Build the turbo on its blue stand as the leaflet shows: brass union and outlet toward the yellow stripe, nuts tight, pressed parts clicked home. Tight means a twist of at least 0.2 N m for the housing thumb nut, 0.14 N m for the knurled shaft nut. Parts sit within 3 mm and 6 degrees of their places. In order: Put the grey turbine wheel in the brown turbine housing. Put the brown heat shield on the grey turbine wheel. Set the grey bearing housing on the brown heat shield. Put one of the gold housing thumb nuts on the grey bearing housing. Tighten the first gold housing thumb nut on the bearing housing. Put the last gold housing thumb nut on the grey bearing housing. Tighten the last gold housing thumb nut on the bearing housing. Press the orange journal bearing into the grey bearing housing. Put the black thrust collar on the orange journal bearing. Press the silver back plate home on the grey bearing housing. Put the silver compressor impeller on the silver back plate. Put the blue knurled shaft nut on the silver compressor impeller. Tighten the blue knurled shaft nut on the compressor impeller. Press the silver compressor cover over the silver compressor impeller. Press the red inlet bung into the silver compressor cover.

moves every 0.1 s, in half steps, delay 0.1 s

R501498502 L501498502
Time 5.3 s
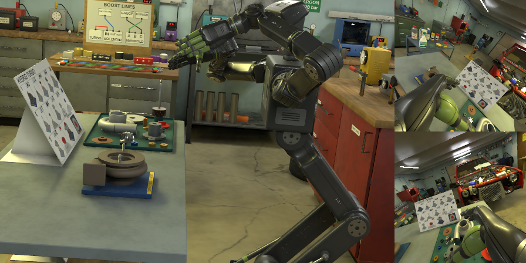C515 R493579801463553423408488536096t515488623i521606624m504606625r487607622l472604602e531594895 L499547719434552554557488581096t515512623i521394624m504394625r487393622l472396602e594547661

hold
Ri501500500r500489501l500498501
Ri502500500m501500500r500458494l502476507
Ri502500500m502500500r502437467l506446496
Rm502500500r503449447l507439468
Rr502477457l505462455
Rl501489465
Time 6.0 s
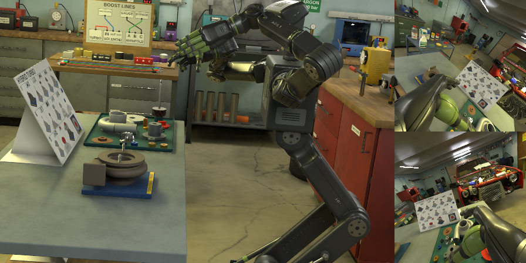C515 R493579801463553423408488536096t515488623i523605624m506606625r489543590l477550597e530594895 L499547719434552554557488581096t515512623i521394624m504394625r487393622l472396602e594547662

Rr500500496l500500486
Rt500501500i501499500m500499500r500501495l500501494
Rt500512501i500485501m500488500 L505498491500496500500
Ri500485501 L510498476500492500500
Rt500514501i500487500m500488500 L515498457500486500500
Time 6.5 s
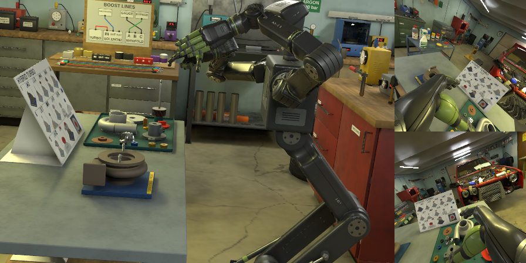C515 R493579801463552423408488536096t515491624i524601625m506603625r490540567l478539561e530594895 L499547718433552553556488582096t515512623i521394624m504394625r487393622l472396602e594547661

Rt500512500i500489500m500488500 L520500440500478500500
Rt500513500i500488500m500488500 L523500430500474500500
Rt500513500i500488500m500488500 L522498428500474500500
Rt500512500i500488500m500488500 L520498433499476498500
Rt500510500i500495500m500488500 L516498446497478499500
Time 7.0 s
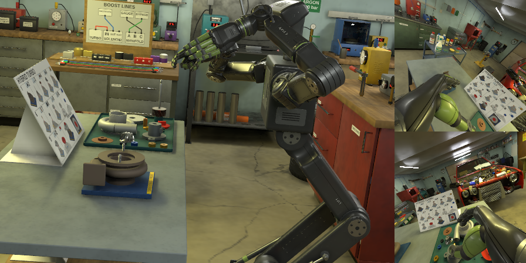C515 R493579801463552423408488536054t515512624i523579625m506583625r490540566l478539560e531594895 L504547701424551540539487591096t515512623i521394624m504394625r487393622l472396602e596558657

Rt500508500i500495500m500495500 L513498458498482501500
Rt500502500i500496500m500495500 L509498470500488500500
Rt500503500 L506498482500492500500
Rt500504499m500496499l501500499
Rt501515497i499494499m500492498r500500497l501500497
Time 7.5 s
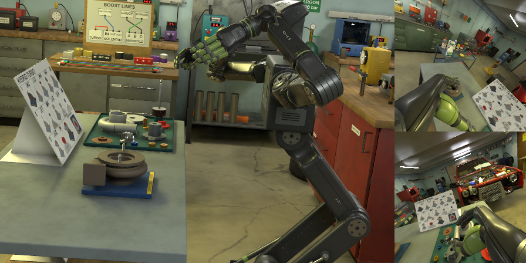C515 R493579801463553423408488536033t515522625i523569625m506571625r490540566l478539560e531594895 L507547689419552529526488596096t515512623i521394624m504394625r487393622l472396602e595563656

Rt500501500i501500500m500499500r501500500l501500500
Rt500497501i500501500m500502501r500500501l500500501
hold
hold
R502498504i500501500 L502496504
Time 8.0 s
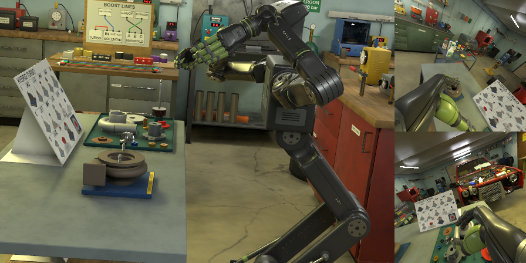C515 R493579801463553423408488536028t515526624i523568625m506569625r490540566l479539560e530594895 L507547689419552528525488596096t515512623i521394624m504394625r487393622l472396602e595563656

Rt500499500
hold
hold
R500500504
R492504523501500497500
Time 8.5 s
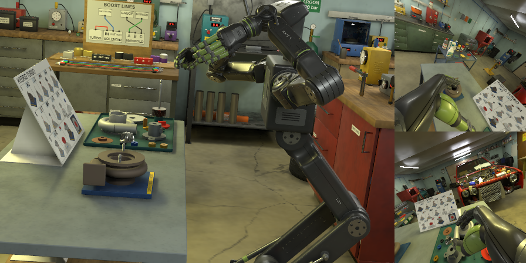C515 R493579801463553423408488536030t515524624i523569625m506569625r490540566l479539560e531594895 L507546689419552528525488596096t515512623i521394624m504394625r487393622l472396602e596563656

R482510544504498494500
R468516569509496490500
R459522589512496488500
R456526596512496488500
R456526596511496489500
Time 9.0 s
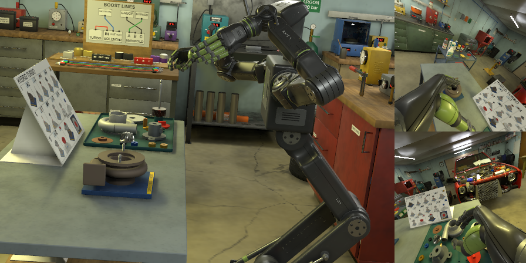C515 R486584817470561427406493533030t515524624i523569625m506570625r490540566l479539560e543594906 L507546689419552528526488596096t515512623i521394624m504394625r487393622l472396602e596563656

R457526594511496489500
R457526589511496489500
R466530570510496492500
R477536549508498492500
R488534524505500496500
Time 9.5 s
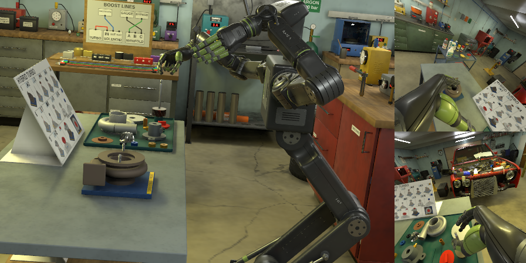C515 R475593840479570432404499529030t515524624i523569625m506570625r490540566l479539560e558593914 L507546689419552528526488596096t515512623i521394624m504394625r487393622l472396602e596563656

R497528508
R501514502502500499500
hold
hold
R500500500
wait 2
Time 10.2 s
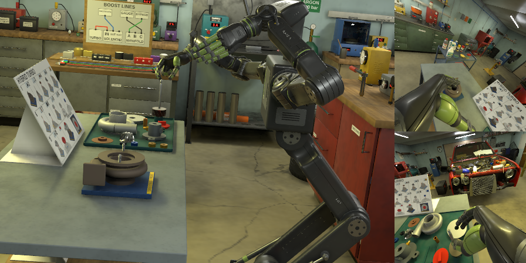C515 R475598842480572433404500529030t515524624i523569625m506570625r490540566l479539560e559594915 L507546689419552528526488596096t515512623i521394624m504394625r487393622l472396602e596563656

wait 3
R500498500
hold
hold
R495508493
R493518488
R490524482
R489526479
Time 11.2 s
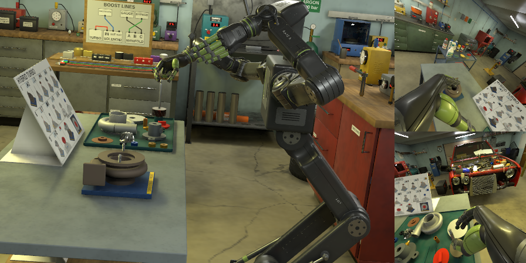C515 R473600840480572433404500529030t515524624i523569625m506570625r490540566l479539560e558595914 L507546689419552528525488596096t515512623i521394624m504394625r487393622l472396602e596563656

R491526478
R493522479498502501500
R496516484
R498510490
R500506494
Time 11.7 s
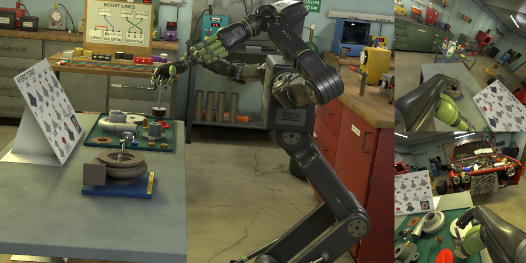C515 R471606835480571433404500529030t515524624i523569625m506570625r490540566l479539560e555599912 L507546689419552528525488596096t515512623i521394624m504394625r487393622l472396602e596563656

hold
hold
R501498502t500505500i500495500m500495500
hold
Rt500505500i500495500m500494500
Rt500505500i500495500m500494500
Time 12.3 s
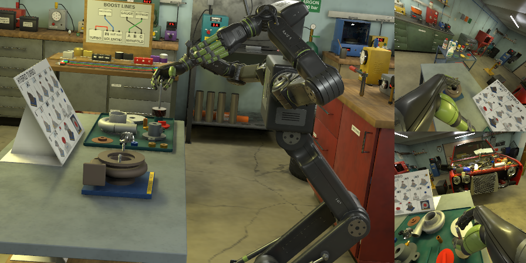C515 R471607834480571433404500529023t515528624i523566625m506566626r490540566l479539560e554599911 L507546689419552528525488596096t515512623i521394624m504394625r487393622l472396602e596563656

Rt500504500i500495500m500495500
Rt500504500i500495500m500494500
Rt500505500i500495500m500494500
Rt500505500i500495500m500494500
Rt500505500i500495500m500494500
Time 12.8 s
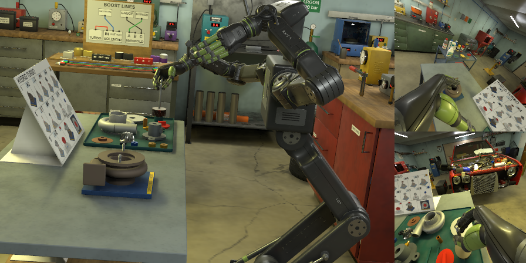C515 R471607834480571433404500529009t515534625i523559625m506557626r490540566l479539560e554599911 L507546689419552528526488596096t515512623i521394624m504394625r487393622l472396602e596563656

Rt499500500i500495500m500499499
Rt500502499i500496500m500497499
Rt500508498i500498499m500495498r500500499l500500499
Rt501514496i499497498m500493497r500500497l500500497
Rt501517494i499496497m499491495l501500497
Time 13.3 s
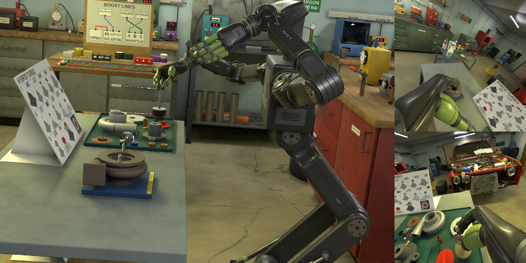C515 R471607834480571433404500529004t515535625i524552625m506555626r490540566l479539560e554599911 L507546689419552528526488596096t515512623i521394624m504394625r487393622l472396602e596563656

Rr500500497
Rr500500497l501501497
Rt501514495
Ri499497499r500500497
Rr500500497l500500498
R501496502
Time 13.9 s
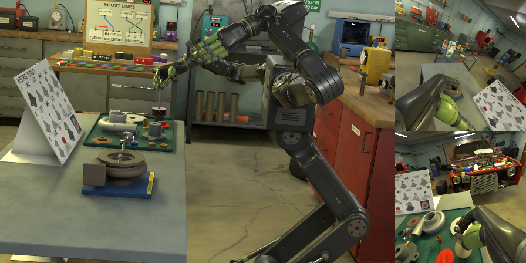C515 R471607834479571433404500529001t516538624i523551624m506555626r490540561l479540555e554599911 L507546689419552528526488596096t515512623i521394624m504394625r487393622l472396602e596563656

R501480502r500501497l500500498
R501460502
R502434499
R503416501t501514495r500501499l500501499
R503410501500498500500
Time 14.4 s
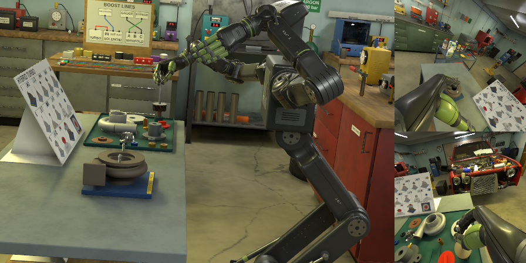C515 R471600834480571433404500529001t515538624i523552624m505555626r490541557l479540552e552597911 L507546689419552528525488596096t515512623i521394624m504394625r487393622l472396602e596563656

R502414499
R503424501m500490495r499501499l500501499
R503436501
R503452501 L503498501
R503466501
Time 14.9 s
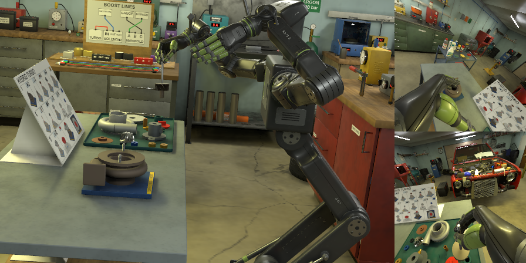C515 R471579834480571433404500529000t515538624i523551624m506555626r490542556l478542551e544589907 L507546689419552528525488596096t515512623i521394624m504394625r487393622l472396602e596563656

R503480501
hold
hold
hold
B500501500
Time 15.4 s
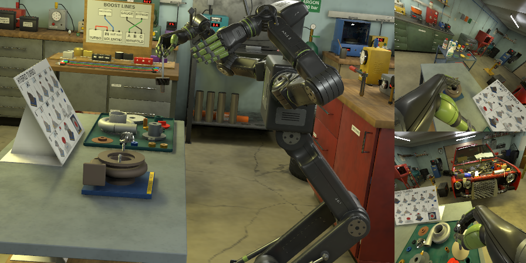C515 R471574834480571433404500529000t515538624i523551624m506555626r490542556l478542551e543587906 L507547689419552528525488596096t515512623i521394624m504394625r487393622l472396602e596563656

B500505501
B500511502
B500518503
B501524504
B501529504
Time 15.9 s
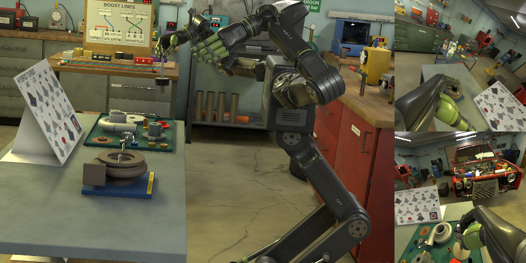C515 R471575830480571432404500528000t515538624i523551624m506555626r490542556l478542551e542587902 L507546686419552527525488596096t515512623i521394624m504394625r487393622l472396602e596563651

B501534505
B500539506
R502496499t500513495i500498499r500501500 B500543507
B501547507
B501552508
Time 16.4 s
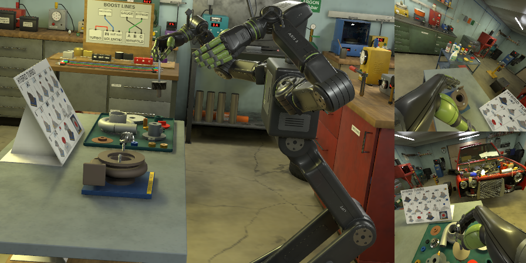C515 R469575808482571432404500526000t515538624i523551624m506555626r490542556l478542551e539587881 L508546664418552526523488597096t515512623i521394624m504394625r487393622l472396602e598563632

B501556509
B501558509
B501561510
B501563510
B501565510
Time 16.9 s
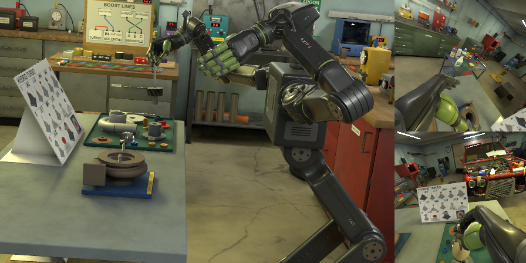C515 R467575772484571431403500523000t515538624i524551624m506555626r490543556l478542551e534587848 L511546629418552523520488597096t515512623i521394624m504394625r487393622l472396602e602563601

Ri499499500m500489494 B500566510
B500566510
B501566510
B501565511
B501564511
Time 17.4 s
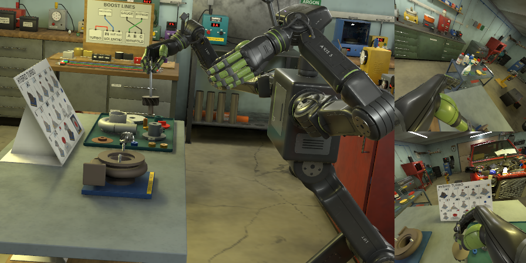C515 R467575730487571431402500519001t516538624i523552624m507555626r490543556l478542551e531587809 L517547590417552520516488598096t515512623i521394624m504394625r487393622l472396602e608563565

B501562510
B501560509
B501558509
B501555509
B501551508
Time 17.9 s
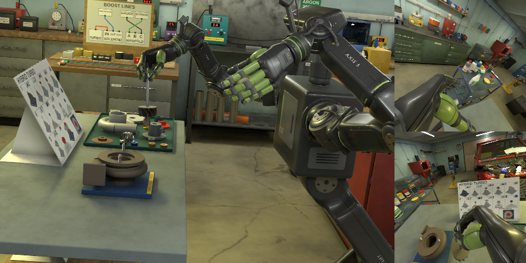C515 R468575691489571431401500515001t516538624i523552624m507555626r490543556l478542551e529587773 L523547553416552517512488598096t515512623i521394624m504394625r487393622l472396602e616563532

B501547507
B500542506
B500537506
B501533505
B501528504
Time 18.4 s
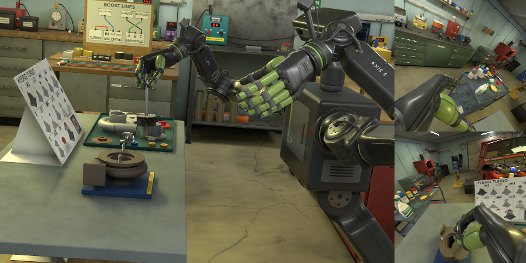C515 R469575663491571430401500513001t516538624i523552624m507555626r490543556l478542551e529587746 L529547526416552515510488599096t515512623i521394624m504394625r487393622l472396602e622562508

B500522503
B500516503
B500510502
hold
hold
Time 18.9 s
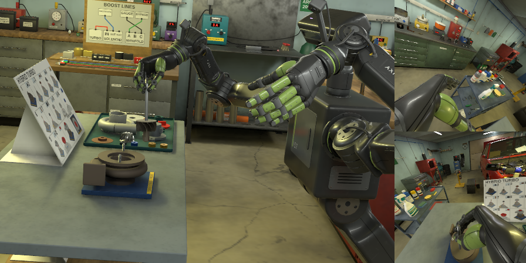C515 R470574650492571430401500512001t516538624i523552624m507555626r490543556l478542551e529587734 L531547514415552514508488599096t515512623i521394624m504394625r487393622l472396602e625562497

hold
Ri500499500m498489494
hold
hold
hold
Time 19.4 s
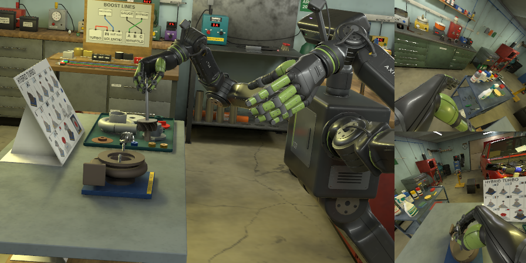C515 R470575651492571430401500512001t516538624i523552625m507555625r490543556l478542551e528587734 L531546514415552513508488599096t515512623i521394624m504394625r487393622l472396602e624563497

hold
hold
R485498495500506500500
R467502488500514500500
R454504482500518500500
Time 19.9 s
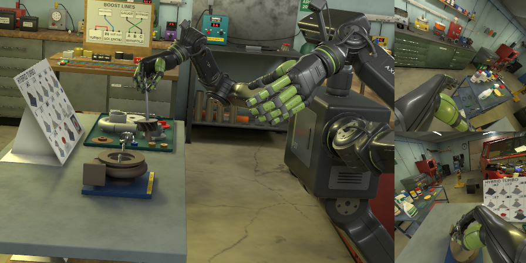C515 R469575650491571430401500513001t516538624i523552625m506555625r490543556l478542551e528587733 L531546514415552513508488599096t515512623i521394624m504394625r487393622l472396602e624563497

R449504482500518500500
R459500485501516502500
R472500490501512502500
R488498496500508500500
hold
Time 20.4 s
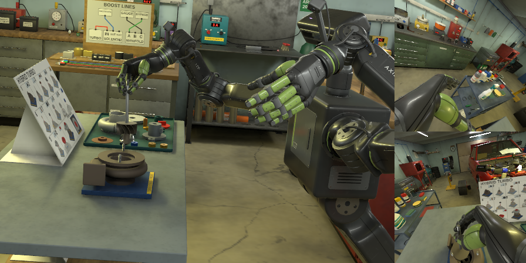C515 R457576646481572433404500527001t516538624i523552625m506555625r490543556l478542551e521587725 L531547514415552513508488599096t515512623i521394624m504394625r487393622l472396602e625563497

hold
hold
hold
hold
hold
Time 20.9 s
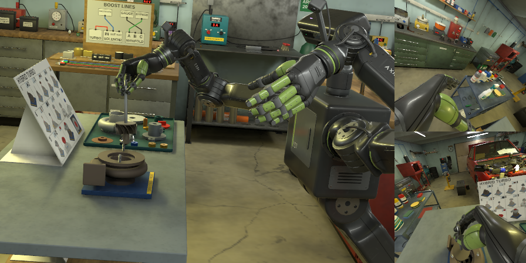C515 R456576646480572433404500529001t516538624i523552625m506555625r490543556l478542551e521586725 L531547514415552513508488599096t515512623i521394624m504394625r487393622l472396602e625563497

hold
hold
R503496503
hold
hold
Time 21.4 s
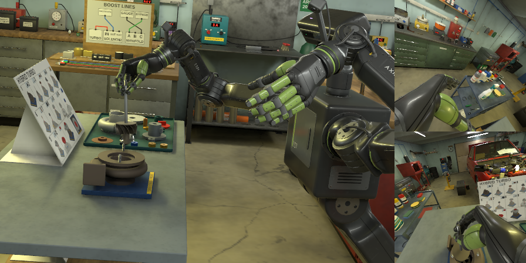C515 R456576646480571433404500529001t516538624i523552625m506555625r490543556l478542551e521586725 L531547514415552513508488599096t515512623i521394624m504394625r487393622l472396602e625563497

R503498501504500505500
R503500497508500508500
R503500497508500510500
R503498497508500508500
hold
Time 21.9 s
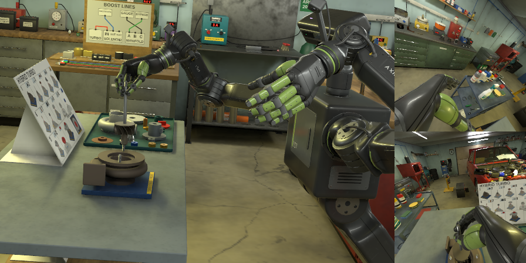C515 R456577645476573436404494529001t516538624i523552625m506555625r490543556l478542551e520586725 L531547514415552513508488599096t515512623i521394624m504394625r487393622l472396602e624563497

R503496501
hold
hold
hold
hold
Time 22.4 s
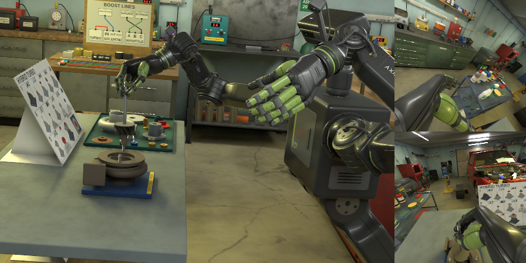C515 R456577645475574438405492529001t516538624i523552625m506555625r490543556l478542551e520586725 L531547514415552513508488599096t515512623i521394624m504394625r487393622l472396602e624563497

hold
R502506499503500503500
R502518499506500504500
R502532499
R501544502501500502500
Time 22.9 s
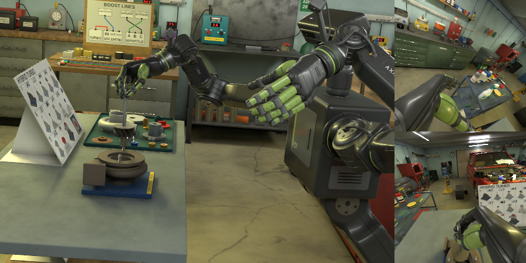C515 R456579645474575439405490528001t516538624i523552625m506555625r490543556l478542551e520587725 L531547514415552513508488599096t515512623i521394624m504394625r487393622l472396602e625563497

R501550502
R502546504
R502540504
R503534501
R503524501
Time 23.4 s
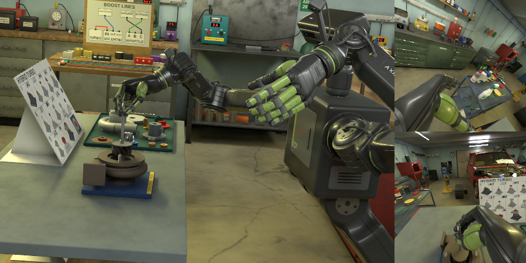C515 R456593645474575440405489528000t516538624i523552625m506555625r490543556l478542551e523593728 L531547514415552513508488599096t515512623i521394624m504394625r487393622l472396602e624563497

R501516502
hold
R503500503
hold
Rt498513495i500498499m499490495
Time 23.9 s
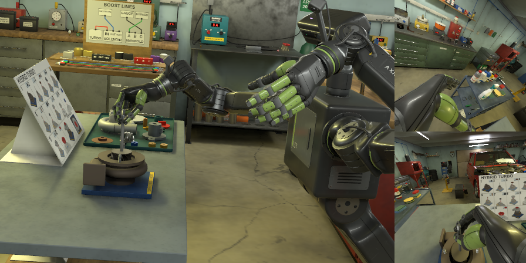C515 R456597645474575440405489528000t516538624i523552625m506555625r490543556l478542551e524595728 L531547514415552513508488599096t515512623i521394624m504394625r487393622l472396602e624563497

hold
R503500501
R503506501
R501508502
R501508502
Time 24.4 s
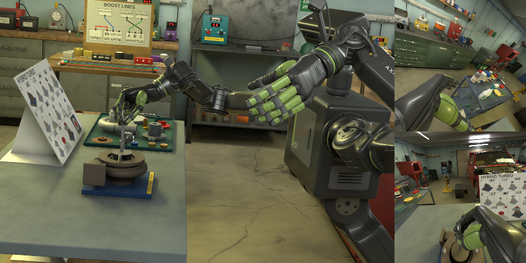C515 R456598645474575440405489528000t515538624i524552624m506555625r490543556l478542551e525596728 L531547514415552513508488599096t515512623i521394624m504394625r487393622l472396602e624563497

R503508501
R503508501
R503506501
R503508501
R503508501
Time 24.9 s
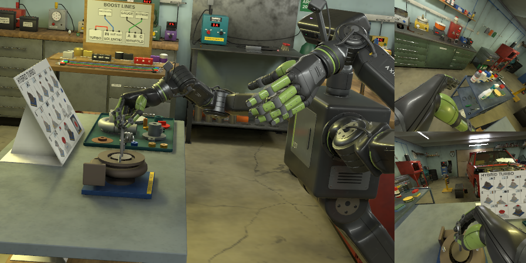C515 R456601645474575440405489528000t515538624i524552624m506555625r490543556l478542551e525597729 L531547514415552513508488599096t515512623i521394624m504394625r487393622l472396602e624563497

R502508504
R502508504
R501506502
R501508502
R503510501
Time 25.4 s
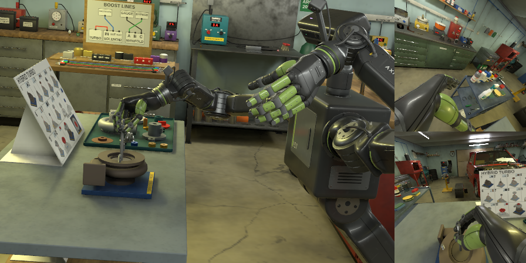C515 R456604645474575440405489528000t515538624i524552624m506555625r490543556l478542551e526599729 L531547514415552513508488599096t515512623i521394624m504394625r487393622l472396602e625563497

R501496502500500500500
hold
hold
R501498502
hold
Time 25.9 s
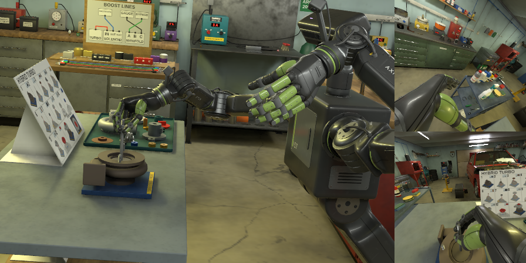C515 R456604644473575440405489528000t515538624i524552624m506555625r490543556l478542551e526599729 L531547514415552513508488599096t515512623i521394624m504394625r487393622l472396602e624563497

hold
R501500502t500512497i499499500m499490496
Rt500505499m500496499
Rt500499500i500501500m500501500
R503500501t500497499i501502499m500503499
Rt500496499i501504499m500504499
Rt499487500i501515501m500514500r500499502l500499501
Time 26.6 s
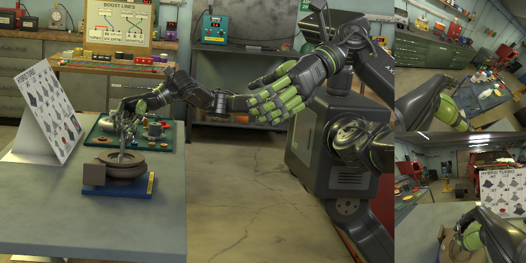C515 R456604644473575440405489528005t516536624i524553624m506557625r490543556l478542551e526599729 L531547514415552513508488599096t515512623i521394624m504394625r487393622l472396602e624563497

R501498502i500515501r500500504l501498505
Rt500492501m500508500r500499504l500498504
Rt500498500r500498506l501498504
Rl501498503
Rr500500503l501499503
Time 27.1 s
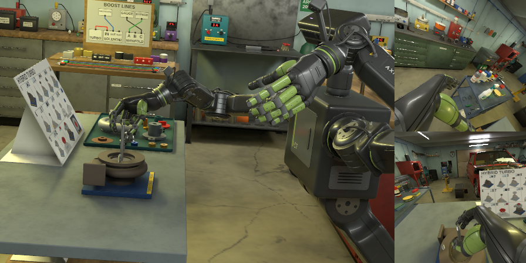C515 R456604645473575440405489528030t515524624i524569625m506569625r490541562l478539556e526599729 L531547514415552513508488599096t515512623i521394624m504394625r487393622l472396602e624563497

R503492507r500500502
R505484513r500500502l500500501
R510472520l500500501
R512462523
R510446520r500500501l500501501
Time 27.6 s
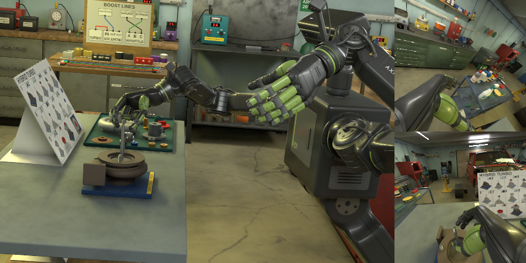C515 R458600647473575440405489528030t515525624i524569625m506569625r490540565l478538559e527597731 L531547514415552513508488599096t515512623i521394624m504394625r487393622l472396602e624563497

R508434514
R503436507
R502450504
R501470502
hold
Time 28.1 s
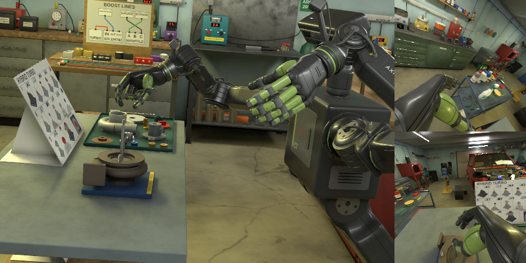C515 R459585650473575440405489528030t515525624i524569625m506569625r490541566l478539559e526590731 L531547514415552513508488599096t515512623i521394624m504394625r487393622l472396602e625563497

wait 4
R500500500
hold
hold
hold
Rt500498501i499503501m500498499
Rt500489502i498514503m500488492
Rt500476502i497526502m499479475
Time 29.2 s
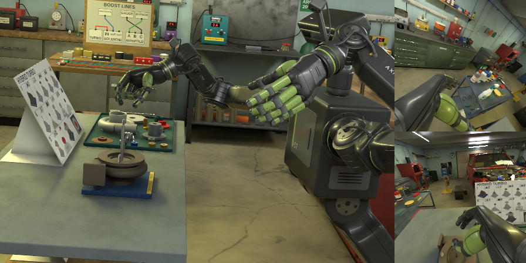C515 R458585650473575440405489528030t515524624i524570625m506569625r490541566l478539559e525590731 L531547514415552513508488599096t515512623i521394624m504394625r487393622l472396602e624563497

Rt500469499i495530498m500477458
Rt500475497i496522496m499487464
Rm501496477
Rt500494498i496504498m501500491
Rm501500495
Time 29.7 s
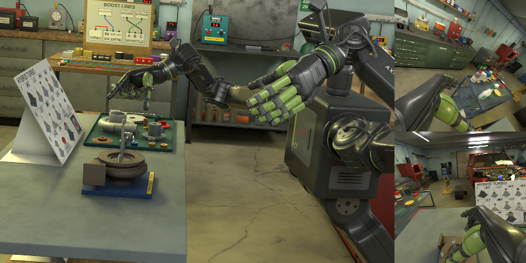C515 R458585650473575440405489528069t515490624i519604625m505543579r490541566l478539559e525590731 L531547514415552513508488599096t515512623i521394624m504394625r487393622l472396602e624563497

hold
hold
hold
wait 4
R497508519501504497500t500506502i500497501
R491520541503510497500t500516501i500488501
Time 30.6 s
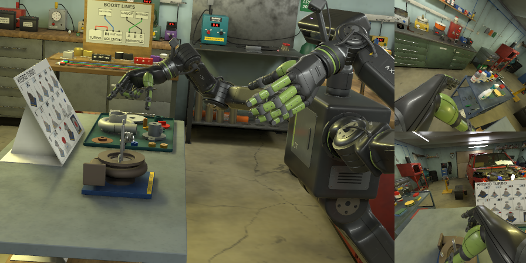C515 R458585650473575440405489529070t515488623i515602625m506543574r490541566l478539559e525590731 L531547514415552513508488599096t515512623i521394624m504394625r487393622l472396602e624563497

R484532565503516497500t500516499
R480540582502522495500i500491497
R478546589502524495500t500507493i500492489
R478546587502524495500t501510486i501489482
R478546587505524496500t501510485i501490485
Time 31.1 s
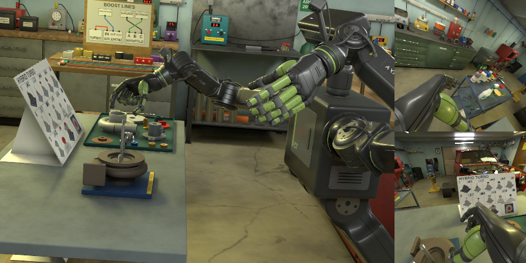C515 R453596670467578447411492545041t515508620i515584619m506543574r490541566l478539559e533592738 L531546514415552513508488599096t515512623i521394624m504394625r487393622l472396602e624563497

R478546587505522496500t500506495i499500500
R477546585502522495500t499504498i499498500m500500499r500500499l501500499
R479544585502524495500t499499500i500500498m500501500r500499500l501500500
R477544585504524494500t500502499i501495495m500500499r500500499l501500499
R477546585504524494500t500505499i501494497m500500497r500500497l500500497
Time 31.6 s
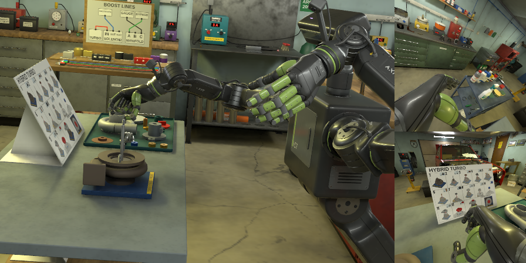C515 R447609694460581458422495563029t515516609i516577609m506544574r490540566l479539559e542593744 L531546514415552513508488599096t515512623i521394624m504394625r487393622l472396602e624563497

R478546587502524495500t501508497i501492497l501500497
R478546587502524495500t500497500i500500499m500500501r500500501l500500502
R477546585501524493500t500497498i499505501m500500503r500500502l500500502
R476546583500524494500r500500502
R476544583500524496500r500500501l500500501
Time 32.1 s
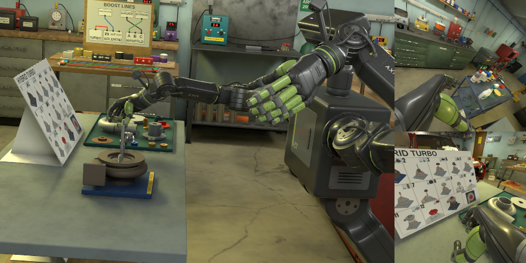C515 R440622718457585468438498579027t516518608i516575607m506543574r490540565l479539559e544595746 L531546514415552513508488599096t515512623i521394624m504394625r487393622l472396602e624563497

R477544585502524495500
R477544585501524493500
R478544583501522493500
R482538570502520495500
R485530558501516497500
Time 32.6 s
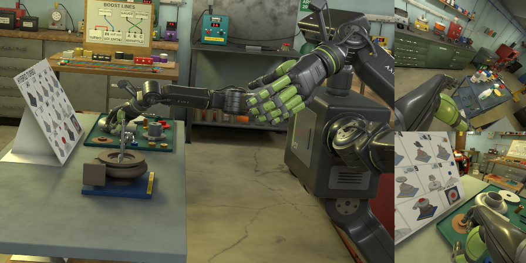C515 R434635742457587478456500590027t516518606i516576608m506544574r490540566l479539560e541598743 L531546514415552513508488599096t515512623i521394624m504394625r487393622l472396602e624563497

R488522544501512497500
R491514532501510497500
R495506515
hold
R502498499
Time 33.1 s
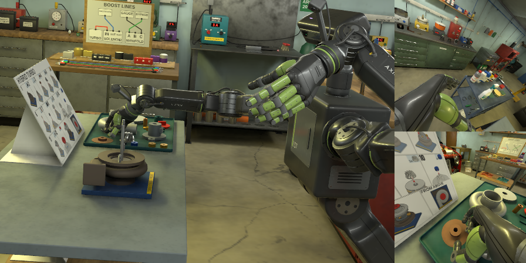C515 R431640751457588483464501593027t516518606i516576608m506544574r490540566l479539560e537599740 L531546514415552513508488599096t515512623i521394624m504394625r487393622l472396602e624563497

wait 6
Rl501500500
hold
hold
R499498498
R496500500
R492504501
R490504502501502502500
R491502499
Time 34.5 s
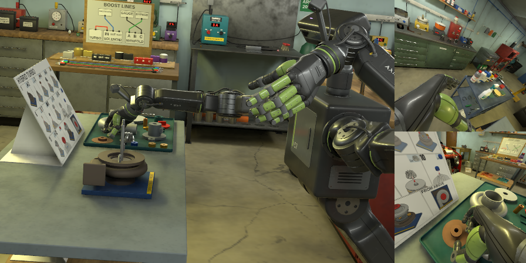C515 R430640751457588483464501593027t516518606i516576608m506544574r490540566l479539559e536600739 L531546514415552513508488599096t515512623i521394624m504394625r487393622l472396602e624563497

R491502499
R492504501
R492504501
R494504500
R496506500
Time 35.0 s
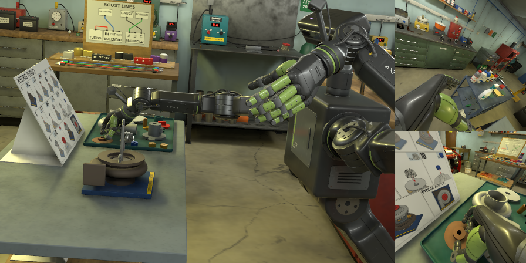C515 R427642752456588483465500594027t516518606i516576608m506544574r490540566l479539559e534600737 L531546514415552513508488599096t515512623i521394624m504394625r487393622l472396602e624563497

R498508501
R500510500
R503510501
R503508501
R503510501
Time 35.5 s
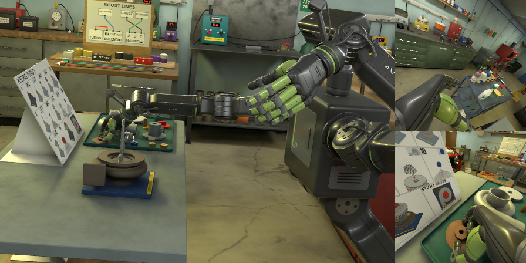C515 R426645752456588483465500594027t516518606i516576608m506544574r490540566l479539559e533601736 L531546514415552513508488599096t515512623i521394624m504394625r487393622l472396602e624563497

R500498500500500500500
R502498499
hold
hold
hold
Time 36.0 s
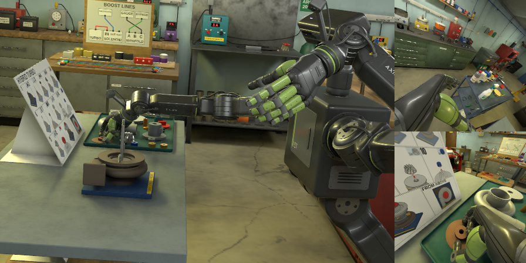C515 R427645752456588483465500594027t516518606i516576607m506544574r490540566l479539559e533601736 L531546514415552513508488599096t515512623i521394624m504394625r487393622l472396602e624563497

hold
Ri500499500
Rt501505500i501495500
hold
Ri501495500
Ri500495500
Rt500501500i500495500
R500498500t499496500i500495500
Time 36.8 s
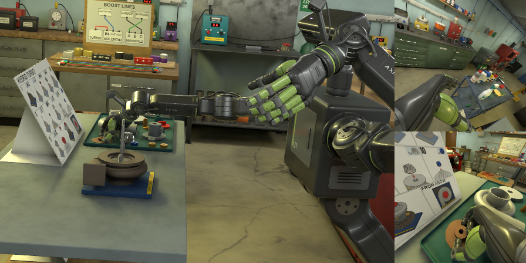C515 R427645752456588483465500594019t517523606i517569607m506544574r490540566l479539559e533601736 L531546514415552513508488599096t515512623i521394624m504394625r487393622l472396602e624563497

R500500500i501495500
Ri501495500
Rt500501500i500499500
Rt500505500i500499499m500500499r500500499l500500499
Rt500507499i500497498m500500497r500500497l500500497
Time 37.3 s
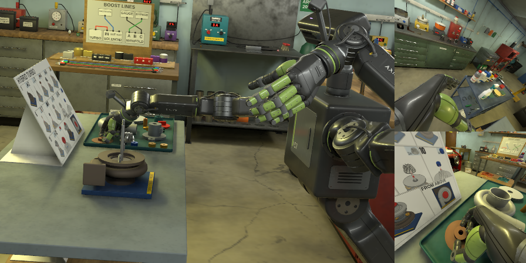C515 R427645752456588483465500594019t516520606i518564608m506544574r490540566l479539559e533601736 L531546514415552513508488599096t515512623i521394624m504394625r487393622l472396602e624563497

Rt501506499i501496498
R500502500t500503499m500500497r500500497l501500497
Rt500502499m500500497r500500497l501500498
R500500500m500500497l501500498
Rt499503498i501494497m500500497r500500497l500500498
Rm500500497l500500498
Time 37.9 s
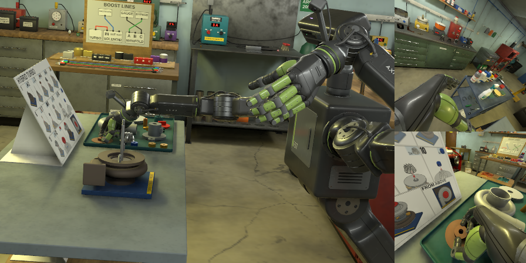C515 R427645752456588483465500594016t518524607i518565608m506544569r490540561l479539555e533602736 L531546514415552513508488599096t515512623i521394624m504394625r487393622l472396602e625563497

Rm500500497r500501497l500500498
R500498500t499502499i500495498m500500497l500501498
R500486500m500500497r500501498
R500466500m500501498
R508448482500496500500t499499499i501497499r499501499l500501499
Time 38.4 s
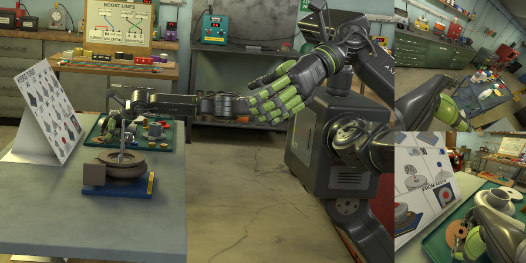C515 R426643752456588483465500594015t517524607i517565608m506544564r490541558l479540552e533601736 L531546515415552513508488599096t515512623i521394624m504394625r487393622l472396602e625563497

R519438451500490500500m500501501r499502500l500501500
R526440427501486502500m500500502
R527446419501486502500t499502499m500500501
R528452417500484500500t500503499i500496498
R528452415499484498500m500500499r500500499
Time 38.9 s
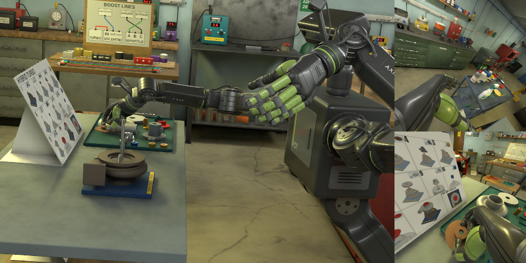C515 R432629736457588480456499590017t516523606i518565608m506545565r490543557l478541552e537597740 L531546514415552513508488599096t515512623i521394624m504394625r487393622l472396602e625563497

R528454415499484498500t500503499i500495498m500500498l500500499
R527454413500484500500i501494498
R529452412500482500500t500505498i501492497r500501499
R529452414498482501500
R528454417498484501500
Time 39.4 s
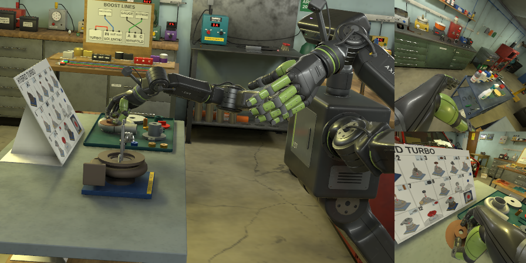C515 R439617712461588473442499582016t517525607i517565608m506545563r490543556l478541551e537595741 L531546514415552513508488599096t515512623i521394624m504394625r487393622l472396602e625563497

R528454415500484500500
R527454413499484498500
R528454415499484498500
R528454417500484500500
R528454417500484500500
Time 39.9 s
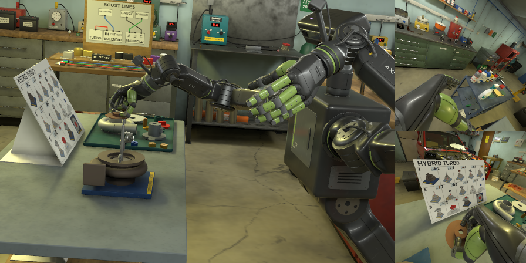C515 R447605688466588468431500572015t517525607i517566608m506545563r490543556l478541551e531592736 L531546514415552513508488599096t515512623i521394624m504394625r487393622l472396602e625563497

R528454417500484500500
R528454417500484500500
R526454418500484500500
R526454416500484500500
R525468425500484500500
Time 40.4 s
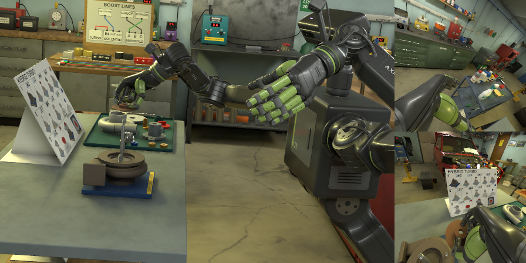C515 R454593665470588463421499561015t517525607i517566608m506545563r490543556l478541551e522588726 L531547514415552513508488599096t515512623i521394624m504394625r487393622l472396602e625563497

R521488441500484500500
R514506466499488498500
R507518486
R502516499500496500500
R501506502
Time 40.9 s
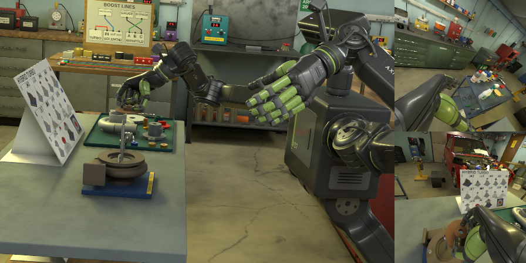C515 R458594653475588460415500553015t517525607i517566608m506545563r490543556l478541551e517587720 L531547514415552513508488599096t515512623i521394624m504394625r487393622l472396602e625563497

R502498504498500501500
hold
hold
R503498501
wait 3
Rt498504498l500501500
hold
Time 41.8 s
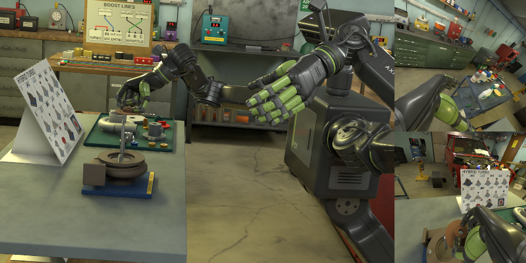C515 R458594653475588460415500553015t517525607i517566608m506545563r490543556l478541551e518588720 L531547514415552513508488599096t515512623i521394624m504394625r487393622l472396602e624563497

R502498504
hold
hold
R501498502
R500498494
R497500482
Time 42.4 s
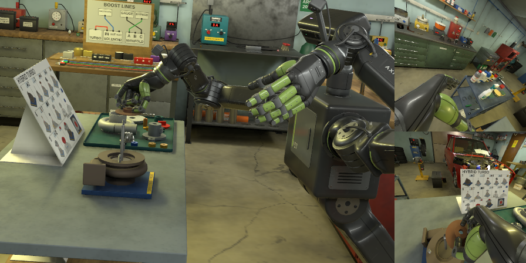C515 R458594653475588460415500553015t516525607i517566608m506545563r490543556l478542551e518588721 L531547514415552513508488599096t515512623i521394624m504394625r487393622l472396602e624563497

R494500470
R493502466498500501500
R494502470
R497500477
R500498489
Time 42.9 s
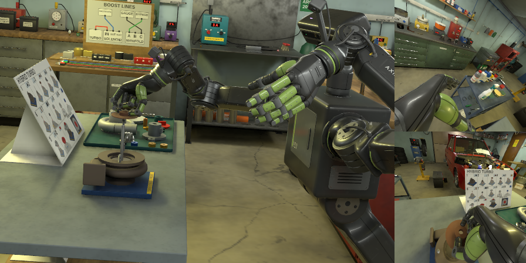C515 R456595645475588459415500553015t516525607i517566608m506545563r490543556l478542551e514588715 L531547514415552513508488599096t515512623i521394624m504394625r487393622l472396602e625563497

hold
hold
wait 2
R502500504
R502504504
R501508502
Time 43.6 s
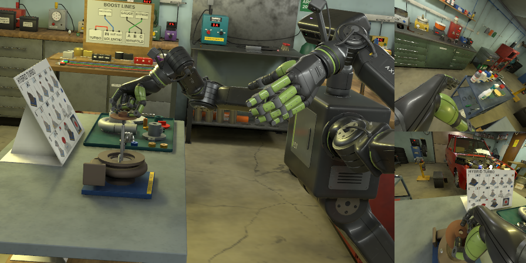C515 R455595644475588459415500553015t516525607i517566608m506545563r490543556l478542551e514588713 L531547514415552513508488599096t515512623i521394624m504394625r487393622l472396602e625563497

R501508502
R503508501
R503508501
R502508504
R502508504
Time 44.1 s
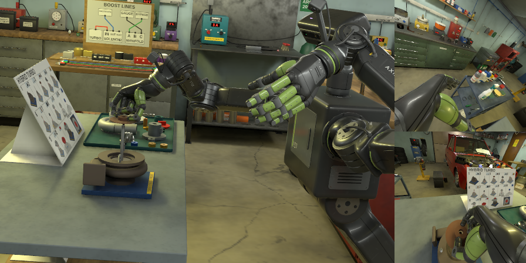C515 R455598644475588459415500553015t516525607i517566608m506545563r490543556l478542551e514589714 L531547514415552513508488599096t515512623i521394624m504394625r487393622l472396602e624563497

R503508501e501516497
R503508501e501516497
R501508502e502504504
R502508504e502502504
R503504503
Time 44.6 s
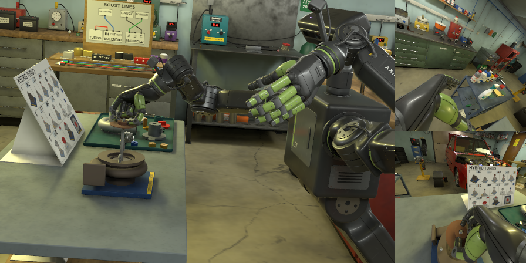C515 R455601644475588459415500553015t516525607i517566608m506545563r490543556l478542551e515592714 L531547514415552513508488599096t515512623i521394624m504394625r487393622l472396602e624563497

hold
R501500502
hold
hold
R502510504
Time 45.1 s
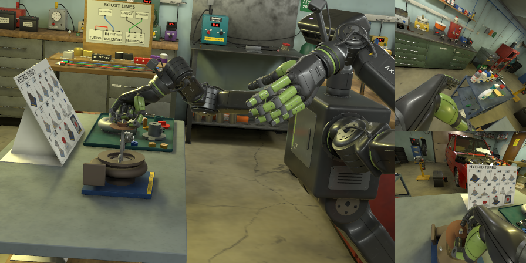C515 R455602644475588459415500553015t516525607i517566608m506545563r490543556l478542551e515592714 L531547514415552513508488599096t515512623i521394624m504394625r487393622l472396602e625563497

R502524504
R501540502
R501550502
R501556502
R501554502498500501500
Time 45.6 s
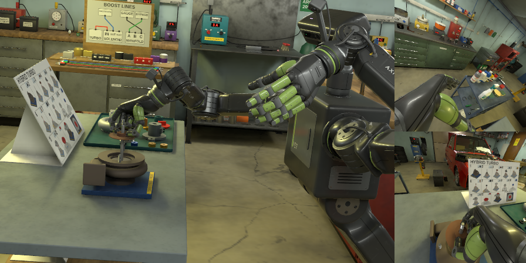C515 R455611644475588459415500553015t516525607i517566608m506545563r490543556l478542551e516597716 L531547514415552513508488599096t515512623i521394624m504394625r487393622l472396602e625563497

R503544501
R503530503
R502514504
hold
hold
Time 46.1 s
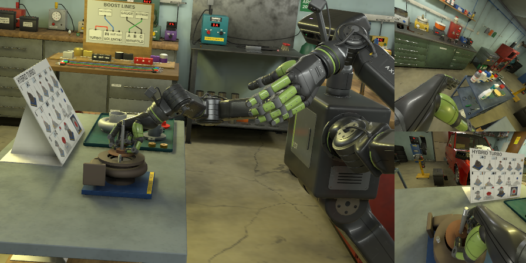C515 R456622644475587459415500552015t516525607i517566608m506545563r490543556l478542551e518602717 L531547514415552513508488599096t515512623i521394624m504394625r487393622l472396602e625563497

hold
R501498502
R501502502
R501506502
R501508502
R502508504
R500510504
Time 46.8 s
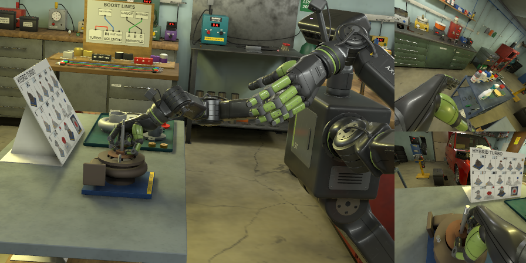C515 R456623643475588459415500552015t516525607i517566608m506545563r490543556l478542551e518602717 L531547514415552513508488599096t515512623i521394624m504394625r487393622l472396602e625563497

R500496504
hold
hold
hold
hold
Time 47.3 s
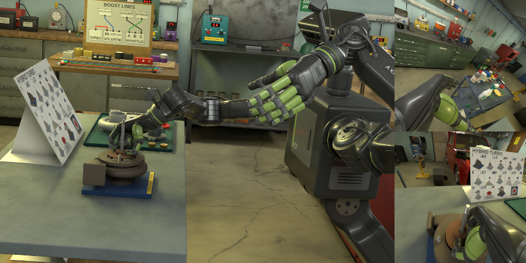C515 R456623644475588459415500553015t516525607i517566608m506545563r490543556l478542551e518602717 L531547514415552513508488599096t515512623i521394624m504394625r487393622l472396602e625563497

hold
Rt500502498i501496498
Rt500501500i500499500
Rt500498500i500502500
Rt499495501i499504500
Rt499492500i499509499m500499502r500499502l500499501
Rt500496499i499507499m500499506r500498505l500499502
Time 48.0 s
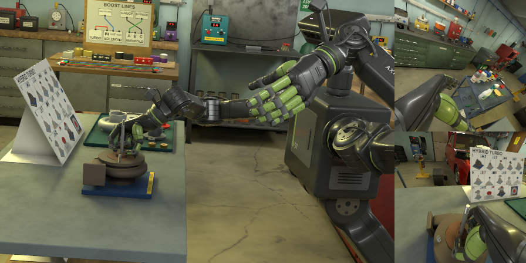C515 R456623644475588459415500553018t516523607i517568608m506545563r490543556l478542551e518602717 L531547514415552513508488599096t515512623i521394624m504394625r487393622l472396602e625563497

Rm500498507r500496507l501498505
R500500506m500499507r500499509l501499503
R499494507499500498500m500500505r500500508l501499505
R499480507m500501504r500501507l501499504
R499460507r500501507
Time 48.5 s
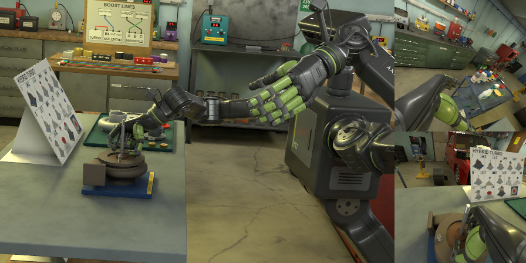C515 R456622643475588459415500553025t516519607i516575608m506543572r490539564l478540556e518602717 L532547514415551513508488599096t515512623i521394624m504394625r487393622l472396602e625563497

R500442506r500502505
R503422501r500501500l500500501
R504404498r500501497
R503396503
R504396514r500500498
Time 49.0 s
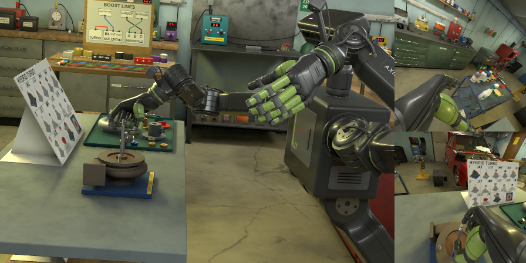C515 R455605644475587458415501553025t516519606i516575608m506543574r490541569l479539559e515593715 L531547514415552513508488599096t515512623i521394624m504394625r487393622l472396602e625563497

R502412525
R501442539
R499472539r500500499
R499488524
hold
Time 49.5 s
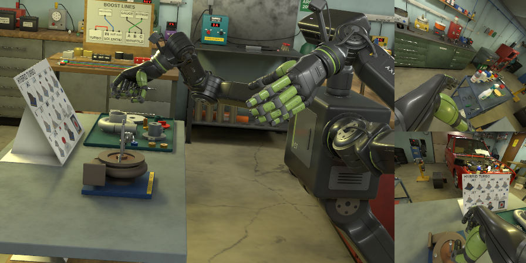C515 R455586651475588458415501553025t516519606i516575608m506543574r490541567l479539559e515583717 L531547514415552513508488599096t515512623i521394624m504394625r487393622l472396602e625563497

hold
hold
hold
Rt500500501i500500502m500500501
Rt501497507i500506509m499501510
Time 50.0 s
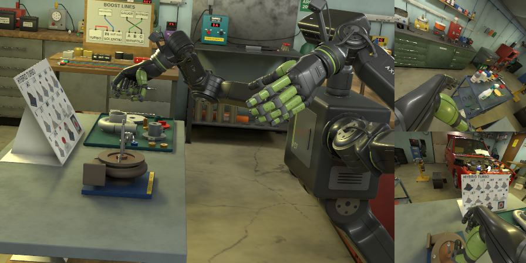C515 R455585651475588458415501553025t516519607i516575608m506543574r490541566l479539559e515583717 L531547514415552513508488599096t515512623i521394624m504394625r487393622l472396602e625563497

Rt502487515i501518516m498511532
Rt500476516i503526514m499540547
Rt500474509i505519507m500553539
Rt499482501i506508501m502544518
Rt498492498i505504499m502527502
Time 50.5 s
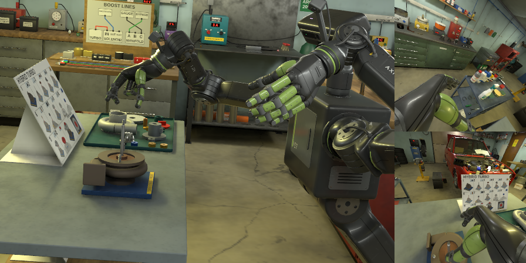C515 R455585651475588458415501553087t517493624i520602625m505587626r490541566l479539559e515583717 L531547514415552513508488599096t515512623i521394624m504394625r487393622l472396602e625563497

Ri503504499m501514499
hold
hold
hold
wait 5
R505504522502508499500t500517502i500489501m500489500
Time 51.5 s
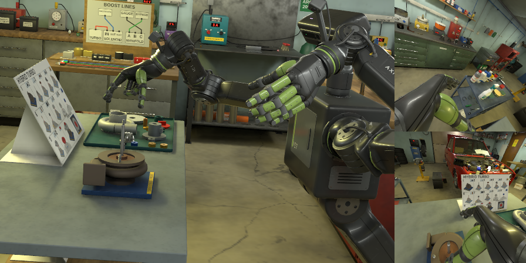C515 R455585651475588458415501553096t515488623i524606624m506606625r490541566l479539559e515583717 L531547514415552513508488599096t515512623i521394624m504394625r487393622l472396602e625563497

R509512544502516499500t500518502i500488501m500488500
R513520568503524497500t500515501i500487500m500488500
R516524584504532494500t500505500i500495500m500489500e528490547
R516526591504536494500t500502500i500495500m500495500e537480552
R517526593505536496500i500496500m500495500e536488546
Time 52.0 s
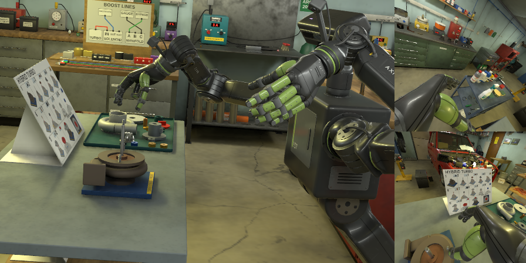C515 R458590667470589467428502570070t515506624i524591625m506590625r490541566l479539559e520583724 L531547514415552513508488599096t515512623i521394624m504394625r487393622l472396602e625563497

R518526590505534496500t500505500i500498500m500501500e537490543
R516528591504536494500t500499500m500499500e539488542
R516526591504536494500t500504500i500497500m500498500r500500499
R516528591504536494500t500499500i500498500m500498500r500499500
R515528589504536494500t500499500i500499500
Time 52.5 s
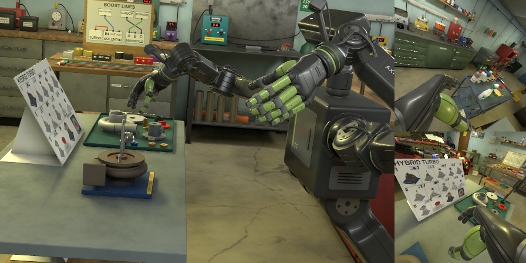C515 R462598693465592481456501590064t515508625i524587625m506587625r490541566l479539559e530580736 L531546514415552513508488599096t515512623i521394624m504394625r487393622l472396602e625563497

R513528590504536494500
R513528590502534495500
R513528590501536493500r500501500
R514528592501536493500
R513528590500536494500
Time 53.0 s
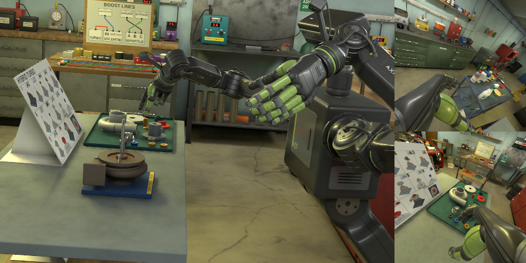C515 R466606718467594495488501599065t515507625i524587625m506587625r490540566l479539560e538582743 L531546514415552513508488599096t515512623i521394624m504394625r487393622l472396602e625563497

R513528590500536494500
R513528590499534492500
R513528590500534494500
R513526590500536494500
R513528590500536494500
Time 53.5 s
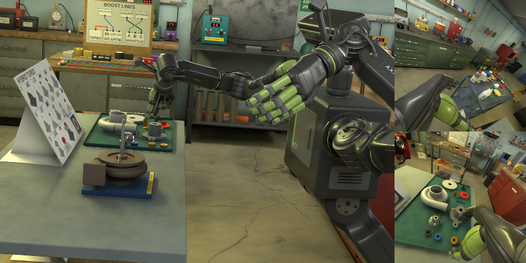C515 R470615744472596505522501598065t515507625i524587625m506587625r490541566l479539560e544584747 L531546514415552513508488599096t515512623i521394624m504394625r487393622l472396602e625563497

R514528587500534494500
R512524577500530494500
R509518563500526496500
R506514545501518497500
R504508531501512497500
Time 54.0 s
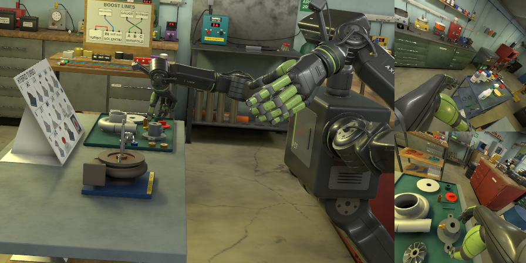C515 R473621765480597511549500587065t515507625i524587625m506587625r490541566l479539560e545585747 L531546515415552513508488599096t515512623i521394624m504394625r487393622l472396602e625563497

R504502516502508499500
hold
R502498499500500500500
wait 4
R499498498
R498498496
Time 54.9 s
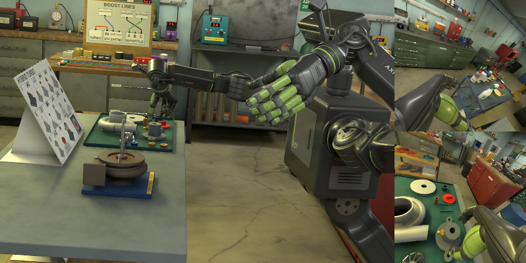C515 R474622768481598512552500585065t515507625i524587625m506587625r490541566l479539560e544585747 L531546515415552513508488599096t515512623i521394624m504394625r487393622l472396602e625563497

hold
hold
hold
R500506504
R498516512
R496526517
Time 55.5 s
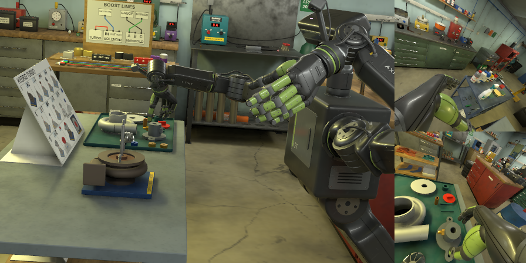C515 R474623769481598512552500585065t515507625i524587625m506587625r490541566l479539560e544586747 L531546514415552513508488599096t515512623i521394624m504394625r487393622l472396602e625563497

R496532517
R498532512
R500526504
R500520500
R500512500
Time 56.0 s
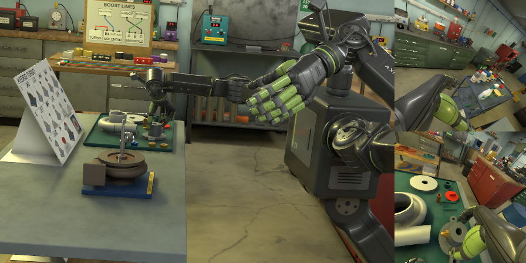C515 R473632772481598512552500585065t515507625i524587625m506587625r490541566l479539560e544588746 L531546515415552513508488599096t515512623i521394624m504394625r487393622l472396602e625563497

R500506500
hold
hold
Rt500504500i500495500m500495500
hold
Rt500504500i500495500m500495500
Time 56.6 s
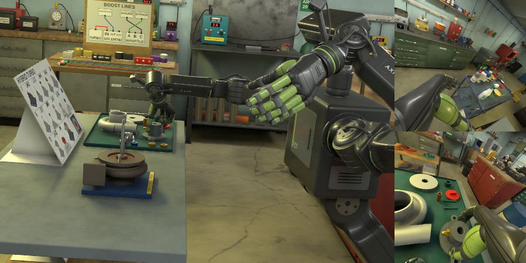C515 R473633772481598512552500585064t515507625i524586625m506586625r490541566l479539560e544588746 L531546515415552513508488599096t515512623i521394624m504394625r487393622l472396602e625563497

Rt500504500i500495500m500495500
Rt500504500i500495500m500495500
Rt500504500i500495500m500495500
Rt500504500i500495500m500495500
Rt500504500i500495500m500495500
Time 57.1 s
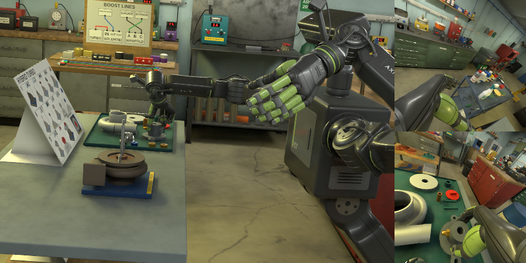C515 R473633772481598512552500585049t515514625i524577625m506577625r490541566l479539560e544588746 L531546515415552513508488599096t515512623i521394624m504394625r487393622l472396602e625563497

Rt500504500i500495500m500499500
Rt500501500i500499500m500499500
Rt501516497i499493498m500492497r500500498l500500499
Rt503532491i498485496m499484494r500500497l500500497
Rt504542485i498479494m499479492l501500497
R501496497t505540486r500500497
Rt505540485i498477494m499478492r500500497l501501498
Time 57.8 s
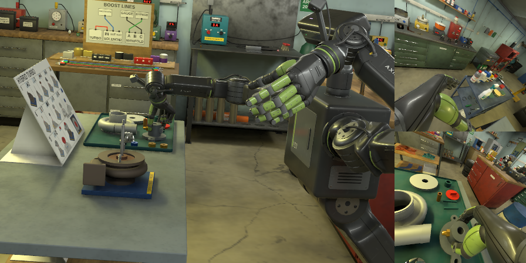C515 R473633772481598512552500585040t514519624i523574625m506574625r490540564l479539557e544588746 L531546515415552513508488599096t515512623i521394624m504394625r487393622l472396602e625563497

Rl501500498
Rt505540485r500500497l500500498
Rl500500498
hold
Rr500501497l500501498
hold
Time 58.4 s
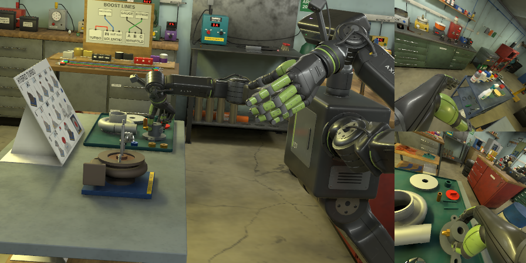C515 R473633772481597512552500585039t514519624i524573625m506574625r490540559l479540553e544588746 L531546515415552513508488599096t515512623i521394624m504394625r487393622l472396602e625563497

R503496497
Rr499501499l500501499
hold
hold
R502474499r500501499
R502448499
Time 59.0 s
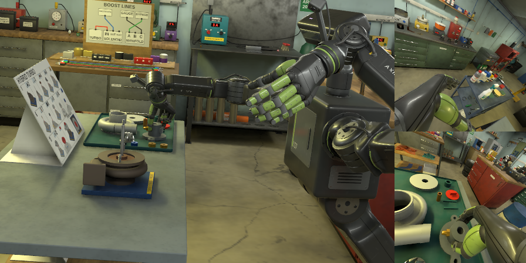C515 R473633772481597512552500585039t515519624i524573625m506574625r490542557l478541551e544588747 L531546515415552513508488599096t515512623i521394624m504394625r487393622l472396602e625563497

R502414499
R505388496
R504386494e487466495
R503400497e491448495 Le496500500
R501406497e494430492
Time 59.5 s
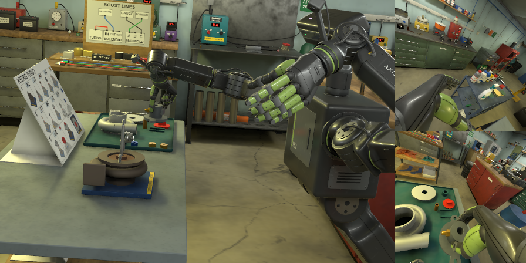C515 R473613772481598512552500585039t515519624i524573625m506573625r490542556l478542551e542582746 L531546515415552513508488599096t515512623i521394624m504394625r487393622l472396602e624563497

R504400498e500420489
R504392498501500502500e498420484
R506386498e497418477
R505384496e494422470
R505384496e492428464
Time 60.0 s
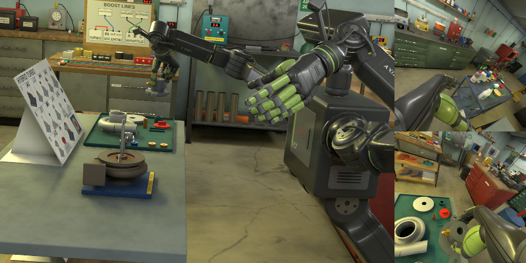C515 R473589772482598511552500585039t515519624i524573625m506573625r490542556l478542551e541562742 L531546515415552513508488599096t515512623i521394624m504394625r487393622l472396602e624563497

R505392496e490438461
R505404496e488448460
R505422496e487460462
R503442497e490472470
R503460497e493482477
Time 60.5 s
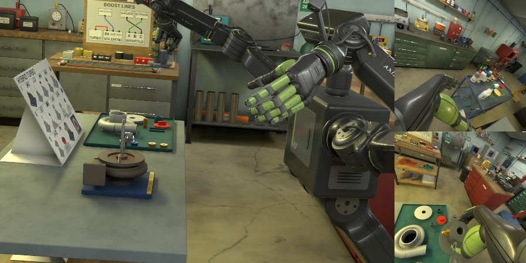C515 R473565772481598511552501585039t515519624i524573625m506573625r490542556l478542551e538547732 L531546515415552513508488599096t515512623i521394624m504394625r487393622l472396602e624563497

R503476497
hold
hold
hold
hold
R507490495
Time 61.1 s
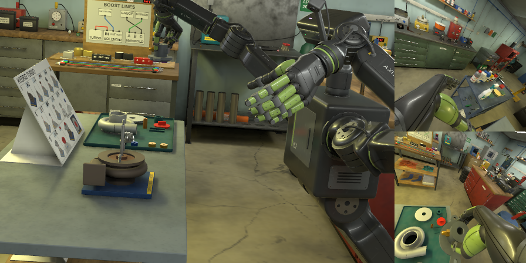C515 R473561772481598511552500585039t515519624i524573625m506573625r490542556l478542551e537544729 L531546515415552513508488599096t515512623i521394624m504394625r487393622l472396602e624563497

hold
R507490495
hold
hold
hold
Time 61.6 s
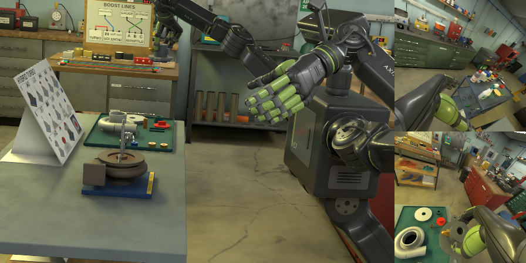C515 R473561772481598511552500585039t515519624i524573625m506573625r490542556l478542551e537545730 L531546515415552513508488599096t515512623i521394624m504394625r487393622l472396602e624563497

B500495505
B501486514
Rt505541484m500479493 B502474526
B503464536
B504455545
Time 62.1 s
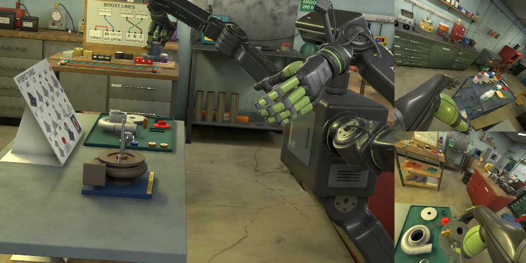C515 R464560770481598511547500588039t515519624i524573625m506573625r490542556l478542551e531545733 L536547517415551509503487599096t515512623i521394624m504394625r487393622l472396602e628563503

B505448551
B506444555
B507443557
B506444556
B505447553
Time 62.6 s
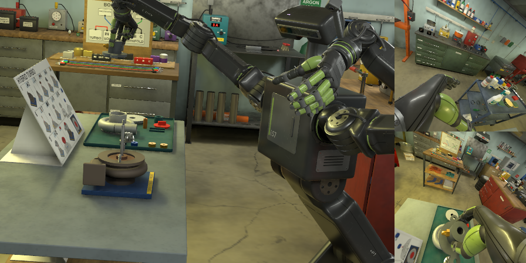C515 R428561769479598506529500596039t515519624i524573625m506574626r490542556l478542551e504545744 L550546536415552491483488598096t515512623i521394624m504394625r487393622l472396602e643563538

B505453547
B504461539
B502471529
B501482518
R510486494501500502500
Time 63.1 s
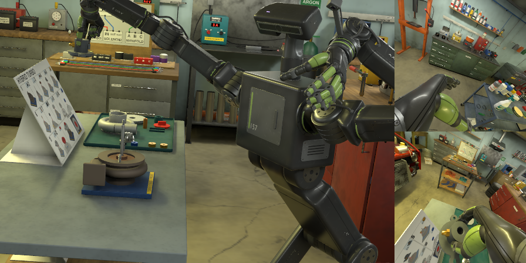C515 R402561762479598503514500599039t515519624i524573625m506574626r490542556l478542551e479544749 L557546550417552478468488594096t515512623i521394624m504394625r487393622l472396602e650564568

R511486495
hold
hold
hold
hold
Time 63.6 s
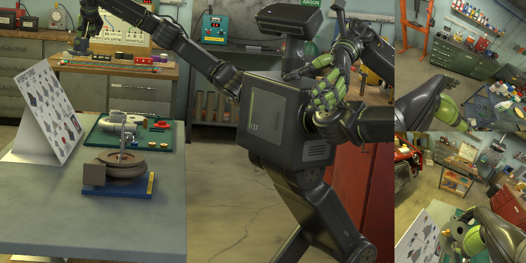C515 R402560761478598503514500599039t515519624i524573625m506574626r490542556l478542551e477544749 L559546549417551478468488594096t515512623i521394624m504394625r487393622l472396602e651564570

hold
hold
hold
hold
R508470492
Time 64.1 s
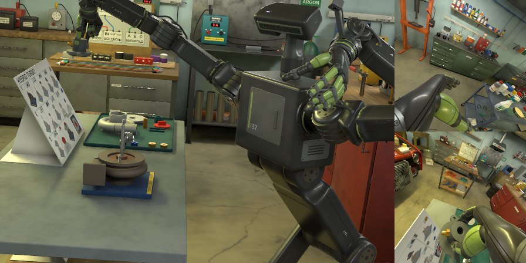C515 R402561762478598503514500599039t515519624i524573625m506574626r490542556l478542551e477545749 L558546550417552478468488594096t515512623i521394624m504394625r487393622l472396602e651563570

R511456485500496500500
R517458469500482500500e519476503
R525472455501470502500e528486536
R530484447501464502500e527494545
R528492443500462500500e522498536
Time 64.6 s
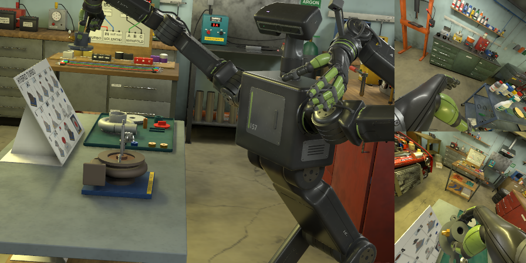C515 R405555754478597500498500600039t515519624i524573625m506574626r490542556l478542551e480541751 L558546550417552478468488594096t515512623i521394624m504394625r487393622l472396602e651563570

R527494439500462500500e516502528
R528492437500464500500e512504523
R528492437500464500500e510502518
R529492438499462498500e508502514
R529492440499462498500e506502510
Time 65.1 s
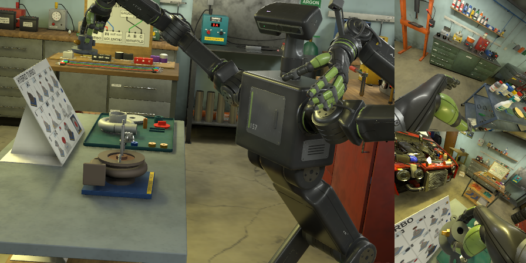C515 R411556736479598492463500593039t515519624i524573625m506574626r490542556l478542551e484542759 L558546550417552478468488594096t515512623i521394624m504394625r487393622l472396602e651563570

R527490441500464500500e508500508
R527492439500464500500e504500505
R526494437500462500500e502500504
R526494437500462500500e503500503
R525494440500464500500e503500501
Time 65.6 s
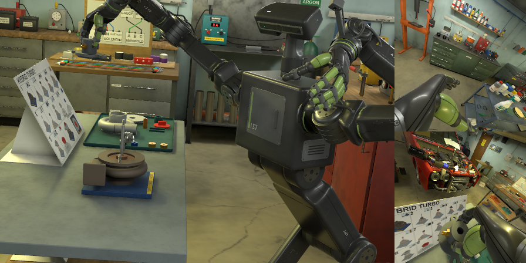C515 R418556719484598485433500574039t515519624i524573625m506574626r490542556l478542551e485543761 L558546550417552478468488594096t515512623i521394624m504394625r487393622l472396602e651563570

R527492439500464500500e499500498
R527492439500462500500e499498498
R525492440500462500500e498498496
R525492440500464500500e498500494
R527494439498464501500e497498493
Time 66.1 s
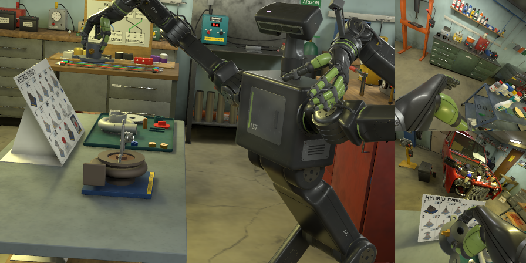C515 R424556702490598481411500546039t515519624i524573625m506574626r490542556l478542551e484543760 L558546550417552478468488594096t515512623i521394624m504394625r487393622l472396602e651563570

R527494439500462500500e496496491
R525492440500462500500e495496489
R525494440499462498500e495496487
R525494440499464498500e494496485
R525492440500464500500e492496482
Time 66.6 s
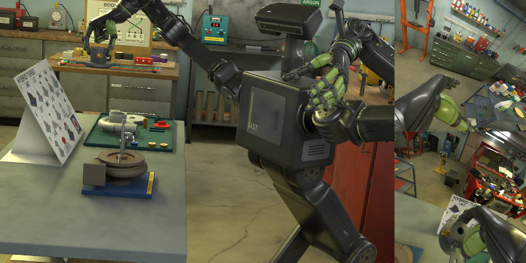C515 R430557685498598478401500512039t515519624i524573625m506574626r490542556l478542551e483542757 L558546549417552478468488594096t515512623i521394624m504394625r487393622l472396602e651563570

R525492440498462501500e492496482
R525494440498462501500e492498480
R525494440500464500500e490498476
R525494440500464500500e489498474
R524494443498464501500e489498474
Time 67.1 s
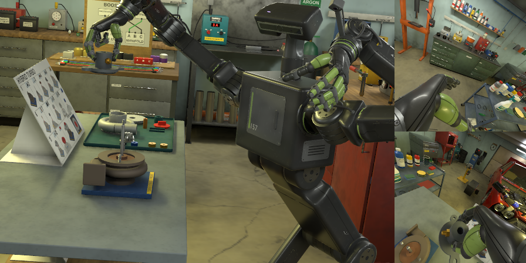C515 R437558668505598479403500477039t515519624i524573625m506574626r490542556l478542551e480541751 L558546549417552478468488594096t515512623i521394624m504394625r487393622l472396602e651563571

R523498445498462501500e487502475
R521502450500462500500e487506475
R518508456500464500500e486508478
R516512461500464500500t506541485i497477493m499478491e486514482
R516516465497464499500e485518485
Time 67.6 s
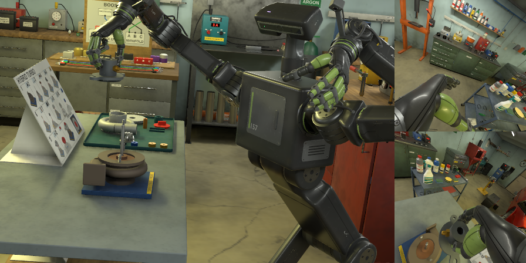C515 R442561653512598482417500444039t515519624i524573625m506574626r490543556l478542551e476542744 L558546549417552478468488594096t515512623i521394624m504394625r487393622l472396602e651563570

R514524470497464499500e486520486
R511530474500462500500e486522486
R509538479500462500500e482528488
R506542484498464501500e482532492
R505540491498468501500e486530497
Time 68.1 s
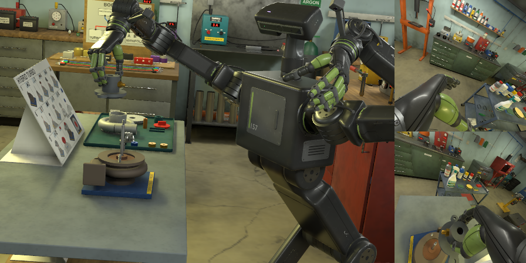C515 R445571645518598487442500419039t517519625i523573625m506573626r490542556l478542551e472549739 L559546549417552478468488594096t515512623i521394624m504394625r487393622l472396602e651563570

R504534498500474500500e490526496
R503522501500482500500t503541484e492520497
R503514503499486498500e495514498
R502502504
R502496504
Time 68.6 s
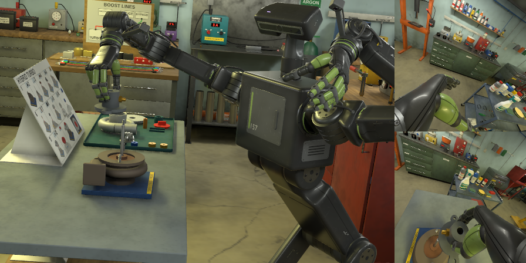C515 R446581644521597491459500409039t516519624i523573625m506573626r490543556l478542551e469555739 L559547549417552478468488594096t515512623i521394624m504394625r487393622l472396602e651563570

hold
hold
hold
hold
Rt502541484
hold
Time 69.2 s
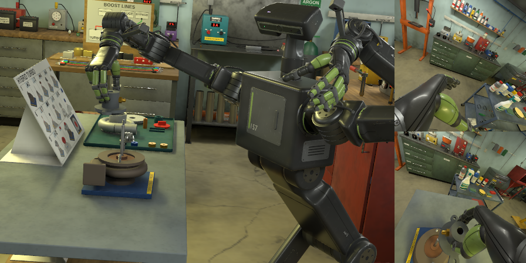C515 R446581644521597491459500409039t516519624i523573625m506573626r490542556l478542551e469556739 L559547549417552478468488594096t515512623i521394624m504394625r487393622l472396602e651563571

hold
hold
hold
R500492504
R499492507
hold
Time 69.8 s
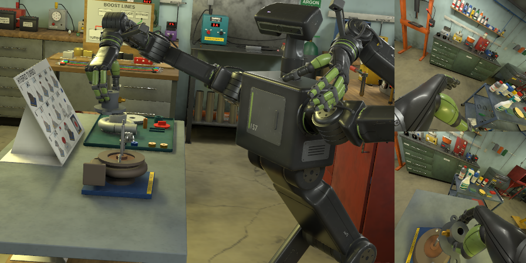C515 R445581645521597491459500409039t514519624i523573625m506573626r490543556l478542551e469556739 L559547549417552478468488594096t515512623i521394624m504394625r487393622l472396602e651563571

hold
hold
R513492501501500502500
R523496499501498502500
R537498500500498504500
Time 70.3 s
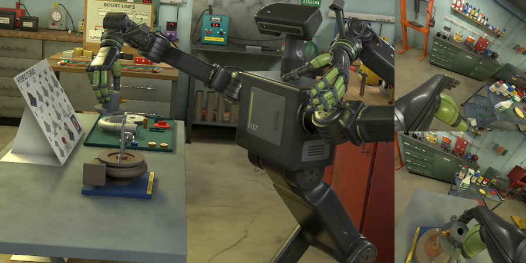C515 R447581645520598491459500409039t514519624i523573625m506573626r490543556l478542551e469556739 L558547549417552478468488594096t515512623i521394624m504394625r487393622l472396602e651563571

R545498499502498504500
R540496498502498504500
R528496499
R514494503
hold
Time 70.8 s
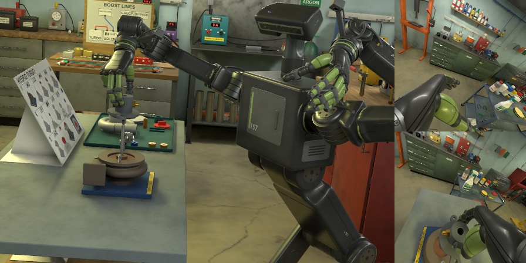C515 R456583644518598492461500408039t514519624i523573625m506573626r490543556l478542551e470555741 L559547549417552478468488594096t515512623i521394624m504394625r487393622l472396602e651563571

Rt506541484
hold
hold
R503496501
R501500502
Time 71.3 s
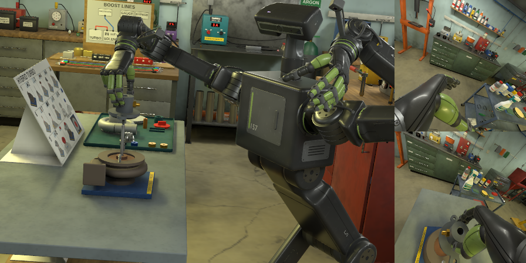C515 R456583644518598492461500408039t515519624i523573625m506573626r490543556l478542551e470555742 L559547549417552478468488594096t515512623i521394624m504394625r487393622l472396602e651563571

R501504502
R502502504
R502502504
R501502502
R503502501
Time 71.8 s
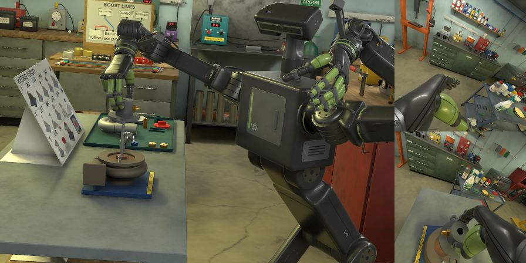C515 R456586644518598492461500408039t515519624i523573625m506573626r490543556l478542551e469556742 L559547549417552478468488594096t515512623i521394624m504394625r487393622l472396602e651563571

R503502503
R502502504
R501502502
R501500502
R501500502t504541484
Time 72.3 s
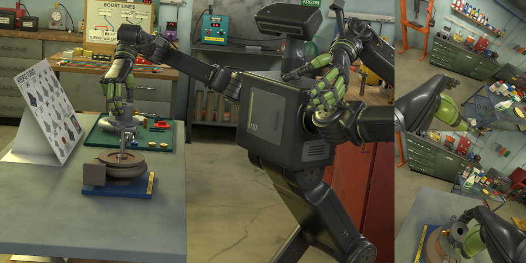C515 R456589644518598492461500408039t515519624i523573625m506573626r490543556l478542551e469558742 L559547549417552478468488594096t515512623i521394624m504394625r487393622l472396602e651563571

hold
hold
R503490503
hold
R502494504
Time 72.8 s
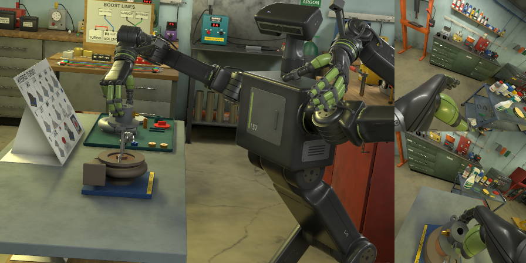C515 R456590644518598492461500408039t515519624i523573625m506573626r490543556l478542551e469558743 L559547549417552478468488594096t515512623i521394624m504394625r487393622l472396602e651563571

R501504502e501498502
R501516502e500504504
R502530504e498512505
R502540504e498514505
R501538502e498514505
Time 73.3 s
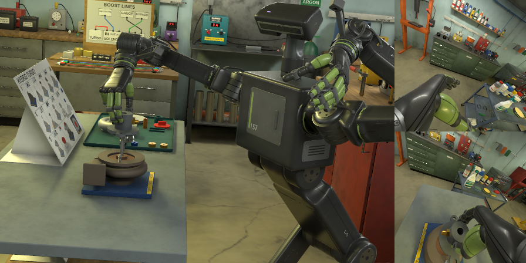C515 R456597644518598493461500408039t515519624i523573625m506573626r490543556l478542551e469560743 L559547549417552478468488594096t515512623i521394624m504394625r487393622l472396602e651563570

R501530502e497514503
R501520502e498512505
R502512504t503541485e499506503
R503502503
hold
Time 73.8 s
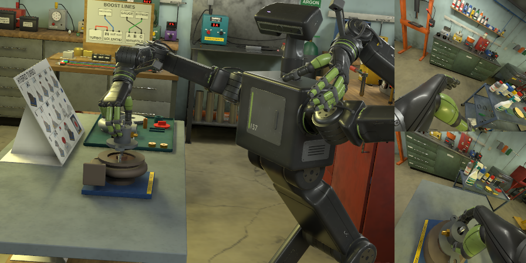C515 R456605644518598492461500408039t514519624i523573625m506573626r490543556l478542551e468563744 L559547549417552478468488594096t515512623i521394624m504394625r487393622l472396602e651563571

R501490502
hold
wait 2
R503494503
R503498503
R503502501
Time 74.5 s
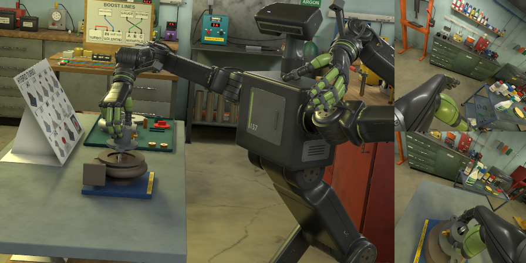C515 R456606644518598492461500408039t514519624i523573625m506573626r490543556l478542551e468563744 L559547549417552478468488594096t515512623i521394624m504394625r487393622l472396602e651563570

R501502502
R501502502
R501502502
R502502504
R502502504
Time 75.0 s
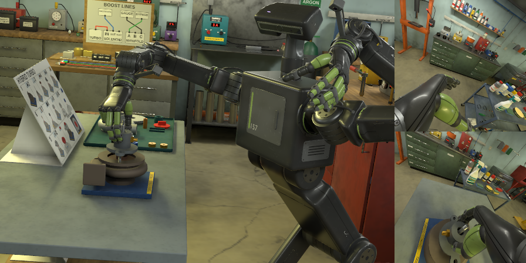C515 R456609644518598493461500408039t514519624i523573625m506573626r490543556l478542551e468565744 L559547549417552478468488594096t515512623i521394624m504394625r487393622l472396602e651563570

R503502501
R503502501
R501502502
R501502502
R501504502
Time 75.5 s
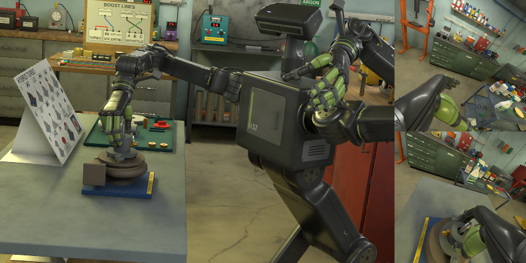C515 R456612644518598493461500408039t514519624i523573625m506573626r490543556l478542551e467566745 L559547549417552478468488594096t515512623i521394624m504394625r487393622l472396602e651563571

R503504503
R502502504
R501500502
R501502502
hold
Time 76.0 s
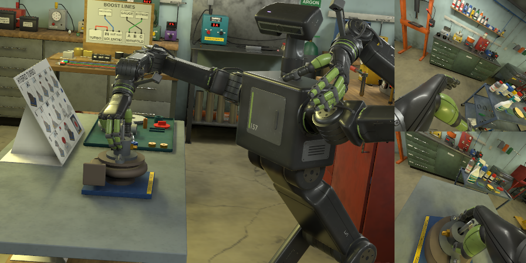C515 R456614644518598492461500408039t514519624i523573625m506573626r490543556l478542551e467567745 L559546549417552478468488594096t515512623i521394624m504394625r487393622l472396602e651563570

hold
R501492502
hold
hold
hold
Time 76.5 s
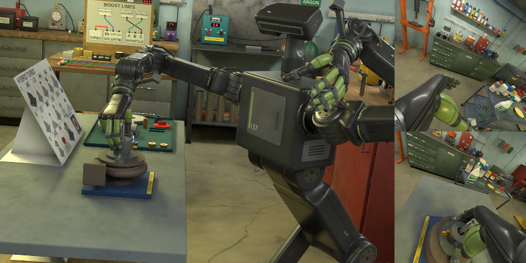C515 R456614644518598493461500408039t514519624i523573625m506573626r490543556l478542551e467567744 L559547549417552478468488594096t515512623i521394624m504394625r487393622l472396602e651563570

Rt505541485i499478494
hold
R501500502t502522495i499489497m500489496
Rt499500500i499500500m499500500
R503498503t499498500i499503500m500502500
Rt500496500i499504500m500504500
Rt501491499i499510500m500509500r500499502l500499502
Rt501487499i500514500m500516499r500497503l500499504
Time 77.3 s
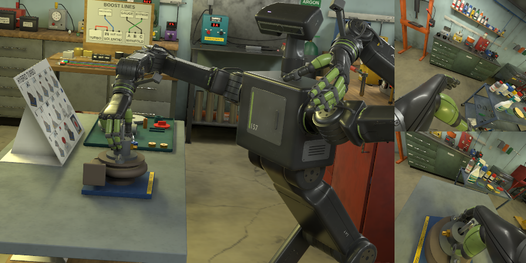C515 R456614644518598492461500408047t514515624i523576625m506577626r490542556l478542551e467567745 L559547549417552478468488594096t515512623i521394624m504394625r487393622l472396602e651563571

Rt501492500i501509500m500510499r500498506l500499503
Ri501503500m500504500r500499504l501499505
Rt500501501m500498500r500500503
Rt500502500r500500502l501499504
R501492502r500500502l500500502
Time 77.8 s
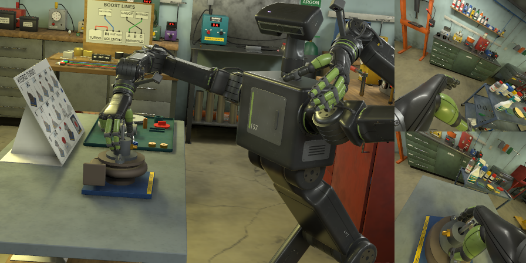C515 R456614644518598492461500408067t515505625i524587626m506587625r490540562l479540558e467567745 L559547549417552478468488594096t515512623i521394624m504394625r487393622l472396602e651563570

R501480502r500500502
R501462502r500500502l500500501
R501446502r500500502
R501432502
R501416502
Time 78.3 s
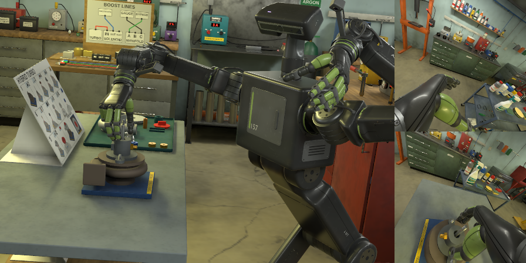C515 R456605644518598492461500408065t515507624i524587626m506587625r490540566l478539560e468565744 L559547549417552478468488594096t515512623i521394624m504394625r487393622l472396602e651563570

R501410508e508464494
R501412519e512464502
R501428530
R499454539
R497478534
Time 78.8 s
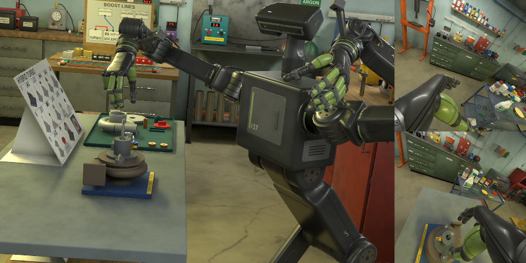C515 R456583648517598492460500408065t515507624i524587626m506587625r490540566l479539560e470557745 L559547549417552478468488594096t515512623i521394624m504394625r487393622l472396602e651563570

R499492518
hold
hold
hold
hold
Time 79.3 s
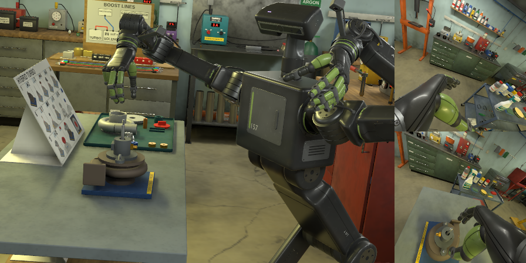C515 R456582651518598492461500408065t515507624i524587626m506587625r490540566l479539560e471557748 L559547549417552478468488594096t515512623i521394624m504394625r487393622l472396602e651563570

R499500503
R498500501
hold
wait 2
B500501497
B499505487
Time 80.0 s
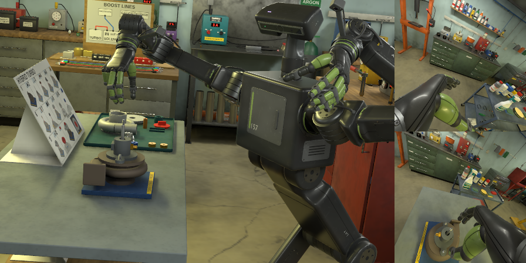C515 R456582651518598492460500408065t515507624i524587626m506587625r490540566l479539560e471557748 L559546549417552478468488594096t515512623i521394624m504394625r487393622l472396602e651563570

B497510472
B496516458
B496520447
B496523438
B495526431
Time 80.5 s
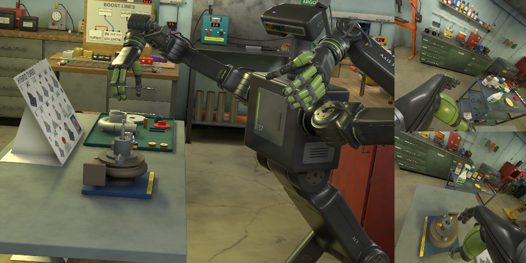C515 R458582664516598490448500415065t515507624i524587626m506587625r490540566l479539560e484557755 L545546548415552490482488598096t515512623i521394624m504394625r487393622l472396602e641563558

B495527428
B495527428
B495525432
R499500503 B495523438
B496520447
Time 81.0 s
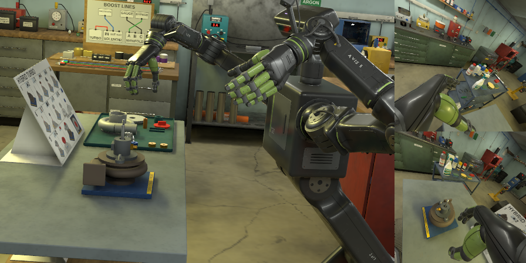C515 R467582685513598486427500432065t515507624i524587626m506587625r490540566l479539560e517557767 L521546550415552513508488599096t515512623i521394624m504394625r487393622l472396602e616563535

B497516458
B498510472
B499505486
hold
hold
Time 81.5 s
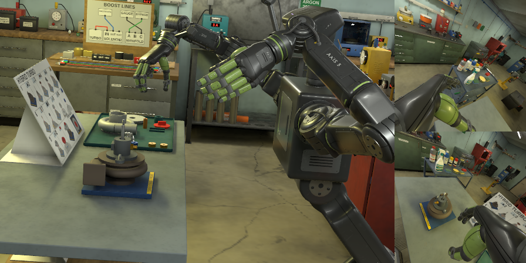C515 R473582694511598484420500441065t515507624i524587626m506587625r490540566l479539560e534557769 L511546554417552523519488597096t515512623i521394624m504394625r487393622l472396602e601563525

hold
hold
hold
hold
hold
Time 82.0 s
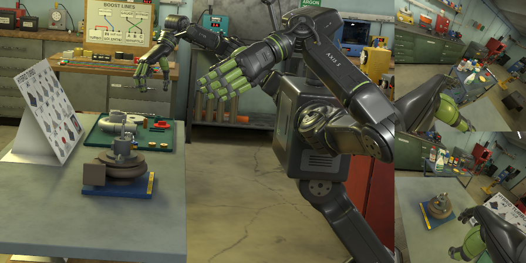C515 R473582694511598484420500440065t515507624i524587626m506587625r490540566l479539560e534557769 L511546554417551523519488597096t515512623i521394624m504394625r487393622l472396602e601563525

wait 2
Rt500497501i499504501m500492498
Rt500491501i496511501m499477488
Rt500485500i493515499m499461466
Rt500485498i493513497m500469459
Rm501483465
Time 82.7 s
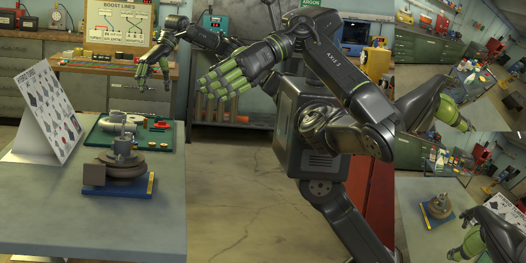C515 R473582694511598484420500440067t515498625i520598626m505561611r490540566l479539560e534557769 L511546554417552523519488597096t515512623i521394624m504394625r487393622l472396602e601563525

Rm501495482
hold
Rm500499497
hold
Rm500500499
hold
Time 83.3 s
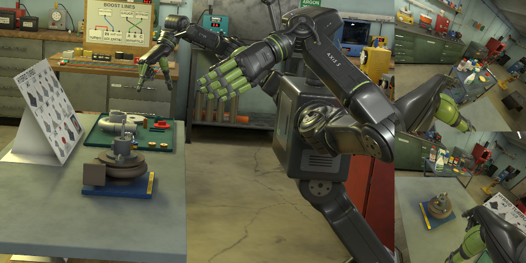C515 R473582694511598484420500440071t515488623i515605624m506543574r490540566l479539560e534557769 L511546554417552523519488597096t515512623i521394624m504394625r487393622l472396602e601563525

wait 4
R501510508500508500500t500512501i499492501
R504522520500516500500t500516501i499488501
R509534533497526499500t500514501i500488501
R511544543497534499500t500512500
R513550547499536498500t500513500i500492499
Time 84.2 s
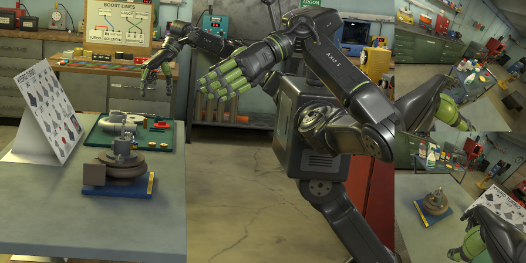C515 R475588699509598482412499453049t515504624i515591626m506543574r490540566l479539560e538559773 L511546554417551523519488597096t515512623i521394624m504394625r487393622l472396602e601563525

R513550547500536500500t500513500i500491500
R513548547498536501500t500511500i500490500
R513548547497536499500t500508500i500489500
R513548547499536498500t500501500i500490500
R513548547499536498500t500501500i500494500
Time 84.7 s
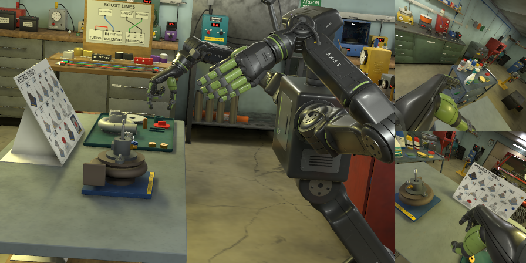C515 R479601713502597478401499486025t515520625i515577626m506543574r490540566l479539560e550567782 L511546554417551523519488597096t515512623i521394624m504394625r487393622l472396602e601563525

R513548547499536498500t501503499i501495499
R512548545500536500500t501515497i501486497m500500497r500501498l500500498
R512550545498536501500t500503499i500495499m500501500r500501500l500500499
R515550546498536501500t499497501i499503501m500500501r500500501l501500500
R515548546500538500500
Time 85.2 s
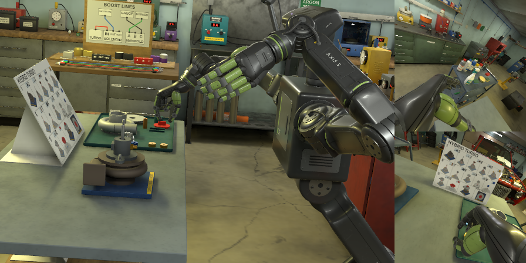C515 R483615726495597476402500521012t515527623i516565624m506544573r490541565l478539559e560574787 L511546554417551523519488597096t515512623i521394624m504394625r487393622l472396602e601563525

R512548545500538500500t500496501l500500501
R512548545498536501500
R514548544498534501500i500501500
R512540538498530501500
R509534531500526500500
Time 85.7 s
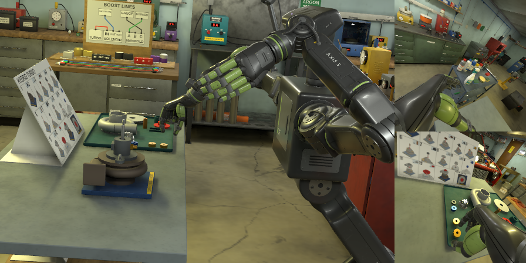C515 R487628739486597478415500552021t515522624i515572626m506543574r490540566l478539560e569580789 L511546554417551523519488597096t515512623i521394624m504394625r487393622l472396602e601563525

R505526524499520498500
R504518516500514500500
hold
R498502501
hold
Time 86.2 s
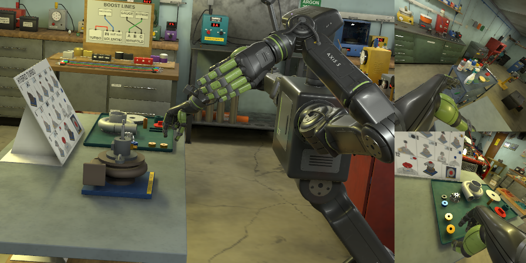C515 R489633744483597480423500563021t515522624i515572626m506543574r490540566l478539560e571581789 L511546554417552523519488597096t515512623i521394624m504394625r487393622l472396602e601563525

hold
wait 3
R496500495
R495500493
hold
hold
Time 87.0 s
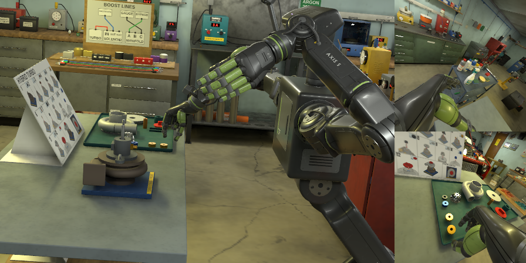C515 R488633743483597480422500563021t515522624i515572626m506543574r490540566l478539560e570581789 L511546554417552523519488597096t515512623i521394624m504394625r487393622l472396602e601563525

R491504495
R482508492499502498500
R475514491
R475520491
R482522492
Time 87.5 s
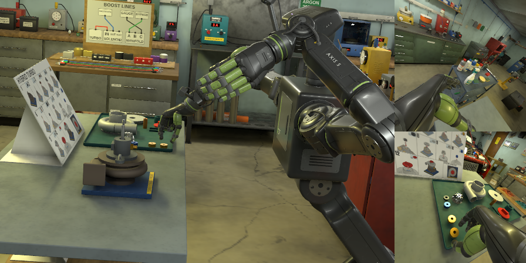C515 R485636742484597480423501564021t515522624i515572626m506543574r490540566l478539560e566581788 L511546554417552523519488597096t515512623i521394624m504394625r487393622l472396602e601563525

R491520495e492496497
R497518497e498494496
R497512497
R497506499
R499502498
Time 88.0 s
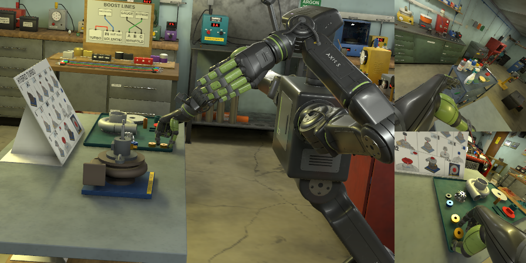C515 R483640742484597480423501564021t515522624i515572626m506543574r490540566l478539560e563580788 L511546554417551523519488597096t515512623i521394624m504394625r487393622l472396602e600564525

hold
Rt500505500i500494500
hold
Rt500505500i500494500
Rt500504500i500494500
Rt500504500i500494500
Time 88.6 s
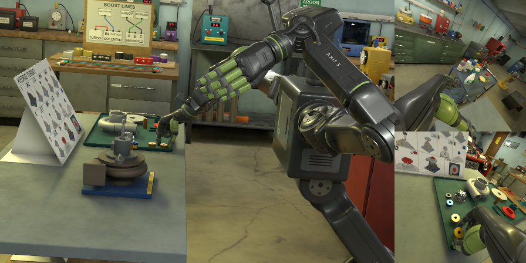C515 R483641742484597480423501564014t515526624i515567626m506543574r490540566l478539560e563580788 L511546554417552523519488597096t515512623i521394624m504394625r487393622l472396602e600563525

Rt500504500i500493500
Rt500503499i500495498r500500499
Rt501509497i502490496m500500498r500500498l501500498
Rt501514496i502486495m500500497r500500497
Rt501516496r500500497l501500497
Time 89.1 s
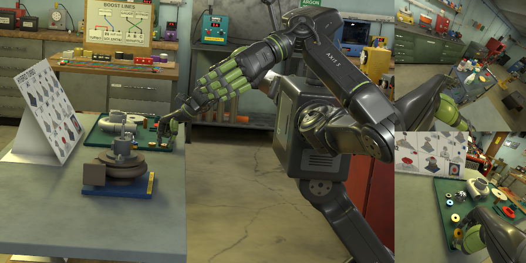C515 R483641742484597480423501564011t515527624i515562625m506543574r490540566l479539559e563580788 L511546554417552523519488597096t515512623i521394624m504394625r487393622l472396602e600563525

Rm500500497r500500497
Rt502515496i502486496m500500497r500500497l501500497
Rt502514496m500500497r500500497
Rm500500497r500500497l500500498
Rm500500497r500500497l500500498
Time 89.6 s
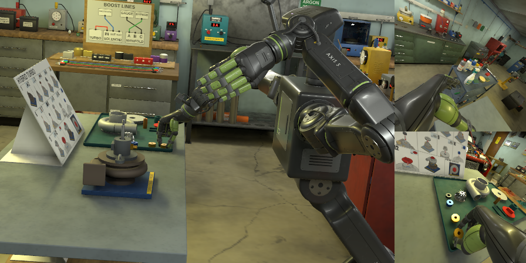C515 R483641742484597480423501564010t515529624i515563626m506544569r490540561l479539555e563580788 L511546554417551523519488597096t515512623i521394624m504394625r487393622l472396602e600563525

R497496499
R497478499m500500497r500501498l500501498
R497458493500498500500
R490454470500488500500m500500497
R479458448502476499500m500501498r499501499l500501499
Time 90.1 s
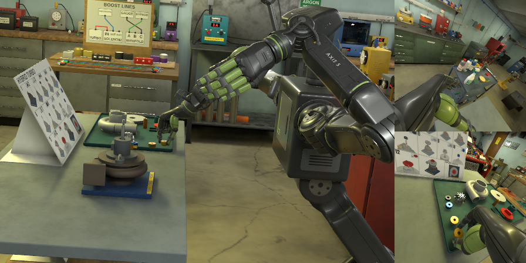C515 R483636741484597480423500563010t515529624i515563626m506544565r491540558l479540552e563579788 L511546554417552523519488597096t515512623i521394624m504394625r487393622l472396602e600563525

R471466434502468499500
R470472428500464500500
R470474428500464500500r500501499l500501499
R470472428500466500500e457478481
R471472425500466500500e456472477
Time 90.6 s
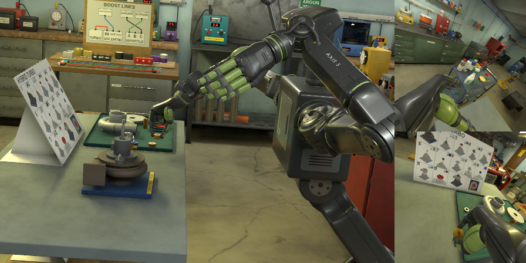C515 R476627725491597476408500539010t515529624i515563626m507545563r490541557l478541551e553575784 L511546554417552523519488597096t515512623i521394624m504394625r487393622l472396602e600563525

R471474425500464500500
R469474426500464500500
R469474426500466500500
R469474426500466500500
R471474425500466500500
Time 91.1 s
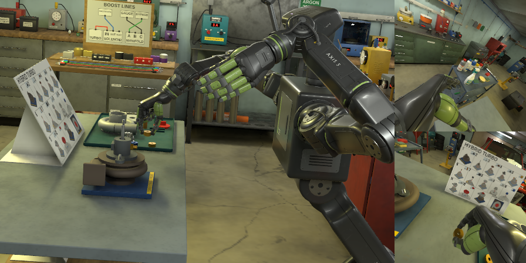C515 R469620705499597475400500506010t515529624i515563626m507545563r490542556l478542551e539568776 L511546554417552523519488597096t515512623i521394624m504394625r487393622l472396602e601563525

R472474427500466500500
R471474425498464501500e459482459
R469474426497464499500
R469474426500466500500
R471476425500466500500
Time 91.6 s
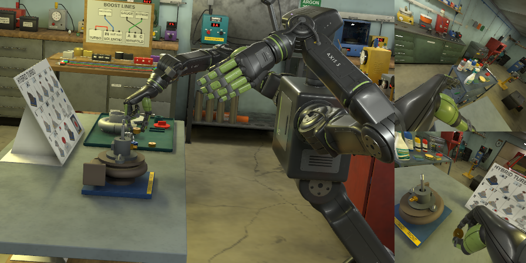C515 R461613685508597475404501473010t515529624i515563626m507545563r490542556l478542551e526564764 L511546554417552523519488597096t515512623i521394624m504394625r487393622l472396602e601563525

R471476425500464500500
R472476427500464500500
R474478431500466500500
R477494445500472500500
R484512461498476501500
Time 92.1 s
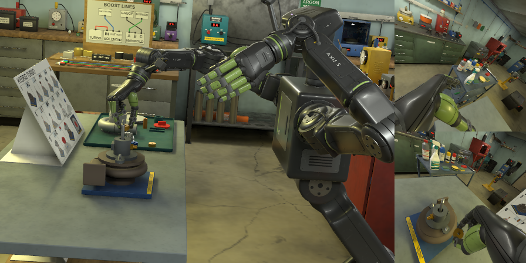C515 R454606665516597480418501443010t515529624i515563626m507545563r490542556l478542551e514565747 L511546554417552523519488597096t515512623i521394624m504394625r487393622l472396602e601563525

R490522480498484501500
R495522493501490502500
R497512497501496502500
hold
hold
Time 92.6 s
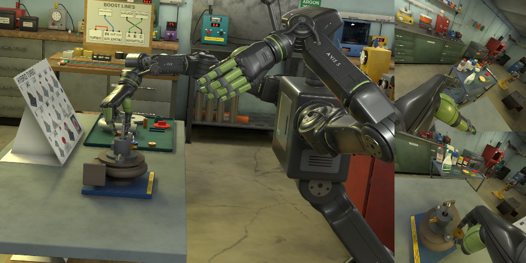C515 R452610660518597482427501432010t515529624i515563626m507545563r490542556l478542551e510569741 L511546554417552523519488597096t515512623i521394624m504394625r487393622l472396602e601563525

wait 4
R498502496
R502504495
R506508493
R505508491
R505506491499500498500
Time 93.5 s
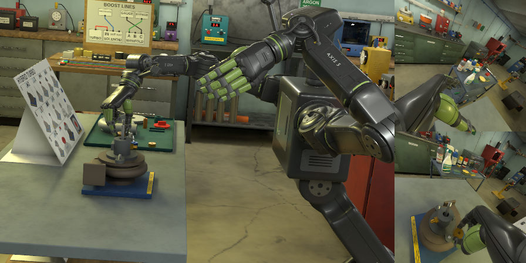C515 R453611660518597482426500432010t515529624i515563626m507545563r490542556l478542551e510569741 L511546554417552523519488597096t515512623i521394624m504394625r487393622l472396602e601563525

R503506492
R503506492
R505506491
R504508494
R500510496
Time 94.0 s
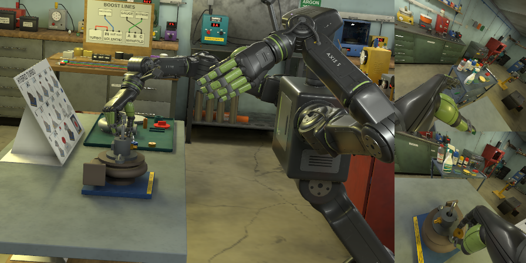C515 R455613658518596481426501432010t515529624i515563626m507545563r490542556l478542551e510570741 L511546554417551523519488597096t515512623i521394624m504394625r487393622l472396602e601563525

R498510496e500498500
R499510498e500496500
R499510498
R497512499
R497514497
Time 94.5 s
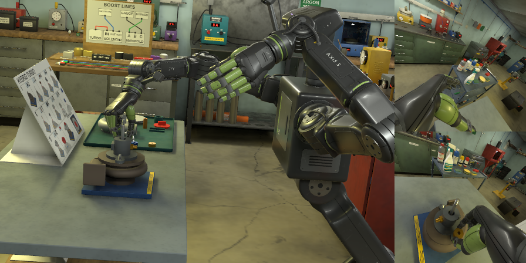C515 R455615658518597481426501432010t515529624i515562626m507545563r490542556l478542551e510570742 L511546554417551523519488597096t515512623i521394624m504394625r487393622l472396602e601563525

R497512497
R497512497
R497500497
hold
hold
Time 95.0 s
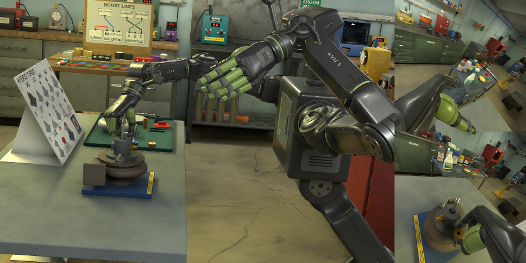C515 R455616658518597481426501432011t516528624i515562626m507545563r490542556l478542551e510571741 L511546554417551523519488597096t515512623i521394624m504394625r487393622l472396602e601563525

hold
hold
hold
R496502502500530500500
R497502503500560500500t500517495i502487495r500501500
R498502505500572500500
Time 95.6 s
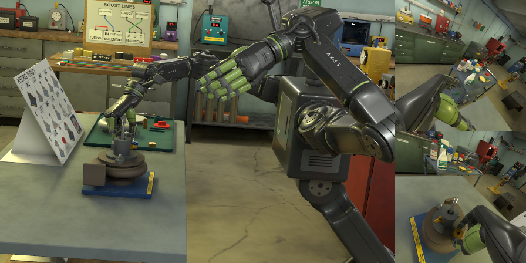C515 R455617658515596479417501444011t516528624i515561625m507545563r490542556l478542551e511569742 L511546554417552523519488597096t515512623i521394624m504394625r487393622l472396602e601563525

R500502504500572500500e503472492
R499502503500572500500e493506488
R499502503500580500500
R500502500500592500500
R502502499500598500500t500509498i501492498
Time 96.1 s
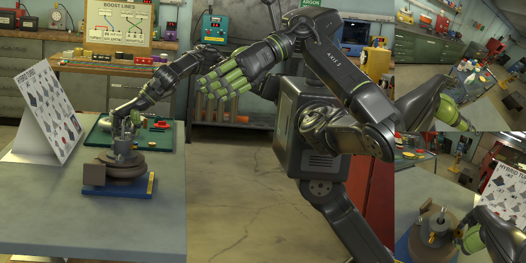C515 R455617658498596474401501512010t515528624i515562625m507545563r490543556l478542551e511563739 L511546554417552523519488597096t515512623i521394624m504394625r487393622l472396602e601563525

R502502499500602500500t500501500i500499500
R499502498502564499500t500498500i500502500
R497502499502482499500t500496500i500504500
R494502502502422499500t501496500i500504500
R494500502500400500500t500497500i500503500
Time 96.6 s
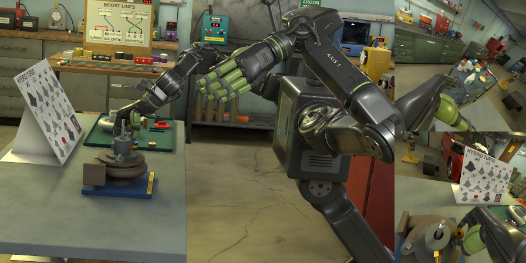C515 R455617658488597477412501548015t515525624i515565625m507545563r490543556l478542551e508560726 L511546553417551523519488597096t515512623i521394624m504394625r487393622l472396602e601563525

R494498500500400500500t500499500i500503500m500500501r500500501l500500501
R495498498500412500500e516520554
R495498493498420501500t500503500i500498500m500499510r500498509l501498506
R495498493498424501500t500506500i500496500m500499511r500498509l501497508
R495498493498426501500
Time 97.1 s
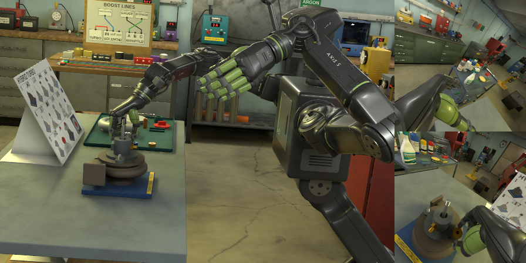C515 R455617658509597476406501467016t515524624i515567625m507544569r490541561l479541554e512565743 L511546554417551523519488597096t515512623i521394624m504394625r487393622l472396602e601563525

R494498496498432501500t500504499i500497499m500500502e489552494
R495500498498482501500t500509498i501493498m500500498r500500499l500500499
R498500501497540499500t501515496i502488496m500500497r500500497l501500497
R502498499498570501500t501515496i502488496m500500497e508472508
R502500499500578500500t502516496i502487496m500500497r500500497l501501497e498498494
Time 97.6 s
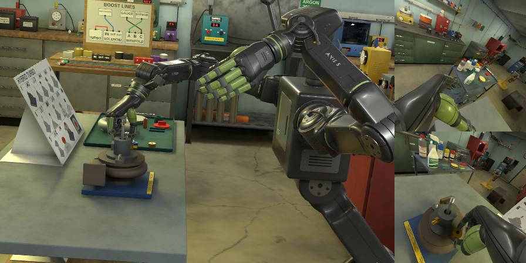C515 R455617659512596477411501455011t515528624i516563625m507544572r490541564l479539557e511571744 L511546554417552523519488597096t515512623i521394624m504394625r487393622l472396602e601563525

R501500497500582500500m500500497r500500497e489510479
R501500497500588500500m500500497l500500498
R500500496500596500500t502514496i501488496r500500498l500500498
R501500493500602500500t501506499i500495499m500500499r500500499l500500499
R501500493500600500500t501500500i500501500m500500502r500500501l500500501
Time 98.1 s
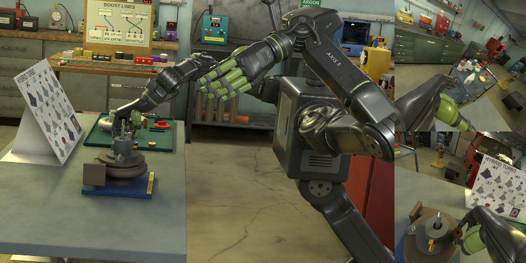C515 R456617659491596475407501536011t514528624i516563625m507544568r490540560l479540554e508569735 L511546554417551523519488597096t515512623i521394624m504394625r487393622l472396602e601563525

R498500496500542500500t501498500i501503500
R495500498502460499500t502497500i501503500
R493502503502412499500t501498500i500502500
R494502502502398499500
R496500500502402499500
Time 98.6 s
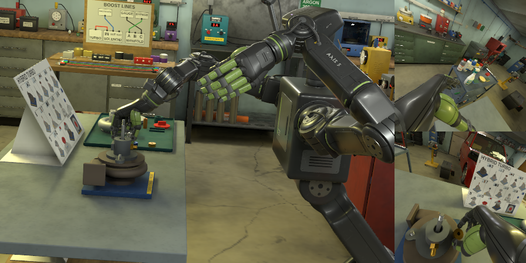C515 R455617658494596474403500525016t515524624i516566625m507544570r490540561l479540555e508569733 L511546554417551523519488597096t515512623i521394624m504394625r487393622l472396602e601563525

R494500496500412500500e517514547
R493500494500418500500t500502500i499500501m499500505r500500505l500499505
R496500495500418500500t501506499i500498500m499500504r500500504l500499504
R496500495497420499500t500502500i499500500r500500504l500500504
R495500498497462499500t500504499i500497499m500500501l500500501
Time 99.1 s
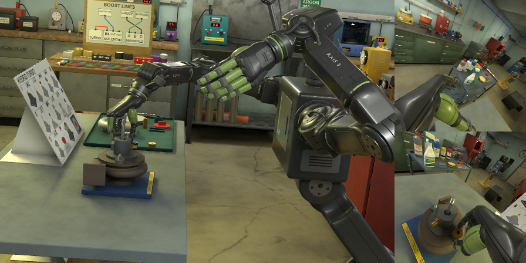C515 R455617658514597479415501447013t515527624i516566625m506544573r491540565l479539559e511574744 L511546554417551523519488597096t515512623i521394624m504394625r487393622l472396602e601563525

R497500499498524501500t500509498i500492498m500500498r500500499l500501499
R500500500500564500500t500515496i501486496m500500497r500500497l501500497
R502500499500576500500t501516496e501476497
R501500497500580500500i502488496m500500497r500500497l501501497
R499500498500586500500m500500497r499500497l501500497
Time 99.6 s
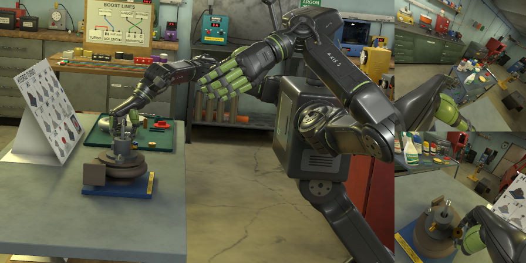C515 R455617658506597475402500479010t514528624i515562624m506544571r491540563l479539557e511572744 L511546554417551523519488597096t515512623i521394624m504394625r487393622l472396602e601563525

R501500497500594500500t503515496m500500497l500500498
R501500497500600500500m500500497r500500497l500500498
R500500496500602500500
R500500496500584500500t504515496m500500497r500501497l500501498
R498500496502544499500
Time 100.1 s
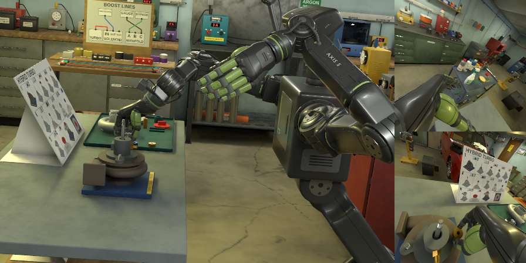C515 R456617658483596479422500562010t513528624i516562624m506544566r490540559l479540553e506567727 L511546554417551523519488597096t515512623i521394624m504394625r487393622l472396602e601563525

Rt506515496m500500497l500501498
Rm500501498r500501498
hold
R497500499500500500500
Rt506515496r499502499l500501500
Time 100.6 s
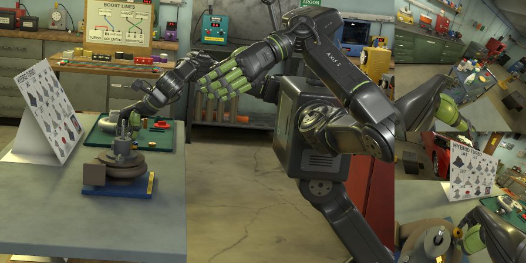C515 R456617658481596481429500571010t514528624i516562624m506545563r490542556l478541551e505567721 L511546554417551523519488597096t515512623i521394624m504394625r487393622l472396602e601563525

hold
hold
R493500499501458497500t503510498i501493498
R490500498501414497500t500502500i500498500r500499500
R490500498500398500500t499498500i500501500
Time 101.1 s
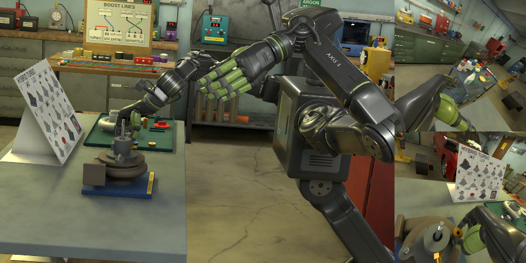C515 R456617658486597478416500554011t515528624i515563624m506545563r490543556l478542551e506567725 L511546553417551523519488597096t515512623i521394624m504394625r487393622l472396602e601563525

R490502498500398500500t499497500i500503500
R493502499500406500500
R495500498500414500500e514514540
R494500496499418498500t501505499m500499511r500498510l501497508
R494498496499420498500t501510498i500495499m500499510r500498508l501497507
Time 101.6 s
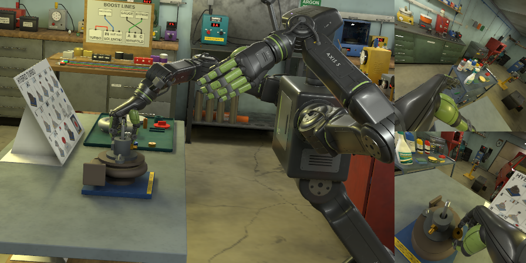C515 R455617658508597476405501470016t514524624i515566624m506545563r490542556l478542551e511571743 L511546554417552523519488597096t515512623i521394624m504394625r487393622l472396602e600563525

R494500496498426501500t501504500i500499501m500500509r500499508l501498507
R497498497498476501500t500504499i500499500l500500502
R497500499498536501500t500510498i501494499m500500498r500501499l500501499
R500500500500568500500t500516496i502489496r500500497l501500497
R502500499500578500500m500500497r500500497l501501497e497496493
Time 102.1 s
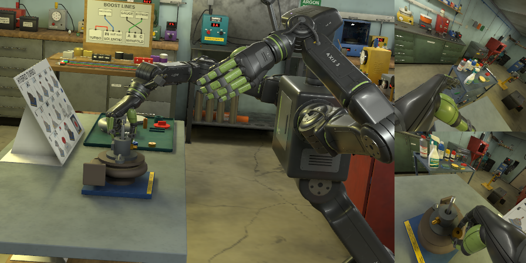C515 R455617658512597477411500454011t515528624i516563624m506544572r490541564l478539558e511574744 L511546554417552523519488597096t515512623i521394624m504394625r487393622l472396602e600563525

R501500497500584500500t502516496i501488497m500500497r500500497e490514480
R499500498498592501500i501488497m500500497r500500497l500500498
R499500498500598500500t504514496i501489497l500500498
R500500496500600500500t502506499i501496499m500500501r500500499l500500499
R500500496500600500500t500502500i501500500m500500502r500500502l500500501
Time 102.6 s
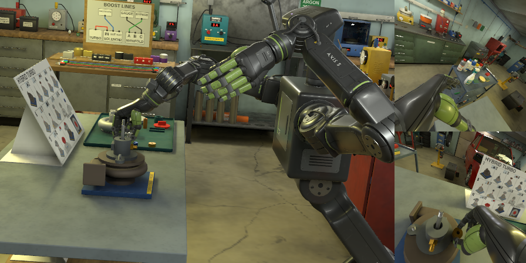C515 R456617658491596475407501535010t513528624i516562625m506544568r490540560l479540554e508572736 L511546554417551523519488597096t515512623i521394624m504394625r487393622l472396602e601563525

R498500496502542499500t500499500i500502500r500500502
R495502498502460499500t501498500i500503500
R493502503502412499500
R493502503502400499500
R494502500502402499500i500500499
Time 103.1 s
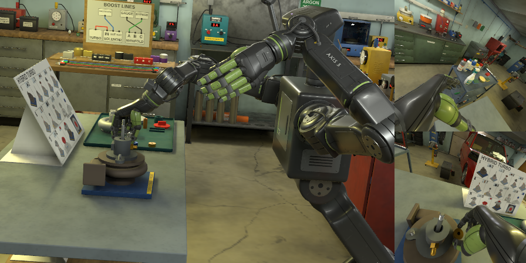C515 R455617658494597475403500524015t513525625i516566625m507544570r490540562l478540556e507571734 L511546554417551523519488597096t515512623i521394624m504394625r487393622l472396602e601563525

R495500498499408498500t500502499
R494500496499414498500t502503500i499502501m500500504r500500504l500499504e512514530
R493500494498418501500t502507499i499498500m500500503r500500503l501499503
R495500493498422501500t502513497i500491498m500500499r500501500l501500500
R496500495498468501500t501517495i502486496r500500497l501501497
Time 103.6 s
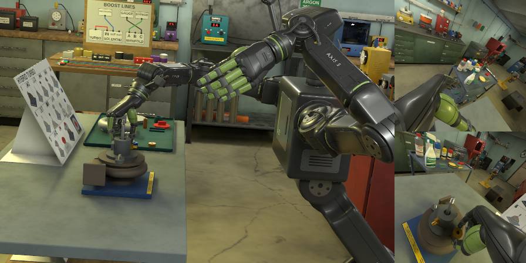C515 R455617658514597479416501446013t516526624i515565625m507543573r490540565l479539559e510576744 L511546554417551523519488597096t515512623i521394624m504394625r487393622l472396602e601563525

R497500499497532499500m500500497r500500497
R500500500499568498500t501517495m500500497r500500497l500500498e506484510
R500500500500582500500t501516496m500500497r500500497l500500498e494512492
R499498498500588500500m500500497l500500498
R499500498500594500500m500500497r500501497l500501498
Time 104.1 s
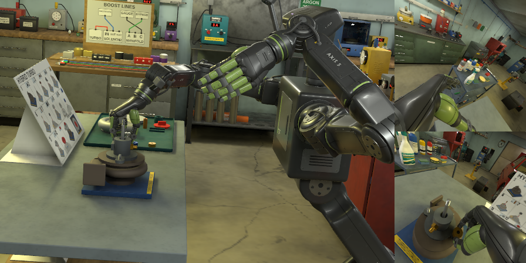C515 R456617658505597474401501484010t514529624i516563624m507544568r490540560l479540554e510577744 L512546554417551523519488597096t515512623i521394624m504394625r487393622l472396602e601563525

R501500497500600500500t504513497i501491498r500500498
R500500496500602500500t502506499i500497499m499500500r500500499
R500500496500596500500t501500500i500501500m500500502r500499502l500499501e477496408
R497500497502534499500t500498500i500503500r500500502
R493502499504454498500i500503500
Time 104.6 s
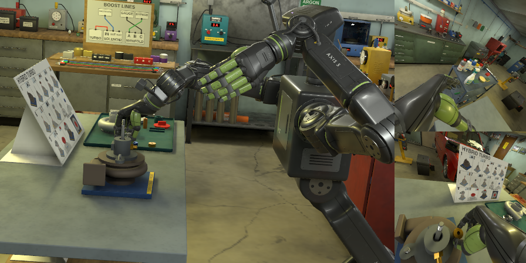C515 R456617658483596478422500563012t513527624i516564625m506544567r490540559l478540553e505575726 L511546553417551523519488597096t515512623i521394624m504394625r487393622l472396602e600563525

R494502502502410499500
R495502504500400500500i500499500
R494500500500404500500i500499500
R495500498502410499500t500501499
R496500495500412500500t502502500i499503501m499500507r500500506l501500506
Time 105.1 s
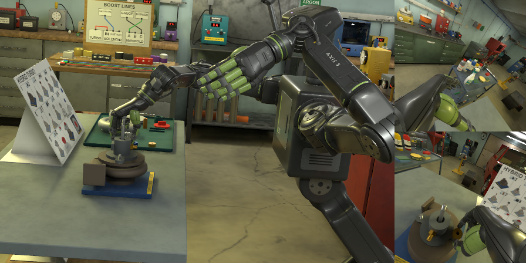C515 R455617658503597474401500488015t513525624i516565624m507544567r490540560l478539554e509577741 L511546554417552523519488597096t515512623i521394624m504394625r487393622l472396602e600563525

R495500493499416498500t502507499i499498500m500500506r500500505l501500505
R495500493497426499500t502513498i500492498m500500502r500501501l500500501
R498500494498478501500t502516496i502487496m500500497r500500497l500500497
R499500498500542500500
R500500500499576498500t501517496i502489497m500500497r500500497l501501498
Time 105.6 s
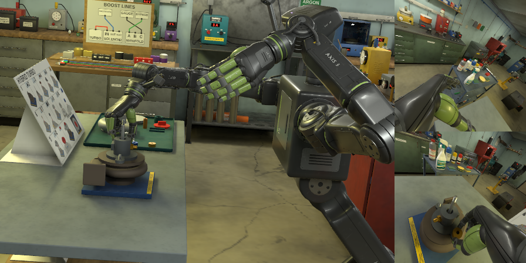C515 R455617658515597479417500444011t515527624i516563624m506543570r490541562l479539556e510581743 L511546554417552523519488597096t515512623i521394624m504394625r487393622l472396602e600564525

R502500499497584499500i501489497m500500497r500500497l501501498e496484491
R501500497500588500500m500500497l501501498
R500500496500594500500m500500497r500501497l500500498
R500502496500600500500
R500502496500602500500m500500497l500501498
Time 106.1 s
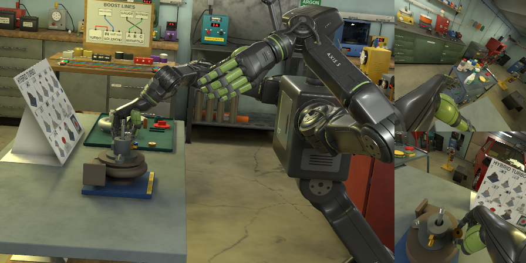C515 R456617658495596474403501522010t514528624i516563624m506543566r491541558l479540553e508576738 L511546554417551523519488597096t515512623i521394624m504394625r487393622l472396602e600563525

R500500496501596502500m500501498r499501498
R498500496503562501500
Rt504515496i501489497m500501499r499501499l500501499
hold
R496502500500502500500t505514496i501490497r500501499
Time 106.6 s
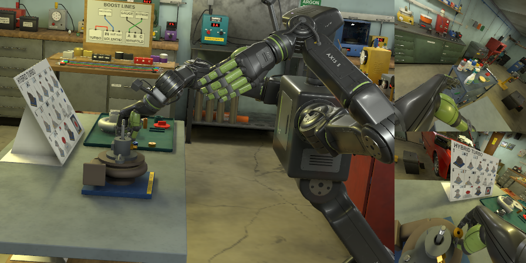C515 R456617658482596481429500570011t513529624i515564625m507545563r490542556l478542551e504573721 L511546553417551523519488597096t515512623i521394624m504394625r487393622l472396602e600563525

Rt505513496i502491497
hold
R497500499500500500500t504513497
Ri501492498
R497500497
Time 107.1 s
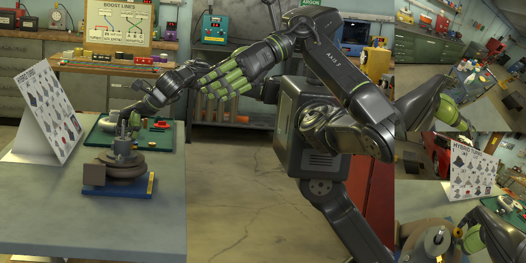C515 R456617658482596481429500570011t515528624i516564624m507545563r490543556l478542551e504573721 L511546554417551523519488597096t515512623i521394624m504394625r487393622l472396602e600563525

hold
R495500498500498500500t503510497i501493498
R493502499500468500500t501504499i500497499
R489502500500426500500t500499500i500501500
R490500502502404499500t500497500i500503500
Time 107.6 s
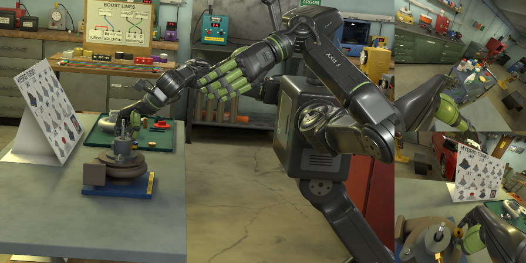C515 R456617658485596478418500557011t515528624i515564624m507545563r490543556l478542551e505573724 L511546553417551523519488597096t515512623i521394624m504394625r487393622l472396602e600563525

R493500503502400499500t499497500i500504500
R494502500500404500500t499499500i500502500
R495500498498410501500e520510548
R494500496498414501500t500502500i499498501m500499511r500497511l501497509
R496500495500418500500i500498501
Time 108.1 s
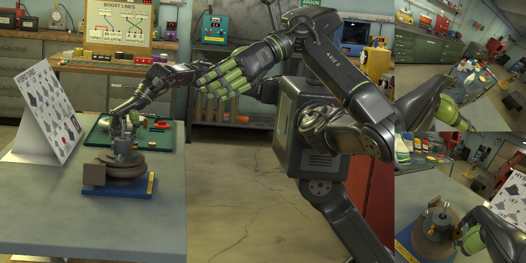C515 R455617658508597476404500472016t515525625i515567625m507545563r490543556l478542551e510576743 L511546554417552523519488597096t515512623i521394624m504394625r487393622l472396602e600563525

R496498495499424498500i500497501l500498507
R496500495497474499500t501506499i501498499r500500502
R497502499498538501500t501511498i501494498m500500498r500501498l500501498
R503500501500572500500t502517496i502489496m500500497r500500497l501500497e504490509
R504500498500584500500t502517495m500500497r500500497l501501497e495508493
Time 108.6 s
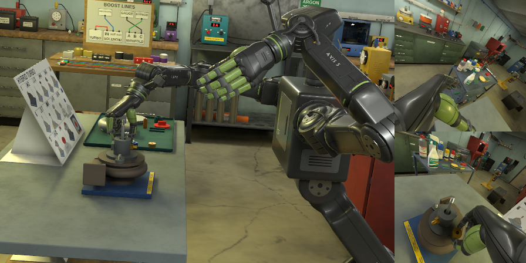C515 R455617659512597477411501455011t514527624i516563625m507544572r490540565l479539558e510578744 L511546554417552523519488597096t515512623i521394624m504394625r487393622l472396602e601563525

R500502496500592500500t503516496i502487496m500500497r500500497l501500498
R500500496500598500500m500500497r500500497l500500498
R500500496501602502500t504512497i501491497r500500498l500500498
R501502493501604502500t502504499i500498499m500500501r500500501l500501500
R500500494501590502500t501500500i500501500m500500502l500500501
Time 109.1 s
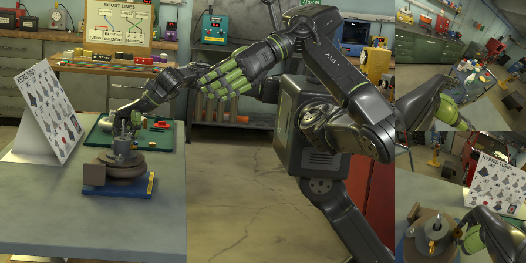C515 R456617659490596475409501541010t512528624i516562624m507544568r490540561l479540555e507576734 L511546554417551523519488597096t515512623i521394624m504394625r487393622l472396602e599564525

R496500495501518502500t501498500i500503500
R494500500503442501500t501498500i500503500
R493500505502406499500
R494500502500400500500t500499500i500501500
R494500500500404500500
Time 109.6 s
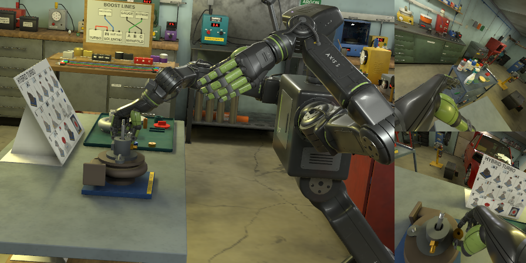C515 R455617658496597474402501519015t513525624i516566624m507544570r490540562l479540556e507576735 L511546554417551523519488597096t515512623i521394624m504394625r487393622l472396602e600564525

R492500497500410500500t502502500i498503501m500500504r500500503l500500503
R493500494498416501500t502504500i498499501r500500504l500499504
R496498495498418501500i499498501
R495498498498434501500t501502500i500499500
R495500498498492501500t501506499i501496499m499500499r500500499l501500499
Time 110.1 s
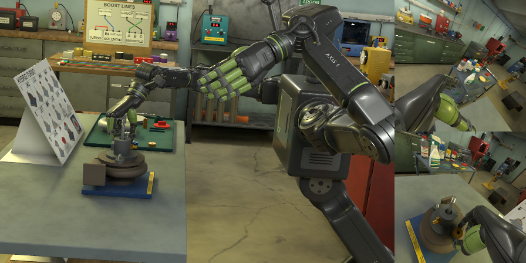C515 R455617658515597479418501442014t515526625i515566626m507544574r490540566l478539560e510580743 L511546554417551523519488597096t515512623i521394624m504394625r487393622l472396602e599564525

R497502499500552500500t501512497i502491497m500500497r500500497l501500497e504494509
R502502499500582500500t501516495i502488496e500510500 Le503498503
R503500497500592500500t502516496m500500497r500500497l501500497e492514482
R500500496500598500500t503516496i501488496m500500497r500500497l501501497
R500500496500602500500m500500497r500500497e477474440
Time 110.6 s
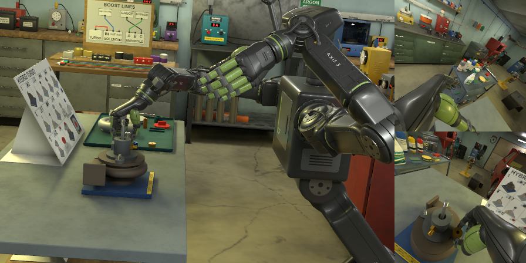C515 R456617659502597474400501494010t513529624i516563624m507544570r490540563l479539556e510582742 L511546554417552523519488597096t515512623i521394624m504394625r487393622l472396602e600564525

R500500496500604500500t503508499i501494499m500500499r500500499l500500499
R500500496501604502500t501500500i501500500m500500502r500500502l500499502
R498500496501558502500t501499500i501502500r500500502e488482444
R495500498503476501500t501498500i500503500
R492500501502420499500
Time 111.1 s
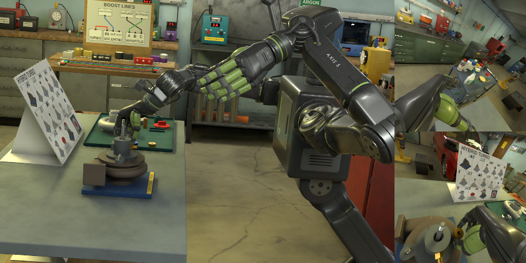C515 R455617658485596478419501559012t512527624i517564624m507544571r491540563l479539556e504577725 L511546553417551523519488597096t515512623i521394624m504394625r487393622l472396602e600563525

R493500503500402500500
R494500500500400500500t500500499
R495500498500406500500
R494500496498410501500t502501500i499499501m500500504r500501503l500501503e516508532
R494500496498414501500t502499501
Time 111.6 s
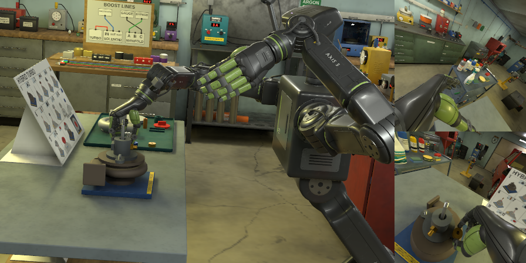C515 R455617658507597475403501475015t513525624i516566625m507544571r491540563l479539557e510579742 L511546554417552523519488597096t515512623i521394624m504394625r487393622l472396602e600564525

R494498496498420501500i499502500
R496498495498468501500t501507499i500495499m500500499r499500500l500500499
R499502498500532500500t501514497i501489497m500500497r499500497l500500497
R503500501500572500500t501518496i502485496r500500497e505488511
R502500499500584500500m500500497r500500497l501500497
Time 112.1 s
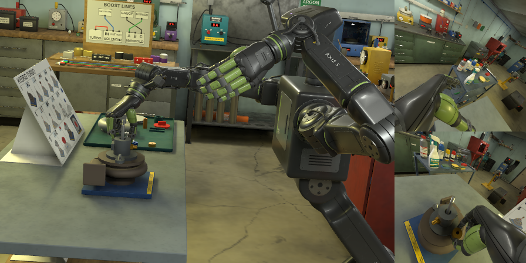C515 R455617658513596477411501454011t514527624i515563625m507544572r490540564l479539557e510580744 L511546554417552523519488597096t515512623i521394624m504394625r487393622l472396602e600564525

R501500497500588500500t503515496i502486496m500500497r500500497l501501498
R500500496500594500500t504515496m500500497l501501498
R502500495500600500500t505514496i502488496m500500497r500500497l500500498
R502500495501604502500t504513497i501491497m500500497l500500498
R501500493501600502500t504510498i501493498m500500497r500501497l500500498
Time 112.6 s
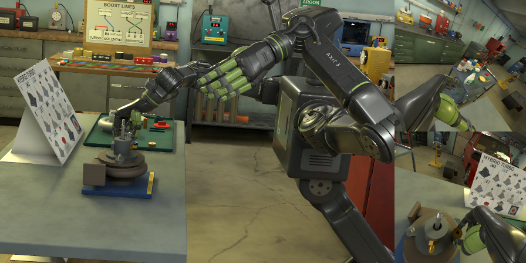C515 R456617659491596475408501539011t513528624i515562625m507544568r490540560l479540554e507576735 L511546554417552523519488597096t515512623i521394624m504394625r487393622l472396602e600564525

R500500494503564501500i501494498m500500497l500501498
R496500495503526501500t505509498m500500497r500501498
Rt505508498r500501498l500501499
Rt505509498i501492498m499501498l500501499
R497500499500500500500t506512497i502490497r499501499
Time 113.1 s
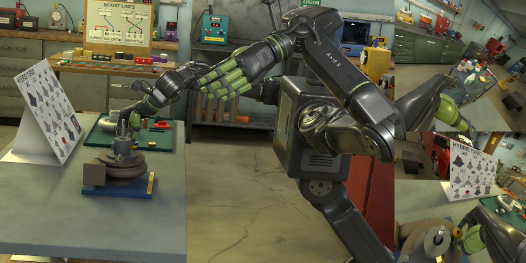C515 R456617659482597481429500571011t513527624i515563625m507544564r490542557l478541551e504574721 L511546554417551523519488597096t515512623i521394624m504394625r487393622l472396602e600563525

Rr499501499
R497500497
Ri501490497r500501500
Rt504511498i501491498
R492500497500470500500t502505499i501496499
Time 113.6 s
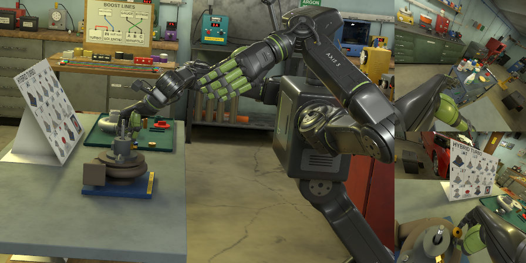C515 R456617659482597481429500571011t514528624i516563625m506545563r490543556l478542551e504574721 L511546554417552523519488597096t515512623i521394624m504394625r487393622l472396602e600563525

R490500496500428500500t500499500i501500500r500499500
R488500498500404500500t500497500i501502500
R491500499500398500500t500497500i500503500
R493500499498404501500
R495500498498410501500
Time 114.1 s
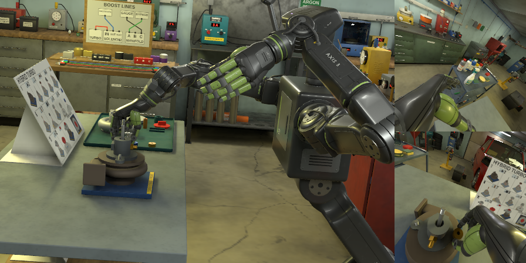C515 R455617658500597474400501506016t514524624i516566625m506545563r490542556l478542551e508576738 L511546554417552523519488597096t515512623i521394624m504394625r487393622l472396602e600563525

R494500496501414502500t501502500i499501500m500499512r500498510l501497509e511512526
R494498496499416503500t502507499i500495499m500499511r500498509l501497508
R494500496498422501500t501503500i499499500m500499509r500499508l501498507
R495500498497472499500t501503500i500498500l500500502
R497500499500536500500t500509498i501494498m500500498r500501499l500501499
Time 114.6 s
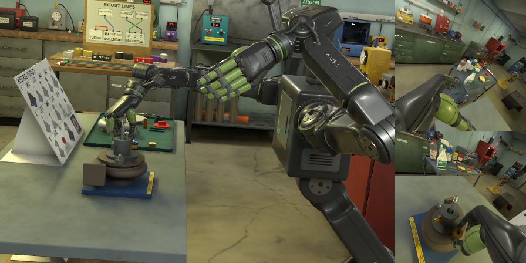C515 R455617658517596480422500437013t516526624i515565625m506543574r490540565l479539559e510580743 L511546554417551523519488597096t515512623i521394624m504394625r487393622l472396602e600564525

R501502502500572500500t500515496i502488496m500500497r500500497l501500497e503488507
R502500499500586500500t500515496i501489497m500500497r500500497l501500497e498504494
R501500497500592500500t502515496i501489497m500500497r500500497l501500497
R501500497500598500500m500500497r500500497
R501500497500602500500t502511498i501491498r500500498
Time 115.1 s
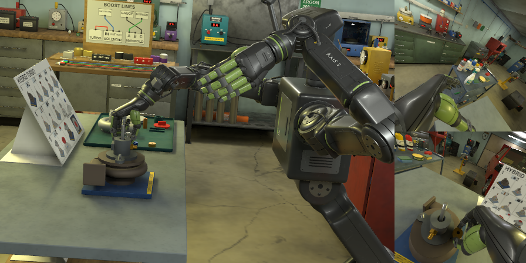C515 R456617658500596473400501504010t514529624i516563624m506543570r490540562l479539556e509579741 L511546554417552523519488597096t515512623i521394624m504394625r487393622l472396602e601563525

R500500496500602500500t501504499i501497499m500500501r500500501l500500501e472492407
R500500496503588501500t500500499i500501500m500500502
R497502497503518501500t501498500i500503500
R493502499502442499500
R493500503502408499500
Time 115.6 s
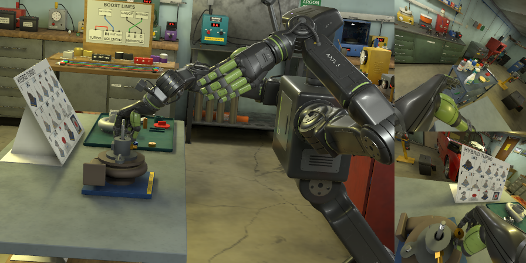C515 R455617658486596478415500553013t513526624i516565625m506543570r490540562l479539556e505577726 L511546553417551523519488597096t515512623i521394624m504394625r487393622l472396602e600563525

R494500502500400500500
R494500500500402500500
R493500499500408500500t500501500i499501501m500500504r500500504l500500503
R494500496498412501500t501504499i499500500
R495500493498416501500t501509499i500494499m500500501r500501501l500500501
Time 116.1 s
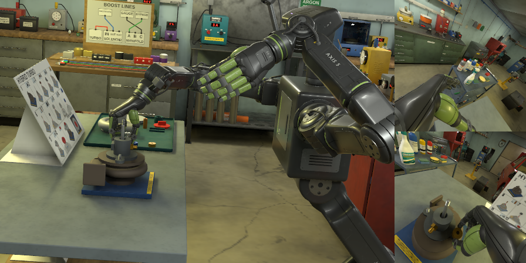C515 R455617658509597476406501467015t514525624i515566625m506543572r490540565l479539558e510580743 L511546554417551523519488597096t515512623i521394624m504394625r487393622l472396602e600563525

R494498496498438501500t502515497i502488497m500500497r500500497l500500497
R495498498500500500500t501516496i502487496l501500497
R499500498500556500500t501517495i502488496m500500497r500500497e502488510
R502500499500582500500m500500497r500500497l501501498e503512501
R500500500500594500500m500500497l500500498
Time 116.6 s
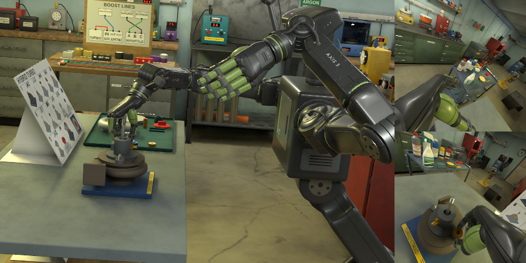C515 R455617658511597476408501461010t514529624i516563624m506543570r490540562l479539556e510582744 L511546554417551523519488597096t515512623i521394624m504394625r487393622l472396602e600564525

R499500498500600500500m500500497r500500497l500500498
R501500497500602500500t503515496l500500498
R501500497500602500500t502507499i501495499r500500499l500500499
R500500496501602502500t501500500i500501500m500500502r500500501l500500501
R498500496503550501500t501498500i500502500m500500502e489476448
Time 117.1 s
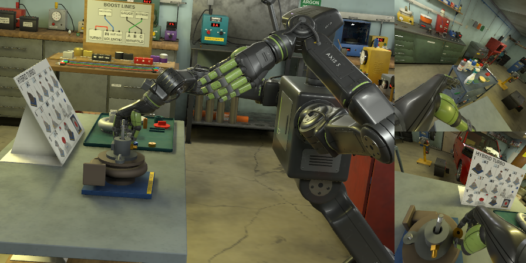C515 R456617658487596476414501551010t513528624i516563625m507543566r490540559l479540553e506580731 L511546554417552523519488597096t515512623i521394624m504394625r487393622l472396602e600563525

R495500498503468501500t501498500i500503500
R493500503502416499500r500500501
R493500503502400499500t500499500
R494500500500402500500
R495500498500406500500
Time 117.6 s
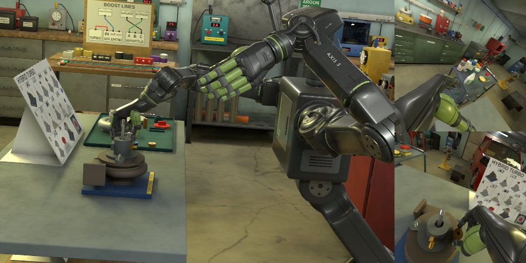C515 R455617658498597475400500508015t514525624i516566625m507543568r491540561l479540554e508579737 L511546554417552523519488597096t515512623i521394624m504394625r487393622l472396602e601563525

R494500496500410500500t501501500i499499501m500500506r500500505l500499505e511512528
R493500494498414501500
R493500494498422501500t501502500i499502500
R497502497499474498500t500507499i500497499m500501501
R500500500499538498500t501512497i501492497m500500497r500501498l501501498
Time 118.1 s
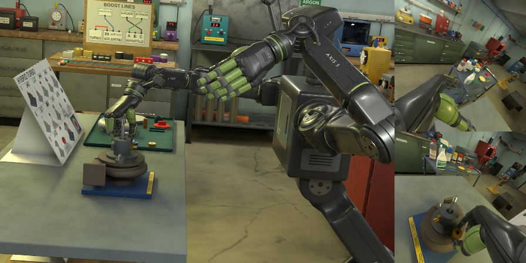C515 R455617658516597480422500438015t515525624i516566625m507543574r491540566l478539559e510583742 L511546554417551523519488597096t515512623i521394624m504394625r487393622l472396602e600564525

R502500499500574500500t501517495i501487496r500500497e505486511
R501500497498586501500i501489497m500500497l501501497
R502500495500590500500t503515496i501489497m500500497r500500497l500500498
R500500496500594500500i502489497m500500497l500500498
R500500494501600502500t505514497m500500497r499500497l500500498
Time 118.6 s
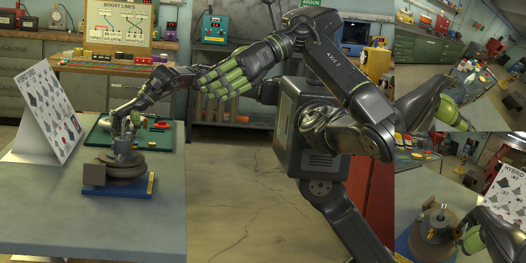C515 R456617659500596474400501504010t512529624i515563624m507544570r491540562l479540556e509579741 L511546554417551523519488597096t515512623i521394624m504394625r487393622l472396602e600564525

R501500493501602502500i502490497m500500497r499500497l500501498
R500500494501596502500
R497500493501562502500t506515496m500500497r500501497l500501498
hold
R494500496
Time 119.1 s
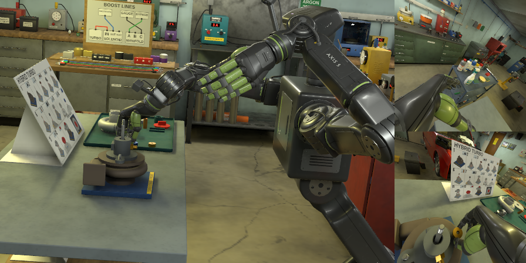C515 R456617659482596481429500570010t512529624i516563624m507544565r490541558l478541553e504576722 L511546553417551523519488597096t515512623i521394624m504394625r487393622l472396602e600563525

Rt507514496m500501498r500501499l500501498
R497502497500500500500
hold
Rt507514496r500501499
hold
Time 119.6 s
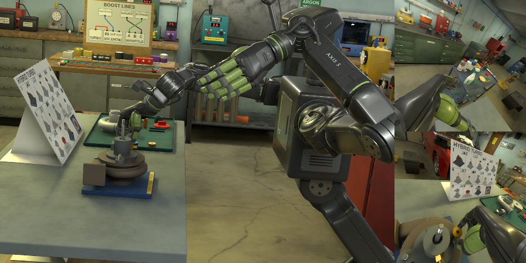C515 R456617659482596481429500570010t513529624i516563624m507545563r490542556l478542551e504576722 L511546554417552523519488597096t515512623i521394624m504394625r487393622l472396602e600563525

R494500496500498500500t505512497i501491497
R492500497500468500500t502505499i501496499
R488500496500426500500t499499500i500501500r500499501
R488500496500404500500t499497500i500502500
R490500496500400500500t500498500i500503500
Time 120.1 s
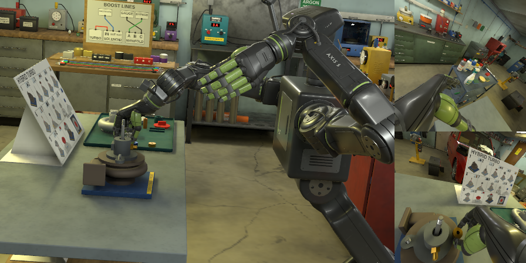C515 R456617658490597476408501540013t513527624i516564625m507545563r490542556l478542551e505576729 L511546554417551523519488597096t515512623i521394624m504394625r487393622l472396602e600563525

R493500499500404500500i500502500
R493500499499410503500
R492498497499414503500t502501500i499498501m499499512r500499509l501497509e510510524
R494500496500416500500t502501500
R494498496498424501500i500500501
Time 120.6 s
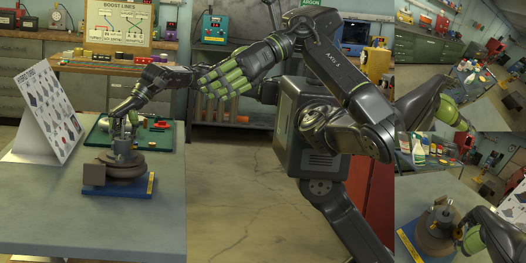C515 R455617658512597477410501457015t514525624i515566625m506543569r490540561l479540555e510579743 L511546554417551523519488597096t515512623i521394624m504394625r487393622l472396602e600564525

R497502497498480501500t501507499i501496499m500501502l500500502
R500500500500544500500t501512498i502491497m500500497r500500498l500501498e504494509
R503500501500578500500t501518496i502486496r500500497l501500497e502510506 Le505498502
R502500499500590500500i501488496m500500497l501500497e496518484
R501500497500598500500t503515496m500500497r500500497l501501498
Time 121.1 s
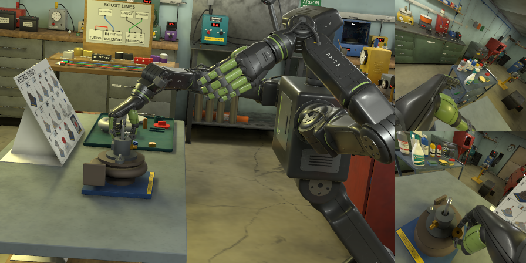C515 R455617659508597475404501473009t514529624i516563625m506543571r490540563l479539557e510582744 L511546554417551523519488597096t515512623i521394624m504394625r487393622l472396602e600564525

R500500496500602500500i501487496m500500497r500500497l500500498
R500500496500602500500t502509498i501492498m500500499r500500499e475472424
R500500496501602502500t500502500i500499500m500500501r500500501l500499501
R498500496501572502500t500499500i500502500m500500502r500500502e485478433
R495500498503494501500t501497500i500504500
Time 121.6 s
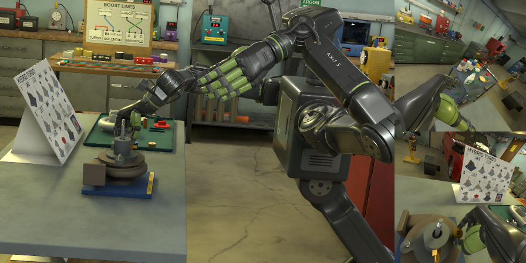C515 R456617658485596478419501559011t512528624i515564625m506544570r490540562l479539556e505578728 L511546554417551523519488597096t515512623i521394624m504394625r487393622l472396602e600563525

R493500499502428499500
R493502503500402500500
R493500503500400500500i500501500
R493498499501406502500t500499500i500501500m500500501r500500501l500500501
R494498496498412501500t502501500i500498501m500500504r500500504l500500503e515506535 Le500502500
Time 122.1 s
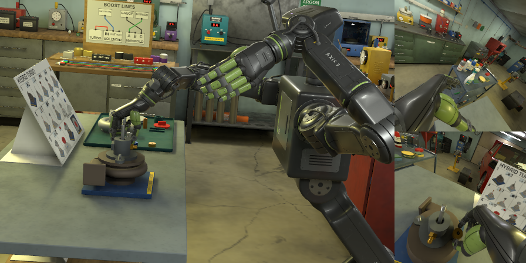C515 R455617658502597474400501495016t513525624i515567625m506544571r491540563l479539556e508579739 L511546554417552523519488597096t515512623i521394624m504394625r487393622l472396602e600564525

R496500495498416501500t502505499i500498500m500500503r500500503
R494498496498418501500t502511498i501492498m500500499r499501500l500501500
R494500496498450501500t501501500i500498500m500500501r499500500l500500501
R496500500500514500500t500506499i500494499m500500499r500500499l500500499
R500500500500562500500t500513497i501489497m500500497r500500497l500500498e504498509 Le500500500
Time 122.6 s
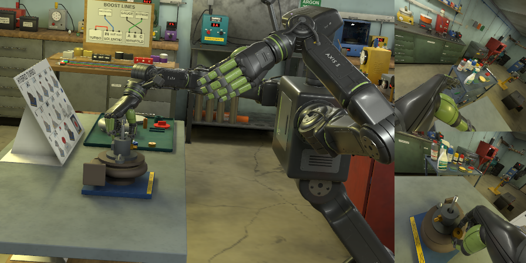C515 R455617658516596479420500440013t516526624i516564625m506543573r490540565l479539559e510582743 L511546554417552523519488597096t515512623i521394624m504394625r487393622l472396602e600564525

R502500499500584500500t501516496i502487496m500500497l501501497e498518496 Le500500500
R502502499500594500500m500500497r500500497
R501502497500600500500i502486496m500500497r500500497l501501498
R500500496500602500500t503512497i501489497m500500498
R500500496502602499500t501505499i500496499m500499500r500501500
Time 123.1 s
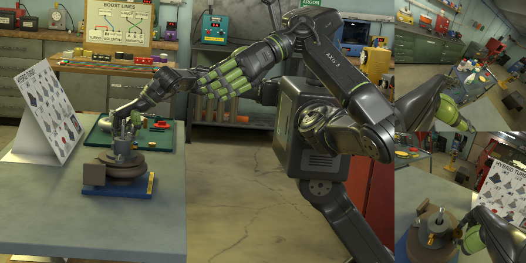C515 R455617658496596473402501519010t514528624i516562625m507544568r490540561l479540555e508581739 L511546554417551523519488597096t515512623i521394624m504394625r487393622l472396602e600564525

R502502495502596499500t500501500i500501500m500500502r500500502l500499501e478476405
R498502496503534501500t501499500i500503500
R495502498503454501500t502497500i501504500
R493500503502410499500i500502500
R493502503501398497500i500502500
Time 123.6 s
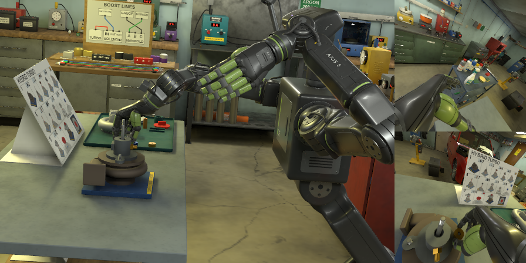C515 R455617658489596476409500541014t514525624i516565625m507544570r490540562l479539556e505578729 L511546553417551523519488597096t515512623i521394624m504394625r487393622l472396602e600563525

R494500500502402499500
R494500496500408500500e519504546
R495500493500410500500t500503500i499499500m500500504r500500504l500500504
R495500493498414501500t501508499i500494499m500500502r500500502l500500502
R494500496497428499500t500501500i499500500m500500503r500500503l500500503
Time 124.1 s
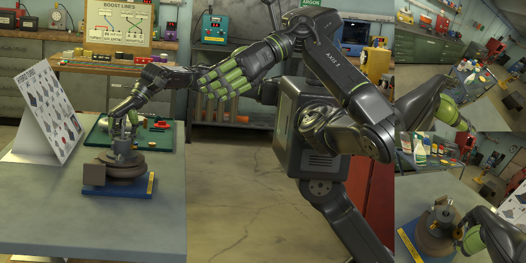C515 R455617658512597478410501455015t515525624i516566625m507543572r490540564l479539558e510580743 L511546554417551523519488597096t515512623i521394624m504394625r487393622l472396602e600564525

R496500500498486501500t500506499i500496499m500500501r500500501l501500500
R498500501500548500500t499512497i501491497m500500497r500500498l501500498e506490515
R502500499500578500500t501516496i502487496
R501500497500586500500r500500497l501500497
R501500497500590500500t503515497i502488497m500500497r500500497l500500498
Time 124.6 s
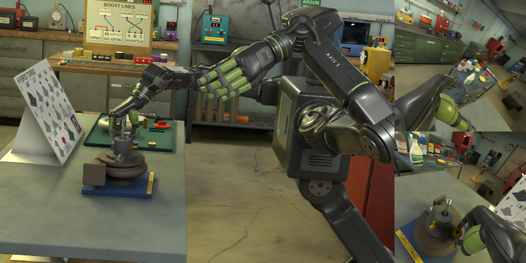C515 R455617659507597475403500474010t514528624i516562624m507544570r490540563l479539557e510580744 L511546554417551523519488597096t515512623i521394624m504394625r487393622l472396602e600564525

R500502496500596500500m500500497l500500498e479486444
R500502496500600500500t504515496m500500497r500500497l500500498
R502502495500602500500t506515496i501490497m500500497r500500497l500501498
R501502493502590499500t506513497i501492497m500500497l500501498
R498500494502552499500t506511498i500493498m500500497r500501498l500501498
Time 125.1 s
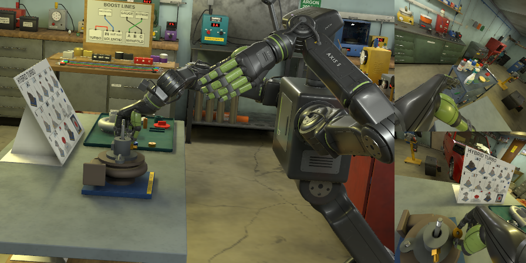C515 R456617659484596478420500560010t512528624i516562625m507544566r490540559l479540553e505576728 L511546554417551523519488597096t515512623i521394624m504394625r487393622l472396602e600563525

Rt506510498i500494498m500501498l500501498
Rt506509498i501493498r499501498
Ri501494498m500501499r499501499l500501499
R497500499500500500500t505509498
Rr500502499
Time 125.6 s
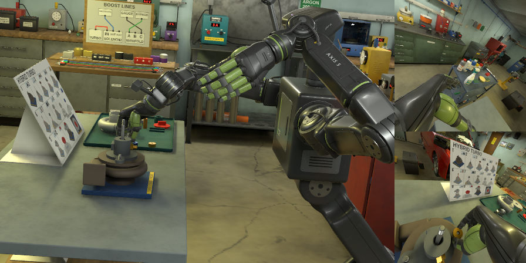C515 R456617658481596481429500571011t514528624i515562625m507545563r490541557l478541551e504575721 L511546554417552523519488597096t515512623i521394624m504394625r487393622l472396602e600563525

hold
hold
R493502499501458497500t503507498i501496499
R490502498503414497500t501502500i500498500
R491500499502398499500t499499500i500501500r500499500
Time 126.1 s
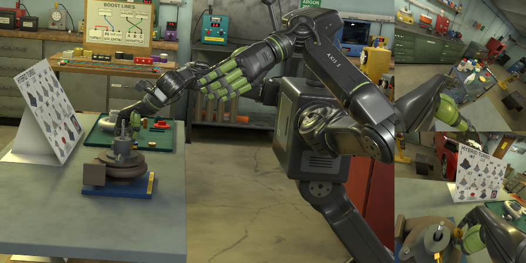C515 R456617658486596478416500554012t516527624i515563625m507545563r490543556l478542551e505575725 L511546553417551523519488597096t515512623i521394624m504394625r487393622l472396602e600563525

R491502499500398500500t499497500i500503500
R493502499500404500500t499497500i500503500
R495500498500410500500t499501500i500502501m500499503r500499502l500499502
R494498496500414500500t499505499i500499500m499499511r500498510l501497508e508512518
R494500496500416500500t500510498i501493499m499499509r500499508l501498507
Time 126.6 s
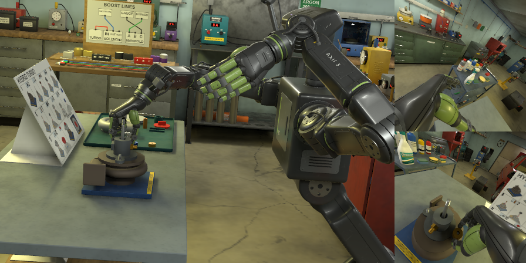C515 R455618658509597476405501469016t515525625i515567625m507544564r490541557l478541552e510579743 L511546554417552523519488597096t515512623i521394624m504394625r487393622l472396602e600564525

R494500496498434501500t500501500i499500500m499500508r500500507l501499506
R497500497498494501500t500506499i501496499m500500502r500500501l500500502
R500500500499550498500t500513497i501491497m500500498r500500498l500501498
R502502499499578498500t500517496i502486496l501500497e502500504
R501502497500588500500m500500497r500500497l501501497e491510484
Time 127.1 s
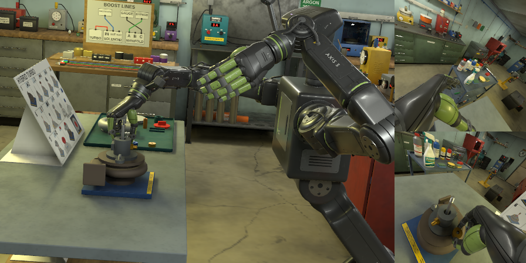C515 R455617659511597476408501460010t515528624i516563624m506543572r490540564l479540558e510580744 L511546554417552523519488597096t515512623i521394624m504394625r487393622l472396602e600564525

R501500497500594500500t503515496m500500497r500500497l501501498
R499502498500600500500i502487496m500500497l500500498
R500502496500602500500t503508498i501493498m500500499r500500499l500500499
R500502496500602500500t500501500i500501500m500500502r500500501l500499501
R500502496502564499500t501499500i500503500r500500502e487484436
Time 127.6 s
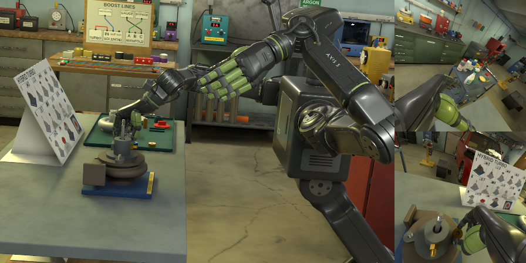C515 R456617658487596476412500548010t513528624i516562625m506544568r490540561l479540555e506578732 L511546554417551523519488597096t515512623i521394624m504394625r487393622l472396602e600564525

R497502497502484499500t501498500i500504500
R494502500501424497500t501498500i500503500
R493500503501402497500
R494500500502400499500t500499500
R495500498500406500500
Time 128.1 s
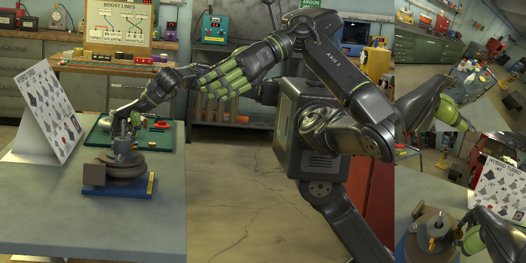C515 R455617658498597474401501512016t514524624i516566625m506544570r490540563l479539556e507578736 L511546554417551523519488597096t515512623i521394624m504394625r487393622l472396602e600563525

R494500496500412500500t501505500i499498501m500500504r500500504l500500504e514510533
R494500496498414501500t502505499i500499500m500500503r500500503l500500503
R494500496498416501500t501504500i499498500m500500503r500500503l500500503
R495500498498454501500t501506499i500496499r499500500l500500501
R497500497498520501500t500511497i501491497m500500497r500500497l500500498
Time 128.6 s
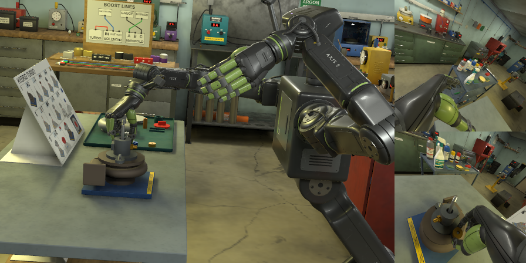C515 R455618658516597480421500439013t516526625i515565625m506543574r490540566l479539560e510582743 L511546554417551523519488597096t515512623i521394624m504394625r487393622l472396602e600564525

R500500500499566498500t501514496i502489497l501500497e505500511
R502500499499586498500t501513497i501492498m500500497r500500497e497518493 Le506496504
R501500497500594500500t502514496i501491497m500500497r500500497l501501497
R500500496500600500500t503515496i501489496m500500497r500500497
R500500496500602500500t503512497i501491497l500500498
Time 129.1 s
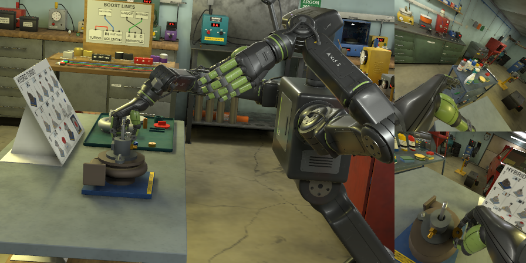C515 R456618659500597474400501502010t513528624i516563624m506544569r490540561l479540556e509583741 L511546554417552523519488597096t515512623i521394624m504394625r487393622l472396602e600563525

R500500496500602500500t502505499i501497499m500500501r500500501l500499501
R500500496500594500500t501499500i500502501m500500502l500500502e480474409
R498500496503526501500t501497500i500504501l500500502
R496500500503448501500r500500501
R493502503501408497500
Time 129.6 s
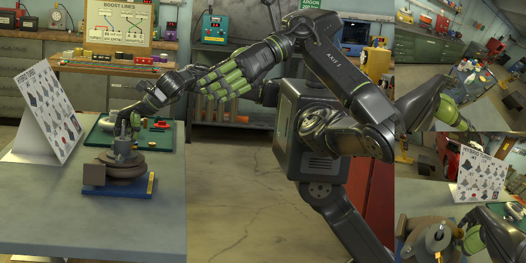C515 R455617658485596478416500554014t513526624i516565625m507544570r490540562l479540557e505577725 L511546553417552523519488597096t515512623i521394624m504394625r487393622l472396602e601563526

R493502503501398497500t501499500i500502500m500500502r500500502l500500501
R493502499500402500500r500500501
R494500496500408500500t502501500i499500500m500500504r500500503l500500503e518506542
R495500493500412500500t501502500i499499500
R495498493498416501500t501508499i500493499m499500500r500500501l501500500
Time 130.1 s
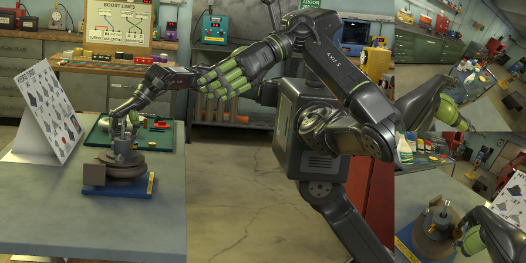C515 R455617658509597476405501469016t515525624i515567625m507543573r490540565l478539559e510580743 L511546554417551523519488597096t515512623i521394624m504394625r487393622l472396602e601563526

R496502495498434501500t500501500i500497500m500500501r500500501l501500500
R497500497498494501500t500504499i500497499m500500499r499500500
R498500501499552498500t500510498i501492498m500500497r500501498l500500498
R503500501499578498500t501513497i502490497r500500497e502484506
R503500497500586500500t502514497i502490497m500500497r500500497
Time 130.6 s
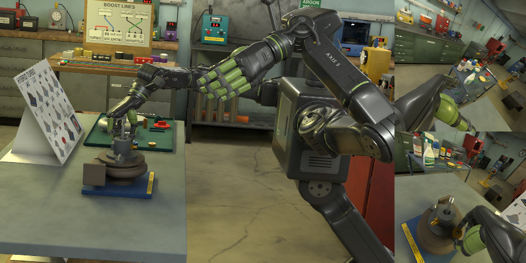C515 R455618659511596476408501460011t514527624i516563624m506543572r490540564l479539558e510581744 L511546554417552523519488597096t515512623i521394624m504394625r487393622l472396602e601563525

R502502495500590500500i501489497m500500497r500500497l501500498
R500502496500596500500t504515496i501488496m500500497r500500497l501501498
R500500496500602500500t505515496m500500497r500500497l501501498
R501500493500604500500m500500497r500500497l500500498
R500500494502586499500
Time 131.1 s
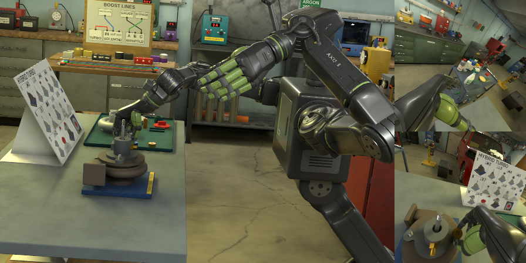C515 R456618659488596476411501546010t512527624i516562624m506544567r490540560l479540555e506576733 L511546554417551523519488597096t515512623i521394624m504394625r487393622l472396602e600564525

R498500494502546499500t506515496m500500497r500501497l500500498
R497500497502516499500
hold
R497500497t506515496m500501499r499501499l500501499
R497500499500500500500
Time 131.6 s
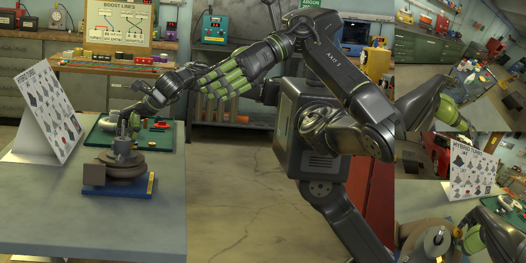C515 R456617658482596481429500571010t513528624i515562624m507544564r491541557l479540552e504575721 L511546554417551523519488597096t515512623i521394624m504394625r487393622l472396602e600563525

hold
Rt506515496r500502499l500501499
hold
R497500497500490500500t504511498i501492498r500501500
R492500497502454499500t501503499i501498499r500499500l500499500
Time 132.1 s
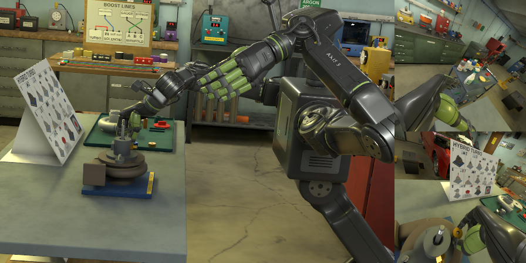C515 R456618659482596481429500570011t514528624i515562624m507545563r490543556l478542551e504575722 L511546554417552523519488597096t515512623i521394624m504394625r487393622l472396602e601563525

R490502498502418499500t499499500i500501500l500499501
R490502498500400500500t499497500i500503500r500499500
R493502499499398498500
R493500499500404500500
R495500498500410500500t502503500i500501501m500499505r500499505l501499504e516510539
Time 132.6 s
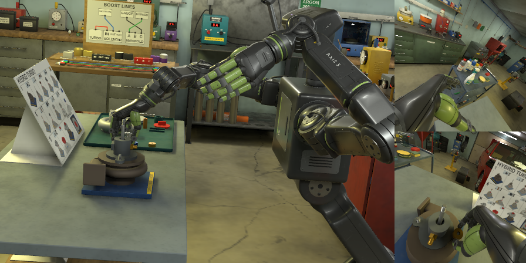C515 R455618658501597474400501499016t514524624i515565625m507545563r490542556l478541552e508577739 L511546554417552523519488597096t515512623i521394624m504394625r487393622l472396602e600563525

R494500496500416500500t502504500i500499500m500499511r500499510l501498508
R494498496498418501500t502510498i501493498m500499508r500499507l501499505
R494498496498438501500t501517496i502486496m500501501r500501500l501500500
R495500498498498501500t501520494i502484495m500500497r500500497
R499500498500554500500m500500497r500500497
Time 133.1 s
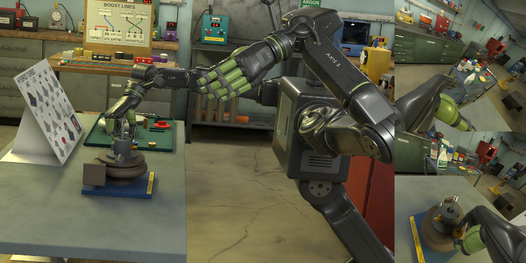C515 R455618658516597480421500439011t516527624i516562624m507544570r490541563l479540557e510581743 L511546554417552523519488597096t515512623i521394624m504394625r487393622l472396602e600564525

R502500499500582500500t501520494i502486495m500500497r500500497l500500498e501500502
R500500500498590501500i503485495m500500497l500500498
R500500500497596499500m500500497r500500497l500501498e483494459
R501500497500600500500i502485495m500500497r500501497l500501498
R500500496502602499500t501510498i500492498m500500499r500500499l500500499
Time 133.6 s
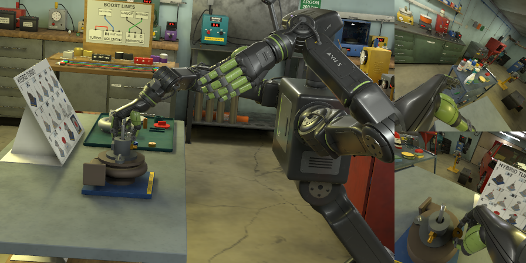C515 R456618658497596473401501514010t514528624i517562624m507544566r490541559l479540554e509579740 L511546554417551523519488597096t515512623i521394624m504394625r487393622l472396602e601563526

R500500496502602499500t501500500i499500500m500500502r500500501l500499501
R498500496502556499500t501498500i500502500m500500502
R495502498502474499500t502498500i501503500
R493502503502418499500r500500501
R495502504502400499500i500501500
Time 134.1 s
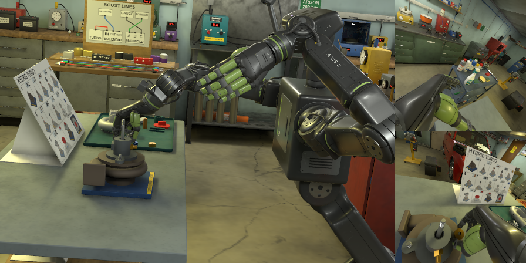C515 R455618658488596476411500545015t515525624i516565625m507544567r490541559l478540554e505577728 L511546553417551523519488597096t515512623i521394624m504394625r487393622l472396602e601563526

R496502500500402500500
R494500496500408500500e522502554
R494500496500412500500i499499501m499500508r500499506l501500505
R494498496500416500500t500506499i500498500m499500507
R494500496500418500500t501513497i501491498m500500503r500500502l500500502
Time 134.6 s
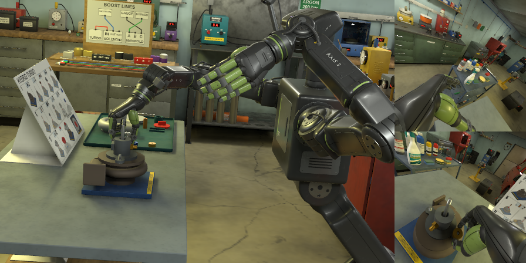C515 R455618658510597477408501461015t515525624i515566625m506543571r491540563l479539557e510579743 L511546554417552523519488597096t515512623i521394624m504394625r487393622l472396602e601563526

R496500495498460501500t501521495i502484495m500500497r500500497l500500497
R497500499497526499500t501520494i502484494l501500497
R502500499499570498500t501521494i502486495m500500497r500500497l501501498e504500509 Le499500498
R502500499500588500500m500500497r500500497l501501498e497516493 Le501500497
R500500500498596501500t503519494i503485495m500500497l500500498
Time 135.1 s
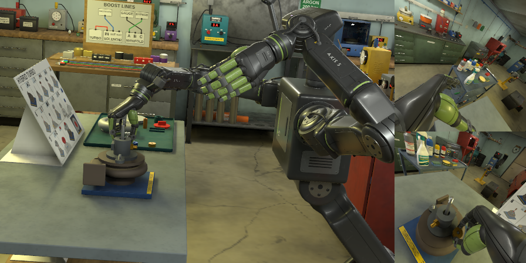C515 R455618658509597476405501468009t514529624i516563624m506543569r491540561l479540555e510581744 L511546554417551523519488597096t515512623i521394624m504394625r487393622l472396602e601563526

R499500498498600501500m500500497r500500497l500500498
R501500497500602500500t503514496i501489496
R500500496502602499500t501505499i499496499m500500501r500501500l500501500
R500500496503590501500t500499500i499501500r500500502l500500501e480470411
R497500497503518501500t501497500i500504500 Le496502500
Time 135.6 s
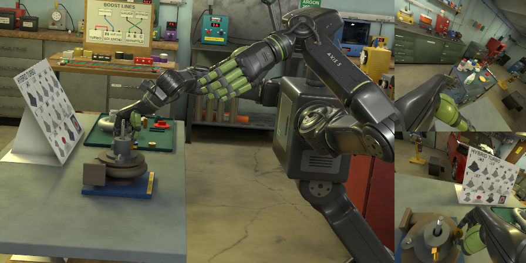C515 R456618658486596477417501556010t513528624i516563624m506543566r491540559l479540553e505580729 L511546554417552523519488597096t515512623i521394624m504394625r487393622l472396602e601563526

R494500500502442499500
R493502503502406499500
R494502502500398500500
R496500500500402500500
R494500496500408500500i499501501m500500506r499500504l500499505e516510539
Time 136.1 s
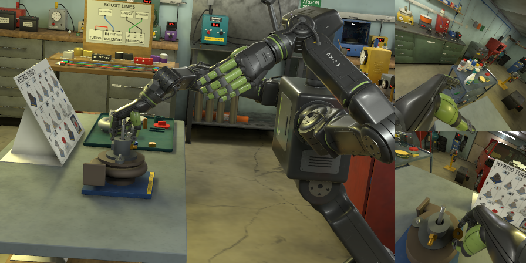C515 R455618658501597474400501500015t514525624i516566624m506543567r491540560l479540554e508579739 L511546554417552523519488597096t515512623i521394624m504394625r487393622l472396602e600563525

R493500494500412500500t501500500i499499501m500500507r499500506l500499506
R493498494498416501500
R497500497498438501500t500502500i500499500r500501502
R497500499498500501500t500509498i501493498m500501499r500501499l500500499
R500500500500556500500t501518496i502485495m500500497r500500497l501500497
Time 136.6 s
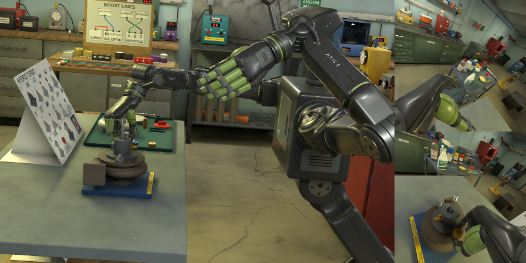C515 R455618658516597480421500439014t515525624i515566625m506543574r490540566l479539560e510582742 L511546554417552523519488597096t515512623i521394624m504394625r487393622l472396602e600564525

R502500499500580500500t502521494i503483494m500500497r500500497e501484502
R503500497500586500500t503519495m500500497r500500497l501501497
R502500495498592501500i502485495m500500497r500500497
R501500493498598501500t505518495m500500497r500500497l500500498
R501500493500602500500i502485495m500500497r500500497l500500498
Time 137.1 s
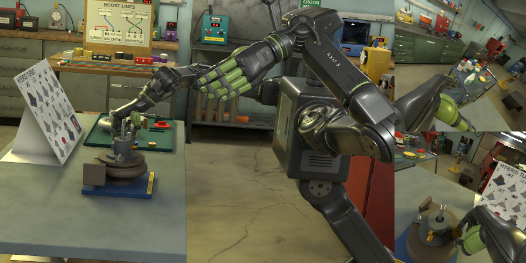C515 R456618659497596474401501512009t512529624i516562624m507544569r490540561l479540556e509578741 L511546554417552523519488597096t515512623i521394624m504394625r487393622l472396602e600564525

R500500494500602500500t506519495m500500497l500500498
R499500492500584500500m500500497r500501497l500501498
R497500493503544501500
Rt508517495i502486496m500500497l500501498
R494500496500502500500t508515496i502488496m500501498r500501499
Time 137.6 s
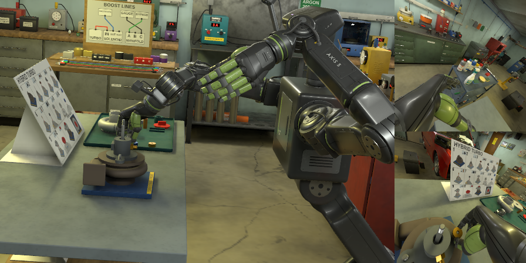C515 R456618659482597481429500570009t511529624i515563624m507544565r490541557l478541553e504575722 L511546554417551523519488597096t515512623i521394624m504394625r487393622l472396602e600563525

Rt508514496i502489496l500501499
R497502497500500500500t508513497i502490497m500501499r500501499l500501499
Rr499501499
Rr499501499
hold
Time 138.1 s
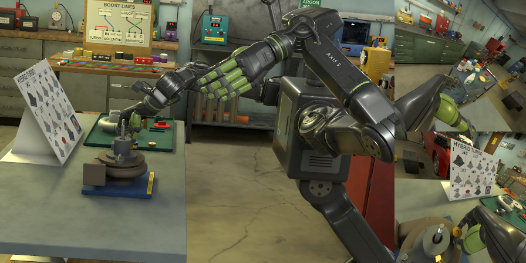C515 R456618659482597481429500570010t514529624i516563625m507545563r490542556l478542551e504575722 L511546554417551523519488597096t515512623i521394624m504394625r487393622l472396602e600563525

R494500496500488500500t504509498i501493498
R490500496500450500500t501502500i500498500
R488500496500416500500t500498500i500501500
R488502496500400500500t500497500i500503500
R490502498500400500500i500503500
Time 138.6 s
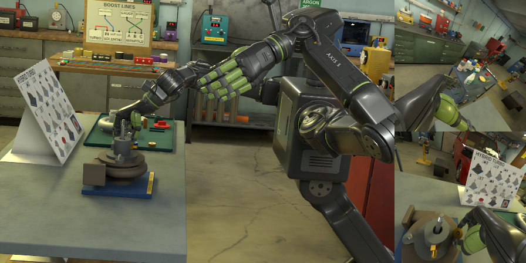C515 R455618658492597476406501534013t514526624i515564625m507545563r490542556l478542551e506575731 L511546554417551523519488597096t515512623i521394624m504394625r487393622l472396602e600563525

R493500499498406501500i500502500
R495498498498412501500t501501500i500499501m500499508r501498507l501497506e515508537
R494498496500416500500t501505499i500498500m499499511r501498510l501497509
R494498496500416500500t502512498i501492498m499499507r500499507l501498506
R494500496498442501500t502519495i502484495m500500499r500501499l500501499
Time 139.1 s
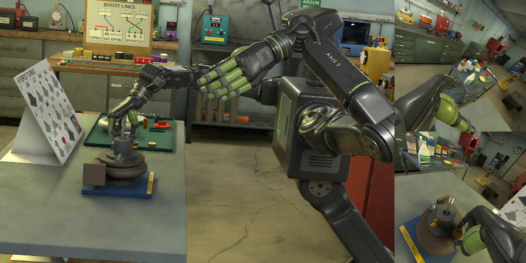C515 R455618658513597478413501451013t515526624i515565625m506543571r490540564l479539558e510579744 L511546554417551523519488597096t515512623i521394624m504394625r487393622l472396602e600564525

R496500500498508501500t502520494i503483494r500500497l501500497
R500500500500560500500t500520494i502485495m500500497r500500497l501501498e505498513
R500500500500584500500m500500497r500500497l501501498e497510499
R500500500498590501500t502520494m500500497l500500498
R500500500498594501500m500500497r500500497l500500498
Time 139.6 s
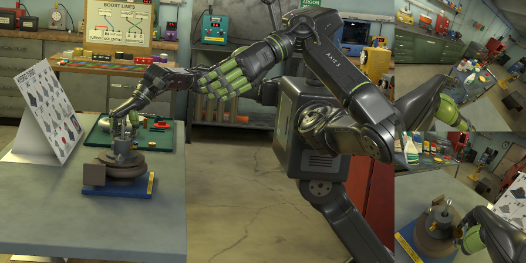C515 R455618658506597475402501479009t514529624i516562624m506544567r490541560l479540554e510581743 L511546554417551523519488597096t515512623i521394624m504394625r487393622l472396602e600564525

R499500498500600500500t503517495i502487496
R501500497502602499500t501508498i501494498r500500499
R500500496502602499500t500501500i500501500m500500501r500500501l500500501
R498500496502550499500t500498500i500502500e489482448
R496502500503468501500t501497500i500503500
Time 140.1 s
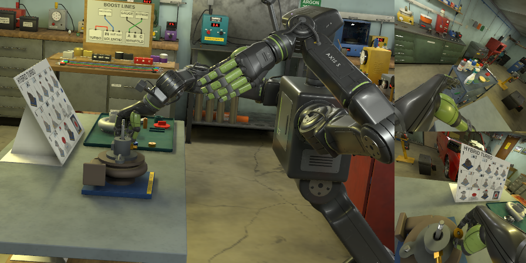C515 R456618658484596479422501563011t513528624i515564625m507543565r491541559l479540553e505578726 L511546554417552523519488597096t515512623i521394624m504394625r487393622l472396602e600563525

R493502503502414499500i500502500m500500501
R494502502502398499500
R494500500500402500500
R495500498500408500500
R494500496500412500500t501501500i500502501m500500508r500499507l500499506e511510526
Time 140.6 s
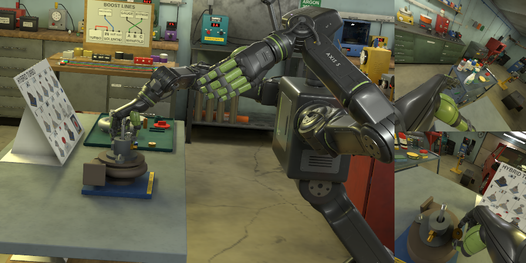C515 R455618658503597474400500491016t514524624i515566625m507543567r491541559l479540554e509578741 L511546554417552523519488597096t515512623i521394624m504394625r487393622l472396602e600563525

R495500493500416500500t501507499i500497500m500500507r500500506l500499505
R495498493498420501500t501501500i500501500r499500505
R497500497498466501500t500504499i500497499
R498500501500532500500t500511498i501491498m500500498r500500498l501500499
R500500500499572498500t501519495i502484495m500500497r500500497l501500497e503504507
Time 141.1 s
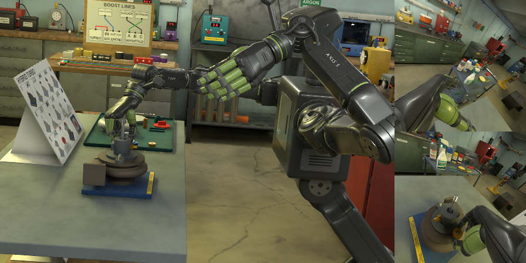C515 R455618658515597479418500443014t516526624i516565625m507543573r490540565l478539559e510582743 L511546554417552523519488597096t515512623i521394624m504394625r487393622l472396602e600564525

R502500499497588499500t501519494i502485495m500500497e495520489 Le508496503
R501500497500596500500t503520494i502485495m500500497r500500497l501500497
R500500496500600500500t504519495m500500497r500500497
R500500496500602500500t504513497i502489497m500500498r500500498
R500500496500602500500t502504499i501497499m500500501r500500501l500500501
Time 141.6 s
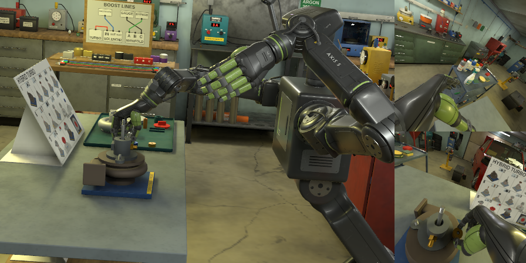C515 R456618658494596474403501524010t512528624i516562624m507544568r490540561l479539555e508581738 L511546554417551523519488597096t515512623i521394624m504394625r487393622l472396602e601563525

R500502496503584501500t501500500i500501500m500500502e482476419
R496502495503510501500t501499500i499503500
R493502499502436499500t501499500r500500501
R495502504501404497500i500501500
R494500502502400499500
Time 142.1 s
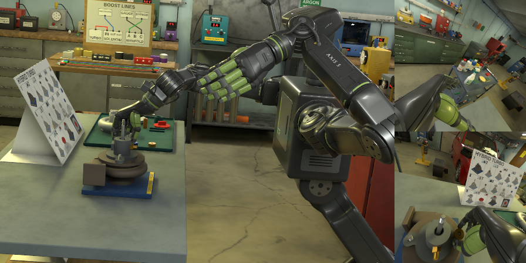C515 R455618658491596475406500535014t513525624i515565624m507544570r490540562l479539556e506578731 L511546553417551523519488597096t515512623i521394624m504394625r487393622l472396602e600563525

R493500499500406500500
R494500496500412500500t502500500i500501501m499500504r500500504l500500504e516506539 Le501500502
R494498496500414500500t502503500r500500503l500500503
R494498496498416501500t502510498i501493498m500500501r500501501l500500501
R494498496498438501500t502517496i502486496m500500497r500500497l501500497
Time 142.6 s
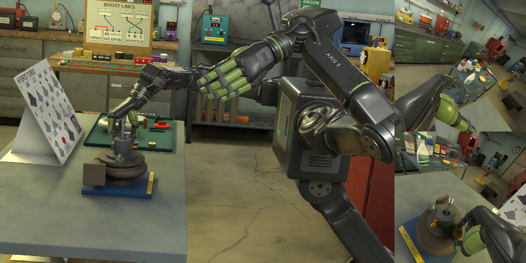C515 R455618658513597478412501453014t515526624i516566625m506543573r490540566l479539559e510580743 L511546554417552523519488597096t515512623i521394624m504394625r487393622l472396602e600563525

R497500497498500501500t502520494i502484494
R499500498499556498500m500500497r500500497e505488511
R502500499500580500500t502520494i502486495m500500497r500500497l500500498
R501500497500586500500m500500497l500500498
R501500497500590500500i502485495m500500497r500500497l500501498
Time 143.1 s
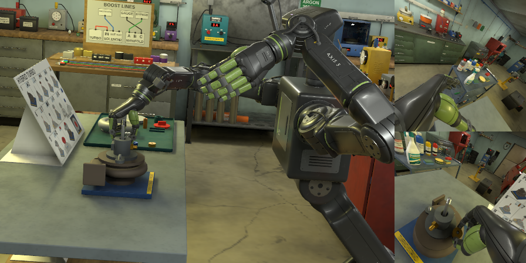C515 R455618659507597475403501477010t515528624i516563624m506543568r491540561l479539555e510580744 L511546554417551523519488597096t515512623i521394624m504394625r487393622l472396602e600563525

R501500497500598500500m500500497r500500497l500501498
R500500496500602500500
R500500494500602500500m500501497r499501498l500501498
R500500496501584502500
R498500496503544501500
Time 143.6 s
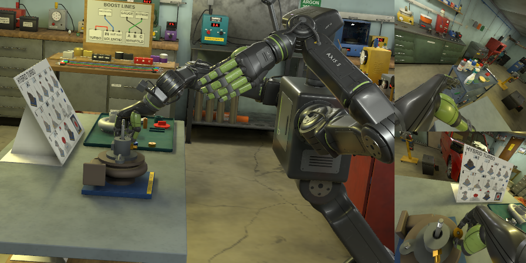C515 R456618658484596478422501562010t513528624i516563624m506544564r490540557l479541552e505575727 L511546554417551523519488597096t515512623i521394624m504394625r487393622l472396602e600563525

Rm500501499r500501499l500501499
hold
hold
R497500499500500500500t505519494r500502499
hold
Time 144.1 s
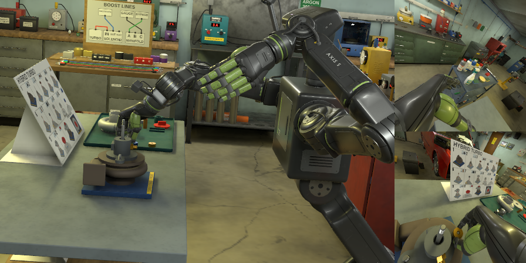C515 R456618658481596481429500571011t513529624i516563624m506545563r490541556l478542551e504574721 L511546554417552523519488597096t515512623i521394624m504394625r487393622l472396602e600563525

hold
hold
R493500499502458499500t503512497i502490497
R490500498502416499500t500503499i500498499
R489500500502400499500t500498500i500502500
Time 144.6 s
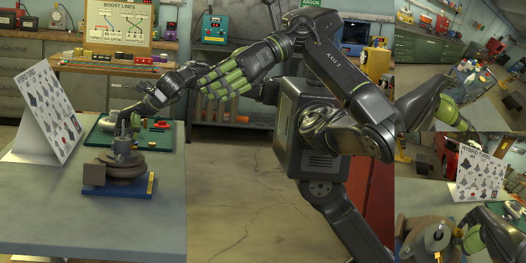C515 R456618658486596478416500554011t515528624i516563624m506545563r490543556l478542551e505574725 L511546553417551523519488597096t515512623i521394624m504394625r487393622l472396602e600563525

R492502501499398498500t499497500i500503500
R494502500500404500500
R493500499500410500500i499503501m500499503r500499502l500499502e518510542
R494500496500414500500t500500501i499500501m500498512r500497510l501497509
R494498496498418501500
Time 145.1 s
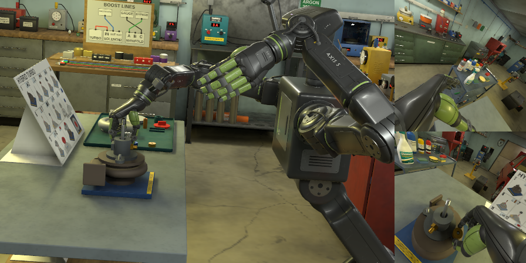C515 R455618658509597476405501469016t514525624i515567625m506544564r490542557l478541552e510578743 L511546554417551523519488597096t515512623i521394624m504394625r487393622l472396602e600563525

R494498496498432501500t501504500i501498500
R497500497498488501500t500505500i500498500
R500502500500546500500t501509498i501493499m500501499l500500499
R503500501500574500500t501516496i502487496m500500497r500500497l500500497e503496507
R501500497500586500500t502520494i502483494m500500497l501500497e493510488
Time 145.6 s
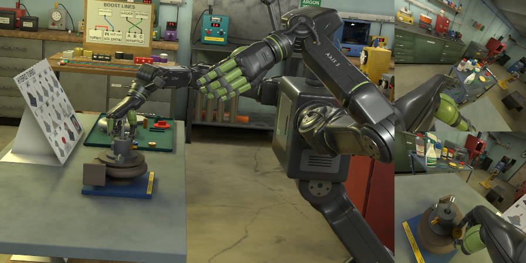C515 R455618659511597477409501458011t514528624i516563625m507544573r490540565l479539559e510579744 L511546554417552523519488597096t515512623i521394624m504394625r487393622l472396602e600564525

R500500496500594500500t503516495i502486495m500500497r500500497l501501497
R500500496498598501500t504516495m500500497r500500497l501501497
R500500496498602501500t503511497i501491497m500500498r500500498l500500499
R502500495500604500500t501503500i500498500m500500501r500500501l500499501
R500500494503578501500t501498500i500502500
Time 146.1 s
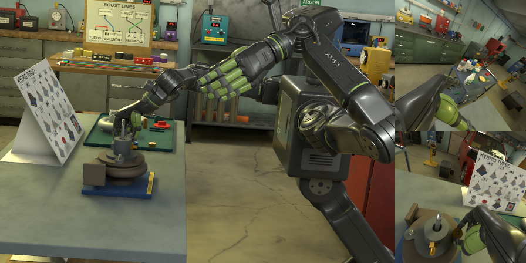C515 R456618659489596475410501544010t511528624i515562624m507544569r490540561l479539555e506578734 L511546554417551523519488597096t515512623i521394624m504394625r487393622l472396602e600564525

R496500495503500501500t502496500i500504500m500500502
R494500500502432499500t502497500l500500501
R493500505502404499500
R494500502500400500500t501499500i500502500m500500501r500500501l500500501
R493500499500406500500i499502500m500500502r500500502l500500501
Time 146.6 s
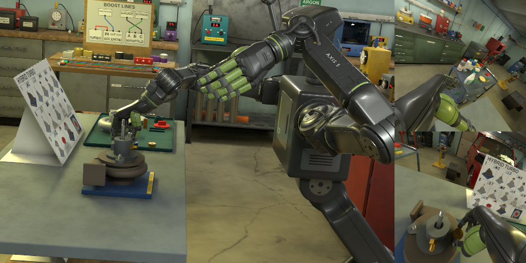C515 R455618658497597474401501515016t513524624i516566625m507544571r490540563l479539557e507578736 L511546554417551523519488597096t515512623i521394624m504394625r487393622l472396602e600564525

R494500496500412500500t502504501i499500501m499500503r500500503l500500502
R493500494500414500500i500498501
R494500496498416501500t501505500i500497500
R495500498498444501500i501497499
R496500500498508501500t500510497i501492498m500500497r500501498l500501498
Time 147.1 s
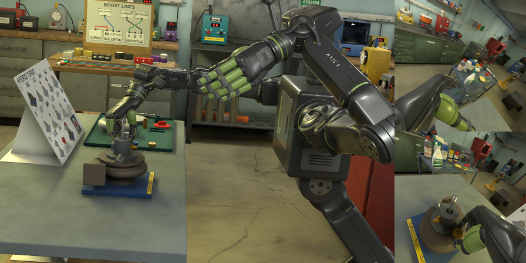C515 R455618658516597479420501440013t516526625i515566625m506543574r490540566l478539559e510582743 L511546554417551523519488597096t515512623i521394624m504394625r487393622l472396602e600564525

R500500500500560500500t501516495i502487496r500500497l501500497e505494511
R502500499500584500500t501520494i502484495m500500497l501501497e500516496
R500500500500594500500m500500497r500500497l501501497
R499500498500600500500t504519494i502483494m500500497r500500497
R499500498500602500500t505517495i502485495
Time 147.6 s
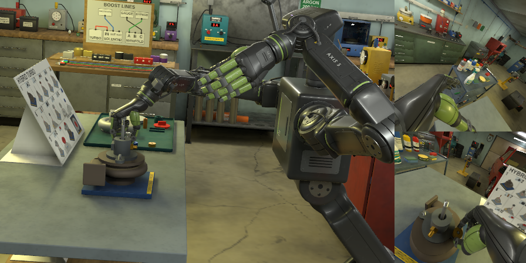C515 R456618658501596474400501498009t512529624i516562624m506544570r490540562l479540555e509583742 L511546554417552523519488597096t515512623i521394624m504394625r487393622l472396602e601563525

R501500497500602500500t503508498i501494498m501500500r500500501
R501500497500600500500t501500500i500501500m500500502l500500501e477480408
R499500498503542501500t503498500i500503500e491478458
R495500498503460501500t504497500i500504500
R493502503502414499500i500502500
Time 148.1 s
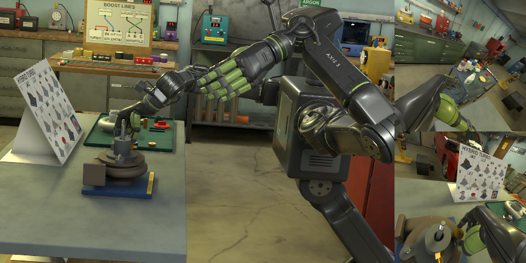C515 R455618658485596478418500557013t511526624i516564625m506544571r491540562l479540555e504578725 L511547553417552523519488597096t515512623i521394624m504394625r487393622l472396602e600563525

R493498503502400499500
R493500499502402499500
R494500496500406500500e519508546
R494500496498410501500t502500501i499498501m500500504r500500504l500499504
R494500496498414501500t502499501
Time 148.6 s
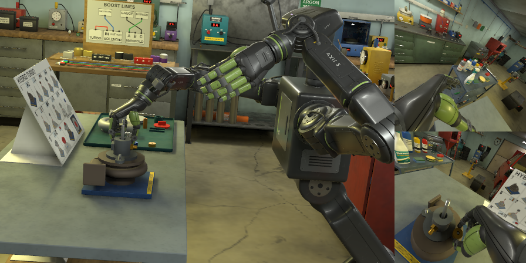C515 R455618658508597476404501472015t513525624i516566625m506544571r491540562l479540556e510580742 L511546554417552523519488597096t515512623i521394624m504394625r487393622l472396602e600563525

R494500496499424498500t502501500i499501500
R496498495497480499500t501510498i500493498m500500499r499500500l501500500
R499500498498544501500t501503499i500497499m500500499l500500501
R504500500500576500500t501510498i501490498m500500498r500500498l500500499e505486511
R504500498500586500500t502516496i502485495m500500497r500500497l500500497
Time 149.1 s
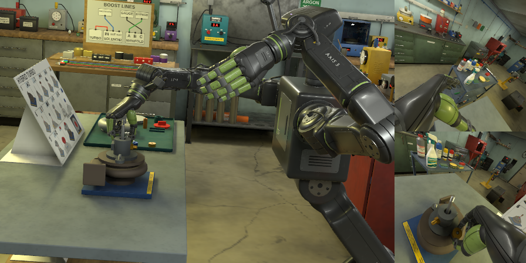C515 R455618658512596476410501457012t514527624i516563625m506543573r490540566l479539559e510581744 L511546554417552523519488597096t515512623i521394624m504394625r487393622l472396602e600564525

R501502497500590500500t503518495i503481493
R502502499500596500500i503481493m500500497r500500497
R501502497500600500500t509518495m500500497r500500497l501501498
R501502493502602499500i502484495m500500497l501501498
R502502490502592499500t512516496i501486495m500500497r500500497l501501498
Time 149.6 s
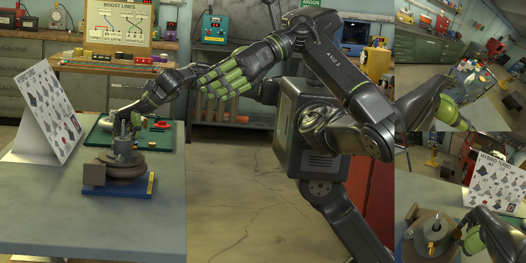C515 R455618659489596475410501543008t507529623i517560624m506544569r490540561l479540555e507577734 L511546554417551523519488597096t515512623i521394624m504394625r487393622l472396602e600563525

R501502491503556501500t515514497i501488496m500500497l500500498
Rt515510499i501490497m500500497r500501497l500500498
Rt513507500i500493498m500500497l500500498
Rt511504500i499495499m500501498l500501498
R497502499499492498500t506503500i500497499l500501500
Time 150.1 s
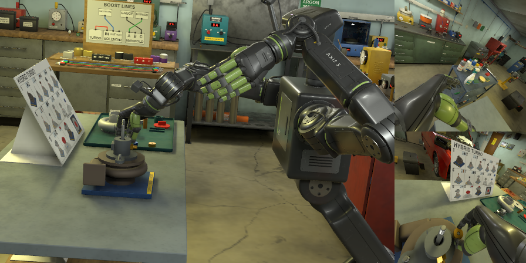C515 R455618658481596481429500570010t510527624i516562625m506544564r490541557l479540552e504576721 L511546554417552523519488597096t515512623i521394624m504394625r487393622l472396602e600563525

R496502500501456497500t501502500i501499500m500500501r500500501l500500501
R494502500502420499500t497500499i501501500
R494502502500406500500t496498499i501503500
R494500500500404500500t497496499i500504500
R493500499500404500500
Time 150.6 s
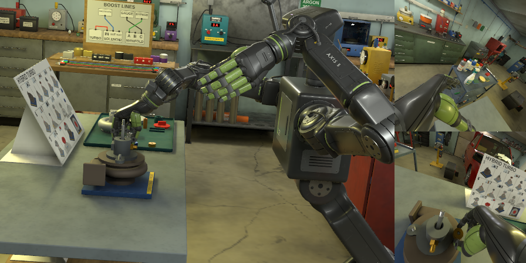C515 R455618658496597475402501519015t510525624i517565625m506544565r490541558l478540553e507577735 L511546554417551523519488597096t515512623i521394624m504394625r487393622l472396602e600563525

R492500497498412501500t505505501i499496500m500500510r500499508l501499507
R494498496498444501500t505505501i499496500
R497498497i499495500r500500506
R497498497498496501500t502500500i500495500
Rt502507499i501494499
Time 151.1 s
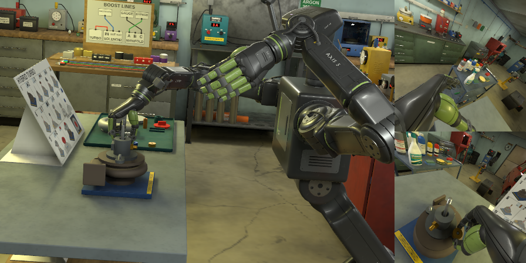C515 R455618658509597476405500468013t513526625i515563626m506544574r490540566l479539560e510580744 L511546554417552523519488597096t515512623i521394624m504394625r487393622l472396602e600564525

Rt504524492i504479491m500500497r500501498l500500498
R499500498t506539483i507466481r500500497
Rt507544478i508461476m500500497l500500497
Rt506543479m500500497r500500497
Rm500500497r500500497l501500498
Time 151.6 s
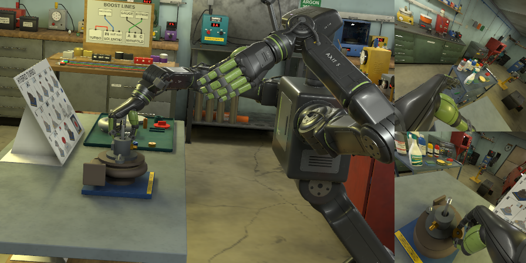C515 R455618658509596475406500467009t514528624i516560625m507544571r490540563l479540557e510580744 L511546554417552523519488597096t515512623i521394624m504394625r487393622l472396602e600563525

Rm500500497r500500497l501501498
Rm500500497r500500497l501501498
Rm500500497l500500498
R497500497500502500500m500500497r500501497l500500498
R497500499500510500500
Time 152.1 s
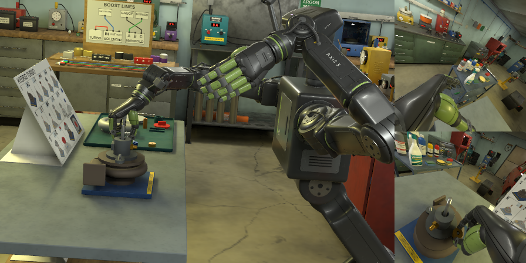C515 R455618658508596475405500468009t513528624i516560625m507544567r491540559l479540554e510580744 L511546554417551523519488597096t515512623i521394624m504394625r487393622l472396602e600563525

R497500499502520499500m500500497l500501498
R497500499502526499500r499501498
R497500499500526500500
R498500501500526500500
R498500501500528500500t512542479m500501499r500502499l500501499
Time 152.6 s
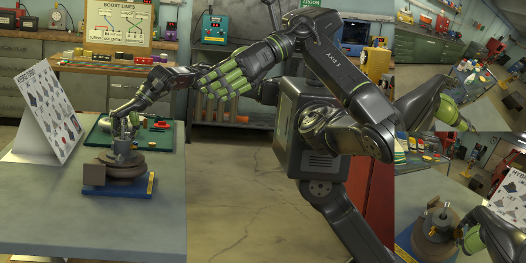C515 R455618658504596474401500487008t509529624i516560625m507544563r490542556l479541552e510579743 L511546554417551523519488597096t515512623i521394624m504394625r487393622l472396602e600563525

R498500501500528500500e495488489
R498500501500526500500
R498500501500526500500
R499500503503526501500t517541479
R497500503503522501500
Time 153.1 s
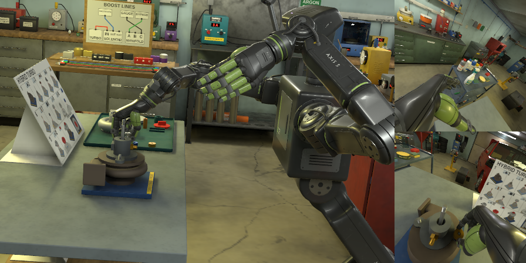C515 R455618658498596473401501511007t505531623i517560625m507545562r490543555l478542551e508577739 L511546554417551523519488597096t515512623i521394624m504394625r487393622l472396602e600564525

R497500503500516500500t520540480
R497500503500512500500
R497500499500496500500
Rt522540479
hold
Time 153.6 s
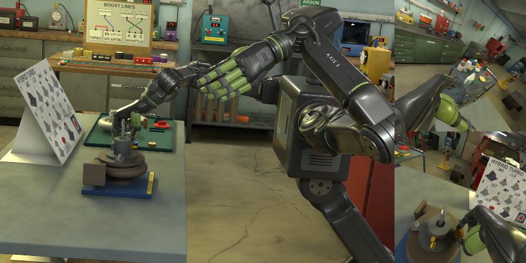C515 R455618658496596473401500517007t505531622i517560625m507545562r490543555l478542551e508576737 L511546554417551523519488597096t515512623i521394624m504394625r487393622l472396602e600564525

hold
Rt523541479
Rt514524492i503476490
Rt501502500i500498500
Rt500498500i501502500
Rt501497500i501504500
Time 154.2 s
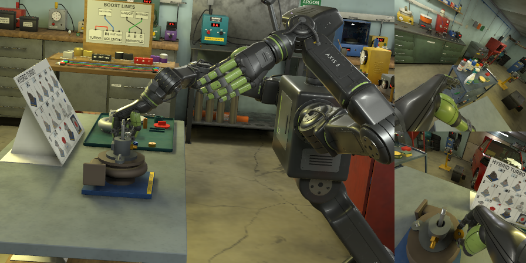C515 R455618657496596473401500516009t504529623i515561626m507545562r490543555l478542551e508576737 L511546554417552523519488597096t515512623i521394624m504394625r487393622l472396602e600564525

Rt503492500i500509499m500499502r500499502l500499501
Rt508492501i499510499m500498507r500498504l500498504
Rt508495501i499506500m500499508r500497505l501497504
Rt507500501i499501500m500499507r500499506l501499505
R499494498m499500505r500499503
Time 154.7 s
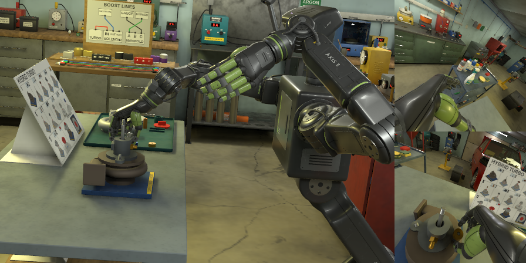C515 R455618658496596473401500517022t511521624i516572625m507543568r490541559l478540554e508576737 L511546554417552523519488597096t515512623i521394624m504394625r487393622l472396602e600564525

R499482498r500500502l500500503
R499464498m500500502r500500502
R499446498r500500502l500500502
R498428496r500500502
R498410496r500500502l500500501
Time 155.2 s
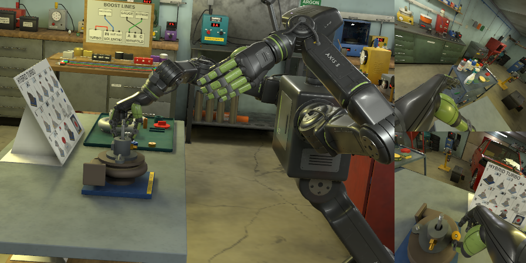C515 R455610658496596473401500517020t514522624i516571625m506543573r490540564l478539558e508572737 L511546554417552523519488597096t515512623i521394624m504394625r487393622l472396602e600564525

R499402503502500499500
R498402512
R497418523
R497448534
R497476534
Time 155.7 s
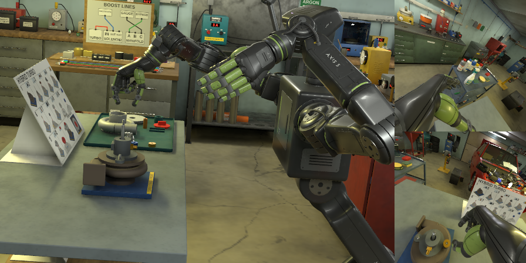C515 R455585661496596474401500517020t514522624i516571625m507543574r490540566l478539559e510560736 L511546554417551523519488597096t515512623i521394624m504394625r487393622l472396602e600564525

R496492517
hold
hold
hold
hold
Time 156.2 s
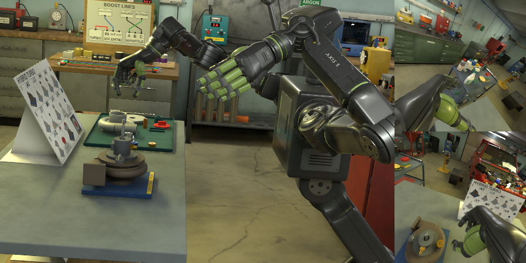C515 R455582665496596474401500517020t514522624i516571625m507543574r490540566l478539559e512559739 L511546554417552523519488597096t515512623i521394624m504394625r487393622l472396602e600564525

R502512516504500498500t501498500i500502500
R506526536508502499500
R512540556512504497500
R516548569514504496500i499501500
R517552577516504498500
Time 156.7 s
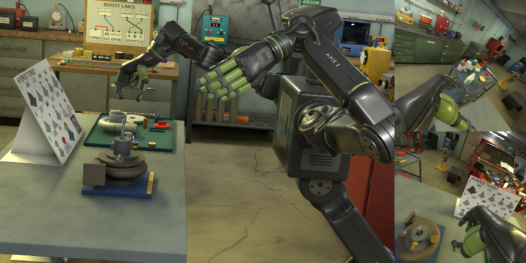C515 R457587673496598479402500519023t515520624i516573625m507543574r490540566l478539559e513561745 L511546554417551523519488597096t515512623i521394624m504394625r487393622l472396602e600564525

R517554577516504498500
R518554575517504495500
R518552575517504495500
R518552575516504496500
R519554577516504496500
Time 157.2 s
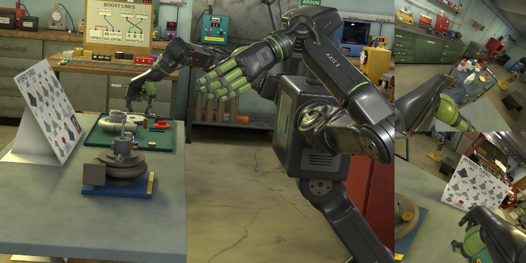C515 R463602695499600494403500522023t515520624i515573625m507543574r490540566l478539559e521567759 L511546554417551523519488597096t515512623i521394624m504394625r487393622l472396602e600564525

R519554577517504495500
R516554576517504495500
R516554576517504495500
R518554575516504496500
R519554577516504496500
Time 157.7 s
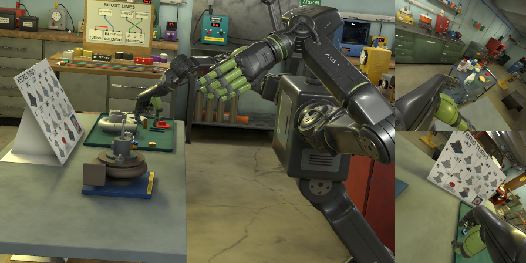C515 R469617717503600509403500526023t515520624i515573625m507543574r490540566l478539559e531573771 L511546554417551523519488597096t515512623i521394624m504394625r487393622l472396602e600564525

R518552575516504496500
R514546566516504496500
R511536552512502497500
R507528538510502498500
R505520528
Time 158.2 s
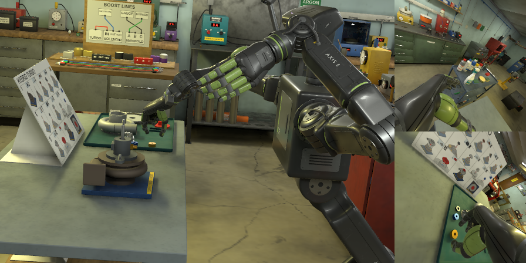C515 R474630737507597522404500529023t515520624i515573625m507543574r490540566l478539559e541579779 L511546554417551523519488597096t515512623i521394624m504394625r487393622l472396602e600564525

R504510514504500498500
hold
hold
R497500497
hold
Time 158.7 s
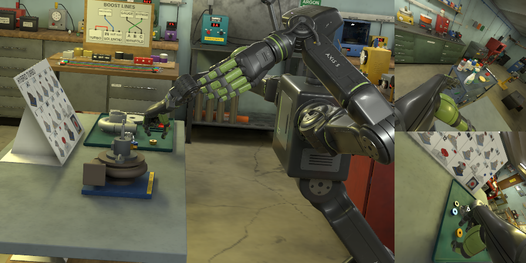C515 R475632741507596525404500529023t515520624i515573625m507543574r490540566l478539559e543580780 L511546554417551523519488597096t515512623i521394624m504394625r487393622l472396602e600564525

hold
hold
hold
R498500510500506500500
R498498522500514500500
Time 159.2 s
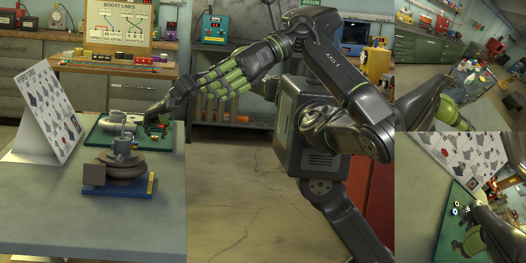C515 R475632741507596525404500529023t515520624i515573625m507543574r490540566l478539559e543580780 L511546554417551523519488597096t515512623i521394624m504394625r487393622l472396602e600564525

R497498536500520500500
R495500545500524500500
R496500543499524498500
R496498536499520498500e508494503
R495498526500514500500e509494505
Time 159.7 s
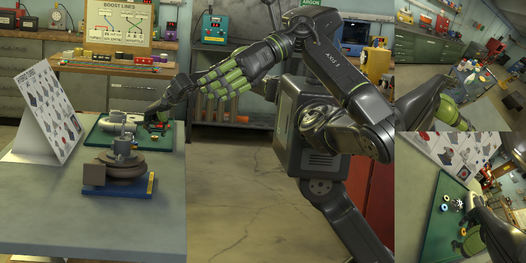C515 R475632751512597523411500546023t515520624i515573625m507543574r490540566l478539559e545580781 L511546554417551523519488597096t515512623i521394624m504394625r487393622l472396602e600564525

R498500516500510500500e505498502
R499500507
hold
R497498499
hold
hold
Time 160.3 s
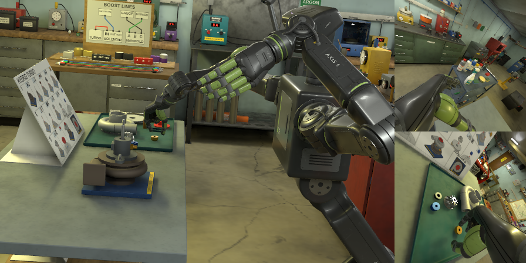C515 R475632756514597522415501553023t515520624i515573625m507543574r490540566l478539559e546579781 L511546554417551523519488597096t515512623i521394624m504394625r487393622l472396602e600564525

R497500514
R497500529
R499500533501500502500
R500500526
R499500513
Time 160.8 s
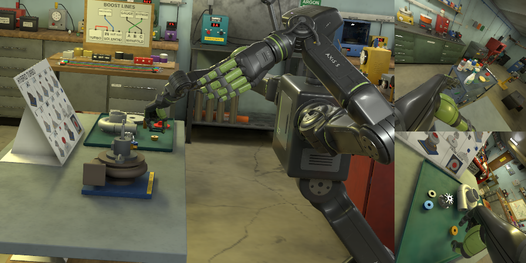C515 R475632762513597522415500553023t515520624i515573625m507543574r490540566l478539559e549579783 L511546554417551523519488597096t515512623i521394624m504394625r487393622l472396602e600564525

hold
hold
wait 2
R494506500
R489512505
R488520507501500497500
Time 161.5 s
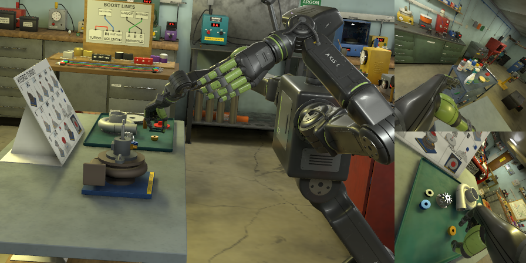C515 R475633763513597522415500553023t515520624i515573625m507543574r490540566l478539559e550580783 L511546554417551523519488597096t515512623i521394624m504394625r487393622l472396602e600564525

R488526507
R491526504
R496522502
R499516498
R499512498
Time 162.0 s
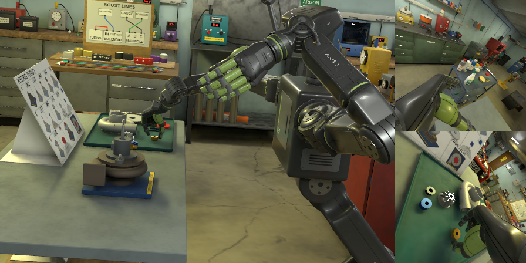C515 R473639765514596522415500553023t515520624i515573625m507543574r490540566l478539559e549581783 L511546554417552523519488597096t515512623i521394624m504394625r487393622l472396602e600564525

hold
hold
Rt500504500i500496500
hold
Rt499504500i500496500
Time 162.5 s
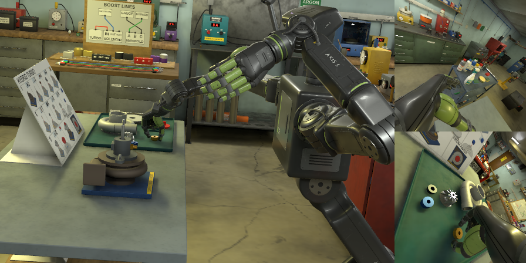C515 R473641765514596522415500553020t515522624i515571625m507543574r490540566l478539559e549582783 L511546554417551523519488597096t515512623i521394624m504394625r487393622l472396602e600564525

Rt499503500i500496500
Rt500503500i500496500
Rt500503500i500496500
Rt500503500i500496500
Rt500503500i500496500
Rt500504500i500501500
Rt501503499i501496499
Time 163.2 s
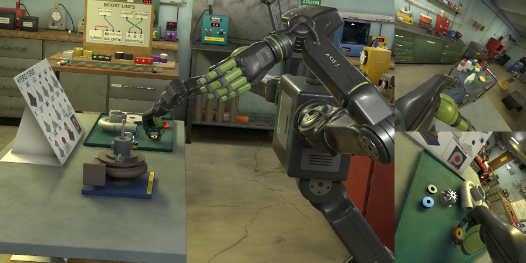C515 R473640765514596522415500553011t515528624i515566626m507543574r490540566l478539559e549582783 L511546554417551523519488597096t515512623i521394624m504394625r487393622l472396602e600564525

Rt500507498i501492498m500500497r500500497l501500498
hold
Rt500507499i501491498m500500497r500500497l501500497
Rt501508498m500500497r500500497
Rt501509498m500500497l501500498
Ri501491498m500500497r500500497l500500498
Rt501509498m500500497r500500497l500500498
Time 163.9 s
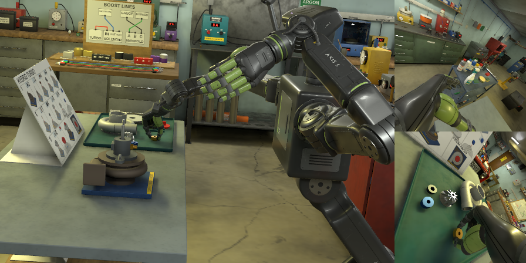C515 R473641765514596522415500553010t515529624i515564625m507543569r490540561l479539556e549582783 L511546554417552523519488597096t515512623i521394624m504394625r487393622l472396602e600564525

R497496499t501510498i501490497m500500497l500500498
R497478497m500500497r500501497l500501498
R498456490500498500500m500500497l500501498
R495446461500490500500t501511497m500501498
R492446428500482500500r499501499l500501499
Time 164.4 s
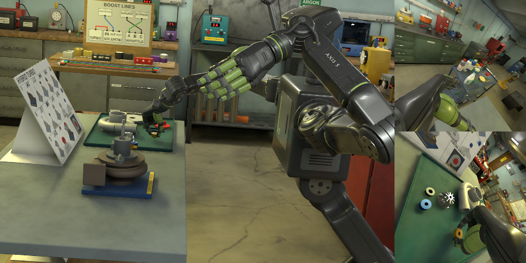C515 R473636764514597522415500553010t515529624i515563625m507543564r491541557l479540552e549581783 L511546554417552523519488597096t515512623i521394624m504394625r487393622l472396602e600564525

R487450406500476500500i502490497m500501499l500501499
R487456401501476497500i502489497r499501499e457474475
R487458401501476497500t502512497r500502499e453474470
R487458401500476500500
R487460401500476500500i501488496
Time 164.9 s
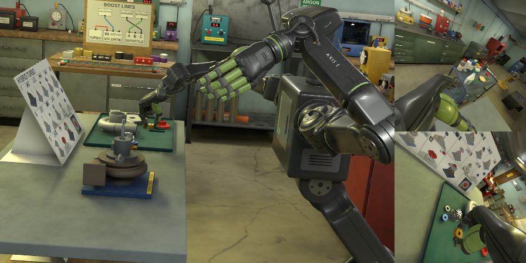C515 R470623741509596525406500534010t515529624i516563625m507545563r490542556l478541551e539575777 L511546554417552523519488597096t515512623i521394624m504394625r487393622l472396602e600564525

R487458401500476500500
R487458401500474500500
R488458403500474500500t501513496i502488496
R488458403499476498500i502487496
R487458401499476498500
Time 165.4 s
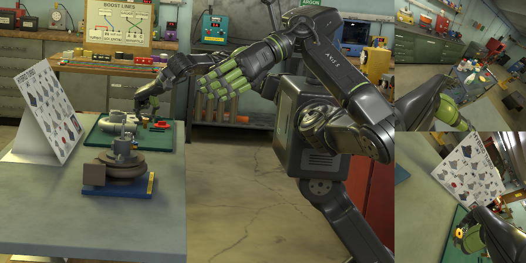C515 R466611714503596526401500511010t516529624i515563625m507545563r490543556l478541551e526570765 L511546554417551523519488597096t515512623i521394624m504394625r487393622l472396602e600564525

R487460401500476500500
R487458401500476500500
R487458401500476500500
R487460401498474501500
R488460403498474501500
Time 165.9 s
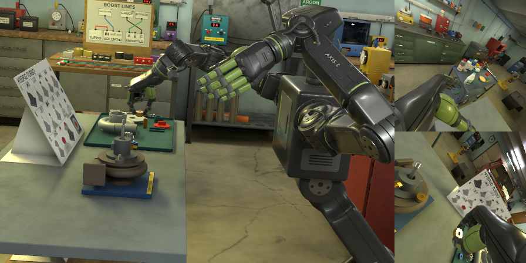C515 R463600688498596527401501488010t516529624i515563625m507545563r490543556l478541551e515563748 L511546554417552523519488597096t515512623i521394624m504394625r487393622l472396602e600564525

R488458403500476500500
R487458401500476500500
R487462401500476500500
R486466400500472500500
R486476400500470500500
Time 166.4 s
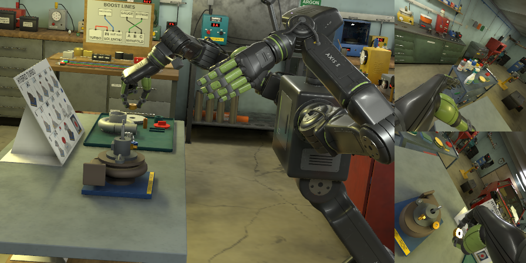C515 R460588661492596525406501465010t516529624i515563625m507545563r490543556l478541551e509556728 L511546554417552523519488597096t515512623i521394624m504394625r487393622l472396602e600564525

R488494403498468501500
R489512411498466501500
R490534428498470501500t500514496
R490552446498474501500
R491568463500478500500
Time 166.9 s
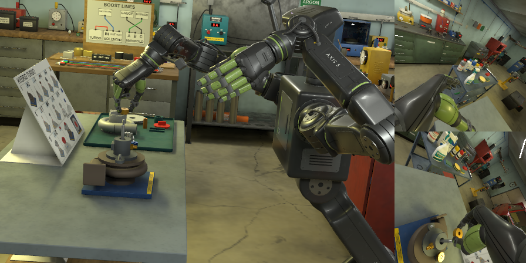C515 R457589636485597521421501439010t516529624i515563625m507545563r490543556l478541551e507558711 L511546553417551523519488597096t515512623i521394624m504394625r487393622l472396602e600563525

R495574476500482500500
R497568488498486501500
R498556496498490501500
R497542499500492500500
R497528499500494500500
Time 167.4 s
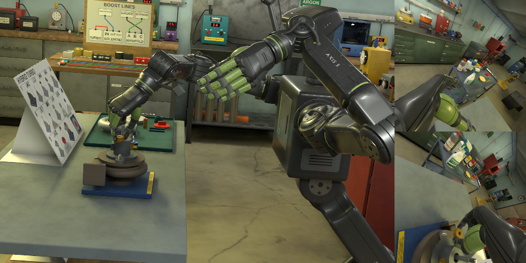C515 R456606630481597518431501427010t515530624i515563625m507545563r490543556l478541551e504568710 L511546554417551523519488597096t515512623i521394624m504394625r487393622l472396602e600564525

R497516499
hold
hold
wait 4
R499502498
R501506497
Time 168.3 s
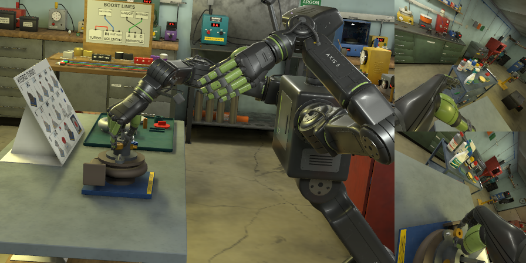C515 R456610630481597518433500425010t515530624i515563625m507545563r490543556l478541551e504570711 L511546554417551523519488597096t515512623i521394624m504394625r487393622l472396602e600564525

R501510497
R501510497
R501512497
R501512497
R499512498
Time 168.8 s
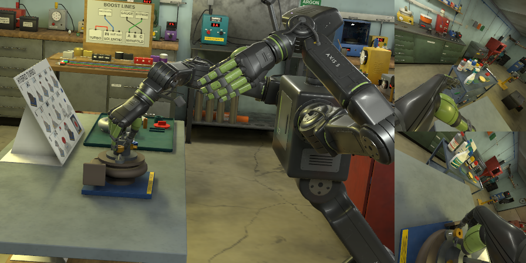C515 R456612630481597518433500425010t515530624i515563625m507545563r490543556l478541551e504571711 L511546554417551523519488597096t515512623i521394624m504394625r487393622l472396602e600564525

R497510499
R498510501
R498512501
R497514499
R497512499
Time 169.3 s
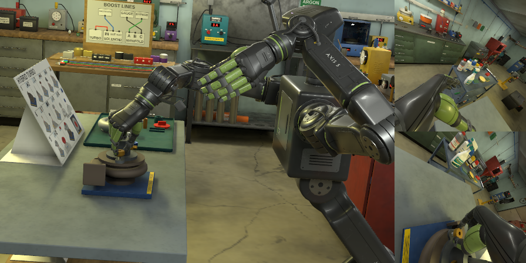C515 R457615630481597518433501425010t514530624i515563625m507545563r490543556l478541551e503573712 L511546554417551523519488597096t515512623i521394624m504394625r487393622l472396602e600564525

R496510500
R496514500
R496500500
hold
hold
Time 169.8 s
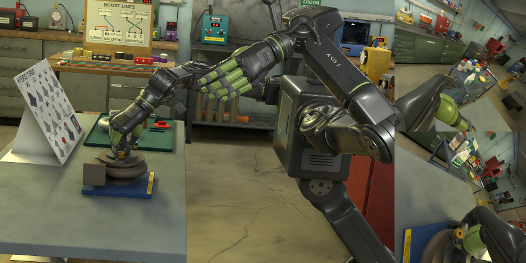C515 R457616630481596518433500425010t515529624i515563625m507545563r490543556l478541551e503573712 L511546554417551523519488597096t515512623i521394624m504394625r487393622l472396602e600564525

hold
hold
hold
R491502499500544500500t502515496
R489504500500588500500t502516495i502487496
R489504500500602500500i502486496
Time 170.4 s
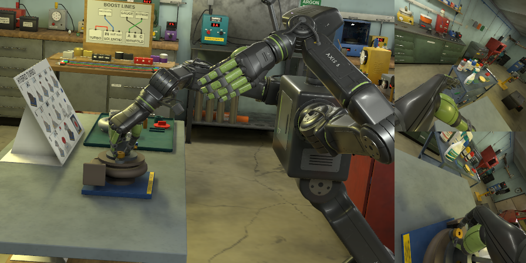C515 R457616630486597521419501442010t516529624i515563625m507545562r490543556l478541551e504572709 L511546554417551523519488597096t515512623i521394624m504394625r487393622l472396602e600564525

R490504502500602500500t501512497i502490497
R490504502500600500500t500504499i500496499
R493504503500592500500t500499500i500501500
R497504503503532501500t500497500i500503500
R501504502503456501500t500496500i500505500e482502551
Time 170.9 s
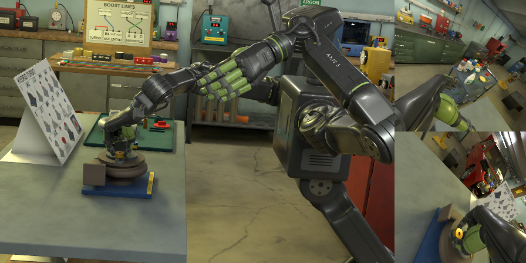C515 R456616630506597524403500524012t516528624i515564625m507545563r490543556l478541551e509570682 L511546553417552523519488597096t515512623i521394624m504394625r487393622l472396602e600563525

R502500504500414500500
R503500503499400498500t499500500i499500500m500499503r500499502l500499502
R504500500500396500500t500504500i500498500m499499512r500497510l501498508
R506500498500396500500t500509498i501492498m499499509r500497508l501498507
R501498497500450500500t500503500i500498500m499500507r500499507l501499506
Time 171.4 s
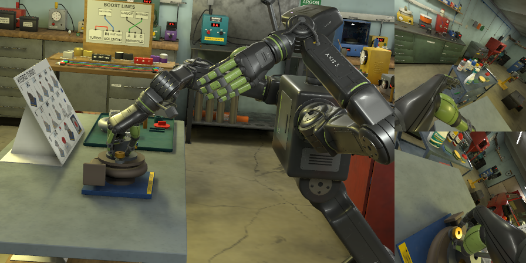C515 R456617631486596522416500445014t515526624i515566625m506543570r490541562l479540556e504570704 L511546554417551523519488597096t515512623i521394624m504394625r487393622l472396602e599564525

R497500497497532499500t500507498i501494498m500501501r500500501l500500501
R493500494497586499500t500512497i501488497m500500497r500500497l500500498
R493500494500602500500t502514496i502486496r500500497e514494397
R493500494500600500500t502512497i501490497m500500497r500500497l501501497e521500389
R494500496500596500500t503510498i501493498m500500497r500500497l501501498e530506390
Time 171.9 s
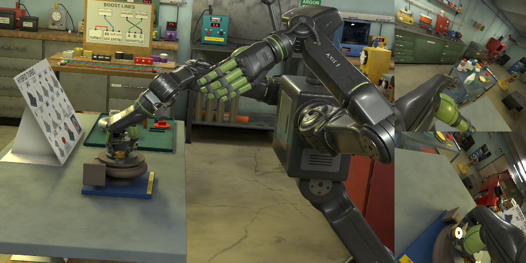C515 R456617631497597526401500489011t514528624i516563624m506543570r490540562l479539557e505570696 L511546554417551523519488597096t515512623i521394624m504394625r487393622l472396602e600564525

R497500497500560500500t502505499i500497499m500500499r500500499l500500499
R500500496500486500500t500501500i500499500m500500501r500500501l500499501
R501500497500426500500t500498500i500501500
R502498499500402500500t501497500i500502500
R503500501500398500500t502504500i500499500m500500505r500500504l500500503
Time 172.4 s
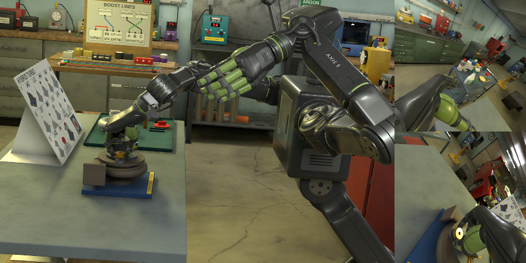C515 R456617630497597526401500488013t513526624i515565625m506543569r490540562l479539556e506570690 L511546553417551523519488597096t515512623i521394624m504394625r487393622l472396602e600564525

R503500501500396500500t502512498i501493499m500500503r500500502l500500501
R503500501500422500500t502517496i502487497m500501498r500501498l500501498
R497500499500500500500t501517495i502487496m500500497r500500497
R492502497499570498500i502486496m500500497r500500497e504492438
R490502496499598498500t499515496m500500497r500500497l501501498
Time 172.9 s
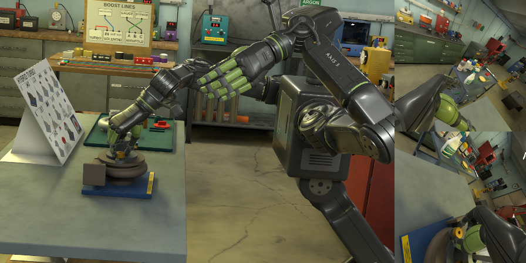C515 R456617630486597522416500445010t516529624i516564625m506544569r490540562l479540555e504571708 L511546554417551523519488597096t515512623i521394624m504394625r487393622l472396602e600564525

R490500498500602500500t500510498i501491498m500500498r500500498
R491502499501600502500t501503500i500499500m500500501r500500501l500500501
R494502502500584500500t502501500i500501500
R498502501500514500500t502499500i500503500
R500502500502444499500t501498500i500503500e480500567
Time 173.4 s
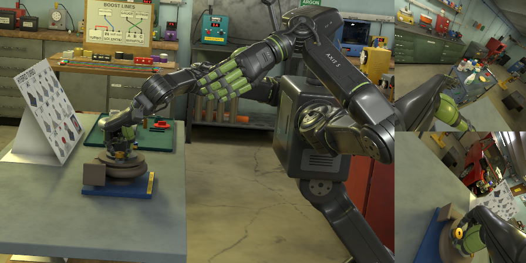C515 R456617630507597524403500524012t516527625i516565625m506544569r491540561l479540555e509570682 L511546553417551523519488597096t515512623i521394624m504394625r487393622l472396602e600563525

R502500504502410499500
R503500503500398500500t499502499i499498500m500500505r500500505l500499504
R504500500500394500500t499506499r500500504
R504498500500400500500t499512497i500492498m500500501r499500501l500500501
R499498498498466501500t500516496i502488496m500500497r500500497l501500497
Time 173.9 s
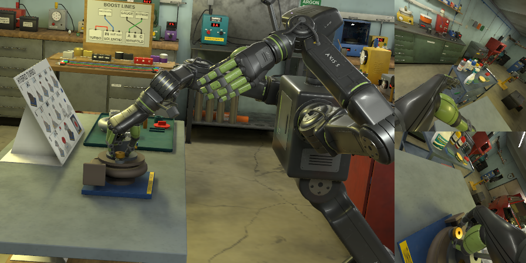C515 R456617631485596522418501442012t516527624i515565625m506543574r490540565l478539559e504570704 L511546554417551523519488597096t515512623i521394624m504394625r487393622l472396602e600564525

R494500496497546499500t500516496i502487496r500500497l501501497
R493500494499590498500t501513497i502488497m500500497r500500497l501501498
R493500494500602500500t501512497i501491497l500500498e515496401
R492500497501600502500t501505499i500496499m500500499r500500499l500499500
R493502499501596502500t501501500i500499500m500500502r500500501l500499501
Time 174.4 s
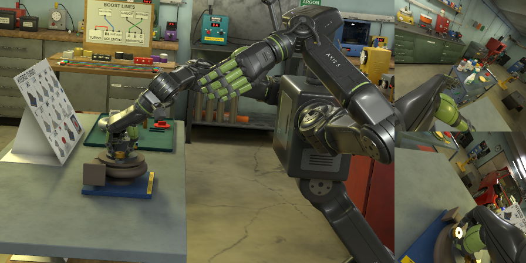C515 R456617631499597525400501492010t514529624i516564625m507544569r490540561l479540555e505570695 L511546553417551523519488597096t515512623i521394624m504394625r487393622l472396602e600564525

R497500497500546500500t501499500i500502500m500500502r500500502
R499500498500468500500t501498500i500503500
R500500500500418500500
R502500504500402500500i500501500
R503500503500398500500t500503499i499501500m500500503r500500503l500500503e482510603
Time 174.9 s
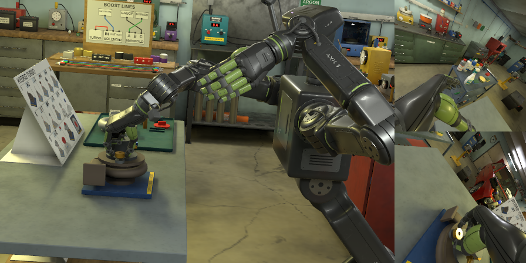C515 R456617630496597526401500484015t515526625i516567625m507544571r490540563l479539556e506569691 L511546553417551523519488597096t515512623i521394624m504394625r487393622l472396602e600564525

R504500500500396500500t501509498i500496499m500500502r500500502l500500502
R502500499500434500500t501514497i501490498m500500499r500501499l500501499
R496500500498516501500t501517496i502487497m500500497r500500497l501501497
R493502494497578499500m500500497r500500497
R491502495500600500500t501513497i501490497m500500497r500500497l501501498
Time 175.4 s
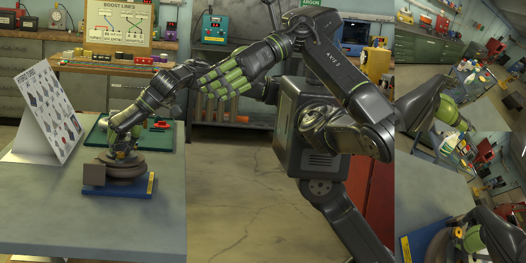C515 R456617631487597522414500449009t515530624i516564625m507544570r490540562l479540556e504571707 L511546554417552523519488597096t515512623i521394624m504394625r487393622l472396602e600564525

R492500497500602500500t502515496i501489497m500500497r500500497l500500498
R490502498500598500500m500500497l500500498
R493502499502584499500m500500497r500501497l500500498
R497502499502548499500i501490497m500500497l500501498
R497502499
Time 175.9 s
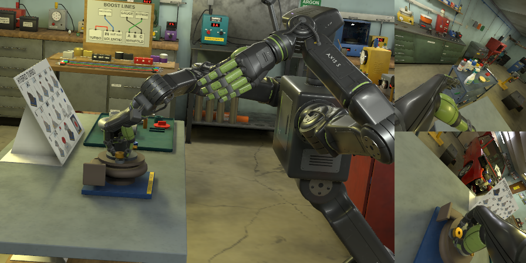C515 R456617630508597524405500530009t514530624i516564625m507544566r490541558l479540553e510570680 L511546553417552523519488597096t515512623i521394624m504394625r487393622l472396602e600563525

R497502499500502500500t504513496i501490497m500501498r499501498l500501498
Rt504512496i501491497
R497502499500488500500t502507498i501495498r500501499
R497500499500452500500t500502500i501499500m500499501r501500501l500500501e475498560
R499500498500420500500t499498500i500501500
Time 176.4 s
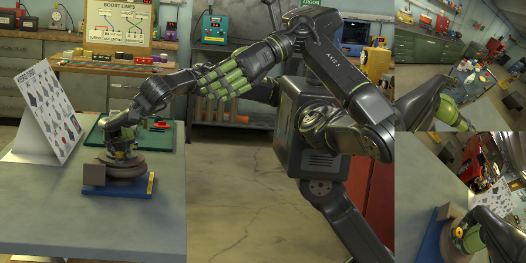C515 R456617630507597525403500525010t515530624i515565624m507545563r490542556l478542551e510570679 L511546553417551523519488597096t515512623i521394624m504394625r487393622l472396602e600563525

R501502502500406500500t499496500i500503500r500499501
R502500504500400500500t500502499i500501500m499500510r499498509l501497508
R503498503499396498500t500509499i500496500m499500509r499499508l501498507
R501498502499410498500t501515497i501490498m500501503r500500503l501499503
R496500502498482501500t501517495i502486496m500500497r500500497l500500497
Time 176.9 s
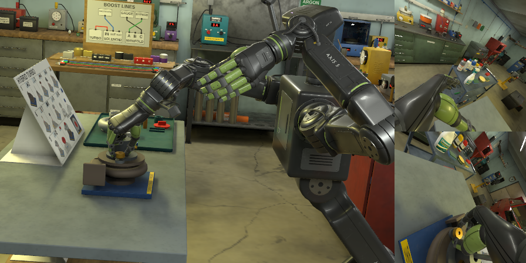C515 R457617630485597521420501440010t516529624i516565625m506543572r490540564l479539558e504570705 L511546554417551523519488597096t515512623i521394624m504394625r487393622l472396602e599564525

R493502499498560501500t500516495r500500497l501500497
R491502495500596500500m500500497r500500497l501500498e510492414
R490500496500602500500t500512497i501491497l500500499
R491500499500600500500t501504499i500497499m500500501r500500501
R492500501502592499500t502500500i500501500l500500501
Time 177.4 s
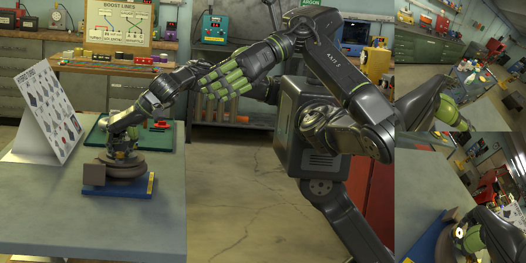C515 R456617630499597525400500496009t514529624i516563624m506544568r490540560l479539555e506570694 L511546553417551523519488597096t515512623i521394624m504394625r487393622l472396602e600564525

R496500500502532499500t502498500i500503501l500500501
R500500500501456502500i500503501
R501500502500412500500i500502500
R503500503500400500500t499500500i499501500m500500503r500500502l500500502e475506608
R503500503500398500500t499503500i499499500m500500505r500500504l500500504
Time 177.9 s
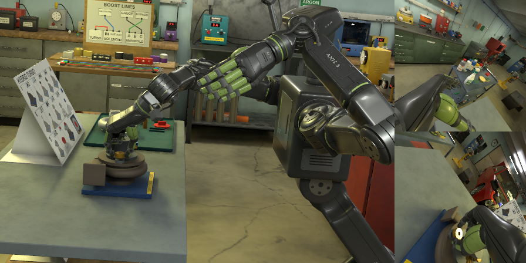C515 R456617630495597526402500480014t517526624i516567625m506543570r490540562l479539556e506569692 L511546553417551523519488597096t515512623i521394624m504394625r487393622l472396602e600564525

R503502503500396500500t499509498i500494499m500500502r500500502l500500502
R500500500500448500500t500514496i501488497m500500498r500501498l501501498
R495500498497534499500t500516495i501487496r500500497
R493500494499586498500t500514496m500500497r500500497
R491500495500600500500m500500498l500500498
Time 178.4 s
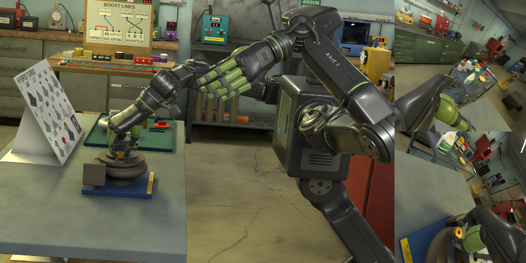C515 R456617631488597522412501452009t516530624i516563624m506543570r490541562l479540556e504571706 L511546554417551523519488597096t515512623i521394624m504394625r487393622l472396602e600564525

R492500497501600502500t501507499i501495499m500500499l500500499
R493500499501598502500t501500500i500501500m500500501r500500501l500500501
R496500500500560500500t501499500i500502500
R499500498502484499500t502499499i500503500
R500500500502426499500e475498582
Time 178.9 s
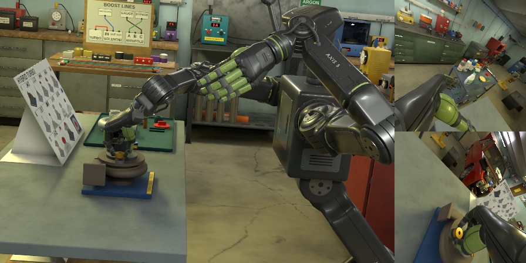C515 R456617630505597525402500521012t515528624i515565625m507543570r490540562l479540556e509570682 L511546553417551523519488597096t515512623i521394624m504394625r487393622l472396602e600563525

R502500504500404500500t501499500
R503502503500398500500t499499501i499499501m500500504r500500504l500499503
R503502501500396500500t498499501
R500500500499422498500t499500500i500500501l500499503
R497500499499500498500t500507499i501496499m500501500r499500500l500500501
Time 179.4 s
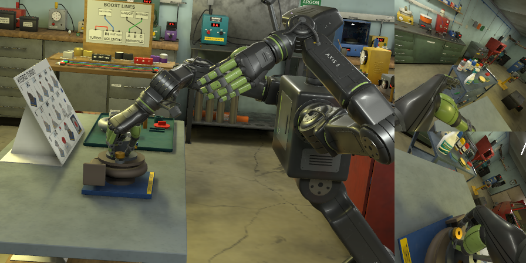C515 R456617631484596521422500438014t515526625i515566626m507543574r490540566l479539559e504570706 L511546554417551523519488597096t515512623i521394624m504394625r487393622l472396602e600564525

R497502497499570498500t500502500i500498500m500501500
R495500493500598500500t500504499i500495499e511494411
R493500494501602502500i500496499
R494502496500600500500t501501500i500499500
R495500498500584500500t502501500i501501500
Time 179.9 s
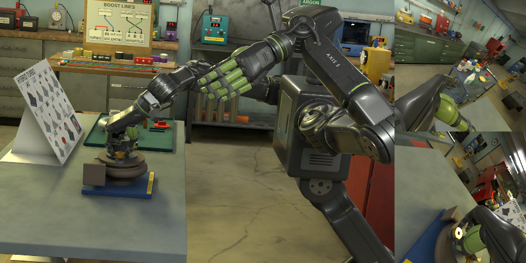C515 R456617631500597526400501500012t513527624i515564625m507544574r490540566l478539559e506570693 L511546553417551523519488597096t515512623i521394624m504394625r487393622l472396602e600564525

R499500498501516502500t502498500i500503500
R502500499501444502500t501498500i500503500
R502500504500410500500t500498500m500499500
R502500504500400500500t500504500i499497500r500500501
R503500501500396500500t501505499i500496499r501500500e485514599
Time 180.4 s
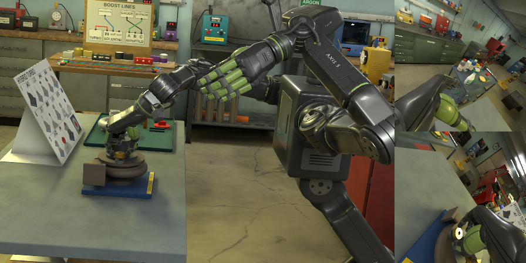C515 R456617630494597525403500477016t515525624i515567626m507544574r490540566l478539559e506569694 L511546553417551523519488597096t515512623i521394624m504394625r487393622l472396602e599564525

R503500501500402500500t500503500i500497500
R500500500500466500500t500504499i501496499
R495502498499548498500t499510498i501490498m500500498r500500498l501500498
R492502492499592498500t501513497i502486496m500500497r500500497
R493500494500602500500t502511497i502489496
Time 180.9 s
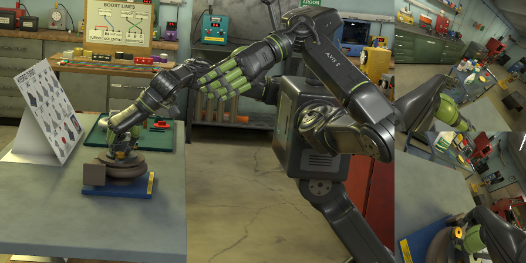C515 R456617631489597523411501455010t514528624i515563625m507543573r491540565l479539558e504570706 L511546554417552523519488597096t515512623i521394624m504394625r487393622l472396602e600563525

R494500496500600500500t502505499i500497499m500500501r500500501l500500501
R495500498500596500500t502501500i500502501m500500502
R497500497500546500500t502498500i500504501r500500502
R499502498501470502500t502497500i500505500m500500501e487502536
R501502502501420502500
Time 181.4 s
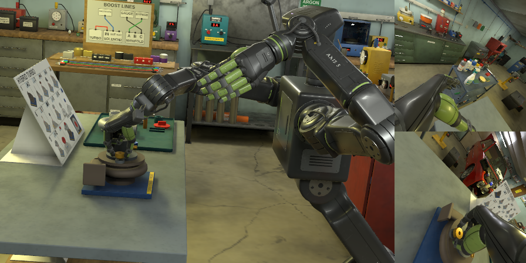C515 R456617630505597525402500518013t514527624i516566626m507543573r491540565l479539559e509569682 L511546553417551523519488597096t515512623i521394624m504394625r487393622l472396602e600563525

R502500504500404500500
R503500503501398497500t500503500i499498500m499501501
R503500501499396498500t500508499i500493499m499501499r499500499
R500500500498436501500t501513497i501488497m500500497r499500497l500500498
R497500499498518501500t501515496i502486496r500500497l501500497
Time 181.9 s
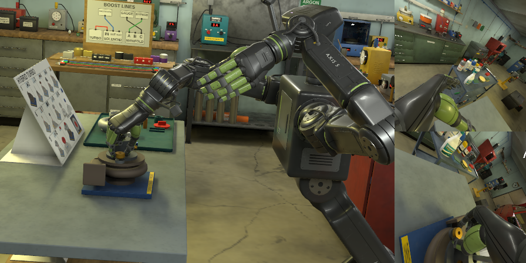C515 R456617631483597520424500435011t516528624i515565625m506544573r490540565l479539559e504570708 L511546554417551523519488597096t515512623i521394624m504394625r487393622l472396602e599564525

R494502496499578498500m500500497r500500497
R491500495500600500500t501514496i502487496m500500497r500500497l501501498e511494402
R492500497500602500500m500500497l500500498
R493500499500598500500i501489497m500500497r500500497l500500498
R495500498502584499500t503515496m500500497l500500498
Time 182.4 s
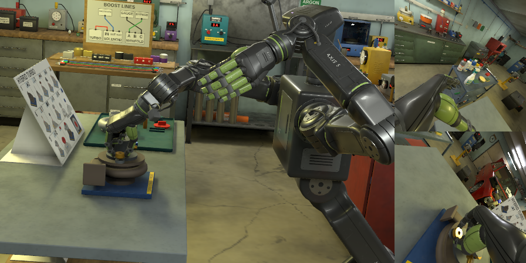C515 R456617631501597525400500503009t514529624i516563624m507543568r490540560l479540555e506570692 L511546553417551523519488597096t515512623i521394624m504394625r487393622l472396602e600564525

R497500499502546499500m500500497r500501497l500501498
R497500499500514500500
Rt504513497m500501498l500501498
Rt504512497i502490497m500501498r500501499
R497500499500488500500t502508498i501493498m500500499
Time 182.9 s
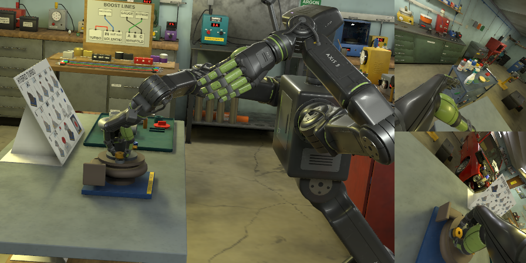C515 R456617631508597524405500533009t514530624i515563625m507544564r490541557l478541552e511570678 L511546553417551523519488597096t515512623i521394624m504394625r487393622l472396602e600564525

R499502498500454500500t500502500i500498500m500499501l500500501
R499502498500420500500t499499500i500502500r500499501
R502500499500404500500t499497500i500503500
R503500501502398499500t500501500i500499500m500500509r500499506l501498507e480508608
R502500504501396497500t501504499i500499500m500500510r500500508l501498507
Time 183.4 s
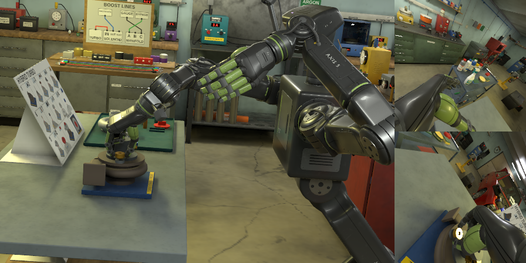C515 R456617630493597525404500473014t514526625i515566625m507543565r490540558l478541553e506568695 L511546553417551523519488597096t515512623i521394624m504394625r487393622l472396602e599564525

R500502504499412498500t501510498i501493499m500501506r500500506l501499505
R498500501498484501500t502515496i502489497m500501498r500501499l500501499
R494502496498560501500t501517496i502487496m500500497r500500497l501500497
R491502495499596498500i502486496m500500497l501500497
R492500497500602500500t501512497i501490497r500500498l500500499
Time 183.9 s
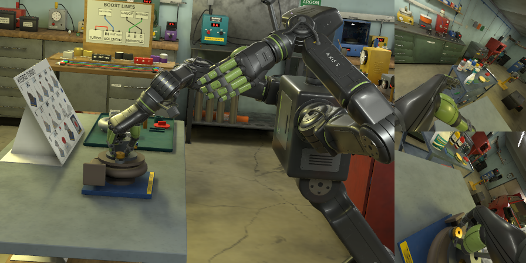C515 R456617630490597523409500459009t515529624i516563625m507544570r490540562l479539557e504570705 L511546554417551523519488597096t515512623i521394624m504394625r487393622l472396602e600564525

R491502499500600500500t501504499i500497500m500501500r500500501l500500501
R493502499500592500500t502501499i500501500m500500501
R497502499502532499500t502499499i500503500l500500501
R499502498502456499500t502498500i500504500m500500501e485500552
R499500503500414500500t501497500
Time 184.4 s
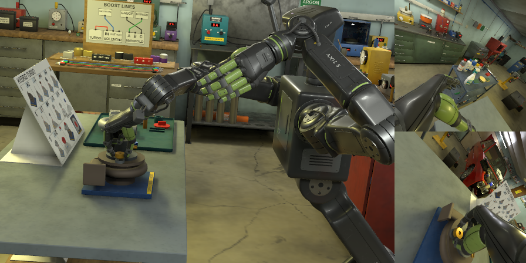C515 R456617630504597526401500516012t515528624i516566625m507544570r491540563l479539557e509569682 L511546553417551523519488597096t515512623i521394624m504394625r487393622l472396602e600563525

R502500504500400500500t499499500i499501500m499500504r500500503l500500503
R503500503500396500500t499503500i499499500l500500502
R503502503500398500500t500509499i501493499m500500501r499500501l500500501
R500500500500450500500t501514497i502488497m500500497r499500497l501500497
R495500498497534499500t501515496i502487496r500500497
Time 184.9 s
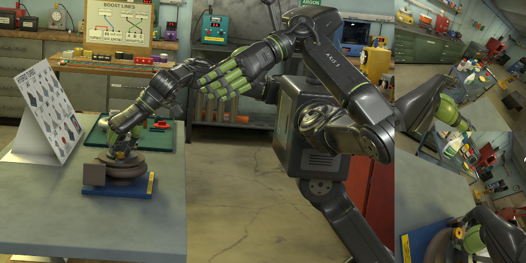C515 R456617631483596520425500434011t516529624i516565625m506544573r490540565l479539559e504570708 L511546554417551523519488597096t515512623i521394624m504394625r487393622l472396602e600564525

R491502495499586498500i501488496m500500497r500500497
R491500495500602500500t501514496m500500498l500500498e514496403
R492500497500602500500t501507498i500495499m500500499l500500499
R493500499500598500500t501500500i500501500m500500501r500500501l500500501
R496500500501560502500t502499500i501502500
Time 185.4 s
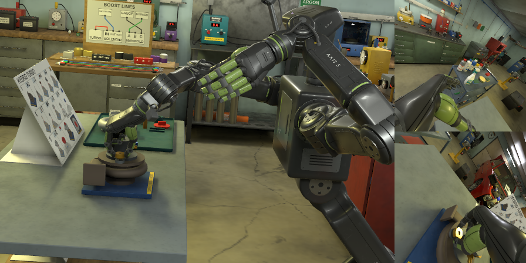C515 R456617630502597525400501507010t514529624i516563624m506544569r490540561l479539555e507570690 L511546553417551523519488597096t515512623i521394624m504394625r487393622l472396602e600564525

R499500498503484501500t502498500i501503500
R500500500502426499500
R502500504499404498500i500501500
R502502504499398498500t499503500i498499501m500500504r500500504l500500503
R503502503500396500500t499500500
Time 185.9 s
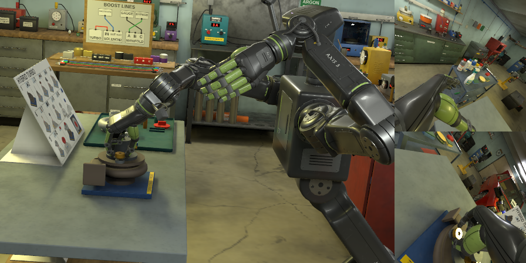C515 R456617630492597525405500469015t516526624i517567625m506544571r490540563l479539557e505569696 L511546553417551523519488597096t515512623i521394624m504394625r487393622l472396602e600564525

R503500501500422500500i499498501
R497500499499500498500t500504499i500499499r500501500e499508503
R494502496497570499500t501511498i501492498m500500498r500501498l500500498
R493502494500598500500t501516496i502487496m500500497r500500497l501500497
R493500494500602500500t501510498i501491498m500500498r500500499l501500499
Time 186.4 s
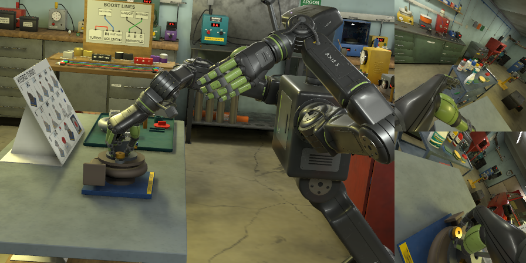C515 R456617631491597524407500462010t514529624i515564625m506544573r490541565l478539559e504570704 L511546554417552523519488597096t515512623i521394624m504394625r487393622l472396602e600564525

R492500497500600500500t501502500i500499500m500500501r500500501l500500501
R495500498500584500500t502499500i500502500m500500502r500500502
R499500498501516502500t502497500i500504500m500500502l500500502
R499502498503446501500i500504500l500500501
R500500504502412499500e474498599
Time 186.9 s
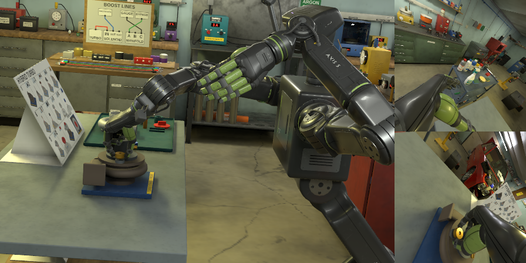C515 R456617630503597525401500512014t515526624i516566625m507544574r490540566l479539560e509569683 L511546553417551523519488597096t515512623i521394624m504394625r487393622l472396602e600564525

R502500504500400500500t500503500i499498500
R503502503499396498500t501504500i500498500
R503500501499402498500t501510498i501493498m500500498r500500498l501500498
R499500498498468501500t501514496i502488497m500500497r500500497l501500497
R494500496498550501500t501515496i502488497m500500497
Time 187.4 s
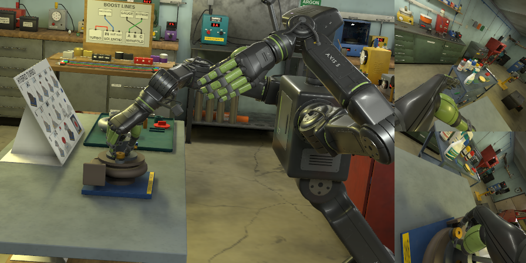C515 R456617631483597520426500433011t516529624i516565624m507544573r490540565l479539559e504571709 L511546554417551523519488597096t515512623i521394624m504394625r487393622l472396602e600564525

R493500494499592498500i502488497m500500497r500500497l501500497
R491500495500602500500t501512497i501490497
R492502497500602500500t501505499i500496499m500500499r500500499l500501500
R493502499500598500500t501501500i499500500m500500502r500500502l500500502
R496502500502546499500t501499500i500502500r500500502
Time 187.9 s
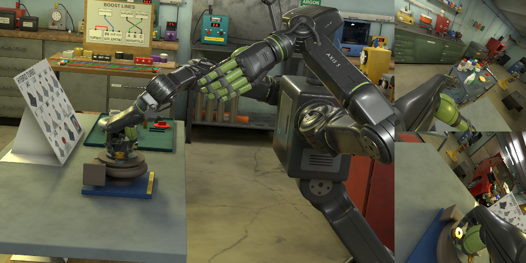C515 R456617630503597525401500510011t514528624i516564625m507544570r490540562l479540556e507568689 L511546553417551523519488597096t515512623i521394624m504394625r487393622l472396602e600564525

R499500498502470499500t501499500i500503500e489504537
R500500500500420500500
R502502504500402500500
R503500503500398500500t500503500i499502501m500499502r500500503l500500502
R503500503499398498500t501508498i500496499m500499501r500500501l500500501
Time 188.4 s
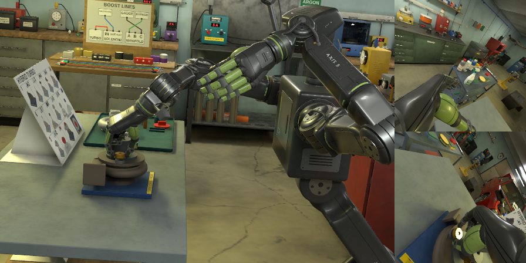C515 R456617630491596525406500465014t515526624i516566625m507544572r490540564l479539558e505569697 L511546554417551523519488597096t515512623i521394624m504394625r487393622l472396602e600564525

R500500500500436500500t501514497i501490498m500500498r499501498l500501498
R495500498498516501500t501516495i501487496m500500497r500500497l501500497
R491502495499578498500i501489497m500500497r500500497l501500497
R491502495499602498500t501515496i501489497m500500497r500500497l500500498
R490500498500604500500m500500497l500500498
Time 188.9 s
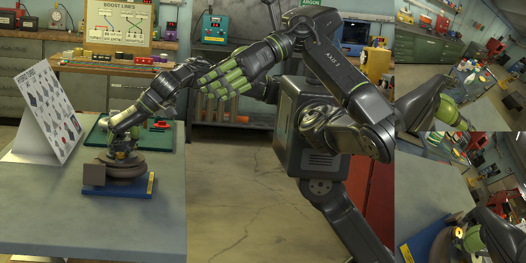C515 R456617630492597524406501465009t515530624i515564624m507543570r490540562l479539556e504569703 L511546554417551523519488597096t515512623i521394624m504394625r487393622l472396602e600564525

R491500499501600502500m500500497r500500497l500500498
R494500500501584502500m500500497l500501498
R496502500500548500500t503516495m500500497r500501497l500501498
hold
Rm500501498l500501498
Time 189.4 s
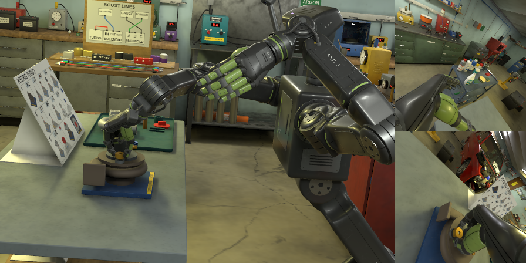C515 R456617630508597524405500532009t514530624i515564625m507544565r490541558l478541552e511570679 L511546553417551523519488597096t515512623i521394624m504394625r487393622l472396602e600563525

hold
R497500499502490499500t502510497i501493498r500501499
R497500499502454499500t500502500i500498500m500499501r500500501l500499501e480496556
R500500500500422500500t500498500i500501500r500500501
R501500502498406501500t499497500i500503500
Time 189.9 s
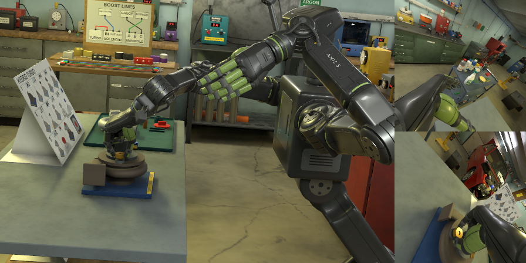C515 R456617630503596526400500509011t515529624i515565625m507544564r490541557l478541551e509569683 L511546553417551523519488597096t515512623i521394624m504394625r487393622l472396602e600564525

R501500502500398500500t500503500i500499500m499500510r500499509l501499508
R503500503499396498500t501510498i501493499m499500508r500499507l501499506e485518606
R502500504499410498500t501517496i502487497m500501503r499500502l501500502
R496500502498482501500t501518495i502486496m500500497l500500498
R492502497498560501500t499516495r500500497
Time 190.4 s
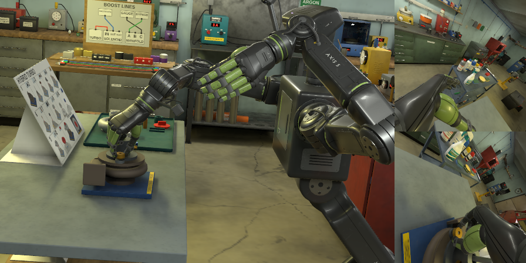C515 R456617631483597519426500433009t517530624i516564625m506544571r490541563l479540557e504571709 L511546554417551523519488597096t515512623i521394624m504394625r487393622l472396602e600564525

R491502495500596500500t499515496i502487496m500500497r500500497l501501498
R490500498500604500500t499511497i501491497r500500498l501501498
R491502499500602500500t501504499i500497499m500500501r499500500l501500500
R492502501500592500500t502500500i500501500r500500502l500499501
R496500502502530499500t502499500i500503500
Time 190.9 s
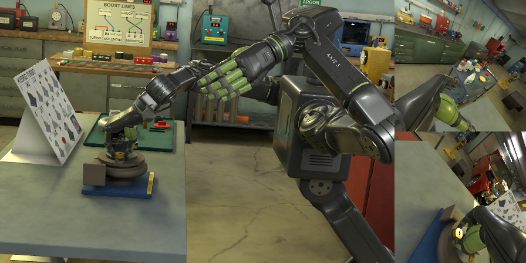C515 R456617630504597525401500514010t515528624i515564625m507543568r490540560l479540555e507569688 L511546553417551523519488597096t515512623i521394624m504394625r487393622l472396602e600564525

R500500500502456499500t502497500i500504500l500500501
R501500502500414500500i500503500
R503500503500400500500t499501500i499502501m500500503r500500503l500500503e475504608
R503500503500396500500t498504500i499498501m500500505r500500504l500499504
R504500500500396500500t499502500
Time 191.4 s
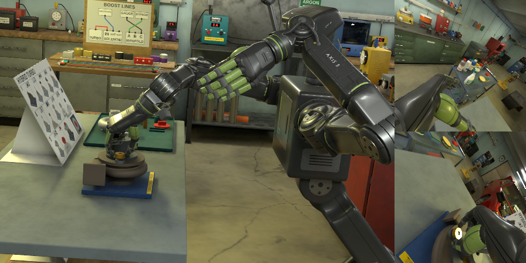C515 R456617630491596525408501462015t516526625i515568625m507543571r490540563l478539557e505569698 L511546554417551523519488597096t515512623i521394624m504394625r487393622l472396602e600564525

R502500499498450501500t500504499i501498499
R497500497497534499500t500508498i501494498m500501499r500500499l501501499
R493502494499586498500t500502500i500498500m500501500r500500501l501500500
R492500492500600500500t500504499i500496499r500499500
R494500496500600500500t501502500i500499500m500500501r500500501
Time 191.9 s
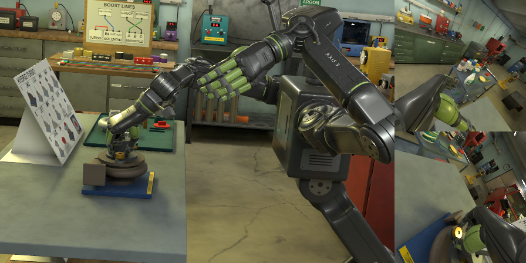C515 R456617631493597524405501470012t514528625i515564625m507544573r490540566l479539559e504569702 L511546554417552523519488597096t515512623i521394624m504394625r487393622l472396602e600564525

R495500498500598500500t501501500i500501500l499500500
R497500497501560502500
R499500498503486501500t502499500i500503500r500500499
R500500500502428499500e475498582
R502500504500404500500
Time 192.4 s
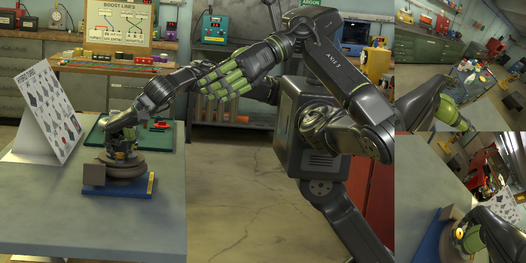C515 R456617630502596526400500506014t515527625i515566625m507544574r490540566l478539559e508569685 L511546553417551523519488597096t515512623i521394624m504394625r487393622l472396602e600564525

R502502504499398498500t501503499i499500500r500500501l501500500
R503502503499396498500t500508498i500495499m500500499r500500499l501500499
R503498501500422500500t500514497i501489498m500500497r500500497l501501497
R496498500498500501500t500517495i502486496
R493500494497568499500t501515496m500500497r500500497l501501497
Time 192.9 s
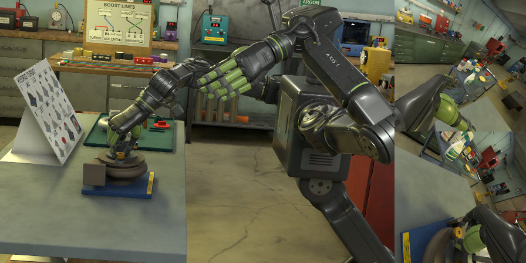C515 R456617631483597520424501435010t516530624i515565625m507544572r490540564l479539557e504570709 L511546554417551523519488597096t515512623i521394624m504394625r487393622l472396602e599564525

R491500495500598500500t501515496i502487496m500500497r500500497l501501498
R491500495500602500500t501510498i501492498m500500498r500500499l500500499
R492500497500600500500t500503500i500498500m500500501r500500501l500500501
R493500499501584502500t501500500i500501500r500500502
R497500499503516501500t502498499i500503500m500500502e506508478
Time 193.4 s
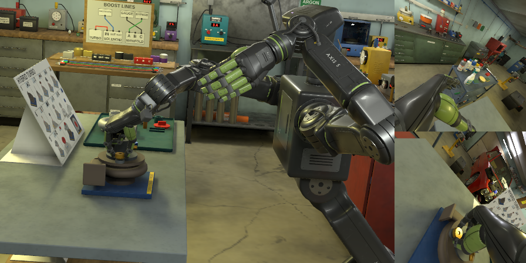C515 R456617630505597525401501516011t514528625i515564625m507544570r490540562l479540556e508568687 L511546553417551523519488597096t515512623i521394624m504394625r487393622l472396602e600564525

R499502498502446499500i500503500
R502502504500410500500
R503500503500400500500t499499500i499499500m499500503r500500503l500499503
R503500503500398500500t499503500i500498500
R503500501499402498500t500508499i501493499m499500500r499500500l500500501
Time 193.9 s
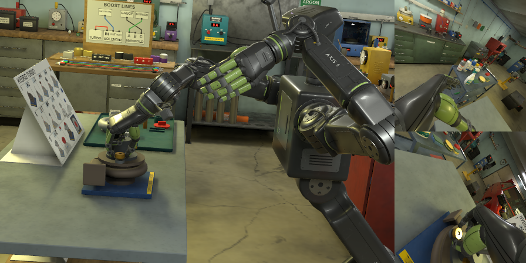C515 R456617630489596524409500458015t516526624i515567625m506544573r490540564l479539558e505569699 L511546554417551523519488597096t515512623i521394624m504394625r487393622l472396602e600564525

R500500500499466498500t501514497i502488497m500500497r500500497l501500497
R495500498497548499500t501514496i502488496
R493500494500592500500t501514496i502487496m500500497r500500497l501500497
R491500495500602500500t501512497i501489497m500500498
R492500497500600500500t501505499i500496499m500500499r499500500l500501500e522504391
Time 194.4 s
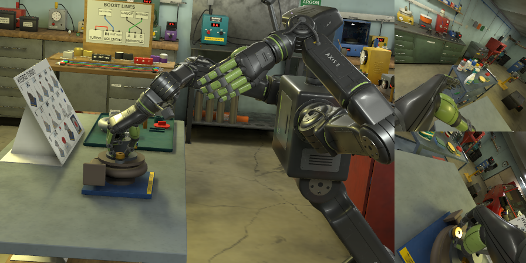C515 R456617631494597525404501473010t515529624i517563624m506544570r490540562l479539556e505568701 L511546554417551523519488597096t515512623i521394624m504394625r487393622l472396602e600564525

R493500499500596500500t501501500i499501500m500500502r500500502l500500501
R495502498500546500500t501499500i500503500m500500502
R499502498503470501500t501499500
R501500502503420501500
R502500504500402500500
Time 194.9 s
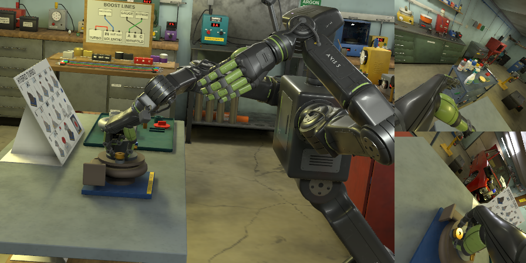C515 R456617630501596526400500503013t515527624i516566625m506544571r490540563l479539556e508569686 L511546553417551523519488597096t515512623i521394624m504394625r487393622l472396602e600564525

R503500503499398498500i499499501m500500503r500500503l500500503e481510605
R503500503499396498500
R500500500500434500500i499500500
R497500497498516501500t500506499i500497499
R495502493499578498500t501512498i501492498m500500497r500500498l500500498
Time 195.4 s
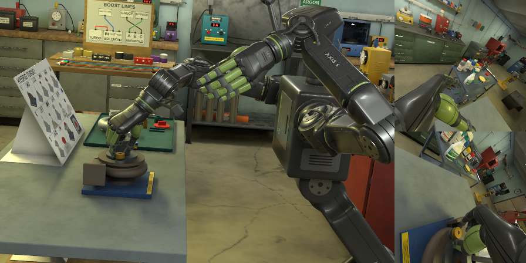C515 R456617631483596520423500436013t515527624i515566625m506544574r490540566l479539559e504570709 L511546554417552523519488597096t515512623i521394624m504394625r487393622l472396602e600564525

R493500494499600498500t500501500i500499500m500500501r499500500l500500501
R492500497500602500500t502506499i501494499m500500499r500500499l500500499
R493502499500600500500t503512497i501489497m500500497r500500497l500500498
R495502498501586502500t504515496i502487496m500500497l501500497
R497500499501548502500t504517495i502487496m500500497r500500497l501501497
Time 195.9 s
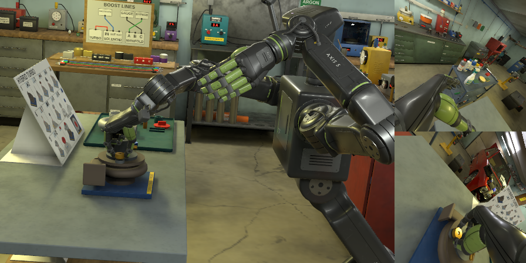C515 R456617631506597525402501520010t514528624i515563625m506544571r490540563l478539557e508569686 L511546553417552523519488597096t515512623i521394624m504394625r487393622l472396602e600564525

R499500498t504516496m500500497r500500497l501501498
Rt504515496m500500497l500501498
Rt503513496i501488496m500500497r500500497l500500498
R497500497501488497500t502509498i501492498m500500499r500500499l500500499
R498500496502454499500t500502500i500498500m500500501r500500501l500500501
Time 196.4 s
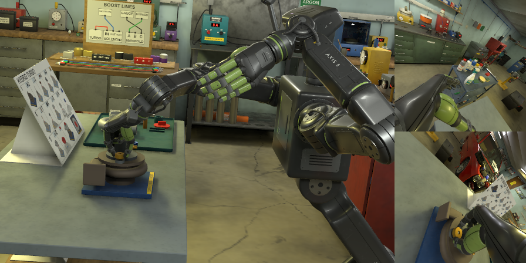C515 R456617631508597524405500531010t514529624i515564625m506544567r490540559l479540554e511569678 L511546554417551523519488597096t515512623i521394624m504394625r487393622l472396602e600564525

R501500497500422500500t500499500i501502500m500500502e469496593
R500500500499404498500t500497500i501503500
R501502502499398498500t499502500i500498500
R502500504500398500500t500501500i499499500m500500506r500500505l501499505
R502500504500412500500t501508499i500496499m500500505l501499504
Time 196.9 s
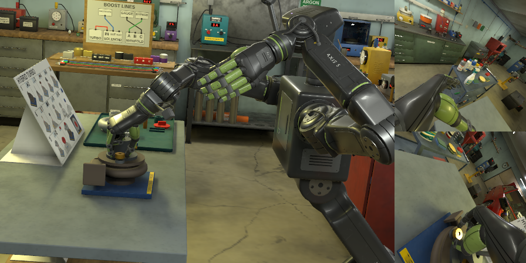C515 R456617630488596524411501454013t515526625i516565625m506544569r490540561l478540555e505569700 L511546553417551523519488597096t515512623i521394624m504394625r487393622l472396602e600564525

R496502502497484499500t500503500i499500500m500500502r500500502l500500502
R493502499497560499500m500500502r500501502l500500501
R493502494500596500500
R493502494500604500500t501500499i500502500
R492500497500600500500
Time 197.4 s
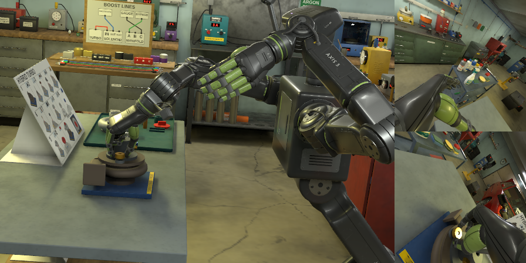C515 R456617630494597525403500477013t513527625i515565626m507543574r490540566l479539559e505568699 L511546554417551523519488597096t515512623i521394624m504394625r487393622l472396602e600564525

R494500500500592500500t502500499i500502500
R498500501502532499500t501497500i500503500
R500502500502456499500t501497500e483498548
R500500504500414500500t500498500
R502500504500402500500t500501500i500499500
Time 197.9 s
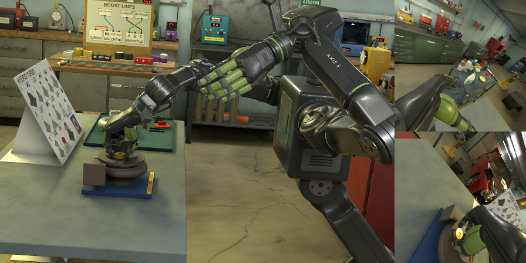C515 R456617630500597526400500499017t516524624i515569625m507543575r490541566l479539559e508569687 L511546553417551523519488597096t515512623i521394624m504394625r487393622l472396602e600564525

R503500503500398500500t500503500i500497500
R504502500499396498500t500508499i501492499m500500498r500500498l500500499
R502500499500450500500t500502500i500498500m499500500r500500499l500499500
R495502498498534501500t500507498i501493498m500500498r500500499l500500499
R493502494499586498500t500511497i501488496m500500497r500500497l500500497e507494423
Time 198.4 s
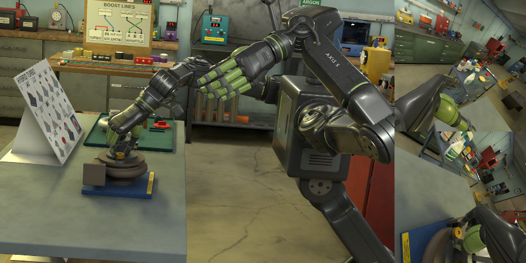C515 R456617631484596521422500438012t516528624i516565625m506543574r490541565l479539559e504570709 L511546554417551523519488597096t515512623i521394624m504394625r487393622l472396602e600564525

R493502494499602498500t501513497i502487496m500500498r500500498l501500498
R494500496500602500500t501506499i500495499r500500499l501500500
R493500499500598500500t502500500i500502501m500500502r500500502l500500502
R497500497500560500500t502498500i500504501m500500502
R499500498503486501500t502497500i500504500
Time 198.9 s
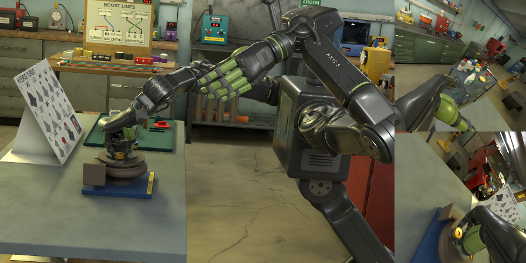C515 R456617630506597525402501521012t514527624i516564625m506543573r491540564l479539558e508569685 L511546553417552523519488597096t515512623i521394624m504394625r487393622l472396602e600563525

R500502500503428501500t501498500
R502502504500404500500i499502500
R502500504499398498500t500501500i499501500m500500501r500500501l500500501e479508606
R503500503499396498500t500506499i500496499m499500500r499500500l501500500
R503500501500422500500t501511498i501490498m500500497r499500498l501500498
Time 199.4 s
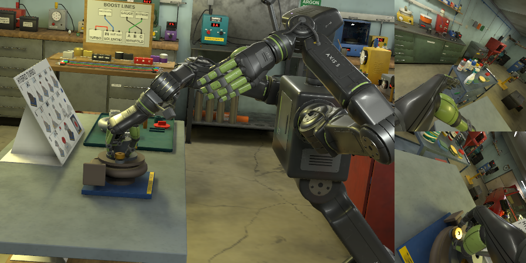C515 R456617630488596523413501451015t515525624i515568625m506543574r490540566l478539559e505569701 L511546554417551523519488597096t515512623i521394624m504394625r487393622l472396602e600564525

R497500499498500501500t501515496i502486496r500500497
R494500496497570499500m500500497r500500497l501500497
R493500494499598498500t501513497i502488497m500500497r500500497
R491500495500602500500t501512497i501490497m500500497r500500497l500500498
R492500497500600500500t502510498i500492498m500500497r500500497l500500498
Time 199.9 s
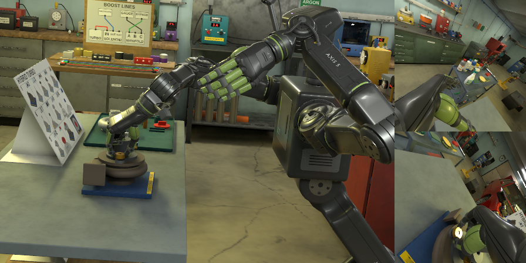C515 R456617631496597525402501481010t514529624i516563624m506544569r490540562l479539556e505568699 L511546553417551523519488597096t515512623i521394624m504394625r487393622l472396602e600564525

R495500498500584500500t502507499i500496499
R497500499502516499500t501503500i500499500m500500501r500500501l501500500
R499500498503444501500t500499500i501501500l500500502e480498562
R500500500500410500500t501497500i501502500
R502502504500400500500t501502500i499501501m500500506r500500505l500500505
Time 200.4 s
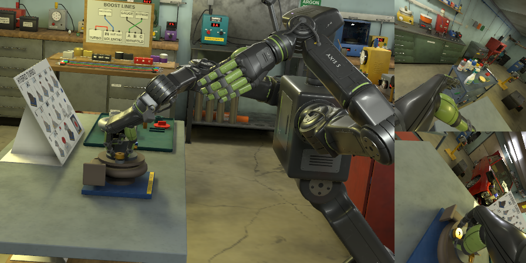C515 R456617630499597526400500495012t514527624i516565625m506543568r490540561l479539555e507569688 L511546553417551523519488597096t515512623i521394624m504394625r487393622l472396602e600564525

R503502503500398500500t501510498i500495499m500500504r500500504l500500503
R503500503499402498500t501516496i501488497m500501500r500501500l500501500
R498500501499466498500t501518495i502486495m500500497r500500497l501500497
R493502499498548501500m500500497r500500497l501501497
R490502496500592500500m500500497r500500497l501501498
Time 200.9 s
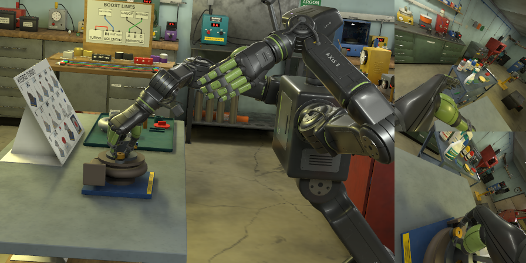C515 R457617631485597521420500440009t516530624i516564625m506544570r490540562l479540556e504570709 L511546554417551523519488597096t515512623i521394624m504394625r487393622l472396602e600564525

R490500498500602500500t500513496i501489497m500500498l500500498
R491500499500602500500t500506499i500496499m500499500r500500499l500499500
R492500501500598500500t501500500i500501500m500500502r500500502l500499501
R496500500500546500500t501498500i500502500
R500502500502468499500t501498500i500503500e487502538
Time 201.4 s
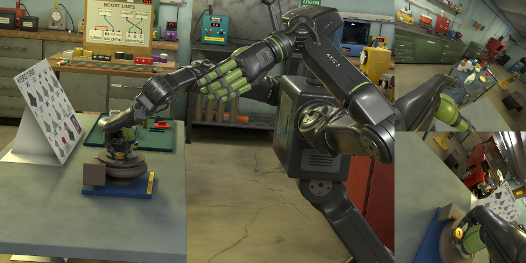C515 R456617630506597524403500524011t515528625i516565625m507543569r490540561l479539556e509569683 L511546553417552523519488597096t515512623i521394624m504394625r487393622l472396602e600563525

R501500502502418499500i500502500
R502500504500402500500i500501500
R503502503500396500500t499503499i499501500m500500504r500500504l500500504
R504502500499396498500t499509498i500496499m500500503r500500503l500500503
R502500499497436499500t500514497i501490498m500500499r500500499l500501500
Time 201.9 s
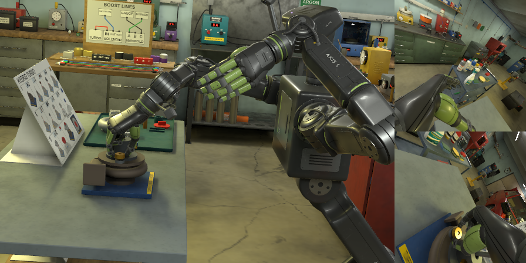C515 R456617631487596523415501448014t516527624i515567625m507544572r491540564l479539558e504568702 L511546554417551523519488597096t515512623i521394624m504394625r487393622l472396602e599564525

R497500497498516501500t501516496i502487497m500500497l501500497
R493500494500578500500m500500497l501500497
R491500495500600500500t500515496i501489497m500500497r500500497l501501498
R492502497500602500500t502515496m500500497l500500498
R491502499500598500500m500500497r499500497l500500498
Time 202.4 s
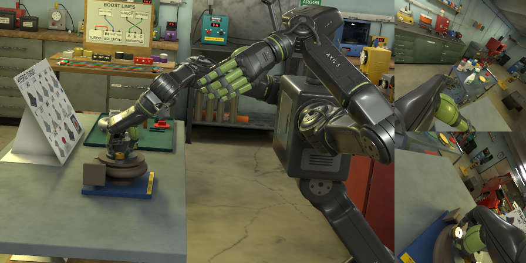C515 R456617630496597525401500485009t514529624i516563624m507544568r491540561l479540555e505568697 L511546553417551523519488597096t515512623i521394624m504394625r487393622l472396602e600564525

R493500499500584500500m500500497r499500497l500500498
R496500500500548500500
Rt503516495m500500497r500501498l500501498
hold
hold
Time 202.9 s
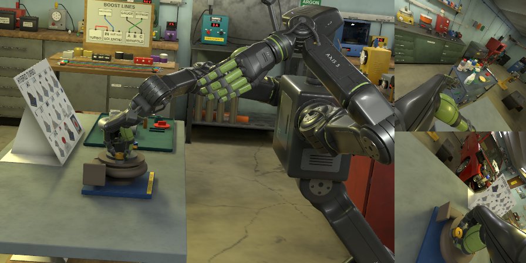C515 R456617630509597524405500532009t514530624i516564624m507544564r490541558l478541552e511569678 L511546553417551523519488597096t515512623i521394624m504394625r487393622l472396602e600564525

R497500499502462499500t502510497i501493498m500501500e483500548
R499500498502422499500t500502500i500498500m500500501
R500500500500404500500t499498500i500501500l500500501
R502500499498398501500t500502500i500502501m500499509r500499507l500498507
R503502501499396498500t501509498i501496499m499500509r500499508
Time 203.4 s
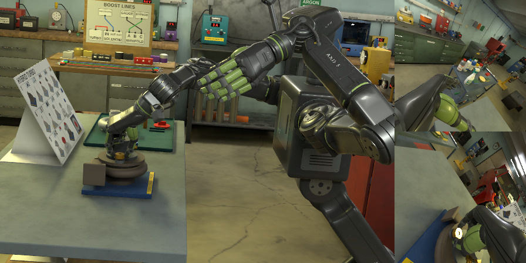C515 R456617630494596526403500477012t515527625i515565625m507544564r490541557l478541552e506568693 L511546553417551523519488597096t515512623i521394624m504394625r487393622l472396602e600564525

R502502504499402498500t501515496i502489497m500500504r500500503l501500503
R497500503498466501500t500518495i502486496m500500497r500501498l501501498
R493502499498548501500m500500497r500500497
R490502498500592500500m500500497r500500497l500500498
R488502498500602500500t499513496i501489497m500500498l500500498
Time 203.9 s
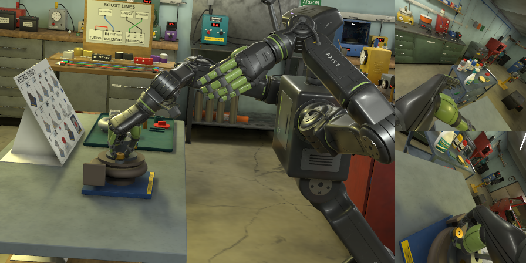C515 R457617630489597523411500455009t516530624i516563625m507543568r490540561l479540556e504569705 L511546554417551523519488597096t515512623i521394624m504394625r487393622l472396602e600564525

R490502502500602500500t500506499i500496499m500500499r500501500l500500499
R491502504500598500500t501501500i500501500m500500501r500500502l500500501
R494502502502546499500t501498500i500502500
R500502500503468501500t501497500i500504500r500500501e488502540
R502500504501418502500
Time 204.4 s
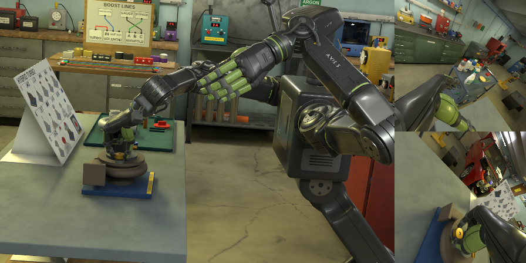C515 R456617630505597525402501519012t516528625i516565625m507543568r490540562l478540555e510569681 L511546553417551523519488597096t515512623i521394624m504394625r487393622l472396602e600563525

R503500503500400500500i500501500
R503500501499396498500t498504499i499501500m500500506r500500504l501499504
R504500500499396498500t499509498i500495499m500500505r500500503l501499503
R504498498498434501500t499514497i501490498m500500501r499500500l501500500
R497498497498514501500t500517496i502487497m500500497r500500497
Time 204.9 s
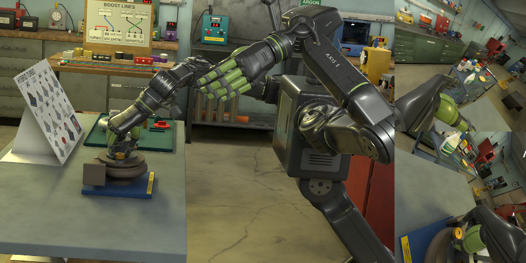C515 R456617631484597520423501436012t517528624i516566625m507543573r490541565l479539559e504569707 L511546554417551523519488597096t515512623i521394624m504394625r487393622l472396602e599564525

R493500494499576498500l501500497
R493500494500600500500i501488497m500500497r500500497l500500498
R492500497501602502500t501509498i500494499m500500499r500500499l500500499
R493500499501598502500t502501500i499500500m500500501r500500501l500500501
R496500500500572500500t502500500i500501500m500500502
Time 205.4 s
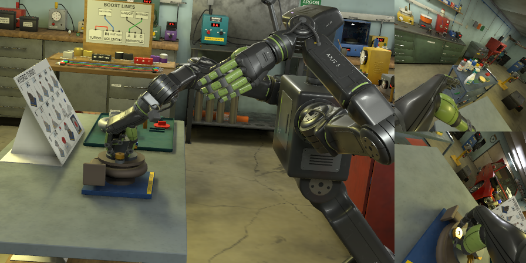C515 R456617630501597526400500503011t515528625i516564625m507543569r490540561l479539555e507568691 L511546553417551523519488597096t515512623i521394624m504394625r487393622l472396602e600564525

R497500499500500500500t501498500i500503500e498506496
R500500500500436500500
R502500504500406500500
R503500503500398500500t499502500i499497501m499500504r500500504l500500503
R504500500500396500500t499507499i499498500m499500503r500500503
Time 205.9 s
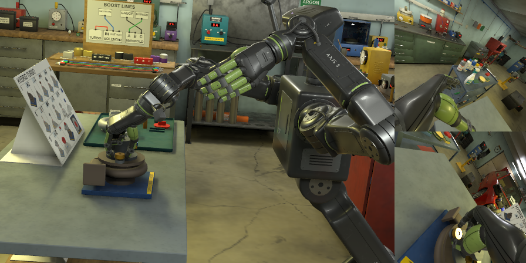C515 R456617631493597525404500473015t516526625i516567625m507543571r490540562l479539557e506568695 L511546553417551523519488597096t515512623i521394624m504394625r487393622l472396602e600564525

R504500498500410500500t500513497i501492498m500501500r499500500l500501500
R499500498500482500500t499502500i500499500m500501501r500500501l500500501
R494500496497558499500t499502500i500499500r500500501
R493500494498594501500t499507498i500493498m500500501r500500501l500499500
R493502494500602500500t501508498m500500498r500500498l500500498
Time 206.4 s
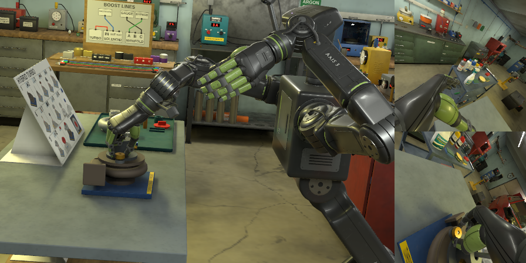C515 R456617631490597523409500459012t515528625i516565625m506544574r490540566l479539559e504568705 L511546554417551523519488597096t515512623i521394624m504394625r487393622l472396602e600564525

R494500496500600500500t502503500i500499500m500500499r500500499l500500499
R495500498500592500500t502499500i500503501
R497500497500530500500t502497500i500505501m500500501r500500501l500500501
R500500496502456499500t502496500i500505500e485500547
R501500502502414499500
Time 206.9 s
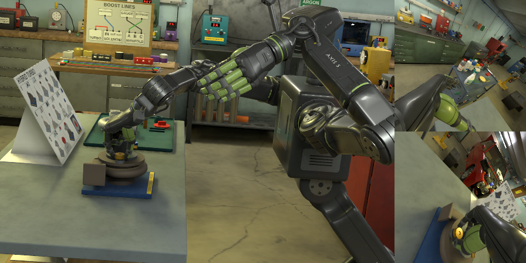C515 R456617630504597525401500515015t515526625i515567626m506544573r490540565l478539558e509568683 L511546553417551523519488597096t515512623i521394624m504394625r487393622l472396602e600564525

R502502504500400500500t500501500i500499500m500500501r500500501l501500501
R503500503500398500500t500506499i500496499
R504500500499398498500t500511498i500491498m500500499r500500499l501500499
R501500497497450499500t500503499i500498499m500500501r499500500l500500501
R495502498498534501500t500507498i500495499m500500499r500500499l500500499
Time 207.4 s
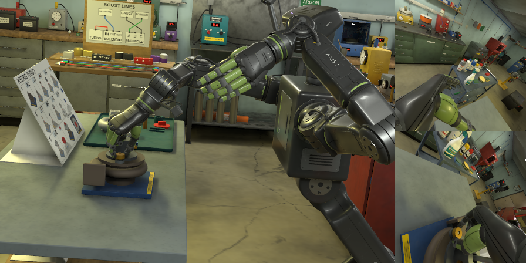C515 R456617631483597520425501434011t516529624i515565624m506544573r490540565l479539559e504569708 L511546554417551523519488597096t515512623i521394624m504394625r487393622l472396602e600564525

R493502494500586500500t500512497i501490498m500500497r500500497l500500497
R493500494500602500500t501515496i502487497l501500497
R492500497500602500500t502513496i501490497m500500497r500500497l501501497
R493502499500598500500t503510498i501494498m500500497r500500497l501501498
R495502498500560500500t501505499i500497499m500500499r500500499l500500499
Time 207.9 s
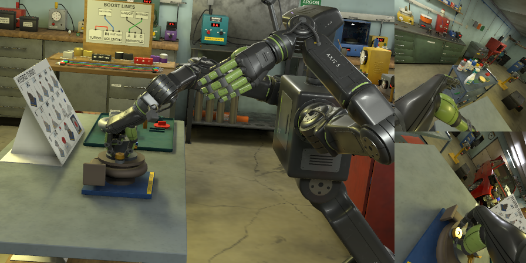C515 R456617631502597525400500507010t514529624i515563624m507544570r490540562l479540556e507567690 L511546553417551523519488597096t515512623i521394624m504394625r487393622l472396602e600564525

R498500496500486500500t500501500i501500500m500500501r500500501l500499501e495502515
R499500498500428500500t500498500i500501500m500500502
R501500502500404500500t501497500i500503500
R502500504500398500500t502505499i500499500m500500504r500500504l500500503
R503500503500396500500t502512498i501493499m500500502r500500502l500500502
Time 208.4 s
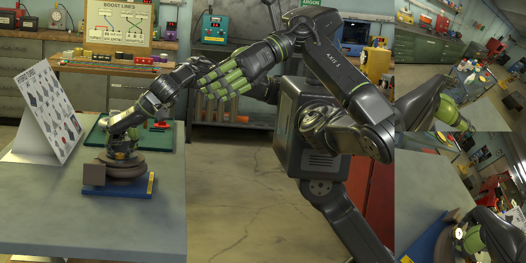C515 R456617630492597525405500469014t514526624i516566625m507544570r490540562l479539556e506568696 L511546553417551523519488597096t515512623i521394624m504394625r487393622l472396602e600564525

R501500502500422500500t502518496i502487497m500500498r500501498l500501499
R496500500499500498500t500517495i501487496r500500497l501501497
R492502497499570498500m500500497r500500497
R491502495500600500500t499515496i501487496m500500497r500500497l501501498e510494405
R490502498500604500500m500500497l500500498
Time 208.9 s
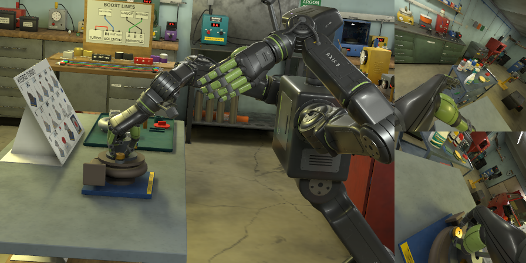C515 R456617630491597524408501462009t516529624i515563625m507544569r490540561l479540555e504568704 L511546554417551523519488597096t515512623i521394624m504394625r487393622l472396602e600564525

R491502499500600500500m500500497r500500497l500500498
R492502501500590500500
R496502502500556500500t502514496i502490497m500500497r500501498l500501498
Rt502513497i501491498
Rt502511497i501492498m500501498
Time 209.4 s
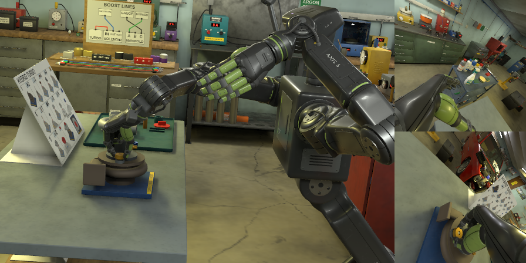C515 R456617630509597524406500533010t514529624i516564625m507544565r491541558l479541552e511569679 L511546553417552523519488597096t515512623i521394624m504394625r487393622l472396602e600563525

Ri501492498r499501499l500501499
R498502501502494499500t501508498i501494498
R497502499502460499500t500503500i500498500r500500499
R498500501500426500500t500499500i500501500m500499501r501499501l500499501
R501500502500406500500t499497500i500503500
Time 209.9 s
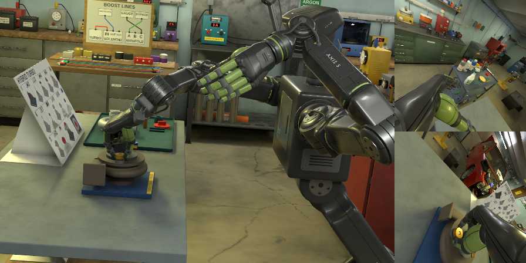C515 R456617630504596526401500513011t515529625i515565625m507545563r490542556l478542551e509569682 L511546553417551523519488597096t515512623i521394624m504394625r487393622l472396602e600564525

R501500502500398500500t499502500i500498500e477504611
R502500504499396498500t499502500i500499501m500499505r499500504l501499504
R502500504497402499500t500508498i501496499m499500510r499500508l501498507
R500500500498466501500t501514496i502490497m499500506r499500504l501499504
R496500495498548501500m500501499r500501498l500501499
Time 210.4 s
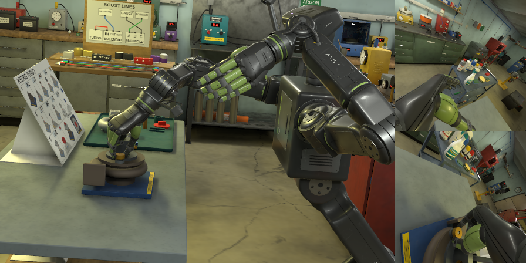C515 R456618631483597520426501433010t516529624i516565625m506543571r490540563l479539557e504570709 L511546554417551523519488597096t515512623i521394624m504394625r487393622l472396602e600564525

R492500492500592500500i501490497m500500497r500500497l501500497
R491498495500602500500t501512497i501489497r500500498l500500498
R492498497500600500500t501506499i500496499m500500501r500500501l500500501
R493500499500596500500t501501500i500501500m500500502r500500502l500500502
R495500498500546500500t501499499i500503500
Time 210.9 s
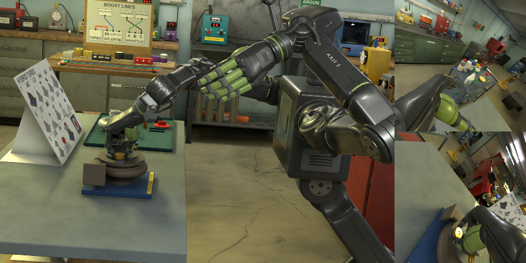C515 R456618631503597526400501510010t514529625i516564625m506543569r490541561l479540556e507568689 L511546553417552523519488597096t515512623i521394624m504394625r487393622l472396602e600563525

R499498498501470502500t502498499i500505500
R500498500501420502500i500503500e473494591
R502500504500402500500t501499500i500501500
R503502503499398498500t499499501i499497501m500500504r500500503l500499503
R503500501499396498500
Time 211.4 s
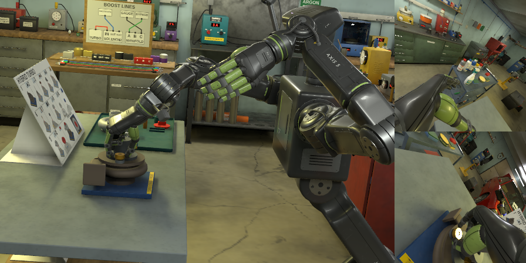C515 R456617630491596525406500465015t516526624i516568625m506543571r490541563l479540557e505568697 L511546554417551523519488597096t515512623i521394624m504394625r487393622l472396602e600564525

R502500499500436500500i499497500r500500503l500500502
R497500499498516501500t501507499i501495499m500501500r500500501
R496502495497578499500t500504500i500499500
R493502494500600500500t501505499i501494499m500500499
R493500494500602500500t501504499
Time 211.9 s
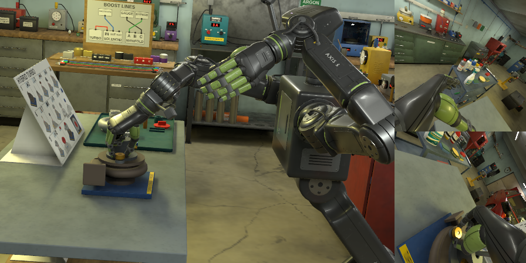C515 R456617631492597524406500466012t514528625i515565626m506544574r490541566l479539559e504568703 L511546554417551523519488597096t515512623i521394624m504394625r487393622l472396602e600564525

R493500499500598500500t501503499i500497499
R496500500500572500500t501498500i499504500m500500501
R499500498502500499500t501497500i499506500
R501500497502436499500t502497500i500506500e479498574
R502500504500408500500t501498500
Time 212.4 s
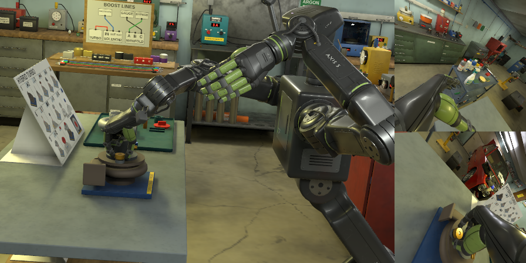C515 R456617630503597526400500509016t515525624i515568625m507544574r490541566l479539559e509568684 L511546553417551523519488597096t515512623i521394624m504394625r487393622l472396602e600564525

R502502504500398500500t500502500i500498500
R503500501500396500500t500507499i500493499m500500499
R503500501499410498500t500505500i500495500m499500500
R497500499497482499500t500506499i500496499
R494502496498560501500t501512497i502490497m500500497r500500497l500500498
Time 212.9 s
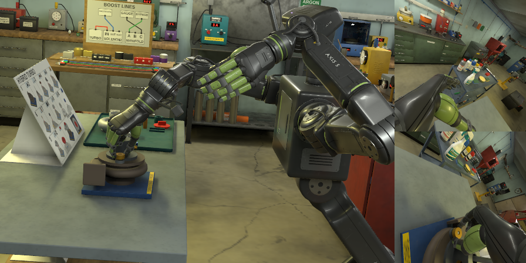C515 R456617631483597520425501433012t516528624i515565625m506543574r490541566l479539560e504569709 L511546554417551523519488597096t515512623i521394624m504394625r487393622l472396602e599564525

R493502494500596500500t502518494i503483494l501500497
R493500494500602500500t502514496i502488496m500500498r500500498l501500498
R494500496500600500500t501504499i500497499m500500501r500500501l500500501
R494500496500592500500t501498500i499503500m500500502r500500502
R497500497500532500500t501496500i499505500r500500502
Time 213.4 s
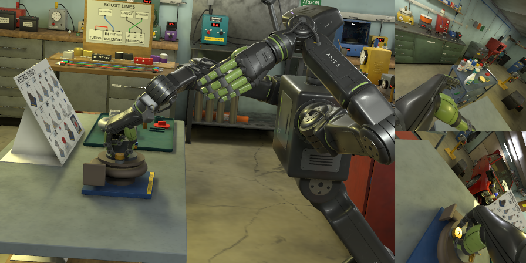C515 R456617631504597525401500513011t513528624i516564624m506544572r490540564l479539558e507568688 L511546554417551523519488597096t515512623i521394624m504394625r487393622l472396602e600564525

R501500497500456500500m500500502l500500501
R501500502500414500500e472498598
R502500504500402500500t501501500i500502501r500500501
R502502504500398500500t501504500i500498501
R503500501500396500500
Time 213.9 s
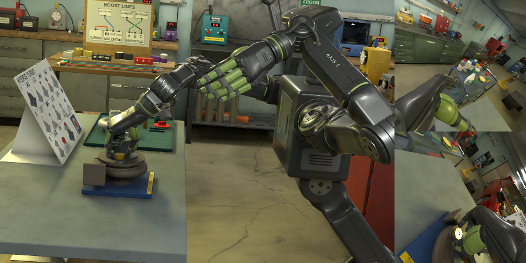C515 R456617630490597524407500462016t515525624i515569625m506544574r490540566l478539559e505568698 L511546554417551523519488597096t515512623i521394624m504394625r487393622l472396602e599564525

R500500500500450500500t500499500i500496500
R495500498500534500500t500502499i500498499
R493502494499586498500t501510498i501491498m500500498r500500498l501500498
R493502494500602500500t501517495i502485495m500500497r500500497
R494500496500602500500t501500500i499501500m500500501r499500500l500500501
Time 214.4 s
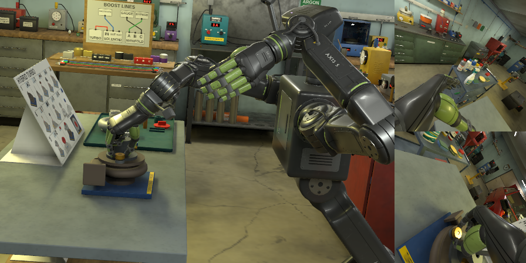C515 R456618631493597525405501469011t514528624i516564625m506544573r490540565l479539558e505568702 L511546554417552523519488597096t515512623i521394624m504394625r487393622l472396602e600564525

R494500496500598500500t503505499i500497499m499500500r499500500l500500501
R497500497500560500500t502503500i500498500m499500500r500501500l500501500
R499500498501486502500t500501500i501499500m500500499r501500499l500500499
R500502500500428500500t498498500i500501500
R501502502500404500500t499497500e475500606
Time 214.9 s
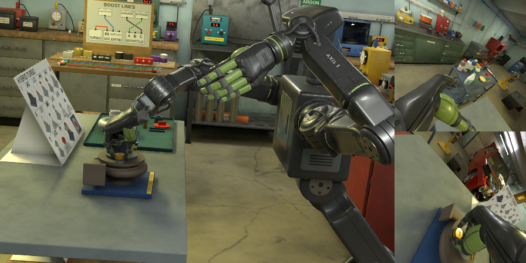C515 R456617630501597526400500506012t514528624i516565625m506544573r490541564l478539558e509568685 L511546553417551523519488597096t515512623i521394624m504394625r487393622l472396602e600564525

R502500504500398500500t501504499i500497499m500500501r500500502l500500501
R503500503500396500500t502513497i501490497m500500499r499500499l501500500
R501498502500422500500t503520495i502483495m500500497r499500497l501501497
R497500499499500498500t501519495i502483495l501501497
R494502496499570498500m500500497r500500497
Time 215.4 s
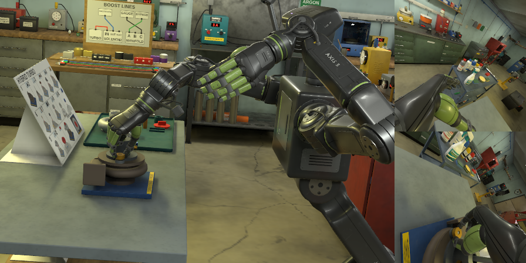C515 R456617631483597520425500434009t516530624i515564624m506544571r490540563l479540556e504569710 L511546554417552523519488597096t515512623i521394624m504394625r487393622l472396602e600564525

R491502495500600500500t500516495m500500497r500500497l500500498
R492502497500602500500t501516495i502486495m500500497l500500498
R491502499500598500500t502515496i502487496m500500497r500501497l500500498
R494502500500588500500t503514496i502489496m500500497r500501497l500501498
R496502502500556500500t503513496i502490497m500500497l500501498
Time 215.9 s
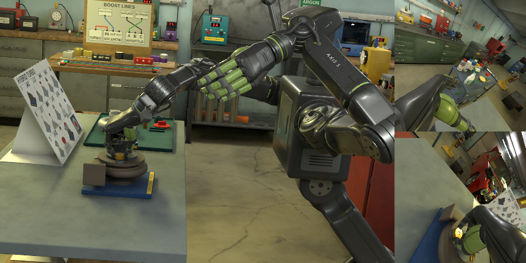C515 R456617630504597525401500517009t513529624i515562624m506544566r490541559l478540553e508568687 L511546553417552523519488597096t515512623i521394624m504394625r487393622l472396602e600563525

Rt503512497m500500497r500501498l500501498
R500500500502502499500t503511497i501491497m500501498
Rt503507498i501494498r500501499
R497502499t502506499i500495499r500501499
Ri501494499
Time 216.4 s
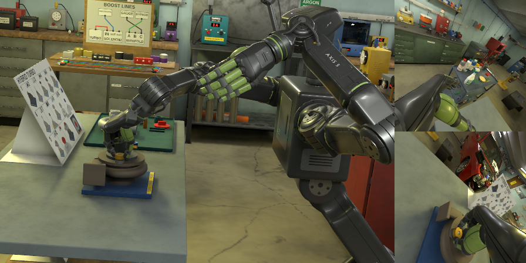C515 R456617630509597524406500533010t514529624i516564624m507545563r490542556l478541551e511569678 L511546553417552523519488597096t515512623i521394624m504394625r487393622l472396602e600564525

Rt502507499
Rt502508498i501492498
hold
R497502499500478500500t501504499i500496499
R499502498500442500500t500500501i500501500e473496576
R502500499500414500500t500498500i500503500
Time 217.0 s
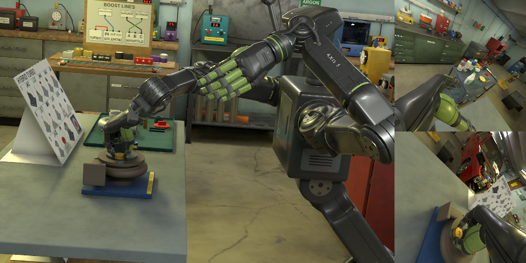C515 R456617630507597525404500526011t514529624i515564625m507545563r490542556l478541551e510568680 L511546553417551523519488597096t515512623i521394624m504394625r487393622l472396602e600564525

R501500502499402498500t500497500i501504500
R502500504499400498500t501505499i500498500m500499511r500498510l501498508
R503500503500398500500t501511498i500493499m500499509r500498509l501498507
R500500500498430501500t502515496i501488497m500500504r500499504l501499503
R495500498497510499500t501518495i502485496m500500497r500500497l500500498
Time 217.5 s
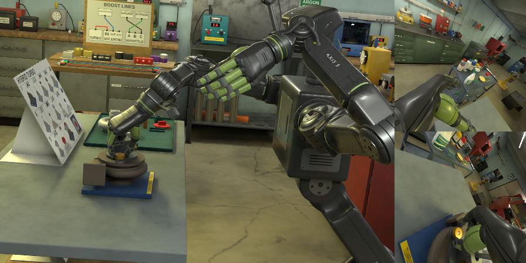C515 R457618630485596522419501441010t515529624i516565625m507543571r490540563l479539557e504569707 L511546554417551523519488597096t515512623i521394624m504394625r487393622l472396602e600564525

R492502497499574498500t500519494i502483495r500500497
R491500495500600500500t501519494i503483494m500500497r500500497l501501498
R490500498500604500500t501512497i501490497m500500499r500500499l501500499
R491500499500600500500t501502500i500499500m500500501r500500501l500500501
R494500500502578499500t502500500i500502500m500500502
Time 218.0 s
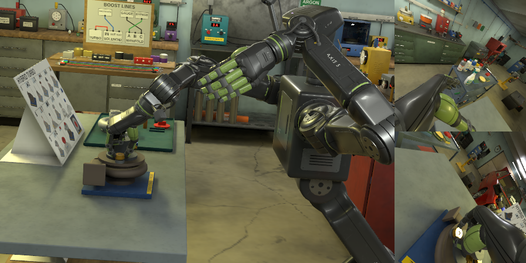C515 R456618630498597525400501492009t513529624i516563625m507544567r490540560l479540554e506567692 L511546553417551523519488597096t515512623i521394624m504394625r487393622l472396602e600564525

R498500501503508501500t502498499i500504500
R500500500501440502500i500504500e477496570
R502500504500408500500
R502502504499400498500t500502501i499498501m499500505r500500505l500499504
R503500501500398500500t500499501
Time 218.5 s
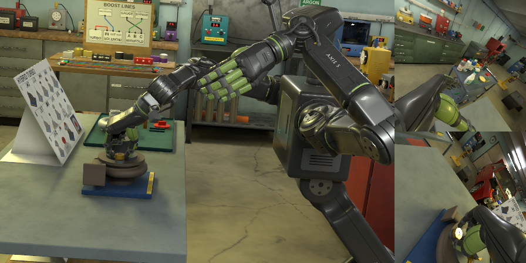C515 R456618630496597526401500484014t515526624i516568625m507544569r490540561l478540556e506568694 L511546553417551523519488597096t515512623i521394624m504394625r487393622l472396602e599564525

R503500501500406500500i500499500
R499500498499474498500t500505499i500497499m500500501r499500500
R494502496497554499500t500503500i500499500m500500501r499500500
R495502493500592500500
R493500494500602500500t501502500i500499500
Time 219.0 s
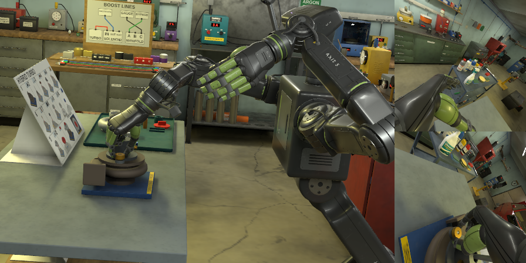C515 R456618631488597522414501449012t514528624i515565625m506543574r490540566l478539560e504568705 L511546554417552523519488597096t515512623i521394624m504394625r487393622l472396602e600564525

R494500496500600500500t501501499
R493500499500594500500t501502499
R496502500501540502500t500499500i500502500
R500502500503464501500t501497500i500504500m500500499e487500542
R501500502502416499500
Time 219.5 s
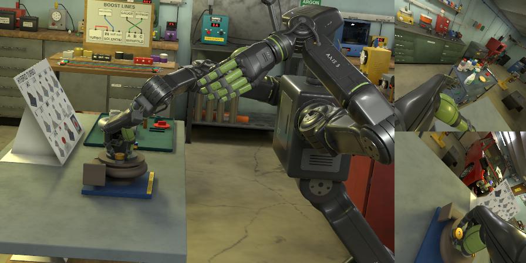C515 R456618630506597525402500522013t514527624i515565626m506543574r490540566l478539560e509568682 L511546553417551523519488597096t515512623i521394624m504394625r487393622l472396602e600564525

R502500504500402500500t500498500
R503500503500398500500t500505499i500496499m500500501
R504500500499396498500t501512498i501489498m500500499r500500498l501501498
R502498499499442498500t500503500i500498500m500500501r501500500l501500500
R495500498498526501500t501508498i501494498m500500498r500500499l501500499
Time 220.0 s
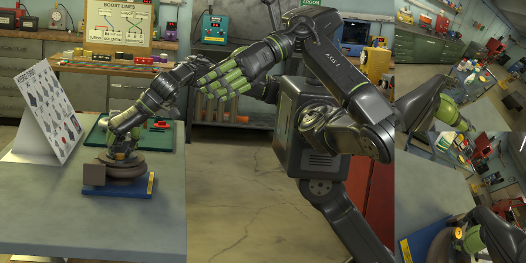C515 R456618630484596521421501438011t515528624i516564625m506543574r490540566l478539559e504569708 L511546554417551523519488597096t515512623i521394624m504394625r487393622l472396602e600564525

R493502494500582500500t500514496i502486495m500500497r500500497l500500497
R493500494500600500500t501518494i502483494l501500497e511502402
R492500497500602500500t502509498i500493498m500499500r500500499l501500500e516522394
R493500499500600500500t503500500i500502500m500500502r500500502l500500502
R496500500500568500500t504498500i500504501
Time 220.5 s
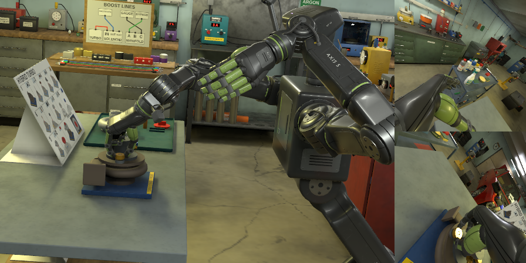C515 R456618630499597526400500495010t511528624i516563624m506543571r490540562l479539556e506570691 L511546553417551523519488597096t515512623i521394624m504394625r487393622l472396602e600564525

R499500498500494500500t505498500i500504501r500500502
R500500500500432500500m500500501l500500501
R502500504500406500500
R503500503500398500500t500501500i499499500m500500501r500500501e479508606
R503500501500396500500t500506499i499496499r500501500
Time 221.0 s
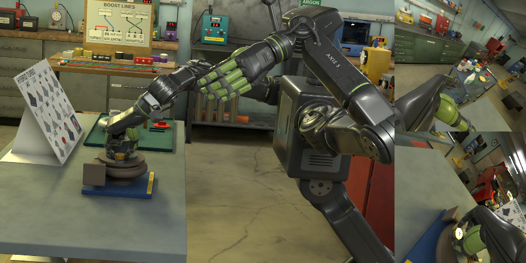C515 R456618630495597525402500481015t515525624i516567625m506543573r490540565l478539559e505569695 L511546553417551523519488597096t515512623i521394624m504394625r487393622l472396602e600564525

R503500501500416500500t501512497i501489497m500500497r500501498l501501498
R498502501499490498500t501519495i502483495r500500497
R494502496499564498500i502483495m500500497r500500497l501501497
R491502495500598500500m500500497r500500497
R492502497500602500500t502518495m500500497r500500497l500500498
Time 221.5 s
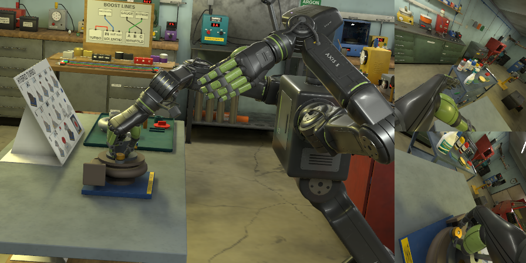C515 R456618630488597523412501452009t515529623i516563624m506543571r490541563l479540557e504570704 L511546554417551523519488597096t515512623i521394624m504394625r487393622l472396602e600564525

R494500500500598500500t506519494m500500497r500500497l500500498
R494500502500592500500t511518495i502488496m500500497l500500498
R497500503502560499500t514516496i501490497m500500497r500501497l500501498
R501500502502522499500t517515497i500492498m500500497l500501498
Ri499493498r500501498l500501498
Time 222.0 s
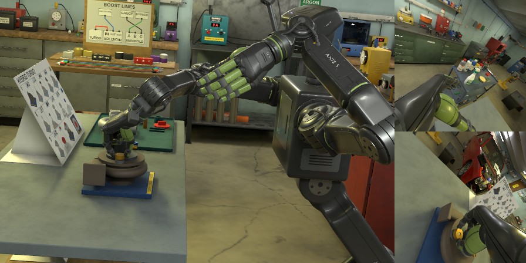C515 R455618630508597524405500531009t505529623i517561624m506543566r490541559l479541553e510570679 L511546553417552523519488597096t515512623i521394624m504394625r487393622l472396602e600564525

Rt517514497i499493498m500501498r500501498l500501498
R499500503500500500500t508511497i500493498
R497500503t502509497m500501499r499501499
Rt497504499
Rt495503499i500491497
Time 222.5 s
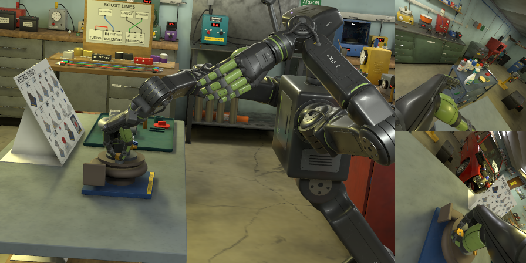C515 R456617629508597524405500532003t522535623i516563625m506544563r490542556l478542551e511570678 L511546553417551523519488597096t515512623i521394624m504394625r487393622l472396602e600564525

R498500501500500500500t495505499i500489497
Ri501490497
Rt496506498i501489497
R500500504i502489497
hold
R500500506501480497500t498503499i501494498
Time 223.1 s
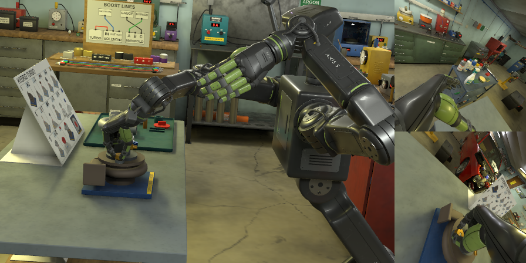C515 R455617629507597523406499533003t521535623i516562625m506545563r490542556l478542551e511570677 L511546553417551523519488597096t515512623i521394624m504394625r487393622l472396602e599564525

R501502508503448497500t500500501i499500500
R504502509502424499500t499497500i499502500
R504502509500416500500t498495500i500504500
R501502508501416497500i500504500
R500502506501416497500
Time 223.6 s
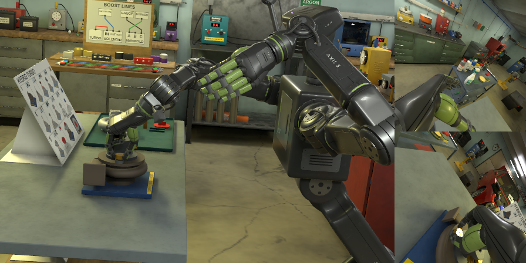C515 R456617630494597525402500478009t524531623i515565625m507545563r490542556l478542551e506568694 L511546553417551523519488597096t515512623i521394624m504394625r487393622l472396602e599564525

R499502503500434500500t492496502i500497501m500499512r501498510l501497509
R499500503498466501500i500497500
Rt494498501i500496500
Rt498502500i500498500
Rt500517495i502484495m500500499r500500499l500500499
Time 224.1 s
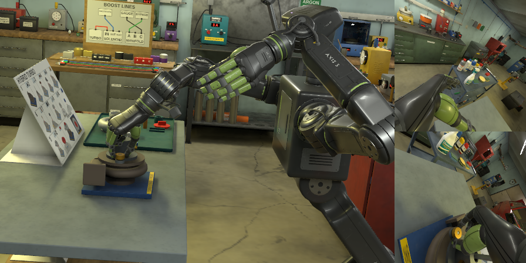C515 R456618631485597522417500444013t516526625i515565626m507543574r491540566l479539560e504569707 L511546554417551523519488597096t515512623i521394624m504394625r487393622l472396602e599564525

Rt502528491i505474490m500500497r500500497l500500497
Rt501521493i503479492l501500497
R498500496t501525491i502476490m500500497r499500497l501501497
Rt502529489i499473487m500500497r499500497
Rt506533486i505470485m500500497l500500498
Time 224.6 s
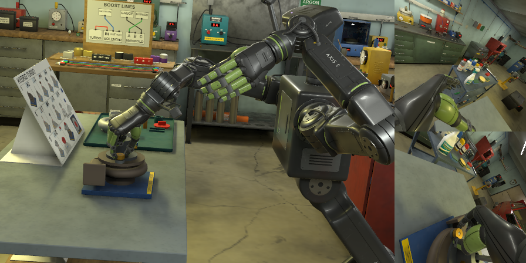C515 R457618630485597521418500443009t513529624i517562625m507544571r490540562l479540556e504569707 L511546553417551523519488597096t515512623i521394624m504394625r487393622l472396602e600564525

Rt507537483i505467483m500500497r500500497l500500498
R494500502500506500500t508542478i507462478m500500497l500500498
R494498502500518500500m500500497r500501497l500501498
R493498503500526500500m500500497l500501498
R493498503500528500500t508540479m500500497r500501498l500501498
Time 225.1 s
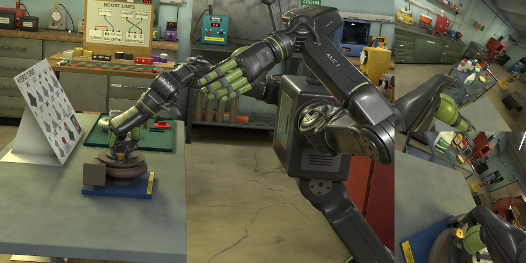C515 R457618630487597522413500450007t514530624i516562625m507544566r490541558l478540553e504569705 L511546553417551523519488597096t515512623i521394624m504394625r487393622l472396602e600564525

R491498504502528499500
R492498506503528501500
R492498508501524502500t511541479m500501499r500501499l500501499
R492498508500518500500
R492498508502514499500t514541478r500501499e502504488
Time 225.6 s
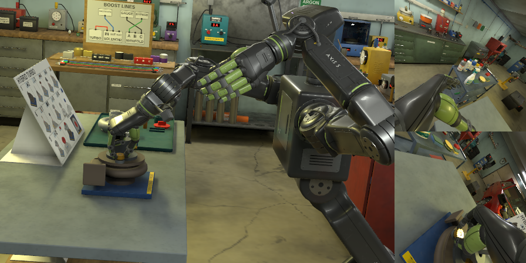C515 R457618629492597524405500469007t511530624i517561624m507544563r490542556l478542551e505568699 L511546553417551523519488597096t515512623i521394624m504394625r487393622l472396602e600564525

R493498509503512501500
R499500503500498500500
hold
R497500503
hold
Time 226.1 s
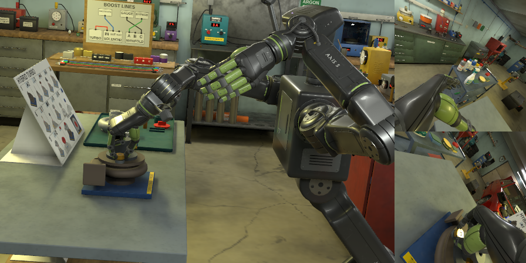C515 R457618629493597524404500471007t513531624i517561624m507545563r490542556l478542551e505569698 L511546553417551523519488597096t515512623i521394624m504394625r487393622l472396602e599564525

hold
Rt510530487i504473487
Rt503509498i501492498
Rt500499500i500501500
Rt500497500i500503500
Rt500495500i500505500m500500501r500500501
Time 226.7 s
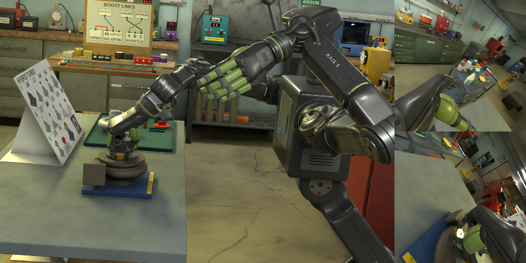C515 R457618629493597524404500471010t513529624i517562625m507545563r490542556l478542551e505569698 L511546553417551523519488597096t515512623i521394624m504394625r487393622l472396602e600564525

Rt501492500i499509500m500499505r500498503l500499501
Rt502494500i498510500m500500506r500498506l501498505
Rt501498500i498503500m500500506r500499504l500498504
R499498498t501501500m499500506r500500503l501498506
R499484498m499499505r500500502
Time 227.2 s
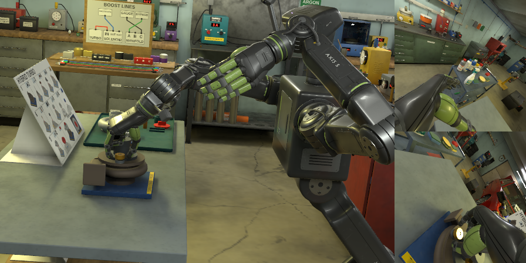C515 R456618630493597524404500472022t514521624i515573625m507544569r490540561l478540554e505569698 L511546554417551523519488597096t515512623i521394624m504394625r487393622l472396602e600564525

R497468499m500500502l501500504
R497450499m500500502r500500502l500500502
R499434498r500500502
R499416498r500500502
R498404501r500500502
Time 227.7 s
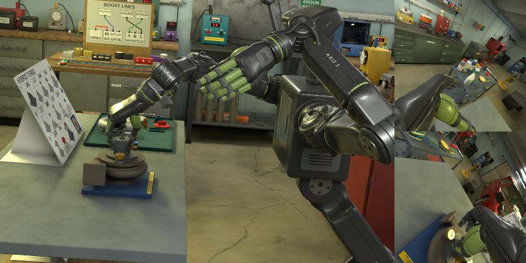C515 R457607629493597524404500471020t515523624i515571625m506543574r490540564l479539559e506563697 L511546554417551523519488597096t515512623i521394624m504394625r487393622l472396602e600564525

R498402512
R498412520
R497440534
R496468538
R495488526
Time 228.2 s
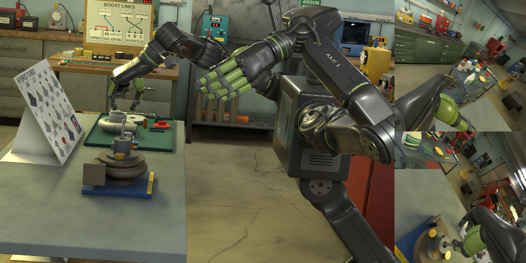C515 R457583634493597524404500471020t515523624i515571625m506543574r490540566l478539559e510552699 L511546553417551523519488597096t515512623i521394624m504394625r487393622l472396602e600564525

hold
hold
hold
hold
Rt500496501i500506501m500500505
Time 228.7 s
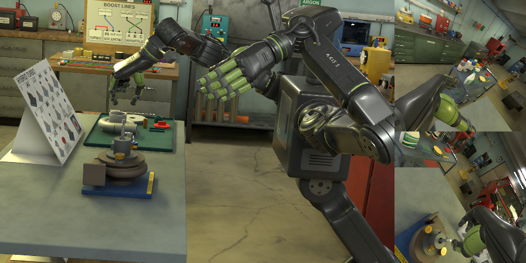C515 R456582637493597524404500471020t515523624i515571625m506543574r490540566l478539559e510551702 L511546553417551523519488597096t515512623i521394624m504394625r487393622l472396602e600564525

Rt500485502i502515502m499507525
Rt500473501i505526501m498531545
Rt501471498i508527498m500557543
Rt501480497m501556524
Ri504509498m501531505
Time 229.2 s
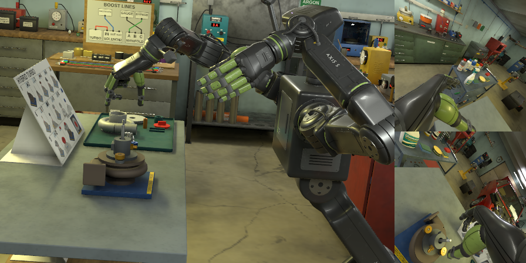C515 R456582637493597524404500472072t515498626i520597627m505572620r490540566l478539559e510551702 L511546554417551523519488597096t515512623i521394624m504394625r487393622l472396602e600564525

Rt500496499m501513499
hold
R497502503500502500500t500506501i500494501m500492500
R499506524497506499500t500511501i500488500m500487500
R499514550496514500500t500514501i500489500m500487500
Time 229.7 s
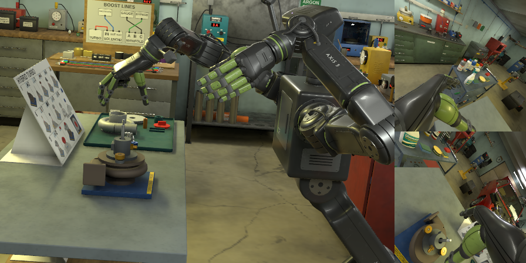C515 R456582637493597524404500472096t515489623i524603625m506604625r490540566l478539559e509551702 L511546553417551523519488597096t515512623i521394624m504394625r487393622l472396602e600564525

R500522578492522501500t500512500m500488500
R501526597489526500500t500512500i500491499m500488500
R502526605489528500500t500513500i500488500m500488500
R502528605489530500500t500513500i500488500m500488500
R502528605489530500500t500511500i500488500m500488500
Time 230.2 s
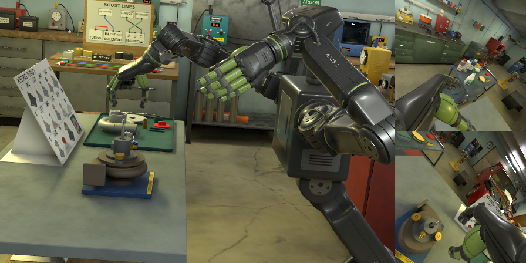C515 R458588659496598517400498492059t515510624i524585625m506582625r490540566l478539559e509554723 L511546554417551523519488597096t515512623i521394624m504394625r487393622l472396602e599564525

R504528602491530499500t500509500i500488500m500490500
R504528602491530499500t500508500i500495500m500495500
R502528603491528499500t500503500i500495500m500497500
R502528603489528500500t500503500
R504528602490530502500t500507498i500494499m500495499r500500499
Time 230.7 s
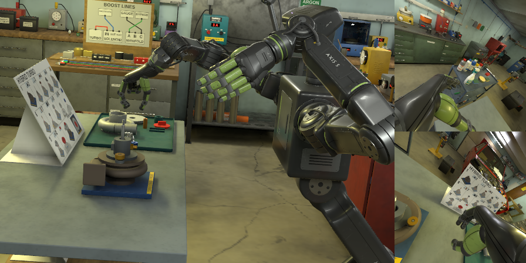C515 R459596688499600508402498520032t515524625i524571625m506570625r490540566l478539559e515560747 L511546554417551523519488597096t515512623i521394624m504394625r487393622l472396602e599564525

R504528602492530501500t500502500i500499500m500499500r500500501
R504528602491528499500
R504528602490528502500r500500501
R504528604491530504500t500499500m500501500
R504528604493530505500
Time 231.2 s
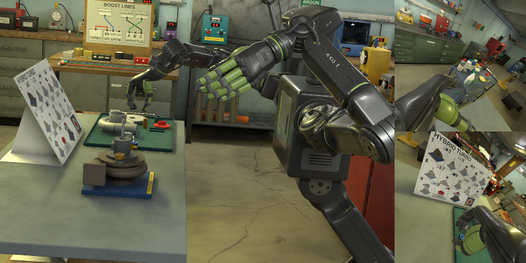C515 R461604717498600498411499546027t515526624i524568625m506568625r490540566l478539559e527568766 L511546554417551523519488597096t515512623i521394624m504394625r487393622l472396602e599564525

R504528602494528507500
R505528602494528507500
R505528602494530507500
R504528602495530509500
R504528602493528509500
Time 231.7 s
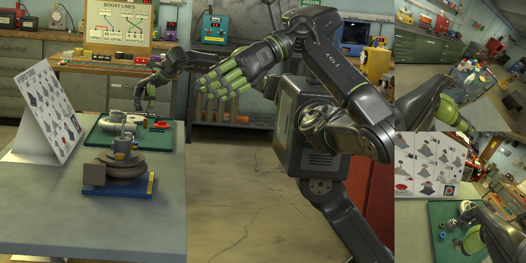C515 R463611745491599493428498569028t515526624i524568625m506568625r490540566l478539559e543575779 L511546554417551523519488597096t515512623i521394624m504394625r487393622l472396602e599564525

R505528602493528509500
R505528602495530509500
R505528602495530509500
R505528602495530509500
R505528602494530507500
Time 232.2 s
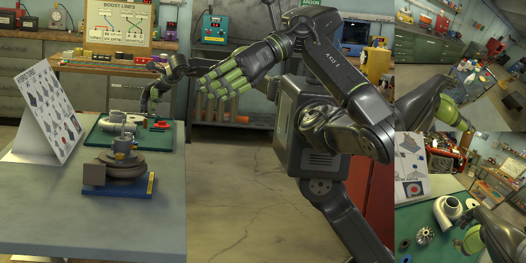C515 R465619774480598491450498587028t515526624i524568625m506568625r490540566l478539559e556579786 L511546554417551523519488597096t515512623i521394624m504394625r487393622l472396602e599564525

R506528597494528507500
R505524585495524509500
R502518568497520508500
R502514551498516505500
R501510534499512503500
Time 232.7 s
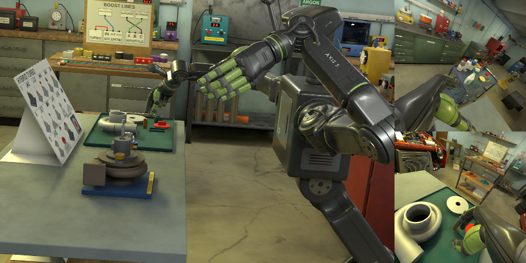C515 R466626799471595491472500596028t515526624i524568625m506568625r490540566l478539559e562581788 L511546554417551523519488597096t515512623i521394624m504394625r487393622l472396602e599564525

R500504515
hold
hold
hold
hold
R490502502
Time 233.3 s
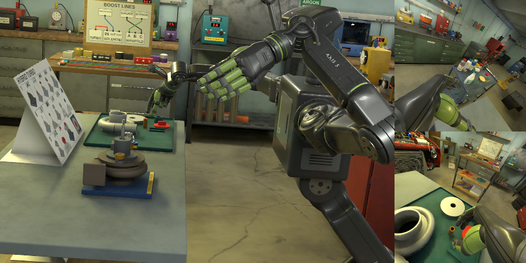C515 R467628804469595493477500597028t515526624i524568625m506568625r490540566l478539559e563582788 L511546554417551523519488597096t515512623i521394624m504394625r487393622l472396602e599564525

R483506505
R479514507e483498496
R477520507e481498497
R482522503e488500498
R491520499
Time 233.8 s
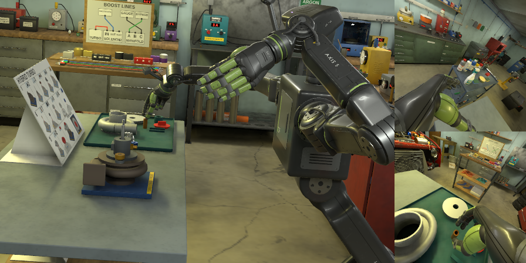C515 R462631806469595492477500597028t515526624i524568625m506568625r490540566l478539559e559581786 L511546554417552523519488597096t515512623i521394624m504394625r487393622l472396602e599564524

R497516499
R499512498
hold
R497502499
Rt500505500i500495500m500496500
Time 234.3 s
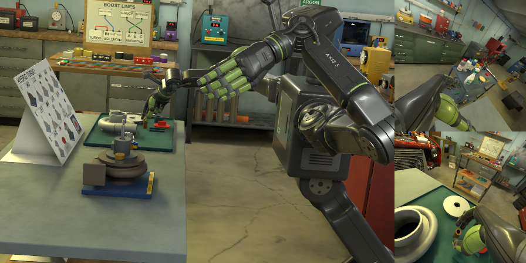C515 R462635806469595493477500597028t515526624i524568625m506568625r490540566l478539559e558582786 L511546554417551523519488597096t515512623i521394624m504394625r487393622l472396602e599564525

hold
Ri500495500m500496500
Rt500504500i500495500m500496500
Ri500495500m500496500
Rt500504500i500495500m500496500
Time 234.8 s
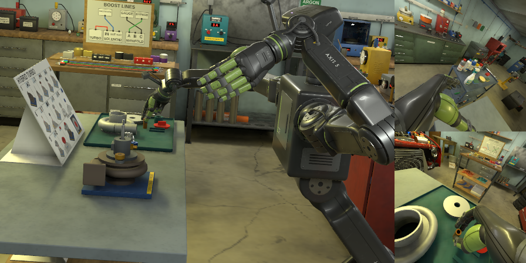C515 R462635807469595493477500597016t515532624i524561626m506562625r490540566l478539559e558582786 L511546554417552523519488597096t515512623i521394624m504394625r487393622l472396602e599564525

Rt500504500i500495500m500495500
Rt500504500i500494500m500495500
Rt499500500i500497500m501500500
Rt500507498i499497499m500498499r500500499
Rt501513495i498495497m500496497r500500497l501501498
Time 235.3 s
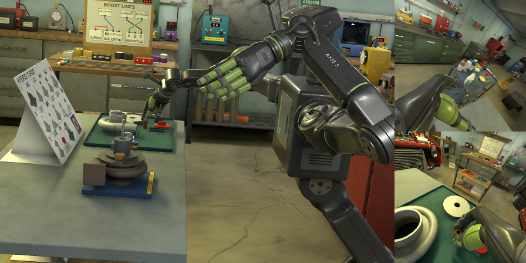C515 R462635807469595493477500597010t515533625i524556626m507559626r490540566l478539559e558582786 L511546554417551523519488597096t515512623i521394624m504394625r487393622l472396602e599564525

Rt502515495m499494497
Rt502510497m500495498r500500497l501501497
Rr500500497
Rm500495498l500500498
Rt502510497r500500497l500500498
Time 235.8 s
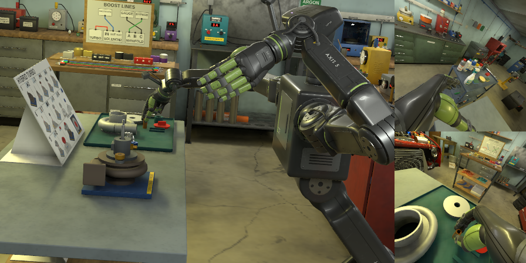C515 R462635807469595493477500597008t515535624i523557625m507559625r490540562l479540556e558582786 L511546554417552523519488597096t515512623i521394624m504394625r487393622l472396602e599564525

Ri499494498l500500498
R498496496t502511497r500500497l500501498
R498476496l500501498
R498456490r499501497l500501498
R498450460500494500500t502512496m499494497l500501498
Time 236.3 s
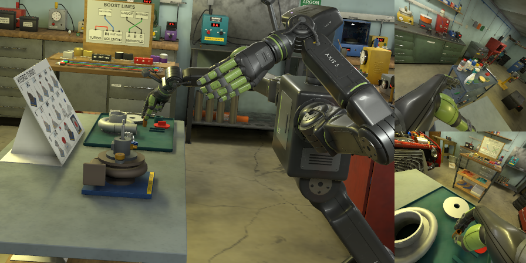C515 R462631806469595493477500597007t515535624i524557625m506559625r491540558l479541553e558582786 L511546554417552523519488597096t515512623i521394624m504394625r487393622l472396602e599564525

R497452425500488500500i499493497
R496458406502484499500r500501499
R494466401502484499500t502513495i498492497m500494497r500502499
R493468399499484498500
R495468398499484498500
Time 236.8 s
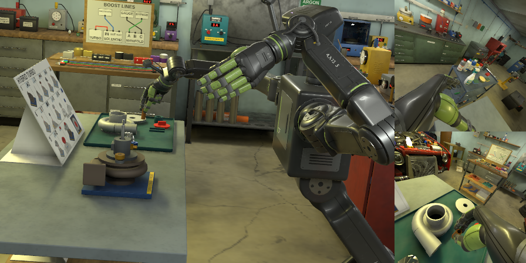C515 R461620784470595490466499594007t515536624i524557625m506558625r490542556l478542551e557580786 L511546554417551523519488597096t515512623i521394624m504394625r487393622l472396602e599564525

R495468398500484500500e479488491
R495468398500484500500e474484489
R495468398499484498500e465484484
R495470398499484498500
R495470398500484500500
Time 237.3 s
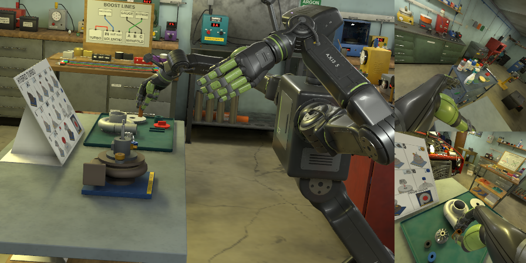C515 R460612757472595485452500588007t515536623i524557625m506558625r490543556l478542551e549577783 L511546554417551523519488597096t515512623i521394624m504394625r487393622l472396602e599564525

R495468400500484500500
R495468400499484498500
R495468398499484498500
R495468398500484500500
R493468399500484500500
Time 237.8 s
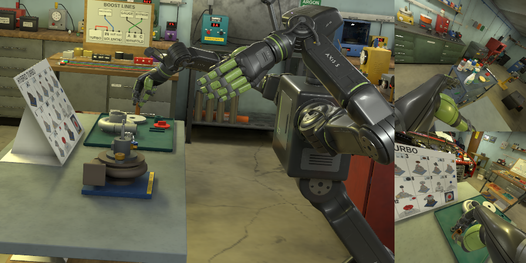C515 R459603729475595481440500580007t515536623i524557625m506558625r490543556l478542551e536573775 L511546554417551523519488597096t515512623i521394624m504394625r487393622l472396602e599564525

R495470398500484500500e452472453
R495468398500484500500
R495468398500484500500
R495468398500482500500
R495468398500484500500
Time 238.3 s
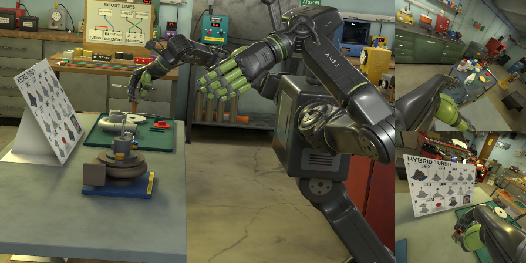C515 R458594701478595478428500570007t515536623i524557625m506558625r490543556l478542551e523566761 L511546554417552523519488597096t515512623i521394624m504394625r487393622l472396602e599564525

R495470400500484500500
R495470398500484500500
R493468399500484500500
R495468398498484501500
R495468398498484501500
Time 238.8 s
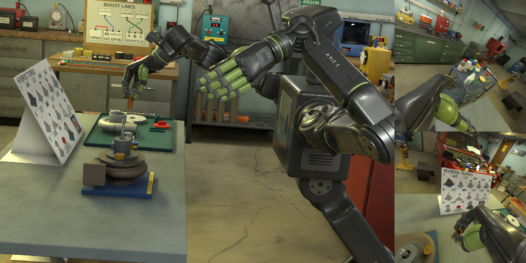C515 R457585674482595475418500558007t515536623i524557625m506558625r490543556l478542551e513559742 L511546554417552523519488597096t515512623i521394624m504394625r487393622l472396602e599564525

R495470398500484500500
R494474403500484500500
R494488418500484500500
R496504439500486500500
R497518467498490501500
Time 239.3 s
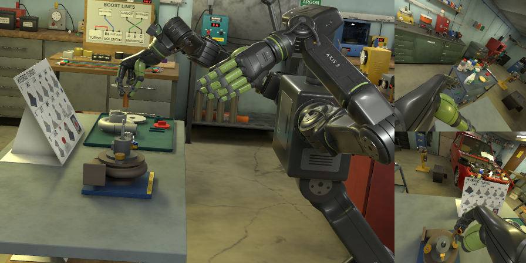C515 R456579649486595472411500545007t515536623i524557625m506558625r490543556l478542551e508554722 L511546553417551523519488597096t515512623i521394624m504394625r487393622l472396602e600564525

R497522488498494501500
R497516499
Rt501512496
hold
hold
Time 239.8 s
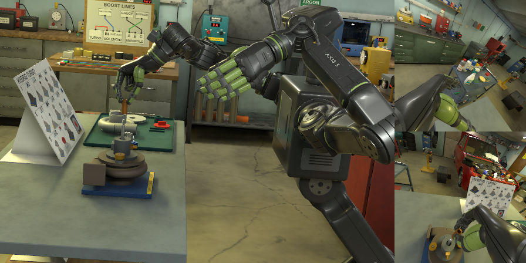C515 R456583646487595471409500541007t515536623i524557625m506558625r490543556l478542551e508556720 L511546554417552523519488597096t515512623i521394624m504394625r487393622l472396602e599564525

hold
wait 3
R497500497502500499500
R496504495504500500500
R496506491508500499500
R496508491508500499500
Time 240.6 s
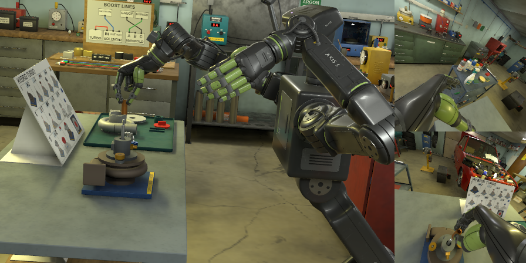C515 R456584646487595473409499541007t515536623i524557625m506558625r490543556l478542551e508556719 L511546554417551523519488597096t515512623i521394624m504394625r487393622l472396602e599564525

R496508491509500501500
R496508491509500501500
R497508493508500499500
R498510494
R497510497
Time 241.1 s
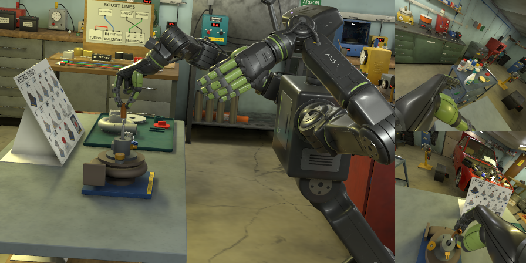C515 R456586644488597480409497541007t515536623i524557625m506558625r490543556l478542551e507555714 L511546554417551523519488597096t515512623i521394624m504394625r487393622l472396602e599564525

R497510499
R497510499
R497512499
R497512499
R497510499
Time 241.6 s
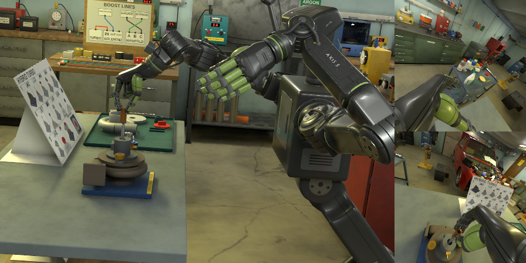C515 R456589644488597480409497541007t515536623i524557625m506558625r490543556l478542551e507556714 L511546554417552523519488597096t515512623i521394624m504394625r487393622l472396602e599564525

R497510499
R497510499
R497510499
R497510499
R498510496
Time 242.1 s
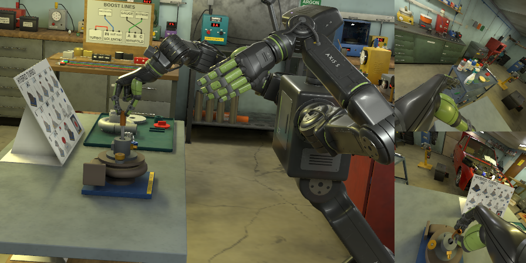C515 R456591644488597480409497541007t515536623i524557625m506558625r490543556l478542551e507558715 L511546554417551523519488597096t515512623i521394624m504394625r487393622l472396602e599564525

R498508496
hold
R497500499
hold
R497502499
R497512499
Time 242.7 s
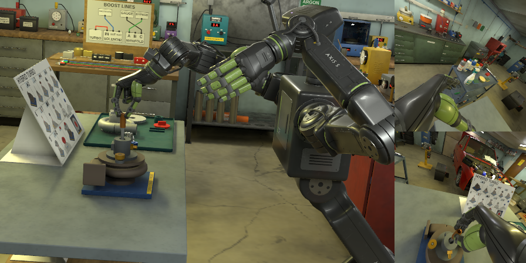C515 R456592644488597480409497541007t515536623i524557625m506558625r490543556l478542551e506558715 L511546554417551523519488597096t515512623i521394624m504394625r487393622l472396602e599564525

R497526499
R497540499
R497548499
R497542499
R497530499
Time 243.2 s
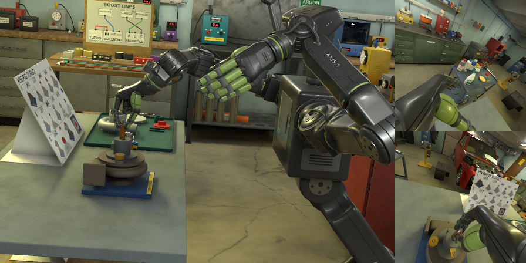C515 R456602644488597480409497541007t515536624i524556625m506558624r490543556l478542551e505562716 L511546554417551523519488597096t515512623i521394624m504394625r487393622l472396602e599564525

R497526497
R495520498
R496514500
R496510500
hold
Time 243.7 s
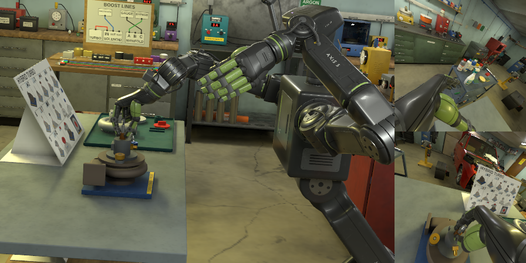C515 R456607644488597481409497541007t515535624i523556625m506558624r490543556l478542551e505565716 L511546554417551523519488597096t515512623i521394624m504394625r487393622l472396602e599564525

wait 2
Rt502507498i499496499m500497499
Rt500501500i500499500m500499500
Rt500498500i500502500m500502500
Rt500496500i500504500m500505500
Rt500494500i500510500m500508501r500499502l500499501
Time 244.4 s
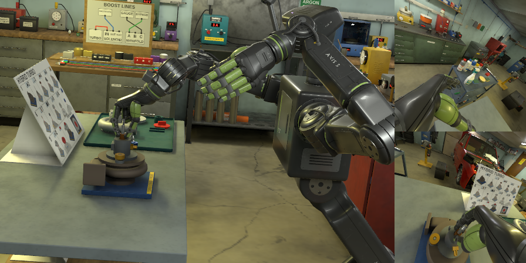C515 R456607644488597481409497541009t514533624i524556625m506558624r490543556l478542551e505565716 L511546554417551523519488597096t515512623i521394624m504394625r487393622l472396602e599564525

Rt501494500m500508501r500497503l500499503
Rr500498506l500499503
Rt500499500m501504501r500499504l501499506
R499494498t500501500m501503501l501499505
R499480498r500500502
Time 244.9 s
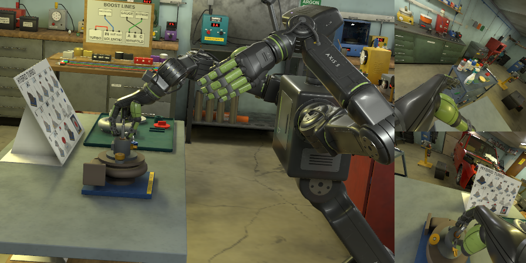C515 R456607644488597481409497541025t515526624i524566625m506567625r490540561l478540555e505565716 L511546554417551523519488597096t515512623i521394624m504394625r487393622l472396602e599564525

R498460496m500499500r500500502
R499442498r500500502l500500501
R499426503r500500502
R498410512r500500502l500499501
R497422525r500500502
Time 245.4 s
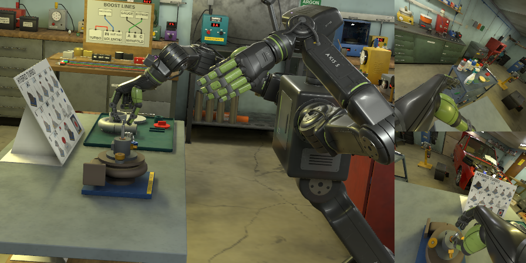C515 R456594645488597480409497541024t515527624i524566625m506567625r490540564l479540559e506559716 L511546554417551523519488597096t515512623i521394624m504394625r487393622l472396602e599564525

R496450536
R497476534
R496492517
R496500502
hold
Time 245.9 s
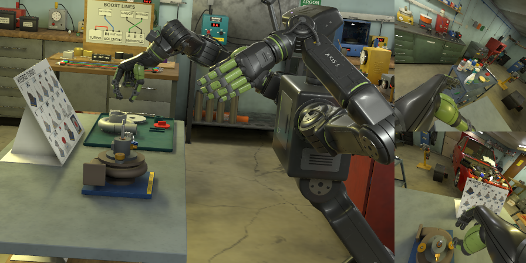C515 R456582652488597480409497541024t515527624i524566625m506567625r490540566l478539560e509553721 L511546554417551523519488597096t515512623i521394624m504394625r487393622l472396602e599564525

hold
hold
B500499501
B500492503
B499478508
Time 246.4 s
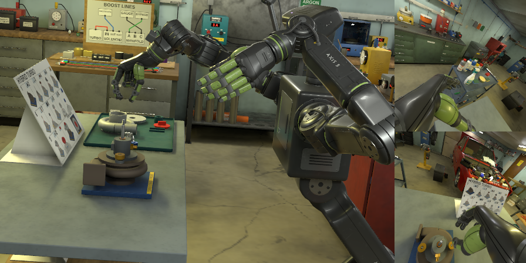C515 R456582652488597480409497541024t515527624i524566625m506567625r490540566l478539560e509553720 L511546554417551523519488597096t515512623i521394624m504394625r487393622l472396602e600564525

B498462513
B498451516
B498446518
B498446518
B498452517
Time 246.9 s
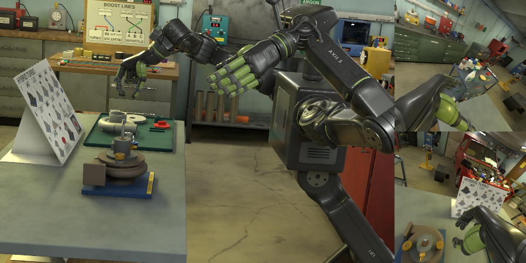C515 R456582666489597480407497537024t515527624i524566625m506567625r490540566l478539560e506553738 L516546571416552518514488598096t515512623i521394624m504394625r487393622l472396602e607563546

B499463514
B499477509
hold
hold
hold
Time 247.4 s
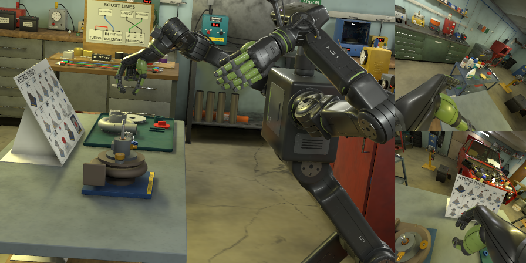C515 R455582678490597479406497533024t515527624i524566625m506567625r490540566l478539560e502553750 L519546585416552515510488599096t515512623i521394624m504394625r487393622l472396602e610564564

hold
hold
hold
hold
hold
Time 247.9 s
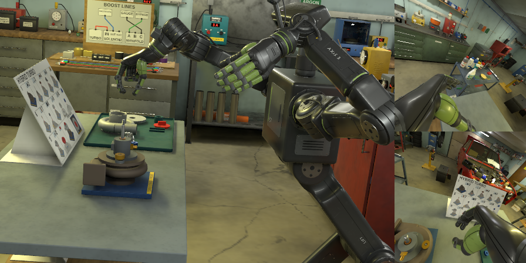C515 R455582676490597479406497533024t515527624i524566625m506567625r490540566l478539560e502553750 L519547584416552515510488599096t515512623i521394624m504394625r487393622l472396602e611563564

hold
hold
Rt500499500i500501500
Rt500494501i500508502m499494497
Rt500481503i497522503m499482483
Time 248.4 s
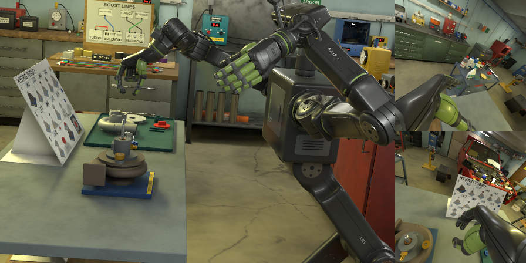C515 R455582676490597480406497533024t515527624i524566625m506567625r490540566l478539560e502553750 L519547583416552515510488599096t515512623i521394624m504394625r487393622l472396602e611564564

Rt500469501i494532500m499476463
Rt500468497i494529496m500483460
Rt500479496m500496471
Ri496507497m501501485
Ri498505498
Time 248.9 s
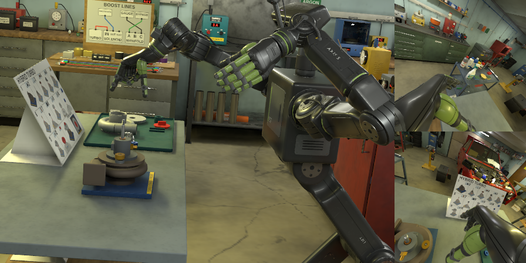C515 R455582676490597480406497533065t515491624i518601626m505542581r490540566l478539560e502553750 L519547583416552515510488599096t515512623i521394624m504394625r487393622l472396602e611564564

Rm501500497
hold
hold
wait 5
R500512522502494499500t500510501i499494500
R498528542504486498500t500516500i499488500
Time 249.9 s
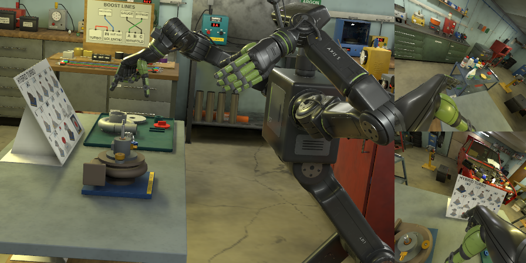C515 R455582676490597480405497532070t515488623i516602625m506543575r490540566l478539560e502553750 L519547583416552515510488599096t515512623i521394624m504394625r487393622l472396602e611564564

R495546565508480499500t500515498
R492556579510474498500t500511493i500489491
R490562586512472497500t501512485i501487482
R492564586512472497500t501510486i501489484
R494564585512472497500t501511489i501491491
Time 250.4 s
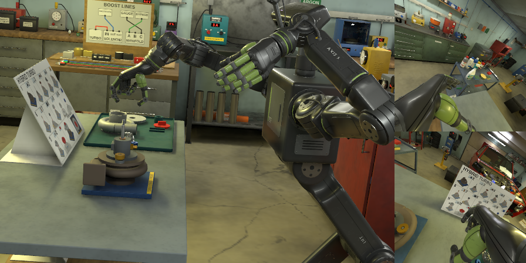C515 R453597696496599487401497510034t516513613i515579612m506543575r490540566l478539560e503561769 L519547584416552515510488599096t515512623i521394624m504394625r487393622l472396602e611564564

R494564585510472498500t500505495i500498498
R492564586511472500500t501507497i501495498m500500498r500500498l501501498
R493564587511472500500t500501500i500499500m500500499r499500500l501500500
R493564587512472502500t500503500i501496499m500500498r500500499l500500499
R492564586512472502500t500505499i501494498m500500497r500500497l500500498
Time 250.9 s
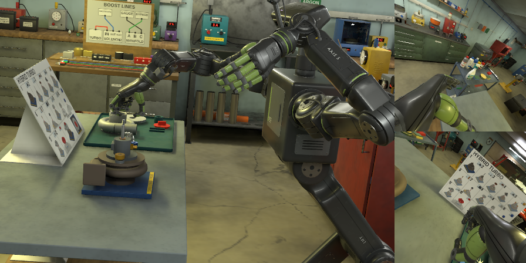C515 R451616719499600497401498483022t517521606i517573607m506543573r490540565l479539559e511572791 L519547583416552515510488599096t515512623i521394624m504394625r487393622l472396602e610564563

R494564585512472502500t500499500i500499500m500500501r500500501l500500501
R493562583512472502500t500502500i500497500m500500501r500501500l501500500
R496556573510476502500t500498501i499503502m500500503r500500502l500500502
R495546561508480503500r500500501
R497534545505484502500
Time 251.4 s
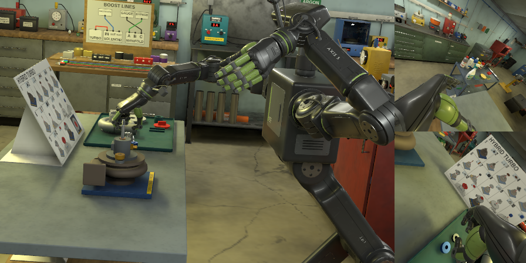C515 R449633741496600507409499459019t516523606i517570607m506543574r490540565l479539559e522580805 L519546584416552515510488599096t515512623i521394624m504394625r487393622l472396602e610564563

R498522531504490500500
R499510518
hold
R502500499500500500500
R502498499
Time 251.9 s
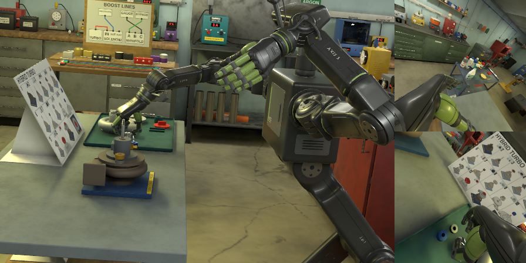C515 R449637747495599509412500453021t516522606i517572608m506543575r490540566l478539560e525582808 L519546584416552515510488599096t515512623i521394624m504394625r487393622l472396602e610564563

hold
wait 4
R503498503
hold
R503498503
hold
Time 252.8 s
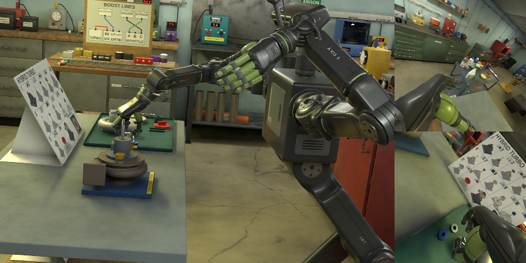C515 R449637747495599509412500453021t516522606i517572608m506543575r490540566l478539560e526582808 L519546584416552515510488599096t515512623i521394624m504394625r487393622l472396602e610564563

hold
R500498500
R497500499
R497504497
R497508497
R495508498
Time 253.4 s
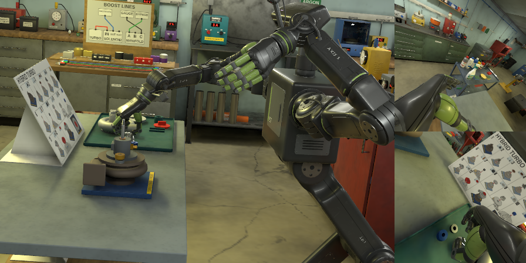C515 R449638747495599509412500453021t516522606i517572608m506543575r490540566l478539560e525583808 L519546584416552515510488599096t515512623i521394624m504394625r487393622l472396602e610564563

R495506498
R495506498
R494508496
R496508495
R496506495
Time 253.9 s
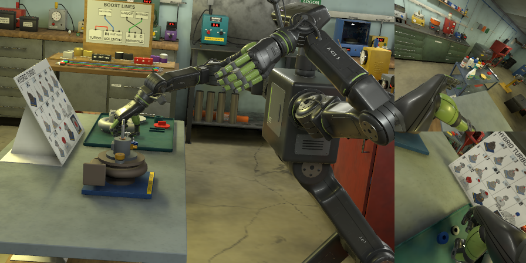C515 R447640746495599509412500453021t516522606i517572608m506543575r490540566l478539560e524584806 L519546584416552515510488599096t515512623i521394624m504394625r487393622l472396602e610564563

R497506499
R498508501
R498510501
R500510500
R502508499
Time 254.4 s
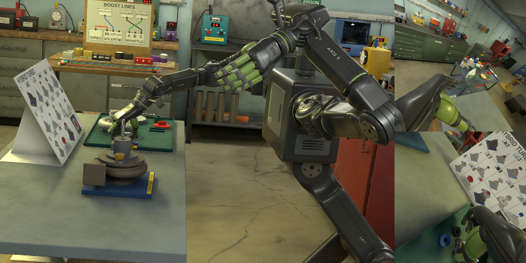C515 R446643746495599509412500453021t516522606i517572608m506543575r490540566l478539560e523585805 L519546584416552515510488599096t515512623i521394624m504394625r487393622l472396602e610564563

R502508499
R501510502
R501510502
R503510501
R502508499
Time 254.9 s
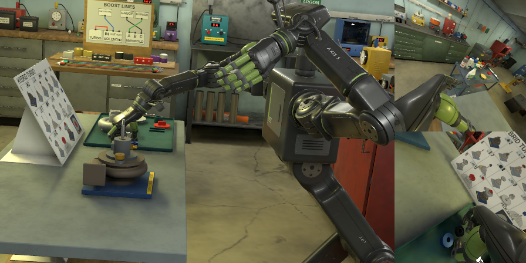C515 R446646746495599509412500453021t516522606i517572608m506543575r490540566l478539560e522586805 L519546584416552515510488599096t515512623i521394624m504394625r487393622l472396602e610564563

R503512501e497498497
R503498501i500500501
hold
hold
hold
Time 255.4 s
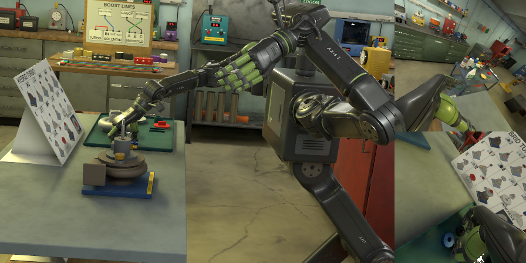C515 R446646745495599509412500453021t516522606i517571607m506543575r490540566l478539560e522585805 L520546584416552515510488599096t515512623i521394624m504394625r487393622l472396602e610564563

hold
hold
Rt501505500i501495500
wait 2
Rt500502500i500496500
Ri500496501
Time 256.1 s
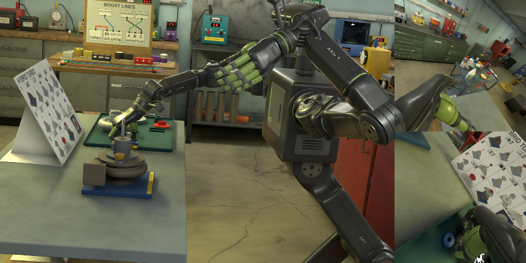C515 R446646745495599509412500453013t517527606i518566607m506543575r490540566l478539560e522585805 L519546584416552515510488599096t515512623i521394624m504394625r487393622l472396602e610564563

Rt500502500i500496501
Rt500503500i500500501
Rt500501499i500499499m500500499
Rt501502498i501497498m500500497r500500498l501500498
Rt501503498i501495498r500500497
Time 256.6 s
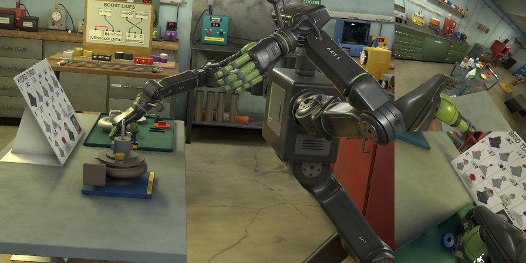C515 R446646745495599509412500453011t517528606i518564607m506543574r490540566l478539560e522585805 L519546584416552515510488599096t515512623i521394624m504394625r487393622l472396602e610564563

R500500500t501504499m500500497l501501497
R500500500i500495499m500500497r500500497
R501502502m500500497r500500497l501500497
R501502502m500500497l500500498
Rm500500497r500500497l500500498
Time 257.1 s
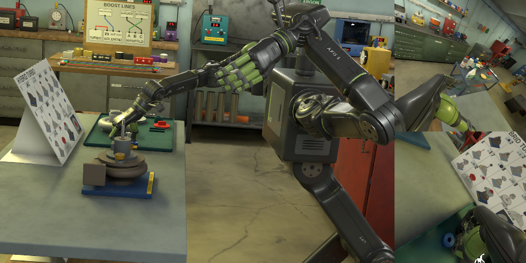C515 R446646745495599509412500453009t518529606i518563607m507544569r490540561l479540555e522585805 L520546584416552515510488599096t515512623i521394624m504394625r487393622l472396602e610564563

hold
Rt500503498m500500497r500501497l500501498
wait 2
R501478502m500501498r500501498l500501498
R502456495
R503442464
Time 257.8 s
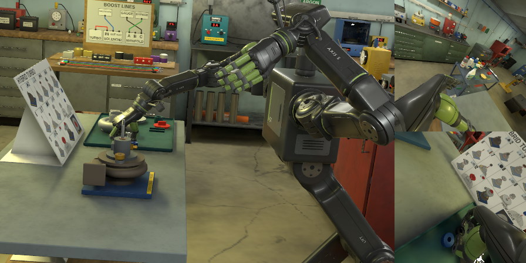C515 R446645746496599509412500453009t518530606i518563608m507544564r490541557l478541552e522585805 L519546584416552515510488599096t515512623i521394624m504394625r487393622l472396602e610564563

R508440430i501495498r499502499
R509442412
R508446406
R508450406
R509450407
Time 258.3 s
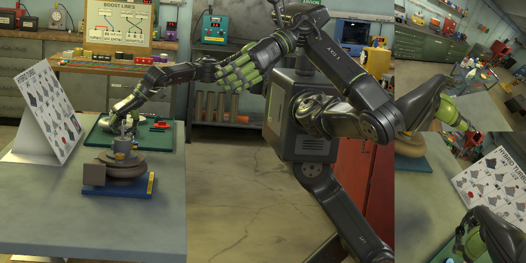C515 R447630727495599509412500453009t518530606i518563608m507545563r490543556l478542551e514579797 L519547584416552515510488599096t515512623i521394624m504394625r487393622l472396602e610564563

R512450408
R511448407e465464432
R509450407
R511450407
R511448407
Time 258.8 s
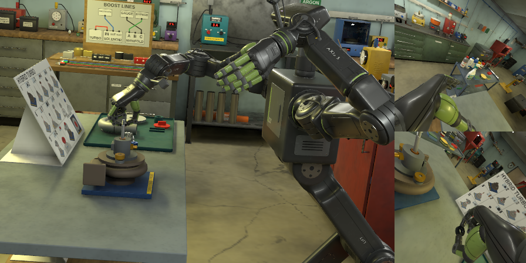C515 R449617701495599509412500453009t518530606i518563608m507545563r490543556l478542551e504571778 L519547583416552515510488599096t515512623i521394624m504394625r487393622l472396602e611564564

R510450409
R510450409
R512450408
R511450407
R510450409
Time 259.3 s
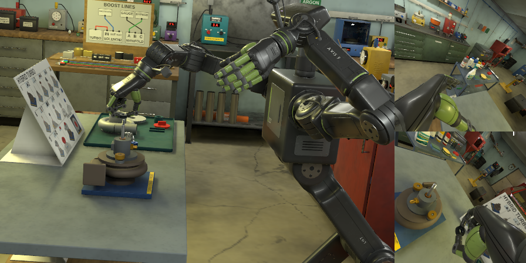C515 R452603675496599509412500453009t518530606i518563608m507545563r490543556l478542551e499563754 L519547583416552515510488599096t515512623i521394624m504394625r487393622l472396602e611563564

R510450409
R511454411
R510470424
R507490443
R505508470
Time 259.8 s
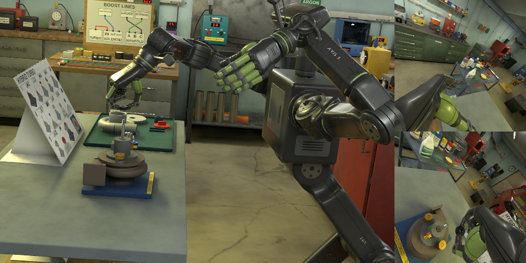C515 R454592650496599509412501453009t518530606i518563608m507545563r490543556l478542551e503557728 L519547583416552515510488599096t515512623i521394624m504394625r487393622l472396602e611563564

R502518490
R501512502
hold
hold
hold
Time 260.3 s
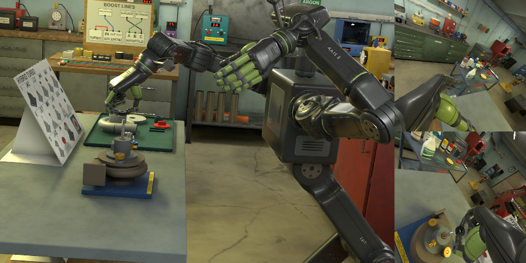C515 R454594646495599509412500453009t518530606i518563608m507545563r490543556l478542551e504558724 L519547584416552515510488599096t515512623i521394624m504394625r487393622l472396602e611563564

hold
hold
hold
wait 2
R502498506
hold
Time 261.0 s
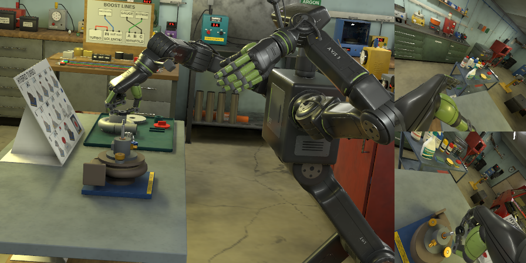C515 R454594645495599509412500453009t518530606i518563608m507545563r490543556l478542551e504558724 L519547583416552515510488599096t515512623i521394624m504394625r487393622l472396602e611563564

hold
hold
R503498501
R504502500
R507506501
R507508501499500498500t499502499
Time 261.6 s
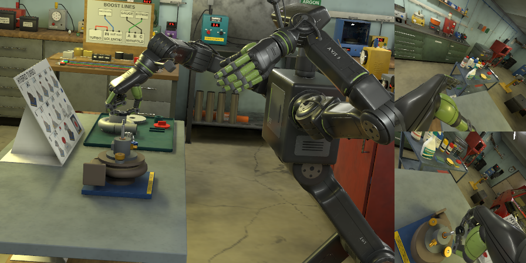C515 R454595645495599509412500453009t518530606i518563608m507545563r490543556l478542551e504558724 L519547583416552515510488599096t515512623i521394624m504394625r487393622l472396602e611563564

R505508502
R505508502
R503508503
R503508501
R503508501
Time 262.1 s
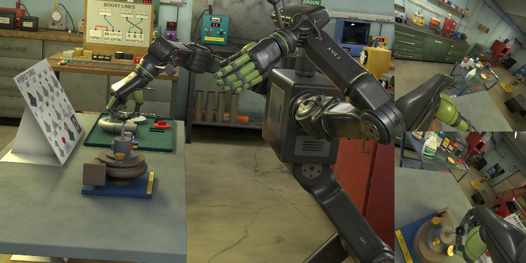C515 R455598645496600509412501453009t517530607i518563608m507545563r490543556l478542551e503560725 L519547583416552515510488599096t515512623i521394624m504394625r487393622l472396602e611563564

R503508501
R502508504
R502508504
R502508504
R503508501
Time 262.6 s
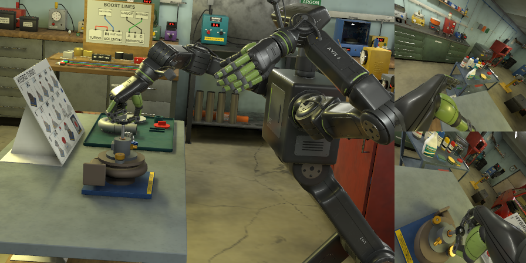C515 R455601645496600509412501453009t517530607i518563608m507545563r490543556l478542551e503561725 L519547583416552515510488599096t515512623i521394624m504394625r487393622l472396602e611563564

R503508501
R503508503
R502508504
R502508504
R502508504
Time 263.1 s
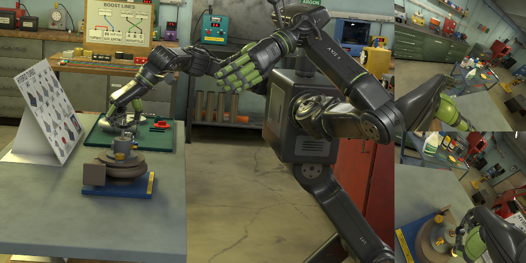C515 R455604645496600509412501453009t517530607i518563608m507545563r490543556l478542551e502563725 L519547583416552515510488599096t515512623i521394624m504394625r487393622l472396602e611563564

R501508502
R501508502
R503510503
R502496504
hold
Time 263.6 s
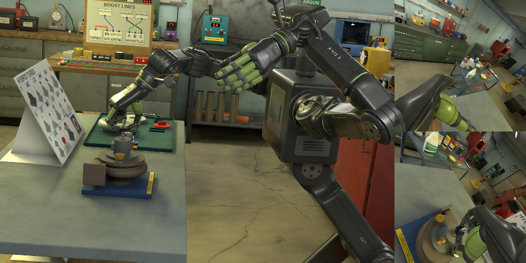C515 R455606645496600509412501453009t517530607i518563607m506545562r490543556l478542551e502564726 L520547583416552515510488599096t515512623i521394624m504394625r487393622l472396602e611563564

hold
hold
hold
hold
R503498501497500499500
R503496503491500495500
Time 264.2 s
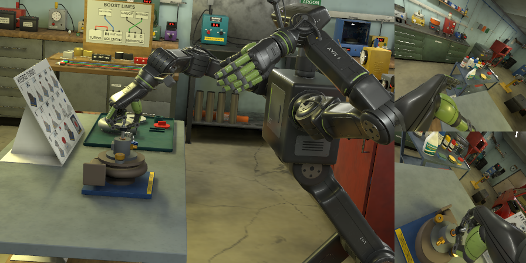C515 R455605645496600509412501453009t517530607i518563608m507545563r490543556l478542551e502563726 L519547583416552515510488599096t515512623i521394624m504394625r487393622l472396602e611563564

R502496504486500493500
R500496504484500492500
R502498504481498491500
R502496504481500491500
R502498504483500490500
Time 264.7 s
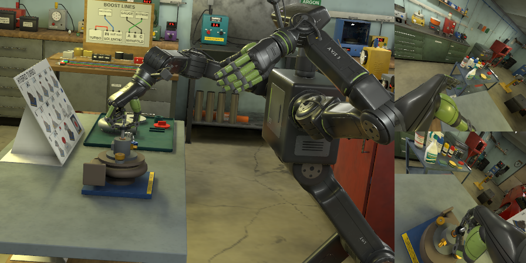C515 R455605645503600495412500452009t517530607i518563608m507545563r490543556l478542551e500566731 L519547583416552515510488599096t515512623i521394624m504394625r487393622l472396602e611563564

R502498504484500492500
R501500502484500494500
R503504501
R503508503
R502510504
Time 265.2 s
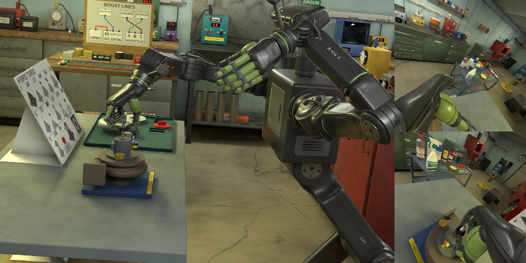C515 R456606644509598483412500453009t517530607i518563608m507545563r490543556l478542551e499570736 L519547584416552515510488599096t515512623i521394624m504394625r487393622l472396602e611563564

R501508502
R501508502
R503508503
R503508503
R501508502
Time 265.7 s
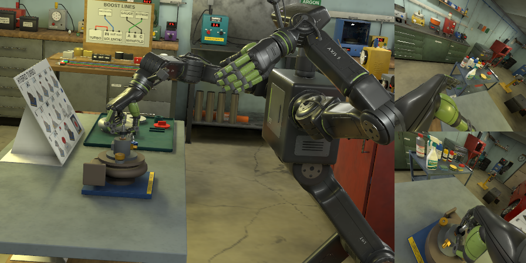C515 R456609645509598483412500453009t517530607i518563608m507545563r490543556l478542551e498571736 L519547583416552515510488599096t515512623i521394624m504394625r487393622l472396602e611563564

R501508502
R503508503
R503508503
R502508504
R501508502
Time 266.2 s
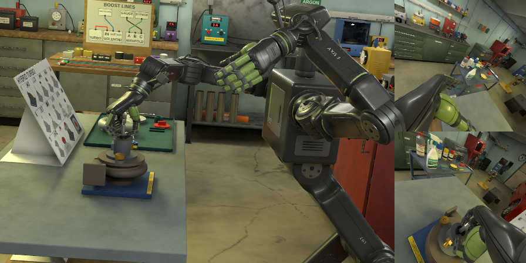C515 R456611645509598483412500453009t517530607i518563608m507545563r490543556l478542551e498572736 L519547583416552515510488599096t515512623i521394624m504394625r487393622l472396602e611563564

R501498502
hold
hold
hold
Rt501503499
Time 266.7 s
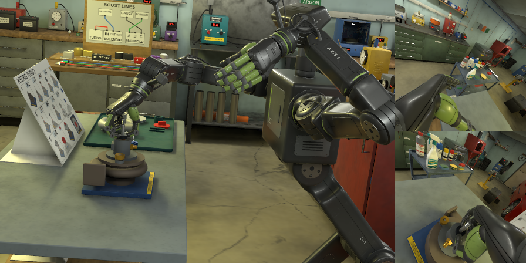C515 R455612644509598483412500453009t517530606i518563608m507545563r490543556l478542551e498573736 L519547583416552515510488599096t515512623i521394624m504394625r487393622l472396602e611563564

hold
hold
Rt500501499i500498499
Rt499500500i500501500
Rt499497500i500502500
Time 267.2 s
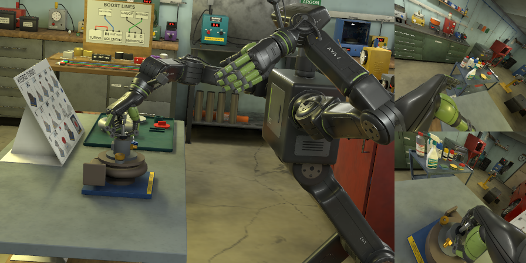C515 R455612645509598483412500453009t518530607i518563608m507545563r490543556l478542551e498573736 L519547583416552515510488599096t515512623i521394624m504394625r487393622l472396602e611563564

Rt499495500i500504500
Rt499492500i499507500m500499503r500498502l500499502
Rt500495500m500499507r500499504l500499503
Rt500498500m500498507r500498507l501498506
Ri500501500m500500506l501499504
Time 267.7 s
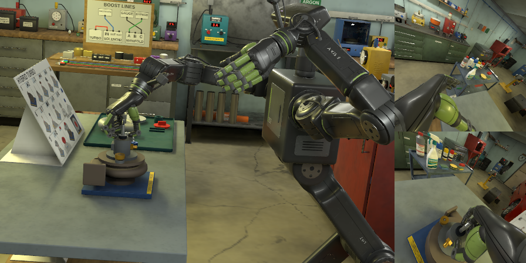C515 R455612644509598483412500453020t516522607i517571608m507543568r490542558l478541553e498573736 L519547583416552515510488599096t515512623i521394624m504394625r487393622l472396602e611563564

R502490504m500500505r500500504l500500503
R502478504r500500502l500500502
R503464503r500500502
R504452500r500500502
R503440501r500500502l501500501
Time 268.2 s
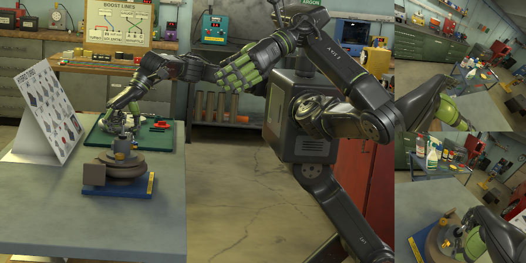C515 R456606645509598483412500453020t516522607i517571608m507543574r490541564l478540558e499571736 L519547583416552515510488599096t515512623i521394624m504394625r487393622l472396602e611563564

R502426504
R503424512r500499501
R504428524l500499501
R501444534
R500464537
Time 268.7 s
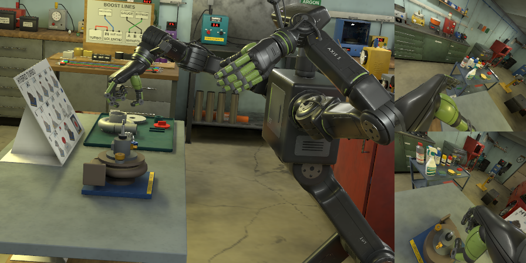C515 R456588648509598483412500453020t516522607i517571608m507543574r490540566l479539559e500561736 L519547583416552515510488599096t515512623i521394624m504394625r487393622l472396602e611563564

R500482530
hold
hold
hold
hold
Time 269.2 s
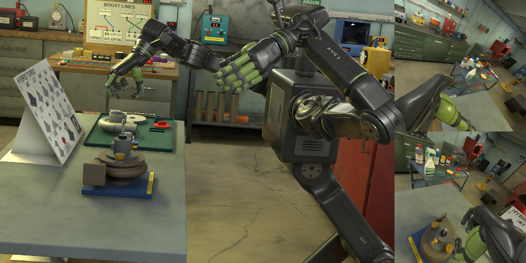C515 R455585652509598483412500453020t516522607i517571608m507543574r490540566l478539560e501559740 L519547583416552515510488599096t515512623i521394624m504394625r487393622l472396602e611563564

hold
Rt501495506i499509504m499502506r500500501
Rt501479514i499528508m498515527r499503517l501499507
Rt500461511i502542504m497550540r497529544l499510532
Rt498452496i505546494m498572529r497570543l494546544
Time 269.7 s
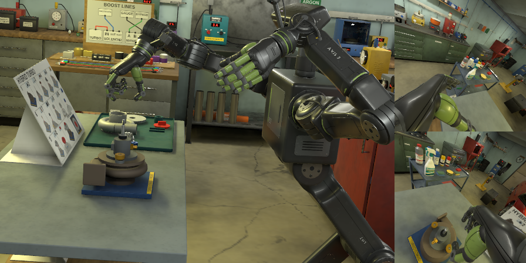C515 R455585652509598483412500453046t517510618i516590615m505550593r489540577l479537565e501559740 L519547583416552515510488599096t515512623i521394624m504394625r487393622l472396602e611563564

Rt497462487m500567507r499581520l490582518
Rt496479487i503515494m501538495l491571495
Rt499493493i501505498m500519493l496541479
Rr500512494l500513488
R503498507t501504504i500493506m500495506r500498504l503499502
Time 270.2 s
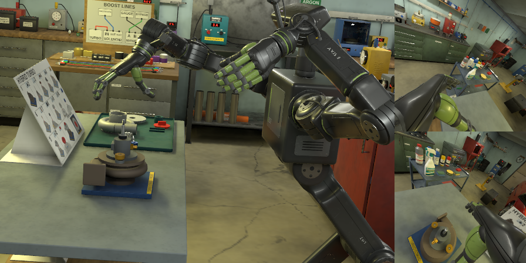C515 R455585652509598483412500453096t514464607i521630607m504628609r488624608l469622587e501559740 L519547583416552515510488599096t515512623i521394624m504394625r487393622l472396602e611563564

R500504526500504500500t501512510i500487510m500489510r500493507l503492508
R499510550502506499500r500493506l502495506
R498514579503510501500t500503502i500498501m500500499r500496503l501496504
R497518597503514501500i500498502m500498501r500498502
R495522604503514501500t500498499i500499501r500498501
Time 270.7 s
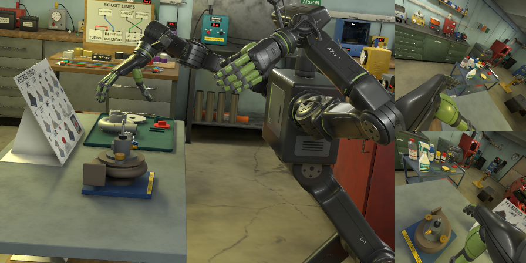C515 R455588665508598484409500458096t515474615i521619615m504621616r488620614l472616593e500560749 L519547583416552515510488599096t515512623i521394624m504394625r487393622l472396602e611563564

R497522603503514501500t500501501
R496522601503514501500t500503502
R496522601503514501500t500501500i500498501m500499500
R497522603504516500500t500505502i500497502m500498501
R495522604504516500500t500501501i500501500m500500499
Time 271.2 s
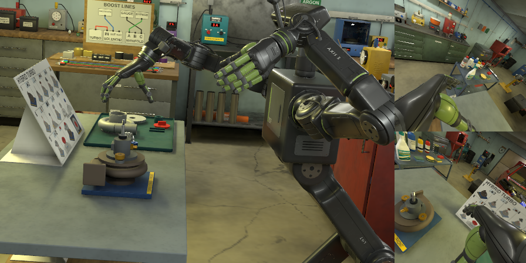C515 R453594693504599485404500471096t515475615i521616618m504618619r488618614l472615594e503565773 L519547583416552515510488599096t515512623i521394624m504394625r487393622l472396602e611564564

R495520602503516501500t500501501i500501499m500501500
R496520601503516503500
R497522603505516502500
R495522604504516500500i500501500
R495522602503516501500
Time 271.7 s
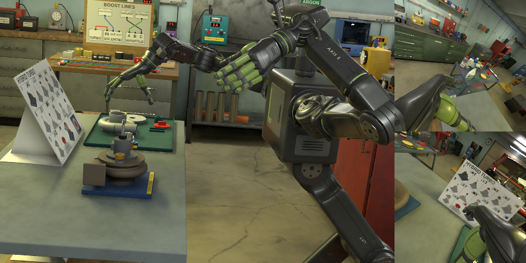C515 R452601721500599488401499487096t515476617i521617617m504618619r488618614l472615594e512569792 L519547584416552515510488599096t515512623i521394624m504394625r487393622l472396602e611564564

R495522602503516501500
R496522601504514500500
R496522601504512500500
R495522602503512501500
R495522602502512499500
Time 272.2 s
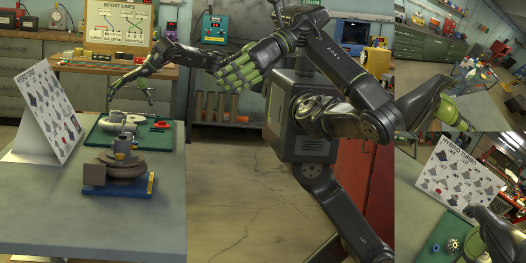C515 R450608748498600491400498500096t515476617i521618617m504618619r488618614l472615594e525575807 L519546584416552515510488599096t515512623i521394624m504394625r487393622l472396602e611564564

R495522602502512499500
R495522602503512501500
R494522600504514500500e540504524
R496522599504514500500
R496522599503514501500
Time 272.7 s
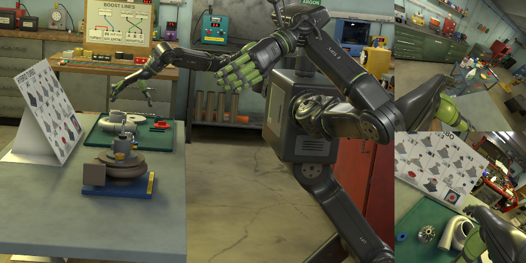C515 R449614777498600494401498512096t515476617i521618617m504618619r488618614l472615594e537578816 L520546584416552515510488599096t515512623i521394624m504394625r487393622l472396602e611564564

R494522600503514501500
R494522600504514500500
R494522600504514500500
R496524599503514501500
R496522599503516501500
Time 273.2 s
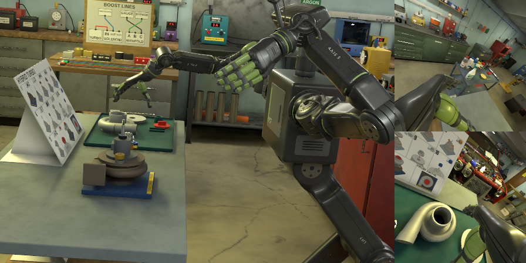C515 R447621805497600498403498525096t515476617i521618617m504618619r488618614l472615594e544580820 L520546584416552515510488599096t515512623i521394624m504394625r487393622l472396602e611564564

R496522599504516500500
R493524594504514500500
R495532571504514500500
R497534545503512501500
R500532522502508499500
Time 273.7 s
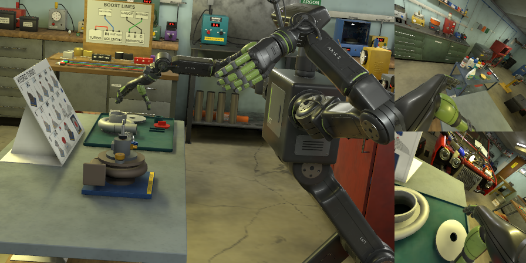C515 R446629828497600501408497538096t515476617i521618617m504618619r488618614l472615594e546582820 L520546584416552515510488599096t515512623i521394624m504394625r487393622l472396602e611564564

R500524506502506499500
R499512498
hold
hold
hold
hold
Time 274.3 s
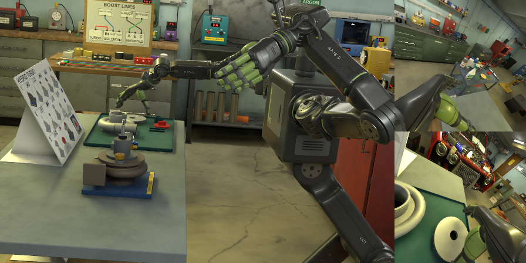C515 R446633830497600502409497541096t515476617i521618617m504618619r488618614l472615594e545583820 L520546584416552515510488599096t515512623i521394624m504394625r487393622l472396602e611564564

hold
hold
R501498497
R500498496
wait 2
R499498498
hold
R499502498
R500510500
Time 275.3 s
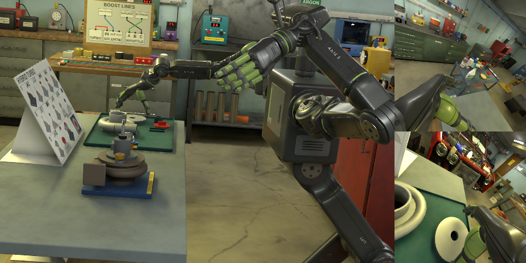C515 R446633830497600502409497541096t515476617i521618617m504618619r488618614l472615594e545583820 L520546584416552515510488599096t515512623i521394624m504394625r487393622l472396602e611564564

R500518500
R497522499
R497524499499500503500
R500524500e501500502
R503520501e498496501
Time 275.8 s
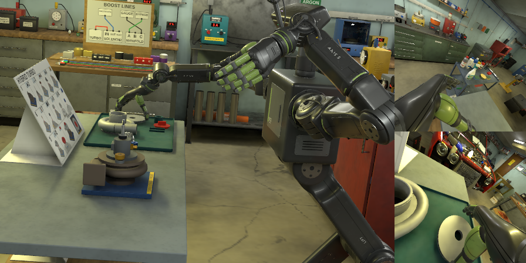C515 R445639830496600501409496541096t515476617i521618617m504618619r488618614l472615594e544584820 L519546584416552515510488599096t515512623i521394624m504394625r487393622l472396602e611564564

R500512500
R499506498
hold
R502500499
Rt500502501i500493504m500494503r500496503l500495504
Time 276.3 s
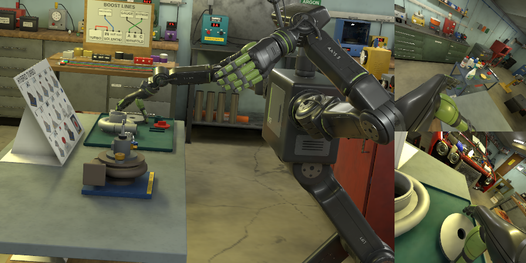C515 R445642830496600501409496541096t515476617i521618617m504618619r488618614l472615594e544584820 L519546584416552515510488599096t515512623i521394624m504394625r487393622l472396602e611564564

Rt500505503
Ri500493504m500494504r500496503l500495504
Ri500495503m500495503r500495503l500496503
Rt500502501i500495503m500495503r500495503l500496503
Ri500494503m500494503r500495503l500493505
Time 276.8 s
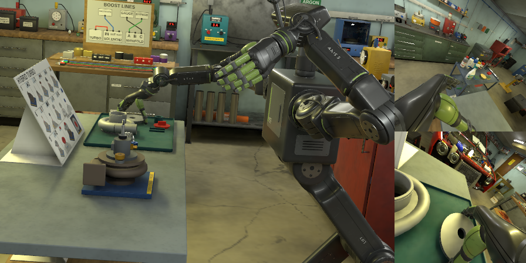C515 R445642830496600501409496541096t515481619i521610622m504610623r488612619l472608600e544584820 L520546584416552515510488599096t515512623i521394624m504394625r487393622l472396602e611564564

Rt500506503i500499500m500495501r500495502
Rm500495501r500495501
Rt500506503m500495500r500495501
Rt500504501i500497501m500499500r499495500l500498501
Rt500511503i500493503m500496501
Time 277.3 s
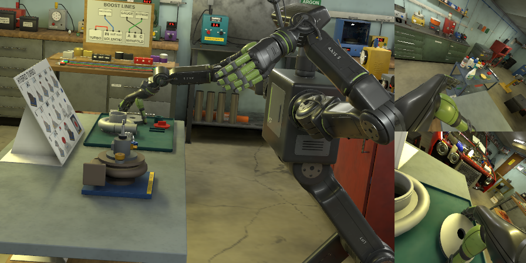C515 R445642830496600501409496541096t515483621i521609623m504605625r488604621l472602604e544584820 L520546584416552515510488599096t515512623i521394624m504394625r487393622l472396602e611564564

Rt500519504i500490504m500494501r500497501
Rt501522505i500490503r501496501
Rt501521505
Rm500493501r501497501
Rt500519506
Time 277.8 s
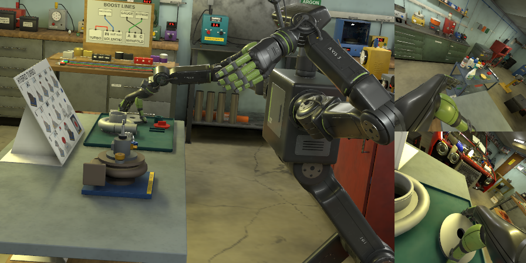C515 R446641830496600501409496541096t515484618i521608623m504606625r487603621l472600604e544584820 L520546584416551515510488599096t515512623i521394624m504394625r487393622l472396602e611564564

Rt499520507i499490503
R500500500500500500500
R500500500
hold
hold
hold
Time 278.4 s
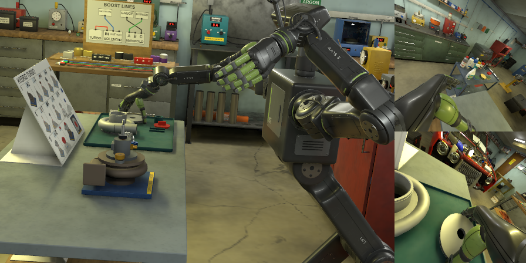C515 R445642830496600501409496541096t515486622i521607623m504605626r487603622l472600604e544584820 L519546584416552515510488599096t515512623i521394624m504394625r487393622l472396602e611564564

Rt499512502i499493502m500495500r501498500
Rt500503501i500498501m500498500r500499500
Rt500498499i500501500m500501500r500501500l500501499
Rt499495498i500502499m500502499r500503500l500504498
Rt499494496i500507496m500506496r500506498l500506496
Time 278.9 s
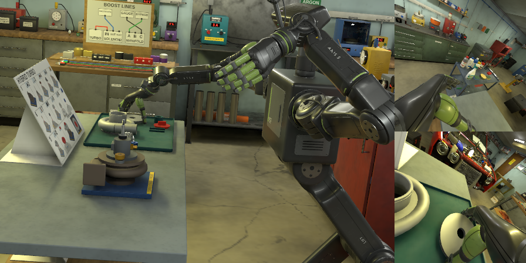C515 R445642830496600501409496541096t516485622i521610623m504607625r487605621l472600604e544584820 L519546584416552515510488599096t515512623i521394624m504394625r487393622l472396602e611564564

Rt500487493i500517487m500516489r500520488l499517488
Rt501486491i500518485m500513490r500517489
Rt498490494i500512490m500512492
Rt499495495i500502497r500505496
Rt500498498l500504496
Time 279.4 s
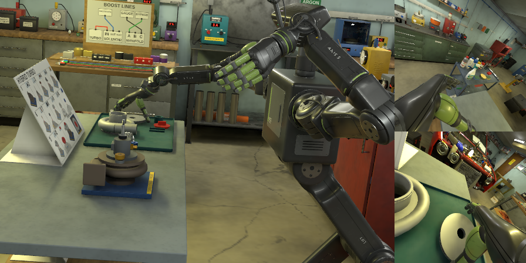C515 R445642830496600501409496541096t515469612i521628609m504624613r487624610l471616593e544584820 L520546584416552515510488599096t515512623i521394624m504394625r487393622l472396602e611564564

R500494500i500498501l499504496
R500480500l499504496
R499468498502500499500i500500501
R499466498
R501472497
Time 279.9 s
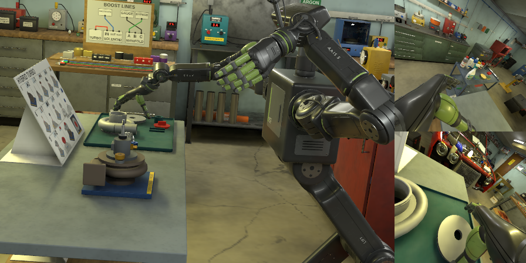C515 R445637830497600502409496541096t515468611i521626611m504626613r487626609l470621588e545583820 L520546584416552515510488599096t515512623i521394624m504394625r487393622l472396602e611564564

R502482499
hold
hold
Rt500501500i500498501m500498501r501498501l501498502
R501494497t500506504i500494505m500494504r501495504l502495505
R501490497i500494504r500495504
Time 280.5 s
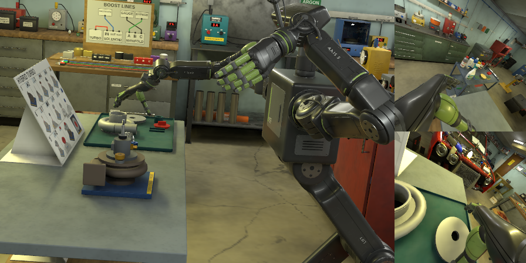C515 R445634830497600502409496541096t515468611i521624612m504625613r487625609l471620589e545582820 L520546584416552515510488599096t515512623i521394624m504394625r487393622l472396602e611564564

Rt500504503i500494504m500495504r500495504l501496504
R502496499m500497503r500496503l500498502
Rt500501500
Rt500502501
Rt499500500m500499500
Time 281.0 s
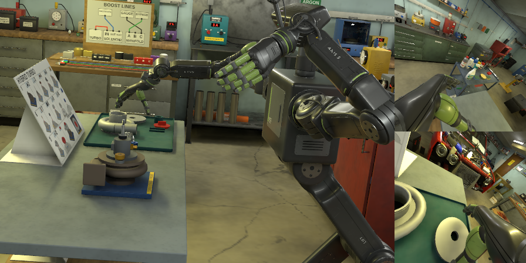C515 R445633830497600502409496541096t515474615i521617617m504618619r488619615l472615594e545582820 L520546584416552515510488599096t515512623i521394624m504394625r487393622l472396602e611564564

Rt500505502i500496502m500497500
Rt500501501i500501500m500499500
Rt500505502i500499500m500499500
Rt500499500i500502499m500502500
R500506500
R500516500
R500522500
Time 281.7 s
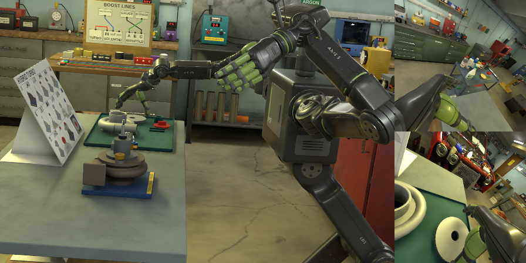C515 R445635830497600502409496541096t515477617i521617617m504618619r488618615l472615594e545582820 L520546584416552515510488599096t515512623i521394624m504394625r487393622l472396602e611564564

R498524501
R500524500500502500500
R500522500
R499516498
R500510500
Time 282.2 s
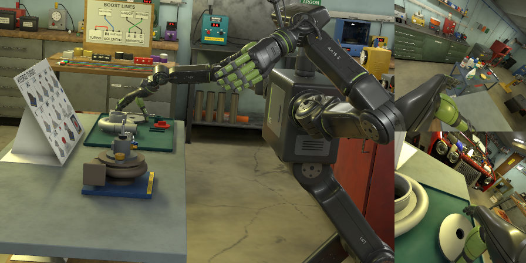C515 R445641830497600502409496542096t515477617i521617617m504618619r488618615l472615594e544584820 L520546584416552515510488599096t515512623i521394624m504394625r487393622l472396602e611564564

R502504499
hold
hold
Rt500502501i500496503m500494503r500495503l500495504
Rt500505503
Ri500495503m500495503r500495503l500495504
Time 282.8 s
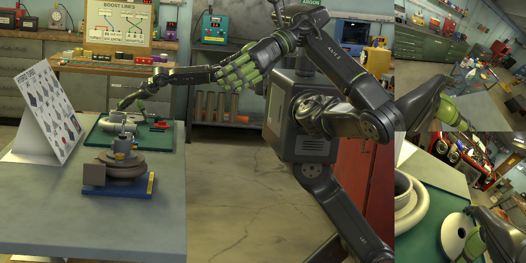C515 R445642830497600502409496542096t515477617i521617617m504617619r488617615l472614595e544584819 L520546584416552515510488599096t515512623i521394624m504394625r487393622l472396602e611564564

Rt500503502i500494503m500496503r500496503l500496503
Ri500495503m500496503r500496503l500496503
Rt500502501i500496503m500495503r500495503l500493504
Rt500506503i500496503m500494502r500494502l500494504
Ri500500499m500494501r500494501
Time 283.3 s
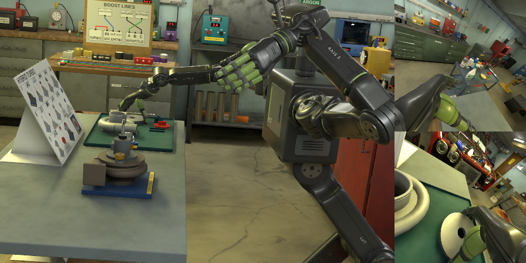C515 R445642830497600502409496542096t515481620i521610622m504609624r488610620l472606601e544584819 L520546584416552515510488599096t515512623i521394624m504394625r487393622l472396602e611564564

Rt500506503i500500499m500494500r500495500l500499500
Rt500504501i501500500m500499500r500496500l500499501
Rt500508502i500495503m500498501
Rt500515503i500491503m500496501r500497501
Rt500520504i499489503m500493501r500496501
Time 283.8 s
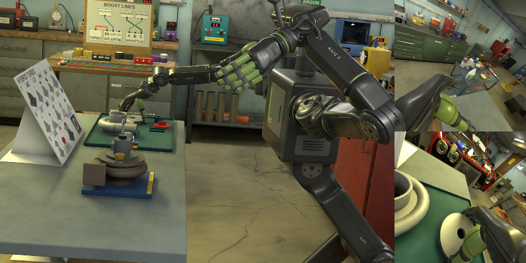C515 R445642830497600502409497542096t515484621i521609623m504606625r488603621l472601604e544584819 L520546584416552515510488599096t515512623i521394624m504394625r487393622l472396602e611564564

hold
Ri500490503m500492501
Rl500499500
Rt499517503
R498498501
R498482501
R497460499
R501434491
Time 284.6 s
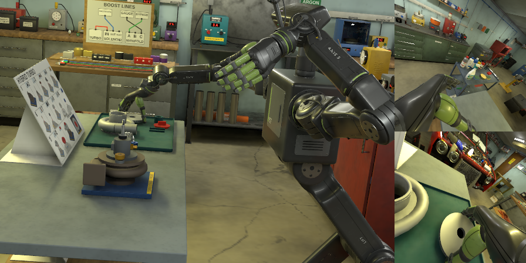C515 R445640830497600501409497542096t516488623i521608623m504606625r487604621l472600604e544584820 L519546584416552515510488599096t515512623i521394624m504394625r487393622l472396602e611564564

R504416479501498502500t497515503i500488504r501495501
R505416459501496502500
R505430439500492500500
R504450425500490500500
R504466416500490500500
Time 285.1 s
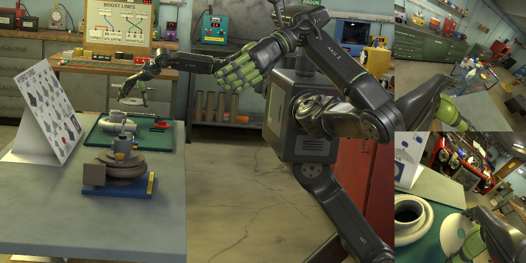C515 R446621820496600501408496538096t515486622i521608623m504606625r488603621l472600604e545581820 L520546584416552515510488599096t515512623i521394624m504394625r487393622l472396602e611564564

R505474413500490500500
R506476411500490500500
R506478411500490500500e483486490
R506478411499488498500
R506478411499488498500
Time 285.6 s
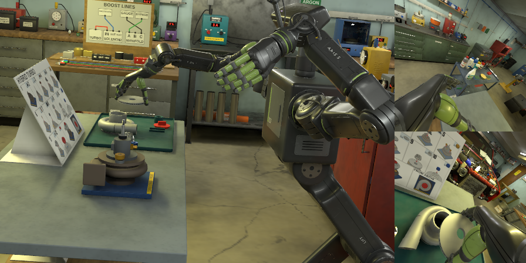C515 R447615796496600501404495529096t515486622i522608623m504606625r488603621l472600604e542579819 L519546584416552515510488599096t515512623i521394624m504394625r487393622l472396602e611564564

R507480413500490500500
R505478413500490500500
R504478412500490500500
R506478411500490500500t499517503i499490503
R507478413500490500500
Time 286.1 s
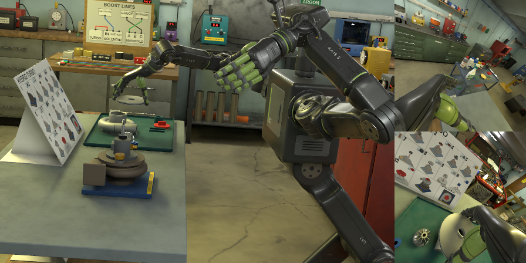C515 R448610771496600501402496519096t515486622i522608623m504606625r488603621l472600604e534576814 L519546584416552515510488599096t515512623i521394624m504394625r487393622l472396602e611564564

R507478413500490500500
R507480413499488498500
R505480413499488498500
R505478413500490500500
R507478413500490500500
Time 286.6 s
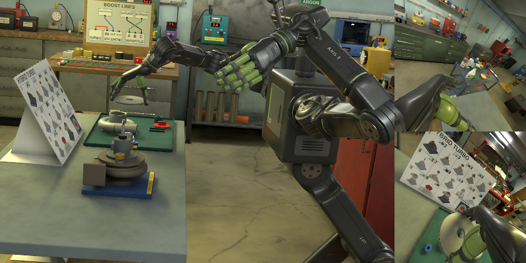C515 R449605747496600500400496509096t515487622i521608623m504606625r488604621l472600604e523573805 L519546584416552515510488599096t515512623i521394624m504394625r487393622l472396602e611564564

R507478413500490500500t497515502m501491501e461478453
R507478413500490500500e461476449
R508478414500490500500e463480446
R508478414498490501500e466482445
R506478415498490501500
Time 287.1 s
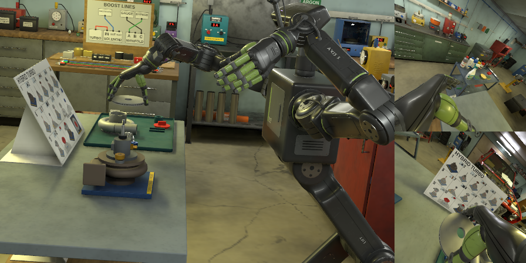C515 R451600723497600500400497500096t515488623i521609623m504607625r488604621l472600604e512568791 L519547584416552515510488599096t515512623i521394624m504394625r487393622l472396602e611564564

R508480414500490500500t497513502i499487504m500490501r501493502
R508478414501490502500
R508478414501490502500
R508478414498490501500r501495501
R508478414498490501500
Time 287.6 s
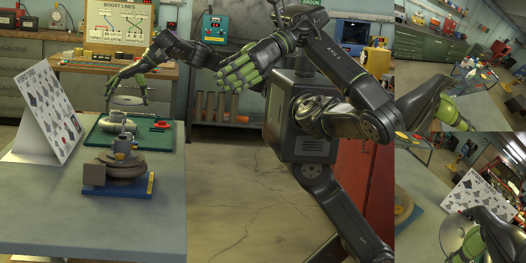C515 R452595698496600500401496490096t515488623i521609623m504607625r488604622l472600604e504563774 L519547583416552515510488599096t515512623i521394624m504394625r487393622l472396602e611564564

R506478415500488500500
R509478416500488500500
R509478416498490501500
R508478414498490501500t496513502i500488504
R506480415500490500500
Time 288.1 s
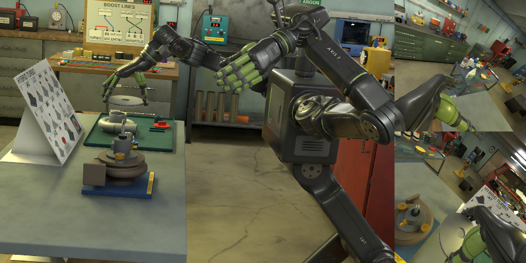C515 R453590674497600499402497480096t515488623i521609623m504607625r488604622l472600604e501559753 L519547583416552515510488599096t515512623i521394624m504394625r487393622l472396602e611563564

R507480417501490502500
R509478416499490503500
R508478414498490501500e519482416
R508484419498490501500e525480418
R506500441499490503500e516494439
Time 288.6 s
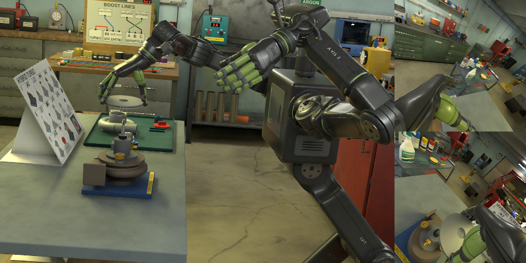C515 R454585650497600499404497471096t514487622i522609623m504607625r488604622l472600604e503555731 L519547583416552515510488599096t515512623i521394624m504394625r487393622l472396602e611563564

R505516465499492503500e506510467
R502520488498494501500e497514488
R502516499500496500500t498512502m500490501e498508496
R502506504
hold
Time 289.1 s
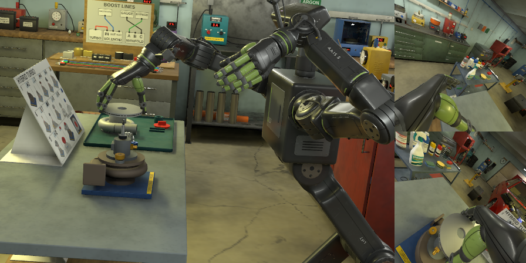C515 R455589643496600499406496465096t514487622i522609623m504607625r488604622l472600604e505556723 L519547584416552515510488599096t515512623i521394624m504394625r487393622l472396602e611563564

hold
hold
Rt499512502
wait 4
R504496505
R505496507
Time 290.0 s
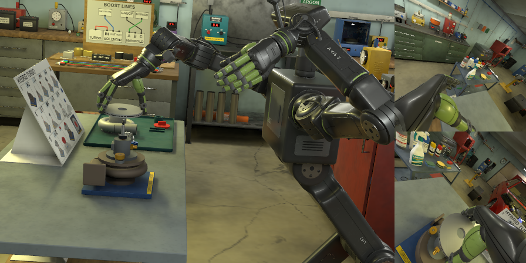C515 R455590642496600499406496465096t515487622i522609623m504606625r488604622l472600604e505556723 L519547583416552515510488599096t515512623i521394624m504394625r487393622l472396602e611563564

hold
hold
hold
R504504505493500499500
R505516507488500498500
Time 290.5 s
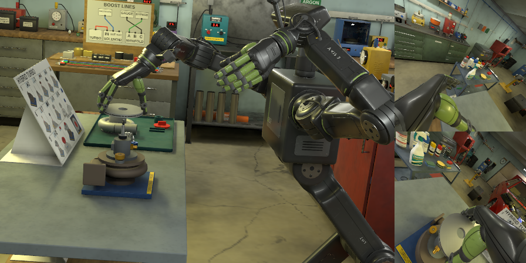C515 R455590643496600499406496465096t515487622i522609623m504606625r488604622l472600604e505556724 L519547583416552515510488599096t515512623i521394624m504394625r487393622l472396602e611563564

R505530507490500498500
R504538505
R503538503
R503532503
R503522503
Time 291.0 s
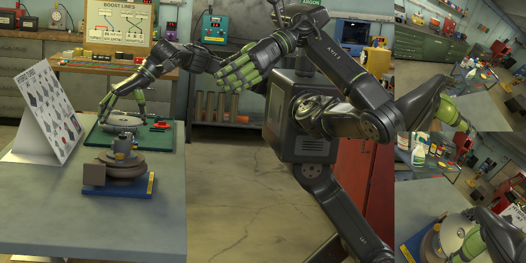C515 R456598643498600493406495465096t515487622i522609623m504606625r488604622l472600604e502561729 L519547584416552515510488599096t515512623i521394624m504394625r487393622l472396602e611563564

R503514503
R502504504
hold
hold
R503496501t499512502i498488503m500490501r501494501
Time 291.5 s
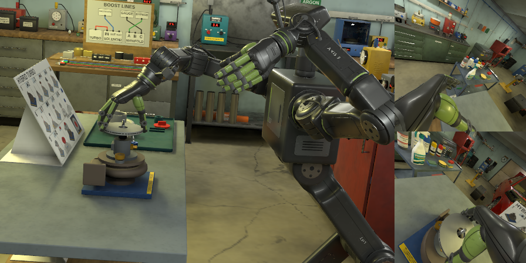C515 R456603644498600493406496465096t515487622i522609623m504606625r488604622l472600604e501563729 L519547583416552515510488599096t515512623i521394624m504394625r487393622l472396602e611563564

hold
hold
hold
R501498502
R501502502501500497500
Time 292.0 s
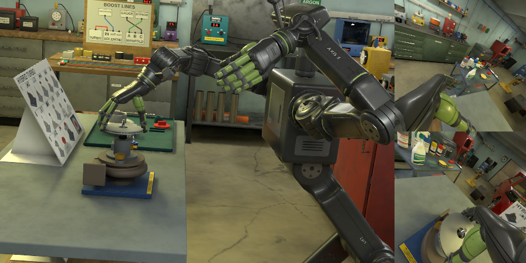C515 R456603643498600493406496465096t516487623i520608623m504606625r488603622l472600604e501563729 L519547583416552515510488599096t515512623i521394624m504394625r487393622l472396602e611563564

R503506501500500496500t497513502
R503508501
R501508502
R502506504
R502506504
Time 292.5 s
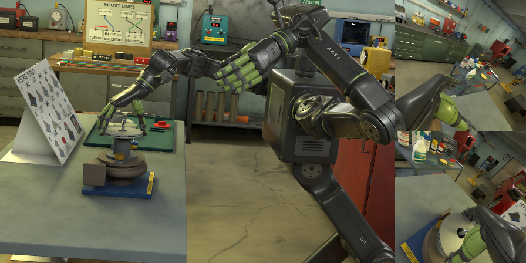C515 R456606643500600493406498465096t516487623i520608623m504606625r488603622l472600604e501565729 L519547583416552515510488599096t515512623i521394624m504394625r487393622l472396602e611563564

R503506503t496513502i500488504
R503506503
R501506502
R501506502
R501496502
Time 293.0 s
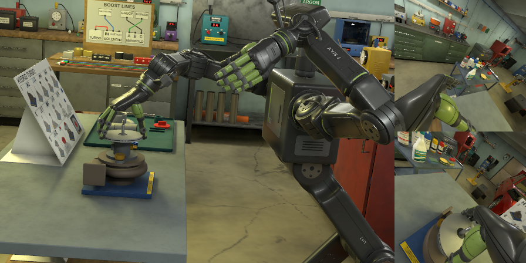C515 R456608643500600493406498465096t515487622i521608623m504606625r488603622l472600604e501566729 L519547583416552515510488599096t515512623i521394624m504394625r487393622l472396602e611563564

R501492502
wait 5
Rt497520503i500485504m501488501r501493502
R501498502t497522503i500484504m501487501r501492502
R501502502
Rr501494501
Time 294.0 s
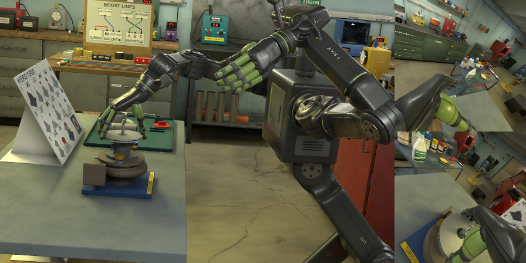C515 R456608643500600493406498465096t514487622i521608623m504606625r488603622l472600604e501566729 L519547583416552515510488599096t515512623i521394624m504394625r487393622l472396602e611563564

R502502504
R502504504
R501506502
R501508502
hold
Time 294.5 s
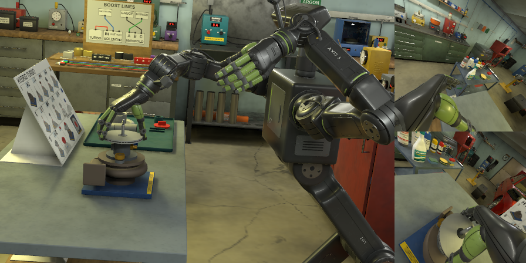C515 R456609643500600493406497465096t514487622i522607623m504606625r488603622l472600604e501566729 L520547583416552515510488599096t515512623i521394624m504394625r487393622l472396602e611563564

R501510502
R501514502
hold
R501516502
R501518502
R501520502t499522503i498485504m500487502r501493502
R501522502
R501524502
R499526503
R499528503t501528504m500490501r500498500
R499530503
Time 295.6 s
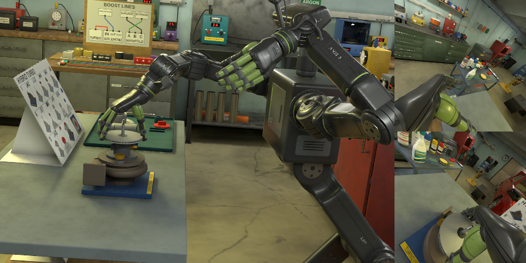C515 R456609643499600492406496465096t514487622i521608623m504606626r488604622l472600604e500567729 L520546584416551515510488599096t515512623i521394624m504394625r487393622l472396602e611563564

R499530503
R496500502500500500500
hold
R498502501500500500500
R499502503
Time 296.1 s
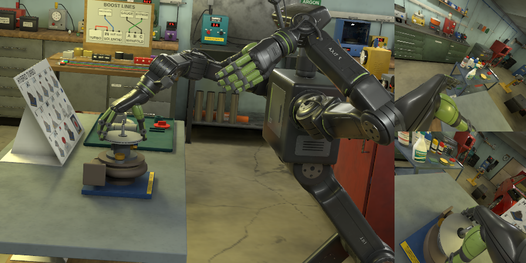C515 R456609643499600493406497465096t515487622i521608623m504606625r487604622l472600604e501566729 L520547583416552515510488599096t515512623i521394624m504394625r487393622l472396602e611563564

hold
hold
R501498502
hold
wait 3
R501496502
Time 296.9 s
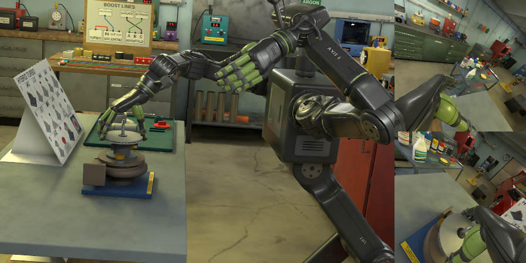C515 R456609643500600493406497465096t515487622i521608623m504606625r487604622l472600604e501566729 L519547583416552515510488599096t515512623i521394624m504394625r487393622l472396602e611563564

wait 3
R501498502t500518504i500490503m500494501l500500501
Rt500504501i500498501m500499500r500499500
Rt500499500i500502499m500502499r500502500l500501499
Rt500497499i500504498m500504498r500504499l500504498
Rt500496498i500506496m500507496r500507497l500507496
Rt498490494i500514491m500509495r500510495l500513491
Rt500491494i500515489m500506496r500509495l500508494
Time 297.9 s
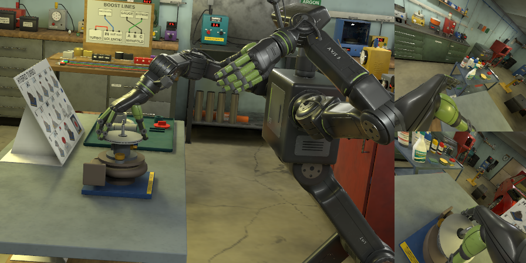C515 R456609643499600492406497465096t515482621i521610623m504611623r487608621l471605602e501566729 L519547583416552515510488599096t515512623i521394624m504394625r487393622l472396602e611563564

R503498503t501495497i500509493l500504497
Rt501500500i500498500l500503498
Rt501503501i500494503
hold
Rr501500500
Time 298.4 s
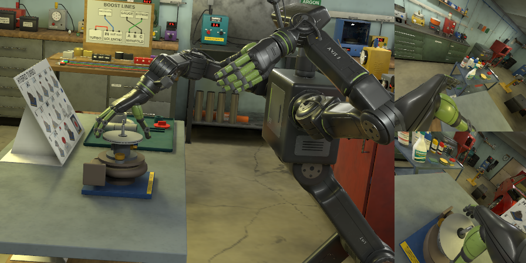C515 R456609643499600493406497465096t515476617i521619617m504616619r487617616l472613596e501566729 L519547583416552515510488599096t515512623i521394624m504394625r487393622l472396602e611563564

R502496504
R501488502
R501474502
R503460501
R502446504
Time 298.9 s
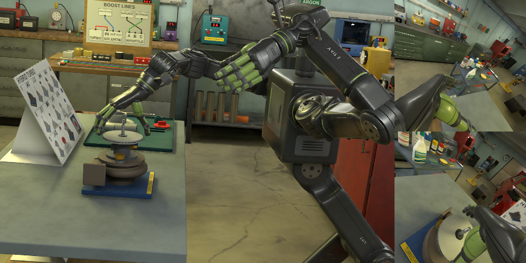C515 R456606643500600493406497465096t515478617i521616618m504616619r488617616l472614596e501565729 L519547583416552515510488599096t515512623i521394624m504394625r487393622l472396602e611563564

R502432504502500499500
R503422507
R503424518
R501436530e511460515
R500456537e509462527
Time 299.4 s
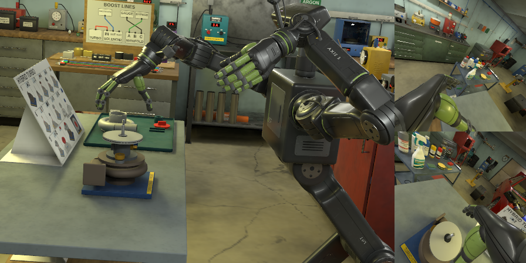C515 R456587645500600493406497465096t515478617i521616618m504616619r488617616l472614596e504556728 L519547583416552515510488599096t515512623i521394624m504394625r487393622l472396602e611563564

R499476535
R502490521
hold
hold
hold
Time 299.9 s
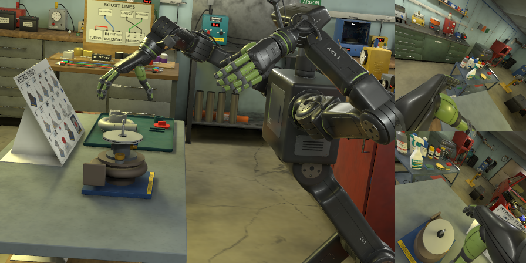C515 R456583651500600493406498465096t515478617i521616618m504616619r488617616l472614596e504551733 L519547583416552515510488599096t515512623i521394624m504394625r487393622l472396602e611563564

hold
hold
B501504496
B503514488
B506527478
R499500492 B509537469
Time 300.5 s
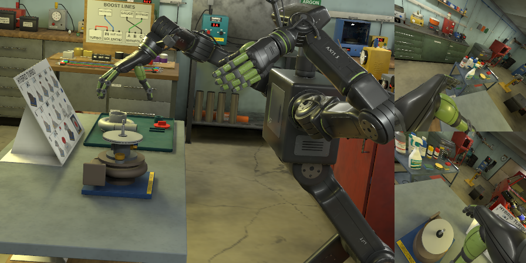C515 R455582652500600493406497467096t515478617i521616618m504616619r488617616l472614596e505551732 L518546584416552516512488599096t515512623i521394624m504394625r487393622l472396602e609563561

B512544463
B513547460
B512546460
B510542465
B508534472
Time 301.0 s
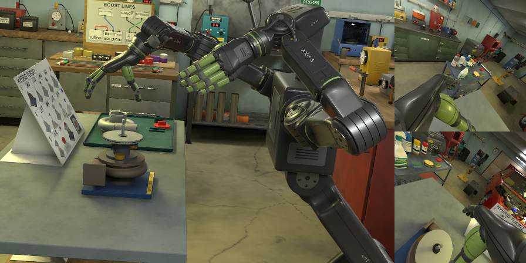C515 R447582646499600493402497480096t515478617i521616618m504616619r488617616l472614596e507551720 L500546570419551528525488596096t515512623i521394624m504394625r487393622l472396602e586564536

B506523480
B503511490
hold
R502498510
hold
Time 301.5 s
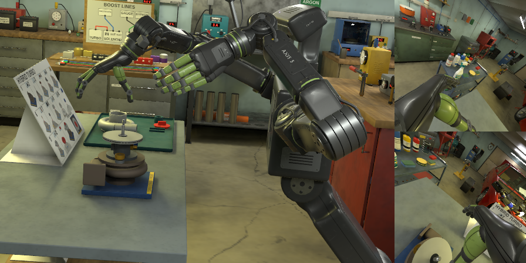C515 R442583644498600493401498486096t515478617i521616618m504616619r488617616l472614596e507551714 L490546565421552533531488594096t515512623i521394624m504394625r487393622l472396602e575563526

hold
hold
hold
hold
hold
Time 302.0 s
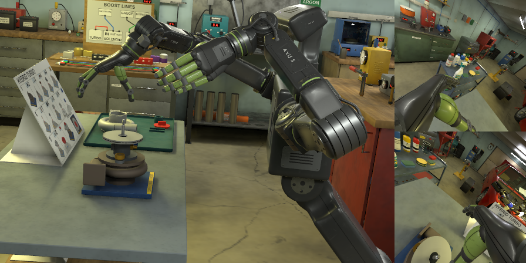C515 R443582645498600493401497486096t515478617i521616618m504616619r488617616l472614596e507551714 L491546565421551533531488594096t515512623i521394624m504394625r487393622l472396602e575564526

hold
hold
Rt500501500i500499501
Rt500503502i501496503m501498501r499484504l500496503
Rt500507504i502492505m502494504r500450498l502469512
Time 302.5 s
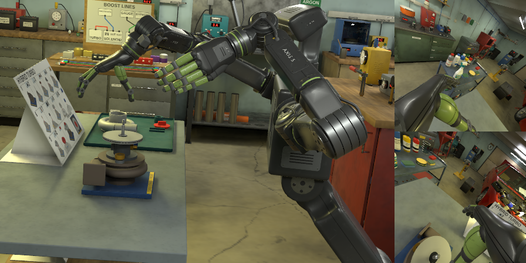C515 R443582645498600493401497486096t515478618i521616618m504616619r488616616l472613596e507551714 L491546566421551533531488594096t515512623i521394624m504394625r487393622l472396602e575564526

Rt500510505i502491505m502491505r502429470l506436498
Rt500507504m502492505r503444452l507433468
Ri501497502r502475456l504460454
hold
Rl501500490
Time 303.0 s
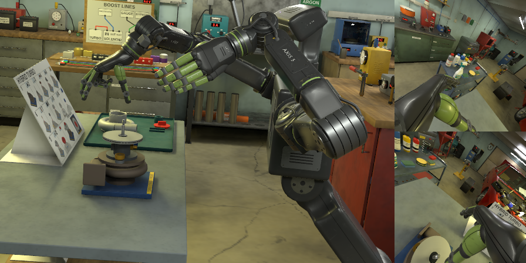C515 R443582645498600493401497486096t515488623i524607624m506607625r490540571l478538567e507551714 L491546566421551533531488594096t515512623i521394624m504394625r487393622l472396602e575564526

Rr500500498l501500498
R497502499t500506501i500496501m500496499r500500498l501500498
R500508515500504500500t500517501i500488501m500488499
R500516537500508500500i500486501m500488500
R503528564500514500500t500513500i500488500m500487500
R505536585501518497500t500507500i500489500m500487500
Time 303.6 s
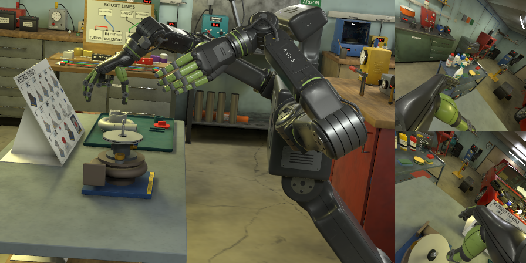C515 R443584649498600493401497489079t515502624i524594626m506596625r490540566l479539560e507552718 L491546565421551533531488594096t515512623i521394624m504394625r487393622l472396602e575564526

R505540595501520497500t499508500i500490500m500488500
R506542597501520497500t500510500i500498500m500498500l500500499
R505542595502520499500t500503500i500498500m500498500
R504540594502520499500t500506500i500496500m500496500
R504540594501520497500t500498500i500498500m500498500
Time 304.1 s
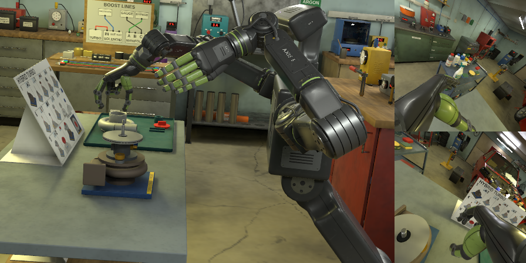C515 R445595674497600494400498507055t515514624i524584626m506584625r490540566l479539560e511555740 L491546566421551533531488594096t515512623i521394624m504394625r487393622l472396602e575564526

R505540595501520497500i500499500m500499500
R505540595502522499500
R505542595502522499500
R507542595501520497500
R507540595501520497500
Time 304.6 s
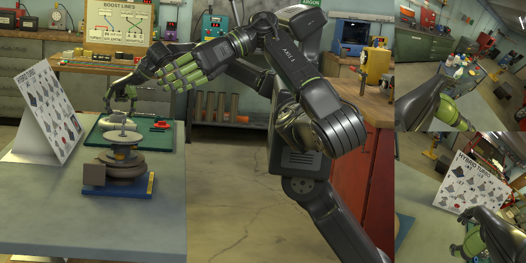C515 R448606701497600495404498527054t515512624i524581626m506582625r490540566l479539559e518561757 L491546566421551533531488594096t515512623i521394624m504394625r487393622l472396602e575564526

R504540594502520499500
R504542594502520499500
R505542595499520498500
R505540595499520498500
R505540595502522499500
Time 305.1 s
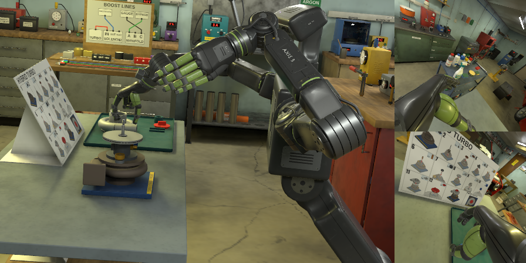C515 R450617728498600496411500545054t515512624i524581626m506582625r490540566l479539559e528568771 L491546566421551533531488594096t515512623i521394624m504394625r487393622l472396602e575564526

R506540593502522499500e536514530
R504536583500518500500
R503530570500514500500
R503524553501512497500
R500516537502508499500
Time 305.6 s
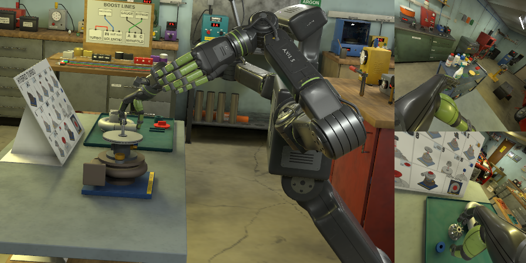C515 R452628752497600496420500560054t515512624i524581626m506582625r490540566l479539559e537573779 L491546566421551533531488594096t515512623i521394624m504394625r487393622l472396602e575564526

R500508520502506499500
R500502504500502500500
hold
R497500497
hold
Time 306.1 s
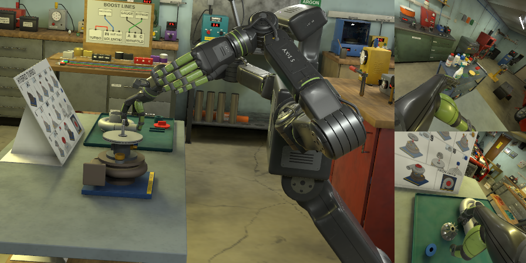C515 R453630757498600497423500563054t515512624i524581626m506582625r490540566l479539559e539574780 L491546566421551533531488594096t515512623i521394624m504394625r487393622l472396602e575564526

R497500499
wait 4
R497500497
R494502496
R493502494
hold
hold
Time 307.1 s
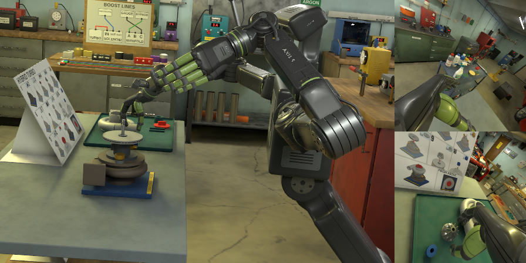C515 R452630757498600497423500563054t515512624i524581626m506582625r490540566l479539559e538574779 L491546566421551533531488594096t515512623i521394624m504394625r487393622l472396602e575564526

hold
R491506499
R485512500
R482518499
R482522499
R488524498
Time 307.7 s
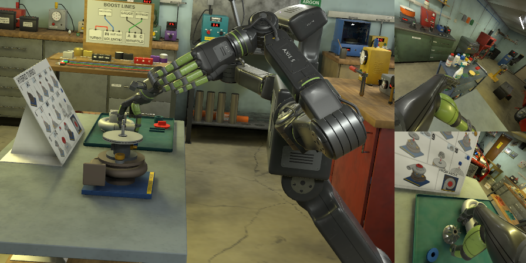C515 R450632757498600497423500563054t515512624i524581626m506582625r490540566l479539559e536575778 L491546566421551533531488594096t515512623i521394624m504394625r487393622l472396602e575564526

R495522498
R497518499
R497512499
R497506499
hold
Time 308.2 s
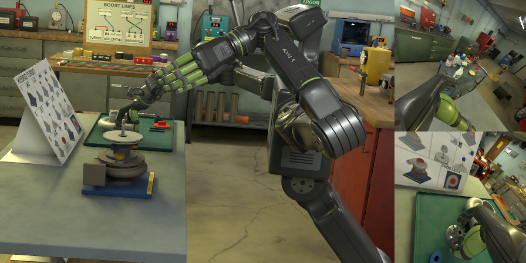C515 R449638757498600497423500563054t515512624i524581626m506582625r490540566l479539559e535577777 L491546566421552533531488594096t515512623i521394624m504394625r487393622l472396602e575564526

hold
Rt500505500i500495500m500495500
hold
Rt500505500i500495500m500495500
Rt500504500i500495500m500495500
Rt500504500i500494500m500495500
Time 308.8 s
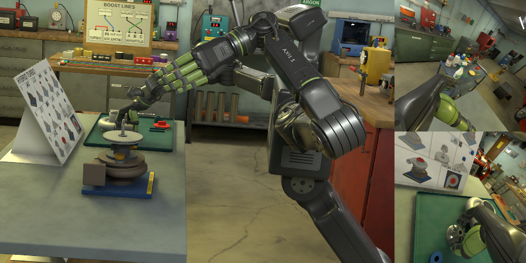C515 R449638757498600497423500563045t515517624i524577626m506577625r490540566l479539559e535577777 L491546566421551533531488594096t515512623i521394624m504394625r487393622l472396602e575564526

Ri500494500m500495500
Rt500499500i500494500m500501500
Rt500503499i500498499m500499499
Rt500511499i499496499m500496499r500501498l500501498
Rt501518497i499494498m500492498r500500497l501500497
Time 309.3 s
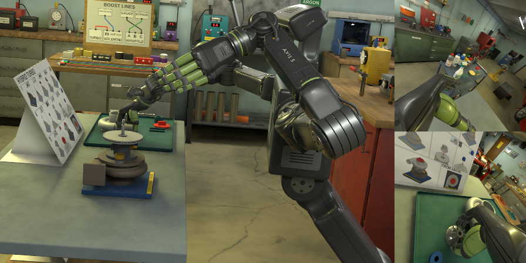C515 R449638757498600497423500563041t515517624i524570626m506574625r490540566l479539559e535577777 L491546566421551533531488594096t515512623i521394624m504394625r487393622l472396602e575564526

Rt501513498i499495499m500494499l501501497
Rt501513498i499493499m500493499r500500497l501501497
Rr500500497
Rl500500498
Rt501514498m499493498r500501497l500500498
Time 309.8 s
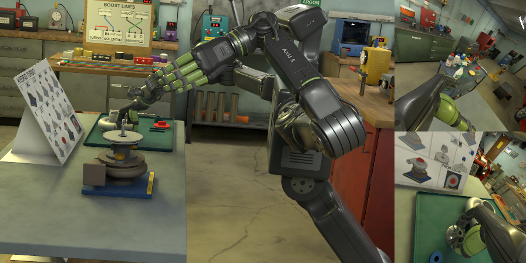C515 R449638757498600497423500563038t515519624i524571626m507573625r490540561l479540555e535577777 L491546566421551533531488594096t515512623i521394624m504394625r487393622l472396602e575564526

R497498497t501514497l500500498
R498480496t501515497r500501497l500501498
R499458492m500493498l500501498
R500444463502496499500t501515497i500492498m500492498r500501498
R502444432501490497500l500501499
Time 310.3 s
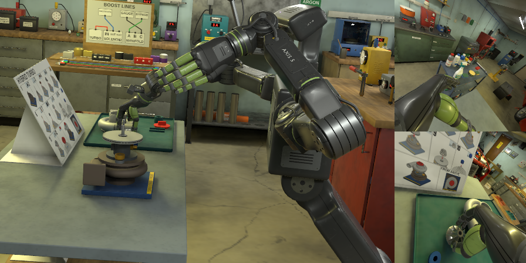C515 R449633757497600497423500563037t515520624i523570626m506573625r490541558l478541552e535575778 L491546566421552533531488594096t515512623i521394624m504394625r487393622l472396602e575564526

R503448412500486500500t501516496i499492498m500492497r500501499
R502454406500484500500t501518496m500491497r500501499e477470477
R502456406502484499500
R505456407501484497500
R505456407499484498500
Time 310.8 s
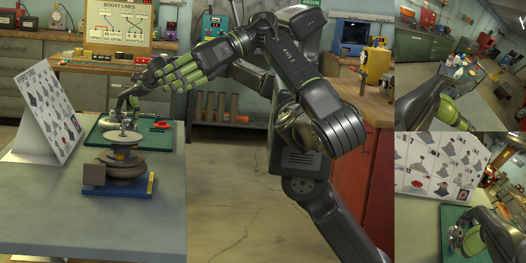C515 R450620735498600498415500553037t515520624i524570625m506573625r490543556l478542551e529568771 L491546566421552533531488594096t515512623i521394624m504394625r487393622l472396602e575564526

R503458408500484500500
R502456406500484500500
R504456405499484498500
R504456405499484498500
R502458406500484500500
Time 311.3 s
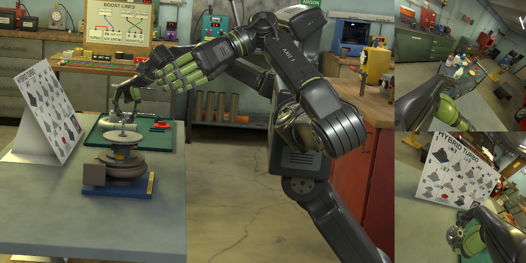C515 R451607709499600497408500540037t515520624i524570625m506573625r490543556l478542551e521561760 L491546566421552533531488594096t515512623i521394624m504394625r487393622l472396602e575564526

R503458408500484500500
R503456408500484500500
R502456406500484500500
R504458405500484500500
R504458405500484500500
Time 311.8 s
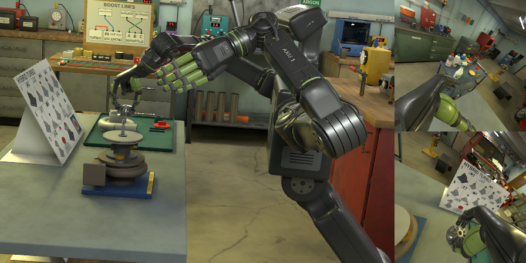C515 R452595684499600497403500525037t515520624i524570625m506573625r490543556l478542551e513554745 L491546566421552533531488594096t515512623i521394624m504394625r487393622l472396602e575564526

R503456408498486501500
R503456408498486501500
R504462410500484500500
R503480423500484500500
R500496442500488500500
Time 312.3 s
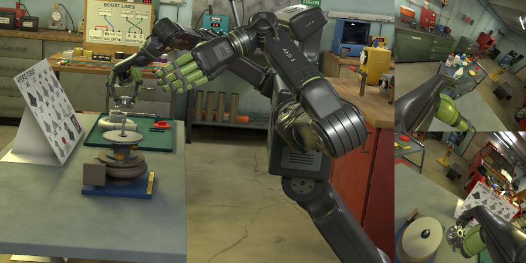C515 R454584659500600497401500511037t515520624i524570625m506573625r490543556l478542551e510548725 L491546566421552533531488594096t515512623i521394624m504394625r487393622l472396602e575563526

R497512467500492500500
R498522486500494500500
R497516499
hold
hold
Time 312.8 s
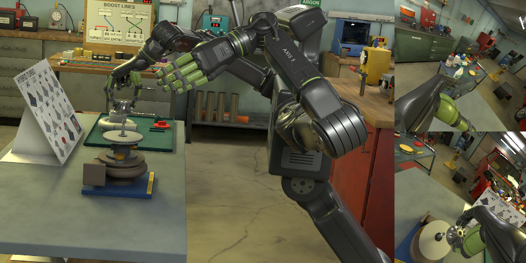C515 R454586650500600497400500504037t515520624i524570625m506573625r490543556l478542551e509549720 L491546566421552533531488594096t515512623i521394624m504394625r487393622l472396602e575563526

hold
hold
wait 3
R499502492
R499506483498500501500
R503508475497500503500
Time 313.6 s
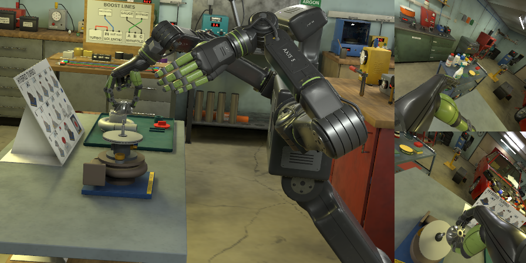C515 R454586650500600497400500504037t515520624i524570625m506573625r490543556l478542551e509549720 L491546566421552533531488594096t515512623i521394624m504394625r487393622l472396602e575564526

R503510471
R502508473498500501500
R499506481498500501500
hold
hold
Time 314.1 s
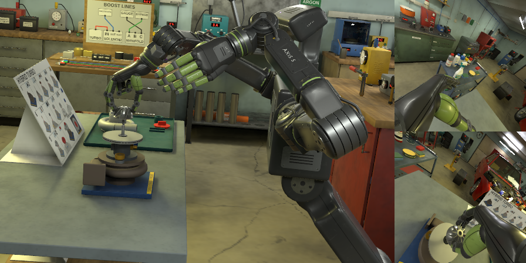C515 R455588644498600495400498504037t515520624i524570625m506573625r490543556l478542551e508550716 L491546566421551533531488594096t515512623i521394624m504394625r487393622l472396602e575563526

hold
R499500498
hold
R499504498
R497510499
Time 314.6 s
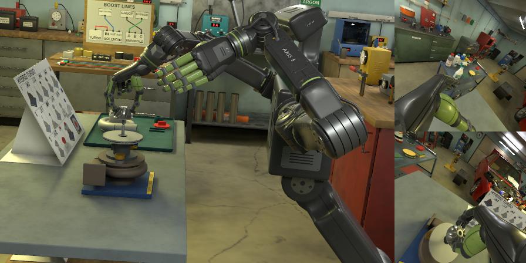C515 R455588644498600495400498504037t515520624i524570625m506573625r490543556l478542551e508550716 L491546566421552533531488594096t515512623i521394624m504394625r487393622l472396602e575563526

R496512500
R496512500
R497512499
R499512498
R497512499
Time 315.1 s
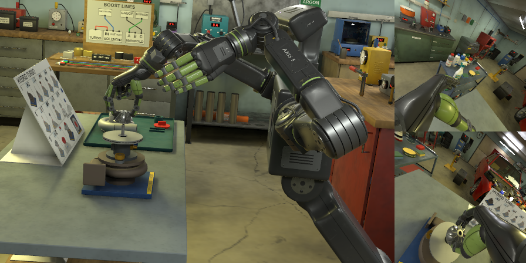C515 R455591644498600495400498504037t515520624i524570625m506573625r490543556l478542551e507551716 L491546566421552533531488594096t515512623i521394624m504394625r487393622l472396602e575563526

R497512499
R497510499
R497510499
R497512499
R497512499
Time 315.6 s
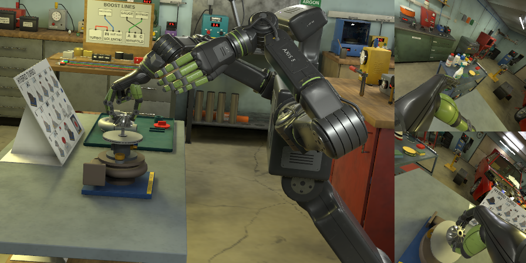C515 R455594644498600495400498504037t515520624i524570625m506573625r490543556l478542551e507553717 L491546566421551533531488594096t515512623i521394624m504394625r487393622l472396602e575563526

R497510499
R497510499
R497512499
R497512497
R497512497
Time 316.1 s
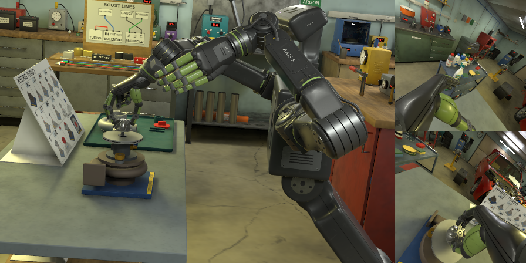C515 R455597644498600495400498504037t515520624i524570625m506573625r490543556l478542551e506554717 L491546566421551533531488594096t515512623i521394624m504394625r487393622l472396602e575563526

R497512499
R497512499t500517497m501491497
R497512499
R497512499
R497510499
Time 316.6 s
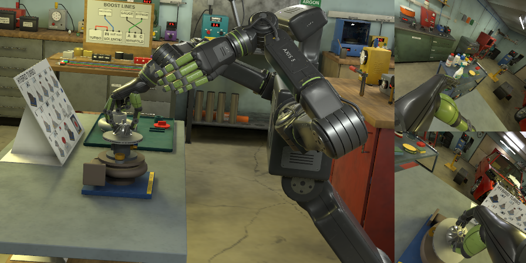C515 R455600644498600495400498504037t515519624i524570625m507573625r490543556l478542551e506556717 L491546566421551533531488594096t515512623i521394624m504394625r487393622l472396602e575563526

R497510499
R497500499
hold
hold
hold
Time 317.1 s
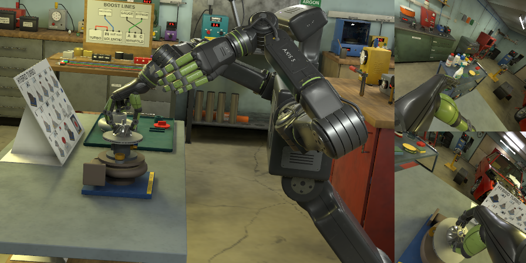C515 R455601644498600495400498504037t514519624i524569625m507572625r490543556l478542551e506556717 L491546566421552533531488594096t515512623i521394624m504394625r487393622l472396602e575563526

hold
Rt502518496
Rt501512498i499495499m500494498
Rt500503500i500499500m500499500
Rt500498500i500502500m500502500
Rt500496500i500504500m500503500
Rt500494500i500509500m500506500r500500501l500500501
Rt500493500i500510500m500508500r500500503l501498503
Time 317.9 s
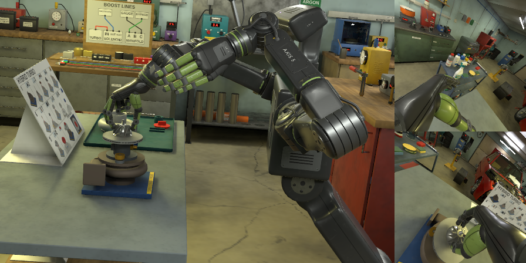C515 R455600644498600495400498504041t515517625i524572625m507575625r490543556l478542551e506556717 L491546566421551533531488594096t515512623i521394624m504394625r487393622l472396602e575563526

Rt500496500i500507500m499505500r500499503l501497504
Rt501499500r500498507l500499504
R497498499l500500503
R497488499r500500504l500500503
R497472499r500500502
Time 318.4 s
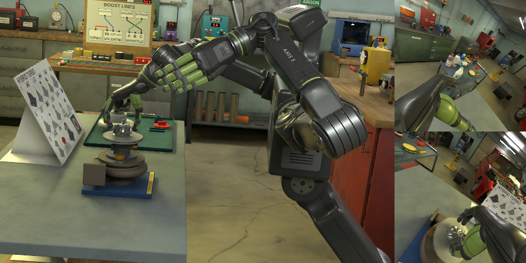C515 R455600644498600495400498504055t515512625i524581625m506581625r490540563l478540556e506556717 L491546566421551533531488594096t515512623i521394624m504394625r487393622l472396602e575563526

R499458498r500500502l500500502
R498448501
R497438514500500500500l501500501
R497438525
R497458534
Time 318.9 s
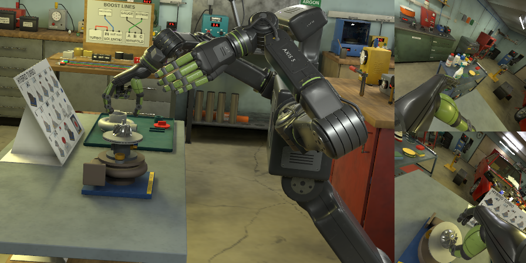C515 R455588645498600494400498504055t515512625i524581625m506581625r490541566l478540559e508550717 L491546566421551533531488594096t515512623i521394624m504394625r487393622l472396602e575564526

R496478532l500499501
R496492517
R497498503
hold
hold
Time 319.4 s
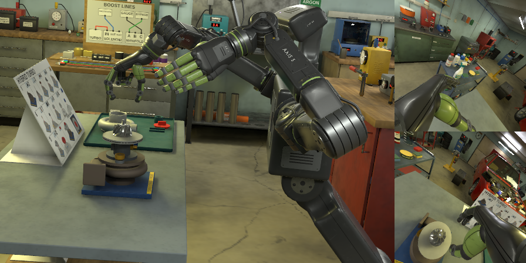C515 R455582651498600494400498504055t515512625i524581625m506581625r490541566l479539560e510548722 L491546566421552533531488594096t515512623i521394624m504394625r487393622l472396602e575564526

R498512516500504500500t500505500i500495500m500495500
R499524539500506500500
R498536564502510499500t500505500i500495500m500495500
R500544578502514499500t500504500i500495500m500495500
R502548584501514497500t500504500
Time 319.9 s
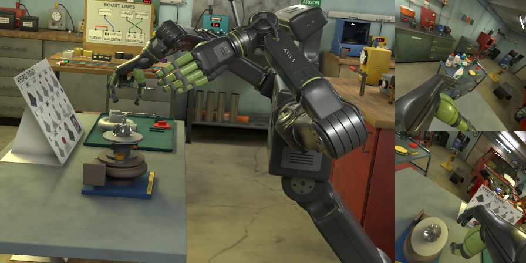C515 R456586659498600495400498508045t515516625i524576625m506576625r490541566l479539560e510550729 L491546566421551533531488594096t515512623i521394624m504394625r487393622l472396602e575564526

R503550585501514497500t499500500i500499500m501500500
R501548586502514499500t500506499i500497500m500498500r500500499l500500499
R502550584502514499500t500501500i500499500m500500501r500499500l501500500
R502550584502514499500t500507499i500496499m500496499r500500499l500500499
R500550584503514497500t500499500i500501500m500499500r500500501l500501500
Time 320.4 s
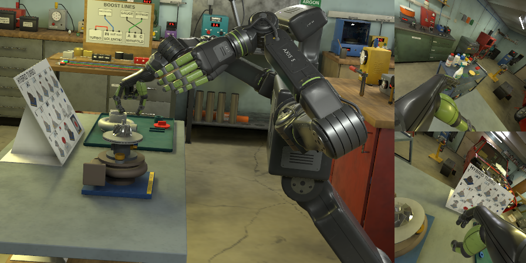C515 R457600683497600496402498522036t515522624i524572625m506573625r490540565l479539559e514556748 L491546566421551533531488594096t515512623i521394624m504394625r487393622l472396602e575564526

R500548584503514497500t500499500i500501500
R502548584502516499500m500501500l500500501
R502548584502516499500m500501500
R500548584502514499500
R500550584501514497500
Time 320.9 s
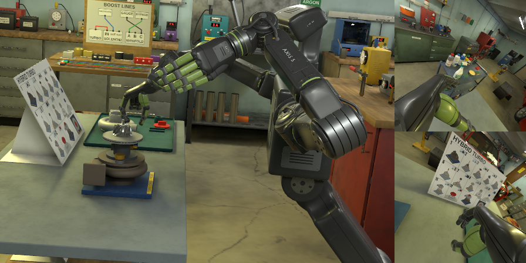C515 R458613707498600498406499535036t515521624i524572625m506572625r490540566l478539560e522564764 L491546566421551533531488594096t515512623i521394624m504394625r487393622l472396602e575564526

R503550585501514497500
R503548585502514499500
R501548582502514499500
R501542571502512499500
R500534558502510499500
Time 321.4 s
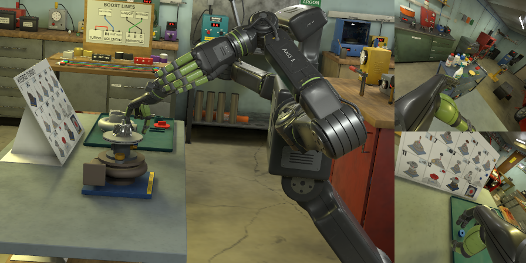C515 R460627731500600499412500547036t515521624i524572625m506572625r490540566l478539560e533572775 L491546566421551533531488594096t515512623i521394624m504394625r487393622l472396602e575564526

R499526544502508499500
R500518530502506499500e515504511
R500508515e509498505
R497502503e506498504
Re503496501
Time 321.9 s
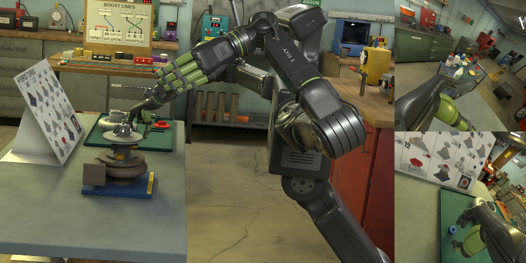C515 R460633742500600500415500553036t515521624i524572625m506572625r490540566l478539560e538575779 L491546566421551533531488594096t515512623i521394624m504394625r487393622l472396602e575564526

hold
hold
hold
R491504499
R486510502
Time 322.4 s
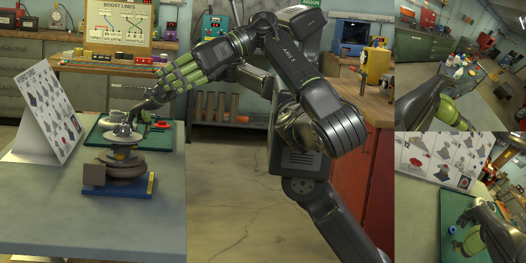C515 R460633742500600500415500553036t515521624i524572625m506572625r490540566l478539560e537574779 L491546566421552533531488594096t515512623i521394624m504394625r487393622l472396602e575564526

R483518501
R483524501
R488524498
R493522499
R497516499
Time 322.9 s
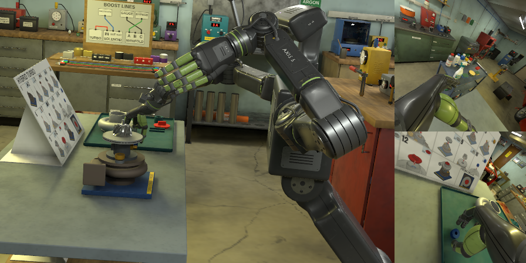C515 R457638743500600500415500553036t515521624i524572625m506572625r490540566l478539560e535576777 L491546566421552533531488594096t515512623i521394624m504394625r487393622l472396602e575564526

R499512498
R497508499
hold
hold
Rt500505500i500495500m500495500
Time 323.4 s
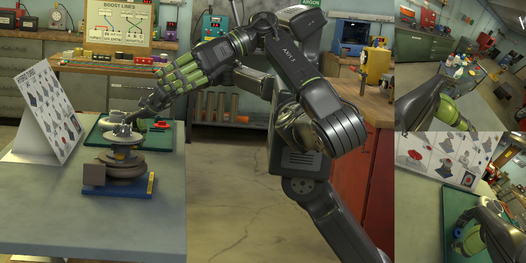C515 R457641743500600500415500553036t515521624i524572625m506572625r490540566l478539560e535577777 L491546566421551533531488594096t515512623i521394624m504394625r487393622l472396602e575564526

hold
Rt500505500i500495500m500495500
Rt500504500i500495500m500495500
Rt500504500i500495500m500495500
Rt500504500i500495500m500495500
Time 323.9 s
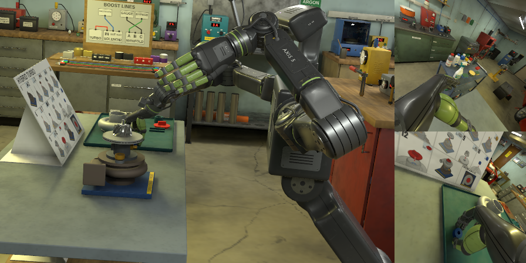C515 R457641743500600500415500553023t515527624i524565625m506565625r490540566l478539560e535577777 L491546566421551533531488594096t515512623i521394624m504394625r487393622l472396602e575564526

Rt500504500i500495500m500495500
Rt500499500i500495500m500500499
Rt500502499i500499499m500499499
R499500498t500509498i499498499m500497499r500500498l501500498
Rt501512497i499498499m500495499r500500497
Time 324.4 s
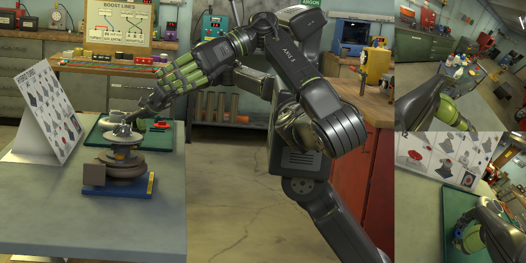C515 R457641743500600500415500553018t515528624i524560625m506563625r490540566l478539560e535577777 L491546566421552533531488594096t515512623i521394624m504394625r487393622l472396602e575564526

Ri499497499l501500497
Ri499495499m499493498r500500497l501500497
Rr500500497
Rr500500497l501500497
Rt500509498r500500497
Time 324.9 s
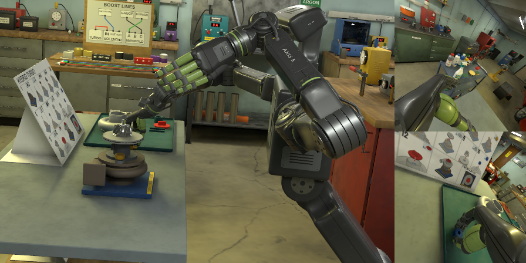C515 R457641743500600500415500553016t516531624i523560625m506562626r490540562l479539556e535577777 L491546566421551533531488594096t515512623i521394624m504394625r487393622l472396602e575564526

hold
R497496497r500500497l500500498
R498478496
R499456492500498500500
R498444464500486500500t500510497i500497499r499501499l500501499
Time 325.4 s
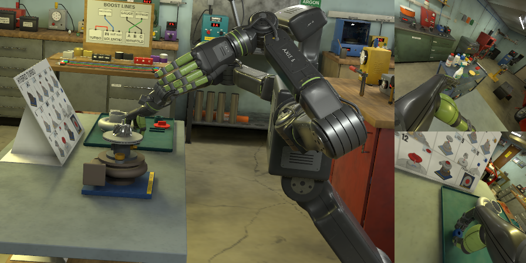C515 R457638742500600500415500553016t516530624i523560625m506561626r491540558l479539552e535576777 L491546566421552533531488594096t515512623i521394624m504394625r487393622l472396602e575564526

R495442431500474500500
R496446411499466498500
R495448405501464497500m500494497r500501499l500501499
R495450405502464499500
R497452404500462500500
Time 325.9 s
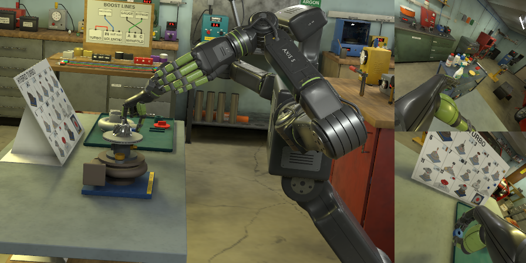C515 R456622722500600500404500528016t516530624i524560625m506562625r490541557l479541551e530570773 L491546566421552533531488594096t515512623i521394624m504394625r487393622l472396602e575564526

R497452404500462500500r500502499l500501500
R495450405500464500500e471468462
R494450403499464498500
R494450403499464498500
R495452405500462500500
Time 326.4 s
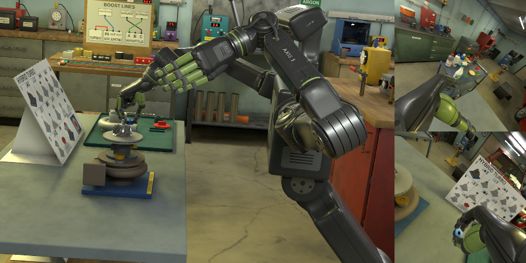C515 R455609696501600500400501493016t516530624i524560625m506562625r490543556l478542551e522563762 L491546566421552533531488594096t515512623i521394624m504394625r487393622l472396602e575564526

R495452405498462501500
R497452404498464501500
R497452404500464500500
R495450405500464500500
R495450405500464500500
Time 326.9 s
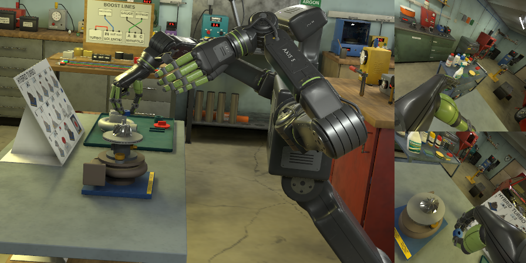C515 R455595670500600500409501459016t516530624i524560625m506562625r490543556l478542551e513558747 L491546566421552533531488594096t515512623i521394624m504394625r487393622l472396602e575564526

R495452405500462500500
R497456408500464500500t499509498
R495476426500470500500
R496498450498474501500t499511497i499496499m500493497
R496516474498482501500t500513496i499496498m500492496
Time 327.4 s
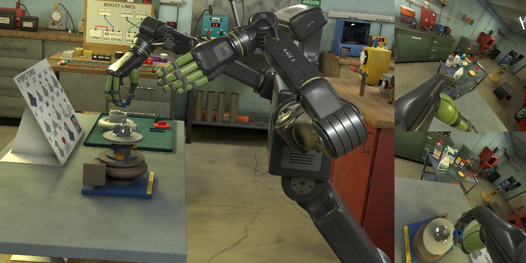C515 R454585647500600501427501432016t515530624i524560625m506562625r490543556l478542551e507555727 L491546565421551533531488594096t515512623i521394624m504394625r487393622l472396602e575563526

R496522491498490501500t500510497i499498499m500494497
R497516499
R497506499
Rt500509498
hold
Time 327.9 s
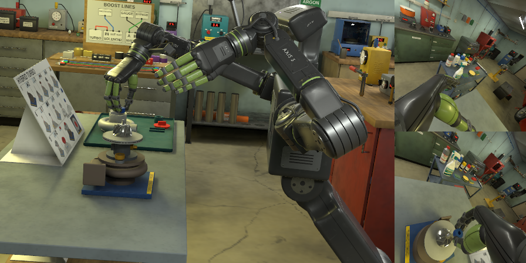C515 R454588645500600500432500427016t515530624i523560625m506562625r490543556l478542551e506558726 L491546566421552533531488594096t515512623i521394624m504394625r487393622l472396602e575563526

hold
hold
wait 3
R501504497
R502508495501498497500
R504510494
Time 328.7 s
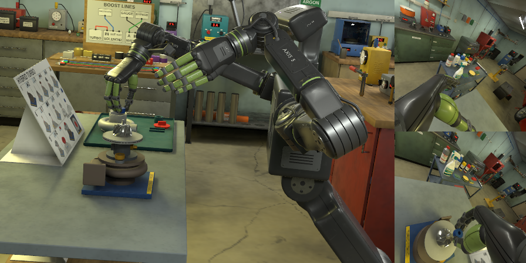C515 R454588645500600500431500427016t515530624i523560625m506562625r490543556l478542551e506558726 L491546566421552533531488594096t515512623i521394624m504394625r487393622l472396602e575564526

R504508494
R503508497
R503510497
R502510495
R498510496
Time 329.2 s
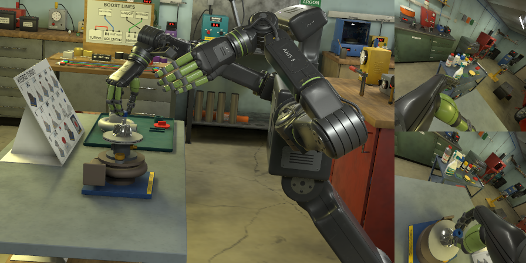C515 R456591644501600500432501427016t515530624i523560625m506562625r490543556l478542551e506559726 L491546566421552533531488594096t515512623i521394624m504394625r487393622l472396602e575564526

R499512498
R497512499
R497512499
R497512497
R497512497
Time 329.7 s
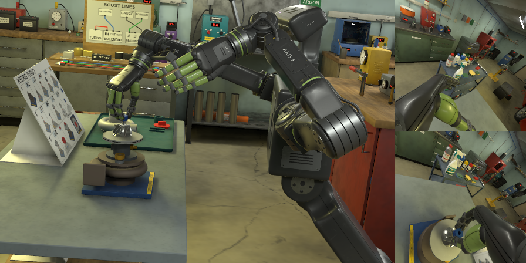C515 R456594644501600500432501427016t515530624i523560625m506562625r490543556l478542551e506561727 L491546566421552533531488594096t515512623i521394624m504394625r487393622l472396602e575564526

R497512499
R497510499
R497512499
Rt501512497i500497499m500493497
R497500499t501514496i500496499m500492497
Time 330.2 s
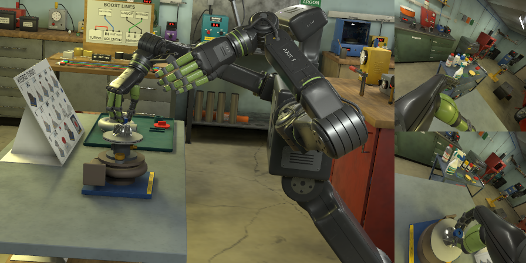C515 R456596644500600500432500427016t515530624i523560625m506561624r490543556l478542551e505562727 L491546566421551533531488594096t515512623i521394624m504394625r487393622l472396602e575563526

hold
hold
hold
hold
hold
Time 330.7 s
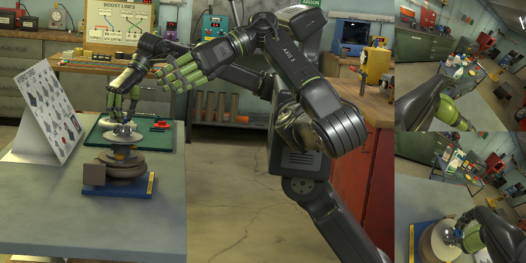C515 R456595644501600500432501427015t515531624i524560625m506562625r490543556l478542551e505561727 L491546566421552533531488594096t515512623i521394624m504394625r487393622l472396602e575563526

R496504500500542500500t500514496i499495499m499491497
R494504502500582500500t500515495m499491496
R494504500502596499500
R494506500502600499500
R494506500501602502500
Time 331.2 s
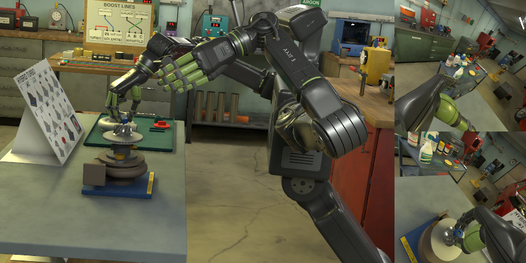C515 R456595644501600500406501466015t515531624i524559625m506561624r490543556l478542551e507554722 L491546566421551533531488594096t515512623i521394624m504394625r487393622l472396602e575563526

R496504500501604502500t501512497i499497499m500493498e501496413
R496504502500604500500t500505499i500499499m500497499
R498506501501594497500t500499500i500501500m500501500
R497504499502524499500t500497500i500503500m500503500
R497504499502446499500t500496500i500505500m500505500
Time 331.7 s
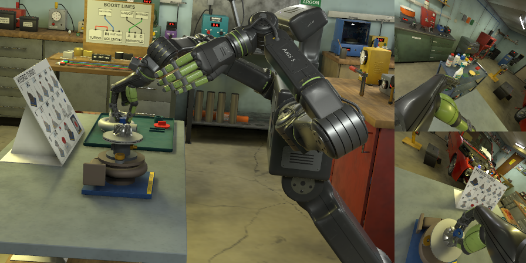C515 R455595644501600498417501556017t515529624i524559625m506562624r490543556l478542551e509551699 L491546565421552533531488594096t515512623i521394624m504394625r487393622l472396602e575563526

R497502503500408500500
R499500503500398500500m500501500
R500498500500396500500i500504500r500500501l500500501
R499498498499398498500t501506500i500498500m501497501r500497510l501497509
R498498496499400498500m501497501
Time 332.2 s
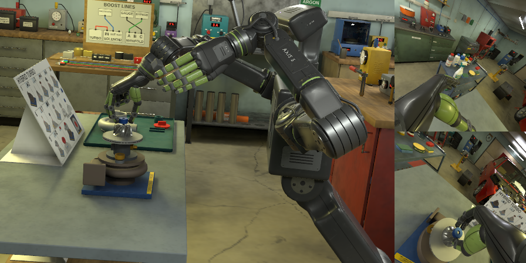C515 R456596645501600500401501484025t514526624i524565625m506566624r490543556l478542551e507554719 L491546566421552533531488594096t515512623i521394624m504394625r487393622l472396602e575564526

R497498497498406501500t501504499i500499500m501500500l501498506
R495500498498468501500t500501500m500499500
R496500500498546501500t500507498i499497499m500497498r500501499l500501499
R498500496500588500500t501513497i499494499m499494498r500500497l500500497
R498500496500600500500t501515495i499493498m499494497
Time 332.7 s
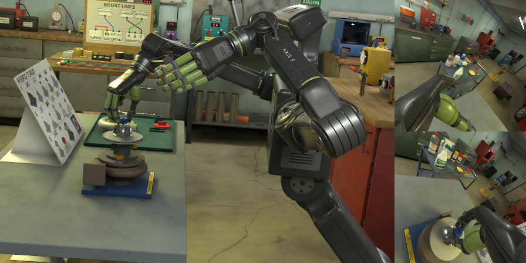C515 R455596645501600500415501447019t515530624i524564625m507563625r490540565l479539559e506559726 L490546566421552533531488594096t515512623i521394624m504394625r487393622l472396602e575564526

R496500495500602500500r500500497l501500497
R495500498500602500500t503513496m500495498
R495500498501602502500t502506499i500498500m500498500r500500499l500501500
R497500497501600502500t501499500i500502500m500501500r500500502l499500501
R497500497500542500500t501497500i500504500m500504500r500500502
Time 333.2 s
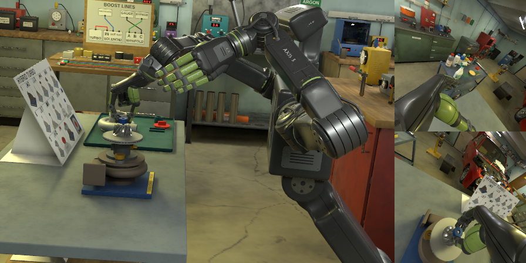C515 R456596645501600499407501537016t513531624i524562625m506561624r490540561l479539556e508550706 L491546566421552533531488594096t515512623i521394624m504394625r487393622l472396602e575563526

R495502498502460499500i500504500m500504500
R496502502502414499500e488510585
R499500503500400500500
R498500501499398498500
R497500499499398498500t501499500i500499500m500500501r500500503l501500503
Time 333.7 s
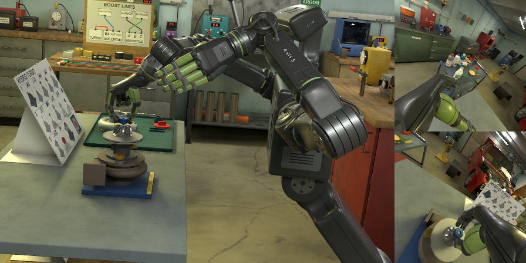C515 R455596644501600500400501507023t514528624i524567625m506565624r490540563l478539557e507552713 L491546566421552533531488594096t515512623i521394624m504394625r487393622l472396602e575564526

R498500496500398500500i500497500m500497501
R497500499500402500500t501499501
R496500500498454501500i500499500m501500500
R497500499497532499500t500505499i500499500m500499499r500500499
R498500496499582498500t500502500i500500501m500499500r499500500
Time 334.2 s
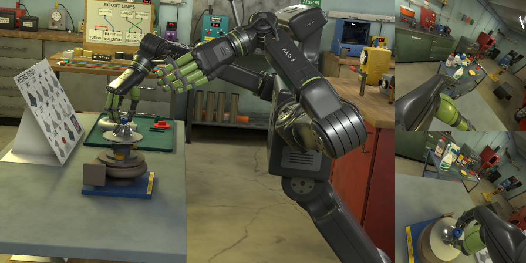C515 R455596645500600501425501434022t515527624i524564625m506563625r490540566l479539560e505562727 L490546566421552533531488594096t515512623i521394624m504394625r487393622l472396602e575564526

R498500496500598500500t500507498i500498499m500496499r500500499l500500499
R498502496501602502500t501511497i499495498m500494498r500500497l500500497
R497502497501604502500t502514496i499494498m500493498
R495502498500604500500r500500497l501500497
R495502498500602500500t503513496i499495499r500500497l501501498
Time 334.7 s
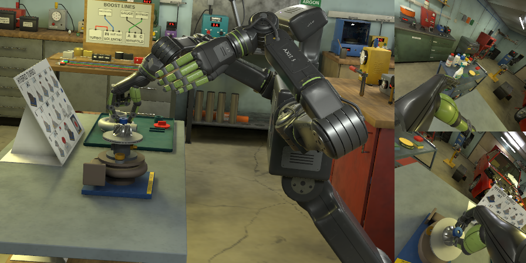C515 R456596645501600499401501516016t514531624i523563624m506561624r490540563l479539557e507551712 L491546566421551533531488594096t515512623i521394624m504394625r487393622l472396602e575563526

R497500497502578499500t503514496l501501498
R497500497502538499500r500500497l500500498
Rl500500498
R496502500500502500500m499494497r500501497l500500498
hold
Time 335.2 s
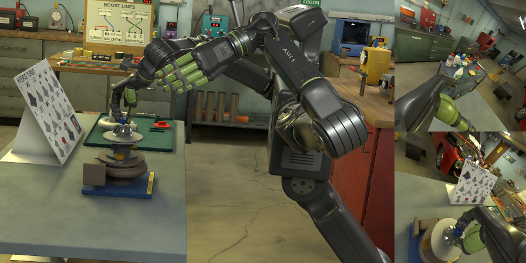C515 R456596644500600499424501565016t514531624i523562625m506561625r490540560l479540554e509551696 L491546566421552533531488594096t515512623i521394624m504394625r487393622l472396602e575563526

Rl500501498
R495500498500476500500t502507498i500498499m500497499l500500499
R495502498499436498500t499500500i501500500m501500500r500499501l500500501
R496502500499408498500t500498500i500502500m501502500
R496500500499398498500t500496500i500504500m500504500
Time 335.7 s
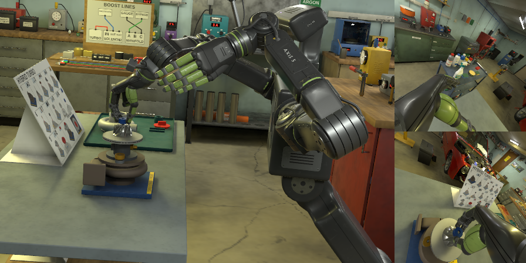C515 R456596644500600499412501548017t514530624i523563625m506560625r491541558l479540552e509551702 L491546565421551533531488594096t515512623i521394624m504394625r487393622l472396602e575563526

R497500499500398500500
R499500498500398500500i500501500
R499500498500398500500t501504501i500498501m501499501r499500507l500499506
R497500499499400498500
R496500500499438498500t501505500i500497500l500499505
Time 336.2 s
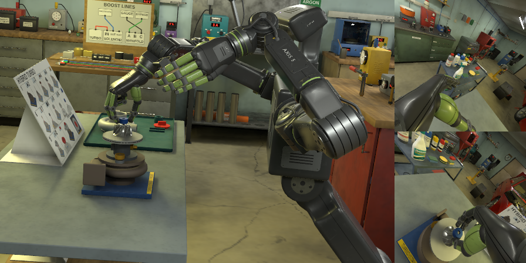C515 R456596644501600501410501456023t514527624i523566625m506564625r490540560l479540554e506557724 L491546566421551533531488594096t515512623i521394624m504394625r487393622l472396602e575564526

R496500500498516501500t501505499i500497499m500497499
R498502496500576500500t501510497i500495499m499494498r500501498l501501498
R498502496500598500500t501513496i499494498m499493497r500500497l501501497
R497500497500602500500m500495498
R497500497500602500500i499494498m500495498r500500497l501500498
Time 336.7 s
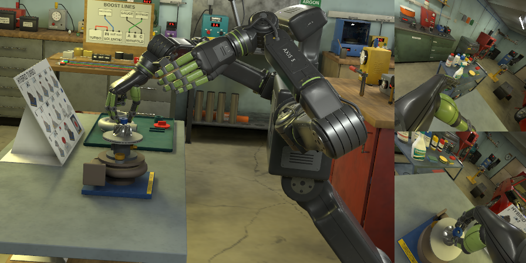C515 R456596645501600500403501474016t514531624i524563625m506561625r490540564l479540557e507554721 L491546566421551533531488594096t515512623i521394624m504394625r487393622l472396602e575564526

R495502498501602502500t502507498i500496499m500497499r500500499l500500499
R496500500501602502500t501501500i500499500m500499500r500500501l500500501
R497500499502570499500t501499500i500503500m500502500
R497502497502492499500t501497500i500505500m500504500
R496502500500428500500t501497500m500504500
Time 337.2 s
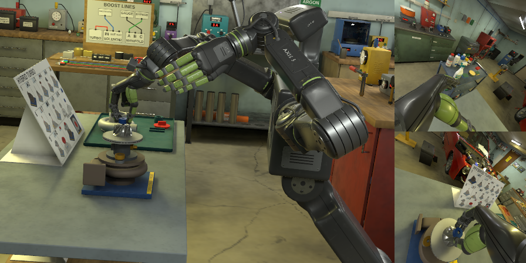C515 R456596644500600499417501556018t513529624i524563625m506562625r490540563l479540557e509550699 L491546565421551533531488594096t515512623i521394624m504394625r487393622l472396602e575563526

R497500503499402498500
R499500503499398498500
R499500498500398500500
R498500496500398500500t501505500i500496500m500497500r500500503l500499502
R498500496500400500500
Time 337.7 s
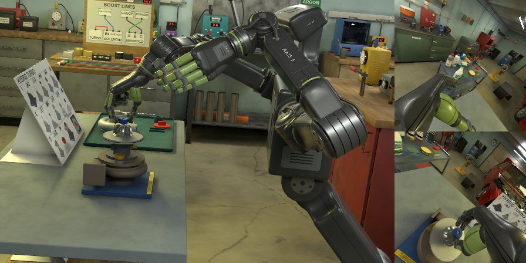C515 R455596645501600500403501477025t514527624i524567625m506565625r490540563l479540557e507553720 L491546566421552533531488594096t515512623i521394624m504394625r487393622l472396602e575564526

R497500499499426498500
R496500500499500498500t501503499i499501500
R497502497500566500500t500509497i499499499m500496498r500501498l501501499
R498502496500594500500t500514495i499495498m500494497r500500497l501501497
R497500497498602501500t501514496r500500497e506464437
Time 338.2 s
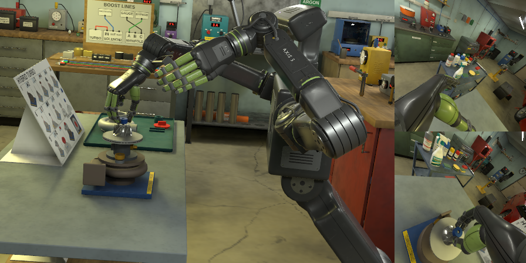C515 R456596645501600501412502453018t515531624i523565625m506563625r490540566l479539559e506557725 L491546566421552533531488594096t515512623i521394624m504394625r487393622l472396602e575564526

R495500498501604502500i499494498m500495498r500500497l501500497
R495500498501604502500t503509498i499496499m500496499l500500499
R495500498500602500500t501503499i500499500m500499500r500500501l500500501
R497500497500584500500t501499500i500502500m500501500
R497500497502510499500t501498500i500504500m500503500
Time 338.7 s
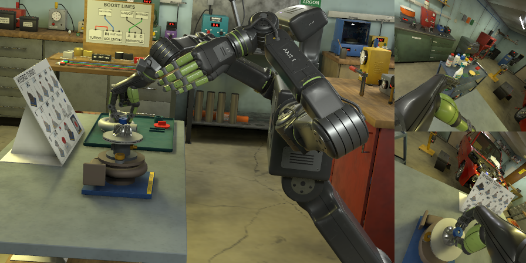C515 R456596645501600499410501544017t512531624i524563624m507562624r490540562l479540556e509550703 L491546566421551533531488594096t515512623i521394624m504394625r487393622l472396602e575563526

R496502500502436499500
R497500503500404500500i500500501
R499500503500398500500i500498500
R498500501499398498500i500498500
R497500499499400498500t501500501i500497501m500498501r500500503l500499503
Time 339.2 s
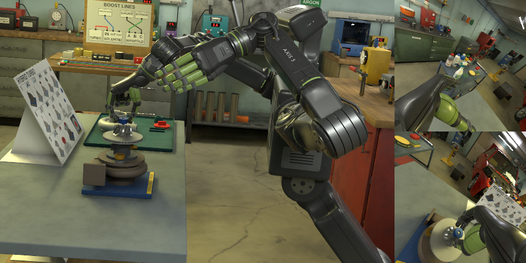C515 R456596644501600500400501499022t514528624i524566625m507564624r490540564l479540557e507551715 L491546566421551533531488594096t515512623i521394624m504394625r487393622l472396602e575563526

R497500497500400500500t502503499i500500501m500499500r500500502l500499502
R497502497500414500500t501503500i500498500m500498500r500500502l500500502
R497502499497484499500t501506499i500498499m500498499
R497502497497558499500t501511498i499495499m500495499r500500497l500501498
R498502496500592500500t501516496i499493498m499493498l501500497
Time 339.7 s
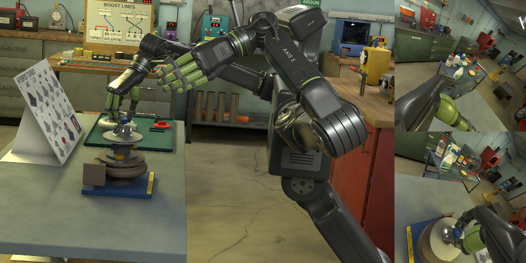C515 R455596645501600500423501437019t515529624i524563625m507563625r490540566l479539560e506560727 L490546566421552533531488594096t515512623i521394624m504394625r487393622l472396602e575564526

R498502496500602500500t502515496l501501497
R497502497500604500500t503515496i499493498m499493497r500500497l501501498
R495502498500602500500t504513496l501500498
R495502498502602499500t504511497i499495499m500495498r500500497l500500498
R496502500502598499500t504510497m501496499r500500497l500500498
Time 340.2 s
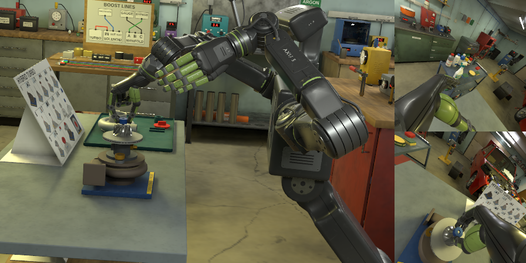C515 R456596644501600499403501522016t513531624i524562625m505561625r490540561l479540556e508550710 L491546566421551533531488594096t515512623i521394624m504394625r487393622l472396602e575563526

R497502499503566501500i499496499m501497499l500500498
Rt504509498i499497499r500501497l500501498
R496502500500506500500t504508498m500497499l500501498
Rt504507499i499497499m500497499
R496502500500496500500t503506499i500498499m500498499r500501500
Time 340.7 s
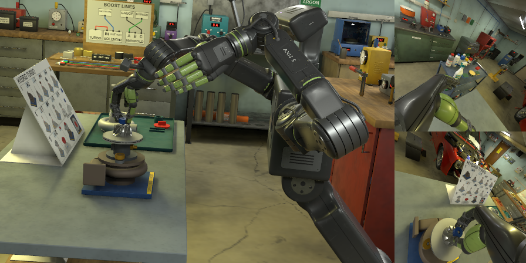C515 R456596644500600499424500565017t514531624i524562625m506562625r490541557l479541552e510550695 L491546566421551533531488594096t515512623i521394624m504394625r487393622l472396602e575563526

R495502498500462500500t501502500i500499500m500499500
R495502498499422498500t499500500i500501500m500501500r500500501l500500501
R496502500499402498500t499498499i500503500m500503500
R498502501502398499500t499496499i500505500m500504500r500499500
R498500501500398500500
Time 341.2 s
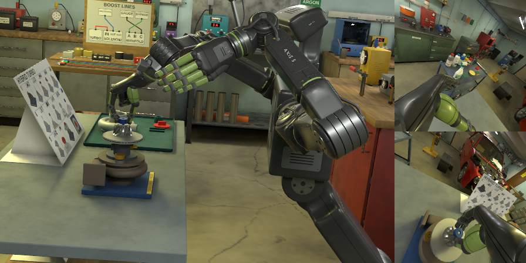C515 R455596644501600499403501523020t514528625i524563625m506563625r490541558l478541552e508550709 L491546566421551533531488594096t515512623i521394624m504394625r487393622l472396602e575563526

R497500499499398498500t501504500i500497500m500498500r500499508l501498507
R499500498499400498500i500497500
R497500499500406500500t501503500
R496500500498468501500t501502500
R497502497497546499500t501508498i499496499m500497499r500501498l500500498
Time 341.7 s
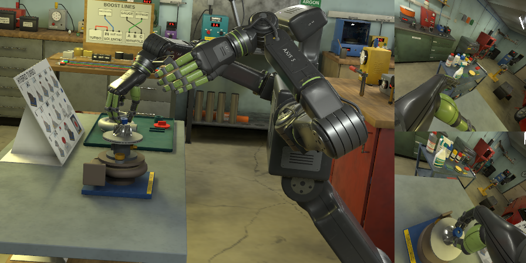C515 R456596645501600501424501435019t515529624i524564625m506563625r490540565l479539559e506560726 L491546566421551533531488594096t515512623i521394624m504394625r487393622l472396602e575564526

R500502496499588498500t502514496i499493498m500494497r500500497
R498502496500600500500l501500497
R497500497501602502500t503514496i499492498m500494498r500500497l501501497
R497500497500602500500t503512497i499493499m499495499l501500498
R495500498500602500500t501506498i499497499m500498499r500500499l499500500
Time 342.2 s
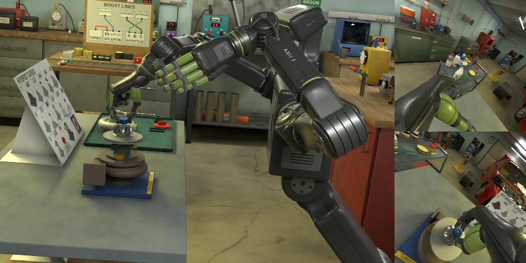C515 R456596645501600499400501500015t514531624i524562625m507561624r491540562l479539556e508551716 L491546566421551533531488594096t515512623i521394624m504394625r487393622l472396602e575564526

R495502498502600499500t500501500i500501500m500500499r500500502l500500502
R497502497503542501500t501499500i500503500m500503500l500500502
R497500497503460501500t502498500i500505500m500504500
R496500500500414500500t502498500
R497502503499402498500i500502500
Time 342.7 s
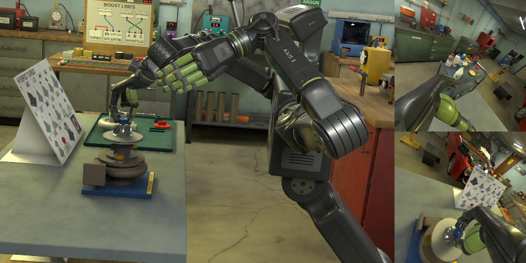C515 R455596644500600500410500543021t513528624i524565625m506563624r491540563l479539557e509549703 L491546565421551533531488594096t515512623i521394624m504394625r487393622l472396602e575563526

R498502501499398498500
R499500498499398498500t501502500i500499500m500500501r499500503l500500502
R499500498500400500500t501500500i500496500m500498501
R497500499500402500500t501501500i500501500m500501501
R496500500499454498500t501506499i500498499m500499499r500500499
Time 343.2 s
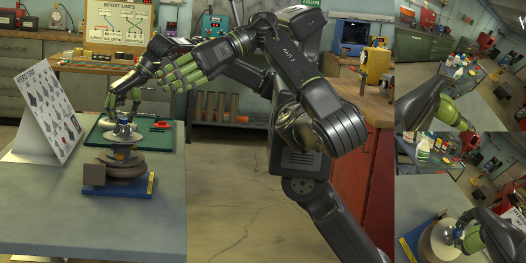C515 R456596644501600501412501452022t515528624i524565625m506564625r490540566l479539559e507556725 L491546566421551533531488594096t515512623i521394624m504394625r487393622l472396602e575563526

R495500498497532499500t500502500i500499500m500499500r501500500
R498502496500582500500t501507499i500496500m500496499r500500498l500500499
R500502496500598500500t501512497i499493499m500494498r500500497l500500497
R498500496500602500500t502513496i499493498m500494498l501500497
R495500498501604502500t503513496i499492498m499494498r500500497e500490416
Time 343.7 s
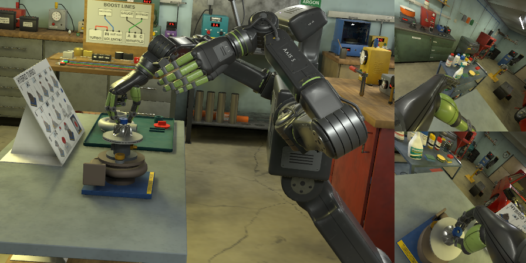C515 R456596645501600500403501477016t514531624i524563625m506562624r490540564l478539558e507552721 L491546566421551533531488594096t515512623i521394624m504394625r487393622l472396602e575564526

R495500498501604502500t502506498i500496499m500497499r500500499
R495502498500604500500t501500500i500501500m500501500r500500502l499500501
R497500497500558500500t501498500i500503500m500503500r500500502
R497500497502476499500t501498500i500505500m500505500e497504523
R496502500502418499500t501498500l500500501
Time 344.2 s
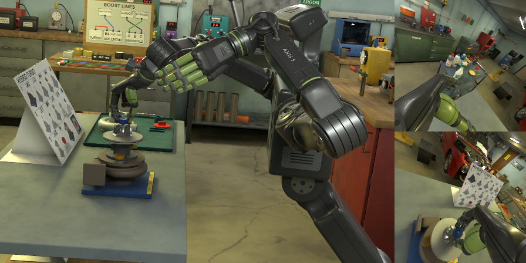C515 R456596644500600499417501556019t512529624i524563625m506562624r490540564l478539557e509551699 L491546565421551533531488594096t515512623i521394624m504394625r487393622l472396602e575563526

R497502503500400500500
R499498503500398500500
R497500499500398500500
R497500497499400498500t502504500i500496500m500497501r500500502l501500502
R499500498499402498500
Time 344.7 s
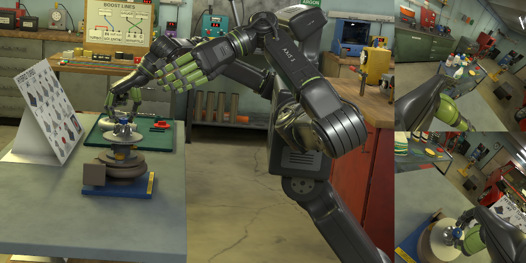C515 R455596645501600500404501473024t513527624i524567625m506566624r490540564l478539558e506556721 L491546566421551533531488594096t515512623i521394624m504394625r487393622l472396602e575564526

R497500499498440501500t501503501
R496502500498518501500t501502500i499501500m500500499
R497502497499576498500t500508497i499498499m500498498r500501498l500500498
R498502496500596500500t501514495i499495498m500495497r500500497
R498500496500600500500i499494498r500500497l501500497
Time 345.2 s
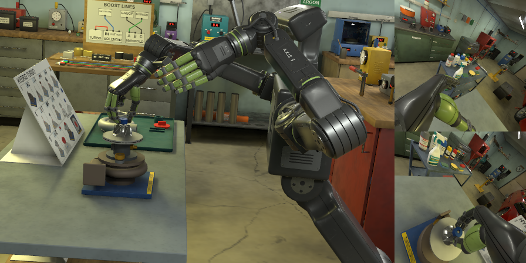C515 R455596645501600500410501456018t515530624i523564625m506563624r490540565l479539559e506558724 L491546566421552533531488594096t515512623i521394624m504394625r487393622l472396602e575564526

R497500497500602500500t503512497i499494499m500496499r500500497
R494500496500604500500r500500497l501501498
R495500498500604500500t504512497r500500497l500500498
R497500497503588501500t505513496r500500497l500500498
R497500497503548501500l500500498
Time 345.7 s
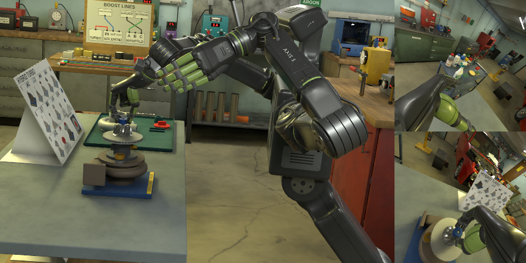C515 R456596645501600498412502548015t512531623i523562625m506561624r490540561l479540555e508551702 L491546566421551533531488594096t515512623i521394624m504394625r487393622l472396602e575563526

Rr500501497l500501498
Rt505514496i500493498m499495498l500501498
hold
R495500498499484498500t503508498i499496499m500497499
R493500499499446498500t500501500i499500500m501500500r500500501l500500501
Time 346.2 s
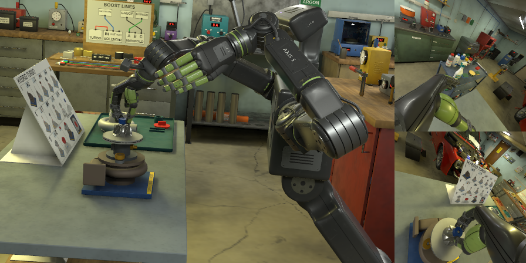C515 R456596644500600499424500565015t513532623i524562625m506561624r490541557l478541552e509552696 L491546566421552533531488594096t515512623i521394624m504394625r487393622l472396602e575563526

R493500499500412500500t500498500i499502500m501502500
R496500500500400500500t500497500i500504500m500504500
R497502499499398498500
R499500498499396498500m500502500
R497500499500398500500t502502500m500502501r500499508l501498506
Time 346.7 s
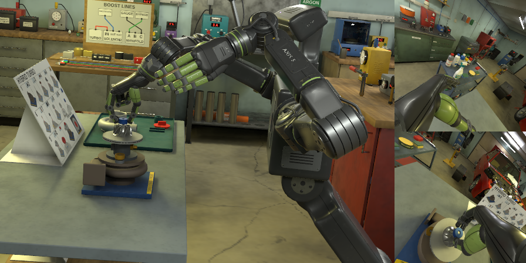C515 R455596644501600500400501496023t513527624i523566625m506564624r490541558l478541553e507553716 L491546566421551533531488594096t515512623i521394624m504394625r487393622l472396602e575564526

R497500499500400500500t503508499i500497500m500499501r500499507l501498505
R497500499500426500500t502500500i501500500m500501501l500499504
R496500500498500501500t501498501i501496501m500497501r499501502l500500502
R497502497499566498500t500504500i500499500m500499500l500500501
R500502496499594498500t501512497i499495498m500496498r500501498l500501498
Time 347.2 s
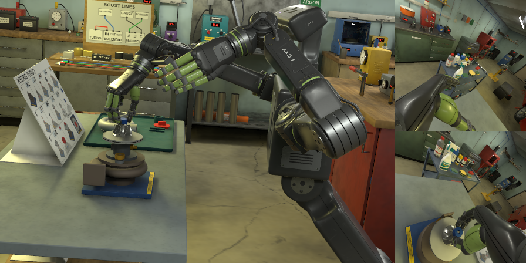C515 R455596645500600500421501439022t515529624i524565625m506565625r490540565l479539559e506560726 L490546566421552533531488594096t515512623i521394624m504394625r487393622l472396602e575564526

R498500496500602500500t501518495i499493497m500493497r500500497l501500497e506464437
R495500498501604502500t502515496i499493498r500500497l501501497
R495500498501602502500t502510498i499495499m500496499
R495500498500602500500t502503500i500499500m499500500r500500501l500500501
R496500500500584500500t501500500i500502500m500501500
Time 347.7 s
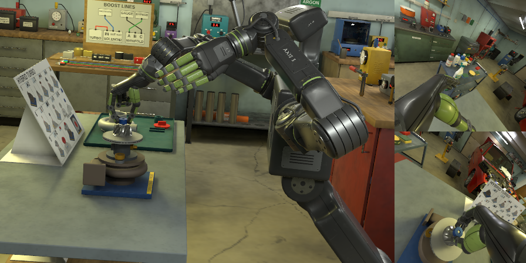C515 R456596644501600499404501527016t513531624i524563625m507561624r490541563l479540556e508551709 L491546566421552533531488594096t515512623i521394624m504394625r487393622l472396602e575563526

R496502500502510499500t501498500i500504500m500504500r500500502
R496502500502436499500t502498499i500504500l500500501
R496500502500404500500i500502500
R499500503500398500500
R498500501500398500500
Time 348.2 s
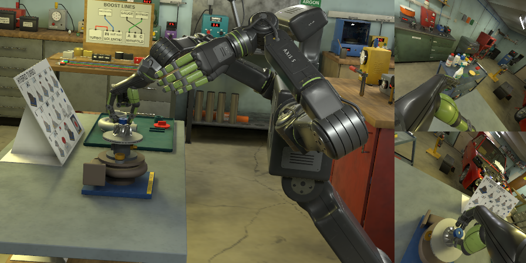C515 R455596644501600499402501519023t514528624i524567625m506565624r490540565l479539558e507551710 L491546565421551533531488594096t515512623i521394624m504394625r487393622l472396602e575563526

R497500499499398498500t500499501i500497501m500497501r500500502l500500502
R498500496499400498500t500498501
R497500497500414500500i500496501r500500501
R496500500500484500500t501506499i500498499m500499499l501500500
R497502499499558498500t501513497i499496498m500496498r500500497l501500498
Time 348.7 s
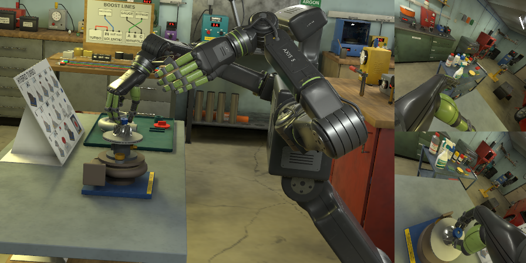C515 R455596644501600501425501434022t515526625i524564626m506563625r490540566l478539560e505561726 L491546566421552533531488594096t515512623i521394624m504394625r487393622l472396602e575564526

R500502496500592500500t502518495i499493497m499494497
R498500496501600502500t502515496i499492498m499494498r500500497l501500497
R497500497500602500500i499492498m500494498r500500497
R496500500500602500500t502510497i499494498m500495498l500500498
R496502500500602500500t501504499i499498499m500499499r500500501l500500501
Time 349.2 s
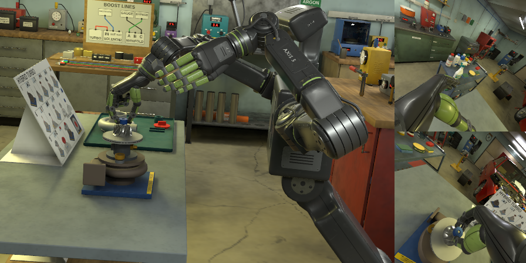C515 R456596644501600499400501504015t514531624i524562625m506561624r490540563l479539557e507552714 L491546566421551533531488594096t515512623i521394624m504394625r487393622l472396602e575563526

R497500499500594500500t500501500i500501500m500501500
R497500499502526499500t501499500i500503500m500503500
R496502500502446499500t501498500i500504500m500503500
R496500502500408500500
R498500501500398500500m500501500
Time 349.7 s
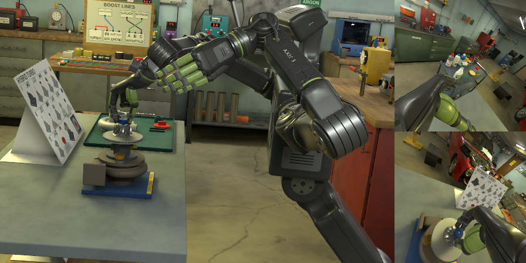C515 R455596644501600499409501540021t514529624i524565625m506564624r490540564l479539558e508550704 L491546565421551533531488594096t515512623i521394624m504394625r487393622l472396602e575563526

R498500501500396500500
R497500499499398498500t501500500i500497500m500498501r500500502l500500502
R498502496499400498500
R497500497500406500500i500496501r500500502
R497500499500468500500t501504500i499500500m500500499
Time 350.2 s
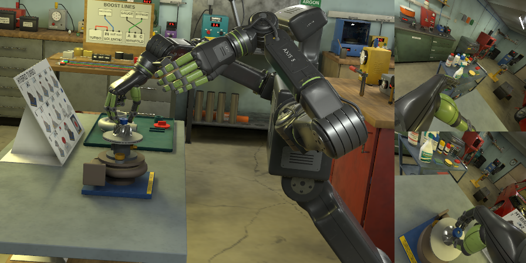C515 R456596644501600501414501449022t515528624i524564625m506563625r490540565l479539559e506558725 L491546566421551533531488594096t515512623i521394624m504394625r487393622l472396602e575564526

R497502499497546499500t500501500i500499500m500499500
R498502496500588500500t500503500i500497499m500498500
R498502496500600500500t501508498i499493499m500496499r500500498l500500498
R497502497500602500500t502514496i499492498m500493497r500500497
R496502500500604500500t502514496l501500497
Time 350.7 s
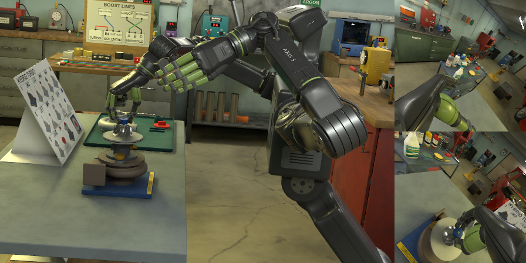C515 R456596644501600500402501481018t514529624i524562625m506562625r490540566l479539559e507553720 L491546566421551533531488594096t515512623i521394624m504394625r487393622l472396602e575564526

R496502500500604500500t502514496i499493498m500493498r500500497
R497502499502600499500t502513496r500500497l501501498
R499500498502570499500i499494498m500494498r500500497l500500498
R499500498503530501500t503511497i499495498m500495498r500500497l500500498
Rt503508498i499496499m500496498l500500498
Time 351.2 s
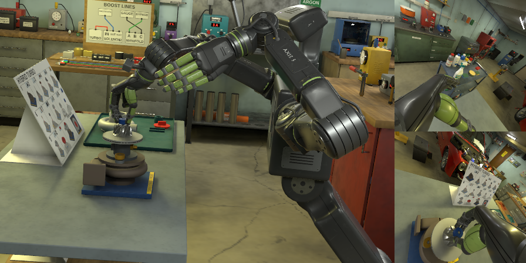C515 R456596644501600499422501563015t514531624i524561625m506561625r490540561l479540555e510550696 L491546565421551533531488594096t515512623i521394624m504394625r487393622l472396602e575563526

Rr500501497l500501498
R497502499499500498500t502507498i499496499l500501498
R497502499m500496499l500501498
R497500499500488500500t501505499i499497499m500498499l500500499
R496500500500450500500t500501500i500499500m500499500r500500501l500500501e491498556
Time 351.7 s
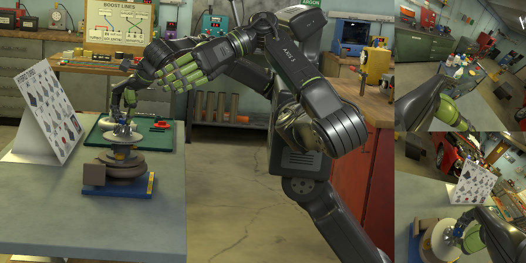C515 R456596644500600499424501565016t515530624i524561625m506561625r490541557l479541552e510550695 L491546566421551533531488594096t515512623i521394624m504394625r487393622l472396602e575563526

R496502500500414500500t500499500i500502500m500502500
R497502499499400498500t500497500i500504500m500504500
R497500499499398498500t500497500i500505500m500505500
R497500499500400500500t500497500
R499500498500400500500t500502500i500499500m500500501r500499508l501498507
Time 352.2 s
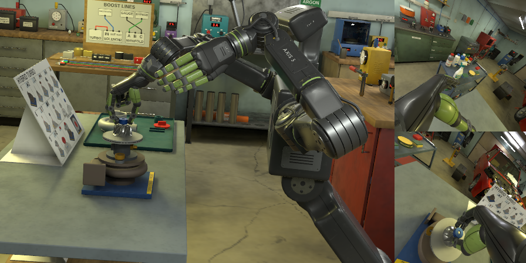C515 R455596644501600500400501497023t515527624i524565625m506565625r491541558l478541553e507552716 L491546566421551533531488594096t515512623i521394624m504394625r487393622l472396602e575564526

R499500498499402498500t500507499i499495499m500497499r500499507l501498506
R497500499497422499500t500505500i500496500m500497500r499500506l500499505
R496502500498492501500t500504499m500498499l500500501
R497502499500562500500t500508498i499496499m500496499r500501498l500501498
R498502496500594500500t500514496i498493498m500494498r500500497
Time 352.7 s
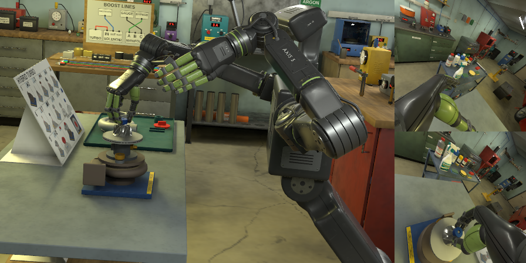C515 R455596645501600500422501438019t516529624i524563626m506563625r490540566l479539559e506560727 L490546566421552533531488594096t515512623i521394624m504394625r487393622l472396602e575564526

R497502497500600500500t501513496r500500497l501500497
R495500498500602500500t502514497i499493498m500493498r500500497l501500498
R496502500500602500500t502510497i499495498m500495498
R496502500500602500500t501504499i500499499m500498499r500500501l500500501
R497502499502590499500t500500499i500501500m500501500
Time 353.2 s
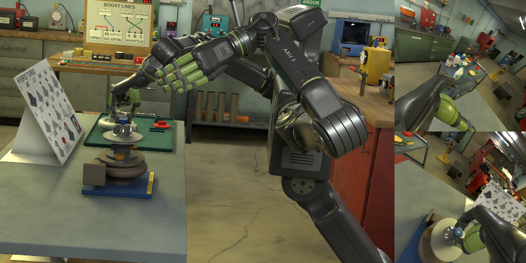C515 R456596644501600499403501525016t514531624i523561625m506562625r490540561l479540556e508550709 L491546566421551533531488594096t515512623i521394624m504394625r487393622l472396602e575563526

R497502499502518499500t500498499i500503500m500503500
R497502499502440499500t501497500i500504500m500504500
R497500503499406498500t501498500
R497500503499398498500
R497500499500398500500
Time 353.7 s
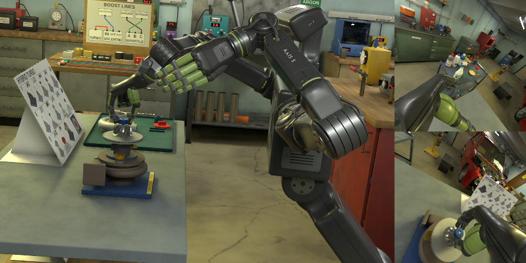C515 R455596644501600499402501521024t514527623i524565625m506566625r490540563l479540557e508550710 L491546565421551533531488594096t515512623i521394624m504394625r487393622l472396602e575563526

R498500496500398500500t501503501i500497501m500496501r500500503l500499503
R498500496500398500500
R497500499500410500500i500497500l500500502
R496500500499476498500t500502499i500499499m500500499
R497502497497552499500t500507498i499497499m500498498r500500498l500501498
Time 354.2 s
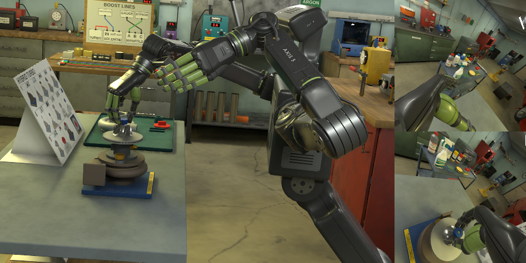C515 R456596645500600501424501435020t515529625i524563626m506563626r490540566l479539560e506560727 L491546566421551533531488594096t515512623i521394624m504394625r487393622l472396602e575564526

R500500496500590500500t501512496i499494498m499496497r500500497l501500497
R498500496500600500500t502513496m499495498l501500497
R497500497500602500500t503513497i499492498m500494499r500500497l501501497
R497500497501602502500t503511497i499494498m500496499l500500498
R495500498501602502500t501505499i500498499m500499499r500500499l500499500
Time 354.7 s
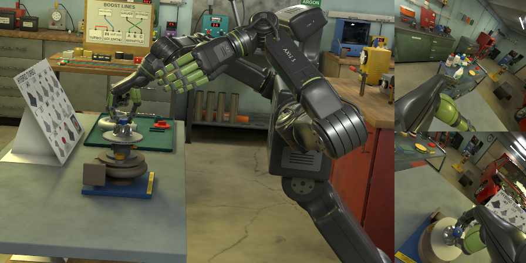C515 R456596645502600499400502502016t514531623i524562625m506561624r490540563l479540556e508551715 L491546566421551533531488594096t515512623i521394624m504394625r487393622l472396602e575564526

R497502497500598500500t500501500i500501500m500501500r500500502l500500502
R497502497502534499500t500499500i500503501m500503500r500500502l500500502
R495500498502452499500t501498500i500504501m500503500
R496500502500410500500i500502500
R499502503499400498500
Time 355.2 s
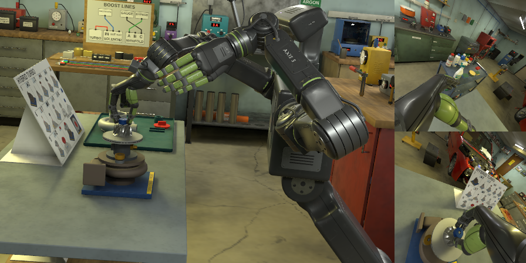C515 R455596644501600500409501542021t512528624i524565626m506564624r490540564l479539557e509549704 L491546565421551533531488594096t515512623i521394624m504394625r487393622l472396602e575563526

R498502501499398498500m500501500
R497500499500398500500t502503500i500497500m500499501r500500503l500500502
R498498496500400500500i500499500m500501501r500500502
R498500496499404498500t502508498i500497499m500498499r500501500l501500500
R497500499497460499500t502513496i499494498m500495498r500500497l501500497
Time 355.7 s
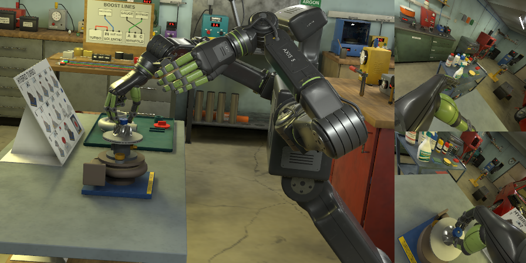C515 R456596644501600501413501451020t515529624i524564625m506564625r490540566l478539559e506557725 L491546566421551533531488594096t515512623i521394624m504394625r487393622l472396602e575564526

R496502500498540501500t501514496i499493498m500494498
R497500497500586500500t500510498i499495499m500496500r500500497
R497500497500600500500t500508498i499496499m500498500r500500497l500500498
R495502498500602500500t501510497i499495499l500500498
R495502498500602500500t502512496m500496498r500500497l500501498e500494416
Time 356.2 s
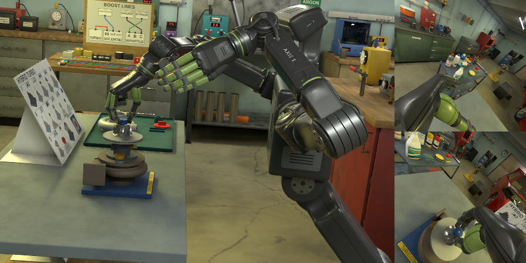C515 R456596644501600500402501479016t514532624i524563625m506563625r490540562l479539556e507552720 L491546566421551533531488594096t515512623i521394624m504394625r487393622l472396602e575564526

R496502500500602500500t502513496i499495498l500501498
R496502500502602499500t502514496i499493498m500495498r500501497l500501498
R496502500502576499500l500501498
R497502499502534499500
Rt504514496r499501499l500501499
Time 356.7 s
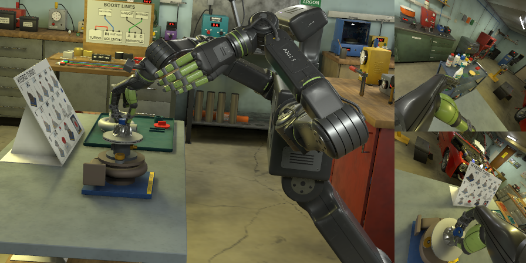C515 R456596644500600499422501562016t513532623i524562625m506562624r491541558l479541552e509552697 L491546565421551533531488594096t515512623i521394624m504394625r487393622l472396602e575563526

hold
Ri499494498
R496502502500474500500t501507498i499497499m500498499
R496502500500434500500t499500500i500501500m500501500r501500500e488500574
R496502502499406498500t499498500i500502500m500503500
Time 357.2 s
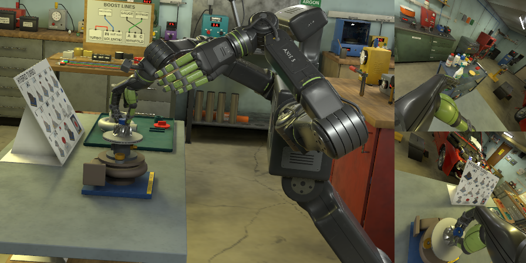C515 R456596644500600499419501559016t515531624i524562625m506562624r490542557l478542551e509552698 L491546565421551533531488594096t515512623i521394624m504394625r487393622l472396602e575563526

R496502502499398498500t499497500i500503500m500504500
R497500499500398500500i500503500
R497500499500398500500t501500500i500500501m500501501r500499502l500499502
R499500498499398498500i500497500m500497501r499499509l501497508
R499500498499400498500t501500500i500497500r499499509
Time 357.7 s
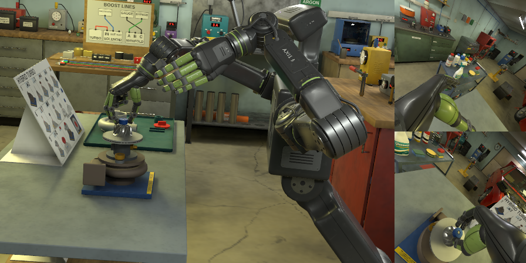C515 R455597645501600501404501471024t514528624i524565625m506566624r491541557l478541552e506556721 L491546566421551533531488594096t515512623i521394624m504394625r487393622l472396602e575564526

R497500497498446501500t500501500m500501500
R497500497498526501500t501507499i499497499m500499499r500500501l500500501
R498500496500580500500t501513497i499494498m500497498r500500497l500500498
R498500496500598500500l501500497
R497500497500602500500t501511497i499494498m500496499r500500497
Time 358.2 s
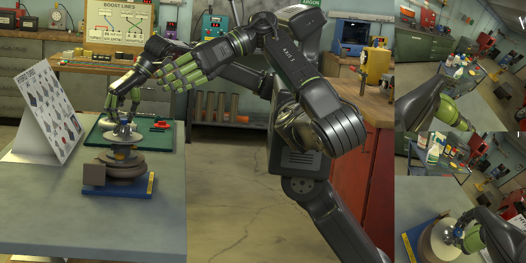C515 R456597645501600500409501458018t515531624i524562625m506564624r490540565l479539559e506558724 L491546566421551533531488594096t515512623i521394624m504394625r487393622l472396602e575564526

R496502500500602500500t503512497i499493498r500500497l501501497
R496502500501602502500t502506498i499496499m500498499r500500499l500500499
R496500500500602500500t501501500i500501500m500501500r500500501l500500501
R497500499502564499500t500499500i500502500m500502500
R497502499502484499500t500498500i500504500m500503500
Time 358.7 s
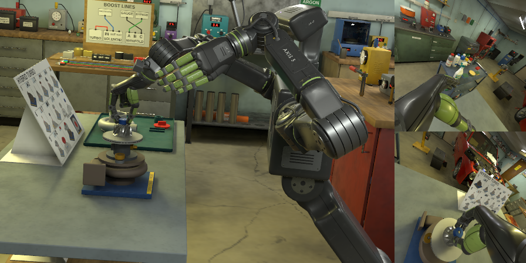C515 R456596644500600498413501550017t513530624i524562625m506563624r490540562l479539556e508551702 L491546566421552533531488594096t515512623i521394624m504394625r487393622l472396602e575563526

R496502502502422499500
R497500503500400500500
R499500503499398498500
R498500501499398498500
R498500496500398500500t501499500i500497500m500497501r500500503l500500503
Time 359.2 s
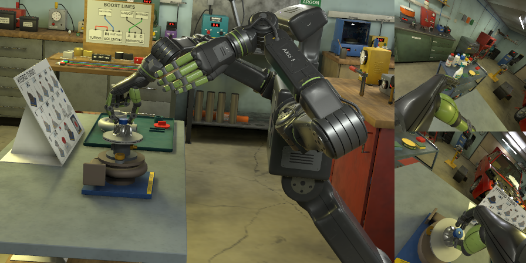C515 R456597645501600500400501494023t514528624i524566625m506566624r490540563l479539557e507553717 L491546566421551533531488594096t515512623i521394624m504394625r487393622l472396602e575564526

R498500496500400500500
R497500497497432499500t501499501
R496500500497508499500t501504500i500501500m500501500
R499502498500572500500i500499500m500499500
R500502496500596500500m500498499e506460452
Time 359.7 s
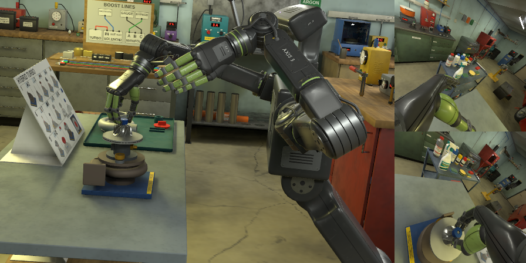C515 R455597645501600500420501440021t515527624i524563625m506563625r490540566l479539560e505560726 L490546566421552533531488594096t515512623i521394624m504394625r487393622l472396602e575564526

R498502496500602500500t501508498i499495499m500495499r500500498l500500498
R495502498500602500500t501514496i499493498m500493497r500500497
R495500498500602500500t501509498i499496499m500496499r500500498
R496500500502602499500t501501500i500499500m500500499r500500501l500500501
R497500499503578501500t501498500i500502500m500502500r500500502l500500502
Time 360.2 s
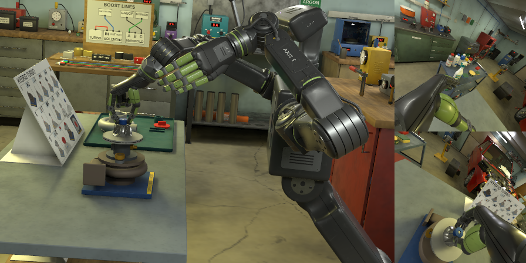C515 R456597644501600498404502528016t514531624i524562625m506562625r490540563l479539558e507552708 L491546566421552533531488594096t515512623i521394624m504394625r487393622l472396602e575563526

R497500499503502501500t501496500i500505500m500505500r500500502
R498502501502432499500i500504500
R497500503499402498500m500502500
R497500503499398498500i500502500m500502500
R497500499500398500500
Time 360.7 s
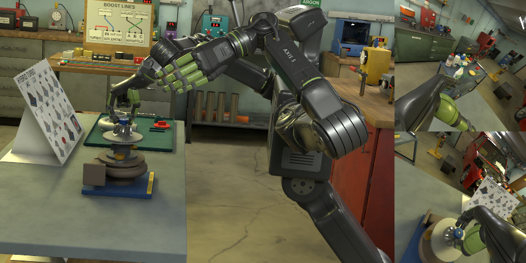C515 R455597644501600500401501517025t515526624i524566625m506566625r490540566l478539560e507552711 L491546566421551533531488594096t515512623i521394624m504394625r487393622l472396602e575563526

R498502496500398500500t500505500i500496500m500496500
R498500496499400498500t500504501i500496501m500496501
R499500498497420499500t500504500i500496500
R497500499498492501500i499500500m500501500
R496502500500562500500t501507498i499498499m500498499r500500499l501500498
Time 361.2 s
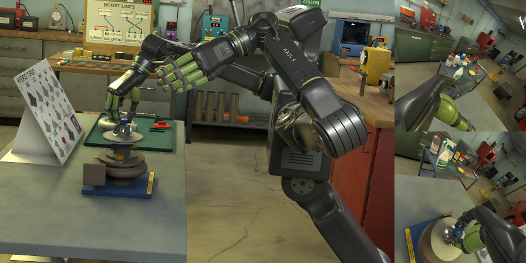C515 R456597644501600501425501434020t515529625i524564626m506564625r490540566l478539560e505562727 L491546566421551533531488594096t515512623i521394624m504394625r487393622l472396602e575563526

R498502496500592500500t501512496i499495498m500496497r500500497
R498500494500600500500t502513496i499494498m500495498l501500497
R497500497500602500500i499494498m500496498r500500497
R495500498500602500500t503513496i499493498m500495498r500500497l501500497
R495500498500602500500r500500497
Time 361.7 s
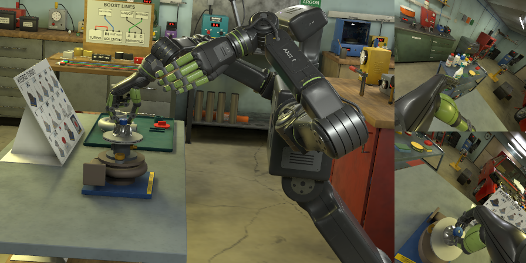C515 R456597644501600499400501506016t514532624i523563625m506562624r490540563l479539557e507552714 L491546566421551533531488594096t515512623i521394624m504394625r487393622l472396602e575563526

R496500500500596500500r500500497l500500498
R496500500503560501500m500496499r500500497l500500498
R496500500502522499500
Rt505514496r500501498l500501498
hold
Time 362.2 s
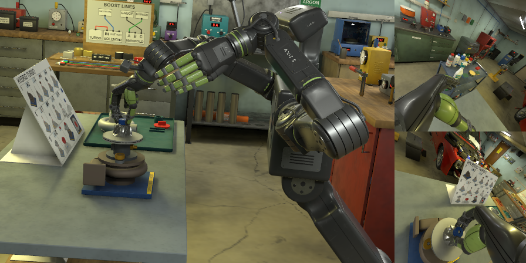C515 R456597644500600499424501565016t513532624i524562625m506562624r491540558l479539553e510551695 L491546565421551533531488594096t515512623i521394624m504394625r487393622l472396602e575563526

R496500500500492500500t504510498i499495499
R496500500500458500500t501504499i500498500m500499500l500499501
R496500500499420498500t499499500i500501500m500501500r500499501
R496500500499400498500t499497500i500503500m500504500
R496500500499396498500i500503500
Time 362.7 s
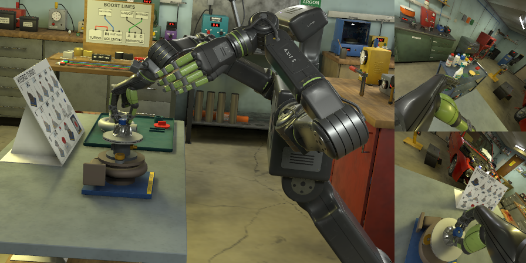C515 R456597644500600500408501540018t514530624i524563625m506562624r491540558l479539553e508550705 L491546565421551533531488594096t515512623i521394624m504394625r487393622l472396602e575563526

R497502499499396498500i500502500
R499500498500396500500t501501500i500497500m500498501r499501508l500500507
R499500498500398500500t502506499i500498500m500499500r499501507l500500506
R497500499499410498500t502504500i500498500m500498500r500501506
R495500498497476499500t501504500
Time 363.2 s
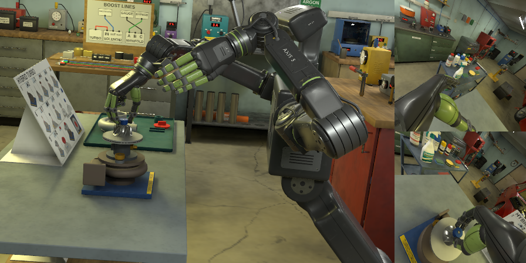C515 R456597645501600501415501448020t514529624i524564625m506564625r490540564l478539558e506558725 L491546566421551533531488594096t515512623i521394624m504394625r487393622l472396602e575563526

R495500498498550501500t500509498i499496499m500496499r500500498l501501498
R498502496500590500500t501516495i499494498m500494498
R498502496500600500500i499494498r500500497l501501497e507460443
R497502497501602502500i499493498m500494498r500500497
R495502498501602502500t503512497i499494499m500495499l500500498
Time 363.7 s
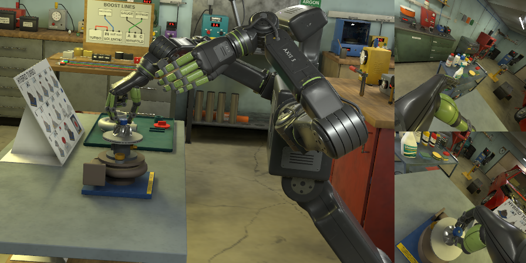C515 R456597644501600500401501483016t514532624i524563625m506562624r490540563l479540557e507554719 L491546566421551533531488594096t515512623i521394624m504394625r487393622l472396602e575564526

R496502500500602500500t501505499i499498500m500498500r499500500l500500501
R496502500500598500500t501500500i500501500m500501500r500500502
R496502500502534499500t500498500i500503500m500503500
R497502499502452499500t501498500i500504500m500504500
R496502502499408498500
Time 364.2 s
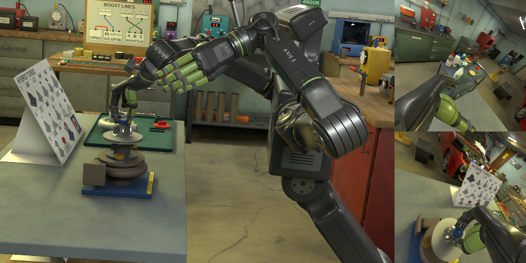C515 R455597644500600499417501555019t513529624i524563625m506563625r490540563l479540557e509551700 L491546565421551533531488594096t515512623i521394624m504394625r487393622l472396602e575563526

R497500503499400498500
R498500501500398500500
R499500498500398500500t501501500i500497501m500498501r500500503l500499503
R498500496499398498500t501505499i500499500m500499500r500500502l500499502
R498500496499402498500t501510498i499496499m500497499r499500500l500499500
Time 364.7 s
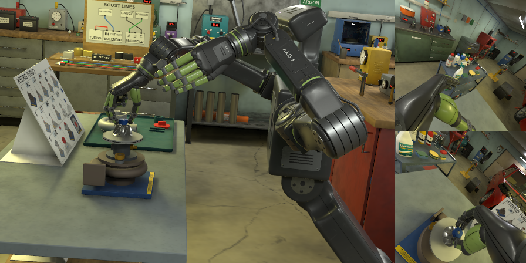C515 R455597645501600500405501468024t514527624i524566625m506566625r490540564l479540558e507555722 L491546566421552533531488594096t515512623i521394624m504394625r487393622l472396602e575564526

R497500499500460500500t502516496i499494498m500494498r500500497l501500497
R496502500498540501500t501516496i499494498m500494498
R497502497500586500500i499493498r500500497l501501497
R497502497500600500500r500500497
R494502496500602500500l500500498
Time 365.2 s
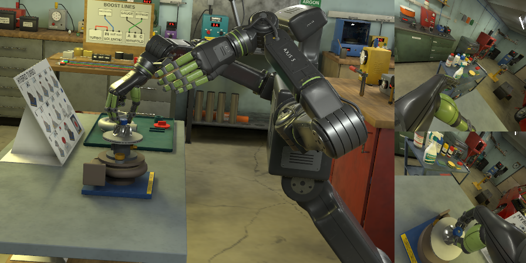C515 R456597645501600500408501461016t515532624i523564625m506562624r490540562l479539556e507556724 L491546566421551533531488594096t515512623i521394624m504394625r487393622l472396602e575564526

R495502498500602500500r500500498l500500498
R496502500500602500500t501507498i500497499m500498499r500500499l500500499
R496502500500602500500t501500500i500501500m500500501r500500501l500500501
R496502500502550499500t501498500i500503500m500502500
R496502500502468499500t501497500i500505500m500504500
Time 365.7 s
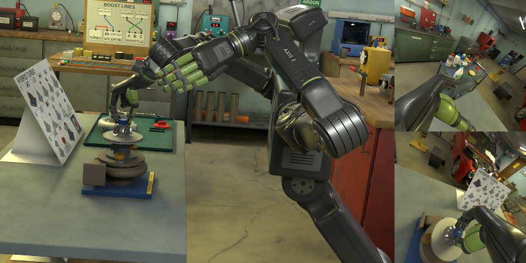C515 R456597644501600498415501552017t513531624i524563625m506563624r490540560l479540554e509550701 L491546566421551533531488594096t515512623i521394624m504394625r487393622l472396602e575563526

R496502502502416499500i500503500
R497502503500400500500i500501500m500502500
R498500501499398498500
R499500498499398498500t501500500i500501501m500500501r500500503l500500502
R498500496500400500500i500497501m500497501r500500505l500499505
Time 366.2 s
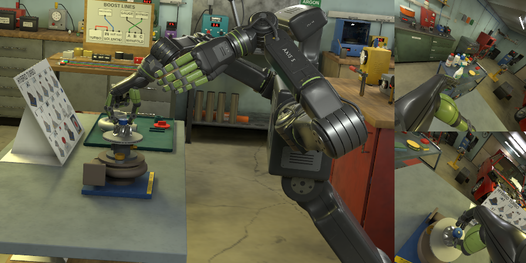C515 R455597645501600500400501490025t514527624i523567625m506566624r490540561l479540555e507552718 L491546566421552533531488594096t515512623i521394624m504394625r487393622l472396602e575563526

R498500496500402500500i500496500m500496500
Rt500501500i500499500m500499500
R496502500497524499500t500507499i500498499m500498499r500500499l501501500
R498502496497580499500t500501500i500499500m500499500r499500500
R500500496500598500500t501506499i500496499m500496499r500500499l500500499
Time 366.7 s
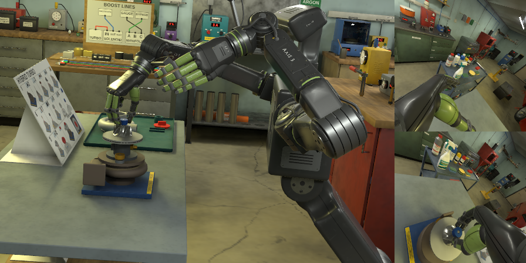C515 R455597645501600500418501443021t515529624i524565625m506564625r490540566l479539560e506559726 L490546566421552533531488594096t515512623i521394624m504394625r487393622l472396602e575564526

R498500496500600500500t502511497i499493498m500495498r500500497l500500497
R495502498500602500500t502514496i499493498m499494498
R495502498500604500500t502514496i499493498m499493498r500500497
R495502498503604501500t503514496r500500497l501501498
R497500499503584501500m500495498l501501498
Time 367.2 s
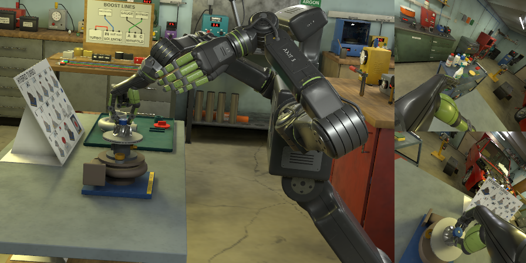C515 R456597644501600498405501532016t514531624i523562625m506561624r490540562l479539556e508550707 L491546566421551533531488594096t515512623i521394624m504394625r487393622l472396602e575563526

R497500499502542499500r500500497l501501498
Rt503513497r500501497l500500498
R496502500500502500500t503512497i499495499m500496498l500500498
Rt503511497r500501498l500500498
Rt503510497i499496499m500497499l500501498
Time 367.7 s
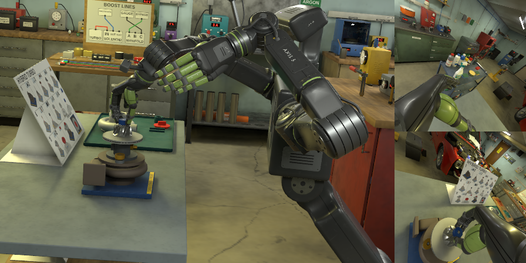C515 R456597644500600499424501565016t513530624i524561625m506560625r490541558l479540553e510550695 L491546566421552533531488594096t515512623i521394624m504394625r487393622l472396602e575563526

R496502500499480498500t502506498i500498499m500498499l500500499
R496502500499440498500t500501500i500499500m500499500r500500501l500500501
R496502500499410498500t500498500i500502500m500502500e486502592
R497500499500400500500t500496500i500504500m500504500
R497500499500398500500i500504500m500505500
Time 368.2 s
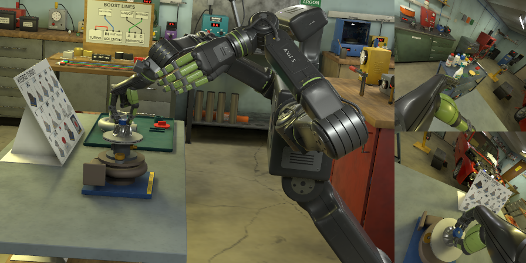C515 R455597644501600499405501532018t514529624i524563625m506561625r491541558l478541553e508550707 L491546565421551533531488594096t515512623i521394624m504394625r487393622l472396602e575563526

R499500498499398498500m500503500
R499500498499400498500t501503500i500499500m500500501r499499508l500498507
R497500499500402500500t502509499i500496500m500497500r499499506l501499506
R497500499500432500500t501505500m500497500r500500506l500499505
R497500499499508498500t501504499
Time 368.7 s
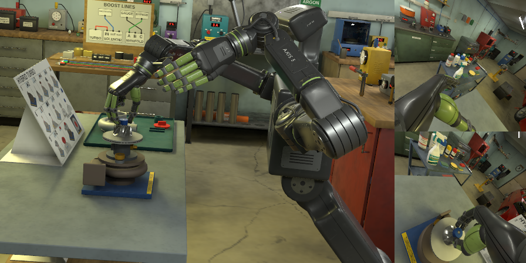C515 R456597644501600501419501441021t514529624i524565625m506564625r490540564l479539558e506559726 L491546566421551533531488594096t515512623i521394624m504394625r487393622l472396602e575564526

R497502497499572498500t500508498i499496499m500496499r500501498l500500498
R498502496500596500500t501514496i499494498m500494498r500500497
R497502497501600502500l501501497
R495502498501602502500t502514496i499492498m500493498r500500497l501501497
R496502500500604500500t502509498i499495499m500496499r500500498l501500499e501500409
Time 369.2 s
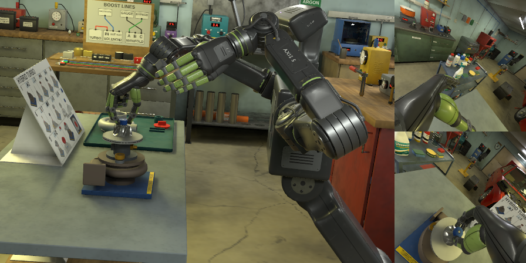C515 R456597644501600500400501490016t514532624i524563625m506562625r490540563l479539557e507552718 L491546566421551533531488594096t515512623i521394624m504394625r487393622l472396602e575564526

R496502500500602500500t501502500i500499500m500499500r500500501l500499501
R497502499500576500500t500499500i500502500m500502500
R497502499502500499500t500498500i500504500m500504500
R496502500502432499500t501498500i500504500m500504500
R497502503499404498500
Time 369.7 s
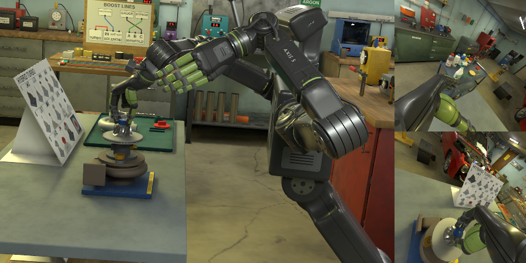C515 R455597644500600499414501550020t513529624i524564625m506564625r490540563l479539557e508552701 L491546565421551533531488594096t515512623i521394624m504394625r487393622l472396602e575563526

R499500503499398498500
R498500501500398500500t500499499
R498500496500398500500t501502500r500500503l500500503
R498500496499400498500t501506499i499497499m500497499r500500502l500500502
R497500499499420498500t501503501i500495500m500496500r500500502l500500502
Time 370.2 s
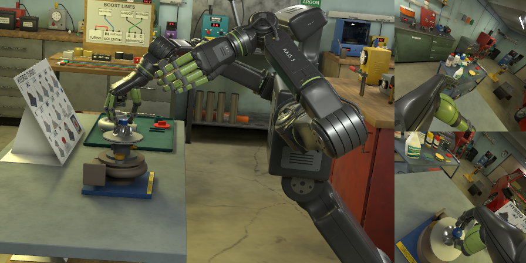C515 R456597645501600501408501461024t514528624i524567625m506566625r490540564l479539557e506557723 L491546566421552533531488594096t515512623i521394624m504394625r487393622l472396602e575563526

R496500500498492501500t500501500i500499500m500499500
R495502498498562501500t500506498i500498499m500498499r500500499l501501499
R498502496500592500500t501512496i499496498m500496498r500500497l501500497
R498500496500600500500t501513496i499495498m500495498l501500497e504464438
R497500497500602500500t502512497i499494499r500500497l501500497
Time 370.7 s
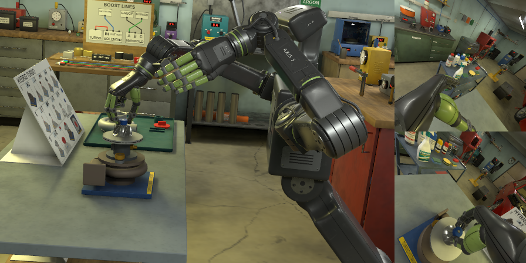C515 R456597645501600500405501468017t514531623i524564625m506562624r490540564l479539558e506556722 L491546566421551533531488594096t515512623i521394624m504394625r487393622l472396602e575564526

R495500498500604500500m500496499r500500497
R495500498500604500500t504509498i499496499m500497499l500500498
R497500497500588500500t503506499i499498500m500499500
R495500498502516499500t501502500i500499500r500500501l500500501
R496500500502442499500t500499500i500501500m500501500
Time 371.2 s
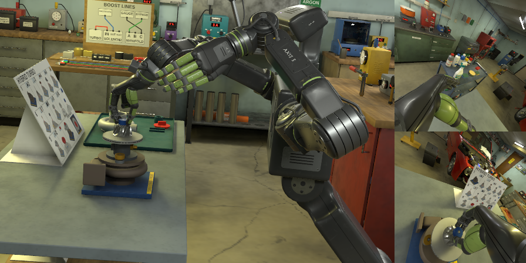C515 R456597644500600498417501556017t513531624i523563625m506562624r491540560l479539554e508552700 L491546566421551533531488594096t515512623i521394624m504394625r487393622l472396602e575563526

R496500502500406500500t500497500i500503500m500503500
R496502502500398500500
R497502499499398498500i500501500
R499500498499398498500t501501500i500497500m500498501r499500504l500500504
R499500498500398500500t502505499i500499500m500499500
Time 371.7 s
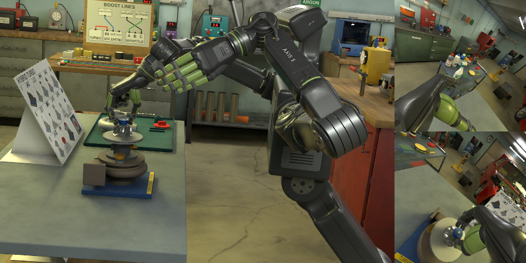C515 R455597645501600500401501483023t513527624i523566625m506565624r491540562l479539556e506555719 L491546566421552533531488594096t515512623i521394624m504394625r487393622l472396602e575563526

R497500499500410500500t501504500i500498500m500498500
R497500497499476498500t501504500
R497500497499552498500t500509498i500496499m500496499r500501498l500500498
R498502496500590500500t501515495i499494498m500494497r500500497l501500497
R498502496499600503500i499494498
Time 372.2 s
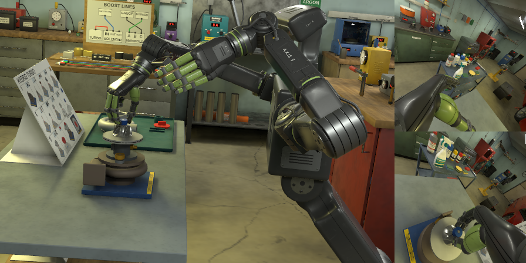C515 R456597645502600501414502448018t514530624i524564625m506563625r490540565l479539559e506559725 L490546566421552533531488594096t515512623i521394624m504394625r487393622l472396602e575564526

R497500497501602502500t503514496i499493498m500494498r500500497l501501497
R495500498500602500500r500500497
R495502498500602500500l500500498
R496502500500600500500t504514496r500501497l500500498
R497500499502568499500
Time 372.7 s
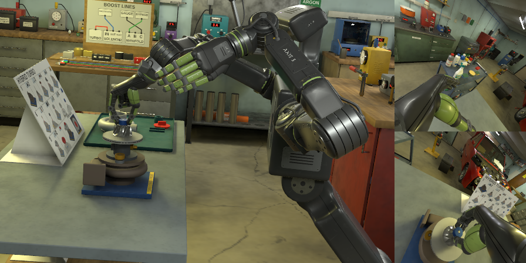C515 R456597644501600499408501539016t513531624i524562625m506561624r490540561l479540555e508551705 L491546566421551533531488594096t515512623i521394624m504394625r487393622l472396602e575563526

R497500499502528499500t505515496r500501497l500501498
hold
hold
R494502500500458500500t504512497i499495499m500495498r500501499l500501499
R494502500500414500500t501505499i499498500m500498500
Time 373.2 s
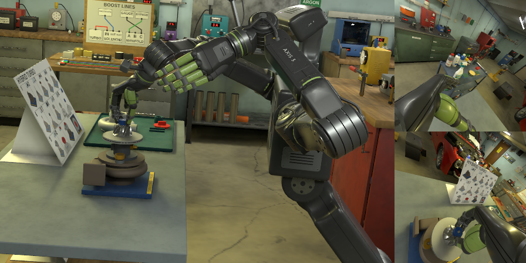C515 R456597644500600499424501565016t514531624i524562625m506561625r490541557l478541552e509552696 L491546566421552533531488594096t515512623i521394624m504394625r487393622l472396602e575563526

R496502500499398498500t500499500i500501500m500501500r500500501l500500501e486510601
R495502498499398498500t499498500i500503500m500503500r500499501l500499501
R497502497500398500500t499497500i500504500m500504500
R499500498500398500500t501501500i500501500m500501500r500499508l501498507
R499500498499400498500t502508499i499497500m500497500l501498506
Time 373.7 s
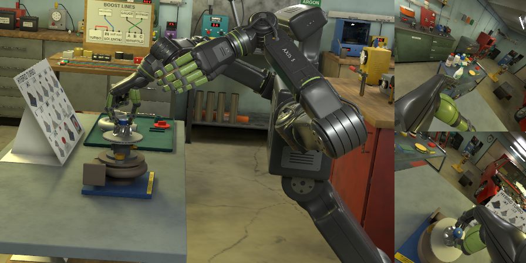C515 R455597644501600500401501483022t514527624i524565625m506564625r490541558l478541553e506555719 L490546566421552533531488594096t515512623i521394624m504394625r487393622l472396602e575564526

R497500499499410498500t502514497i499493499m500494499r500500503l501500503
R497500499498474501500t500502500i500501500m500501500r500500502l500500502
R497500499498552501500t499506498i500499499m500498499r500500501l501500500
R497502497500590500500t500512497i499496499m500496498r500501498l500500498
R496502495500600500500t501510497r500500497l501500497
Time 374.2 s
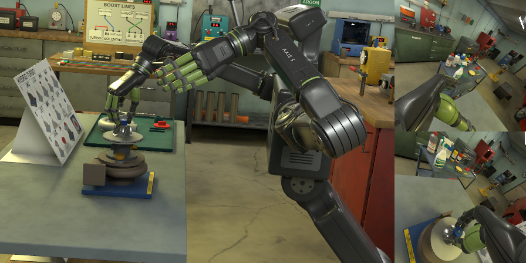C515 R456597645501600500414501448018t515531624i524565625m506563625r490540565l479539559e506559726 L491546566421552533531488594096t515512623i521394624m504394625r487393622l472396602e575564526

R497500497500602500500t503511497i499495499r500500497
R497502497500602500500t503510497r500500498l501500498
R495502498501602502500t501504499i500498499m500499499r500501500l500501500
R495502498503598501500t500499500i500501500m500501500r500500501l499500501
R497502497502534499500t501498500i500504500m500503500
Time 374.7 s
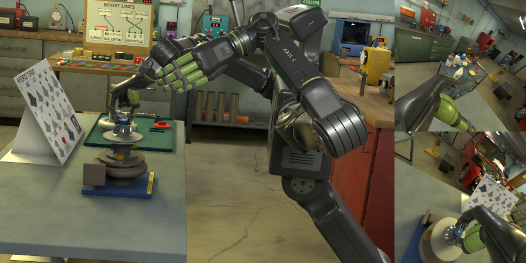C515 R456597645501600499408501539016t512531624i523563625m506561624r490541561l479539555e508551705 L491546566421551533531488594096t515512623i521394624m504394625r487393622l472396602e575563526

R497500497500454500500t501497500i500505500m500504500r500500501
R497500503499410498500t501498500i500503500
R497500503499400498500
R498500501500398500500
R499500498500398500500t502500500i500498500m500499501r500500503l501500503
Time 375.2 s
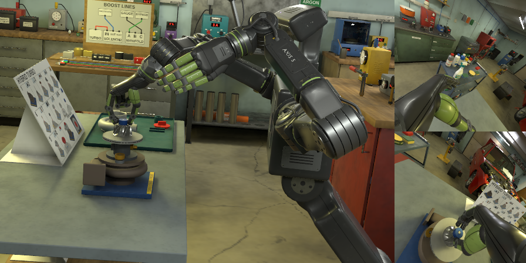C515 R455597644501600499400501506024t513527624i523567625m506566624r490541563l478539557e507552714 L491546566421551533531488594096t515512623i521394624m504394625r487393622l472396602e575564526

R498500496500400500500i500497500m500498501
R497500497500404500500m500497501
R497500499499460498500i500497500
R497502499499538498500t501503500i500501500m500499500
R498502496500586500500t501504500i500498500m500499500
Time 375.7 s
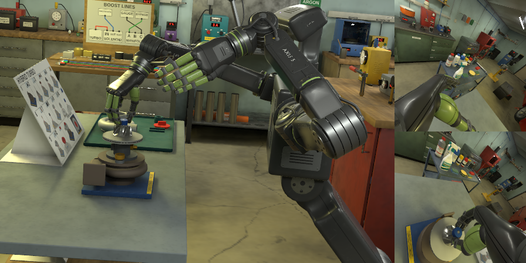C515 R455597645501600501424501435022t514527624i523564625m506563625r490541566l479539559e505561727 L490546566421552533531488594096t515512623i521394624m504394625r487393622l472396602e575564526

R498500496500600500500t501505499i500499500m500497499
R498502496500602500500t501510497i500495499m500494498r500500497l500500498
R497502497501602502500t502513496i499494498m500493497r500500498
R495502498501602502500t501506499i500498499m500497499r500500499l500500499
R495502498500602500500t501499500i500502500m500502500r500500502l500500502
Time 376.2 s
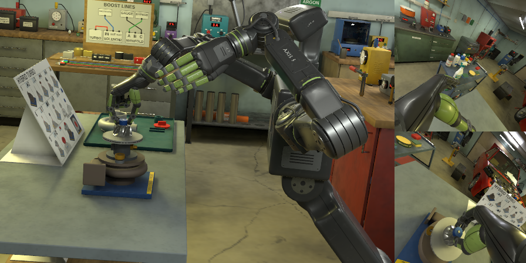C515 R456597645501600499402501518016t514531624i524562625m507561625r490541564l479539558e508551711 L491546566421551533531488594096t515512623i521394624m504394625r487393622l472396602e575563526

R497500497502548499500t501497501i500504501m500504501l500500502
R497500497502466499500t501497500i500505500m500505500e494504533
R496500502500416500500i500503500
R498502505499400498500i500501500
R499500503501398497500
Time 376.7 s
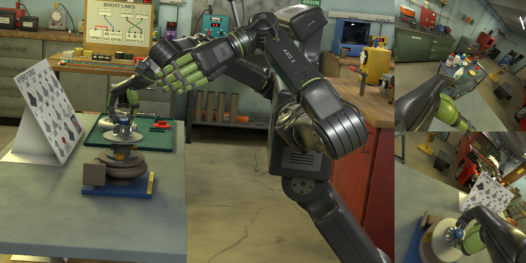C515 R455597644500600499404501528025t514527624i524567625m507566625r490541566l479539560e508551708 L491546565421551533531488594096t515512623i521394624m504394625r487393622l472396602e575564526

R499500498500398500500t501501501i500501501m500500501
R498500496500398500500t501504501i500497501m500496501
R497500497499400498500t501505500i500496500
R496500500497446499500i500498499m500499499
R496502500498526501500t501508498i500496499m500497499r500500499l500500499
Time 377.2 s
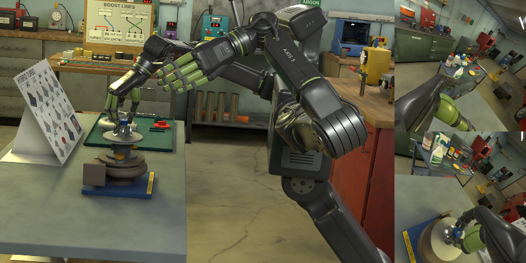C515 R456597644501600501422502438020t515529625i524565626m507563626r490541566l479539560e505560726 L491546566421551533531488594096t515512623i521394624m504394625r487393622l472396602e575564526

R498502496500580500500t500513497i499494499m499495498r500500497l501500497
R500502496500598500500t501516495i499492498m499493497
R497502497500602500500r500500497l501501497
R495502498500602500500t504511497i499494498m500495498r499500497l501500497
R495500498500602500500t504509498i499495499m500497500
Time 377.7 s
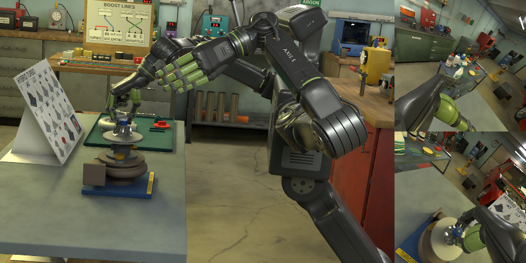C515 R456597645501600499400501494015t513532624i524563625m506561624r491541563l479539557e507553717 L491546566421551533531488594096t515512623i521394624m504394625r487393622l472396602e575564526

R495500498500604500500r500500497l500500498
R497502497503584501500t504509498i499496499m500498500l500500498
R497502499503544501500t505507498i499498499m500499499r500501497
Rt505506499l500501499
R496502500t504504499i500498500m501500500r499501500l500501500
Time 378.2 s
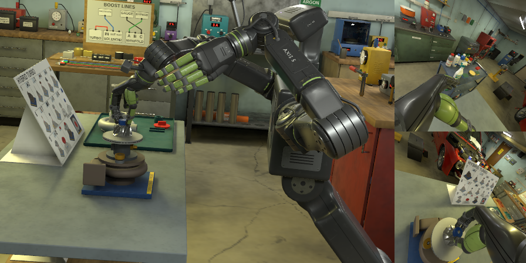C515 R456597644500600499424500565016t513531624i523563625m506561625r490541559l479539553e509551696 L491546565421551533531488594096t515512623i521394624m504394625r487393622l472396602e575563526

Rr500500502l500501501
R495502498499482498500t502503500i500499500m500500501r500500501l500500501
R495502498499442498500t500501500i500500499m499500500r500500499l500499500
R496502500499412498500t500499500i500502499m499501499
R496502500500402500500t500497500i500504500m500504500r500500499
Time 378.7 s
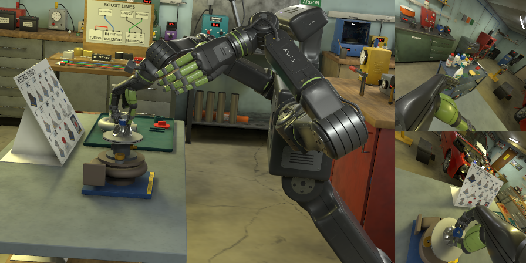C515 R456597644500600499413501549018t514530625i524563625m506561625r490541559l478540554e509550701 L491546565421551533531488594096t515512623i521394624m504394625r487393622l472396602e575563526

R497500499500402500500t500496499i500505500m500504499
R500500500499402498500i500502500m500503500
R497500499500420500500t501503499i500496500m501496500r500499508l501500507
R497500499500460500500t501501500i500497500m501497501
R498500496499488498500t501500500i500496500m500496500
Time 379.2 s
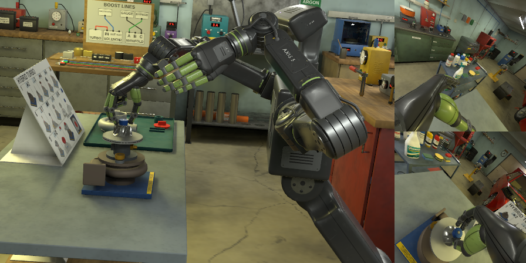C515 R455597645500600500406501465025t514526624i524566625m506565625r490541560l478539555e506555723 L491546566421551533531488594096t515512623i521394624m504394625r487393622l472396602e575564526

R497500497i500496500m500495500l500500501
hold
Ri500496500m500495500
Ri500496500m500501500
Ri500501500m500499499
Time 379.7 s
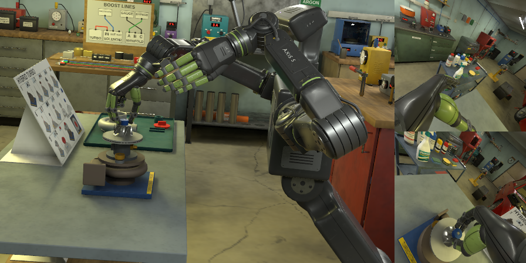C515 R455597644501600500408501460019t515525624i524560625m506558626r490540566l479539560e506556724 L491546566421551533531488594096t515512623i521394624m504394625r487393622l472396602e575564526

Rt501516497i499494498m499493497r500500499l500500499
Rt503529490i498488495m499486493r500500497l500500497
Rt502526491m499487494l501500497
Rt503528489i497485494m499486493r500500497
Rr500500497l501501498
Rl501500498
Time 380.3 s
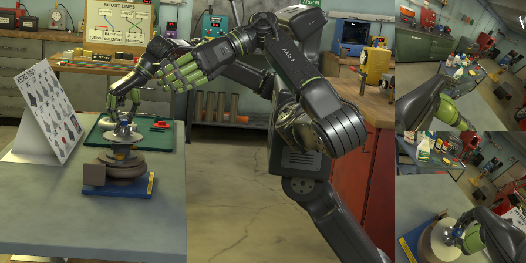C515 R455597644501600500408501460014t515530624i524560625m506557625r490540563l479539557e506556724 L491546566421551533531488594096t515512623i521394624m504394625r487393622l472396602e575564526

Rr500500497l500500498
R497500499500506500500r500500497l500500498
R497500499500516500500
R499500498500524500500r500501498l500501498
R497500499500526500500
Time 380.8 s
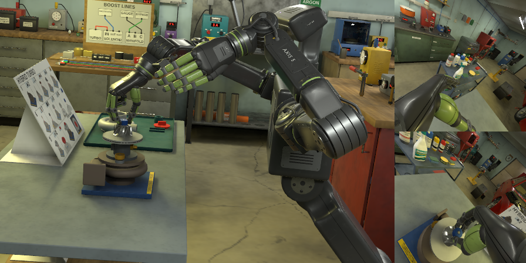C515 R455597645501600500406501465013t515530624i524560625m505557625r490540559l479540553e506556723 L491546566421552533531488594096t515512623i521394624m504394625r487393622l472396602e575564526

R497500497500526500500
R497500499500526500500t502526490r499501498l500501499
R497500499502526499500
R497500499502526499500t504528488i497484493m500485492r500501499l500501499
R497502499500526500500t505532486i496482492m500483491r500502499
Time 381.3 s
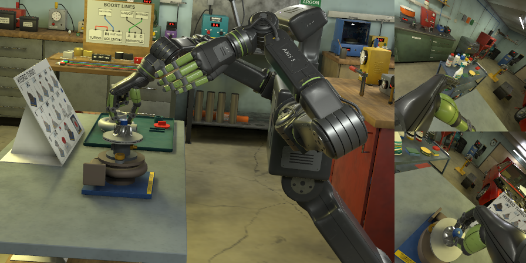C515 R455597645501600499401501489013t513530623i524559625m505557625r490541556l478541552e507553718 L491546566421551533531488594096t515512623i521394624m504394625r487393622l472396602e575564526

R497502499500528500500t507536483i496481491m500481489
R497500499500528500500t508538482i496480491m502480489
R497500499500526500500
R499500498502526499500t508536483m499482490
R499502498502526499500t509536482
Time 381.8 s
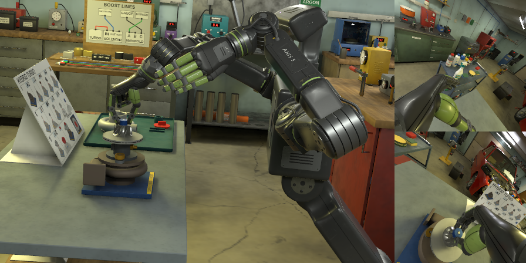C515 R455597644501600499401501514013t511530623i525558625m505557625r490543556l478542551e508551712 L491546566421552533531488594096t515512623i521394624m504394625r487393622l472396602e575563526

R497502499500522500500t511538481m500480489
Rm500480488
Rt513538481
hold
hold
hold
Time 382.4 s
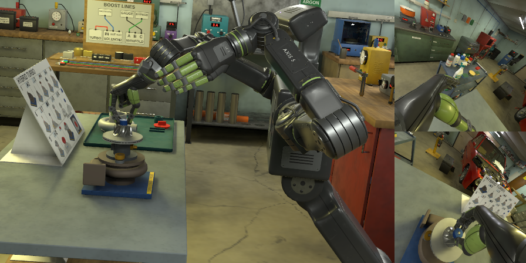C515 R455597644500600499404501528012t510531623i524558624m505557625r490543556l478542551e508550708 L491546566421551533531488594096t515512623i521394624m504394625r487393622l472396602e575563526

Rt514538480i495480490
hold
hold
R497502499
Rt513537481i490482491m500479488
hold
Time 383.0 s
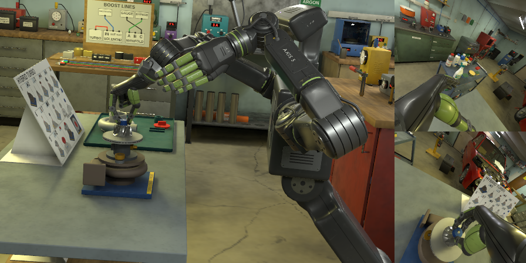C515 R456597645500600499404501528010t512532623i529554623m505558625r490543556l478542551e508550708 L491546566421551533531488594096t515512623i521394624m504394625r487393622l472396602e575564526

R497502499500502500500
R498502501500510500500
R498502501500520500500
R498504501501518497500
R497502499501512497500
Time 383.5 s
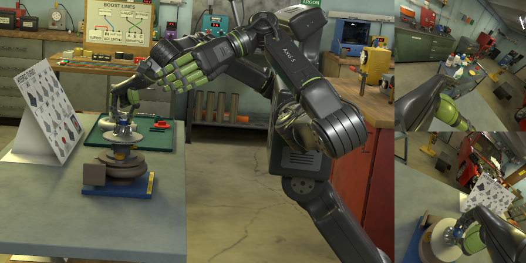C515 R456597644500600499407500536012t512531623i524558625m504557625r490543556l478542551e508550706 L491546566421551533531488594096t515512623i521394624m504394625r487393622l472396602e575563526

R497502499500510500500t514538481i495478489
R498504501500510500500
R498504501500510500500
R497502499500510500500
R497502499502516499500
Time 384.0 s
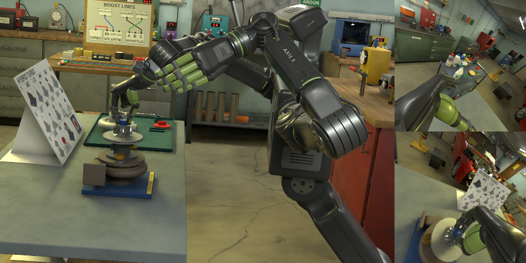C515 R456597644500600499410500544012t513531623i525558625m504557625r490543556l478542551e508550704 L491546566421551533531488594096t515512623i521394624m504394625r487393622l472396602e575563526

R497500499500498500500
hold
hold
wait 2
Rt511528488i496484492m501484491
Rt503509498i498495498m501495498
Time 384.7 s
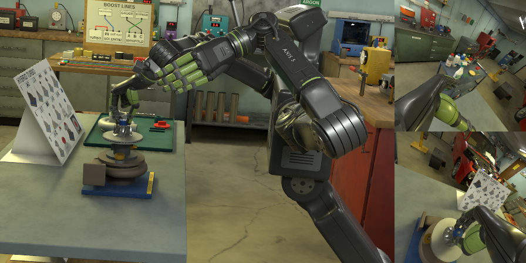C515 R456597644500600499410500543012t513531623i525557625m504557625r490543556l478542551e508550704 L491546566421551533531488594096t515512623i521394624m504394625r487393622l472396602e575563526

Rt500499500i500501500m500501500
R497502499t500497500i500503500m499503500
Rt501495500i500506500m499506500
Rt502492500i500511500m501512500r500499502l500500503
Rt502494501i498511501m502510500r500498506l500499503
Rt502498501i498506501m502505500r500498504l501498506
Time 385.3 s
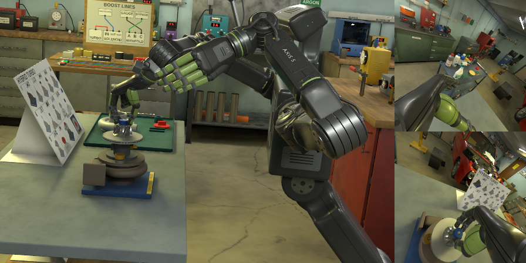C515 R456597644500600499410500543025t513525623i526564625m504565625r490543556l478542552e508550704 L491546566421551533531488594096t515512623i521394624m504394625r487393622l472396602e575564526

R497498499i499501500r500499506l500499503
R497490499t501502500r500499505
R497478499i500499500l500500502
R497466499r500500502
R499458503r500500501
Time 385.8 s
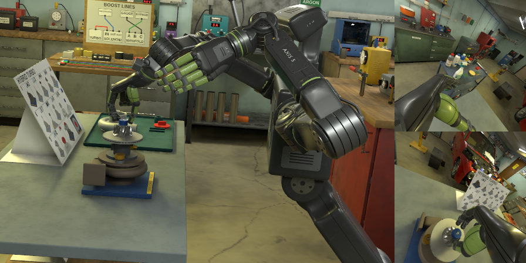C515 R455595645500600499410500543032t515523624i524570625m506570625r490540565l478540557e509549703 L491546566421551533531488594096t515512623i521394624m504394625r487393622l472396602e575564526

R498452516l500500501
R495452530
R495464535
R497480529l501499501
R498494516
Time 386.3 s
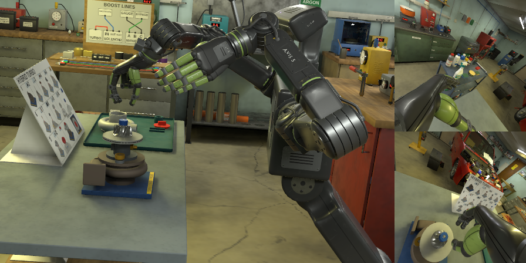C515 R455583650500600499410500544032t515523624i524570625m506570625r490540566l478540559e511544707 L491546566421551533531488594096t515512623i521394624m504394625r487393622l472396602e575564526

R497498503
hold
hold
R495506519t500493500i500508500m501508500
R492512544498502501500t500481500i500520500m501520500
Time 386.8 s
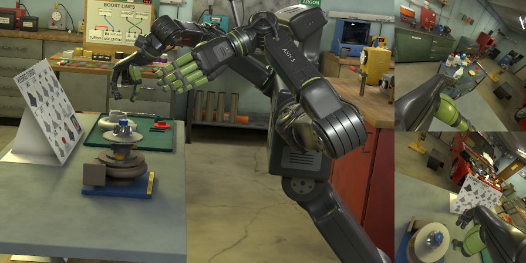C515 R455582652500600499410500543032t515523624i524570625m506570625r490540566l479539559e511543709 L491546566421551533531488594096t515512623i521394624m504394625r487393622l472396602e575564526

R489518572494502502500t500475500i500525500m500525500
R488522592494502502500
R488524600494502502500
R487524599494502502500
R488524596494502502500
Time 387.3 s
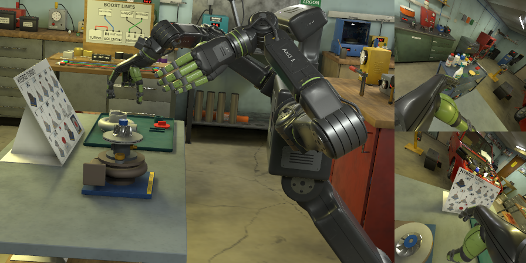C515 R453586672497600495411500545083t515498624i524596626m506596625r490540566l479539559e512546730 L491546566421551533531488594096t515512623i521394624m504394625r487393622l472396602e575564526

R488524596494502502500
R488524596494504502500
R488524596494504502500
R488524596494502502500
R486524597494502502500
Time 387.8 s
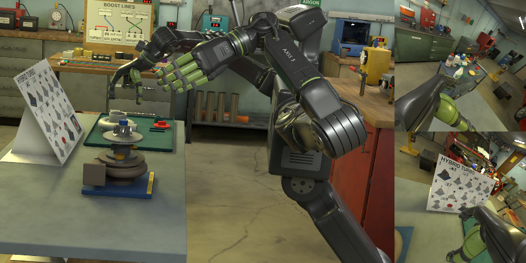C515 R451593699495599489412500547084t515497624i524596625m506596625r490540566l479539559e519553754 L491546566421551533531488594096t515512623i521394624m504394625r487393622l472396602e575564526

R487524599494502502500
R488522596496502502500
R488524596496502502500
R488524596497502503500
R488524596497502503500
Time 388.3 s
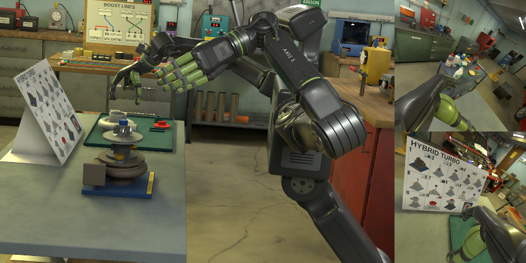C515 R448600726492598484413501549084t515497624i524596625m506596625r490540566l479539559e530561770 L491546566421551533531488594096t515512623i521394624m504394625r487393622l472396602e575564526

R486524597496504502500
R487522599494504502500e538516530
R488524596495502504500
R488522596495502504500
R488524596494502502500
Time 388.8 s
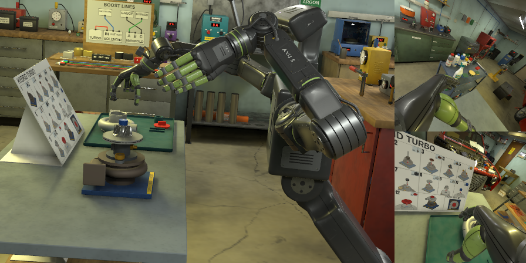C515 R445607753489597481414501551084t515497624i524596625m506596625r490540566l479539559e541568780 L491546566421552533531488594096t515512623i521394624m504394625r487393622l472396602e575564526

R488524596495502504500
R488524596495504504500
R488524596
R487524594497502503500
R489532572495502504500
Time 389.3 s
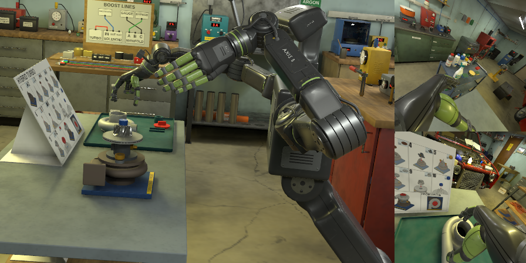C515 R442613781486596476415501552084t515497624i524596625m506596625r490540566l479539559e545574783 L491546566421551533531488594096t515512623i521394624m504394625r487393622l472396602e575564526

R493538546
R496534521498502501500
R498526505498502501500
R497514499
hold
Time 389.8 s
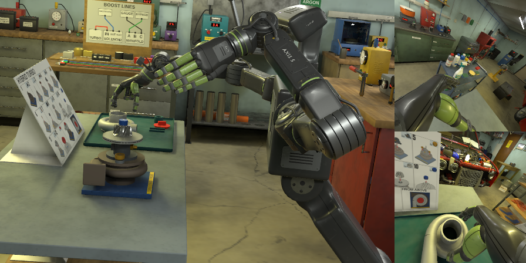C515 R441622792484595473416501554084t515497624i524596625m506596625r490540566l479539559e544578783 L491546566421551533531488594096t515512623i521394624m504394625r487393622l472396602e575564526

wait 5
R498498496
hold
hold
hold
R490502496
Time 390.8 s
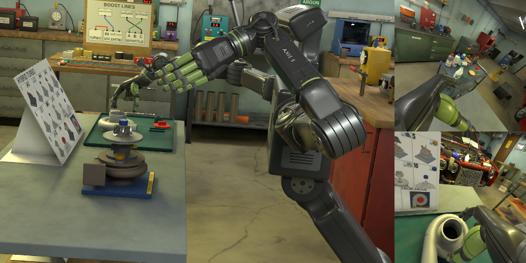C515 R441622792484595474416501554084t515497624i524596625m506596625r490540566l479539559e544578783 L491546566421552533531488594096t515512623i521394624m504394625r487393622l472396602e575564526

R482508492
R476514488501498502500
R476520488
R482522492
R491522495
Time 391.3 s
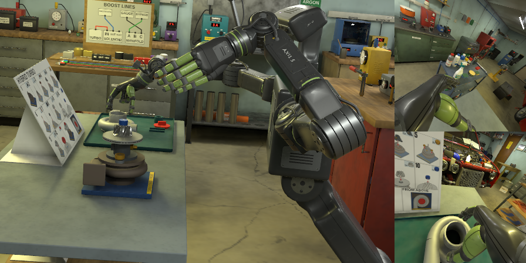C515 R437625791483595474415500553084t515497624i524596625m506596625r490540566l479539559e540579781 L491546566421552533531488594096t515512623i521394624m504394625r487393622l472396602e575564526

R495518498
R497514499
hold
R498502496
hold
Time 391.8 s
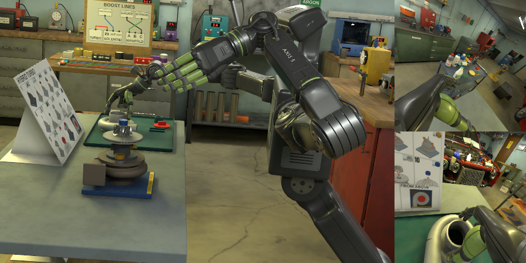C515 R436629790483595474415500553084t515497624i524596625m506596625r490540566l479539559e539581780 L491546566421552533531488594096t515512623i521394624m504394625r487393622l472396602e575564526

Rt500506500i500495500m500495500
hold
Rt500506500i500495500m500495500
Rt500506500i500495500m500495500
Rt500506500i500495500m500495500
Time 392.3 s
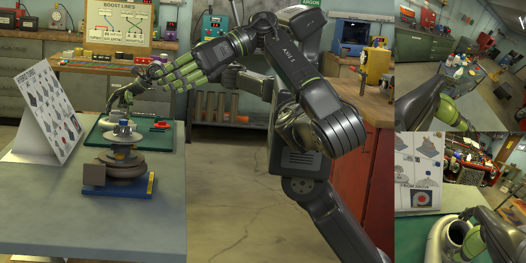C515 R436629790483595474415500553074t515503624i524591625m506591625r490540566l479539559e539581780 L491546566421551533531488594096t515512623i521394624m504394625r487393622l472396602e575564526

Rt500506500i500495500m500495500
Rt500505500i500495500m500495500
Rt500505500i500495500m500495500
Rt500499500i499500500m501500500
Rt501516499i499493500m500493499r500500499l500500499
Rt502532494i499485498m500485497r500500497l500500497
Rt503544488i499478497m499478495
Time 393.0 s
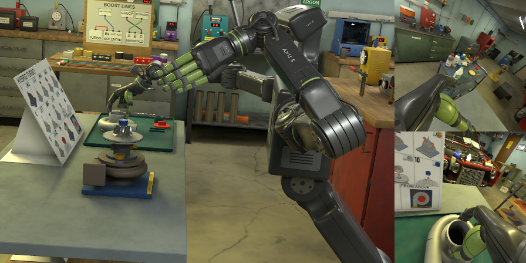C515 R436629790483595474415500553060t515510624i524584626m506585625r490540565l479539559e539581780 L491546566421552533531488594096t515512623i521394624m504394625r487393622l472396602e575564526

Rr500500497l501501497
Rt503544487i498477496m500477494r500500497l501501498
Rl501501498
Rr500500497l500500498
hold
R497486499r500501497l500500498
R497464499
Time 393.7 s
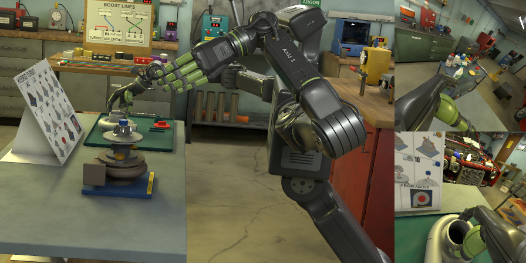C515 R436629790484595474415500553057t515512624i524583625m507585625r490540560l479540554e539581780 L491546566421551533531488594096t515512623i521394624m504394625r487393622l472396602e575564526

R501444476e509474505
R506434437t506543487r499501498l500501499e518468508
R512434408e516468506
R514442399
R514450399t506544487m499477494r500502499l500501499
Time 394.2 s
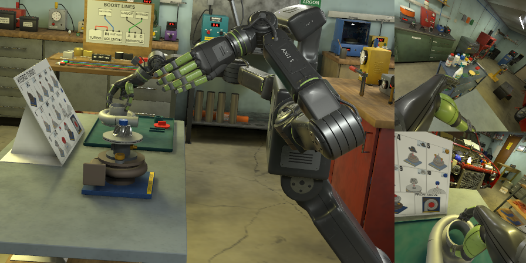C515 R437618779483595474415500553057t514512624i524583625m507585625r490541557l478541552e542575782 L490546566421552533531488594096t515512623i521394624m504394625r487393622l472396602e575565526

R512456400
R510456398
R510454398500498500500
R512454398
R514454397
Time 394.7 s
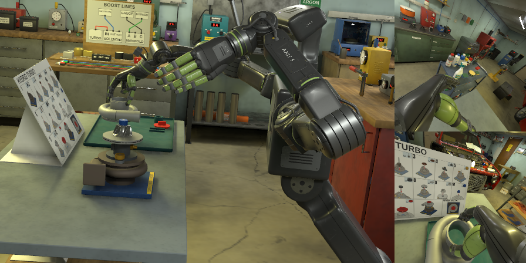C515 R441607751483595474415500553057t515512625i524583625m506585625r490543556l478542551e540569780 L490546566421552533531488594096t515512623i521394624m504394625r487393622l472396602e575564526

R514456397499498498500e475470476
R512456398e470466469
R512456400e468466465
R512456400e469464461
R512456400
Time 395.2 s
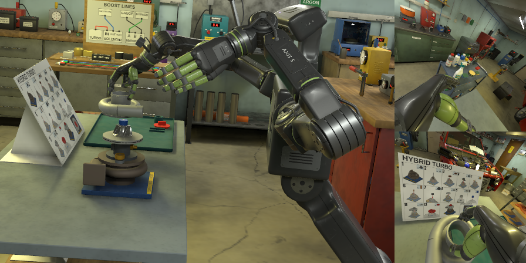C515 R445595724484595473415500552057t515512625i524583625m506585625r490543556l478542551e531561771 L490546566421552533531488594096t515512623i521394624m504394625r487393622l472396602e575564526

R512458400500498500500
R512456398
R512456398
R512456400
R512456400
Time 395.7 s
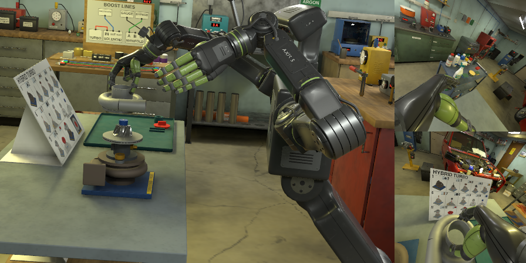C515 R449584696484595473414500551057t515512625i524583625m506585625r490543556l478542551e522551756 L491546566421552533531488594096t515512623i521394624m504394625r487393622l472396602e575564526

R512456400
R512456398500498500500
R512458398
R512458400
R512464400
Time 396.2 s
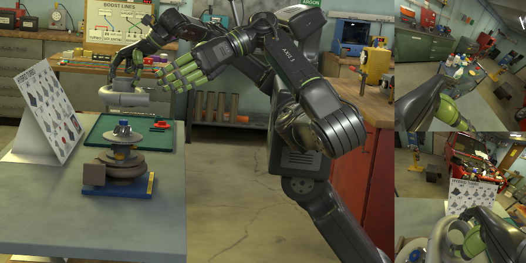C515 R452573668484595473414500551057t515512625i524583625m506585625r490543556l478542551e515543734 L491546566421552533531488594096t515512623i521394624m504394625r487393622l472396602e575564526

R512474400
R509498416498498501500
R505524448
R499536481
R497530497
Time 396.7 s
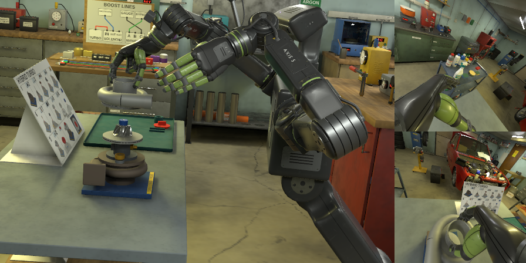C515 R456571645485595473413500550057t516512625i524583625m506584625r490543556l478542551e513540715 L491546565421551533531488594096t515512623i521394624m504394625r487393622l472396602e575563526

R498518501
R500506500
hold
hold
hold
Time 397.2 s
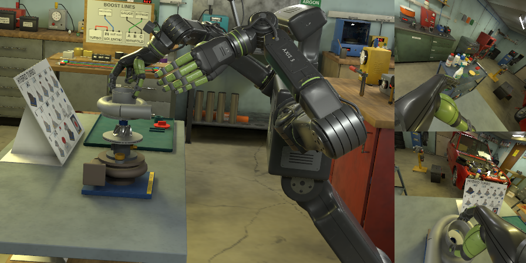C515 R455577645484595473413500550057t516512625i524583625m506584625r490543556l478542551e512542715 L491546566421552533531488594096t515512623i521394624m504394625r487393622l472396602e575564526

hold
hold
hold
R499502498501502502500
R503510497500504504500
R503522497500502504500
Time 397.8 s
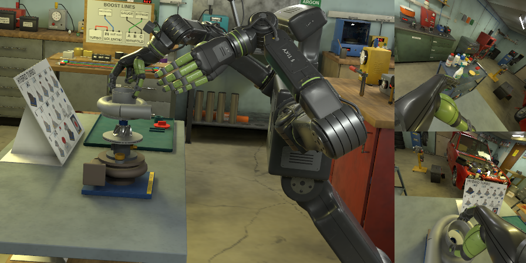C515 R455577645484595473414500550057t516512625i524583625m506585625r490543556l478542551e512542715 L491546566421552533531488594096t515512623i521394624m504394625r487393622l472396602e575564526

R502530499500502504500
R500530500
R498522501
R498514501
R497510499t503544486m500478495
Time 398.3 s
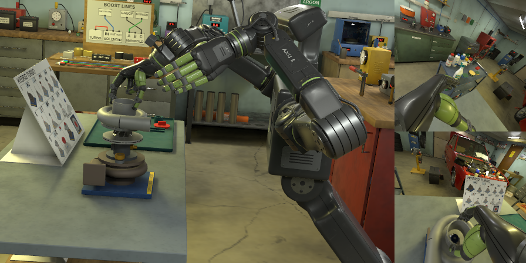C515 R456585644481594473414497552057t516512625i524583625m506584625r490543556l478542551e510545716 L490546566421552533531488594096t515512623i521394624m504394625r487393622l472396602e575564526

R499504498
hold
hold
hold
hold
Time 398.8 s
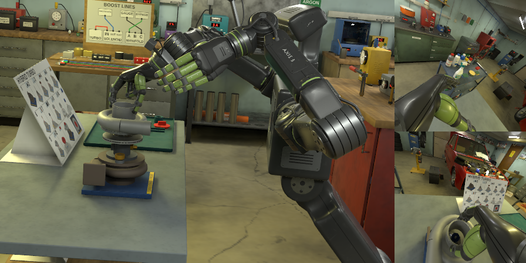C515 R456587644481594473415497552057t514512624i524583625m506585625r490543556l478542551e510546716 L491546566421552533531488594096t515512623i521394624m504394625r487393622l472396602e575564526

R497498499504502498500
R497500499508504499500
R497504499508504499500
R497506499
R497508499
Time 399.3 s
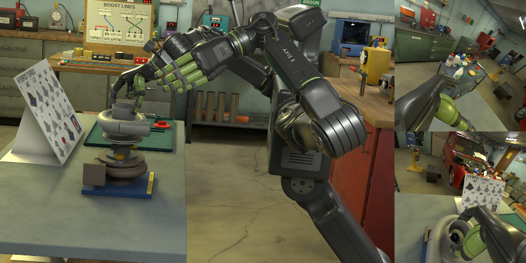C515 R456588644481596477416496554057t514512624i524583625m506585625r490543556l478542551e510545714 L491546566421552533531488594096t515512623i521394624m504394625r487393622l472396602e575564526

R498506501
R498506501
R498506501
R497506499t506544487m500477495
R497506499
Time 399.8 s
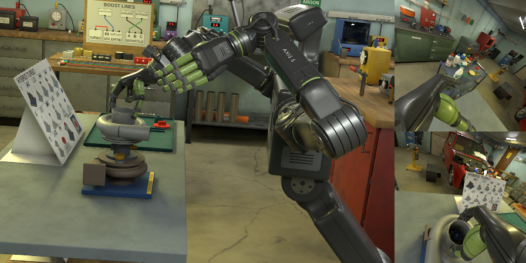C515 R456591644481596478416496554057t514512624i524583625m506585625r490543556l478542551e509547713 L491546566421551533531488594096t515512623i521394624m504394625r487393622l472396602e575564526

R498506501
R497496499
hold
hold
hold
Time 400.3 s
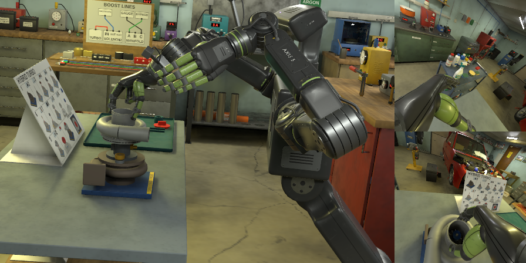C515 R456592644482596477416497554057t516512625i524583625m506584626r490543556l478542551e509547713 L491546566421552533531488594096t515512623i521394624m504394625r487393622l472396602e575564526

hold
hold
R498486501
R498476501
R498472501
R499476498
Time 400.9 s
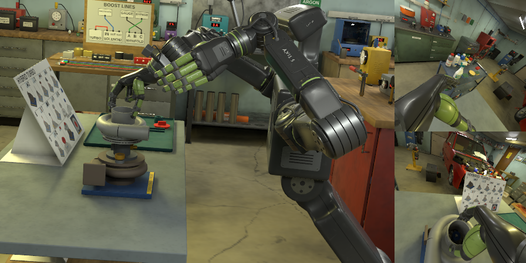C515 R456590644481596478416496554057t516512625i524583625m506584626r490543556l478542551e510546713 L490546566421552533531488594096t515512623i521394624m504394625r487393622l472396602e575564526

R499486498
Rt503544486
hold
hold
hold
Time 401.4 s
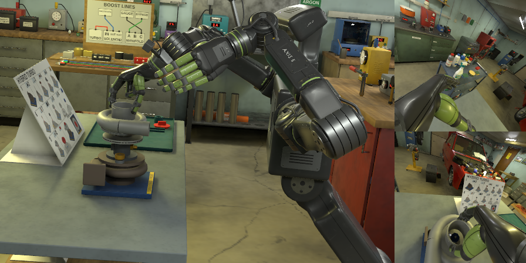C515 R456587644481596478416496554057t516512624i524583625m506585626r490543556l478542551e510545713 L491546566421551533531488594096t515512623i521394624m504394625r487393622l472396602e575564526

hold
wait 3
R498498501
R499502503503500501500
R499506503
R500506500
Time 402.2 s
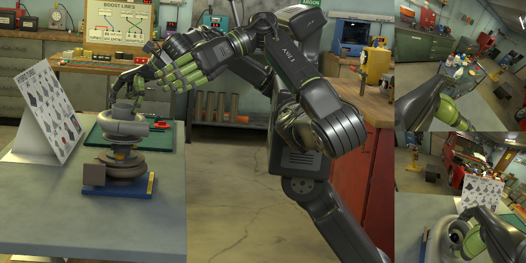C515 R456588645481596479416495554057t515512624i524583625m506585626r490543556l478542551e510545713 L491546566421552533531488594096t515512623i521394624m504394625r487393622l472396602e575564526

R497506499
R497506499
R497506499
R498506501
R498506501
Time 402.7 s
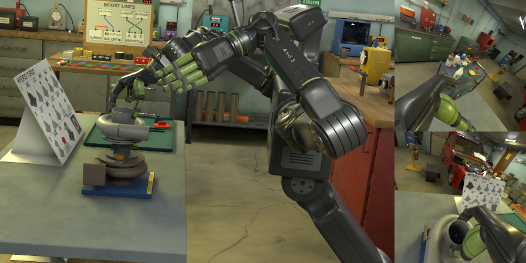C515 R456591644481596479416495554057t516512624i524583625m506584626r490543556l478542551e510546713 L491546566421551533531488594096t515512623i521394624m504394625r487393622l472396602e575564526

R496506502500502500500
R496508502
R498494501500500500500
hold
hold
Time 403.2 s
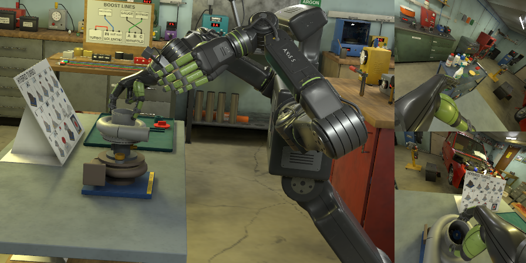C515 R456592645482596478416497554057t516512624i524583625m506584626r490543556l478542551e509547714 L491546566421552533531488594096t515512623i521394624m504394625r487393622l472396602e575564526

hold
hold
hold
R498486501
R498476501
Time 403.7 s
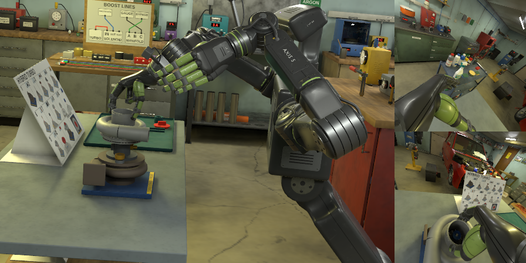C515 R456592645482596478416496554057t516512624i524583625m506584626r490543556l478542551e509547714 L491546566421552533531488594096t515512623i521394624m504394625r487393622l472396602e575564526

R498472501
R499476498
R499486498
hold
hold
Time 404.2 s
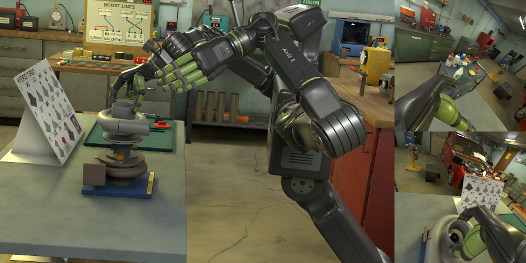C515 R456587645481596478416496554057t516512624i524583625m506585626r490543556l478542551e510545713 L491546566421552533531488594096t515512623i521394624m504394625r487393622l472396602e575564526

hold
hold
hold
hold
hold
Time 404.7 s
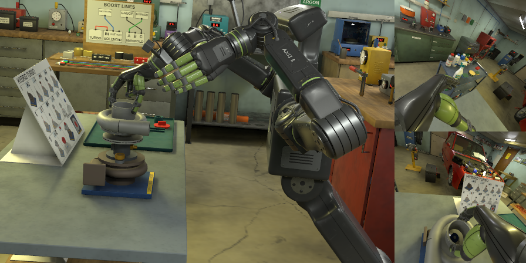C515 R456587645481596478416496554057t515512624i524583625m506585626r490543556l478542551e510545713 L491546566421552533531488594096t515512623i521394624m504394625r487393622l472396602e575564526

R498500501500500496500
R496504502502500495500
R497506499501500497500
R497506499
R498506501
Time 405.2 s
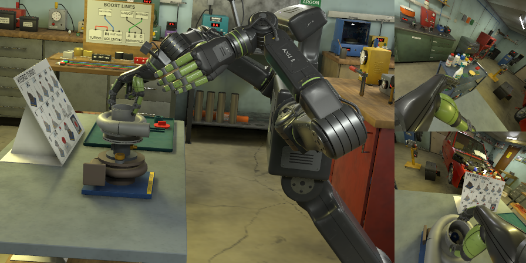C515 R456589645484596479416498554057t516512624i524583625m506585626r490543556l478542551e510546713 L491546566421552533531488594096t515512623i521394624m504394625r487393622l472396602e575564526

R498506501
R498506501
R498506501
R498506501
R498508501
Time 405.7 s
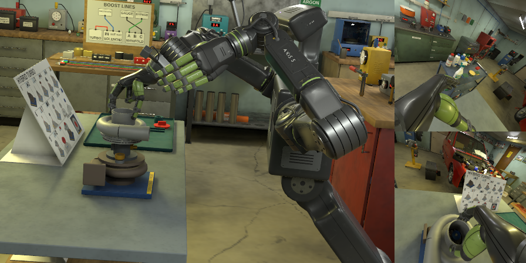C515 R456592645484596479416498554057t516512624i524583625m506584626r490543556l478542551e509547713 L491546566421551533531488594096t515512623i521394624m504394625r487393622l472396602e575564526

R496508502
R497494499
hold
hold
hold
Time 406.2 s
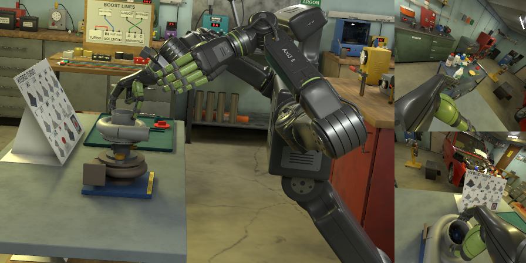C515 R456592645484596479416498554057t516512624i524583625m506585626r490543556l478542551e509547713 L490546566421552533531488594096t515512623i521394624m504394625r487393622l472396602e575564526

hold
hold
R498484501
R498474501
R498470501
R500476500
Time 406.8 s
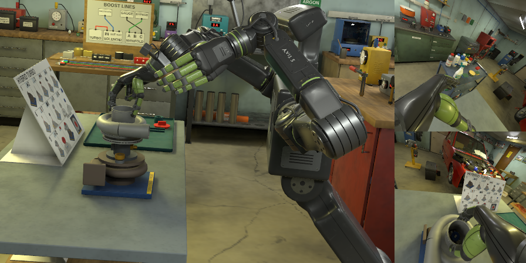C515 R456589645484596479416498554057t516512624i524583625m506585626r490543556l478542551e510546713 L490546566421552533531488594096t515512623i521394624m504394625r487393622l472396602e575564526

R499484498
hold
hold
hold
hold
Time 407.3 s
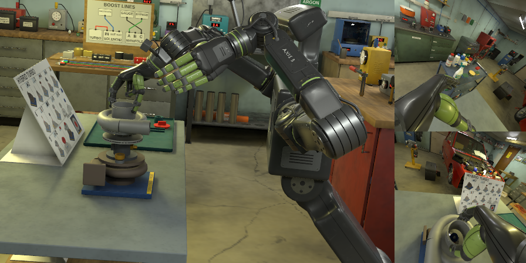C515 R456587645484596479416497554057t516512624i524583625m506585626r490543556l478542551e510545713 L491546566421552533531488594096t515512623i521394624m504394625r487393622l472396602e575564526

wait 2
R497498499
R497502497498500501500
R497504497499500503500
R497506497
R497506499
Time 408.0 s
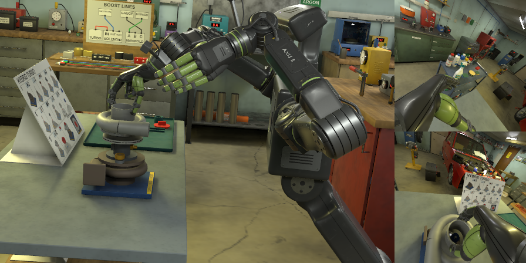C515 R455588645482596479416497554057t516512624i524583625m506585626r490543556l478542551e510546713 L491546566421552533531488594096t515512623i521394624m504394625r487393622l472396602e575564526

R499506498
R500506500
R498506501
R498504501
R498504501
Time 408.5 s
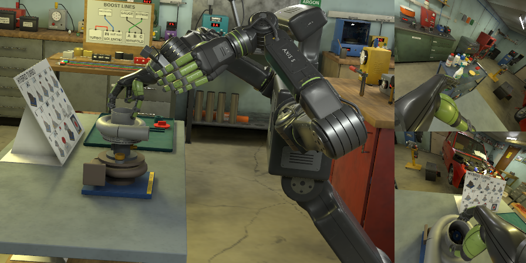C515 R455591644483596479416497554057t516512624i524583625m506585626r490543556l478542551e509547713 L491546566421551533531488594096t515512623i521394624m504394625r487393622l472396602e575564526

R496508500
R496508500
R497494499
hold
hold
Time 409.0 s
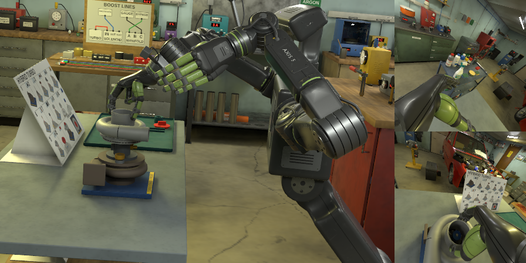C515 R456592645483596478416498554057t516512624i524583625m506585626r490543556l478542551e509547713 L491546566421552533531488594096t515512623i521394624m504394625r487393622l472396602e575564526

hold
hold
hold
R497486499
R497474499
R498470501
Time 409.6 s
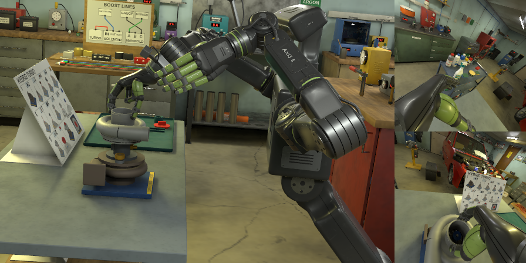C515 R455591644483596479416497554057t516512624i524583625m506585626r490543556l478542551e509547713 L491546566421552533531488594096t515512623i521394624m504394625r487393622l472396602e575564526

R500476500
Rt503543487i497477497m499477493
hold
hold
hold
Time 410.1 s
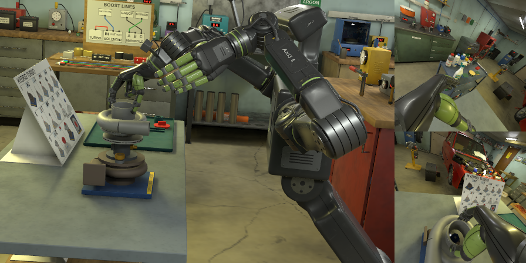C515 R455587645483596479416497554057t515512624i523583626m505584625r490543556l478542551e510545712 L491546566421551533531488594096t515512623i521394624m504394625r487393622l472396602e575564526

hold
hold
hold
R500496500498498501500
R502500499496498500500
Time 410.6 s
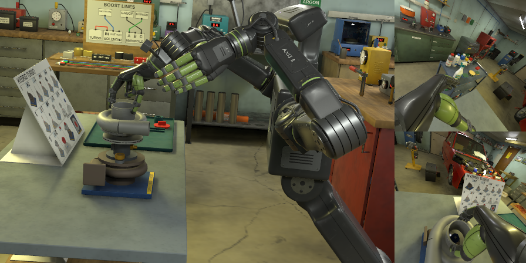C515 R455587644483596479416497554057t515512624i523583626m505584625r490543556l478542551e510545712 L491546566421552533531488594096t515512623i521394624m504394625r487393622l472396602e575564526

R502504499496498500500
R501506497
R499506498498498501500
R499508498
R498508501
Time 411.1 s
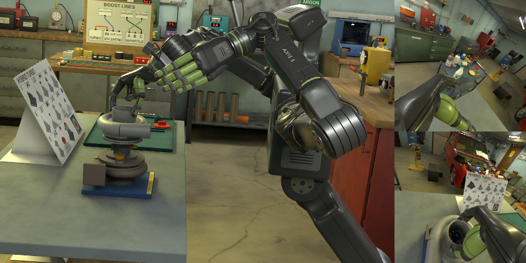C515 R456590644483595475415498552057t515512624i523583626m505584625r490543556l478542551e510546714 L491546566421552533531488594096t515512623i521394624m504394625r487393622l472396602e575564526

R498506501
R498506501
R497506499
R497508499
R497508499
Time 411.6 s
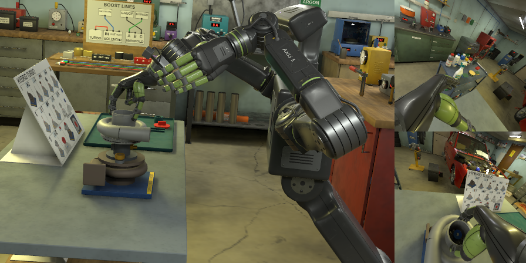C515 R456593644483595475415498552057t515512624i523583626m505584625r490543556l478542551e509548715 L491546566421551533531488594096t515512623i521394624m504394625r487393622l472396602e575564526

R498510501
R498496501
hold
hold
hold
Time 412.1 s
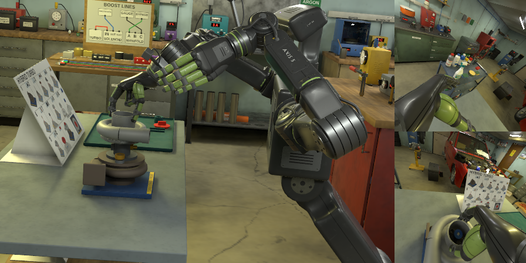C515 R456593644483595475415499552057t516512624i523583626m505584625r490543556l478542551e509548715 L491546566421552533531488594096t515512623i521394624m504394625r487393622l472396602e575564526

hold
Rt501544487i499477496
hold
R498498501
R498500501
R498502501
R498504501
R498506501
R498508501
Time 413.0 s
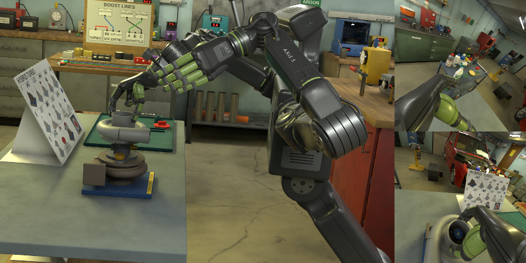C515 R456594644483595475415498552057t515512624i524583626m506584625r490543556l478542551e509548715 L491546566421551533531488594096t515512623i521394624m504394625r487393622l472396602e575564526

R498510501
R498512501
R497514499
R497516499
R497518499
R497520499
R497522499
R497524499
hold
R497526499t503544487m500478495
R497528499
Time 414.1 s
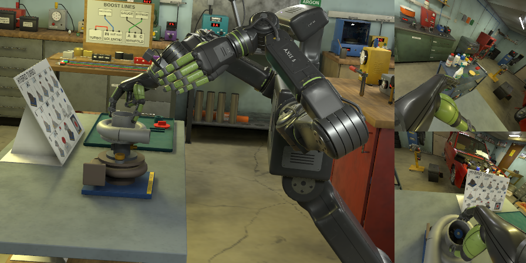C515 R456594644482595474415498552057t516511624i525582626m506584625r490543556l478542551e509549715 L491546566421551533531488594096t515512623i521394624m504394625r487393622l472396602e575563526

R497530499
R497530499
R497532499
R497534499
R497536499
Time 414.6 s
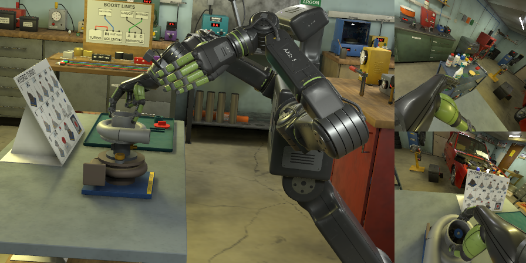C515 R456594644482595474415498552057t517511624i525582626m507584625r490543556l478542551e508549716 L491546566421551533531488594096t515512623i521394624m504394625r487393622l472396602e575563526

R496498500500500500500
R497496499501500497500
hold
R497500499
hold
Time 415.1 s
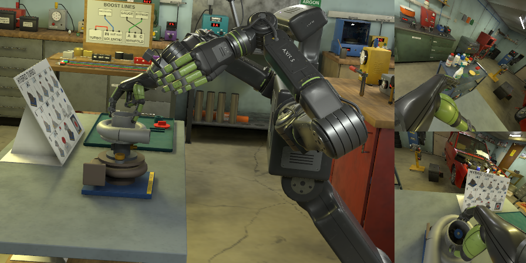C515 R456594644482595474415498552057t516511624i525582626m506584625r490543556l478542551e509549716 L490546565421552533531488594096t515512623i521394624m504394625r487393622l472396602e575563526

hold
R497496499
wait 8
R497500499t502526496i499488499m500488498
Rt500502500i500499500m500499500
Rt500498500i500502500m500502500
Rt500497500i500504500m500504500
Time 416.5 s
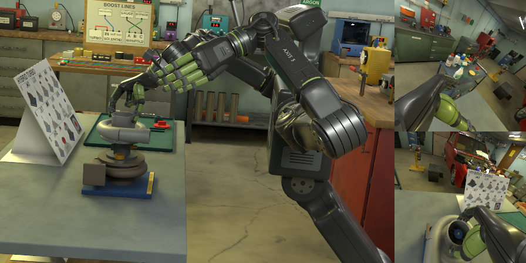C515 R456594644482595474415498552060t516509624i525583626m506585625r490543556l478542551e509548715 L491546566421551533531488594096t515512623i521394624m504394625r487393622l472396602e575564526

Rt500490499i500509500m500509500r500499502l500499501
Rt500483499i499516500m500516500r500498504l500498504
Rt499489500i499509500m500510500r500497505l501497504
Rt499497500m500502499r500499506l501499505
R497500499m500497500
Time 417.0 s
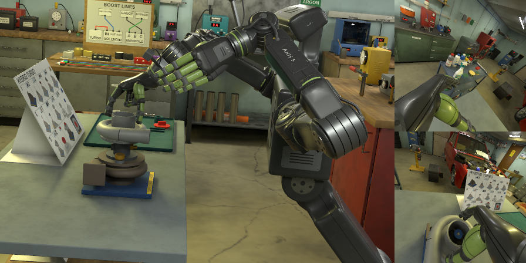C515 R456594644482595474415498552090t515494624i524598626m506599626r490540560l478539555e509548715 L491546566421551533531488594096t515512623i521394624m504394625r487393622l472396602e575564526

R499492498502500499500m500498500r500501503l500500503
R499478498504500498500t500501500r500500502
R499464498r500500502l500500502
R498454505
R497446519r500499501l501500501
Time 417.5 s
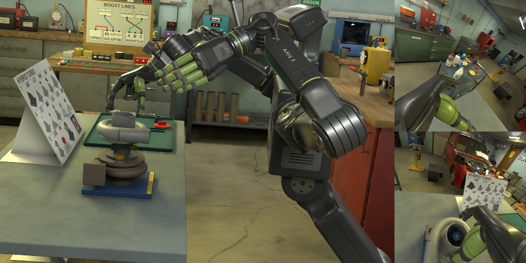C515 R456588644483595476415498552085t515497624i524596626m506597625r490541565l478539559e510546715 L491546566421551533531488594096t515512623i521394624m504394625r487393622l472396602e575564526

R495450530
R495466535
R496484528
hold
hold
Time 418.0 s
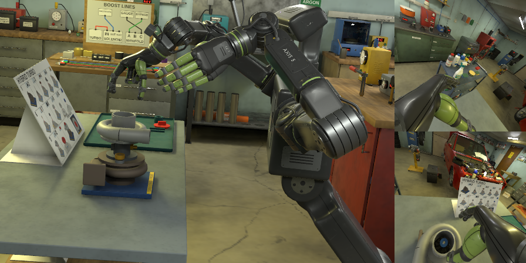C515 R456578652483595476415498552085t515497624i524596626m506597625r490540566l479539559e512542720 L491546566421551533531488594096t515512623i521394624m504394625r487393622l472396602e575564526

hold
hold
R502508521500504500500t500506500i500497500m500495500
R504516546499508498500t500513500i500489500m500488500
R506524573499510498500t500513500m500488500
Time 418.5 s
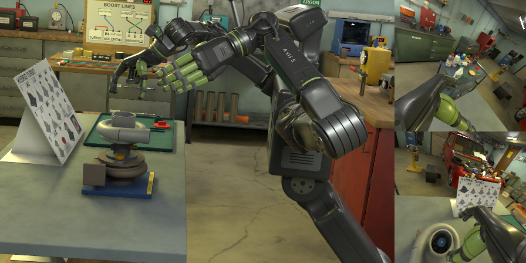C515 R457579655482595476416498554079t515500624i524594626m506594625r490540566l479539559e513542722 L491546565421551533531488594096t515512623i521394624m504394625r487393622l472396602e575564526

R512530590501514497500t500513500i500490500m500488500
R513532599501516497500t500512500i500490500m500488500
R513534599502514499500t500511500i500489500m500488500
R513534599502514499500t500509500i500489500m500488500
R512534597501516497500t500509500i500488500m500495500
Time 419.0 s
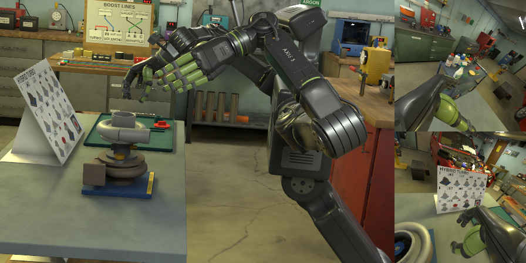C515 R460588681480596479423498564041t515520624i524576626m506574625r490540566l479539559e517545742 L491546566421551533531488594096t515512623i521394624m504394625r487393622l472396602e575564526

R512532597501514497500t500502500i500493500m500495500
R513532599503514497500t500502500i500495500m500497500
R513534599503516497500t500499500m500499500
R512534597502516499500t500508498i500495498m500496498r500500499l500500499
R512532597502514499500t500503500i500500499m500499500r500500501l500499500e552524563
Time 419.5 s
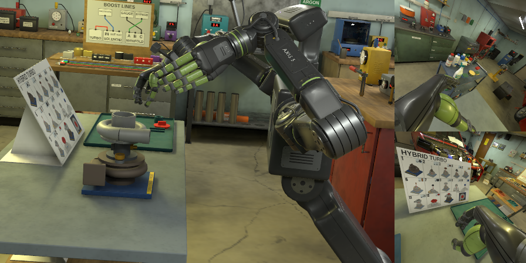C515 R465597708479596482433499575028t515524624i524566626m506567625r490540566l479539559e526552762 L491546566421551533531488594096t515512623i521394624m504394625r487393622l472396602e575564526

R512532597501514497500t500506499i500497499m500496499r500501500l500500499e557522559
R514532596501516497500t501510497i499495499m500494498r500500498l500500498
R513532599501516497500t500499501i500501501m500501501r500501500l500500501
R513532599501514497500m500504501r500500501l500500501
R513534599502514499500t499493502
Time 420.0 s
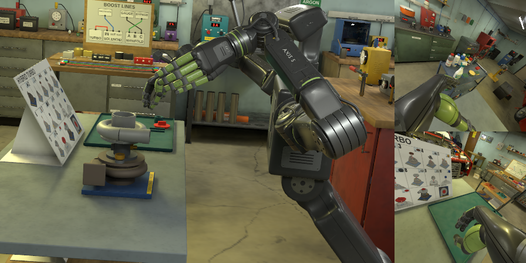C515 R469606736478597486444500583016t516532623i523563625m506563625r490540565l479539559e541560778 L491546566421551533531488594096t515512623i521394624m504394625r487393622l472396602e575564526

R512534597502516499500i500502500
R512532597501516497500
R512532597499516498500
R513532599500516500500
R513532599502514499500
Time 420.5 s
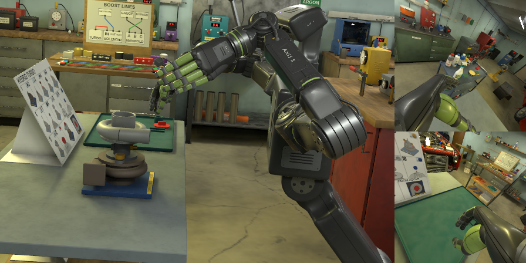C515 R473616764478597489457500590024t515527624i524566625m506567625r490540566l478539559e556570787 L491546566421551533531488594096t515512623i521394624m504394625r487393622l472396602e575564526

R513532599501514497500
R513534599501516497500
R512532597502516499500
R514532596502514499500
R513530594500514500500e529508503
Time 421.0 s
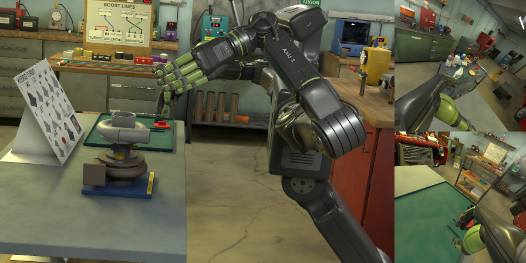C515 R478625791478597493470500595024t515527624i524566625m506567625r490540566l478539559e568576791 L491546566421551533531488594096t515512623i521394624m504394625r487393622l472396602e575564526

R511526584500514500500
R507522569502512499500
R505518550502508499500
R503510533502506499500
R501504517
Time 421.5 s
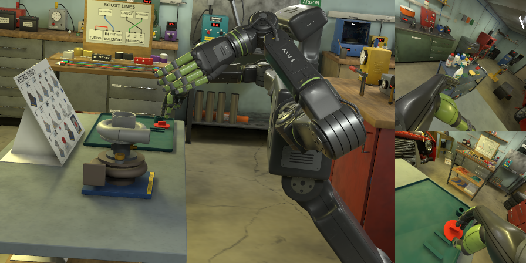C515 R481631811478597495480500598024t515527624i524566625m506567625r490540566l478539559e572578792 L491546566421552533531488594096t515512623i521394624m504394625r487393622l472396602e575564526

R500502504
R499500498500500500500
hold
R497498497
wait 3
R492502501
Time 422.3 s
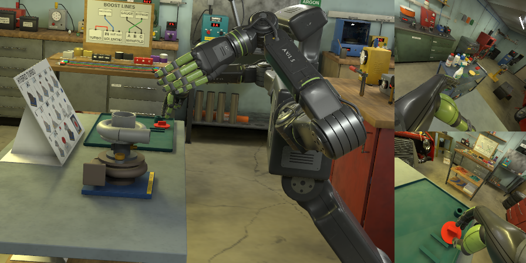C515 R481632813478597495481500598024t515527624i524566625m506567625r490540566l478539559e572578792 L491546566421551533531488594096t515512623i521394624m504394625r487393622l472396602e575564526

R485508506500502500500
R482516508
R483520507500502500500
R489520505
R494518500
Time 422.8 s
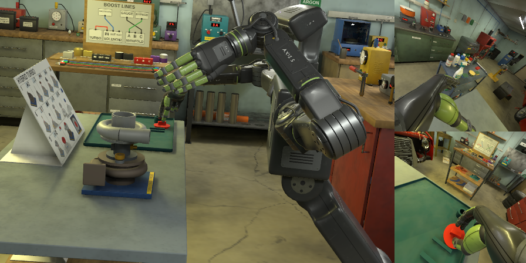C515 R478635815478597495482501598024t515527624i524566625m506567625r490540566l478539559e568578791 L491546566421552533531488594096t515512623i521394624m504394625r487393622l472396602e575564526

R497516499
R499512498
hold
hold
R497500499t500505500i500495500m500496500
hold
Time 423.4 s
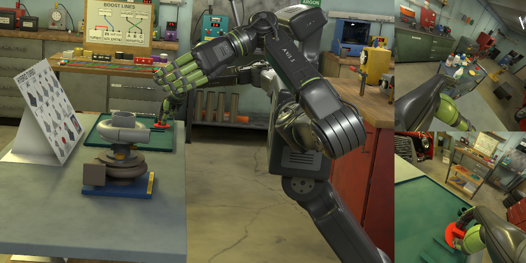C515 R478639815478597496482500598024t515527624i524566625m506567625r490540566l478539559e567579791 L491546566421551533531488594096t515512623i521394624m504394625r487393622l472396602e575564526

Rt500505500i500495500m500495500
Rt500504500i500495500m500495500
Rt500504500i500495500m500495500
Rt500504500i500495500m500495500
Rt500499500i500498500m500495500
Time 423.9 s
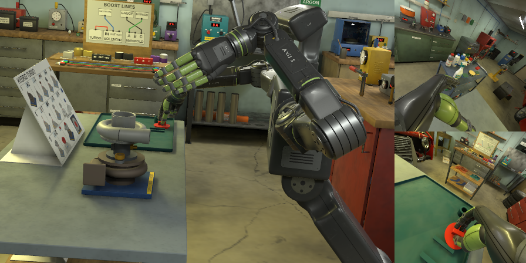C515 R478639815478597496482500598011t515534624i524559626m506560625r490540566l478539559e567579791 L491546566421551533531488594096t515512623i521394624m504394625r487393622l472396602e575564526

Rt500504499i500497499m500499499
Rt501512496i499495498m500497498r500500498l500500499
Rt502520493i498492497m499494497r500500497l501500497
Rt502521492i498491496m499492496
Ri498490496m499491496r500500497l501501497
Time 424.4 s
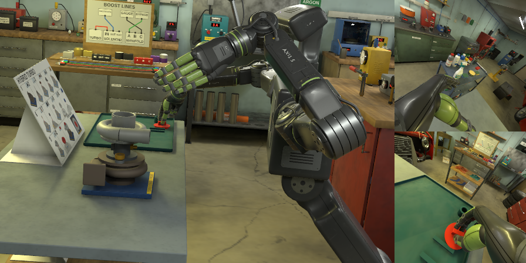C515 R478639815478597496482500598008t515535624i524557625m506558625r490540564l479539558e567579791 L491546566421552533531488594096t515512623i521394624m504394625r487393622l472396602e575564526

Rr500500497
Rt503519493l500500498
Rr500500497l500500498
R499496498
R498476496r500501497l500501498
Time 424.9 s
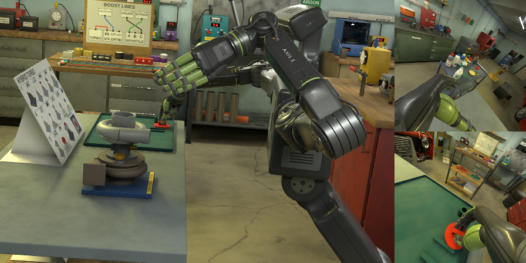C515 R478639815478597496482500598007t515535624i524557625m506558625r490540560l479540554e567579791 L491546566421552533531488594096t515512623i521394624m504394625r487393622l472396602e575564526

R496454491
R491448458500490500500
R488452423502480499500r499501498l500501498
R484458403502478499500
R482462399500476500500e492484497
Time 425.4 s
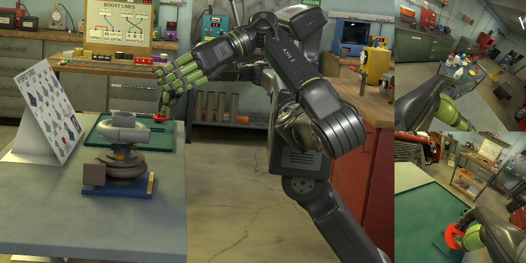C515 R476627803478597494473500596007t515535624i524557625m506558625r490542557l478541551e568577791 L491546566421551533531488594096t515512623i521394624m504394625r487393622l472396602e575564526

R479464398500474500500r500502499
R482466399500476500500
R482466399499476498500
R482466399499474498500
R481466397500474500500
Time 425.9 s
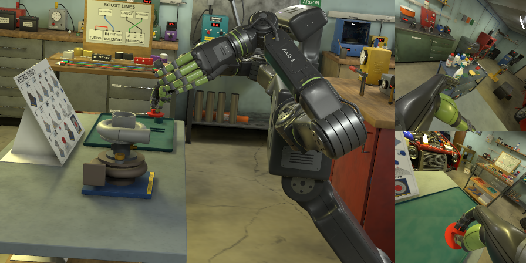C515 R471617776480597489451500587007t515535624i524557625m506558625r490543556l478541551e563573790 L491546566421552533531488594096t515512623i521394624m504394625r487393622l472396602e575564526

R483466397500476500500e467476488
R481464397499476498500e463470485
R481466397499474498500e459470480
R481466397500474500500e458470476
R482466399500476500500
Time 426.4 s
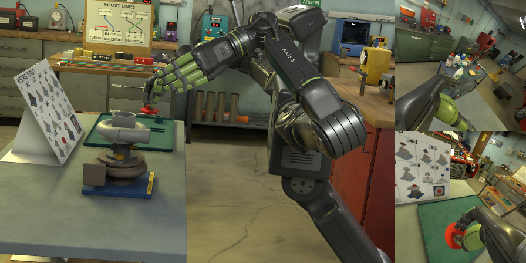C515 R467608748483597485432500573007t515535624i524557625m506558625r490543556l478541551e552566785 L491546566421552533531488594096t515512623i521394624m504394625r487393622l472396602e575564526

R482464399500476500500
R481466397499476498500
R483466397497476499500
R483466397498474501500
R482466399500474500500e457468455
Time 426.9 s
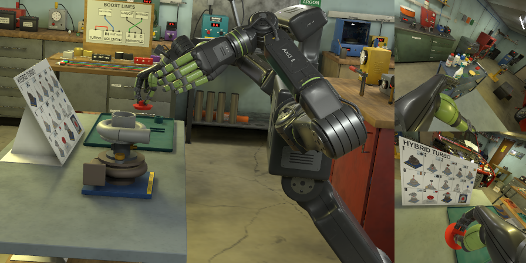C515 R463598720487597481417500556007t515535624i524557625m506558625r490543556l478541551e538558775 L491546566421552533531488594096t515512623i521394624m504394625r487393622l472396602e575564526

R482466399500476500500e457466449
R481466397500476500500e458472446
R481466397500474500500e459478443
R481466397500474500500e462478440
R481466397500476500500e465478437
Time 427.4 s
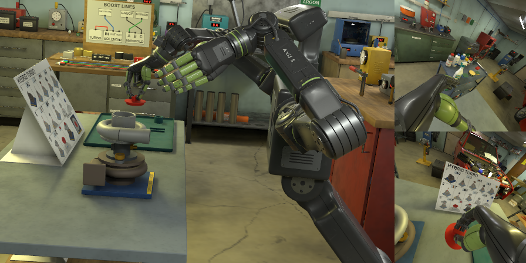C515 R458589692492598479406500534007t515535624i524557625m506558625r490543556l478541551e525550760 L491546566421552533531488594096t515512623i521394624m504394625r487393622l472396602e575564526

R481466397500476500500
R481466397498476501500
R481468397498476501500
R483470401500476500500
R485486417500476500500
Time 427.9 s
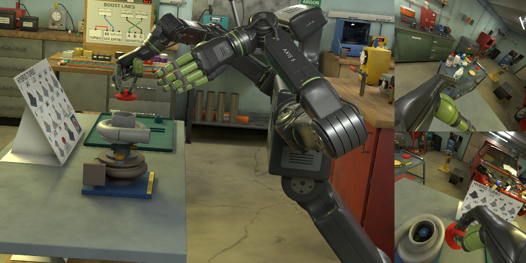C515 R454579664497597478401500512007t515535624i524557625m506558625r490543556l478541551e516545740 L491546566421552533531488594096t515512623i521394624m504394625r487393622l472396602e575564526

R489504437498478501500
R493518466498484501500
R495522487500490500500
R497514497
R497506499
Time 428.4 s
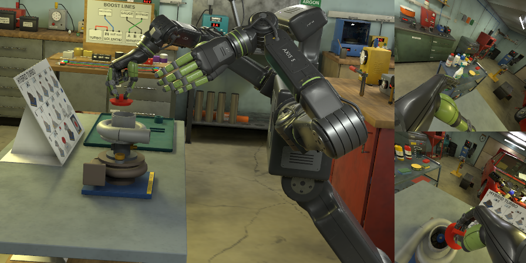C515 R452581653501597478400500497007t515535624i524557625m506558625r490543556l478541551e511547731 L491546566421552533531488594096t515512623i521394624m504394625r487393622l472396602e575563526

R497502499498500501500
hold
hold
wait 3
R501502491
R502504484497500499500
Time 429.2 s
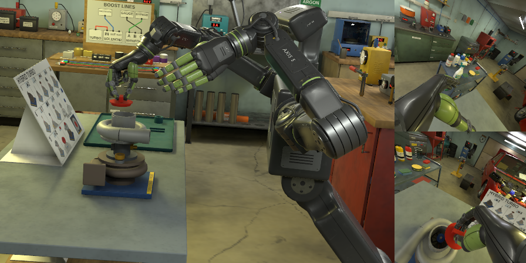C515 R452582653501597477400500496007t515535624i524557625m506558625r490543556l478541551e511548731 L491546566421552533531488594096t515512623i521394624m504394625r487393622l472396602e575564526

R505506476495500498500
R507508471493500499500
R508508473493500499500
R508506477493500499500
R506506482
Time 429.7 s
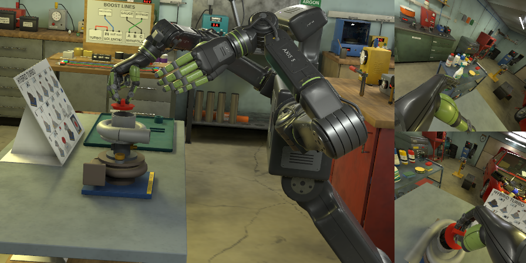C515 R455583647502596472400501497007t515535624i524557625m506558625r490543556l478541551e510549729 L491546566421551533531488594096t515512623i521394624m504394625r487393622l472396602e575564526

R501506487
R499504492
hold
hold
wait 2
R497504499
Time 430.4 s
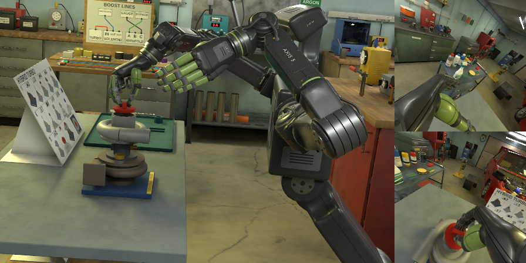C515 R456584644502596471400501496007t515535624i524557625m506558625r490543556l478541551e510549728 L491546566421552533531488594096t515512623i521394624m504394625r487393622l472396602e575564526

R497508499
R497510499
R497510497
R497512497
R497512497
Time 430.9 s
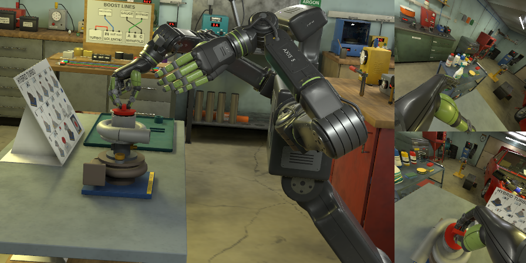C515 R456586645502596471400501497007t515535624i524557625m506558625r490543556l478541551e510550729 L491546566421552533531488594096t515512623i521394624m504394625r487393622l472396602e575564526

R497510499
R497510499498500501500
R497512497
R497514497
R497500499
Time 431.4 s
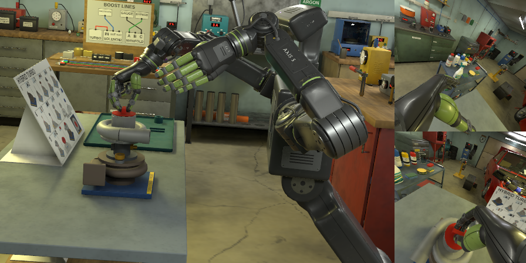C515 R456588645501595470400500496007t515535624i524557625m506557624r490543556l478541551e509551729 L491546566421551533531488594096t515512623i521394624m504394625r487393622l472396602e575564526

hold
R497502497
hold
hold
Rt501519493
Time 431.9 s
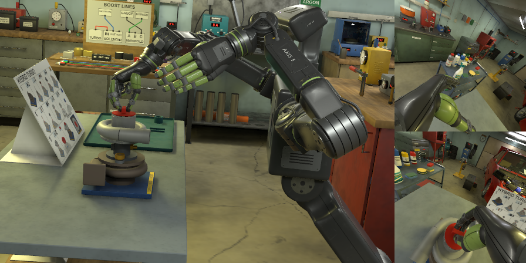C515 R456588645501595470400500496007t515535624i524557625m506557624r490543556l478541551e509551729 L491546566421551533531488594096t515512623i521394624m504394625r487393622l472396602e575563526

Rt502524490i498487495m500490495
R498504496t502527488i497486494m500489494
R498506496
R497508497t503527489
R497508499
R497510499
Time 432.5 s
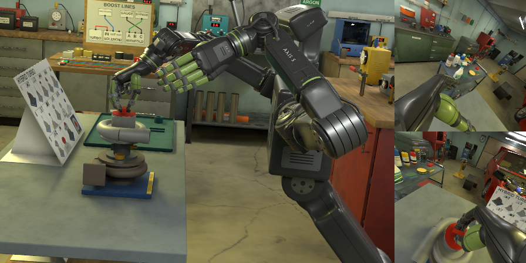C515 R456588644501595470400500496006t515536624i523557625m507557624r490543556l478541551e509551729 L491546566421551533531488594096t515512623i521394624m504394625r487393622l472396602e575563526

R497512499
R497514499
R497516497501500497500
R497518497
R497520499
R497522499
R497524497
R497526497
R497528497
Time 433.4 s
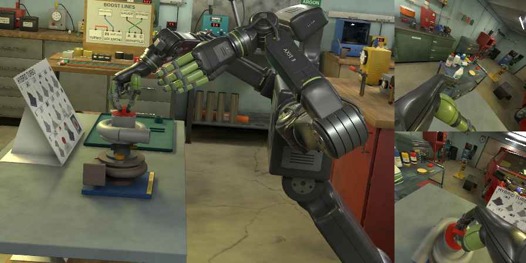C515 R456588645501595469400500496006t515536624i523557625m507557623r490543556l478541551e509552730 L491546566421551533531488594096t515512623i521394624m504394625r487393622l472396602e575563526

R497528497
R497530497
R497532497
R497534497
R497536497
R495502498500500500500
R497502497501500497500
hold
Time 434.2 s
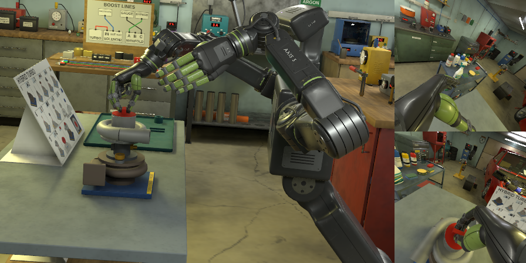C515 R456588645500595469400499496006t515536624i523557625m507557624r490543556l478541551e509552730 L491546566421551533531488594096t515512623i521394624m504394625r487393622l472396602e575563526

hold
R497504497
hold
R497500497
hold
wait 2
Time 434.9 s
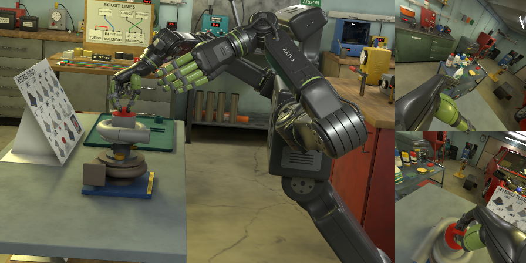C515 R456588645501595469400500496007t515535624i524557625m507557624r490543556l478541551e509552729 L491546566421552533531488594096t515512623i521394624m504394625r487393622l472396602e575563526

Rt503525489i499488495m499489495
Rt501512496i499494498m499495498
Rt500499500i500501500m500501500
Rt500497500i499503500m500503500
Rt500496500i500504500m501505500
Rt500493500i500508500m500508501r500499502l500499501
R497502499m500506501r500498506l500498505
Rt501497500r500498504l500499504
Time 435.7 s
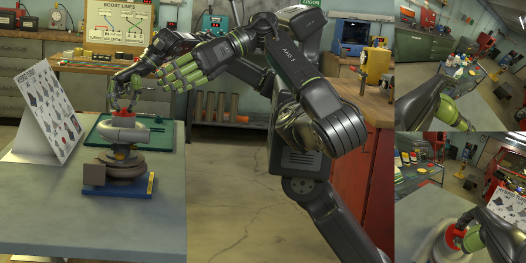C515 R456588644501595469400500496020t514529624i523563625m507564624r490543557l478541551e509552729 L491546566421551533531488594096t515512623i521394624m504394625r487393622l472396602e575564526

Rm499503501r500497504l501499506
R497492499502500499500i501500500r500498504
R497478499l501499504
R501458497l500500502
R504442500t500497500i500503500m500502500r500500502
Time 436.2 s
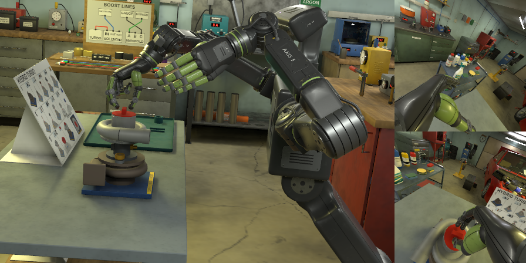C515 R456585645501595470400500496024t515527624i524566625m506567625r490539564l479539559e510550729 L491546566421552533531488594096t515512623i521394624m504394625r487393622l472396602e575563526

R522434510t500485500i500515500m500514500
R544430523t500474500i500526500m500526500r500501501
R565438536t500467499i500534499m500533500r500501501
R576450542t500474499i500525499m500526500
R579458545501500497500t500485498i500513498
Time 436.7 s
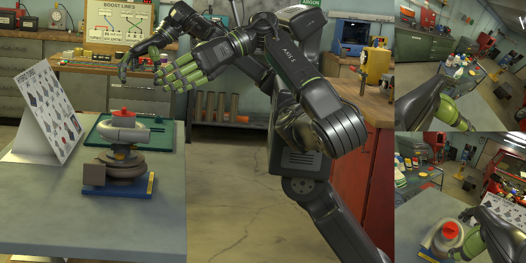C515 R467567651501595470400500496086t515497625i524598626m506597626r490540566l478539559e515542734 L491546566421551533531488594096t515512623i521394624m504394625r487393622l472396602e575564526

R579462545
R567468537
R550476527
R528486515
hold
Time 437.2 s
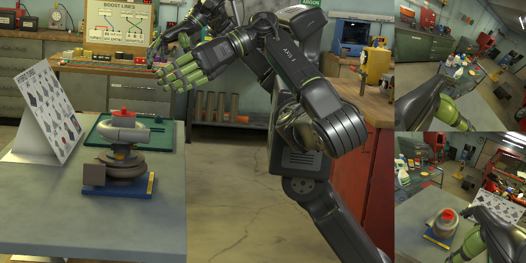C515 R486558661501595470400500496096t515488623i524605624m506606626r490540566l478539559e524537746 L491546566421551533531488594096t515512623i521394624m504394625r487393622l472396602e575564526

hold
R497502497
hold
hold
hold
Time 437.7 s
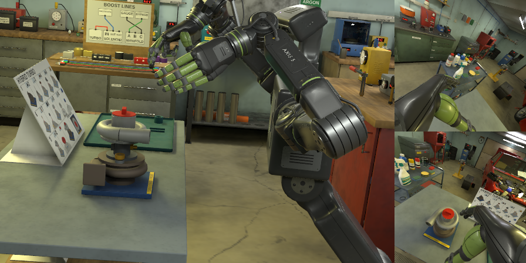C515 R486558661502595470400501496096t515488623i524605624m506606626r490540566l478539559e525537747 L491546566421552533531488594096t515512623i521394624m504394625r487393622l472396602e575564526

hold
hold
hold
hold
hold
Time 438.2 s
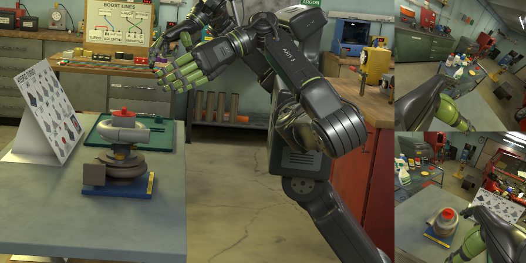C515 R486558661502595470400501496096t515488623i524605624m506606626r490540566l478539559e525537747 L491546566421552533531488594096t515512623i521394624m504394625r487393622l472396602e575564526

hold
hold
hold
hold
hold
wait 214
done
